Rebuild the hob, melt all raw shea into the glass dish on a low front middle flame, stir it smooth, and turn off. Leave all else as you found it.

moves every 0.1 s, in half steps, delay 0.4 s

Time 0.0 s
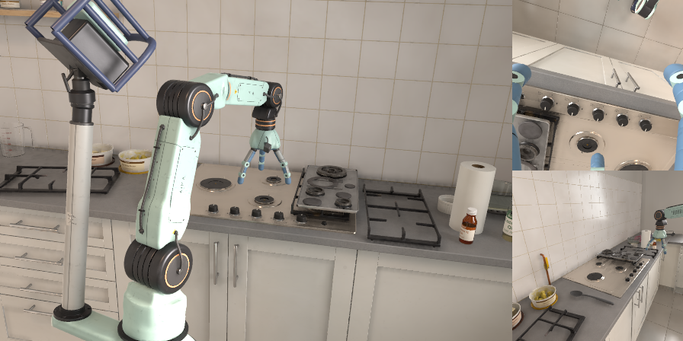C519 R510615584501600500410501544142t500418647i571541647m429541647e462547512

hold
R500496500
R500484500e500486500
R500470500e500468500
R501458502e500456500
R501448502e500454500
R501444502e499456498
R500450500e499456498
R500456500e499454498
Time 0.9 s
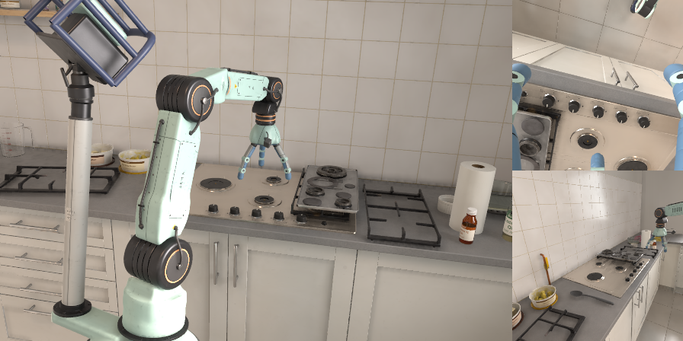C519 R510610584501600501410501544142t500418647i571541647m429541647e462544512

R501456502502500499500e499452498
R501454502e499450498
R500458500e500452500
R500462500e501452502
R500464500e502452501
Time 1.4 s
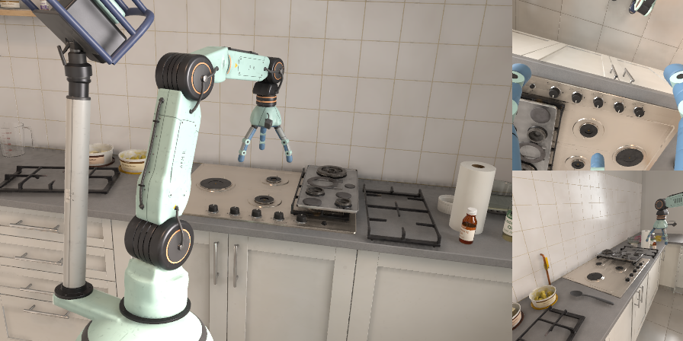C519 R510596584501600501410501544142t500418647i571541647m429541647e462532512

R500472500e502452501
R500482500498500501500e503458503
R499498498
R499506498
hold
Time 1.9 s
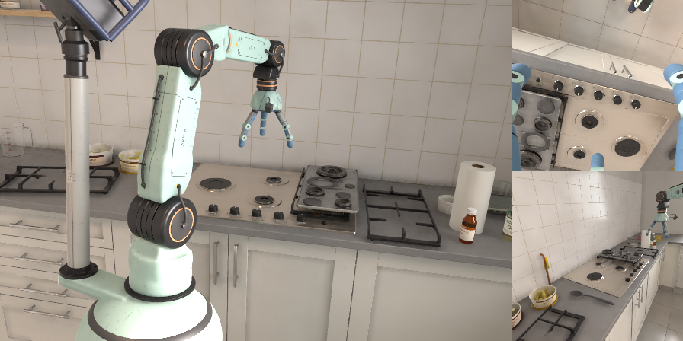C519 R510586584501600501410500544142t500418647i571541647m429541647e462519512

hold
hold
hold
B505497502
B511492505
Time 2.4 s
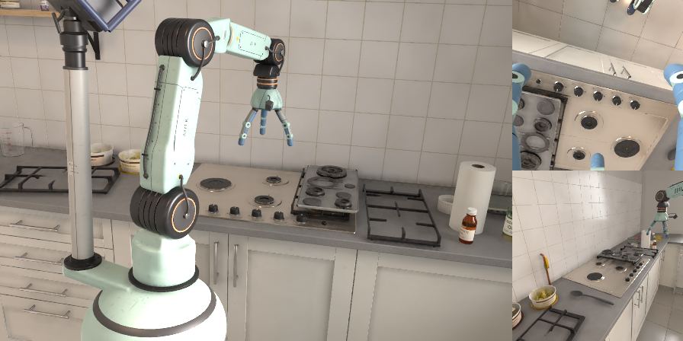C519 R510585584501600500410500544142t500418647i571541647m429541647e462514512

B518487509
B525482512
B532478514
B537474517
B541471519
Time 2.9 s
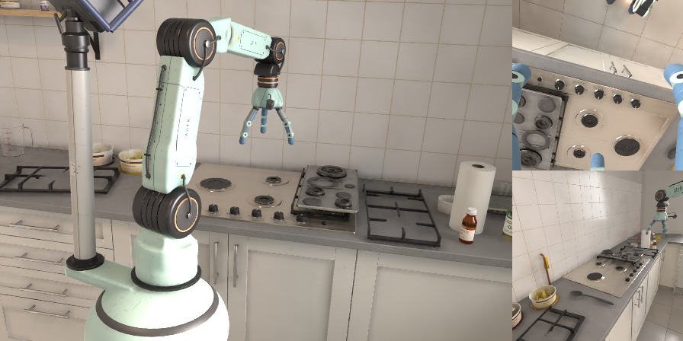C519 R512584586501600501410501543142t500418647i571541647m429541647e464514513

B545469521
B549466522
B551465523
B553464524
B553464525
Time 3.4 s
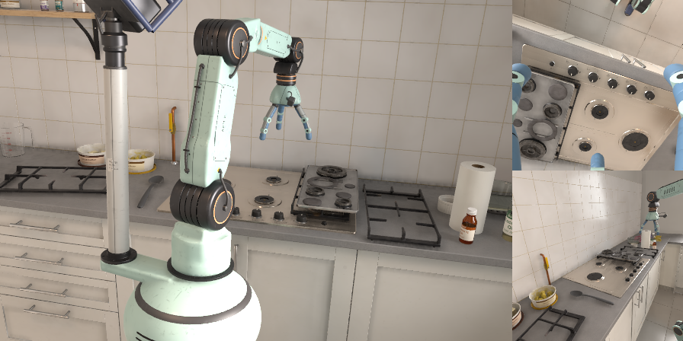C519 R525585599501600501407501538142t500418647i571541647m429541647e482514524

B552464524
B549466523
B547467522
B543470520
B539473518
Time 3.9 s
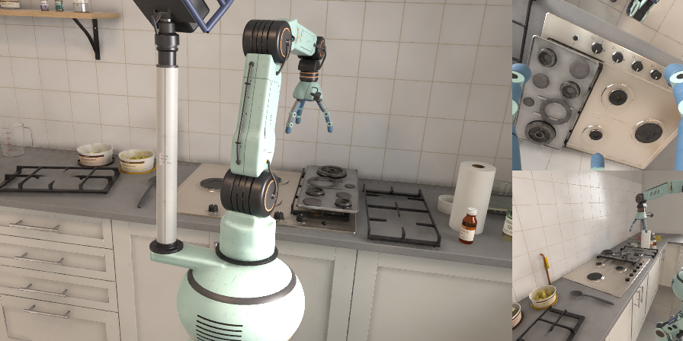C519 R546585625501600501404501529142t500418647i571541647m429541647e508514544

B534476516
B529480513
B523484511
B515489507
B508494504
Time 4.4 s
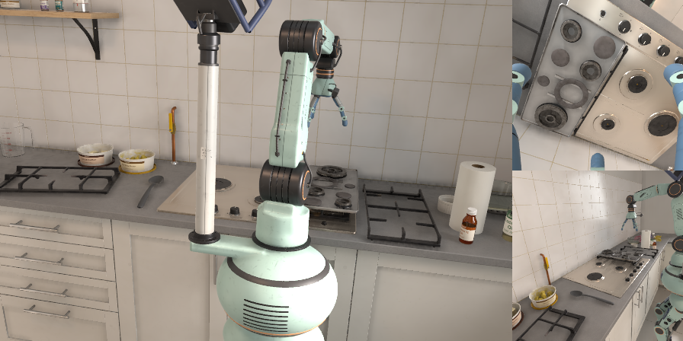C519 R560585645501600501402500522142t500418647i571541647m429541647e529514564

hold
hold
hold
hold
hold
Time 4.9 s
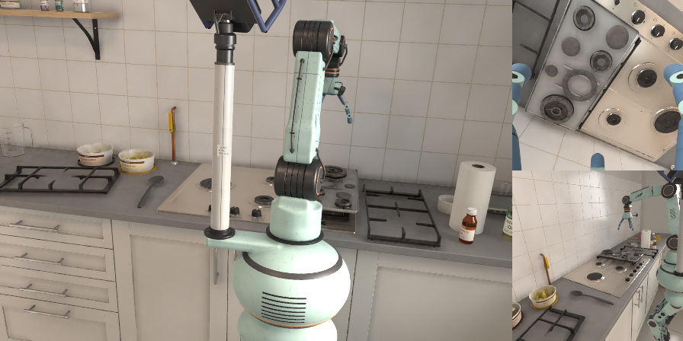C519 R566585656500600501402500518142t500418647i571541647m429541647e539514573

R506522492500508500500t500511500i491495500m509495500
R513546482500518500500t500512500i490494500m510494500
R522568475500528500500t500511500i490495500m510495500
R527584469500534500500t500507499i491495499m509495499
R528592467500536500500t500506500i491495500m509495500
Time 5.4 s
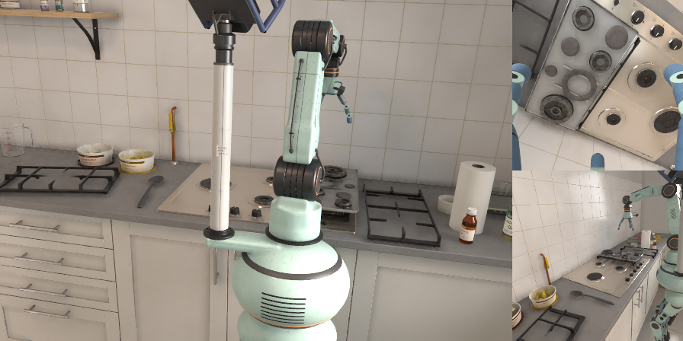C519 R566585655501600501402500519142t500418647i571541647m429541647e538514573

R530590466500538500500t500505500i491494500m509494500
R530592466500538500500t500506500i490494500m510494500
R528590467500536500500t500507500i490494500m510494500
R528590467500536500500t500508500i490494500m510494500
R528592467499538498500t500508500i496498500m504498500
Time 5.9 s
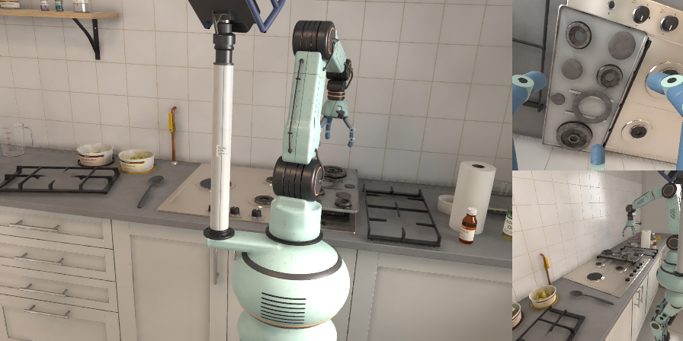C519 R572603649500600501410500543114t500433647i556532647m444532647e539514572

R528590467499538498500t500508500i496498500m504498500
R526586468500536500500t500508500i497498500m503498500
R523572473500528500500t500504500i499500500m501500500
R517554480499520498500t500506500i487492498m513492498
R507528490499512498500i499499500m501499500
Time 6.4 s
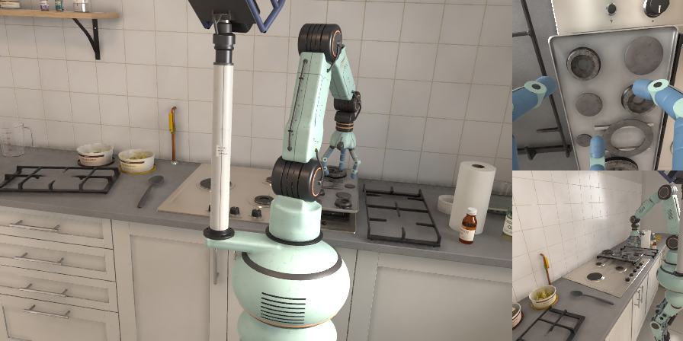C519 R580631639500600501433500574086t500445647i543525647m457525647e544516578

Rt500511499i488493498m512493498
Rt500501500i505503501m495503501
hold
hold
Ri503502500m497502500
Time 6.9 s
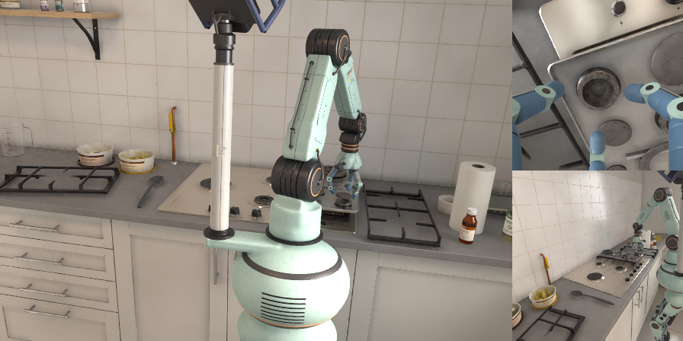C519 R585645633500600500449500586069t500454647i536520646m464520646e551519585

R500502500
R500520500
R500542500
R498546501
R498538501
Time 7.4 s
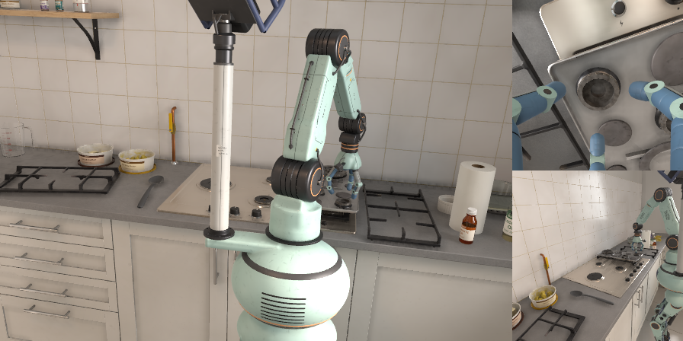C519 R585645633501600500449500586075t500454647i539523647m461523647e551519585

R500522500
hold
hold
Rt500505500i496498500m504498500
Rt500512500i489494500m511494500
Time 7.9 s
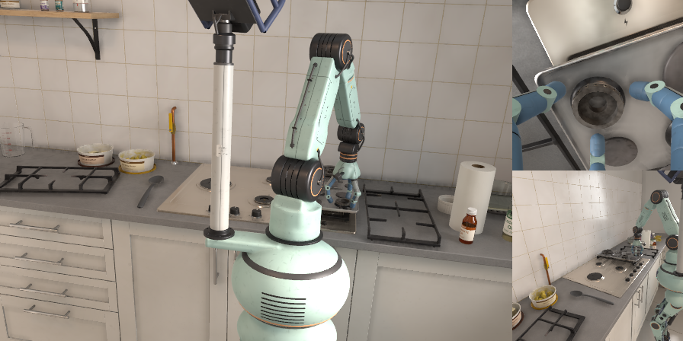C519 R585655634500600500449500586075t500454647i539523647m460523647e554522591

Rt500512500
Rt500512500i489494500m511494500
Rt500509500i492495500m508495500
Rt500504498i495497498m505497498
Rt500508496i489493495m511493495
Rt500513494i483490492m517490492
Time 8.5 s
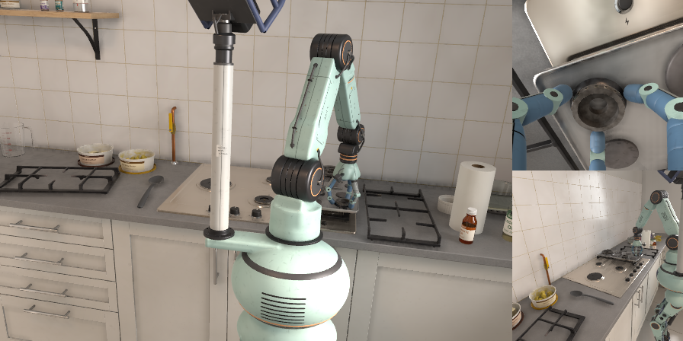C519 R585655634501600500449500586058t500464647i532519647m468519647e555522591

hold
Rt500513496i484491494m516492494
hold
hold
R500490500
R500478500
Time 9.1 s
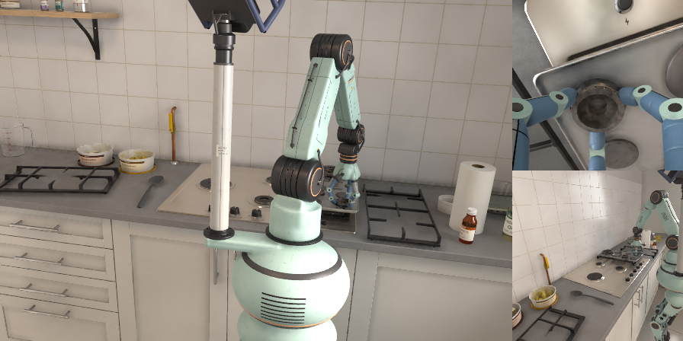C519 R585655634501600500449500586048t500468646i528516646m472516646e555522591

R499464502
R493458510
R474470539
R454488565
R444498581
R441500585
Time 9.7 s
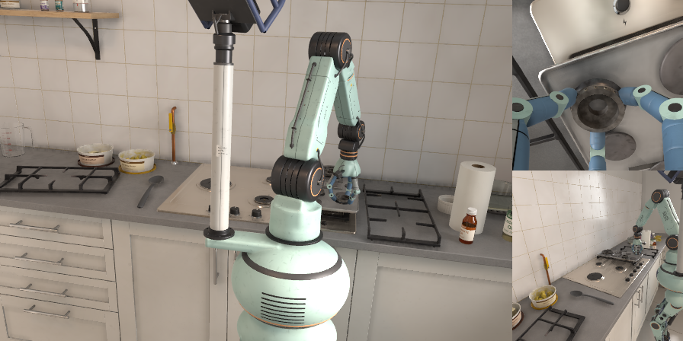C519 R585651634501600500449500586048t500468646i528516646m472516646e553521589

R439502586501498502500
R441502584
R441502584
R443502585
R443502585
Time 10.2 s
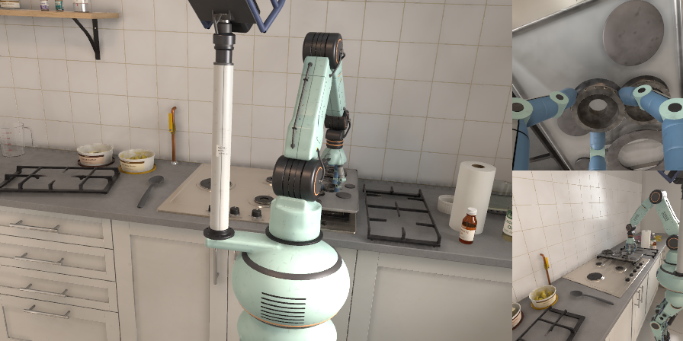C519 R573646650501600500449500586048t500468646i528516646m472516646e548522594

R441500584
R441500584
R441502584
R443502583i483492493m515491494
R446502580
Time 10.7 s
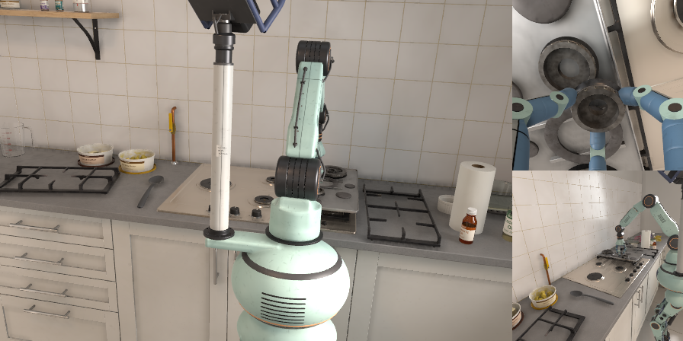C519 R557647673500600500448500586048t500468646i528516646m472516646e543530607

R456500565
R466500547
R482500524
R496500507
hold
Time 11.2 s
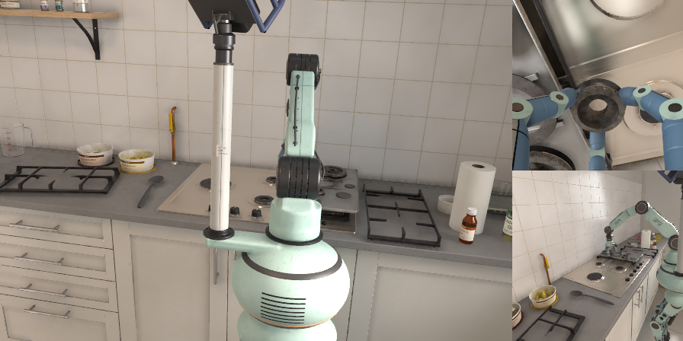C519 R541647695500600500448500586048t500468646i528516646m472516646e537541621

hold
R490506515
R476512534
R464520554
R457526562
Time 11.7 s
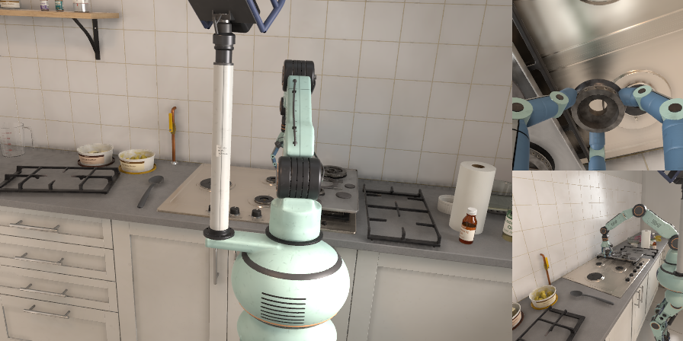C519 R537647702500600500448500586048t500468646i528516646m472516646e535545625

R460538557i484491494m516493494
R469544544
R482548526
R496548507
R500538500
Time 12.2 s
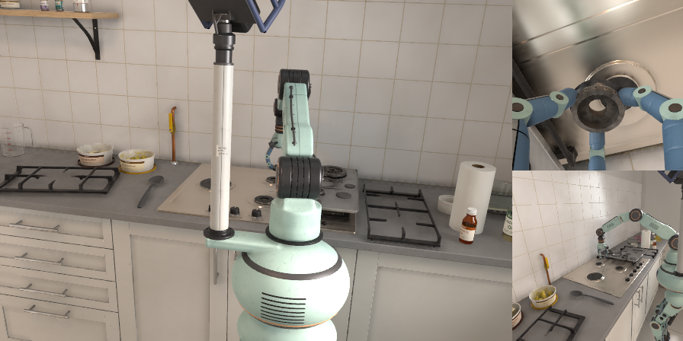C519 R530651712500600500448500586048t500468646i528516646m472516646e531555632

R500524500t500509498i488493496m512494496
R500510500t500503499i496498499m504498499
R500506500t500499500i500501500m499501501
Rt500497500i502502500m497502501
Rt500496500i504503500m495504501
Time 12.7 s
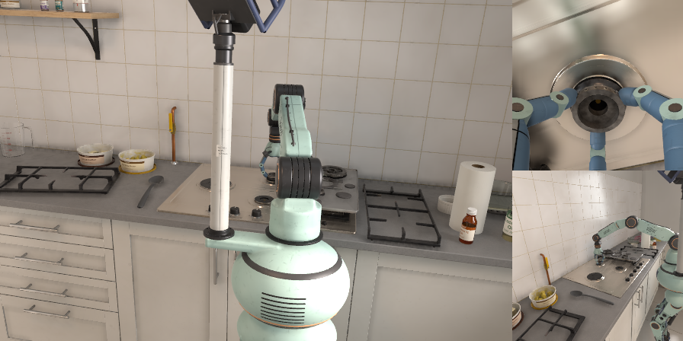C519 R525663718500600500448500586048t500469646i528516646m472516646e529567638

Rt500491500i508505500m489507501
Rt500491500m487508501
Rt500494500i504503500m485509501
Rm485510501
Rm484511502
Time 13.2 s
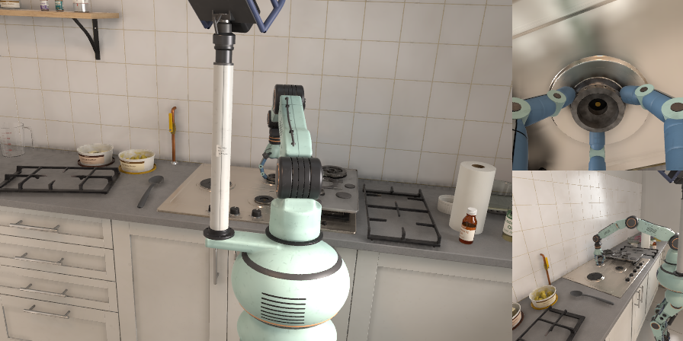C519 R525664718500600501448499586052t500465646i531518646m472515645e529567638

Rm483512502
Rm482513502
Rm481514502
Rm480515502
Rm479516502
R504500505m477517502
R503484503m476517502
R501462504m476518501
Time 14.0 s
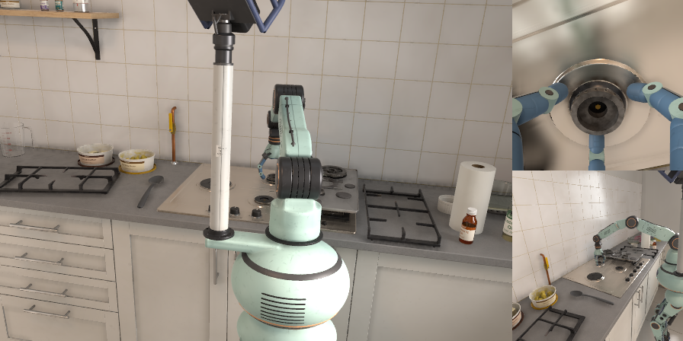C519 R525664717500600501448499586065t500457646i537522646m469517644e529567638

R504430505m476517500
R506422492500502500500m499500500
R529428469500508500500m513490500
R553450445500514500500m516488500
R572474432500516500500m512491499
R579492425500518500500
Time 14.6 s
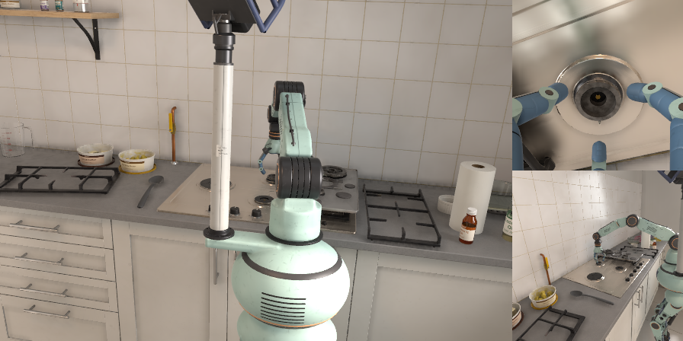C519 R525656718500600501448499586083t500457646i537522646m447533647e529562636

R579500421498518501500m503498500
R577500422498518499500
R581500421498520499500
R580500423498520501500
R580498423500520500500
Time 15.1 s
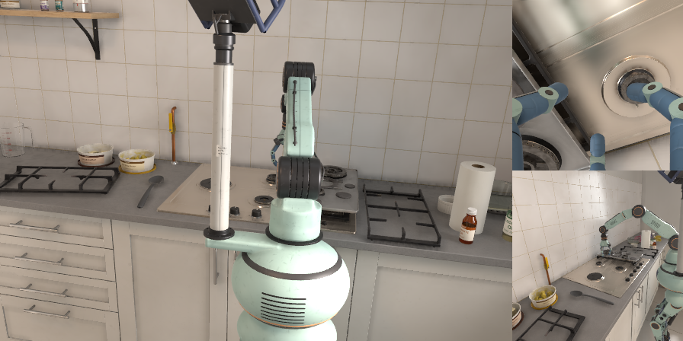C519 R540645703500600502459498591071t500457646i537522646m461522646e536545624

R580498423499518498500
R580500423498518499500
R580500423498518499500
R578500424499520498500
R575500427500518500500
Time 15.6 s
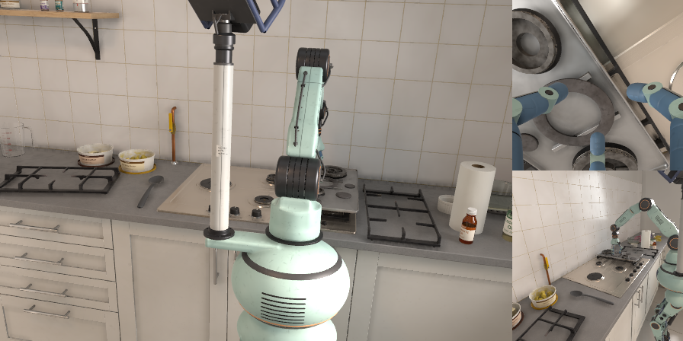C519 R561645682500600502476498597070t500457646i537522646m463521647e545533612

R561500439498514501500
R546500456498510499500
R525500478499506498500
R509500493
hold
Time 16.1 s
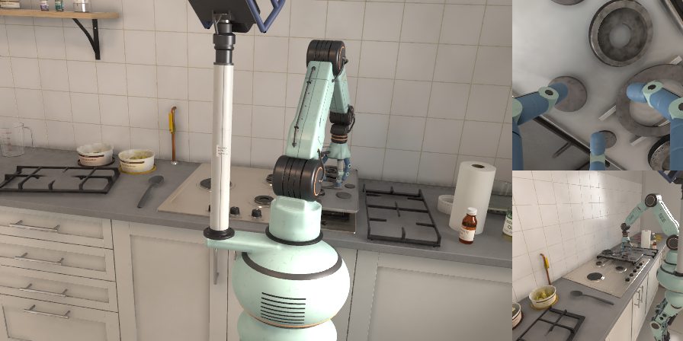C519 R583645661500600502493498600070t500457646i537522646m463521647e553527601

hold
R498516501
R498532501498500501500
R498540501
R498540501
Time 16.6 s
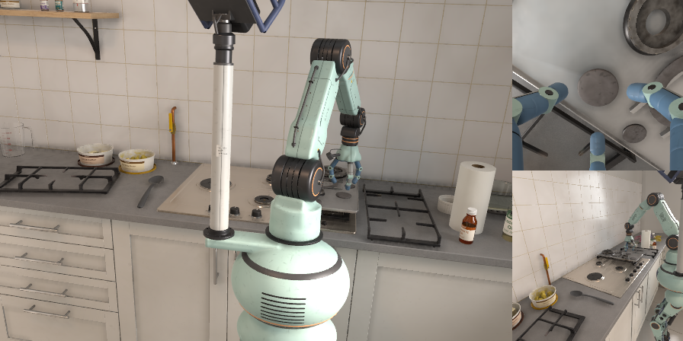C519 R589645655500600501498499600070t500457646i537522646m463521647e556526598

R498534501
R500526500
R500512500
hold
hold
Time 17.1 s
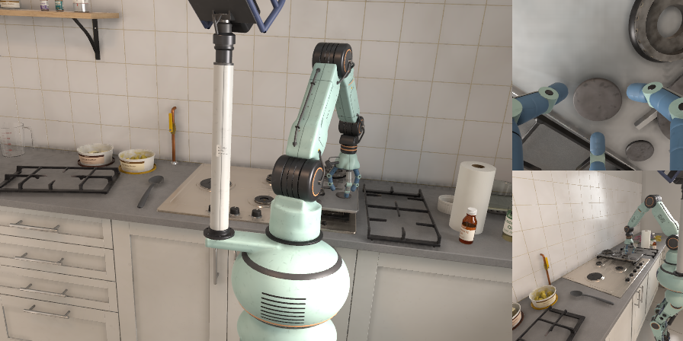C519 R589654655500600500498500600070t500457646i537522646m463521647e558529602

R500504500t500506500i495497500m505497500
Rt500512500i490494500m510494500
Ri490494500
Rt500512500i490494500m510494500
Rt500501500i499499500m502499500
Rt500510497i487492496m513493496
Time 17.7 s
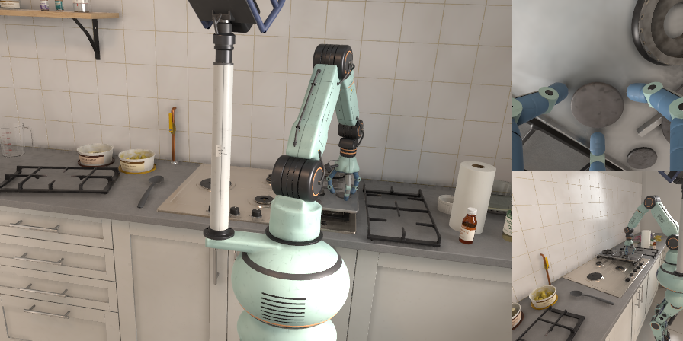C519 R589656656501600501498499600069t500458646i537521646m463521646e558530604

Rt500520492i474484488m526485488
Rt500527488i466480481m534480482
Rt500524490i470482485m530483485
Rt500518493i475486488m525486488
Rt500519492i474486487m526485487
Rt500520491i473485486m527485486
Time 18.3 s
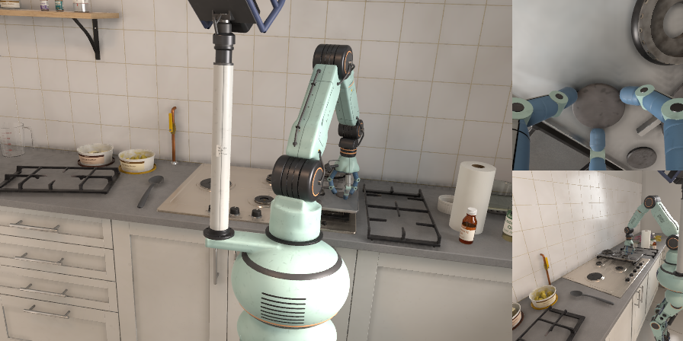C519 R589656656500600501498499600052t500468646i530517646m470518646e558531604

Rt500521491i472485485m528484486
R499506498i471484485m529484485
R499498498t500522490i470484484m530483484
R498486501
R495466505
R485454515
R459468539
R435488564
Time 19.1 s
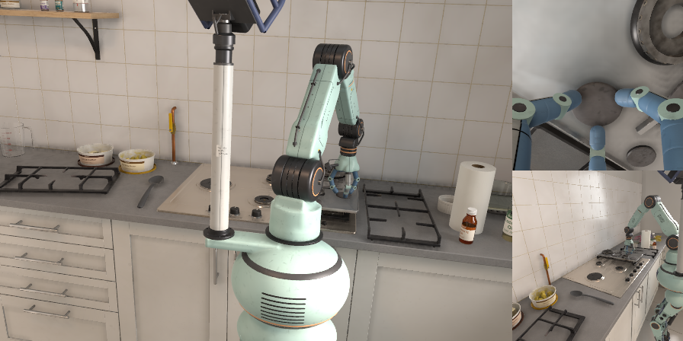C519 R589655655500600500498500600043t500472645i525515645m473516646e558530603

R425500578
R421502579
R422502576500500500500
R424500576
R423500578
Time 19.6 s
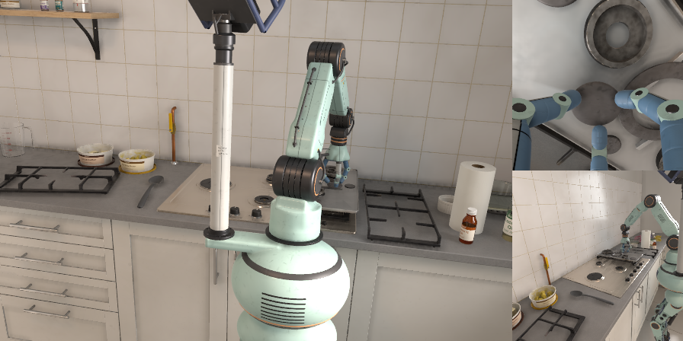C519 R579648666500600500498500600043t500472645i524516645m474518646e553529603

R423502578
R422502576
R422502576
R422502576
R425502573
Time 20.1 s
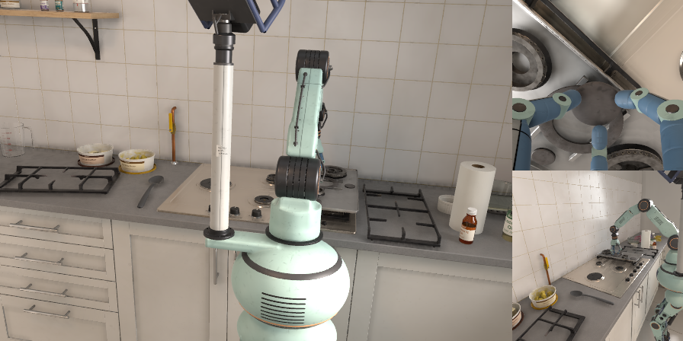C519 R557648687501600500498500600043t500472645i524516645m474518646e545536615

R440502561
R456502544
R477500523
hold
hold
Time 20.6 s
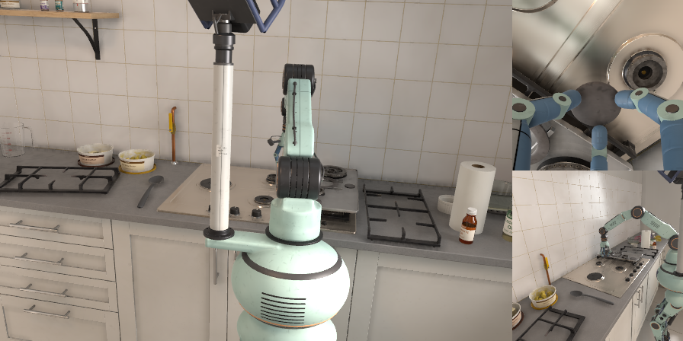C519 R538648705501600500499500600043t500472645i524516645m474518646e535548627

hold
R500500500
R497502503
R480508518
R466516533
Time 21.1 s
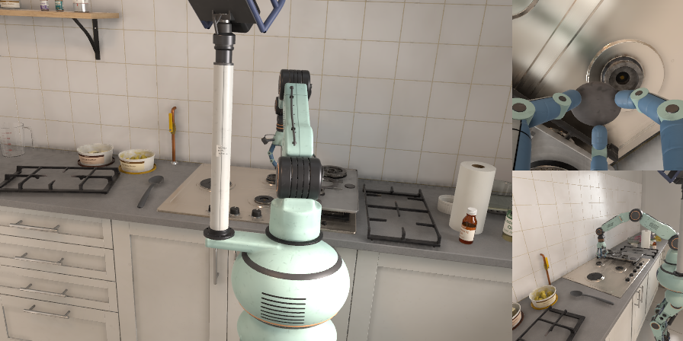C519 R532648711500600500498500600043t500472645i524516645m474518646e533553631

R464534533
R470548527
R485544515
R497532503t500523490
R500516500t500515494i480487490m521485490
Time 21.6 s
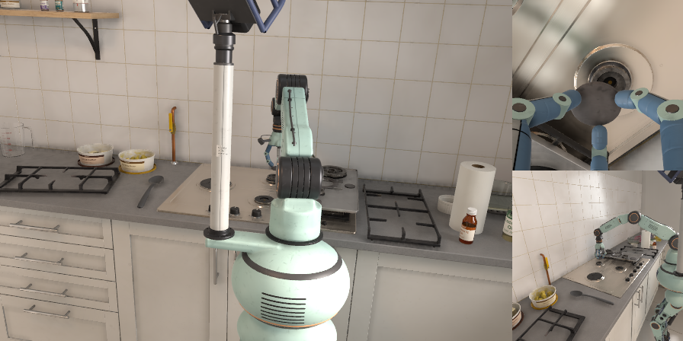C519 R528651716500600500498500600043t500472645i524516645m474518646e531557634

Rt500499499i497497498m504495498
Rt500488501i510505501m491503501
Rt500487501i513507501m489504501
Rt500487502i514508502m487506502
Rt500494501i507504501m493503501
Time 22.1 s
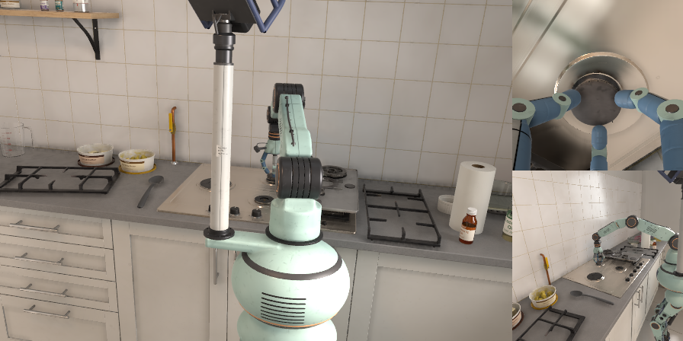C519 R525660719500600500498500600043t500471645i524515645m474517646e529565638

Rt500499500i502501500m498501500
Rm501500500
Ri499499500
hold
hold
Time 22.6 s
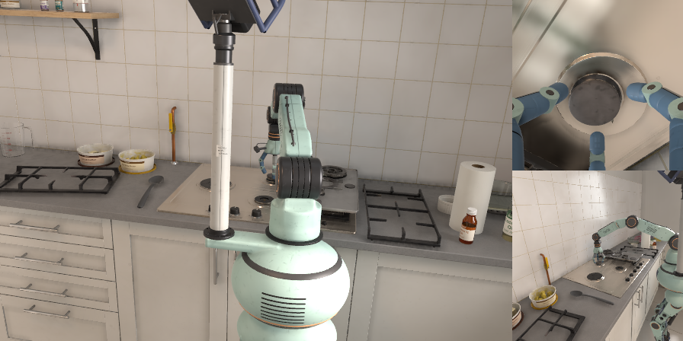C519 R525660719500600500498500600068t500458647i536521647m463521647e529565638

R500480500t500491500i508505500m492505500
R499456498500502500500
R505434490500504500500t500492500
R514428477500508500500
R533450447500520500500
R552480419500532500500
R560496406500536500500
R560500404498536501500
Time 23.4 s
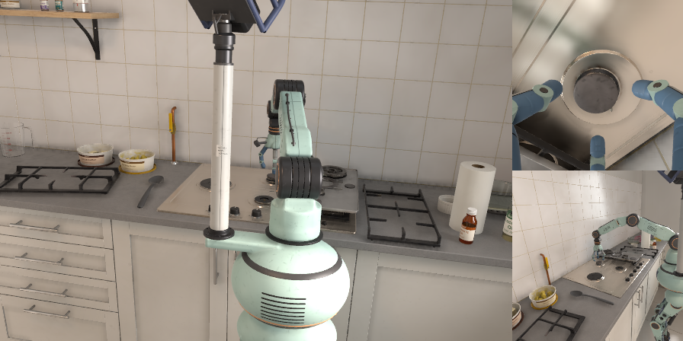C519 R525652718500600500500500600083t500450646i543525647m457525647e529561635

R558500406498536499500
R560500406498536499500
R560500404498536501500
R560500404500536500500
R560500406499536498500
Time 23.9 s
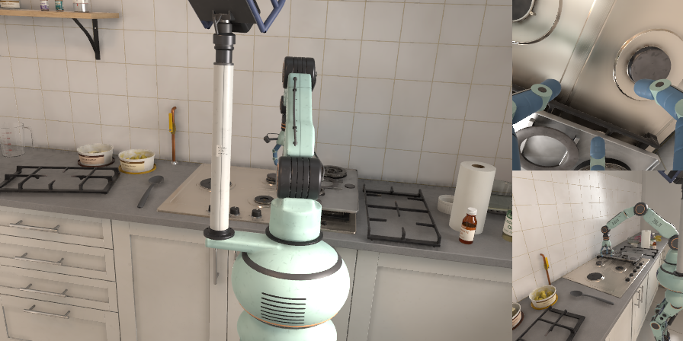C519 R536645700500600501523499597086t500449646i544526647m456526647e535541621

R559498408498534499500
R547500424498528501500
R534500444498522501500
R519500472
R506500492
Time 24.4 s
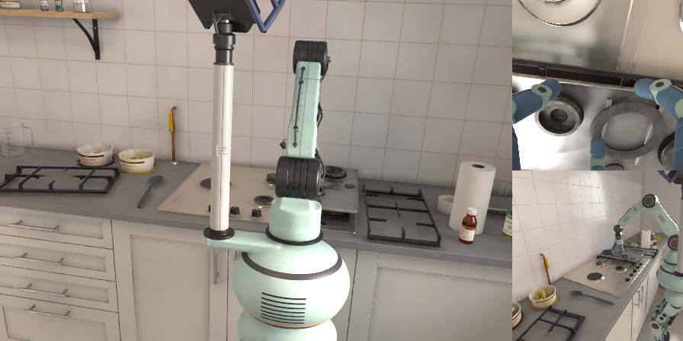C519 R555645672500600501557499582086t500449646i544526647m456526647e542528605

hold
hold
R500522500
R500544500
R500548500
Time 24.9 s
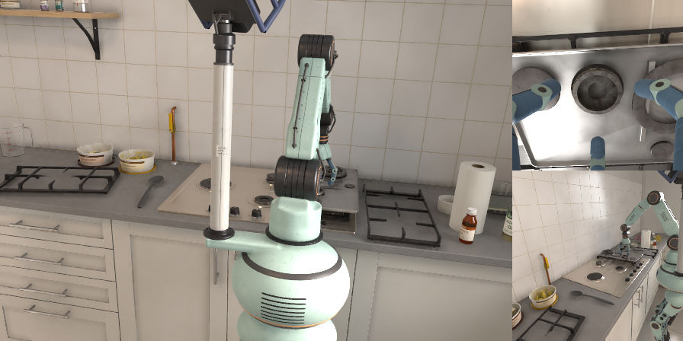C519 R562645659500600501570499572086t500449646i544526647m456526647e545524598

R500536500
R500520500
hold
R500500500
Rt500506500i495497500m505497500
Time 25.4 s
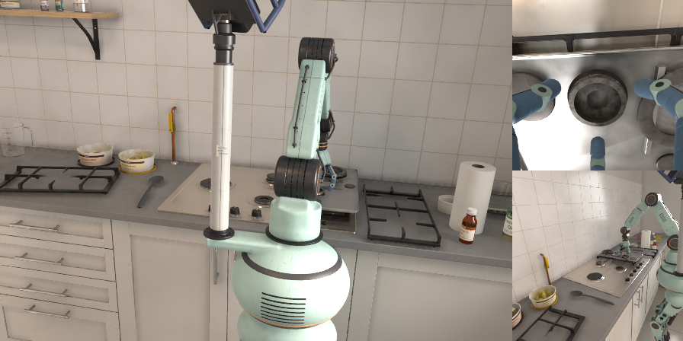C519 R562652659500600500569500572086t500449646i544526647m456526647e546526602

Rt500512500i490494500m510494500
Rt500512500i490494500
Rt500512500i490494500m510494500
Rt500511500i490494500m510494500
Rt500503499i496497499m505497499
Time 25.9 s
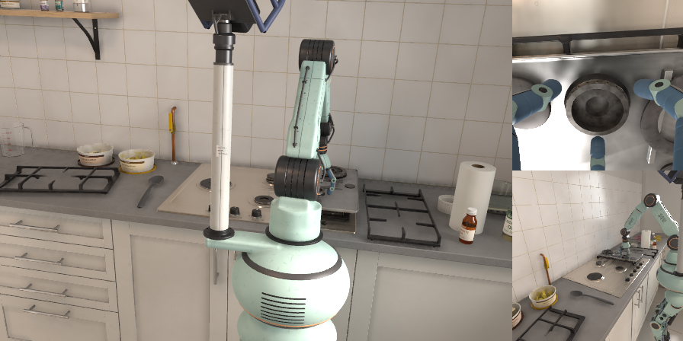C519 R562655659500600500569500572081t500452647i542525647m458525647e546527604

R500502500t500507498i490494497m511494497
Rt500512496i483490494m517490494
Rt500513496m517490494
Rm516491494
hold
hold
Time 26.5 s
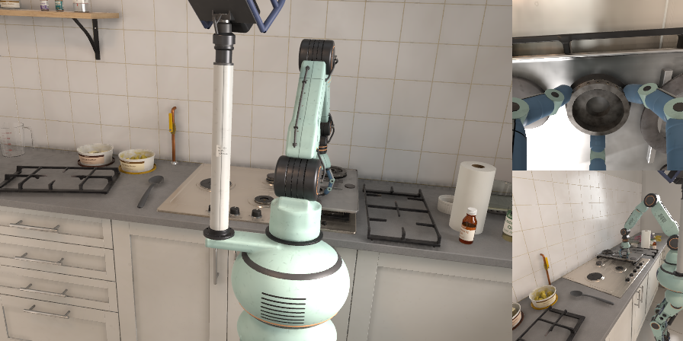C519 R562655659500600500569500572060t500462647i533519647m467519647e546527604

R500490500
R498478501
R494464502
R484456502
R451470502
R416488505
R398500506
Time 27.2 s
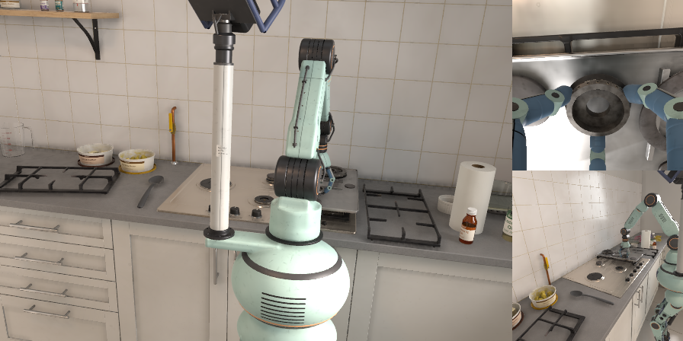C519 R562654659500600500569500572058t500463646i533519646m468519646e546527602

R394502508
R396502507500500500500
R400502506
R418502505
R443502504
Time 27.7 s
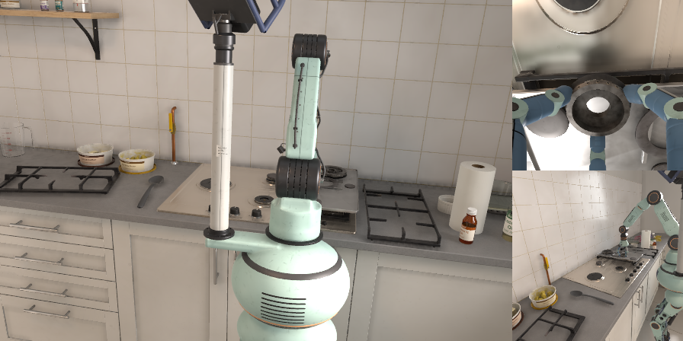C519 R549647660501600500569499572058t500463646i533519646m468519646e538523599

R471500502
R490500501
hold
hold
R482510501
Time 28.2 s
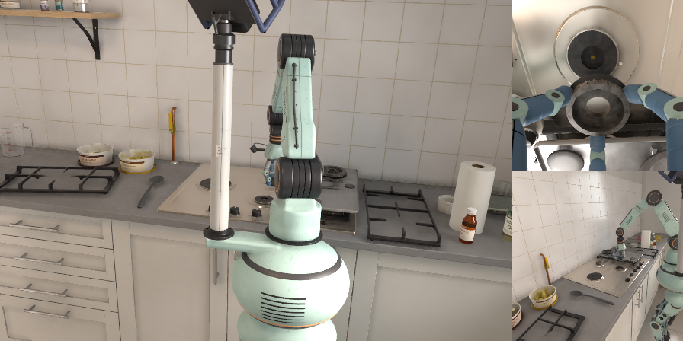C519 R523647662501600500570499572058t500463646i533519646m468519646e529524600

R463520502i483492495
R463536502
R473550501
R487556499
R496554499
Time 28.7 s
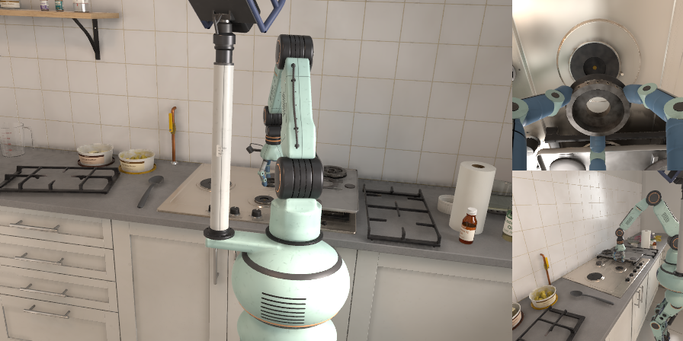C519 R519649662501600500570499572058t500463646i533519646m468519646e528525601

R500540500
R500526500t500509498i487494496m512493497
Rt500503499i496498499m504498499
Rt500499500i501501500m499501500
Rt500497500i503502500m497502500
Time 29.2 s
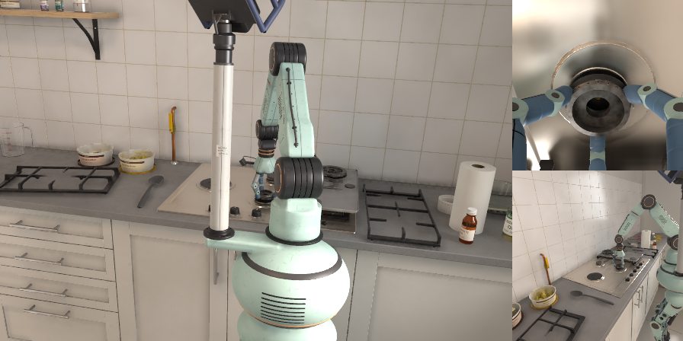C519 R514662662501600500569499572058t500464646i533519646m467519646e524531609

R500502500t500495500i505503500m496503500
Rt500489500i510506501m491505500
R500502500i511506501m493504500
Rt500494500i507504500m495503500
Ri501501500
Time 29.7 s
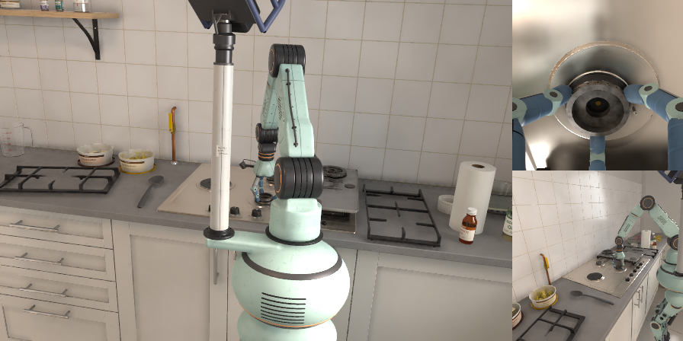C519 R514664662500600501569499572063t500461646i534520646m465520646e524532611

Ri499499500
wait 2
R500482500
R500460500
R502436499
R507426496500502500500
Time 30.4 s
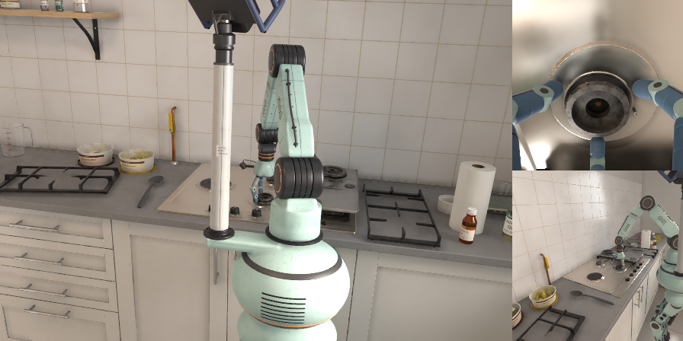C519 R514664662500600500569499572081t500452646i542524647m458524646e524532611

R532430482500506500500
R559448466500510500500
R580472454498514501500
R588492450498516501500
R591500449500516500500
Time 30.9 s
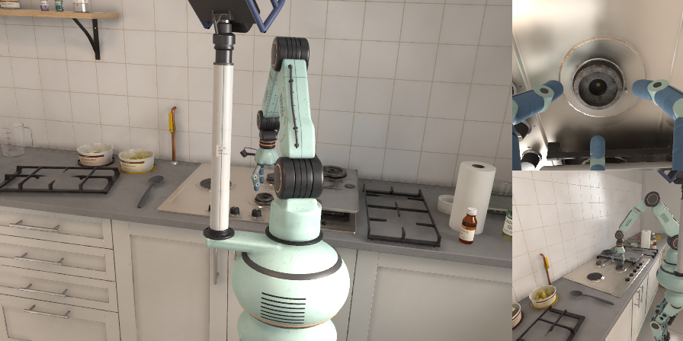C519 R515650661500600501570499571081t500452646i542524647m458524646e526526603

R591502449499516498500
R593500446499518498500
R588500450499516498500
R571500459499512498500
R552500471499508498500
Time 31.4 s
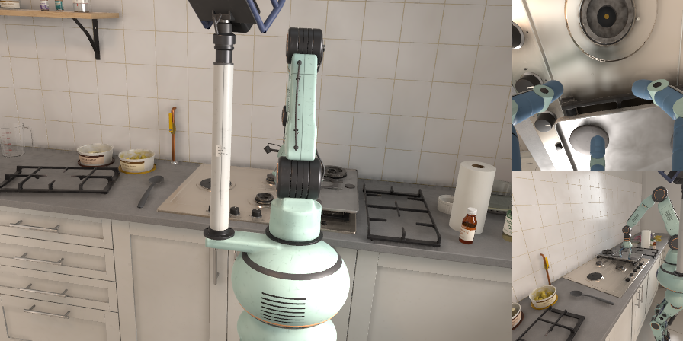C519 R538645649499600501579500561081t500452646i542524647m458524646e535519590

R527500484498504499500
hold
hold
R501502502500500500500
hold
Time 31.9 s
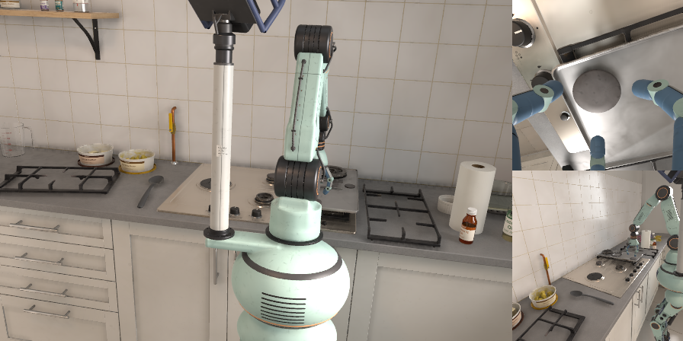C519 R557645638500600501586500552081t500452646i542524647m458524646e541517583

R500500500
hold
hold
R500516500
R500532500
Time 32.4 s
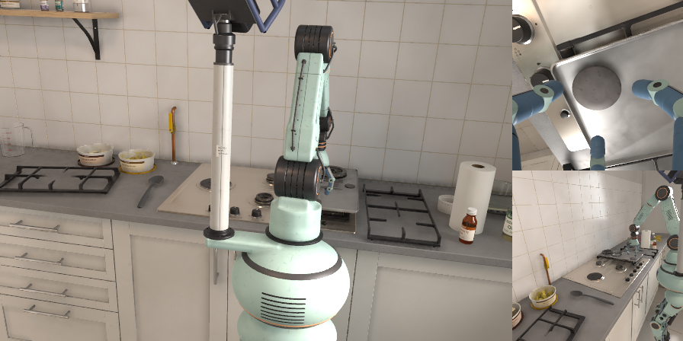C519 R557645638500600500586500551081t500452646i542524647m458524646e541517584

R498540501
R498538501
R499532498
R499524498
R500514500
hold
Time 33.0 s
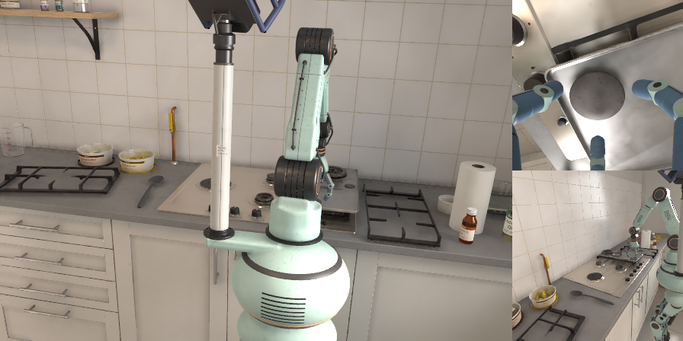C519 R557652638500600500586500551081t500452646i542524647m458524646e542519588

Rt500506500i495497500m505497500
R500504500500500500500t500512500i489494500m511494500
Rt500512500
Rt500512500i489494500m511494500
Rt500501500i499500500m501500500
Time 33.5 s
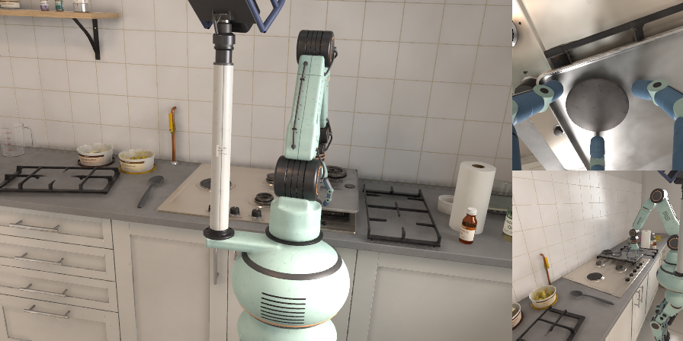C519 R557656638500600501586499551081t500452646i542524647m458524646e543521592

Rt500509497i486492496m514492496
Rt500520493i473484489m527484490
Rt500527489i465479483m535480484
Rt500523492i469482487m531482488
R499508498t500518494i475486490m525486490
Rt500519494i473486490m526486490
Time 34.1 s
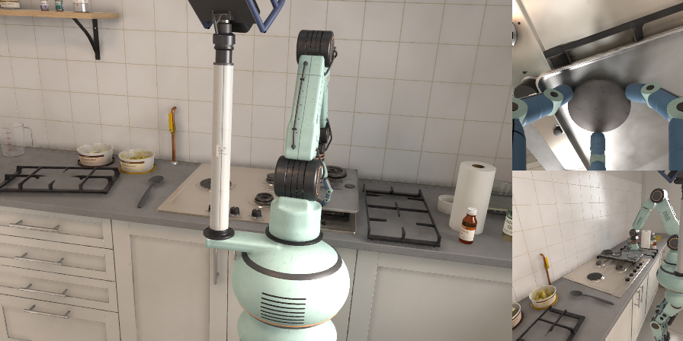C519 R557656638500600501586499551063t500462646i535520646m464521646e543521592

Rt500520493i472485489m527485489
Rt500521493i471484488m528485488
R499508498t500521492i470484487m529484487
R499498498t500522491i470483485m530483486
R500486500t500523491i469483485m531483486
R495468504
R484456509
R455468525
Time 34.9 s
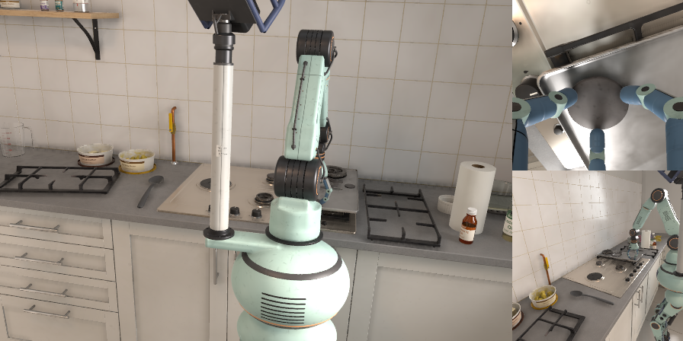C519 R557655638500600501586499551053t500468645i531517645m469518645e543520591

R425488544
R409502553
R407502554
R407502554
R410500551
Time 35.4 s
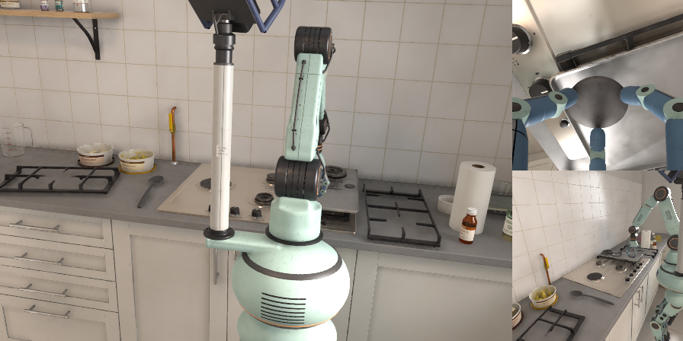C519 R553648640500600501586499551053t500468645i531518646m469518646e540518587

R425502542
R446502530
R471500517
hold
hold
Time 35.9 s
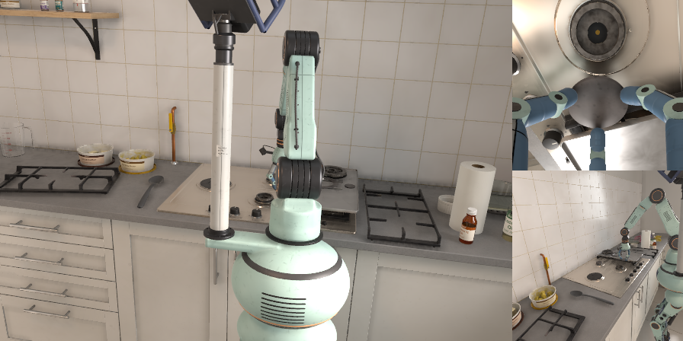C519 R528648654501600501586499551053t500468645i531518646m469518646e532522596

hold
R481508512
R463520523
R468536520
R481548512
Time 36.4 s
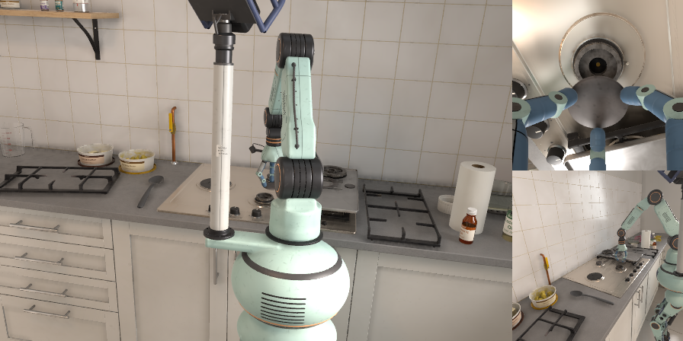C519 R521649658500600501586500551053t500468645i531518646m469518646e529523599

R493542504
R498530501
Rt500515495i478487491m522487491
R500504500t500499500i495497499m504497498
Rt500487502i509505501m492505501
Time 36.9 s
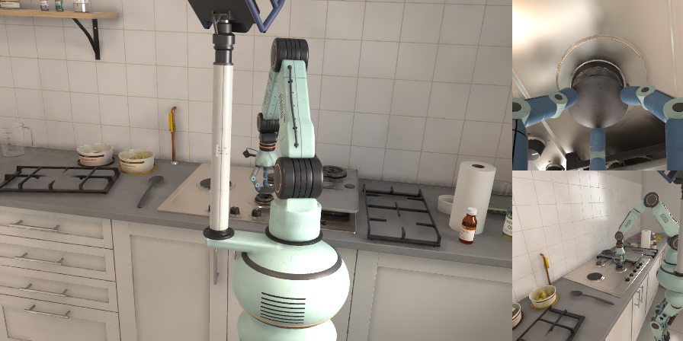C519 R515655662500600501586500551053t500468645i531518646m469518646e525528606

Rt500485501i511506501m489507501
Rt500485501i513508501m487508501
Rt500493500i507504500m493504500
Rt500499500i502501500m498501500
Ri499500500
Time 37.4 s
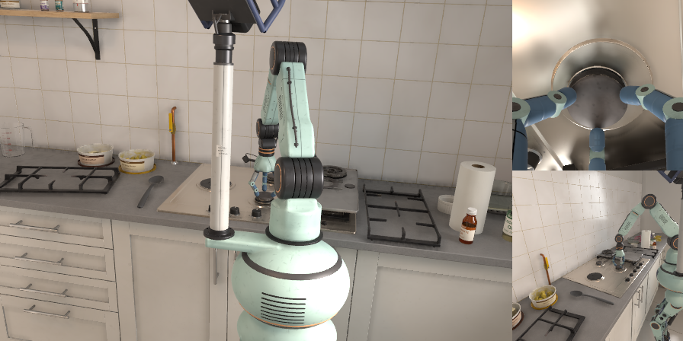C519 R514660662500600501586499551054t500465646i531517646m469517646e525530608

Rm501499500
Rt500501500
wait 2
R500480500t500488500i510506500m490506500
R502458501t500476500i521512500m479512500
R508438506500498500500t500470500i527516500m473516500
R518430513500492500500i521512499m479512499
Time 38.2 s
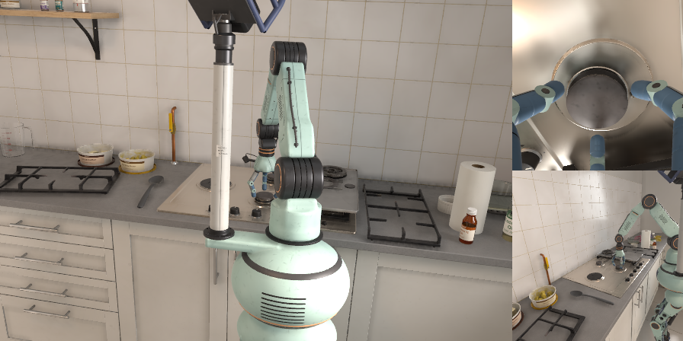C519 R514660662500600501586500551079t500453647i541524647m459524647e525530608

R547450534500480500500
R574480556500468500500t500494499
R588498566499464498500m499501500
R588502566499462498500t500498500
R588500566500462500500
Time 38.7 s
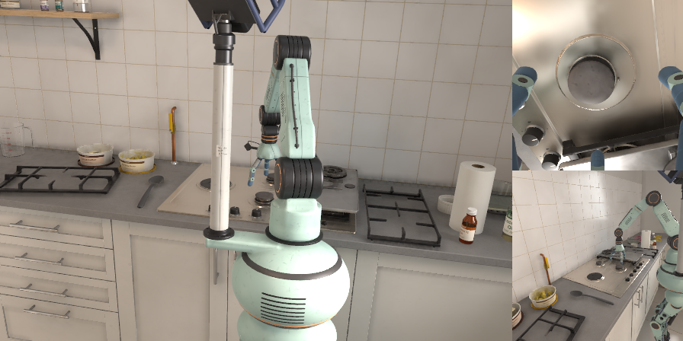C519 R517646664500600501583499555140t500422647i568539647m432539647e527525601

R588500566500462500500
R588500566502462499500t500501500
R588502566502462499500
R588502566501462498500
R585502565501462498500
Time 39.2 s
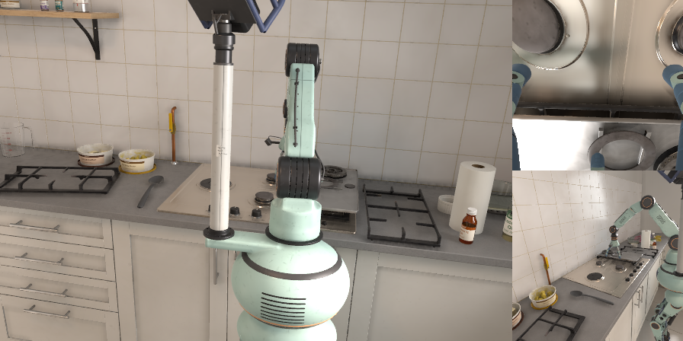C519 R541645682500600500560500580142t500418646i570540647m430541647e536531610

R588500566502462499500
R588500566502462499500
R587500564501462498500
R583500564501464498500
R567500554500470500500
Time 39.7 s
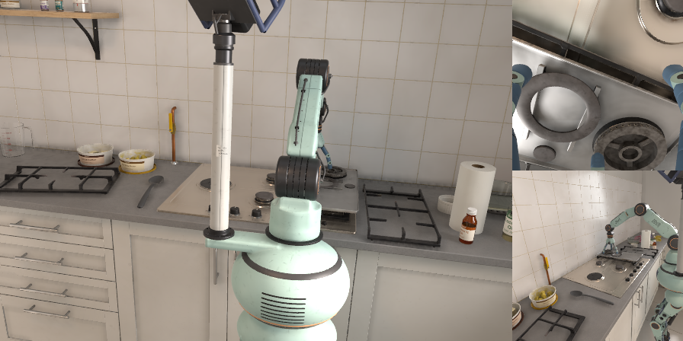C519 R564645700500600500528500596142t500419646i570540646m430541647e546543622

R551500540502478499500
R527500521502490499500
hold
R500500500
hold
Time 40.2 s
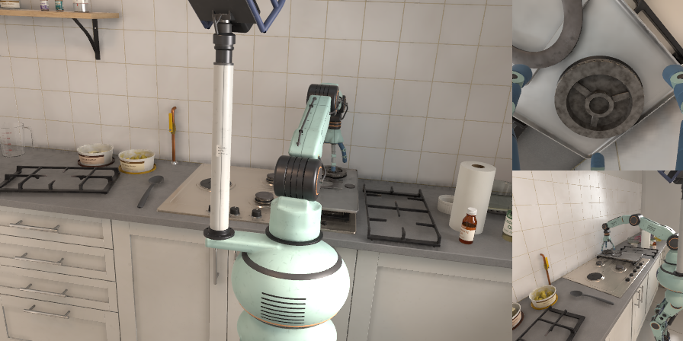C519 R585645716500600500497500600142t500419646i570540646m430541647e558565634

R500502500
R500522500501498498500
R498542501
R498544501
R500536500
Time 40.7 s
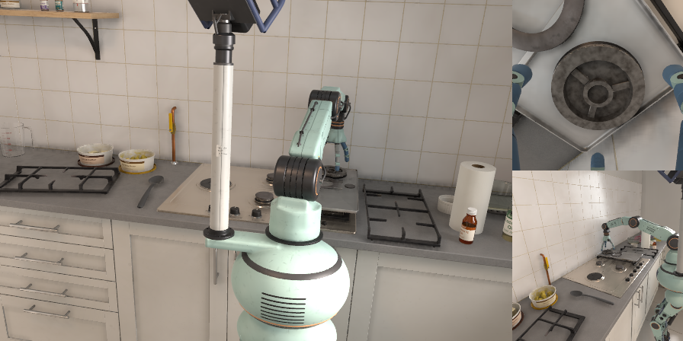C519 R588645717500600500494500600142t500419646i570540646m430540647e560570636

R500520500
hold
hold
R500500500t500506500i495497500m505497500
Rt500512500i489494500m510494500
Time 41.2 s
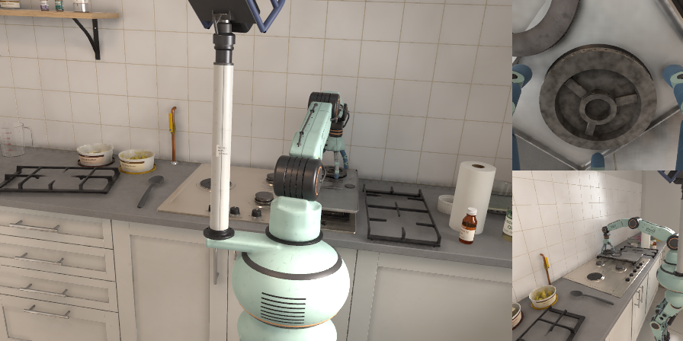C519 R588654717501600501493499600142t500419646i570540646m430540647e559572637

Rt500512500i490494500m510494500
Rt500509500i490494500m509495500
Rt500506500i490494500m509495500
Rt500505500i500500499m508495500
Rt500498501i495497501m504498501
R500500500t500508502i482490501m516491501
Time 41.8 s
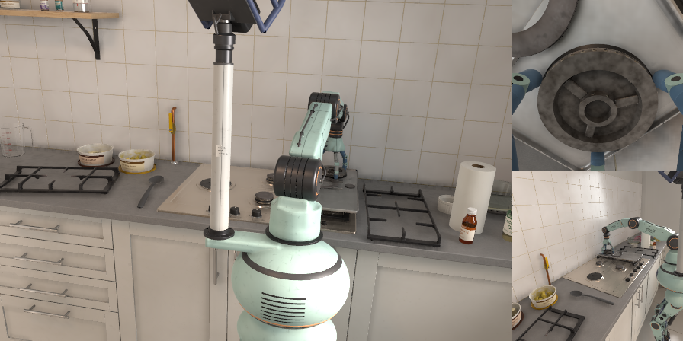C519 R587655717501600501493499600122t500431647i559534647m440535647e559572637

Rt500518503i469482500m527484500
Rt500522501i468482498m530484498
hold
Rt500521501i470483498
hold
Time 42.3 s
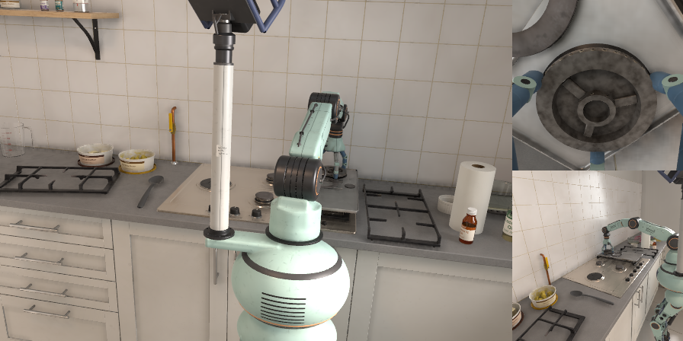C519 R587655717501600501493499600115t500432647i556532647m444531647e559572637

Ri470482498
hold
R500498500
R500490500
R500478500
R494462500
R483454499
R448466494
R414484489
R394498487
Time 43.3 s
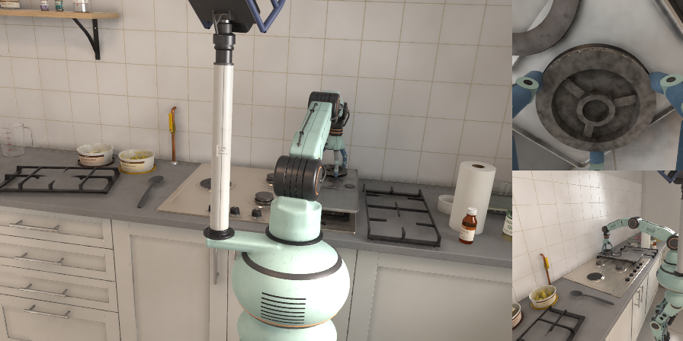C519 R587652717501600501493499600113t500433648i556531647m445531647e559572636

R394500487
R396500486i470482498m529484499
R396498486
R394498487
R394498487
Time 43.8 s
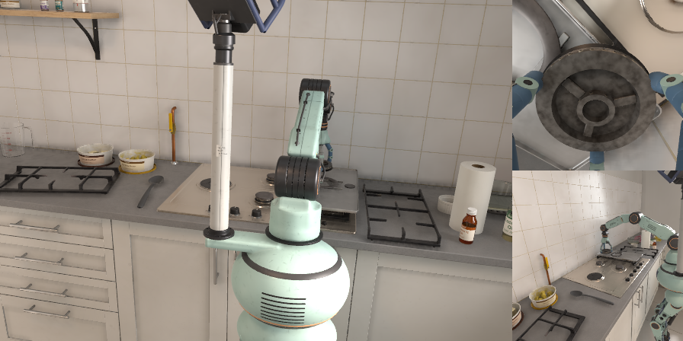C519 R568647715501600501493499600113t500433648i556531647m445531647e551560633

R394498487
R397500488
R397500488
R397500488
R392500487
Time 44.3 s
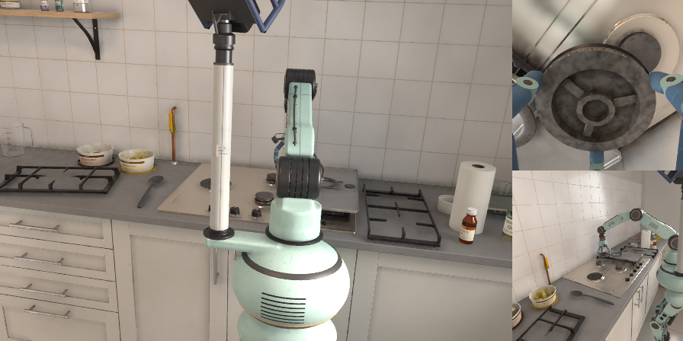C519 R540647711501600501493499600113t500433648i556531647m445531647e537552630

R394500487
R394498487
R401498487i470481498m528484498
R420500490
R441500492
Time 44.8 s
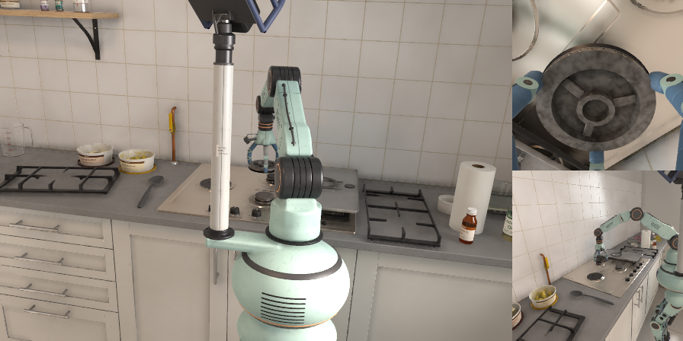C519 R511647708501600501493499600113t500433648i556531647m445531647e524550629

R470498496
hold
hold
hold
R479506498
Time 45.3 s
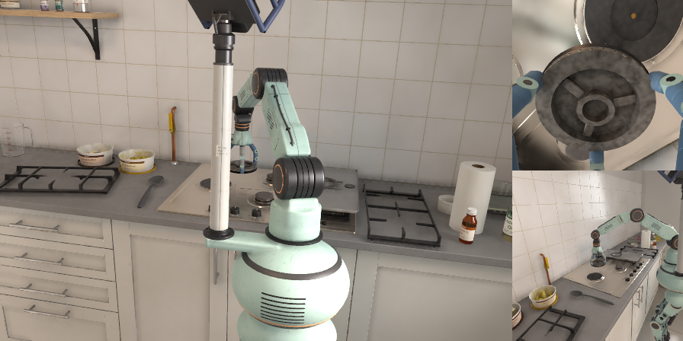C519 R489647705501600501493499600113t500433648i556531647m445531647e512552627

R455512496
R432518495
R417522493
R412530492
R421536492
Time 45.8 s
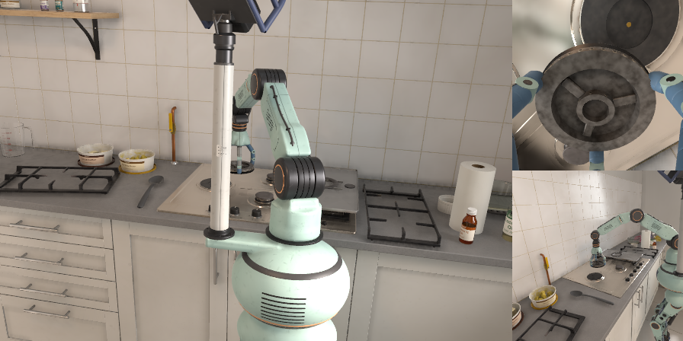C519 R486648705501600501493499600113t500433648i556531647m445530647e511553628

R451542495
R481546499i471481498m528483498
R496538499
R499526498
hold
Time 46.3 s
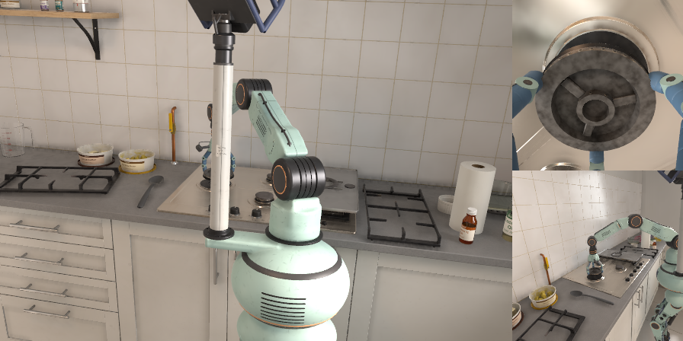C519 R465656703501600501493499600113t500433648i556531647m445530647e500561629

R500502500
hold
hold
Rt500517501i474482499m525485499
Rt500512502i484490502m515491502
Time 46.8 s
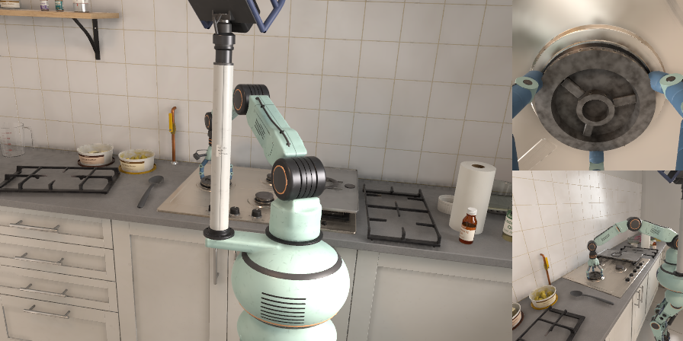C519 R464664703501600501493499600113t500432648i556530647m445530647e498566631

Rt500500502i498500504m500501503
Rt500489500i511509501m491507501
R500502500t500487499m486510499
Rt500490498i512509497m487509497
hold
Rt500498499
hold
R500490500t500505500i498498501m502499501
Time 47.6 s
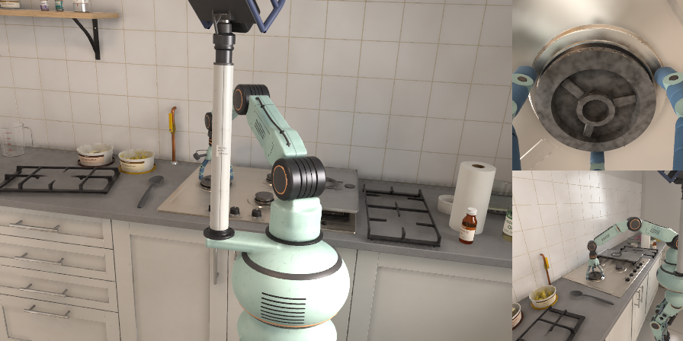C519 R464664703500600501493499600137t500421648i565537649m435537649e498566631

R500472500t500514503i488492505m513493505
R501446502t500504501i495497502m505497502
R502426501t500510503i484491504m516491504
R524426495500504500500t500498499i502501499m498501499
R557442490498510501500t500509501i490494502m510494502
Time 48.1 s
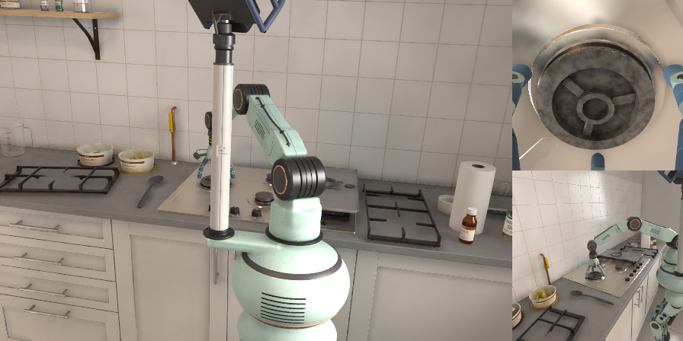C519 R464663703501600501493499600142t500421647i569540647m430540647e498566631

R587466485498514501500t500494497i508505496m492504496
R602486485500516500500t500503500i496498500m504498500
R608496484499518498500t500492498i509505496m491505496
R609500481499518498500
R607500482500518500500
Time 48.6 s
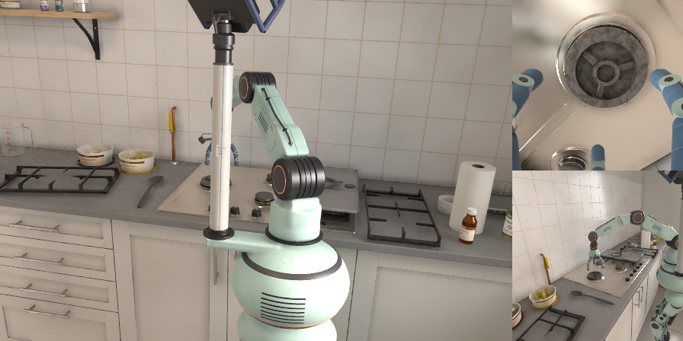C519 R472646702500600501498499600119t500431649i558533651m442534651e503555626

R606500484498518501500
R608500484498518501500
R607500482499518498500
R607498482499518498500
R605500482500518500500
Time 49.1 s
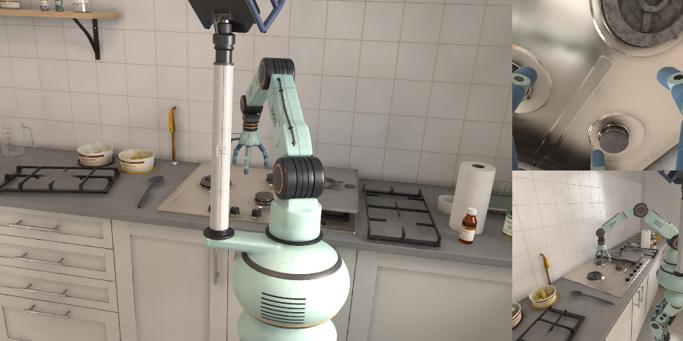C519 R501645697500600501514499599136t500424647i566538647m435538647e517543622

R608500484500518500500
R608500484499518498500
R607500482499518498500
R605500482499518498500
R605500482500518500500
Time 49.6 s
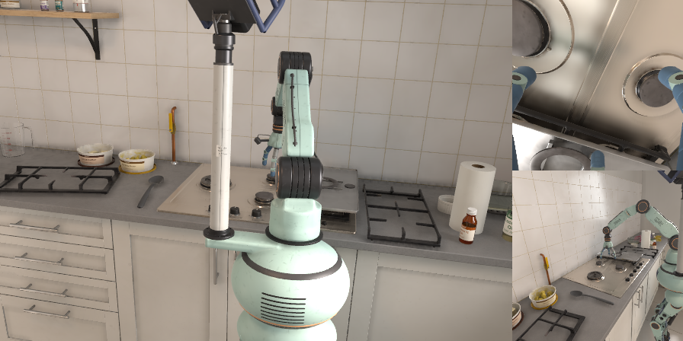C519 R530645692499600501531499595137t500423647i566538647m434538647e531538618

R605500482500518500500
R594500486499514498500
R574500489499512498500
R548500493
R520500496
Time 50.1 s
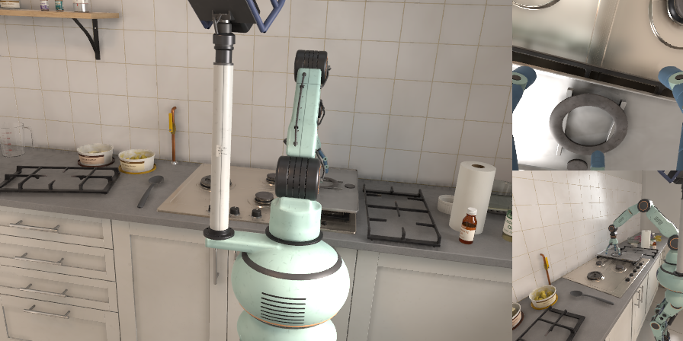C519 R557645688500600501545499589137t500423647i566538647m434538647e544536616

hold
hold
R498500501500502500500
hold
R500508500
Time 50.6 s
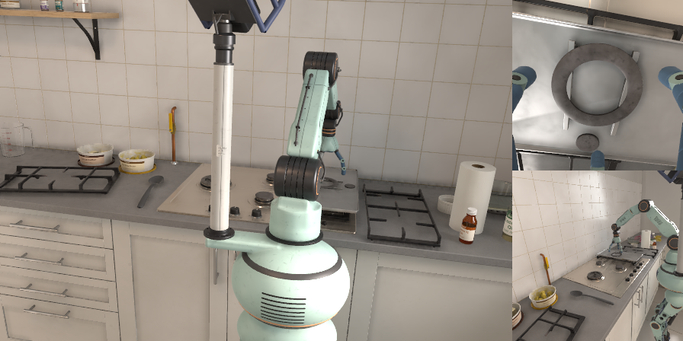C519 R574645685500600501553499585137t500423647i566538647m434538647e551537615

R500522500
R500534500
R498536501
R498534499
R500528500
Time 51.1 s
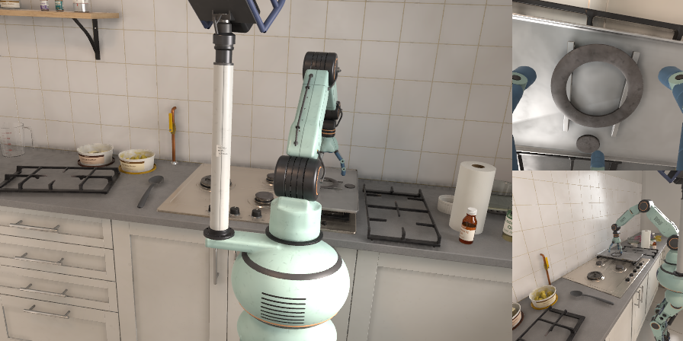C519 R573646685500600501554499584137t500423647i566538647m434538647e551537615

R500518500
R500508500
hold
hold
Rt500513500i490494500m510494500
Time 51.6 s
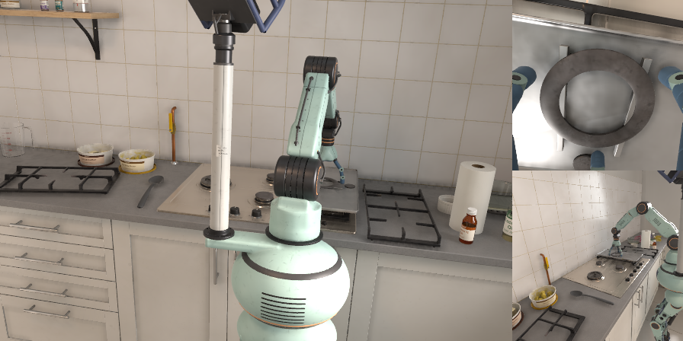C519 R573655685500600501553499584137t500423647i566538647m434538647e552541618

hold
Rt500511500i490494500m510494500
Rt500501500i499500500m501499500
R500500500t500500502i493496502m508495502
Rt500507502i484491502m516491502
Rt500514502i477487501m523487501
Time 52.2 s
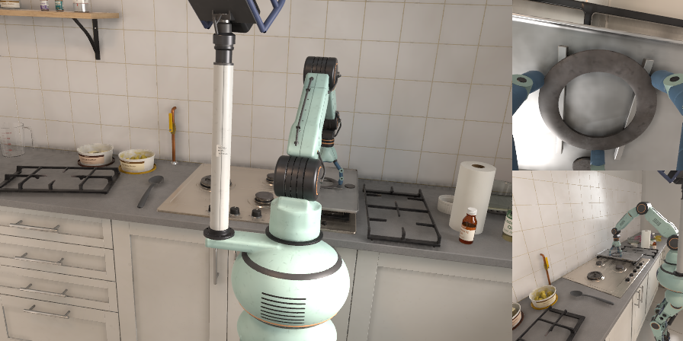C519 R573656685500600501553499585119t500433647i559534647m441534647e552541619

Ri479488501m521489501
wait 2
R500490500
R498478501m520489501
R484468502
R466468506
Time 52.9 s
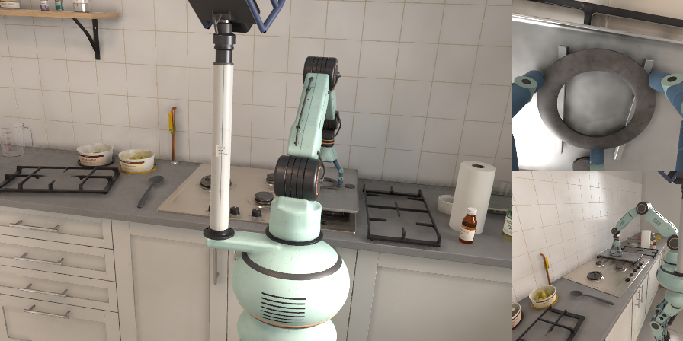C519 R573655685500600501553499585117t500432648i557532647m443532647e552541619

R432480511
R404494515
R390498517498500501500
R390500517
R388500517500500500500
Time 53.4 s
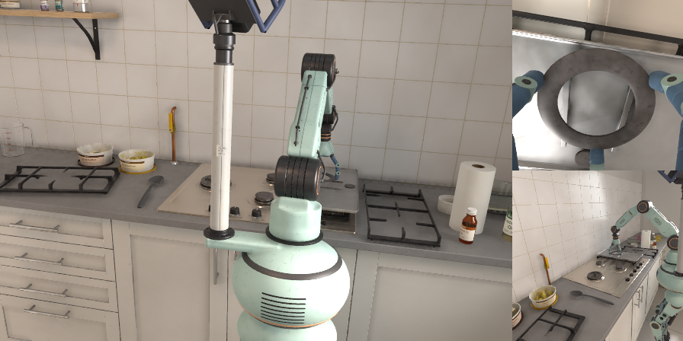C519 R568649686500600501554499584117t500432648i557532647m443532647e550538617

R388500517
R390500517
R390502517
R390502517
R391500519
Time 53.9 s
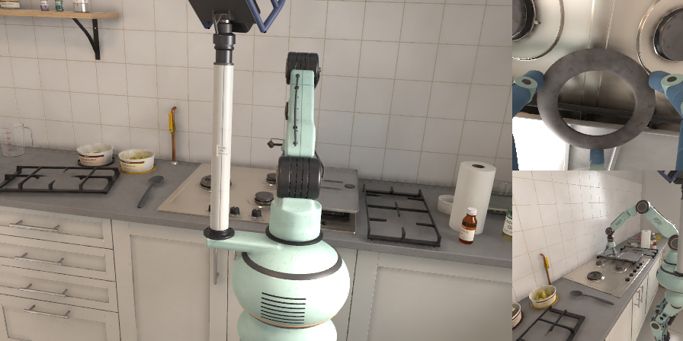C519 R538649691501600500554499584117t500432648i557532647m443532647e537538619

R390500517i480488501m520488501
R392500516
R412500513
R438500509
R468500505
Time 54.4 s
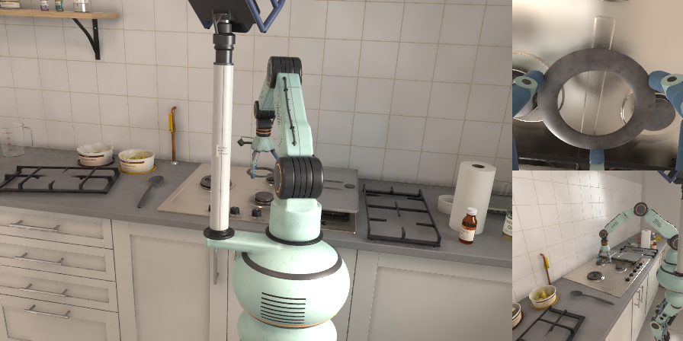C519 R509650695501600500554500584117t500432648i557532647m443532647e523542622

hold
hold
hold
R480502504
R457506508i481487501
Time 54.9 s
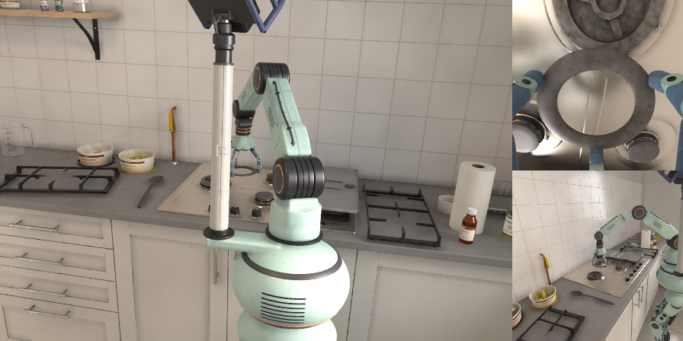C519 R491650698500600500554500584117t500432648i557532647m443531647e513547624

R433510513
R415512514
R409516516
R415518514
R443530510
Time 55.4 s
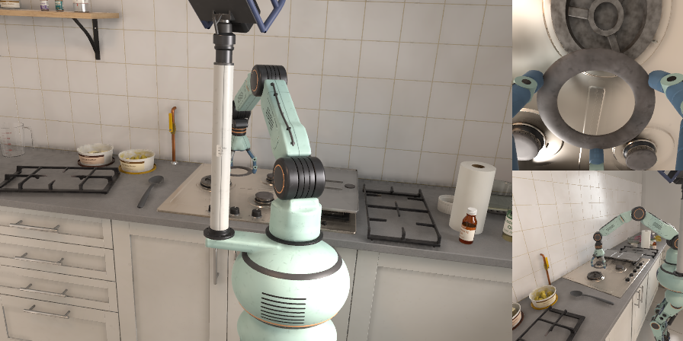C519 R485651699500600500554500584117t500432648i558531647m443531647e511549625

R470540504
R492536502
R498524501t500511501i485491501m514491501
R500512500t500504501i495497501m505497501
Rt500499500i501501500m499501500
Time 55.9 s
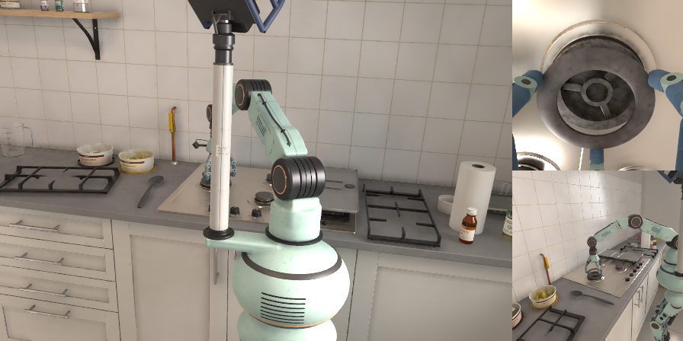C519 R465657703500600500554500584117t500431648i558531647m443531647e500562629

R502500499t500497500i503502500m497502500
Rt500495500i504502500m496503500
Rt500493500i507505500m493505500
R500500500t500495499
Rt500498499i503504499m496503499
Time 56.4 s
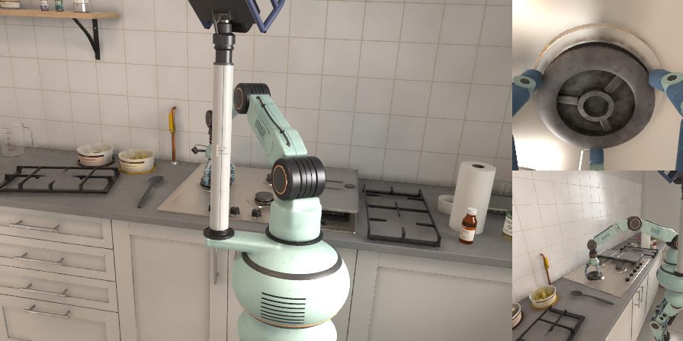C519 R464662703500600500554500584120t500430647i559532647m442532647e498565630

Rt500501499
Rt500501500
Ri500501500
hold
hold
R500480500
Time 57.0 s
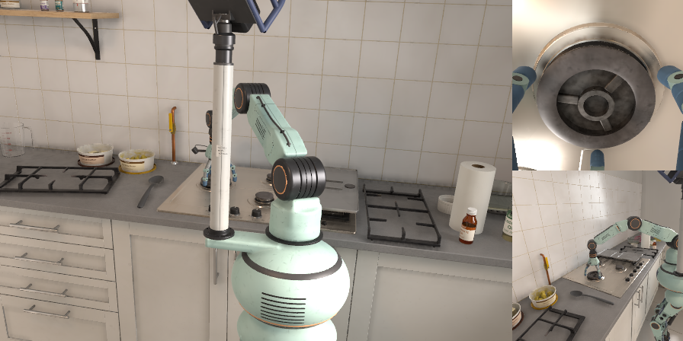C519 R465662703500600500554500584135t500424646i566537647m434537647e498565630

R502458499t500506500i495497500m505497500
R506436498t500512500i490494500m511494500
R514424498500498500500i490494500
R548440493500490500500t500508500i490494500m510495500
R584466486500484500500t500505500i490494500m510494500
R603486483498482501500t500504500i490494500m511494500
R607494482498480501500t500505500i490494500m510494500
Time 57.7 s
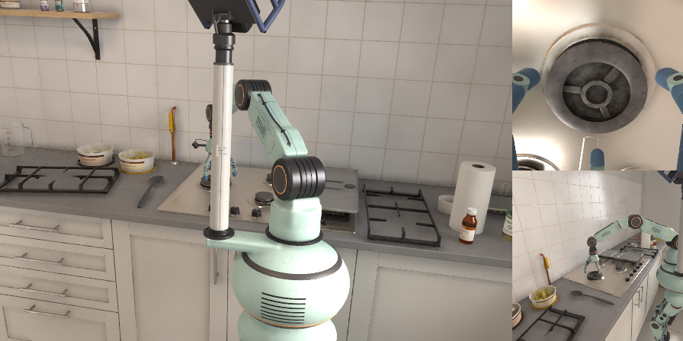C519 R465656703500600500554500584130t500427647i564537647m437536647e500561629

R607500482500480500500t500507500i490494500m510494500
R609500481499480498500t500508499i490494497m510494496
R609500481499478498500t500509500i490494494m510494493
R610500483499478498500t500509500i490494490m511494488
R608500484500480500500t500510499i489494488m510495489
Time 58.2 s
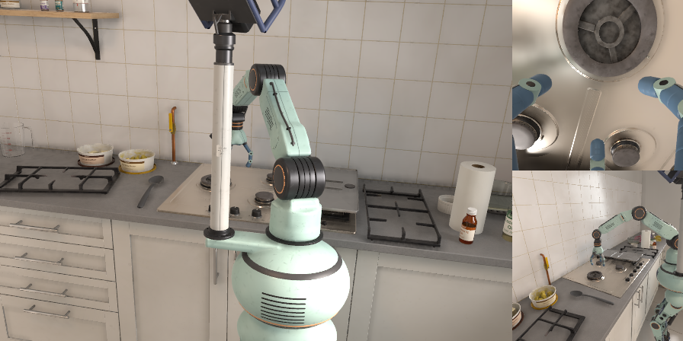C519 R486645699499600500541500591095t500440647i547527647m454526647e511547624

R605500482500480500500t500512494i496498494m504498494
R609498481499480498500t500512490i496498495m503498497
R607500482499480498500t500512488
R607500482499480498500t500508496i497498498m503498498
R609500481500480500500t500504502i493496496m507496496
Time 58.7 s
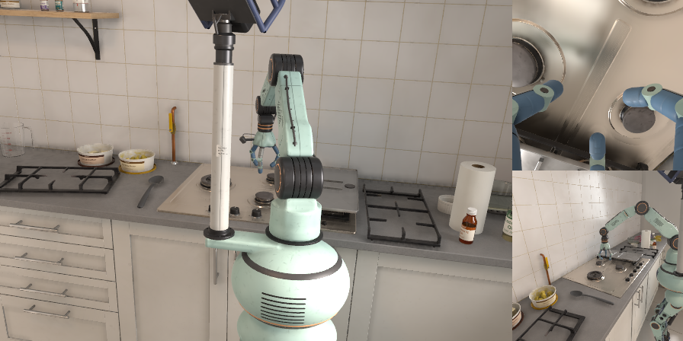C519 R516645694499600501523500597061t500453647i531517637m471517636e526539619

R610500483500480500500t500498503i499500500m500500499
R607500482499480498500t500501496i501501501m499501501
R607500482499478498500t500501496i499499500m501499500
R607500482499478498500t500500497i502501501m498501501
R609500481499480498500t500501498
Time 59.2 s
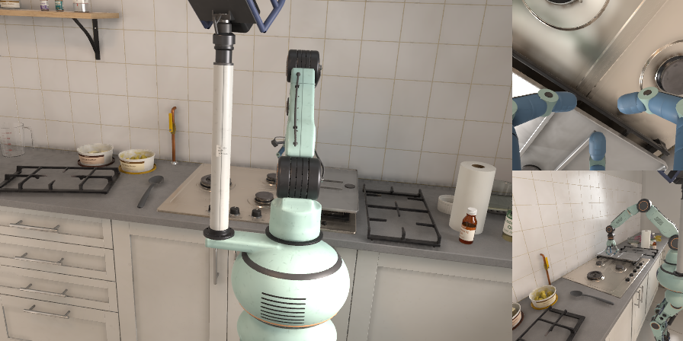C519 R542645690500600500506500600045t500468636i526515632m474515632e539536616

R609500481500480500500
R607500482500480500500
R603500483499480498500
R584500486499484498500
R563500488500488500500
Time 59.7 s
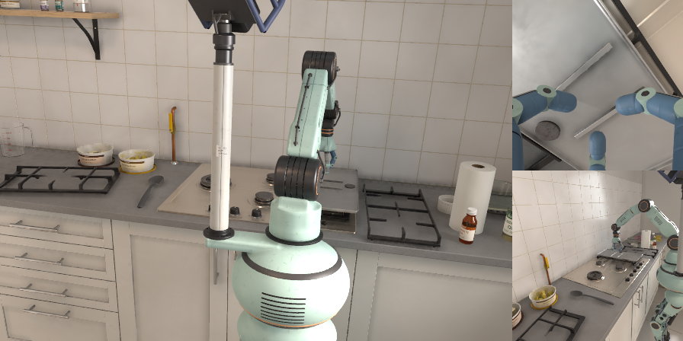C519 R574645684500600500484500599044t500468634i525514632m475514632e551537614

R532500495
R510500499
R500500500499500498500
hold
R498504501
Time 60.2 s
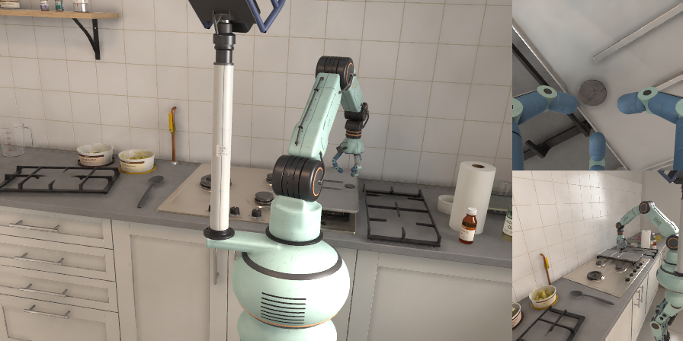C519 R599645680500600500468500595044t500470633i526515633m474515632e563540614

R498522501
R498542501502500499500
R498554501
R498554501501500498500
R498544501
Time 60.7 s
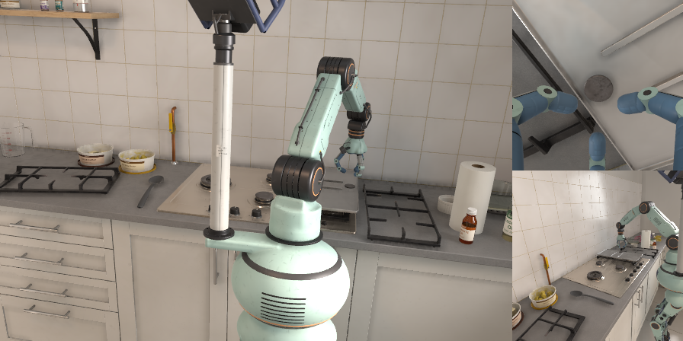C519 R600645680500600500468500595044t500470633i526515633m474515632e563541614

R498528501t500502499i499500499
R496514499t500501500i499500500m501499501
R494504500t500501500m501499500
R494502502
Rm501500500
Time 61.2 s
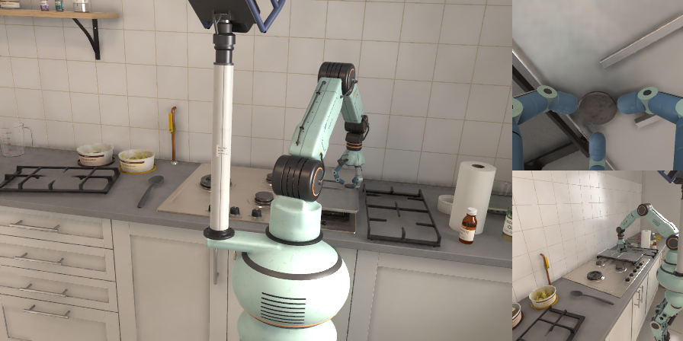C519 R600658680501600501468500595044t500470633i526515633m474515632e565545618

R500500500
Rt500506500i496498500m504498500
Rm504498500
Rt500501500i496497500m502499500
Rt500500499i499499499m501499499
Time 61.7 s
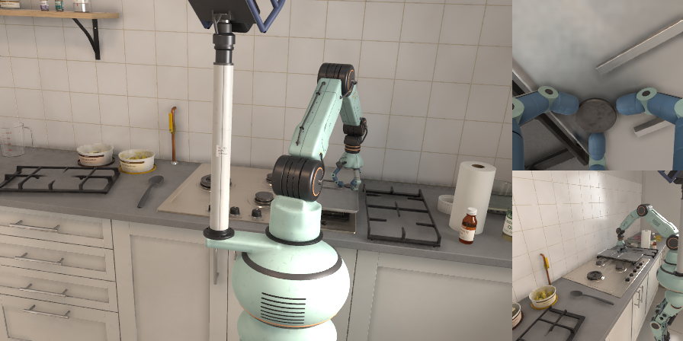C519 R599659680501600501468500595042t500471633i525515632m474514633e564546618

Rt500502498i497498498m504497497
Rt500505497i494497496m507495496
Ri494497497
hold
hold
R500490500
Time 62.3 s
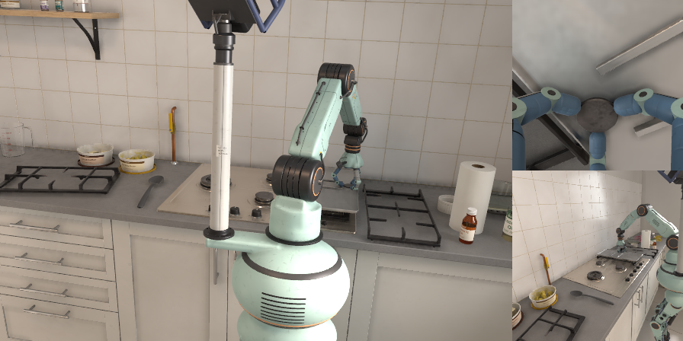C519 R599659680501600501468500595037t500473632i523513632m476514632e564546618

R500478500
R496464501t500503499i497498499m504498498
R487454504
R453464509i496497498m505497497
R416484514
R399496517
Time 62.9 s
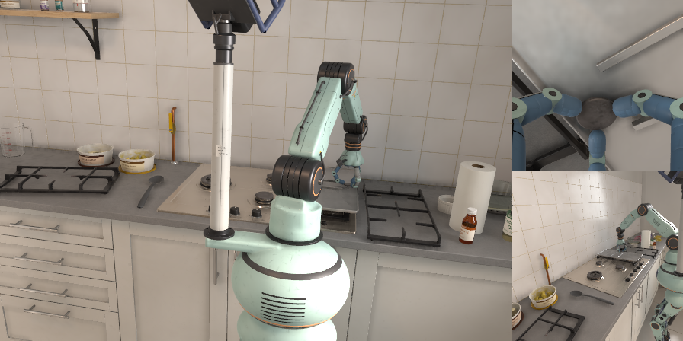C519 R599657680501600501468500595035t500474632i521513632m477513632e564545617

R395498518
R395500518
R394502516
R395502518t500504498i495497497m506496497
R397500517
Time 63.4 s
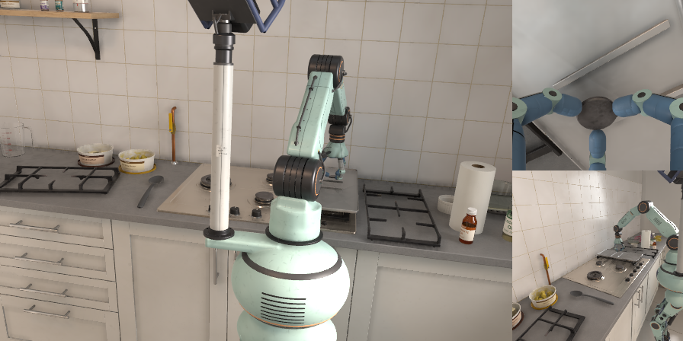C519 R581650683502600501468500595035t500474632i522513632m477513632e556539616

R397500517
R397500517
R395502518
R395500518
R395500518
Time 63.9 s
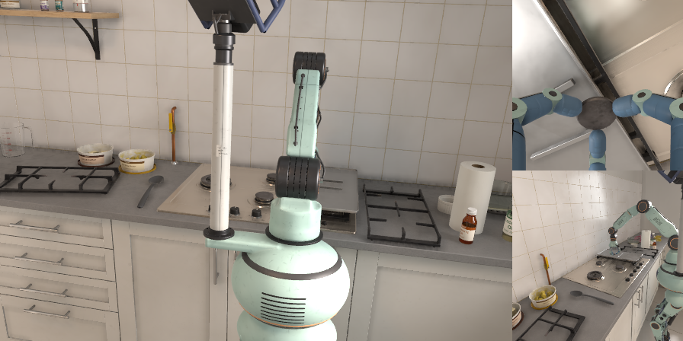C519 R552651688502600501468500595035t500474632i522513632m477513632e543538617

R397502517
R395502518
R397500517
R397500517
R397500517
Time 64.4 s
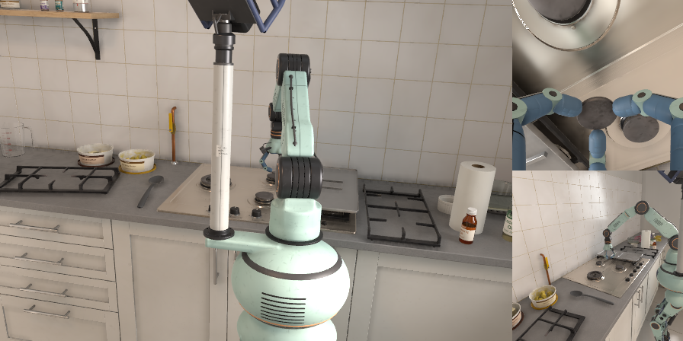C519 R523651693501600501468500595035t500474632i522513632m477513632e530540620

R395502518
R399502517
R420500512
R443500510
R468500505
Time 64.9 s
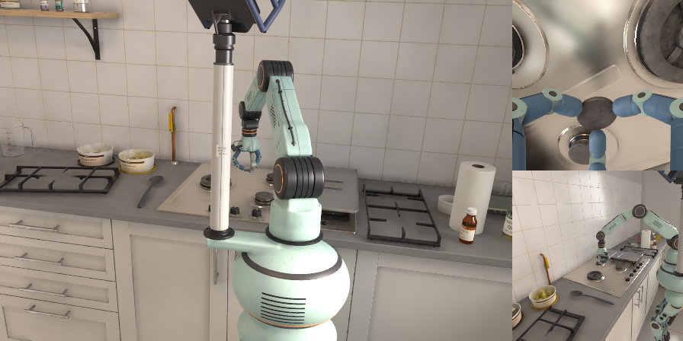C519 R495651697501600501468500595035t500474632i522513632m477513632e516546623

hold
hold
Rt500504499i494496496m506495496
R498500501
R480506504
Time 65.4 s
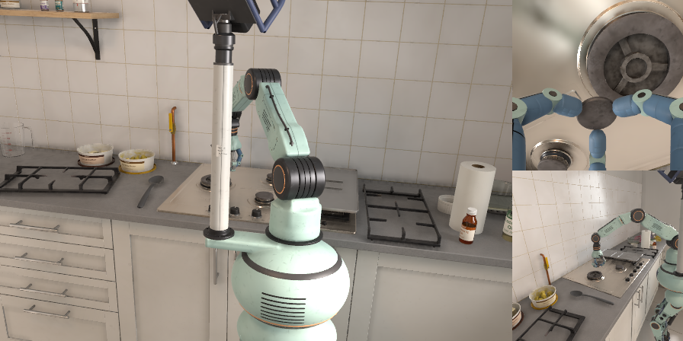C519 R478651700501600501468499595035t500474632i522513632m477513632e507552626

R460514507
R440522509
R430528510
R448538507
R476546505
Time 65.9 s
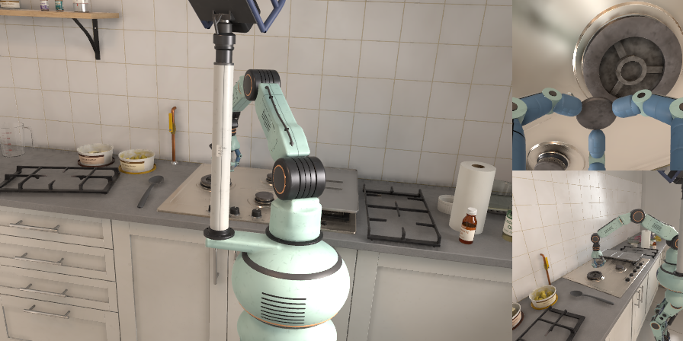C519 R476652700501600501468499595035t500474632i521512632m477512632e506553626

R494538502
R500524500t500503499i496497498m505497498
R502512499t500501499i499499499m502499499
Rt500499500i501501500m499501500
Rt500497500i503502500m497502500
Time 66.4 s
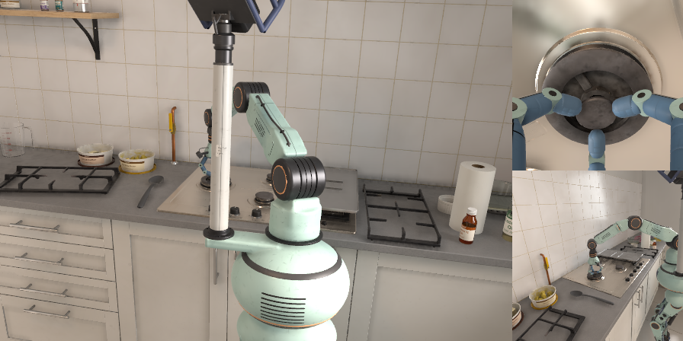C519 R464662702501600501468500595035t500474632i521512631m477512632e498564630

Rt500496500i504503500m496502500
Rt500496500
Ri503502501m498501500
hold
Rm500501501
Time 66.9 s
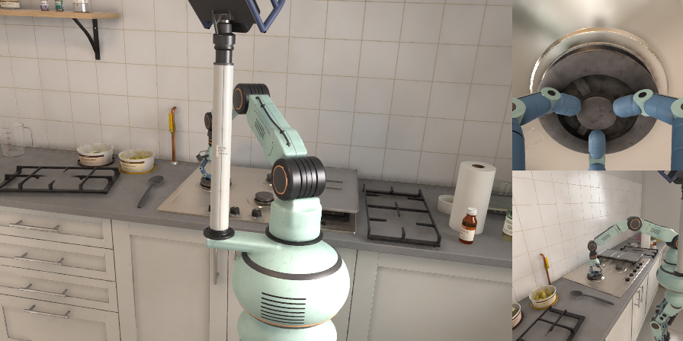C519 R464664702501600501468499595039t500472632i523513631m476513632e498565630

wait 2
R500478500
R500456500500498500500t500503500i498498500m503499500
R498440501500492500500t500501500i497498499m503498498
R494436500498484501500t500503500i498499500m502499499
R489444499498474501500i497498499m504498499
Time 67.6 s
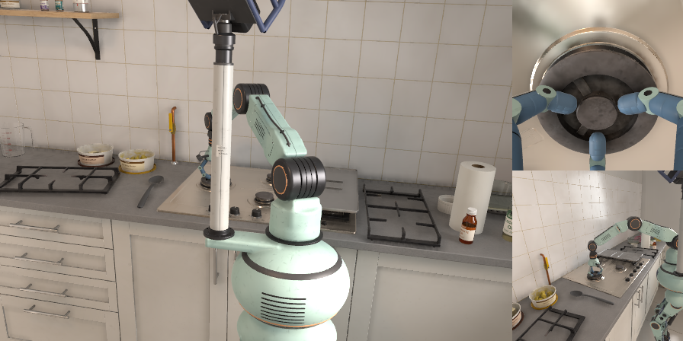C519 R464663702501600501468499595046t500469632i526516632m473515633e498565630

R487458498498466499500i500500501m500500501
R484466496498462499500
R485468498498462499500
R485468498499462498500
R484468496499462498500
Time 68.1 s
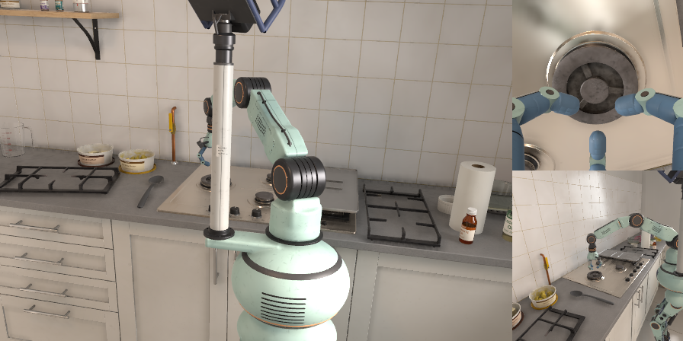C519 R462648702500600500454500589039t500472632i524514632m477514632e499560628

R484466496498462499500
R484468496498462499500
R484468496498462499500
R484468496499462498500
R484468496499462498500
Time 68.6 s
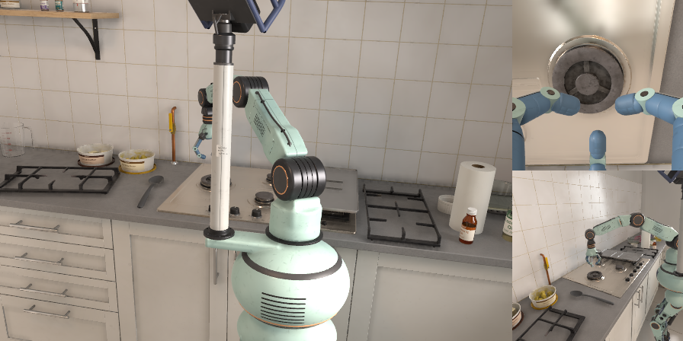C519 R458639701502600500426502567039t500472632i524514633m476514633e497559626

R485468498499464498500
R485468498499462498500
R484468496499462498500
R484466496499462498500
R484466496499464498500
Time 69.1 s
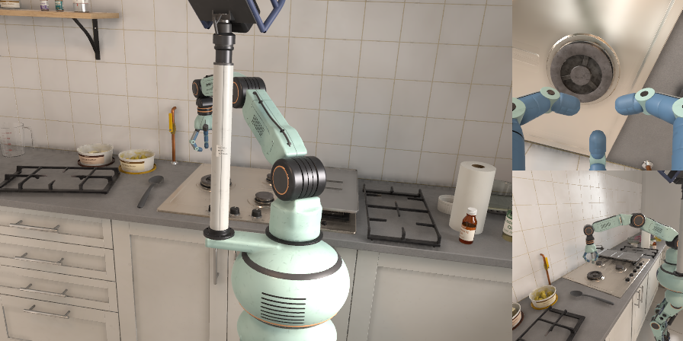C519 R454631700504600500407504537039t500472632i524514633m476514633e494559625

R484466496499464498500
R485464498499464498500
R487460498499470498500
R491460498500478500500
R496474499500488500500
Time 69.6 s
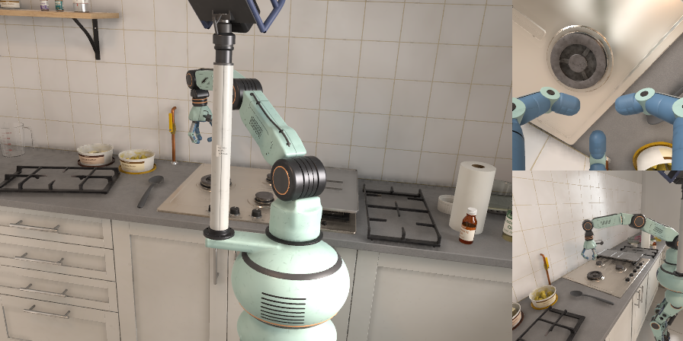C519 R450621699506600501400506503039t500472632i524514633m476514633e491561624

hold
hold
hold
hold
B500501500
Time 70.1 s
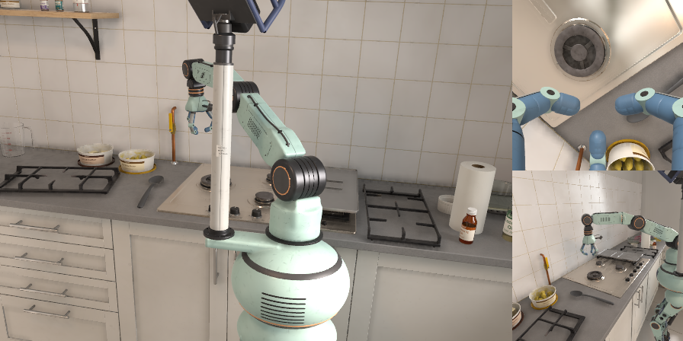C519 R448613699507600502402507482039t500472632i524514633m476514633e489563624

B500503500
R500500500 B500505500
B500508500
B500511500
B499513500
B499516500
B500518500
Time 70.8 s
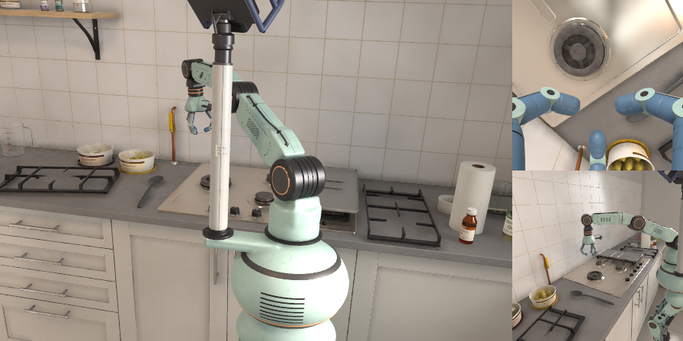C519 R447613699507600502402507482039t500472632i524514633m476514633e488563624

B500521500
B500523500
B500526500
B500528500
B500529500
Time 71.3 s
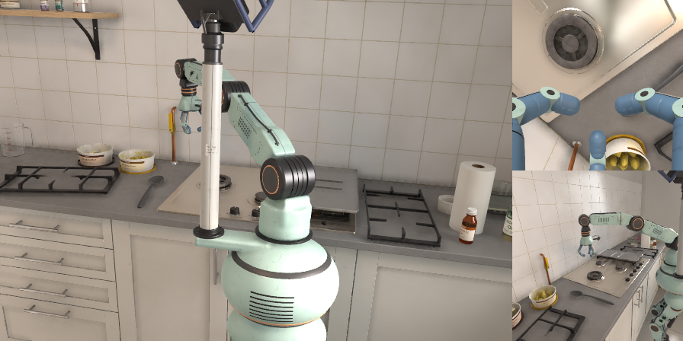C519 R439613700507600502402507482039t500472632i524514633m476514633e480563626

B500530500
B500533500
B500535500
B500536500
B500537500
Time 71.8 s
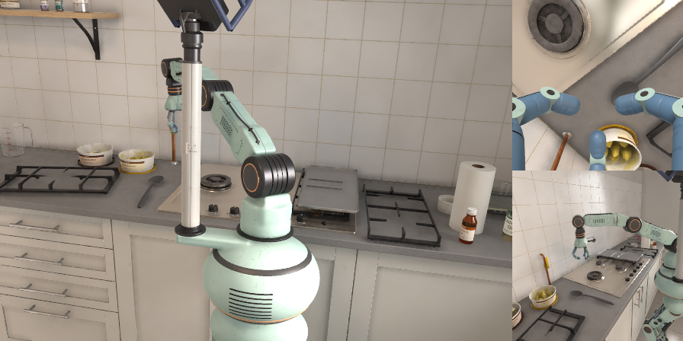C519 R425613702507600502402507482039t500472632i524514633m476514633e466563628

B500537500
B500538500
B500539500
B500540499
B500541499
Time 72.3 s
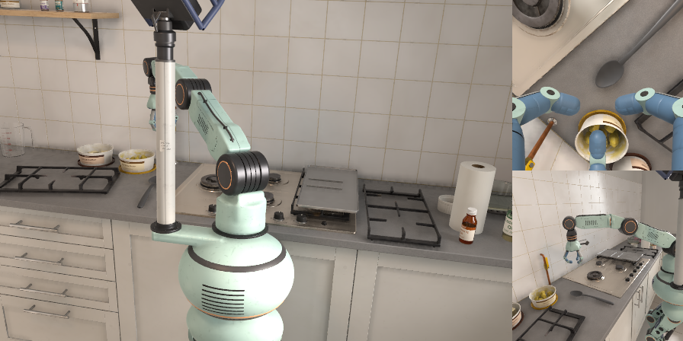C519 R409613706507600502402507482039t500472632i524514633m476514633e448563632

B499540500
B499540500
B500540500
B500539500
B500539500
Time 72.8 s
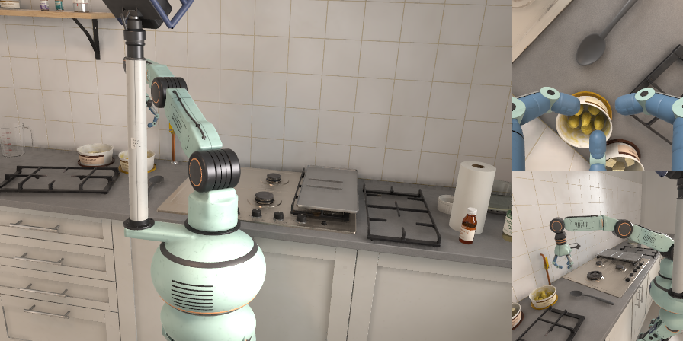C519 R388613710507600502402507482039t500472632i524514633m476514633e427563636

B500538500
B500537500
B500535500
B500534500
B500533500
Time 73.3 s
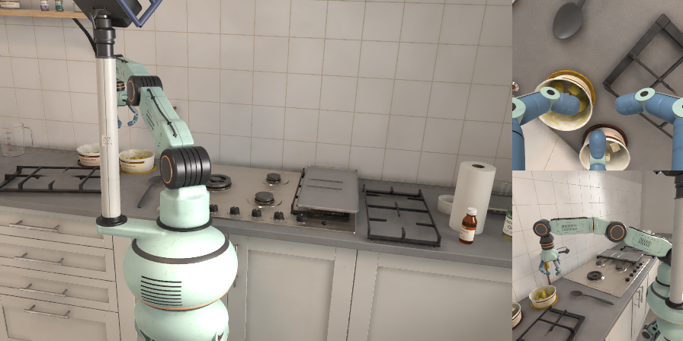C519 R365613714507600502402507482039t500472632i524514633m476514633e406563639

B500531500
B500530500
B500528500
B500525500
B500524500
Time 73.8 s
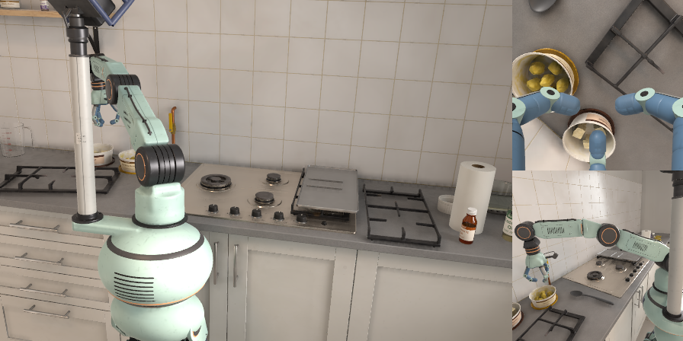C519 R346613717507600502402507482039t500472632i524514633m476514633e387563643

B500521500
B499519500
B499516500
B500513500
B500511500
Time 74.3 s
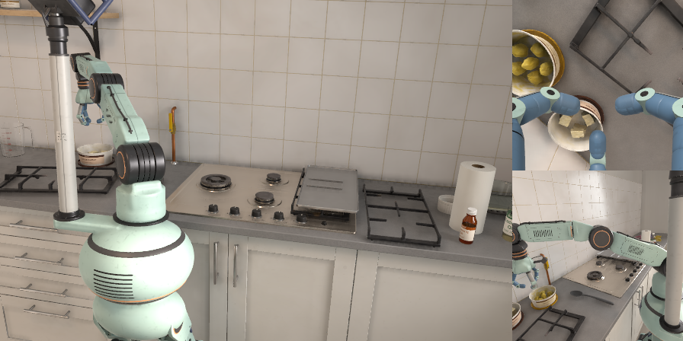C519 R332613720507600502402507482039t500472632i524514633m476514633e373563646

B500509500
B500506500
hold
hold
R502500499500498500500
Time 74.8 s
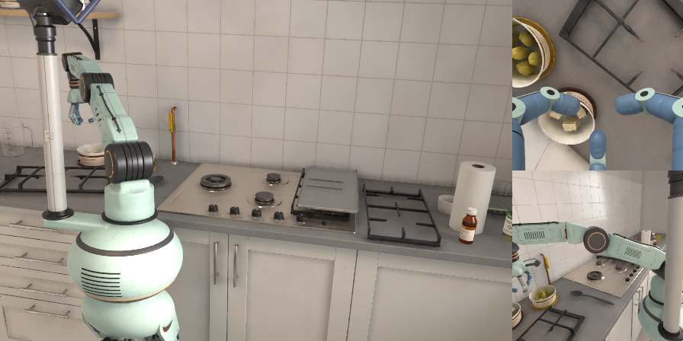C519 R324613721507600502402507482039t500472632i524514633m476514633e365563647

R496500499500492500500
R489498499500482500500
R487498498499472498500
R486498496501466498500
R484498496501464498500
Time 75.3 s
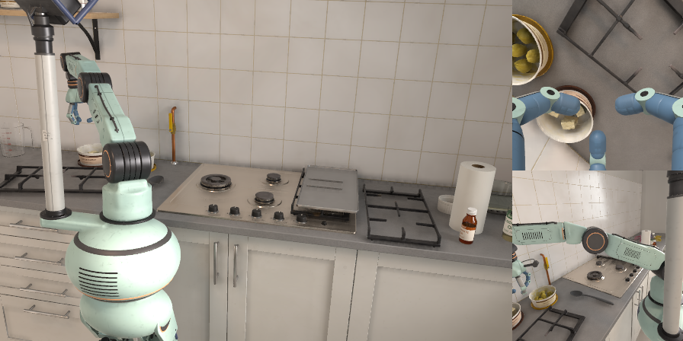C519 R322613721507600502402507482039t500472632i524514633m476514633e363563647

R482496497502462499500
R482500497500462500500
R484498496499462498500
R484498496501462498500
R482498497502462499500
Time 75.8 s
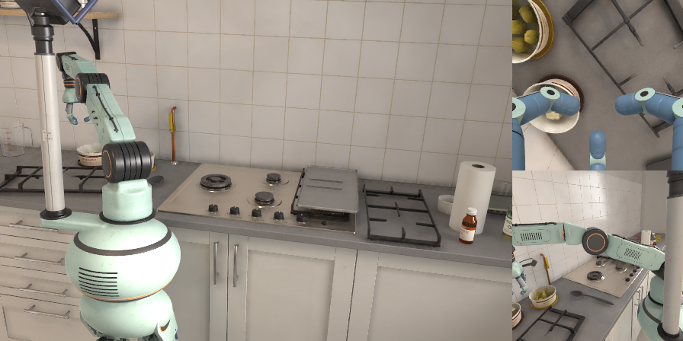C519 R319612721508600505410509458039t500472632i524514633m476514633e361564646

R482496497502464499500
R484498496502464499500
R484498496502462499500
R484496496502462499500
R484498496502464499500
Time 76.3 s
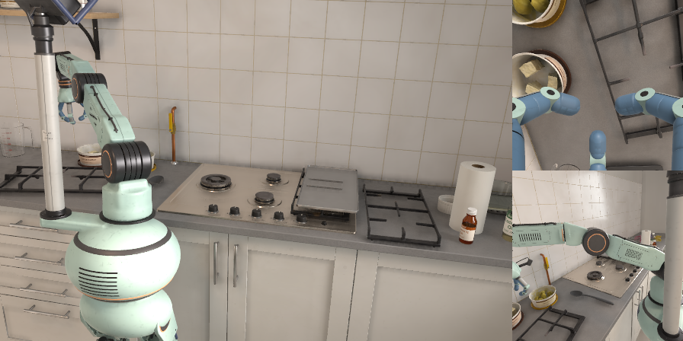C519 R314612720507599508431510429039t500472632i524514633m476514633e359563645

R482498497502464499500
R482498497502462499500
R484500496502462499500
R484504496502464499500
R484514496502464499500
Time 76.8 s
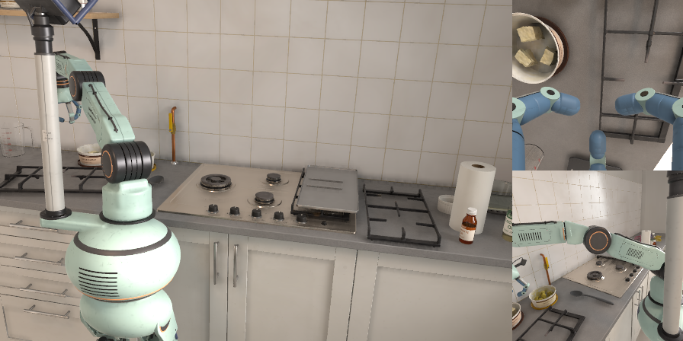C519 R310611719505599512460512409039t500472632i524514633m476514633e358561643

R487550498500470500500
R491584498500480500500
R496604501500490500500
R498608501
R500608500
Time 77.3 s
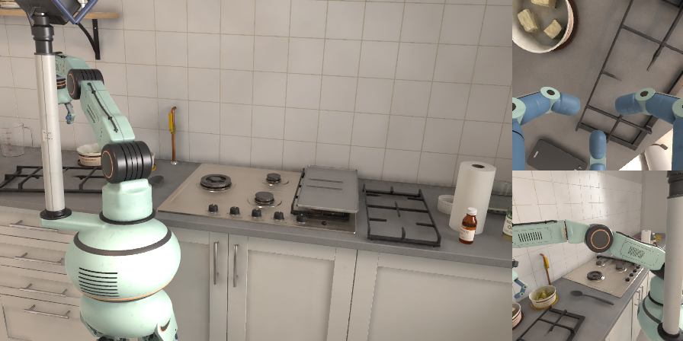C519 R305612718501599514493514401039t500472632i524514633m476514633e358559641

R500604500502500501500
R500586500
R500562500
R502534499
hold
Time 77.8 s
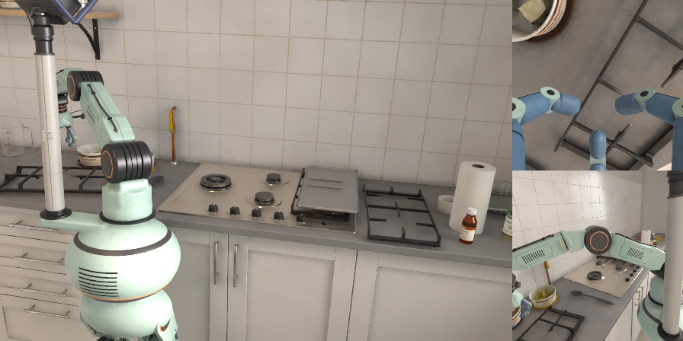C519 R304639718500599514503514401039t500472632i524514633m476514633e357562642

R500500500
hold
R498504501
R497524503
R495546505498498501500
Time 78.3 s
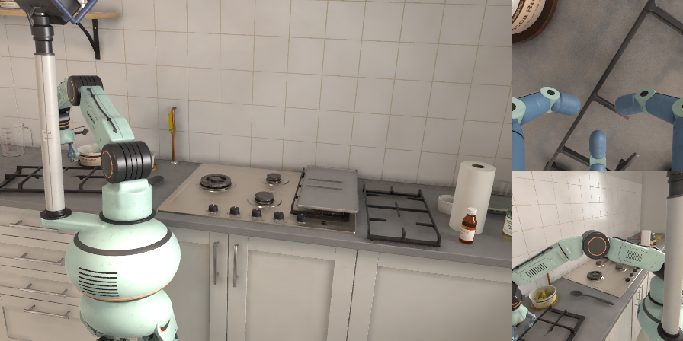C519 R304653718500599515503515401039t500472632i524514633m476514633e356566644

R496556507
R498552507
R500546506
R500538506
R499522502
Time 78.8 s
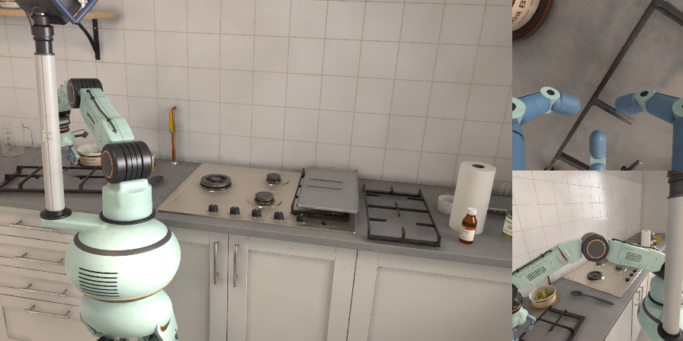C519 R304658718499599514504514401039t500472632i524514633m476514633e355569645

R498506501
hold
Rt500505500i495497500m504497500
hold
Rm504497500
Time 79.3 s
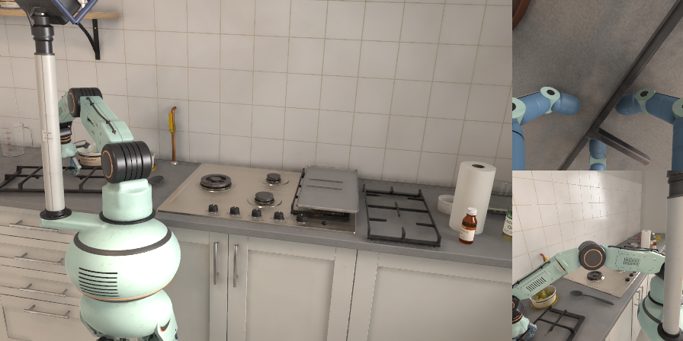C519 R303669720499599514504514401039t500472632i524514633m476514633e354577647

Rt500503501i495497500m505498500
Rt500502500i495497500m505498500
Rt500503500i495497500m505498500
Rt500504500i495497500m504497500
Rt500504500i495497500m504497500
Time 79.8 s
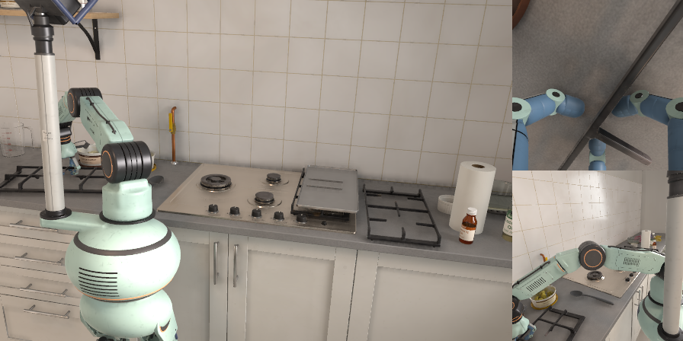C519 R303669720499599514504514401030t500477632i520511633m480511633e354577647

Rt500504500i495497500m504497500
Rt500504500i495497500m505497500
Rt500504500i495497500m505498500
Rt500505500i495497500m505497500
Rt500505500i495497500m505497500
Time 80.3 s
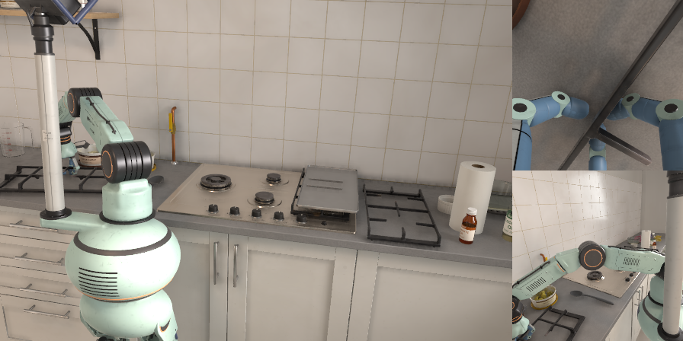C519 R303669720499599514504514401016t500482633i512507633m486508633e354577647

Rt500505500m505497500
Rt500505500i497498499m505497499
Rt500505500m504498499
Rt500506499
Rt500503498i495498497m505498497
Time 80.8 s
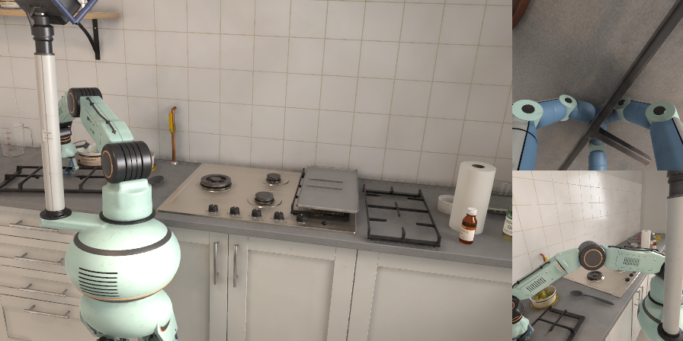C519 R303669720499599514504514401002t500489633i506503634m492504633e354577647

Rt500503497i494497496m506497496
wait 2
R501486496t500503498
R500470492
R501456487
R501444481498500499500t500511491i485493487m515492487
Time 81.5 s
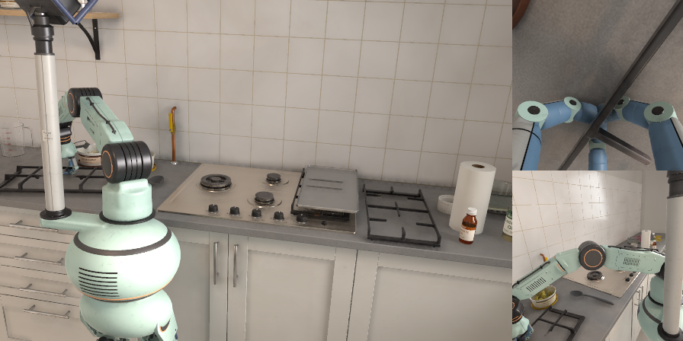C519 R303669720499599514504514401000t500492633i506503634m494504634e354577647

R501434475496500499500t500518485i477488477m523487477
R501428468496500499500t500522480i473486470m527486470
R501428460494500500500i474487471
R501430454494500500500t500520482m525487472
R503436451494498500500
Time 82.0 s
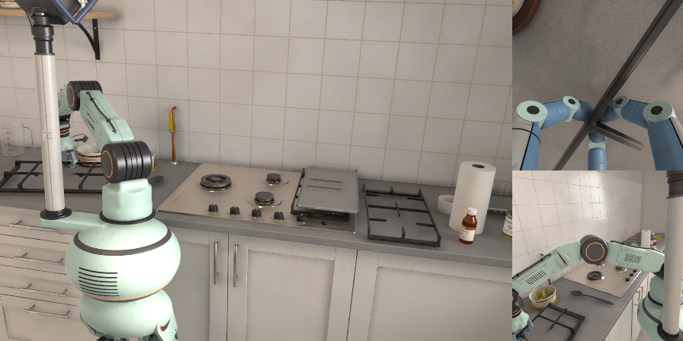C519 R303660717499599513504513401000t500491634i506501634m495502633e355570645

R504438447494498500500
R502442443494500500500
R504448441494500500500
R503452437494500500500
R502456435493500498500
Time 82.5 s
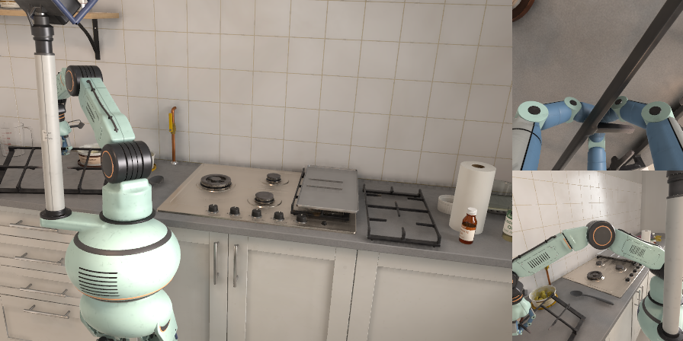C519 R304642706499600508505508400000t500492633i505501633m495502633e358556639

R503454439493500498500
R504452447494500500500
R503446466t500516486i478490478m521489478
R501438487t500512489i482492483m517491483
R500430500t500508493i487495489m512493489
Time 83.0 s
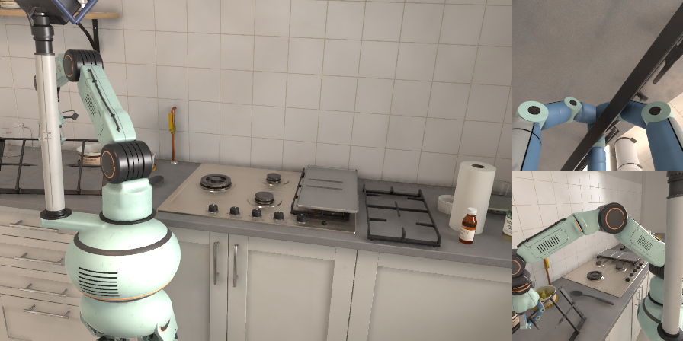C519 R304629690500600503505503400000t500492633i505501633m495502633e362543629

R501438502t500504496i492499494m507496494
R501458498t500501498i497502498m502500498
Rt500501498m501499498
Ri498501498
Ri498499497
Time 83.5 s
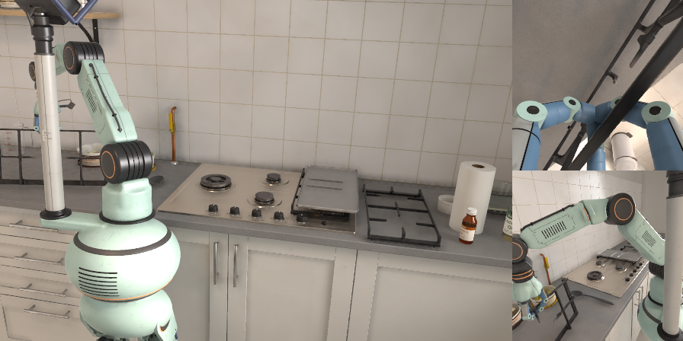C519 R305617684500600502504502400000t500491633i505501633m495501633e365536623

Rm501498497
hold
hold
hold
hold
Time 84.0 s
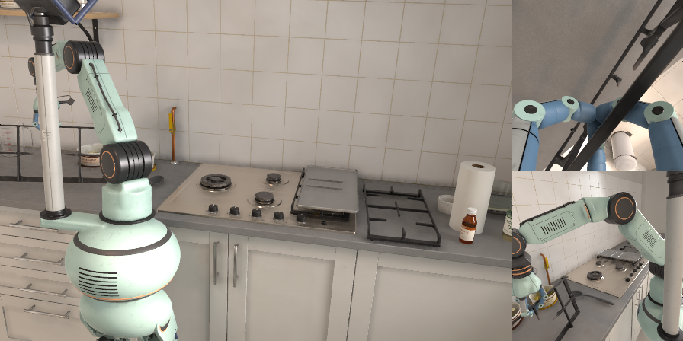C519 R304614684500600502504502400000t500490633i506502633m494502633e365536623

Rt500503499
Rm503498498
Ri495498497
Rm505499497
Rt500507495i486492489m513496490
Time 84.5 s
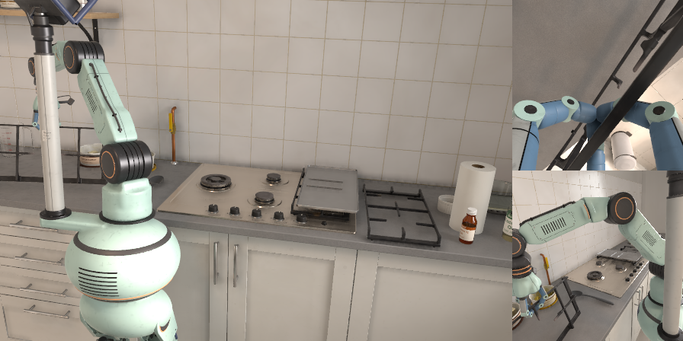C519 R304614684500600501505501400001t500490632i507503633m492502633e365536623

R508478498498502501500t500515488i477486477m523491479
R518464497498506501500t500520482i471482466m530487468
R539458499500514500500t500519483
R565454500500524500500
R582458502500530500500i471483467m531489469
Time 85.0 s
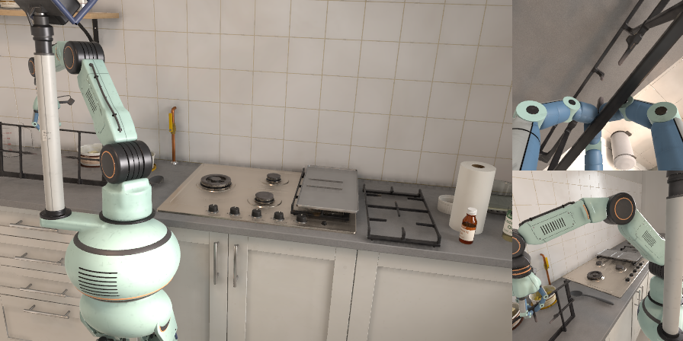C519 R305614684500600501504501400003t500492633i508506636m489500635e365536623

R587464500500532500500t500519483m531489469
R587472500500532500500
R585472500500532500500
R585472500500532500500
R585472500500532500500
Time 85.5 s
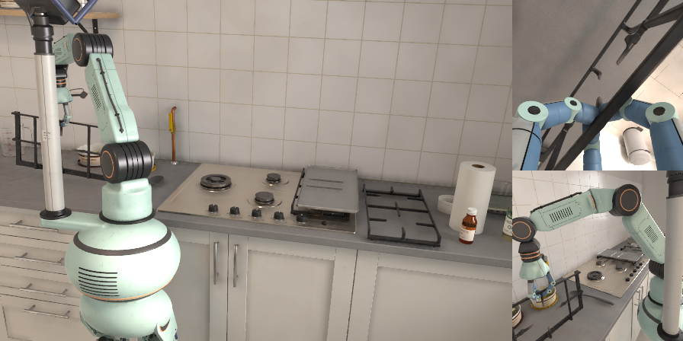C519 R319606684500600500485500401002t500493632i508505635m489499634e374529620

R587472500500532500500
R587472500499532498500
R585472500499532498500
R586472502500532500500
R585472500502532499500
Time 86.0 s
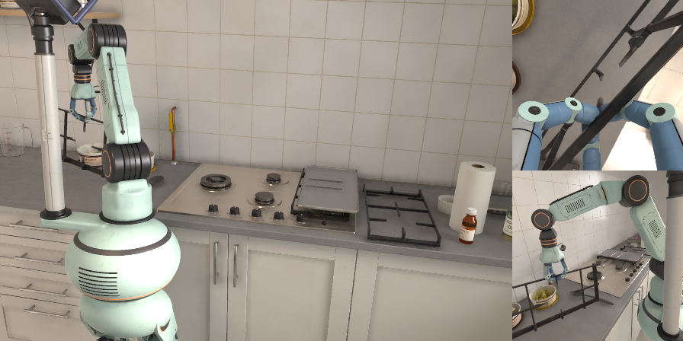C519 R342602685499600500457499410002t500493632i507506635m489498635e387522614

R585472500502532499500
R585472500500532500500
R585472500500532500500
R585474500500532500500
R585478500500532500500
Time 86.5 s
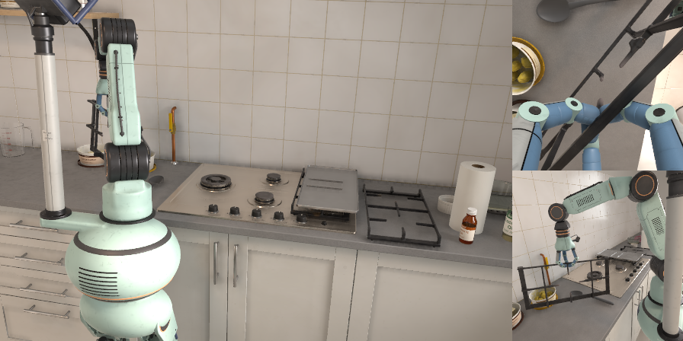C519 R366597685500600500432500427001t500494632i506506635m490497634e397517607

R585482500499532498500
R584484501501532498500
R585488500502532499500
R585490500502532499500
R586494502500532500500
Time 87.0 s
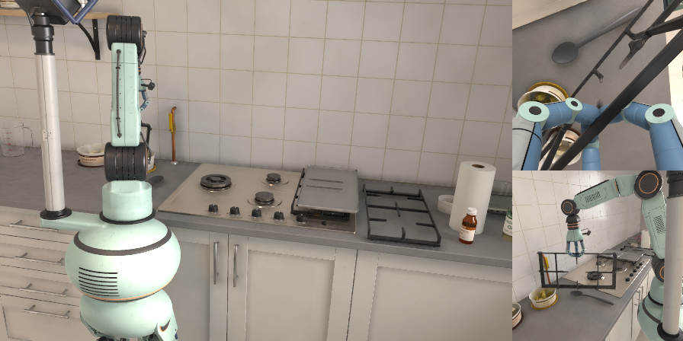C519 R389593686499600500413499451001t500494632i506507635m490497634e404515602

R585496507500530500500i473480468m531492471
R585502515502530499500
R586504523502530499500
R583506535502530499500
R579508544502528499500
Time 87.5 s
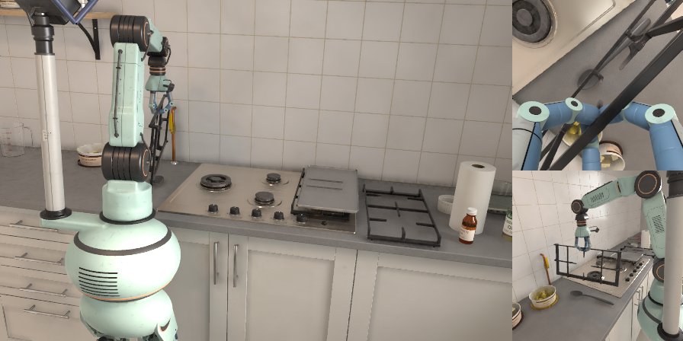C519 R412593687499600500402499479001t500494632i506507635m490497634e409515601

R576508547501524498500
R570506549501522498500
R560504543502520499500
R545500533502514499500
R526496518502508499500
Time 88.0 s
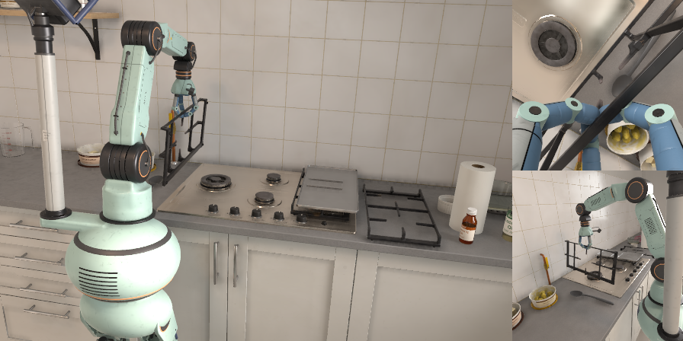C519 R435597696499600500400499506001t500494632i506507635m490497634e415519611

hold
R499488498
hold
hold
hold
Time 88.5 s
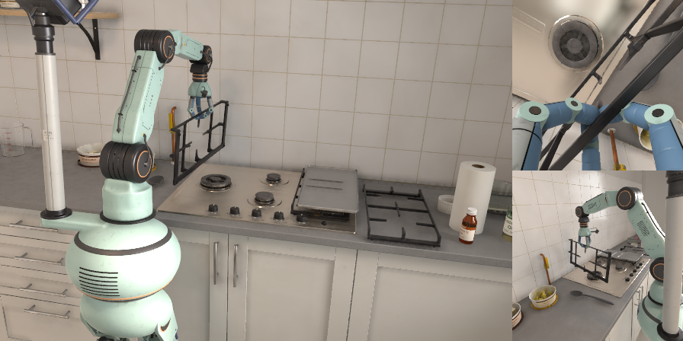C519 R447600705499600500402499520001t500494632i505507635m490497634e421525623

hold
R497488497
hold
hold
R497490497
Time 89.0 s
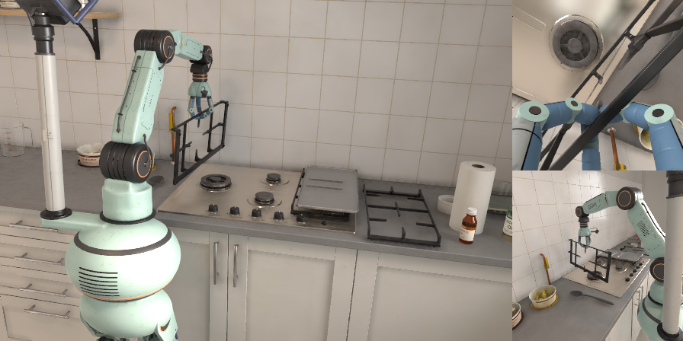C519 R447600705499600500402499520001t500494632i505507635m490497634e421525623

R486496496502496499500
R473502493502490499500
R462508490502484499500
R455514488502482499500
R457522489501484502500
R466526491501486502500
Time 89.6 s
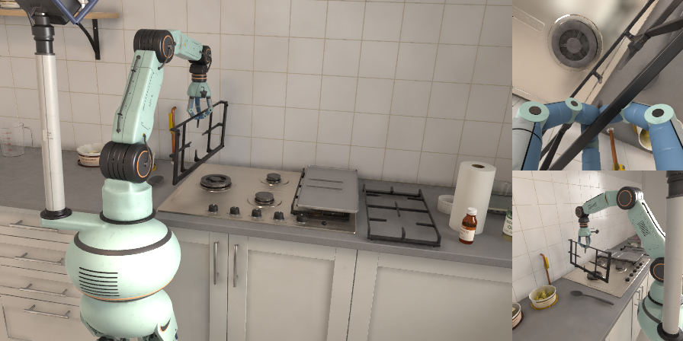C519 R446601705499600500402499519001t500494632i505507635m490497634e420525622

R479526493502492499500
R491520496502496499500
R499506496
R501494498
hold
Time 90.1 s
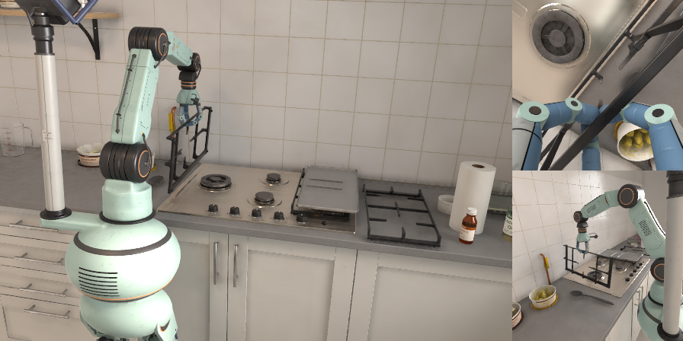C519 R435609702499600500400499504001t500494632i505507635m490497634e417523621

hold
R499488498
hold
hold
R499486498
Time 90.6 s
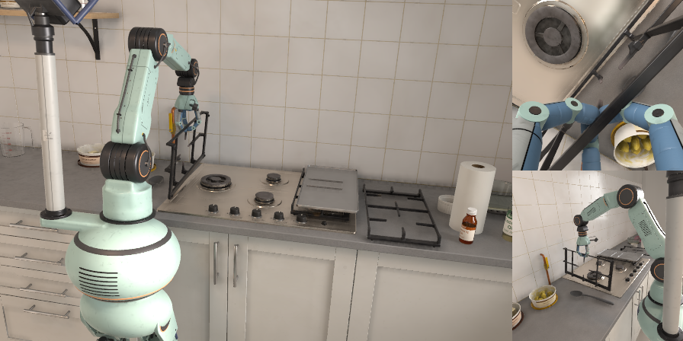C519 R434613702499600500400499502001t500494632i505507635m490497634e417524621

hold
hold
hold
R499492498
R498494499
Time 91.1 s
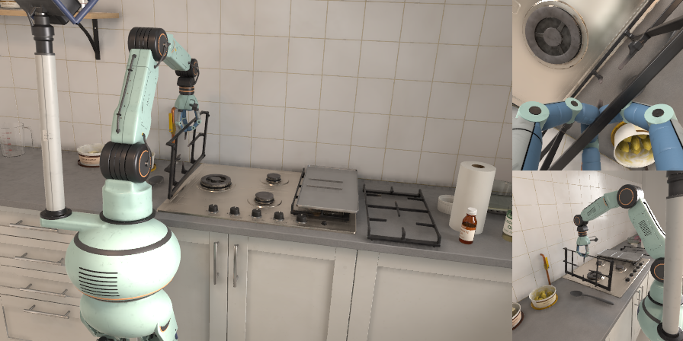C519 R434613702499600500400499503001t500494632i505507635m490497634e417524621

R495494497
R495492497
R496492499
R496494499
R496494499
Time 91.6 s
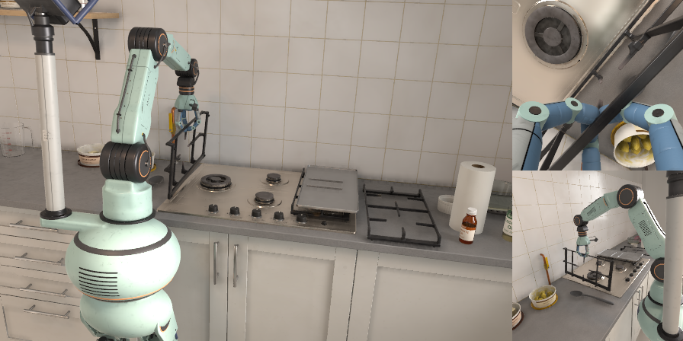C519 R434613702499600500400499503001t500494632i505507635m490497634e417524621

R496494499
R498496501
R500500500502502499500
R501502502502506499500
R501502504500508500500
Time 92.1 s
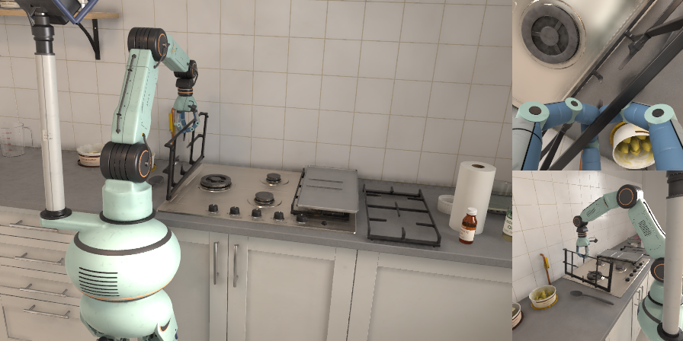C519 R433614702499600500400499503001t500494632i505507635m490497634e416524621

R501500504502508499500i473481467m531491469
R501500504502508499500
R501500504504508499500
R501502504504508499500
R501502504504508499500
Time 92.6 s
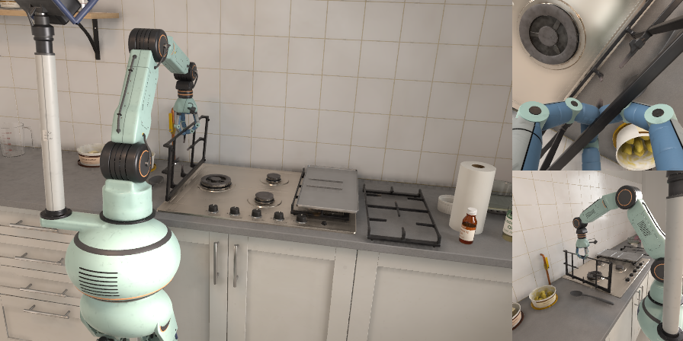C519 R433617703499600500400499506001t500494632i505506635m490497634e417525623

R501504504504508501500
R499504504504510501500
R501504504504510499500
R509508502504508499500
R522512498
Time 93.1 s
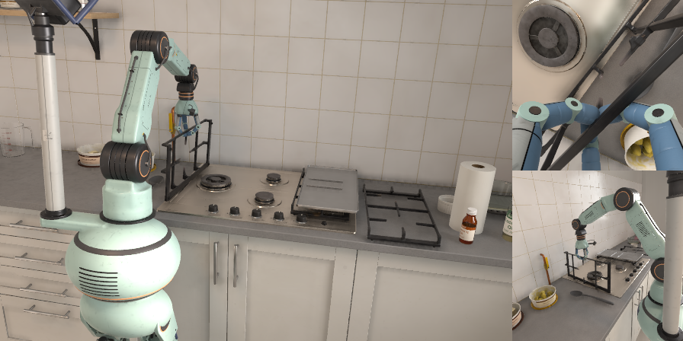C519 R434619705500600499401500512001t500494632i505506635m489497634e417526626

R546518493504504501500
R566528490t500518485i473481469
R578538490
R586540494i475483472m530494472
R586546496i476483473
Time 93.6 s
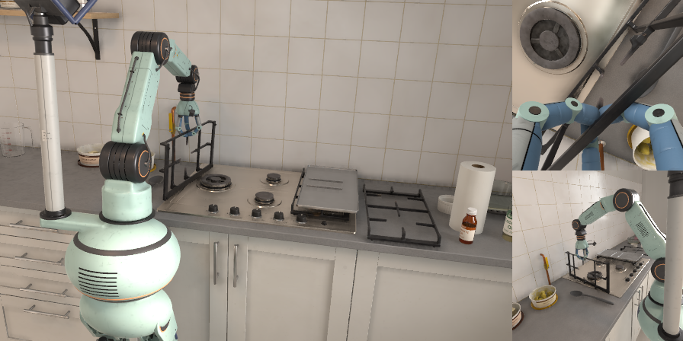C519 R435619706500600500402500518001t500494632i505507635m489497634e418527627

R582558495i477484474
R577560493i479484475
R571556486499500498500
R565558486
R559564487
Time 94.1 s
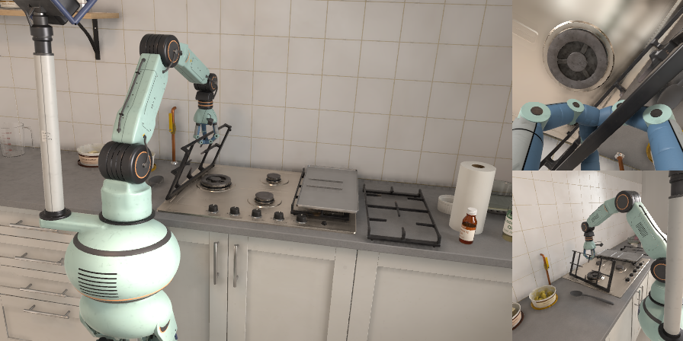C519 R455627701500600502402499519000t500496631i501504631m491495632e426529627

R552568491
R543568492t500513489i485486481m526496479
R532558495t500509492i489489486m521499484
R520544496t500505495i493491491m517501490
R508522500t500511490i486487483m524497481
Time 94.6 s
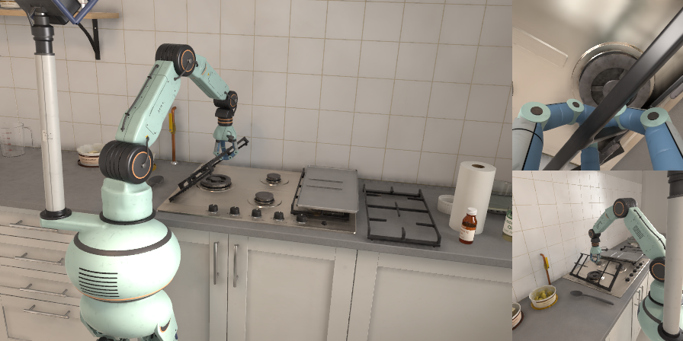C519 R473641698500600501402500519000t500496631i498505631m491495632e437537633

R502504499t500516486i482484475m529494473
Rt500517486
Ri483483476
R498494499m529494475
R497480497t500515488i485482477m530494475
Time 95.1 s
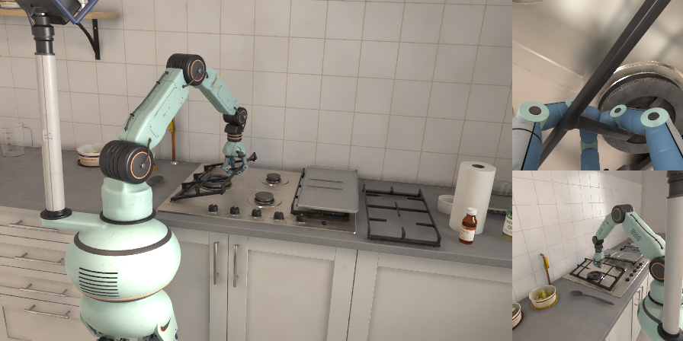C519 R483657697500600501402500519000t500494630i497505631m490495632e443544637

R498462494
R498442492497498497500
R495430491
R482424497498498501500t500513489i488484481m527495479
R468428505498496501500
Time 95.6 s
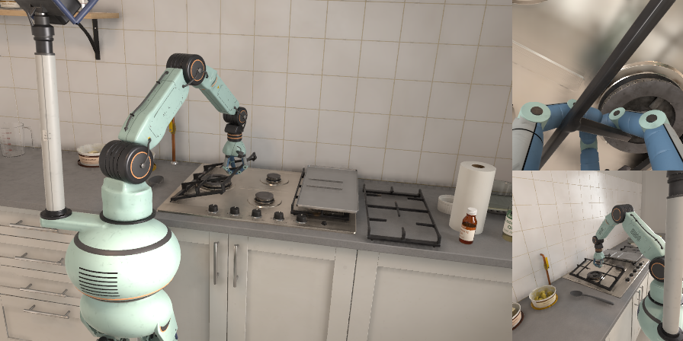C519 R483656697500600501402500519000t500496630i495506630m491495631e443543637

R454436513500496500500
R444442516500496500500t500516487i484482476m530494474
R440446517
R438450518499498502500t500514488i486483478m528495476
R435454519501498502500t500511491i489486484m524497482
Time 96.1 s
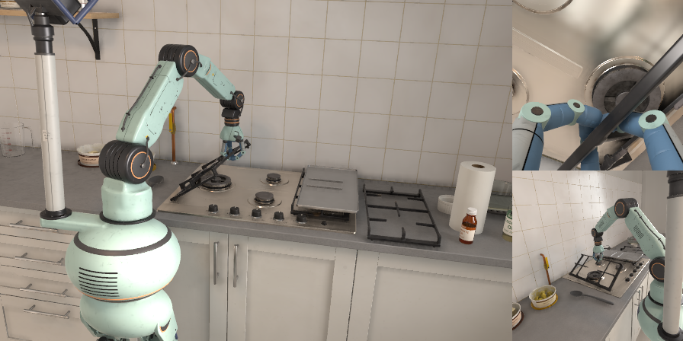C519 R479639696502600500401502517000t500496630i495506630m491495631e438536631

R433458519501496502500t500507494i493489489m520500488
R429462520t500503497i498492494m514503493
R429466520501496504500t500499499i503496498m509506497
R430470518t500499500i503498499m507506498
R435470514504496505500t500499499
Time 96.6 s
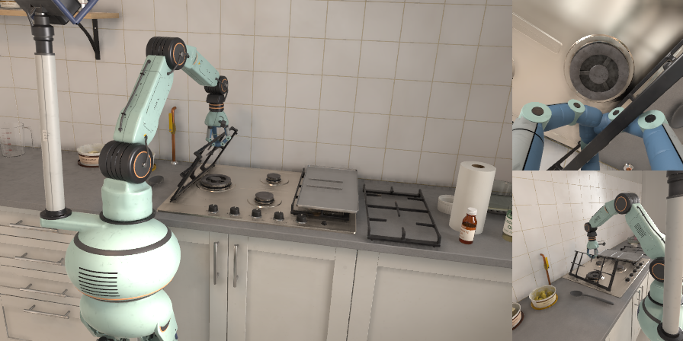C519 R463627700503600499401503514000t500496630i495505631m490495632e428530628

R452468506504494505500
R467466495501494504500t500501499i498499496m506500496
R474464491501496504500
R480466489501496504500i495497496m507500496
R480470489501494502500t500508494i485490487m517494486
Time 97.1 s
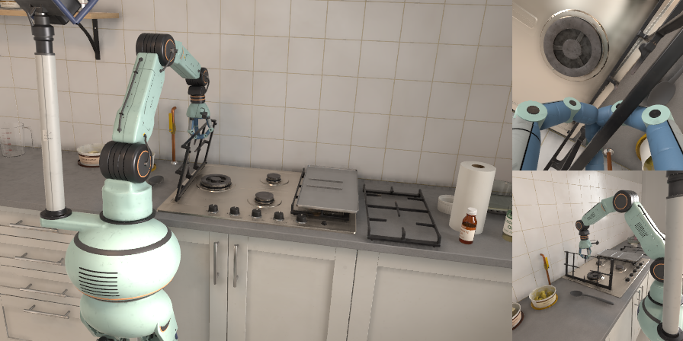C519 R445621705503600500401503511000t500492632i503505634m490502635e421528627

R479476492501494502500t500515488i477485476m526490475
R479480493t500516486i475483471m528489470
R482484495501498504500t500512491i479487479m524493478
R482486497503498503500t500508494i484489485m519496485
R482488497502498501500t500503497i489492490m514500491
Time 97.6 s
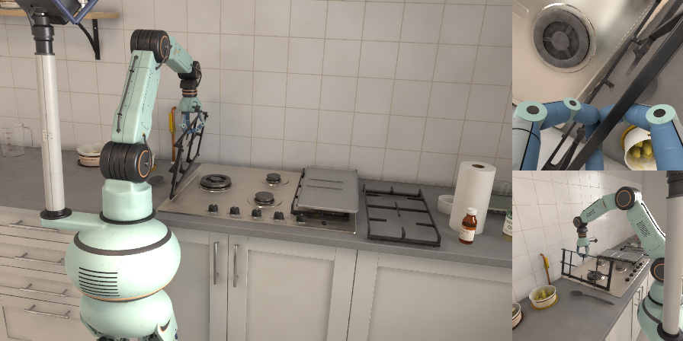C519 R438615704503600500400503506001t500493631i504507634m489501635e417525624

Rt500499500i495495495m509503496
R497488497t500498500i496496496m507504496
Rt500499500
Ri495496496m508503496
hold
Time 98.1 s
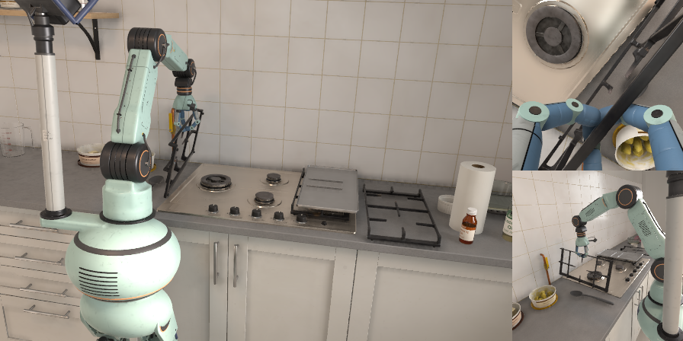C519 R433613703502600500400502503000t500495631i503506634m490499634e416524622

Ri495494496
Rt500501500
R505484496501502502500m509502495
R513478494501506502500i494494495
R523478491502510501500i494493495
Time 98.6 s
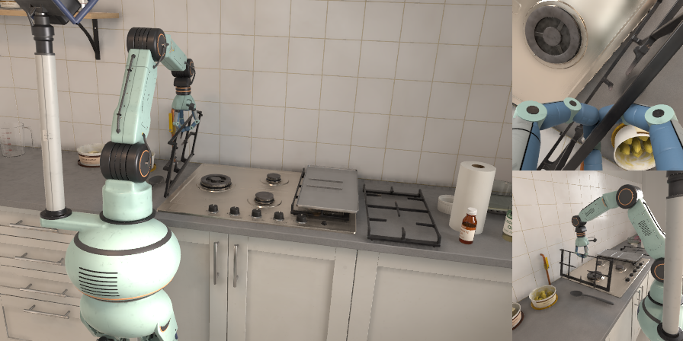C519 R432613703502600500400502503002t500493631i504507635m489500635e415524622

R526482490502512501500m509501495
R521494492502510501500t500501500
R511506495
R501506498501502502500i494493495
R499498498
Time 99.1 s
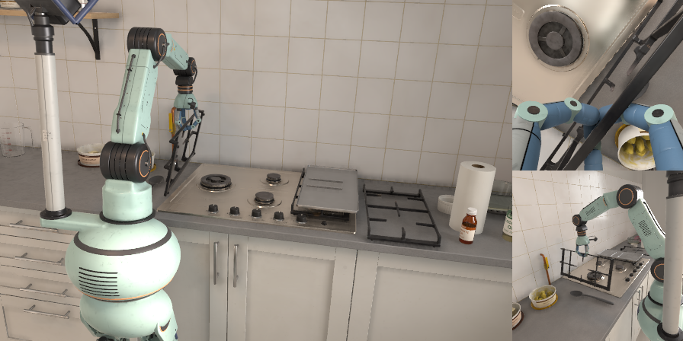C519 R435612702502600499400502507001t500493631i504506635m489500635e416524621

Rt500507496i487490488m516498490
R499488496t500514489i478485477m525492479
Rt500520483i471482464m532488467
R498490501m532488467
R495492505
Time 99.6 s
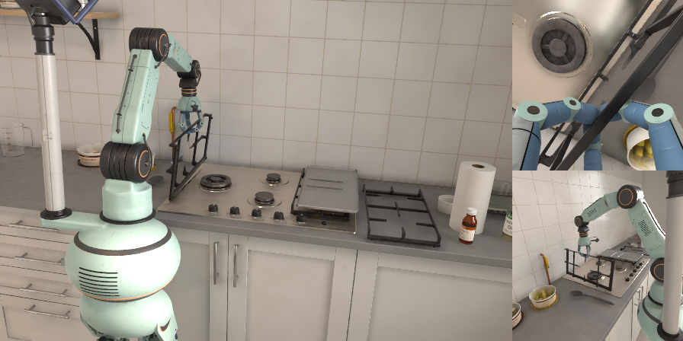C519 R438614701502600499401502512003t500492633i506506637m488500636e417524621

R493494506i471483465m531490469
R491496505t500519483m532491469
R493496504
R493494506
R493494506
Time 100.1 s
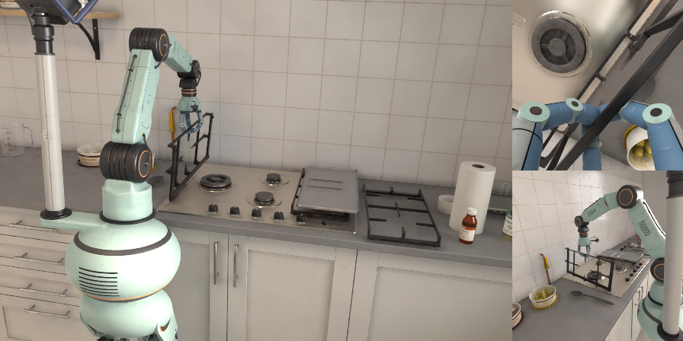C519 R438614702502600499401502512000t500494632i506505636m490498634e417524622

R493494506
R495496505
R499502502
R501506504
R503512503
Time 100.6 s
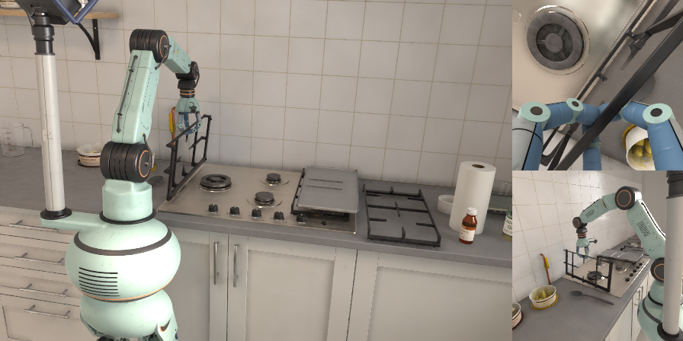C519 R436616704502600499401502512000t500494632i506505636m489498634e417525624

R509512502
R516510498504500501500
R534516496505500503500
R554524493505502503500i472483467m533492469
R570532490m533493470
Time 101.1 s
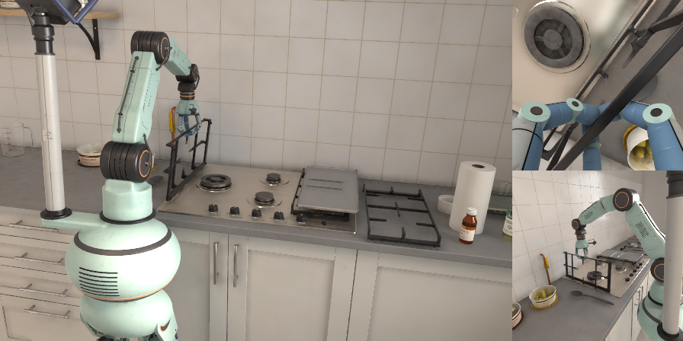C519 R436619706502600499401502512000t500495632i506505636m489498635e417527627

R576534489t500517484i476484474
R578542490502504499500i477483473m531492470
R576546491
R572550490500504500500
R569552488500504500500t500507494i494489490m519499488
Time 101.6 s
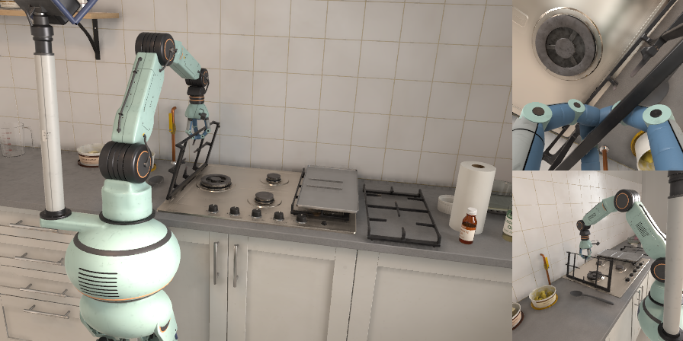C519 R447622703500600501401500512000t500496631i501505632m490496633e422528627

R563556488500504500500t500506496i495490492m518500490
R559562487499504498500t500508494i494489490m519499488
R551566490499504498500t500512491i488488484m523497482
R547570489499504498500t500509493i491491489m519499487
R535562492500504500500t500506495i495493492m515502490
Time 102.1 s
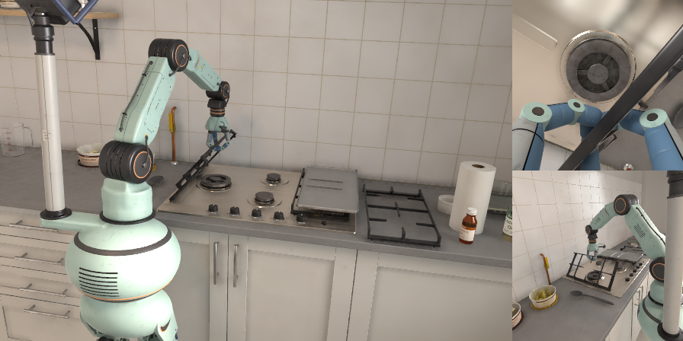C519 R467634700499600502401499515000t500496631i497506632m490495633e432533630

R524550495t500503497i498495495m511504494
R512530497t500509492i490490487m520499485
Rt500518483i480484472m529492470
R499500498t500518484i480484473
Rt500516487i483485478m527492475
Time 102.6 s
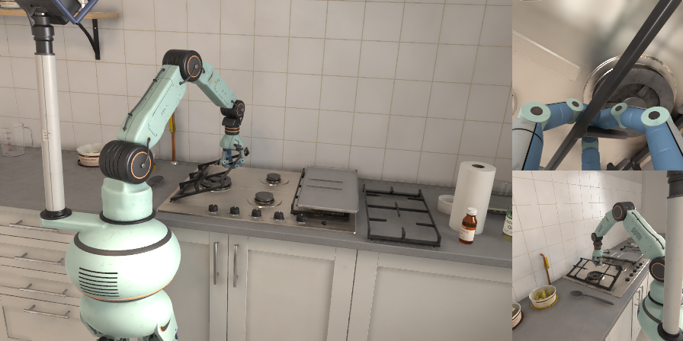C519 R481651697500600501402499518000t500495632i500505633m490496634e441542635

Rt500516486i483483476m529492474
R500502500
R504512499t500516486i483482476
R508518498
R510522497
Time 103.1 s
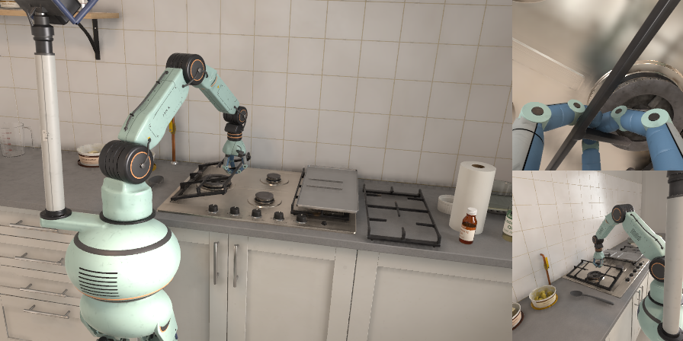C519 R483656697500600501402499518000t500497630i497507630m491496631e443544637

R510522497t500514489i487484481m527494479
R508522498
R505520496
R505520496499502498500t500513490i488486483m525493481
R508518500t500509492i491488486m522495484
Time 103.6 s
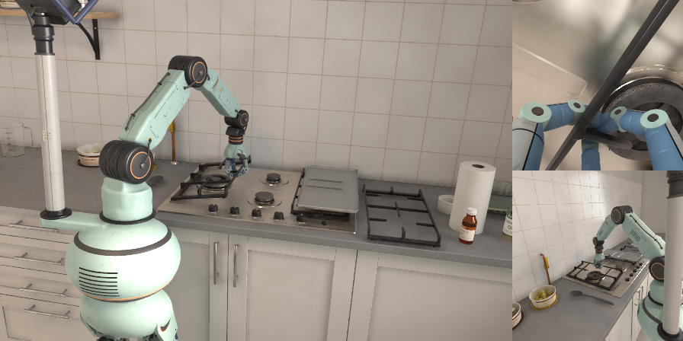C519 R484660697499600501402499518000t500497630i496506630m491496631e445546638

R511514501t500496498i504495495m508502493
R513510502499500498500t500483502i519504501m493511499
R514504506t500481504i524507503m488515501
R512504505498502499500t500483504i521507504
Rt500492501i513504503m492509502
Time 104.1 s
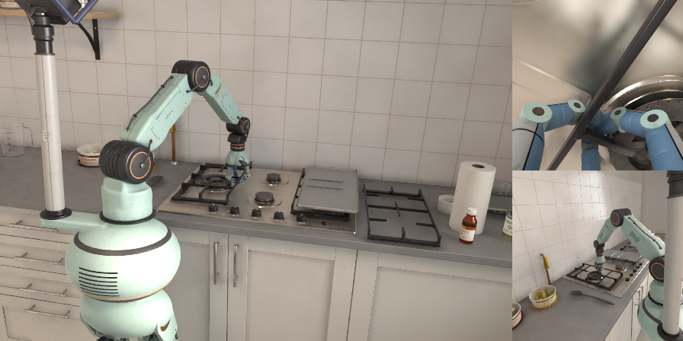C519 R486667696500600501402500519000t500497631i496507630m490496632e447550640

Ri506501501
hold
hold
hold
hold
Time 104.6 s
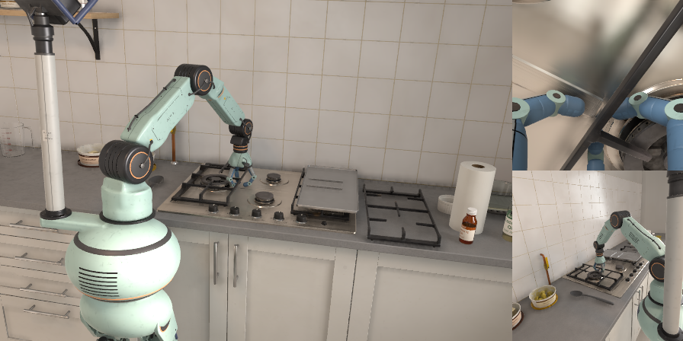C519 R489669697501600500402501520030t500476633i519512632m480510633e449553642

hold
R501500502
hold
R501502502
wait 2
R500496500
R500482500
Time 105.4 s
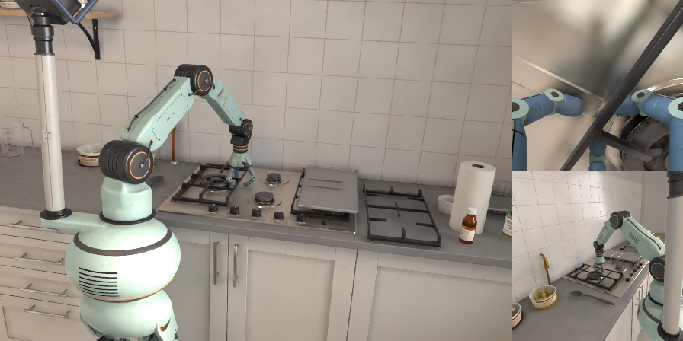C519 R489669698501600500402501520033t500476633i521512633m479512633e449553642

R500466500
R500454500
R500448500
R500450500
R500460500
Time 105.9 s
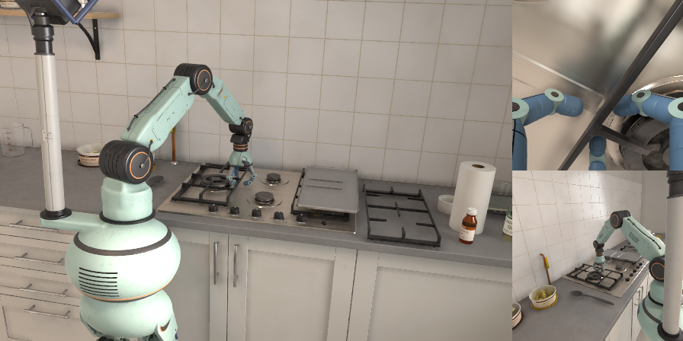C519 R489666698501600500402501520033t500476633i521512633m479512633e448552641

R500478500
hold
hold
hold
Rt500498502i502501502m498501502
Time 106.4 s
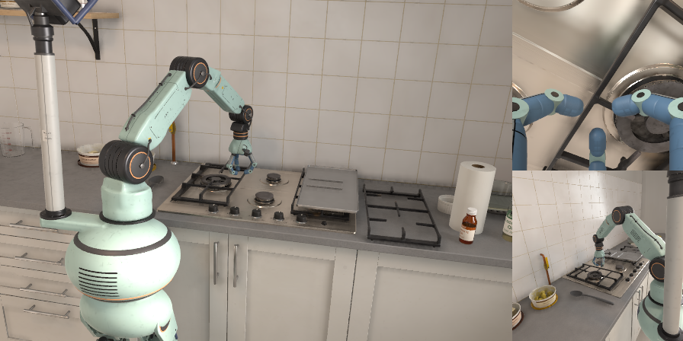C519 R489654698501600500402501520033t500476633i521512633m479512633e446546638

Rt500486510i512507510m488507510
Rt500468515i530518516m470518516
Rt500456512i541524512m459524512
Rt500459505i538522505m462522505
Rt500472499i524514498m476514498
Rt500485498
hold
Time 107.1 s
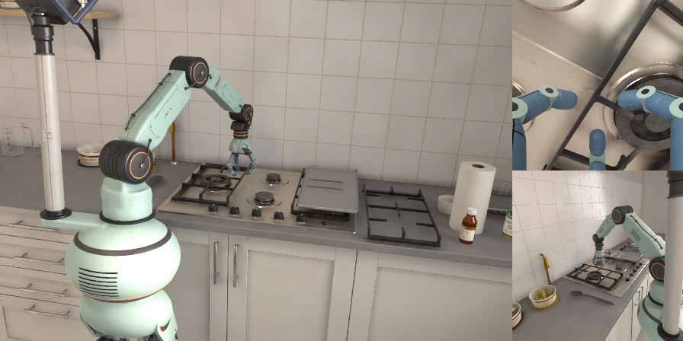C519 R489654698501600500402501520058t500463643i532519643m468518642e446546637

hold
R481498512498506499500
R457496525494516500500
R436494539489524499500
R424492549487530499500
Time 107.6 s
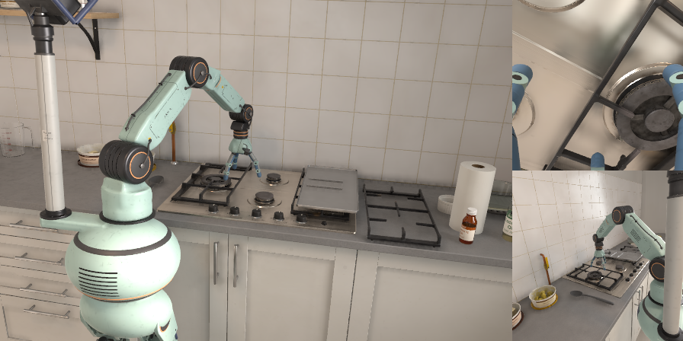C519 R489654698501600500402501520142t500419647i570541647m430541647e446546637

R415490551487532499500
R413492552487532499500
R413490552487532499500
R415494551487532499500
R425502544488530501500
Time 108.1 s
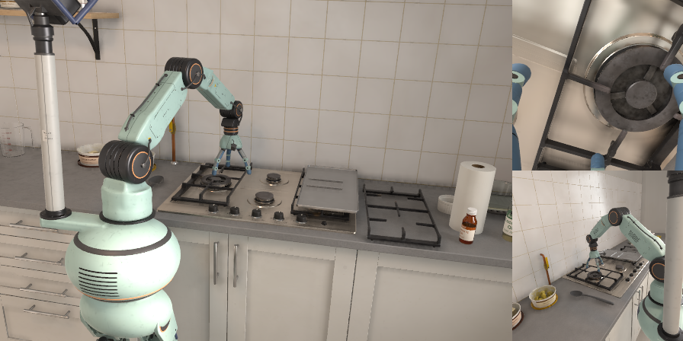C519 R477653705501600493407503536142t500418647i571541647m429541646e440548643

R443514533492524500500
R468524518
R488530501498504501500
R497522488
R498510484
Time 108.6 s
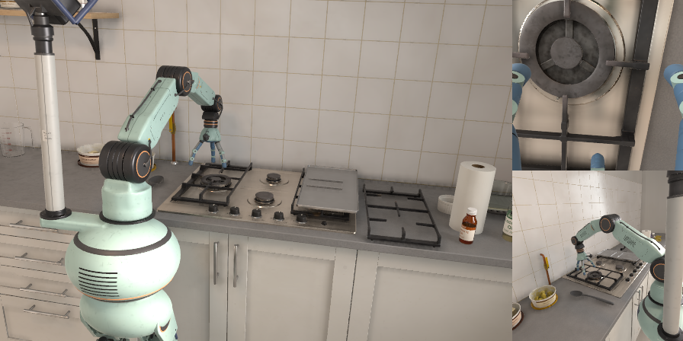C519 R454651718498598482421510561142t500418647i571541647m429541646e430557653

R497500482
R498498484
R501488496
R502476506m503498502
R502464506m504497503
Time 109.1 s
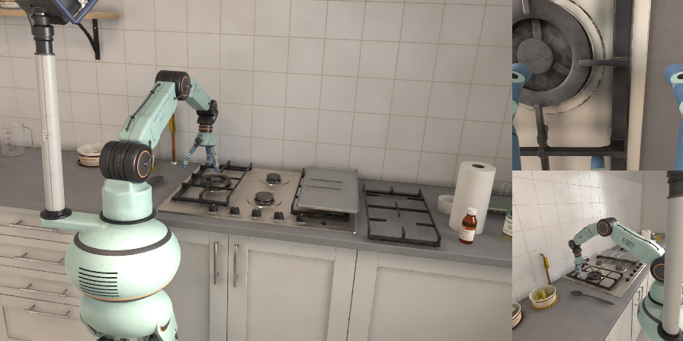C519 R449656718497598480425511565142t500418647i571541647m429541646e429560655

R501462502
R501476502m501500500
hold
hold
R500500500
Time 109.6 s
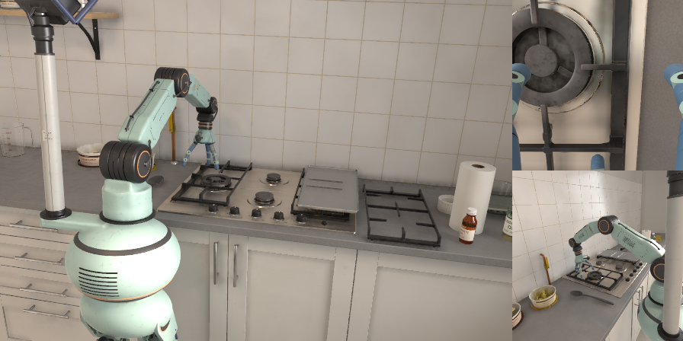C519 R449652717497598480425511565142t500418647i571541647m428541646e428557653

R502502499m499500500
R510512505
R517526510502498501500
R513536509
R502536501
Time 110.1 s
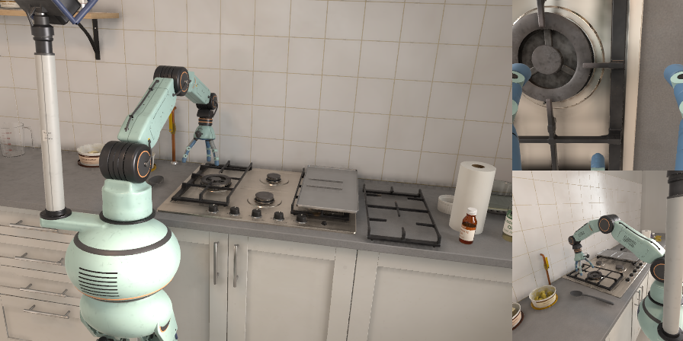C519 R449649718497598480425511565142t500418647i571541647m430541646e428556653

R498526492
R496512487
R498502484
R498500484
hold
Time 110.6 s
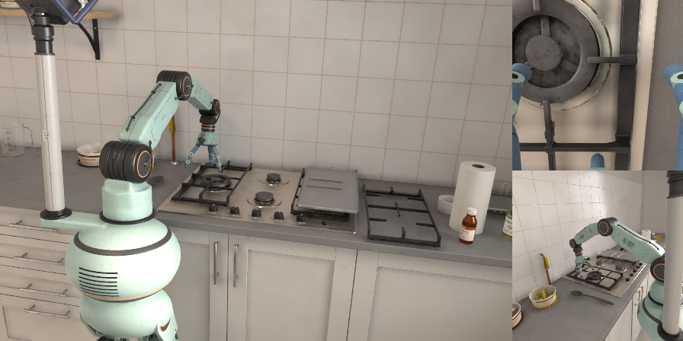C519 R452656719496598480424510565142t500418647i571541647m429541647e430560655

Rm504497502
R499500496m506497503
Rm507496503
hold
Rm509495504
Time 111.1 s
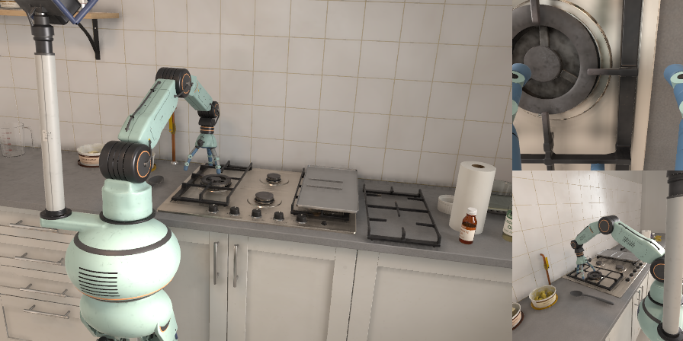C519 R451657716496598481424510565142t500418647i571541647m425544644e430558653

R498500494m510494504
R497500488
R498500484m511493505
R498500484m514492506
Rm516490508
R497498490m518489508
Rm519489508
R498500494m520488508
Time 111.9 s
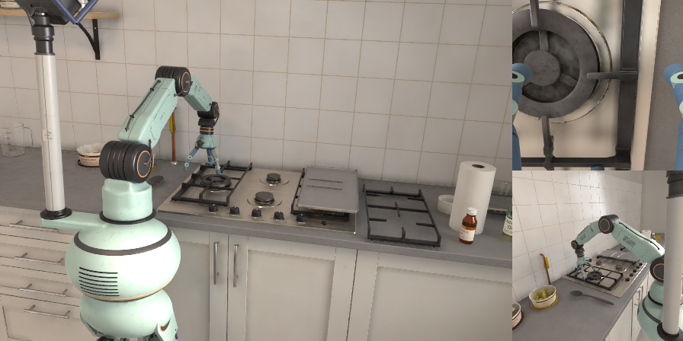C519 R451657714496598481424510565142t500418647i571541647m422545643e430556653

Rm520488508
Rm519489507
Rm518489507
Rm517490506
Rm517490506
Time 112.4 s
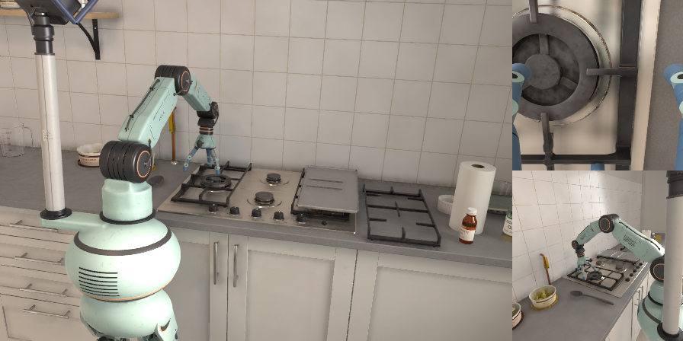C519 R451657714497598481424510565142t500418647i571541647m426543645e429556652

hold
Rm515491505
Rm514491504
Rm513492504
Rm512492504
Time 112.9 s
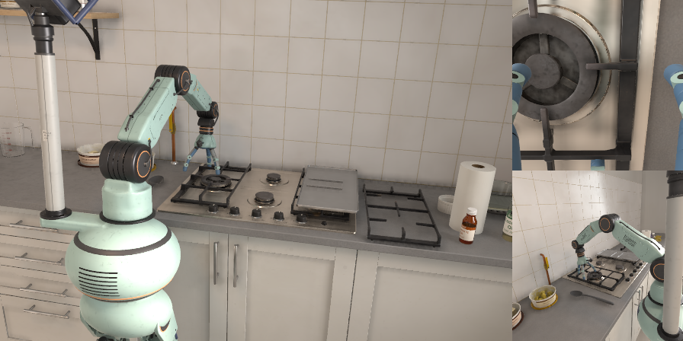C519 R451657714497598481424510565142t500418647i571541647m431540648e429555652

Rm510493503
Rm509493503
Rm508494503
hold
Rm506495502
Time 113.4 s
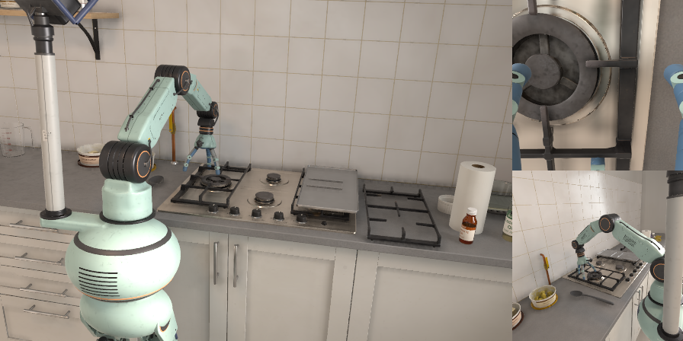C519 R450657714497598481424510565142t500418647i571541647m433539648e429555652

Rm505496502
R501500498m504496501
R500488500m503497501
R501474502m502497501
R498466494m501498501
R496470480m501500500
R493484467m497503499
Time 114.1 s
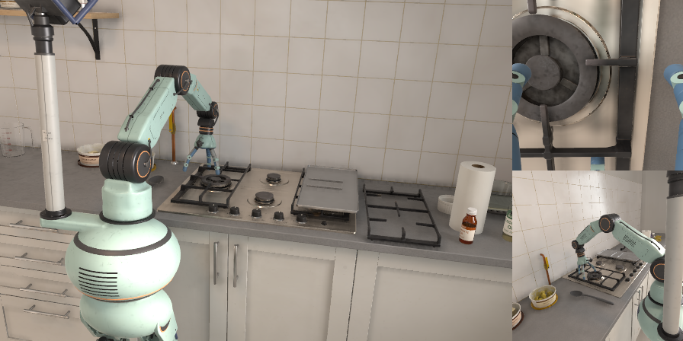C519 R450657713497598481424510565142t500418647i571541647m434538649e429555652

R490500459m495504498
R494518471m495504498
R499532488
R501532504
R503522510
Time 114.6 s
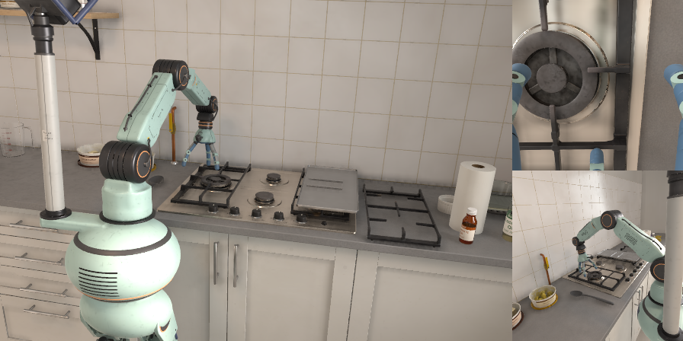C519 R450651710496598481424510565142t500418647i571541647m434537649e428550648

R502510514
R502504516
R503500518m498501499
R504500520m495503497
Rm491505496
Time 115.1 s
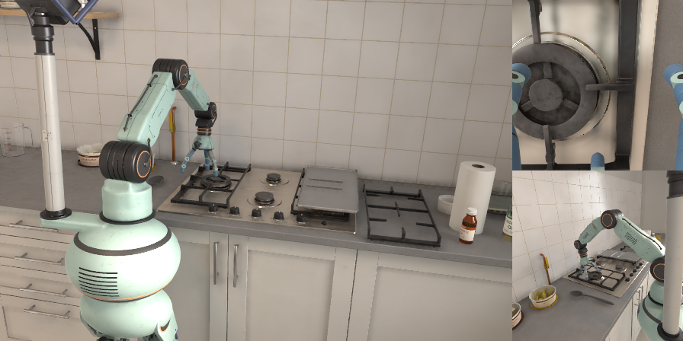C519 R449657707496598481424510565142t500418647i571541647m430541647e429550649

R503502510m486508494
Rm483510493
Rm480511492
Rm478512490
Rm476513489
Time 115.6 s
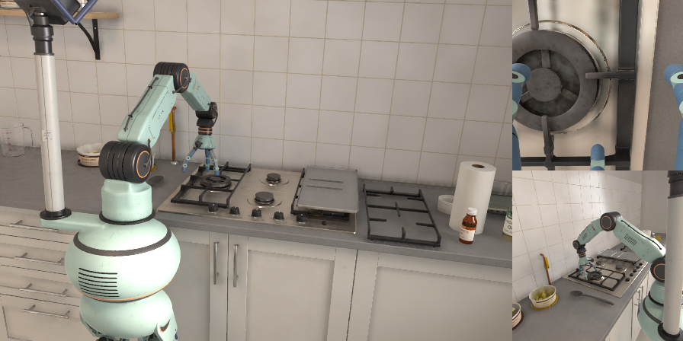C519 R450657710496598481424510565139t500418647i571541647m441534651e429553650

Rm475514488
Rm473515486
Rm473515485
Rm474514484
Rm475514484
Rm476513484
hold
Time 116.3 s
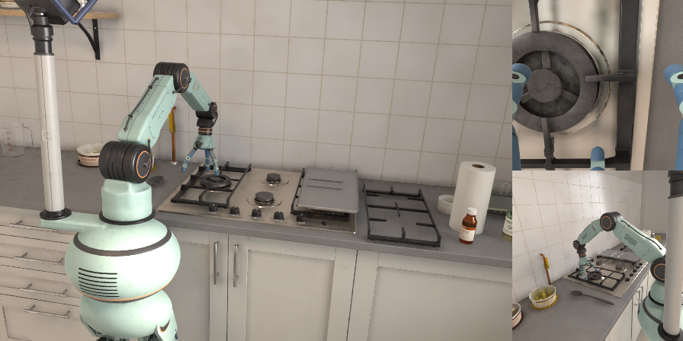C519 R450657710496598480424510564142t500418647i571541647m436537650e429553650

hold
Rm484510489
Rm487509491
Rm489508492
Rm491507493
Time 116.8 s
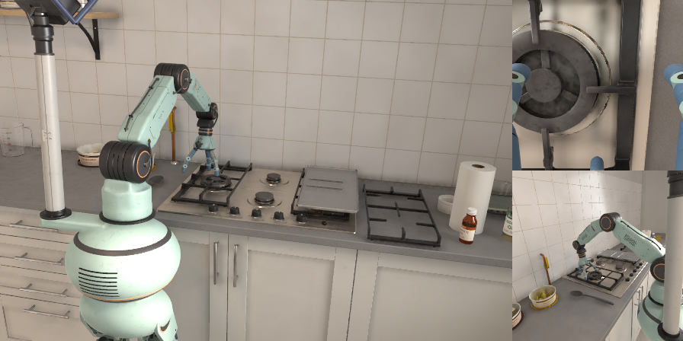C519 R450657710496598479424511564142t500418647i571541647m425543644e429554651

Rm493505495
Rm494504496
R499498504502500499500m496503497
R498492494m497502498
R494482481m499502499
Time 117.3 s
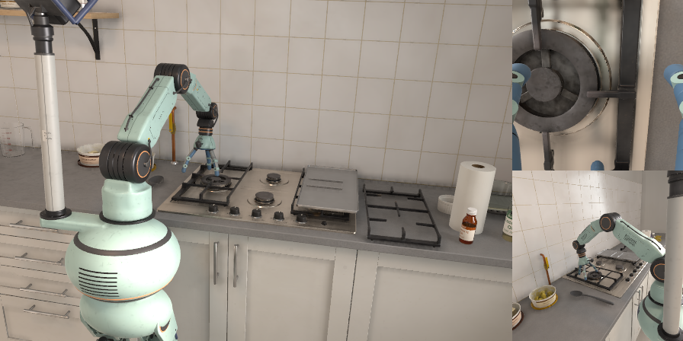C519 R450657710496598479424511565142t500418647i571541647m421545642e429554651

R494466485502498501500m502499501
R493454504505494503500m508495505
R488464532508486506500m509494505
R481486556513478509500
R476502569515472510500
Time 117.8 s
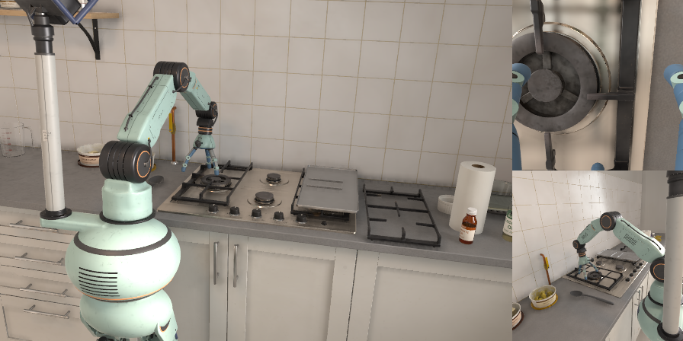C519 R449656709496598480424510565142t500418647i571541647m419547641e429551649

R473502574518470512500m502499501
R475502574520470513500
R475502574520470513500
R475502574520472513500
R474504570518472512500
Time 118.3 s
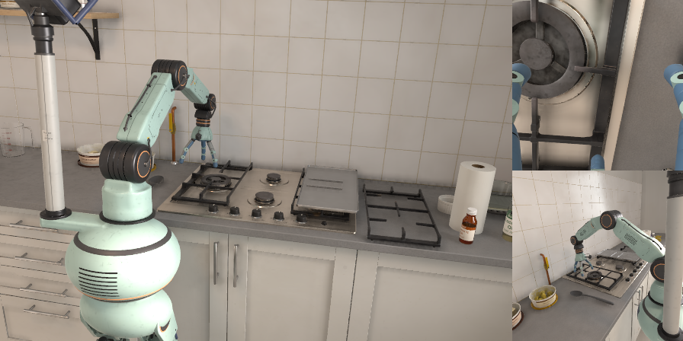C519 R445649719493599488415500553142t500418647i571541647m428542646e427552650

R480514554515478510500
R488528532510486507500
R495534512
R498532499
R497520490
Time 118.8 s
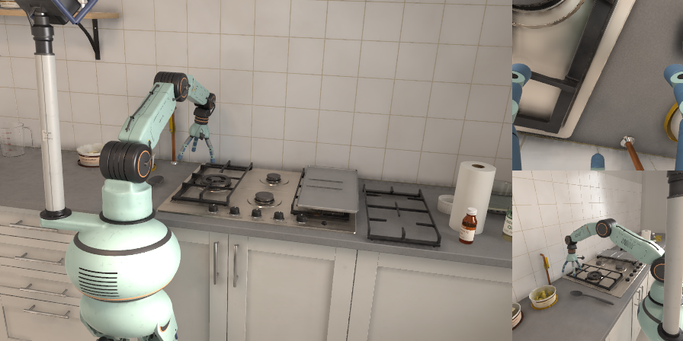C519 R438649739483599501405483526142t500418647i571541647m429541646e427563657

R498508484
R497500482
R494500481
R495500483
R496500487
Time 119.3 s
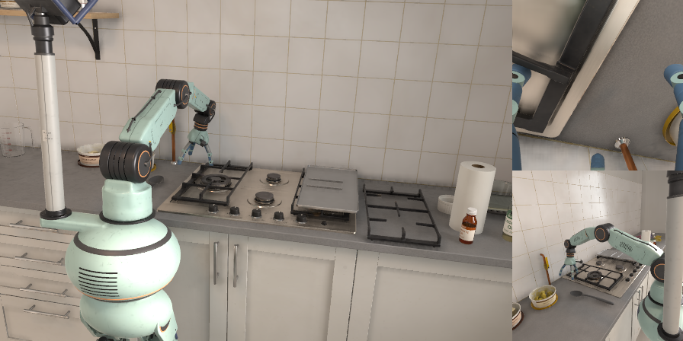C519 R436657742480598504404479519142t500418647i571541647m429541647e428568660

hold
hold
hold
hold
R504486505
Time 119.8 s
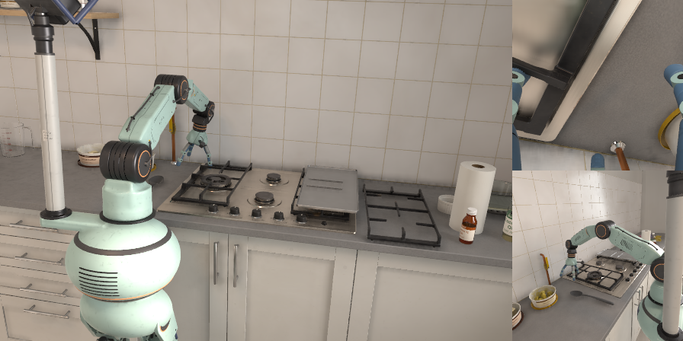C519 R435657739480598505404479517142t500418647i571541647m429541647e427564658

R506472513
R505462511
R502462506
R501474502
R500490500
hold
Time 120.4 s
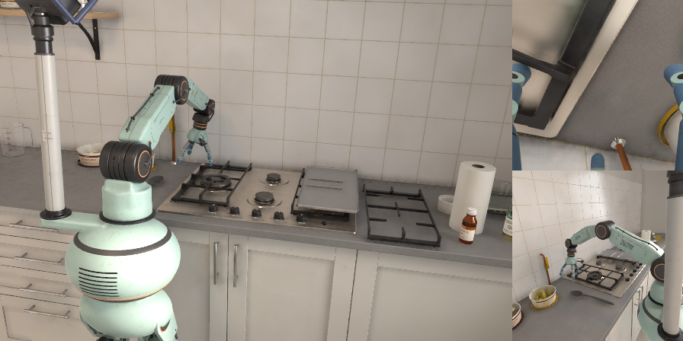C519 R435654740480598505404479518142t500418647i571541647m429541647e427565658

hold
R504490486499508498500t500512500i490494500m510494500
R508482471499516498500
R511480453499524496500t500511500i490494500m510494500
R515486444498532494500t500507499i491495499m509495499
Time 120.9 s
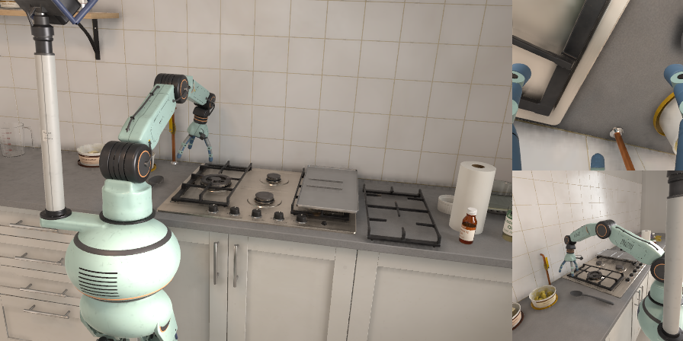C519 R436649741480598505404479519142t500418647i571541647m429541647e427564657

R518488439498536494500t500506500i490494500m510494500
R517492437496534495500t500505500i490494500m510494500
R518492439496534495500t500506500i489494500m510494500
R518492439496534495500t500507500i490494500m510494500
R518492439495534497500t500508500i490494500m510494500
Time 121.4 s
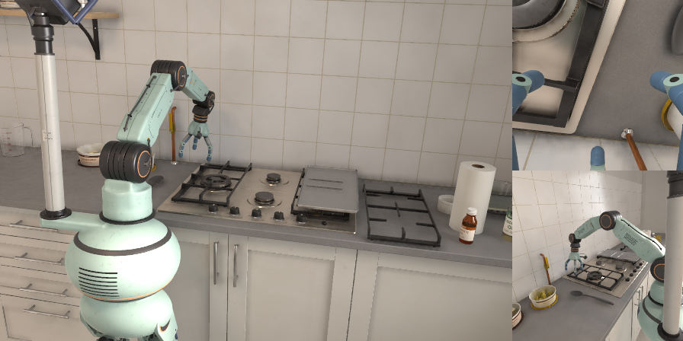C519 R439645730484598508410482539117t500433647i557533647m443533647e427551650

R516492441495534497500t500508500i490494500m510494500
R513492452495528497500t500509500i490494500m510494500
R509494466497520497500t500509500i496497500m504498500
R506498484498510499500t500509500i496497500m504498500
R503500495t500511500i497498500m503498500
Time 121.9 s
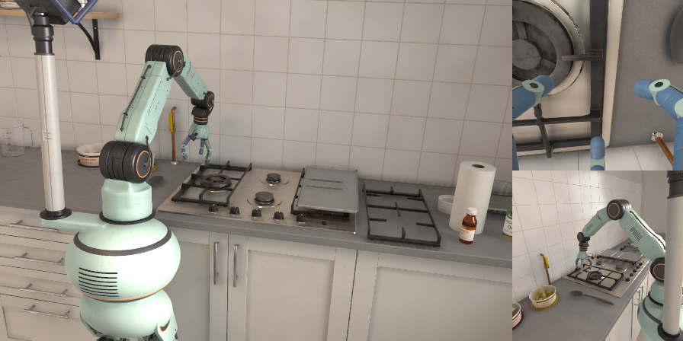C519 R444643714491599510426487566087t500443647i542524647m457524647e426538638

Rt500503499i495497499m505497499
Rt500513497i481489494m520489494
Rt500504499i495498499m505497499
Rt500516497i485492495m515491495
Rt500499502i510506503m491505503 B500498500
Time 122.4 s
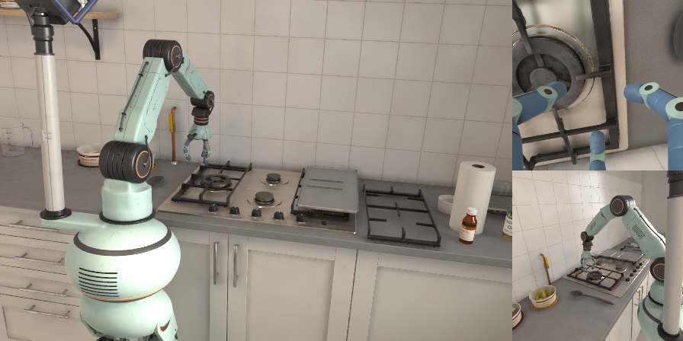C519 R446642707493599509435489575065t500457647i534519647m465520647e426533633

B500495500
Rt500493502 B500493500
B500491500
B500489500
Rm499501500 B500487500
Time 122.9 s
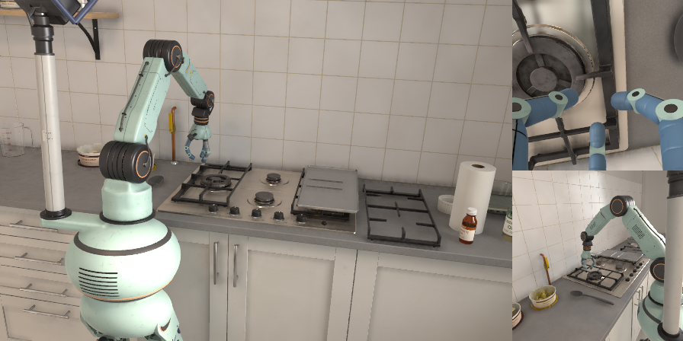C519 R446642707493599509435489575043t500467645i524514645m476514645e426533633

B500486500
B500484500
B500482500
B500480500
B500478500
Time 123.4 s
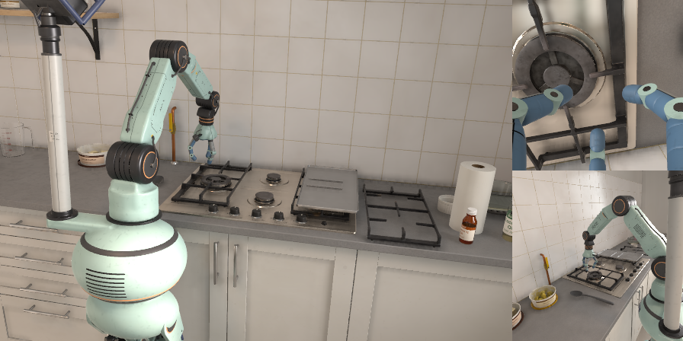C519 R452642706493599509435489575059t500462647i533519647m468519647e431533632

B500477500
B500475500
B500474500
B500472500
B500471499
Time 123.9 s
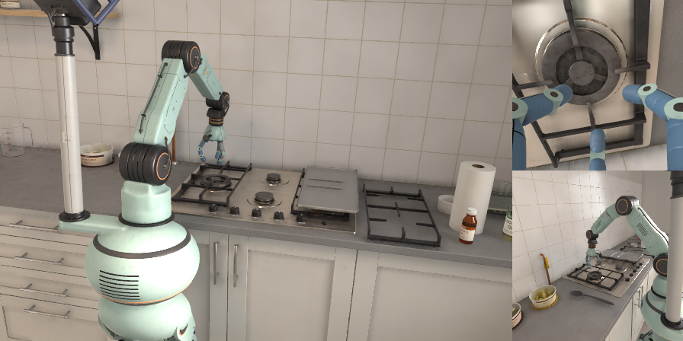C519 R462642704493599509435489575060t500462647i533519647m467519647e441533630

B499469499
B499468500
B500467500
B500466500
B500464500
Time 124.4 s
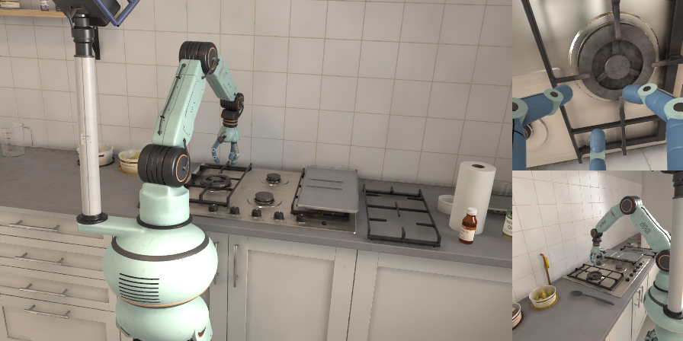C519 R477642702493599509435489575060t500462647i533519647m467519647e455533628

B500463500
B500462500
B500462500
B500462500
B500461500
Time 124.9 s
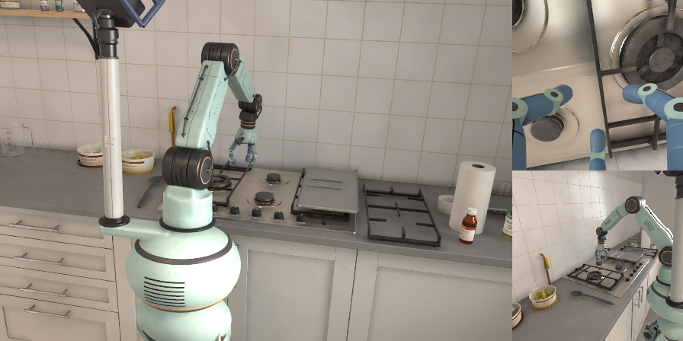C519 R493642699493599509435489575060t500462647i533519647m467519647e473533624

B500460500
B500460499
B500459499
B500459500
B500459500
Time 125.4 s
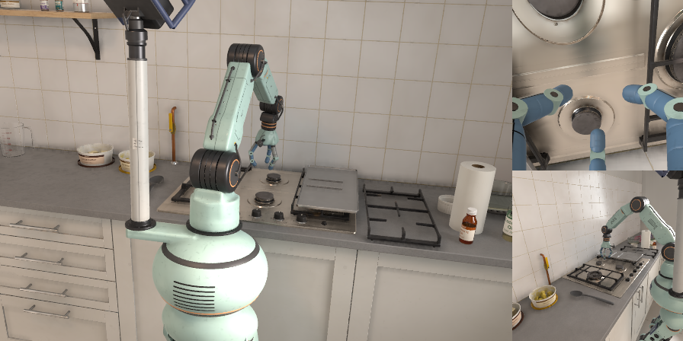C519 R516642694493599509435489575060t500462647i533519647m467519647e493533620

B499459500
B499459500
B500459500
B500459500
B500459500
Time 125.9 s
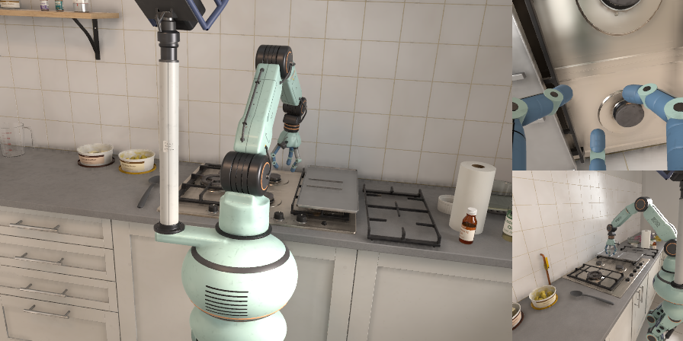C519 R538642690493599509435489575060t500462647i533519647m467519647e515533616

B500460500
B500461499
B500461499
B500461500
B500462500
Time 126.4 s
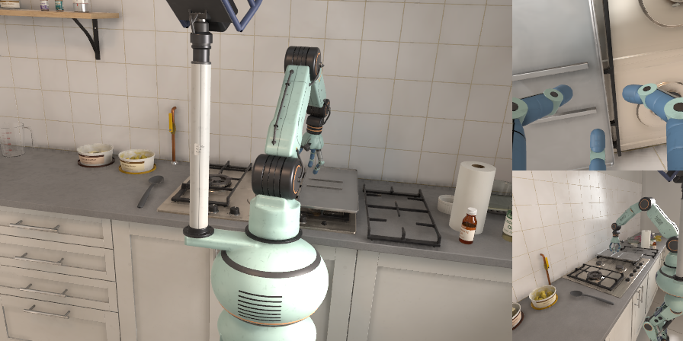C519 R559642686493599509435489575060t500462647i533519647m467519647e537533612

B500464500
B500465500
B500466500
B500467500
B500468500
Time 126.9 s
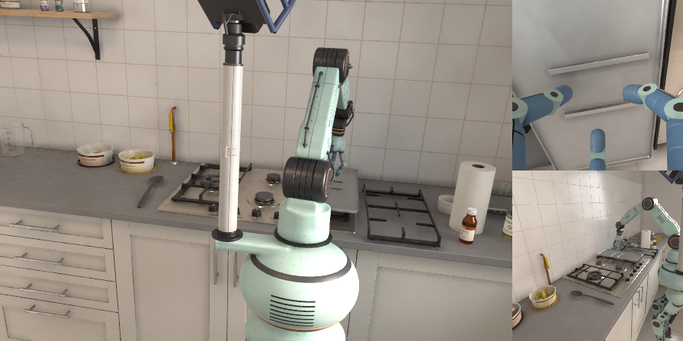C519 R580642682493599509435489575060t500462647i533519647m467519647e557533608

B500469500
B499471500
B499472500
B500473500
B500475500
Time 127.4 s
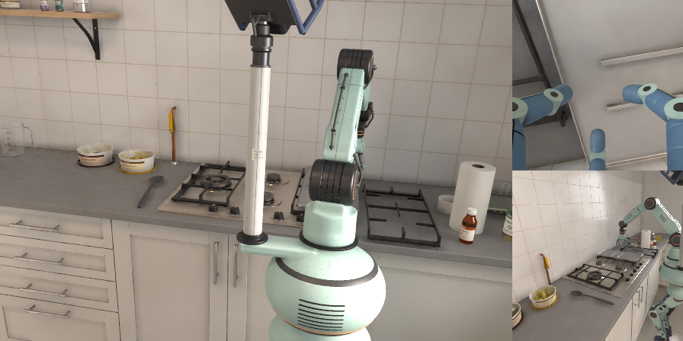C519 R598642678493599509435489575060t500462647i533519647m467519647e575533604

B500477499
B500479499
B500480500
B500482500
B500484500
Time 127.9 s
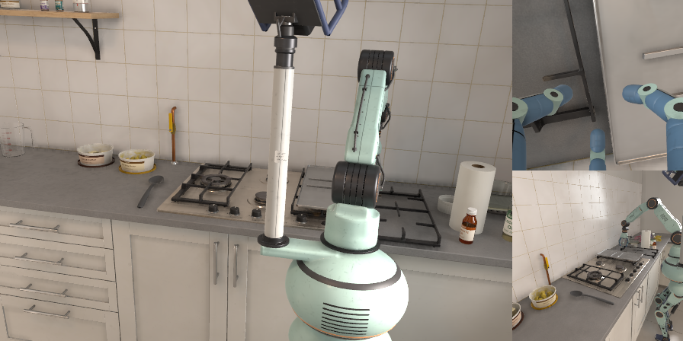C519 R612642675493599509435489575060t500462647i533519647m467519647e590533601

B500486500
B500487500
B500489500
B500491500
B500494500
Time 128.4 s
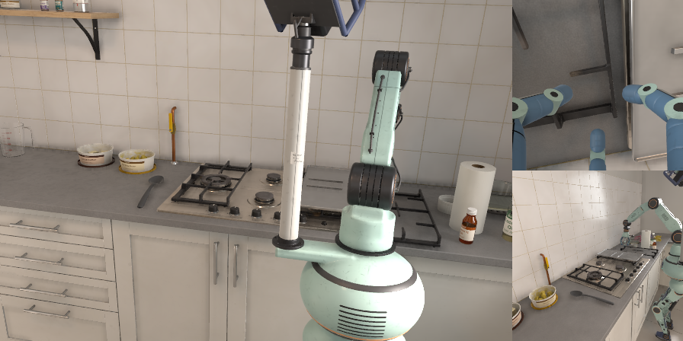C519 R622642673493599509435489575060t500462647i533519647m467519647e600533599

B500495500
hold
hold
hold
R502502487499508498500
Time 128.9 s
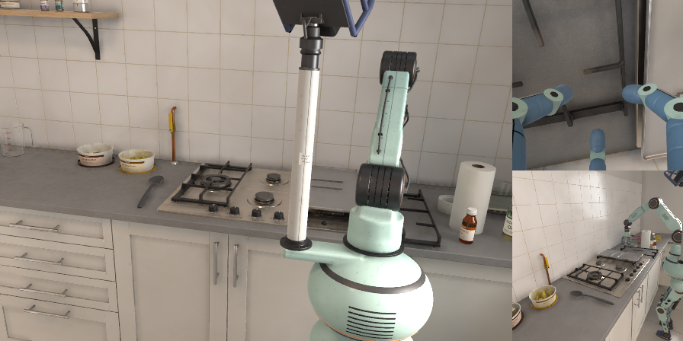C519 R627642673493599509435489575060t500462647i533519647m467519647e606533598

R510504470498518499500
R515504452498526499500
R519504443495532497500
R518504439495534497500
R517506437493536498500
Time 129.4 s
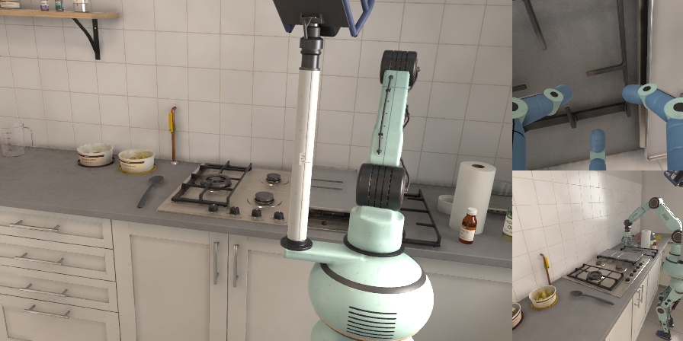C519 R628642671494599509438490578060t500462647i533519647m467519647e606533598

R519506436493536498500
R520506438493534498500
R520506440493534498500
R518508441493534498500
R516514454496526499500
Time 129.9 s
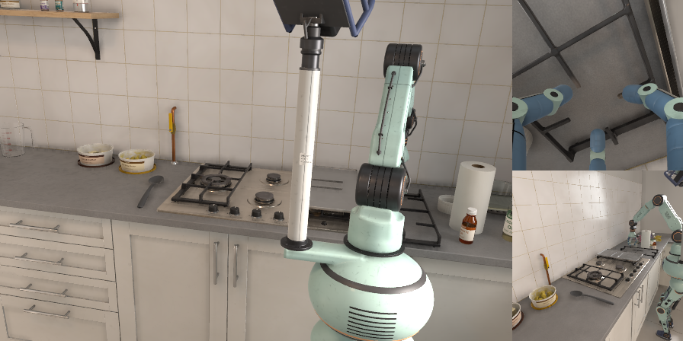C519 R633644655498600506465494593060t500462647i533519647m467519647e606528590

R510520470496518499500
R504516486
R501506496
R499500498500500500500
hold
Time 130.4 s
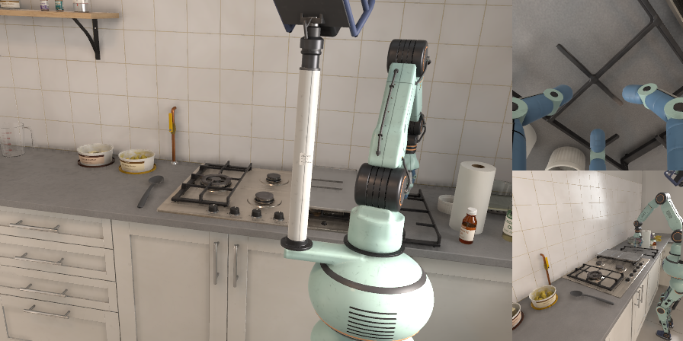C519 R638647640500600502492498600060t500462647i533519647m467519647e607524584

R500502500
R500518500
R500534500
R500546500500502500500
R498550501
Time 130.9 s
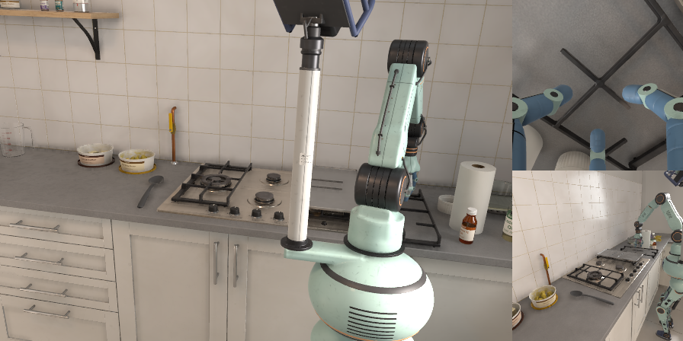C519 R638648639501600501495500600060t500462647i533519647m467519647e608524584

R498544499
R499534498
R500518500
hold
hold
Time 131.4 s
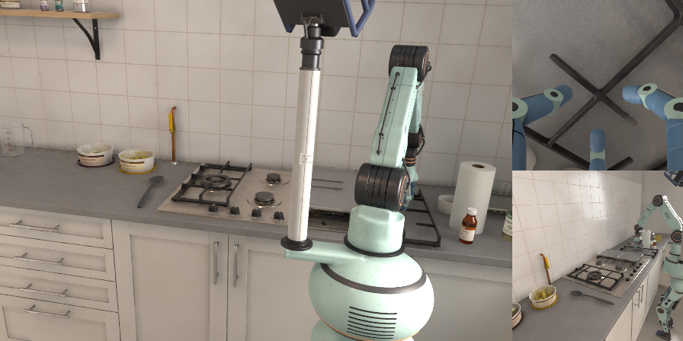C519 R638658639500600500496500600060t500462647i533519647m467519647e610528589

Rt500505500i496497500m504497500
hold
Rt500505500i496497500m504497500
Rt500505500i495498500m505498500
Rt500505500i495498500m505498500
Rt500505500i495498500m505498500
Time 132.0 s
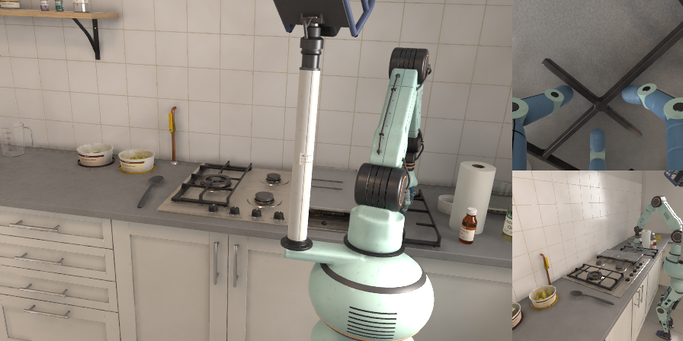C519 R638662639501600500496500600056t500464647i532518647m469518647e612530592

Rt500505500i496497500m504497500
Rt500505500i496497500m504497500
Rt500505500i496497500m504497500
Rt500505500i496497500m504497500
Rt500505500i495497500m505498500
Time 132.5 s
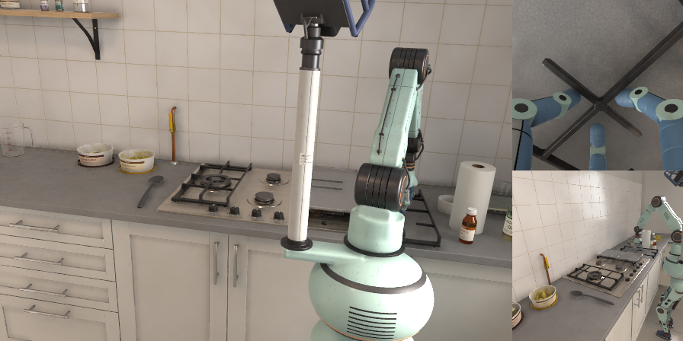C519 R638662639501600500496500600041t500472647i525515647m476515647e612530592

Rt500505500i495497500m505498500
Rt500505500i495497500m505498500
Rt500505500i495496500m505497500
Rt500505500i495496499m504497500
Rt500505500i494496499m505497500
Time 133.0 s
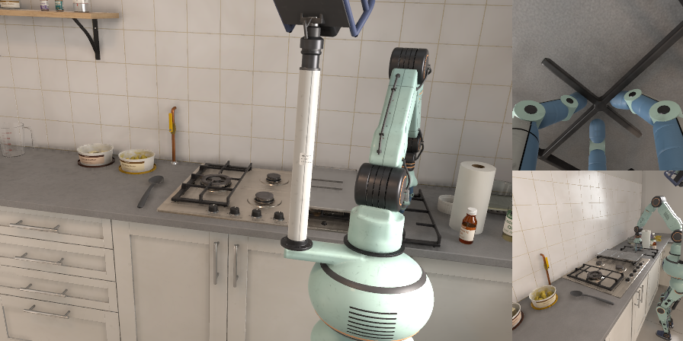C519 R638662639501600500496500600027t500479647i520512647m481511647e612530592

Rt500505500i498498499m505497500
Rt500505500m505497500
Rt500500499m505497500
Rm505497500
Rt500513493i483488490m514491490
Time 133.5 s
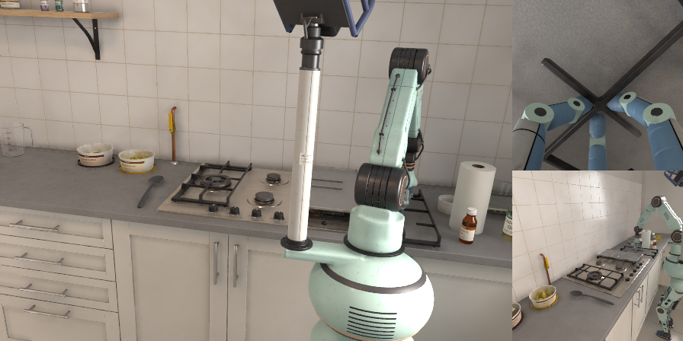C519 R638662639501600500496500600015t500486647i516510648m488507647e612530592

Rt500526485i470481478m526484477
Rt500534477i461476465m533479464
Rt500530480i465478470m527480473
R502498499t500524485i471481478m520483481
Rt500525484i469480475m522482478
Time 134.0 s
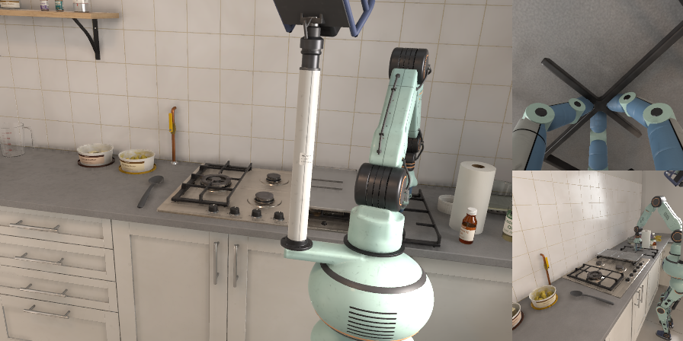C519 R638662639501600500496500600008t500488646i515510647m495505646e612530592

Rt500528481i466478471m525480475
R502496499t500531478i464476466m527478470
R502486499
R502472499
R500452500i464476467
R498438501
R498414501i465476467m526477471
R494402502
R481400507
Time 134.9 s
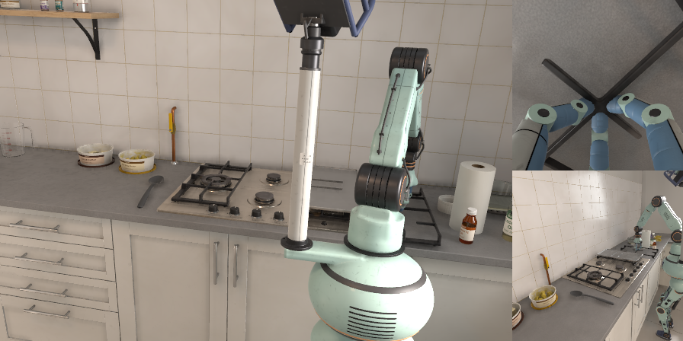C519 R638660639500600500496500600006t500489646i513509646m497505645e611530591

R465410516
R443428527499500502500
R427448536497500503500
R417470538t501532477i467476468m526479472
R413484539499498502500
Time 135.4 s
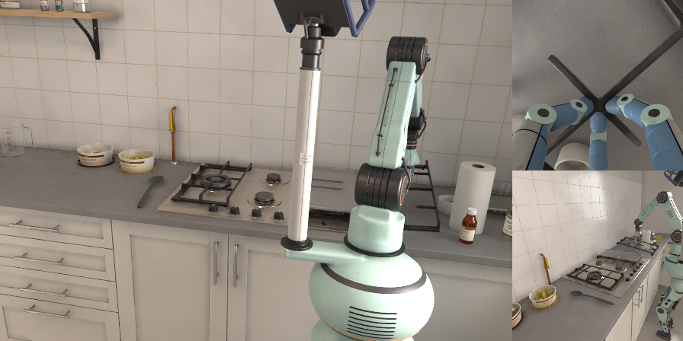C519 R636639639501600501496499600005t500488647i512509646m496503644e605521579

R413494539499498502500
R414496541497500503500t501533477m525478473
R412496542
R412496540499500504500t501533476i467476468
R413496539499500504500
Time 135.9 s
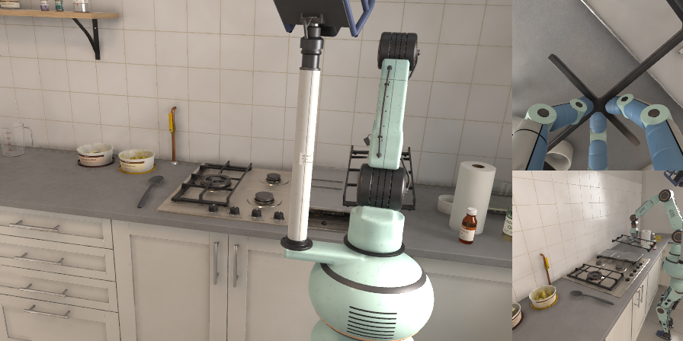C519 R617628648500600499495501600005t500488647i512509646m496503644e597520578

R412496542
R412496542499498502500t501533476i468475468m524478474
R412494540497498503500
R412494540
R413496539499500504500t501533476m524479475
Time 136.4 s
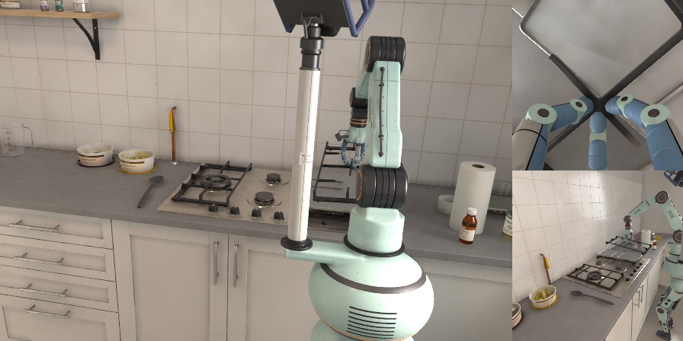C519 R593629659498600497495503600005t500488647i512509646m496503644e590523586

R414496541499500504500t501533475
R415494539t501533475m523478475
R412494540499500502500t501533475
R413494539t501534475m523478476
R414496541499500502500t501534475i468475469
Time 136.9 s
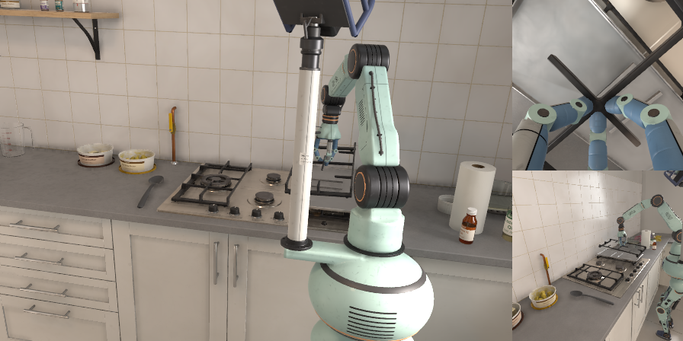C519 R569630671496600495495505600005t500488647i512508646m496503644e582530596

R415496539499498504500t501534475m522478476
R415500539497498505500t501534475
R417506538t501534475m522478477
R428520533t501534475i469475469
R441530527501500502500t501534475
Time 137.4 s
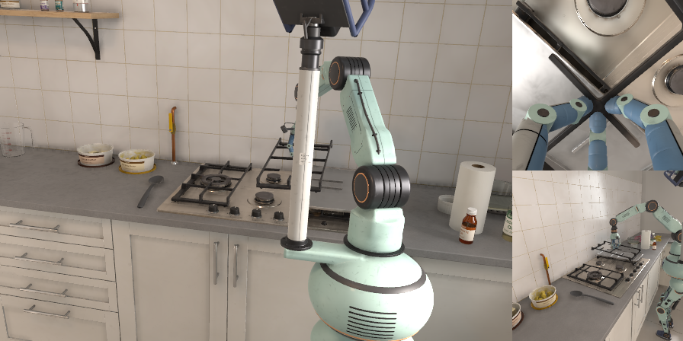C519 R545630682495600493494507600005t500488647i512509646m496503644e571541607

R462532519t501534475
R480526510t501534475m521478478
R493510504501500502500t501534474i469474469
R500498500t501534474
Rt501534474
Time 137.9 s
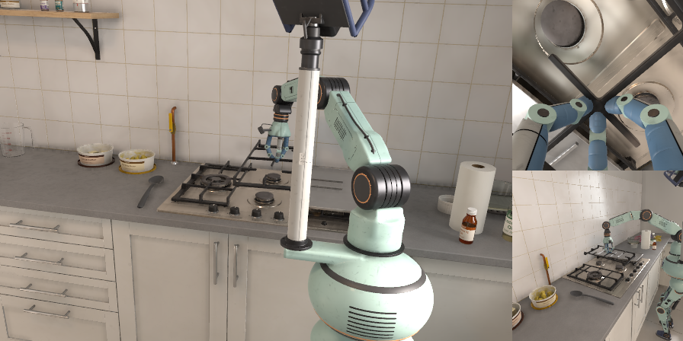C519 R524636691494599491493509599005t500488647i512508646m496503644e559558617

Rt501534474m520478478
Rt501534474
Rt501534474m520478479
R501490498t501534474
R503490497t502534474i470474469
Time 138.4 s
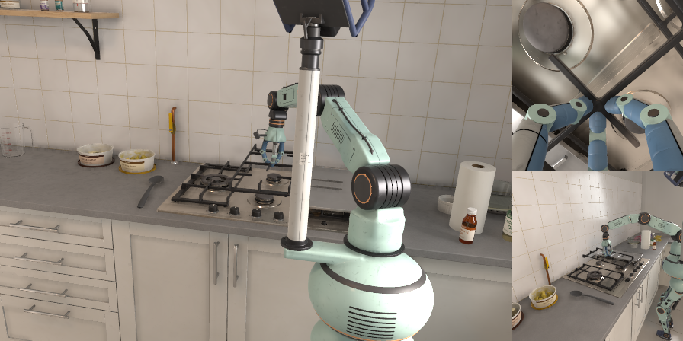C519 R521641693493599491493508599005t500488647i512508646m496503645e557563619

Rt502534474
Rt502535474m519478480
Rt502535474
Rt502535474i470474470
R499500498497500503500t502535474
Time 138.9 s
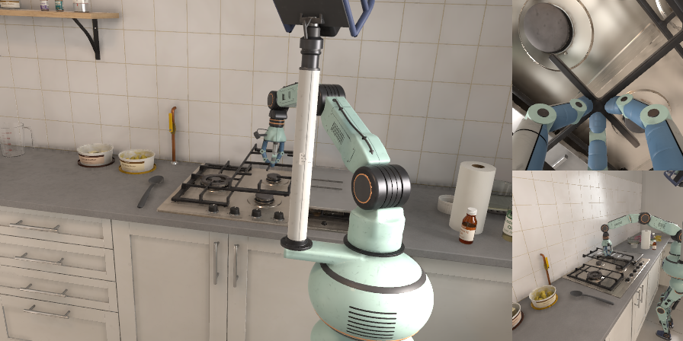C519 R522640692493599491493508599005t500488647i512508646m495503645e558562618

R499516498493498506500t502535473m518478480
R500528500491496507500t502535473
R500528500491494507500t502535473i471473470m518478481
R499520498491496507500t502535473
Rt502535473
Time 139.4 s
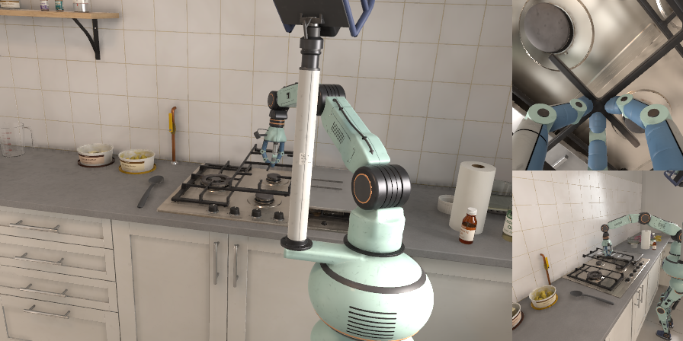C519 R521641692493599490493509599005t500488647i512508646m495503645e558563619

Rt502535473m517478481
Rt502535473
Rt502535473
R502494499502500499500t502535473
R502496499505502496500t502535473m517478482
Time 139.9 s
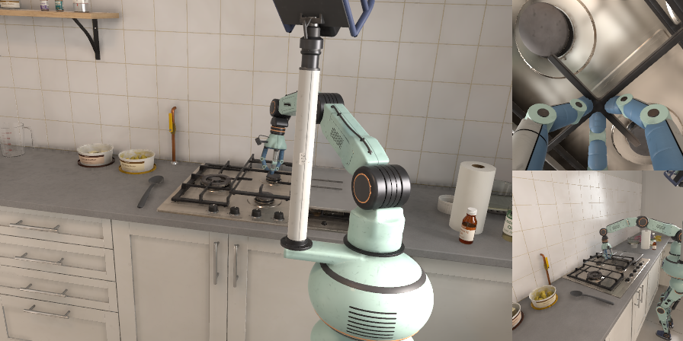C519 R521648692488598483490515598005t500488647i512508646m495503645e558570622

R501500498505502496500t502535473m516478482
R499506498503502497500t502535472
R501514498t502535472
R501518498t502535472
R502522499t502535473i472473471
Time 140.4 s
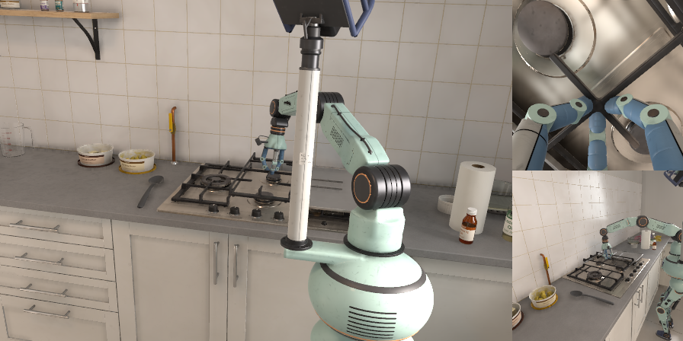C519 R521649692490598485490514599005t500488647i512508646m495503645e558569622

R500526500t502535473m515478483
R500526500t502535472i472472471
R500520500t502536472
R501522498500500500500t502536472m514478484
R501522498t502536473
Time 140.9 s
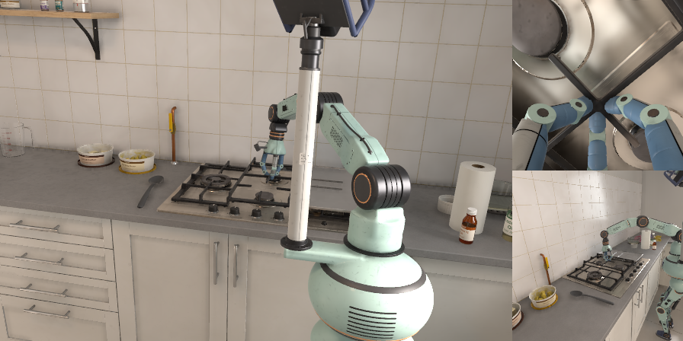C519 R521655692491599487491512599005t500488647i512508646m495503645e557570622

Rt500532478i466479468m531483469
hold
hold
R499508498
R499494496
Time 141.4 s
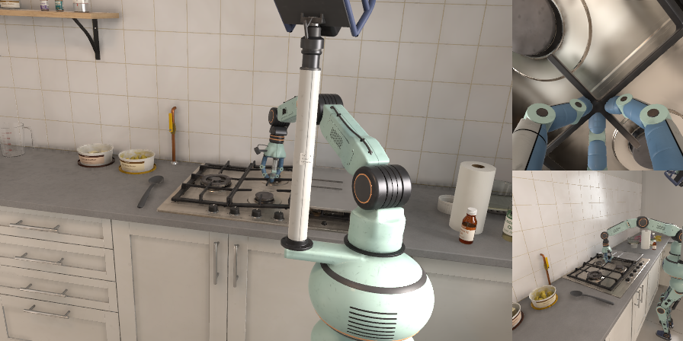C519 R521657692491599488491511599005t500488646i511508646m495502644e557571623

R499480498
R499466498
R502454499
R501454498
R502458499
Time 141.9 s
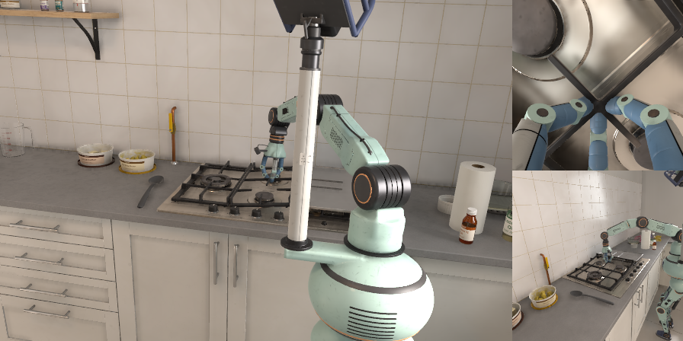C519 R521657692491599487491512599005t500488646i511509646m496503643e557571622

R500462500
hold
R499486498
hold
hold
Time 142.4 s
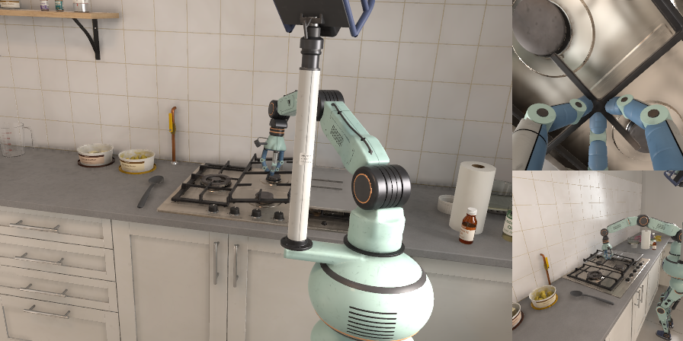C519 R521649692491599488491512599005t500488647i511509646m496503643e557567621

R502494499499498504500
R504498501499498511500
R504500501498498513500
R504498499498498513500
R502498499498498513500
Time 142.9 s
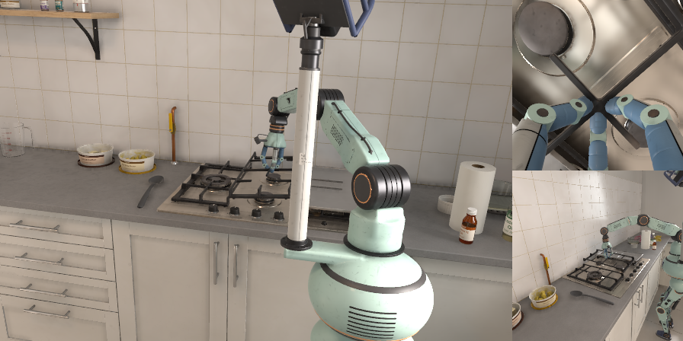C519 R521646692491599487491512599005t500488646i511509646m496503643e557566621

R502498499497498511500
hold
hold
R502492499501500502500
hold
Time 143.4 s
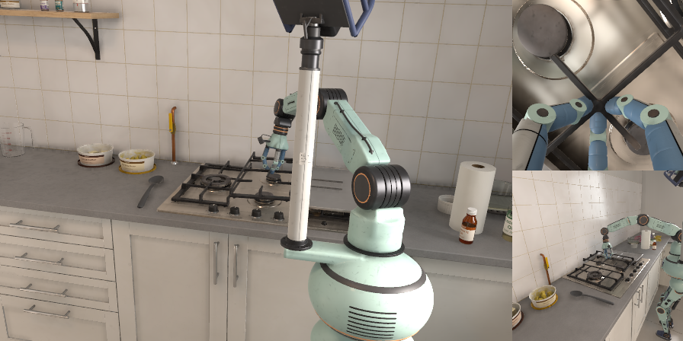C519 R521648692481597485488512598005t500488647i511509646m496503643e561566622

hold
R501496498499500502500
R501502498495498505500
R502510499
R502516499
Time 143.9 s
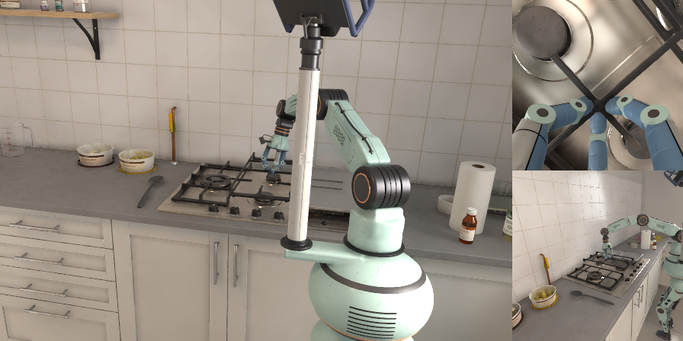C519 R521648692479596485487513598005t500488647i511509646m496503643e561566622

R501520498
R502520499
R502522499
R502524499
R502520499
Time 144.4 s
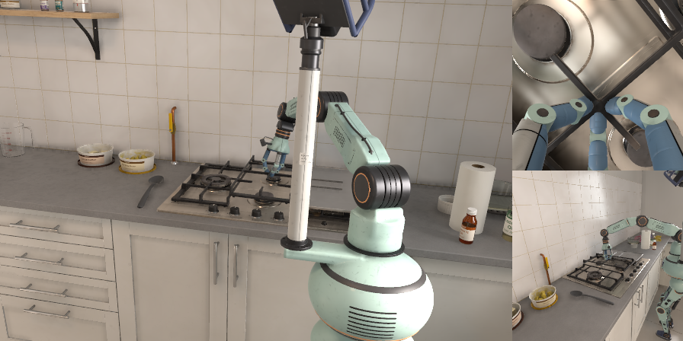C519 R521652692477596483486514598005t500488647i511509646m496503643e562569623

R502512499t500533477i467477469
R501502498
hold
hold
R499500498t500523486i476482480m524486479
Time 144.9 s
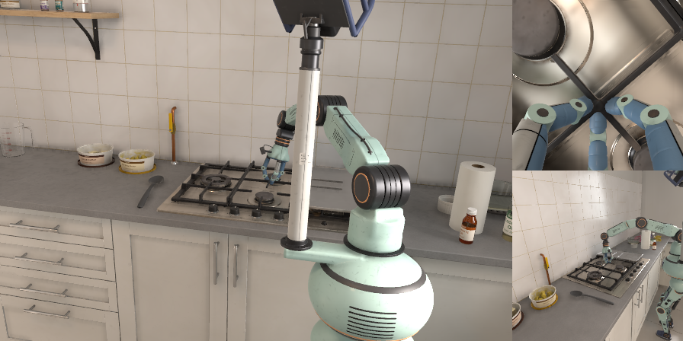C519 R521660692477596483486514598005t500488647i511509646m496503643e561572625

Rt500502499i495493497m501499500
Rt500453505i541521506m454526509
Rt500415489i570538494m421545495
Rt500412481i579543483m415549483
Rt500444476m448529481
Rt500477485i527515482m472516482
Ri511506490m488507489
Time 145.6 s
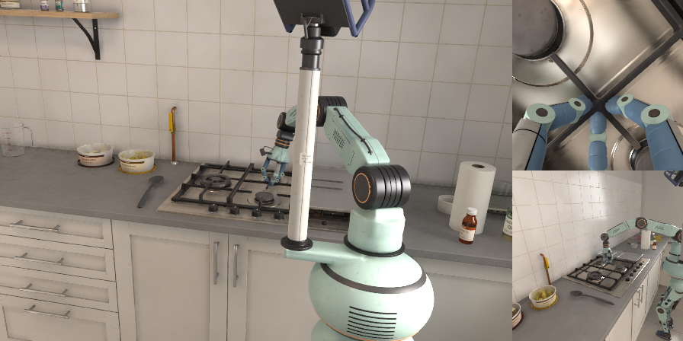C519 R521661692476596483486514598015t500481649i515511648m491506646e561573625

Rt500491493m492504493
hold
Rt500497497i501501499m498501499
Rt500499499m499501499
R501484502t500500499
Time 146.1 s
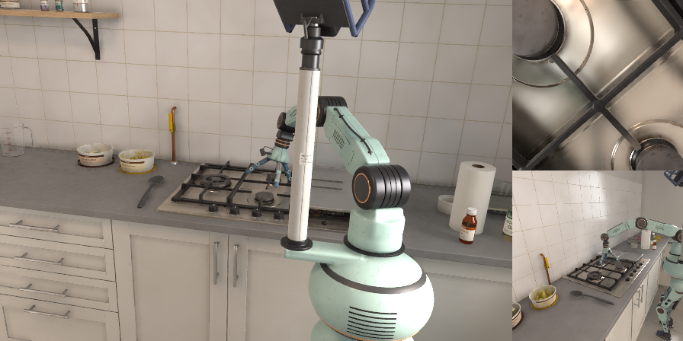C519 R521661692476596483486514598142t500398634i594554631m408553632e561573625

R502462501
R513440501502502499500
R527426499501506498500
R549424498503510495500
R570432499504514493500
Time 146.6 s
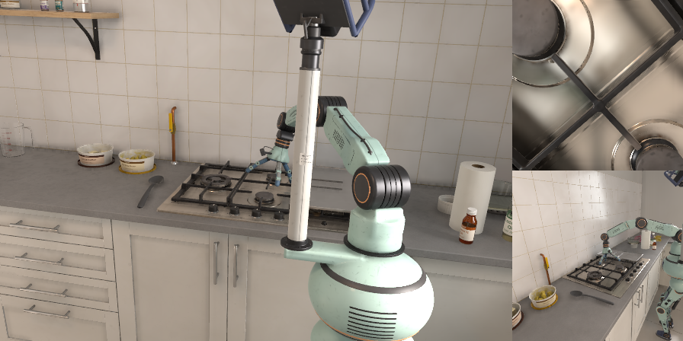C519 R521660692476596482486514598142t500391627i596555628m404555629e561572625

R587446498504518493500
R593458498504520493500
R595464498504520491500
R595464498505520488500
R595466498503520489500
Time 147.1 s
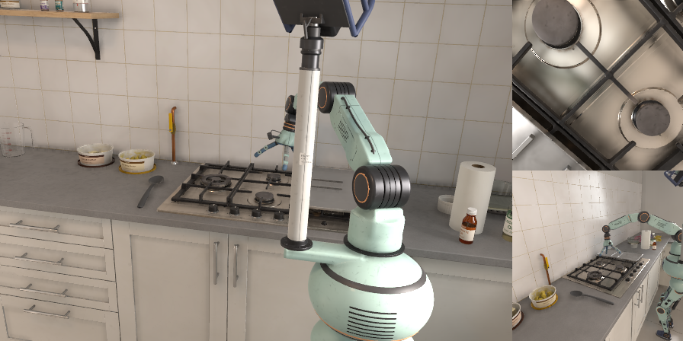C519 R532642692478597487493512599142t500392627i596555628m404555629e567559620

R598466499503520489500
R596466500503520489500
R595466498503520489500
R595466498503520489500
R596466500501520489500
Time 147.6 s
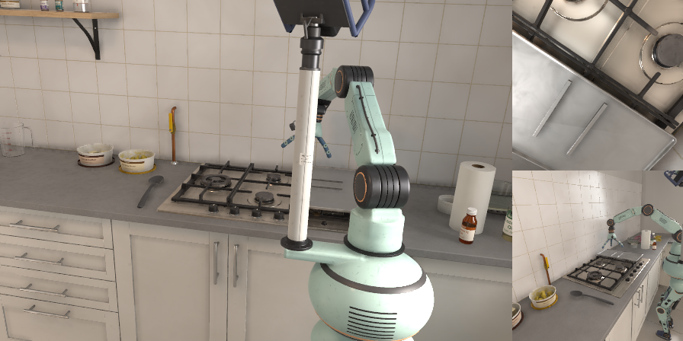C519 R557632692484599494513508599142t500392627i596555628m404555629e578546613

R596468500501518489500
R591468499501518489500
R579472498501516489500
R558480500500514492500
R534488501
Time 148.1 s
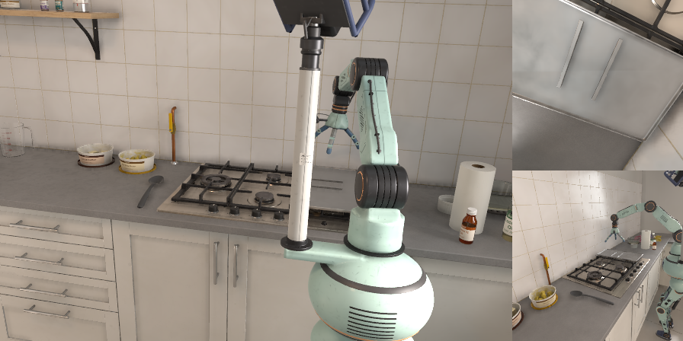C519 R584623691493600499532503595142t500392627i596555628m404555628e588539608

hold
hold
hold
hold
hold
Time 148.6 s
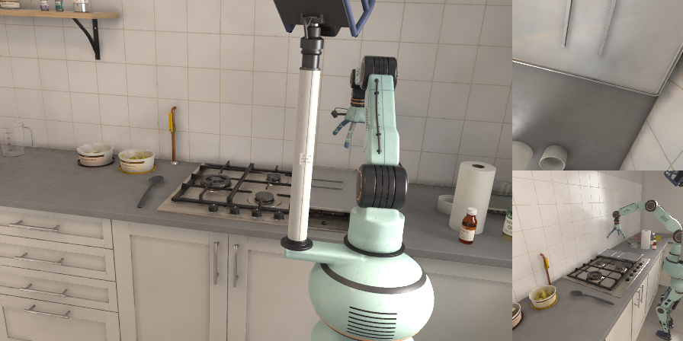C519 R602616691500600500544500590142t500392627i596555628m404555628e594538606

R499502502
hold
hold
hold
B500499500
B500496500
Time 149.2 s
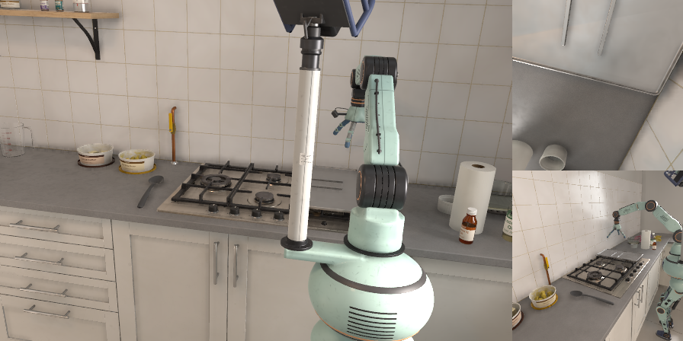C519 R602617691500600500544500590142t500392627i596555628m404555628e594538606

B500492500
B500487500
B500482500
B500478500
B500474500
B500471500
B500468500
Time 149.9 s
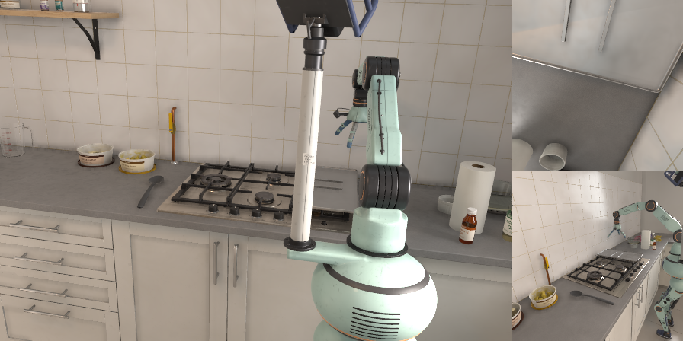C519 R605617691500600500544500590142t500392627i596555628m404555628e597539606

B500465499
B500463499
B499463500
B499463500
B500463500
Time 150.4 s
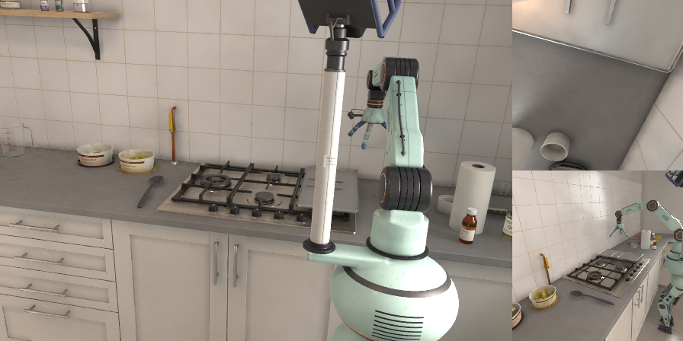C519 R619617688500600500544500590142t500392627i596555628m404555628e611539603

B500464500
B500465500
B500467500
B500470500
B500473500
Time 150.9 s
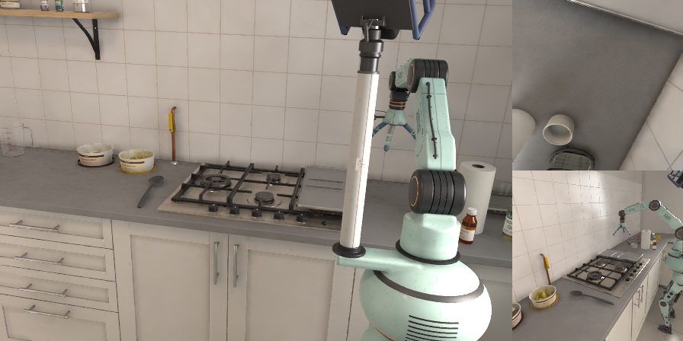C519 R639617684500600500544500590142t500392627i596555628m404555628e631539599

B500477500
B500481500
B500486499
B500490499
B500495500
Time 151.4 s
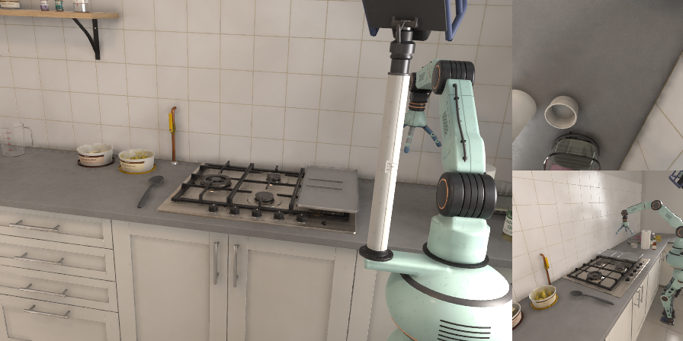C519 R656617681500600500544500590142t500392627i596555628m404555628e647539596

hold
hold
R520506505500498500500
R548514509500494500500
R574522512500492500500
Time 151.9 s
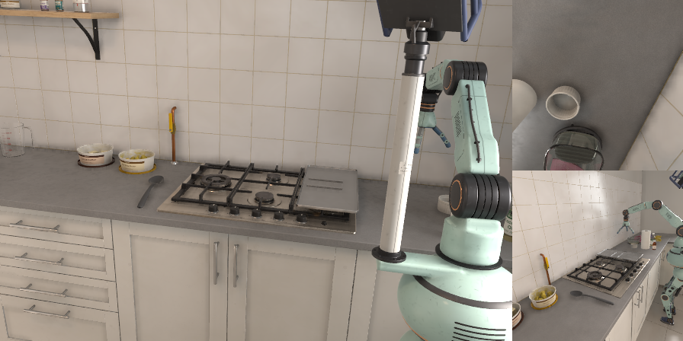C519 R663617679500600500544500590142t500392627i596555628m404555628e654539594

R587528514500490500500
R594530517500488500500
R596530516500488500500
R598530507502490499500
R596532495501490498500
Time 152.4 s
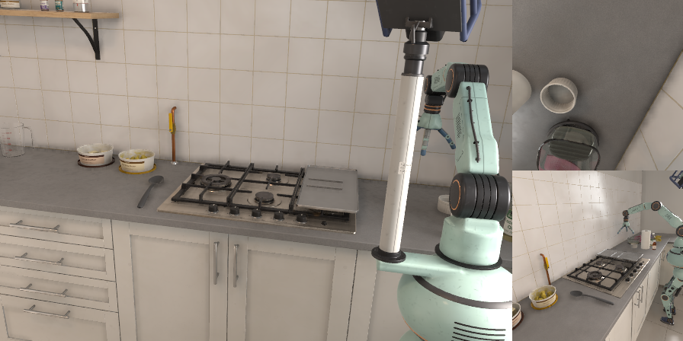C519 R672619681500600500541500591142t500392627i596555628m404555628e658541597

R594530479501488498500
R590530466500488500500
R584528453500488500500
R582530443499490498500
R579528442501490498500
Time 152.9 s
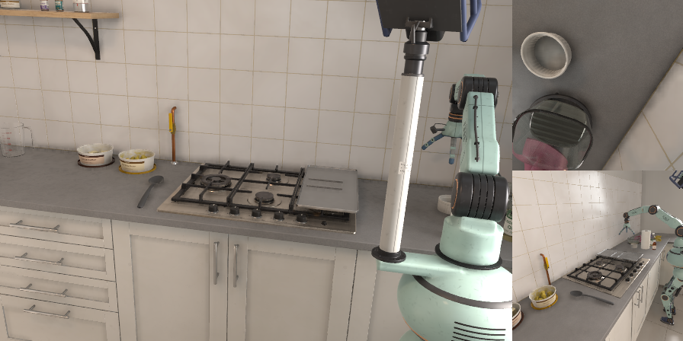C519 R698627683500600500531500595142t500392627i596555628m404555628e671551602

R574528446500490500500
R561524453500492500500
R544518466500494500500
R522508483
hold
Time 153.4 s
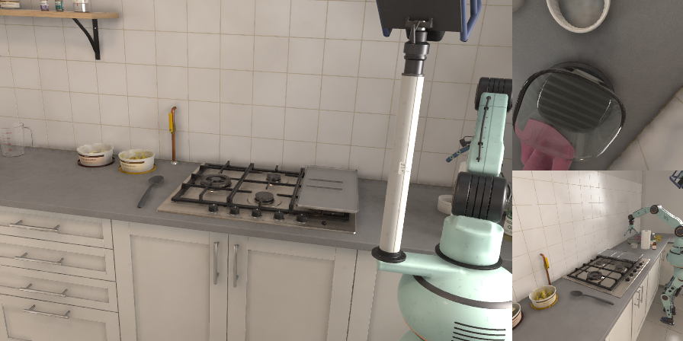C519 R721635671501600501521499598142t500392627i596555628m404555628e681550597

R500500500499500498500
hold
R501500502
R512510505
R526522509
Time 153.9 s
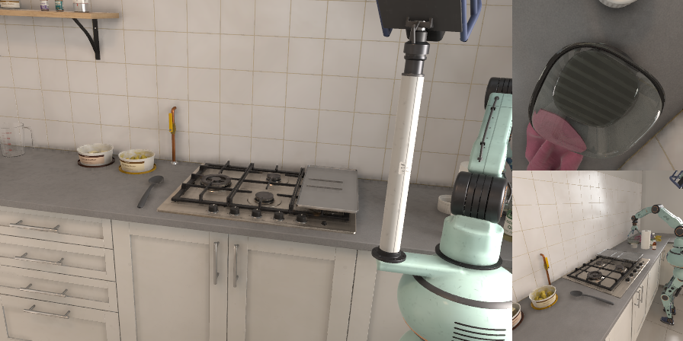C519 R731639664500600501516499599142t500392627i596555628m404555628e686550594

R535530513
R535534513
R525534507
R512532505
R502528501
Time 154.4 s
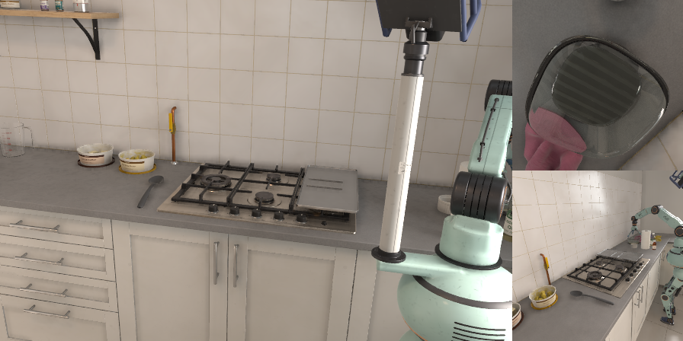C519 R733641664501600500516500599142t500392627i596555628m404555628e688552595

R500524500
R500514500
hold
hold
R500500500t500506505i494497504m506497504
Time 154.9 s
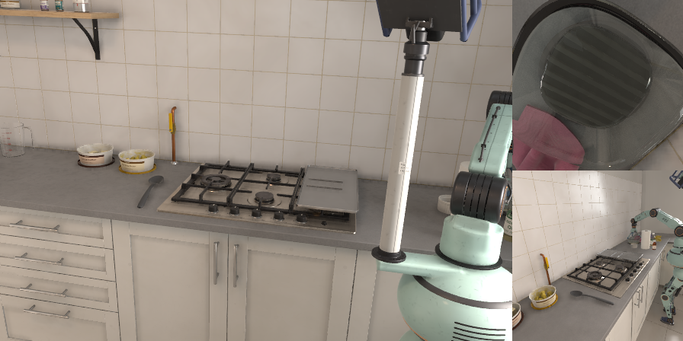C519 R739650667501600500516500599142t500392627i596555628m404555628e692560599

Rt500512511i488493509m512493509
Rt500512511
Rt500513510i490494508m511494508
Rt500506503i495497504m504498503
Rt500517507i479488512m520488511
Rt500529510i462477515m538478514
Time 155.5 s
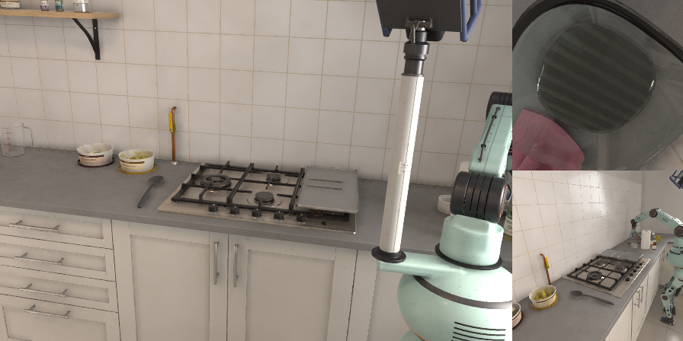C519 R739652667501600500516500599142t500396632i591552632m409552632e692561599

Rt500534511i455474515m544474514
Ri456474515m544475514
hold
hold
R498492501i456474515
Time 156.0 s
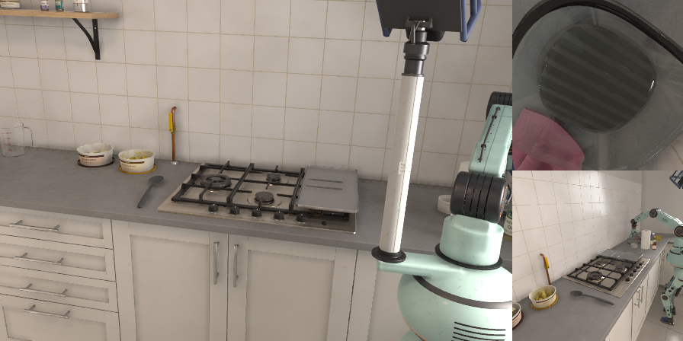C519 R739652666501600500516500599142t500403637i587551635m414550636e692561599

R498478501
R501460502
R500444500
R499430498
R500424500
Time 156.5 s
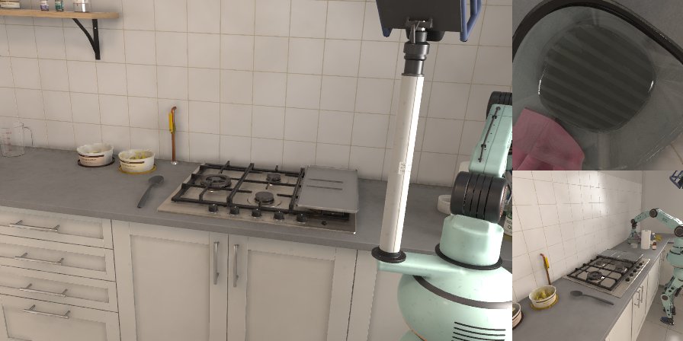C519 R739651666501600500516500599142t500404637i587550635m415549636e692561599

R500438500
R500456500
R499474498
Rt500531510i455474514m545476513
hold
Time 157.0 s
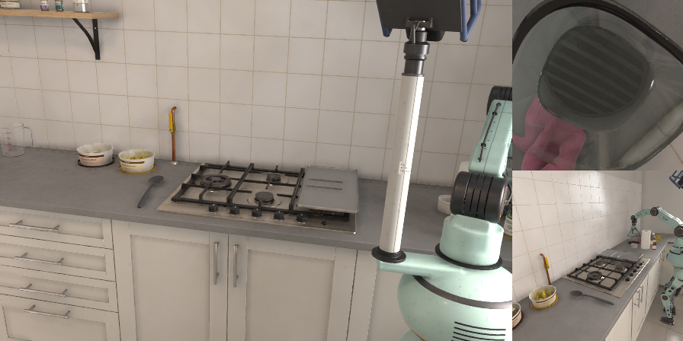C519 R739637667501600500516499599142t500404637i587550635m415550636e691556596

hold
hold
hold
hold
B500502500
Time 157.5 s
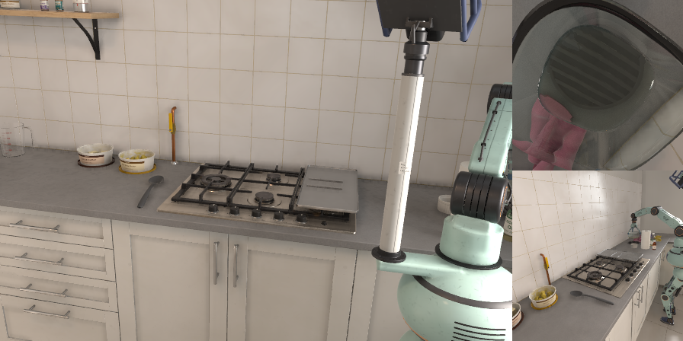C519 R739632667501600500516499599142t500404637i587550635m415550636e690555596

B500503500
Ri454475514 B500505500
B500507500
B500508500
B500509500
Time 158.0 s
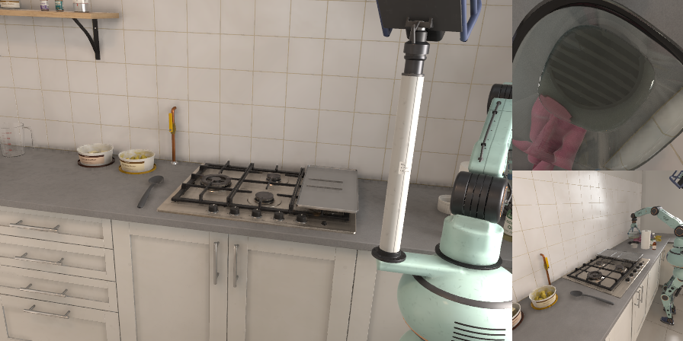C519 R739632667501600500516499599142t500404637i587550635m415550636e690555596

B500511500
B500512500
B500513500
B500515500
R500496500t500530510i453475514m546477513 B500516499
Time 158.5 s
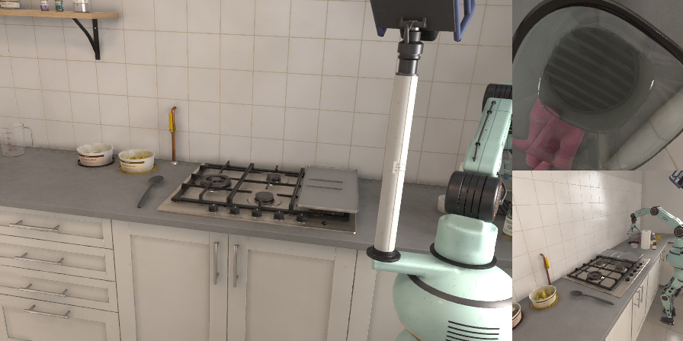C519 R735632667501600500516500599142t500404637i587550635m415550636e686555596

B500518499
B500519500
B500520500
B500521500
B500523500
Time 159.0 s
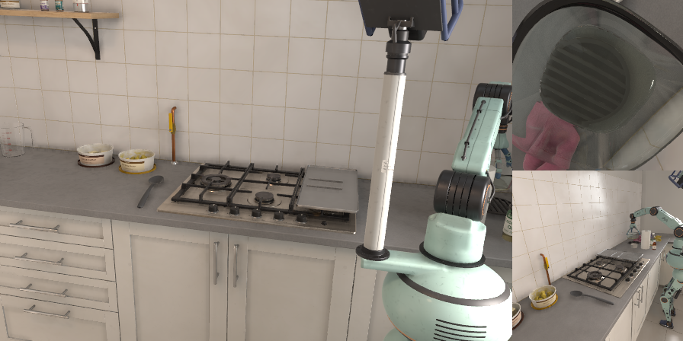C519 R728632669501600500516500599142t500404637i587550635m415550636e679555598

B500524500
B500525500
B500526500
B500527500
B500528499
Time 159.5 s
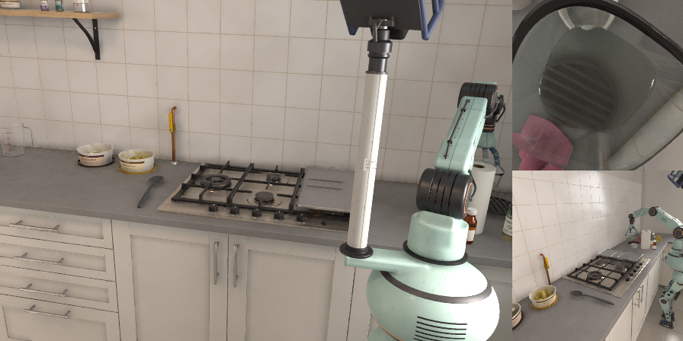C519 R717632671501600500516500599142t500404637i587550635m415550636e668555600

B500529499
B500531500
B500532500
Rt501529510i452475515m547477514 B500533500
B500534500
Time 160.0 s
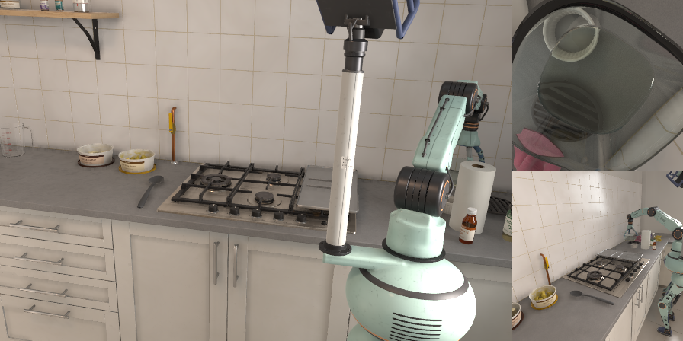C519 R703632674501600500516500599142t500404637i587550635m415550636e654555603

B500534500
B500535499
B500536499
B500537500
B500537500
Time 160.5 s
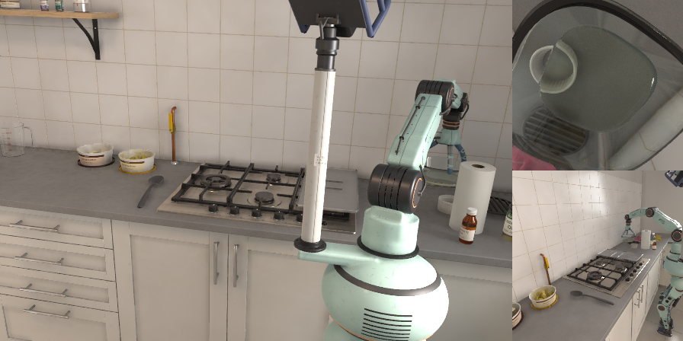C519 R686632677501600500517500599142t500404637i587550635m415550636e637555606

B500538500
B500538499
B500539499
B500539500
Rt501528510i451475515 B500540500
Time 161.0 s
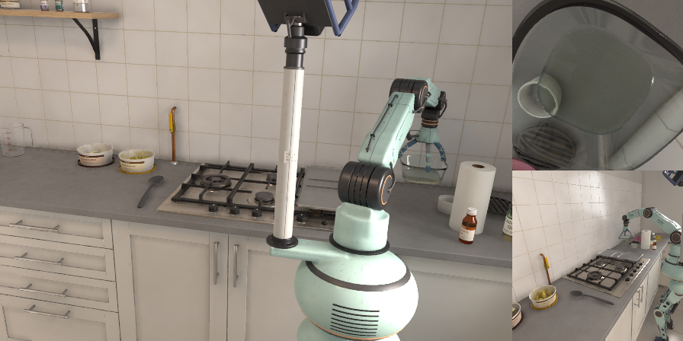C519 R669632680501600500517500599142t500404637i587550635m415550636e618555610

B500540500
B500541500
B500541500
B500542499
B500542499
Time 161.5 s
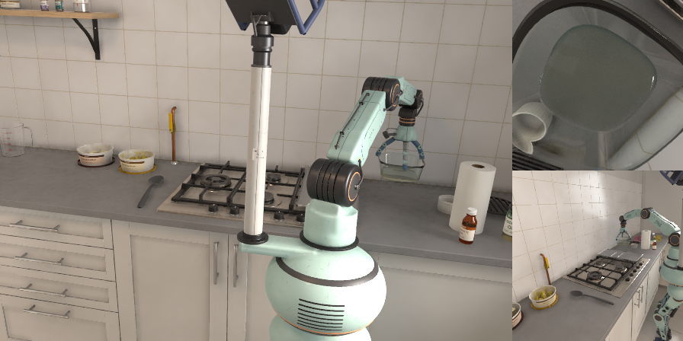C519 R647632685501600500517500599142t500404637i587550635m415550636e598555614

B500542499
Rt501527510m548478514 B500541500
B500541500
B500541500
B500542500
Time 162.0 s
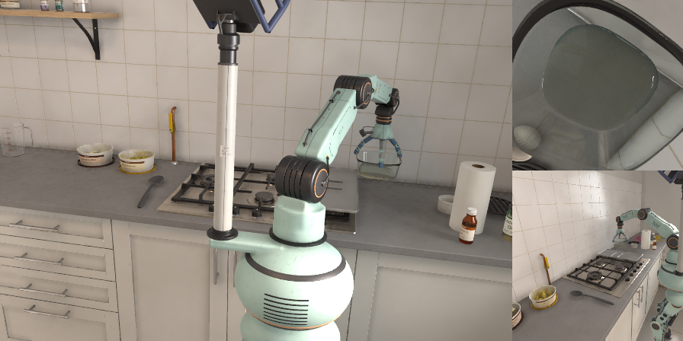C519 R625632689501600500517500599142t500403637i587550635m415550636e576555618

B500542500
B500542499
Rt501527509i450475514m548478513 B501541499
B501541500
B500540500
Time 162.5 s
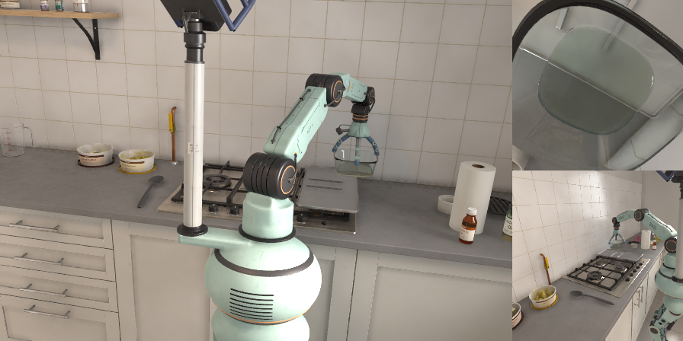C519 R603632693501600500517500599142t500403637i587550635m415550636e554555623

B500541499
B500540499
B500539500
B500539500
B500538500
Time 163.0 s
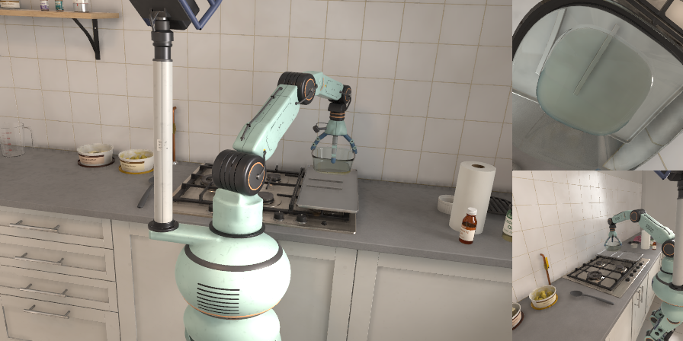C519 R582632698501600500517500599142t500403636i587550635m415550636e532555627

Rt501527510 B500538500
B500537500
B500536499
B500536499
Rt501527510i449475514 B500535500
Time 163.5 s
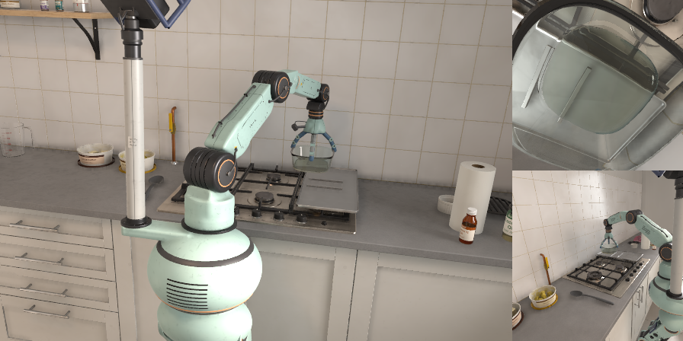C519 R561632702501600500517500598142t500403636i587550635m415550636e512555632

Rt501527510 B500533500
Rt501526510 B500533500
Rt501526510 B500532499
Rt501526510 B500531500
Rt501526510 B500530500
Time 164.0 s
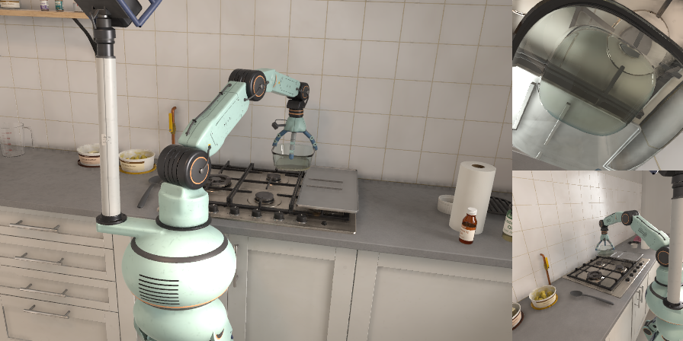C519 R542632706501600500517500598142t500403636i587550635m415550636e492555636

Rt501526510 B500529500
Rt501526510 B500528499
Rt501526510 B500527500
Rt501526510 B500526500
Rt501526510 B500525500
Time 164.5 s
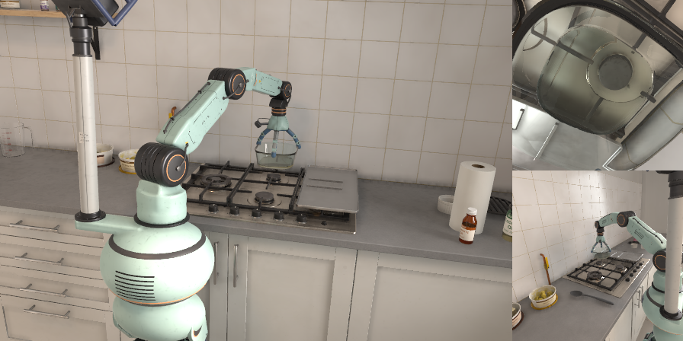C519 R525632709501600500518500598142t500403636i587550635m415549636e476555639

Rt501526510 B500523499
Rt501526510 B500522500
Rt501526510 B500521500
Rt501526510 B500520500
Rt501526510 B500518500
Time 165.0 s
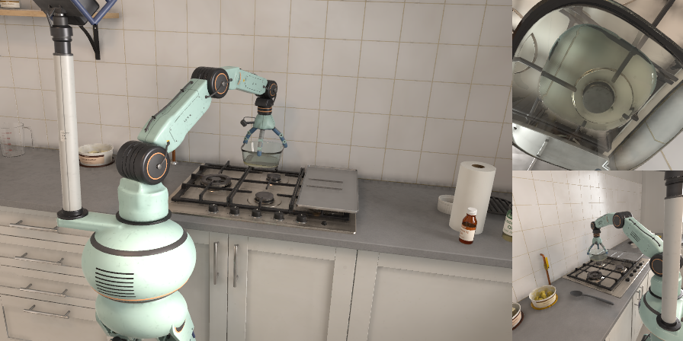C519 R511632712501600500518500598142t500403636i587550635m415549636e462555642

Rt501526510 B500517500
Rt501526510 B500516500
Rt501526510 B500514500
Rt501526510 B500513500
Rt501526510 B500511499
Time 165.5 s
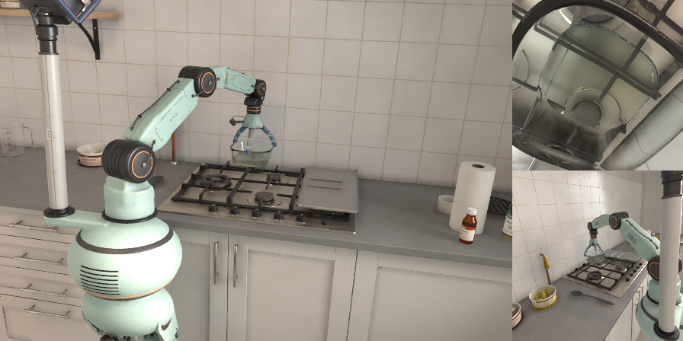C519 R500632715501600500518500598142t500403636i587550635m415549636e451555644

Rt501526510 B500510499
Rt501526510 B500509500
Rt501526510 B500507500
Rt501526509 B500506500
Rt501526509 B500505500
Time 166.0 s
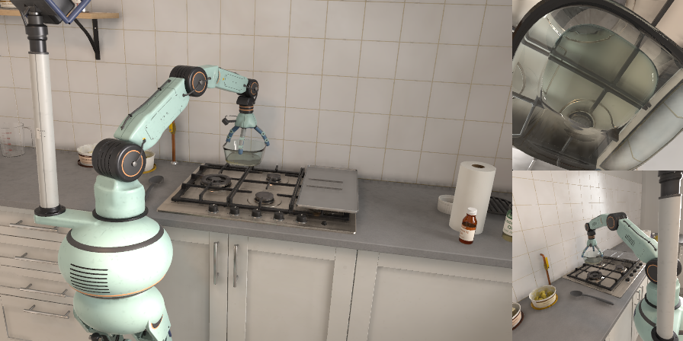C519 R493632716501600500518500598142t500403636i587550635m415549636e443555646

Rt501526510
Rt502526510
Rt502526510
Rt502526509i448475514
Rt502526509m549479513
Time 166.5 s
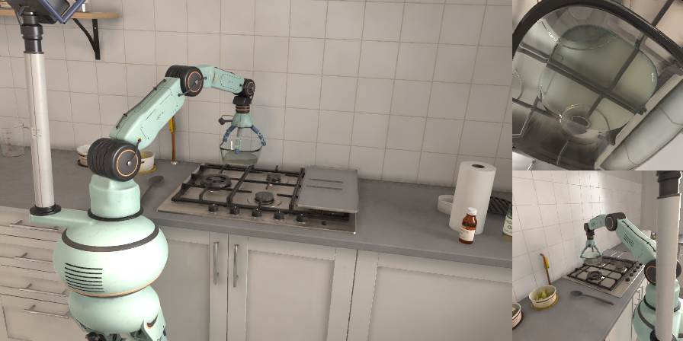C519 R490632717501600500518500598142t500403636i587550635m415549636e440555647

Rt502526510
Rt502525510
Rt502525510
Rt502525509
Rt502525510
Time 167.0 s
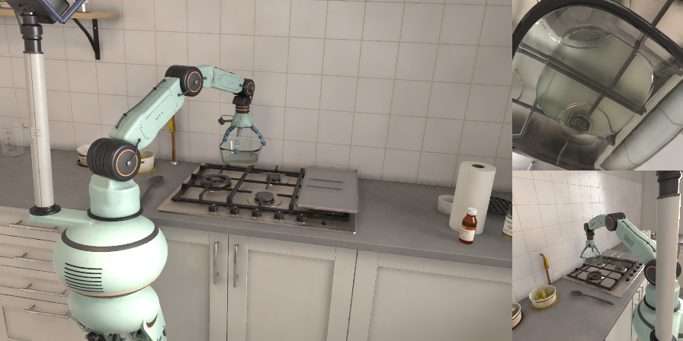C519 R490632717501600500518500598142t500403636i587550635m415549636e440555647

Rt502525510
Rt502525510
R505496488t502525510
R512498469t502525509
R522498448t502525509
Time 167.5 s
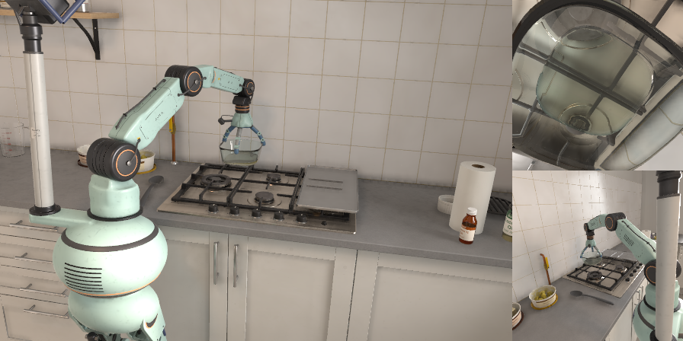C519 R490632717501600500518500598142t500403636i587550635m415549636e440555647

R531500427t502525509
R538502414t502525509
R541504409500502500500t502525509
R542504407t502525509
R540504407t502525510
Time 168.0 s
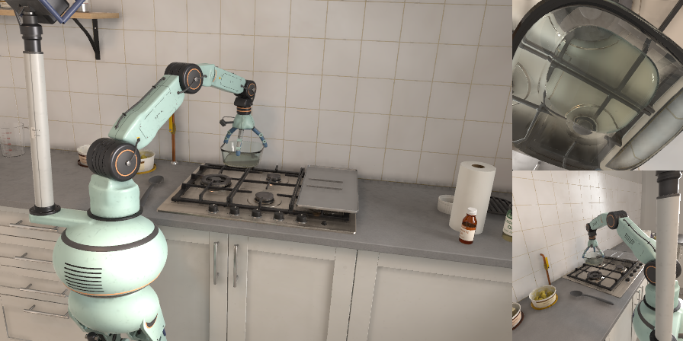C519 R492633711501600500518499598142t500403636i587550635m415549636e440551643

R540502407t502525510
R539502405t502525510
R539504410498502501500t502525510i448476514
R538506414t502525510
R529510433t502525509
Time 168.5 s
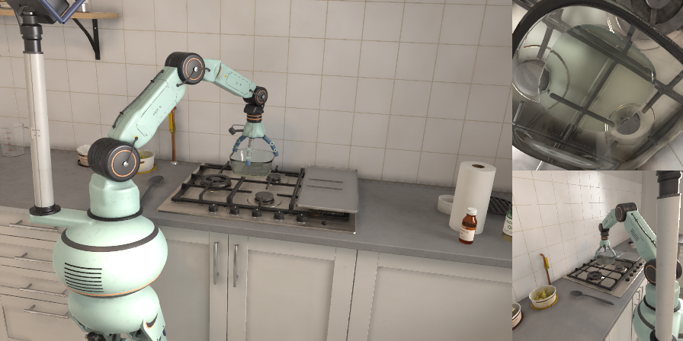C519 R503635687501600501519499598142t500403636i587550635m415549636e443542631

R518516455t502525509
R508514479t502525509
Rt502525509
Rt502525509
Rt502525509
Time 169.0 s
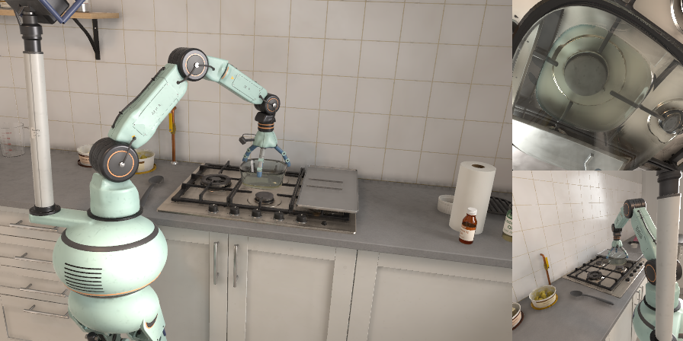C519 R513638664500600501519499598142t500403636i587550635m415549636e448538621

Rt502525509
Rt502525510
R500498500t502525510
R501510502t502525509
R499518502t502525509
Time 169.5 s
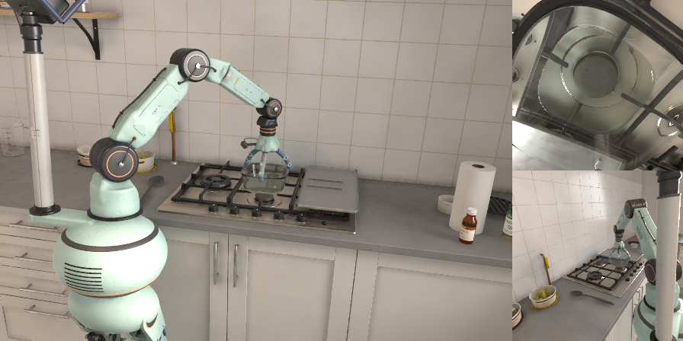C519 R514640661501600500519500598142t500403636i586550635m415550636e449538620

R499516502t502525509
R500514500t501517508i464483514m533485513
R500508500t500505502i490495506m509496505
Rt500499499i501501499m499501499
Rt500497497i503502498m497502498
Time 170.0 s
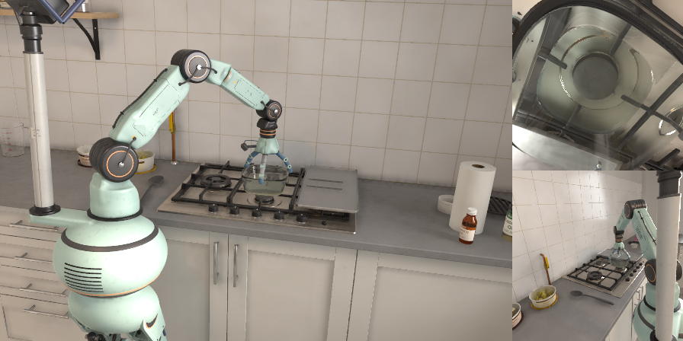C519 R515643662501600500519500598142t500403636i586550635m415549636e449539621

Rt500494495i505503497m495503497
Rt500488490i507504495m490506492
Rt500490493m492504494
Rt500495496m496502496
Rt500498498m499500499
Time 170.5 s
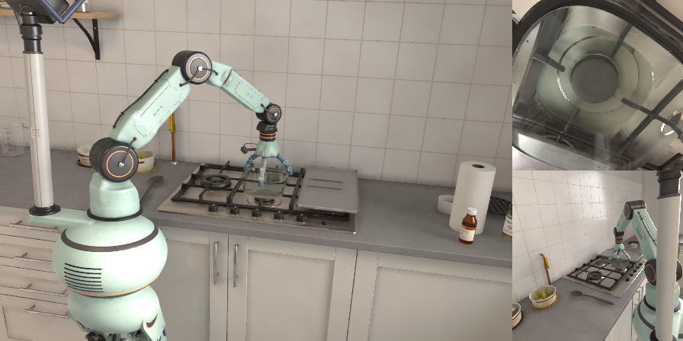C519 R515645662501600501519499598142t500401634i589551634m412551634e450540621

Rt500499499
Rm499501499
hold
Rm499501499
R500494500t500507506i493496505m507496505
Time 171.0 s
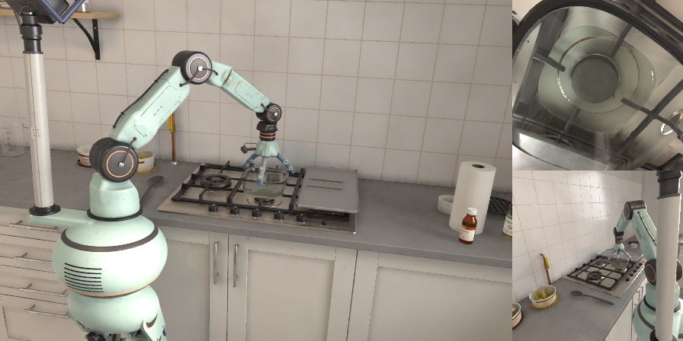C519 R515645662501600500519500598142t500392628i596555629m406554630e450540622

R500476500t500503502i496498503m504498503
R490458503500498500500t500511507i485491511m515491511
R460454513500492500500t500505505i497498502m505497503
R429460529500484500500t500503503i497498501
R407476537500478500500t500502502i499499500m501500500
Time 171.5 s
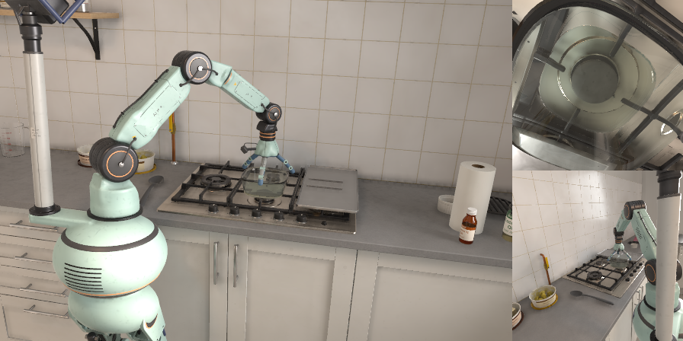C519 R515645662501600500519500598142t500392628i595555630m406554630e450540621

R399490539500476500500t500504502i491495505m508496505
R399500539500476500500t500513507i478487511m521488511
R399502539501476502500t500504502i494497504m505497503
R399504539501476502500t500511505i487492506m513492506
R399504539501476502500t500494498i512507494m488507494
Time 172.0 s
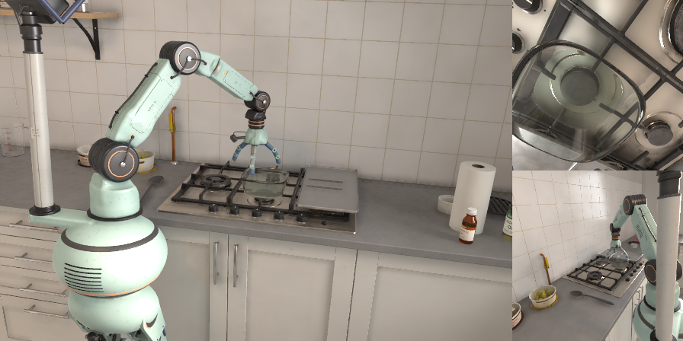C519 R501635667501600500509500600142t500400635i586550635m415549636e440532620

R399506539500476500500m489506494
R399506541500476500500
R399506541501476502500
R399506541501476502500
R401506545501476502500
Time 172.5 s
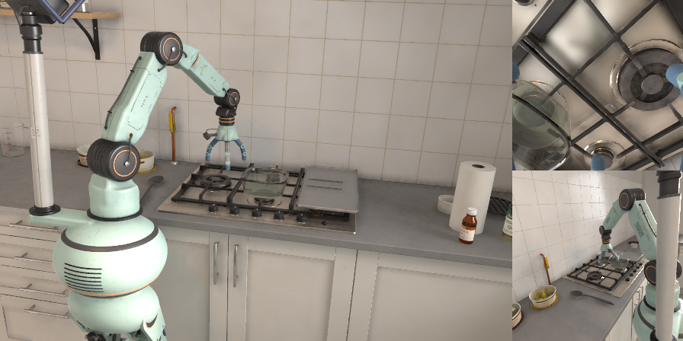C519 R473636678501600501486500599142t500411640i572541644m428542644e426526622

R404508548501476502500
R408508558501478502500
R412506563501478502500
R415506568501478502500
R418506569501478502500
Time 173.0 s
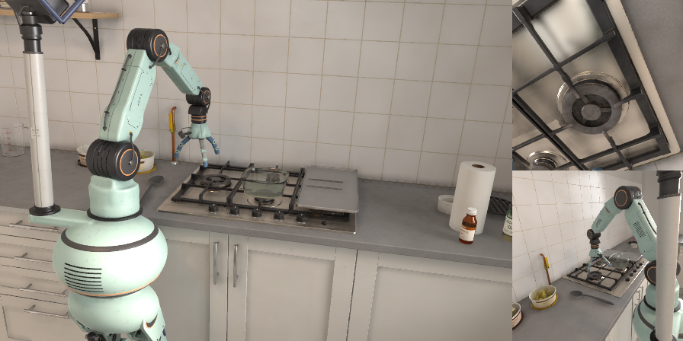C519 R446637689501600501464500593142t500403637i584548638m416548637e415525625

R417508572500478500500
R418508571500480500500
R418506571501480502500
R418506569502478501500
R417508572502478501500
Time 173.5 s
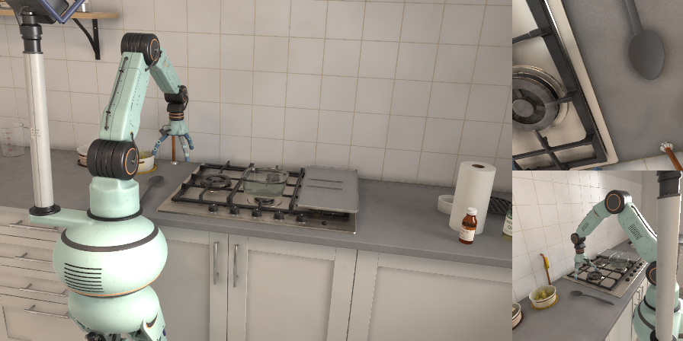C519 R422639706501600500445500584142t500403637i584548638m416548637e407530635

R417508572502480501500
R417508572501478502500
R418506569500478500500
R418506569502480499500
R421508566502480501500
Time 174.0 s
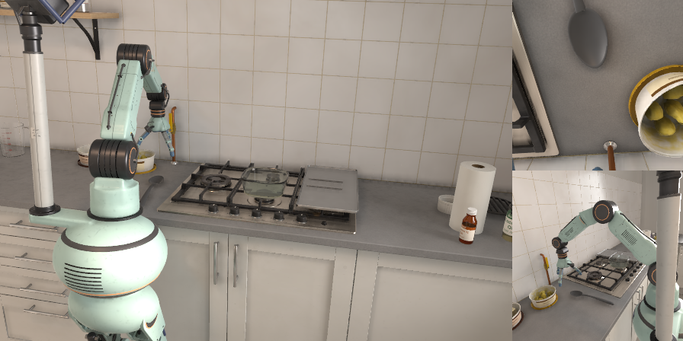C519 R399641725501600500430500571142t500403637i584548638m416548637e398540648

R438514553501484502500
R459518537501490502500
R482512518
R495504505502498499500
hold
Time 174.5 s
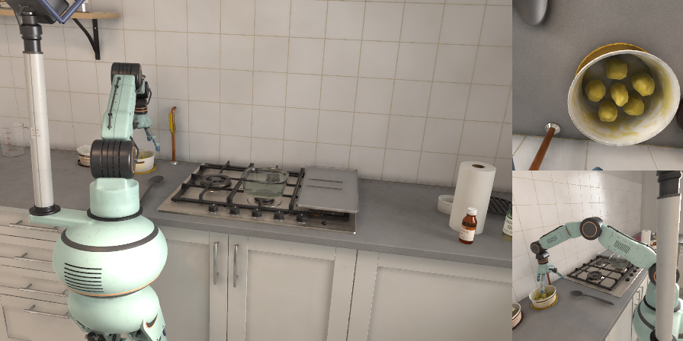C519 R377643744501600500417500556142t500403637i584548638m416548637e387558661

hold
R498514501
R495530504501500502500
R495540504
R497538503
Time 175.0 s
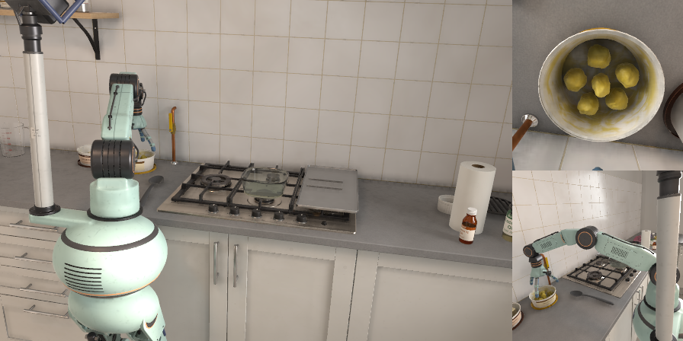C519 R372645749501600501414500552142t500403637i584548638m416548637e384566665

R500534500
R500526500
R500514500
R499506498
hold
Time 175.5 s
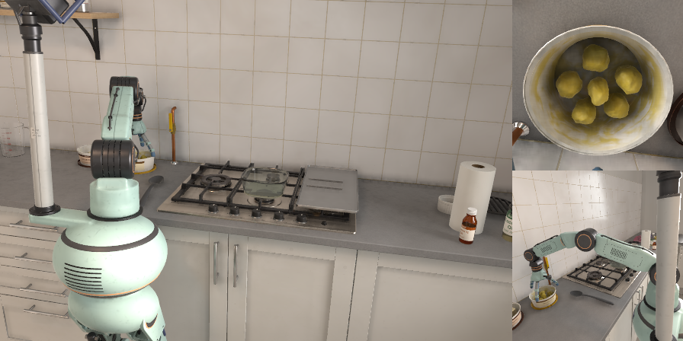C519 R371653750500600501414500552142t500403637i584548638m416548637e383569666

Rt500510506i494497505m505497504
Rt500516509i489494508m510494508
Ri488493508m510494508
Rt500510505i488493506m510494507
Rt500496498i497498502m502499501
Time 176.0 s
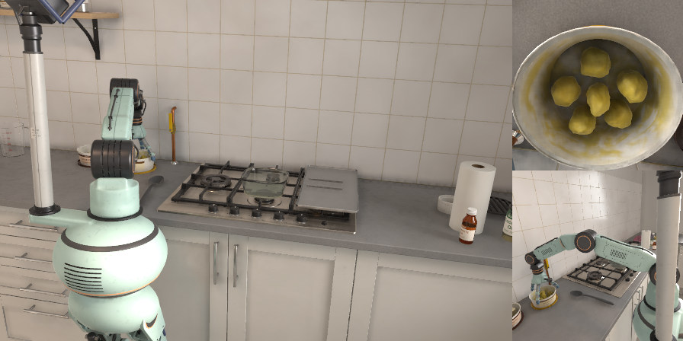C519 R371656750500600501414499552142t500403637i584548638m416548637e383570666

Rt500502500i489493505m510494504
Rt500511503i480488507m519489507
Rt500518505i473485508m525486508
Rm523487507
Ri477486507
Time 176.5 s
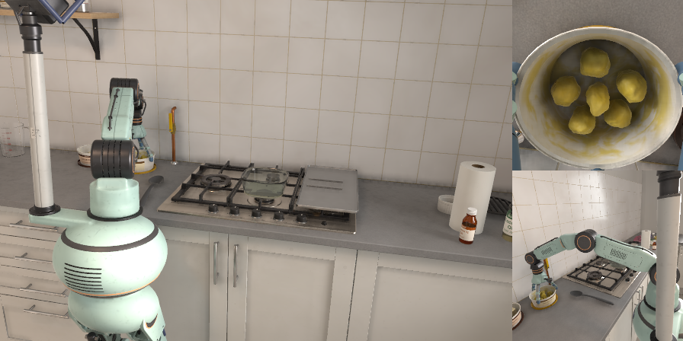C519 R370656750500600501414499552142t500413644i577544643m423544643e383570666

Ri477485507
Rm522487507
Rt500516505m521487507
R500498500
R502484499
R509468495
R534458480499500496500i479486507
R560458464496500493500
R580464452493500491500
R587470448493498491500
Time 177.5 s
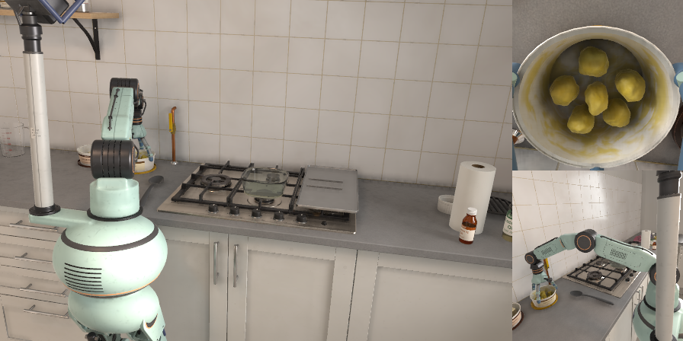C519 R371655749500600501414499552142t500415644i573542644m426542644e383570666

R591474447495498491500t500517505i479486507m520487507
R589474447495498489500
R590474445493498490500
R590474445493500490500
R589474447493500490500
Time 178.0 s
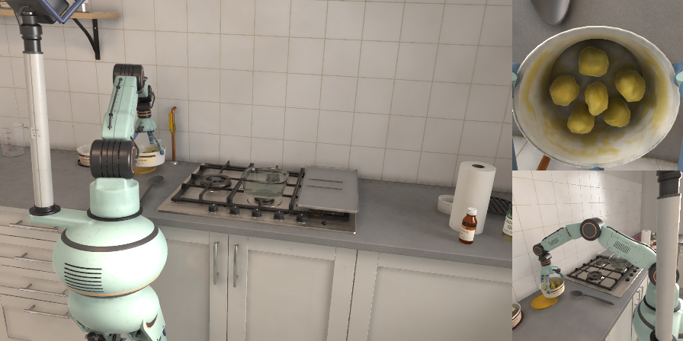C519 R387646740505600498414506551142t500415644i573542644m426542644e390555659

R591474447493498490500
R588474446493498491500i480485507m519487507
R588474446493500491500
R589476447495500489500
R591476447495498489500
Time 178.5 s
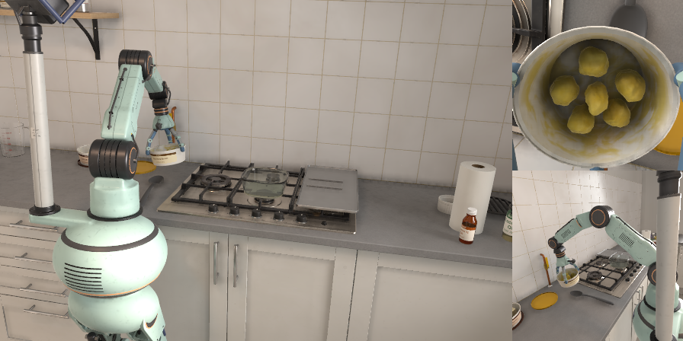C519 R412639725514599493415516550142t500415644i573542644m426542644e399543650

R590474445493498490500
R588474446493498490500
R589474447495500489500t500518505i480485507m518486506
R587476448495500489500
R589476447493498490500
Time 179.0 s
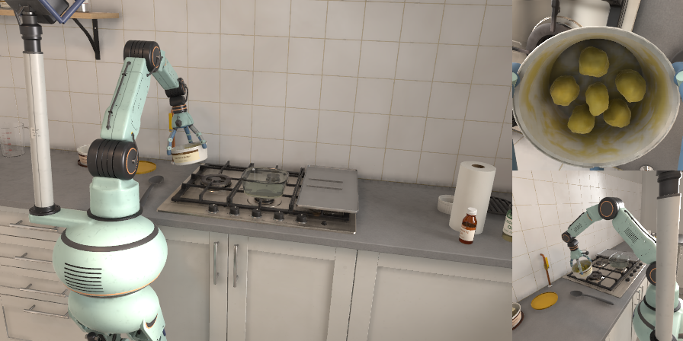C519 R437633711523597489416525548142t500415644i574541644m426542644e407534641

R589474447493498490500
R590474445495500489500
R588476446495500489500
R588476446495498489500
R589476447495498489500
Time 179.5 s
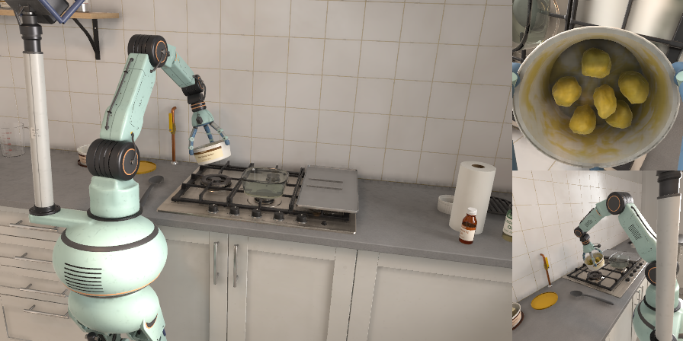C519 R461626696531594484418535545142t500416644i574541644m426541644e414530633

R589478447495498489500
R588480446495500489500i481485506m517487506
R590484445495500489500
R591488447493498490500
R591492447493498490500
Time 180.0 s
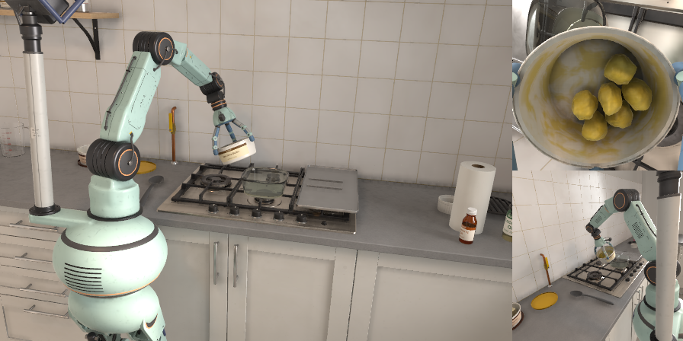C519 R486620681540590480421545542142t500416644i574541644m426541644e420527626

R592496444495498489500
R590498445495498489500t500519506i482485507m516486506
R590498445495498489500
R589500447495500489500
R587502448497500488500
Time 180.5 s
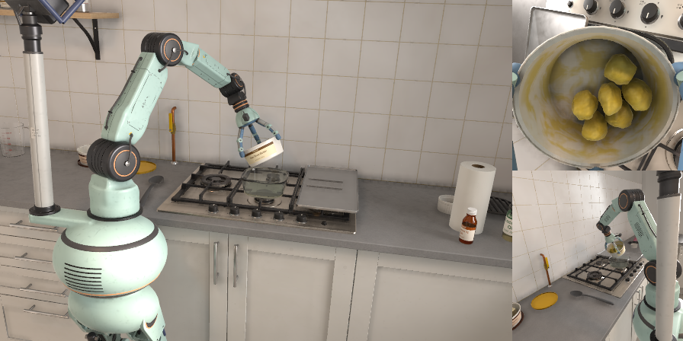C519 R511616666548584476425554539142t500416644i573541644m426541644e428528622

R569504459497498490500
R547506470
R523504485499500496500i483484506m516487506
hold
hold
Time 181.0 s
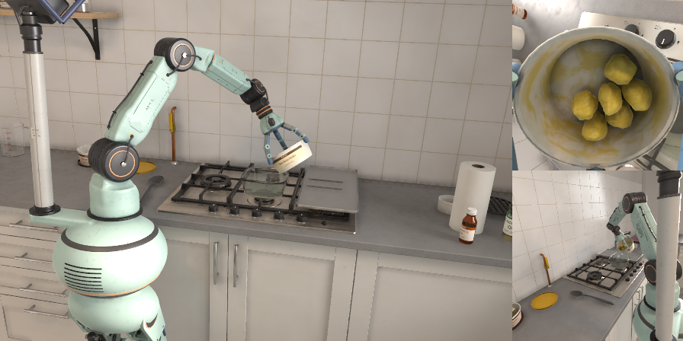C519 R535616652555579473430562535142t500415644i574541645m426541644e438531620

hold
R495500504495500491500
R491500505491500482500
R484500509487500475500
R482500509485500469500
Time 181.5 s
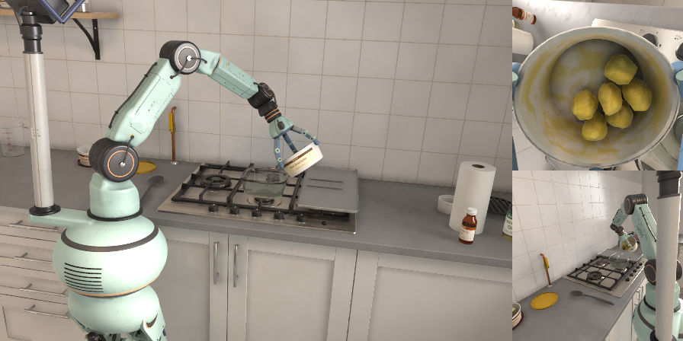C519 R542617647558577472431564534142t500415644i574541645m426541644e441533619

R482500509482500466500
R480502510482500466500
R478504510482500466500
R478506510484500465500
R479506512484500465500t500521506i484485506m515487506
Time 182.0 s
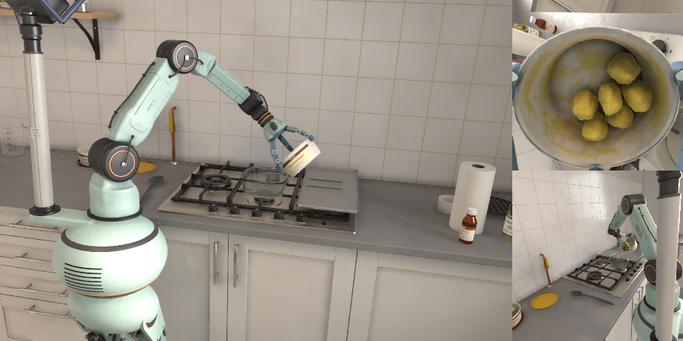C519 R540616649570563466444578528142t500415644i574541644m426541644e438533622

R481504512484500467500
R482504509485500471500
R483502507487500477500
R485500506490500480500
R487498506490502480500
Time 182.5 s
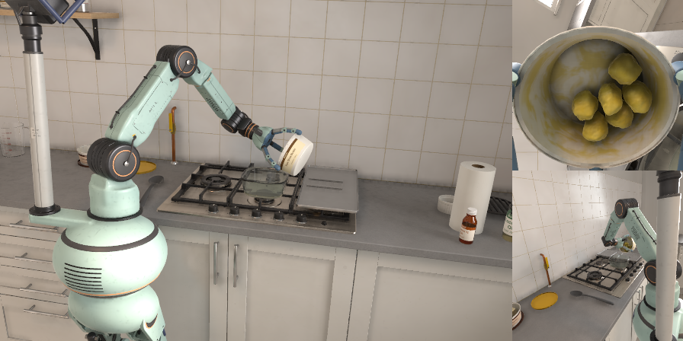C519 R534617651585532459472595515142t500415644i574541644m426541644e437538631

R487500506490502480500
R487500506490500480500
R487498506491500482500
R487498506491500482500
R487498506490500480500
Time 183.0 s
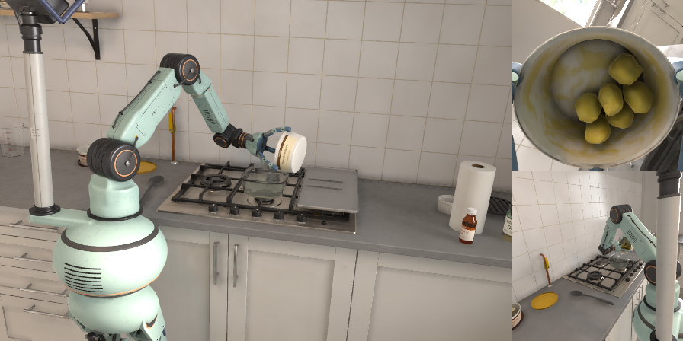C519 R530616654590508456494600504142t500416645i574541644m425541644e438545639

R487496506490500480500
R487494506490500480500
R486490508490500478500i484486506m514487505
R486488508488500479500
R487486506488500479500
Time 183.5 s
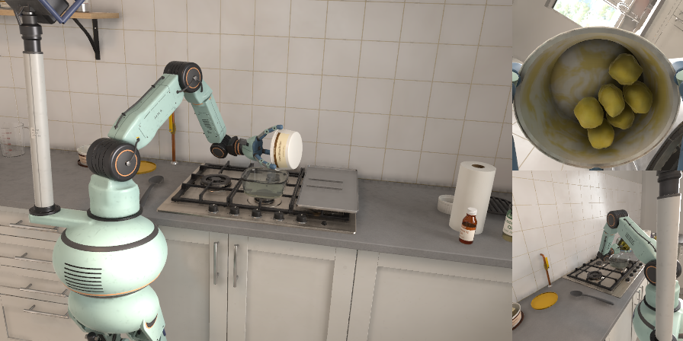C519 R527616655589488457511599495142t500416645i574541644m425541644e440552644

R487488506490500478500
R489488505493500481500
R494494502495500489500
hold
R500500500
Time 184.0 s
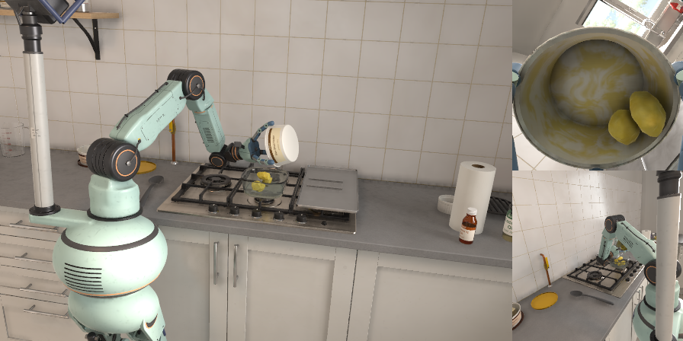C519 R523612657585467459530594486142t500416645i574541644m425541644e442559648

hold
hold
hold
R505504496505500509500
R511506495509500518500
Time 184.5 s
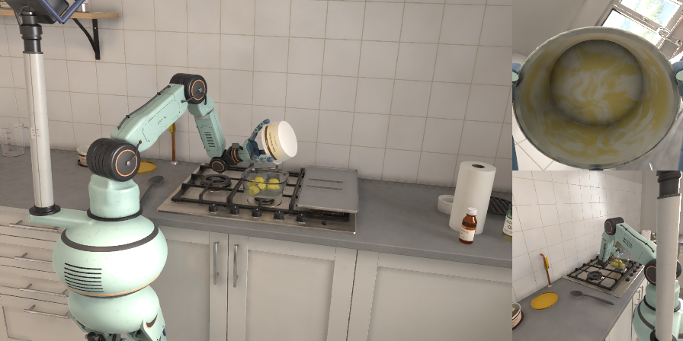C519 R521610658581458460538591482142t500416645i574541644m425541644e443562649

R516508491513500525500
R519512488515500531500
R524514489516500535500
R524512489516500535500
R522510490518500534500
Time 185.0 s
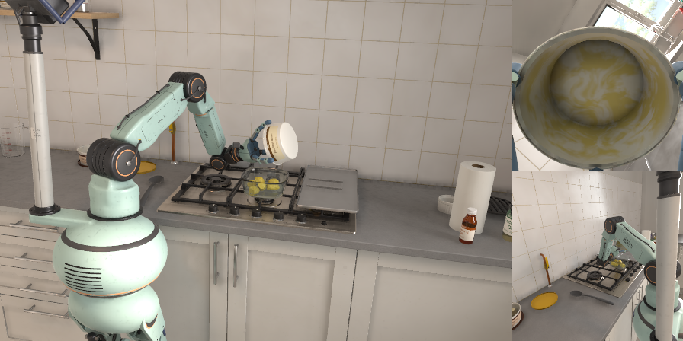C519 R522611657584464459532593485142t500416645i574541644m425541643e442559648

R522506490518500534500
R521500488519500536500
R523496487517500537500
R523496487516500535500i485486506
R524496489518500534500
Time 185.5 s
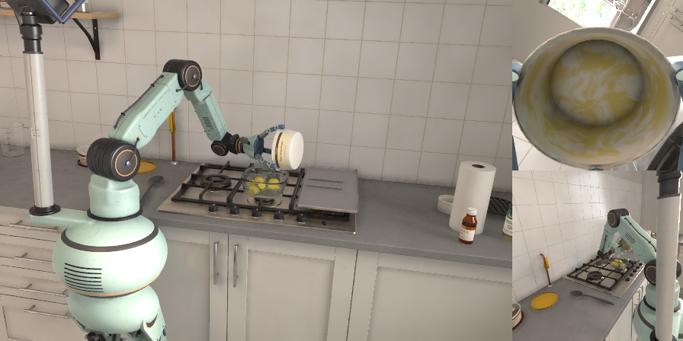C519 R529616654590497456503600499142t500416645i574541644m425541643e439548642

R522494490518500534500
R514494492516500533500
R477492515514500527500
R435490542512500521500
R412492554509502518500
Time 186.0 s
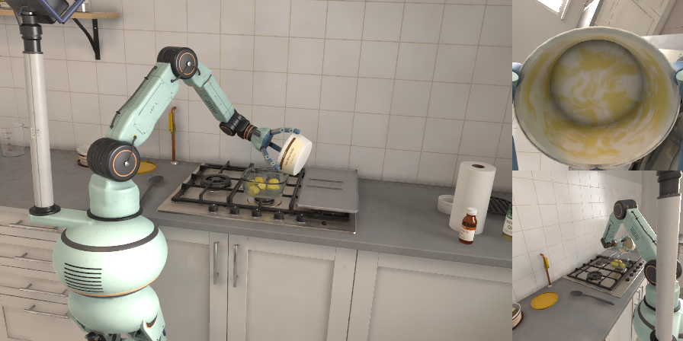C519 R535616651585533459470594515142t500416645i574541644m425541643e437537631

R406496556507502517500
R406498556506502515500
R406498556507502517500
R404500559509502516500
R406504556509502516500
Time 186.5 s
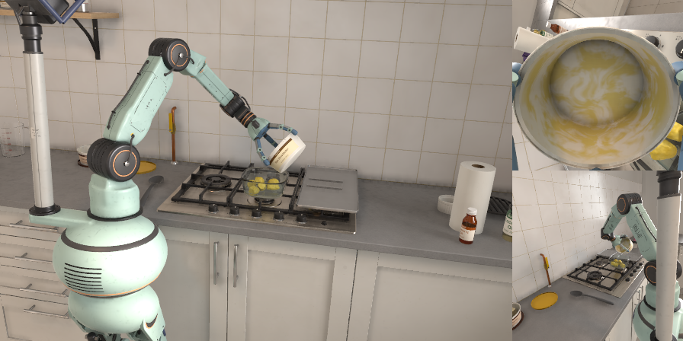C519 R525615657574557464449582526142t500416645i574541644m425541643e431531626

R406508556506502515500
R408512556506502515500
R406518556507502517500
R408522556509502516500
R409526553509502516500
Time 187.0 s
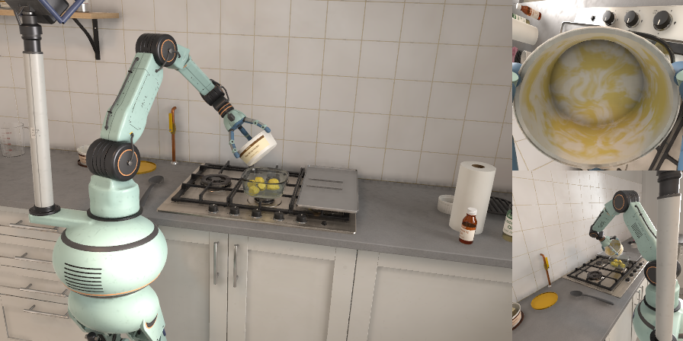C519 R499615673564570468438572532142t500416645i574541644m425541643e421528628

R408526556509502516500
R410526555506502515500
R410526555506502515500
R409526553509502516500
R412524554509502516500
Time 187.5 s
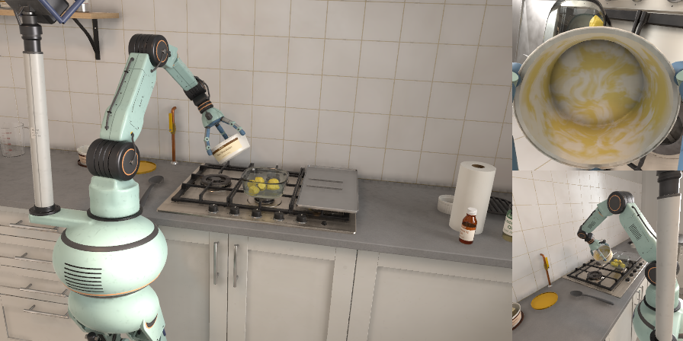C519 R474621688553580473430560538142t500416645i574541644m425541643e414530633

R410526555509502516500
R410526555508502514500
R410526555508500514500
R410526555509500516500
R409526553509502516500
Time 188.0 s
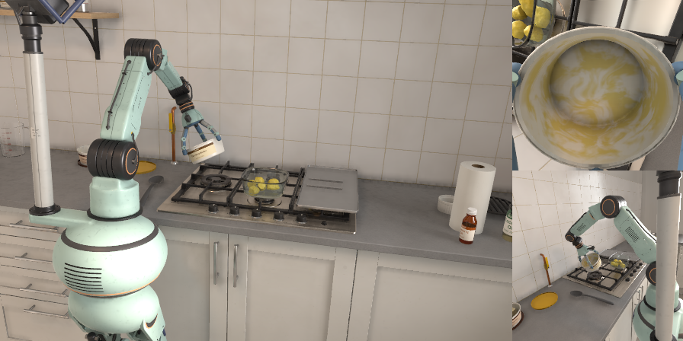C519 R448628703541588478423547543142t500416645i574541644m425541643e407534641

R411524553509502516500
R412524554511502516500
R412526554510502514500
R410528555508500514500
R410526555509500516500
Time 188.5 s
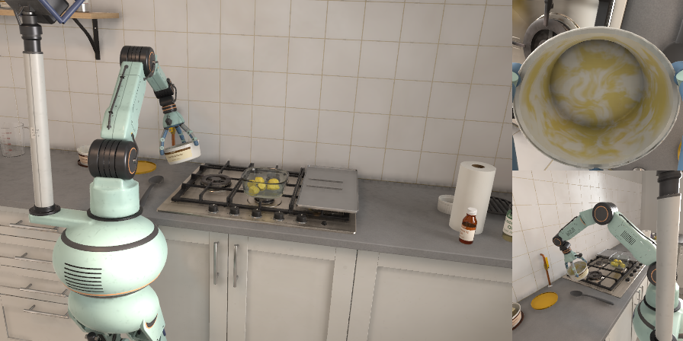C519 R423635718528595484418532547142t500416645i574541644m425541643e401541649

R410526555511502516500i486487506
R410526555511502516500
R409526553509502516500
R413528552508502514500
R429536543508500512500
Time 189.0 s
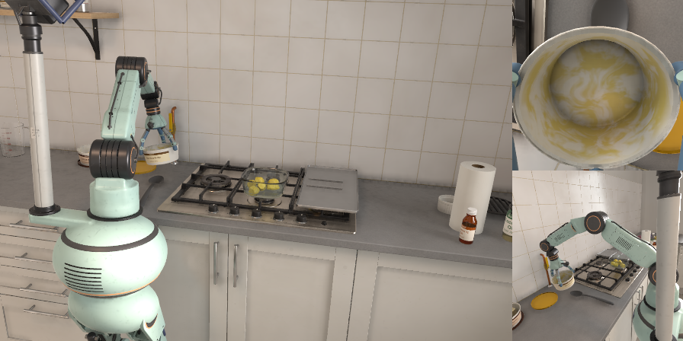C519 R398642733515599492415517550142t500416645i574541644m425541643e393551657

R449542533507500509500
R474538518505500505500
R491530507t500515505i489490505m510491505
R500514500t500505502i496497502m503497502
Rt500499500i501501499m499500500
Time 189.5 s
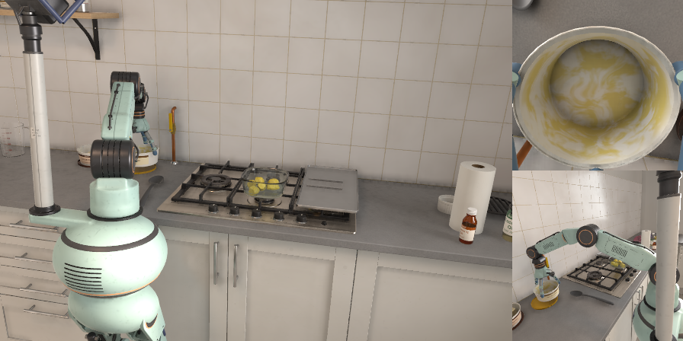C519 R374650747502600499414503552142t500416645i575541644m426541644e385565664

Rt500497499i503501498m498501500
Rt500496498i504502497m496502499
Rt500485490i515509489m487508490
Rt500486490i516510488m490507491
Rt500492494i508506493m494505494
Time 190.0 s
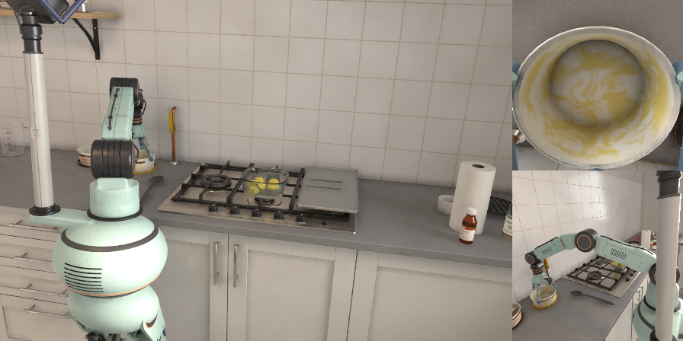C519 R371656749500600501414500552142t500414644i575543644m424542643e383569666

Rt500500499i498500500m500502498
Rt500503502m502500501
Ri496498503
hold
hold
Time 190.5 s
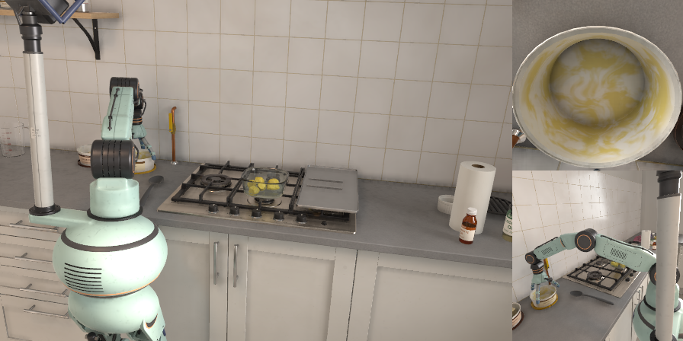C519 R371656749500600501414499552142t500399634i590552633m413549635e383569666

hold
R500480500t500506504i495497504m505497504
R503458497500502500500t500512508i490494508m510494508
R513444473501510502500i490494508m510494508
R526446447499518502500t500510506i490494507m510494507
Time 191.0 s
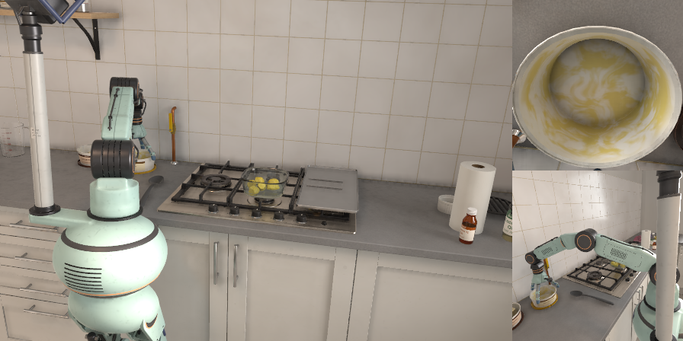C519 R371656749500600501414500552142t500402636i585549636m415549636e383569666

R541456424498524501500t500509504i489494505m510494505
R547476410498530501500i489494503m510494503
R550488405499532502500t500506501i491495501m509495501
R552492406499534502500t500505500i490494500m511494500
R558492411498536501500t500506500i491495500m510494500
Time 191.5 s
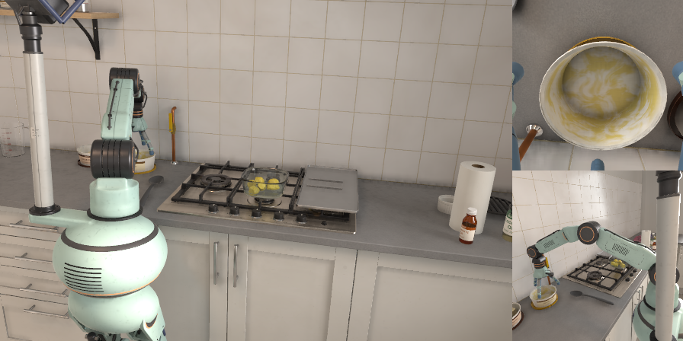C519 R374646744499600502418498558142t500414644i575543644m425543644e386558661

R561492416498536501500t500509500i491494500m510494500
R564494427499536502500t500509500i491494500m510494500
R568494439499538502500t500509500i491494500m510494500
R569494445498538501500t500508500i490495500m510494500
R566494446498536501500t500508500i490495500m510494500
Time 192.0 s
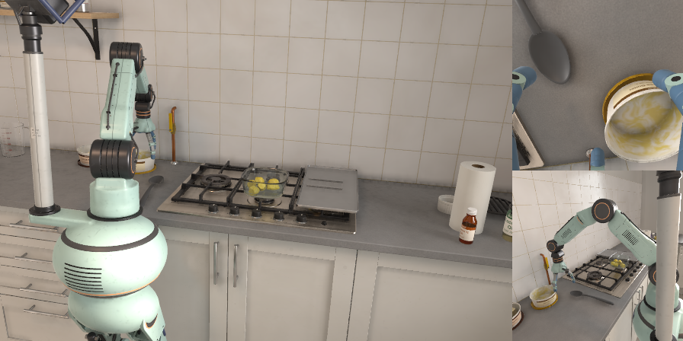C519 R387641719498600502439497580126t500425647i559534647m441534647e393536643

R568494445501536502500t500508500i490495500m510494500
R568494447501536502500t500509500i490494500m510494500
R568494447500538500500t500509500i490494500m510494500
R568494447500538500500t500510500i490494500m511494500
R568494447500536500500t500509500i489494500m511494500
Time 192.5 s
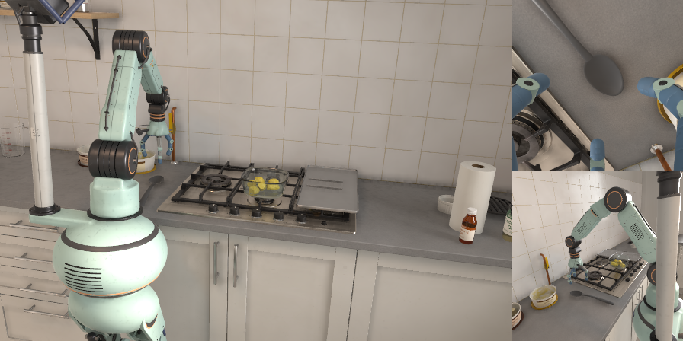C519 R405640702497600503470496595095t500438647i546527647m455526647e401526631

R568494445500536500500t500511500i490494500m509495500
R568492445501538502500t500512500i495497500m505497500
R568492447501538502500t500512500i496498500m503498500
R568494447500536500500t500513500
R568496445500536500500t500504499i493496498m506497498
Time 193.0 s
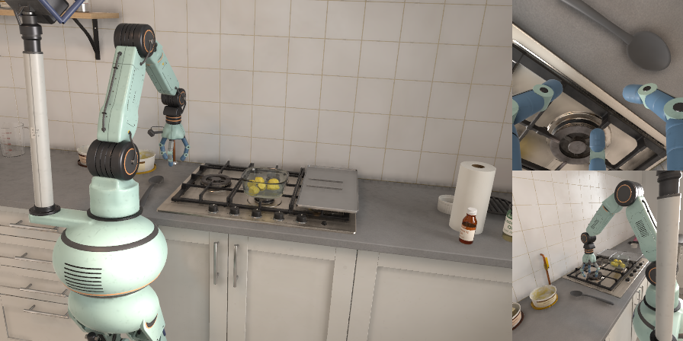C519 R424638688496600506504495600064t500452647i532518647m470517647e407521620

R568494445502538499500t500505500i499499500m501500500
R568494447502538499500
R568492447500538500500t500503500m498501501
R568494445500536500500
R568496447499536498500
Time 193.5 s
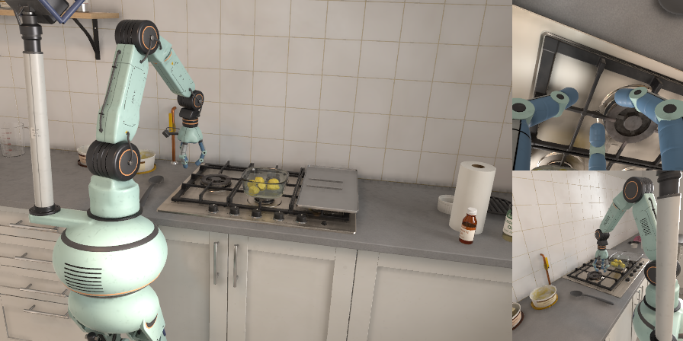C519 R442637673497600508539494592042t500469647i524514647m476514647e411518611

R568496447501538498500
R566496448501536498500
R568496445502536499500
R568496445500538500500
R568496445499538498500
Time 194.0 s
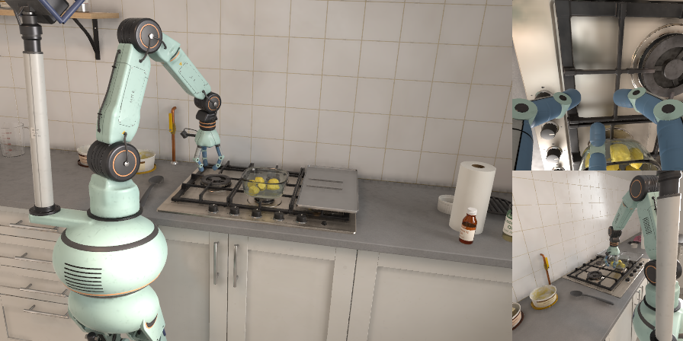C519 R461635659500599510568493573040t500471647i524514647m476514647e415517605

R568498447501538498500
R568498447501536498500
R568502447499536498500
R568508447499538498500
R564522448501536498500
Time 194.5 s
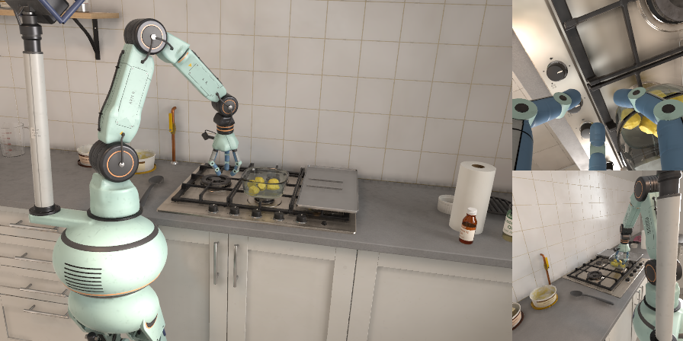C519 R478634646503599511587492548040t500471647i524514647m476514647e420517602

R563540451501534498500
R549566461499526498500
R532584474499518498500
R514578490499510498500
R503560497
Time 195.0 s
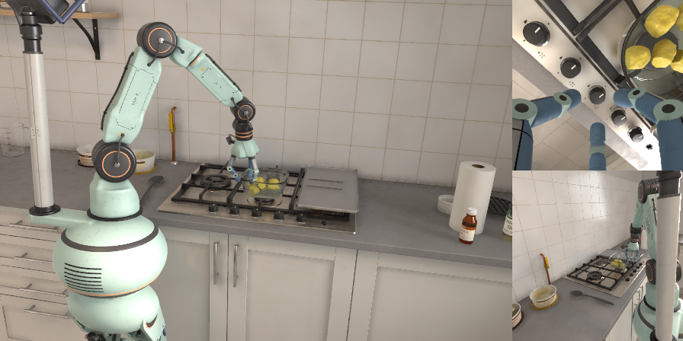C519 R498636630508599511599490512040t500471647i524514647m476514647e429519600

R498532501
hold
hold
R500500500
R500504500
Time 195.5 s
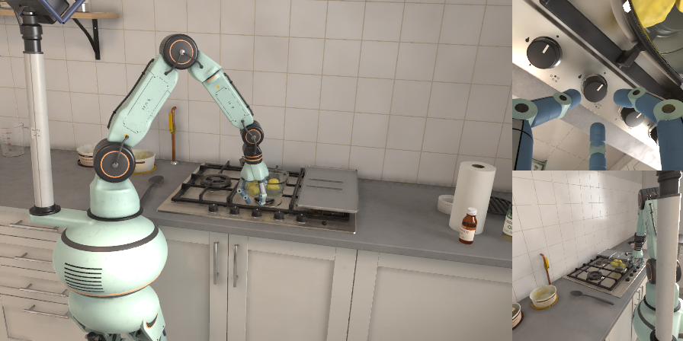C519 R506654624511599510599490497040t500471647i524514647m476514647e444527603

R501520502501498502500
R503534503
R503540503
R503536503502500499500
R501522502
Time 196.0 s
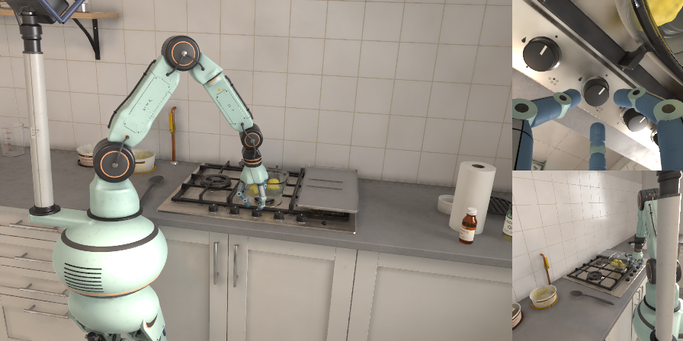C519 R506656624511599510599489497040t500471647i524514647m476514647e445528603

hold
R500500500
Rt500505500i495497500m505497500
hold
Rt500505500i495497500
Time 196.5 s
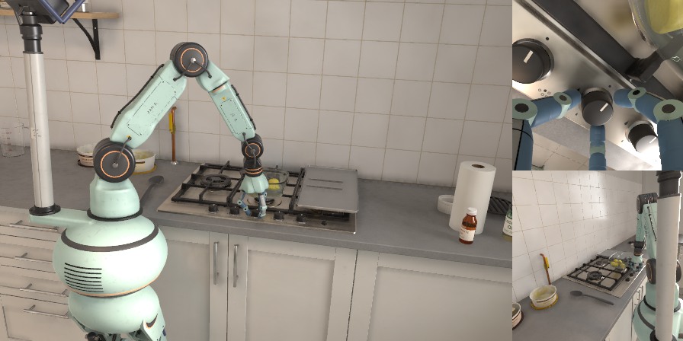C519 R506664625510599511599490498040t500471647i524514647m476514647e450533605

Rt500505500i495497500m505497500
Rt500501500i498499500m501499500
Rt500512495i484491492m516491492
Rt500524487i470483479m530483479
Rt500532480i462478467m538478468
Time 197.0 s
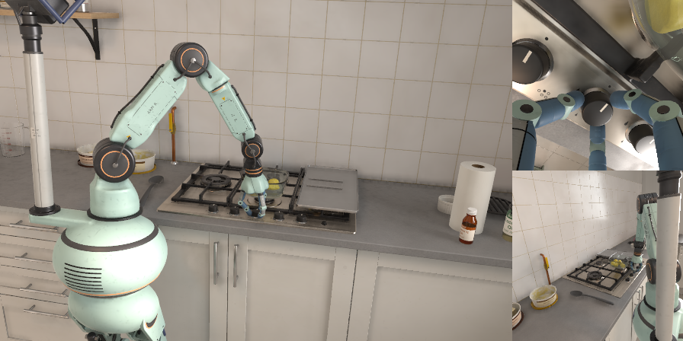C519 R506664625510599511599490498031t500475647i520512647m480512647e450533605

Rt500531481i463478469m537478470
Rt500530482
hold
hold
hold
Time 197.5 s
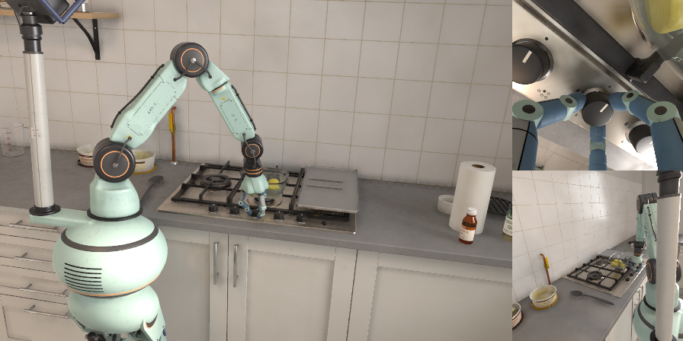C519 R506665625510599511599490498026t500478646i518511646m482511646e450533605

hold
R500496500
hold
hold
R500496500498482499500
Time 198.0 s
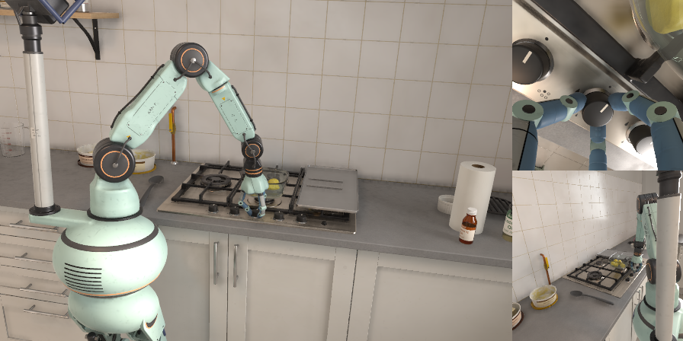C519 R506665625510599510599490498026t500478646i518511646m482511646e451533605

R500496500496460495500
R500496500494436493500
R501496498493420491500
R501496498493414491500i466477470
R501496498491410490500
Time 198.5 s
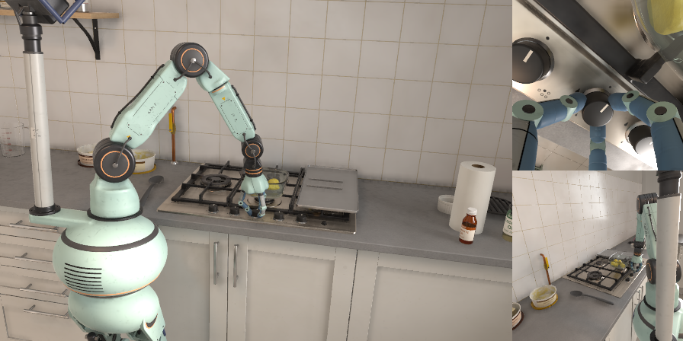C519 R506665625510599510599490503026t500478646i517511646m482510646e450533605

R502496499490408488500i467476471m539480469
R502496499493412490500
R504496499493410490500
R504496499490410488500
R504496499490410488500t500529483i468475472m540481468
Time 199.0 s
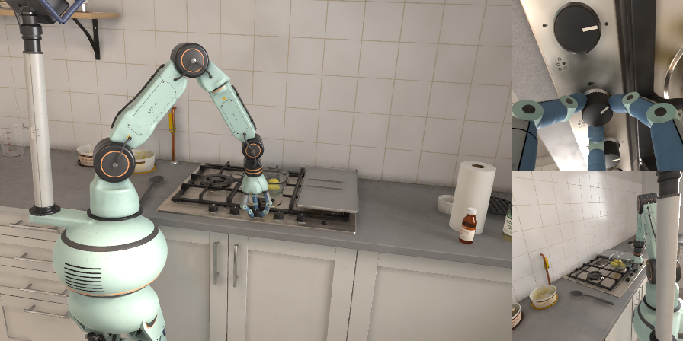C519 R506665625509599510572486568026t500479645i516512646m480510647e451533605

R504496499492412488500
R504496499492410488500i470474473m541481467
R504496501492410488500
R504496501492410488500
R506496500492412488500i471474475m541482467
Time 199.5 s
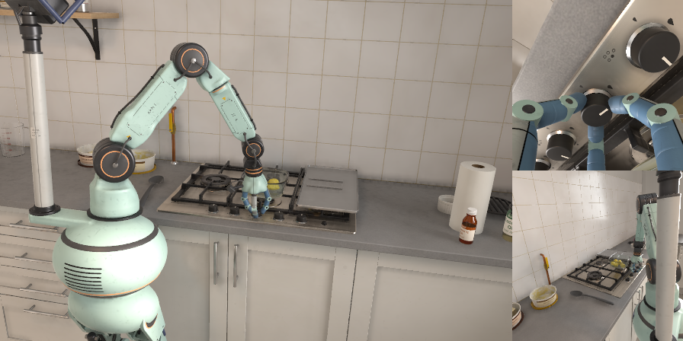C519 R506665625508599509498491600026t500479645i515512645m480509647e451533605

R504496501492420488500
R504496501495430489500
R504496501497446490500
R504496501498462492500
R505496503500480494500t499531482i472474476m541483467
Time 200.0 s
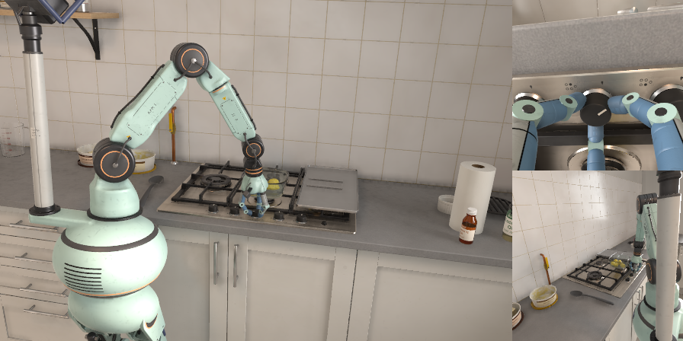C519 R506665624508599509425500566026t500478646i515512644m480509647e451533605

Rt499524487i476483484m533485477
Rt500509496i491492496m513495494
Rt500499500i500500501m499500500
Rt500497500i502501500m497501500
Rt500495500i503502500m495502500
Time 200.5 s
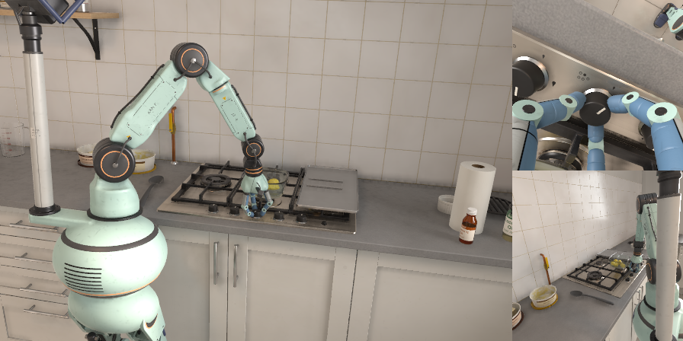C519 R506665624509599509404506528026t500478646i515511644m480509647e451533605

hold
Rt500498500
hold
Ri500499500
hold
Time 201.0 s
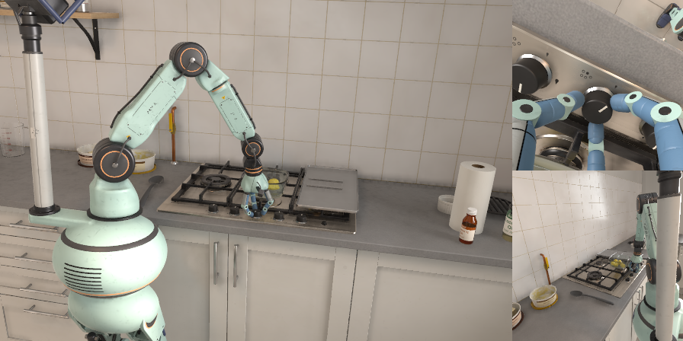C519 R506664625510599510404507527032t500475646i518514645m478510647e450532605

hold
Ri500498499
hold
R500502500
hold
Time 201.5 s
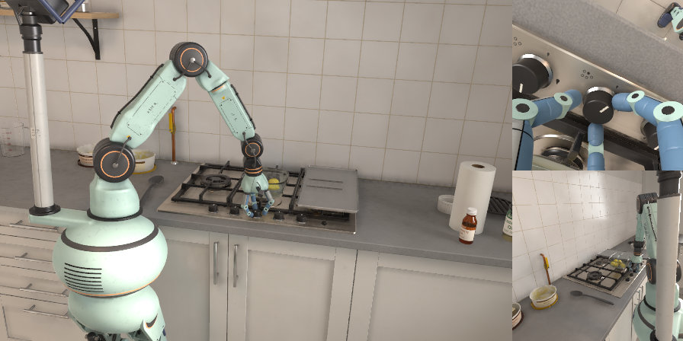C519 R507664625510599510404507528037t500473646i520515645m475512647e450532605

R500502500
hold
Ri499499500
R500496500
R499478498
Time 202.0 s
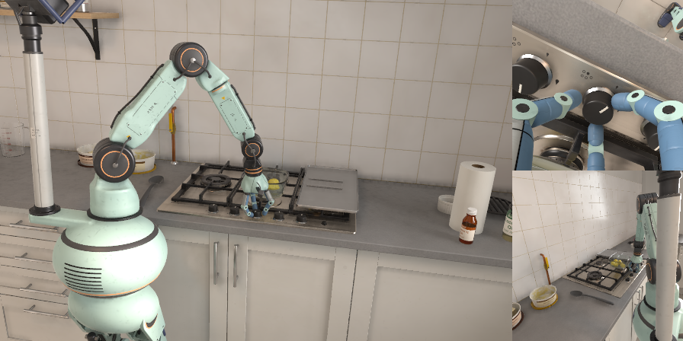C519 R506664625510599510404507528037t500473646i520514644m475512647e450532605

R499458490500502500500t500504500i505500502m507499499
R507460465501512502500i505501502
R518474441502522506500t500504500m507498499
R533490432504532507500t500504500m505498500
R543496440504536507500t500504500m504498500
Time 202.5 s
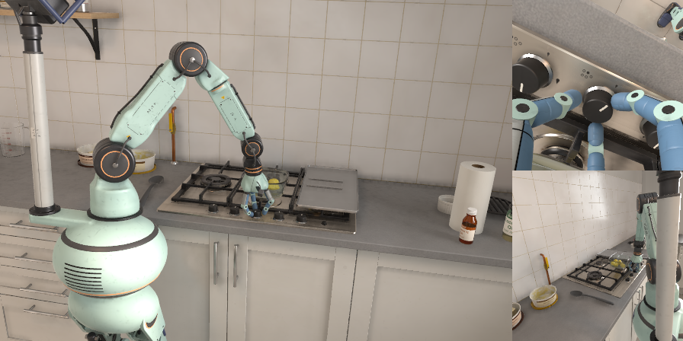C519 R506662624510599510404507528037t500473646i520513644m475512647e449531605

R549500459504538505500t500504500m504498500
R552500479504538505500t500504500m504497500
R553500495505538505500t500504500m504497500
R554500501505538505500t500504500m504497500
R555502503505538505500t500504500m505497500
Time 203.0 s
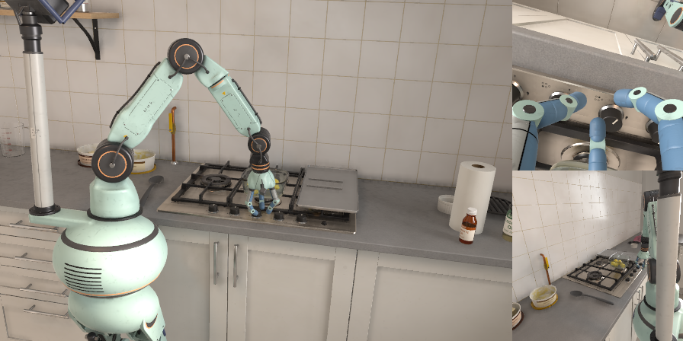C519 R512656611508599511412502548030t500479646i524514646m483510647e450530597

R555502505507538502500t500504500m505498500
R555500505507536502500t500504500m505498500
R558500506509538502500t500504500m505497499
R555500505509538502500t500504500m505497499
R555500503506538500500t500504500m504497500
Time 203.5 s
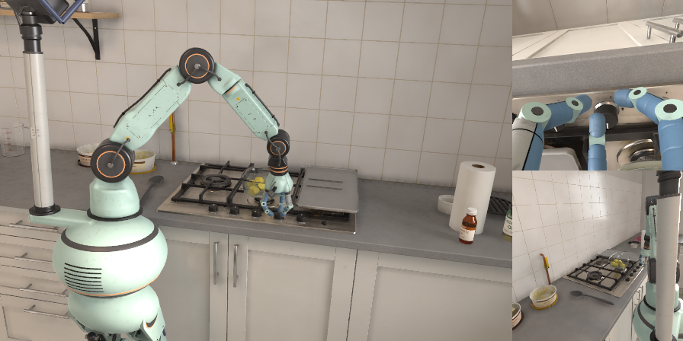C519 R527656608507599513435495576022t500485646i524514646m489506647e458536595

R555500505506538500500t500504500
R554502505508536500500t500505500m502499500
R555504505508536500500t500504500
R555506505508538498500t500504498i495497499m506496497
R554508505508538498500t500504499i496498500m501498499
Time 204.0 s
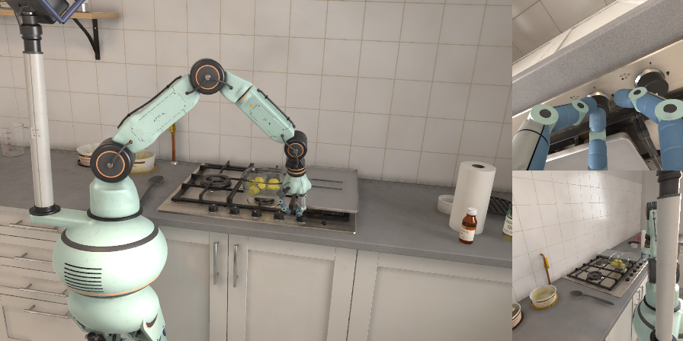C519 R542656610510598516466488593013t500490647i524514646m495503647e466544594

R552510506508536498500i496498500
R545514504507530496500i497498500
R532514503505522496500i497498500
R517508501503512497500i496498501
hold
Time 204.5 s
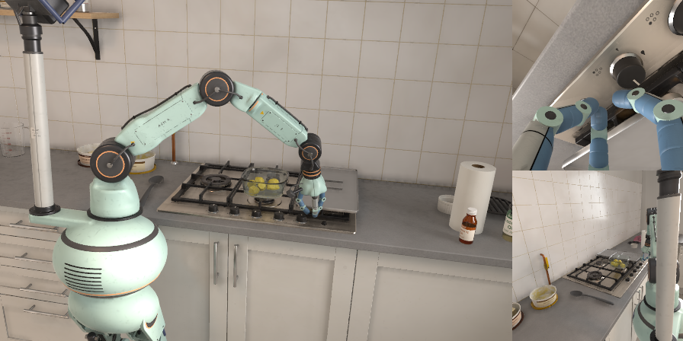C519 R557657611517597519500481598009t500493647i522513646m496504648e473552594

Ri496498500
Ri495497500
R500502500i495497500
R500512500i495497500
R500520500i495497500
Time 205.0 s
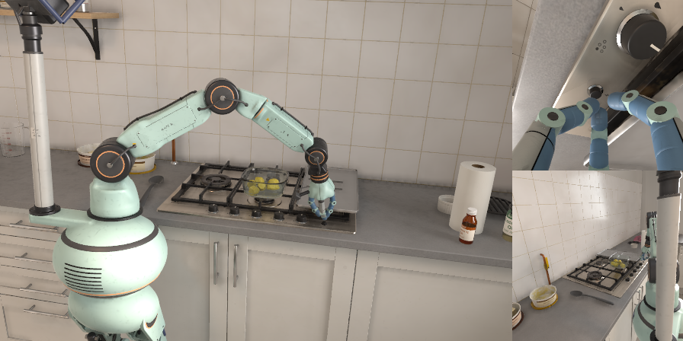C519 R565660612522596520516477596007t500493648i518510647m495505648e476557594

R498524501i495497500
R500522500i495497500
R500520500i494497500
R501522502t500506497i492495496m508493495
R501520502t500517489i478487483m523484482
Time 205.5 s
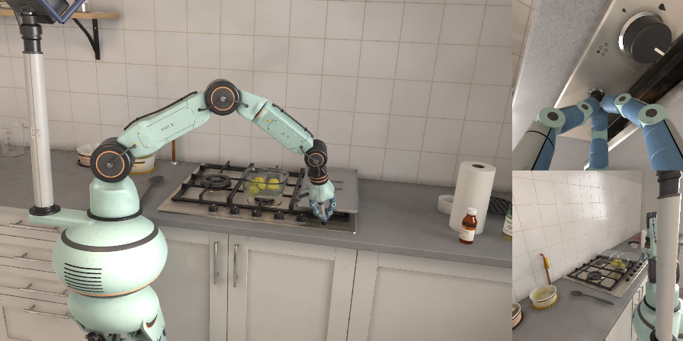C519 R565662612522596520516477596002t500493648i511507647m495505648e476558594

R501518502t500528480i467480468m534478466
Rt500531476i463478462m537476460
hold
R501512504t500530477i464478463m534476463
R501496504t500519485i473483475m524482476
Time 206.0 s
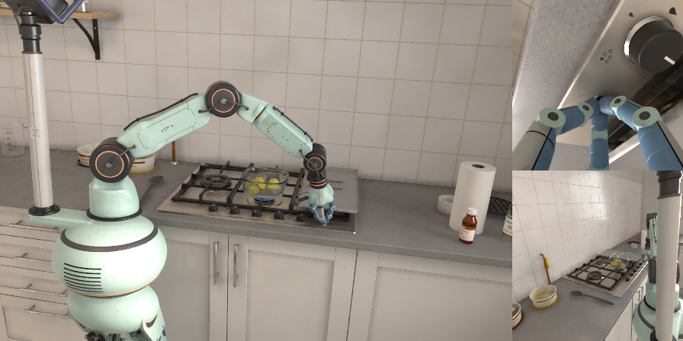C519 R565665612523595520516477596000t500495647i508506648m496506648e477559594

R501472504t500497496i495496492m500496493
R497440505501502502500t500483500i512508499m482507500
R485412506501504504500t500480501i515510501m481508501
R460410513504508507500
R438424524508512512500
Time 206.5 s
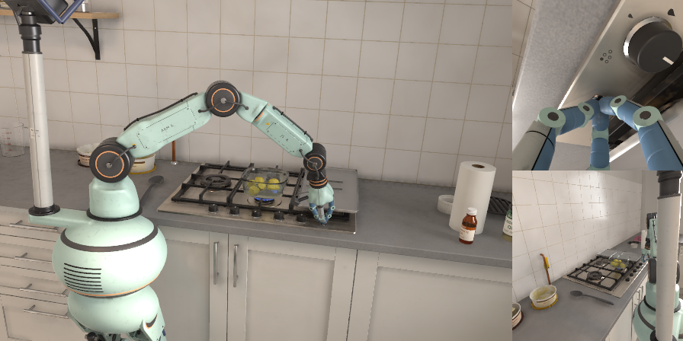C519 R564664612522596520516477596000t500496646i508504647m498505646e477559594

R421444531509518516500
R410462534507520519500
R404470536508522521500
R405474538508522521500
R403476538506522521500
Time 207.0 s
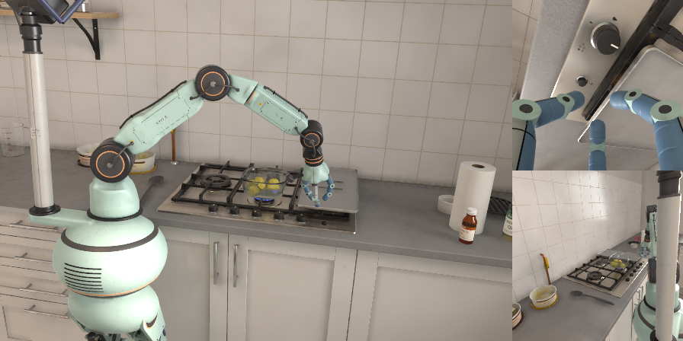C519 R557644615519596521523475594033t500475646i521512646m479512647e468546595

R401478539505522524500
R402482536503522524500
R402486536500520523500
R401490539500522523500
R399492539498522523500
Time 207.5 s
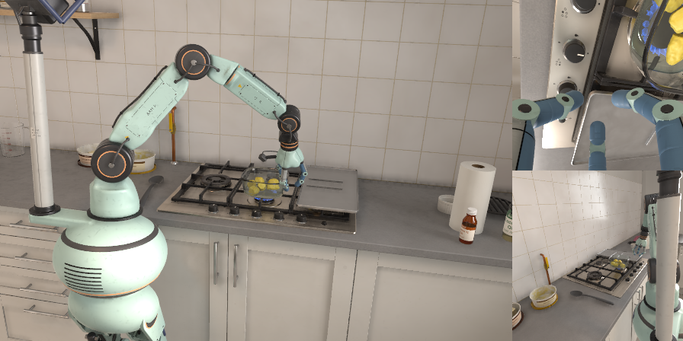C519 R531636625507596525545474585035t500475646i522513646m478513647e453532597

R401494539498522523500
R401498539496522524500
R403504538494522523500
R403510538493522521500
R403516538492520521500
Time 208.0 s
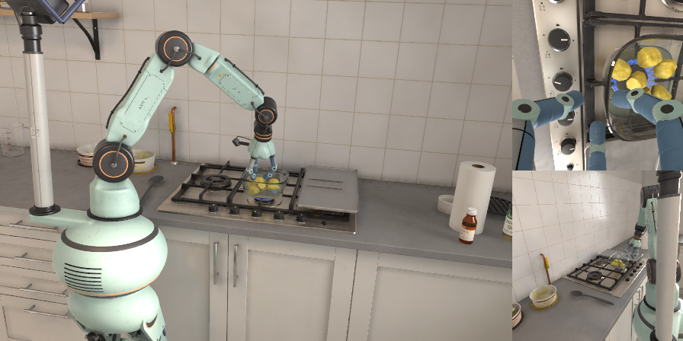C519 R504632635493596526566485573035t500474646i522513646m478513647e439524600

R403520538492520521500
R403520538491522519500
R403522538489522520500
R405522538487520518500
R403522540487520518500
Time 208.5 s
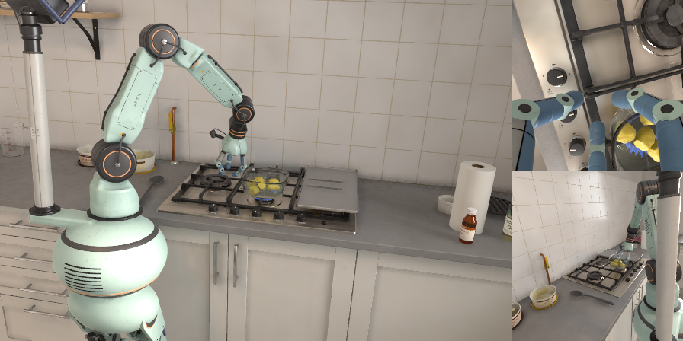C519 R477634645480595524581503558035t500474646i522513646m478513647e428520603

R403520538486520516500
R405520538484520517500
R405522538484520515500
R405522538483520513500
R403522540483520513500
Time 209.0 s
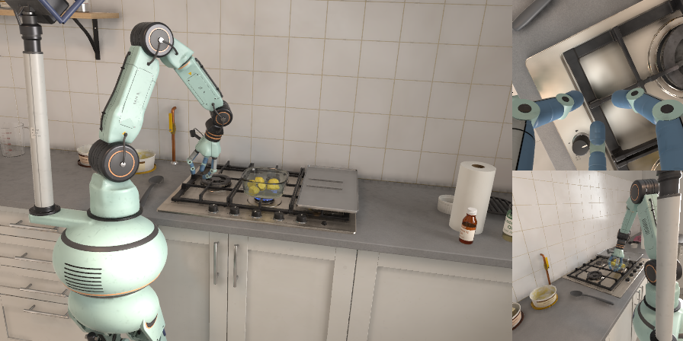C519 R450640655468593518589522540035t500474646i522513646m478513647e422519608

R403522540481518514500
R403522540481518512500
R410522536482518509500
R431524528486514508500
R456526519491510507500
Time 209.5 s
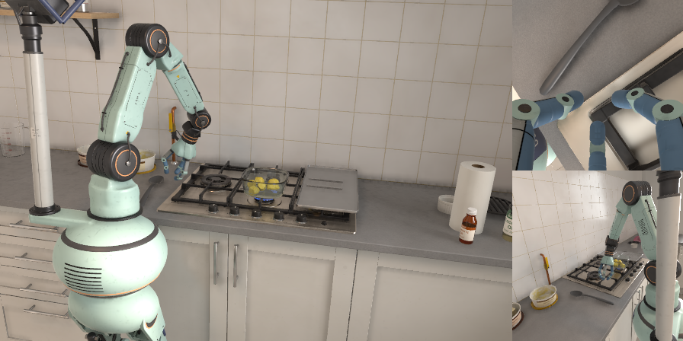C519 R424646665459591510591539518035t500474646i522513646m478513647e417521616

R478518510
R493506504499502502500
hold
hold
R502518499
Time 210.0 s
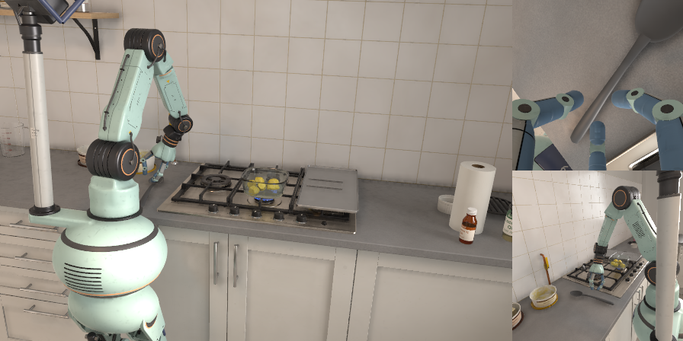C519 R403652673453588502588547498035t500474646i522513646m478513647e413525627

R503534497
R503544497501500498500
R501546498
R499538498
R500532500
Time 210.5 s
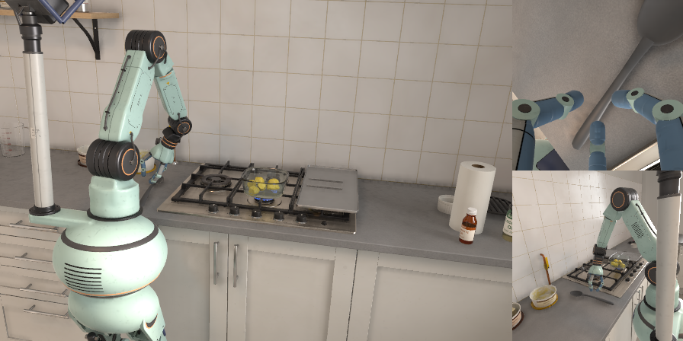C519 R402654674452588502588548497035t500474646i522513646m478513647e414527629

R500526500
R500522500
R500514500
Rt500504500i497500501m504500501
Rm503501501
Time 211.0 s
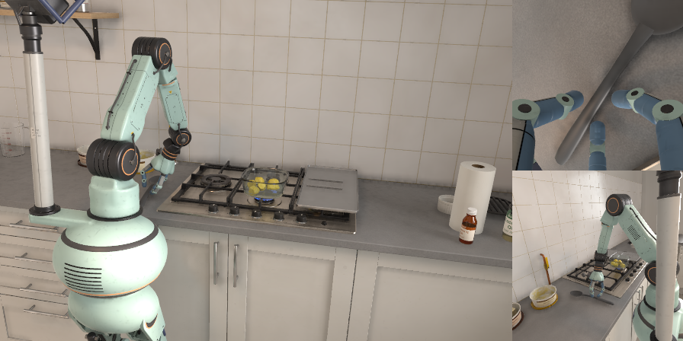C519 R402665673453588502588547498035t500474646i522513646m478513647e416532636

Rt500504500
Rt500499500i497501501m503501501
Ri497501501m503501501
Ri497501501m503501501
Ri497501501m503501501
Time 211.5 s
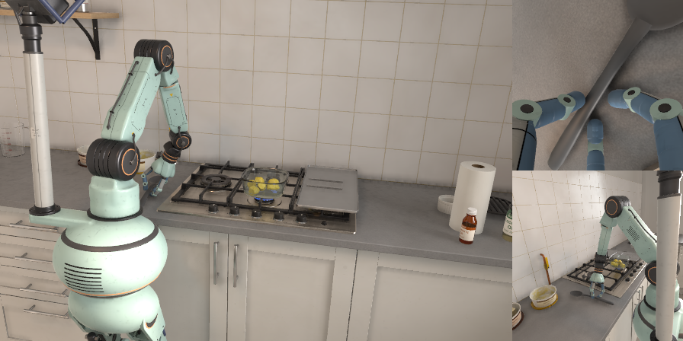C519 R403667673453588503588547498028t500477646i520508645m481508645e417534638

Ri497501501m503501501
Ri497501501m503501501
Ri497501501m503501501
Ri497501501m503501501
Ri497501501m503501501
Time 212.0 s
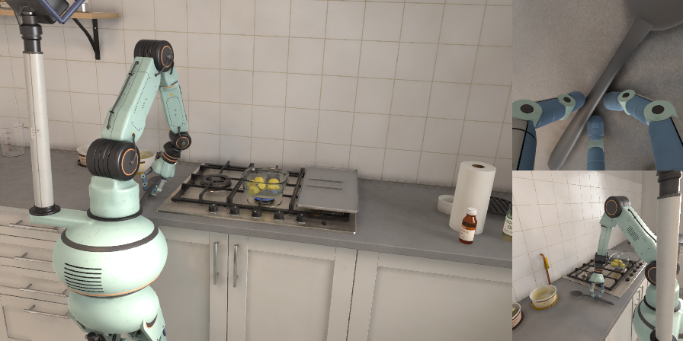C519 R403668673453588503588547498022t500476646i516506645m485506645e417534638

Ri499502501m503500501
Ri501503501m504500501
Rm504500501
Rm504500501
Rm504499500
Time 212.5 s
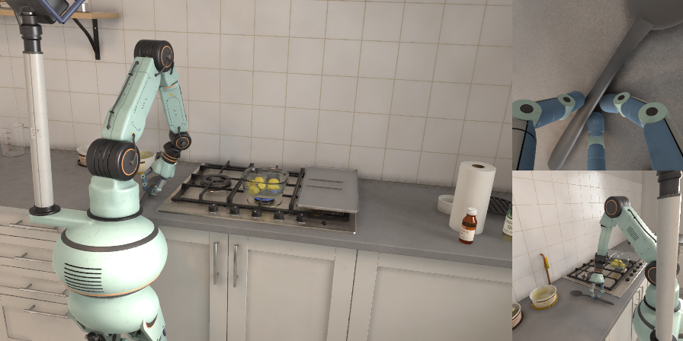C519 R403668673453588503588547498016t500476646i512504646m489504646e417534638

Rt500506498i493498497m507498496
Rt500519492i479490486m520490484
R500502500t500529484i468484473m530483470
Rt500530482i468483470m531482467
Rm531482468
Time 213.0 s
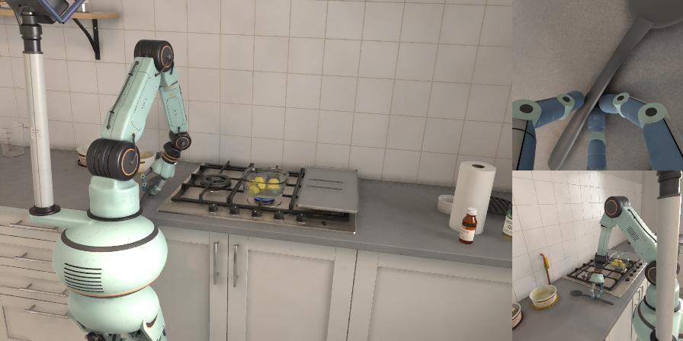C519 R403668673453588503588547498013t500475647i511504645m494502646e417534638

Ri469486473
Rt500526485m530484470
hold
R500498500
R500486500
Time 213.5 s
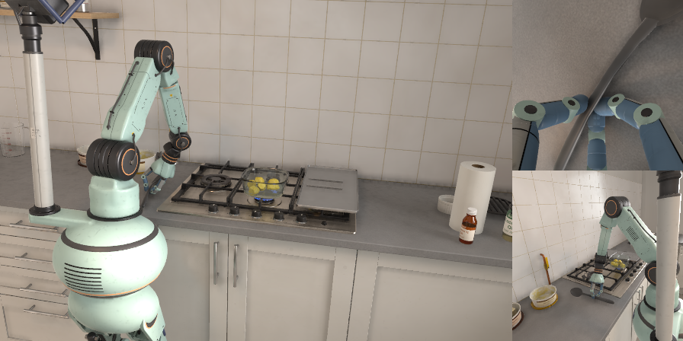C519 R402668673453588503588547498002t500482644i507500642m498500643e417534638

R502470499498498501500
R514450498496494499500t500526484
R530436497491490498500
R553430495485484498500
R573434492478478496500
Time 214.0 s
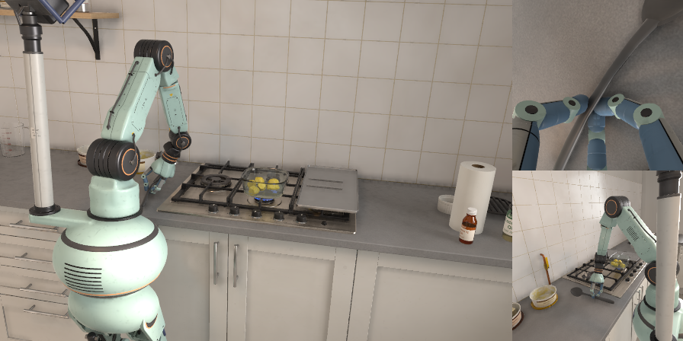C519 R403667673453588503588547498002t500482644i507500642m497500643e417533637

R587436490473476493500
R588442489473474491500
R588444489473474491500
R588444489472474489500
R588446489473472487500
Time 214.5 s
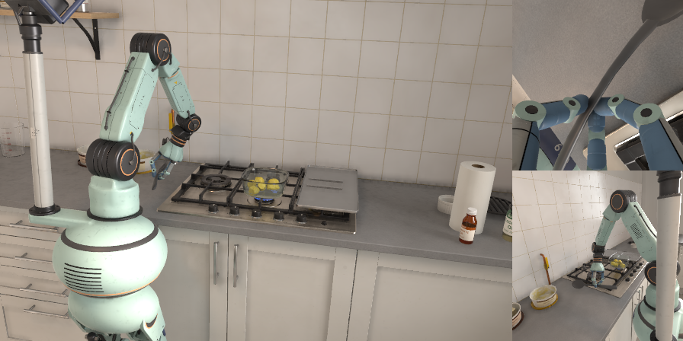C519 R413650672456589488589545503002t500482644i507500642m497500643e417528630

R587448490473472487500
R587450490475472486500
R588450489475472484500
R588450489477472484500
R587452490479472483500
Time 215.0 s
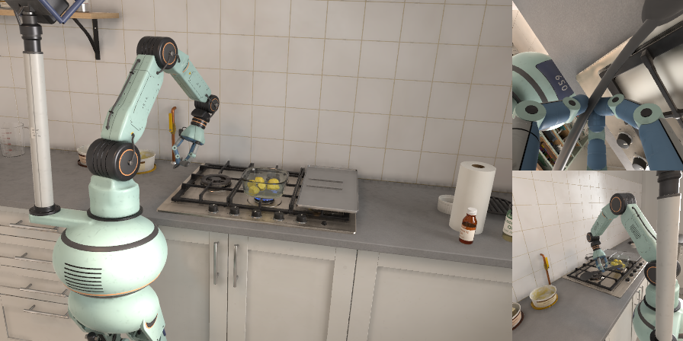C519 R438635668471586457591538514002t500482644i507500642m497500643e422531632

R584452488478474481500
R584452488477474479500
R584452488479472479500
R584452486482472480500
R585452486483472478500
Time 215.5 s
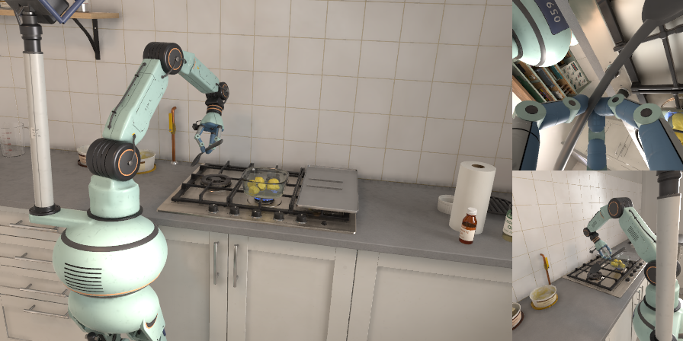C519 R462620664496577436591530529002t500482644i507500642m498500643e425536636

R587452485483472478500
R586454488485472477500
R586456488487472475500
R585462486487470475500
R587470485487470475500
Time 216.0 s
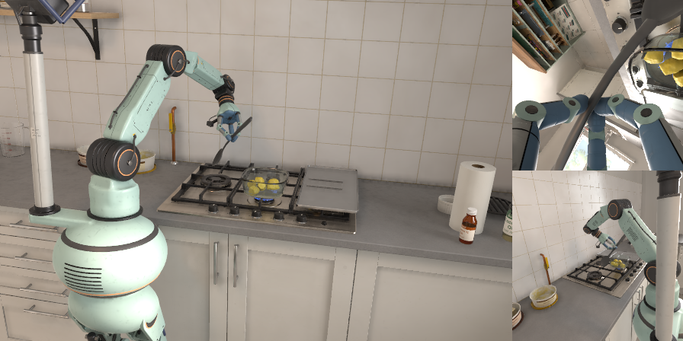C519 R486606660526562426587519546002t500482644i507500642m497500643e427537637

R585480486488472474500
R582490487491474476500
R562504491494478481500
R540518495497484488500
R518516499498492494500
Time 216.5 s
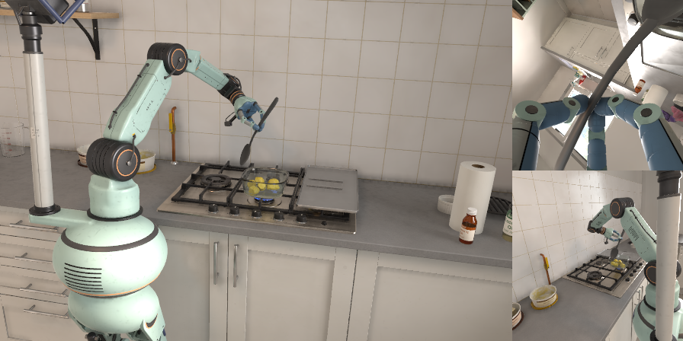C519 R510594656556544429576507565002t500482644i507500642m498500643e429536634

hold
hold
hold
hold
hold
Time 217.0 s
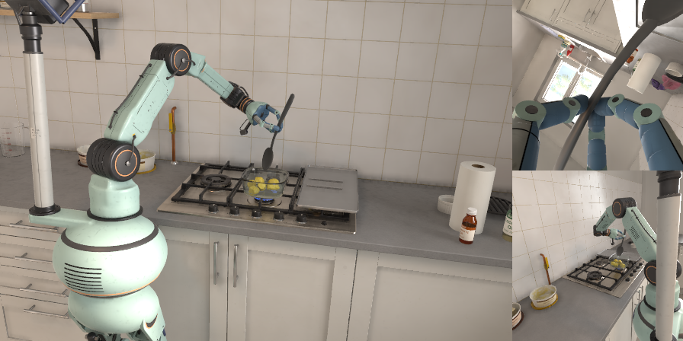C519 R525594654572531438566500575002t500482644i507500642m498500643e432536633

hold
hold
hold
hold
hold
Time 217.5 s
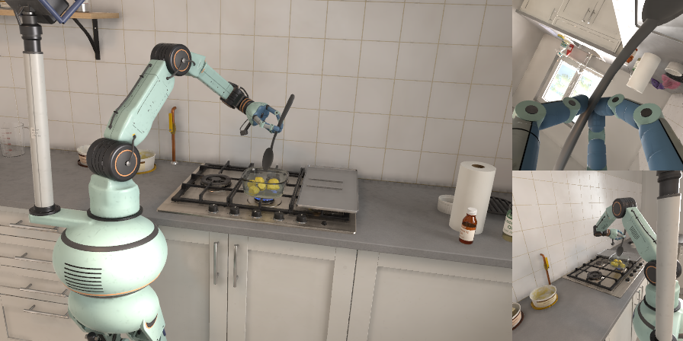C519 R525594654572531438565500576002t500482644i507500642m498500643e432536633

hold
hold
hold
hold
hold
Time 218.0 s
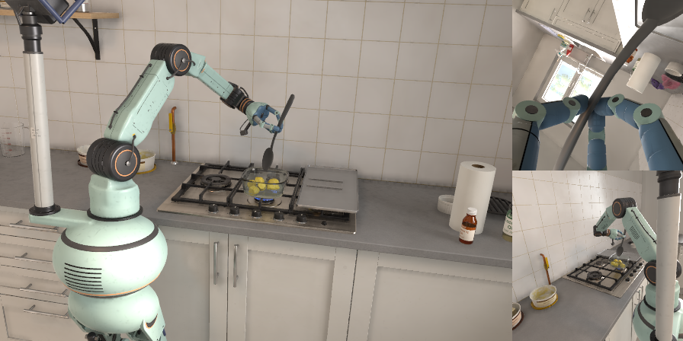C519 R525594654572531438565500576002t500482644i507500642m498500643e432536633

hold
hold
hold
hold
hold
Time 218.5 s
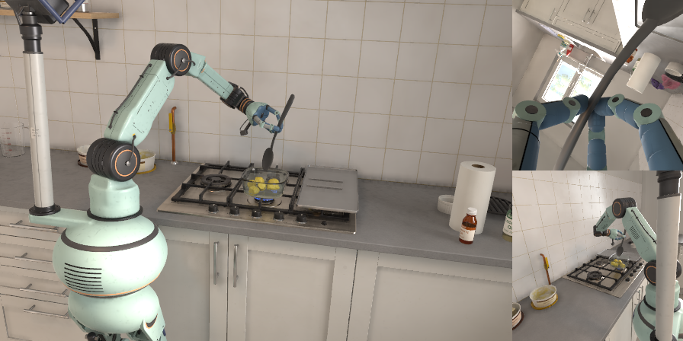C519 R525594654572531438565500576002t500482644i507500642m498500643e432536633

hold
hold
hold
hold
hold
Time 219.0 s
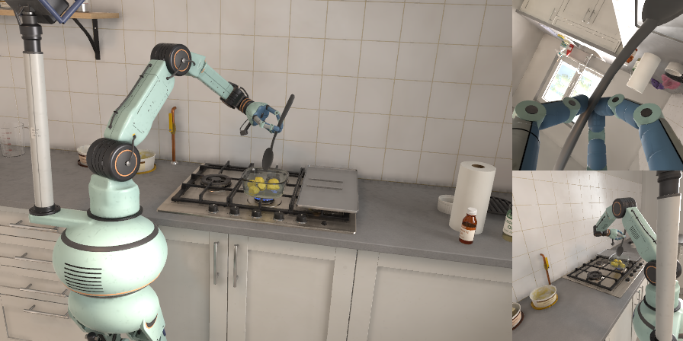C519 R525594654572531438565500576002t500482644i507500642m498500643e432536633

hold
hold
hold
hold
hold
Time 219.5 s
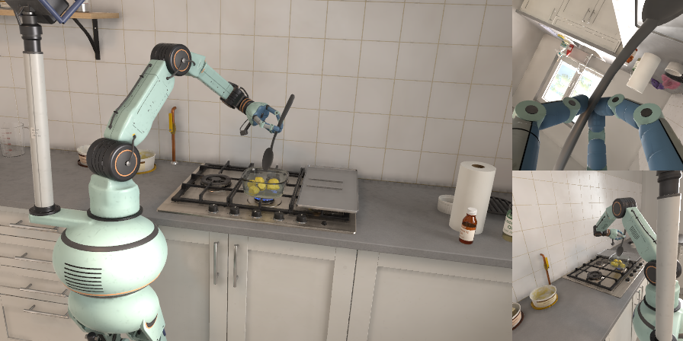C519 R525594654572531438565500576002t500482644i507500642m498500643e432536633

hold
hold
hold
hold
hold
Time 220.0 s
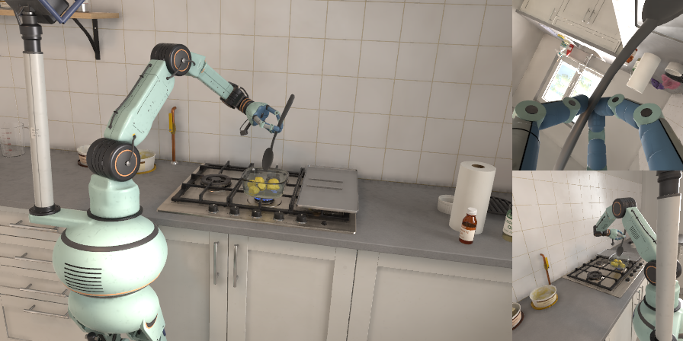C519 R525594654572531438565500576002t500482644i507500642m498500643e432536633

hold
hold
hold
hold
hold
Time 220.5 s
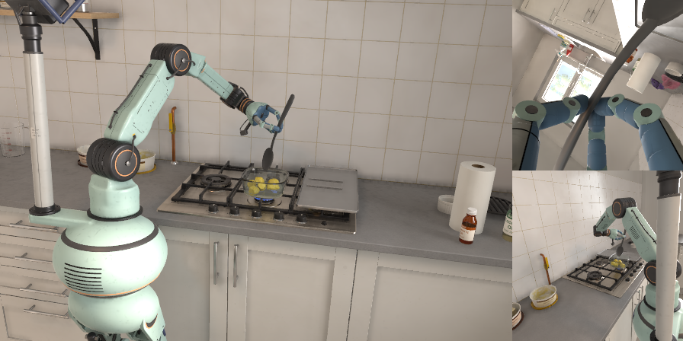C519 R525594654572531438565500576002t500482644i507500642m498500643e432536633

hold
hold
hold
hold
hold
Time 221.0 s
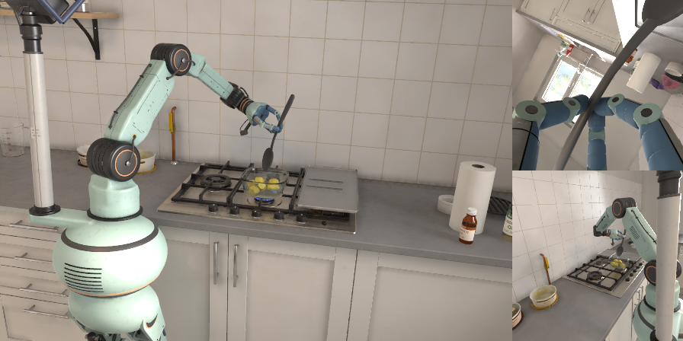C519 R525594654572531438565500576002t500482644i507500642m498500643e432536633

hold
hold
hold
hold
hold
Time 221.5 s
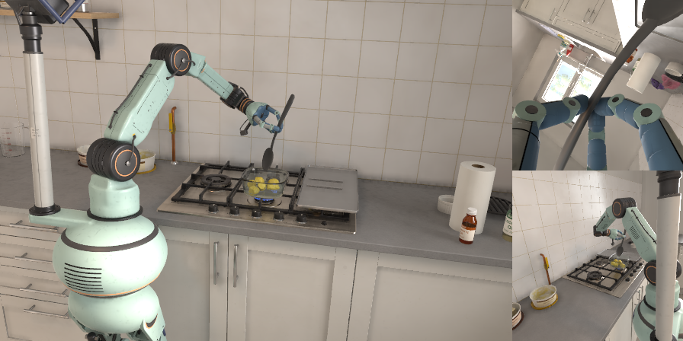C519 R525594654572531438565500576002t500482644i507500642m498500643e432536633

hold
hold
hold
hold
hold
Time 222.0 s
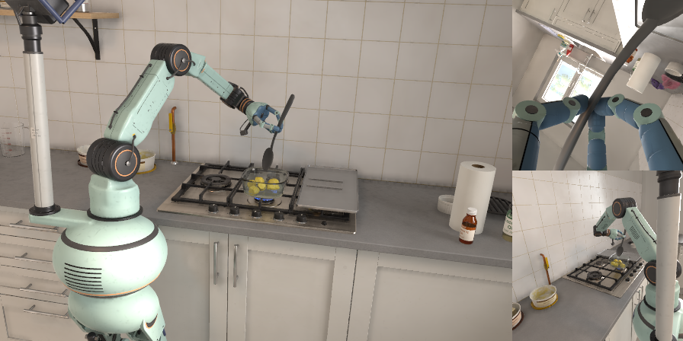C519 R525594654572531438565500576002t500482644i507500642m498500643e432536633

hold
hold
hold
hold
hold
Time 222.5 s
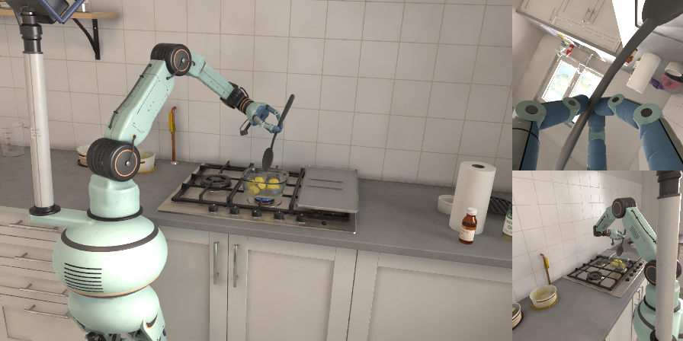C519 R525594654572531438565500576002t500482644i507500642m498500643e432536633

hold
hold
hold
hold
hold
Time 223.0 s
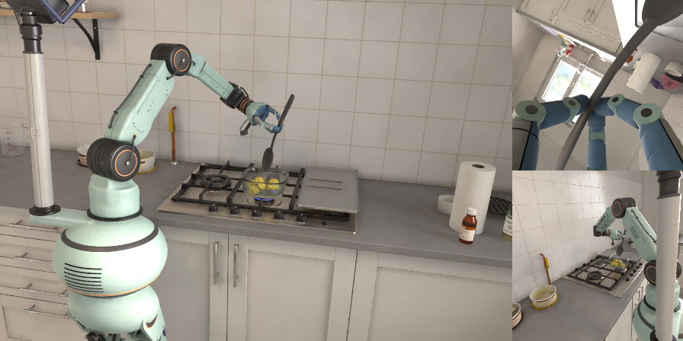C519 R525594654572531438565500576002t500482644i507500642m498500643e432536633

hold
hold
hold
hold
hold
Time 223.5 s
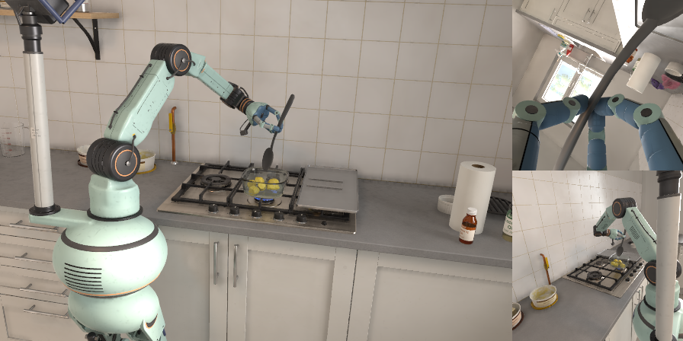C519 R525594654572531438565500576002t500482644i507500642m498500643e432536633

hold
hold
hold
hold
hold
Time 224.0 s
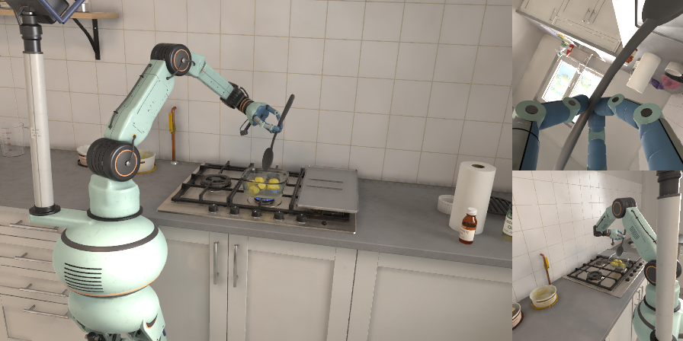C519 R525594654572531438565500576002t500482644i507500642m498500643e432536633

hold
hold
hold
hold
hold
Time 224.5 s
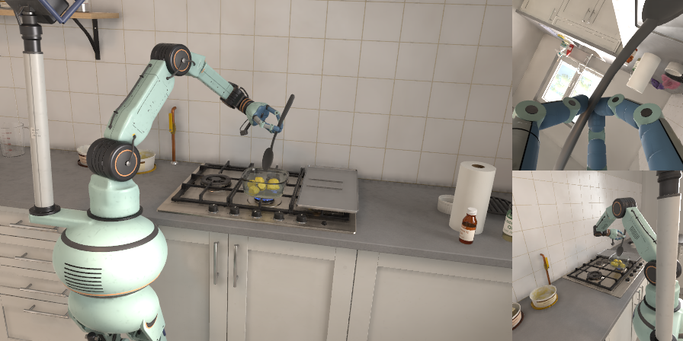C519 R525594654572531438565500576002t500482644i507500642m498500643e432536633

hold
hold
hold
hold
hold
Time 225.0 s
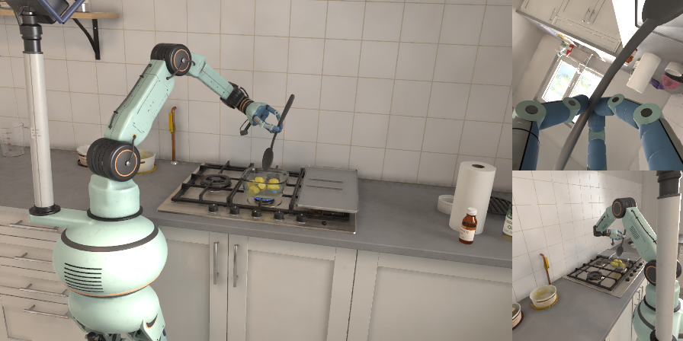C519 R525594654572531438565500576002t500482644i507500642m498500643e432536633

hold
hold
hold
hold
hold
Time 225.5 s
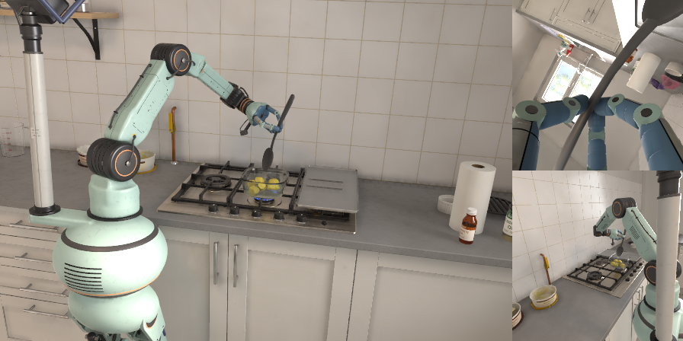C519 R525594654572531438565500576002t500482644i507500642m498500643e432536633

hold
hold
hold
hold
hold
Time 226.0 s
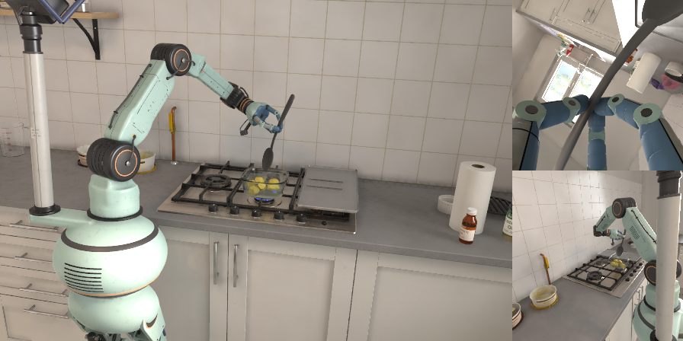C519 R525594654572531438565500576002t500482644i507500642m498500643e432536633

hold
hold
hold
hold
hold
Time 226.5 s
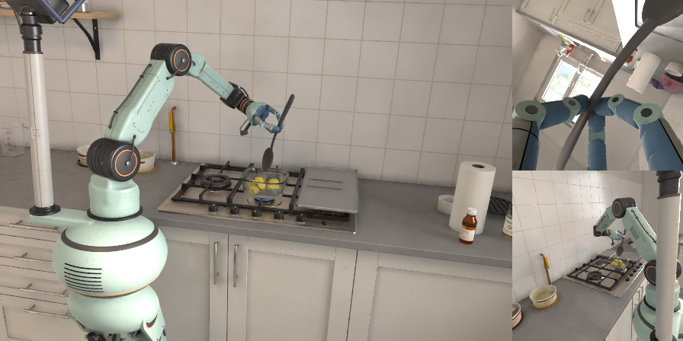C519 R525594654572531438565500576002t500482644i507500642m498500643e432536633

hold
hold
hold
hold
hold
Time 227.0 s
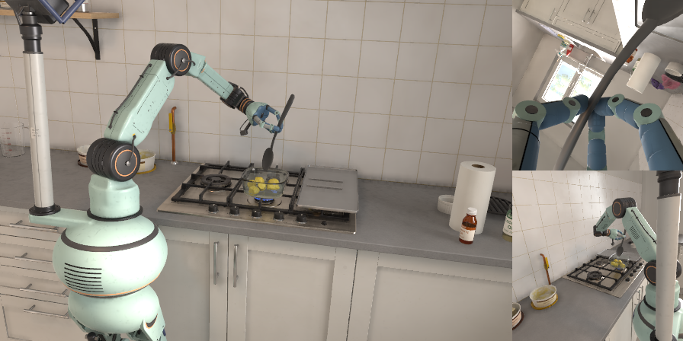C519 R525594654572531438565500576002t500482644i507500642m498500643e432536633

hold
hold
hold
hold
hold
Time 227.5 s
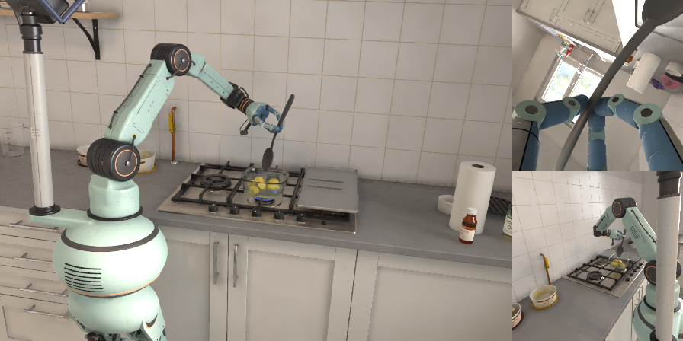C519 R525594654572531438565500576002t500482644i507500642m498500643e432536633

hold
hold
hold
hold
hold
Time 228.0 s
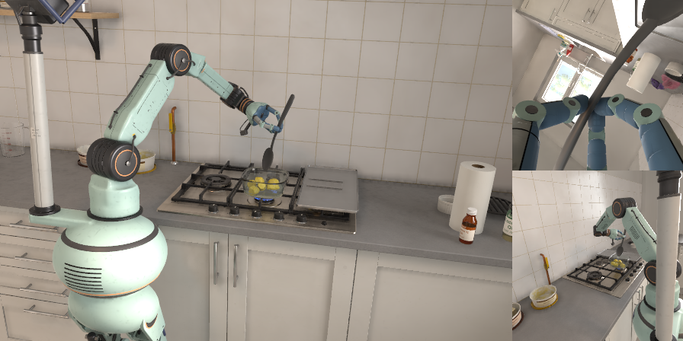C519 R525594654572531438565500576002t500482644i507500642m498500643e432536633

hold
hold
hold
hold
hold
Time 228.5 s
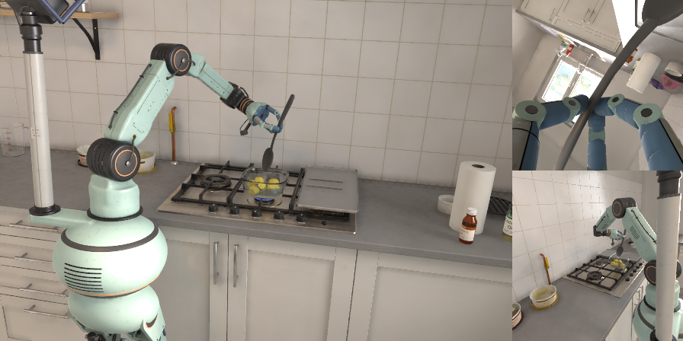C519 R525594654572531438565500576002t500482644i507500642m498500643e432536633

hold
hold
hold
hold
hold
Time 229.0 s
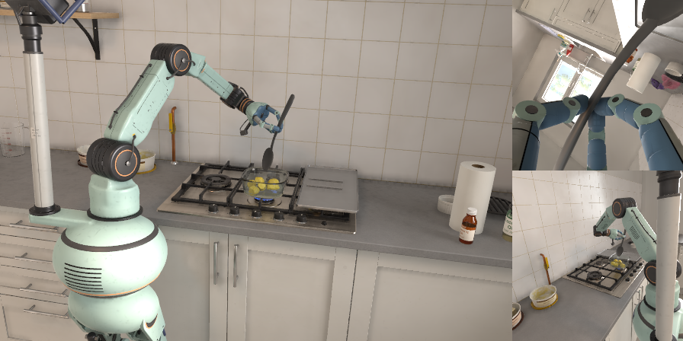C519 R525594654572531438565500576002t500482644i507500642m498500643e432536633

hold
hold
hold
hold
hold
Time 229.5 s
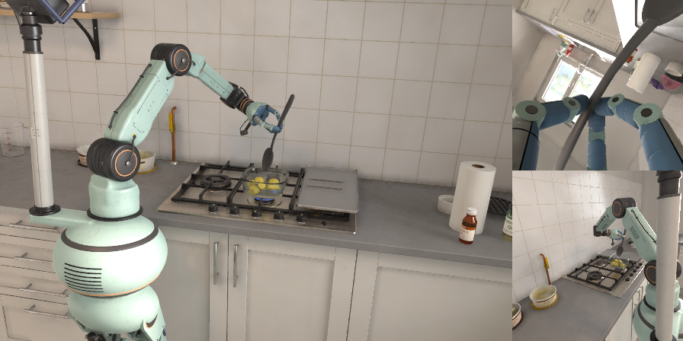C519 R525594654572531438565500576002t500482644i507500642m498500643e432536633

hold
hold
hold
hold
hold
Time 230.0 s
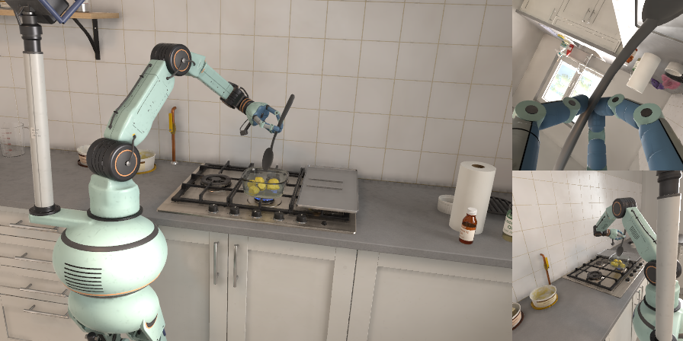C519 R525594654572531438565500576002t500482644i507500642m498500643e432536633

hold
hold
hold
hold
hold
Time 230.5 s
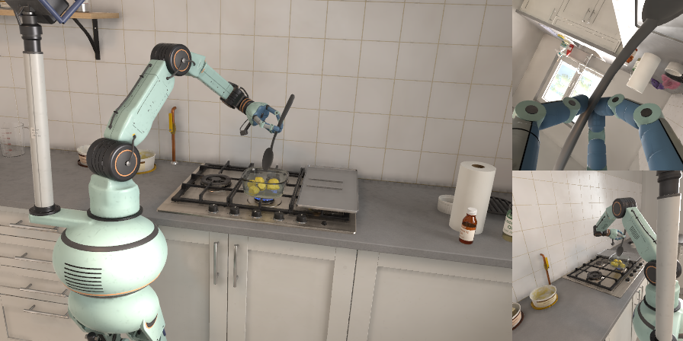C519 R525594654572531438565500576002t500482644i507500642m498500643e432536633

hold
hold
hold
hold
hold
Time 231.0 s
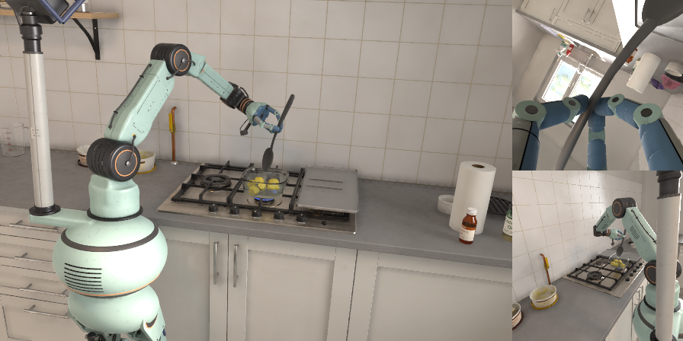C519 R525594654572531438565500576002t500482644i507500642m498500643e432536633

hold
hold
hold
hold
hold
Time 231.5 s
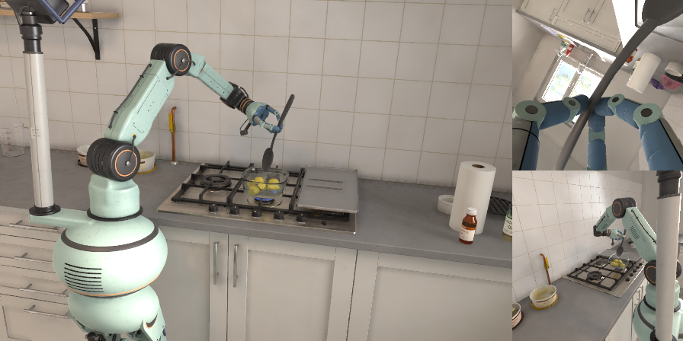C519 R525594654572531438565500576002t500482644i507500642m498500643e432536633

hold
hold
hold
hold
hold
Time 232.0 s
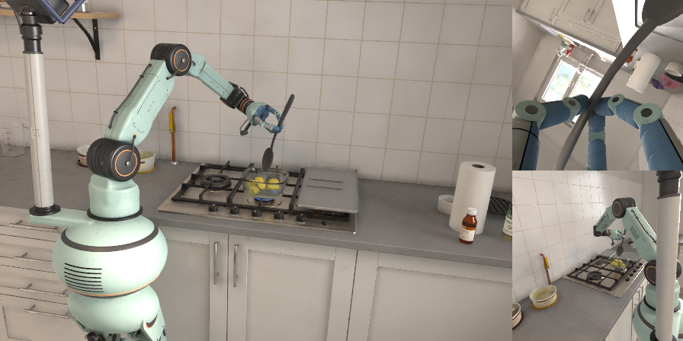C519 R525594654572531438565500576002t500482644i507500642m498500643e432536633

hold
hold
hold
hold
hold
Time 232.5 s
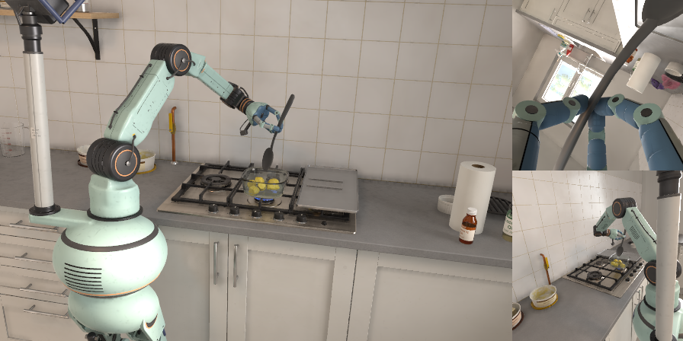C519 R525594654572531438565500576002t500482644i507500642m498500643e432536633

hold
hold
hold
hold
hold
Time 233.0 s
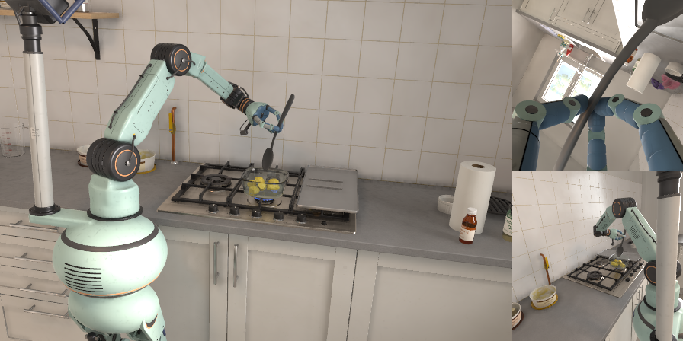C519 R525594654572531438565500576002t500482644i507500642m498500643e432536633

hold
hold
hold
hold
hold
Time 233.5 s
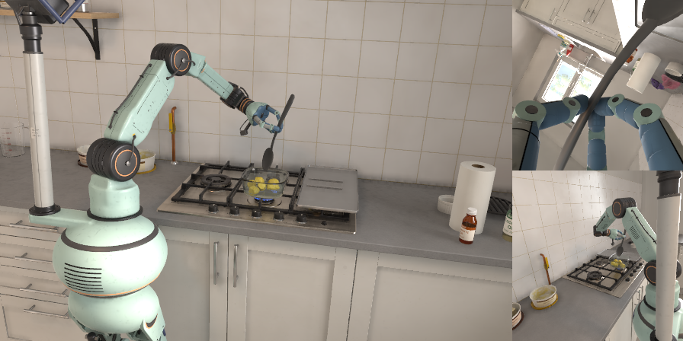C519 R525594654572531438565500576002t500482644i507500642m498500643e432536633

hold
hold
hold
hold
hold
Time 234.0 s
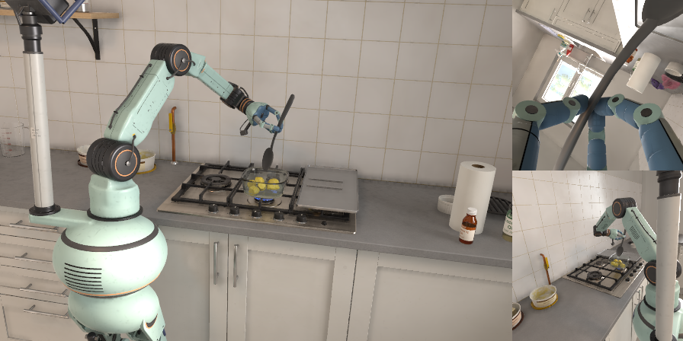C519 R525594654572531438565500576002t500482644i507500642m498500643e432536633

hold
hold
hold
hold
hold
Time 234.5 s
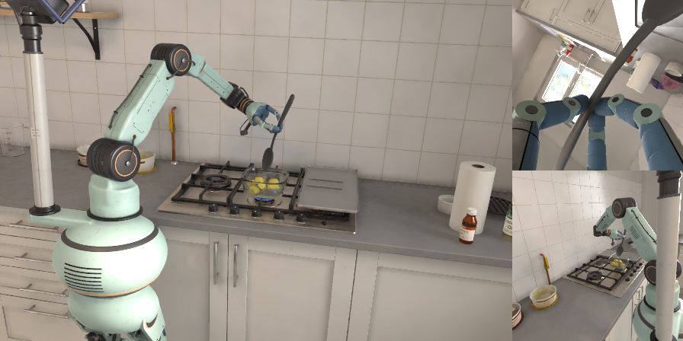C519 R525594654572531438565500576002t500482644i507500642m498500643e432536633

hold
hold
hold
hold
hold
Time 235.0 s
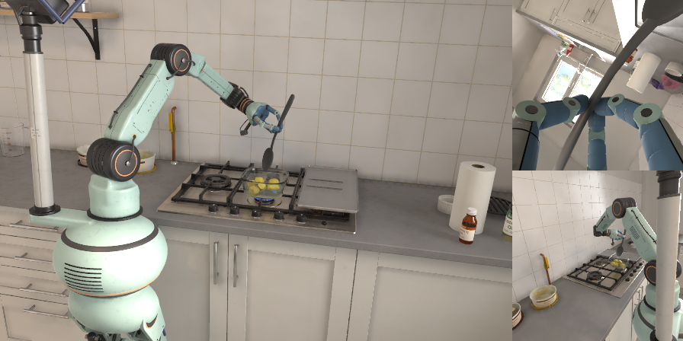C519 R525594654572531438565500576002t500482644i507500642m498500643e432536633

hold
hold
hold
hold
hold
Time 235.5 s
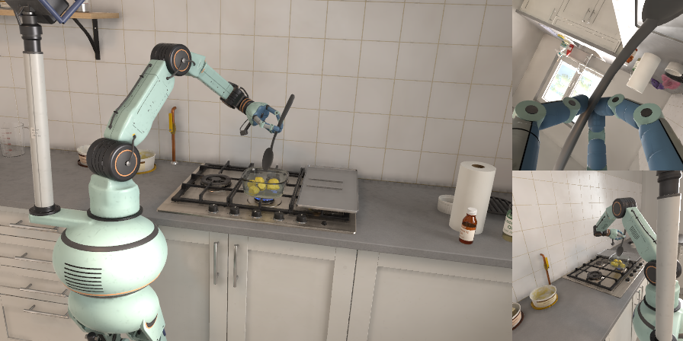C519 R525594654572531438565500576002t500482644i507500642m498500643e432536633

hold
hold
hold
hold
hold
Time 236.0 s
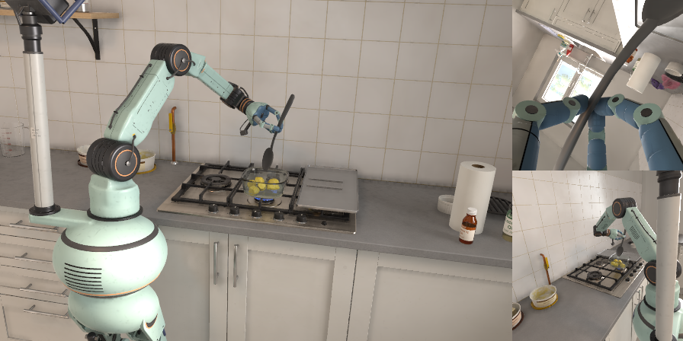C519 R525594654572531438565500576002t500482644i507500642m498500643e432536633

hold
hold
hold
hold
hold
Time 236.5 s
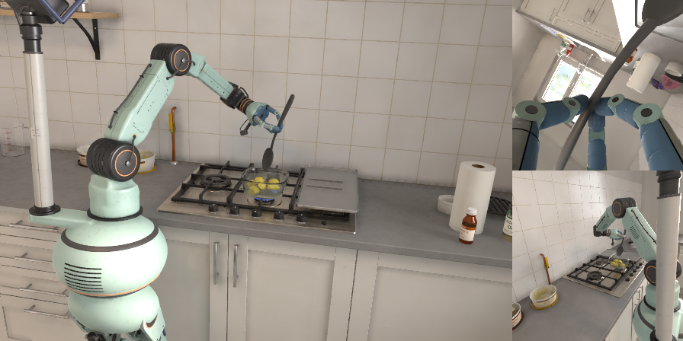C519 R525594654572531438565500576002t500482644i507500642m498500643e432536633

hold
hold
hold
hold
hold
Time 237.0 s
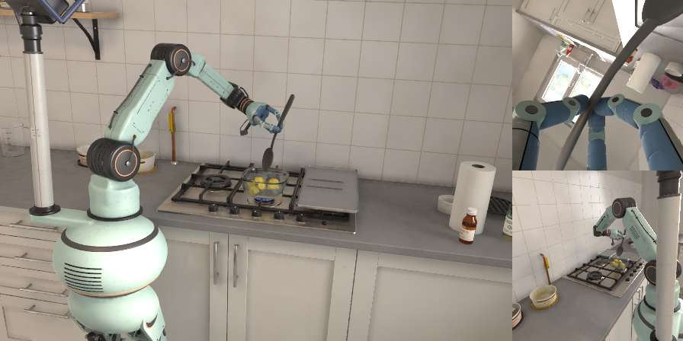C519 R525594654572531438565500576002t500482644i507500642m498500643e432536633

hold
hold
hold
hold
hold
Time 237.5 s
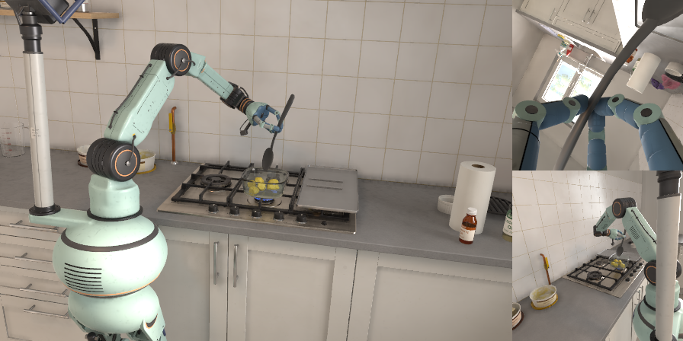C519 R525594654572531438565500576002t500482644i507500642m498500643e432536633

hold
hold
hold
hold
hold
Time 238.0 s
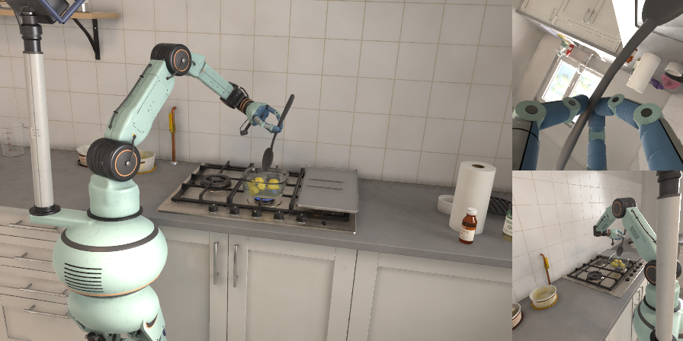C519 R525594654572531438565500576002t500482644i507500642m498500643e432536633

hold
hold
hold
hold
hold
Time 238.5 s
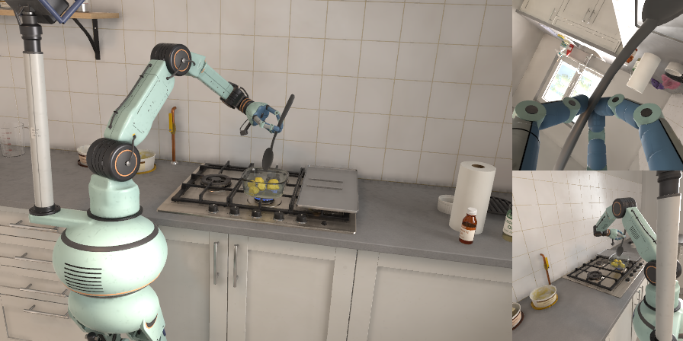C519 R525594654572531438565500576002t500482644i507500642m498500643e432536633

hold
hold
hold
hold
hold
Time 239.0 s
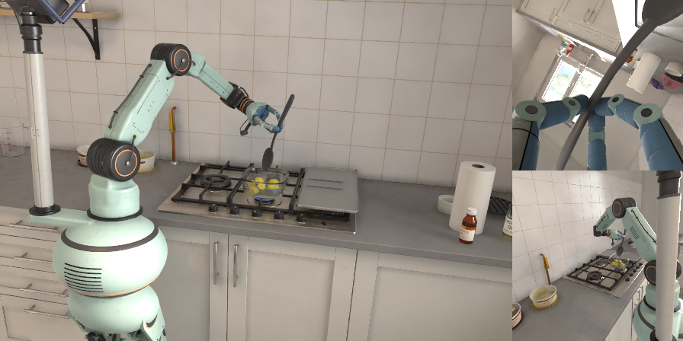C519 R525594654572531438565500576002t500482644i507500642m498500643e432536633

hold
hold
hold
hold
hold
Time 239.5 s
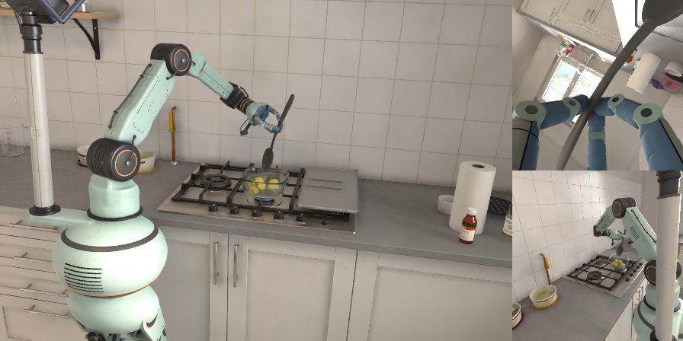C519 R525594654572531438565500576002t500482644i507500642m498500643e432536633

hold
hold
hold
hold
hold
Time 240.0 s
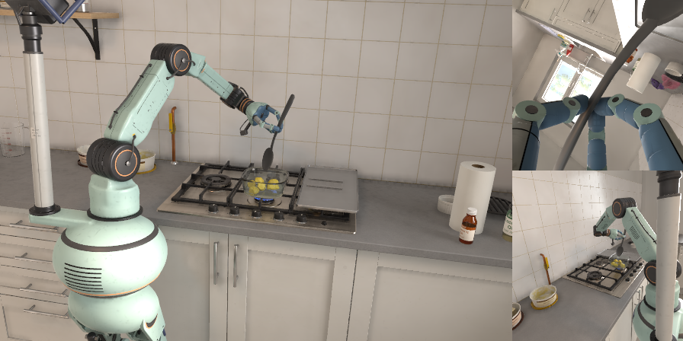C519 R525594654572531438565500576002t500482644i507500642m498500643e432536633

hold
hold
hold
hold
hold
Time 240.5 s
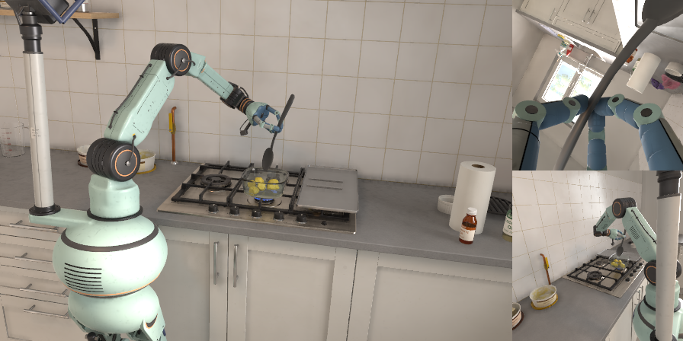C519 R525594654572531438565500576002t500482644i507500642m498500643e432536633

hold
hold
hold
hold
hold
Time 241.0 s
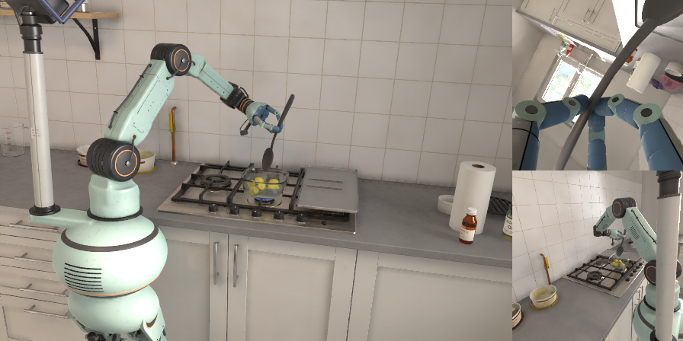C519 R525594654572531438565500576002t500482644i507500642m498500643e432536633

hold
hold
hold
hold
hold
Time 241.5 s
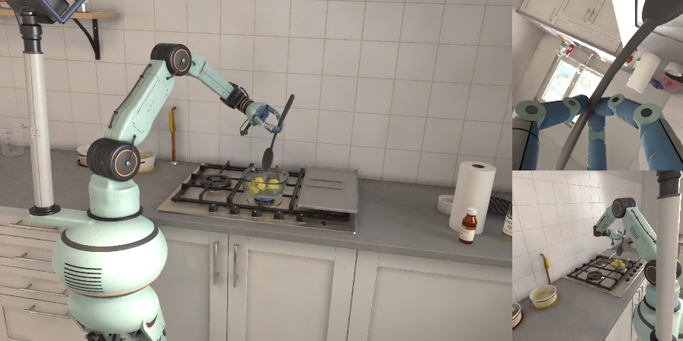C519 R525594654572531438565500576002t500482644i507500642m498500643e432536633

hold
hold
hold
hold
hold
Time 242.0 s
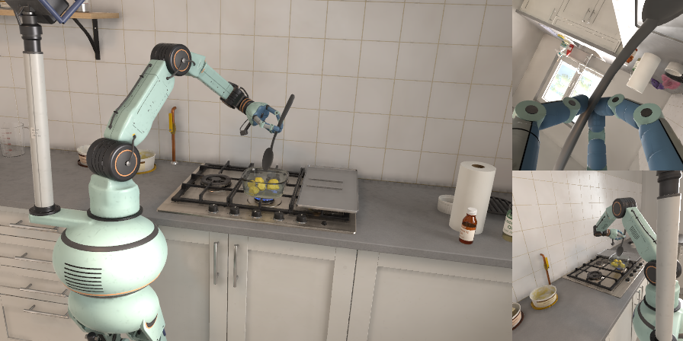C519 R525594654572531438565500576002t500482644i507500642m498500643e432536633

hold
hold
hold
hold
hold
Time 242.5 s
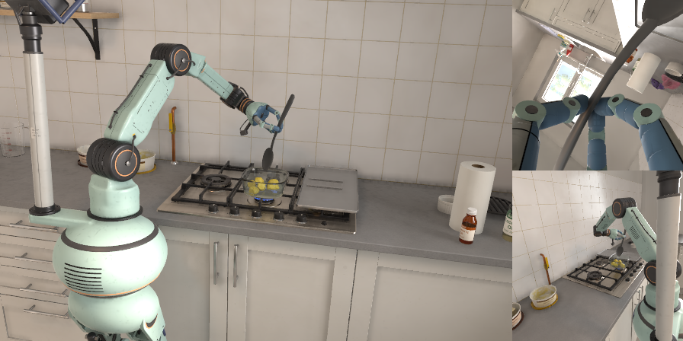C519 R525594654572531438565500576002t500482644i507500642m498500643e432536633

hold
hold
hold
hold
hold
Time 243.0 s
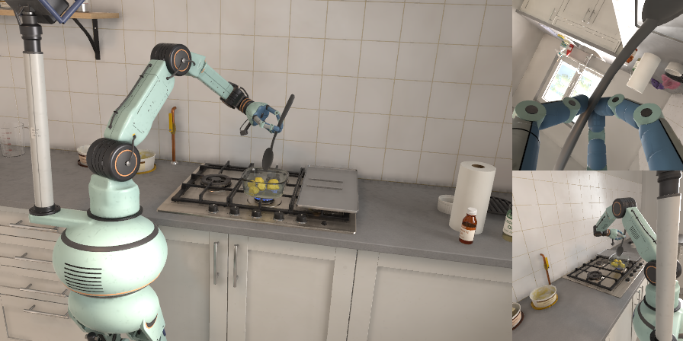C519 R525594654572531438565500576002t500482644i507500642m498500643e432536633

hold
hold
hold
hold
hold
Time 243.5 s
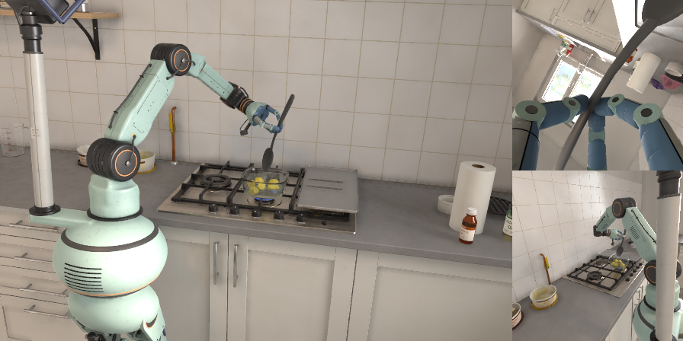C519 R525594654572531438565500576002t500482644i507500642m498500643e432536633

hold
hold
hold
hold
hold
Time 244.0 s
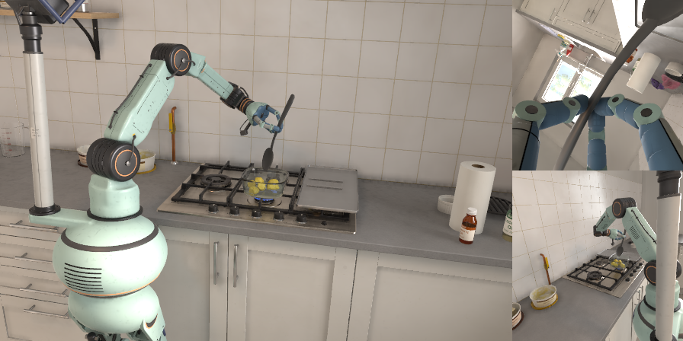C519 R525594654572531438565500576002t500482644i507500642m498500643e432536633

hold
hold
hold
hold
hold
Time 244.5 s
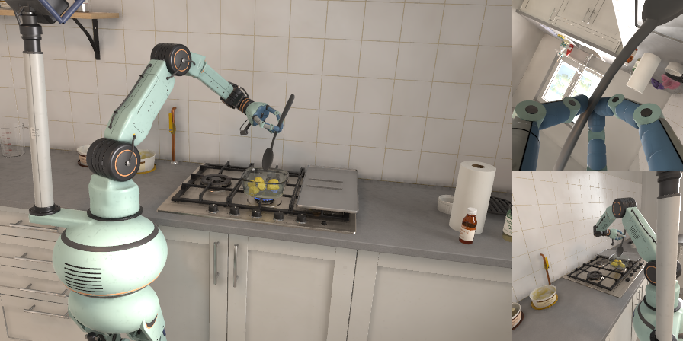C519 R525594654572531438565500576002t500482644i507500642m498500643e432536633

hold
hold
hold
hold
hold
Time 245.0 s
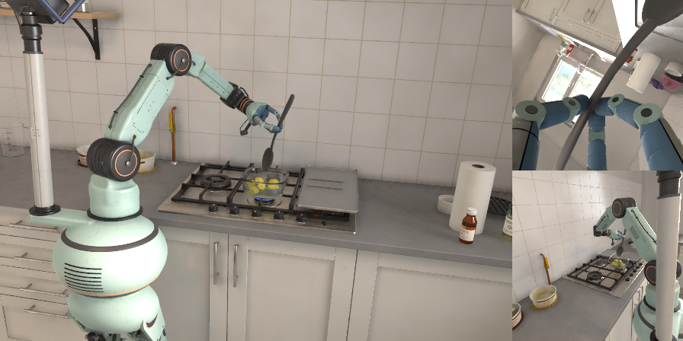C519 R525594654572531438565500576002t500482644i507500642m498500643e432536633

hold
hold
hold
hold
hold
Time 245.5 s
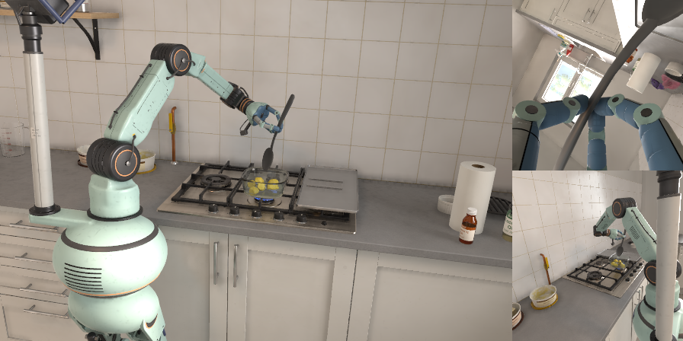C519 R525594654572531438565500576002t500482644i507500642m498500643e432536633

hold
hold
hold
hold
hold
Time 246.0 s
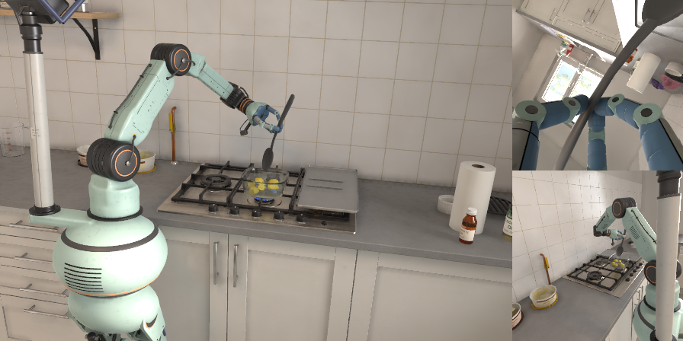C519 R525594654572531438565500576002t500482644i507500642m498500643e432536633

hold
hold
hold
hold
hold
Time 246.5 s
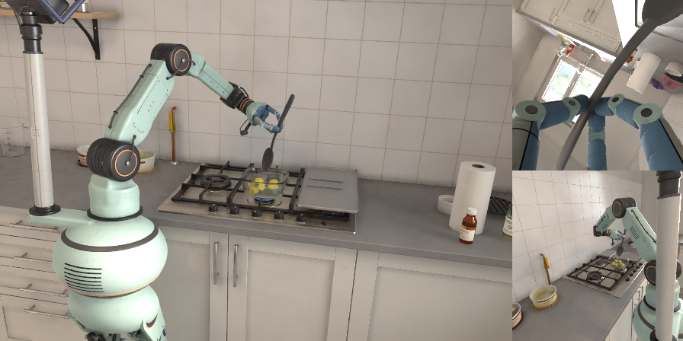C519 R525594654572531438565500576002t500482644i507500642m498500643e432536633

hold
hold
hold
hold
hold
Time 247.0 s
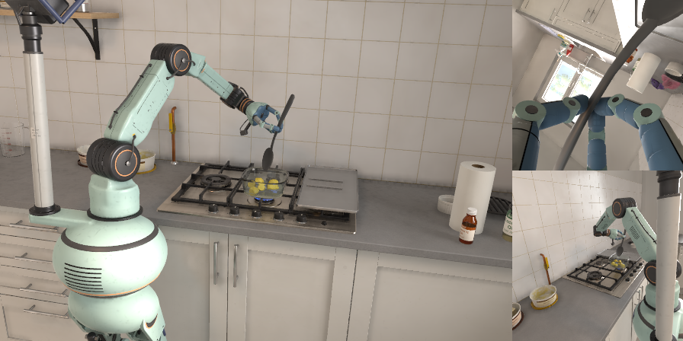C519 R525594654572531438565500576002t500482644i507500642m498500643e432536633

hold
hold
hold
hold
hold
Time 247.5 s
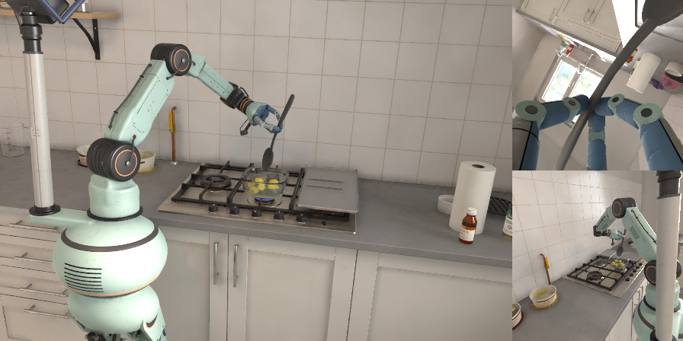C519 R525594654572531438565500576002t500482644i507500642m498500643e432536633

hold
hold
hold
hold
hold
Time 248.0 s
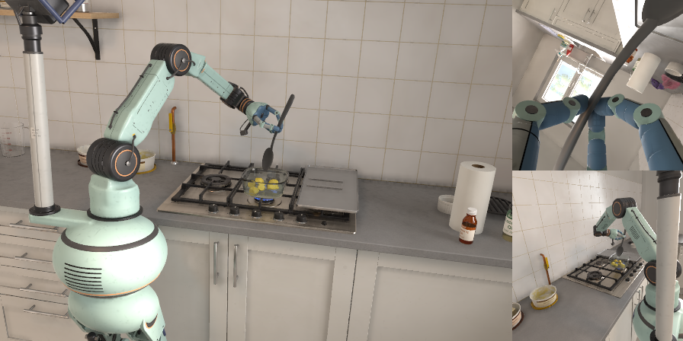C519 R525594654572531438565500576002t500482644i507500642m498500643e432536633

hold
hold
hold
hold
hold
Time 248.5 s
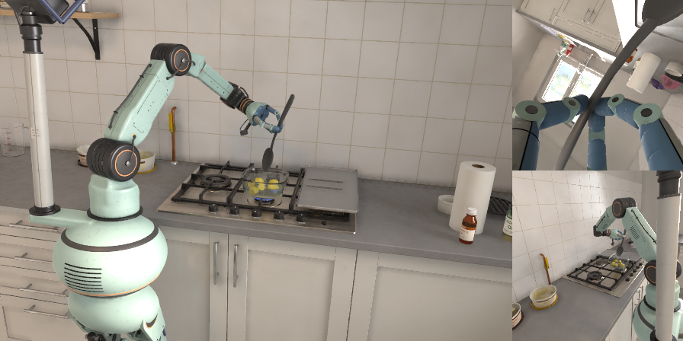C519 R525594654572531438565500576002t500482644i507500642m498500643e432536633

hold
hold
hold
hold
hold
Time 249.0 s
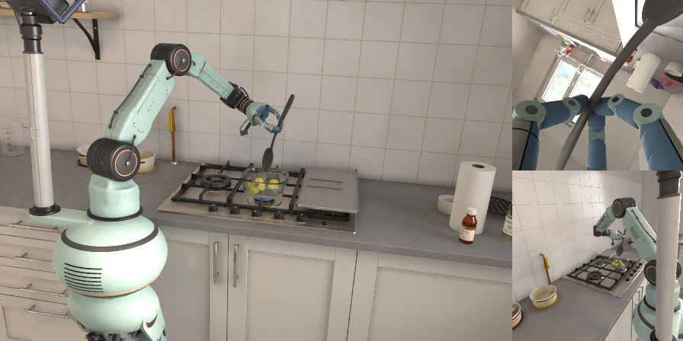C519 R525594654572531438565500576002t500482644i507500642m498500643e432536633

hold
hold
hold
hold
hold
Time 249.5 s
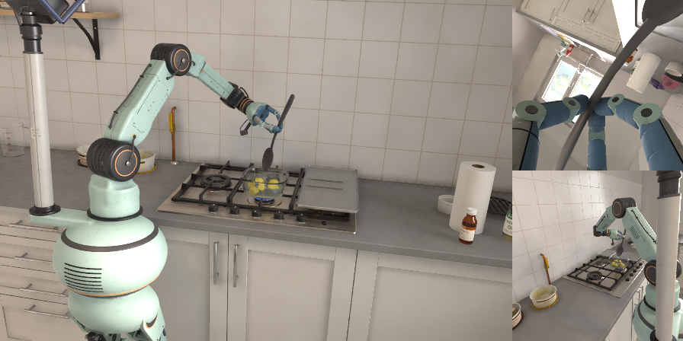C519 R525594654572531438565500576002t500482644i507500642m498500643e432536633

hold
hold
hold
hold
hold
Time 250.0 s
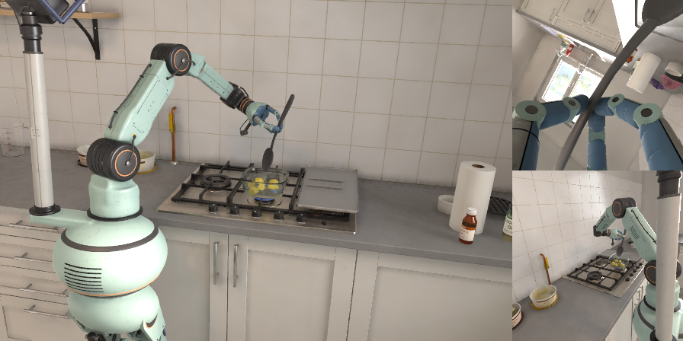C519 R525594654572531438565500576002t500482644i507500642m498500643e432536633

hold
hold
hold
hold
hold
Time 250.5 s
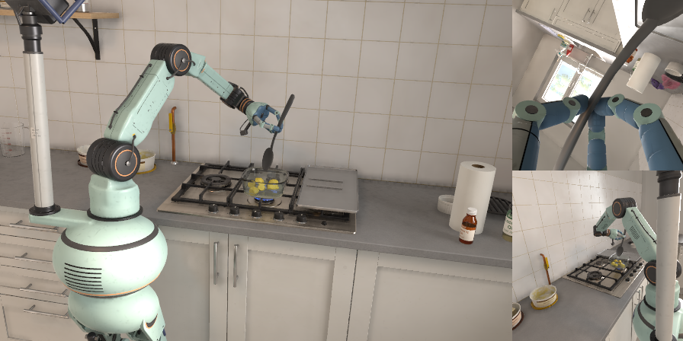C519 R525594654572531438565500576002t500482644i507500642m498500643e432536633

hold
hold
hold
hold
hold
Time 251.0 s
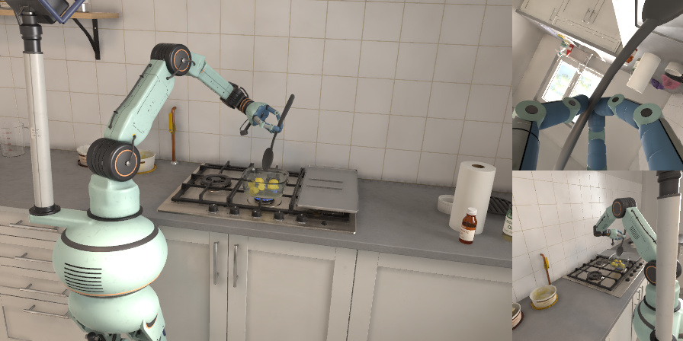C519 R525594654572531438565500576002t500482644i507500642m498500643e432536633

hold
hold
hold
hold
hold
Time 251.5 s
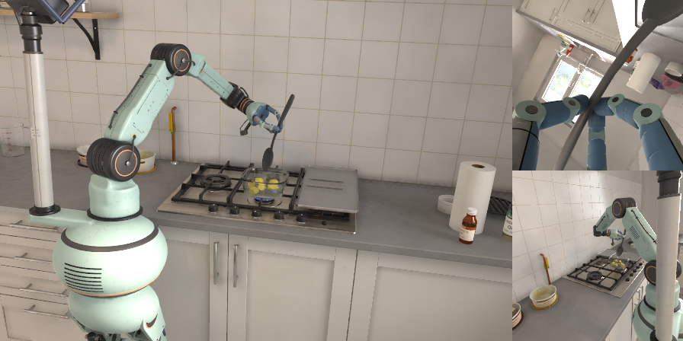C519 R525594654572531438565500576002t500482644i507500642m498500643e432536633

hold
hold
hold
hold
hold
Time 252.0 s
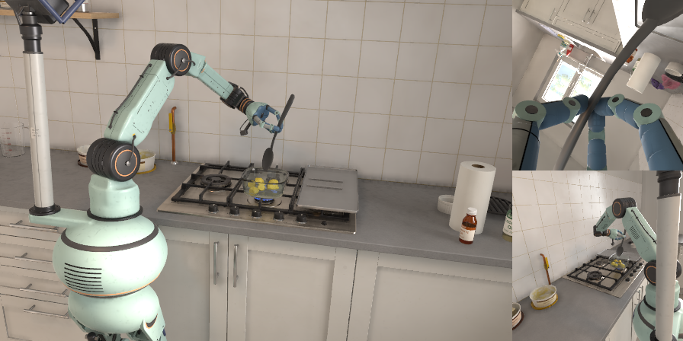C519 R525594654572531438565500576002t500482644i507500642m498500643e432536633

hold
hold
hold
hold
hold
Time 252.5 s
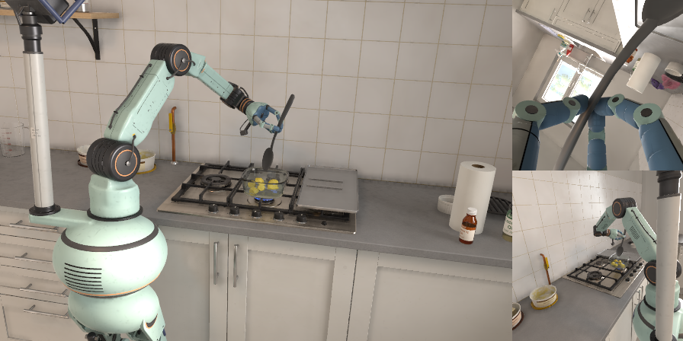C519 R525594654572531438565500576002t500482644i507500642m498500643e432536633

hold
hold
hold
hold
hold
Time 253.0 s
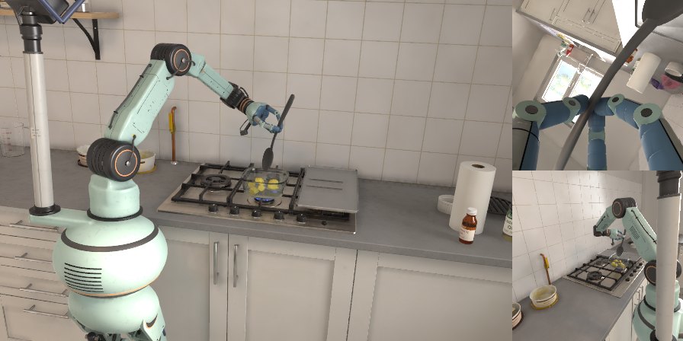C519 R525594654572531438565500576002t500482644i507500642m498500643e432536633

hold
hold
hold
hold
hold
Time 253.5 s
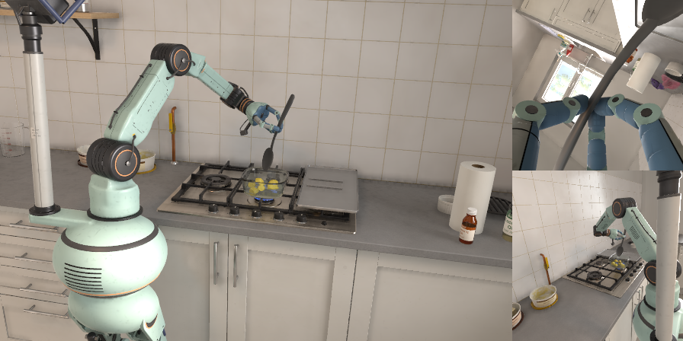C519 R525594654572531438565500576002t500482644i507500642m498500643e432536633

hold
hold
hold
hold
hold
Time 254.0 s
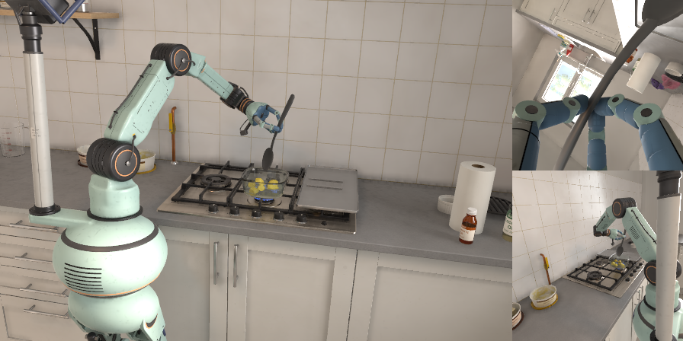C519 R525594654572531438565500576002t500482644i507500642m498500643e432536633

hold
hold
hold
hold
hold
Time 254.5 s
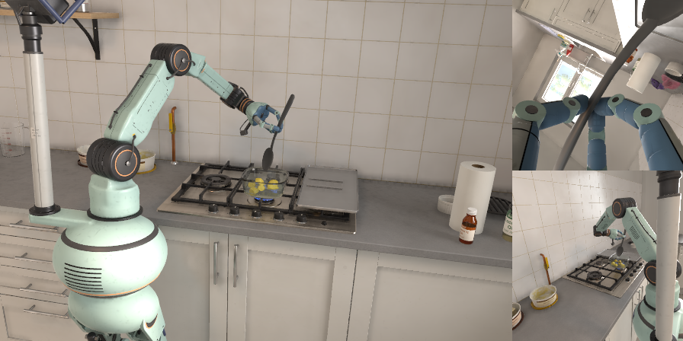C519 R525594654572531438565500576002t500482644i507500642m498500643e432536633

hold
hold
hold
hold
hold
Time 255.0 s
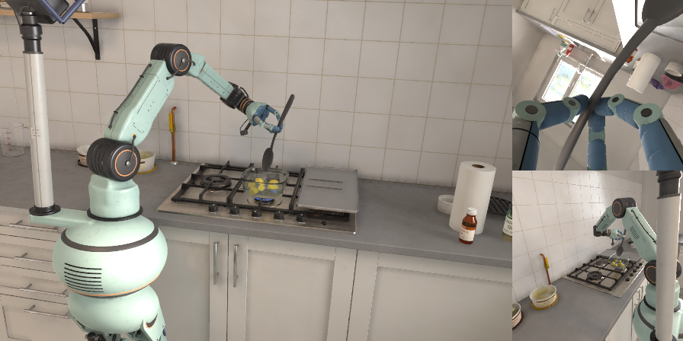C519 R525594654572531438565500576002t500482644i507500642m498500643e432536633

hold
hold
hold
hold
hold
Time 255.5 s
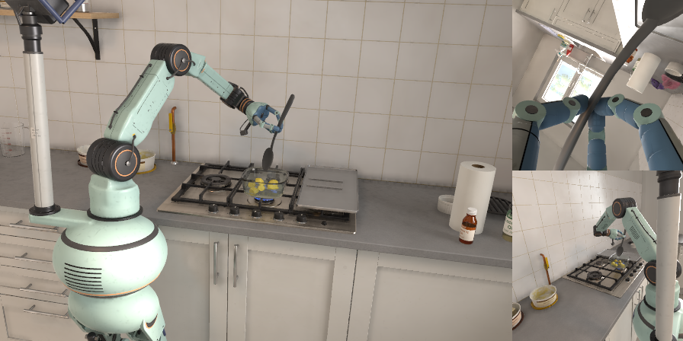C519 R525594654572531438565500576002t500482644i507500642m498500643e432536633

hold
hold
hold
hold
hold
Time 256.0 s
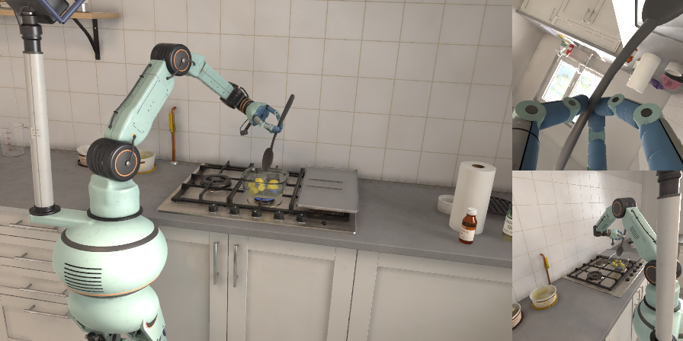C519 R525594654572531438565500576002t500482644i507500642m498500643e432536633

hold
hold
hold
hold
hold
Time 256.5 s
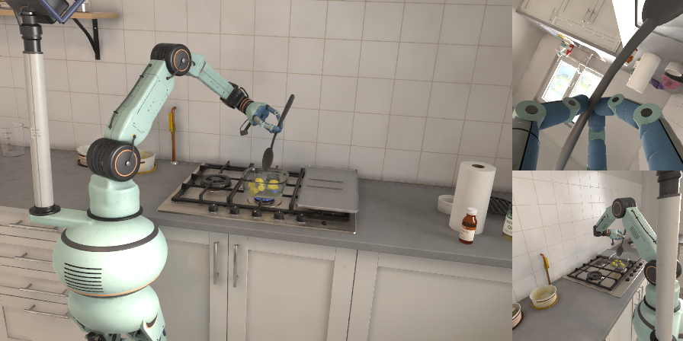C519 R525594654572531438565500576002t500482644i507500642m498500643e432536633

hold
hold
hold
hold
hold
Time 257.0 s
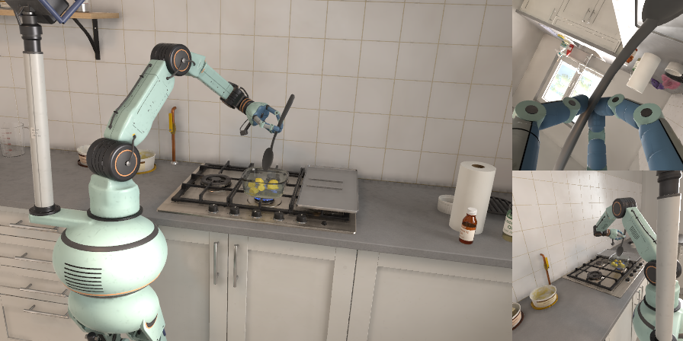C519 R525594654572531438565500576002t500482644i507500642m498500643e432536633

hold
hold
hold
hold
hold
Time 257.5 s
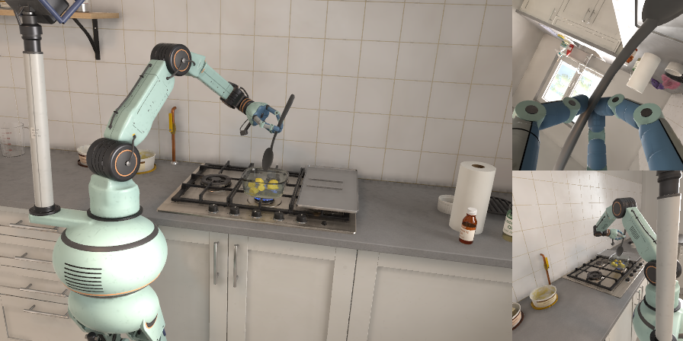C519 R525594654572531438565500576002t500482644i507500642m498500643e432536633

hold
hold
hold
hold
hold
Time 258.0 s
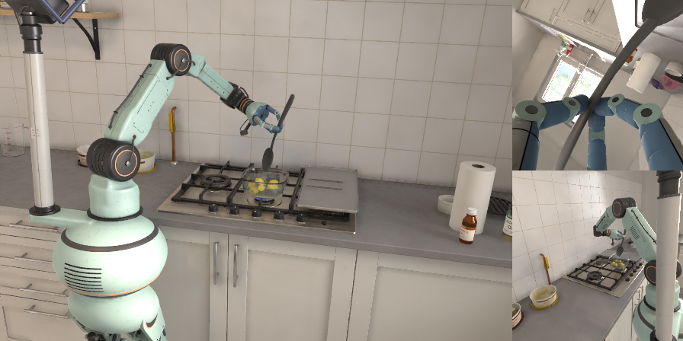C519 R525594654572531438565500576002t500482644i507500642m498500643e432536633

hold
hold
hold
hold
hold
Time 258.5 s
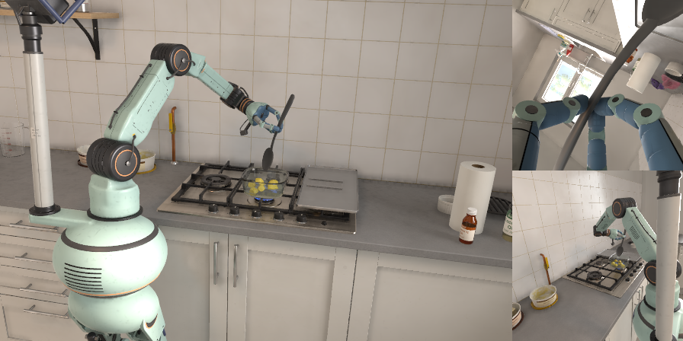C519 R525594654572531438565500576002t500482644i507500642m498500643e432536633

hold
hold
hold
hold
hold
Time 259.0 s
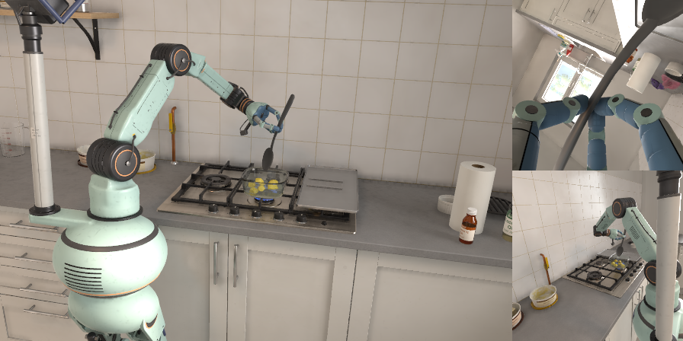C519 R525594654572531438565500576002t500482644i507500642m498500643e432536633

hold
hold
hold
hold
hold
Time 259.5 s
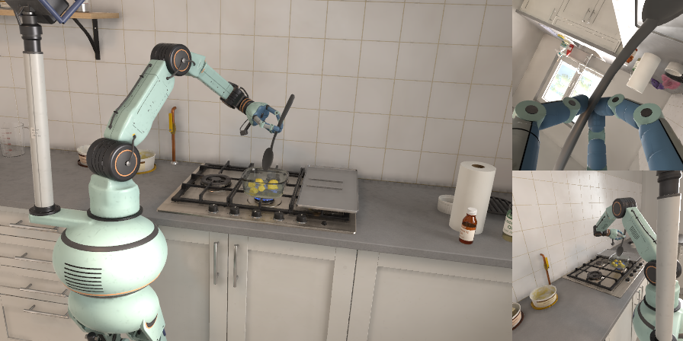C519 R525594654572531438565500576002t500482644i507500642m498500643e432536633

hold
hold
hold
hold
hold
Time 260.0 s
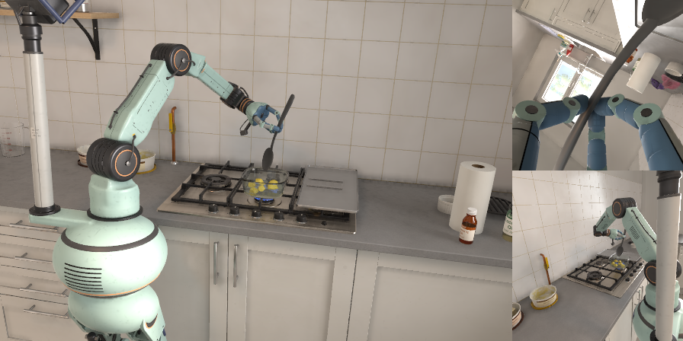C519 R525594654572531438565500576002t500482644i507500642m498500643e432536633

hold
hold
hold
hold
hold
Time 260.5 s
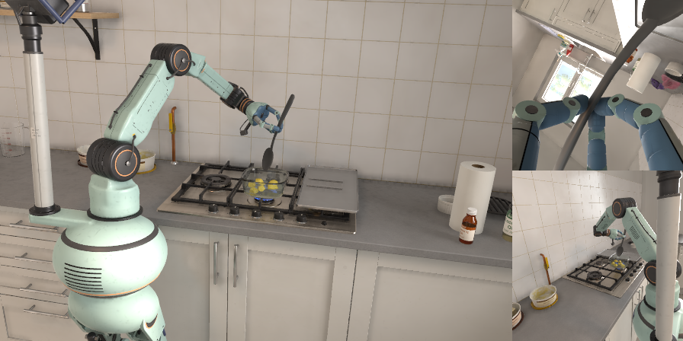C519 R525594654572531438565500576002t500482644i507500642m498500643e432536633

hold
hold
hold
hold
hold
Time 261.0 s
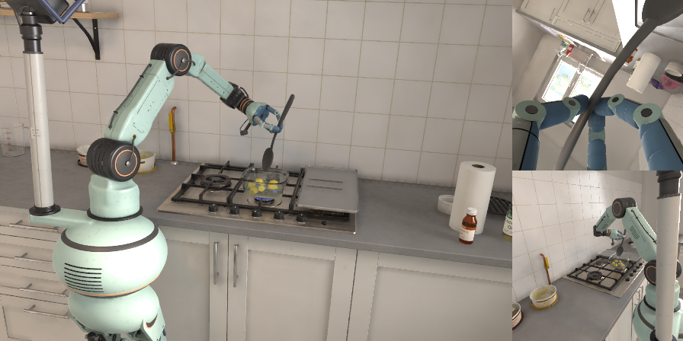C519 R525594654572531438565500576002t500482644i507500642m498500643e432536633

hold
hold
hold
hold
hold
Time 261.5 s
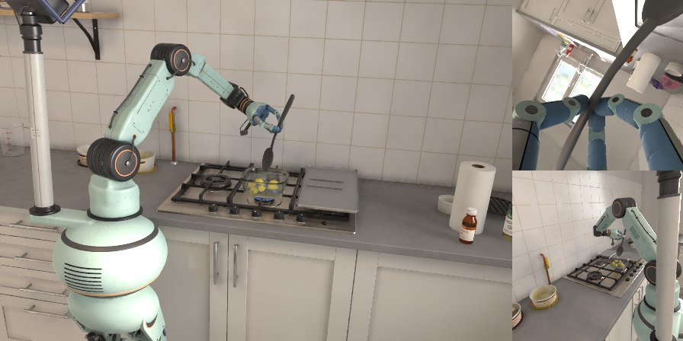C519 R525594654572531438565500576002t500482644i507500642m498500643e432536633

hold
hold
hold
hold
hold
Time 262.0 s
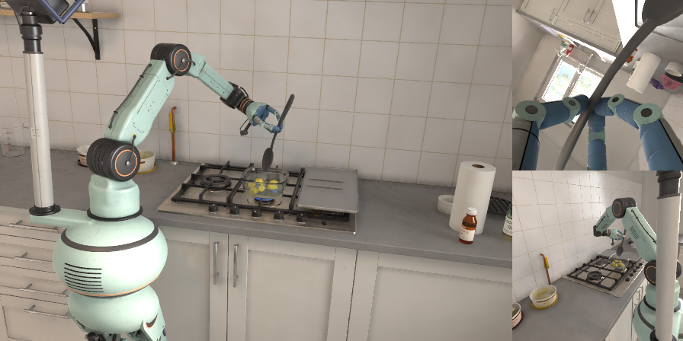C519 R525594654572531438565500576002t500482644i507500642m498500643e432536633

hold
hold
hold
hold
hold
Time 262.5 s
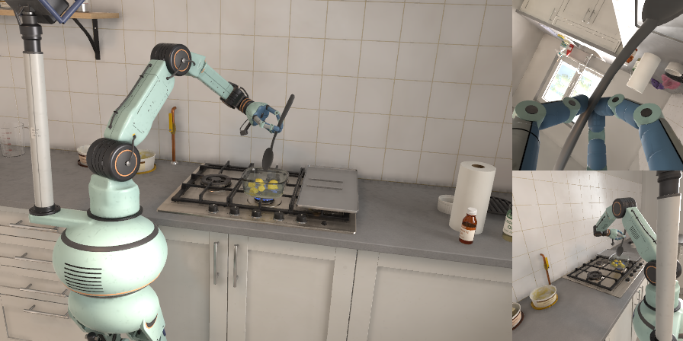C519 R525594654572531438565500576002t500482644i507500642m498500643e432536633

hold
hold
hold
hold
hold
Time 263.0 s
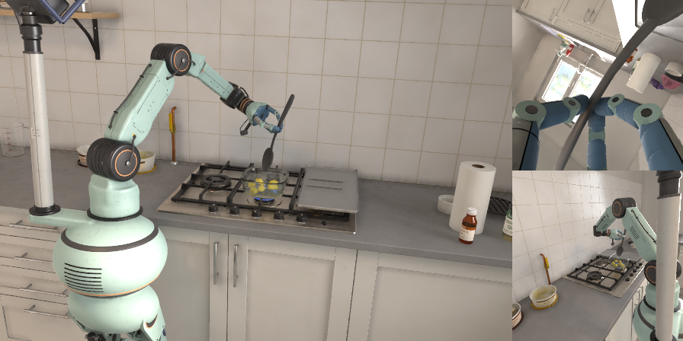C519 R525594654572531438565500576002t500482644i507500642m498500643e432536633

hold
hold
hold
hold
hold
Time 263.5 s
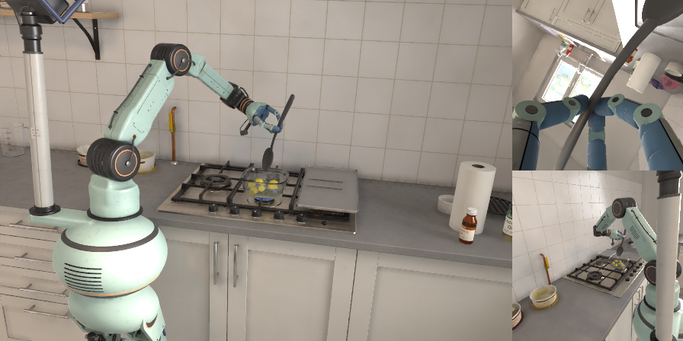C519 R525594654572531438565500576002t500482644i507500642m498500643e432536633

hold
hold
hold
hold
hold
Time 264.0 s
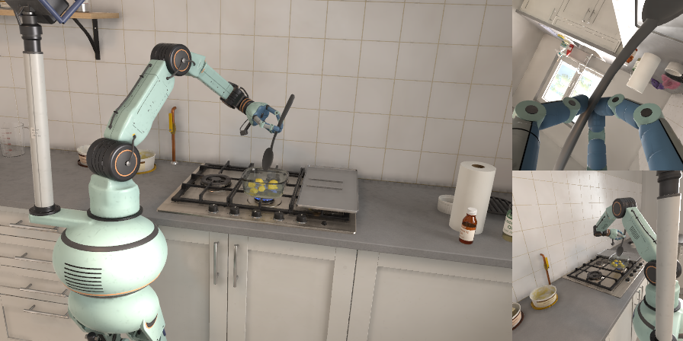C519 R525594654572531438565500576002t500482644i507500642m498500643e432536633

hold
hold
hold
hold
hold
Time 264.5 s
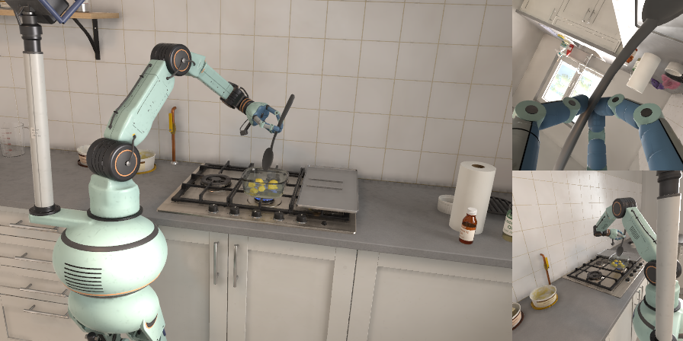C519 R525594654572531438565500576002t500482644i507500642m498500643e432536633

hold
hold
hold
hold
hold
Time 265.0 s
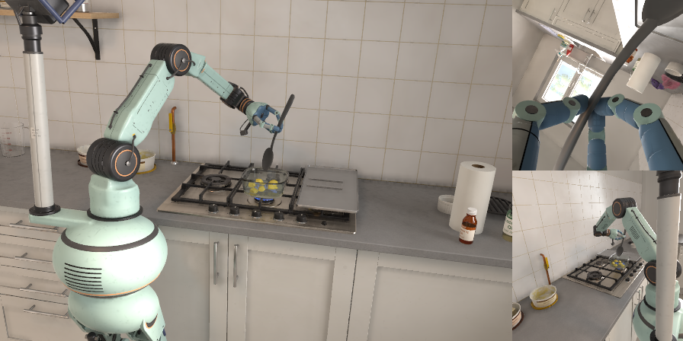C519 R525594654572531438565500576002t500482644i507500642m498500643e432536633

hold
hold
hold
hold
hold
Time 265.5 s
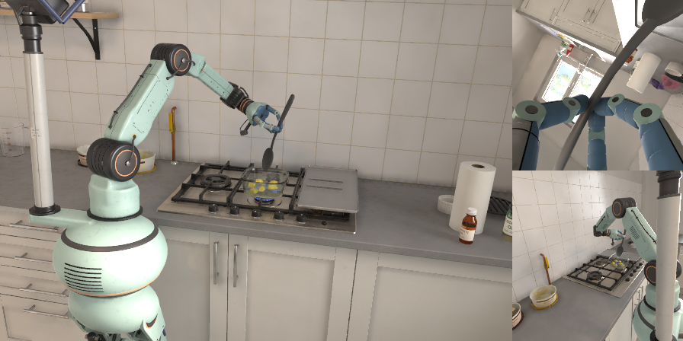C519 R525594654572531438565500576002t500482644i507500642m498500643e432536633

hold
hold
hold
hold
hold
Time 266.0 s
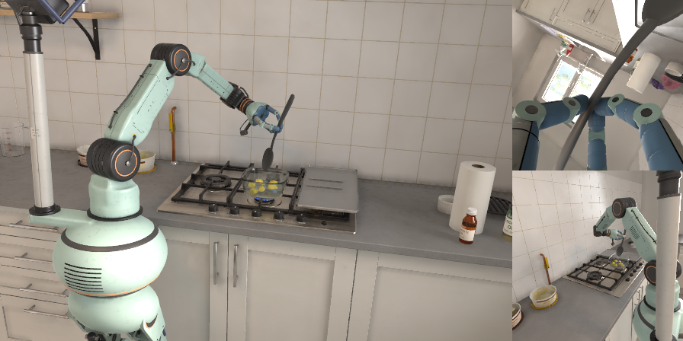C519 R525594654572531438565500576002t500482644i507500642m498500643e432536633

hold
hold
hold
hold
hold
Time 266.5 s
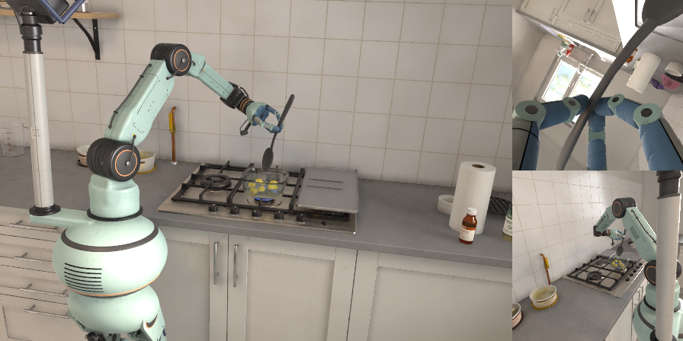C519 R525594654572531438565500576002t500482644i507500642m498500643e432536633

hold
hold
hold
hold
hold
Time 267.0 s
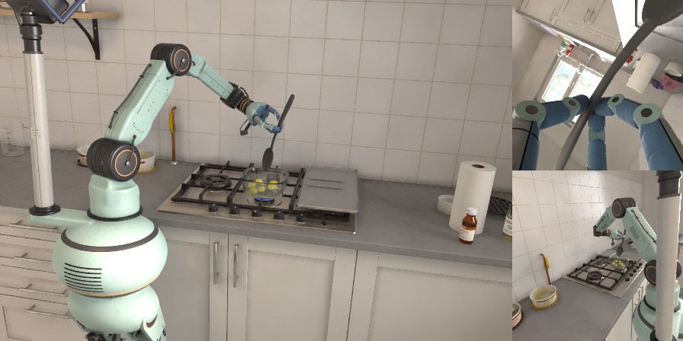C519 R525594654572531438565500576002t500482644i507500642m498500643e432536633

hold
hold
hold
hold
hold
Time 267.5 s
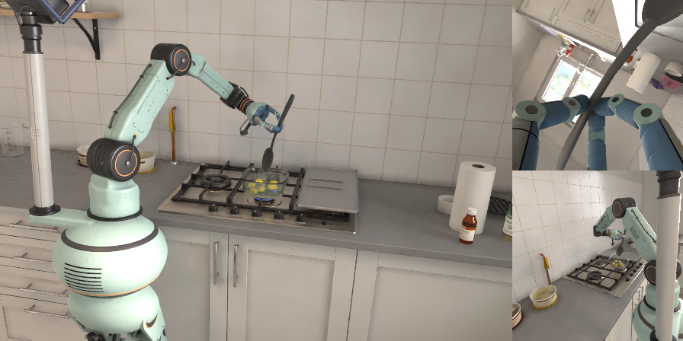C519 R525594654572531438565500576002t500482644i507500642m498500643e432536633

hold
hold
hold
hold
hold
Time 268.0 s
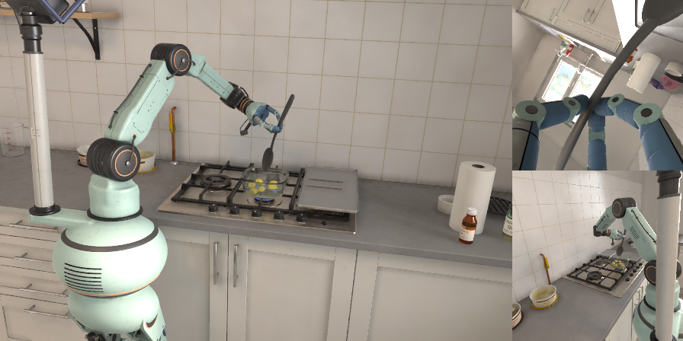C519 R525594654572531438565500576002t500482644i507500642m498500643e432536633

hold
hold
hold
hold
hold
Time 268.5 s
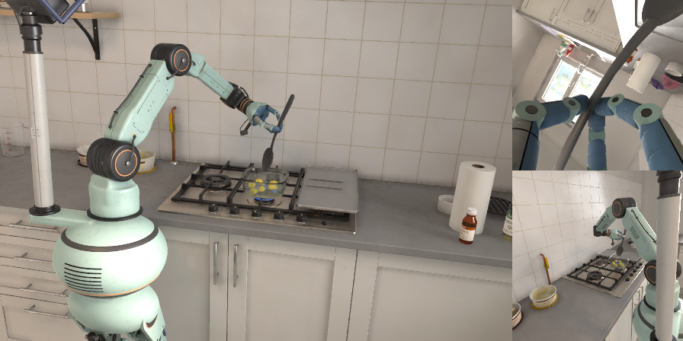C519 R525594654572531438565500576002t500482644i507500642m498500643e432536633

hold
hold
hold
hold
hold
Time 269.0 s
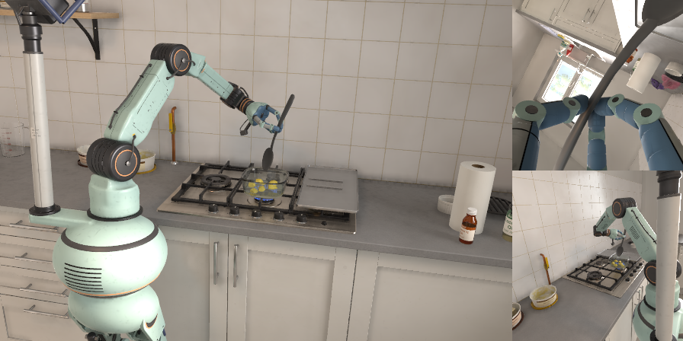C519 R525594654572531438565500576002t500482644i507500642m498500643e432536633

hold
hold
hold
hold
hold
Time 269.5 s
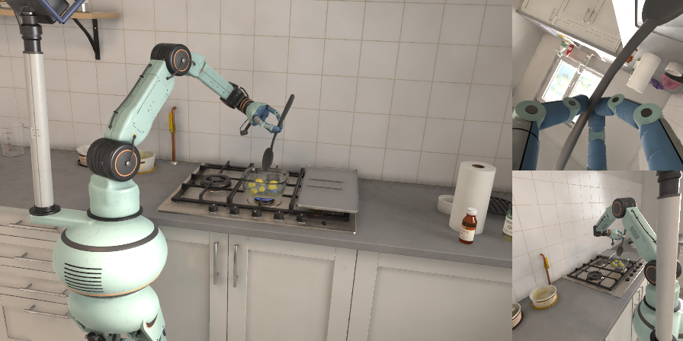C519 R525594654572531438565500576002t500482644i507500642m498500643e432536633

hold
hold
hold
hold
hold
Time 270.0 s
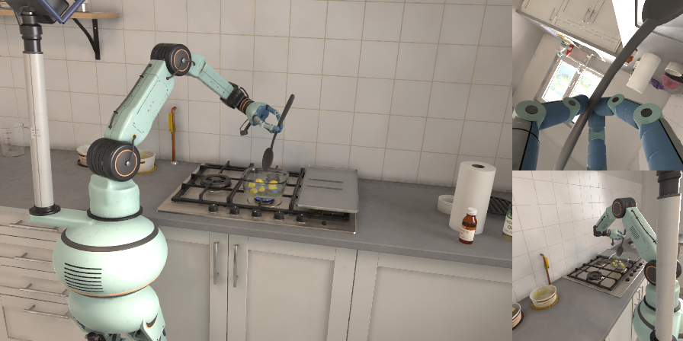C519 R525594654572531438565500576002t500482644i507500642m498500643e432536633

hold
hold
hold
hold
hold
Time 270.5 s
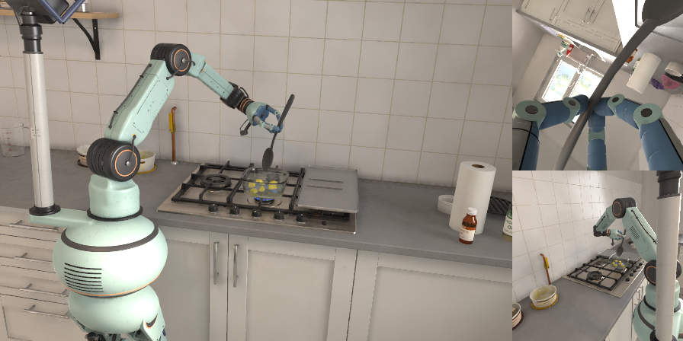C519 R525594654572531438565500576002t500482644i507500642m498500643e432536633

hold
hold
hold
hold
hold
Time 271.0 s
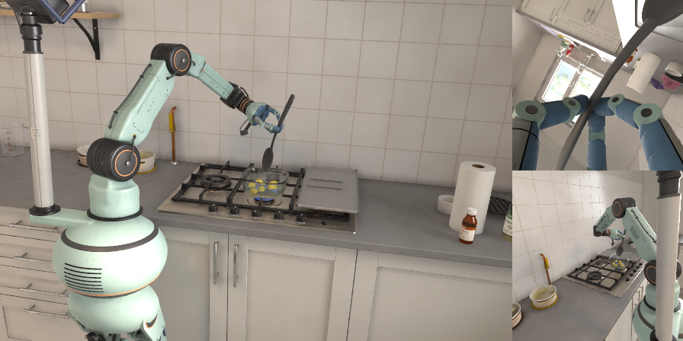C519 R525594654572531438565500576002t500482644i507500642m498500643e432536633

hold
hold
hold
hold
hold
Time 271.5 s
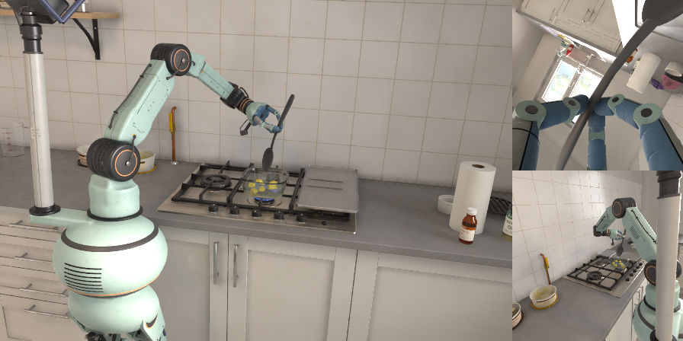C519 R525594654572531438565500576002t500482644i507500642m498500643e432536633

hold
hold
hold
hold
hold
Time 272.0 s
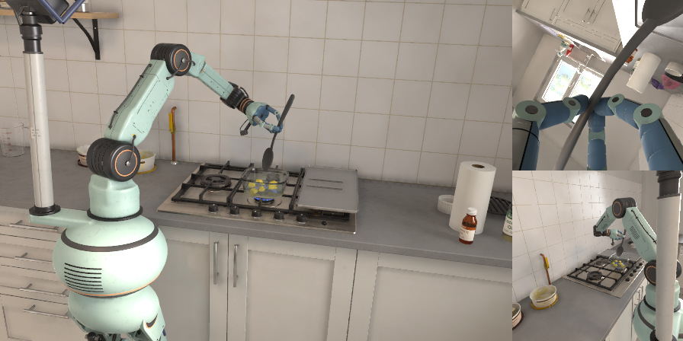C519 R525594654572531438565500576002t500482644i507500642m498500643e432536633

hold
hold
hold
hold
hold
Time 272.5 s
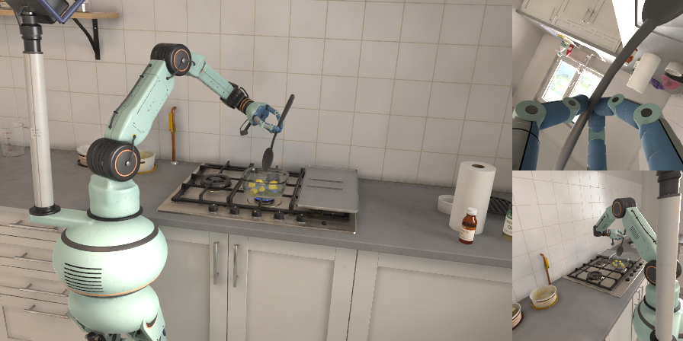C519 R525594654572531438565500576002t500482644i507500642m498500643e432536633

hold
hold
hold
hold
hold
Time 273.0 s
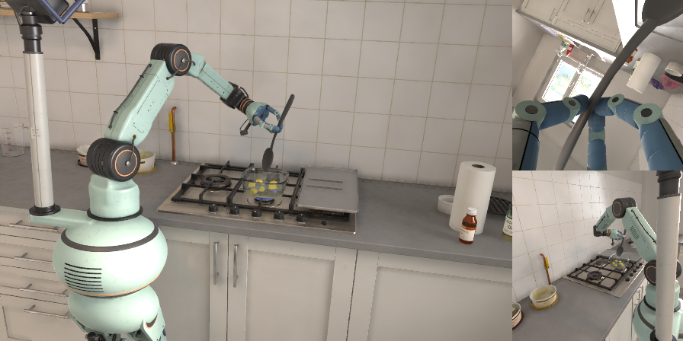C519 R525594654572531438565500576002t500482644i507500642m498500643e432536633

hold
hold
hold
hold
hold
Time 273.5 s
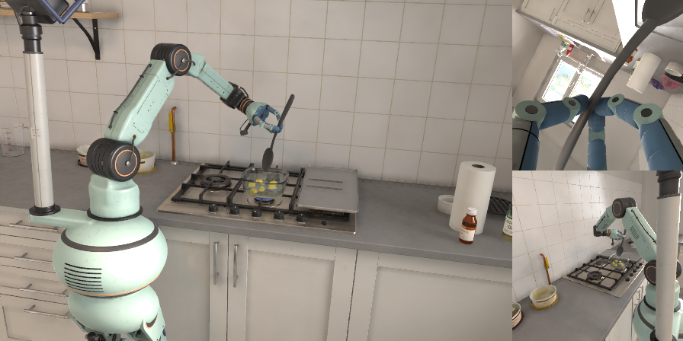C519 R525594654572531438565500576002t500482644i507500642m498500643e432536633

hold
hold
hold
hold
hold
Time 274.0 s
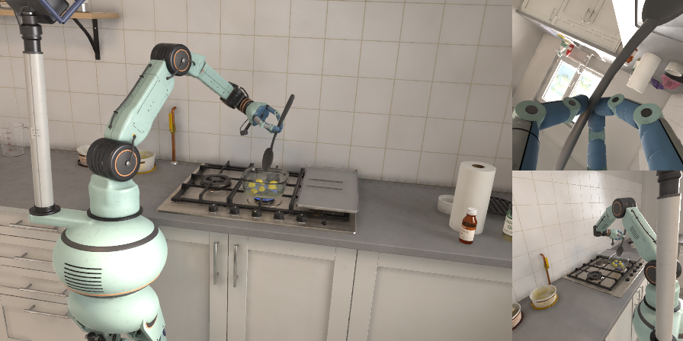C519 R525594654572531438565500576002t500482644i507500642m498500643e432536633

hold
hold
hold
hold
hold
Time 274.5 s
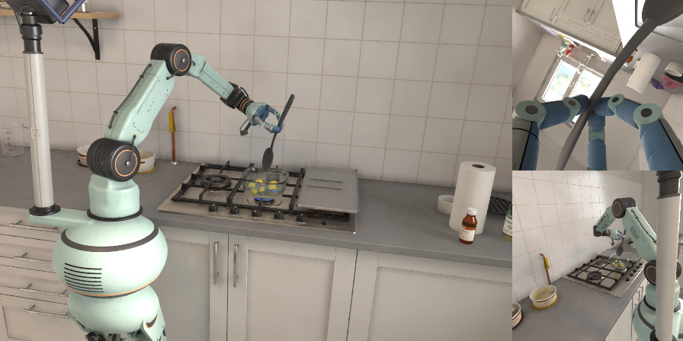C519 R525594654572531438565500576002t500482644i507500642m498500643e432536633

hold
hold
hold
hold
hold
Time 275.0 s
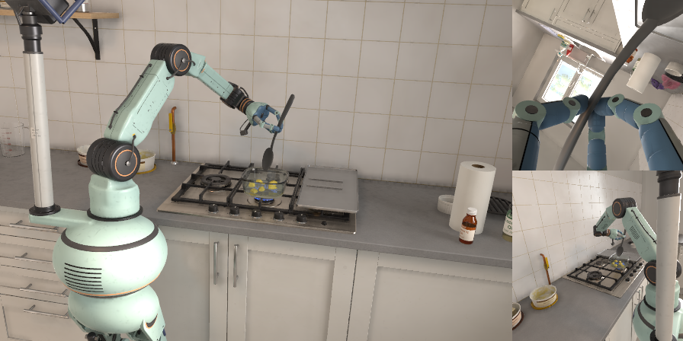C519 R525594654572531438565500576002t500482644i507500642m498500643e432536633

hold
hold
hold
hold
hold
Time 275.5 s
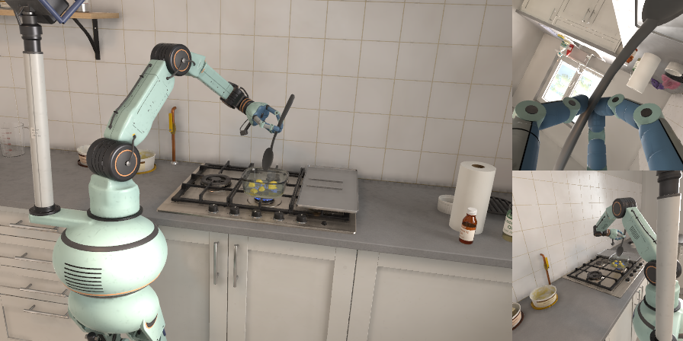C519 R525594654572531438565500576002t500482644i507500642m498500643e432536633

hold
hold
hold
hold
hold
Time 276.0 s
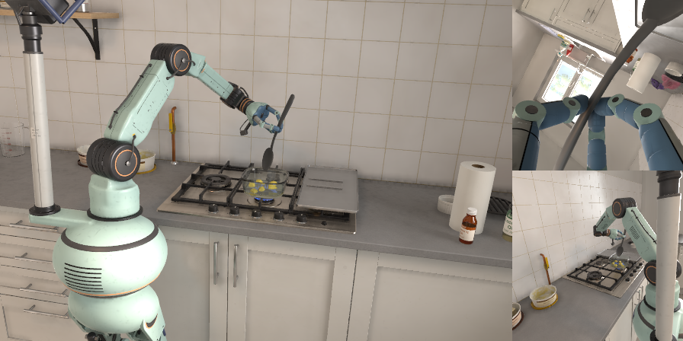C519 R525594654572531438565500576002t500482644i507500642m498500643e432536633

hold
hold
hold
hold
hold
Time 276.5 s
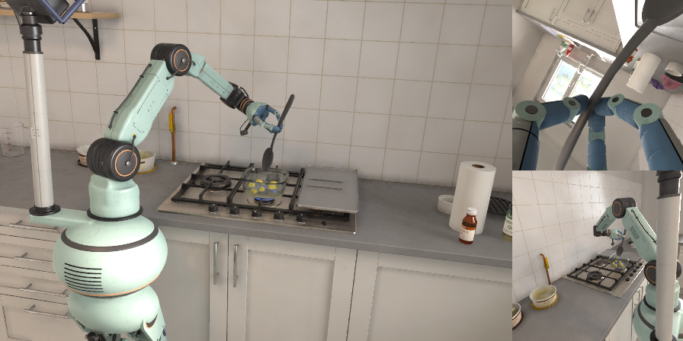C519 R525594654572531438565500576002t500482644i507500642m498500643e432536633

hold
hold
hold
hold
hold
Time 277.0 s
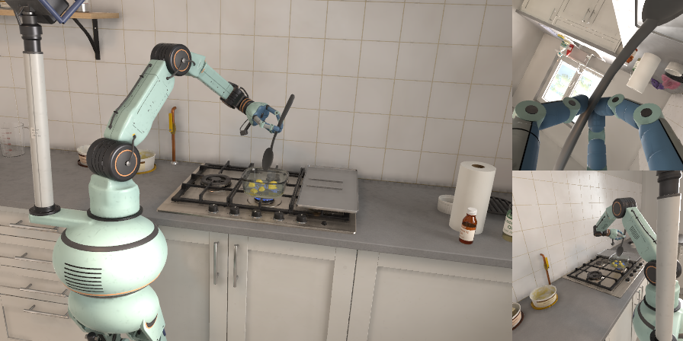C519 R525594654572531438565500576002t500482644i507500642m498500643e432536633

hold
hold
hold
hold
hold
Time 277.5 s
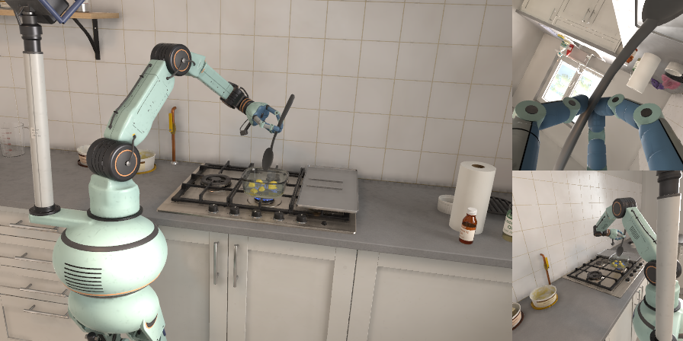C519 R525594654572531438565500576002t500482644i507500642m498500643e432536633

hold
hold
hold
hold
hold
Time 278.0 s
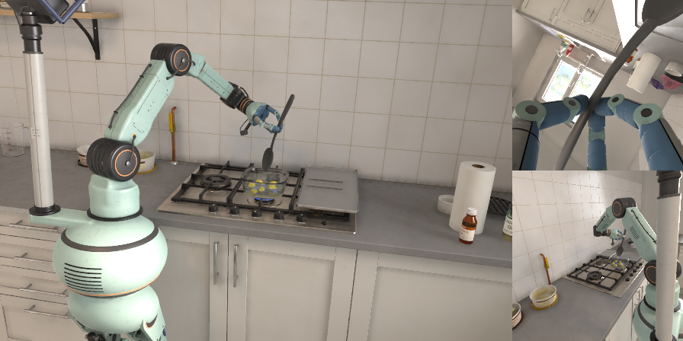C519 R525594654572531438565500576002t500482644i507500642m498500643e432536633

hold
hold
hold
hold
hold
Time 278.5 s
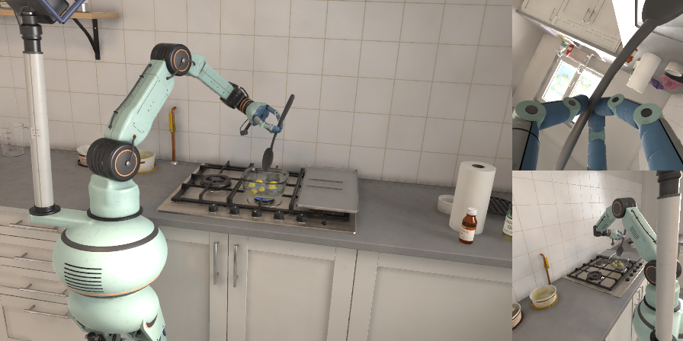C519 R525594654572531438565500576002t500482644i507500642m498500643e432536633

hold
hold
hold
hold
hold
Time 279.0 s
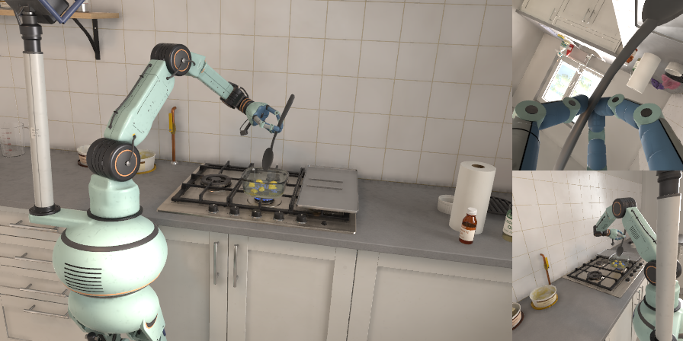C519 R525594654572531438565500576002t500482644i507500642m498500643e432536633

hold
hold
hold
hold
hold
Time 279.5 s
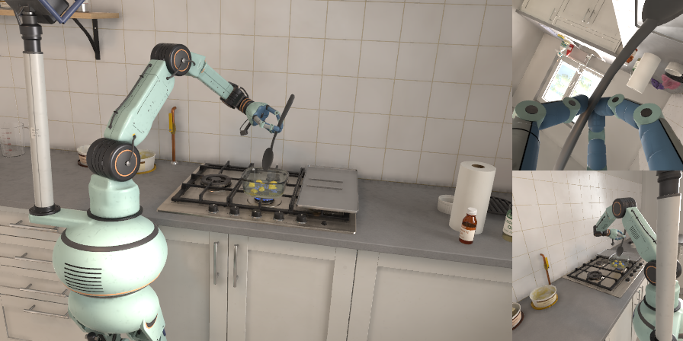C519 R525594654572531438565500576002t500482644i507500642m498500643e432536633

hold
hold
hold
hold
hold
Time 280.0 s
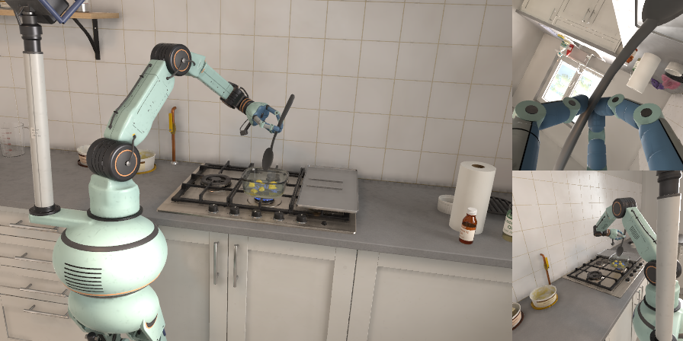C519 R525594654572531438565500576002t500482644i507500642m498500643e432536633

hold
hold
hold
hold
hold
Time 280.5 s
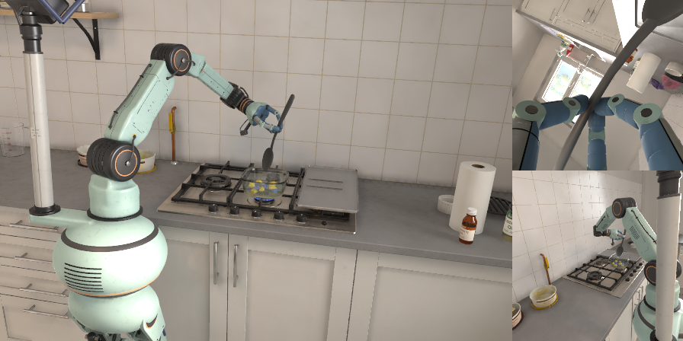C519 R525594654572531438565500576002t500482644i507500642m498500643e432536633

hold
hold
hold
hold
hold
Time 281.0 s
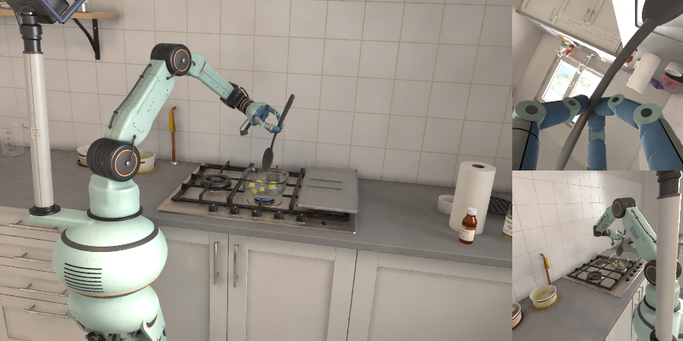C519 R525594654572531438565500576002t500482644i507500642m498500643e432536633

hold
hold
hold
hold
hold
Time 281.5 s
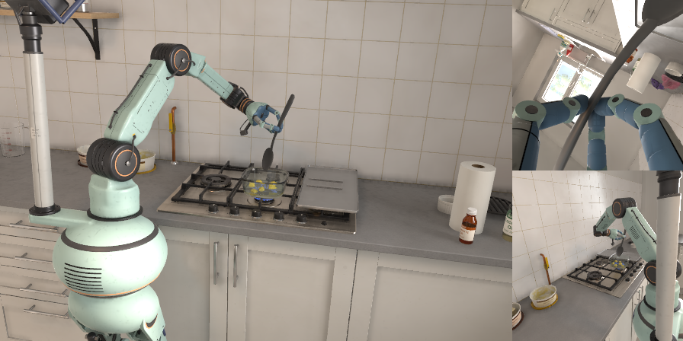C519 R525594654572531438565500576002t500482644i507500642m498500643e432536633

hold
hold
hold
hold
hold
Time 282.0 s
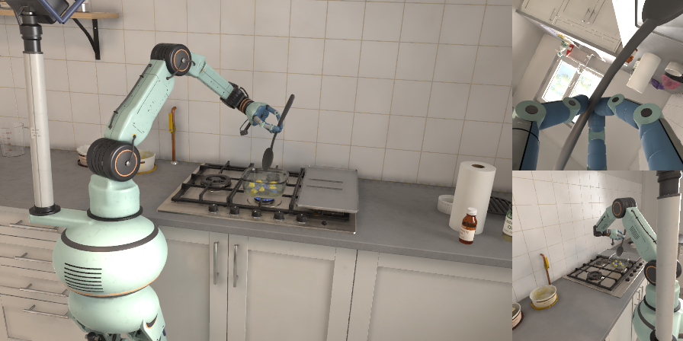C519 R525594654572531438565500576002t500482644i507500642m498500643e432536633

hold
hold
hold
hold
hold
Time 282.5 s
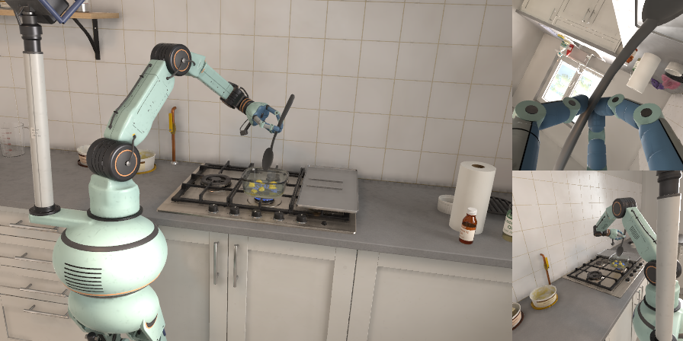C519 R525594654572531438565500576002t500482644i507500642m498500643e432536633

hold
hold
hold
hold
hold
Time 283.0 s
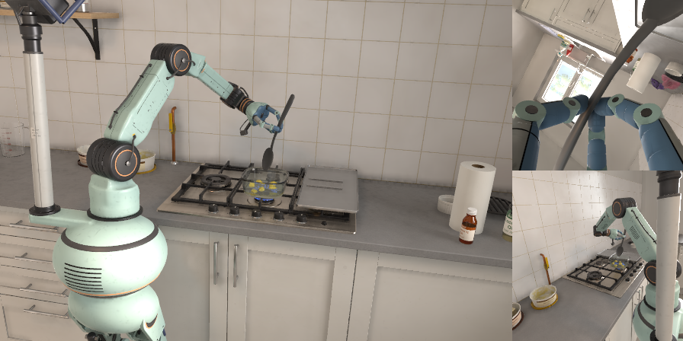C519 R525594654572531438565500576002t500482644i507500642m498500643e432536633

hold
hold
hold
hold
hold
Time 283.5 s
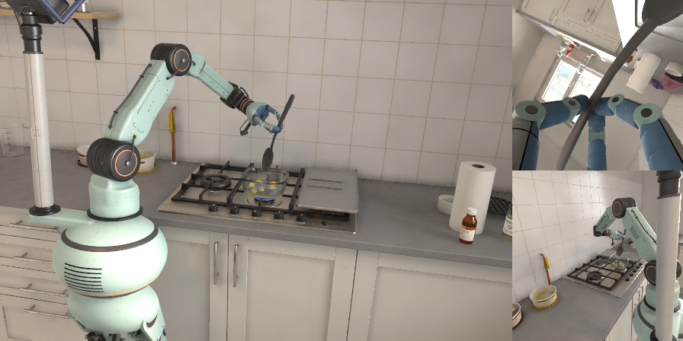C519 R525594654572531438565500576002t500482644i507500642m498500643e432536633

hold
hold
hold
hold
hold
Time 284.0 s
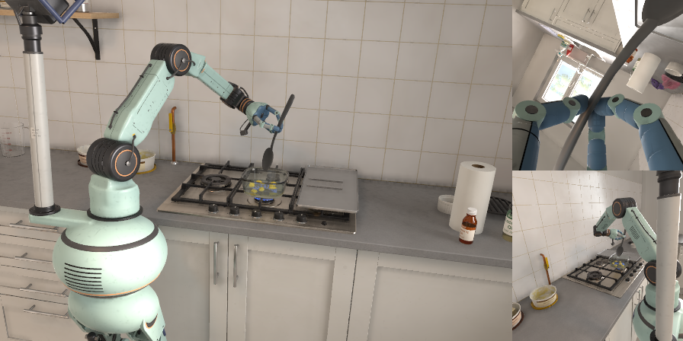C519 R525594654572531438565500576002t500482644i507500642m498500643e432536633

hold
hold
hold
hold
hold
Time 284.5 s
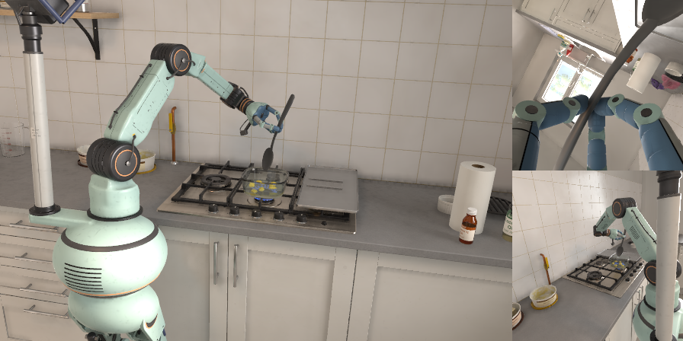C519 R525594654572531438565500576002t500482644i507500642m498500643e432536633

hold
hold
hold
hold
hold
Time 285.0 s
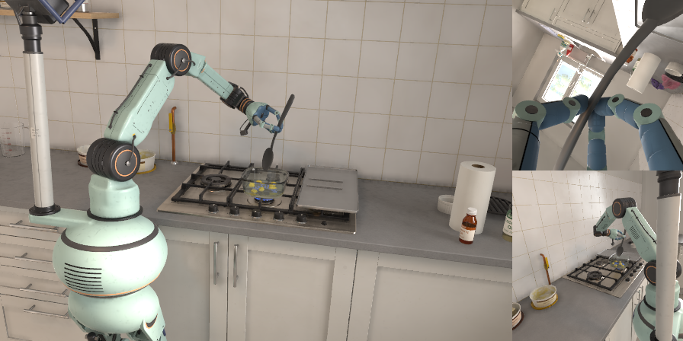C519 R525594654572531438565500576002t500482644i507500642m498500643e432536633

hold
hold
hold
hold
hold
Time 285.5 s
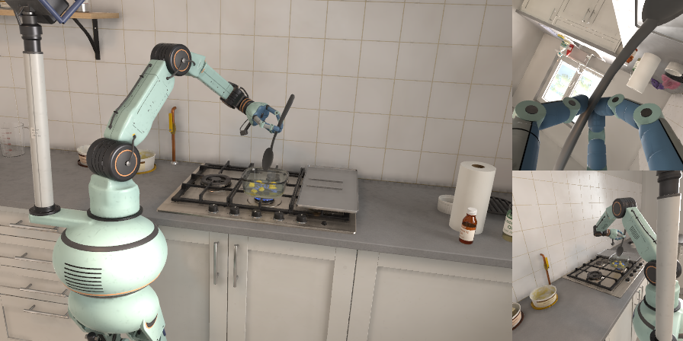C519 R525594654572531438565500576002t500482644i507500642m498500643e432536633

hold
hold
hold
hold
hold
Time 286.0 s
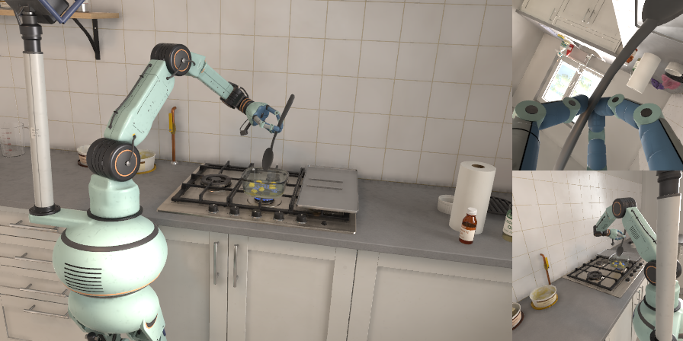C519 R525594654572531438565500576002t500482644i507500642m498500643e432536633

hold
hold
hold
hold
hold
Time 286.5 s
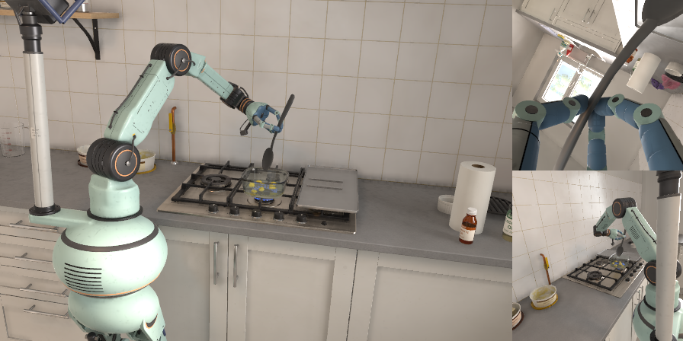C519 R525594654572531438565500576002t500482644i507500642m498500643e432536633

hold
hold
hold
hold
hold
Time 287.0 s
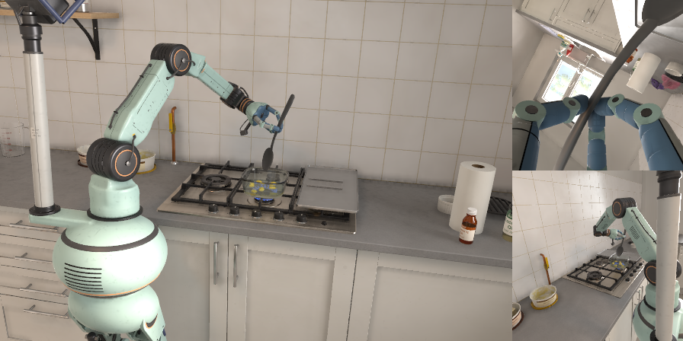C519 R525594654572531438565500576002t500482644i507500642m498500643e432536633

hold
hold
hold
hold
hold
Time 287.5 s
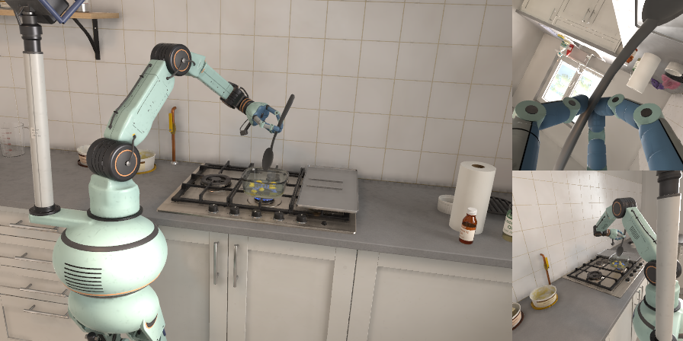C519 R525594654572531438565500576002t500482644i507500642m498500643e432536633

hold
hold
hold
hold
hold
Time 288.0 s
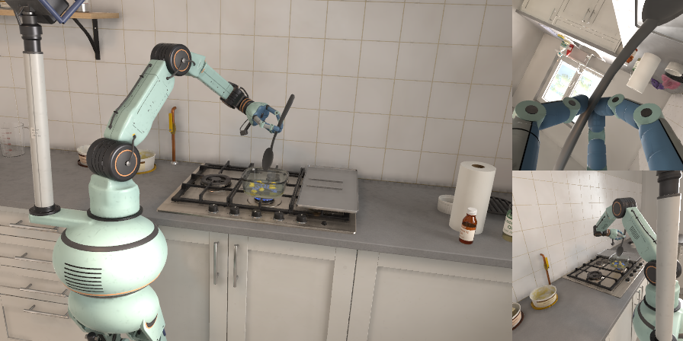C519 R525594654572531438565500576002t500482644i507500642m498500643e432536633

hold
hold
hold
hold
hold
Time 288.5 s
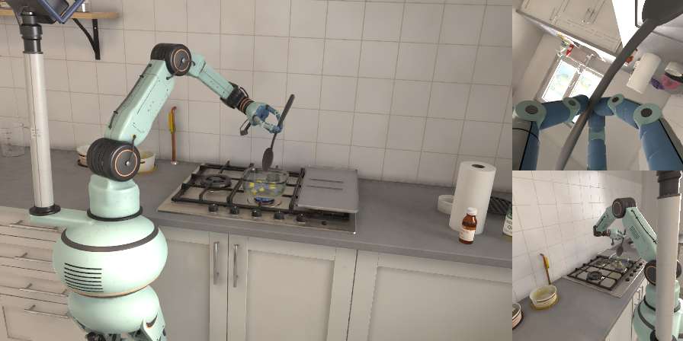C519 R525594654572531438565500576002t500482644i507500642m498500643e432536633

hold
hold
hold
hold
hold
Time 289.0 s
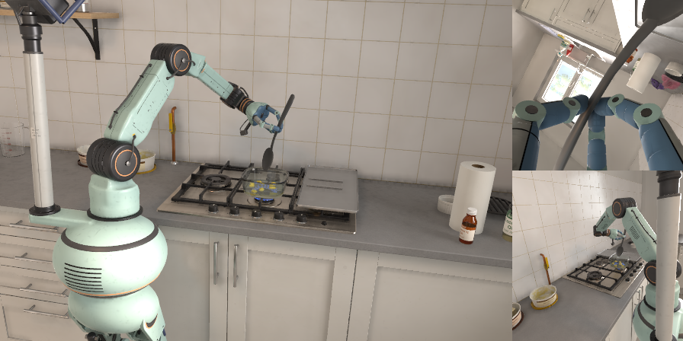C519 R525594654572531438565500576002t500482644i507500642m498500643e432536633

hold
hold
hold
hold
hold
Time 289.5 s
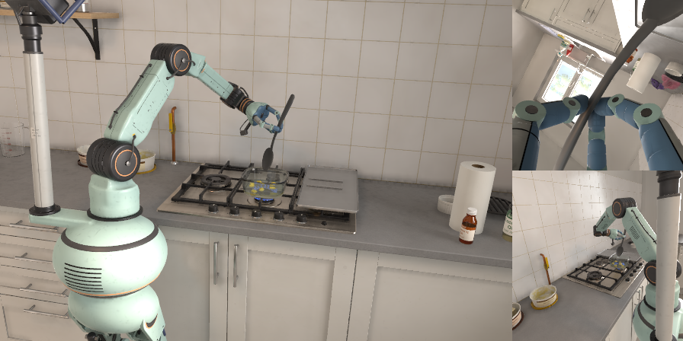C519 R525594654572531438565500576002t500482644i507500642m498500643e432536633

hold
hold
hold
hold
hold
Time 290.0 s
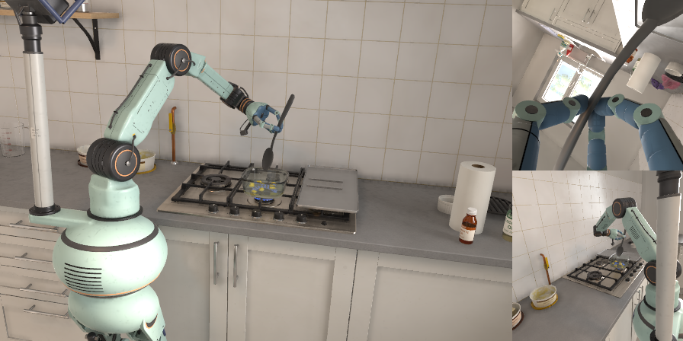C519 R525594654572531438565500576002t500482644i507500642m498500643e432536633

hold
hold
hold
hold
hold
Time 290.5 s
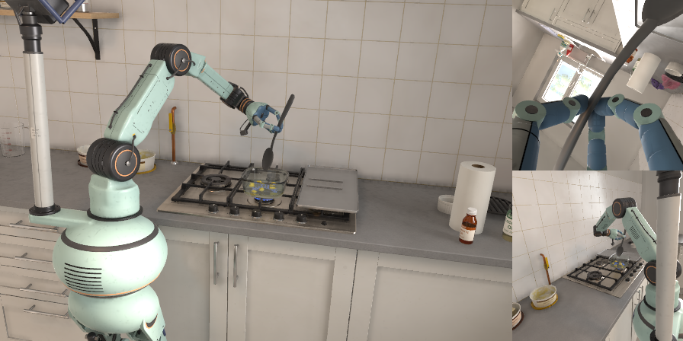C519 R525594654572531438565500576002t500482644i507500642m498500643e432536633

hold
hold
hold
hold
hold
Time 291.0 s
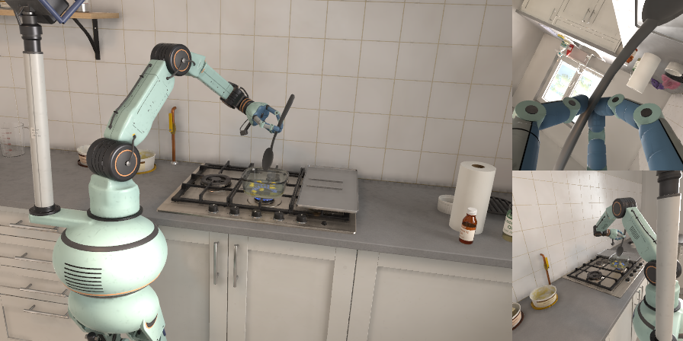C519 R525594654572531438565500576002t500482644i507500642m498500643e432536633

hold
hold
hold
hold
hold
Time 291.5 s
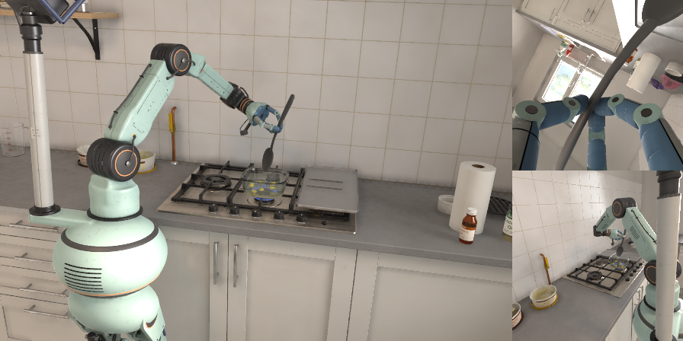C519 R525594654572531438565500576002t500482644i507500642m498500643e432536633

hold
hold
hold
hold
hold
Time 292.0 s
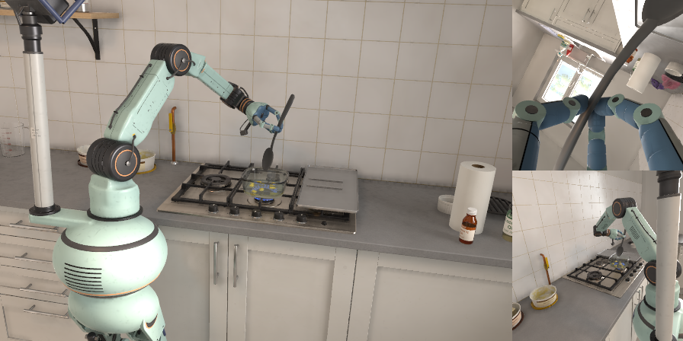C519 R525594654572531438565500576002t500482644i507500642m498500643e432536633

hold
hold
hold
hold
hold
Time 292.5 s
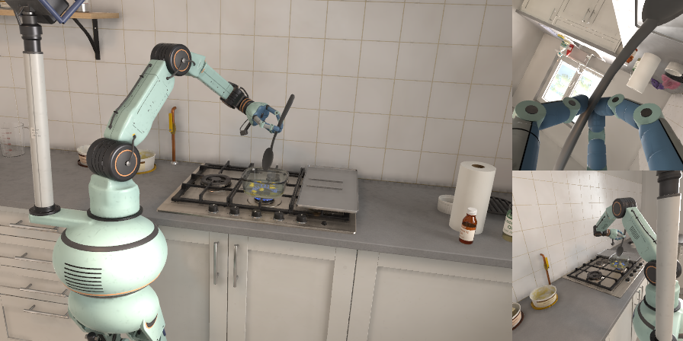C519 R525594654572531438565500576002t500482644i507500642m498500643e432536633

hold
hold
hold
hold
hold
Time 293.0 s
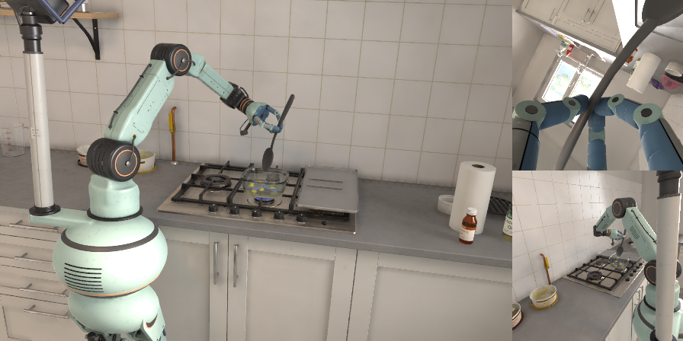C519 R525594654572531438565500576002t500482644i507500642m498500643e432536633

hold
hold
hold
hold
hold
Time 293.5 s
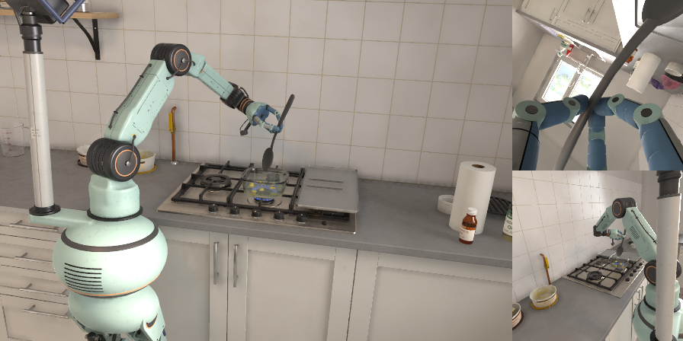C519 R525594654572531438565500576002t500482644i507500642m498500643e432536633

hold
hold
hold
hold
hold
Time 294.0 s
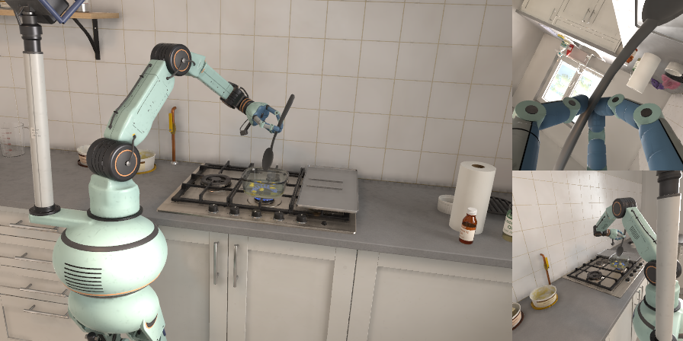C519 R525594654572531438565500576002t500482644i507500642m498500643e432536633

hold
hold
hold
hold
hold
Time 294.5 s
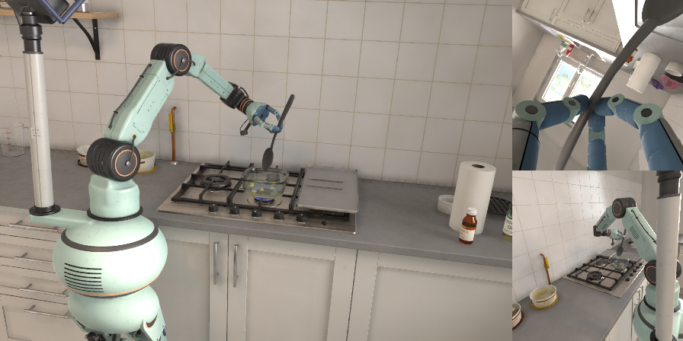C519 R525594654572531438565500576002t500482644i507500642m498500643e432536633

hold
hold
hold
hold
hold
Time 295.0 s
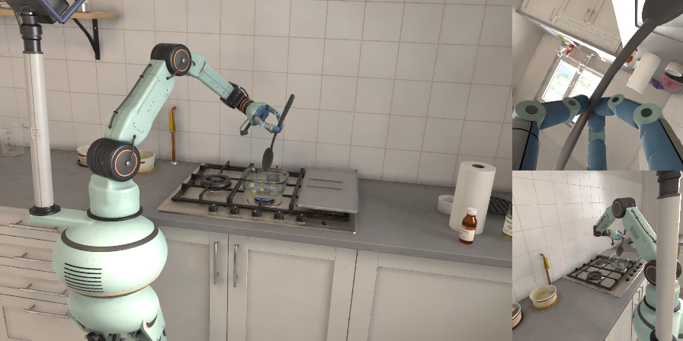C519 R525594654572531438565500576002t500482644i507500642m498500643e432536633

hold
hold
hold
hold
hold
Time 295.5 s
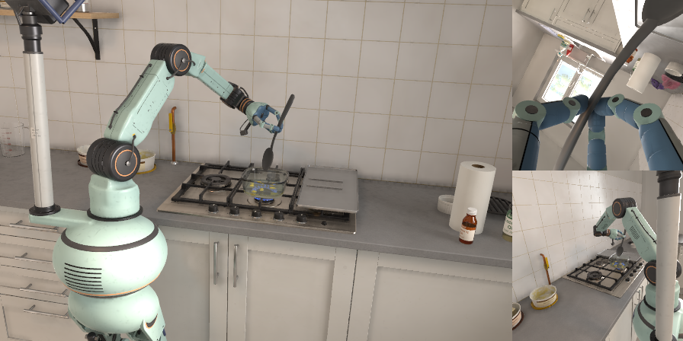C519 R525594654572531438565500576002t500482644i507500642m498500643e432536633

hold
hold
hold
hold
hold
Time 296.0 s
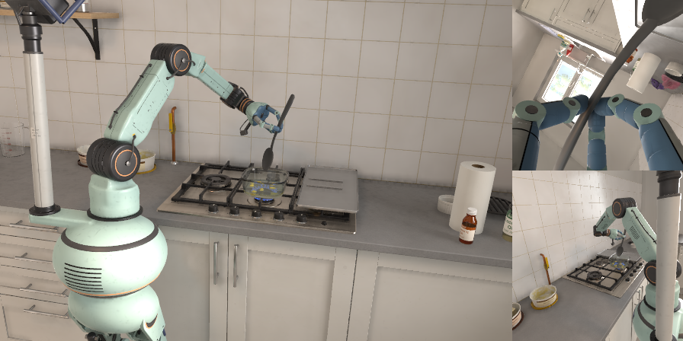C519 R525594654572531438565500576002t500482644i507500642m498500643e432536633

hold
hold
hold
hold
hold
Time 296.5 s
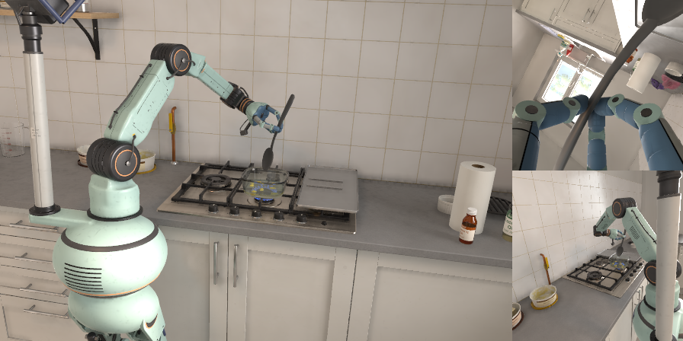C519 R525594654572531438565500576002t500482644i507500642m498500643e432536633

hold
hold
hold
hold
hold
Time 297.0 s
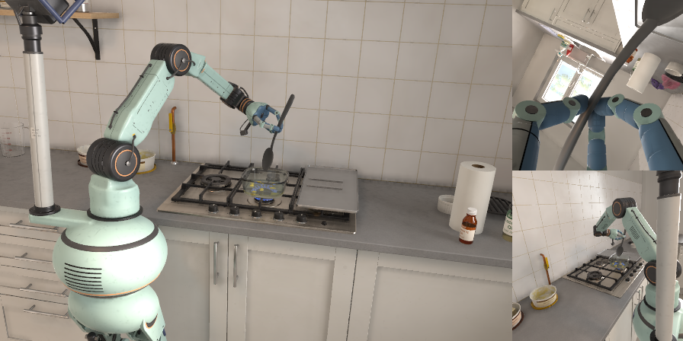C519 R525594654572531438565500576002t500482644i507500642m498500643e432536633

hold
hold
hold
hold
hold
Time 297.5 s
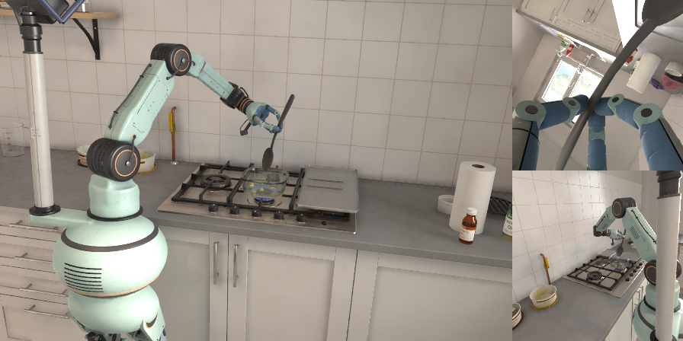C519 R525594654572531438565500576002t500482644i507500642m498500643e432536633

hold
hold
hold
hold
hold
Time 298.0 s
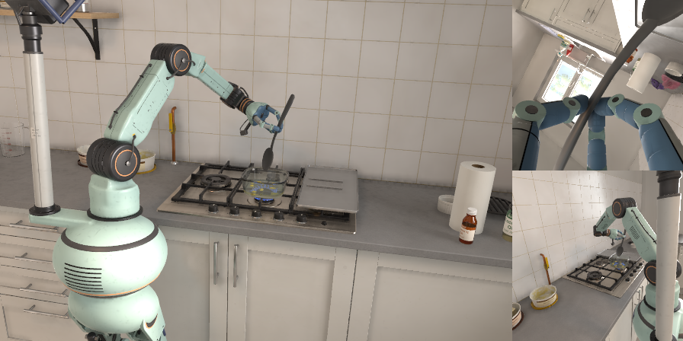C519 R525594654572531438565500576002t500482644i507500642m498500643e432536633

hold
hold
hold
hold
hold
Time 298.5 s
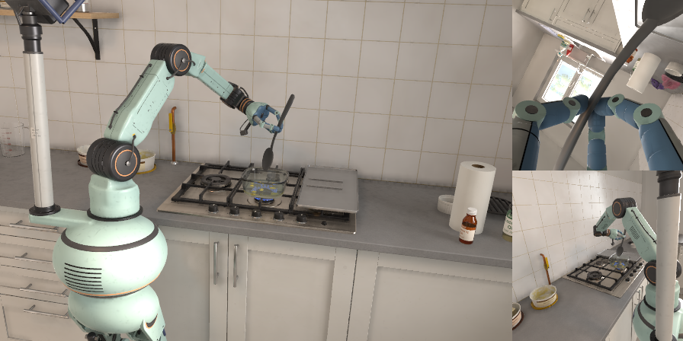C519 R525594654572531438565500576002t500482644i507500642m498500643e432536633

hold
hold
hold
hold
hold
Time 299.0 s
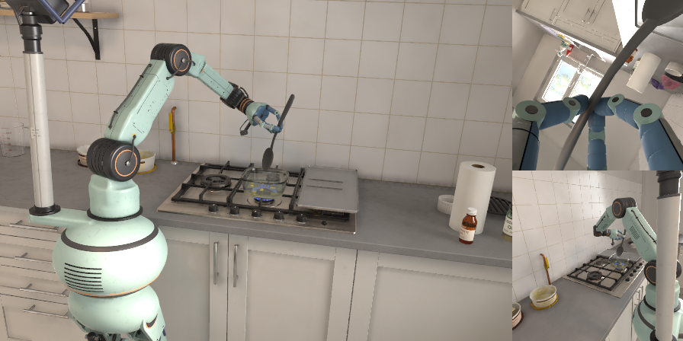C519 R525594654572531438565500576002t500482644i507500642m498500643e432536633

hold
hold
hold
hold
hold
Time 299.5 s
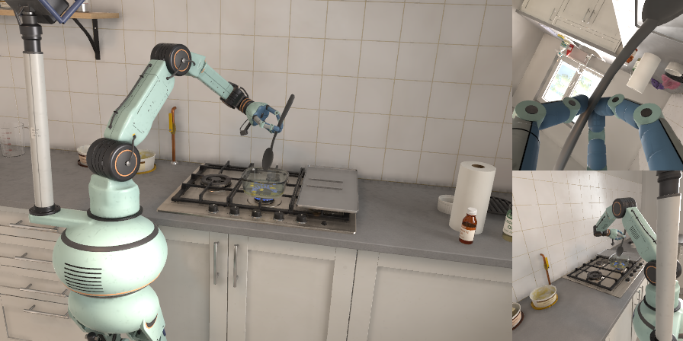C519 R525594654572531438565500576002t500482644i507500642m498500643e432536633

hold
hold
hold
hold
hold
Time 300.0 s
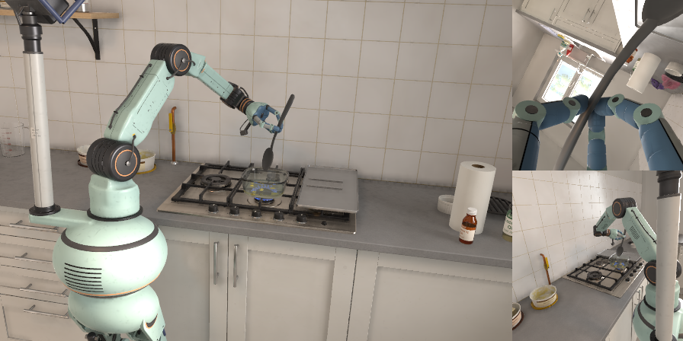C519 R525594654572531438565500576002t500482644i507500642m498500643e432536633

hold
hold
hold
hold
hold
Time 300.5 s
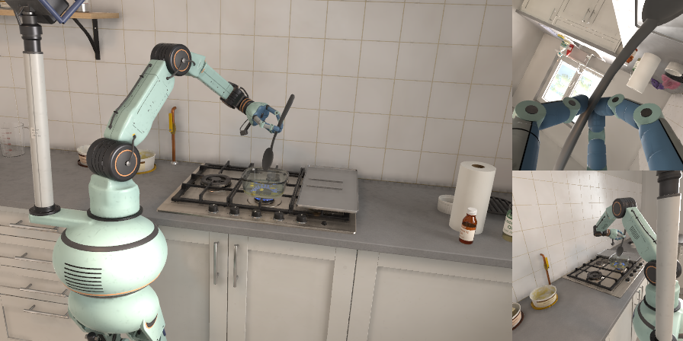C519 R525594654572531438565500576002t500482644i507500642m498500643e432536633

hold
hold
hold
hold
hold
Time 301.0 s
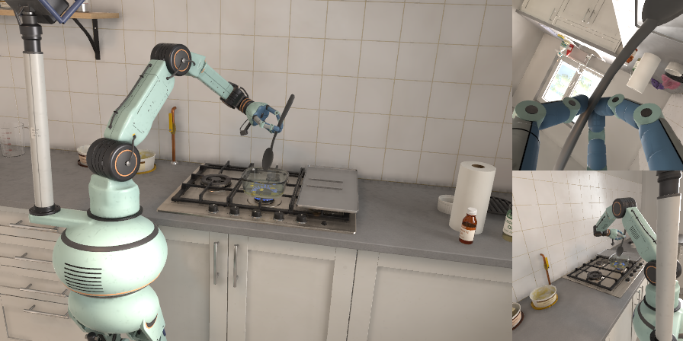C519 R525594654572531438565500576002t500482644i507500642m498500643e432536633

hold
hold
hold
hold
hold
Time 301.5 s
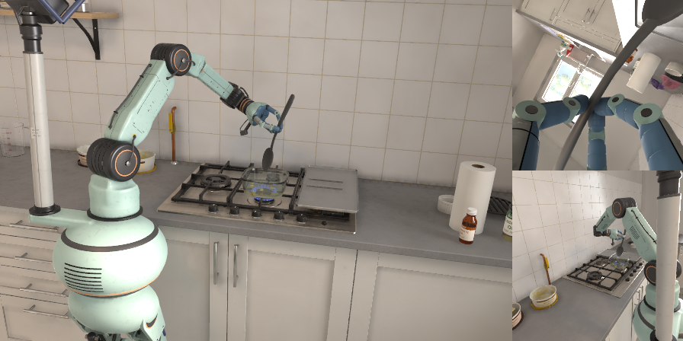C519 R525594654572531438565500576002t500482644i507500642m498500643e432536633

hold
hold
hold
hold
hold
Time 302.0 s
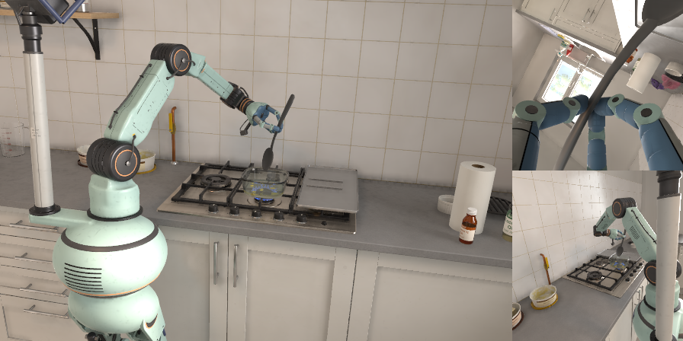C519 R525594654572531438565500576002t500482644i507500642m498500643e432536633

hold
hold
hold
hold
hold
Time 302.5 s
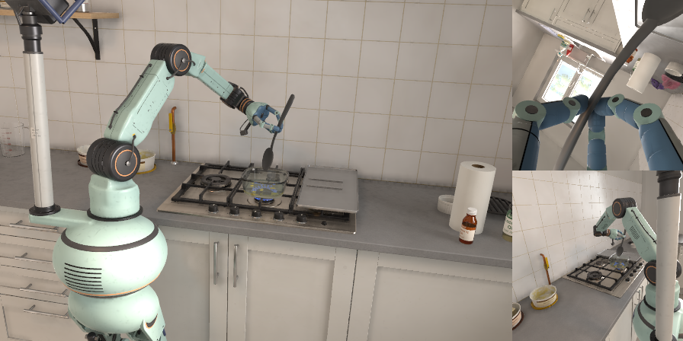C519 R525594654572531438565500576002t500482644i507500642m498500643e432536633

hold
hold
hold
hold
hold
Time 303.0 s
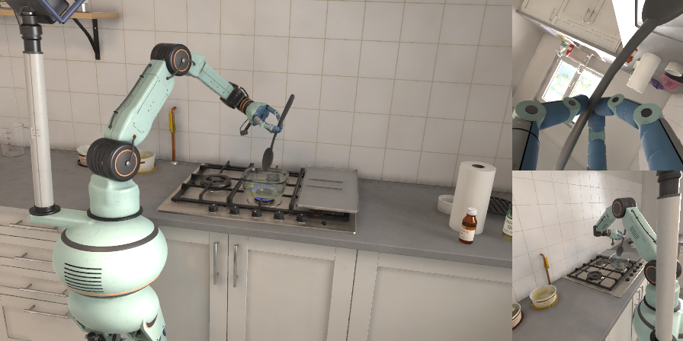C519 R525594654572531438565500576002t500482644i507500642m498500643e432536633

hold
hold
hold
hold
hold
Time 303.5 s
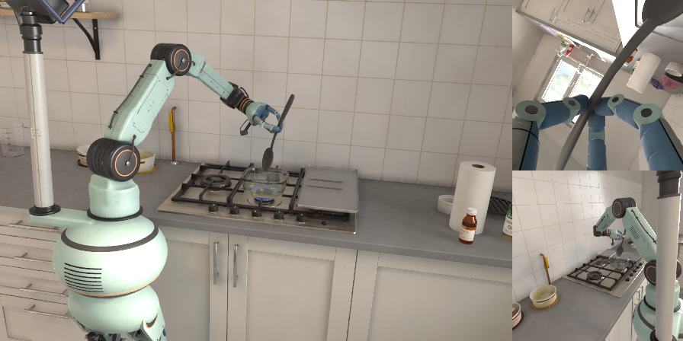C519 R525594654572531438565500576002t500482644i507500642m498500643e432536633

hold
hold
hold
hold
hold
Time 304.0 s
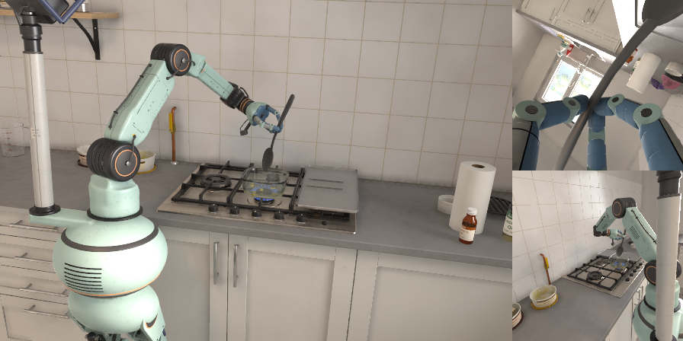C519 R525594654572531438565500576002t500482644i507500642m498500643e432536633

hold
hold
hold
hold
hold
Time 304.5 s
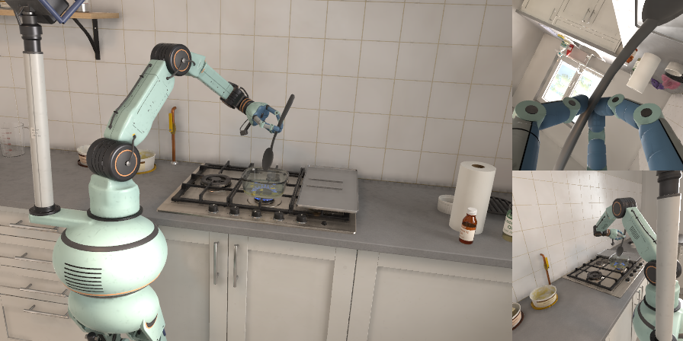C519 R525594654572531438565500576002t500482644i507500642m498500643e432536633

hold
hold
hold
hold
hold
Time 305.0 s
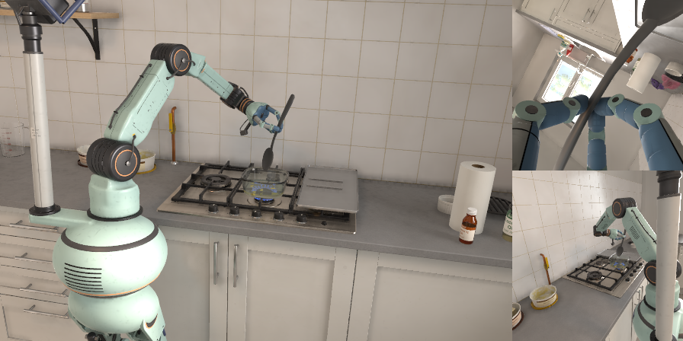C519 R525594654572531438565500576002t500482644i507500642m498500643e432536633

hold
hold
hold
hold
hold
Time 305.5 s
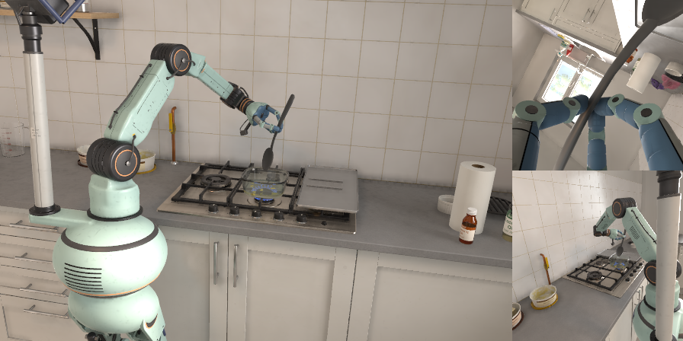C519 R525594654572531438565500576002t500482644i507500642m498500643e432536633

hold
hold
hold
hold
hold
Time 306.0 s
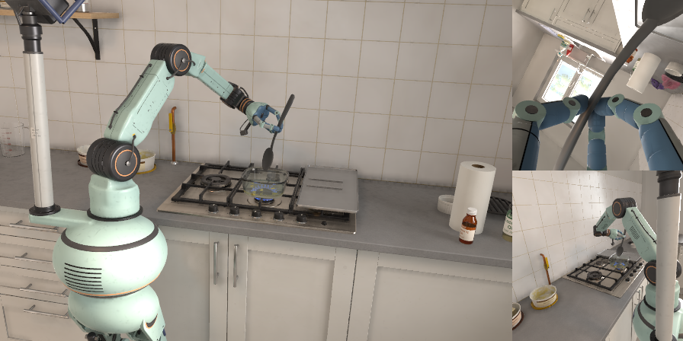C519 R525594654572531438565500576002t500482644i507500642m498500643e432536633

hold
hold
hold
hold
hold
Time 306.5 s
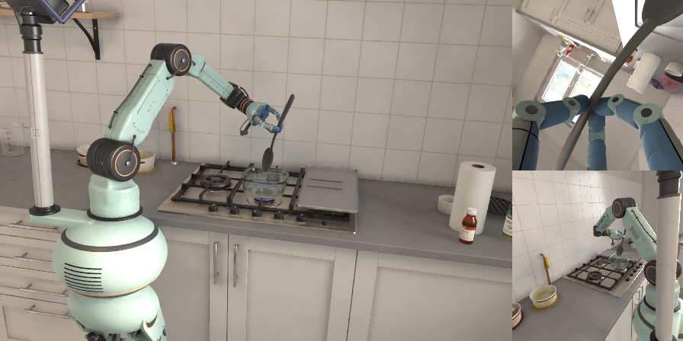C519 R525594654572531438565500576002t500482644i507500642m498500643e432536633

hold
hold
hold
hold
hold
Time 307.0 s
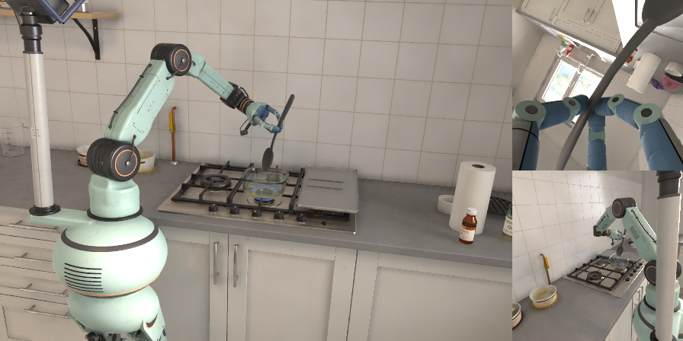C519 R525594654572531438565500576002t500482644i507500642m498500643e432536633

hold
hold
hold
hold
hold
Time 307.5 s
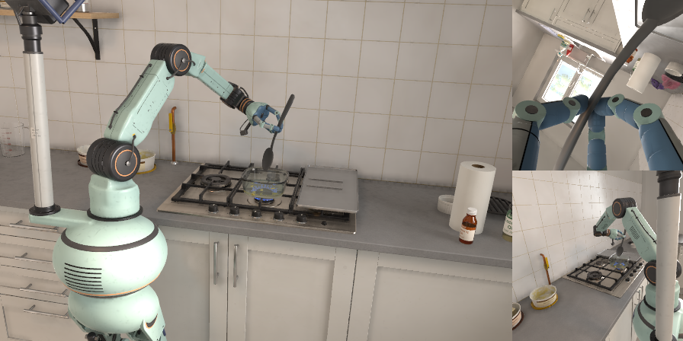C519 R525594654572531438565500576002t500482644i507500642m498500643e432536633

hold
hold
hold
hold
hold
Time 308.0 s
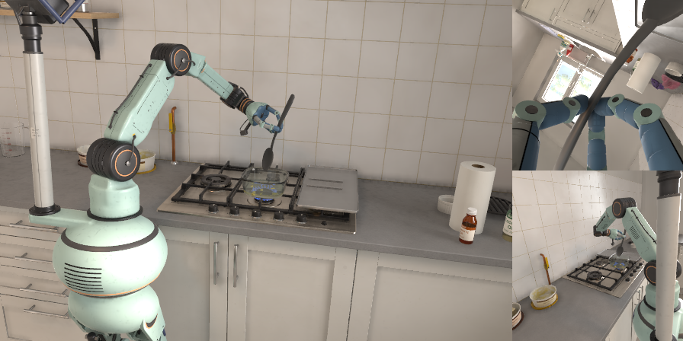C519 R525594654572531438565500576002t500482644i507500642m498500643e432536633

hold
hold
hold
hold
hold
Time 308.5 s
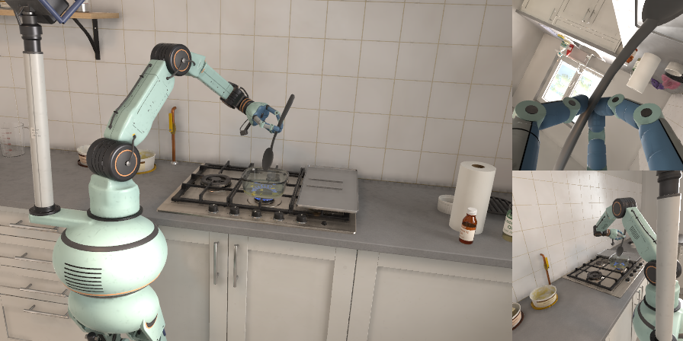C519 R525594654572531438565500576002t500482644i507500642m498500643e432536633

hold
hold
hold
hold
hold
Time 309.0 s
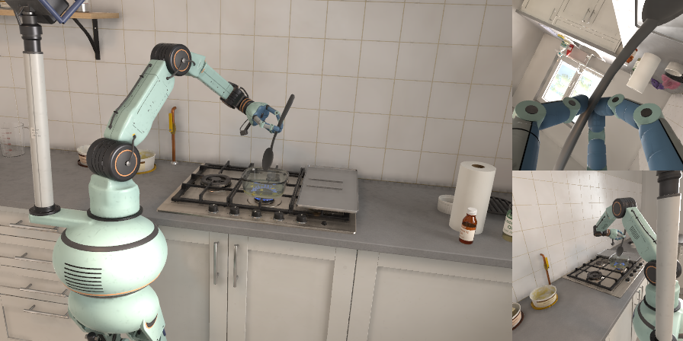C519 R525594654572531438565500576002t500482644i507500642m498500643e432536633

hold
hold
hold
hold
hold
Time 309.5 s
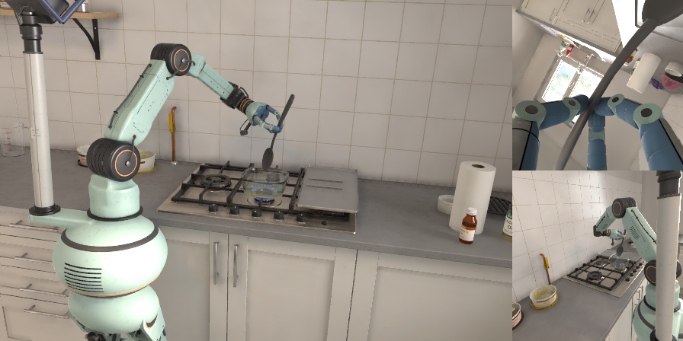C519 R525594654572531438565500576002t500482644i507500642m498500643e432536633

hold
hold
hold
hold
hold
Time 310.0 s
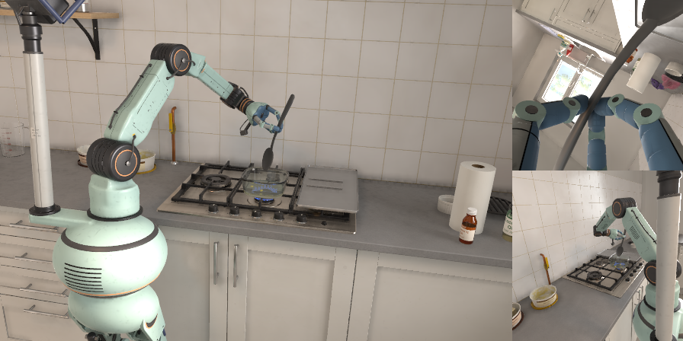C519 R525594654572531438565500576002t500482644i507500642m498500643e432536633

hold
hold
hold
hold
hold
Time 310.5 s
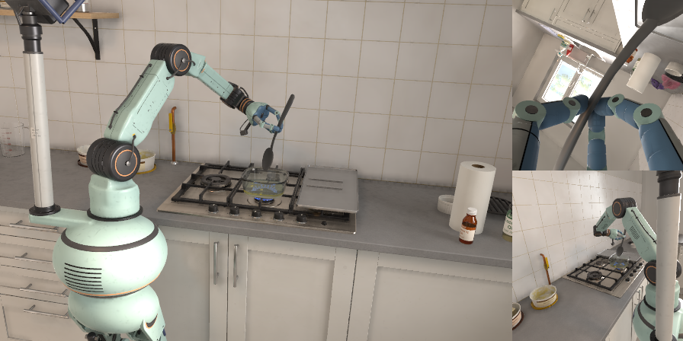C519 R525594654572531438565500576002t500482644i507500642m498500643e432536633

hold
hold
hold
hold
hold
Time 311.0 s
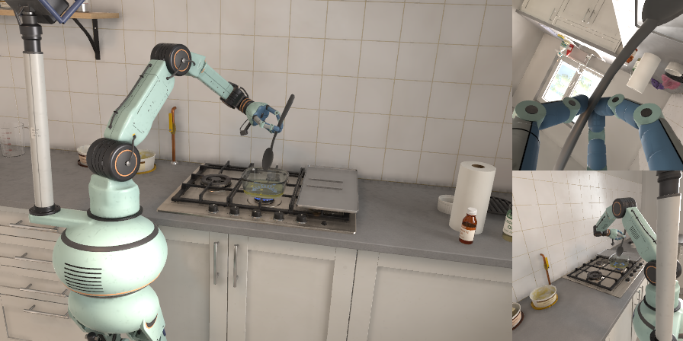C519 R525594654572531438565500576002t500482644i507500642m498500643e432536633

hold
hold
hold
hold
hold
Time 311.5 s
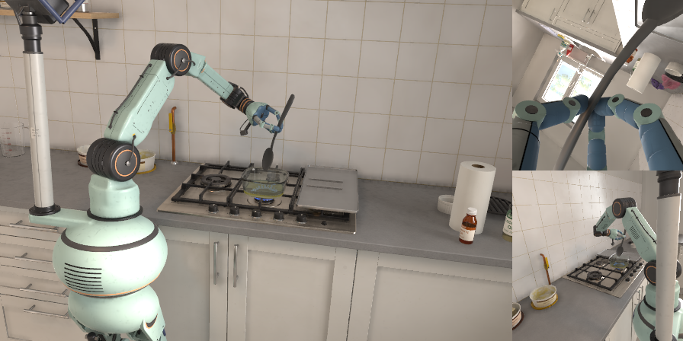C519 R525594654572531438565500576002t500482644i507500642m498500643e432536633

hold
hold
hold
hold
hold
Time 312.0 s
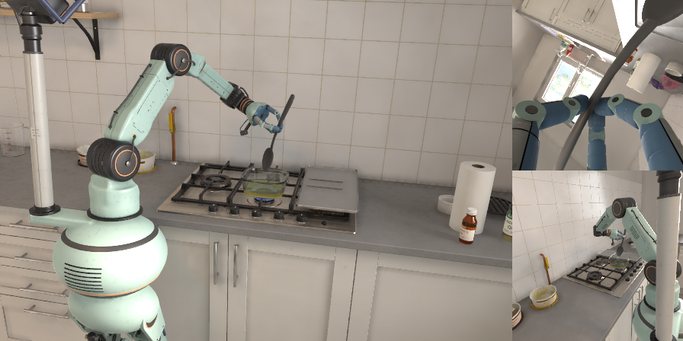C519 R525594654572531438565500576002t500482644i507500642m498500643e432536633

hold
hold
hold
hold
hold
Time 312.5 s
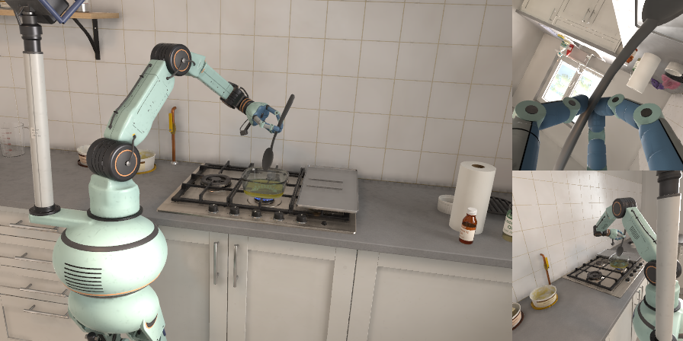C519 R525594654572531438565500576002t500482644i507500642m498500643e432536633

hold
hold
hold
hold
hold
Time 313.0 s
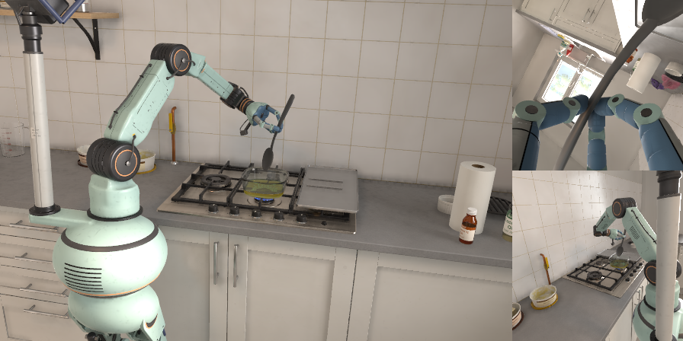C519 R525594654572531438565500576002t500482644i507500642m498500643e432536633

hold
hold
hold
hold
hold
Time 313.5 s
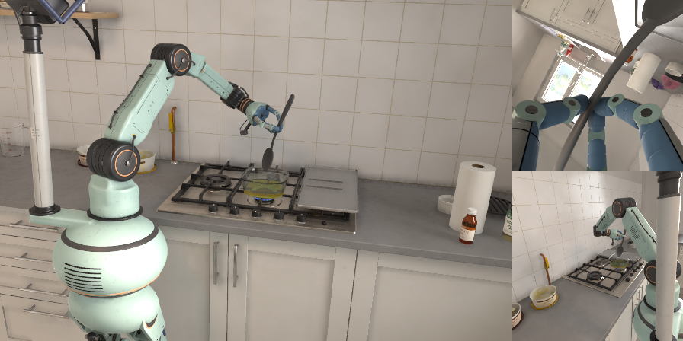C519 R525594654572531438565500576002t500482644i507500642m498500643e432536633

hold
hold
hold
hold
hold
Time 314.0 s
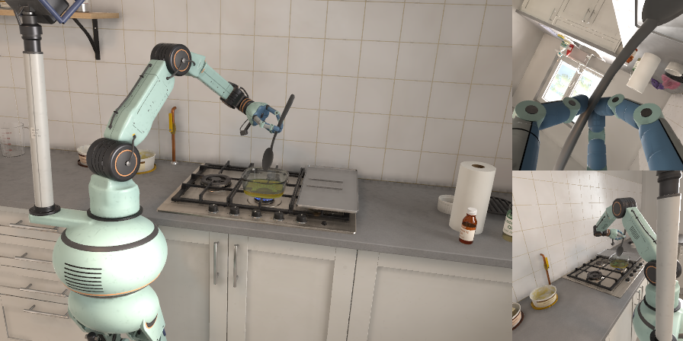C519 R525594654572531438565500576002t500482644i507500642m498500643e432536633

hold
hold
hold
hold
hold
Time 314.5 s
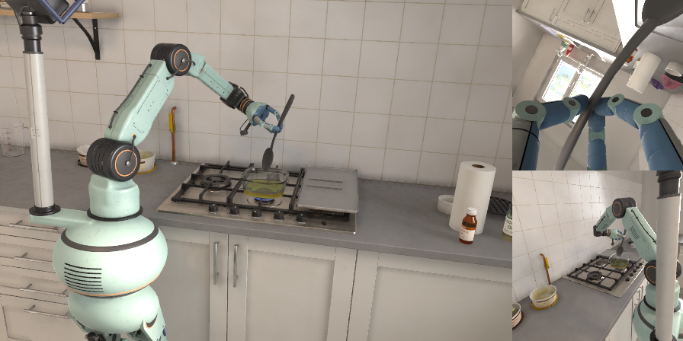C519 R525594654572531438565500576002t500482644i507500642m498500643e432536633

hold
hold
hold
R491514511
R479528523
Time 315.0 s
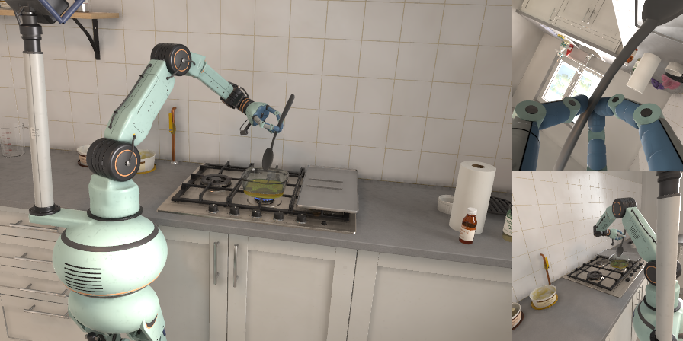C519 R525594654572531438565500576002t500482644i507500642m498500643e432536633

R477540527
R480546524
R489548513
R495548505
R500544500
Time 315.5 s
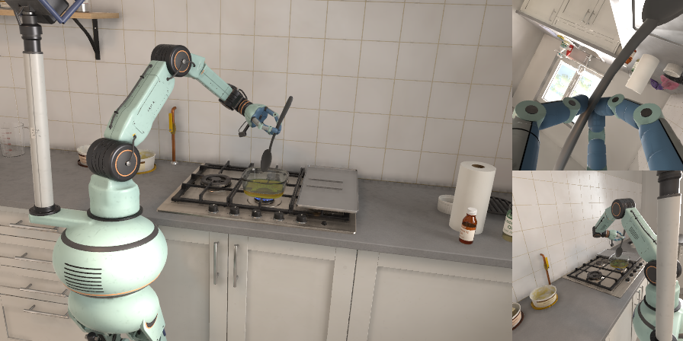C519 R523597657572531438565500576002t500482644i507500642m498500643e432537634

R500538500
R500530500
R500522500
R500510500
hold
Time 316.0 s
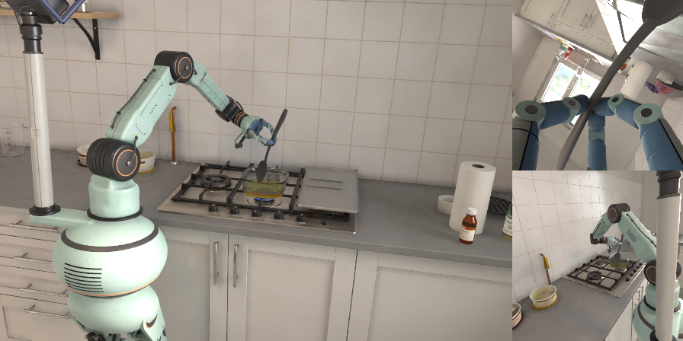C519 R520610660572531438566500576002t500482644i507500642m498500643e433543640

hold
R491500484
R482500468
R486498450
R498498442
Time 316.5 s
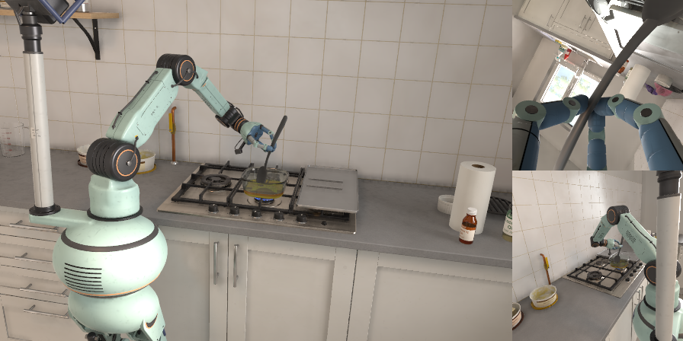C519 R520615660572531438565500576002t500482644i507500642m498500643e434545642

R521500450
R541500469
R556500499
R561500524
R553502547
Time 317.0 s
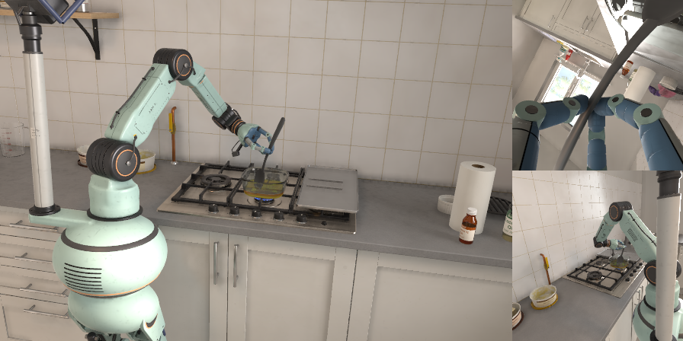C519 R518615651572531438565500576002t500482644i507500642m498500643e433540637

R539502562
R512500565
R487500556
R462500536
R445498512
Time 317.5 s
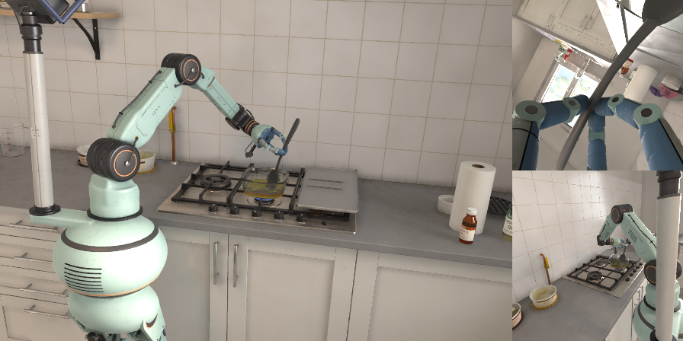C519 R531615652571531437566500575002t500482644i507500642m498500643e440545638

R439498482
R442498456
R458498441
R479500435
R509502443
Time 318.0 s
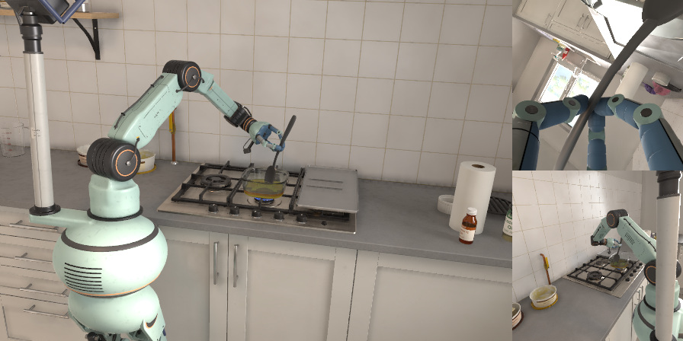C519 R526615664572531438565500576002t500482644i507500642m497500643e438549643

R532500458
R549500484
R561500510
R559500537
R549500555
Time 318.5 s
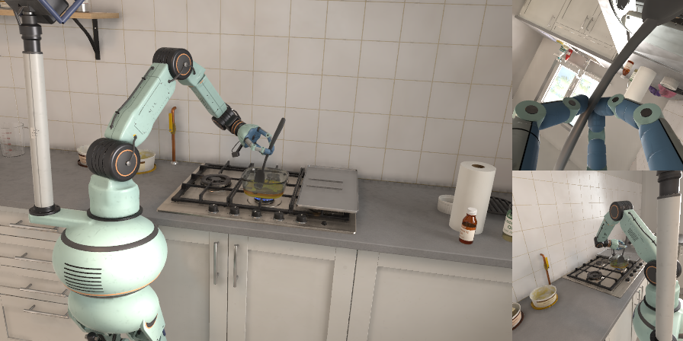C519 R518615650572531438565500576002t500482644i507500642m498500643e433539636

R525502564
R501500562
R473500545
R453500524
R441498496
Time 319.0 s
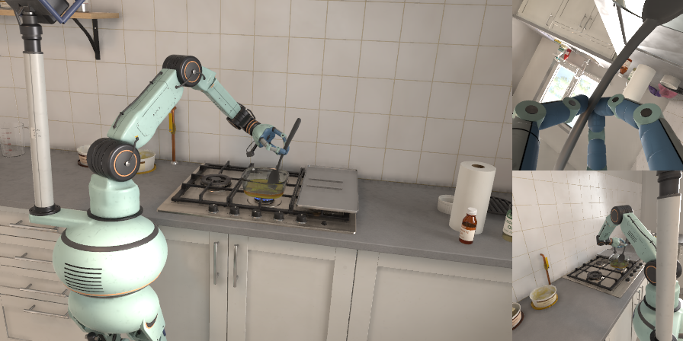C519 R531615652572531437566500575002t500482644i507500642m498500643e441547639

R439498470
R450498448
R467500435
R494500437
R518500447
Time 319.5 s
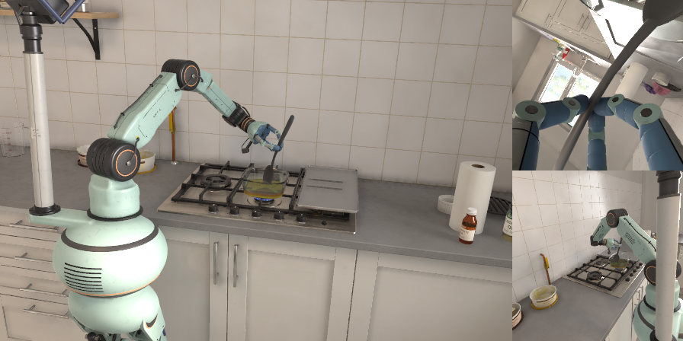C519 R525615663572531438565500576002t500482644i507500642m498500643e437548643

R542500471
R557500496500500500500
R561500524
R556500549
R537500562
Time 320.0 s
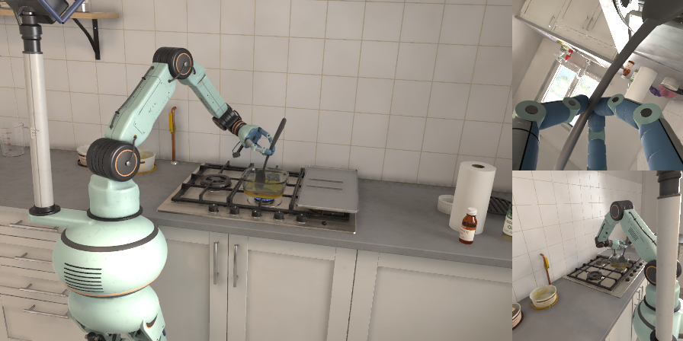C519 R519615648572531438565500576002t500482644i507500642m497500643e433539635

R515502566
R486500554
R463500538
R446498509
R437498483
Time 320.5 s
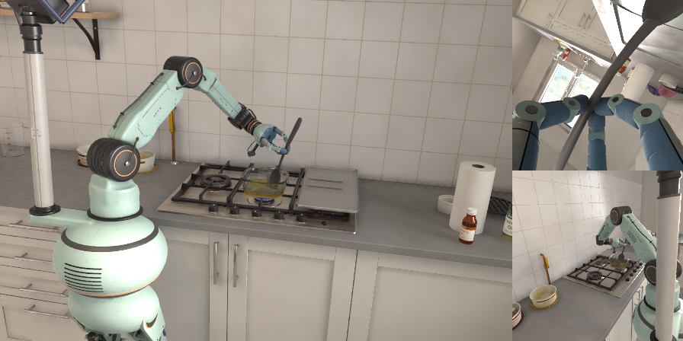C519 R533615656572531438566500575002t500482644i507500642m498500643e441548640

R444498456
R456500442
R482500437
R506500442
R532500460
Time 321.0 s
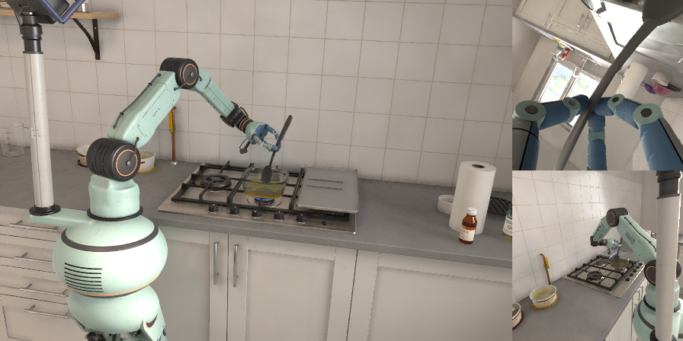C519 R523615662572531438565500576002t500482644i507500642m498500643e436547642

R551500481
R560502512
R559500537
R547500555
R527500565
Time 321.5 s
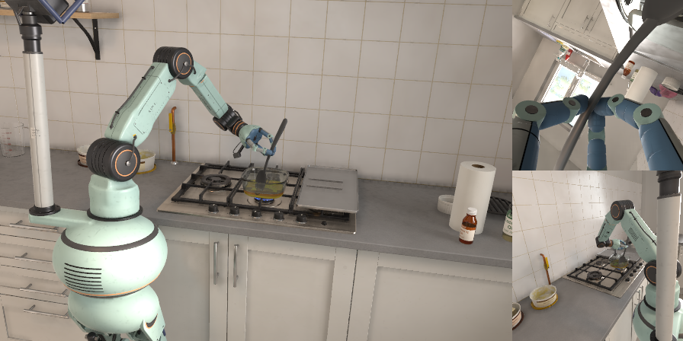C519 R520615648572531438565500576002t500482644i507500642m497500643e434539635

R499500563
R474500547
R452500522
R444498500
R449498483
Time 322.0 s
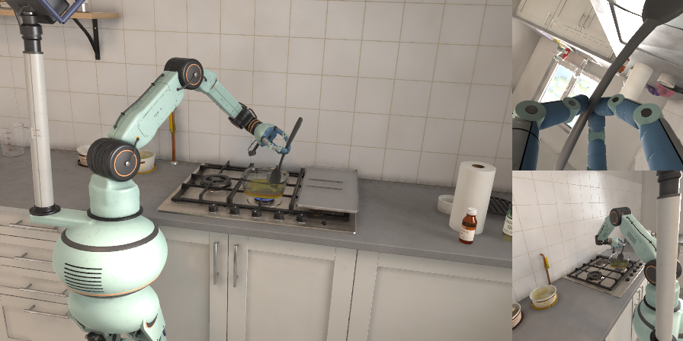C519 R533615658572531438566500575002t500482644i507500642m497500643e441549641

R464500477
R483500484
R494500493
hold
hold
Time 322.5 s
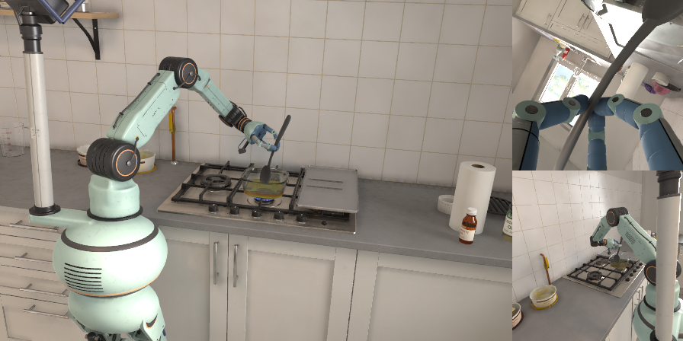C519 R522615662572531438565500576002t500482644i507500642m497500643e435547642

hold
hold
hold
hold
hold
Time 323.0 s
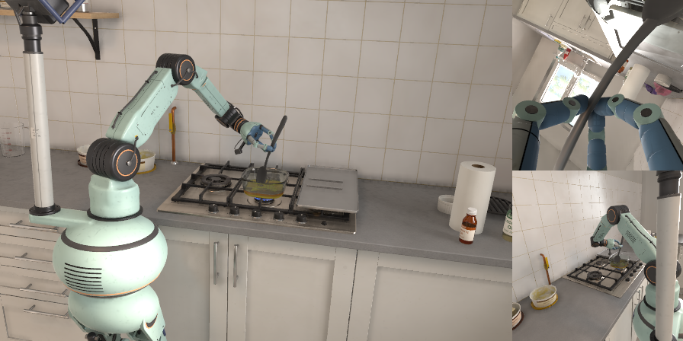C519 R520615660572531438565500576002t500482644i507500642m497500643e434545641

hold
R492500486
R483502470
R486500452
R498500442
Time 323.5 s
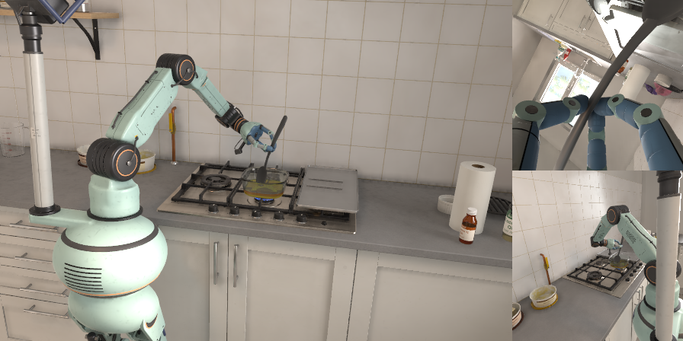C519 R520615660572531438565500576002t500482644i507500642m498500643e434545641

R521500450
R541500469
R556500499
R561500524
R554502549
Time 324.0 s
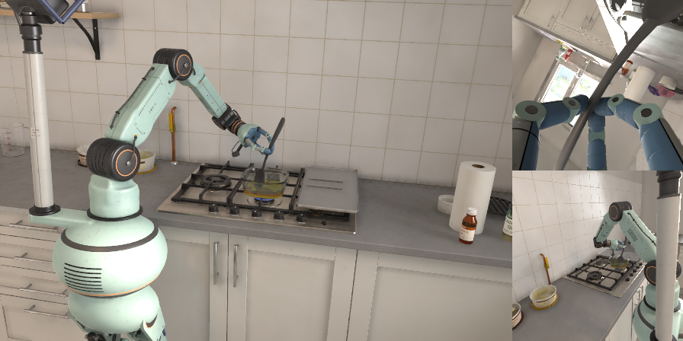C519 R518615651572531438565500576002t500482644i507500642m497500643e433540637

R539500562
R512500563
R489500555
R462500536
R445498512
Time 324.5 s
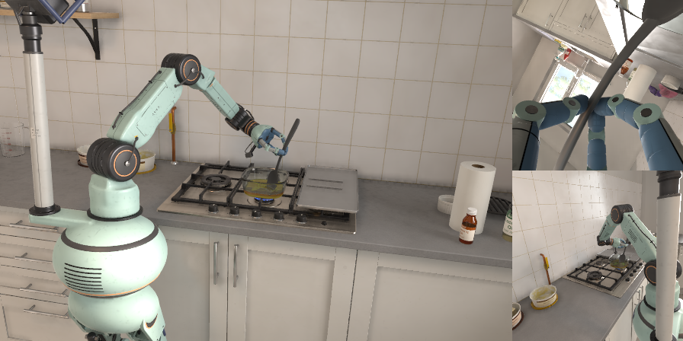C519 R531615652572531438566500576002t500482644i507500642m498500643e440545638

R439498482
R442500458
R458500441
R479500435
R508500441
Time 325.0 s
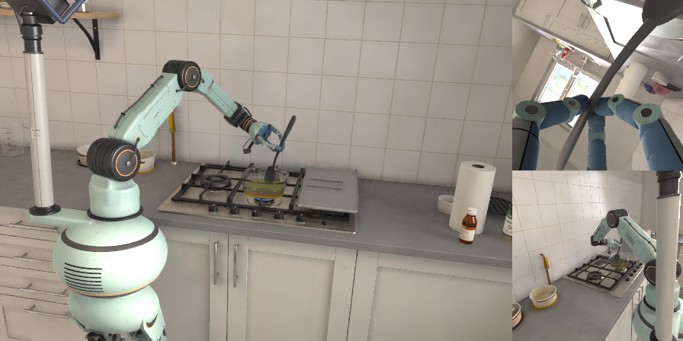C519 R526615664572531438565500576002t500482644i507500642m497500643e438549643

R531500456
R551500483
R561500510
R557500538
R548500557
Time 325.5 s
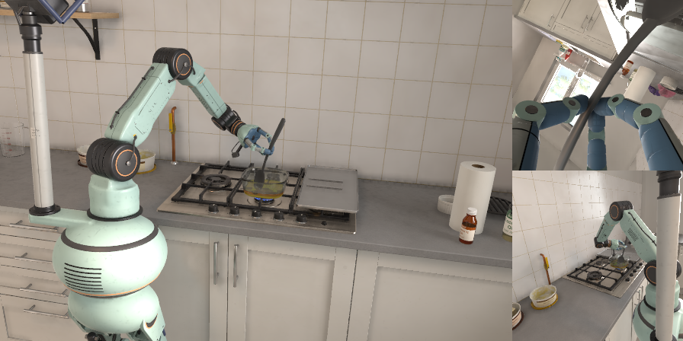C519 R518615650573531438565500576002t500482644i507500642m497500643e433539636

R525500564
R501500562
R473500545
R453500524
R443498496
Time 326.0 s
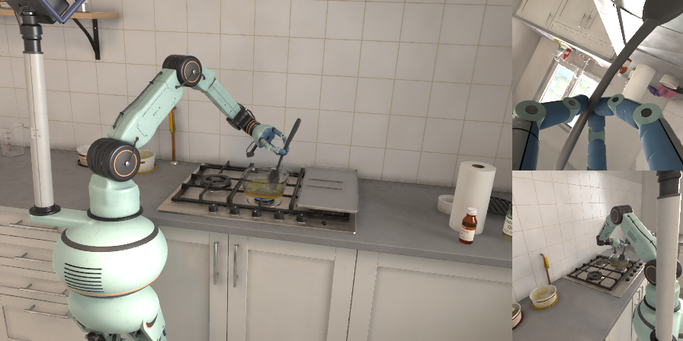C519 R532615654572531438566500575002t500482644i507500642m497500643e440547639

R439498470
R450498448
R467500437
R493500438
R519500449
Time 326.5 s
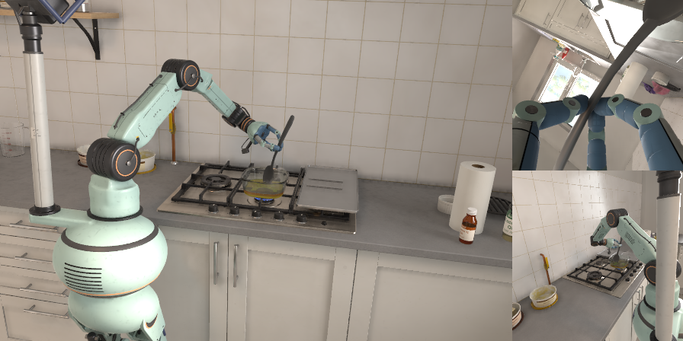C519 R525615663572531438565500576002t500482644i507500642m497500643e437548643

R542500471
R557500494
R561502524
R556502549
R539500562
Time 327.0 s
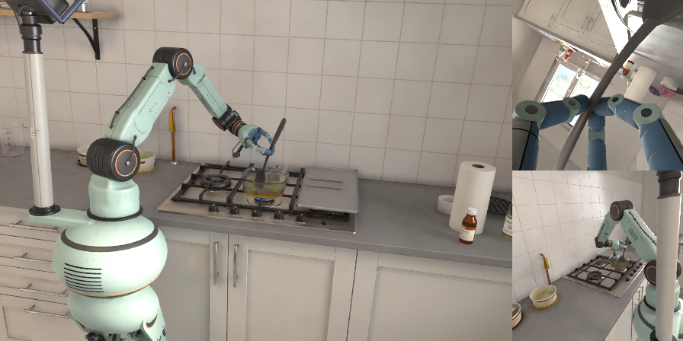C519 R519615648572531438565500576002t500482644i507500642m497500643e433539636

R514500565
R486500554
R463500538
R446498509
R439498484
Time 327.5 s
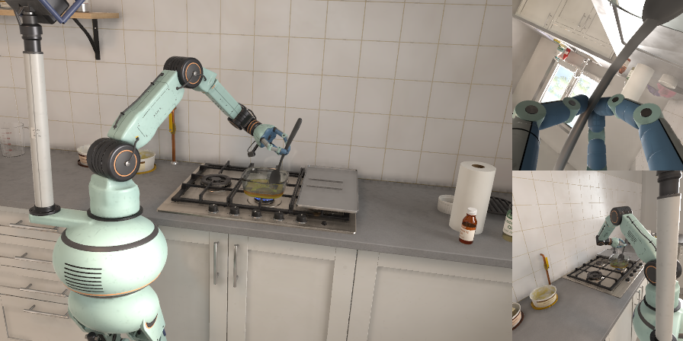C519 R533615656572531438566500575002t500482644i507500642m497500643e441548640

R444498458
R456500442
R480500437
R506500440
R532500458
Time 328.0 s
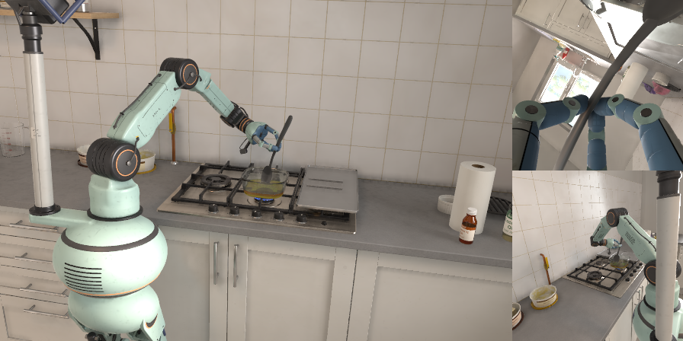C519 R523615662572531438565500576002t500482644i507500642m497500643e436547643

R551500481
R560500512
R560500537
R547502555
R527502565
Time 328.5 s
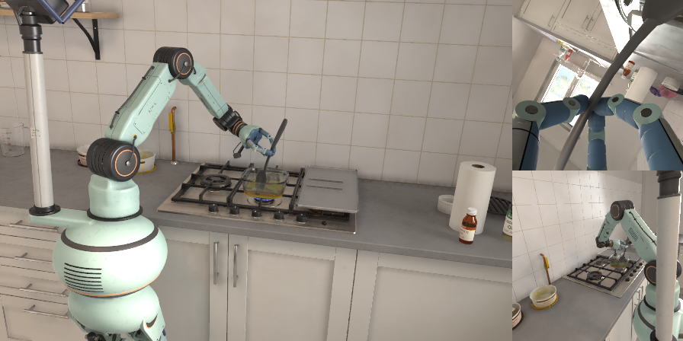C519 R520615647572531438565500576002t500482644i507500642m497500643e434539635

R499500561
R474498547
R452498522
R444500500
R449500483
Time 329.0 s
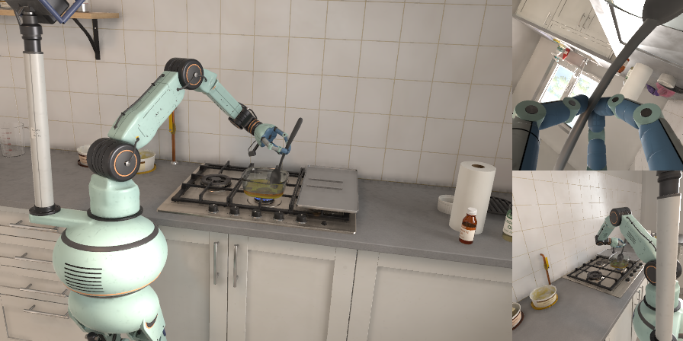C519 R533615658572531438566500575002t500482644i507500642m497500643e441549641

R465498479
R481500485
hold
hold
hold
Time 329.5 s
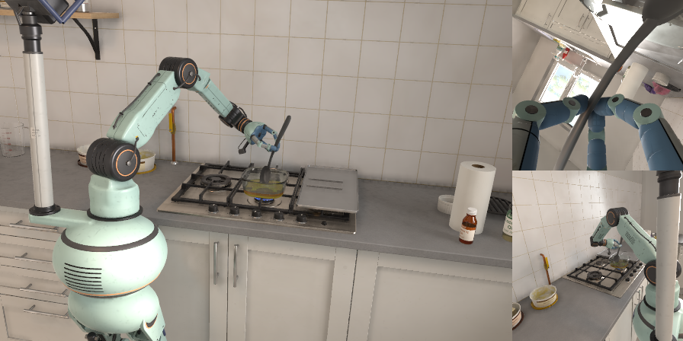C519 R522615662572531438565500576002t500482644i507500642m497500643e436547643

hold
R491500484
R483500470
R486498452
R498498442
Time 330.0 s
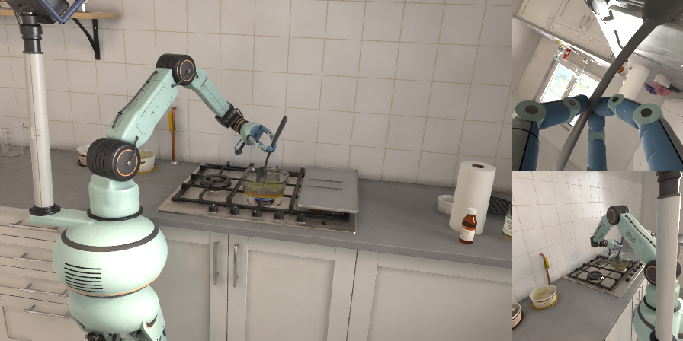C519 R520615660572531438565500576002t500482644i507500642m497500643e434545642

R521498448
R541500469
R556500499
R561502524
R553502547
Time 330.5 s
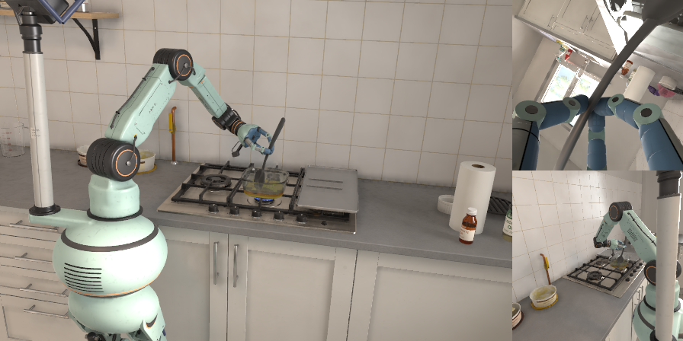C519 R518615651572531438565500576002t500482644i507500642m497500643e433540637

R539500562
R512500565
R489500557
R462500534
R445498510
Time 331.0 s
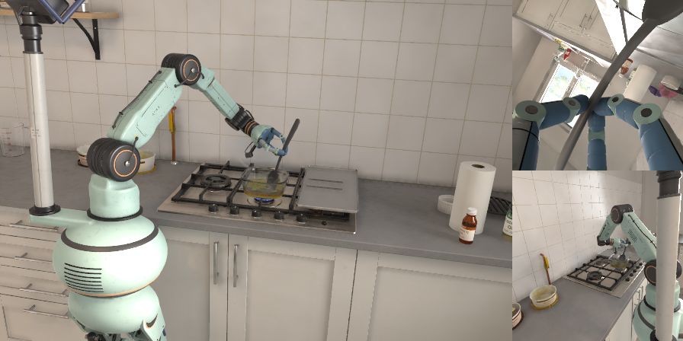C519 R531615652572531438566500576002t500482644i507500642m497500643e440545638

R439498482
R442500458
R458500441
R479498435
R506500442
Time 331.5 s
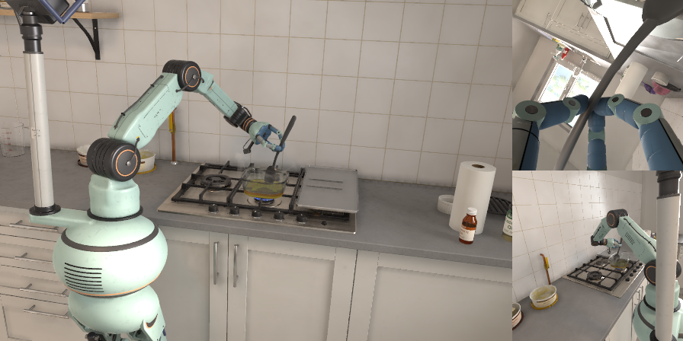C519 R526615664572531438565500576002t500482644i507500642m497500643e438549643

R532500458
R551500483
R561500510
R559502537
R547502555
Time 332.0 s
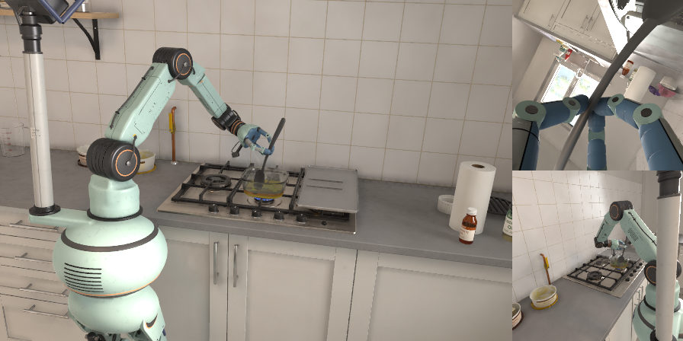C519 R518615649573531438565500576002t500482644i507500642m497500643e433539636

R525500566
R501500562
R473500545
R453500524
R443498496
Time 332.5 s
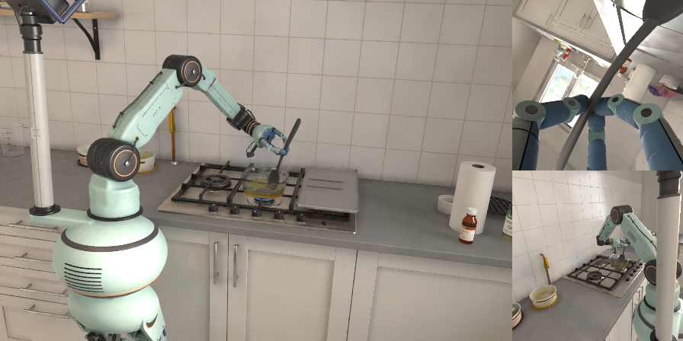C519 R532615654572531438566500575002t500482644i507500642m497500643e441547639

R439498470
R450498448
R467500437
R494500437
R518500447
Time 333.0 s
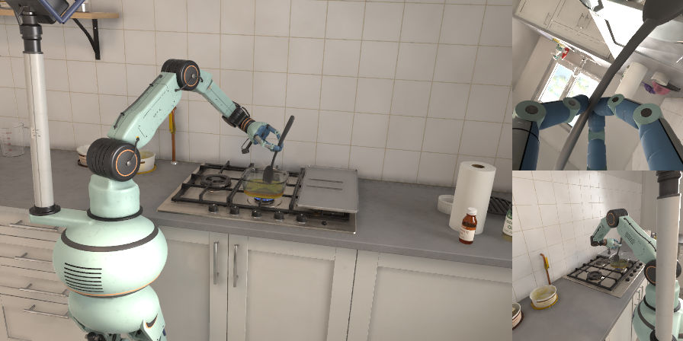C519 R525615663572531438565500576002t500482644i507500642m497500643e437548643

R542500471
R557500496
R562500526
R555500547
R536500560
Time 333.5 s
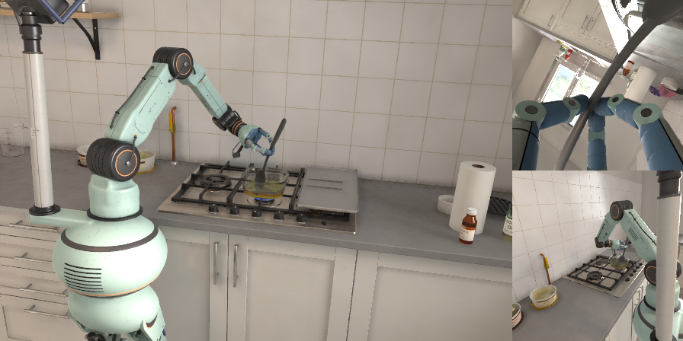C519 R519615648572531438565500576002t500482644i507500642m497500643e433539635

R514500565
R487500556
R463500538
R445498510
R437498483
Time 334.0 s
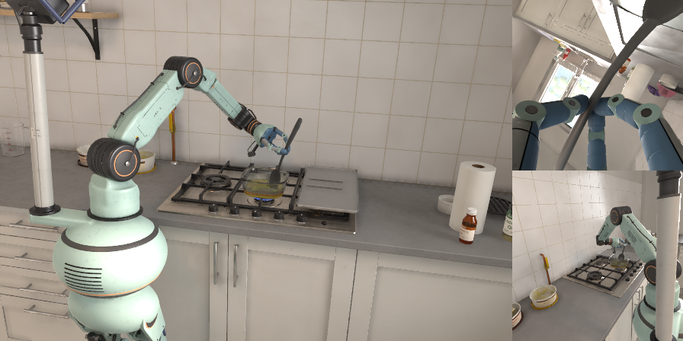C519 R533615655572531438566500575002t500482644i507500642m497500643e441548640

R444500456
R456500442
R482500437
R506500442
R532500460
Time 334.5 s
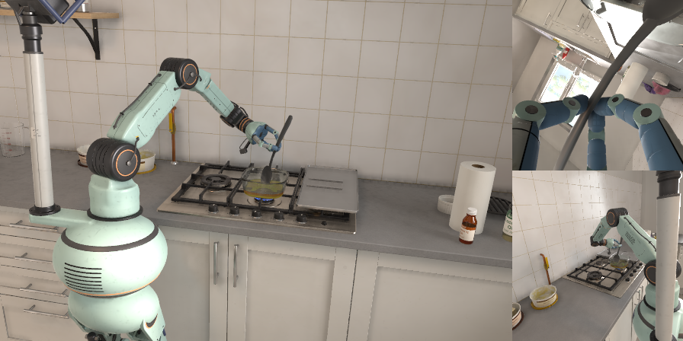C519 R523615662572531438565500576002t500482644i507500642m497500643e436547642

R551500481
R560502512
R559500537
R545500556
R529500565
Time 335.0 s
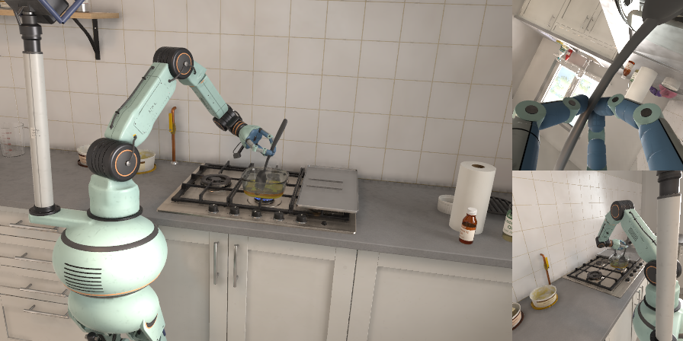C519 R520615648572531438565500576002t500482644i507500642m497500643e434539635

R501500560
R474500547
R452500522
R442498500
R449498483
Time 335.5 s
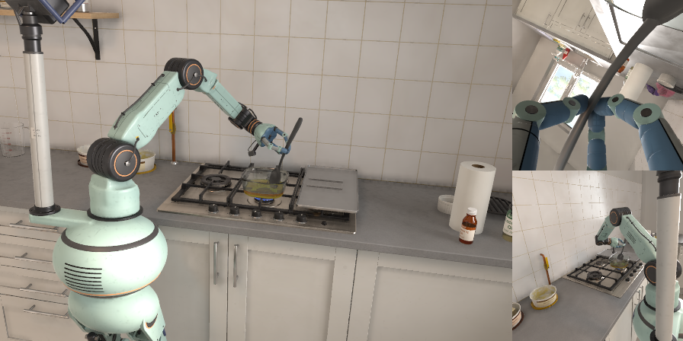C519 R533615658572531438566500575002t500482644i507500642m497500643e441549641

R464500477
R483500484
R495500495
hold
hold
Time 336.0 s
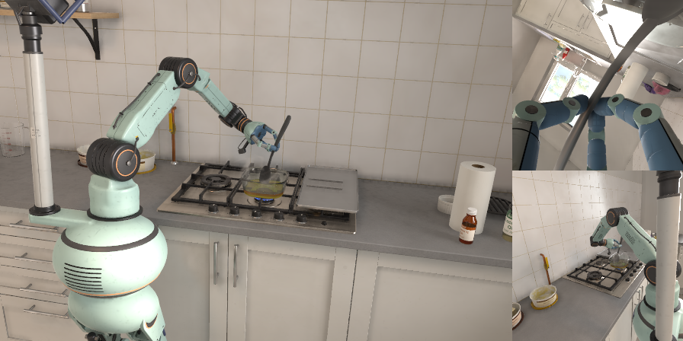C519 R522615662572531438565500576002t500482644i507500642m497500643e435547643

hold
hold
hold
hold
hold
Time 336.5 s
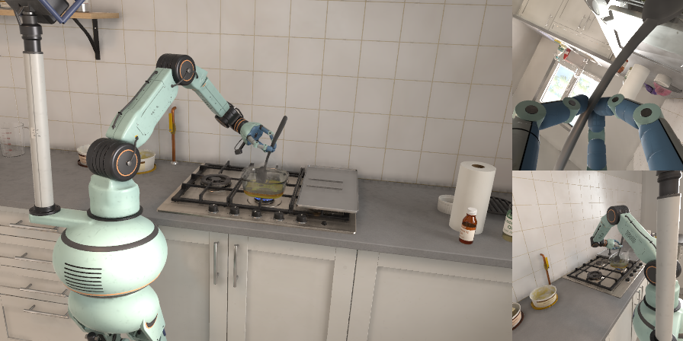C519 R520615660572531438565500576002t500482644i507500642m497500643e434545642

hold
hold
hold
hold
R505482495
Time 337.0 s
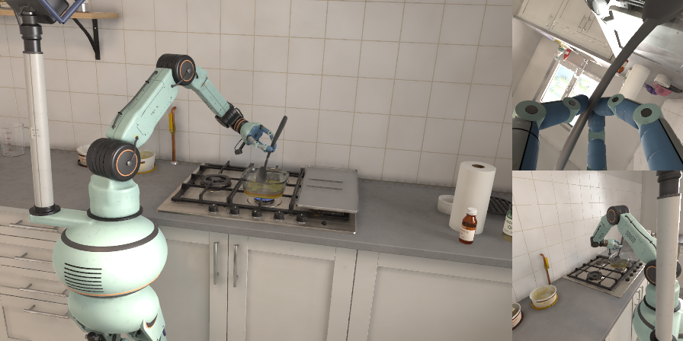C519 R520615660572531438565500576002t500482644i507500642m497500643e434545642

R510462491
R511452488
R511450488
R515442487
R513436486500502500500
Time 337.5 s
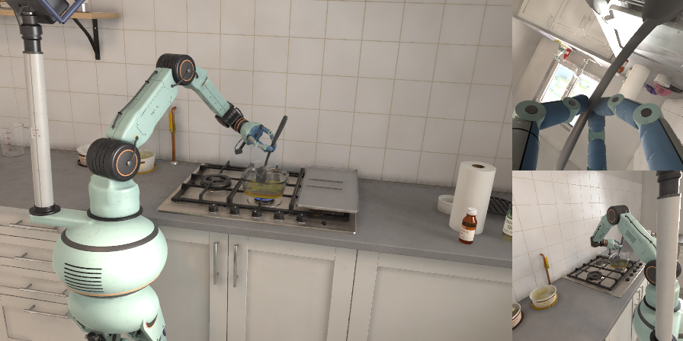C519 R520614660572531438565500576002t500482644i507500642m497500643e434544641

R491440492500508506500
R463454500500514515500
R438478509502520520500
R425504513503524524500
R420524517504526528500
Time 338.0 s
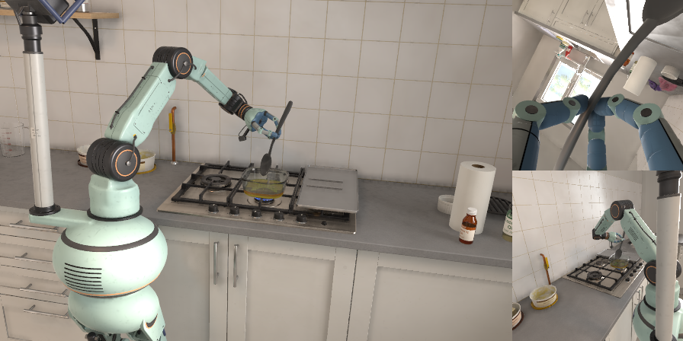C519 R524599656572531438566500575002t500482644i507500642m497500643e433538635

R417534515504528528500
R416542514506528527500
R416546514508528527500
R416550514510528526500
R416552514512528526500
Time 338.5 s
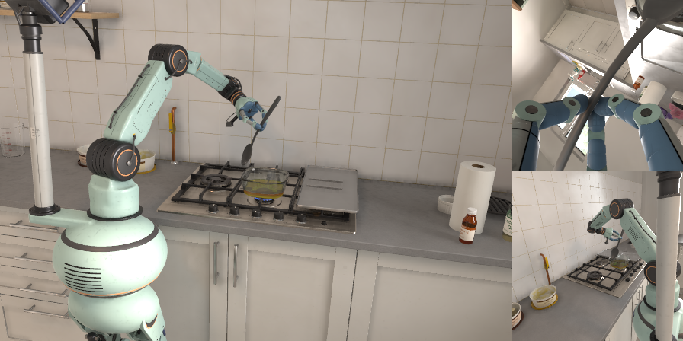C519 R507595658552545427577512563002t500482644i507500642m497500643e429537636

R418552513512526526500
R418552513511526524500
R416552514513528523500
R416552512517528524500
R418552511517528524500
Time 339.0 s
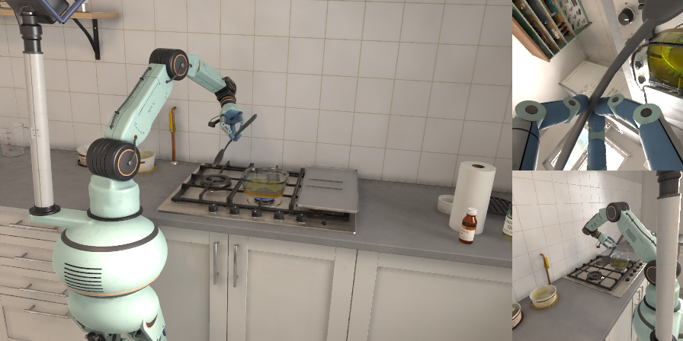C519 R484608662521560422585528544002t500482644i507500642m497500643e429541640

R418552511519528522500
R416554512519528522500
R416552512520528519500
R416552512520528519500
R415552510522528519500
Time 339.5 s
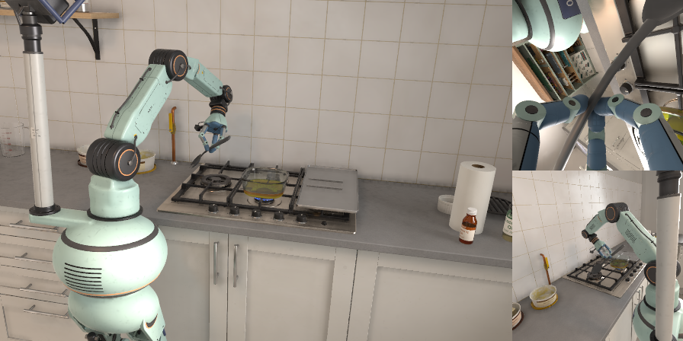C519 R461622665489570430586542529002t500482644i507500642m497500643e428541641

R415554510523528516500
R415554510523528516500
R415554510525528516500
R417554509525528514500
R417556509524528512500
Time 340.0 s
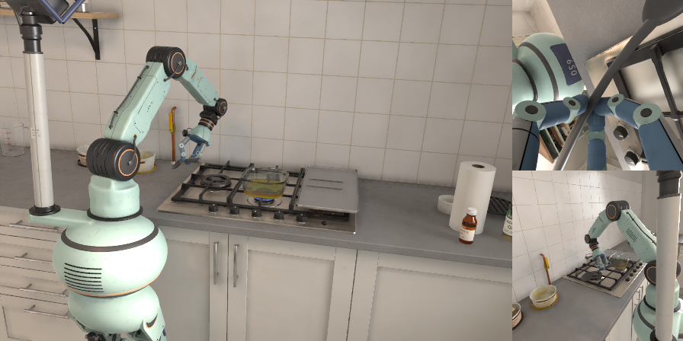C519 R437636669461577449583553517002t500482644i507500642m497500643e426539639

R417558509526526509500
R433562507521522507500
R451566504516518506500
R473558501
R491542498
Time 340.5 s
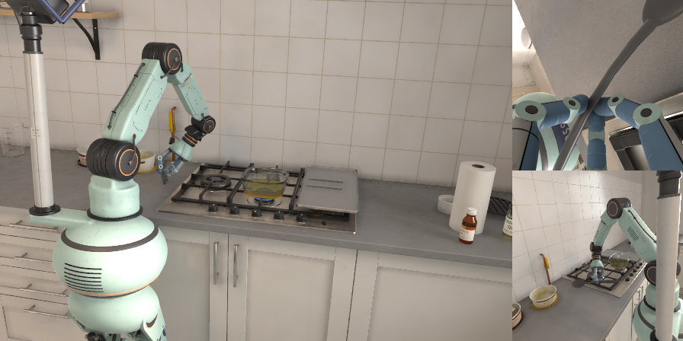C519 R414651672442578478578561510002t500482644i507500642m497500643e424536637

R499532498
R499524498t500520489i476489481m525487479
R499514498t500507497i491496495m509495494
Rt500499500i501500500m499500500
Rt500497500i502502500m498502500
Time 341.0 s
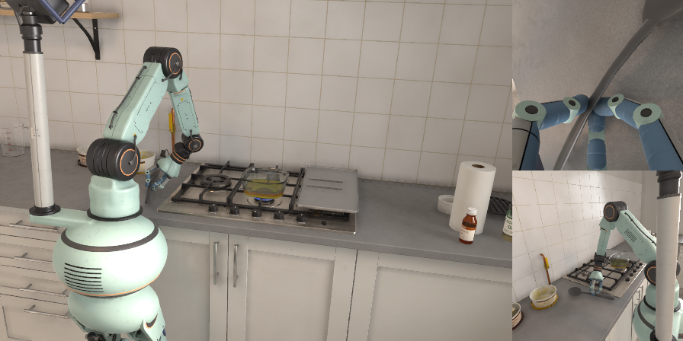C519 R403664674437577494577564508002t500482644i507500642m497500643e424540642

Rt500496500i504502500m496503500
Rt500490500i511508501m485509501
Rt500489501i511509503m484510503
Rt500494501i510509503m482512503
Rt500502501i509510504m484512504
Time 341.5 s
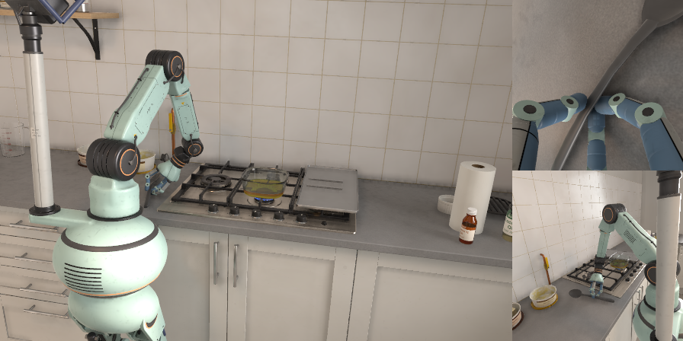C519 R403669674437577494577564508007t500479645i509501643m496501644e425542644

Rt500505501i509510504m485512504
Ri509511504m486513504
Rt500502500i510512504m487513504
Ri510513504m487514505
R501504502t500498500i513515504m485516505
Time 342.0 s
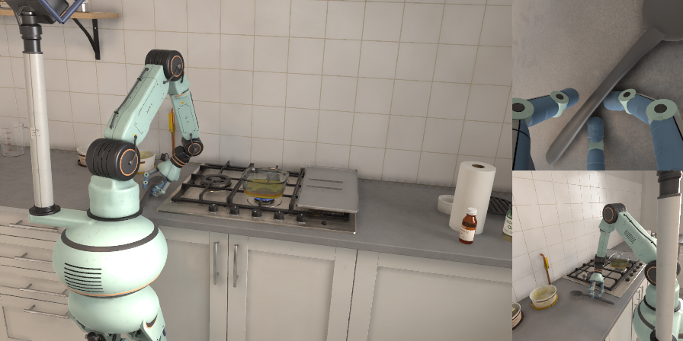C519 R403668674437577494577564508029t500470646i517506644m483507643e425542644

R501486502i513516504m485517505
R502464499t500498500i513516504m486517504
R513442494501490498500i509512502m491513502
R528428488501478496500i499498500m502499500
R538442481500470494500i494492499m509491499
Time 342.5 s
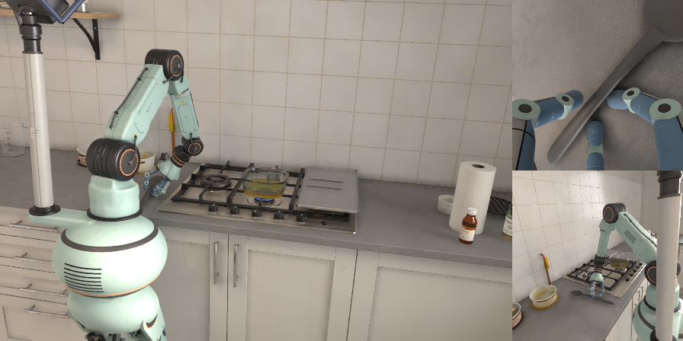C519 R403668674437577494577564508032t500474647i520508645m478509644e424542643

R546466479500464492500i492490498m510489498
R548480480499462490500m508492498
R548486478499462490500
R548486478500462492500
R548486478502460491500
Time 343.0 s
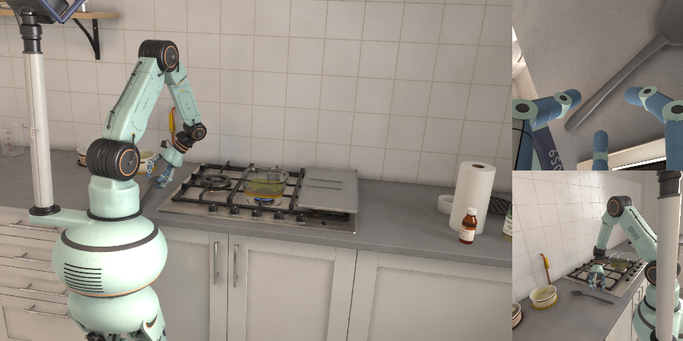C519 R408653671441579487577561519054t500472647i531521648m467522648e422533635

R546488479504462491500
R545490477504462491500
R547490476504462491500
R547490476504462493500
R546490479504462493500
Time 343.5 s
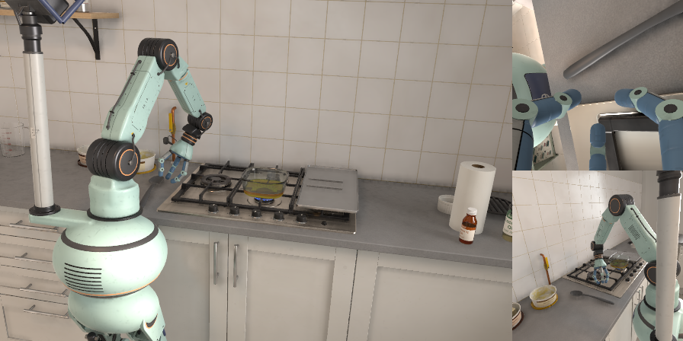C519 R422649665456584469571554546041t500472647i525515647m475515647e422532633

R547490476506462492500
R547490476506462492500
R547488474507462494500
R545488477507462494500
R545490477507462494500
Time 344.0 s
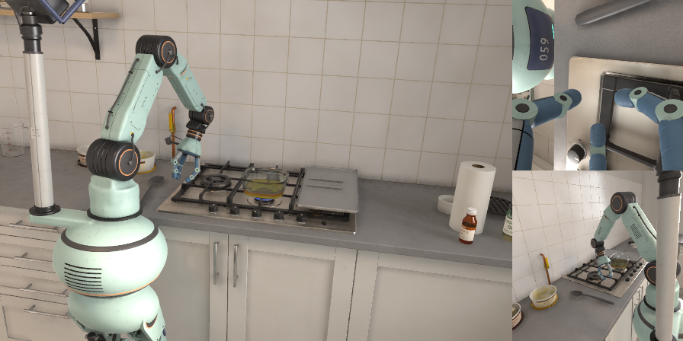C519 R435646659475588460553547570041t500472647i525515647m475515647e421530630

R547490476507462496500
R547490476507462496500
R547490474507462496500
R547490474509462495500
R547490474510464497500
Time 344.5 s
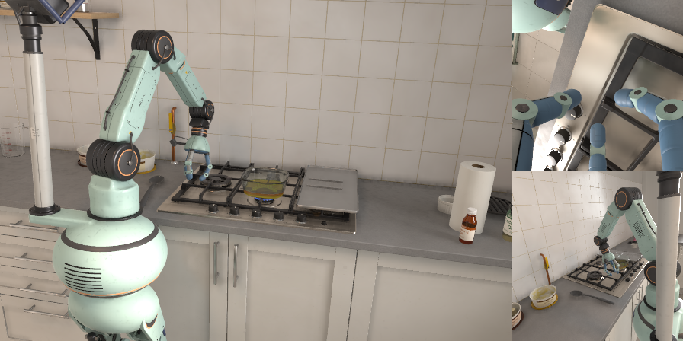C519 R449643652494592461527539588041t500472647i525515647m475515647e419525624

R547488474508464498500
R549488474508462498500
R549490474508462500500
R547490476508462500500
R547490476508462500500
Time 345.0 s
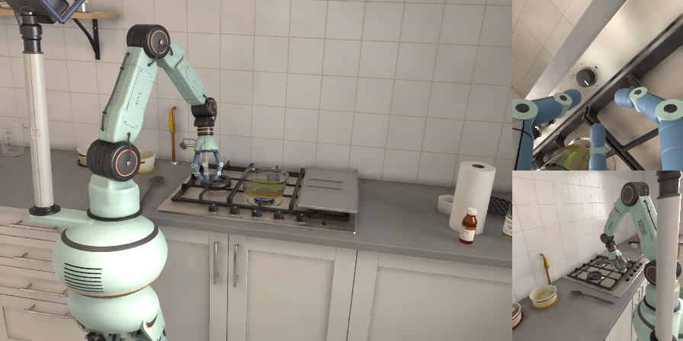C519 R462640645509595469496531595041t500472647i525515647m475515647e418521615

R549488474509462502500
R549490474509462502500
R549490474509464502500
R549490474507462504500
R549492474507462504500
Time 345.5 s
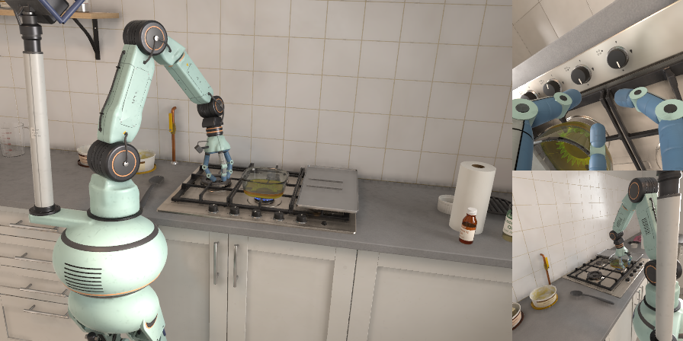C519 R475638639518597482462524589041t500472647i525515647m475515647e418518607

R549496476507462504500
R551500475505462505500
R551506475505462505500
R551516475506462507500
R547528474506462507500
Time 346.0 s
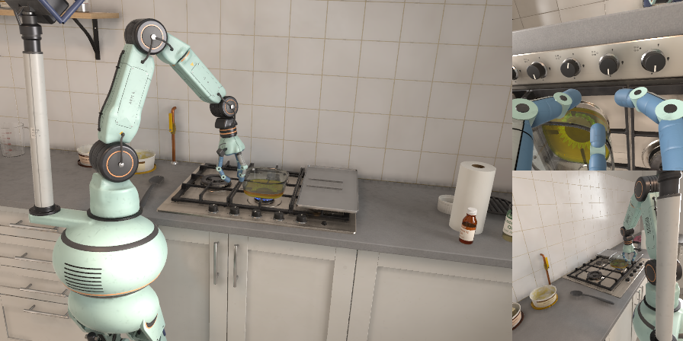C519 R489635632519598496433516572041t500472647i525515647m475515647e420517601

R538558479505468505500
R529584485503478503500
R517582493501488502500
R506564498
R498534501
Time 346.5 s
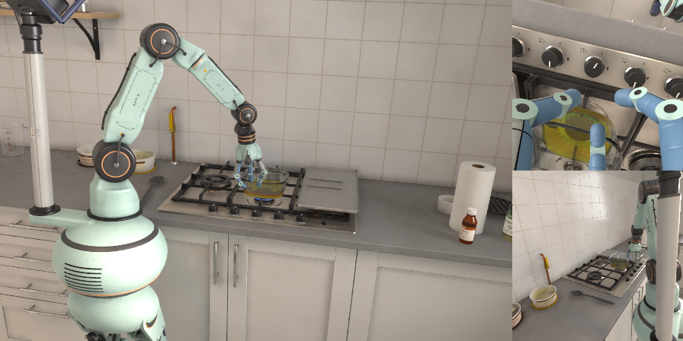C519 R502638626512599507411508545041t500472647i525515647m475515647e431520600

hold
hold
R500500500
R500504500
R500518500
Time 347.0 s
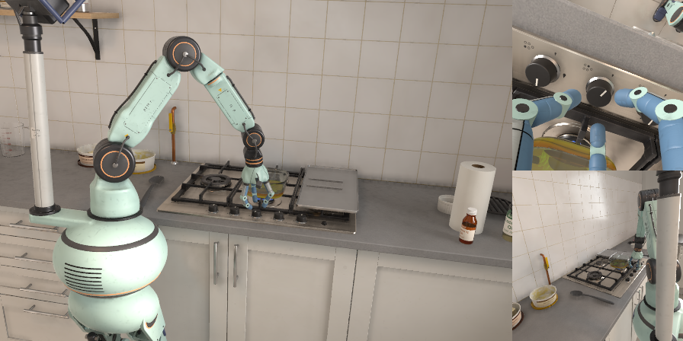C519 R506656624509599510407505536041t500472647i525515647m475515647e445528603

R501534502501500498500
R501538504
R501536504
R502520501
hold
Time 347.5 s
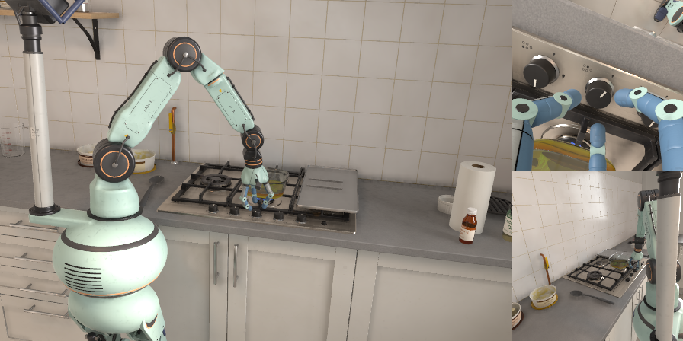C519 R506657624510599510407506536041t500472647i525515647m475515647e446529603

R500500500
Rt500505500i496497500m504497500
hold
Rt500505500i496497500m504497500
Rt500505500i495497500m504498500
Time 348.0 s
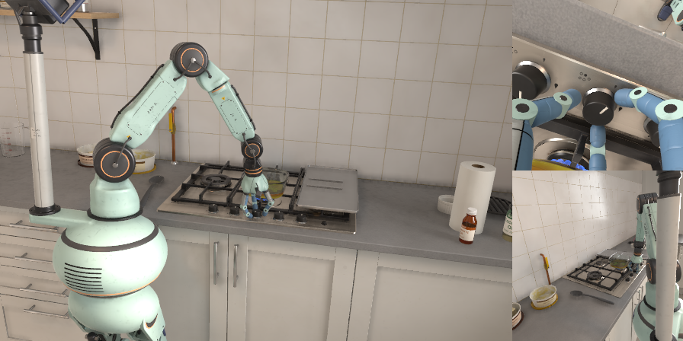C519 R507664624511599510407506536041t500472647i525515647m475515647e450532605

Rt500505500i499500500m504498500
Rt500501500m502499500
Rt500512494i484491492m515491492
Rt500521489i472484483m526485484
Rt500523487i470483481m528484481
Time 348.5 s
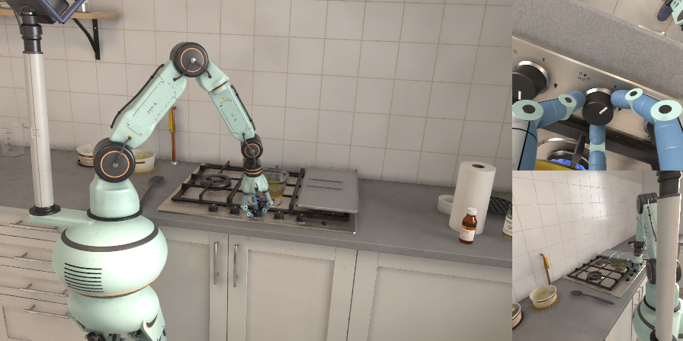C519 R506664624511599510407506536032t500477647i521512647m479512647e450532605

Ri472483482
Rt500522488
hold
hold
R500498500502520501500
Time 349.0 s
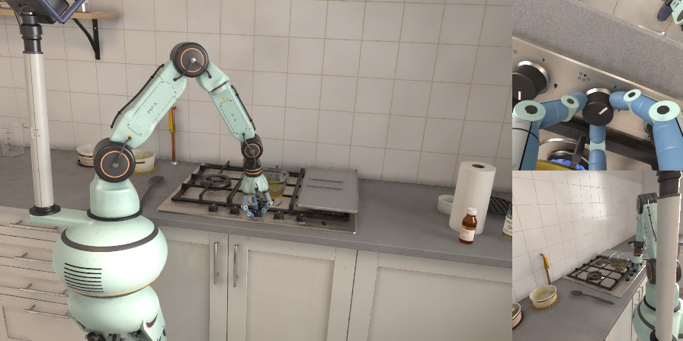C519 R506665624511599510407506536027t500479646i519511646m481511646e450533605

R500498500503540503500
R498500501506562507500t500523487i470483480m528482481
R498500499509580508500t500526485i466482476m530480477
R499498498509588510500t500529483i463482473m532478474
R498498501509590510500t500530482i461481471m534477472
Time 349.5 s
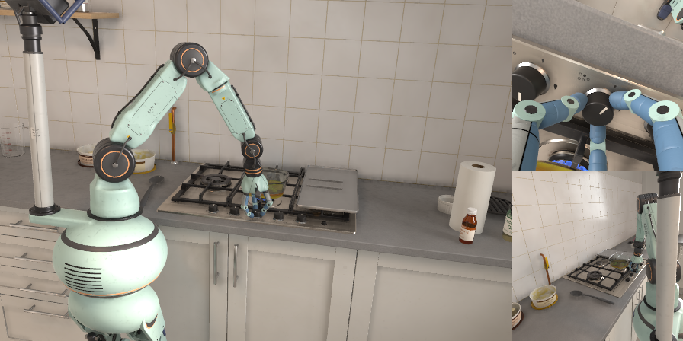C519 R507665625511599510409506541027t500480646i520511646m482512646e450533605

R498498501509590508500i461481470
R498498501509588508500t500529482
R498498501511590509500m533476471
R499498502511592509500
R499498502511590509500
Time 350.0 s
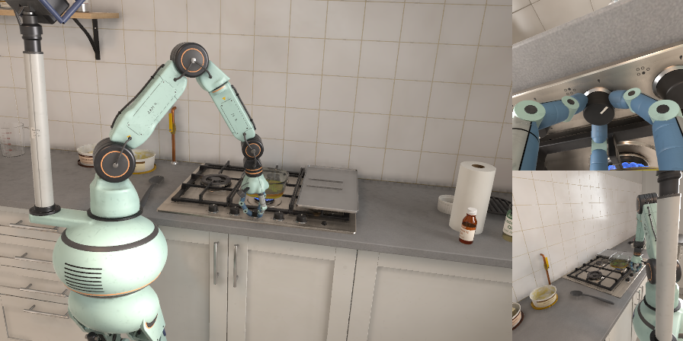C519 R507665624510599509458496590026t500480645i520510646m483512646e450533605

R499498502511590509500t500527484i460480468m533475471
R499498504510590507500
R501498504510590507500
R501498504512590507500
R501498504512588507500i459481467m532474472
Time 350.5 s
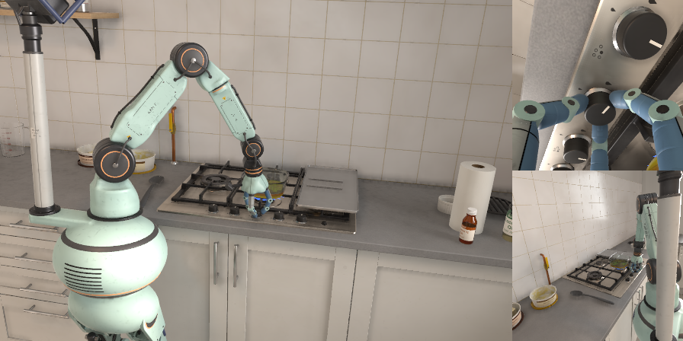C519 R506665624510599508538488592026t500481644i521511647m483513646e450533606

R503498503510580507500
R503498503510570505500
R503498503509554504500
R505498503507536502500t501527485m530473473
R505498503504520501500
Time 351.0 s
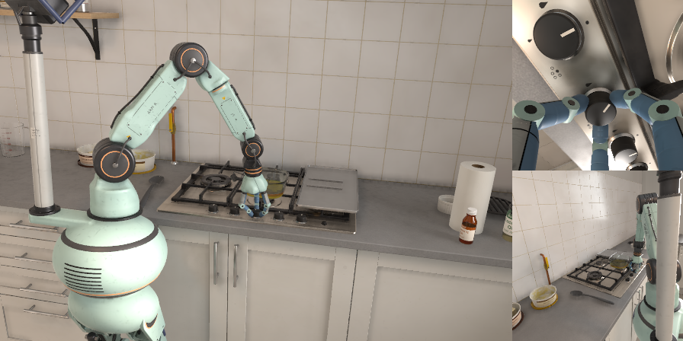C519 R506665624510599508594488533026t500482644i521511647m484513645e450533606

Rt501521489i467484477m526482482
Rt500508497i487495495m509492496
Rt500499499i501501500m500501500
Rt500498499i503502500m498502500
Rt500497499i504503499m497502500
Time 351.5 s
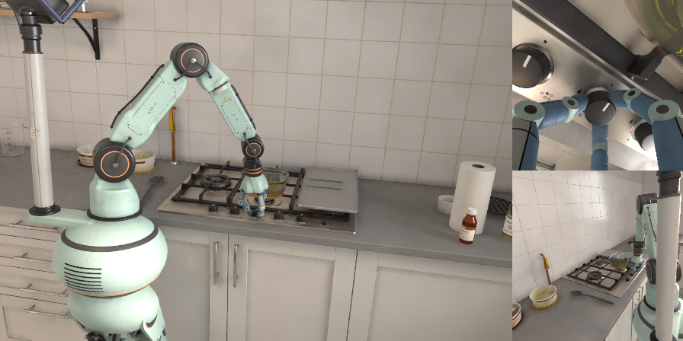C519 R506665624509599508599492490026t500481645i521511647m484512645e450533606

Ri503502500
hold
hold
hold
hold
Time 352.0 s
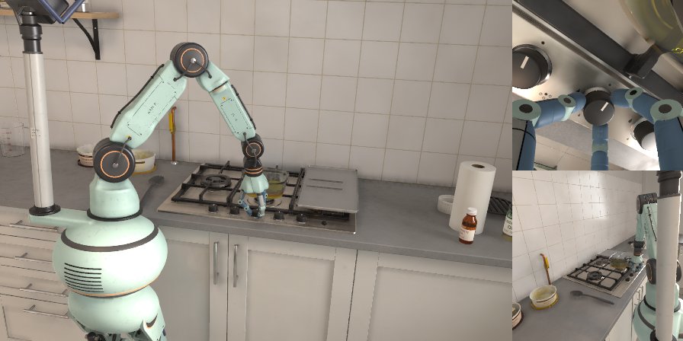C519 R506664624509599509599492489032t500477645i523512647m481514645e450533605

R498482499
R495460495t500494501i505503500m494503501
R493448491t500483501i513508499m485507501
R491444490t500483502i512508499m484506501
R482436482500500500500
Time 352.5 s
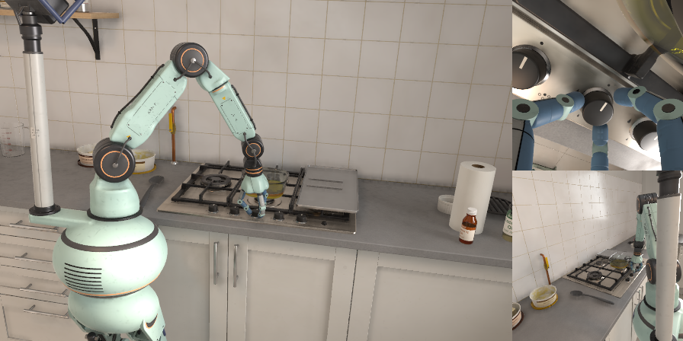C519 R506664624510599510599491489035t500476645i525513647m480515645e450533605

R476426474t500495501i503503500
R470422467t500498500m497501500
R469424465
R475438472t500499500
R482458480
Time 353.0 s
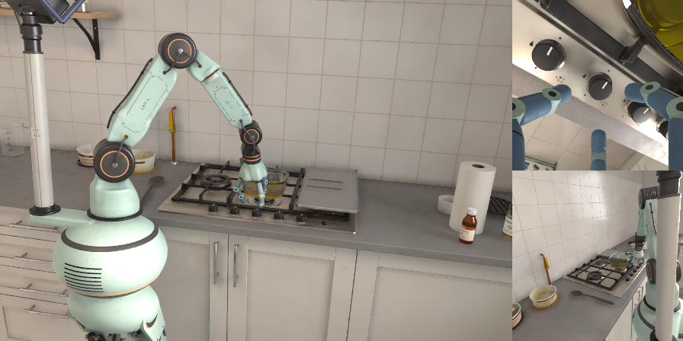C519 R504651622510599510599491489065t500459646i537521647m466521646e440525601

R491478490
hold
hold
hold
hold
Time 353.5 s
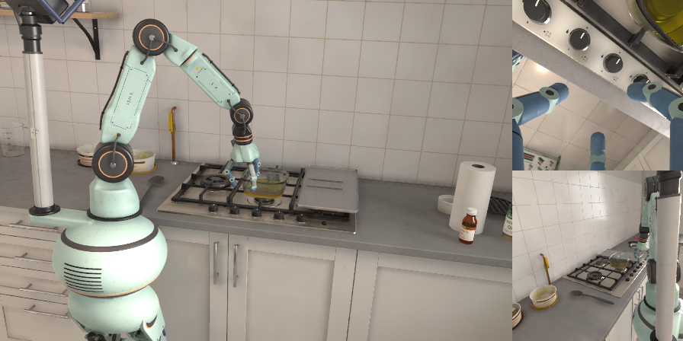C519 R497633614510599510599491489069t500457647i537522647m463521646e424517594

hold
hold
hold
hold
hold
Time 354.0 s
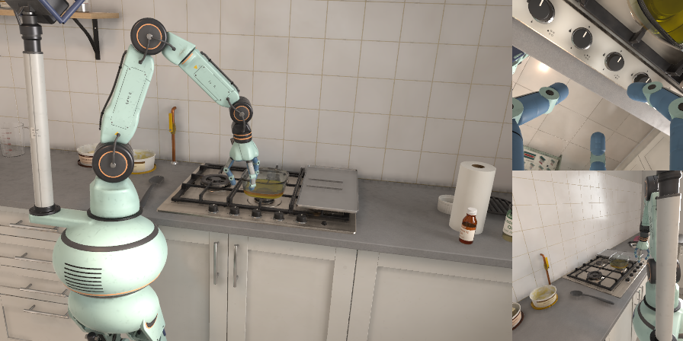C519 R496632614510599510599491489069t500457647i537522647m463522646e423516594

hold
hold
hold
hold
hold
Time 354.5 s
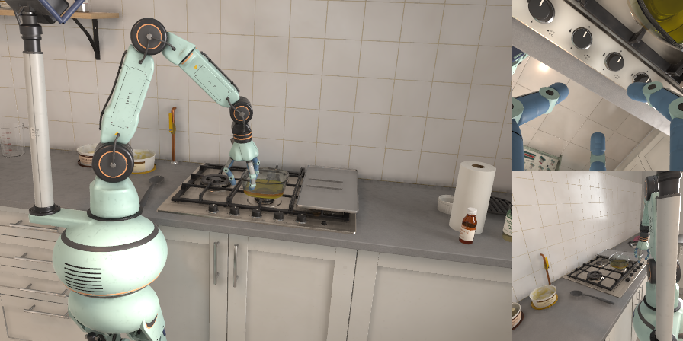C519 R496632614510599510599491489069t500457647i537522647m463522646e424516594

hold
hold
hold
hold
hold
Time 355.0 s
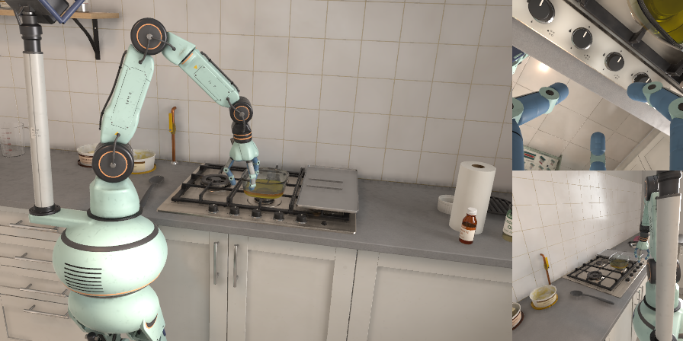C519 R496632614510599510599491489069t500457647i537522647m463522646e424516594

done
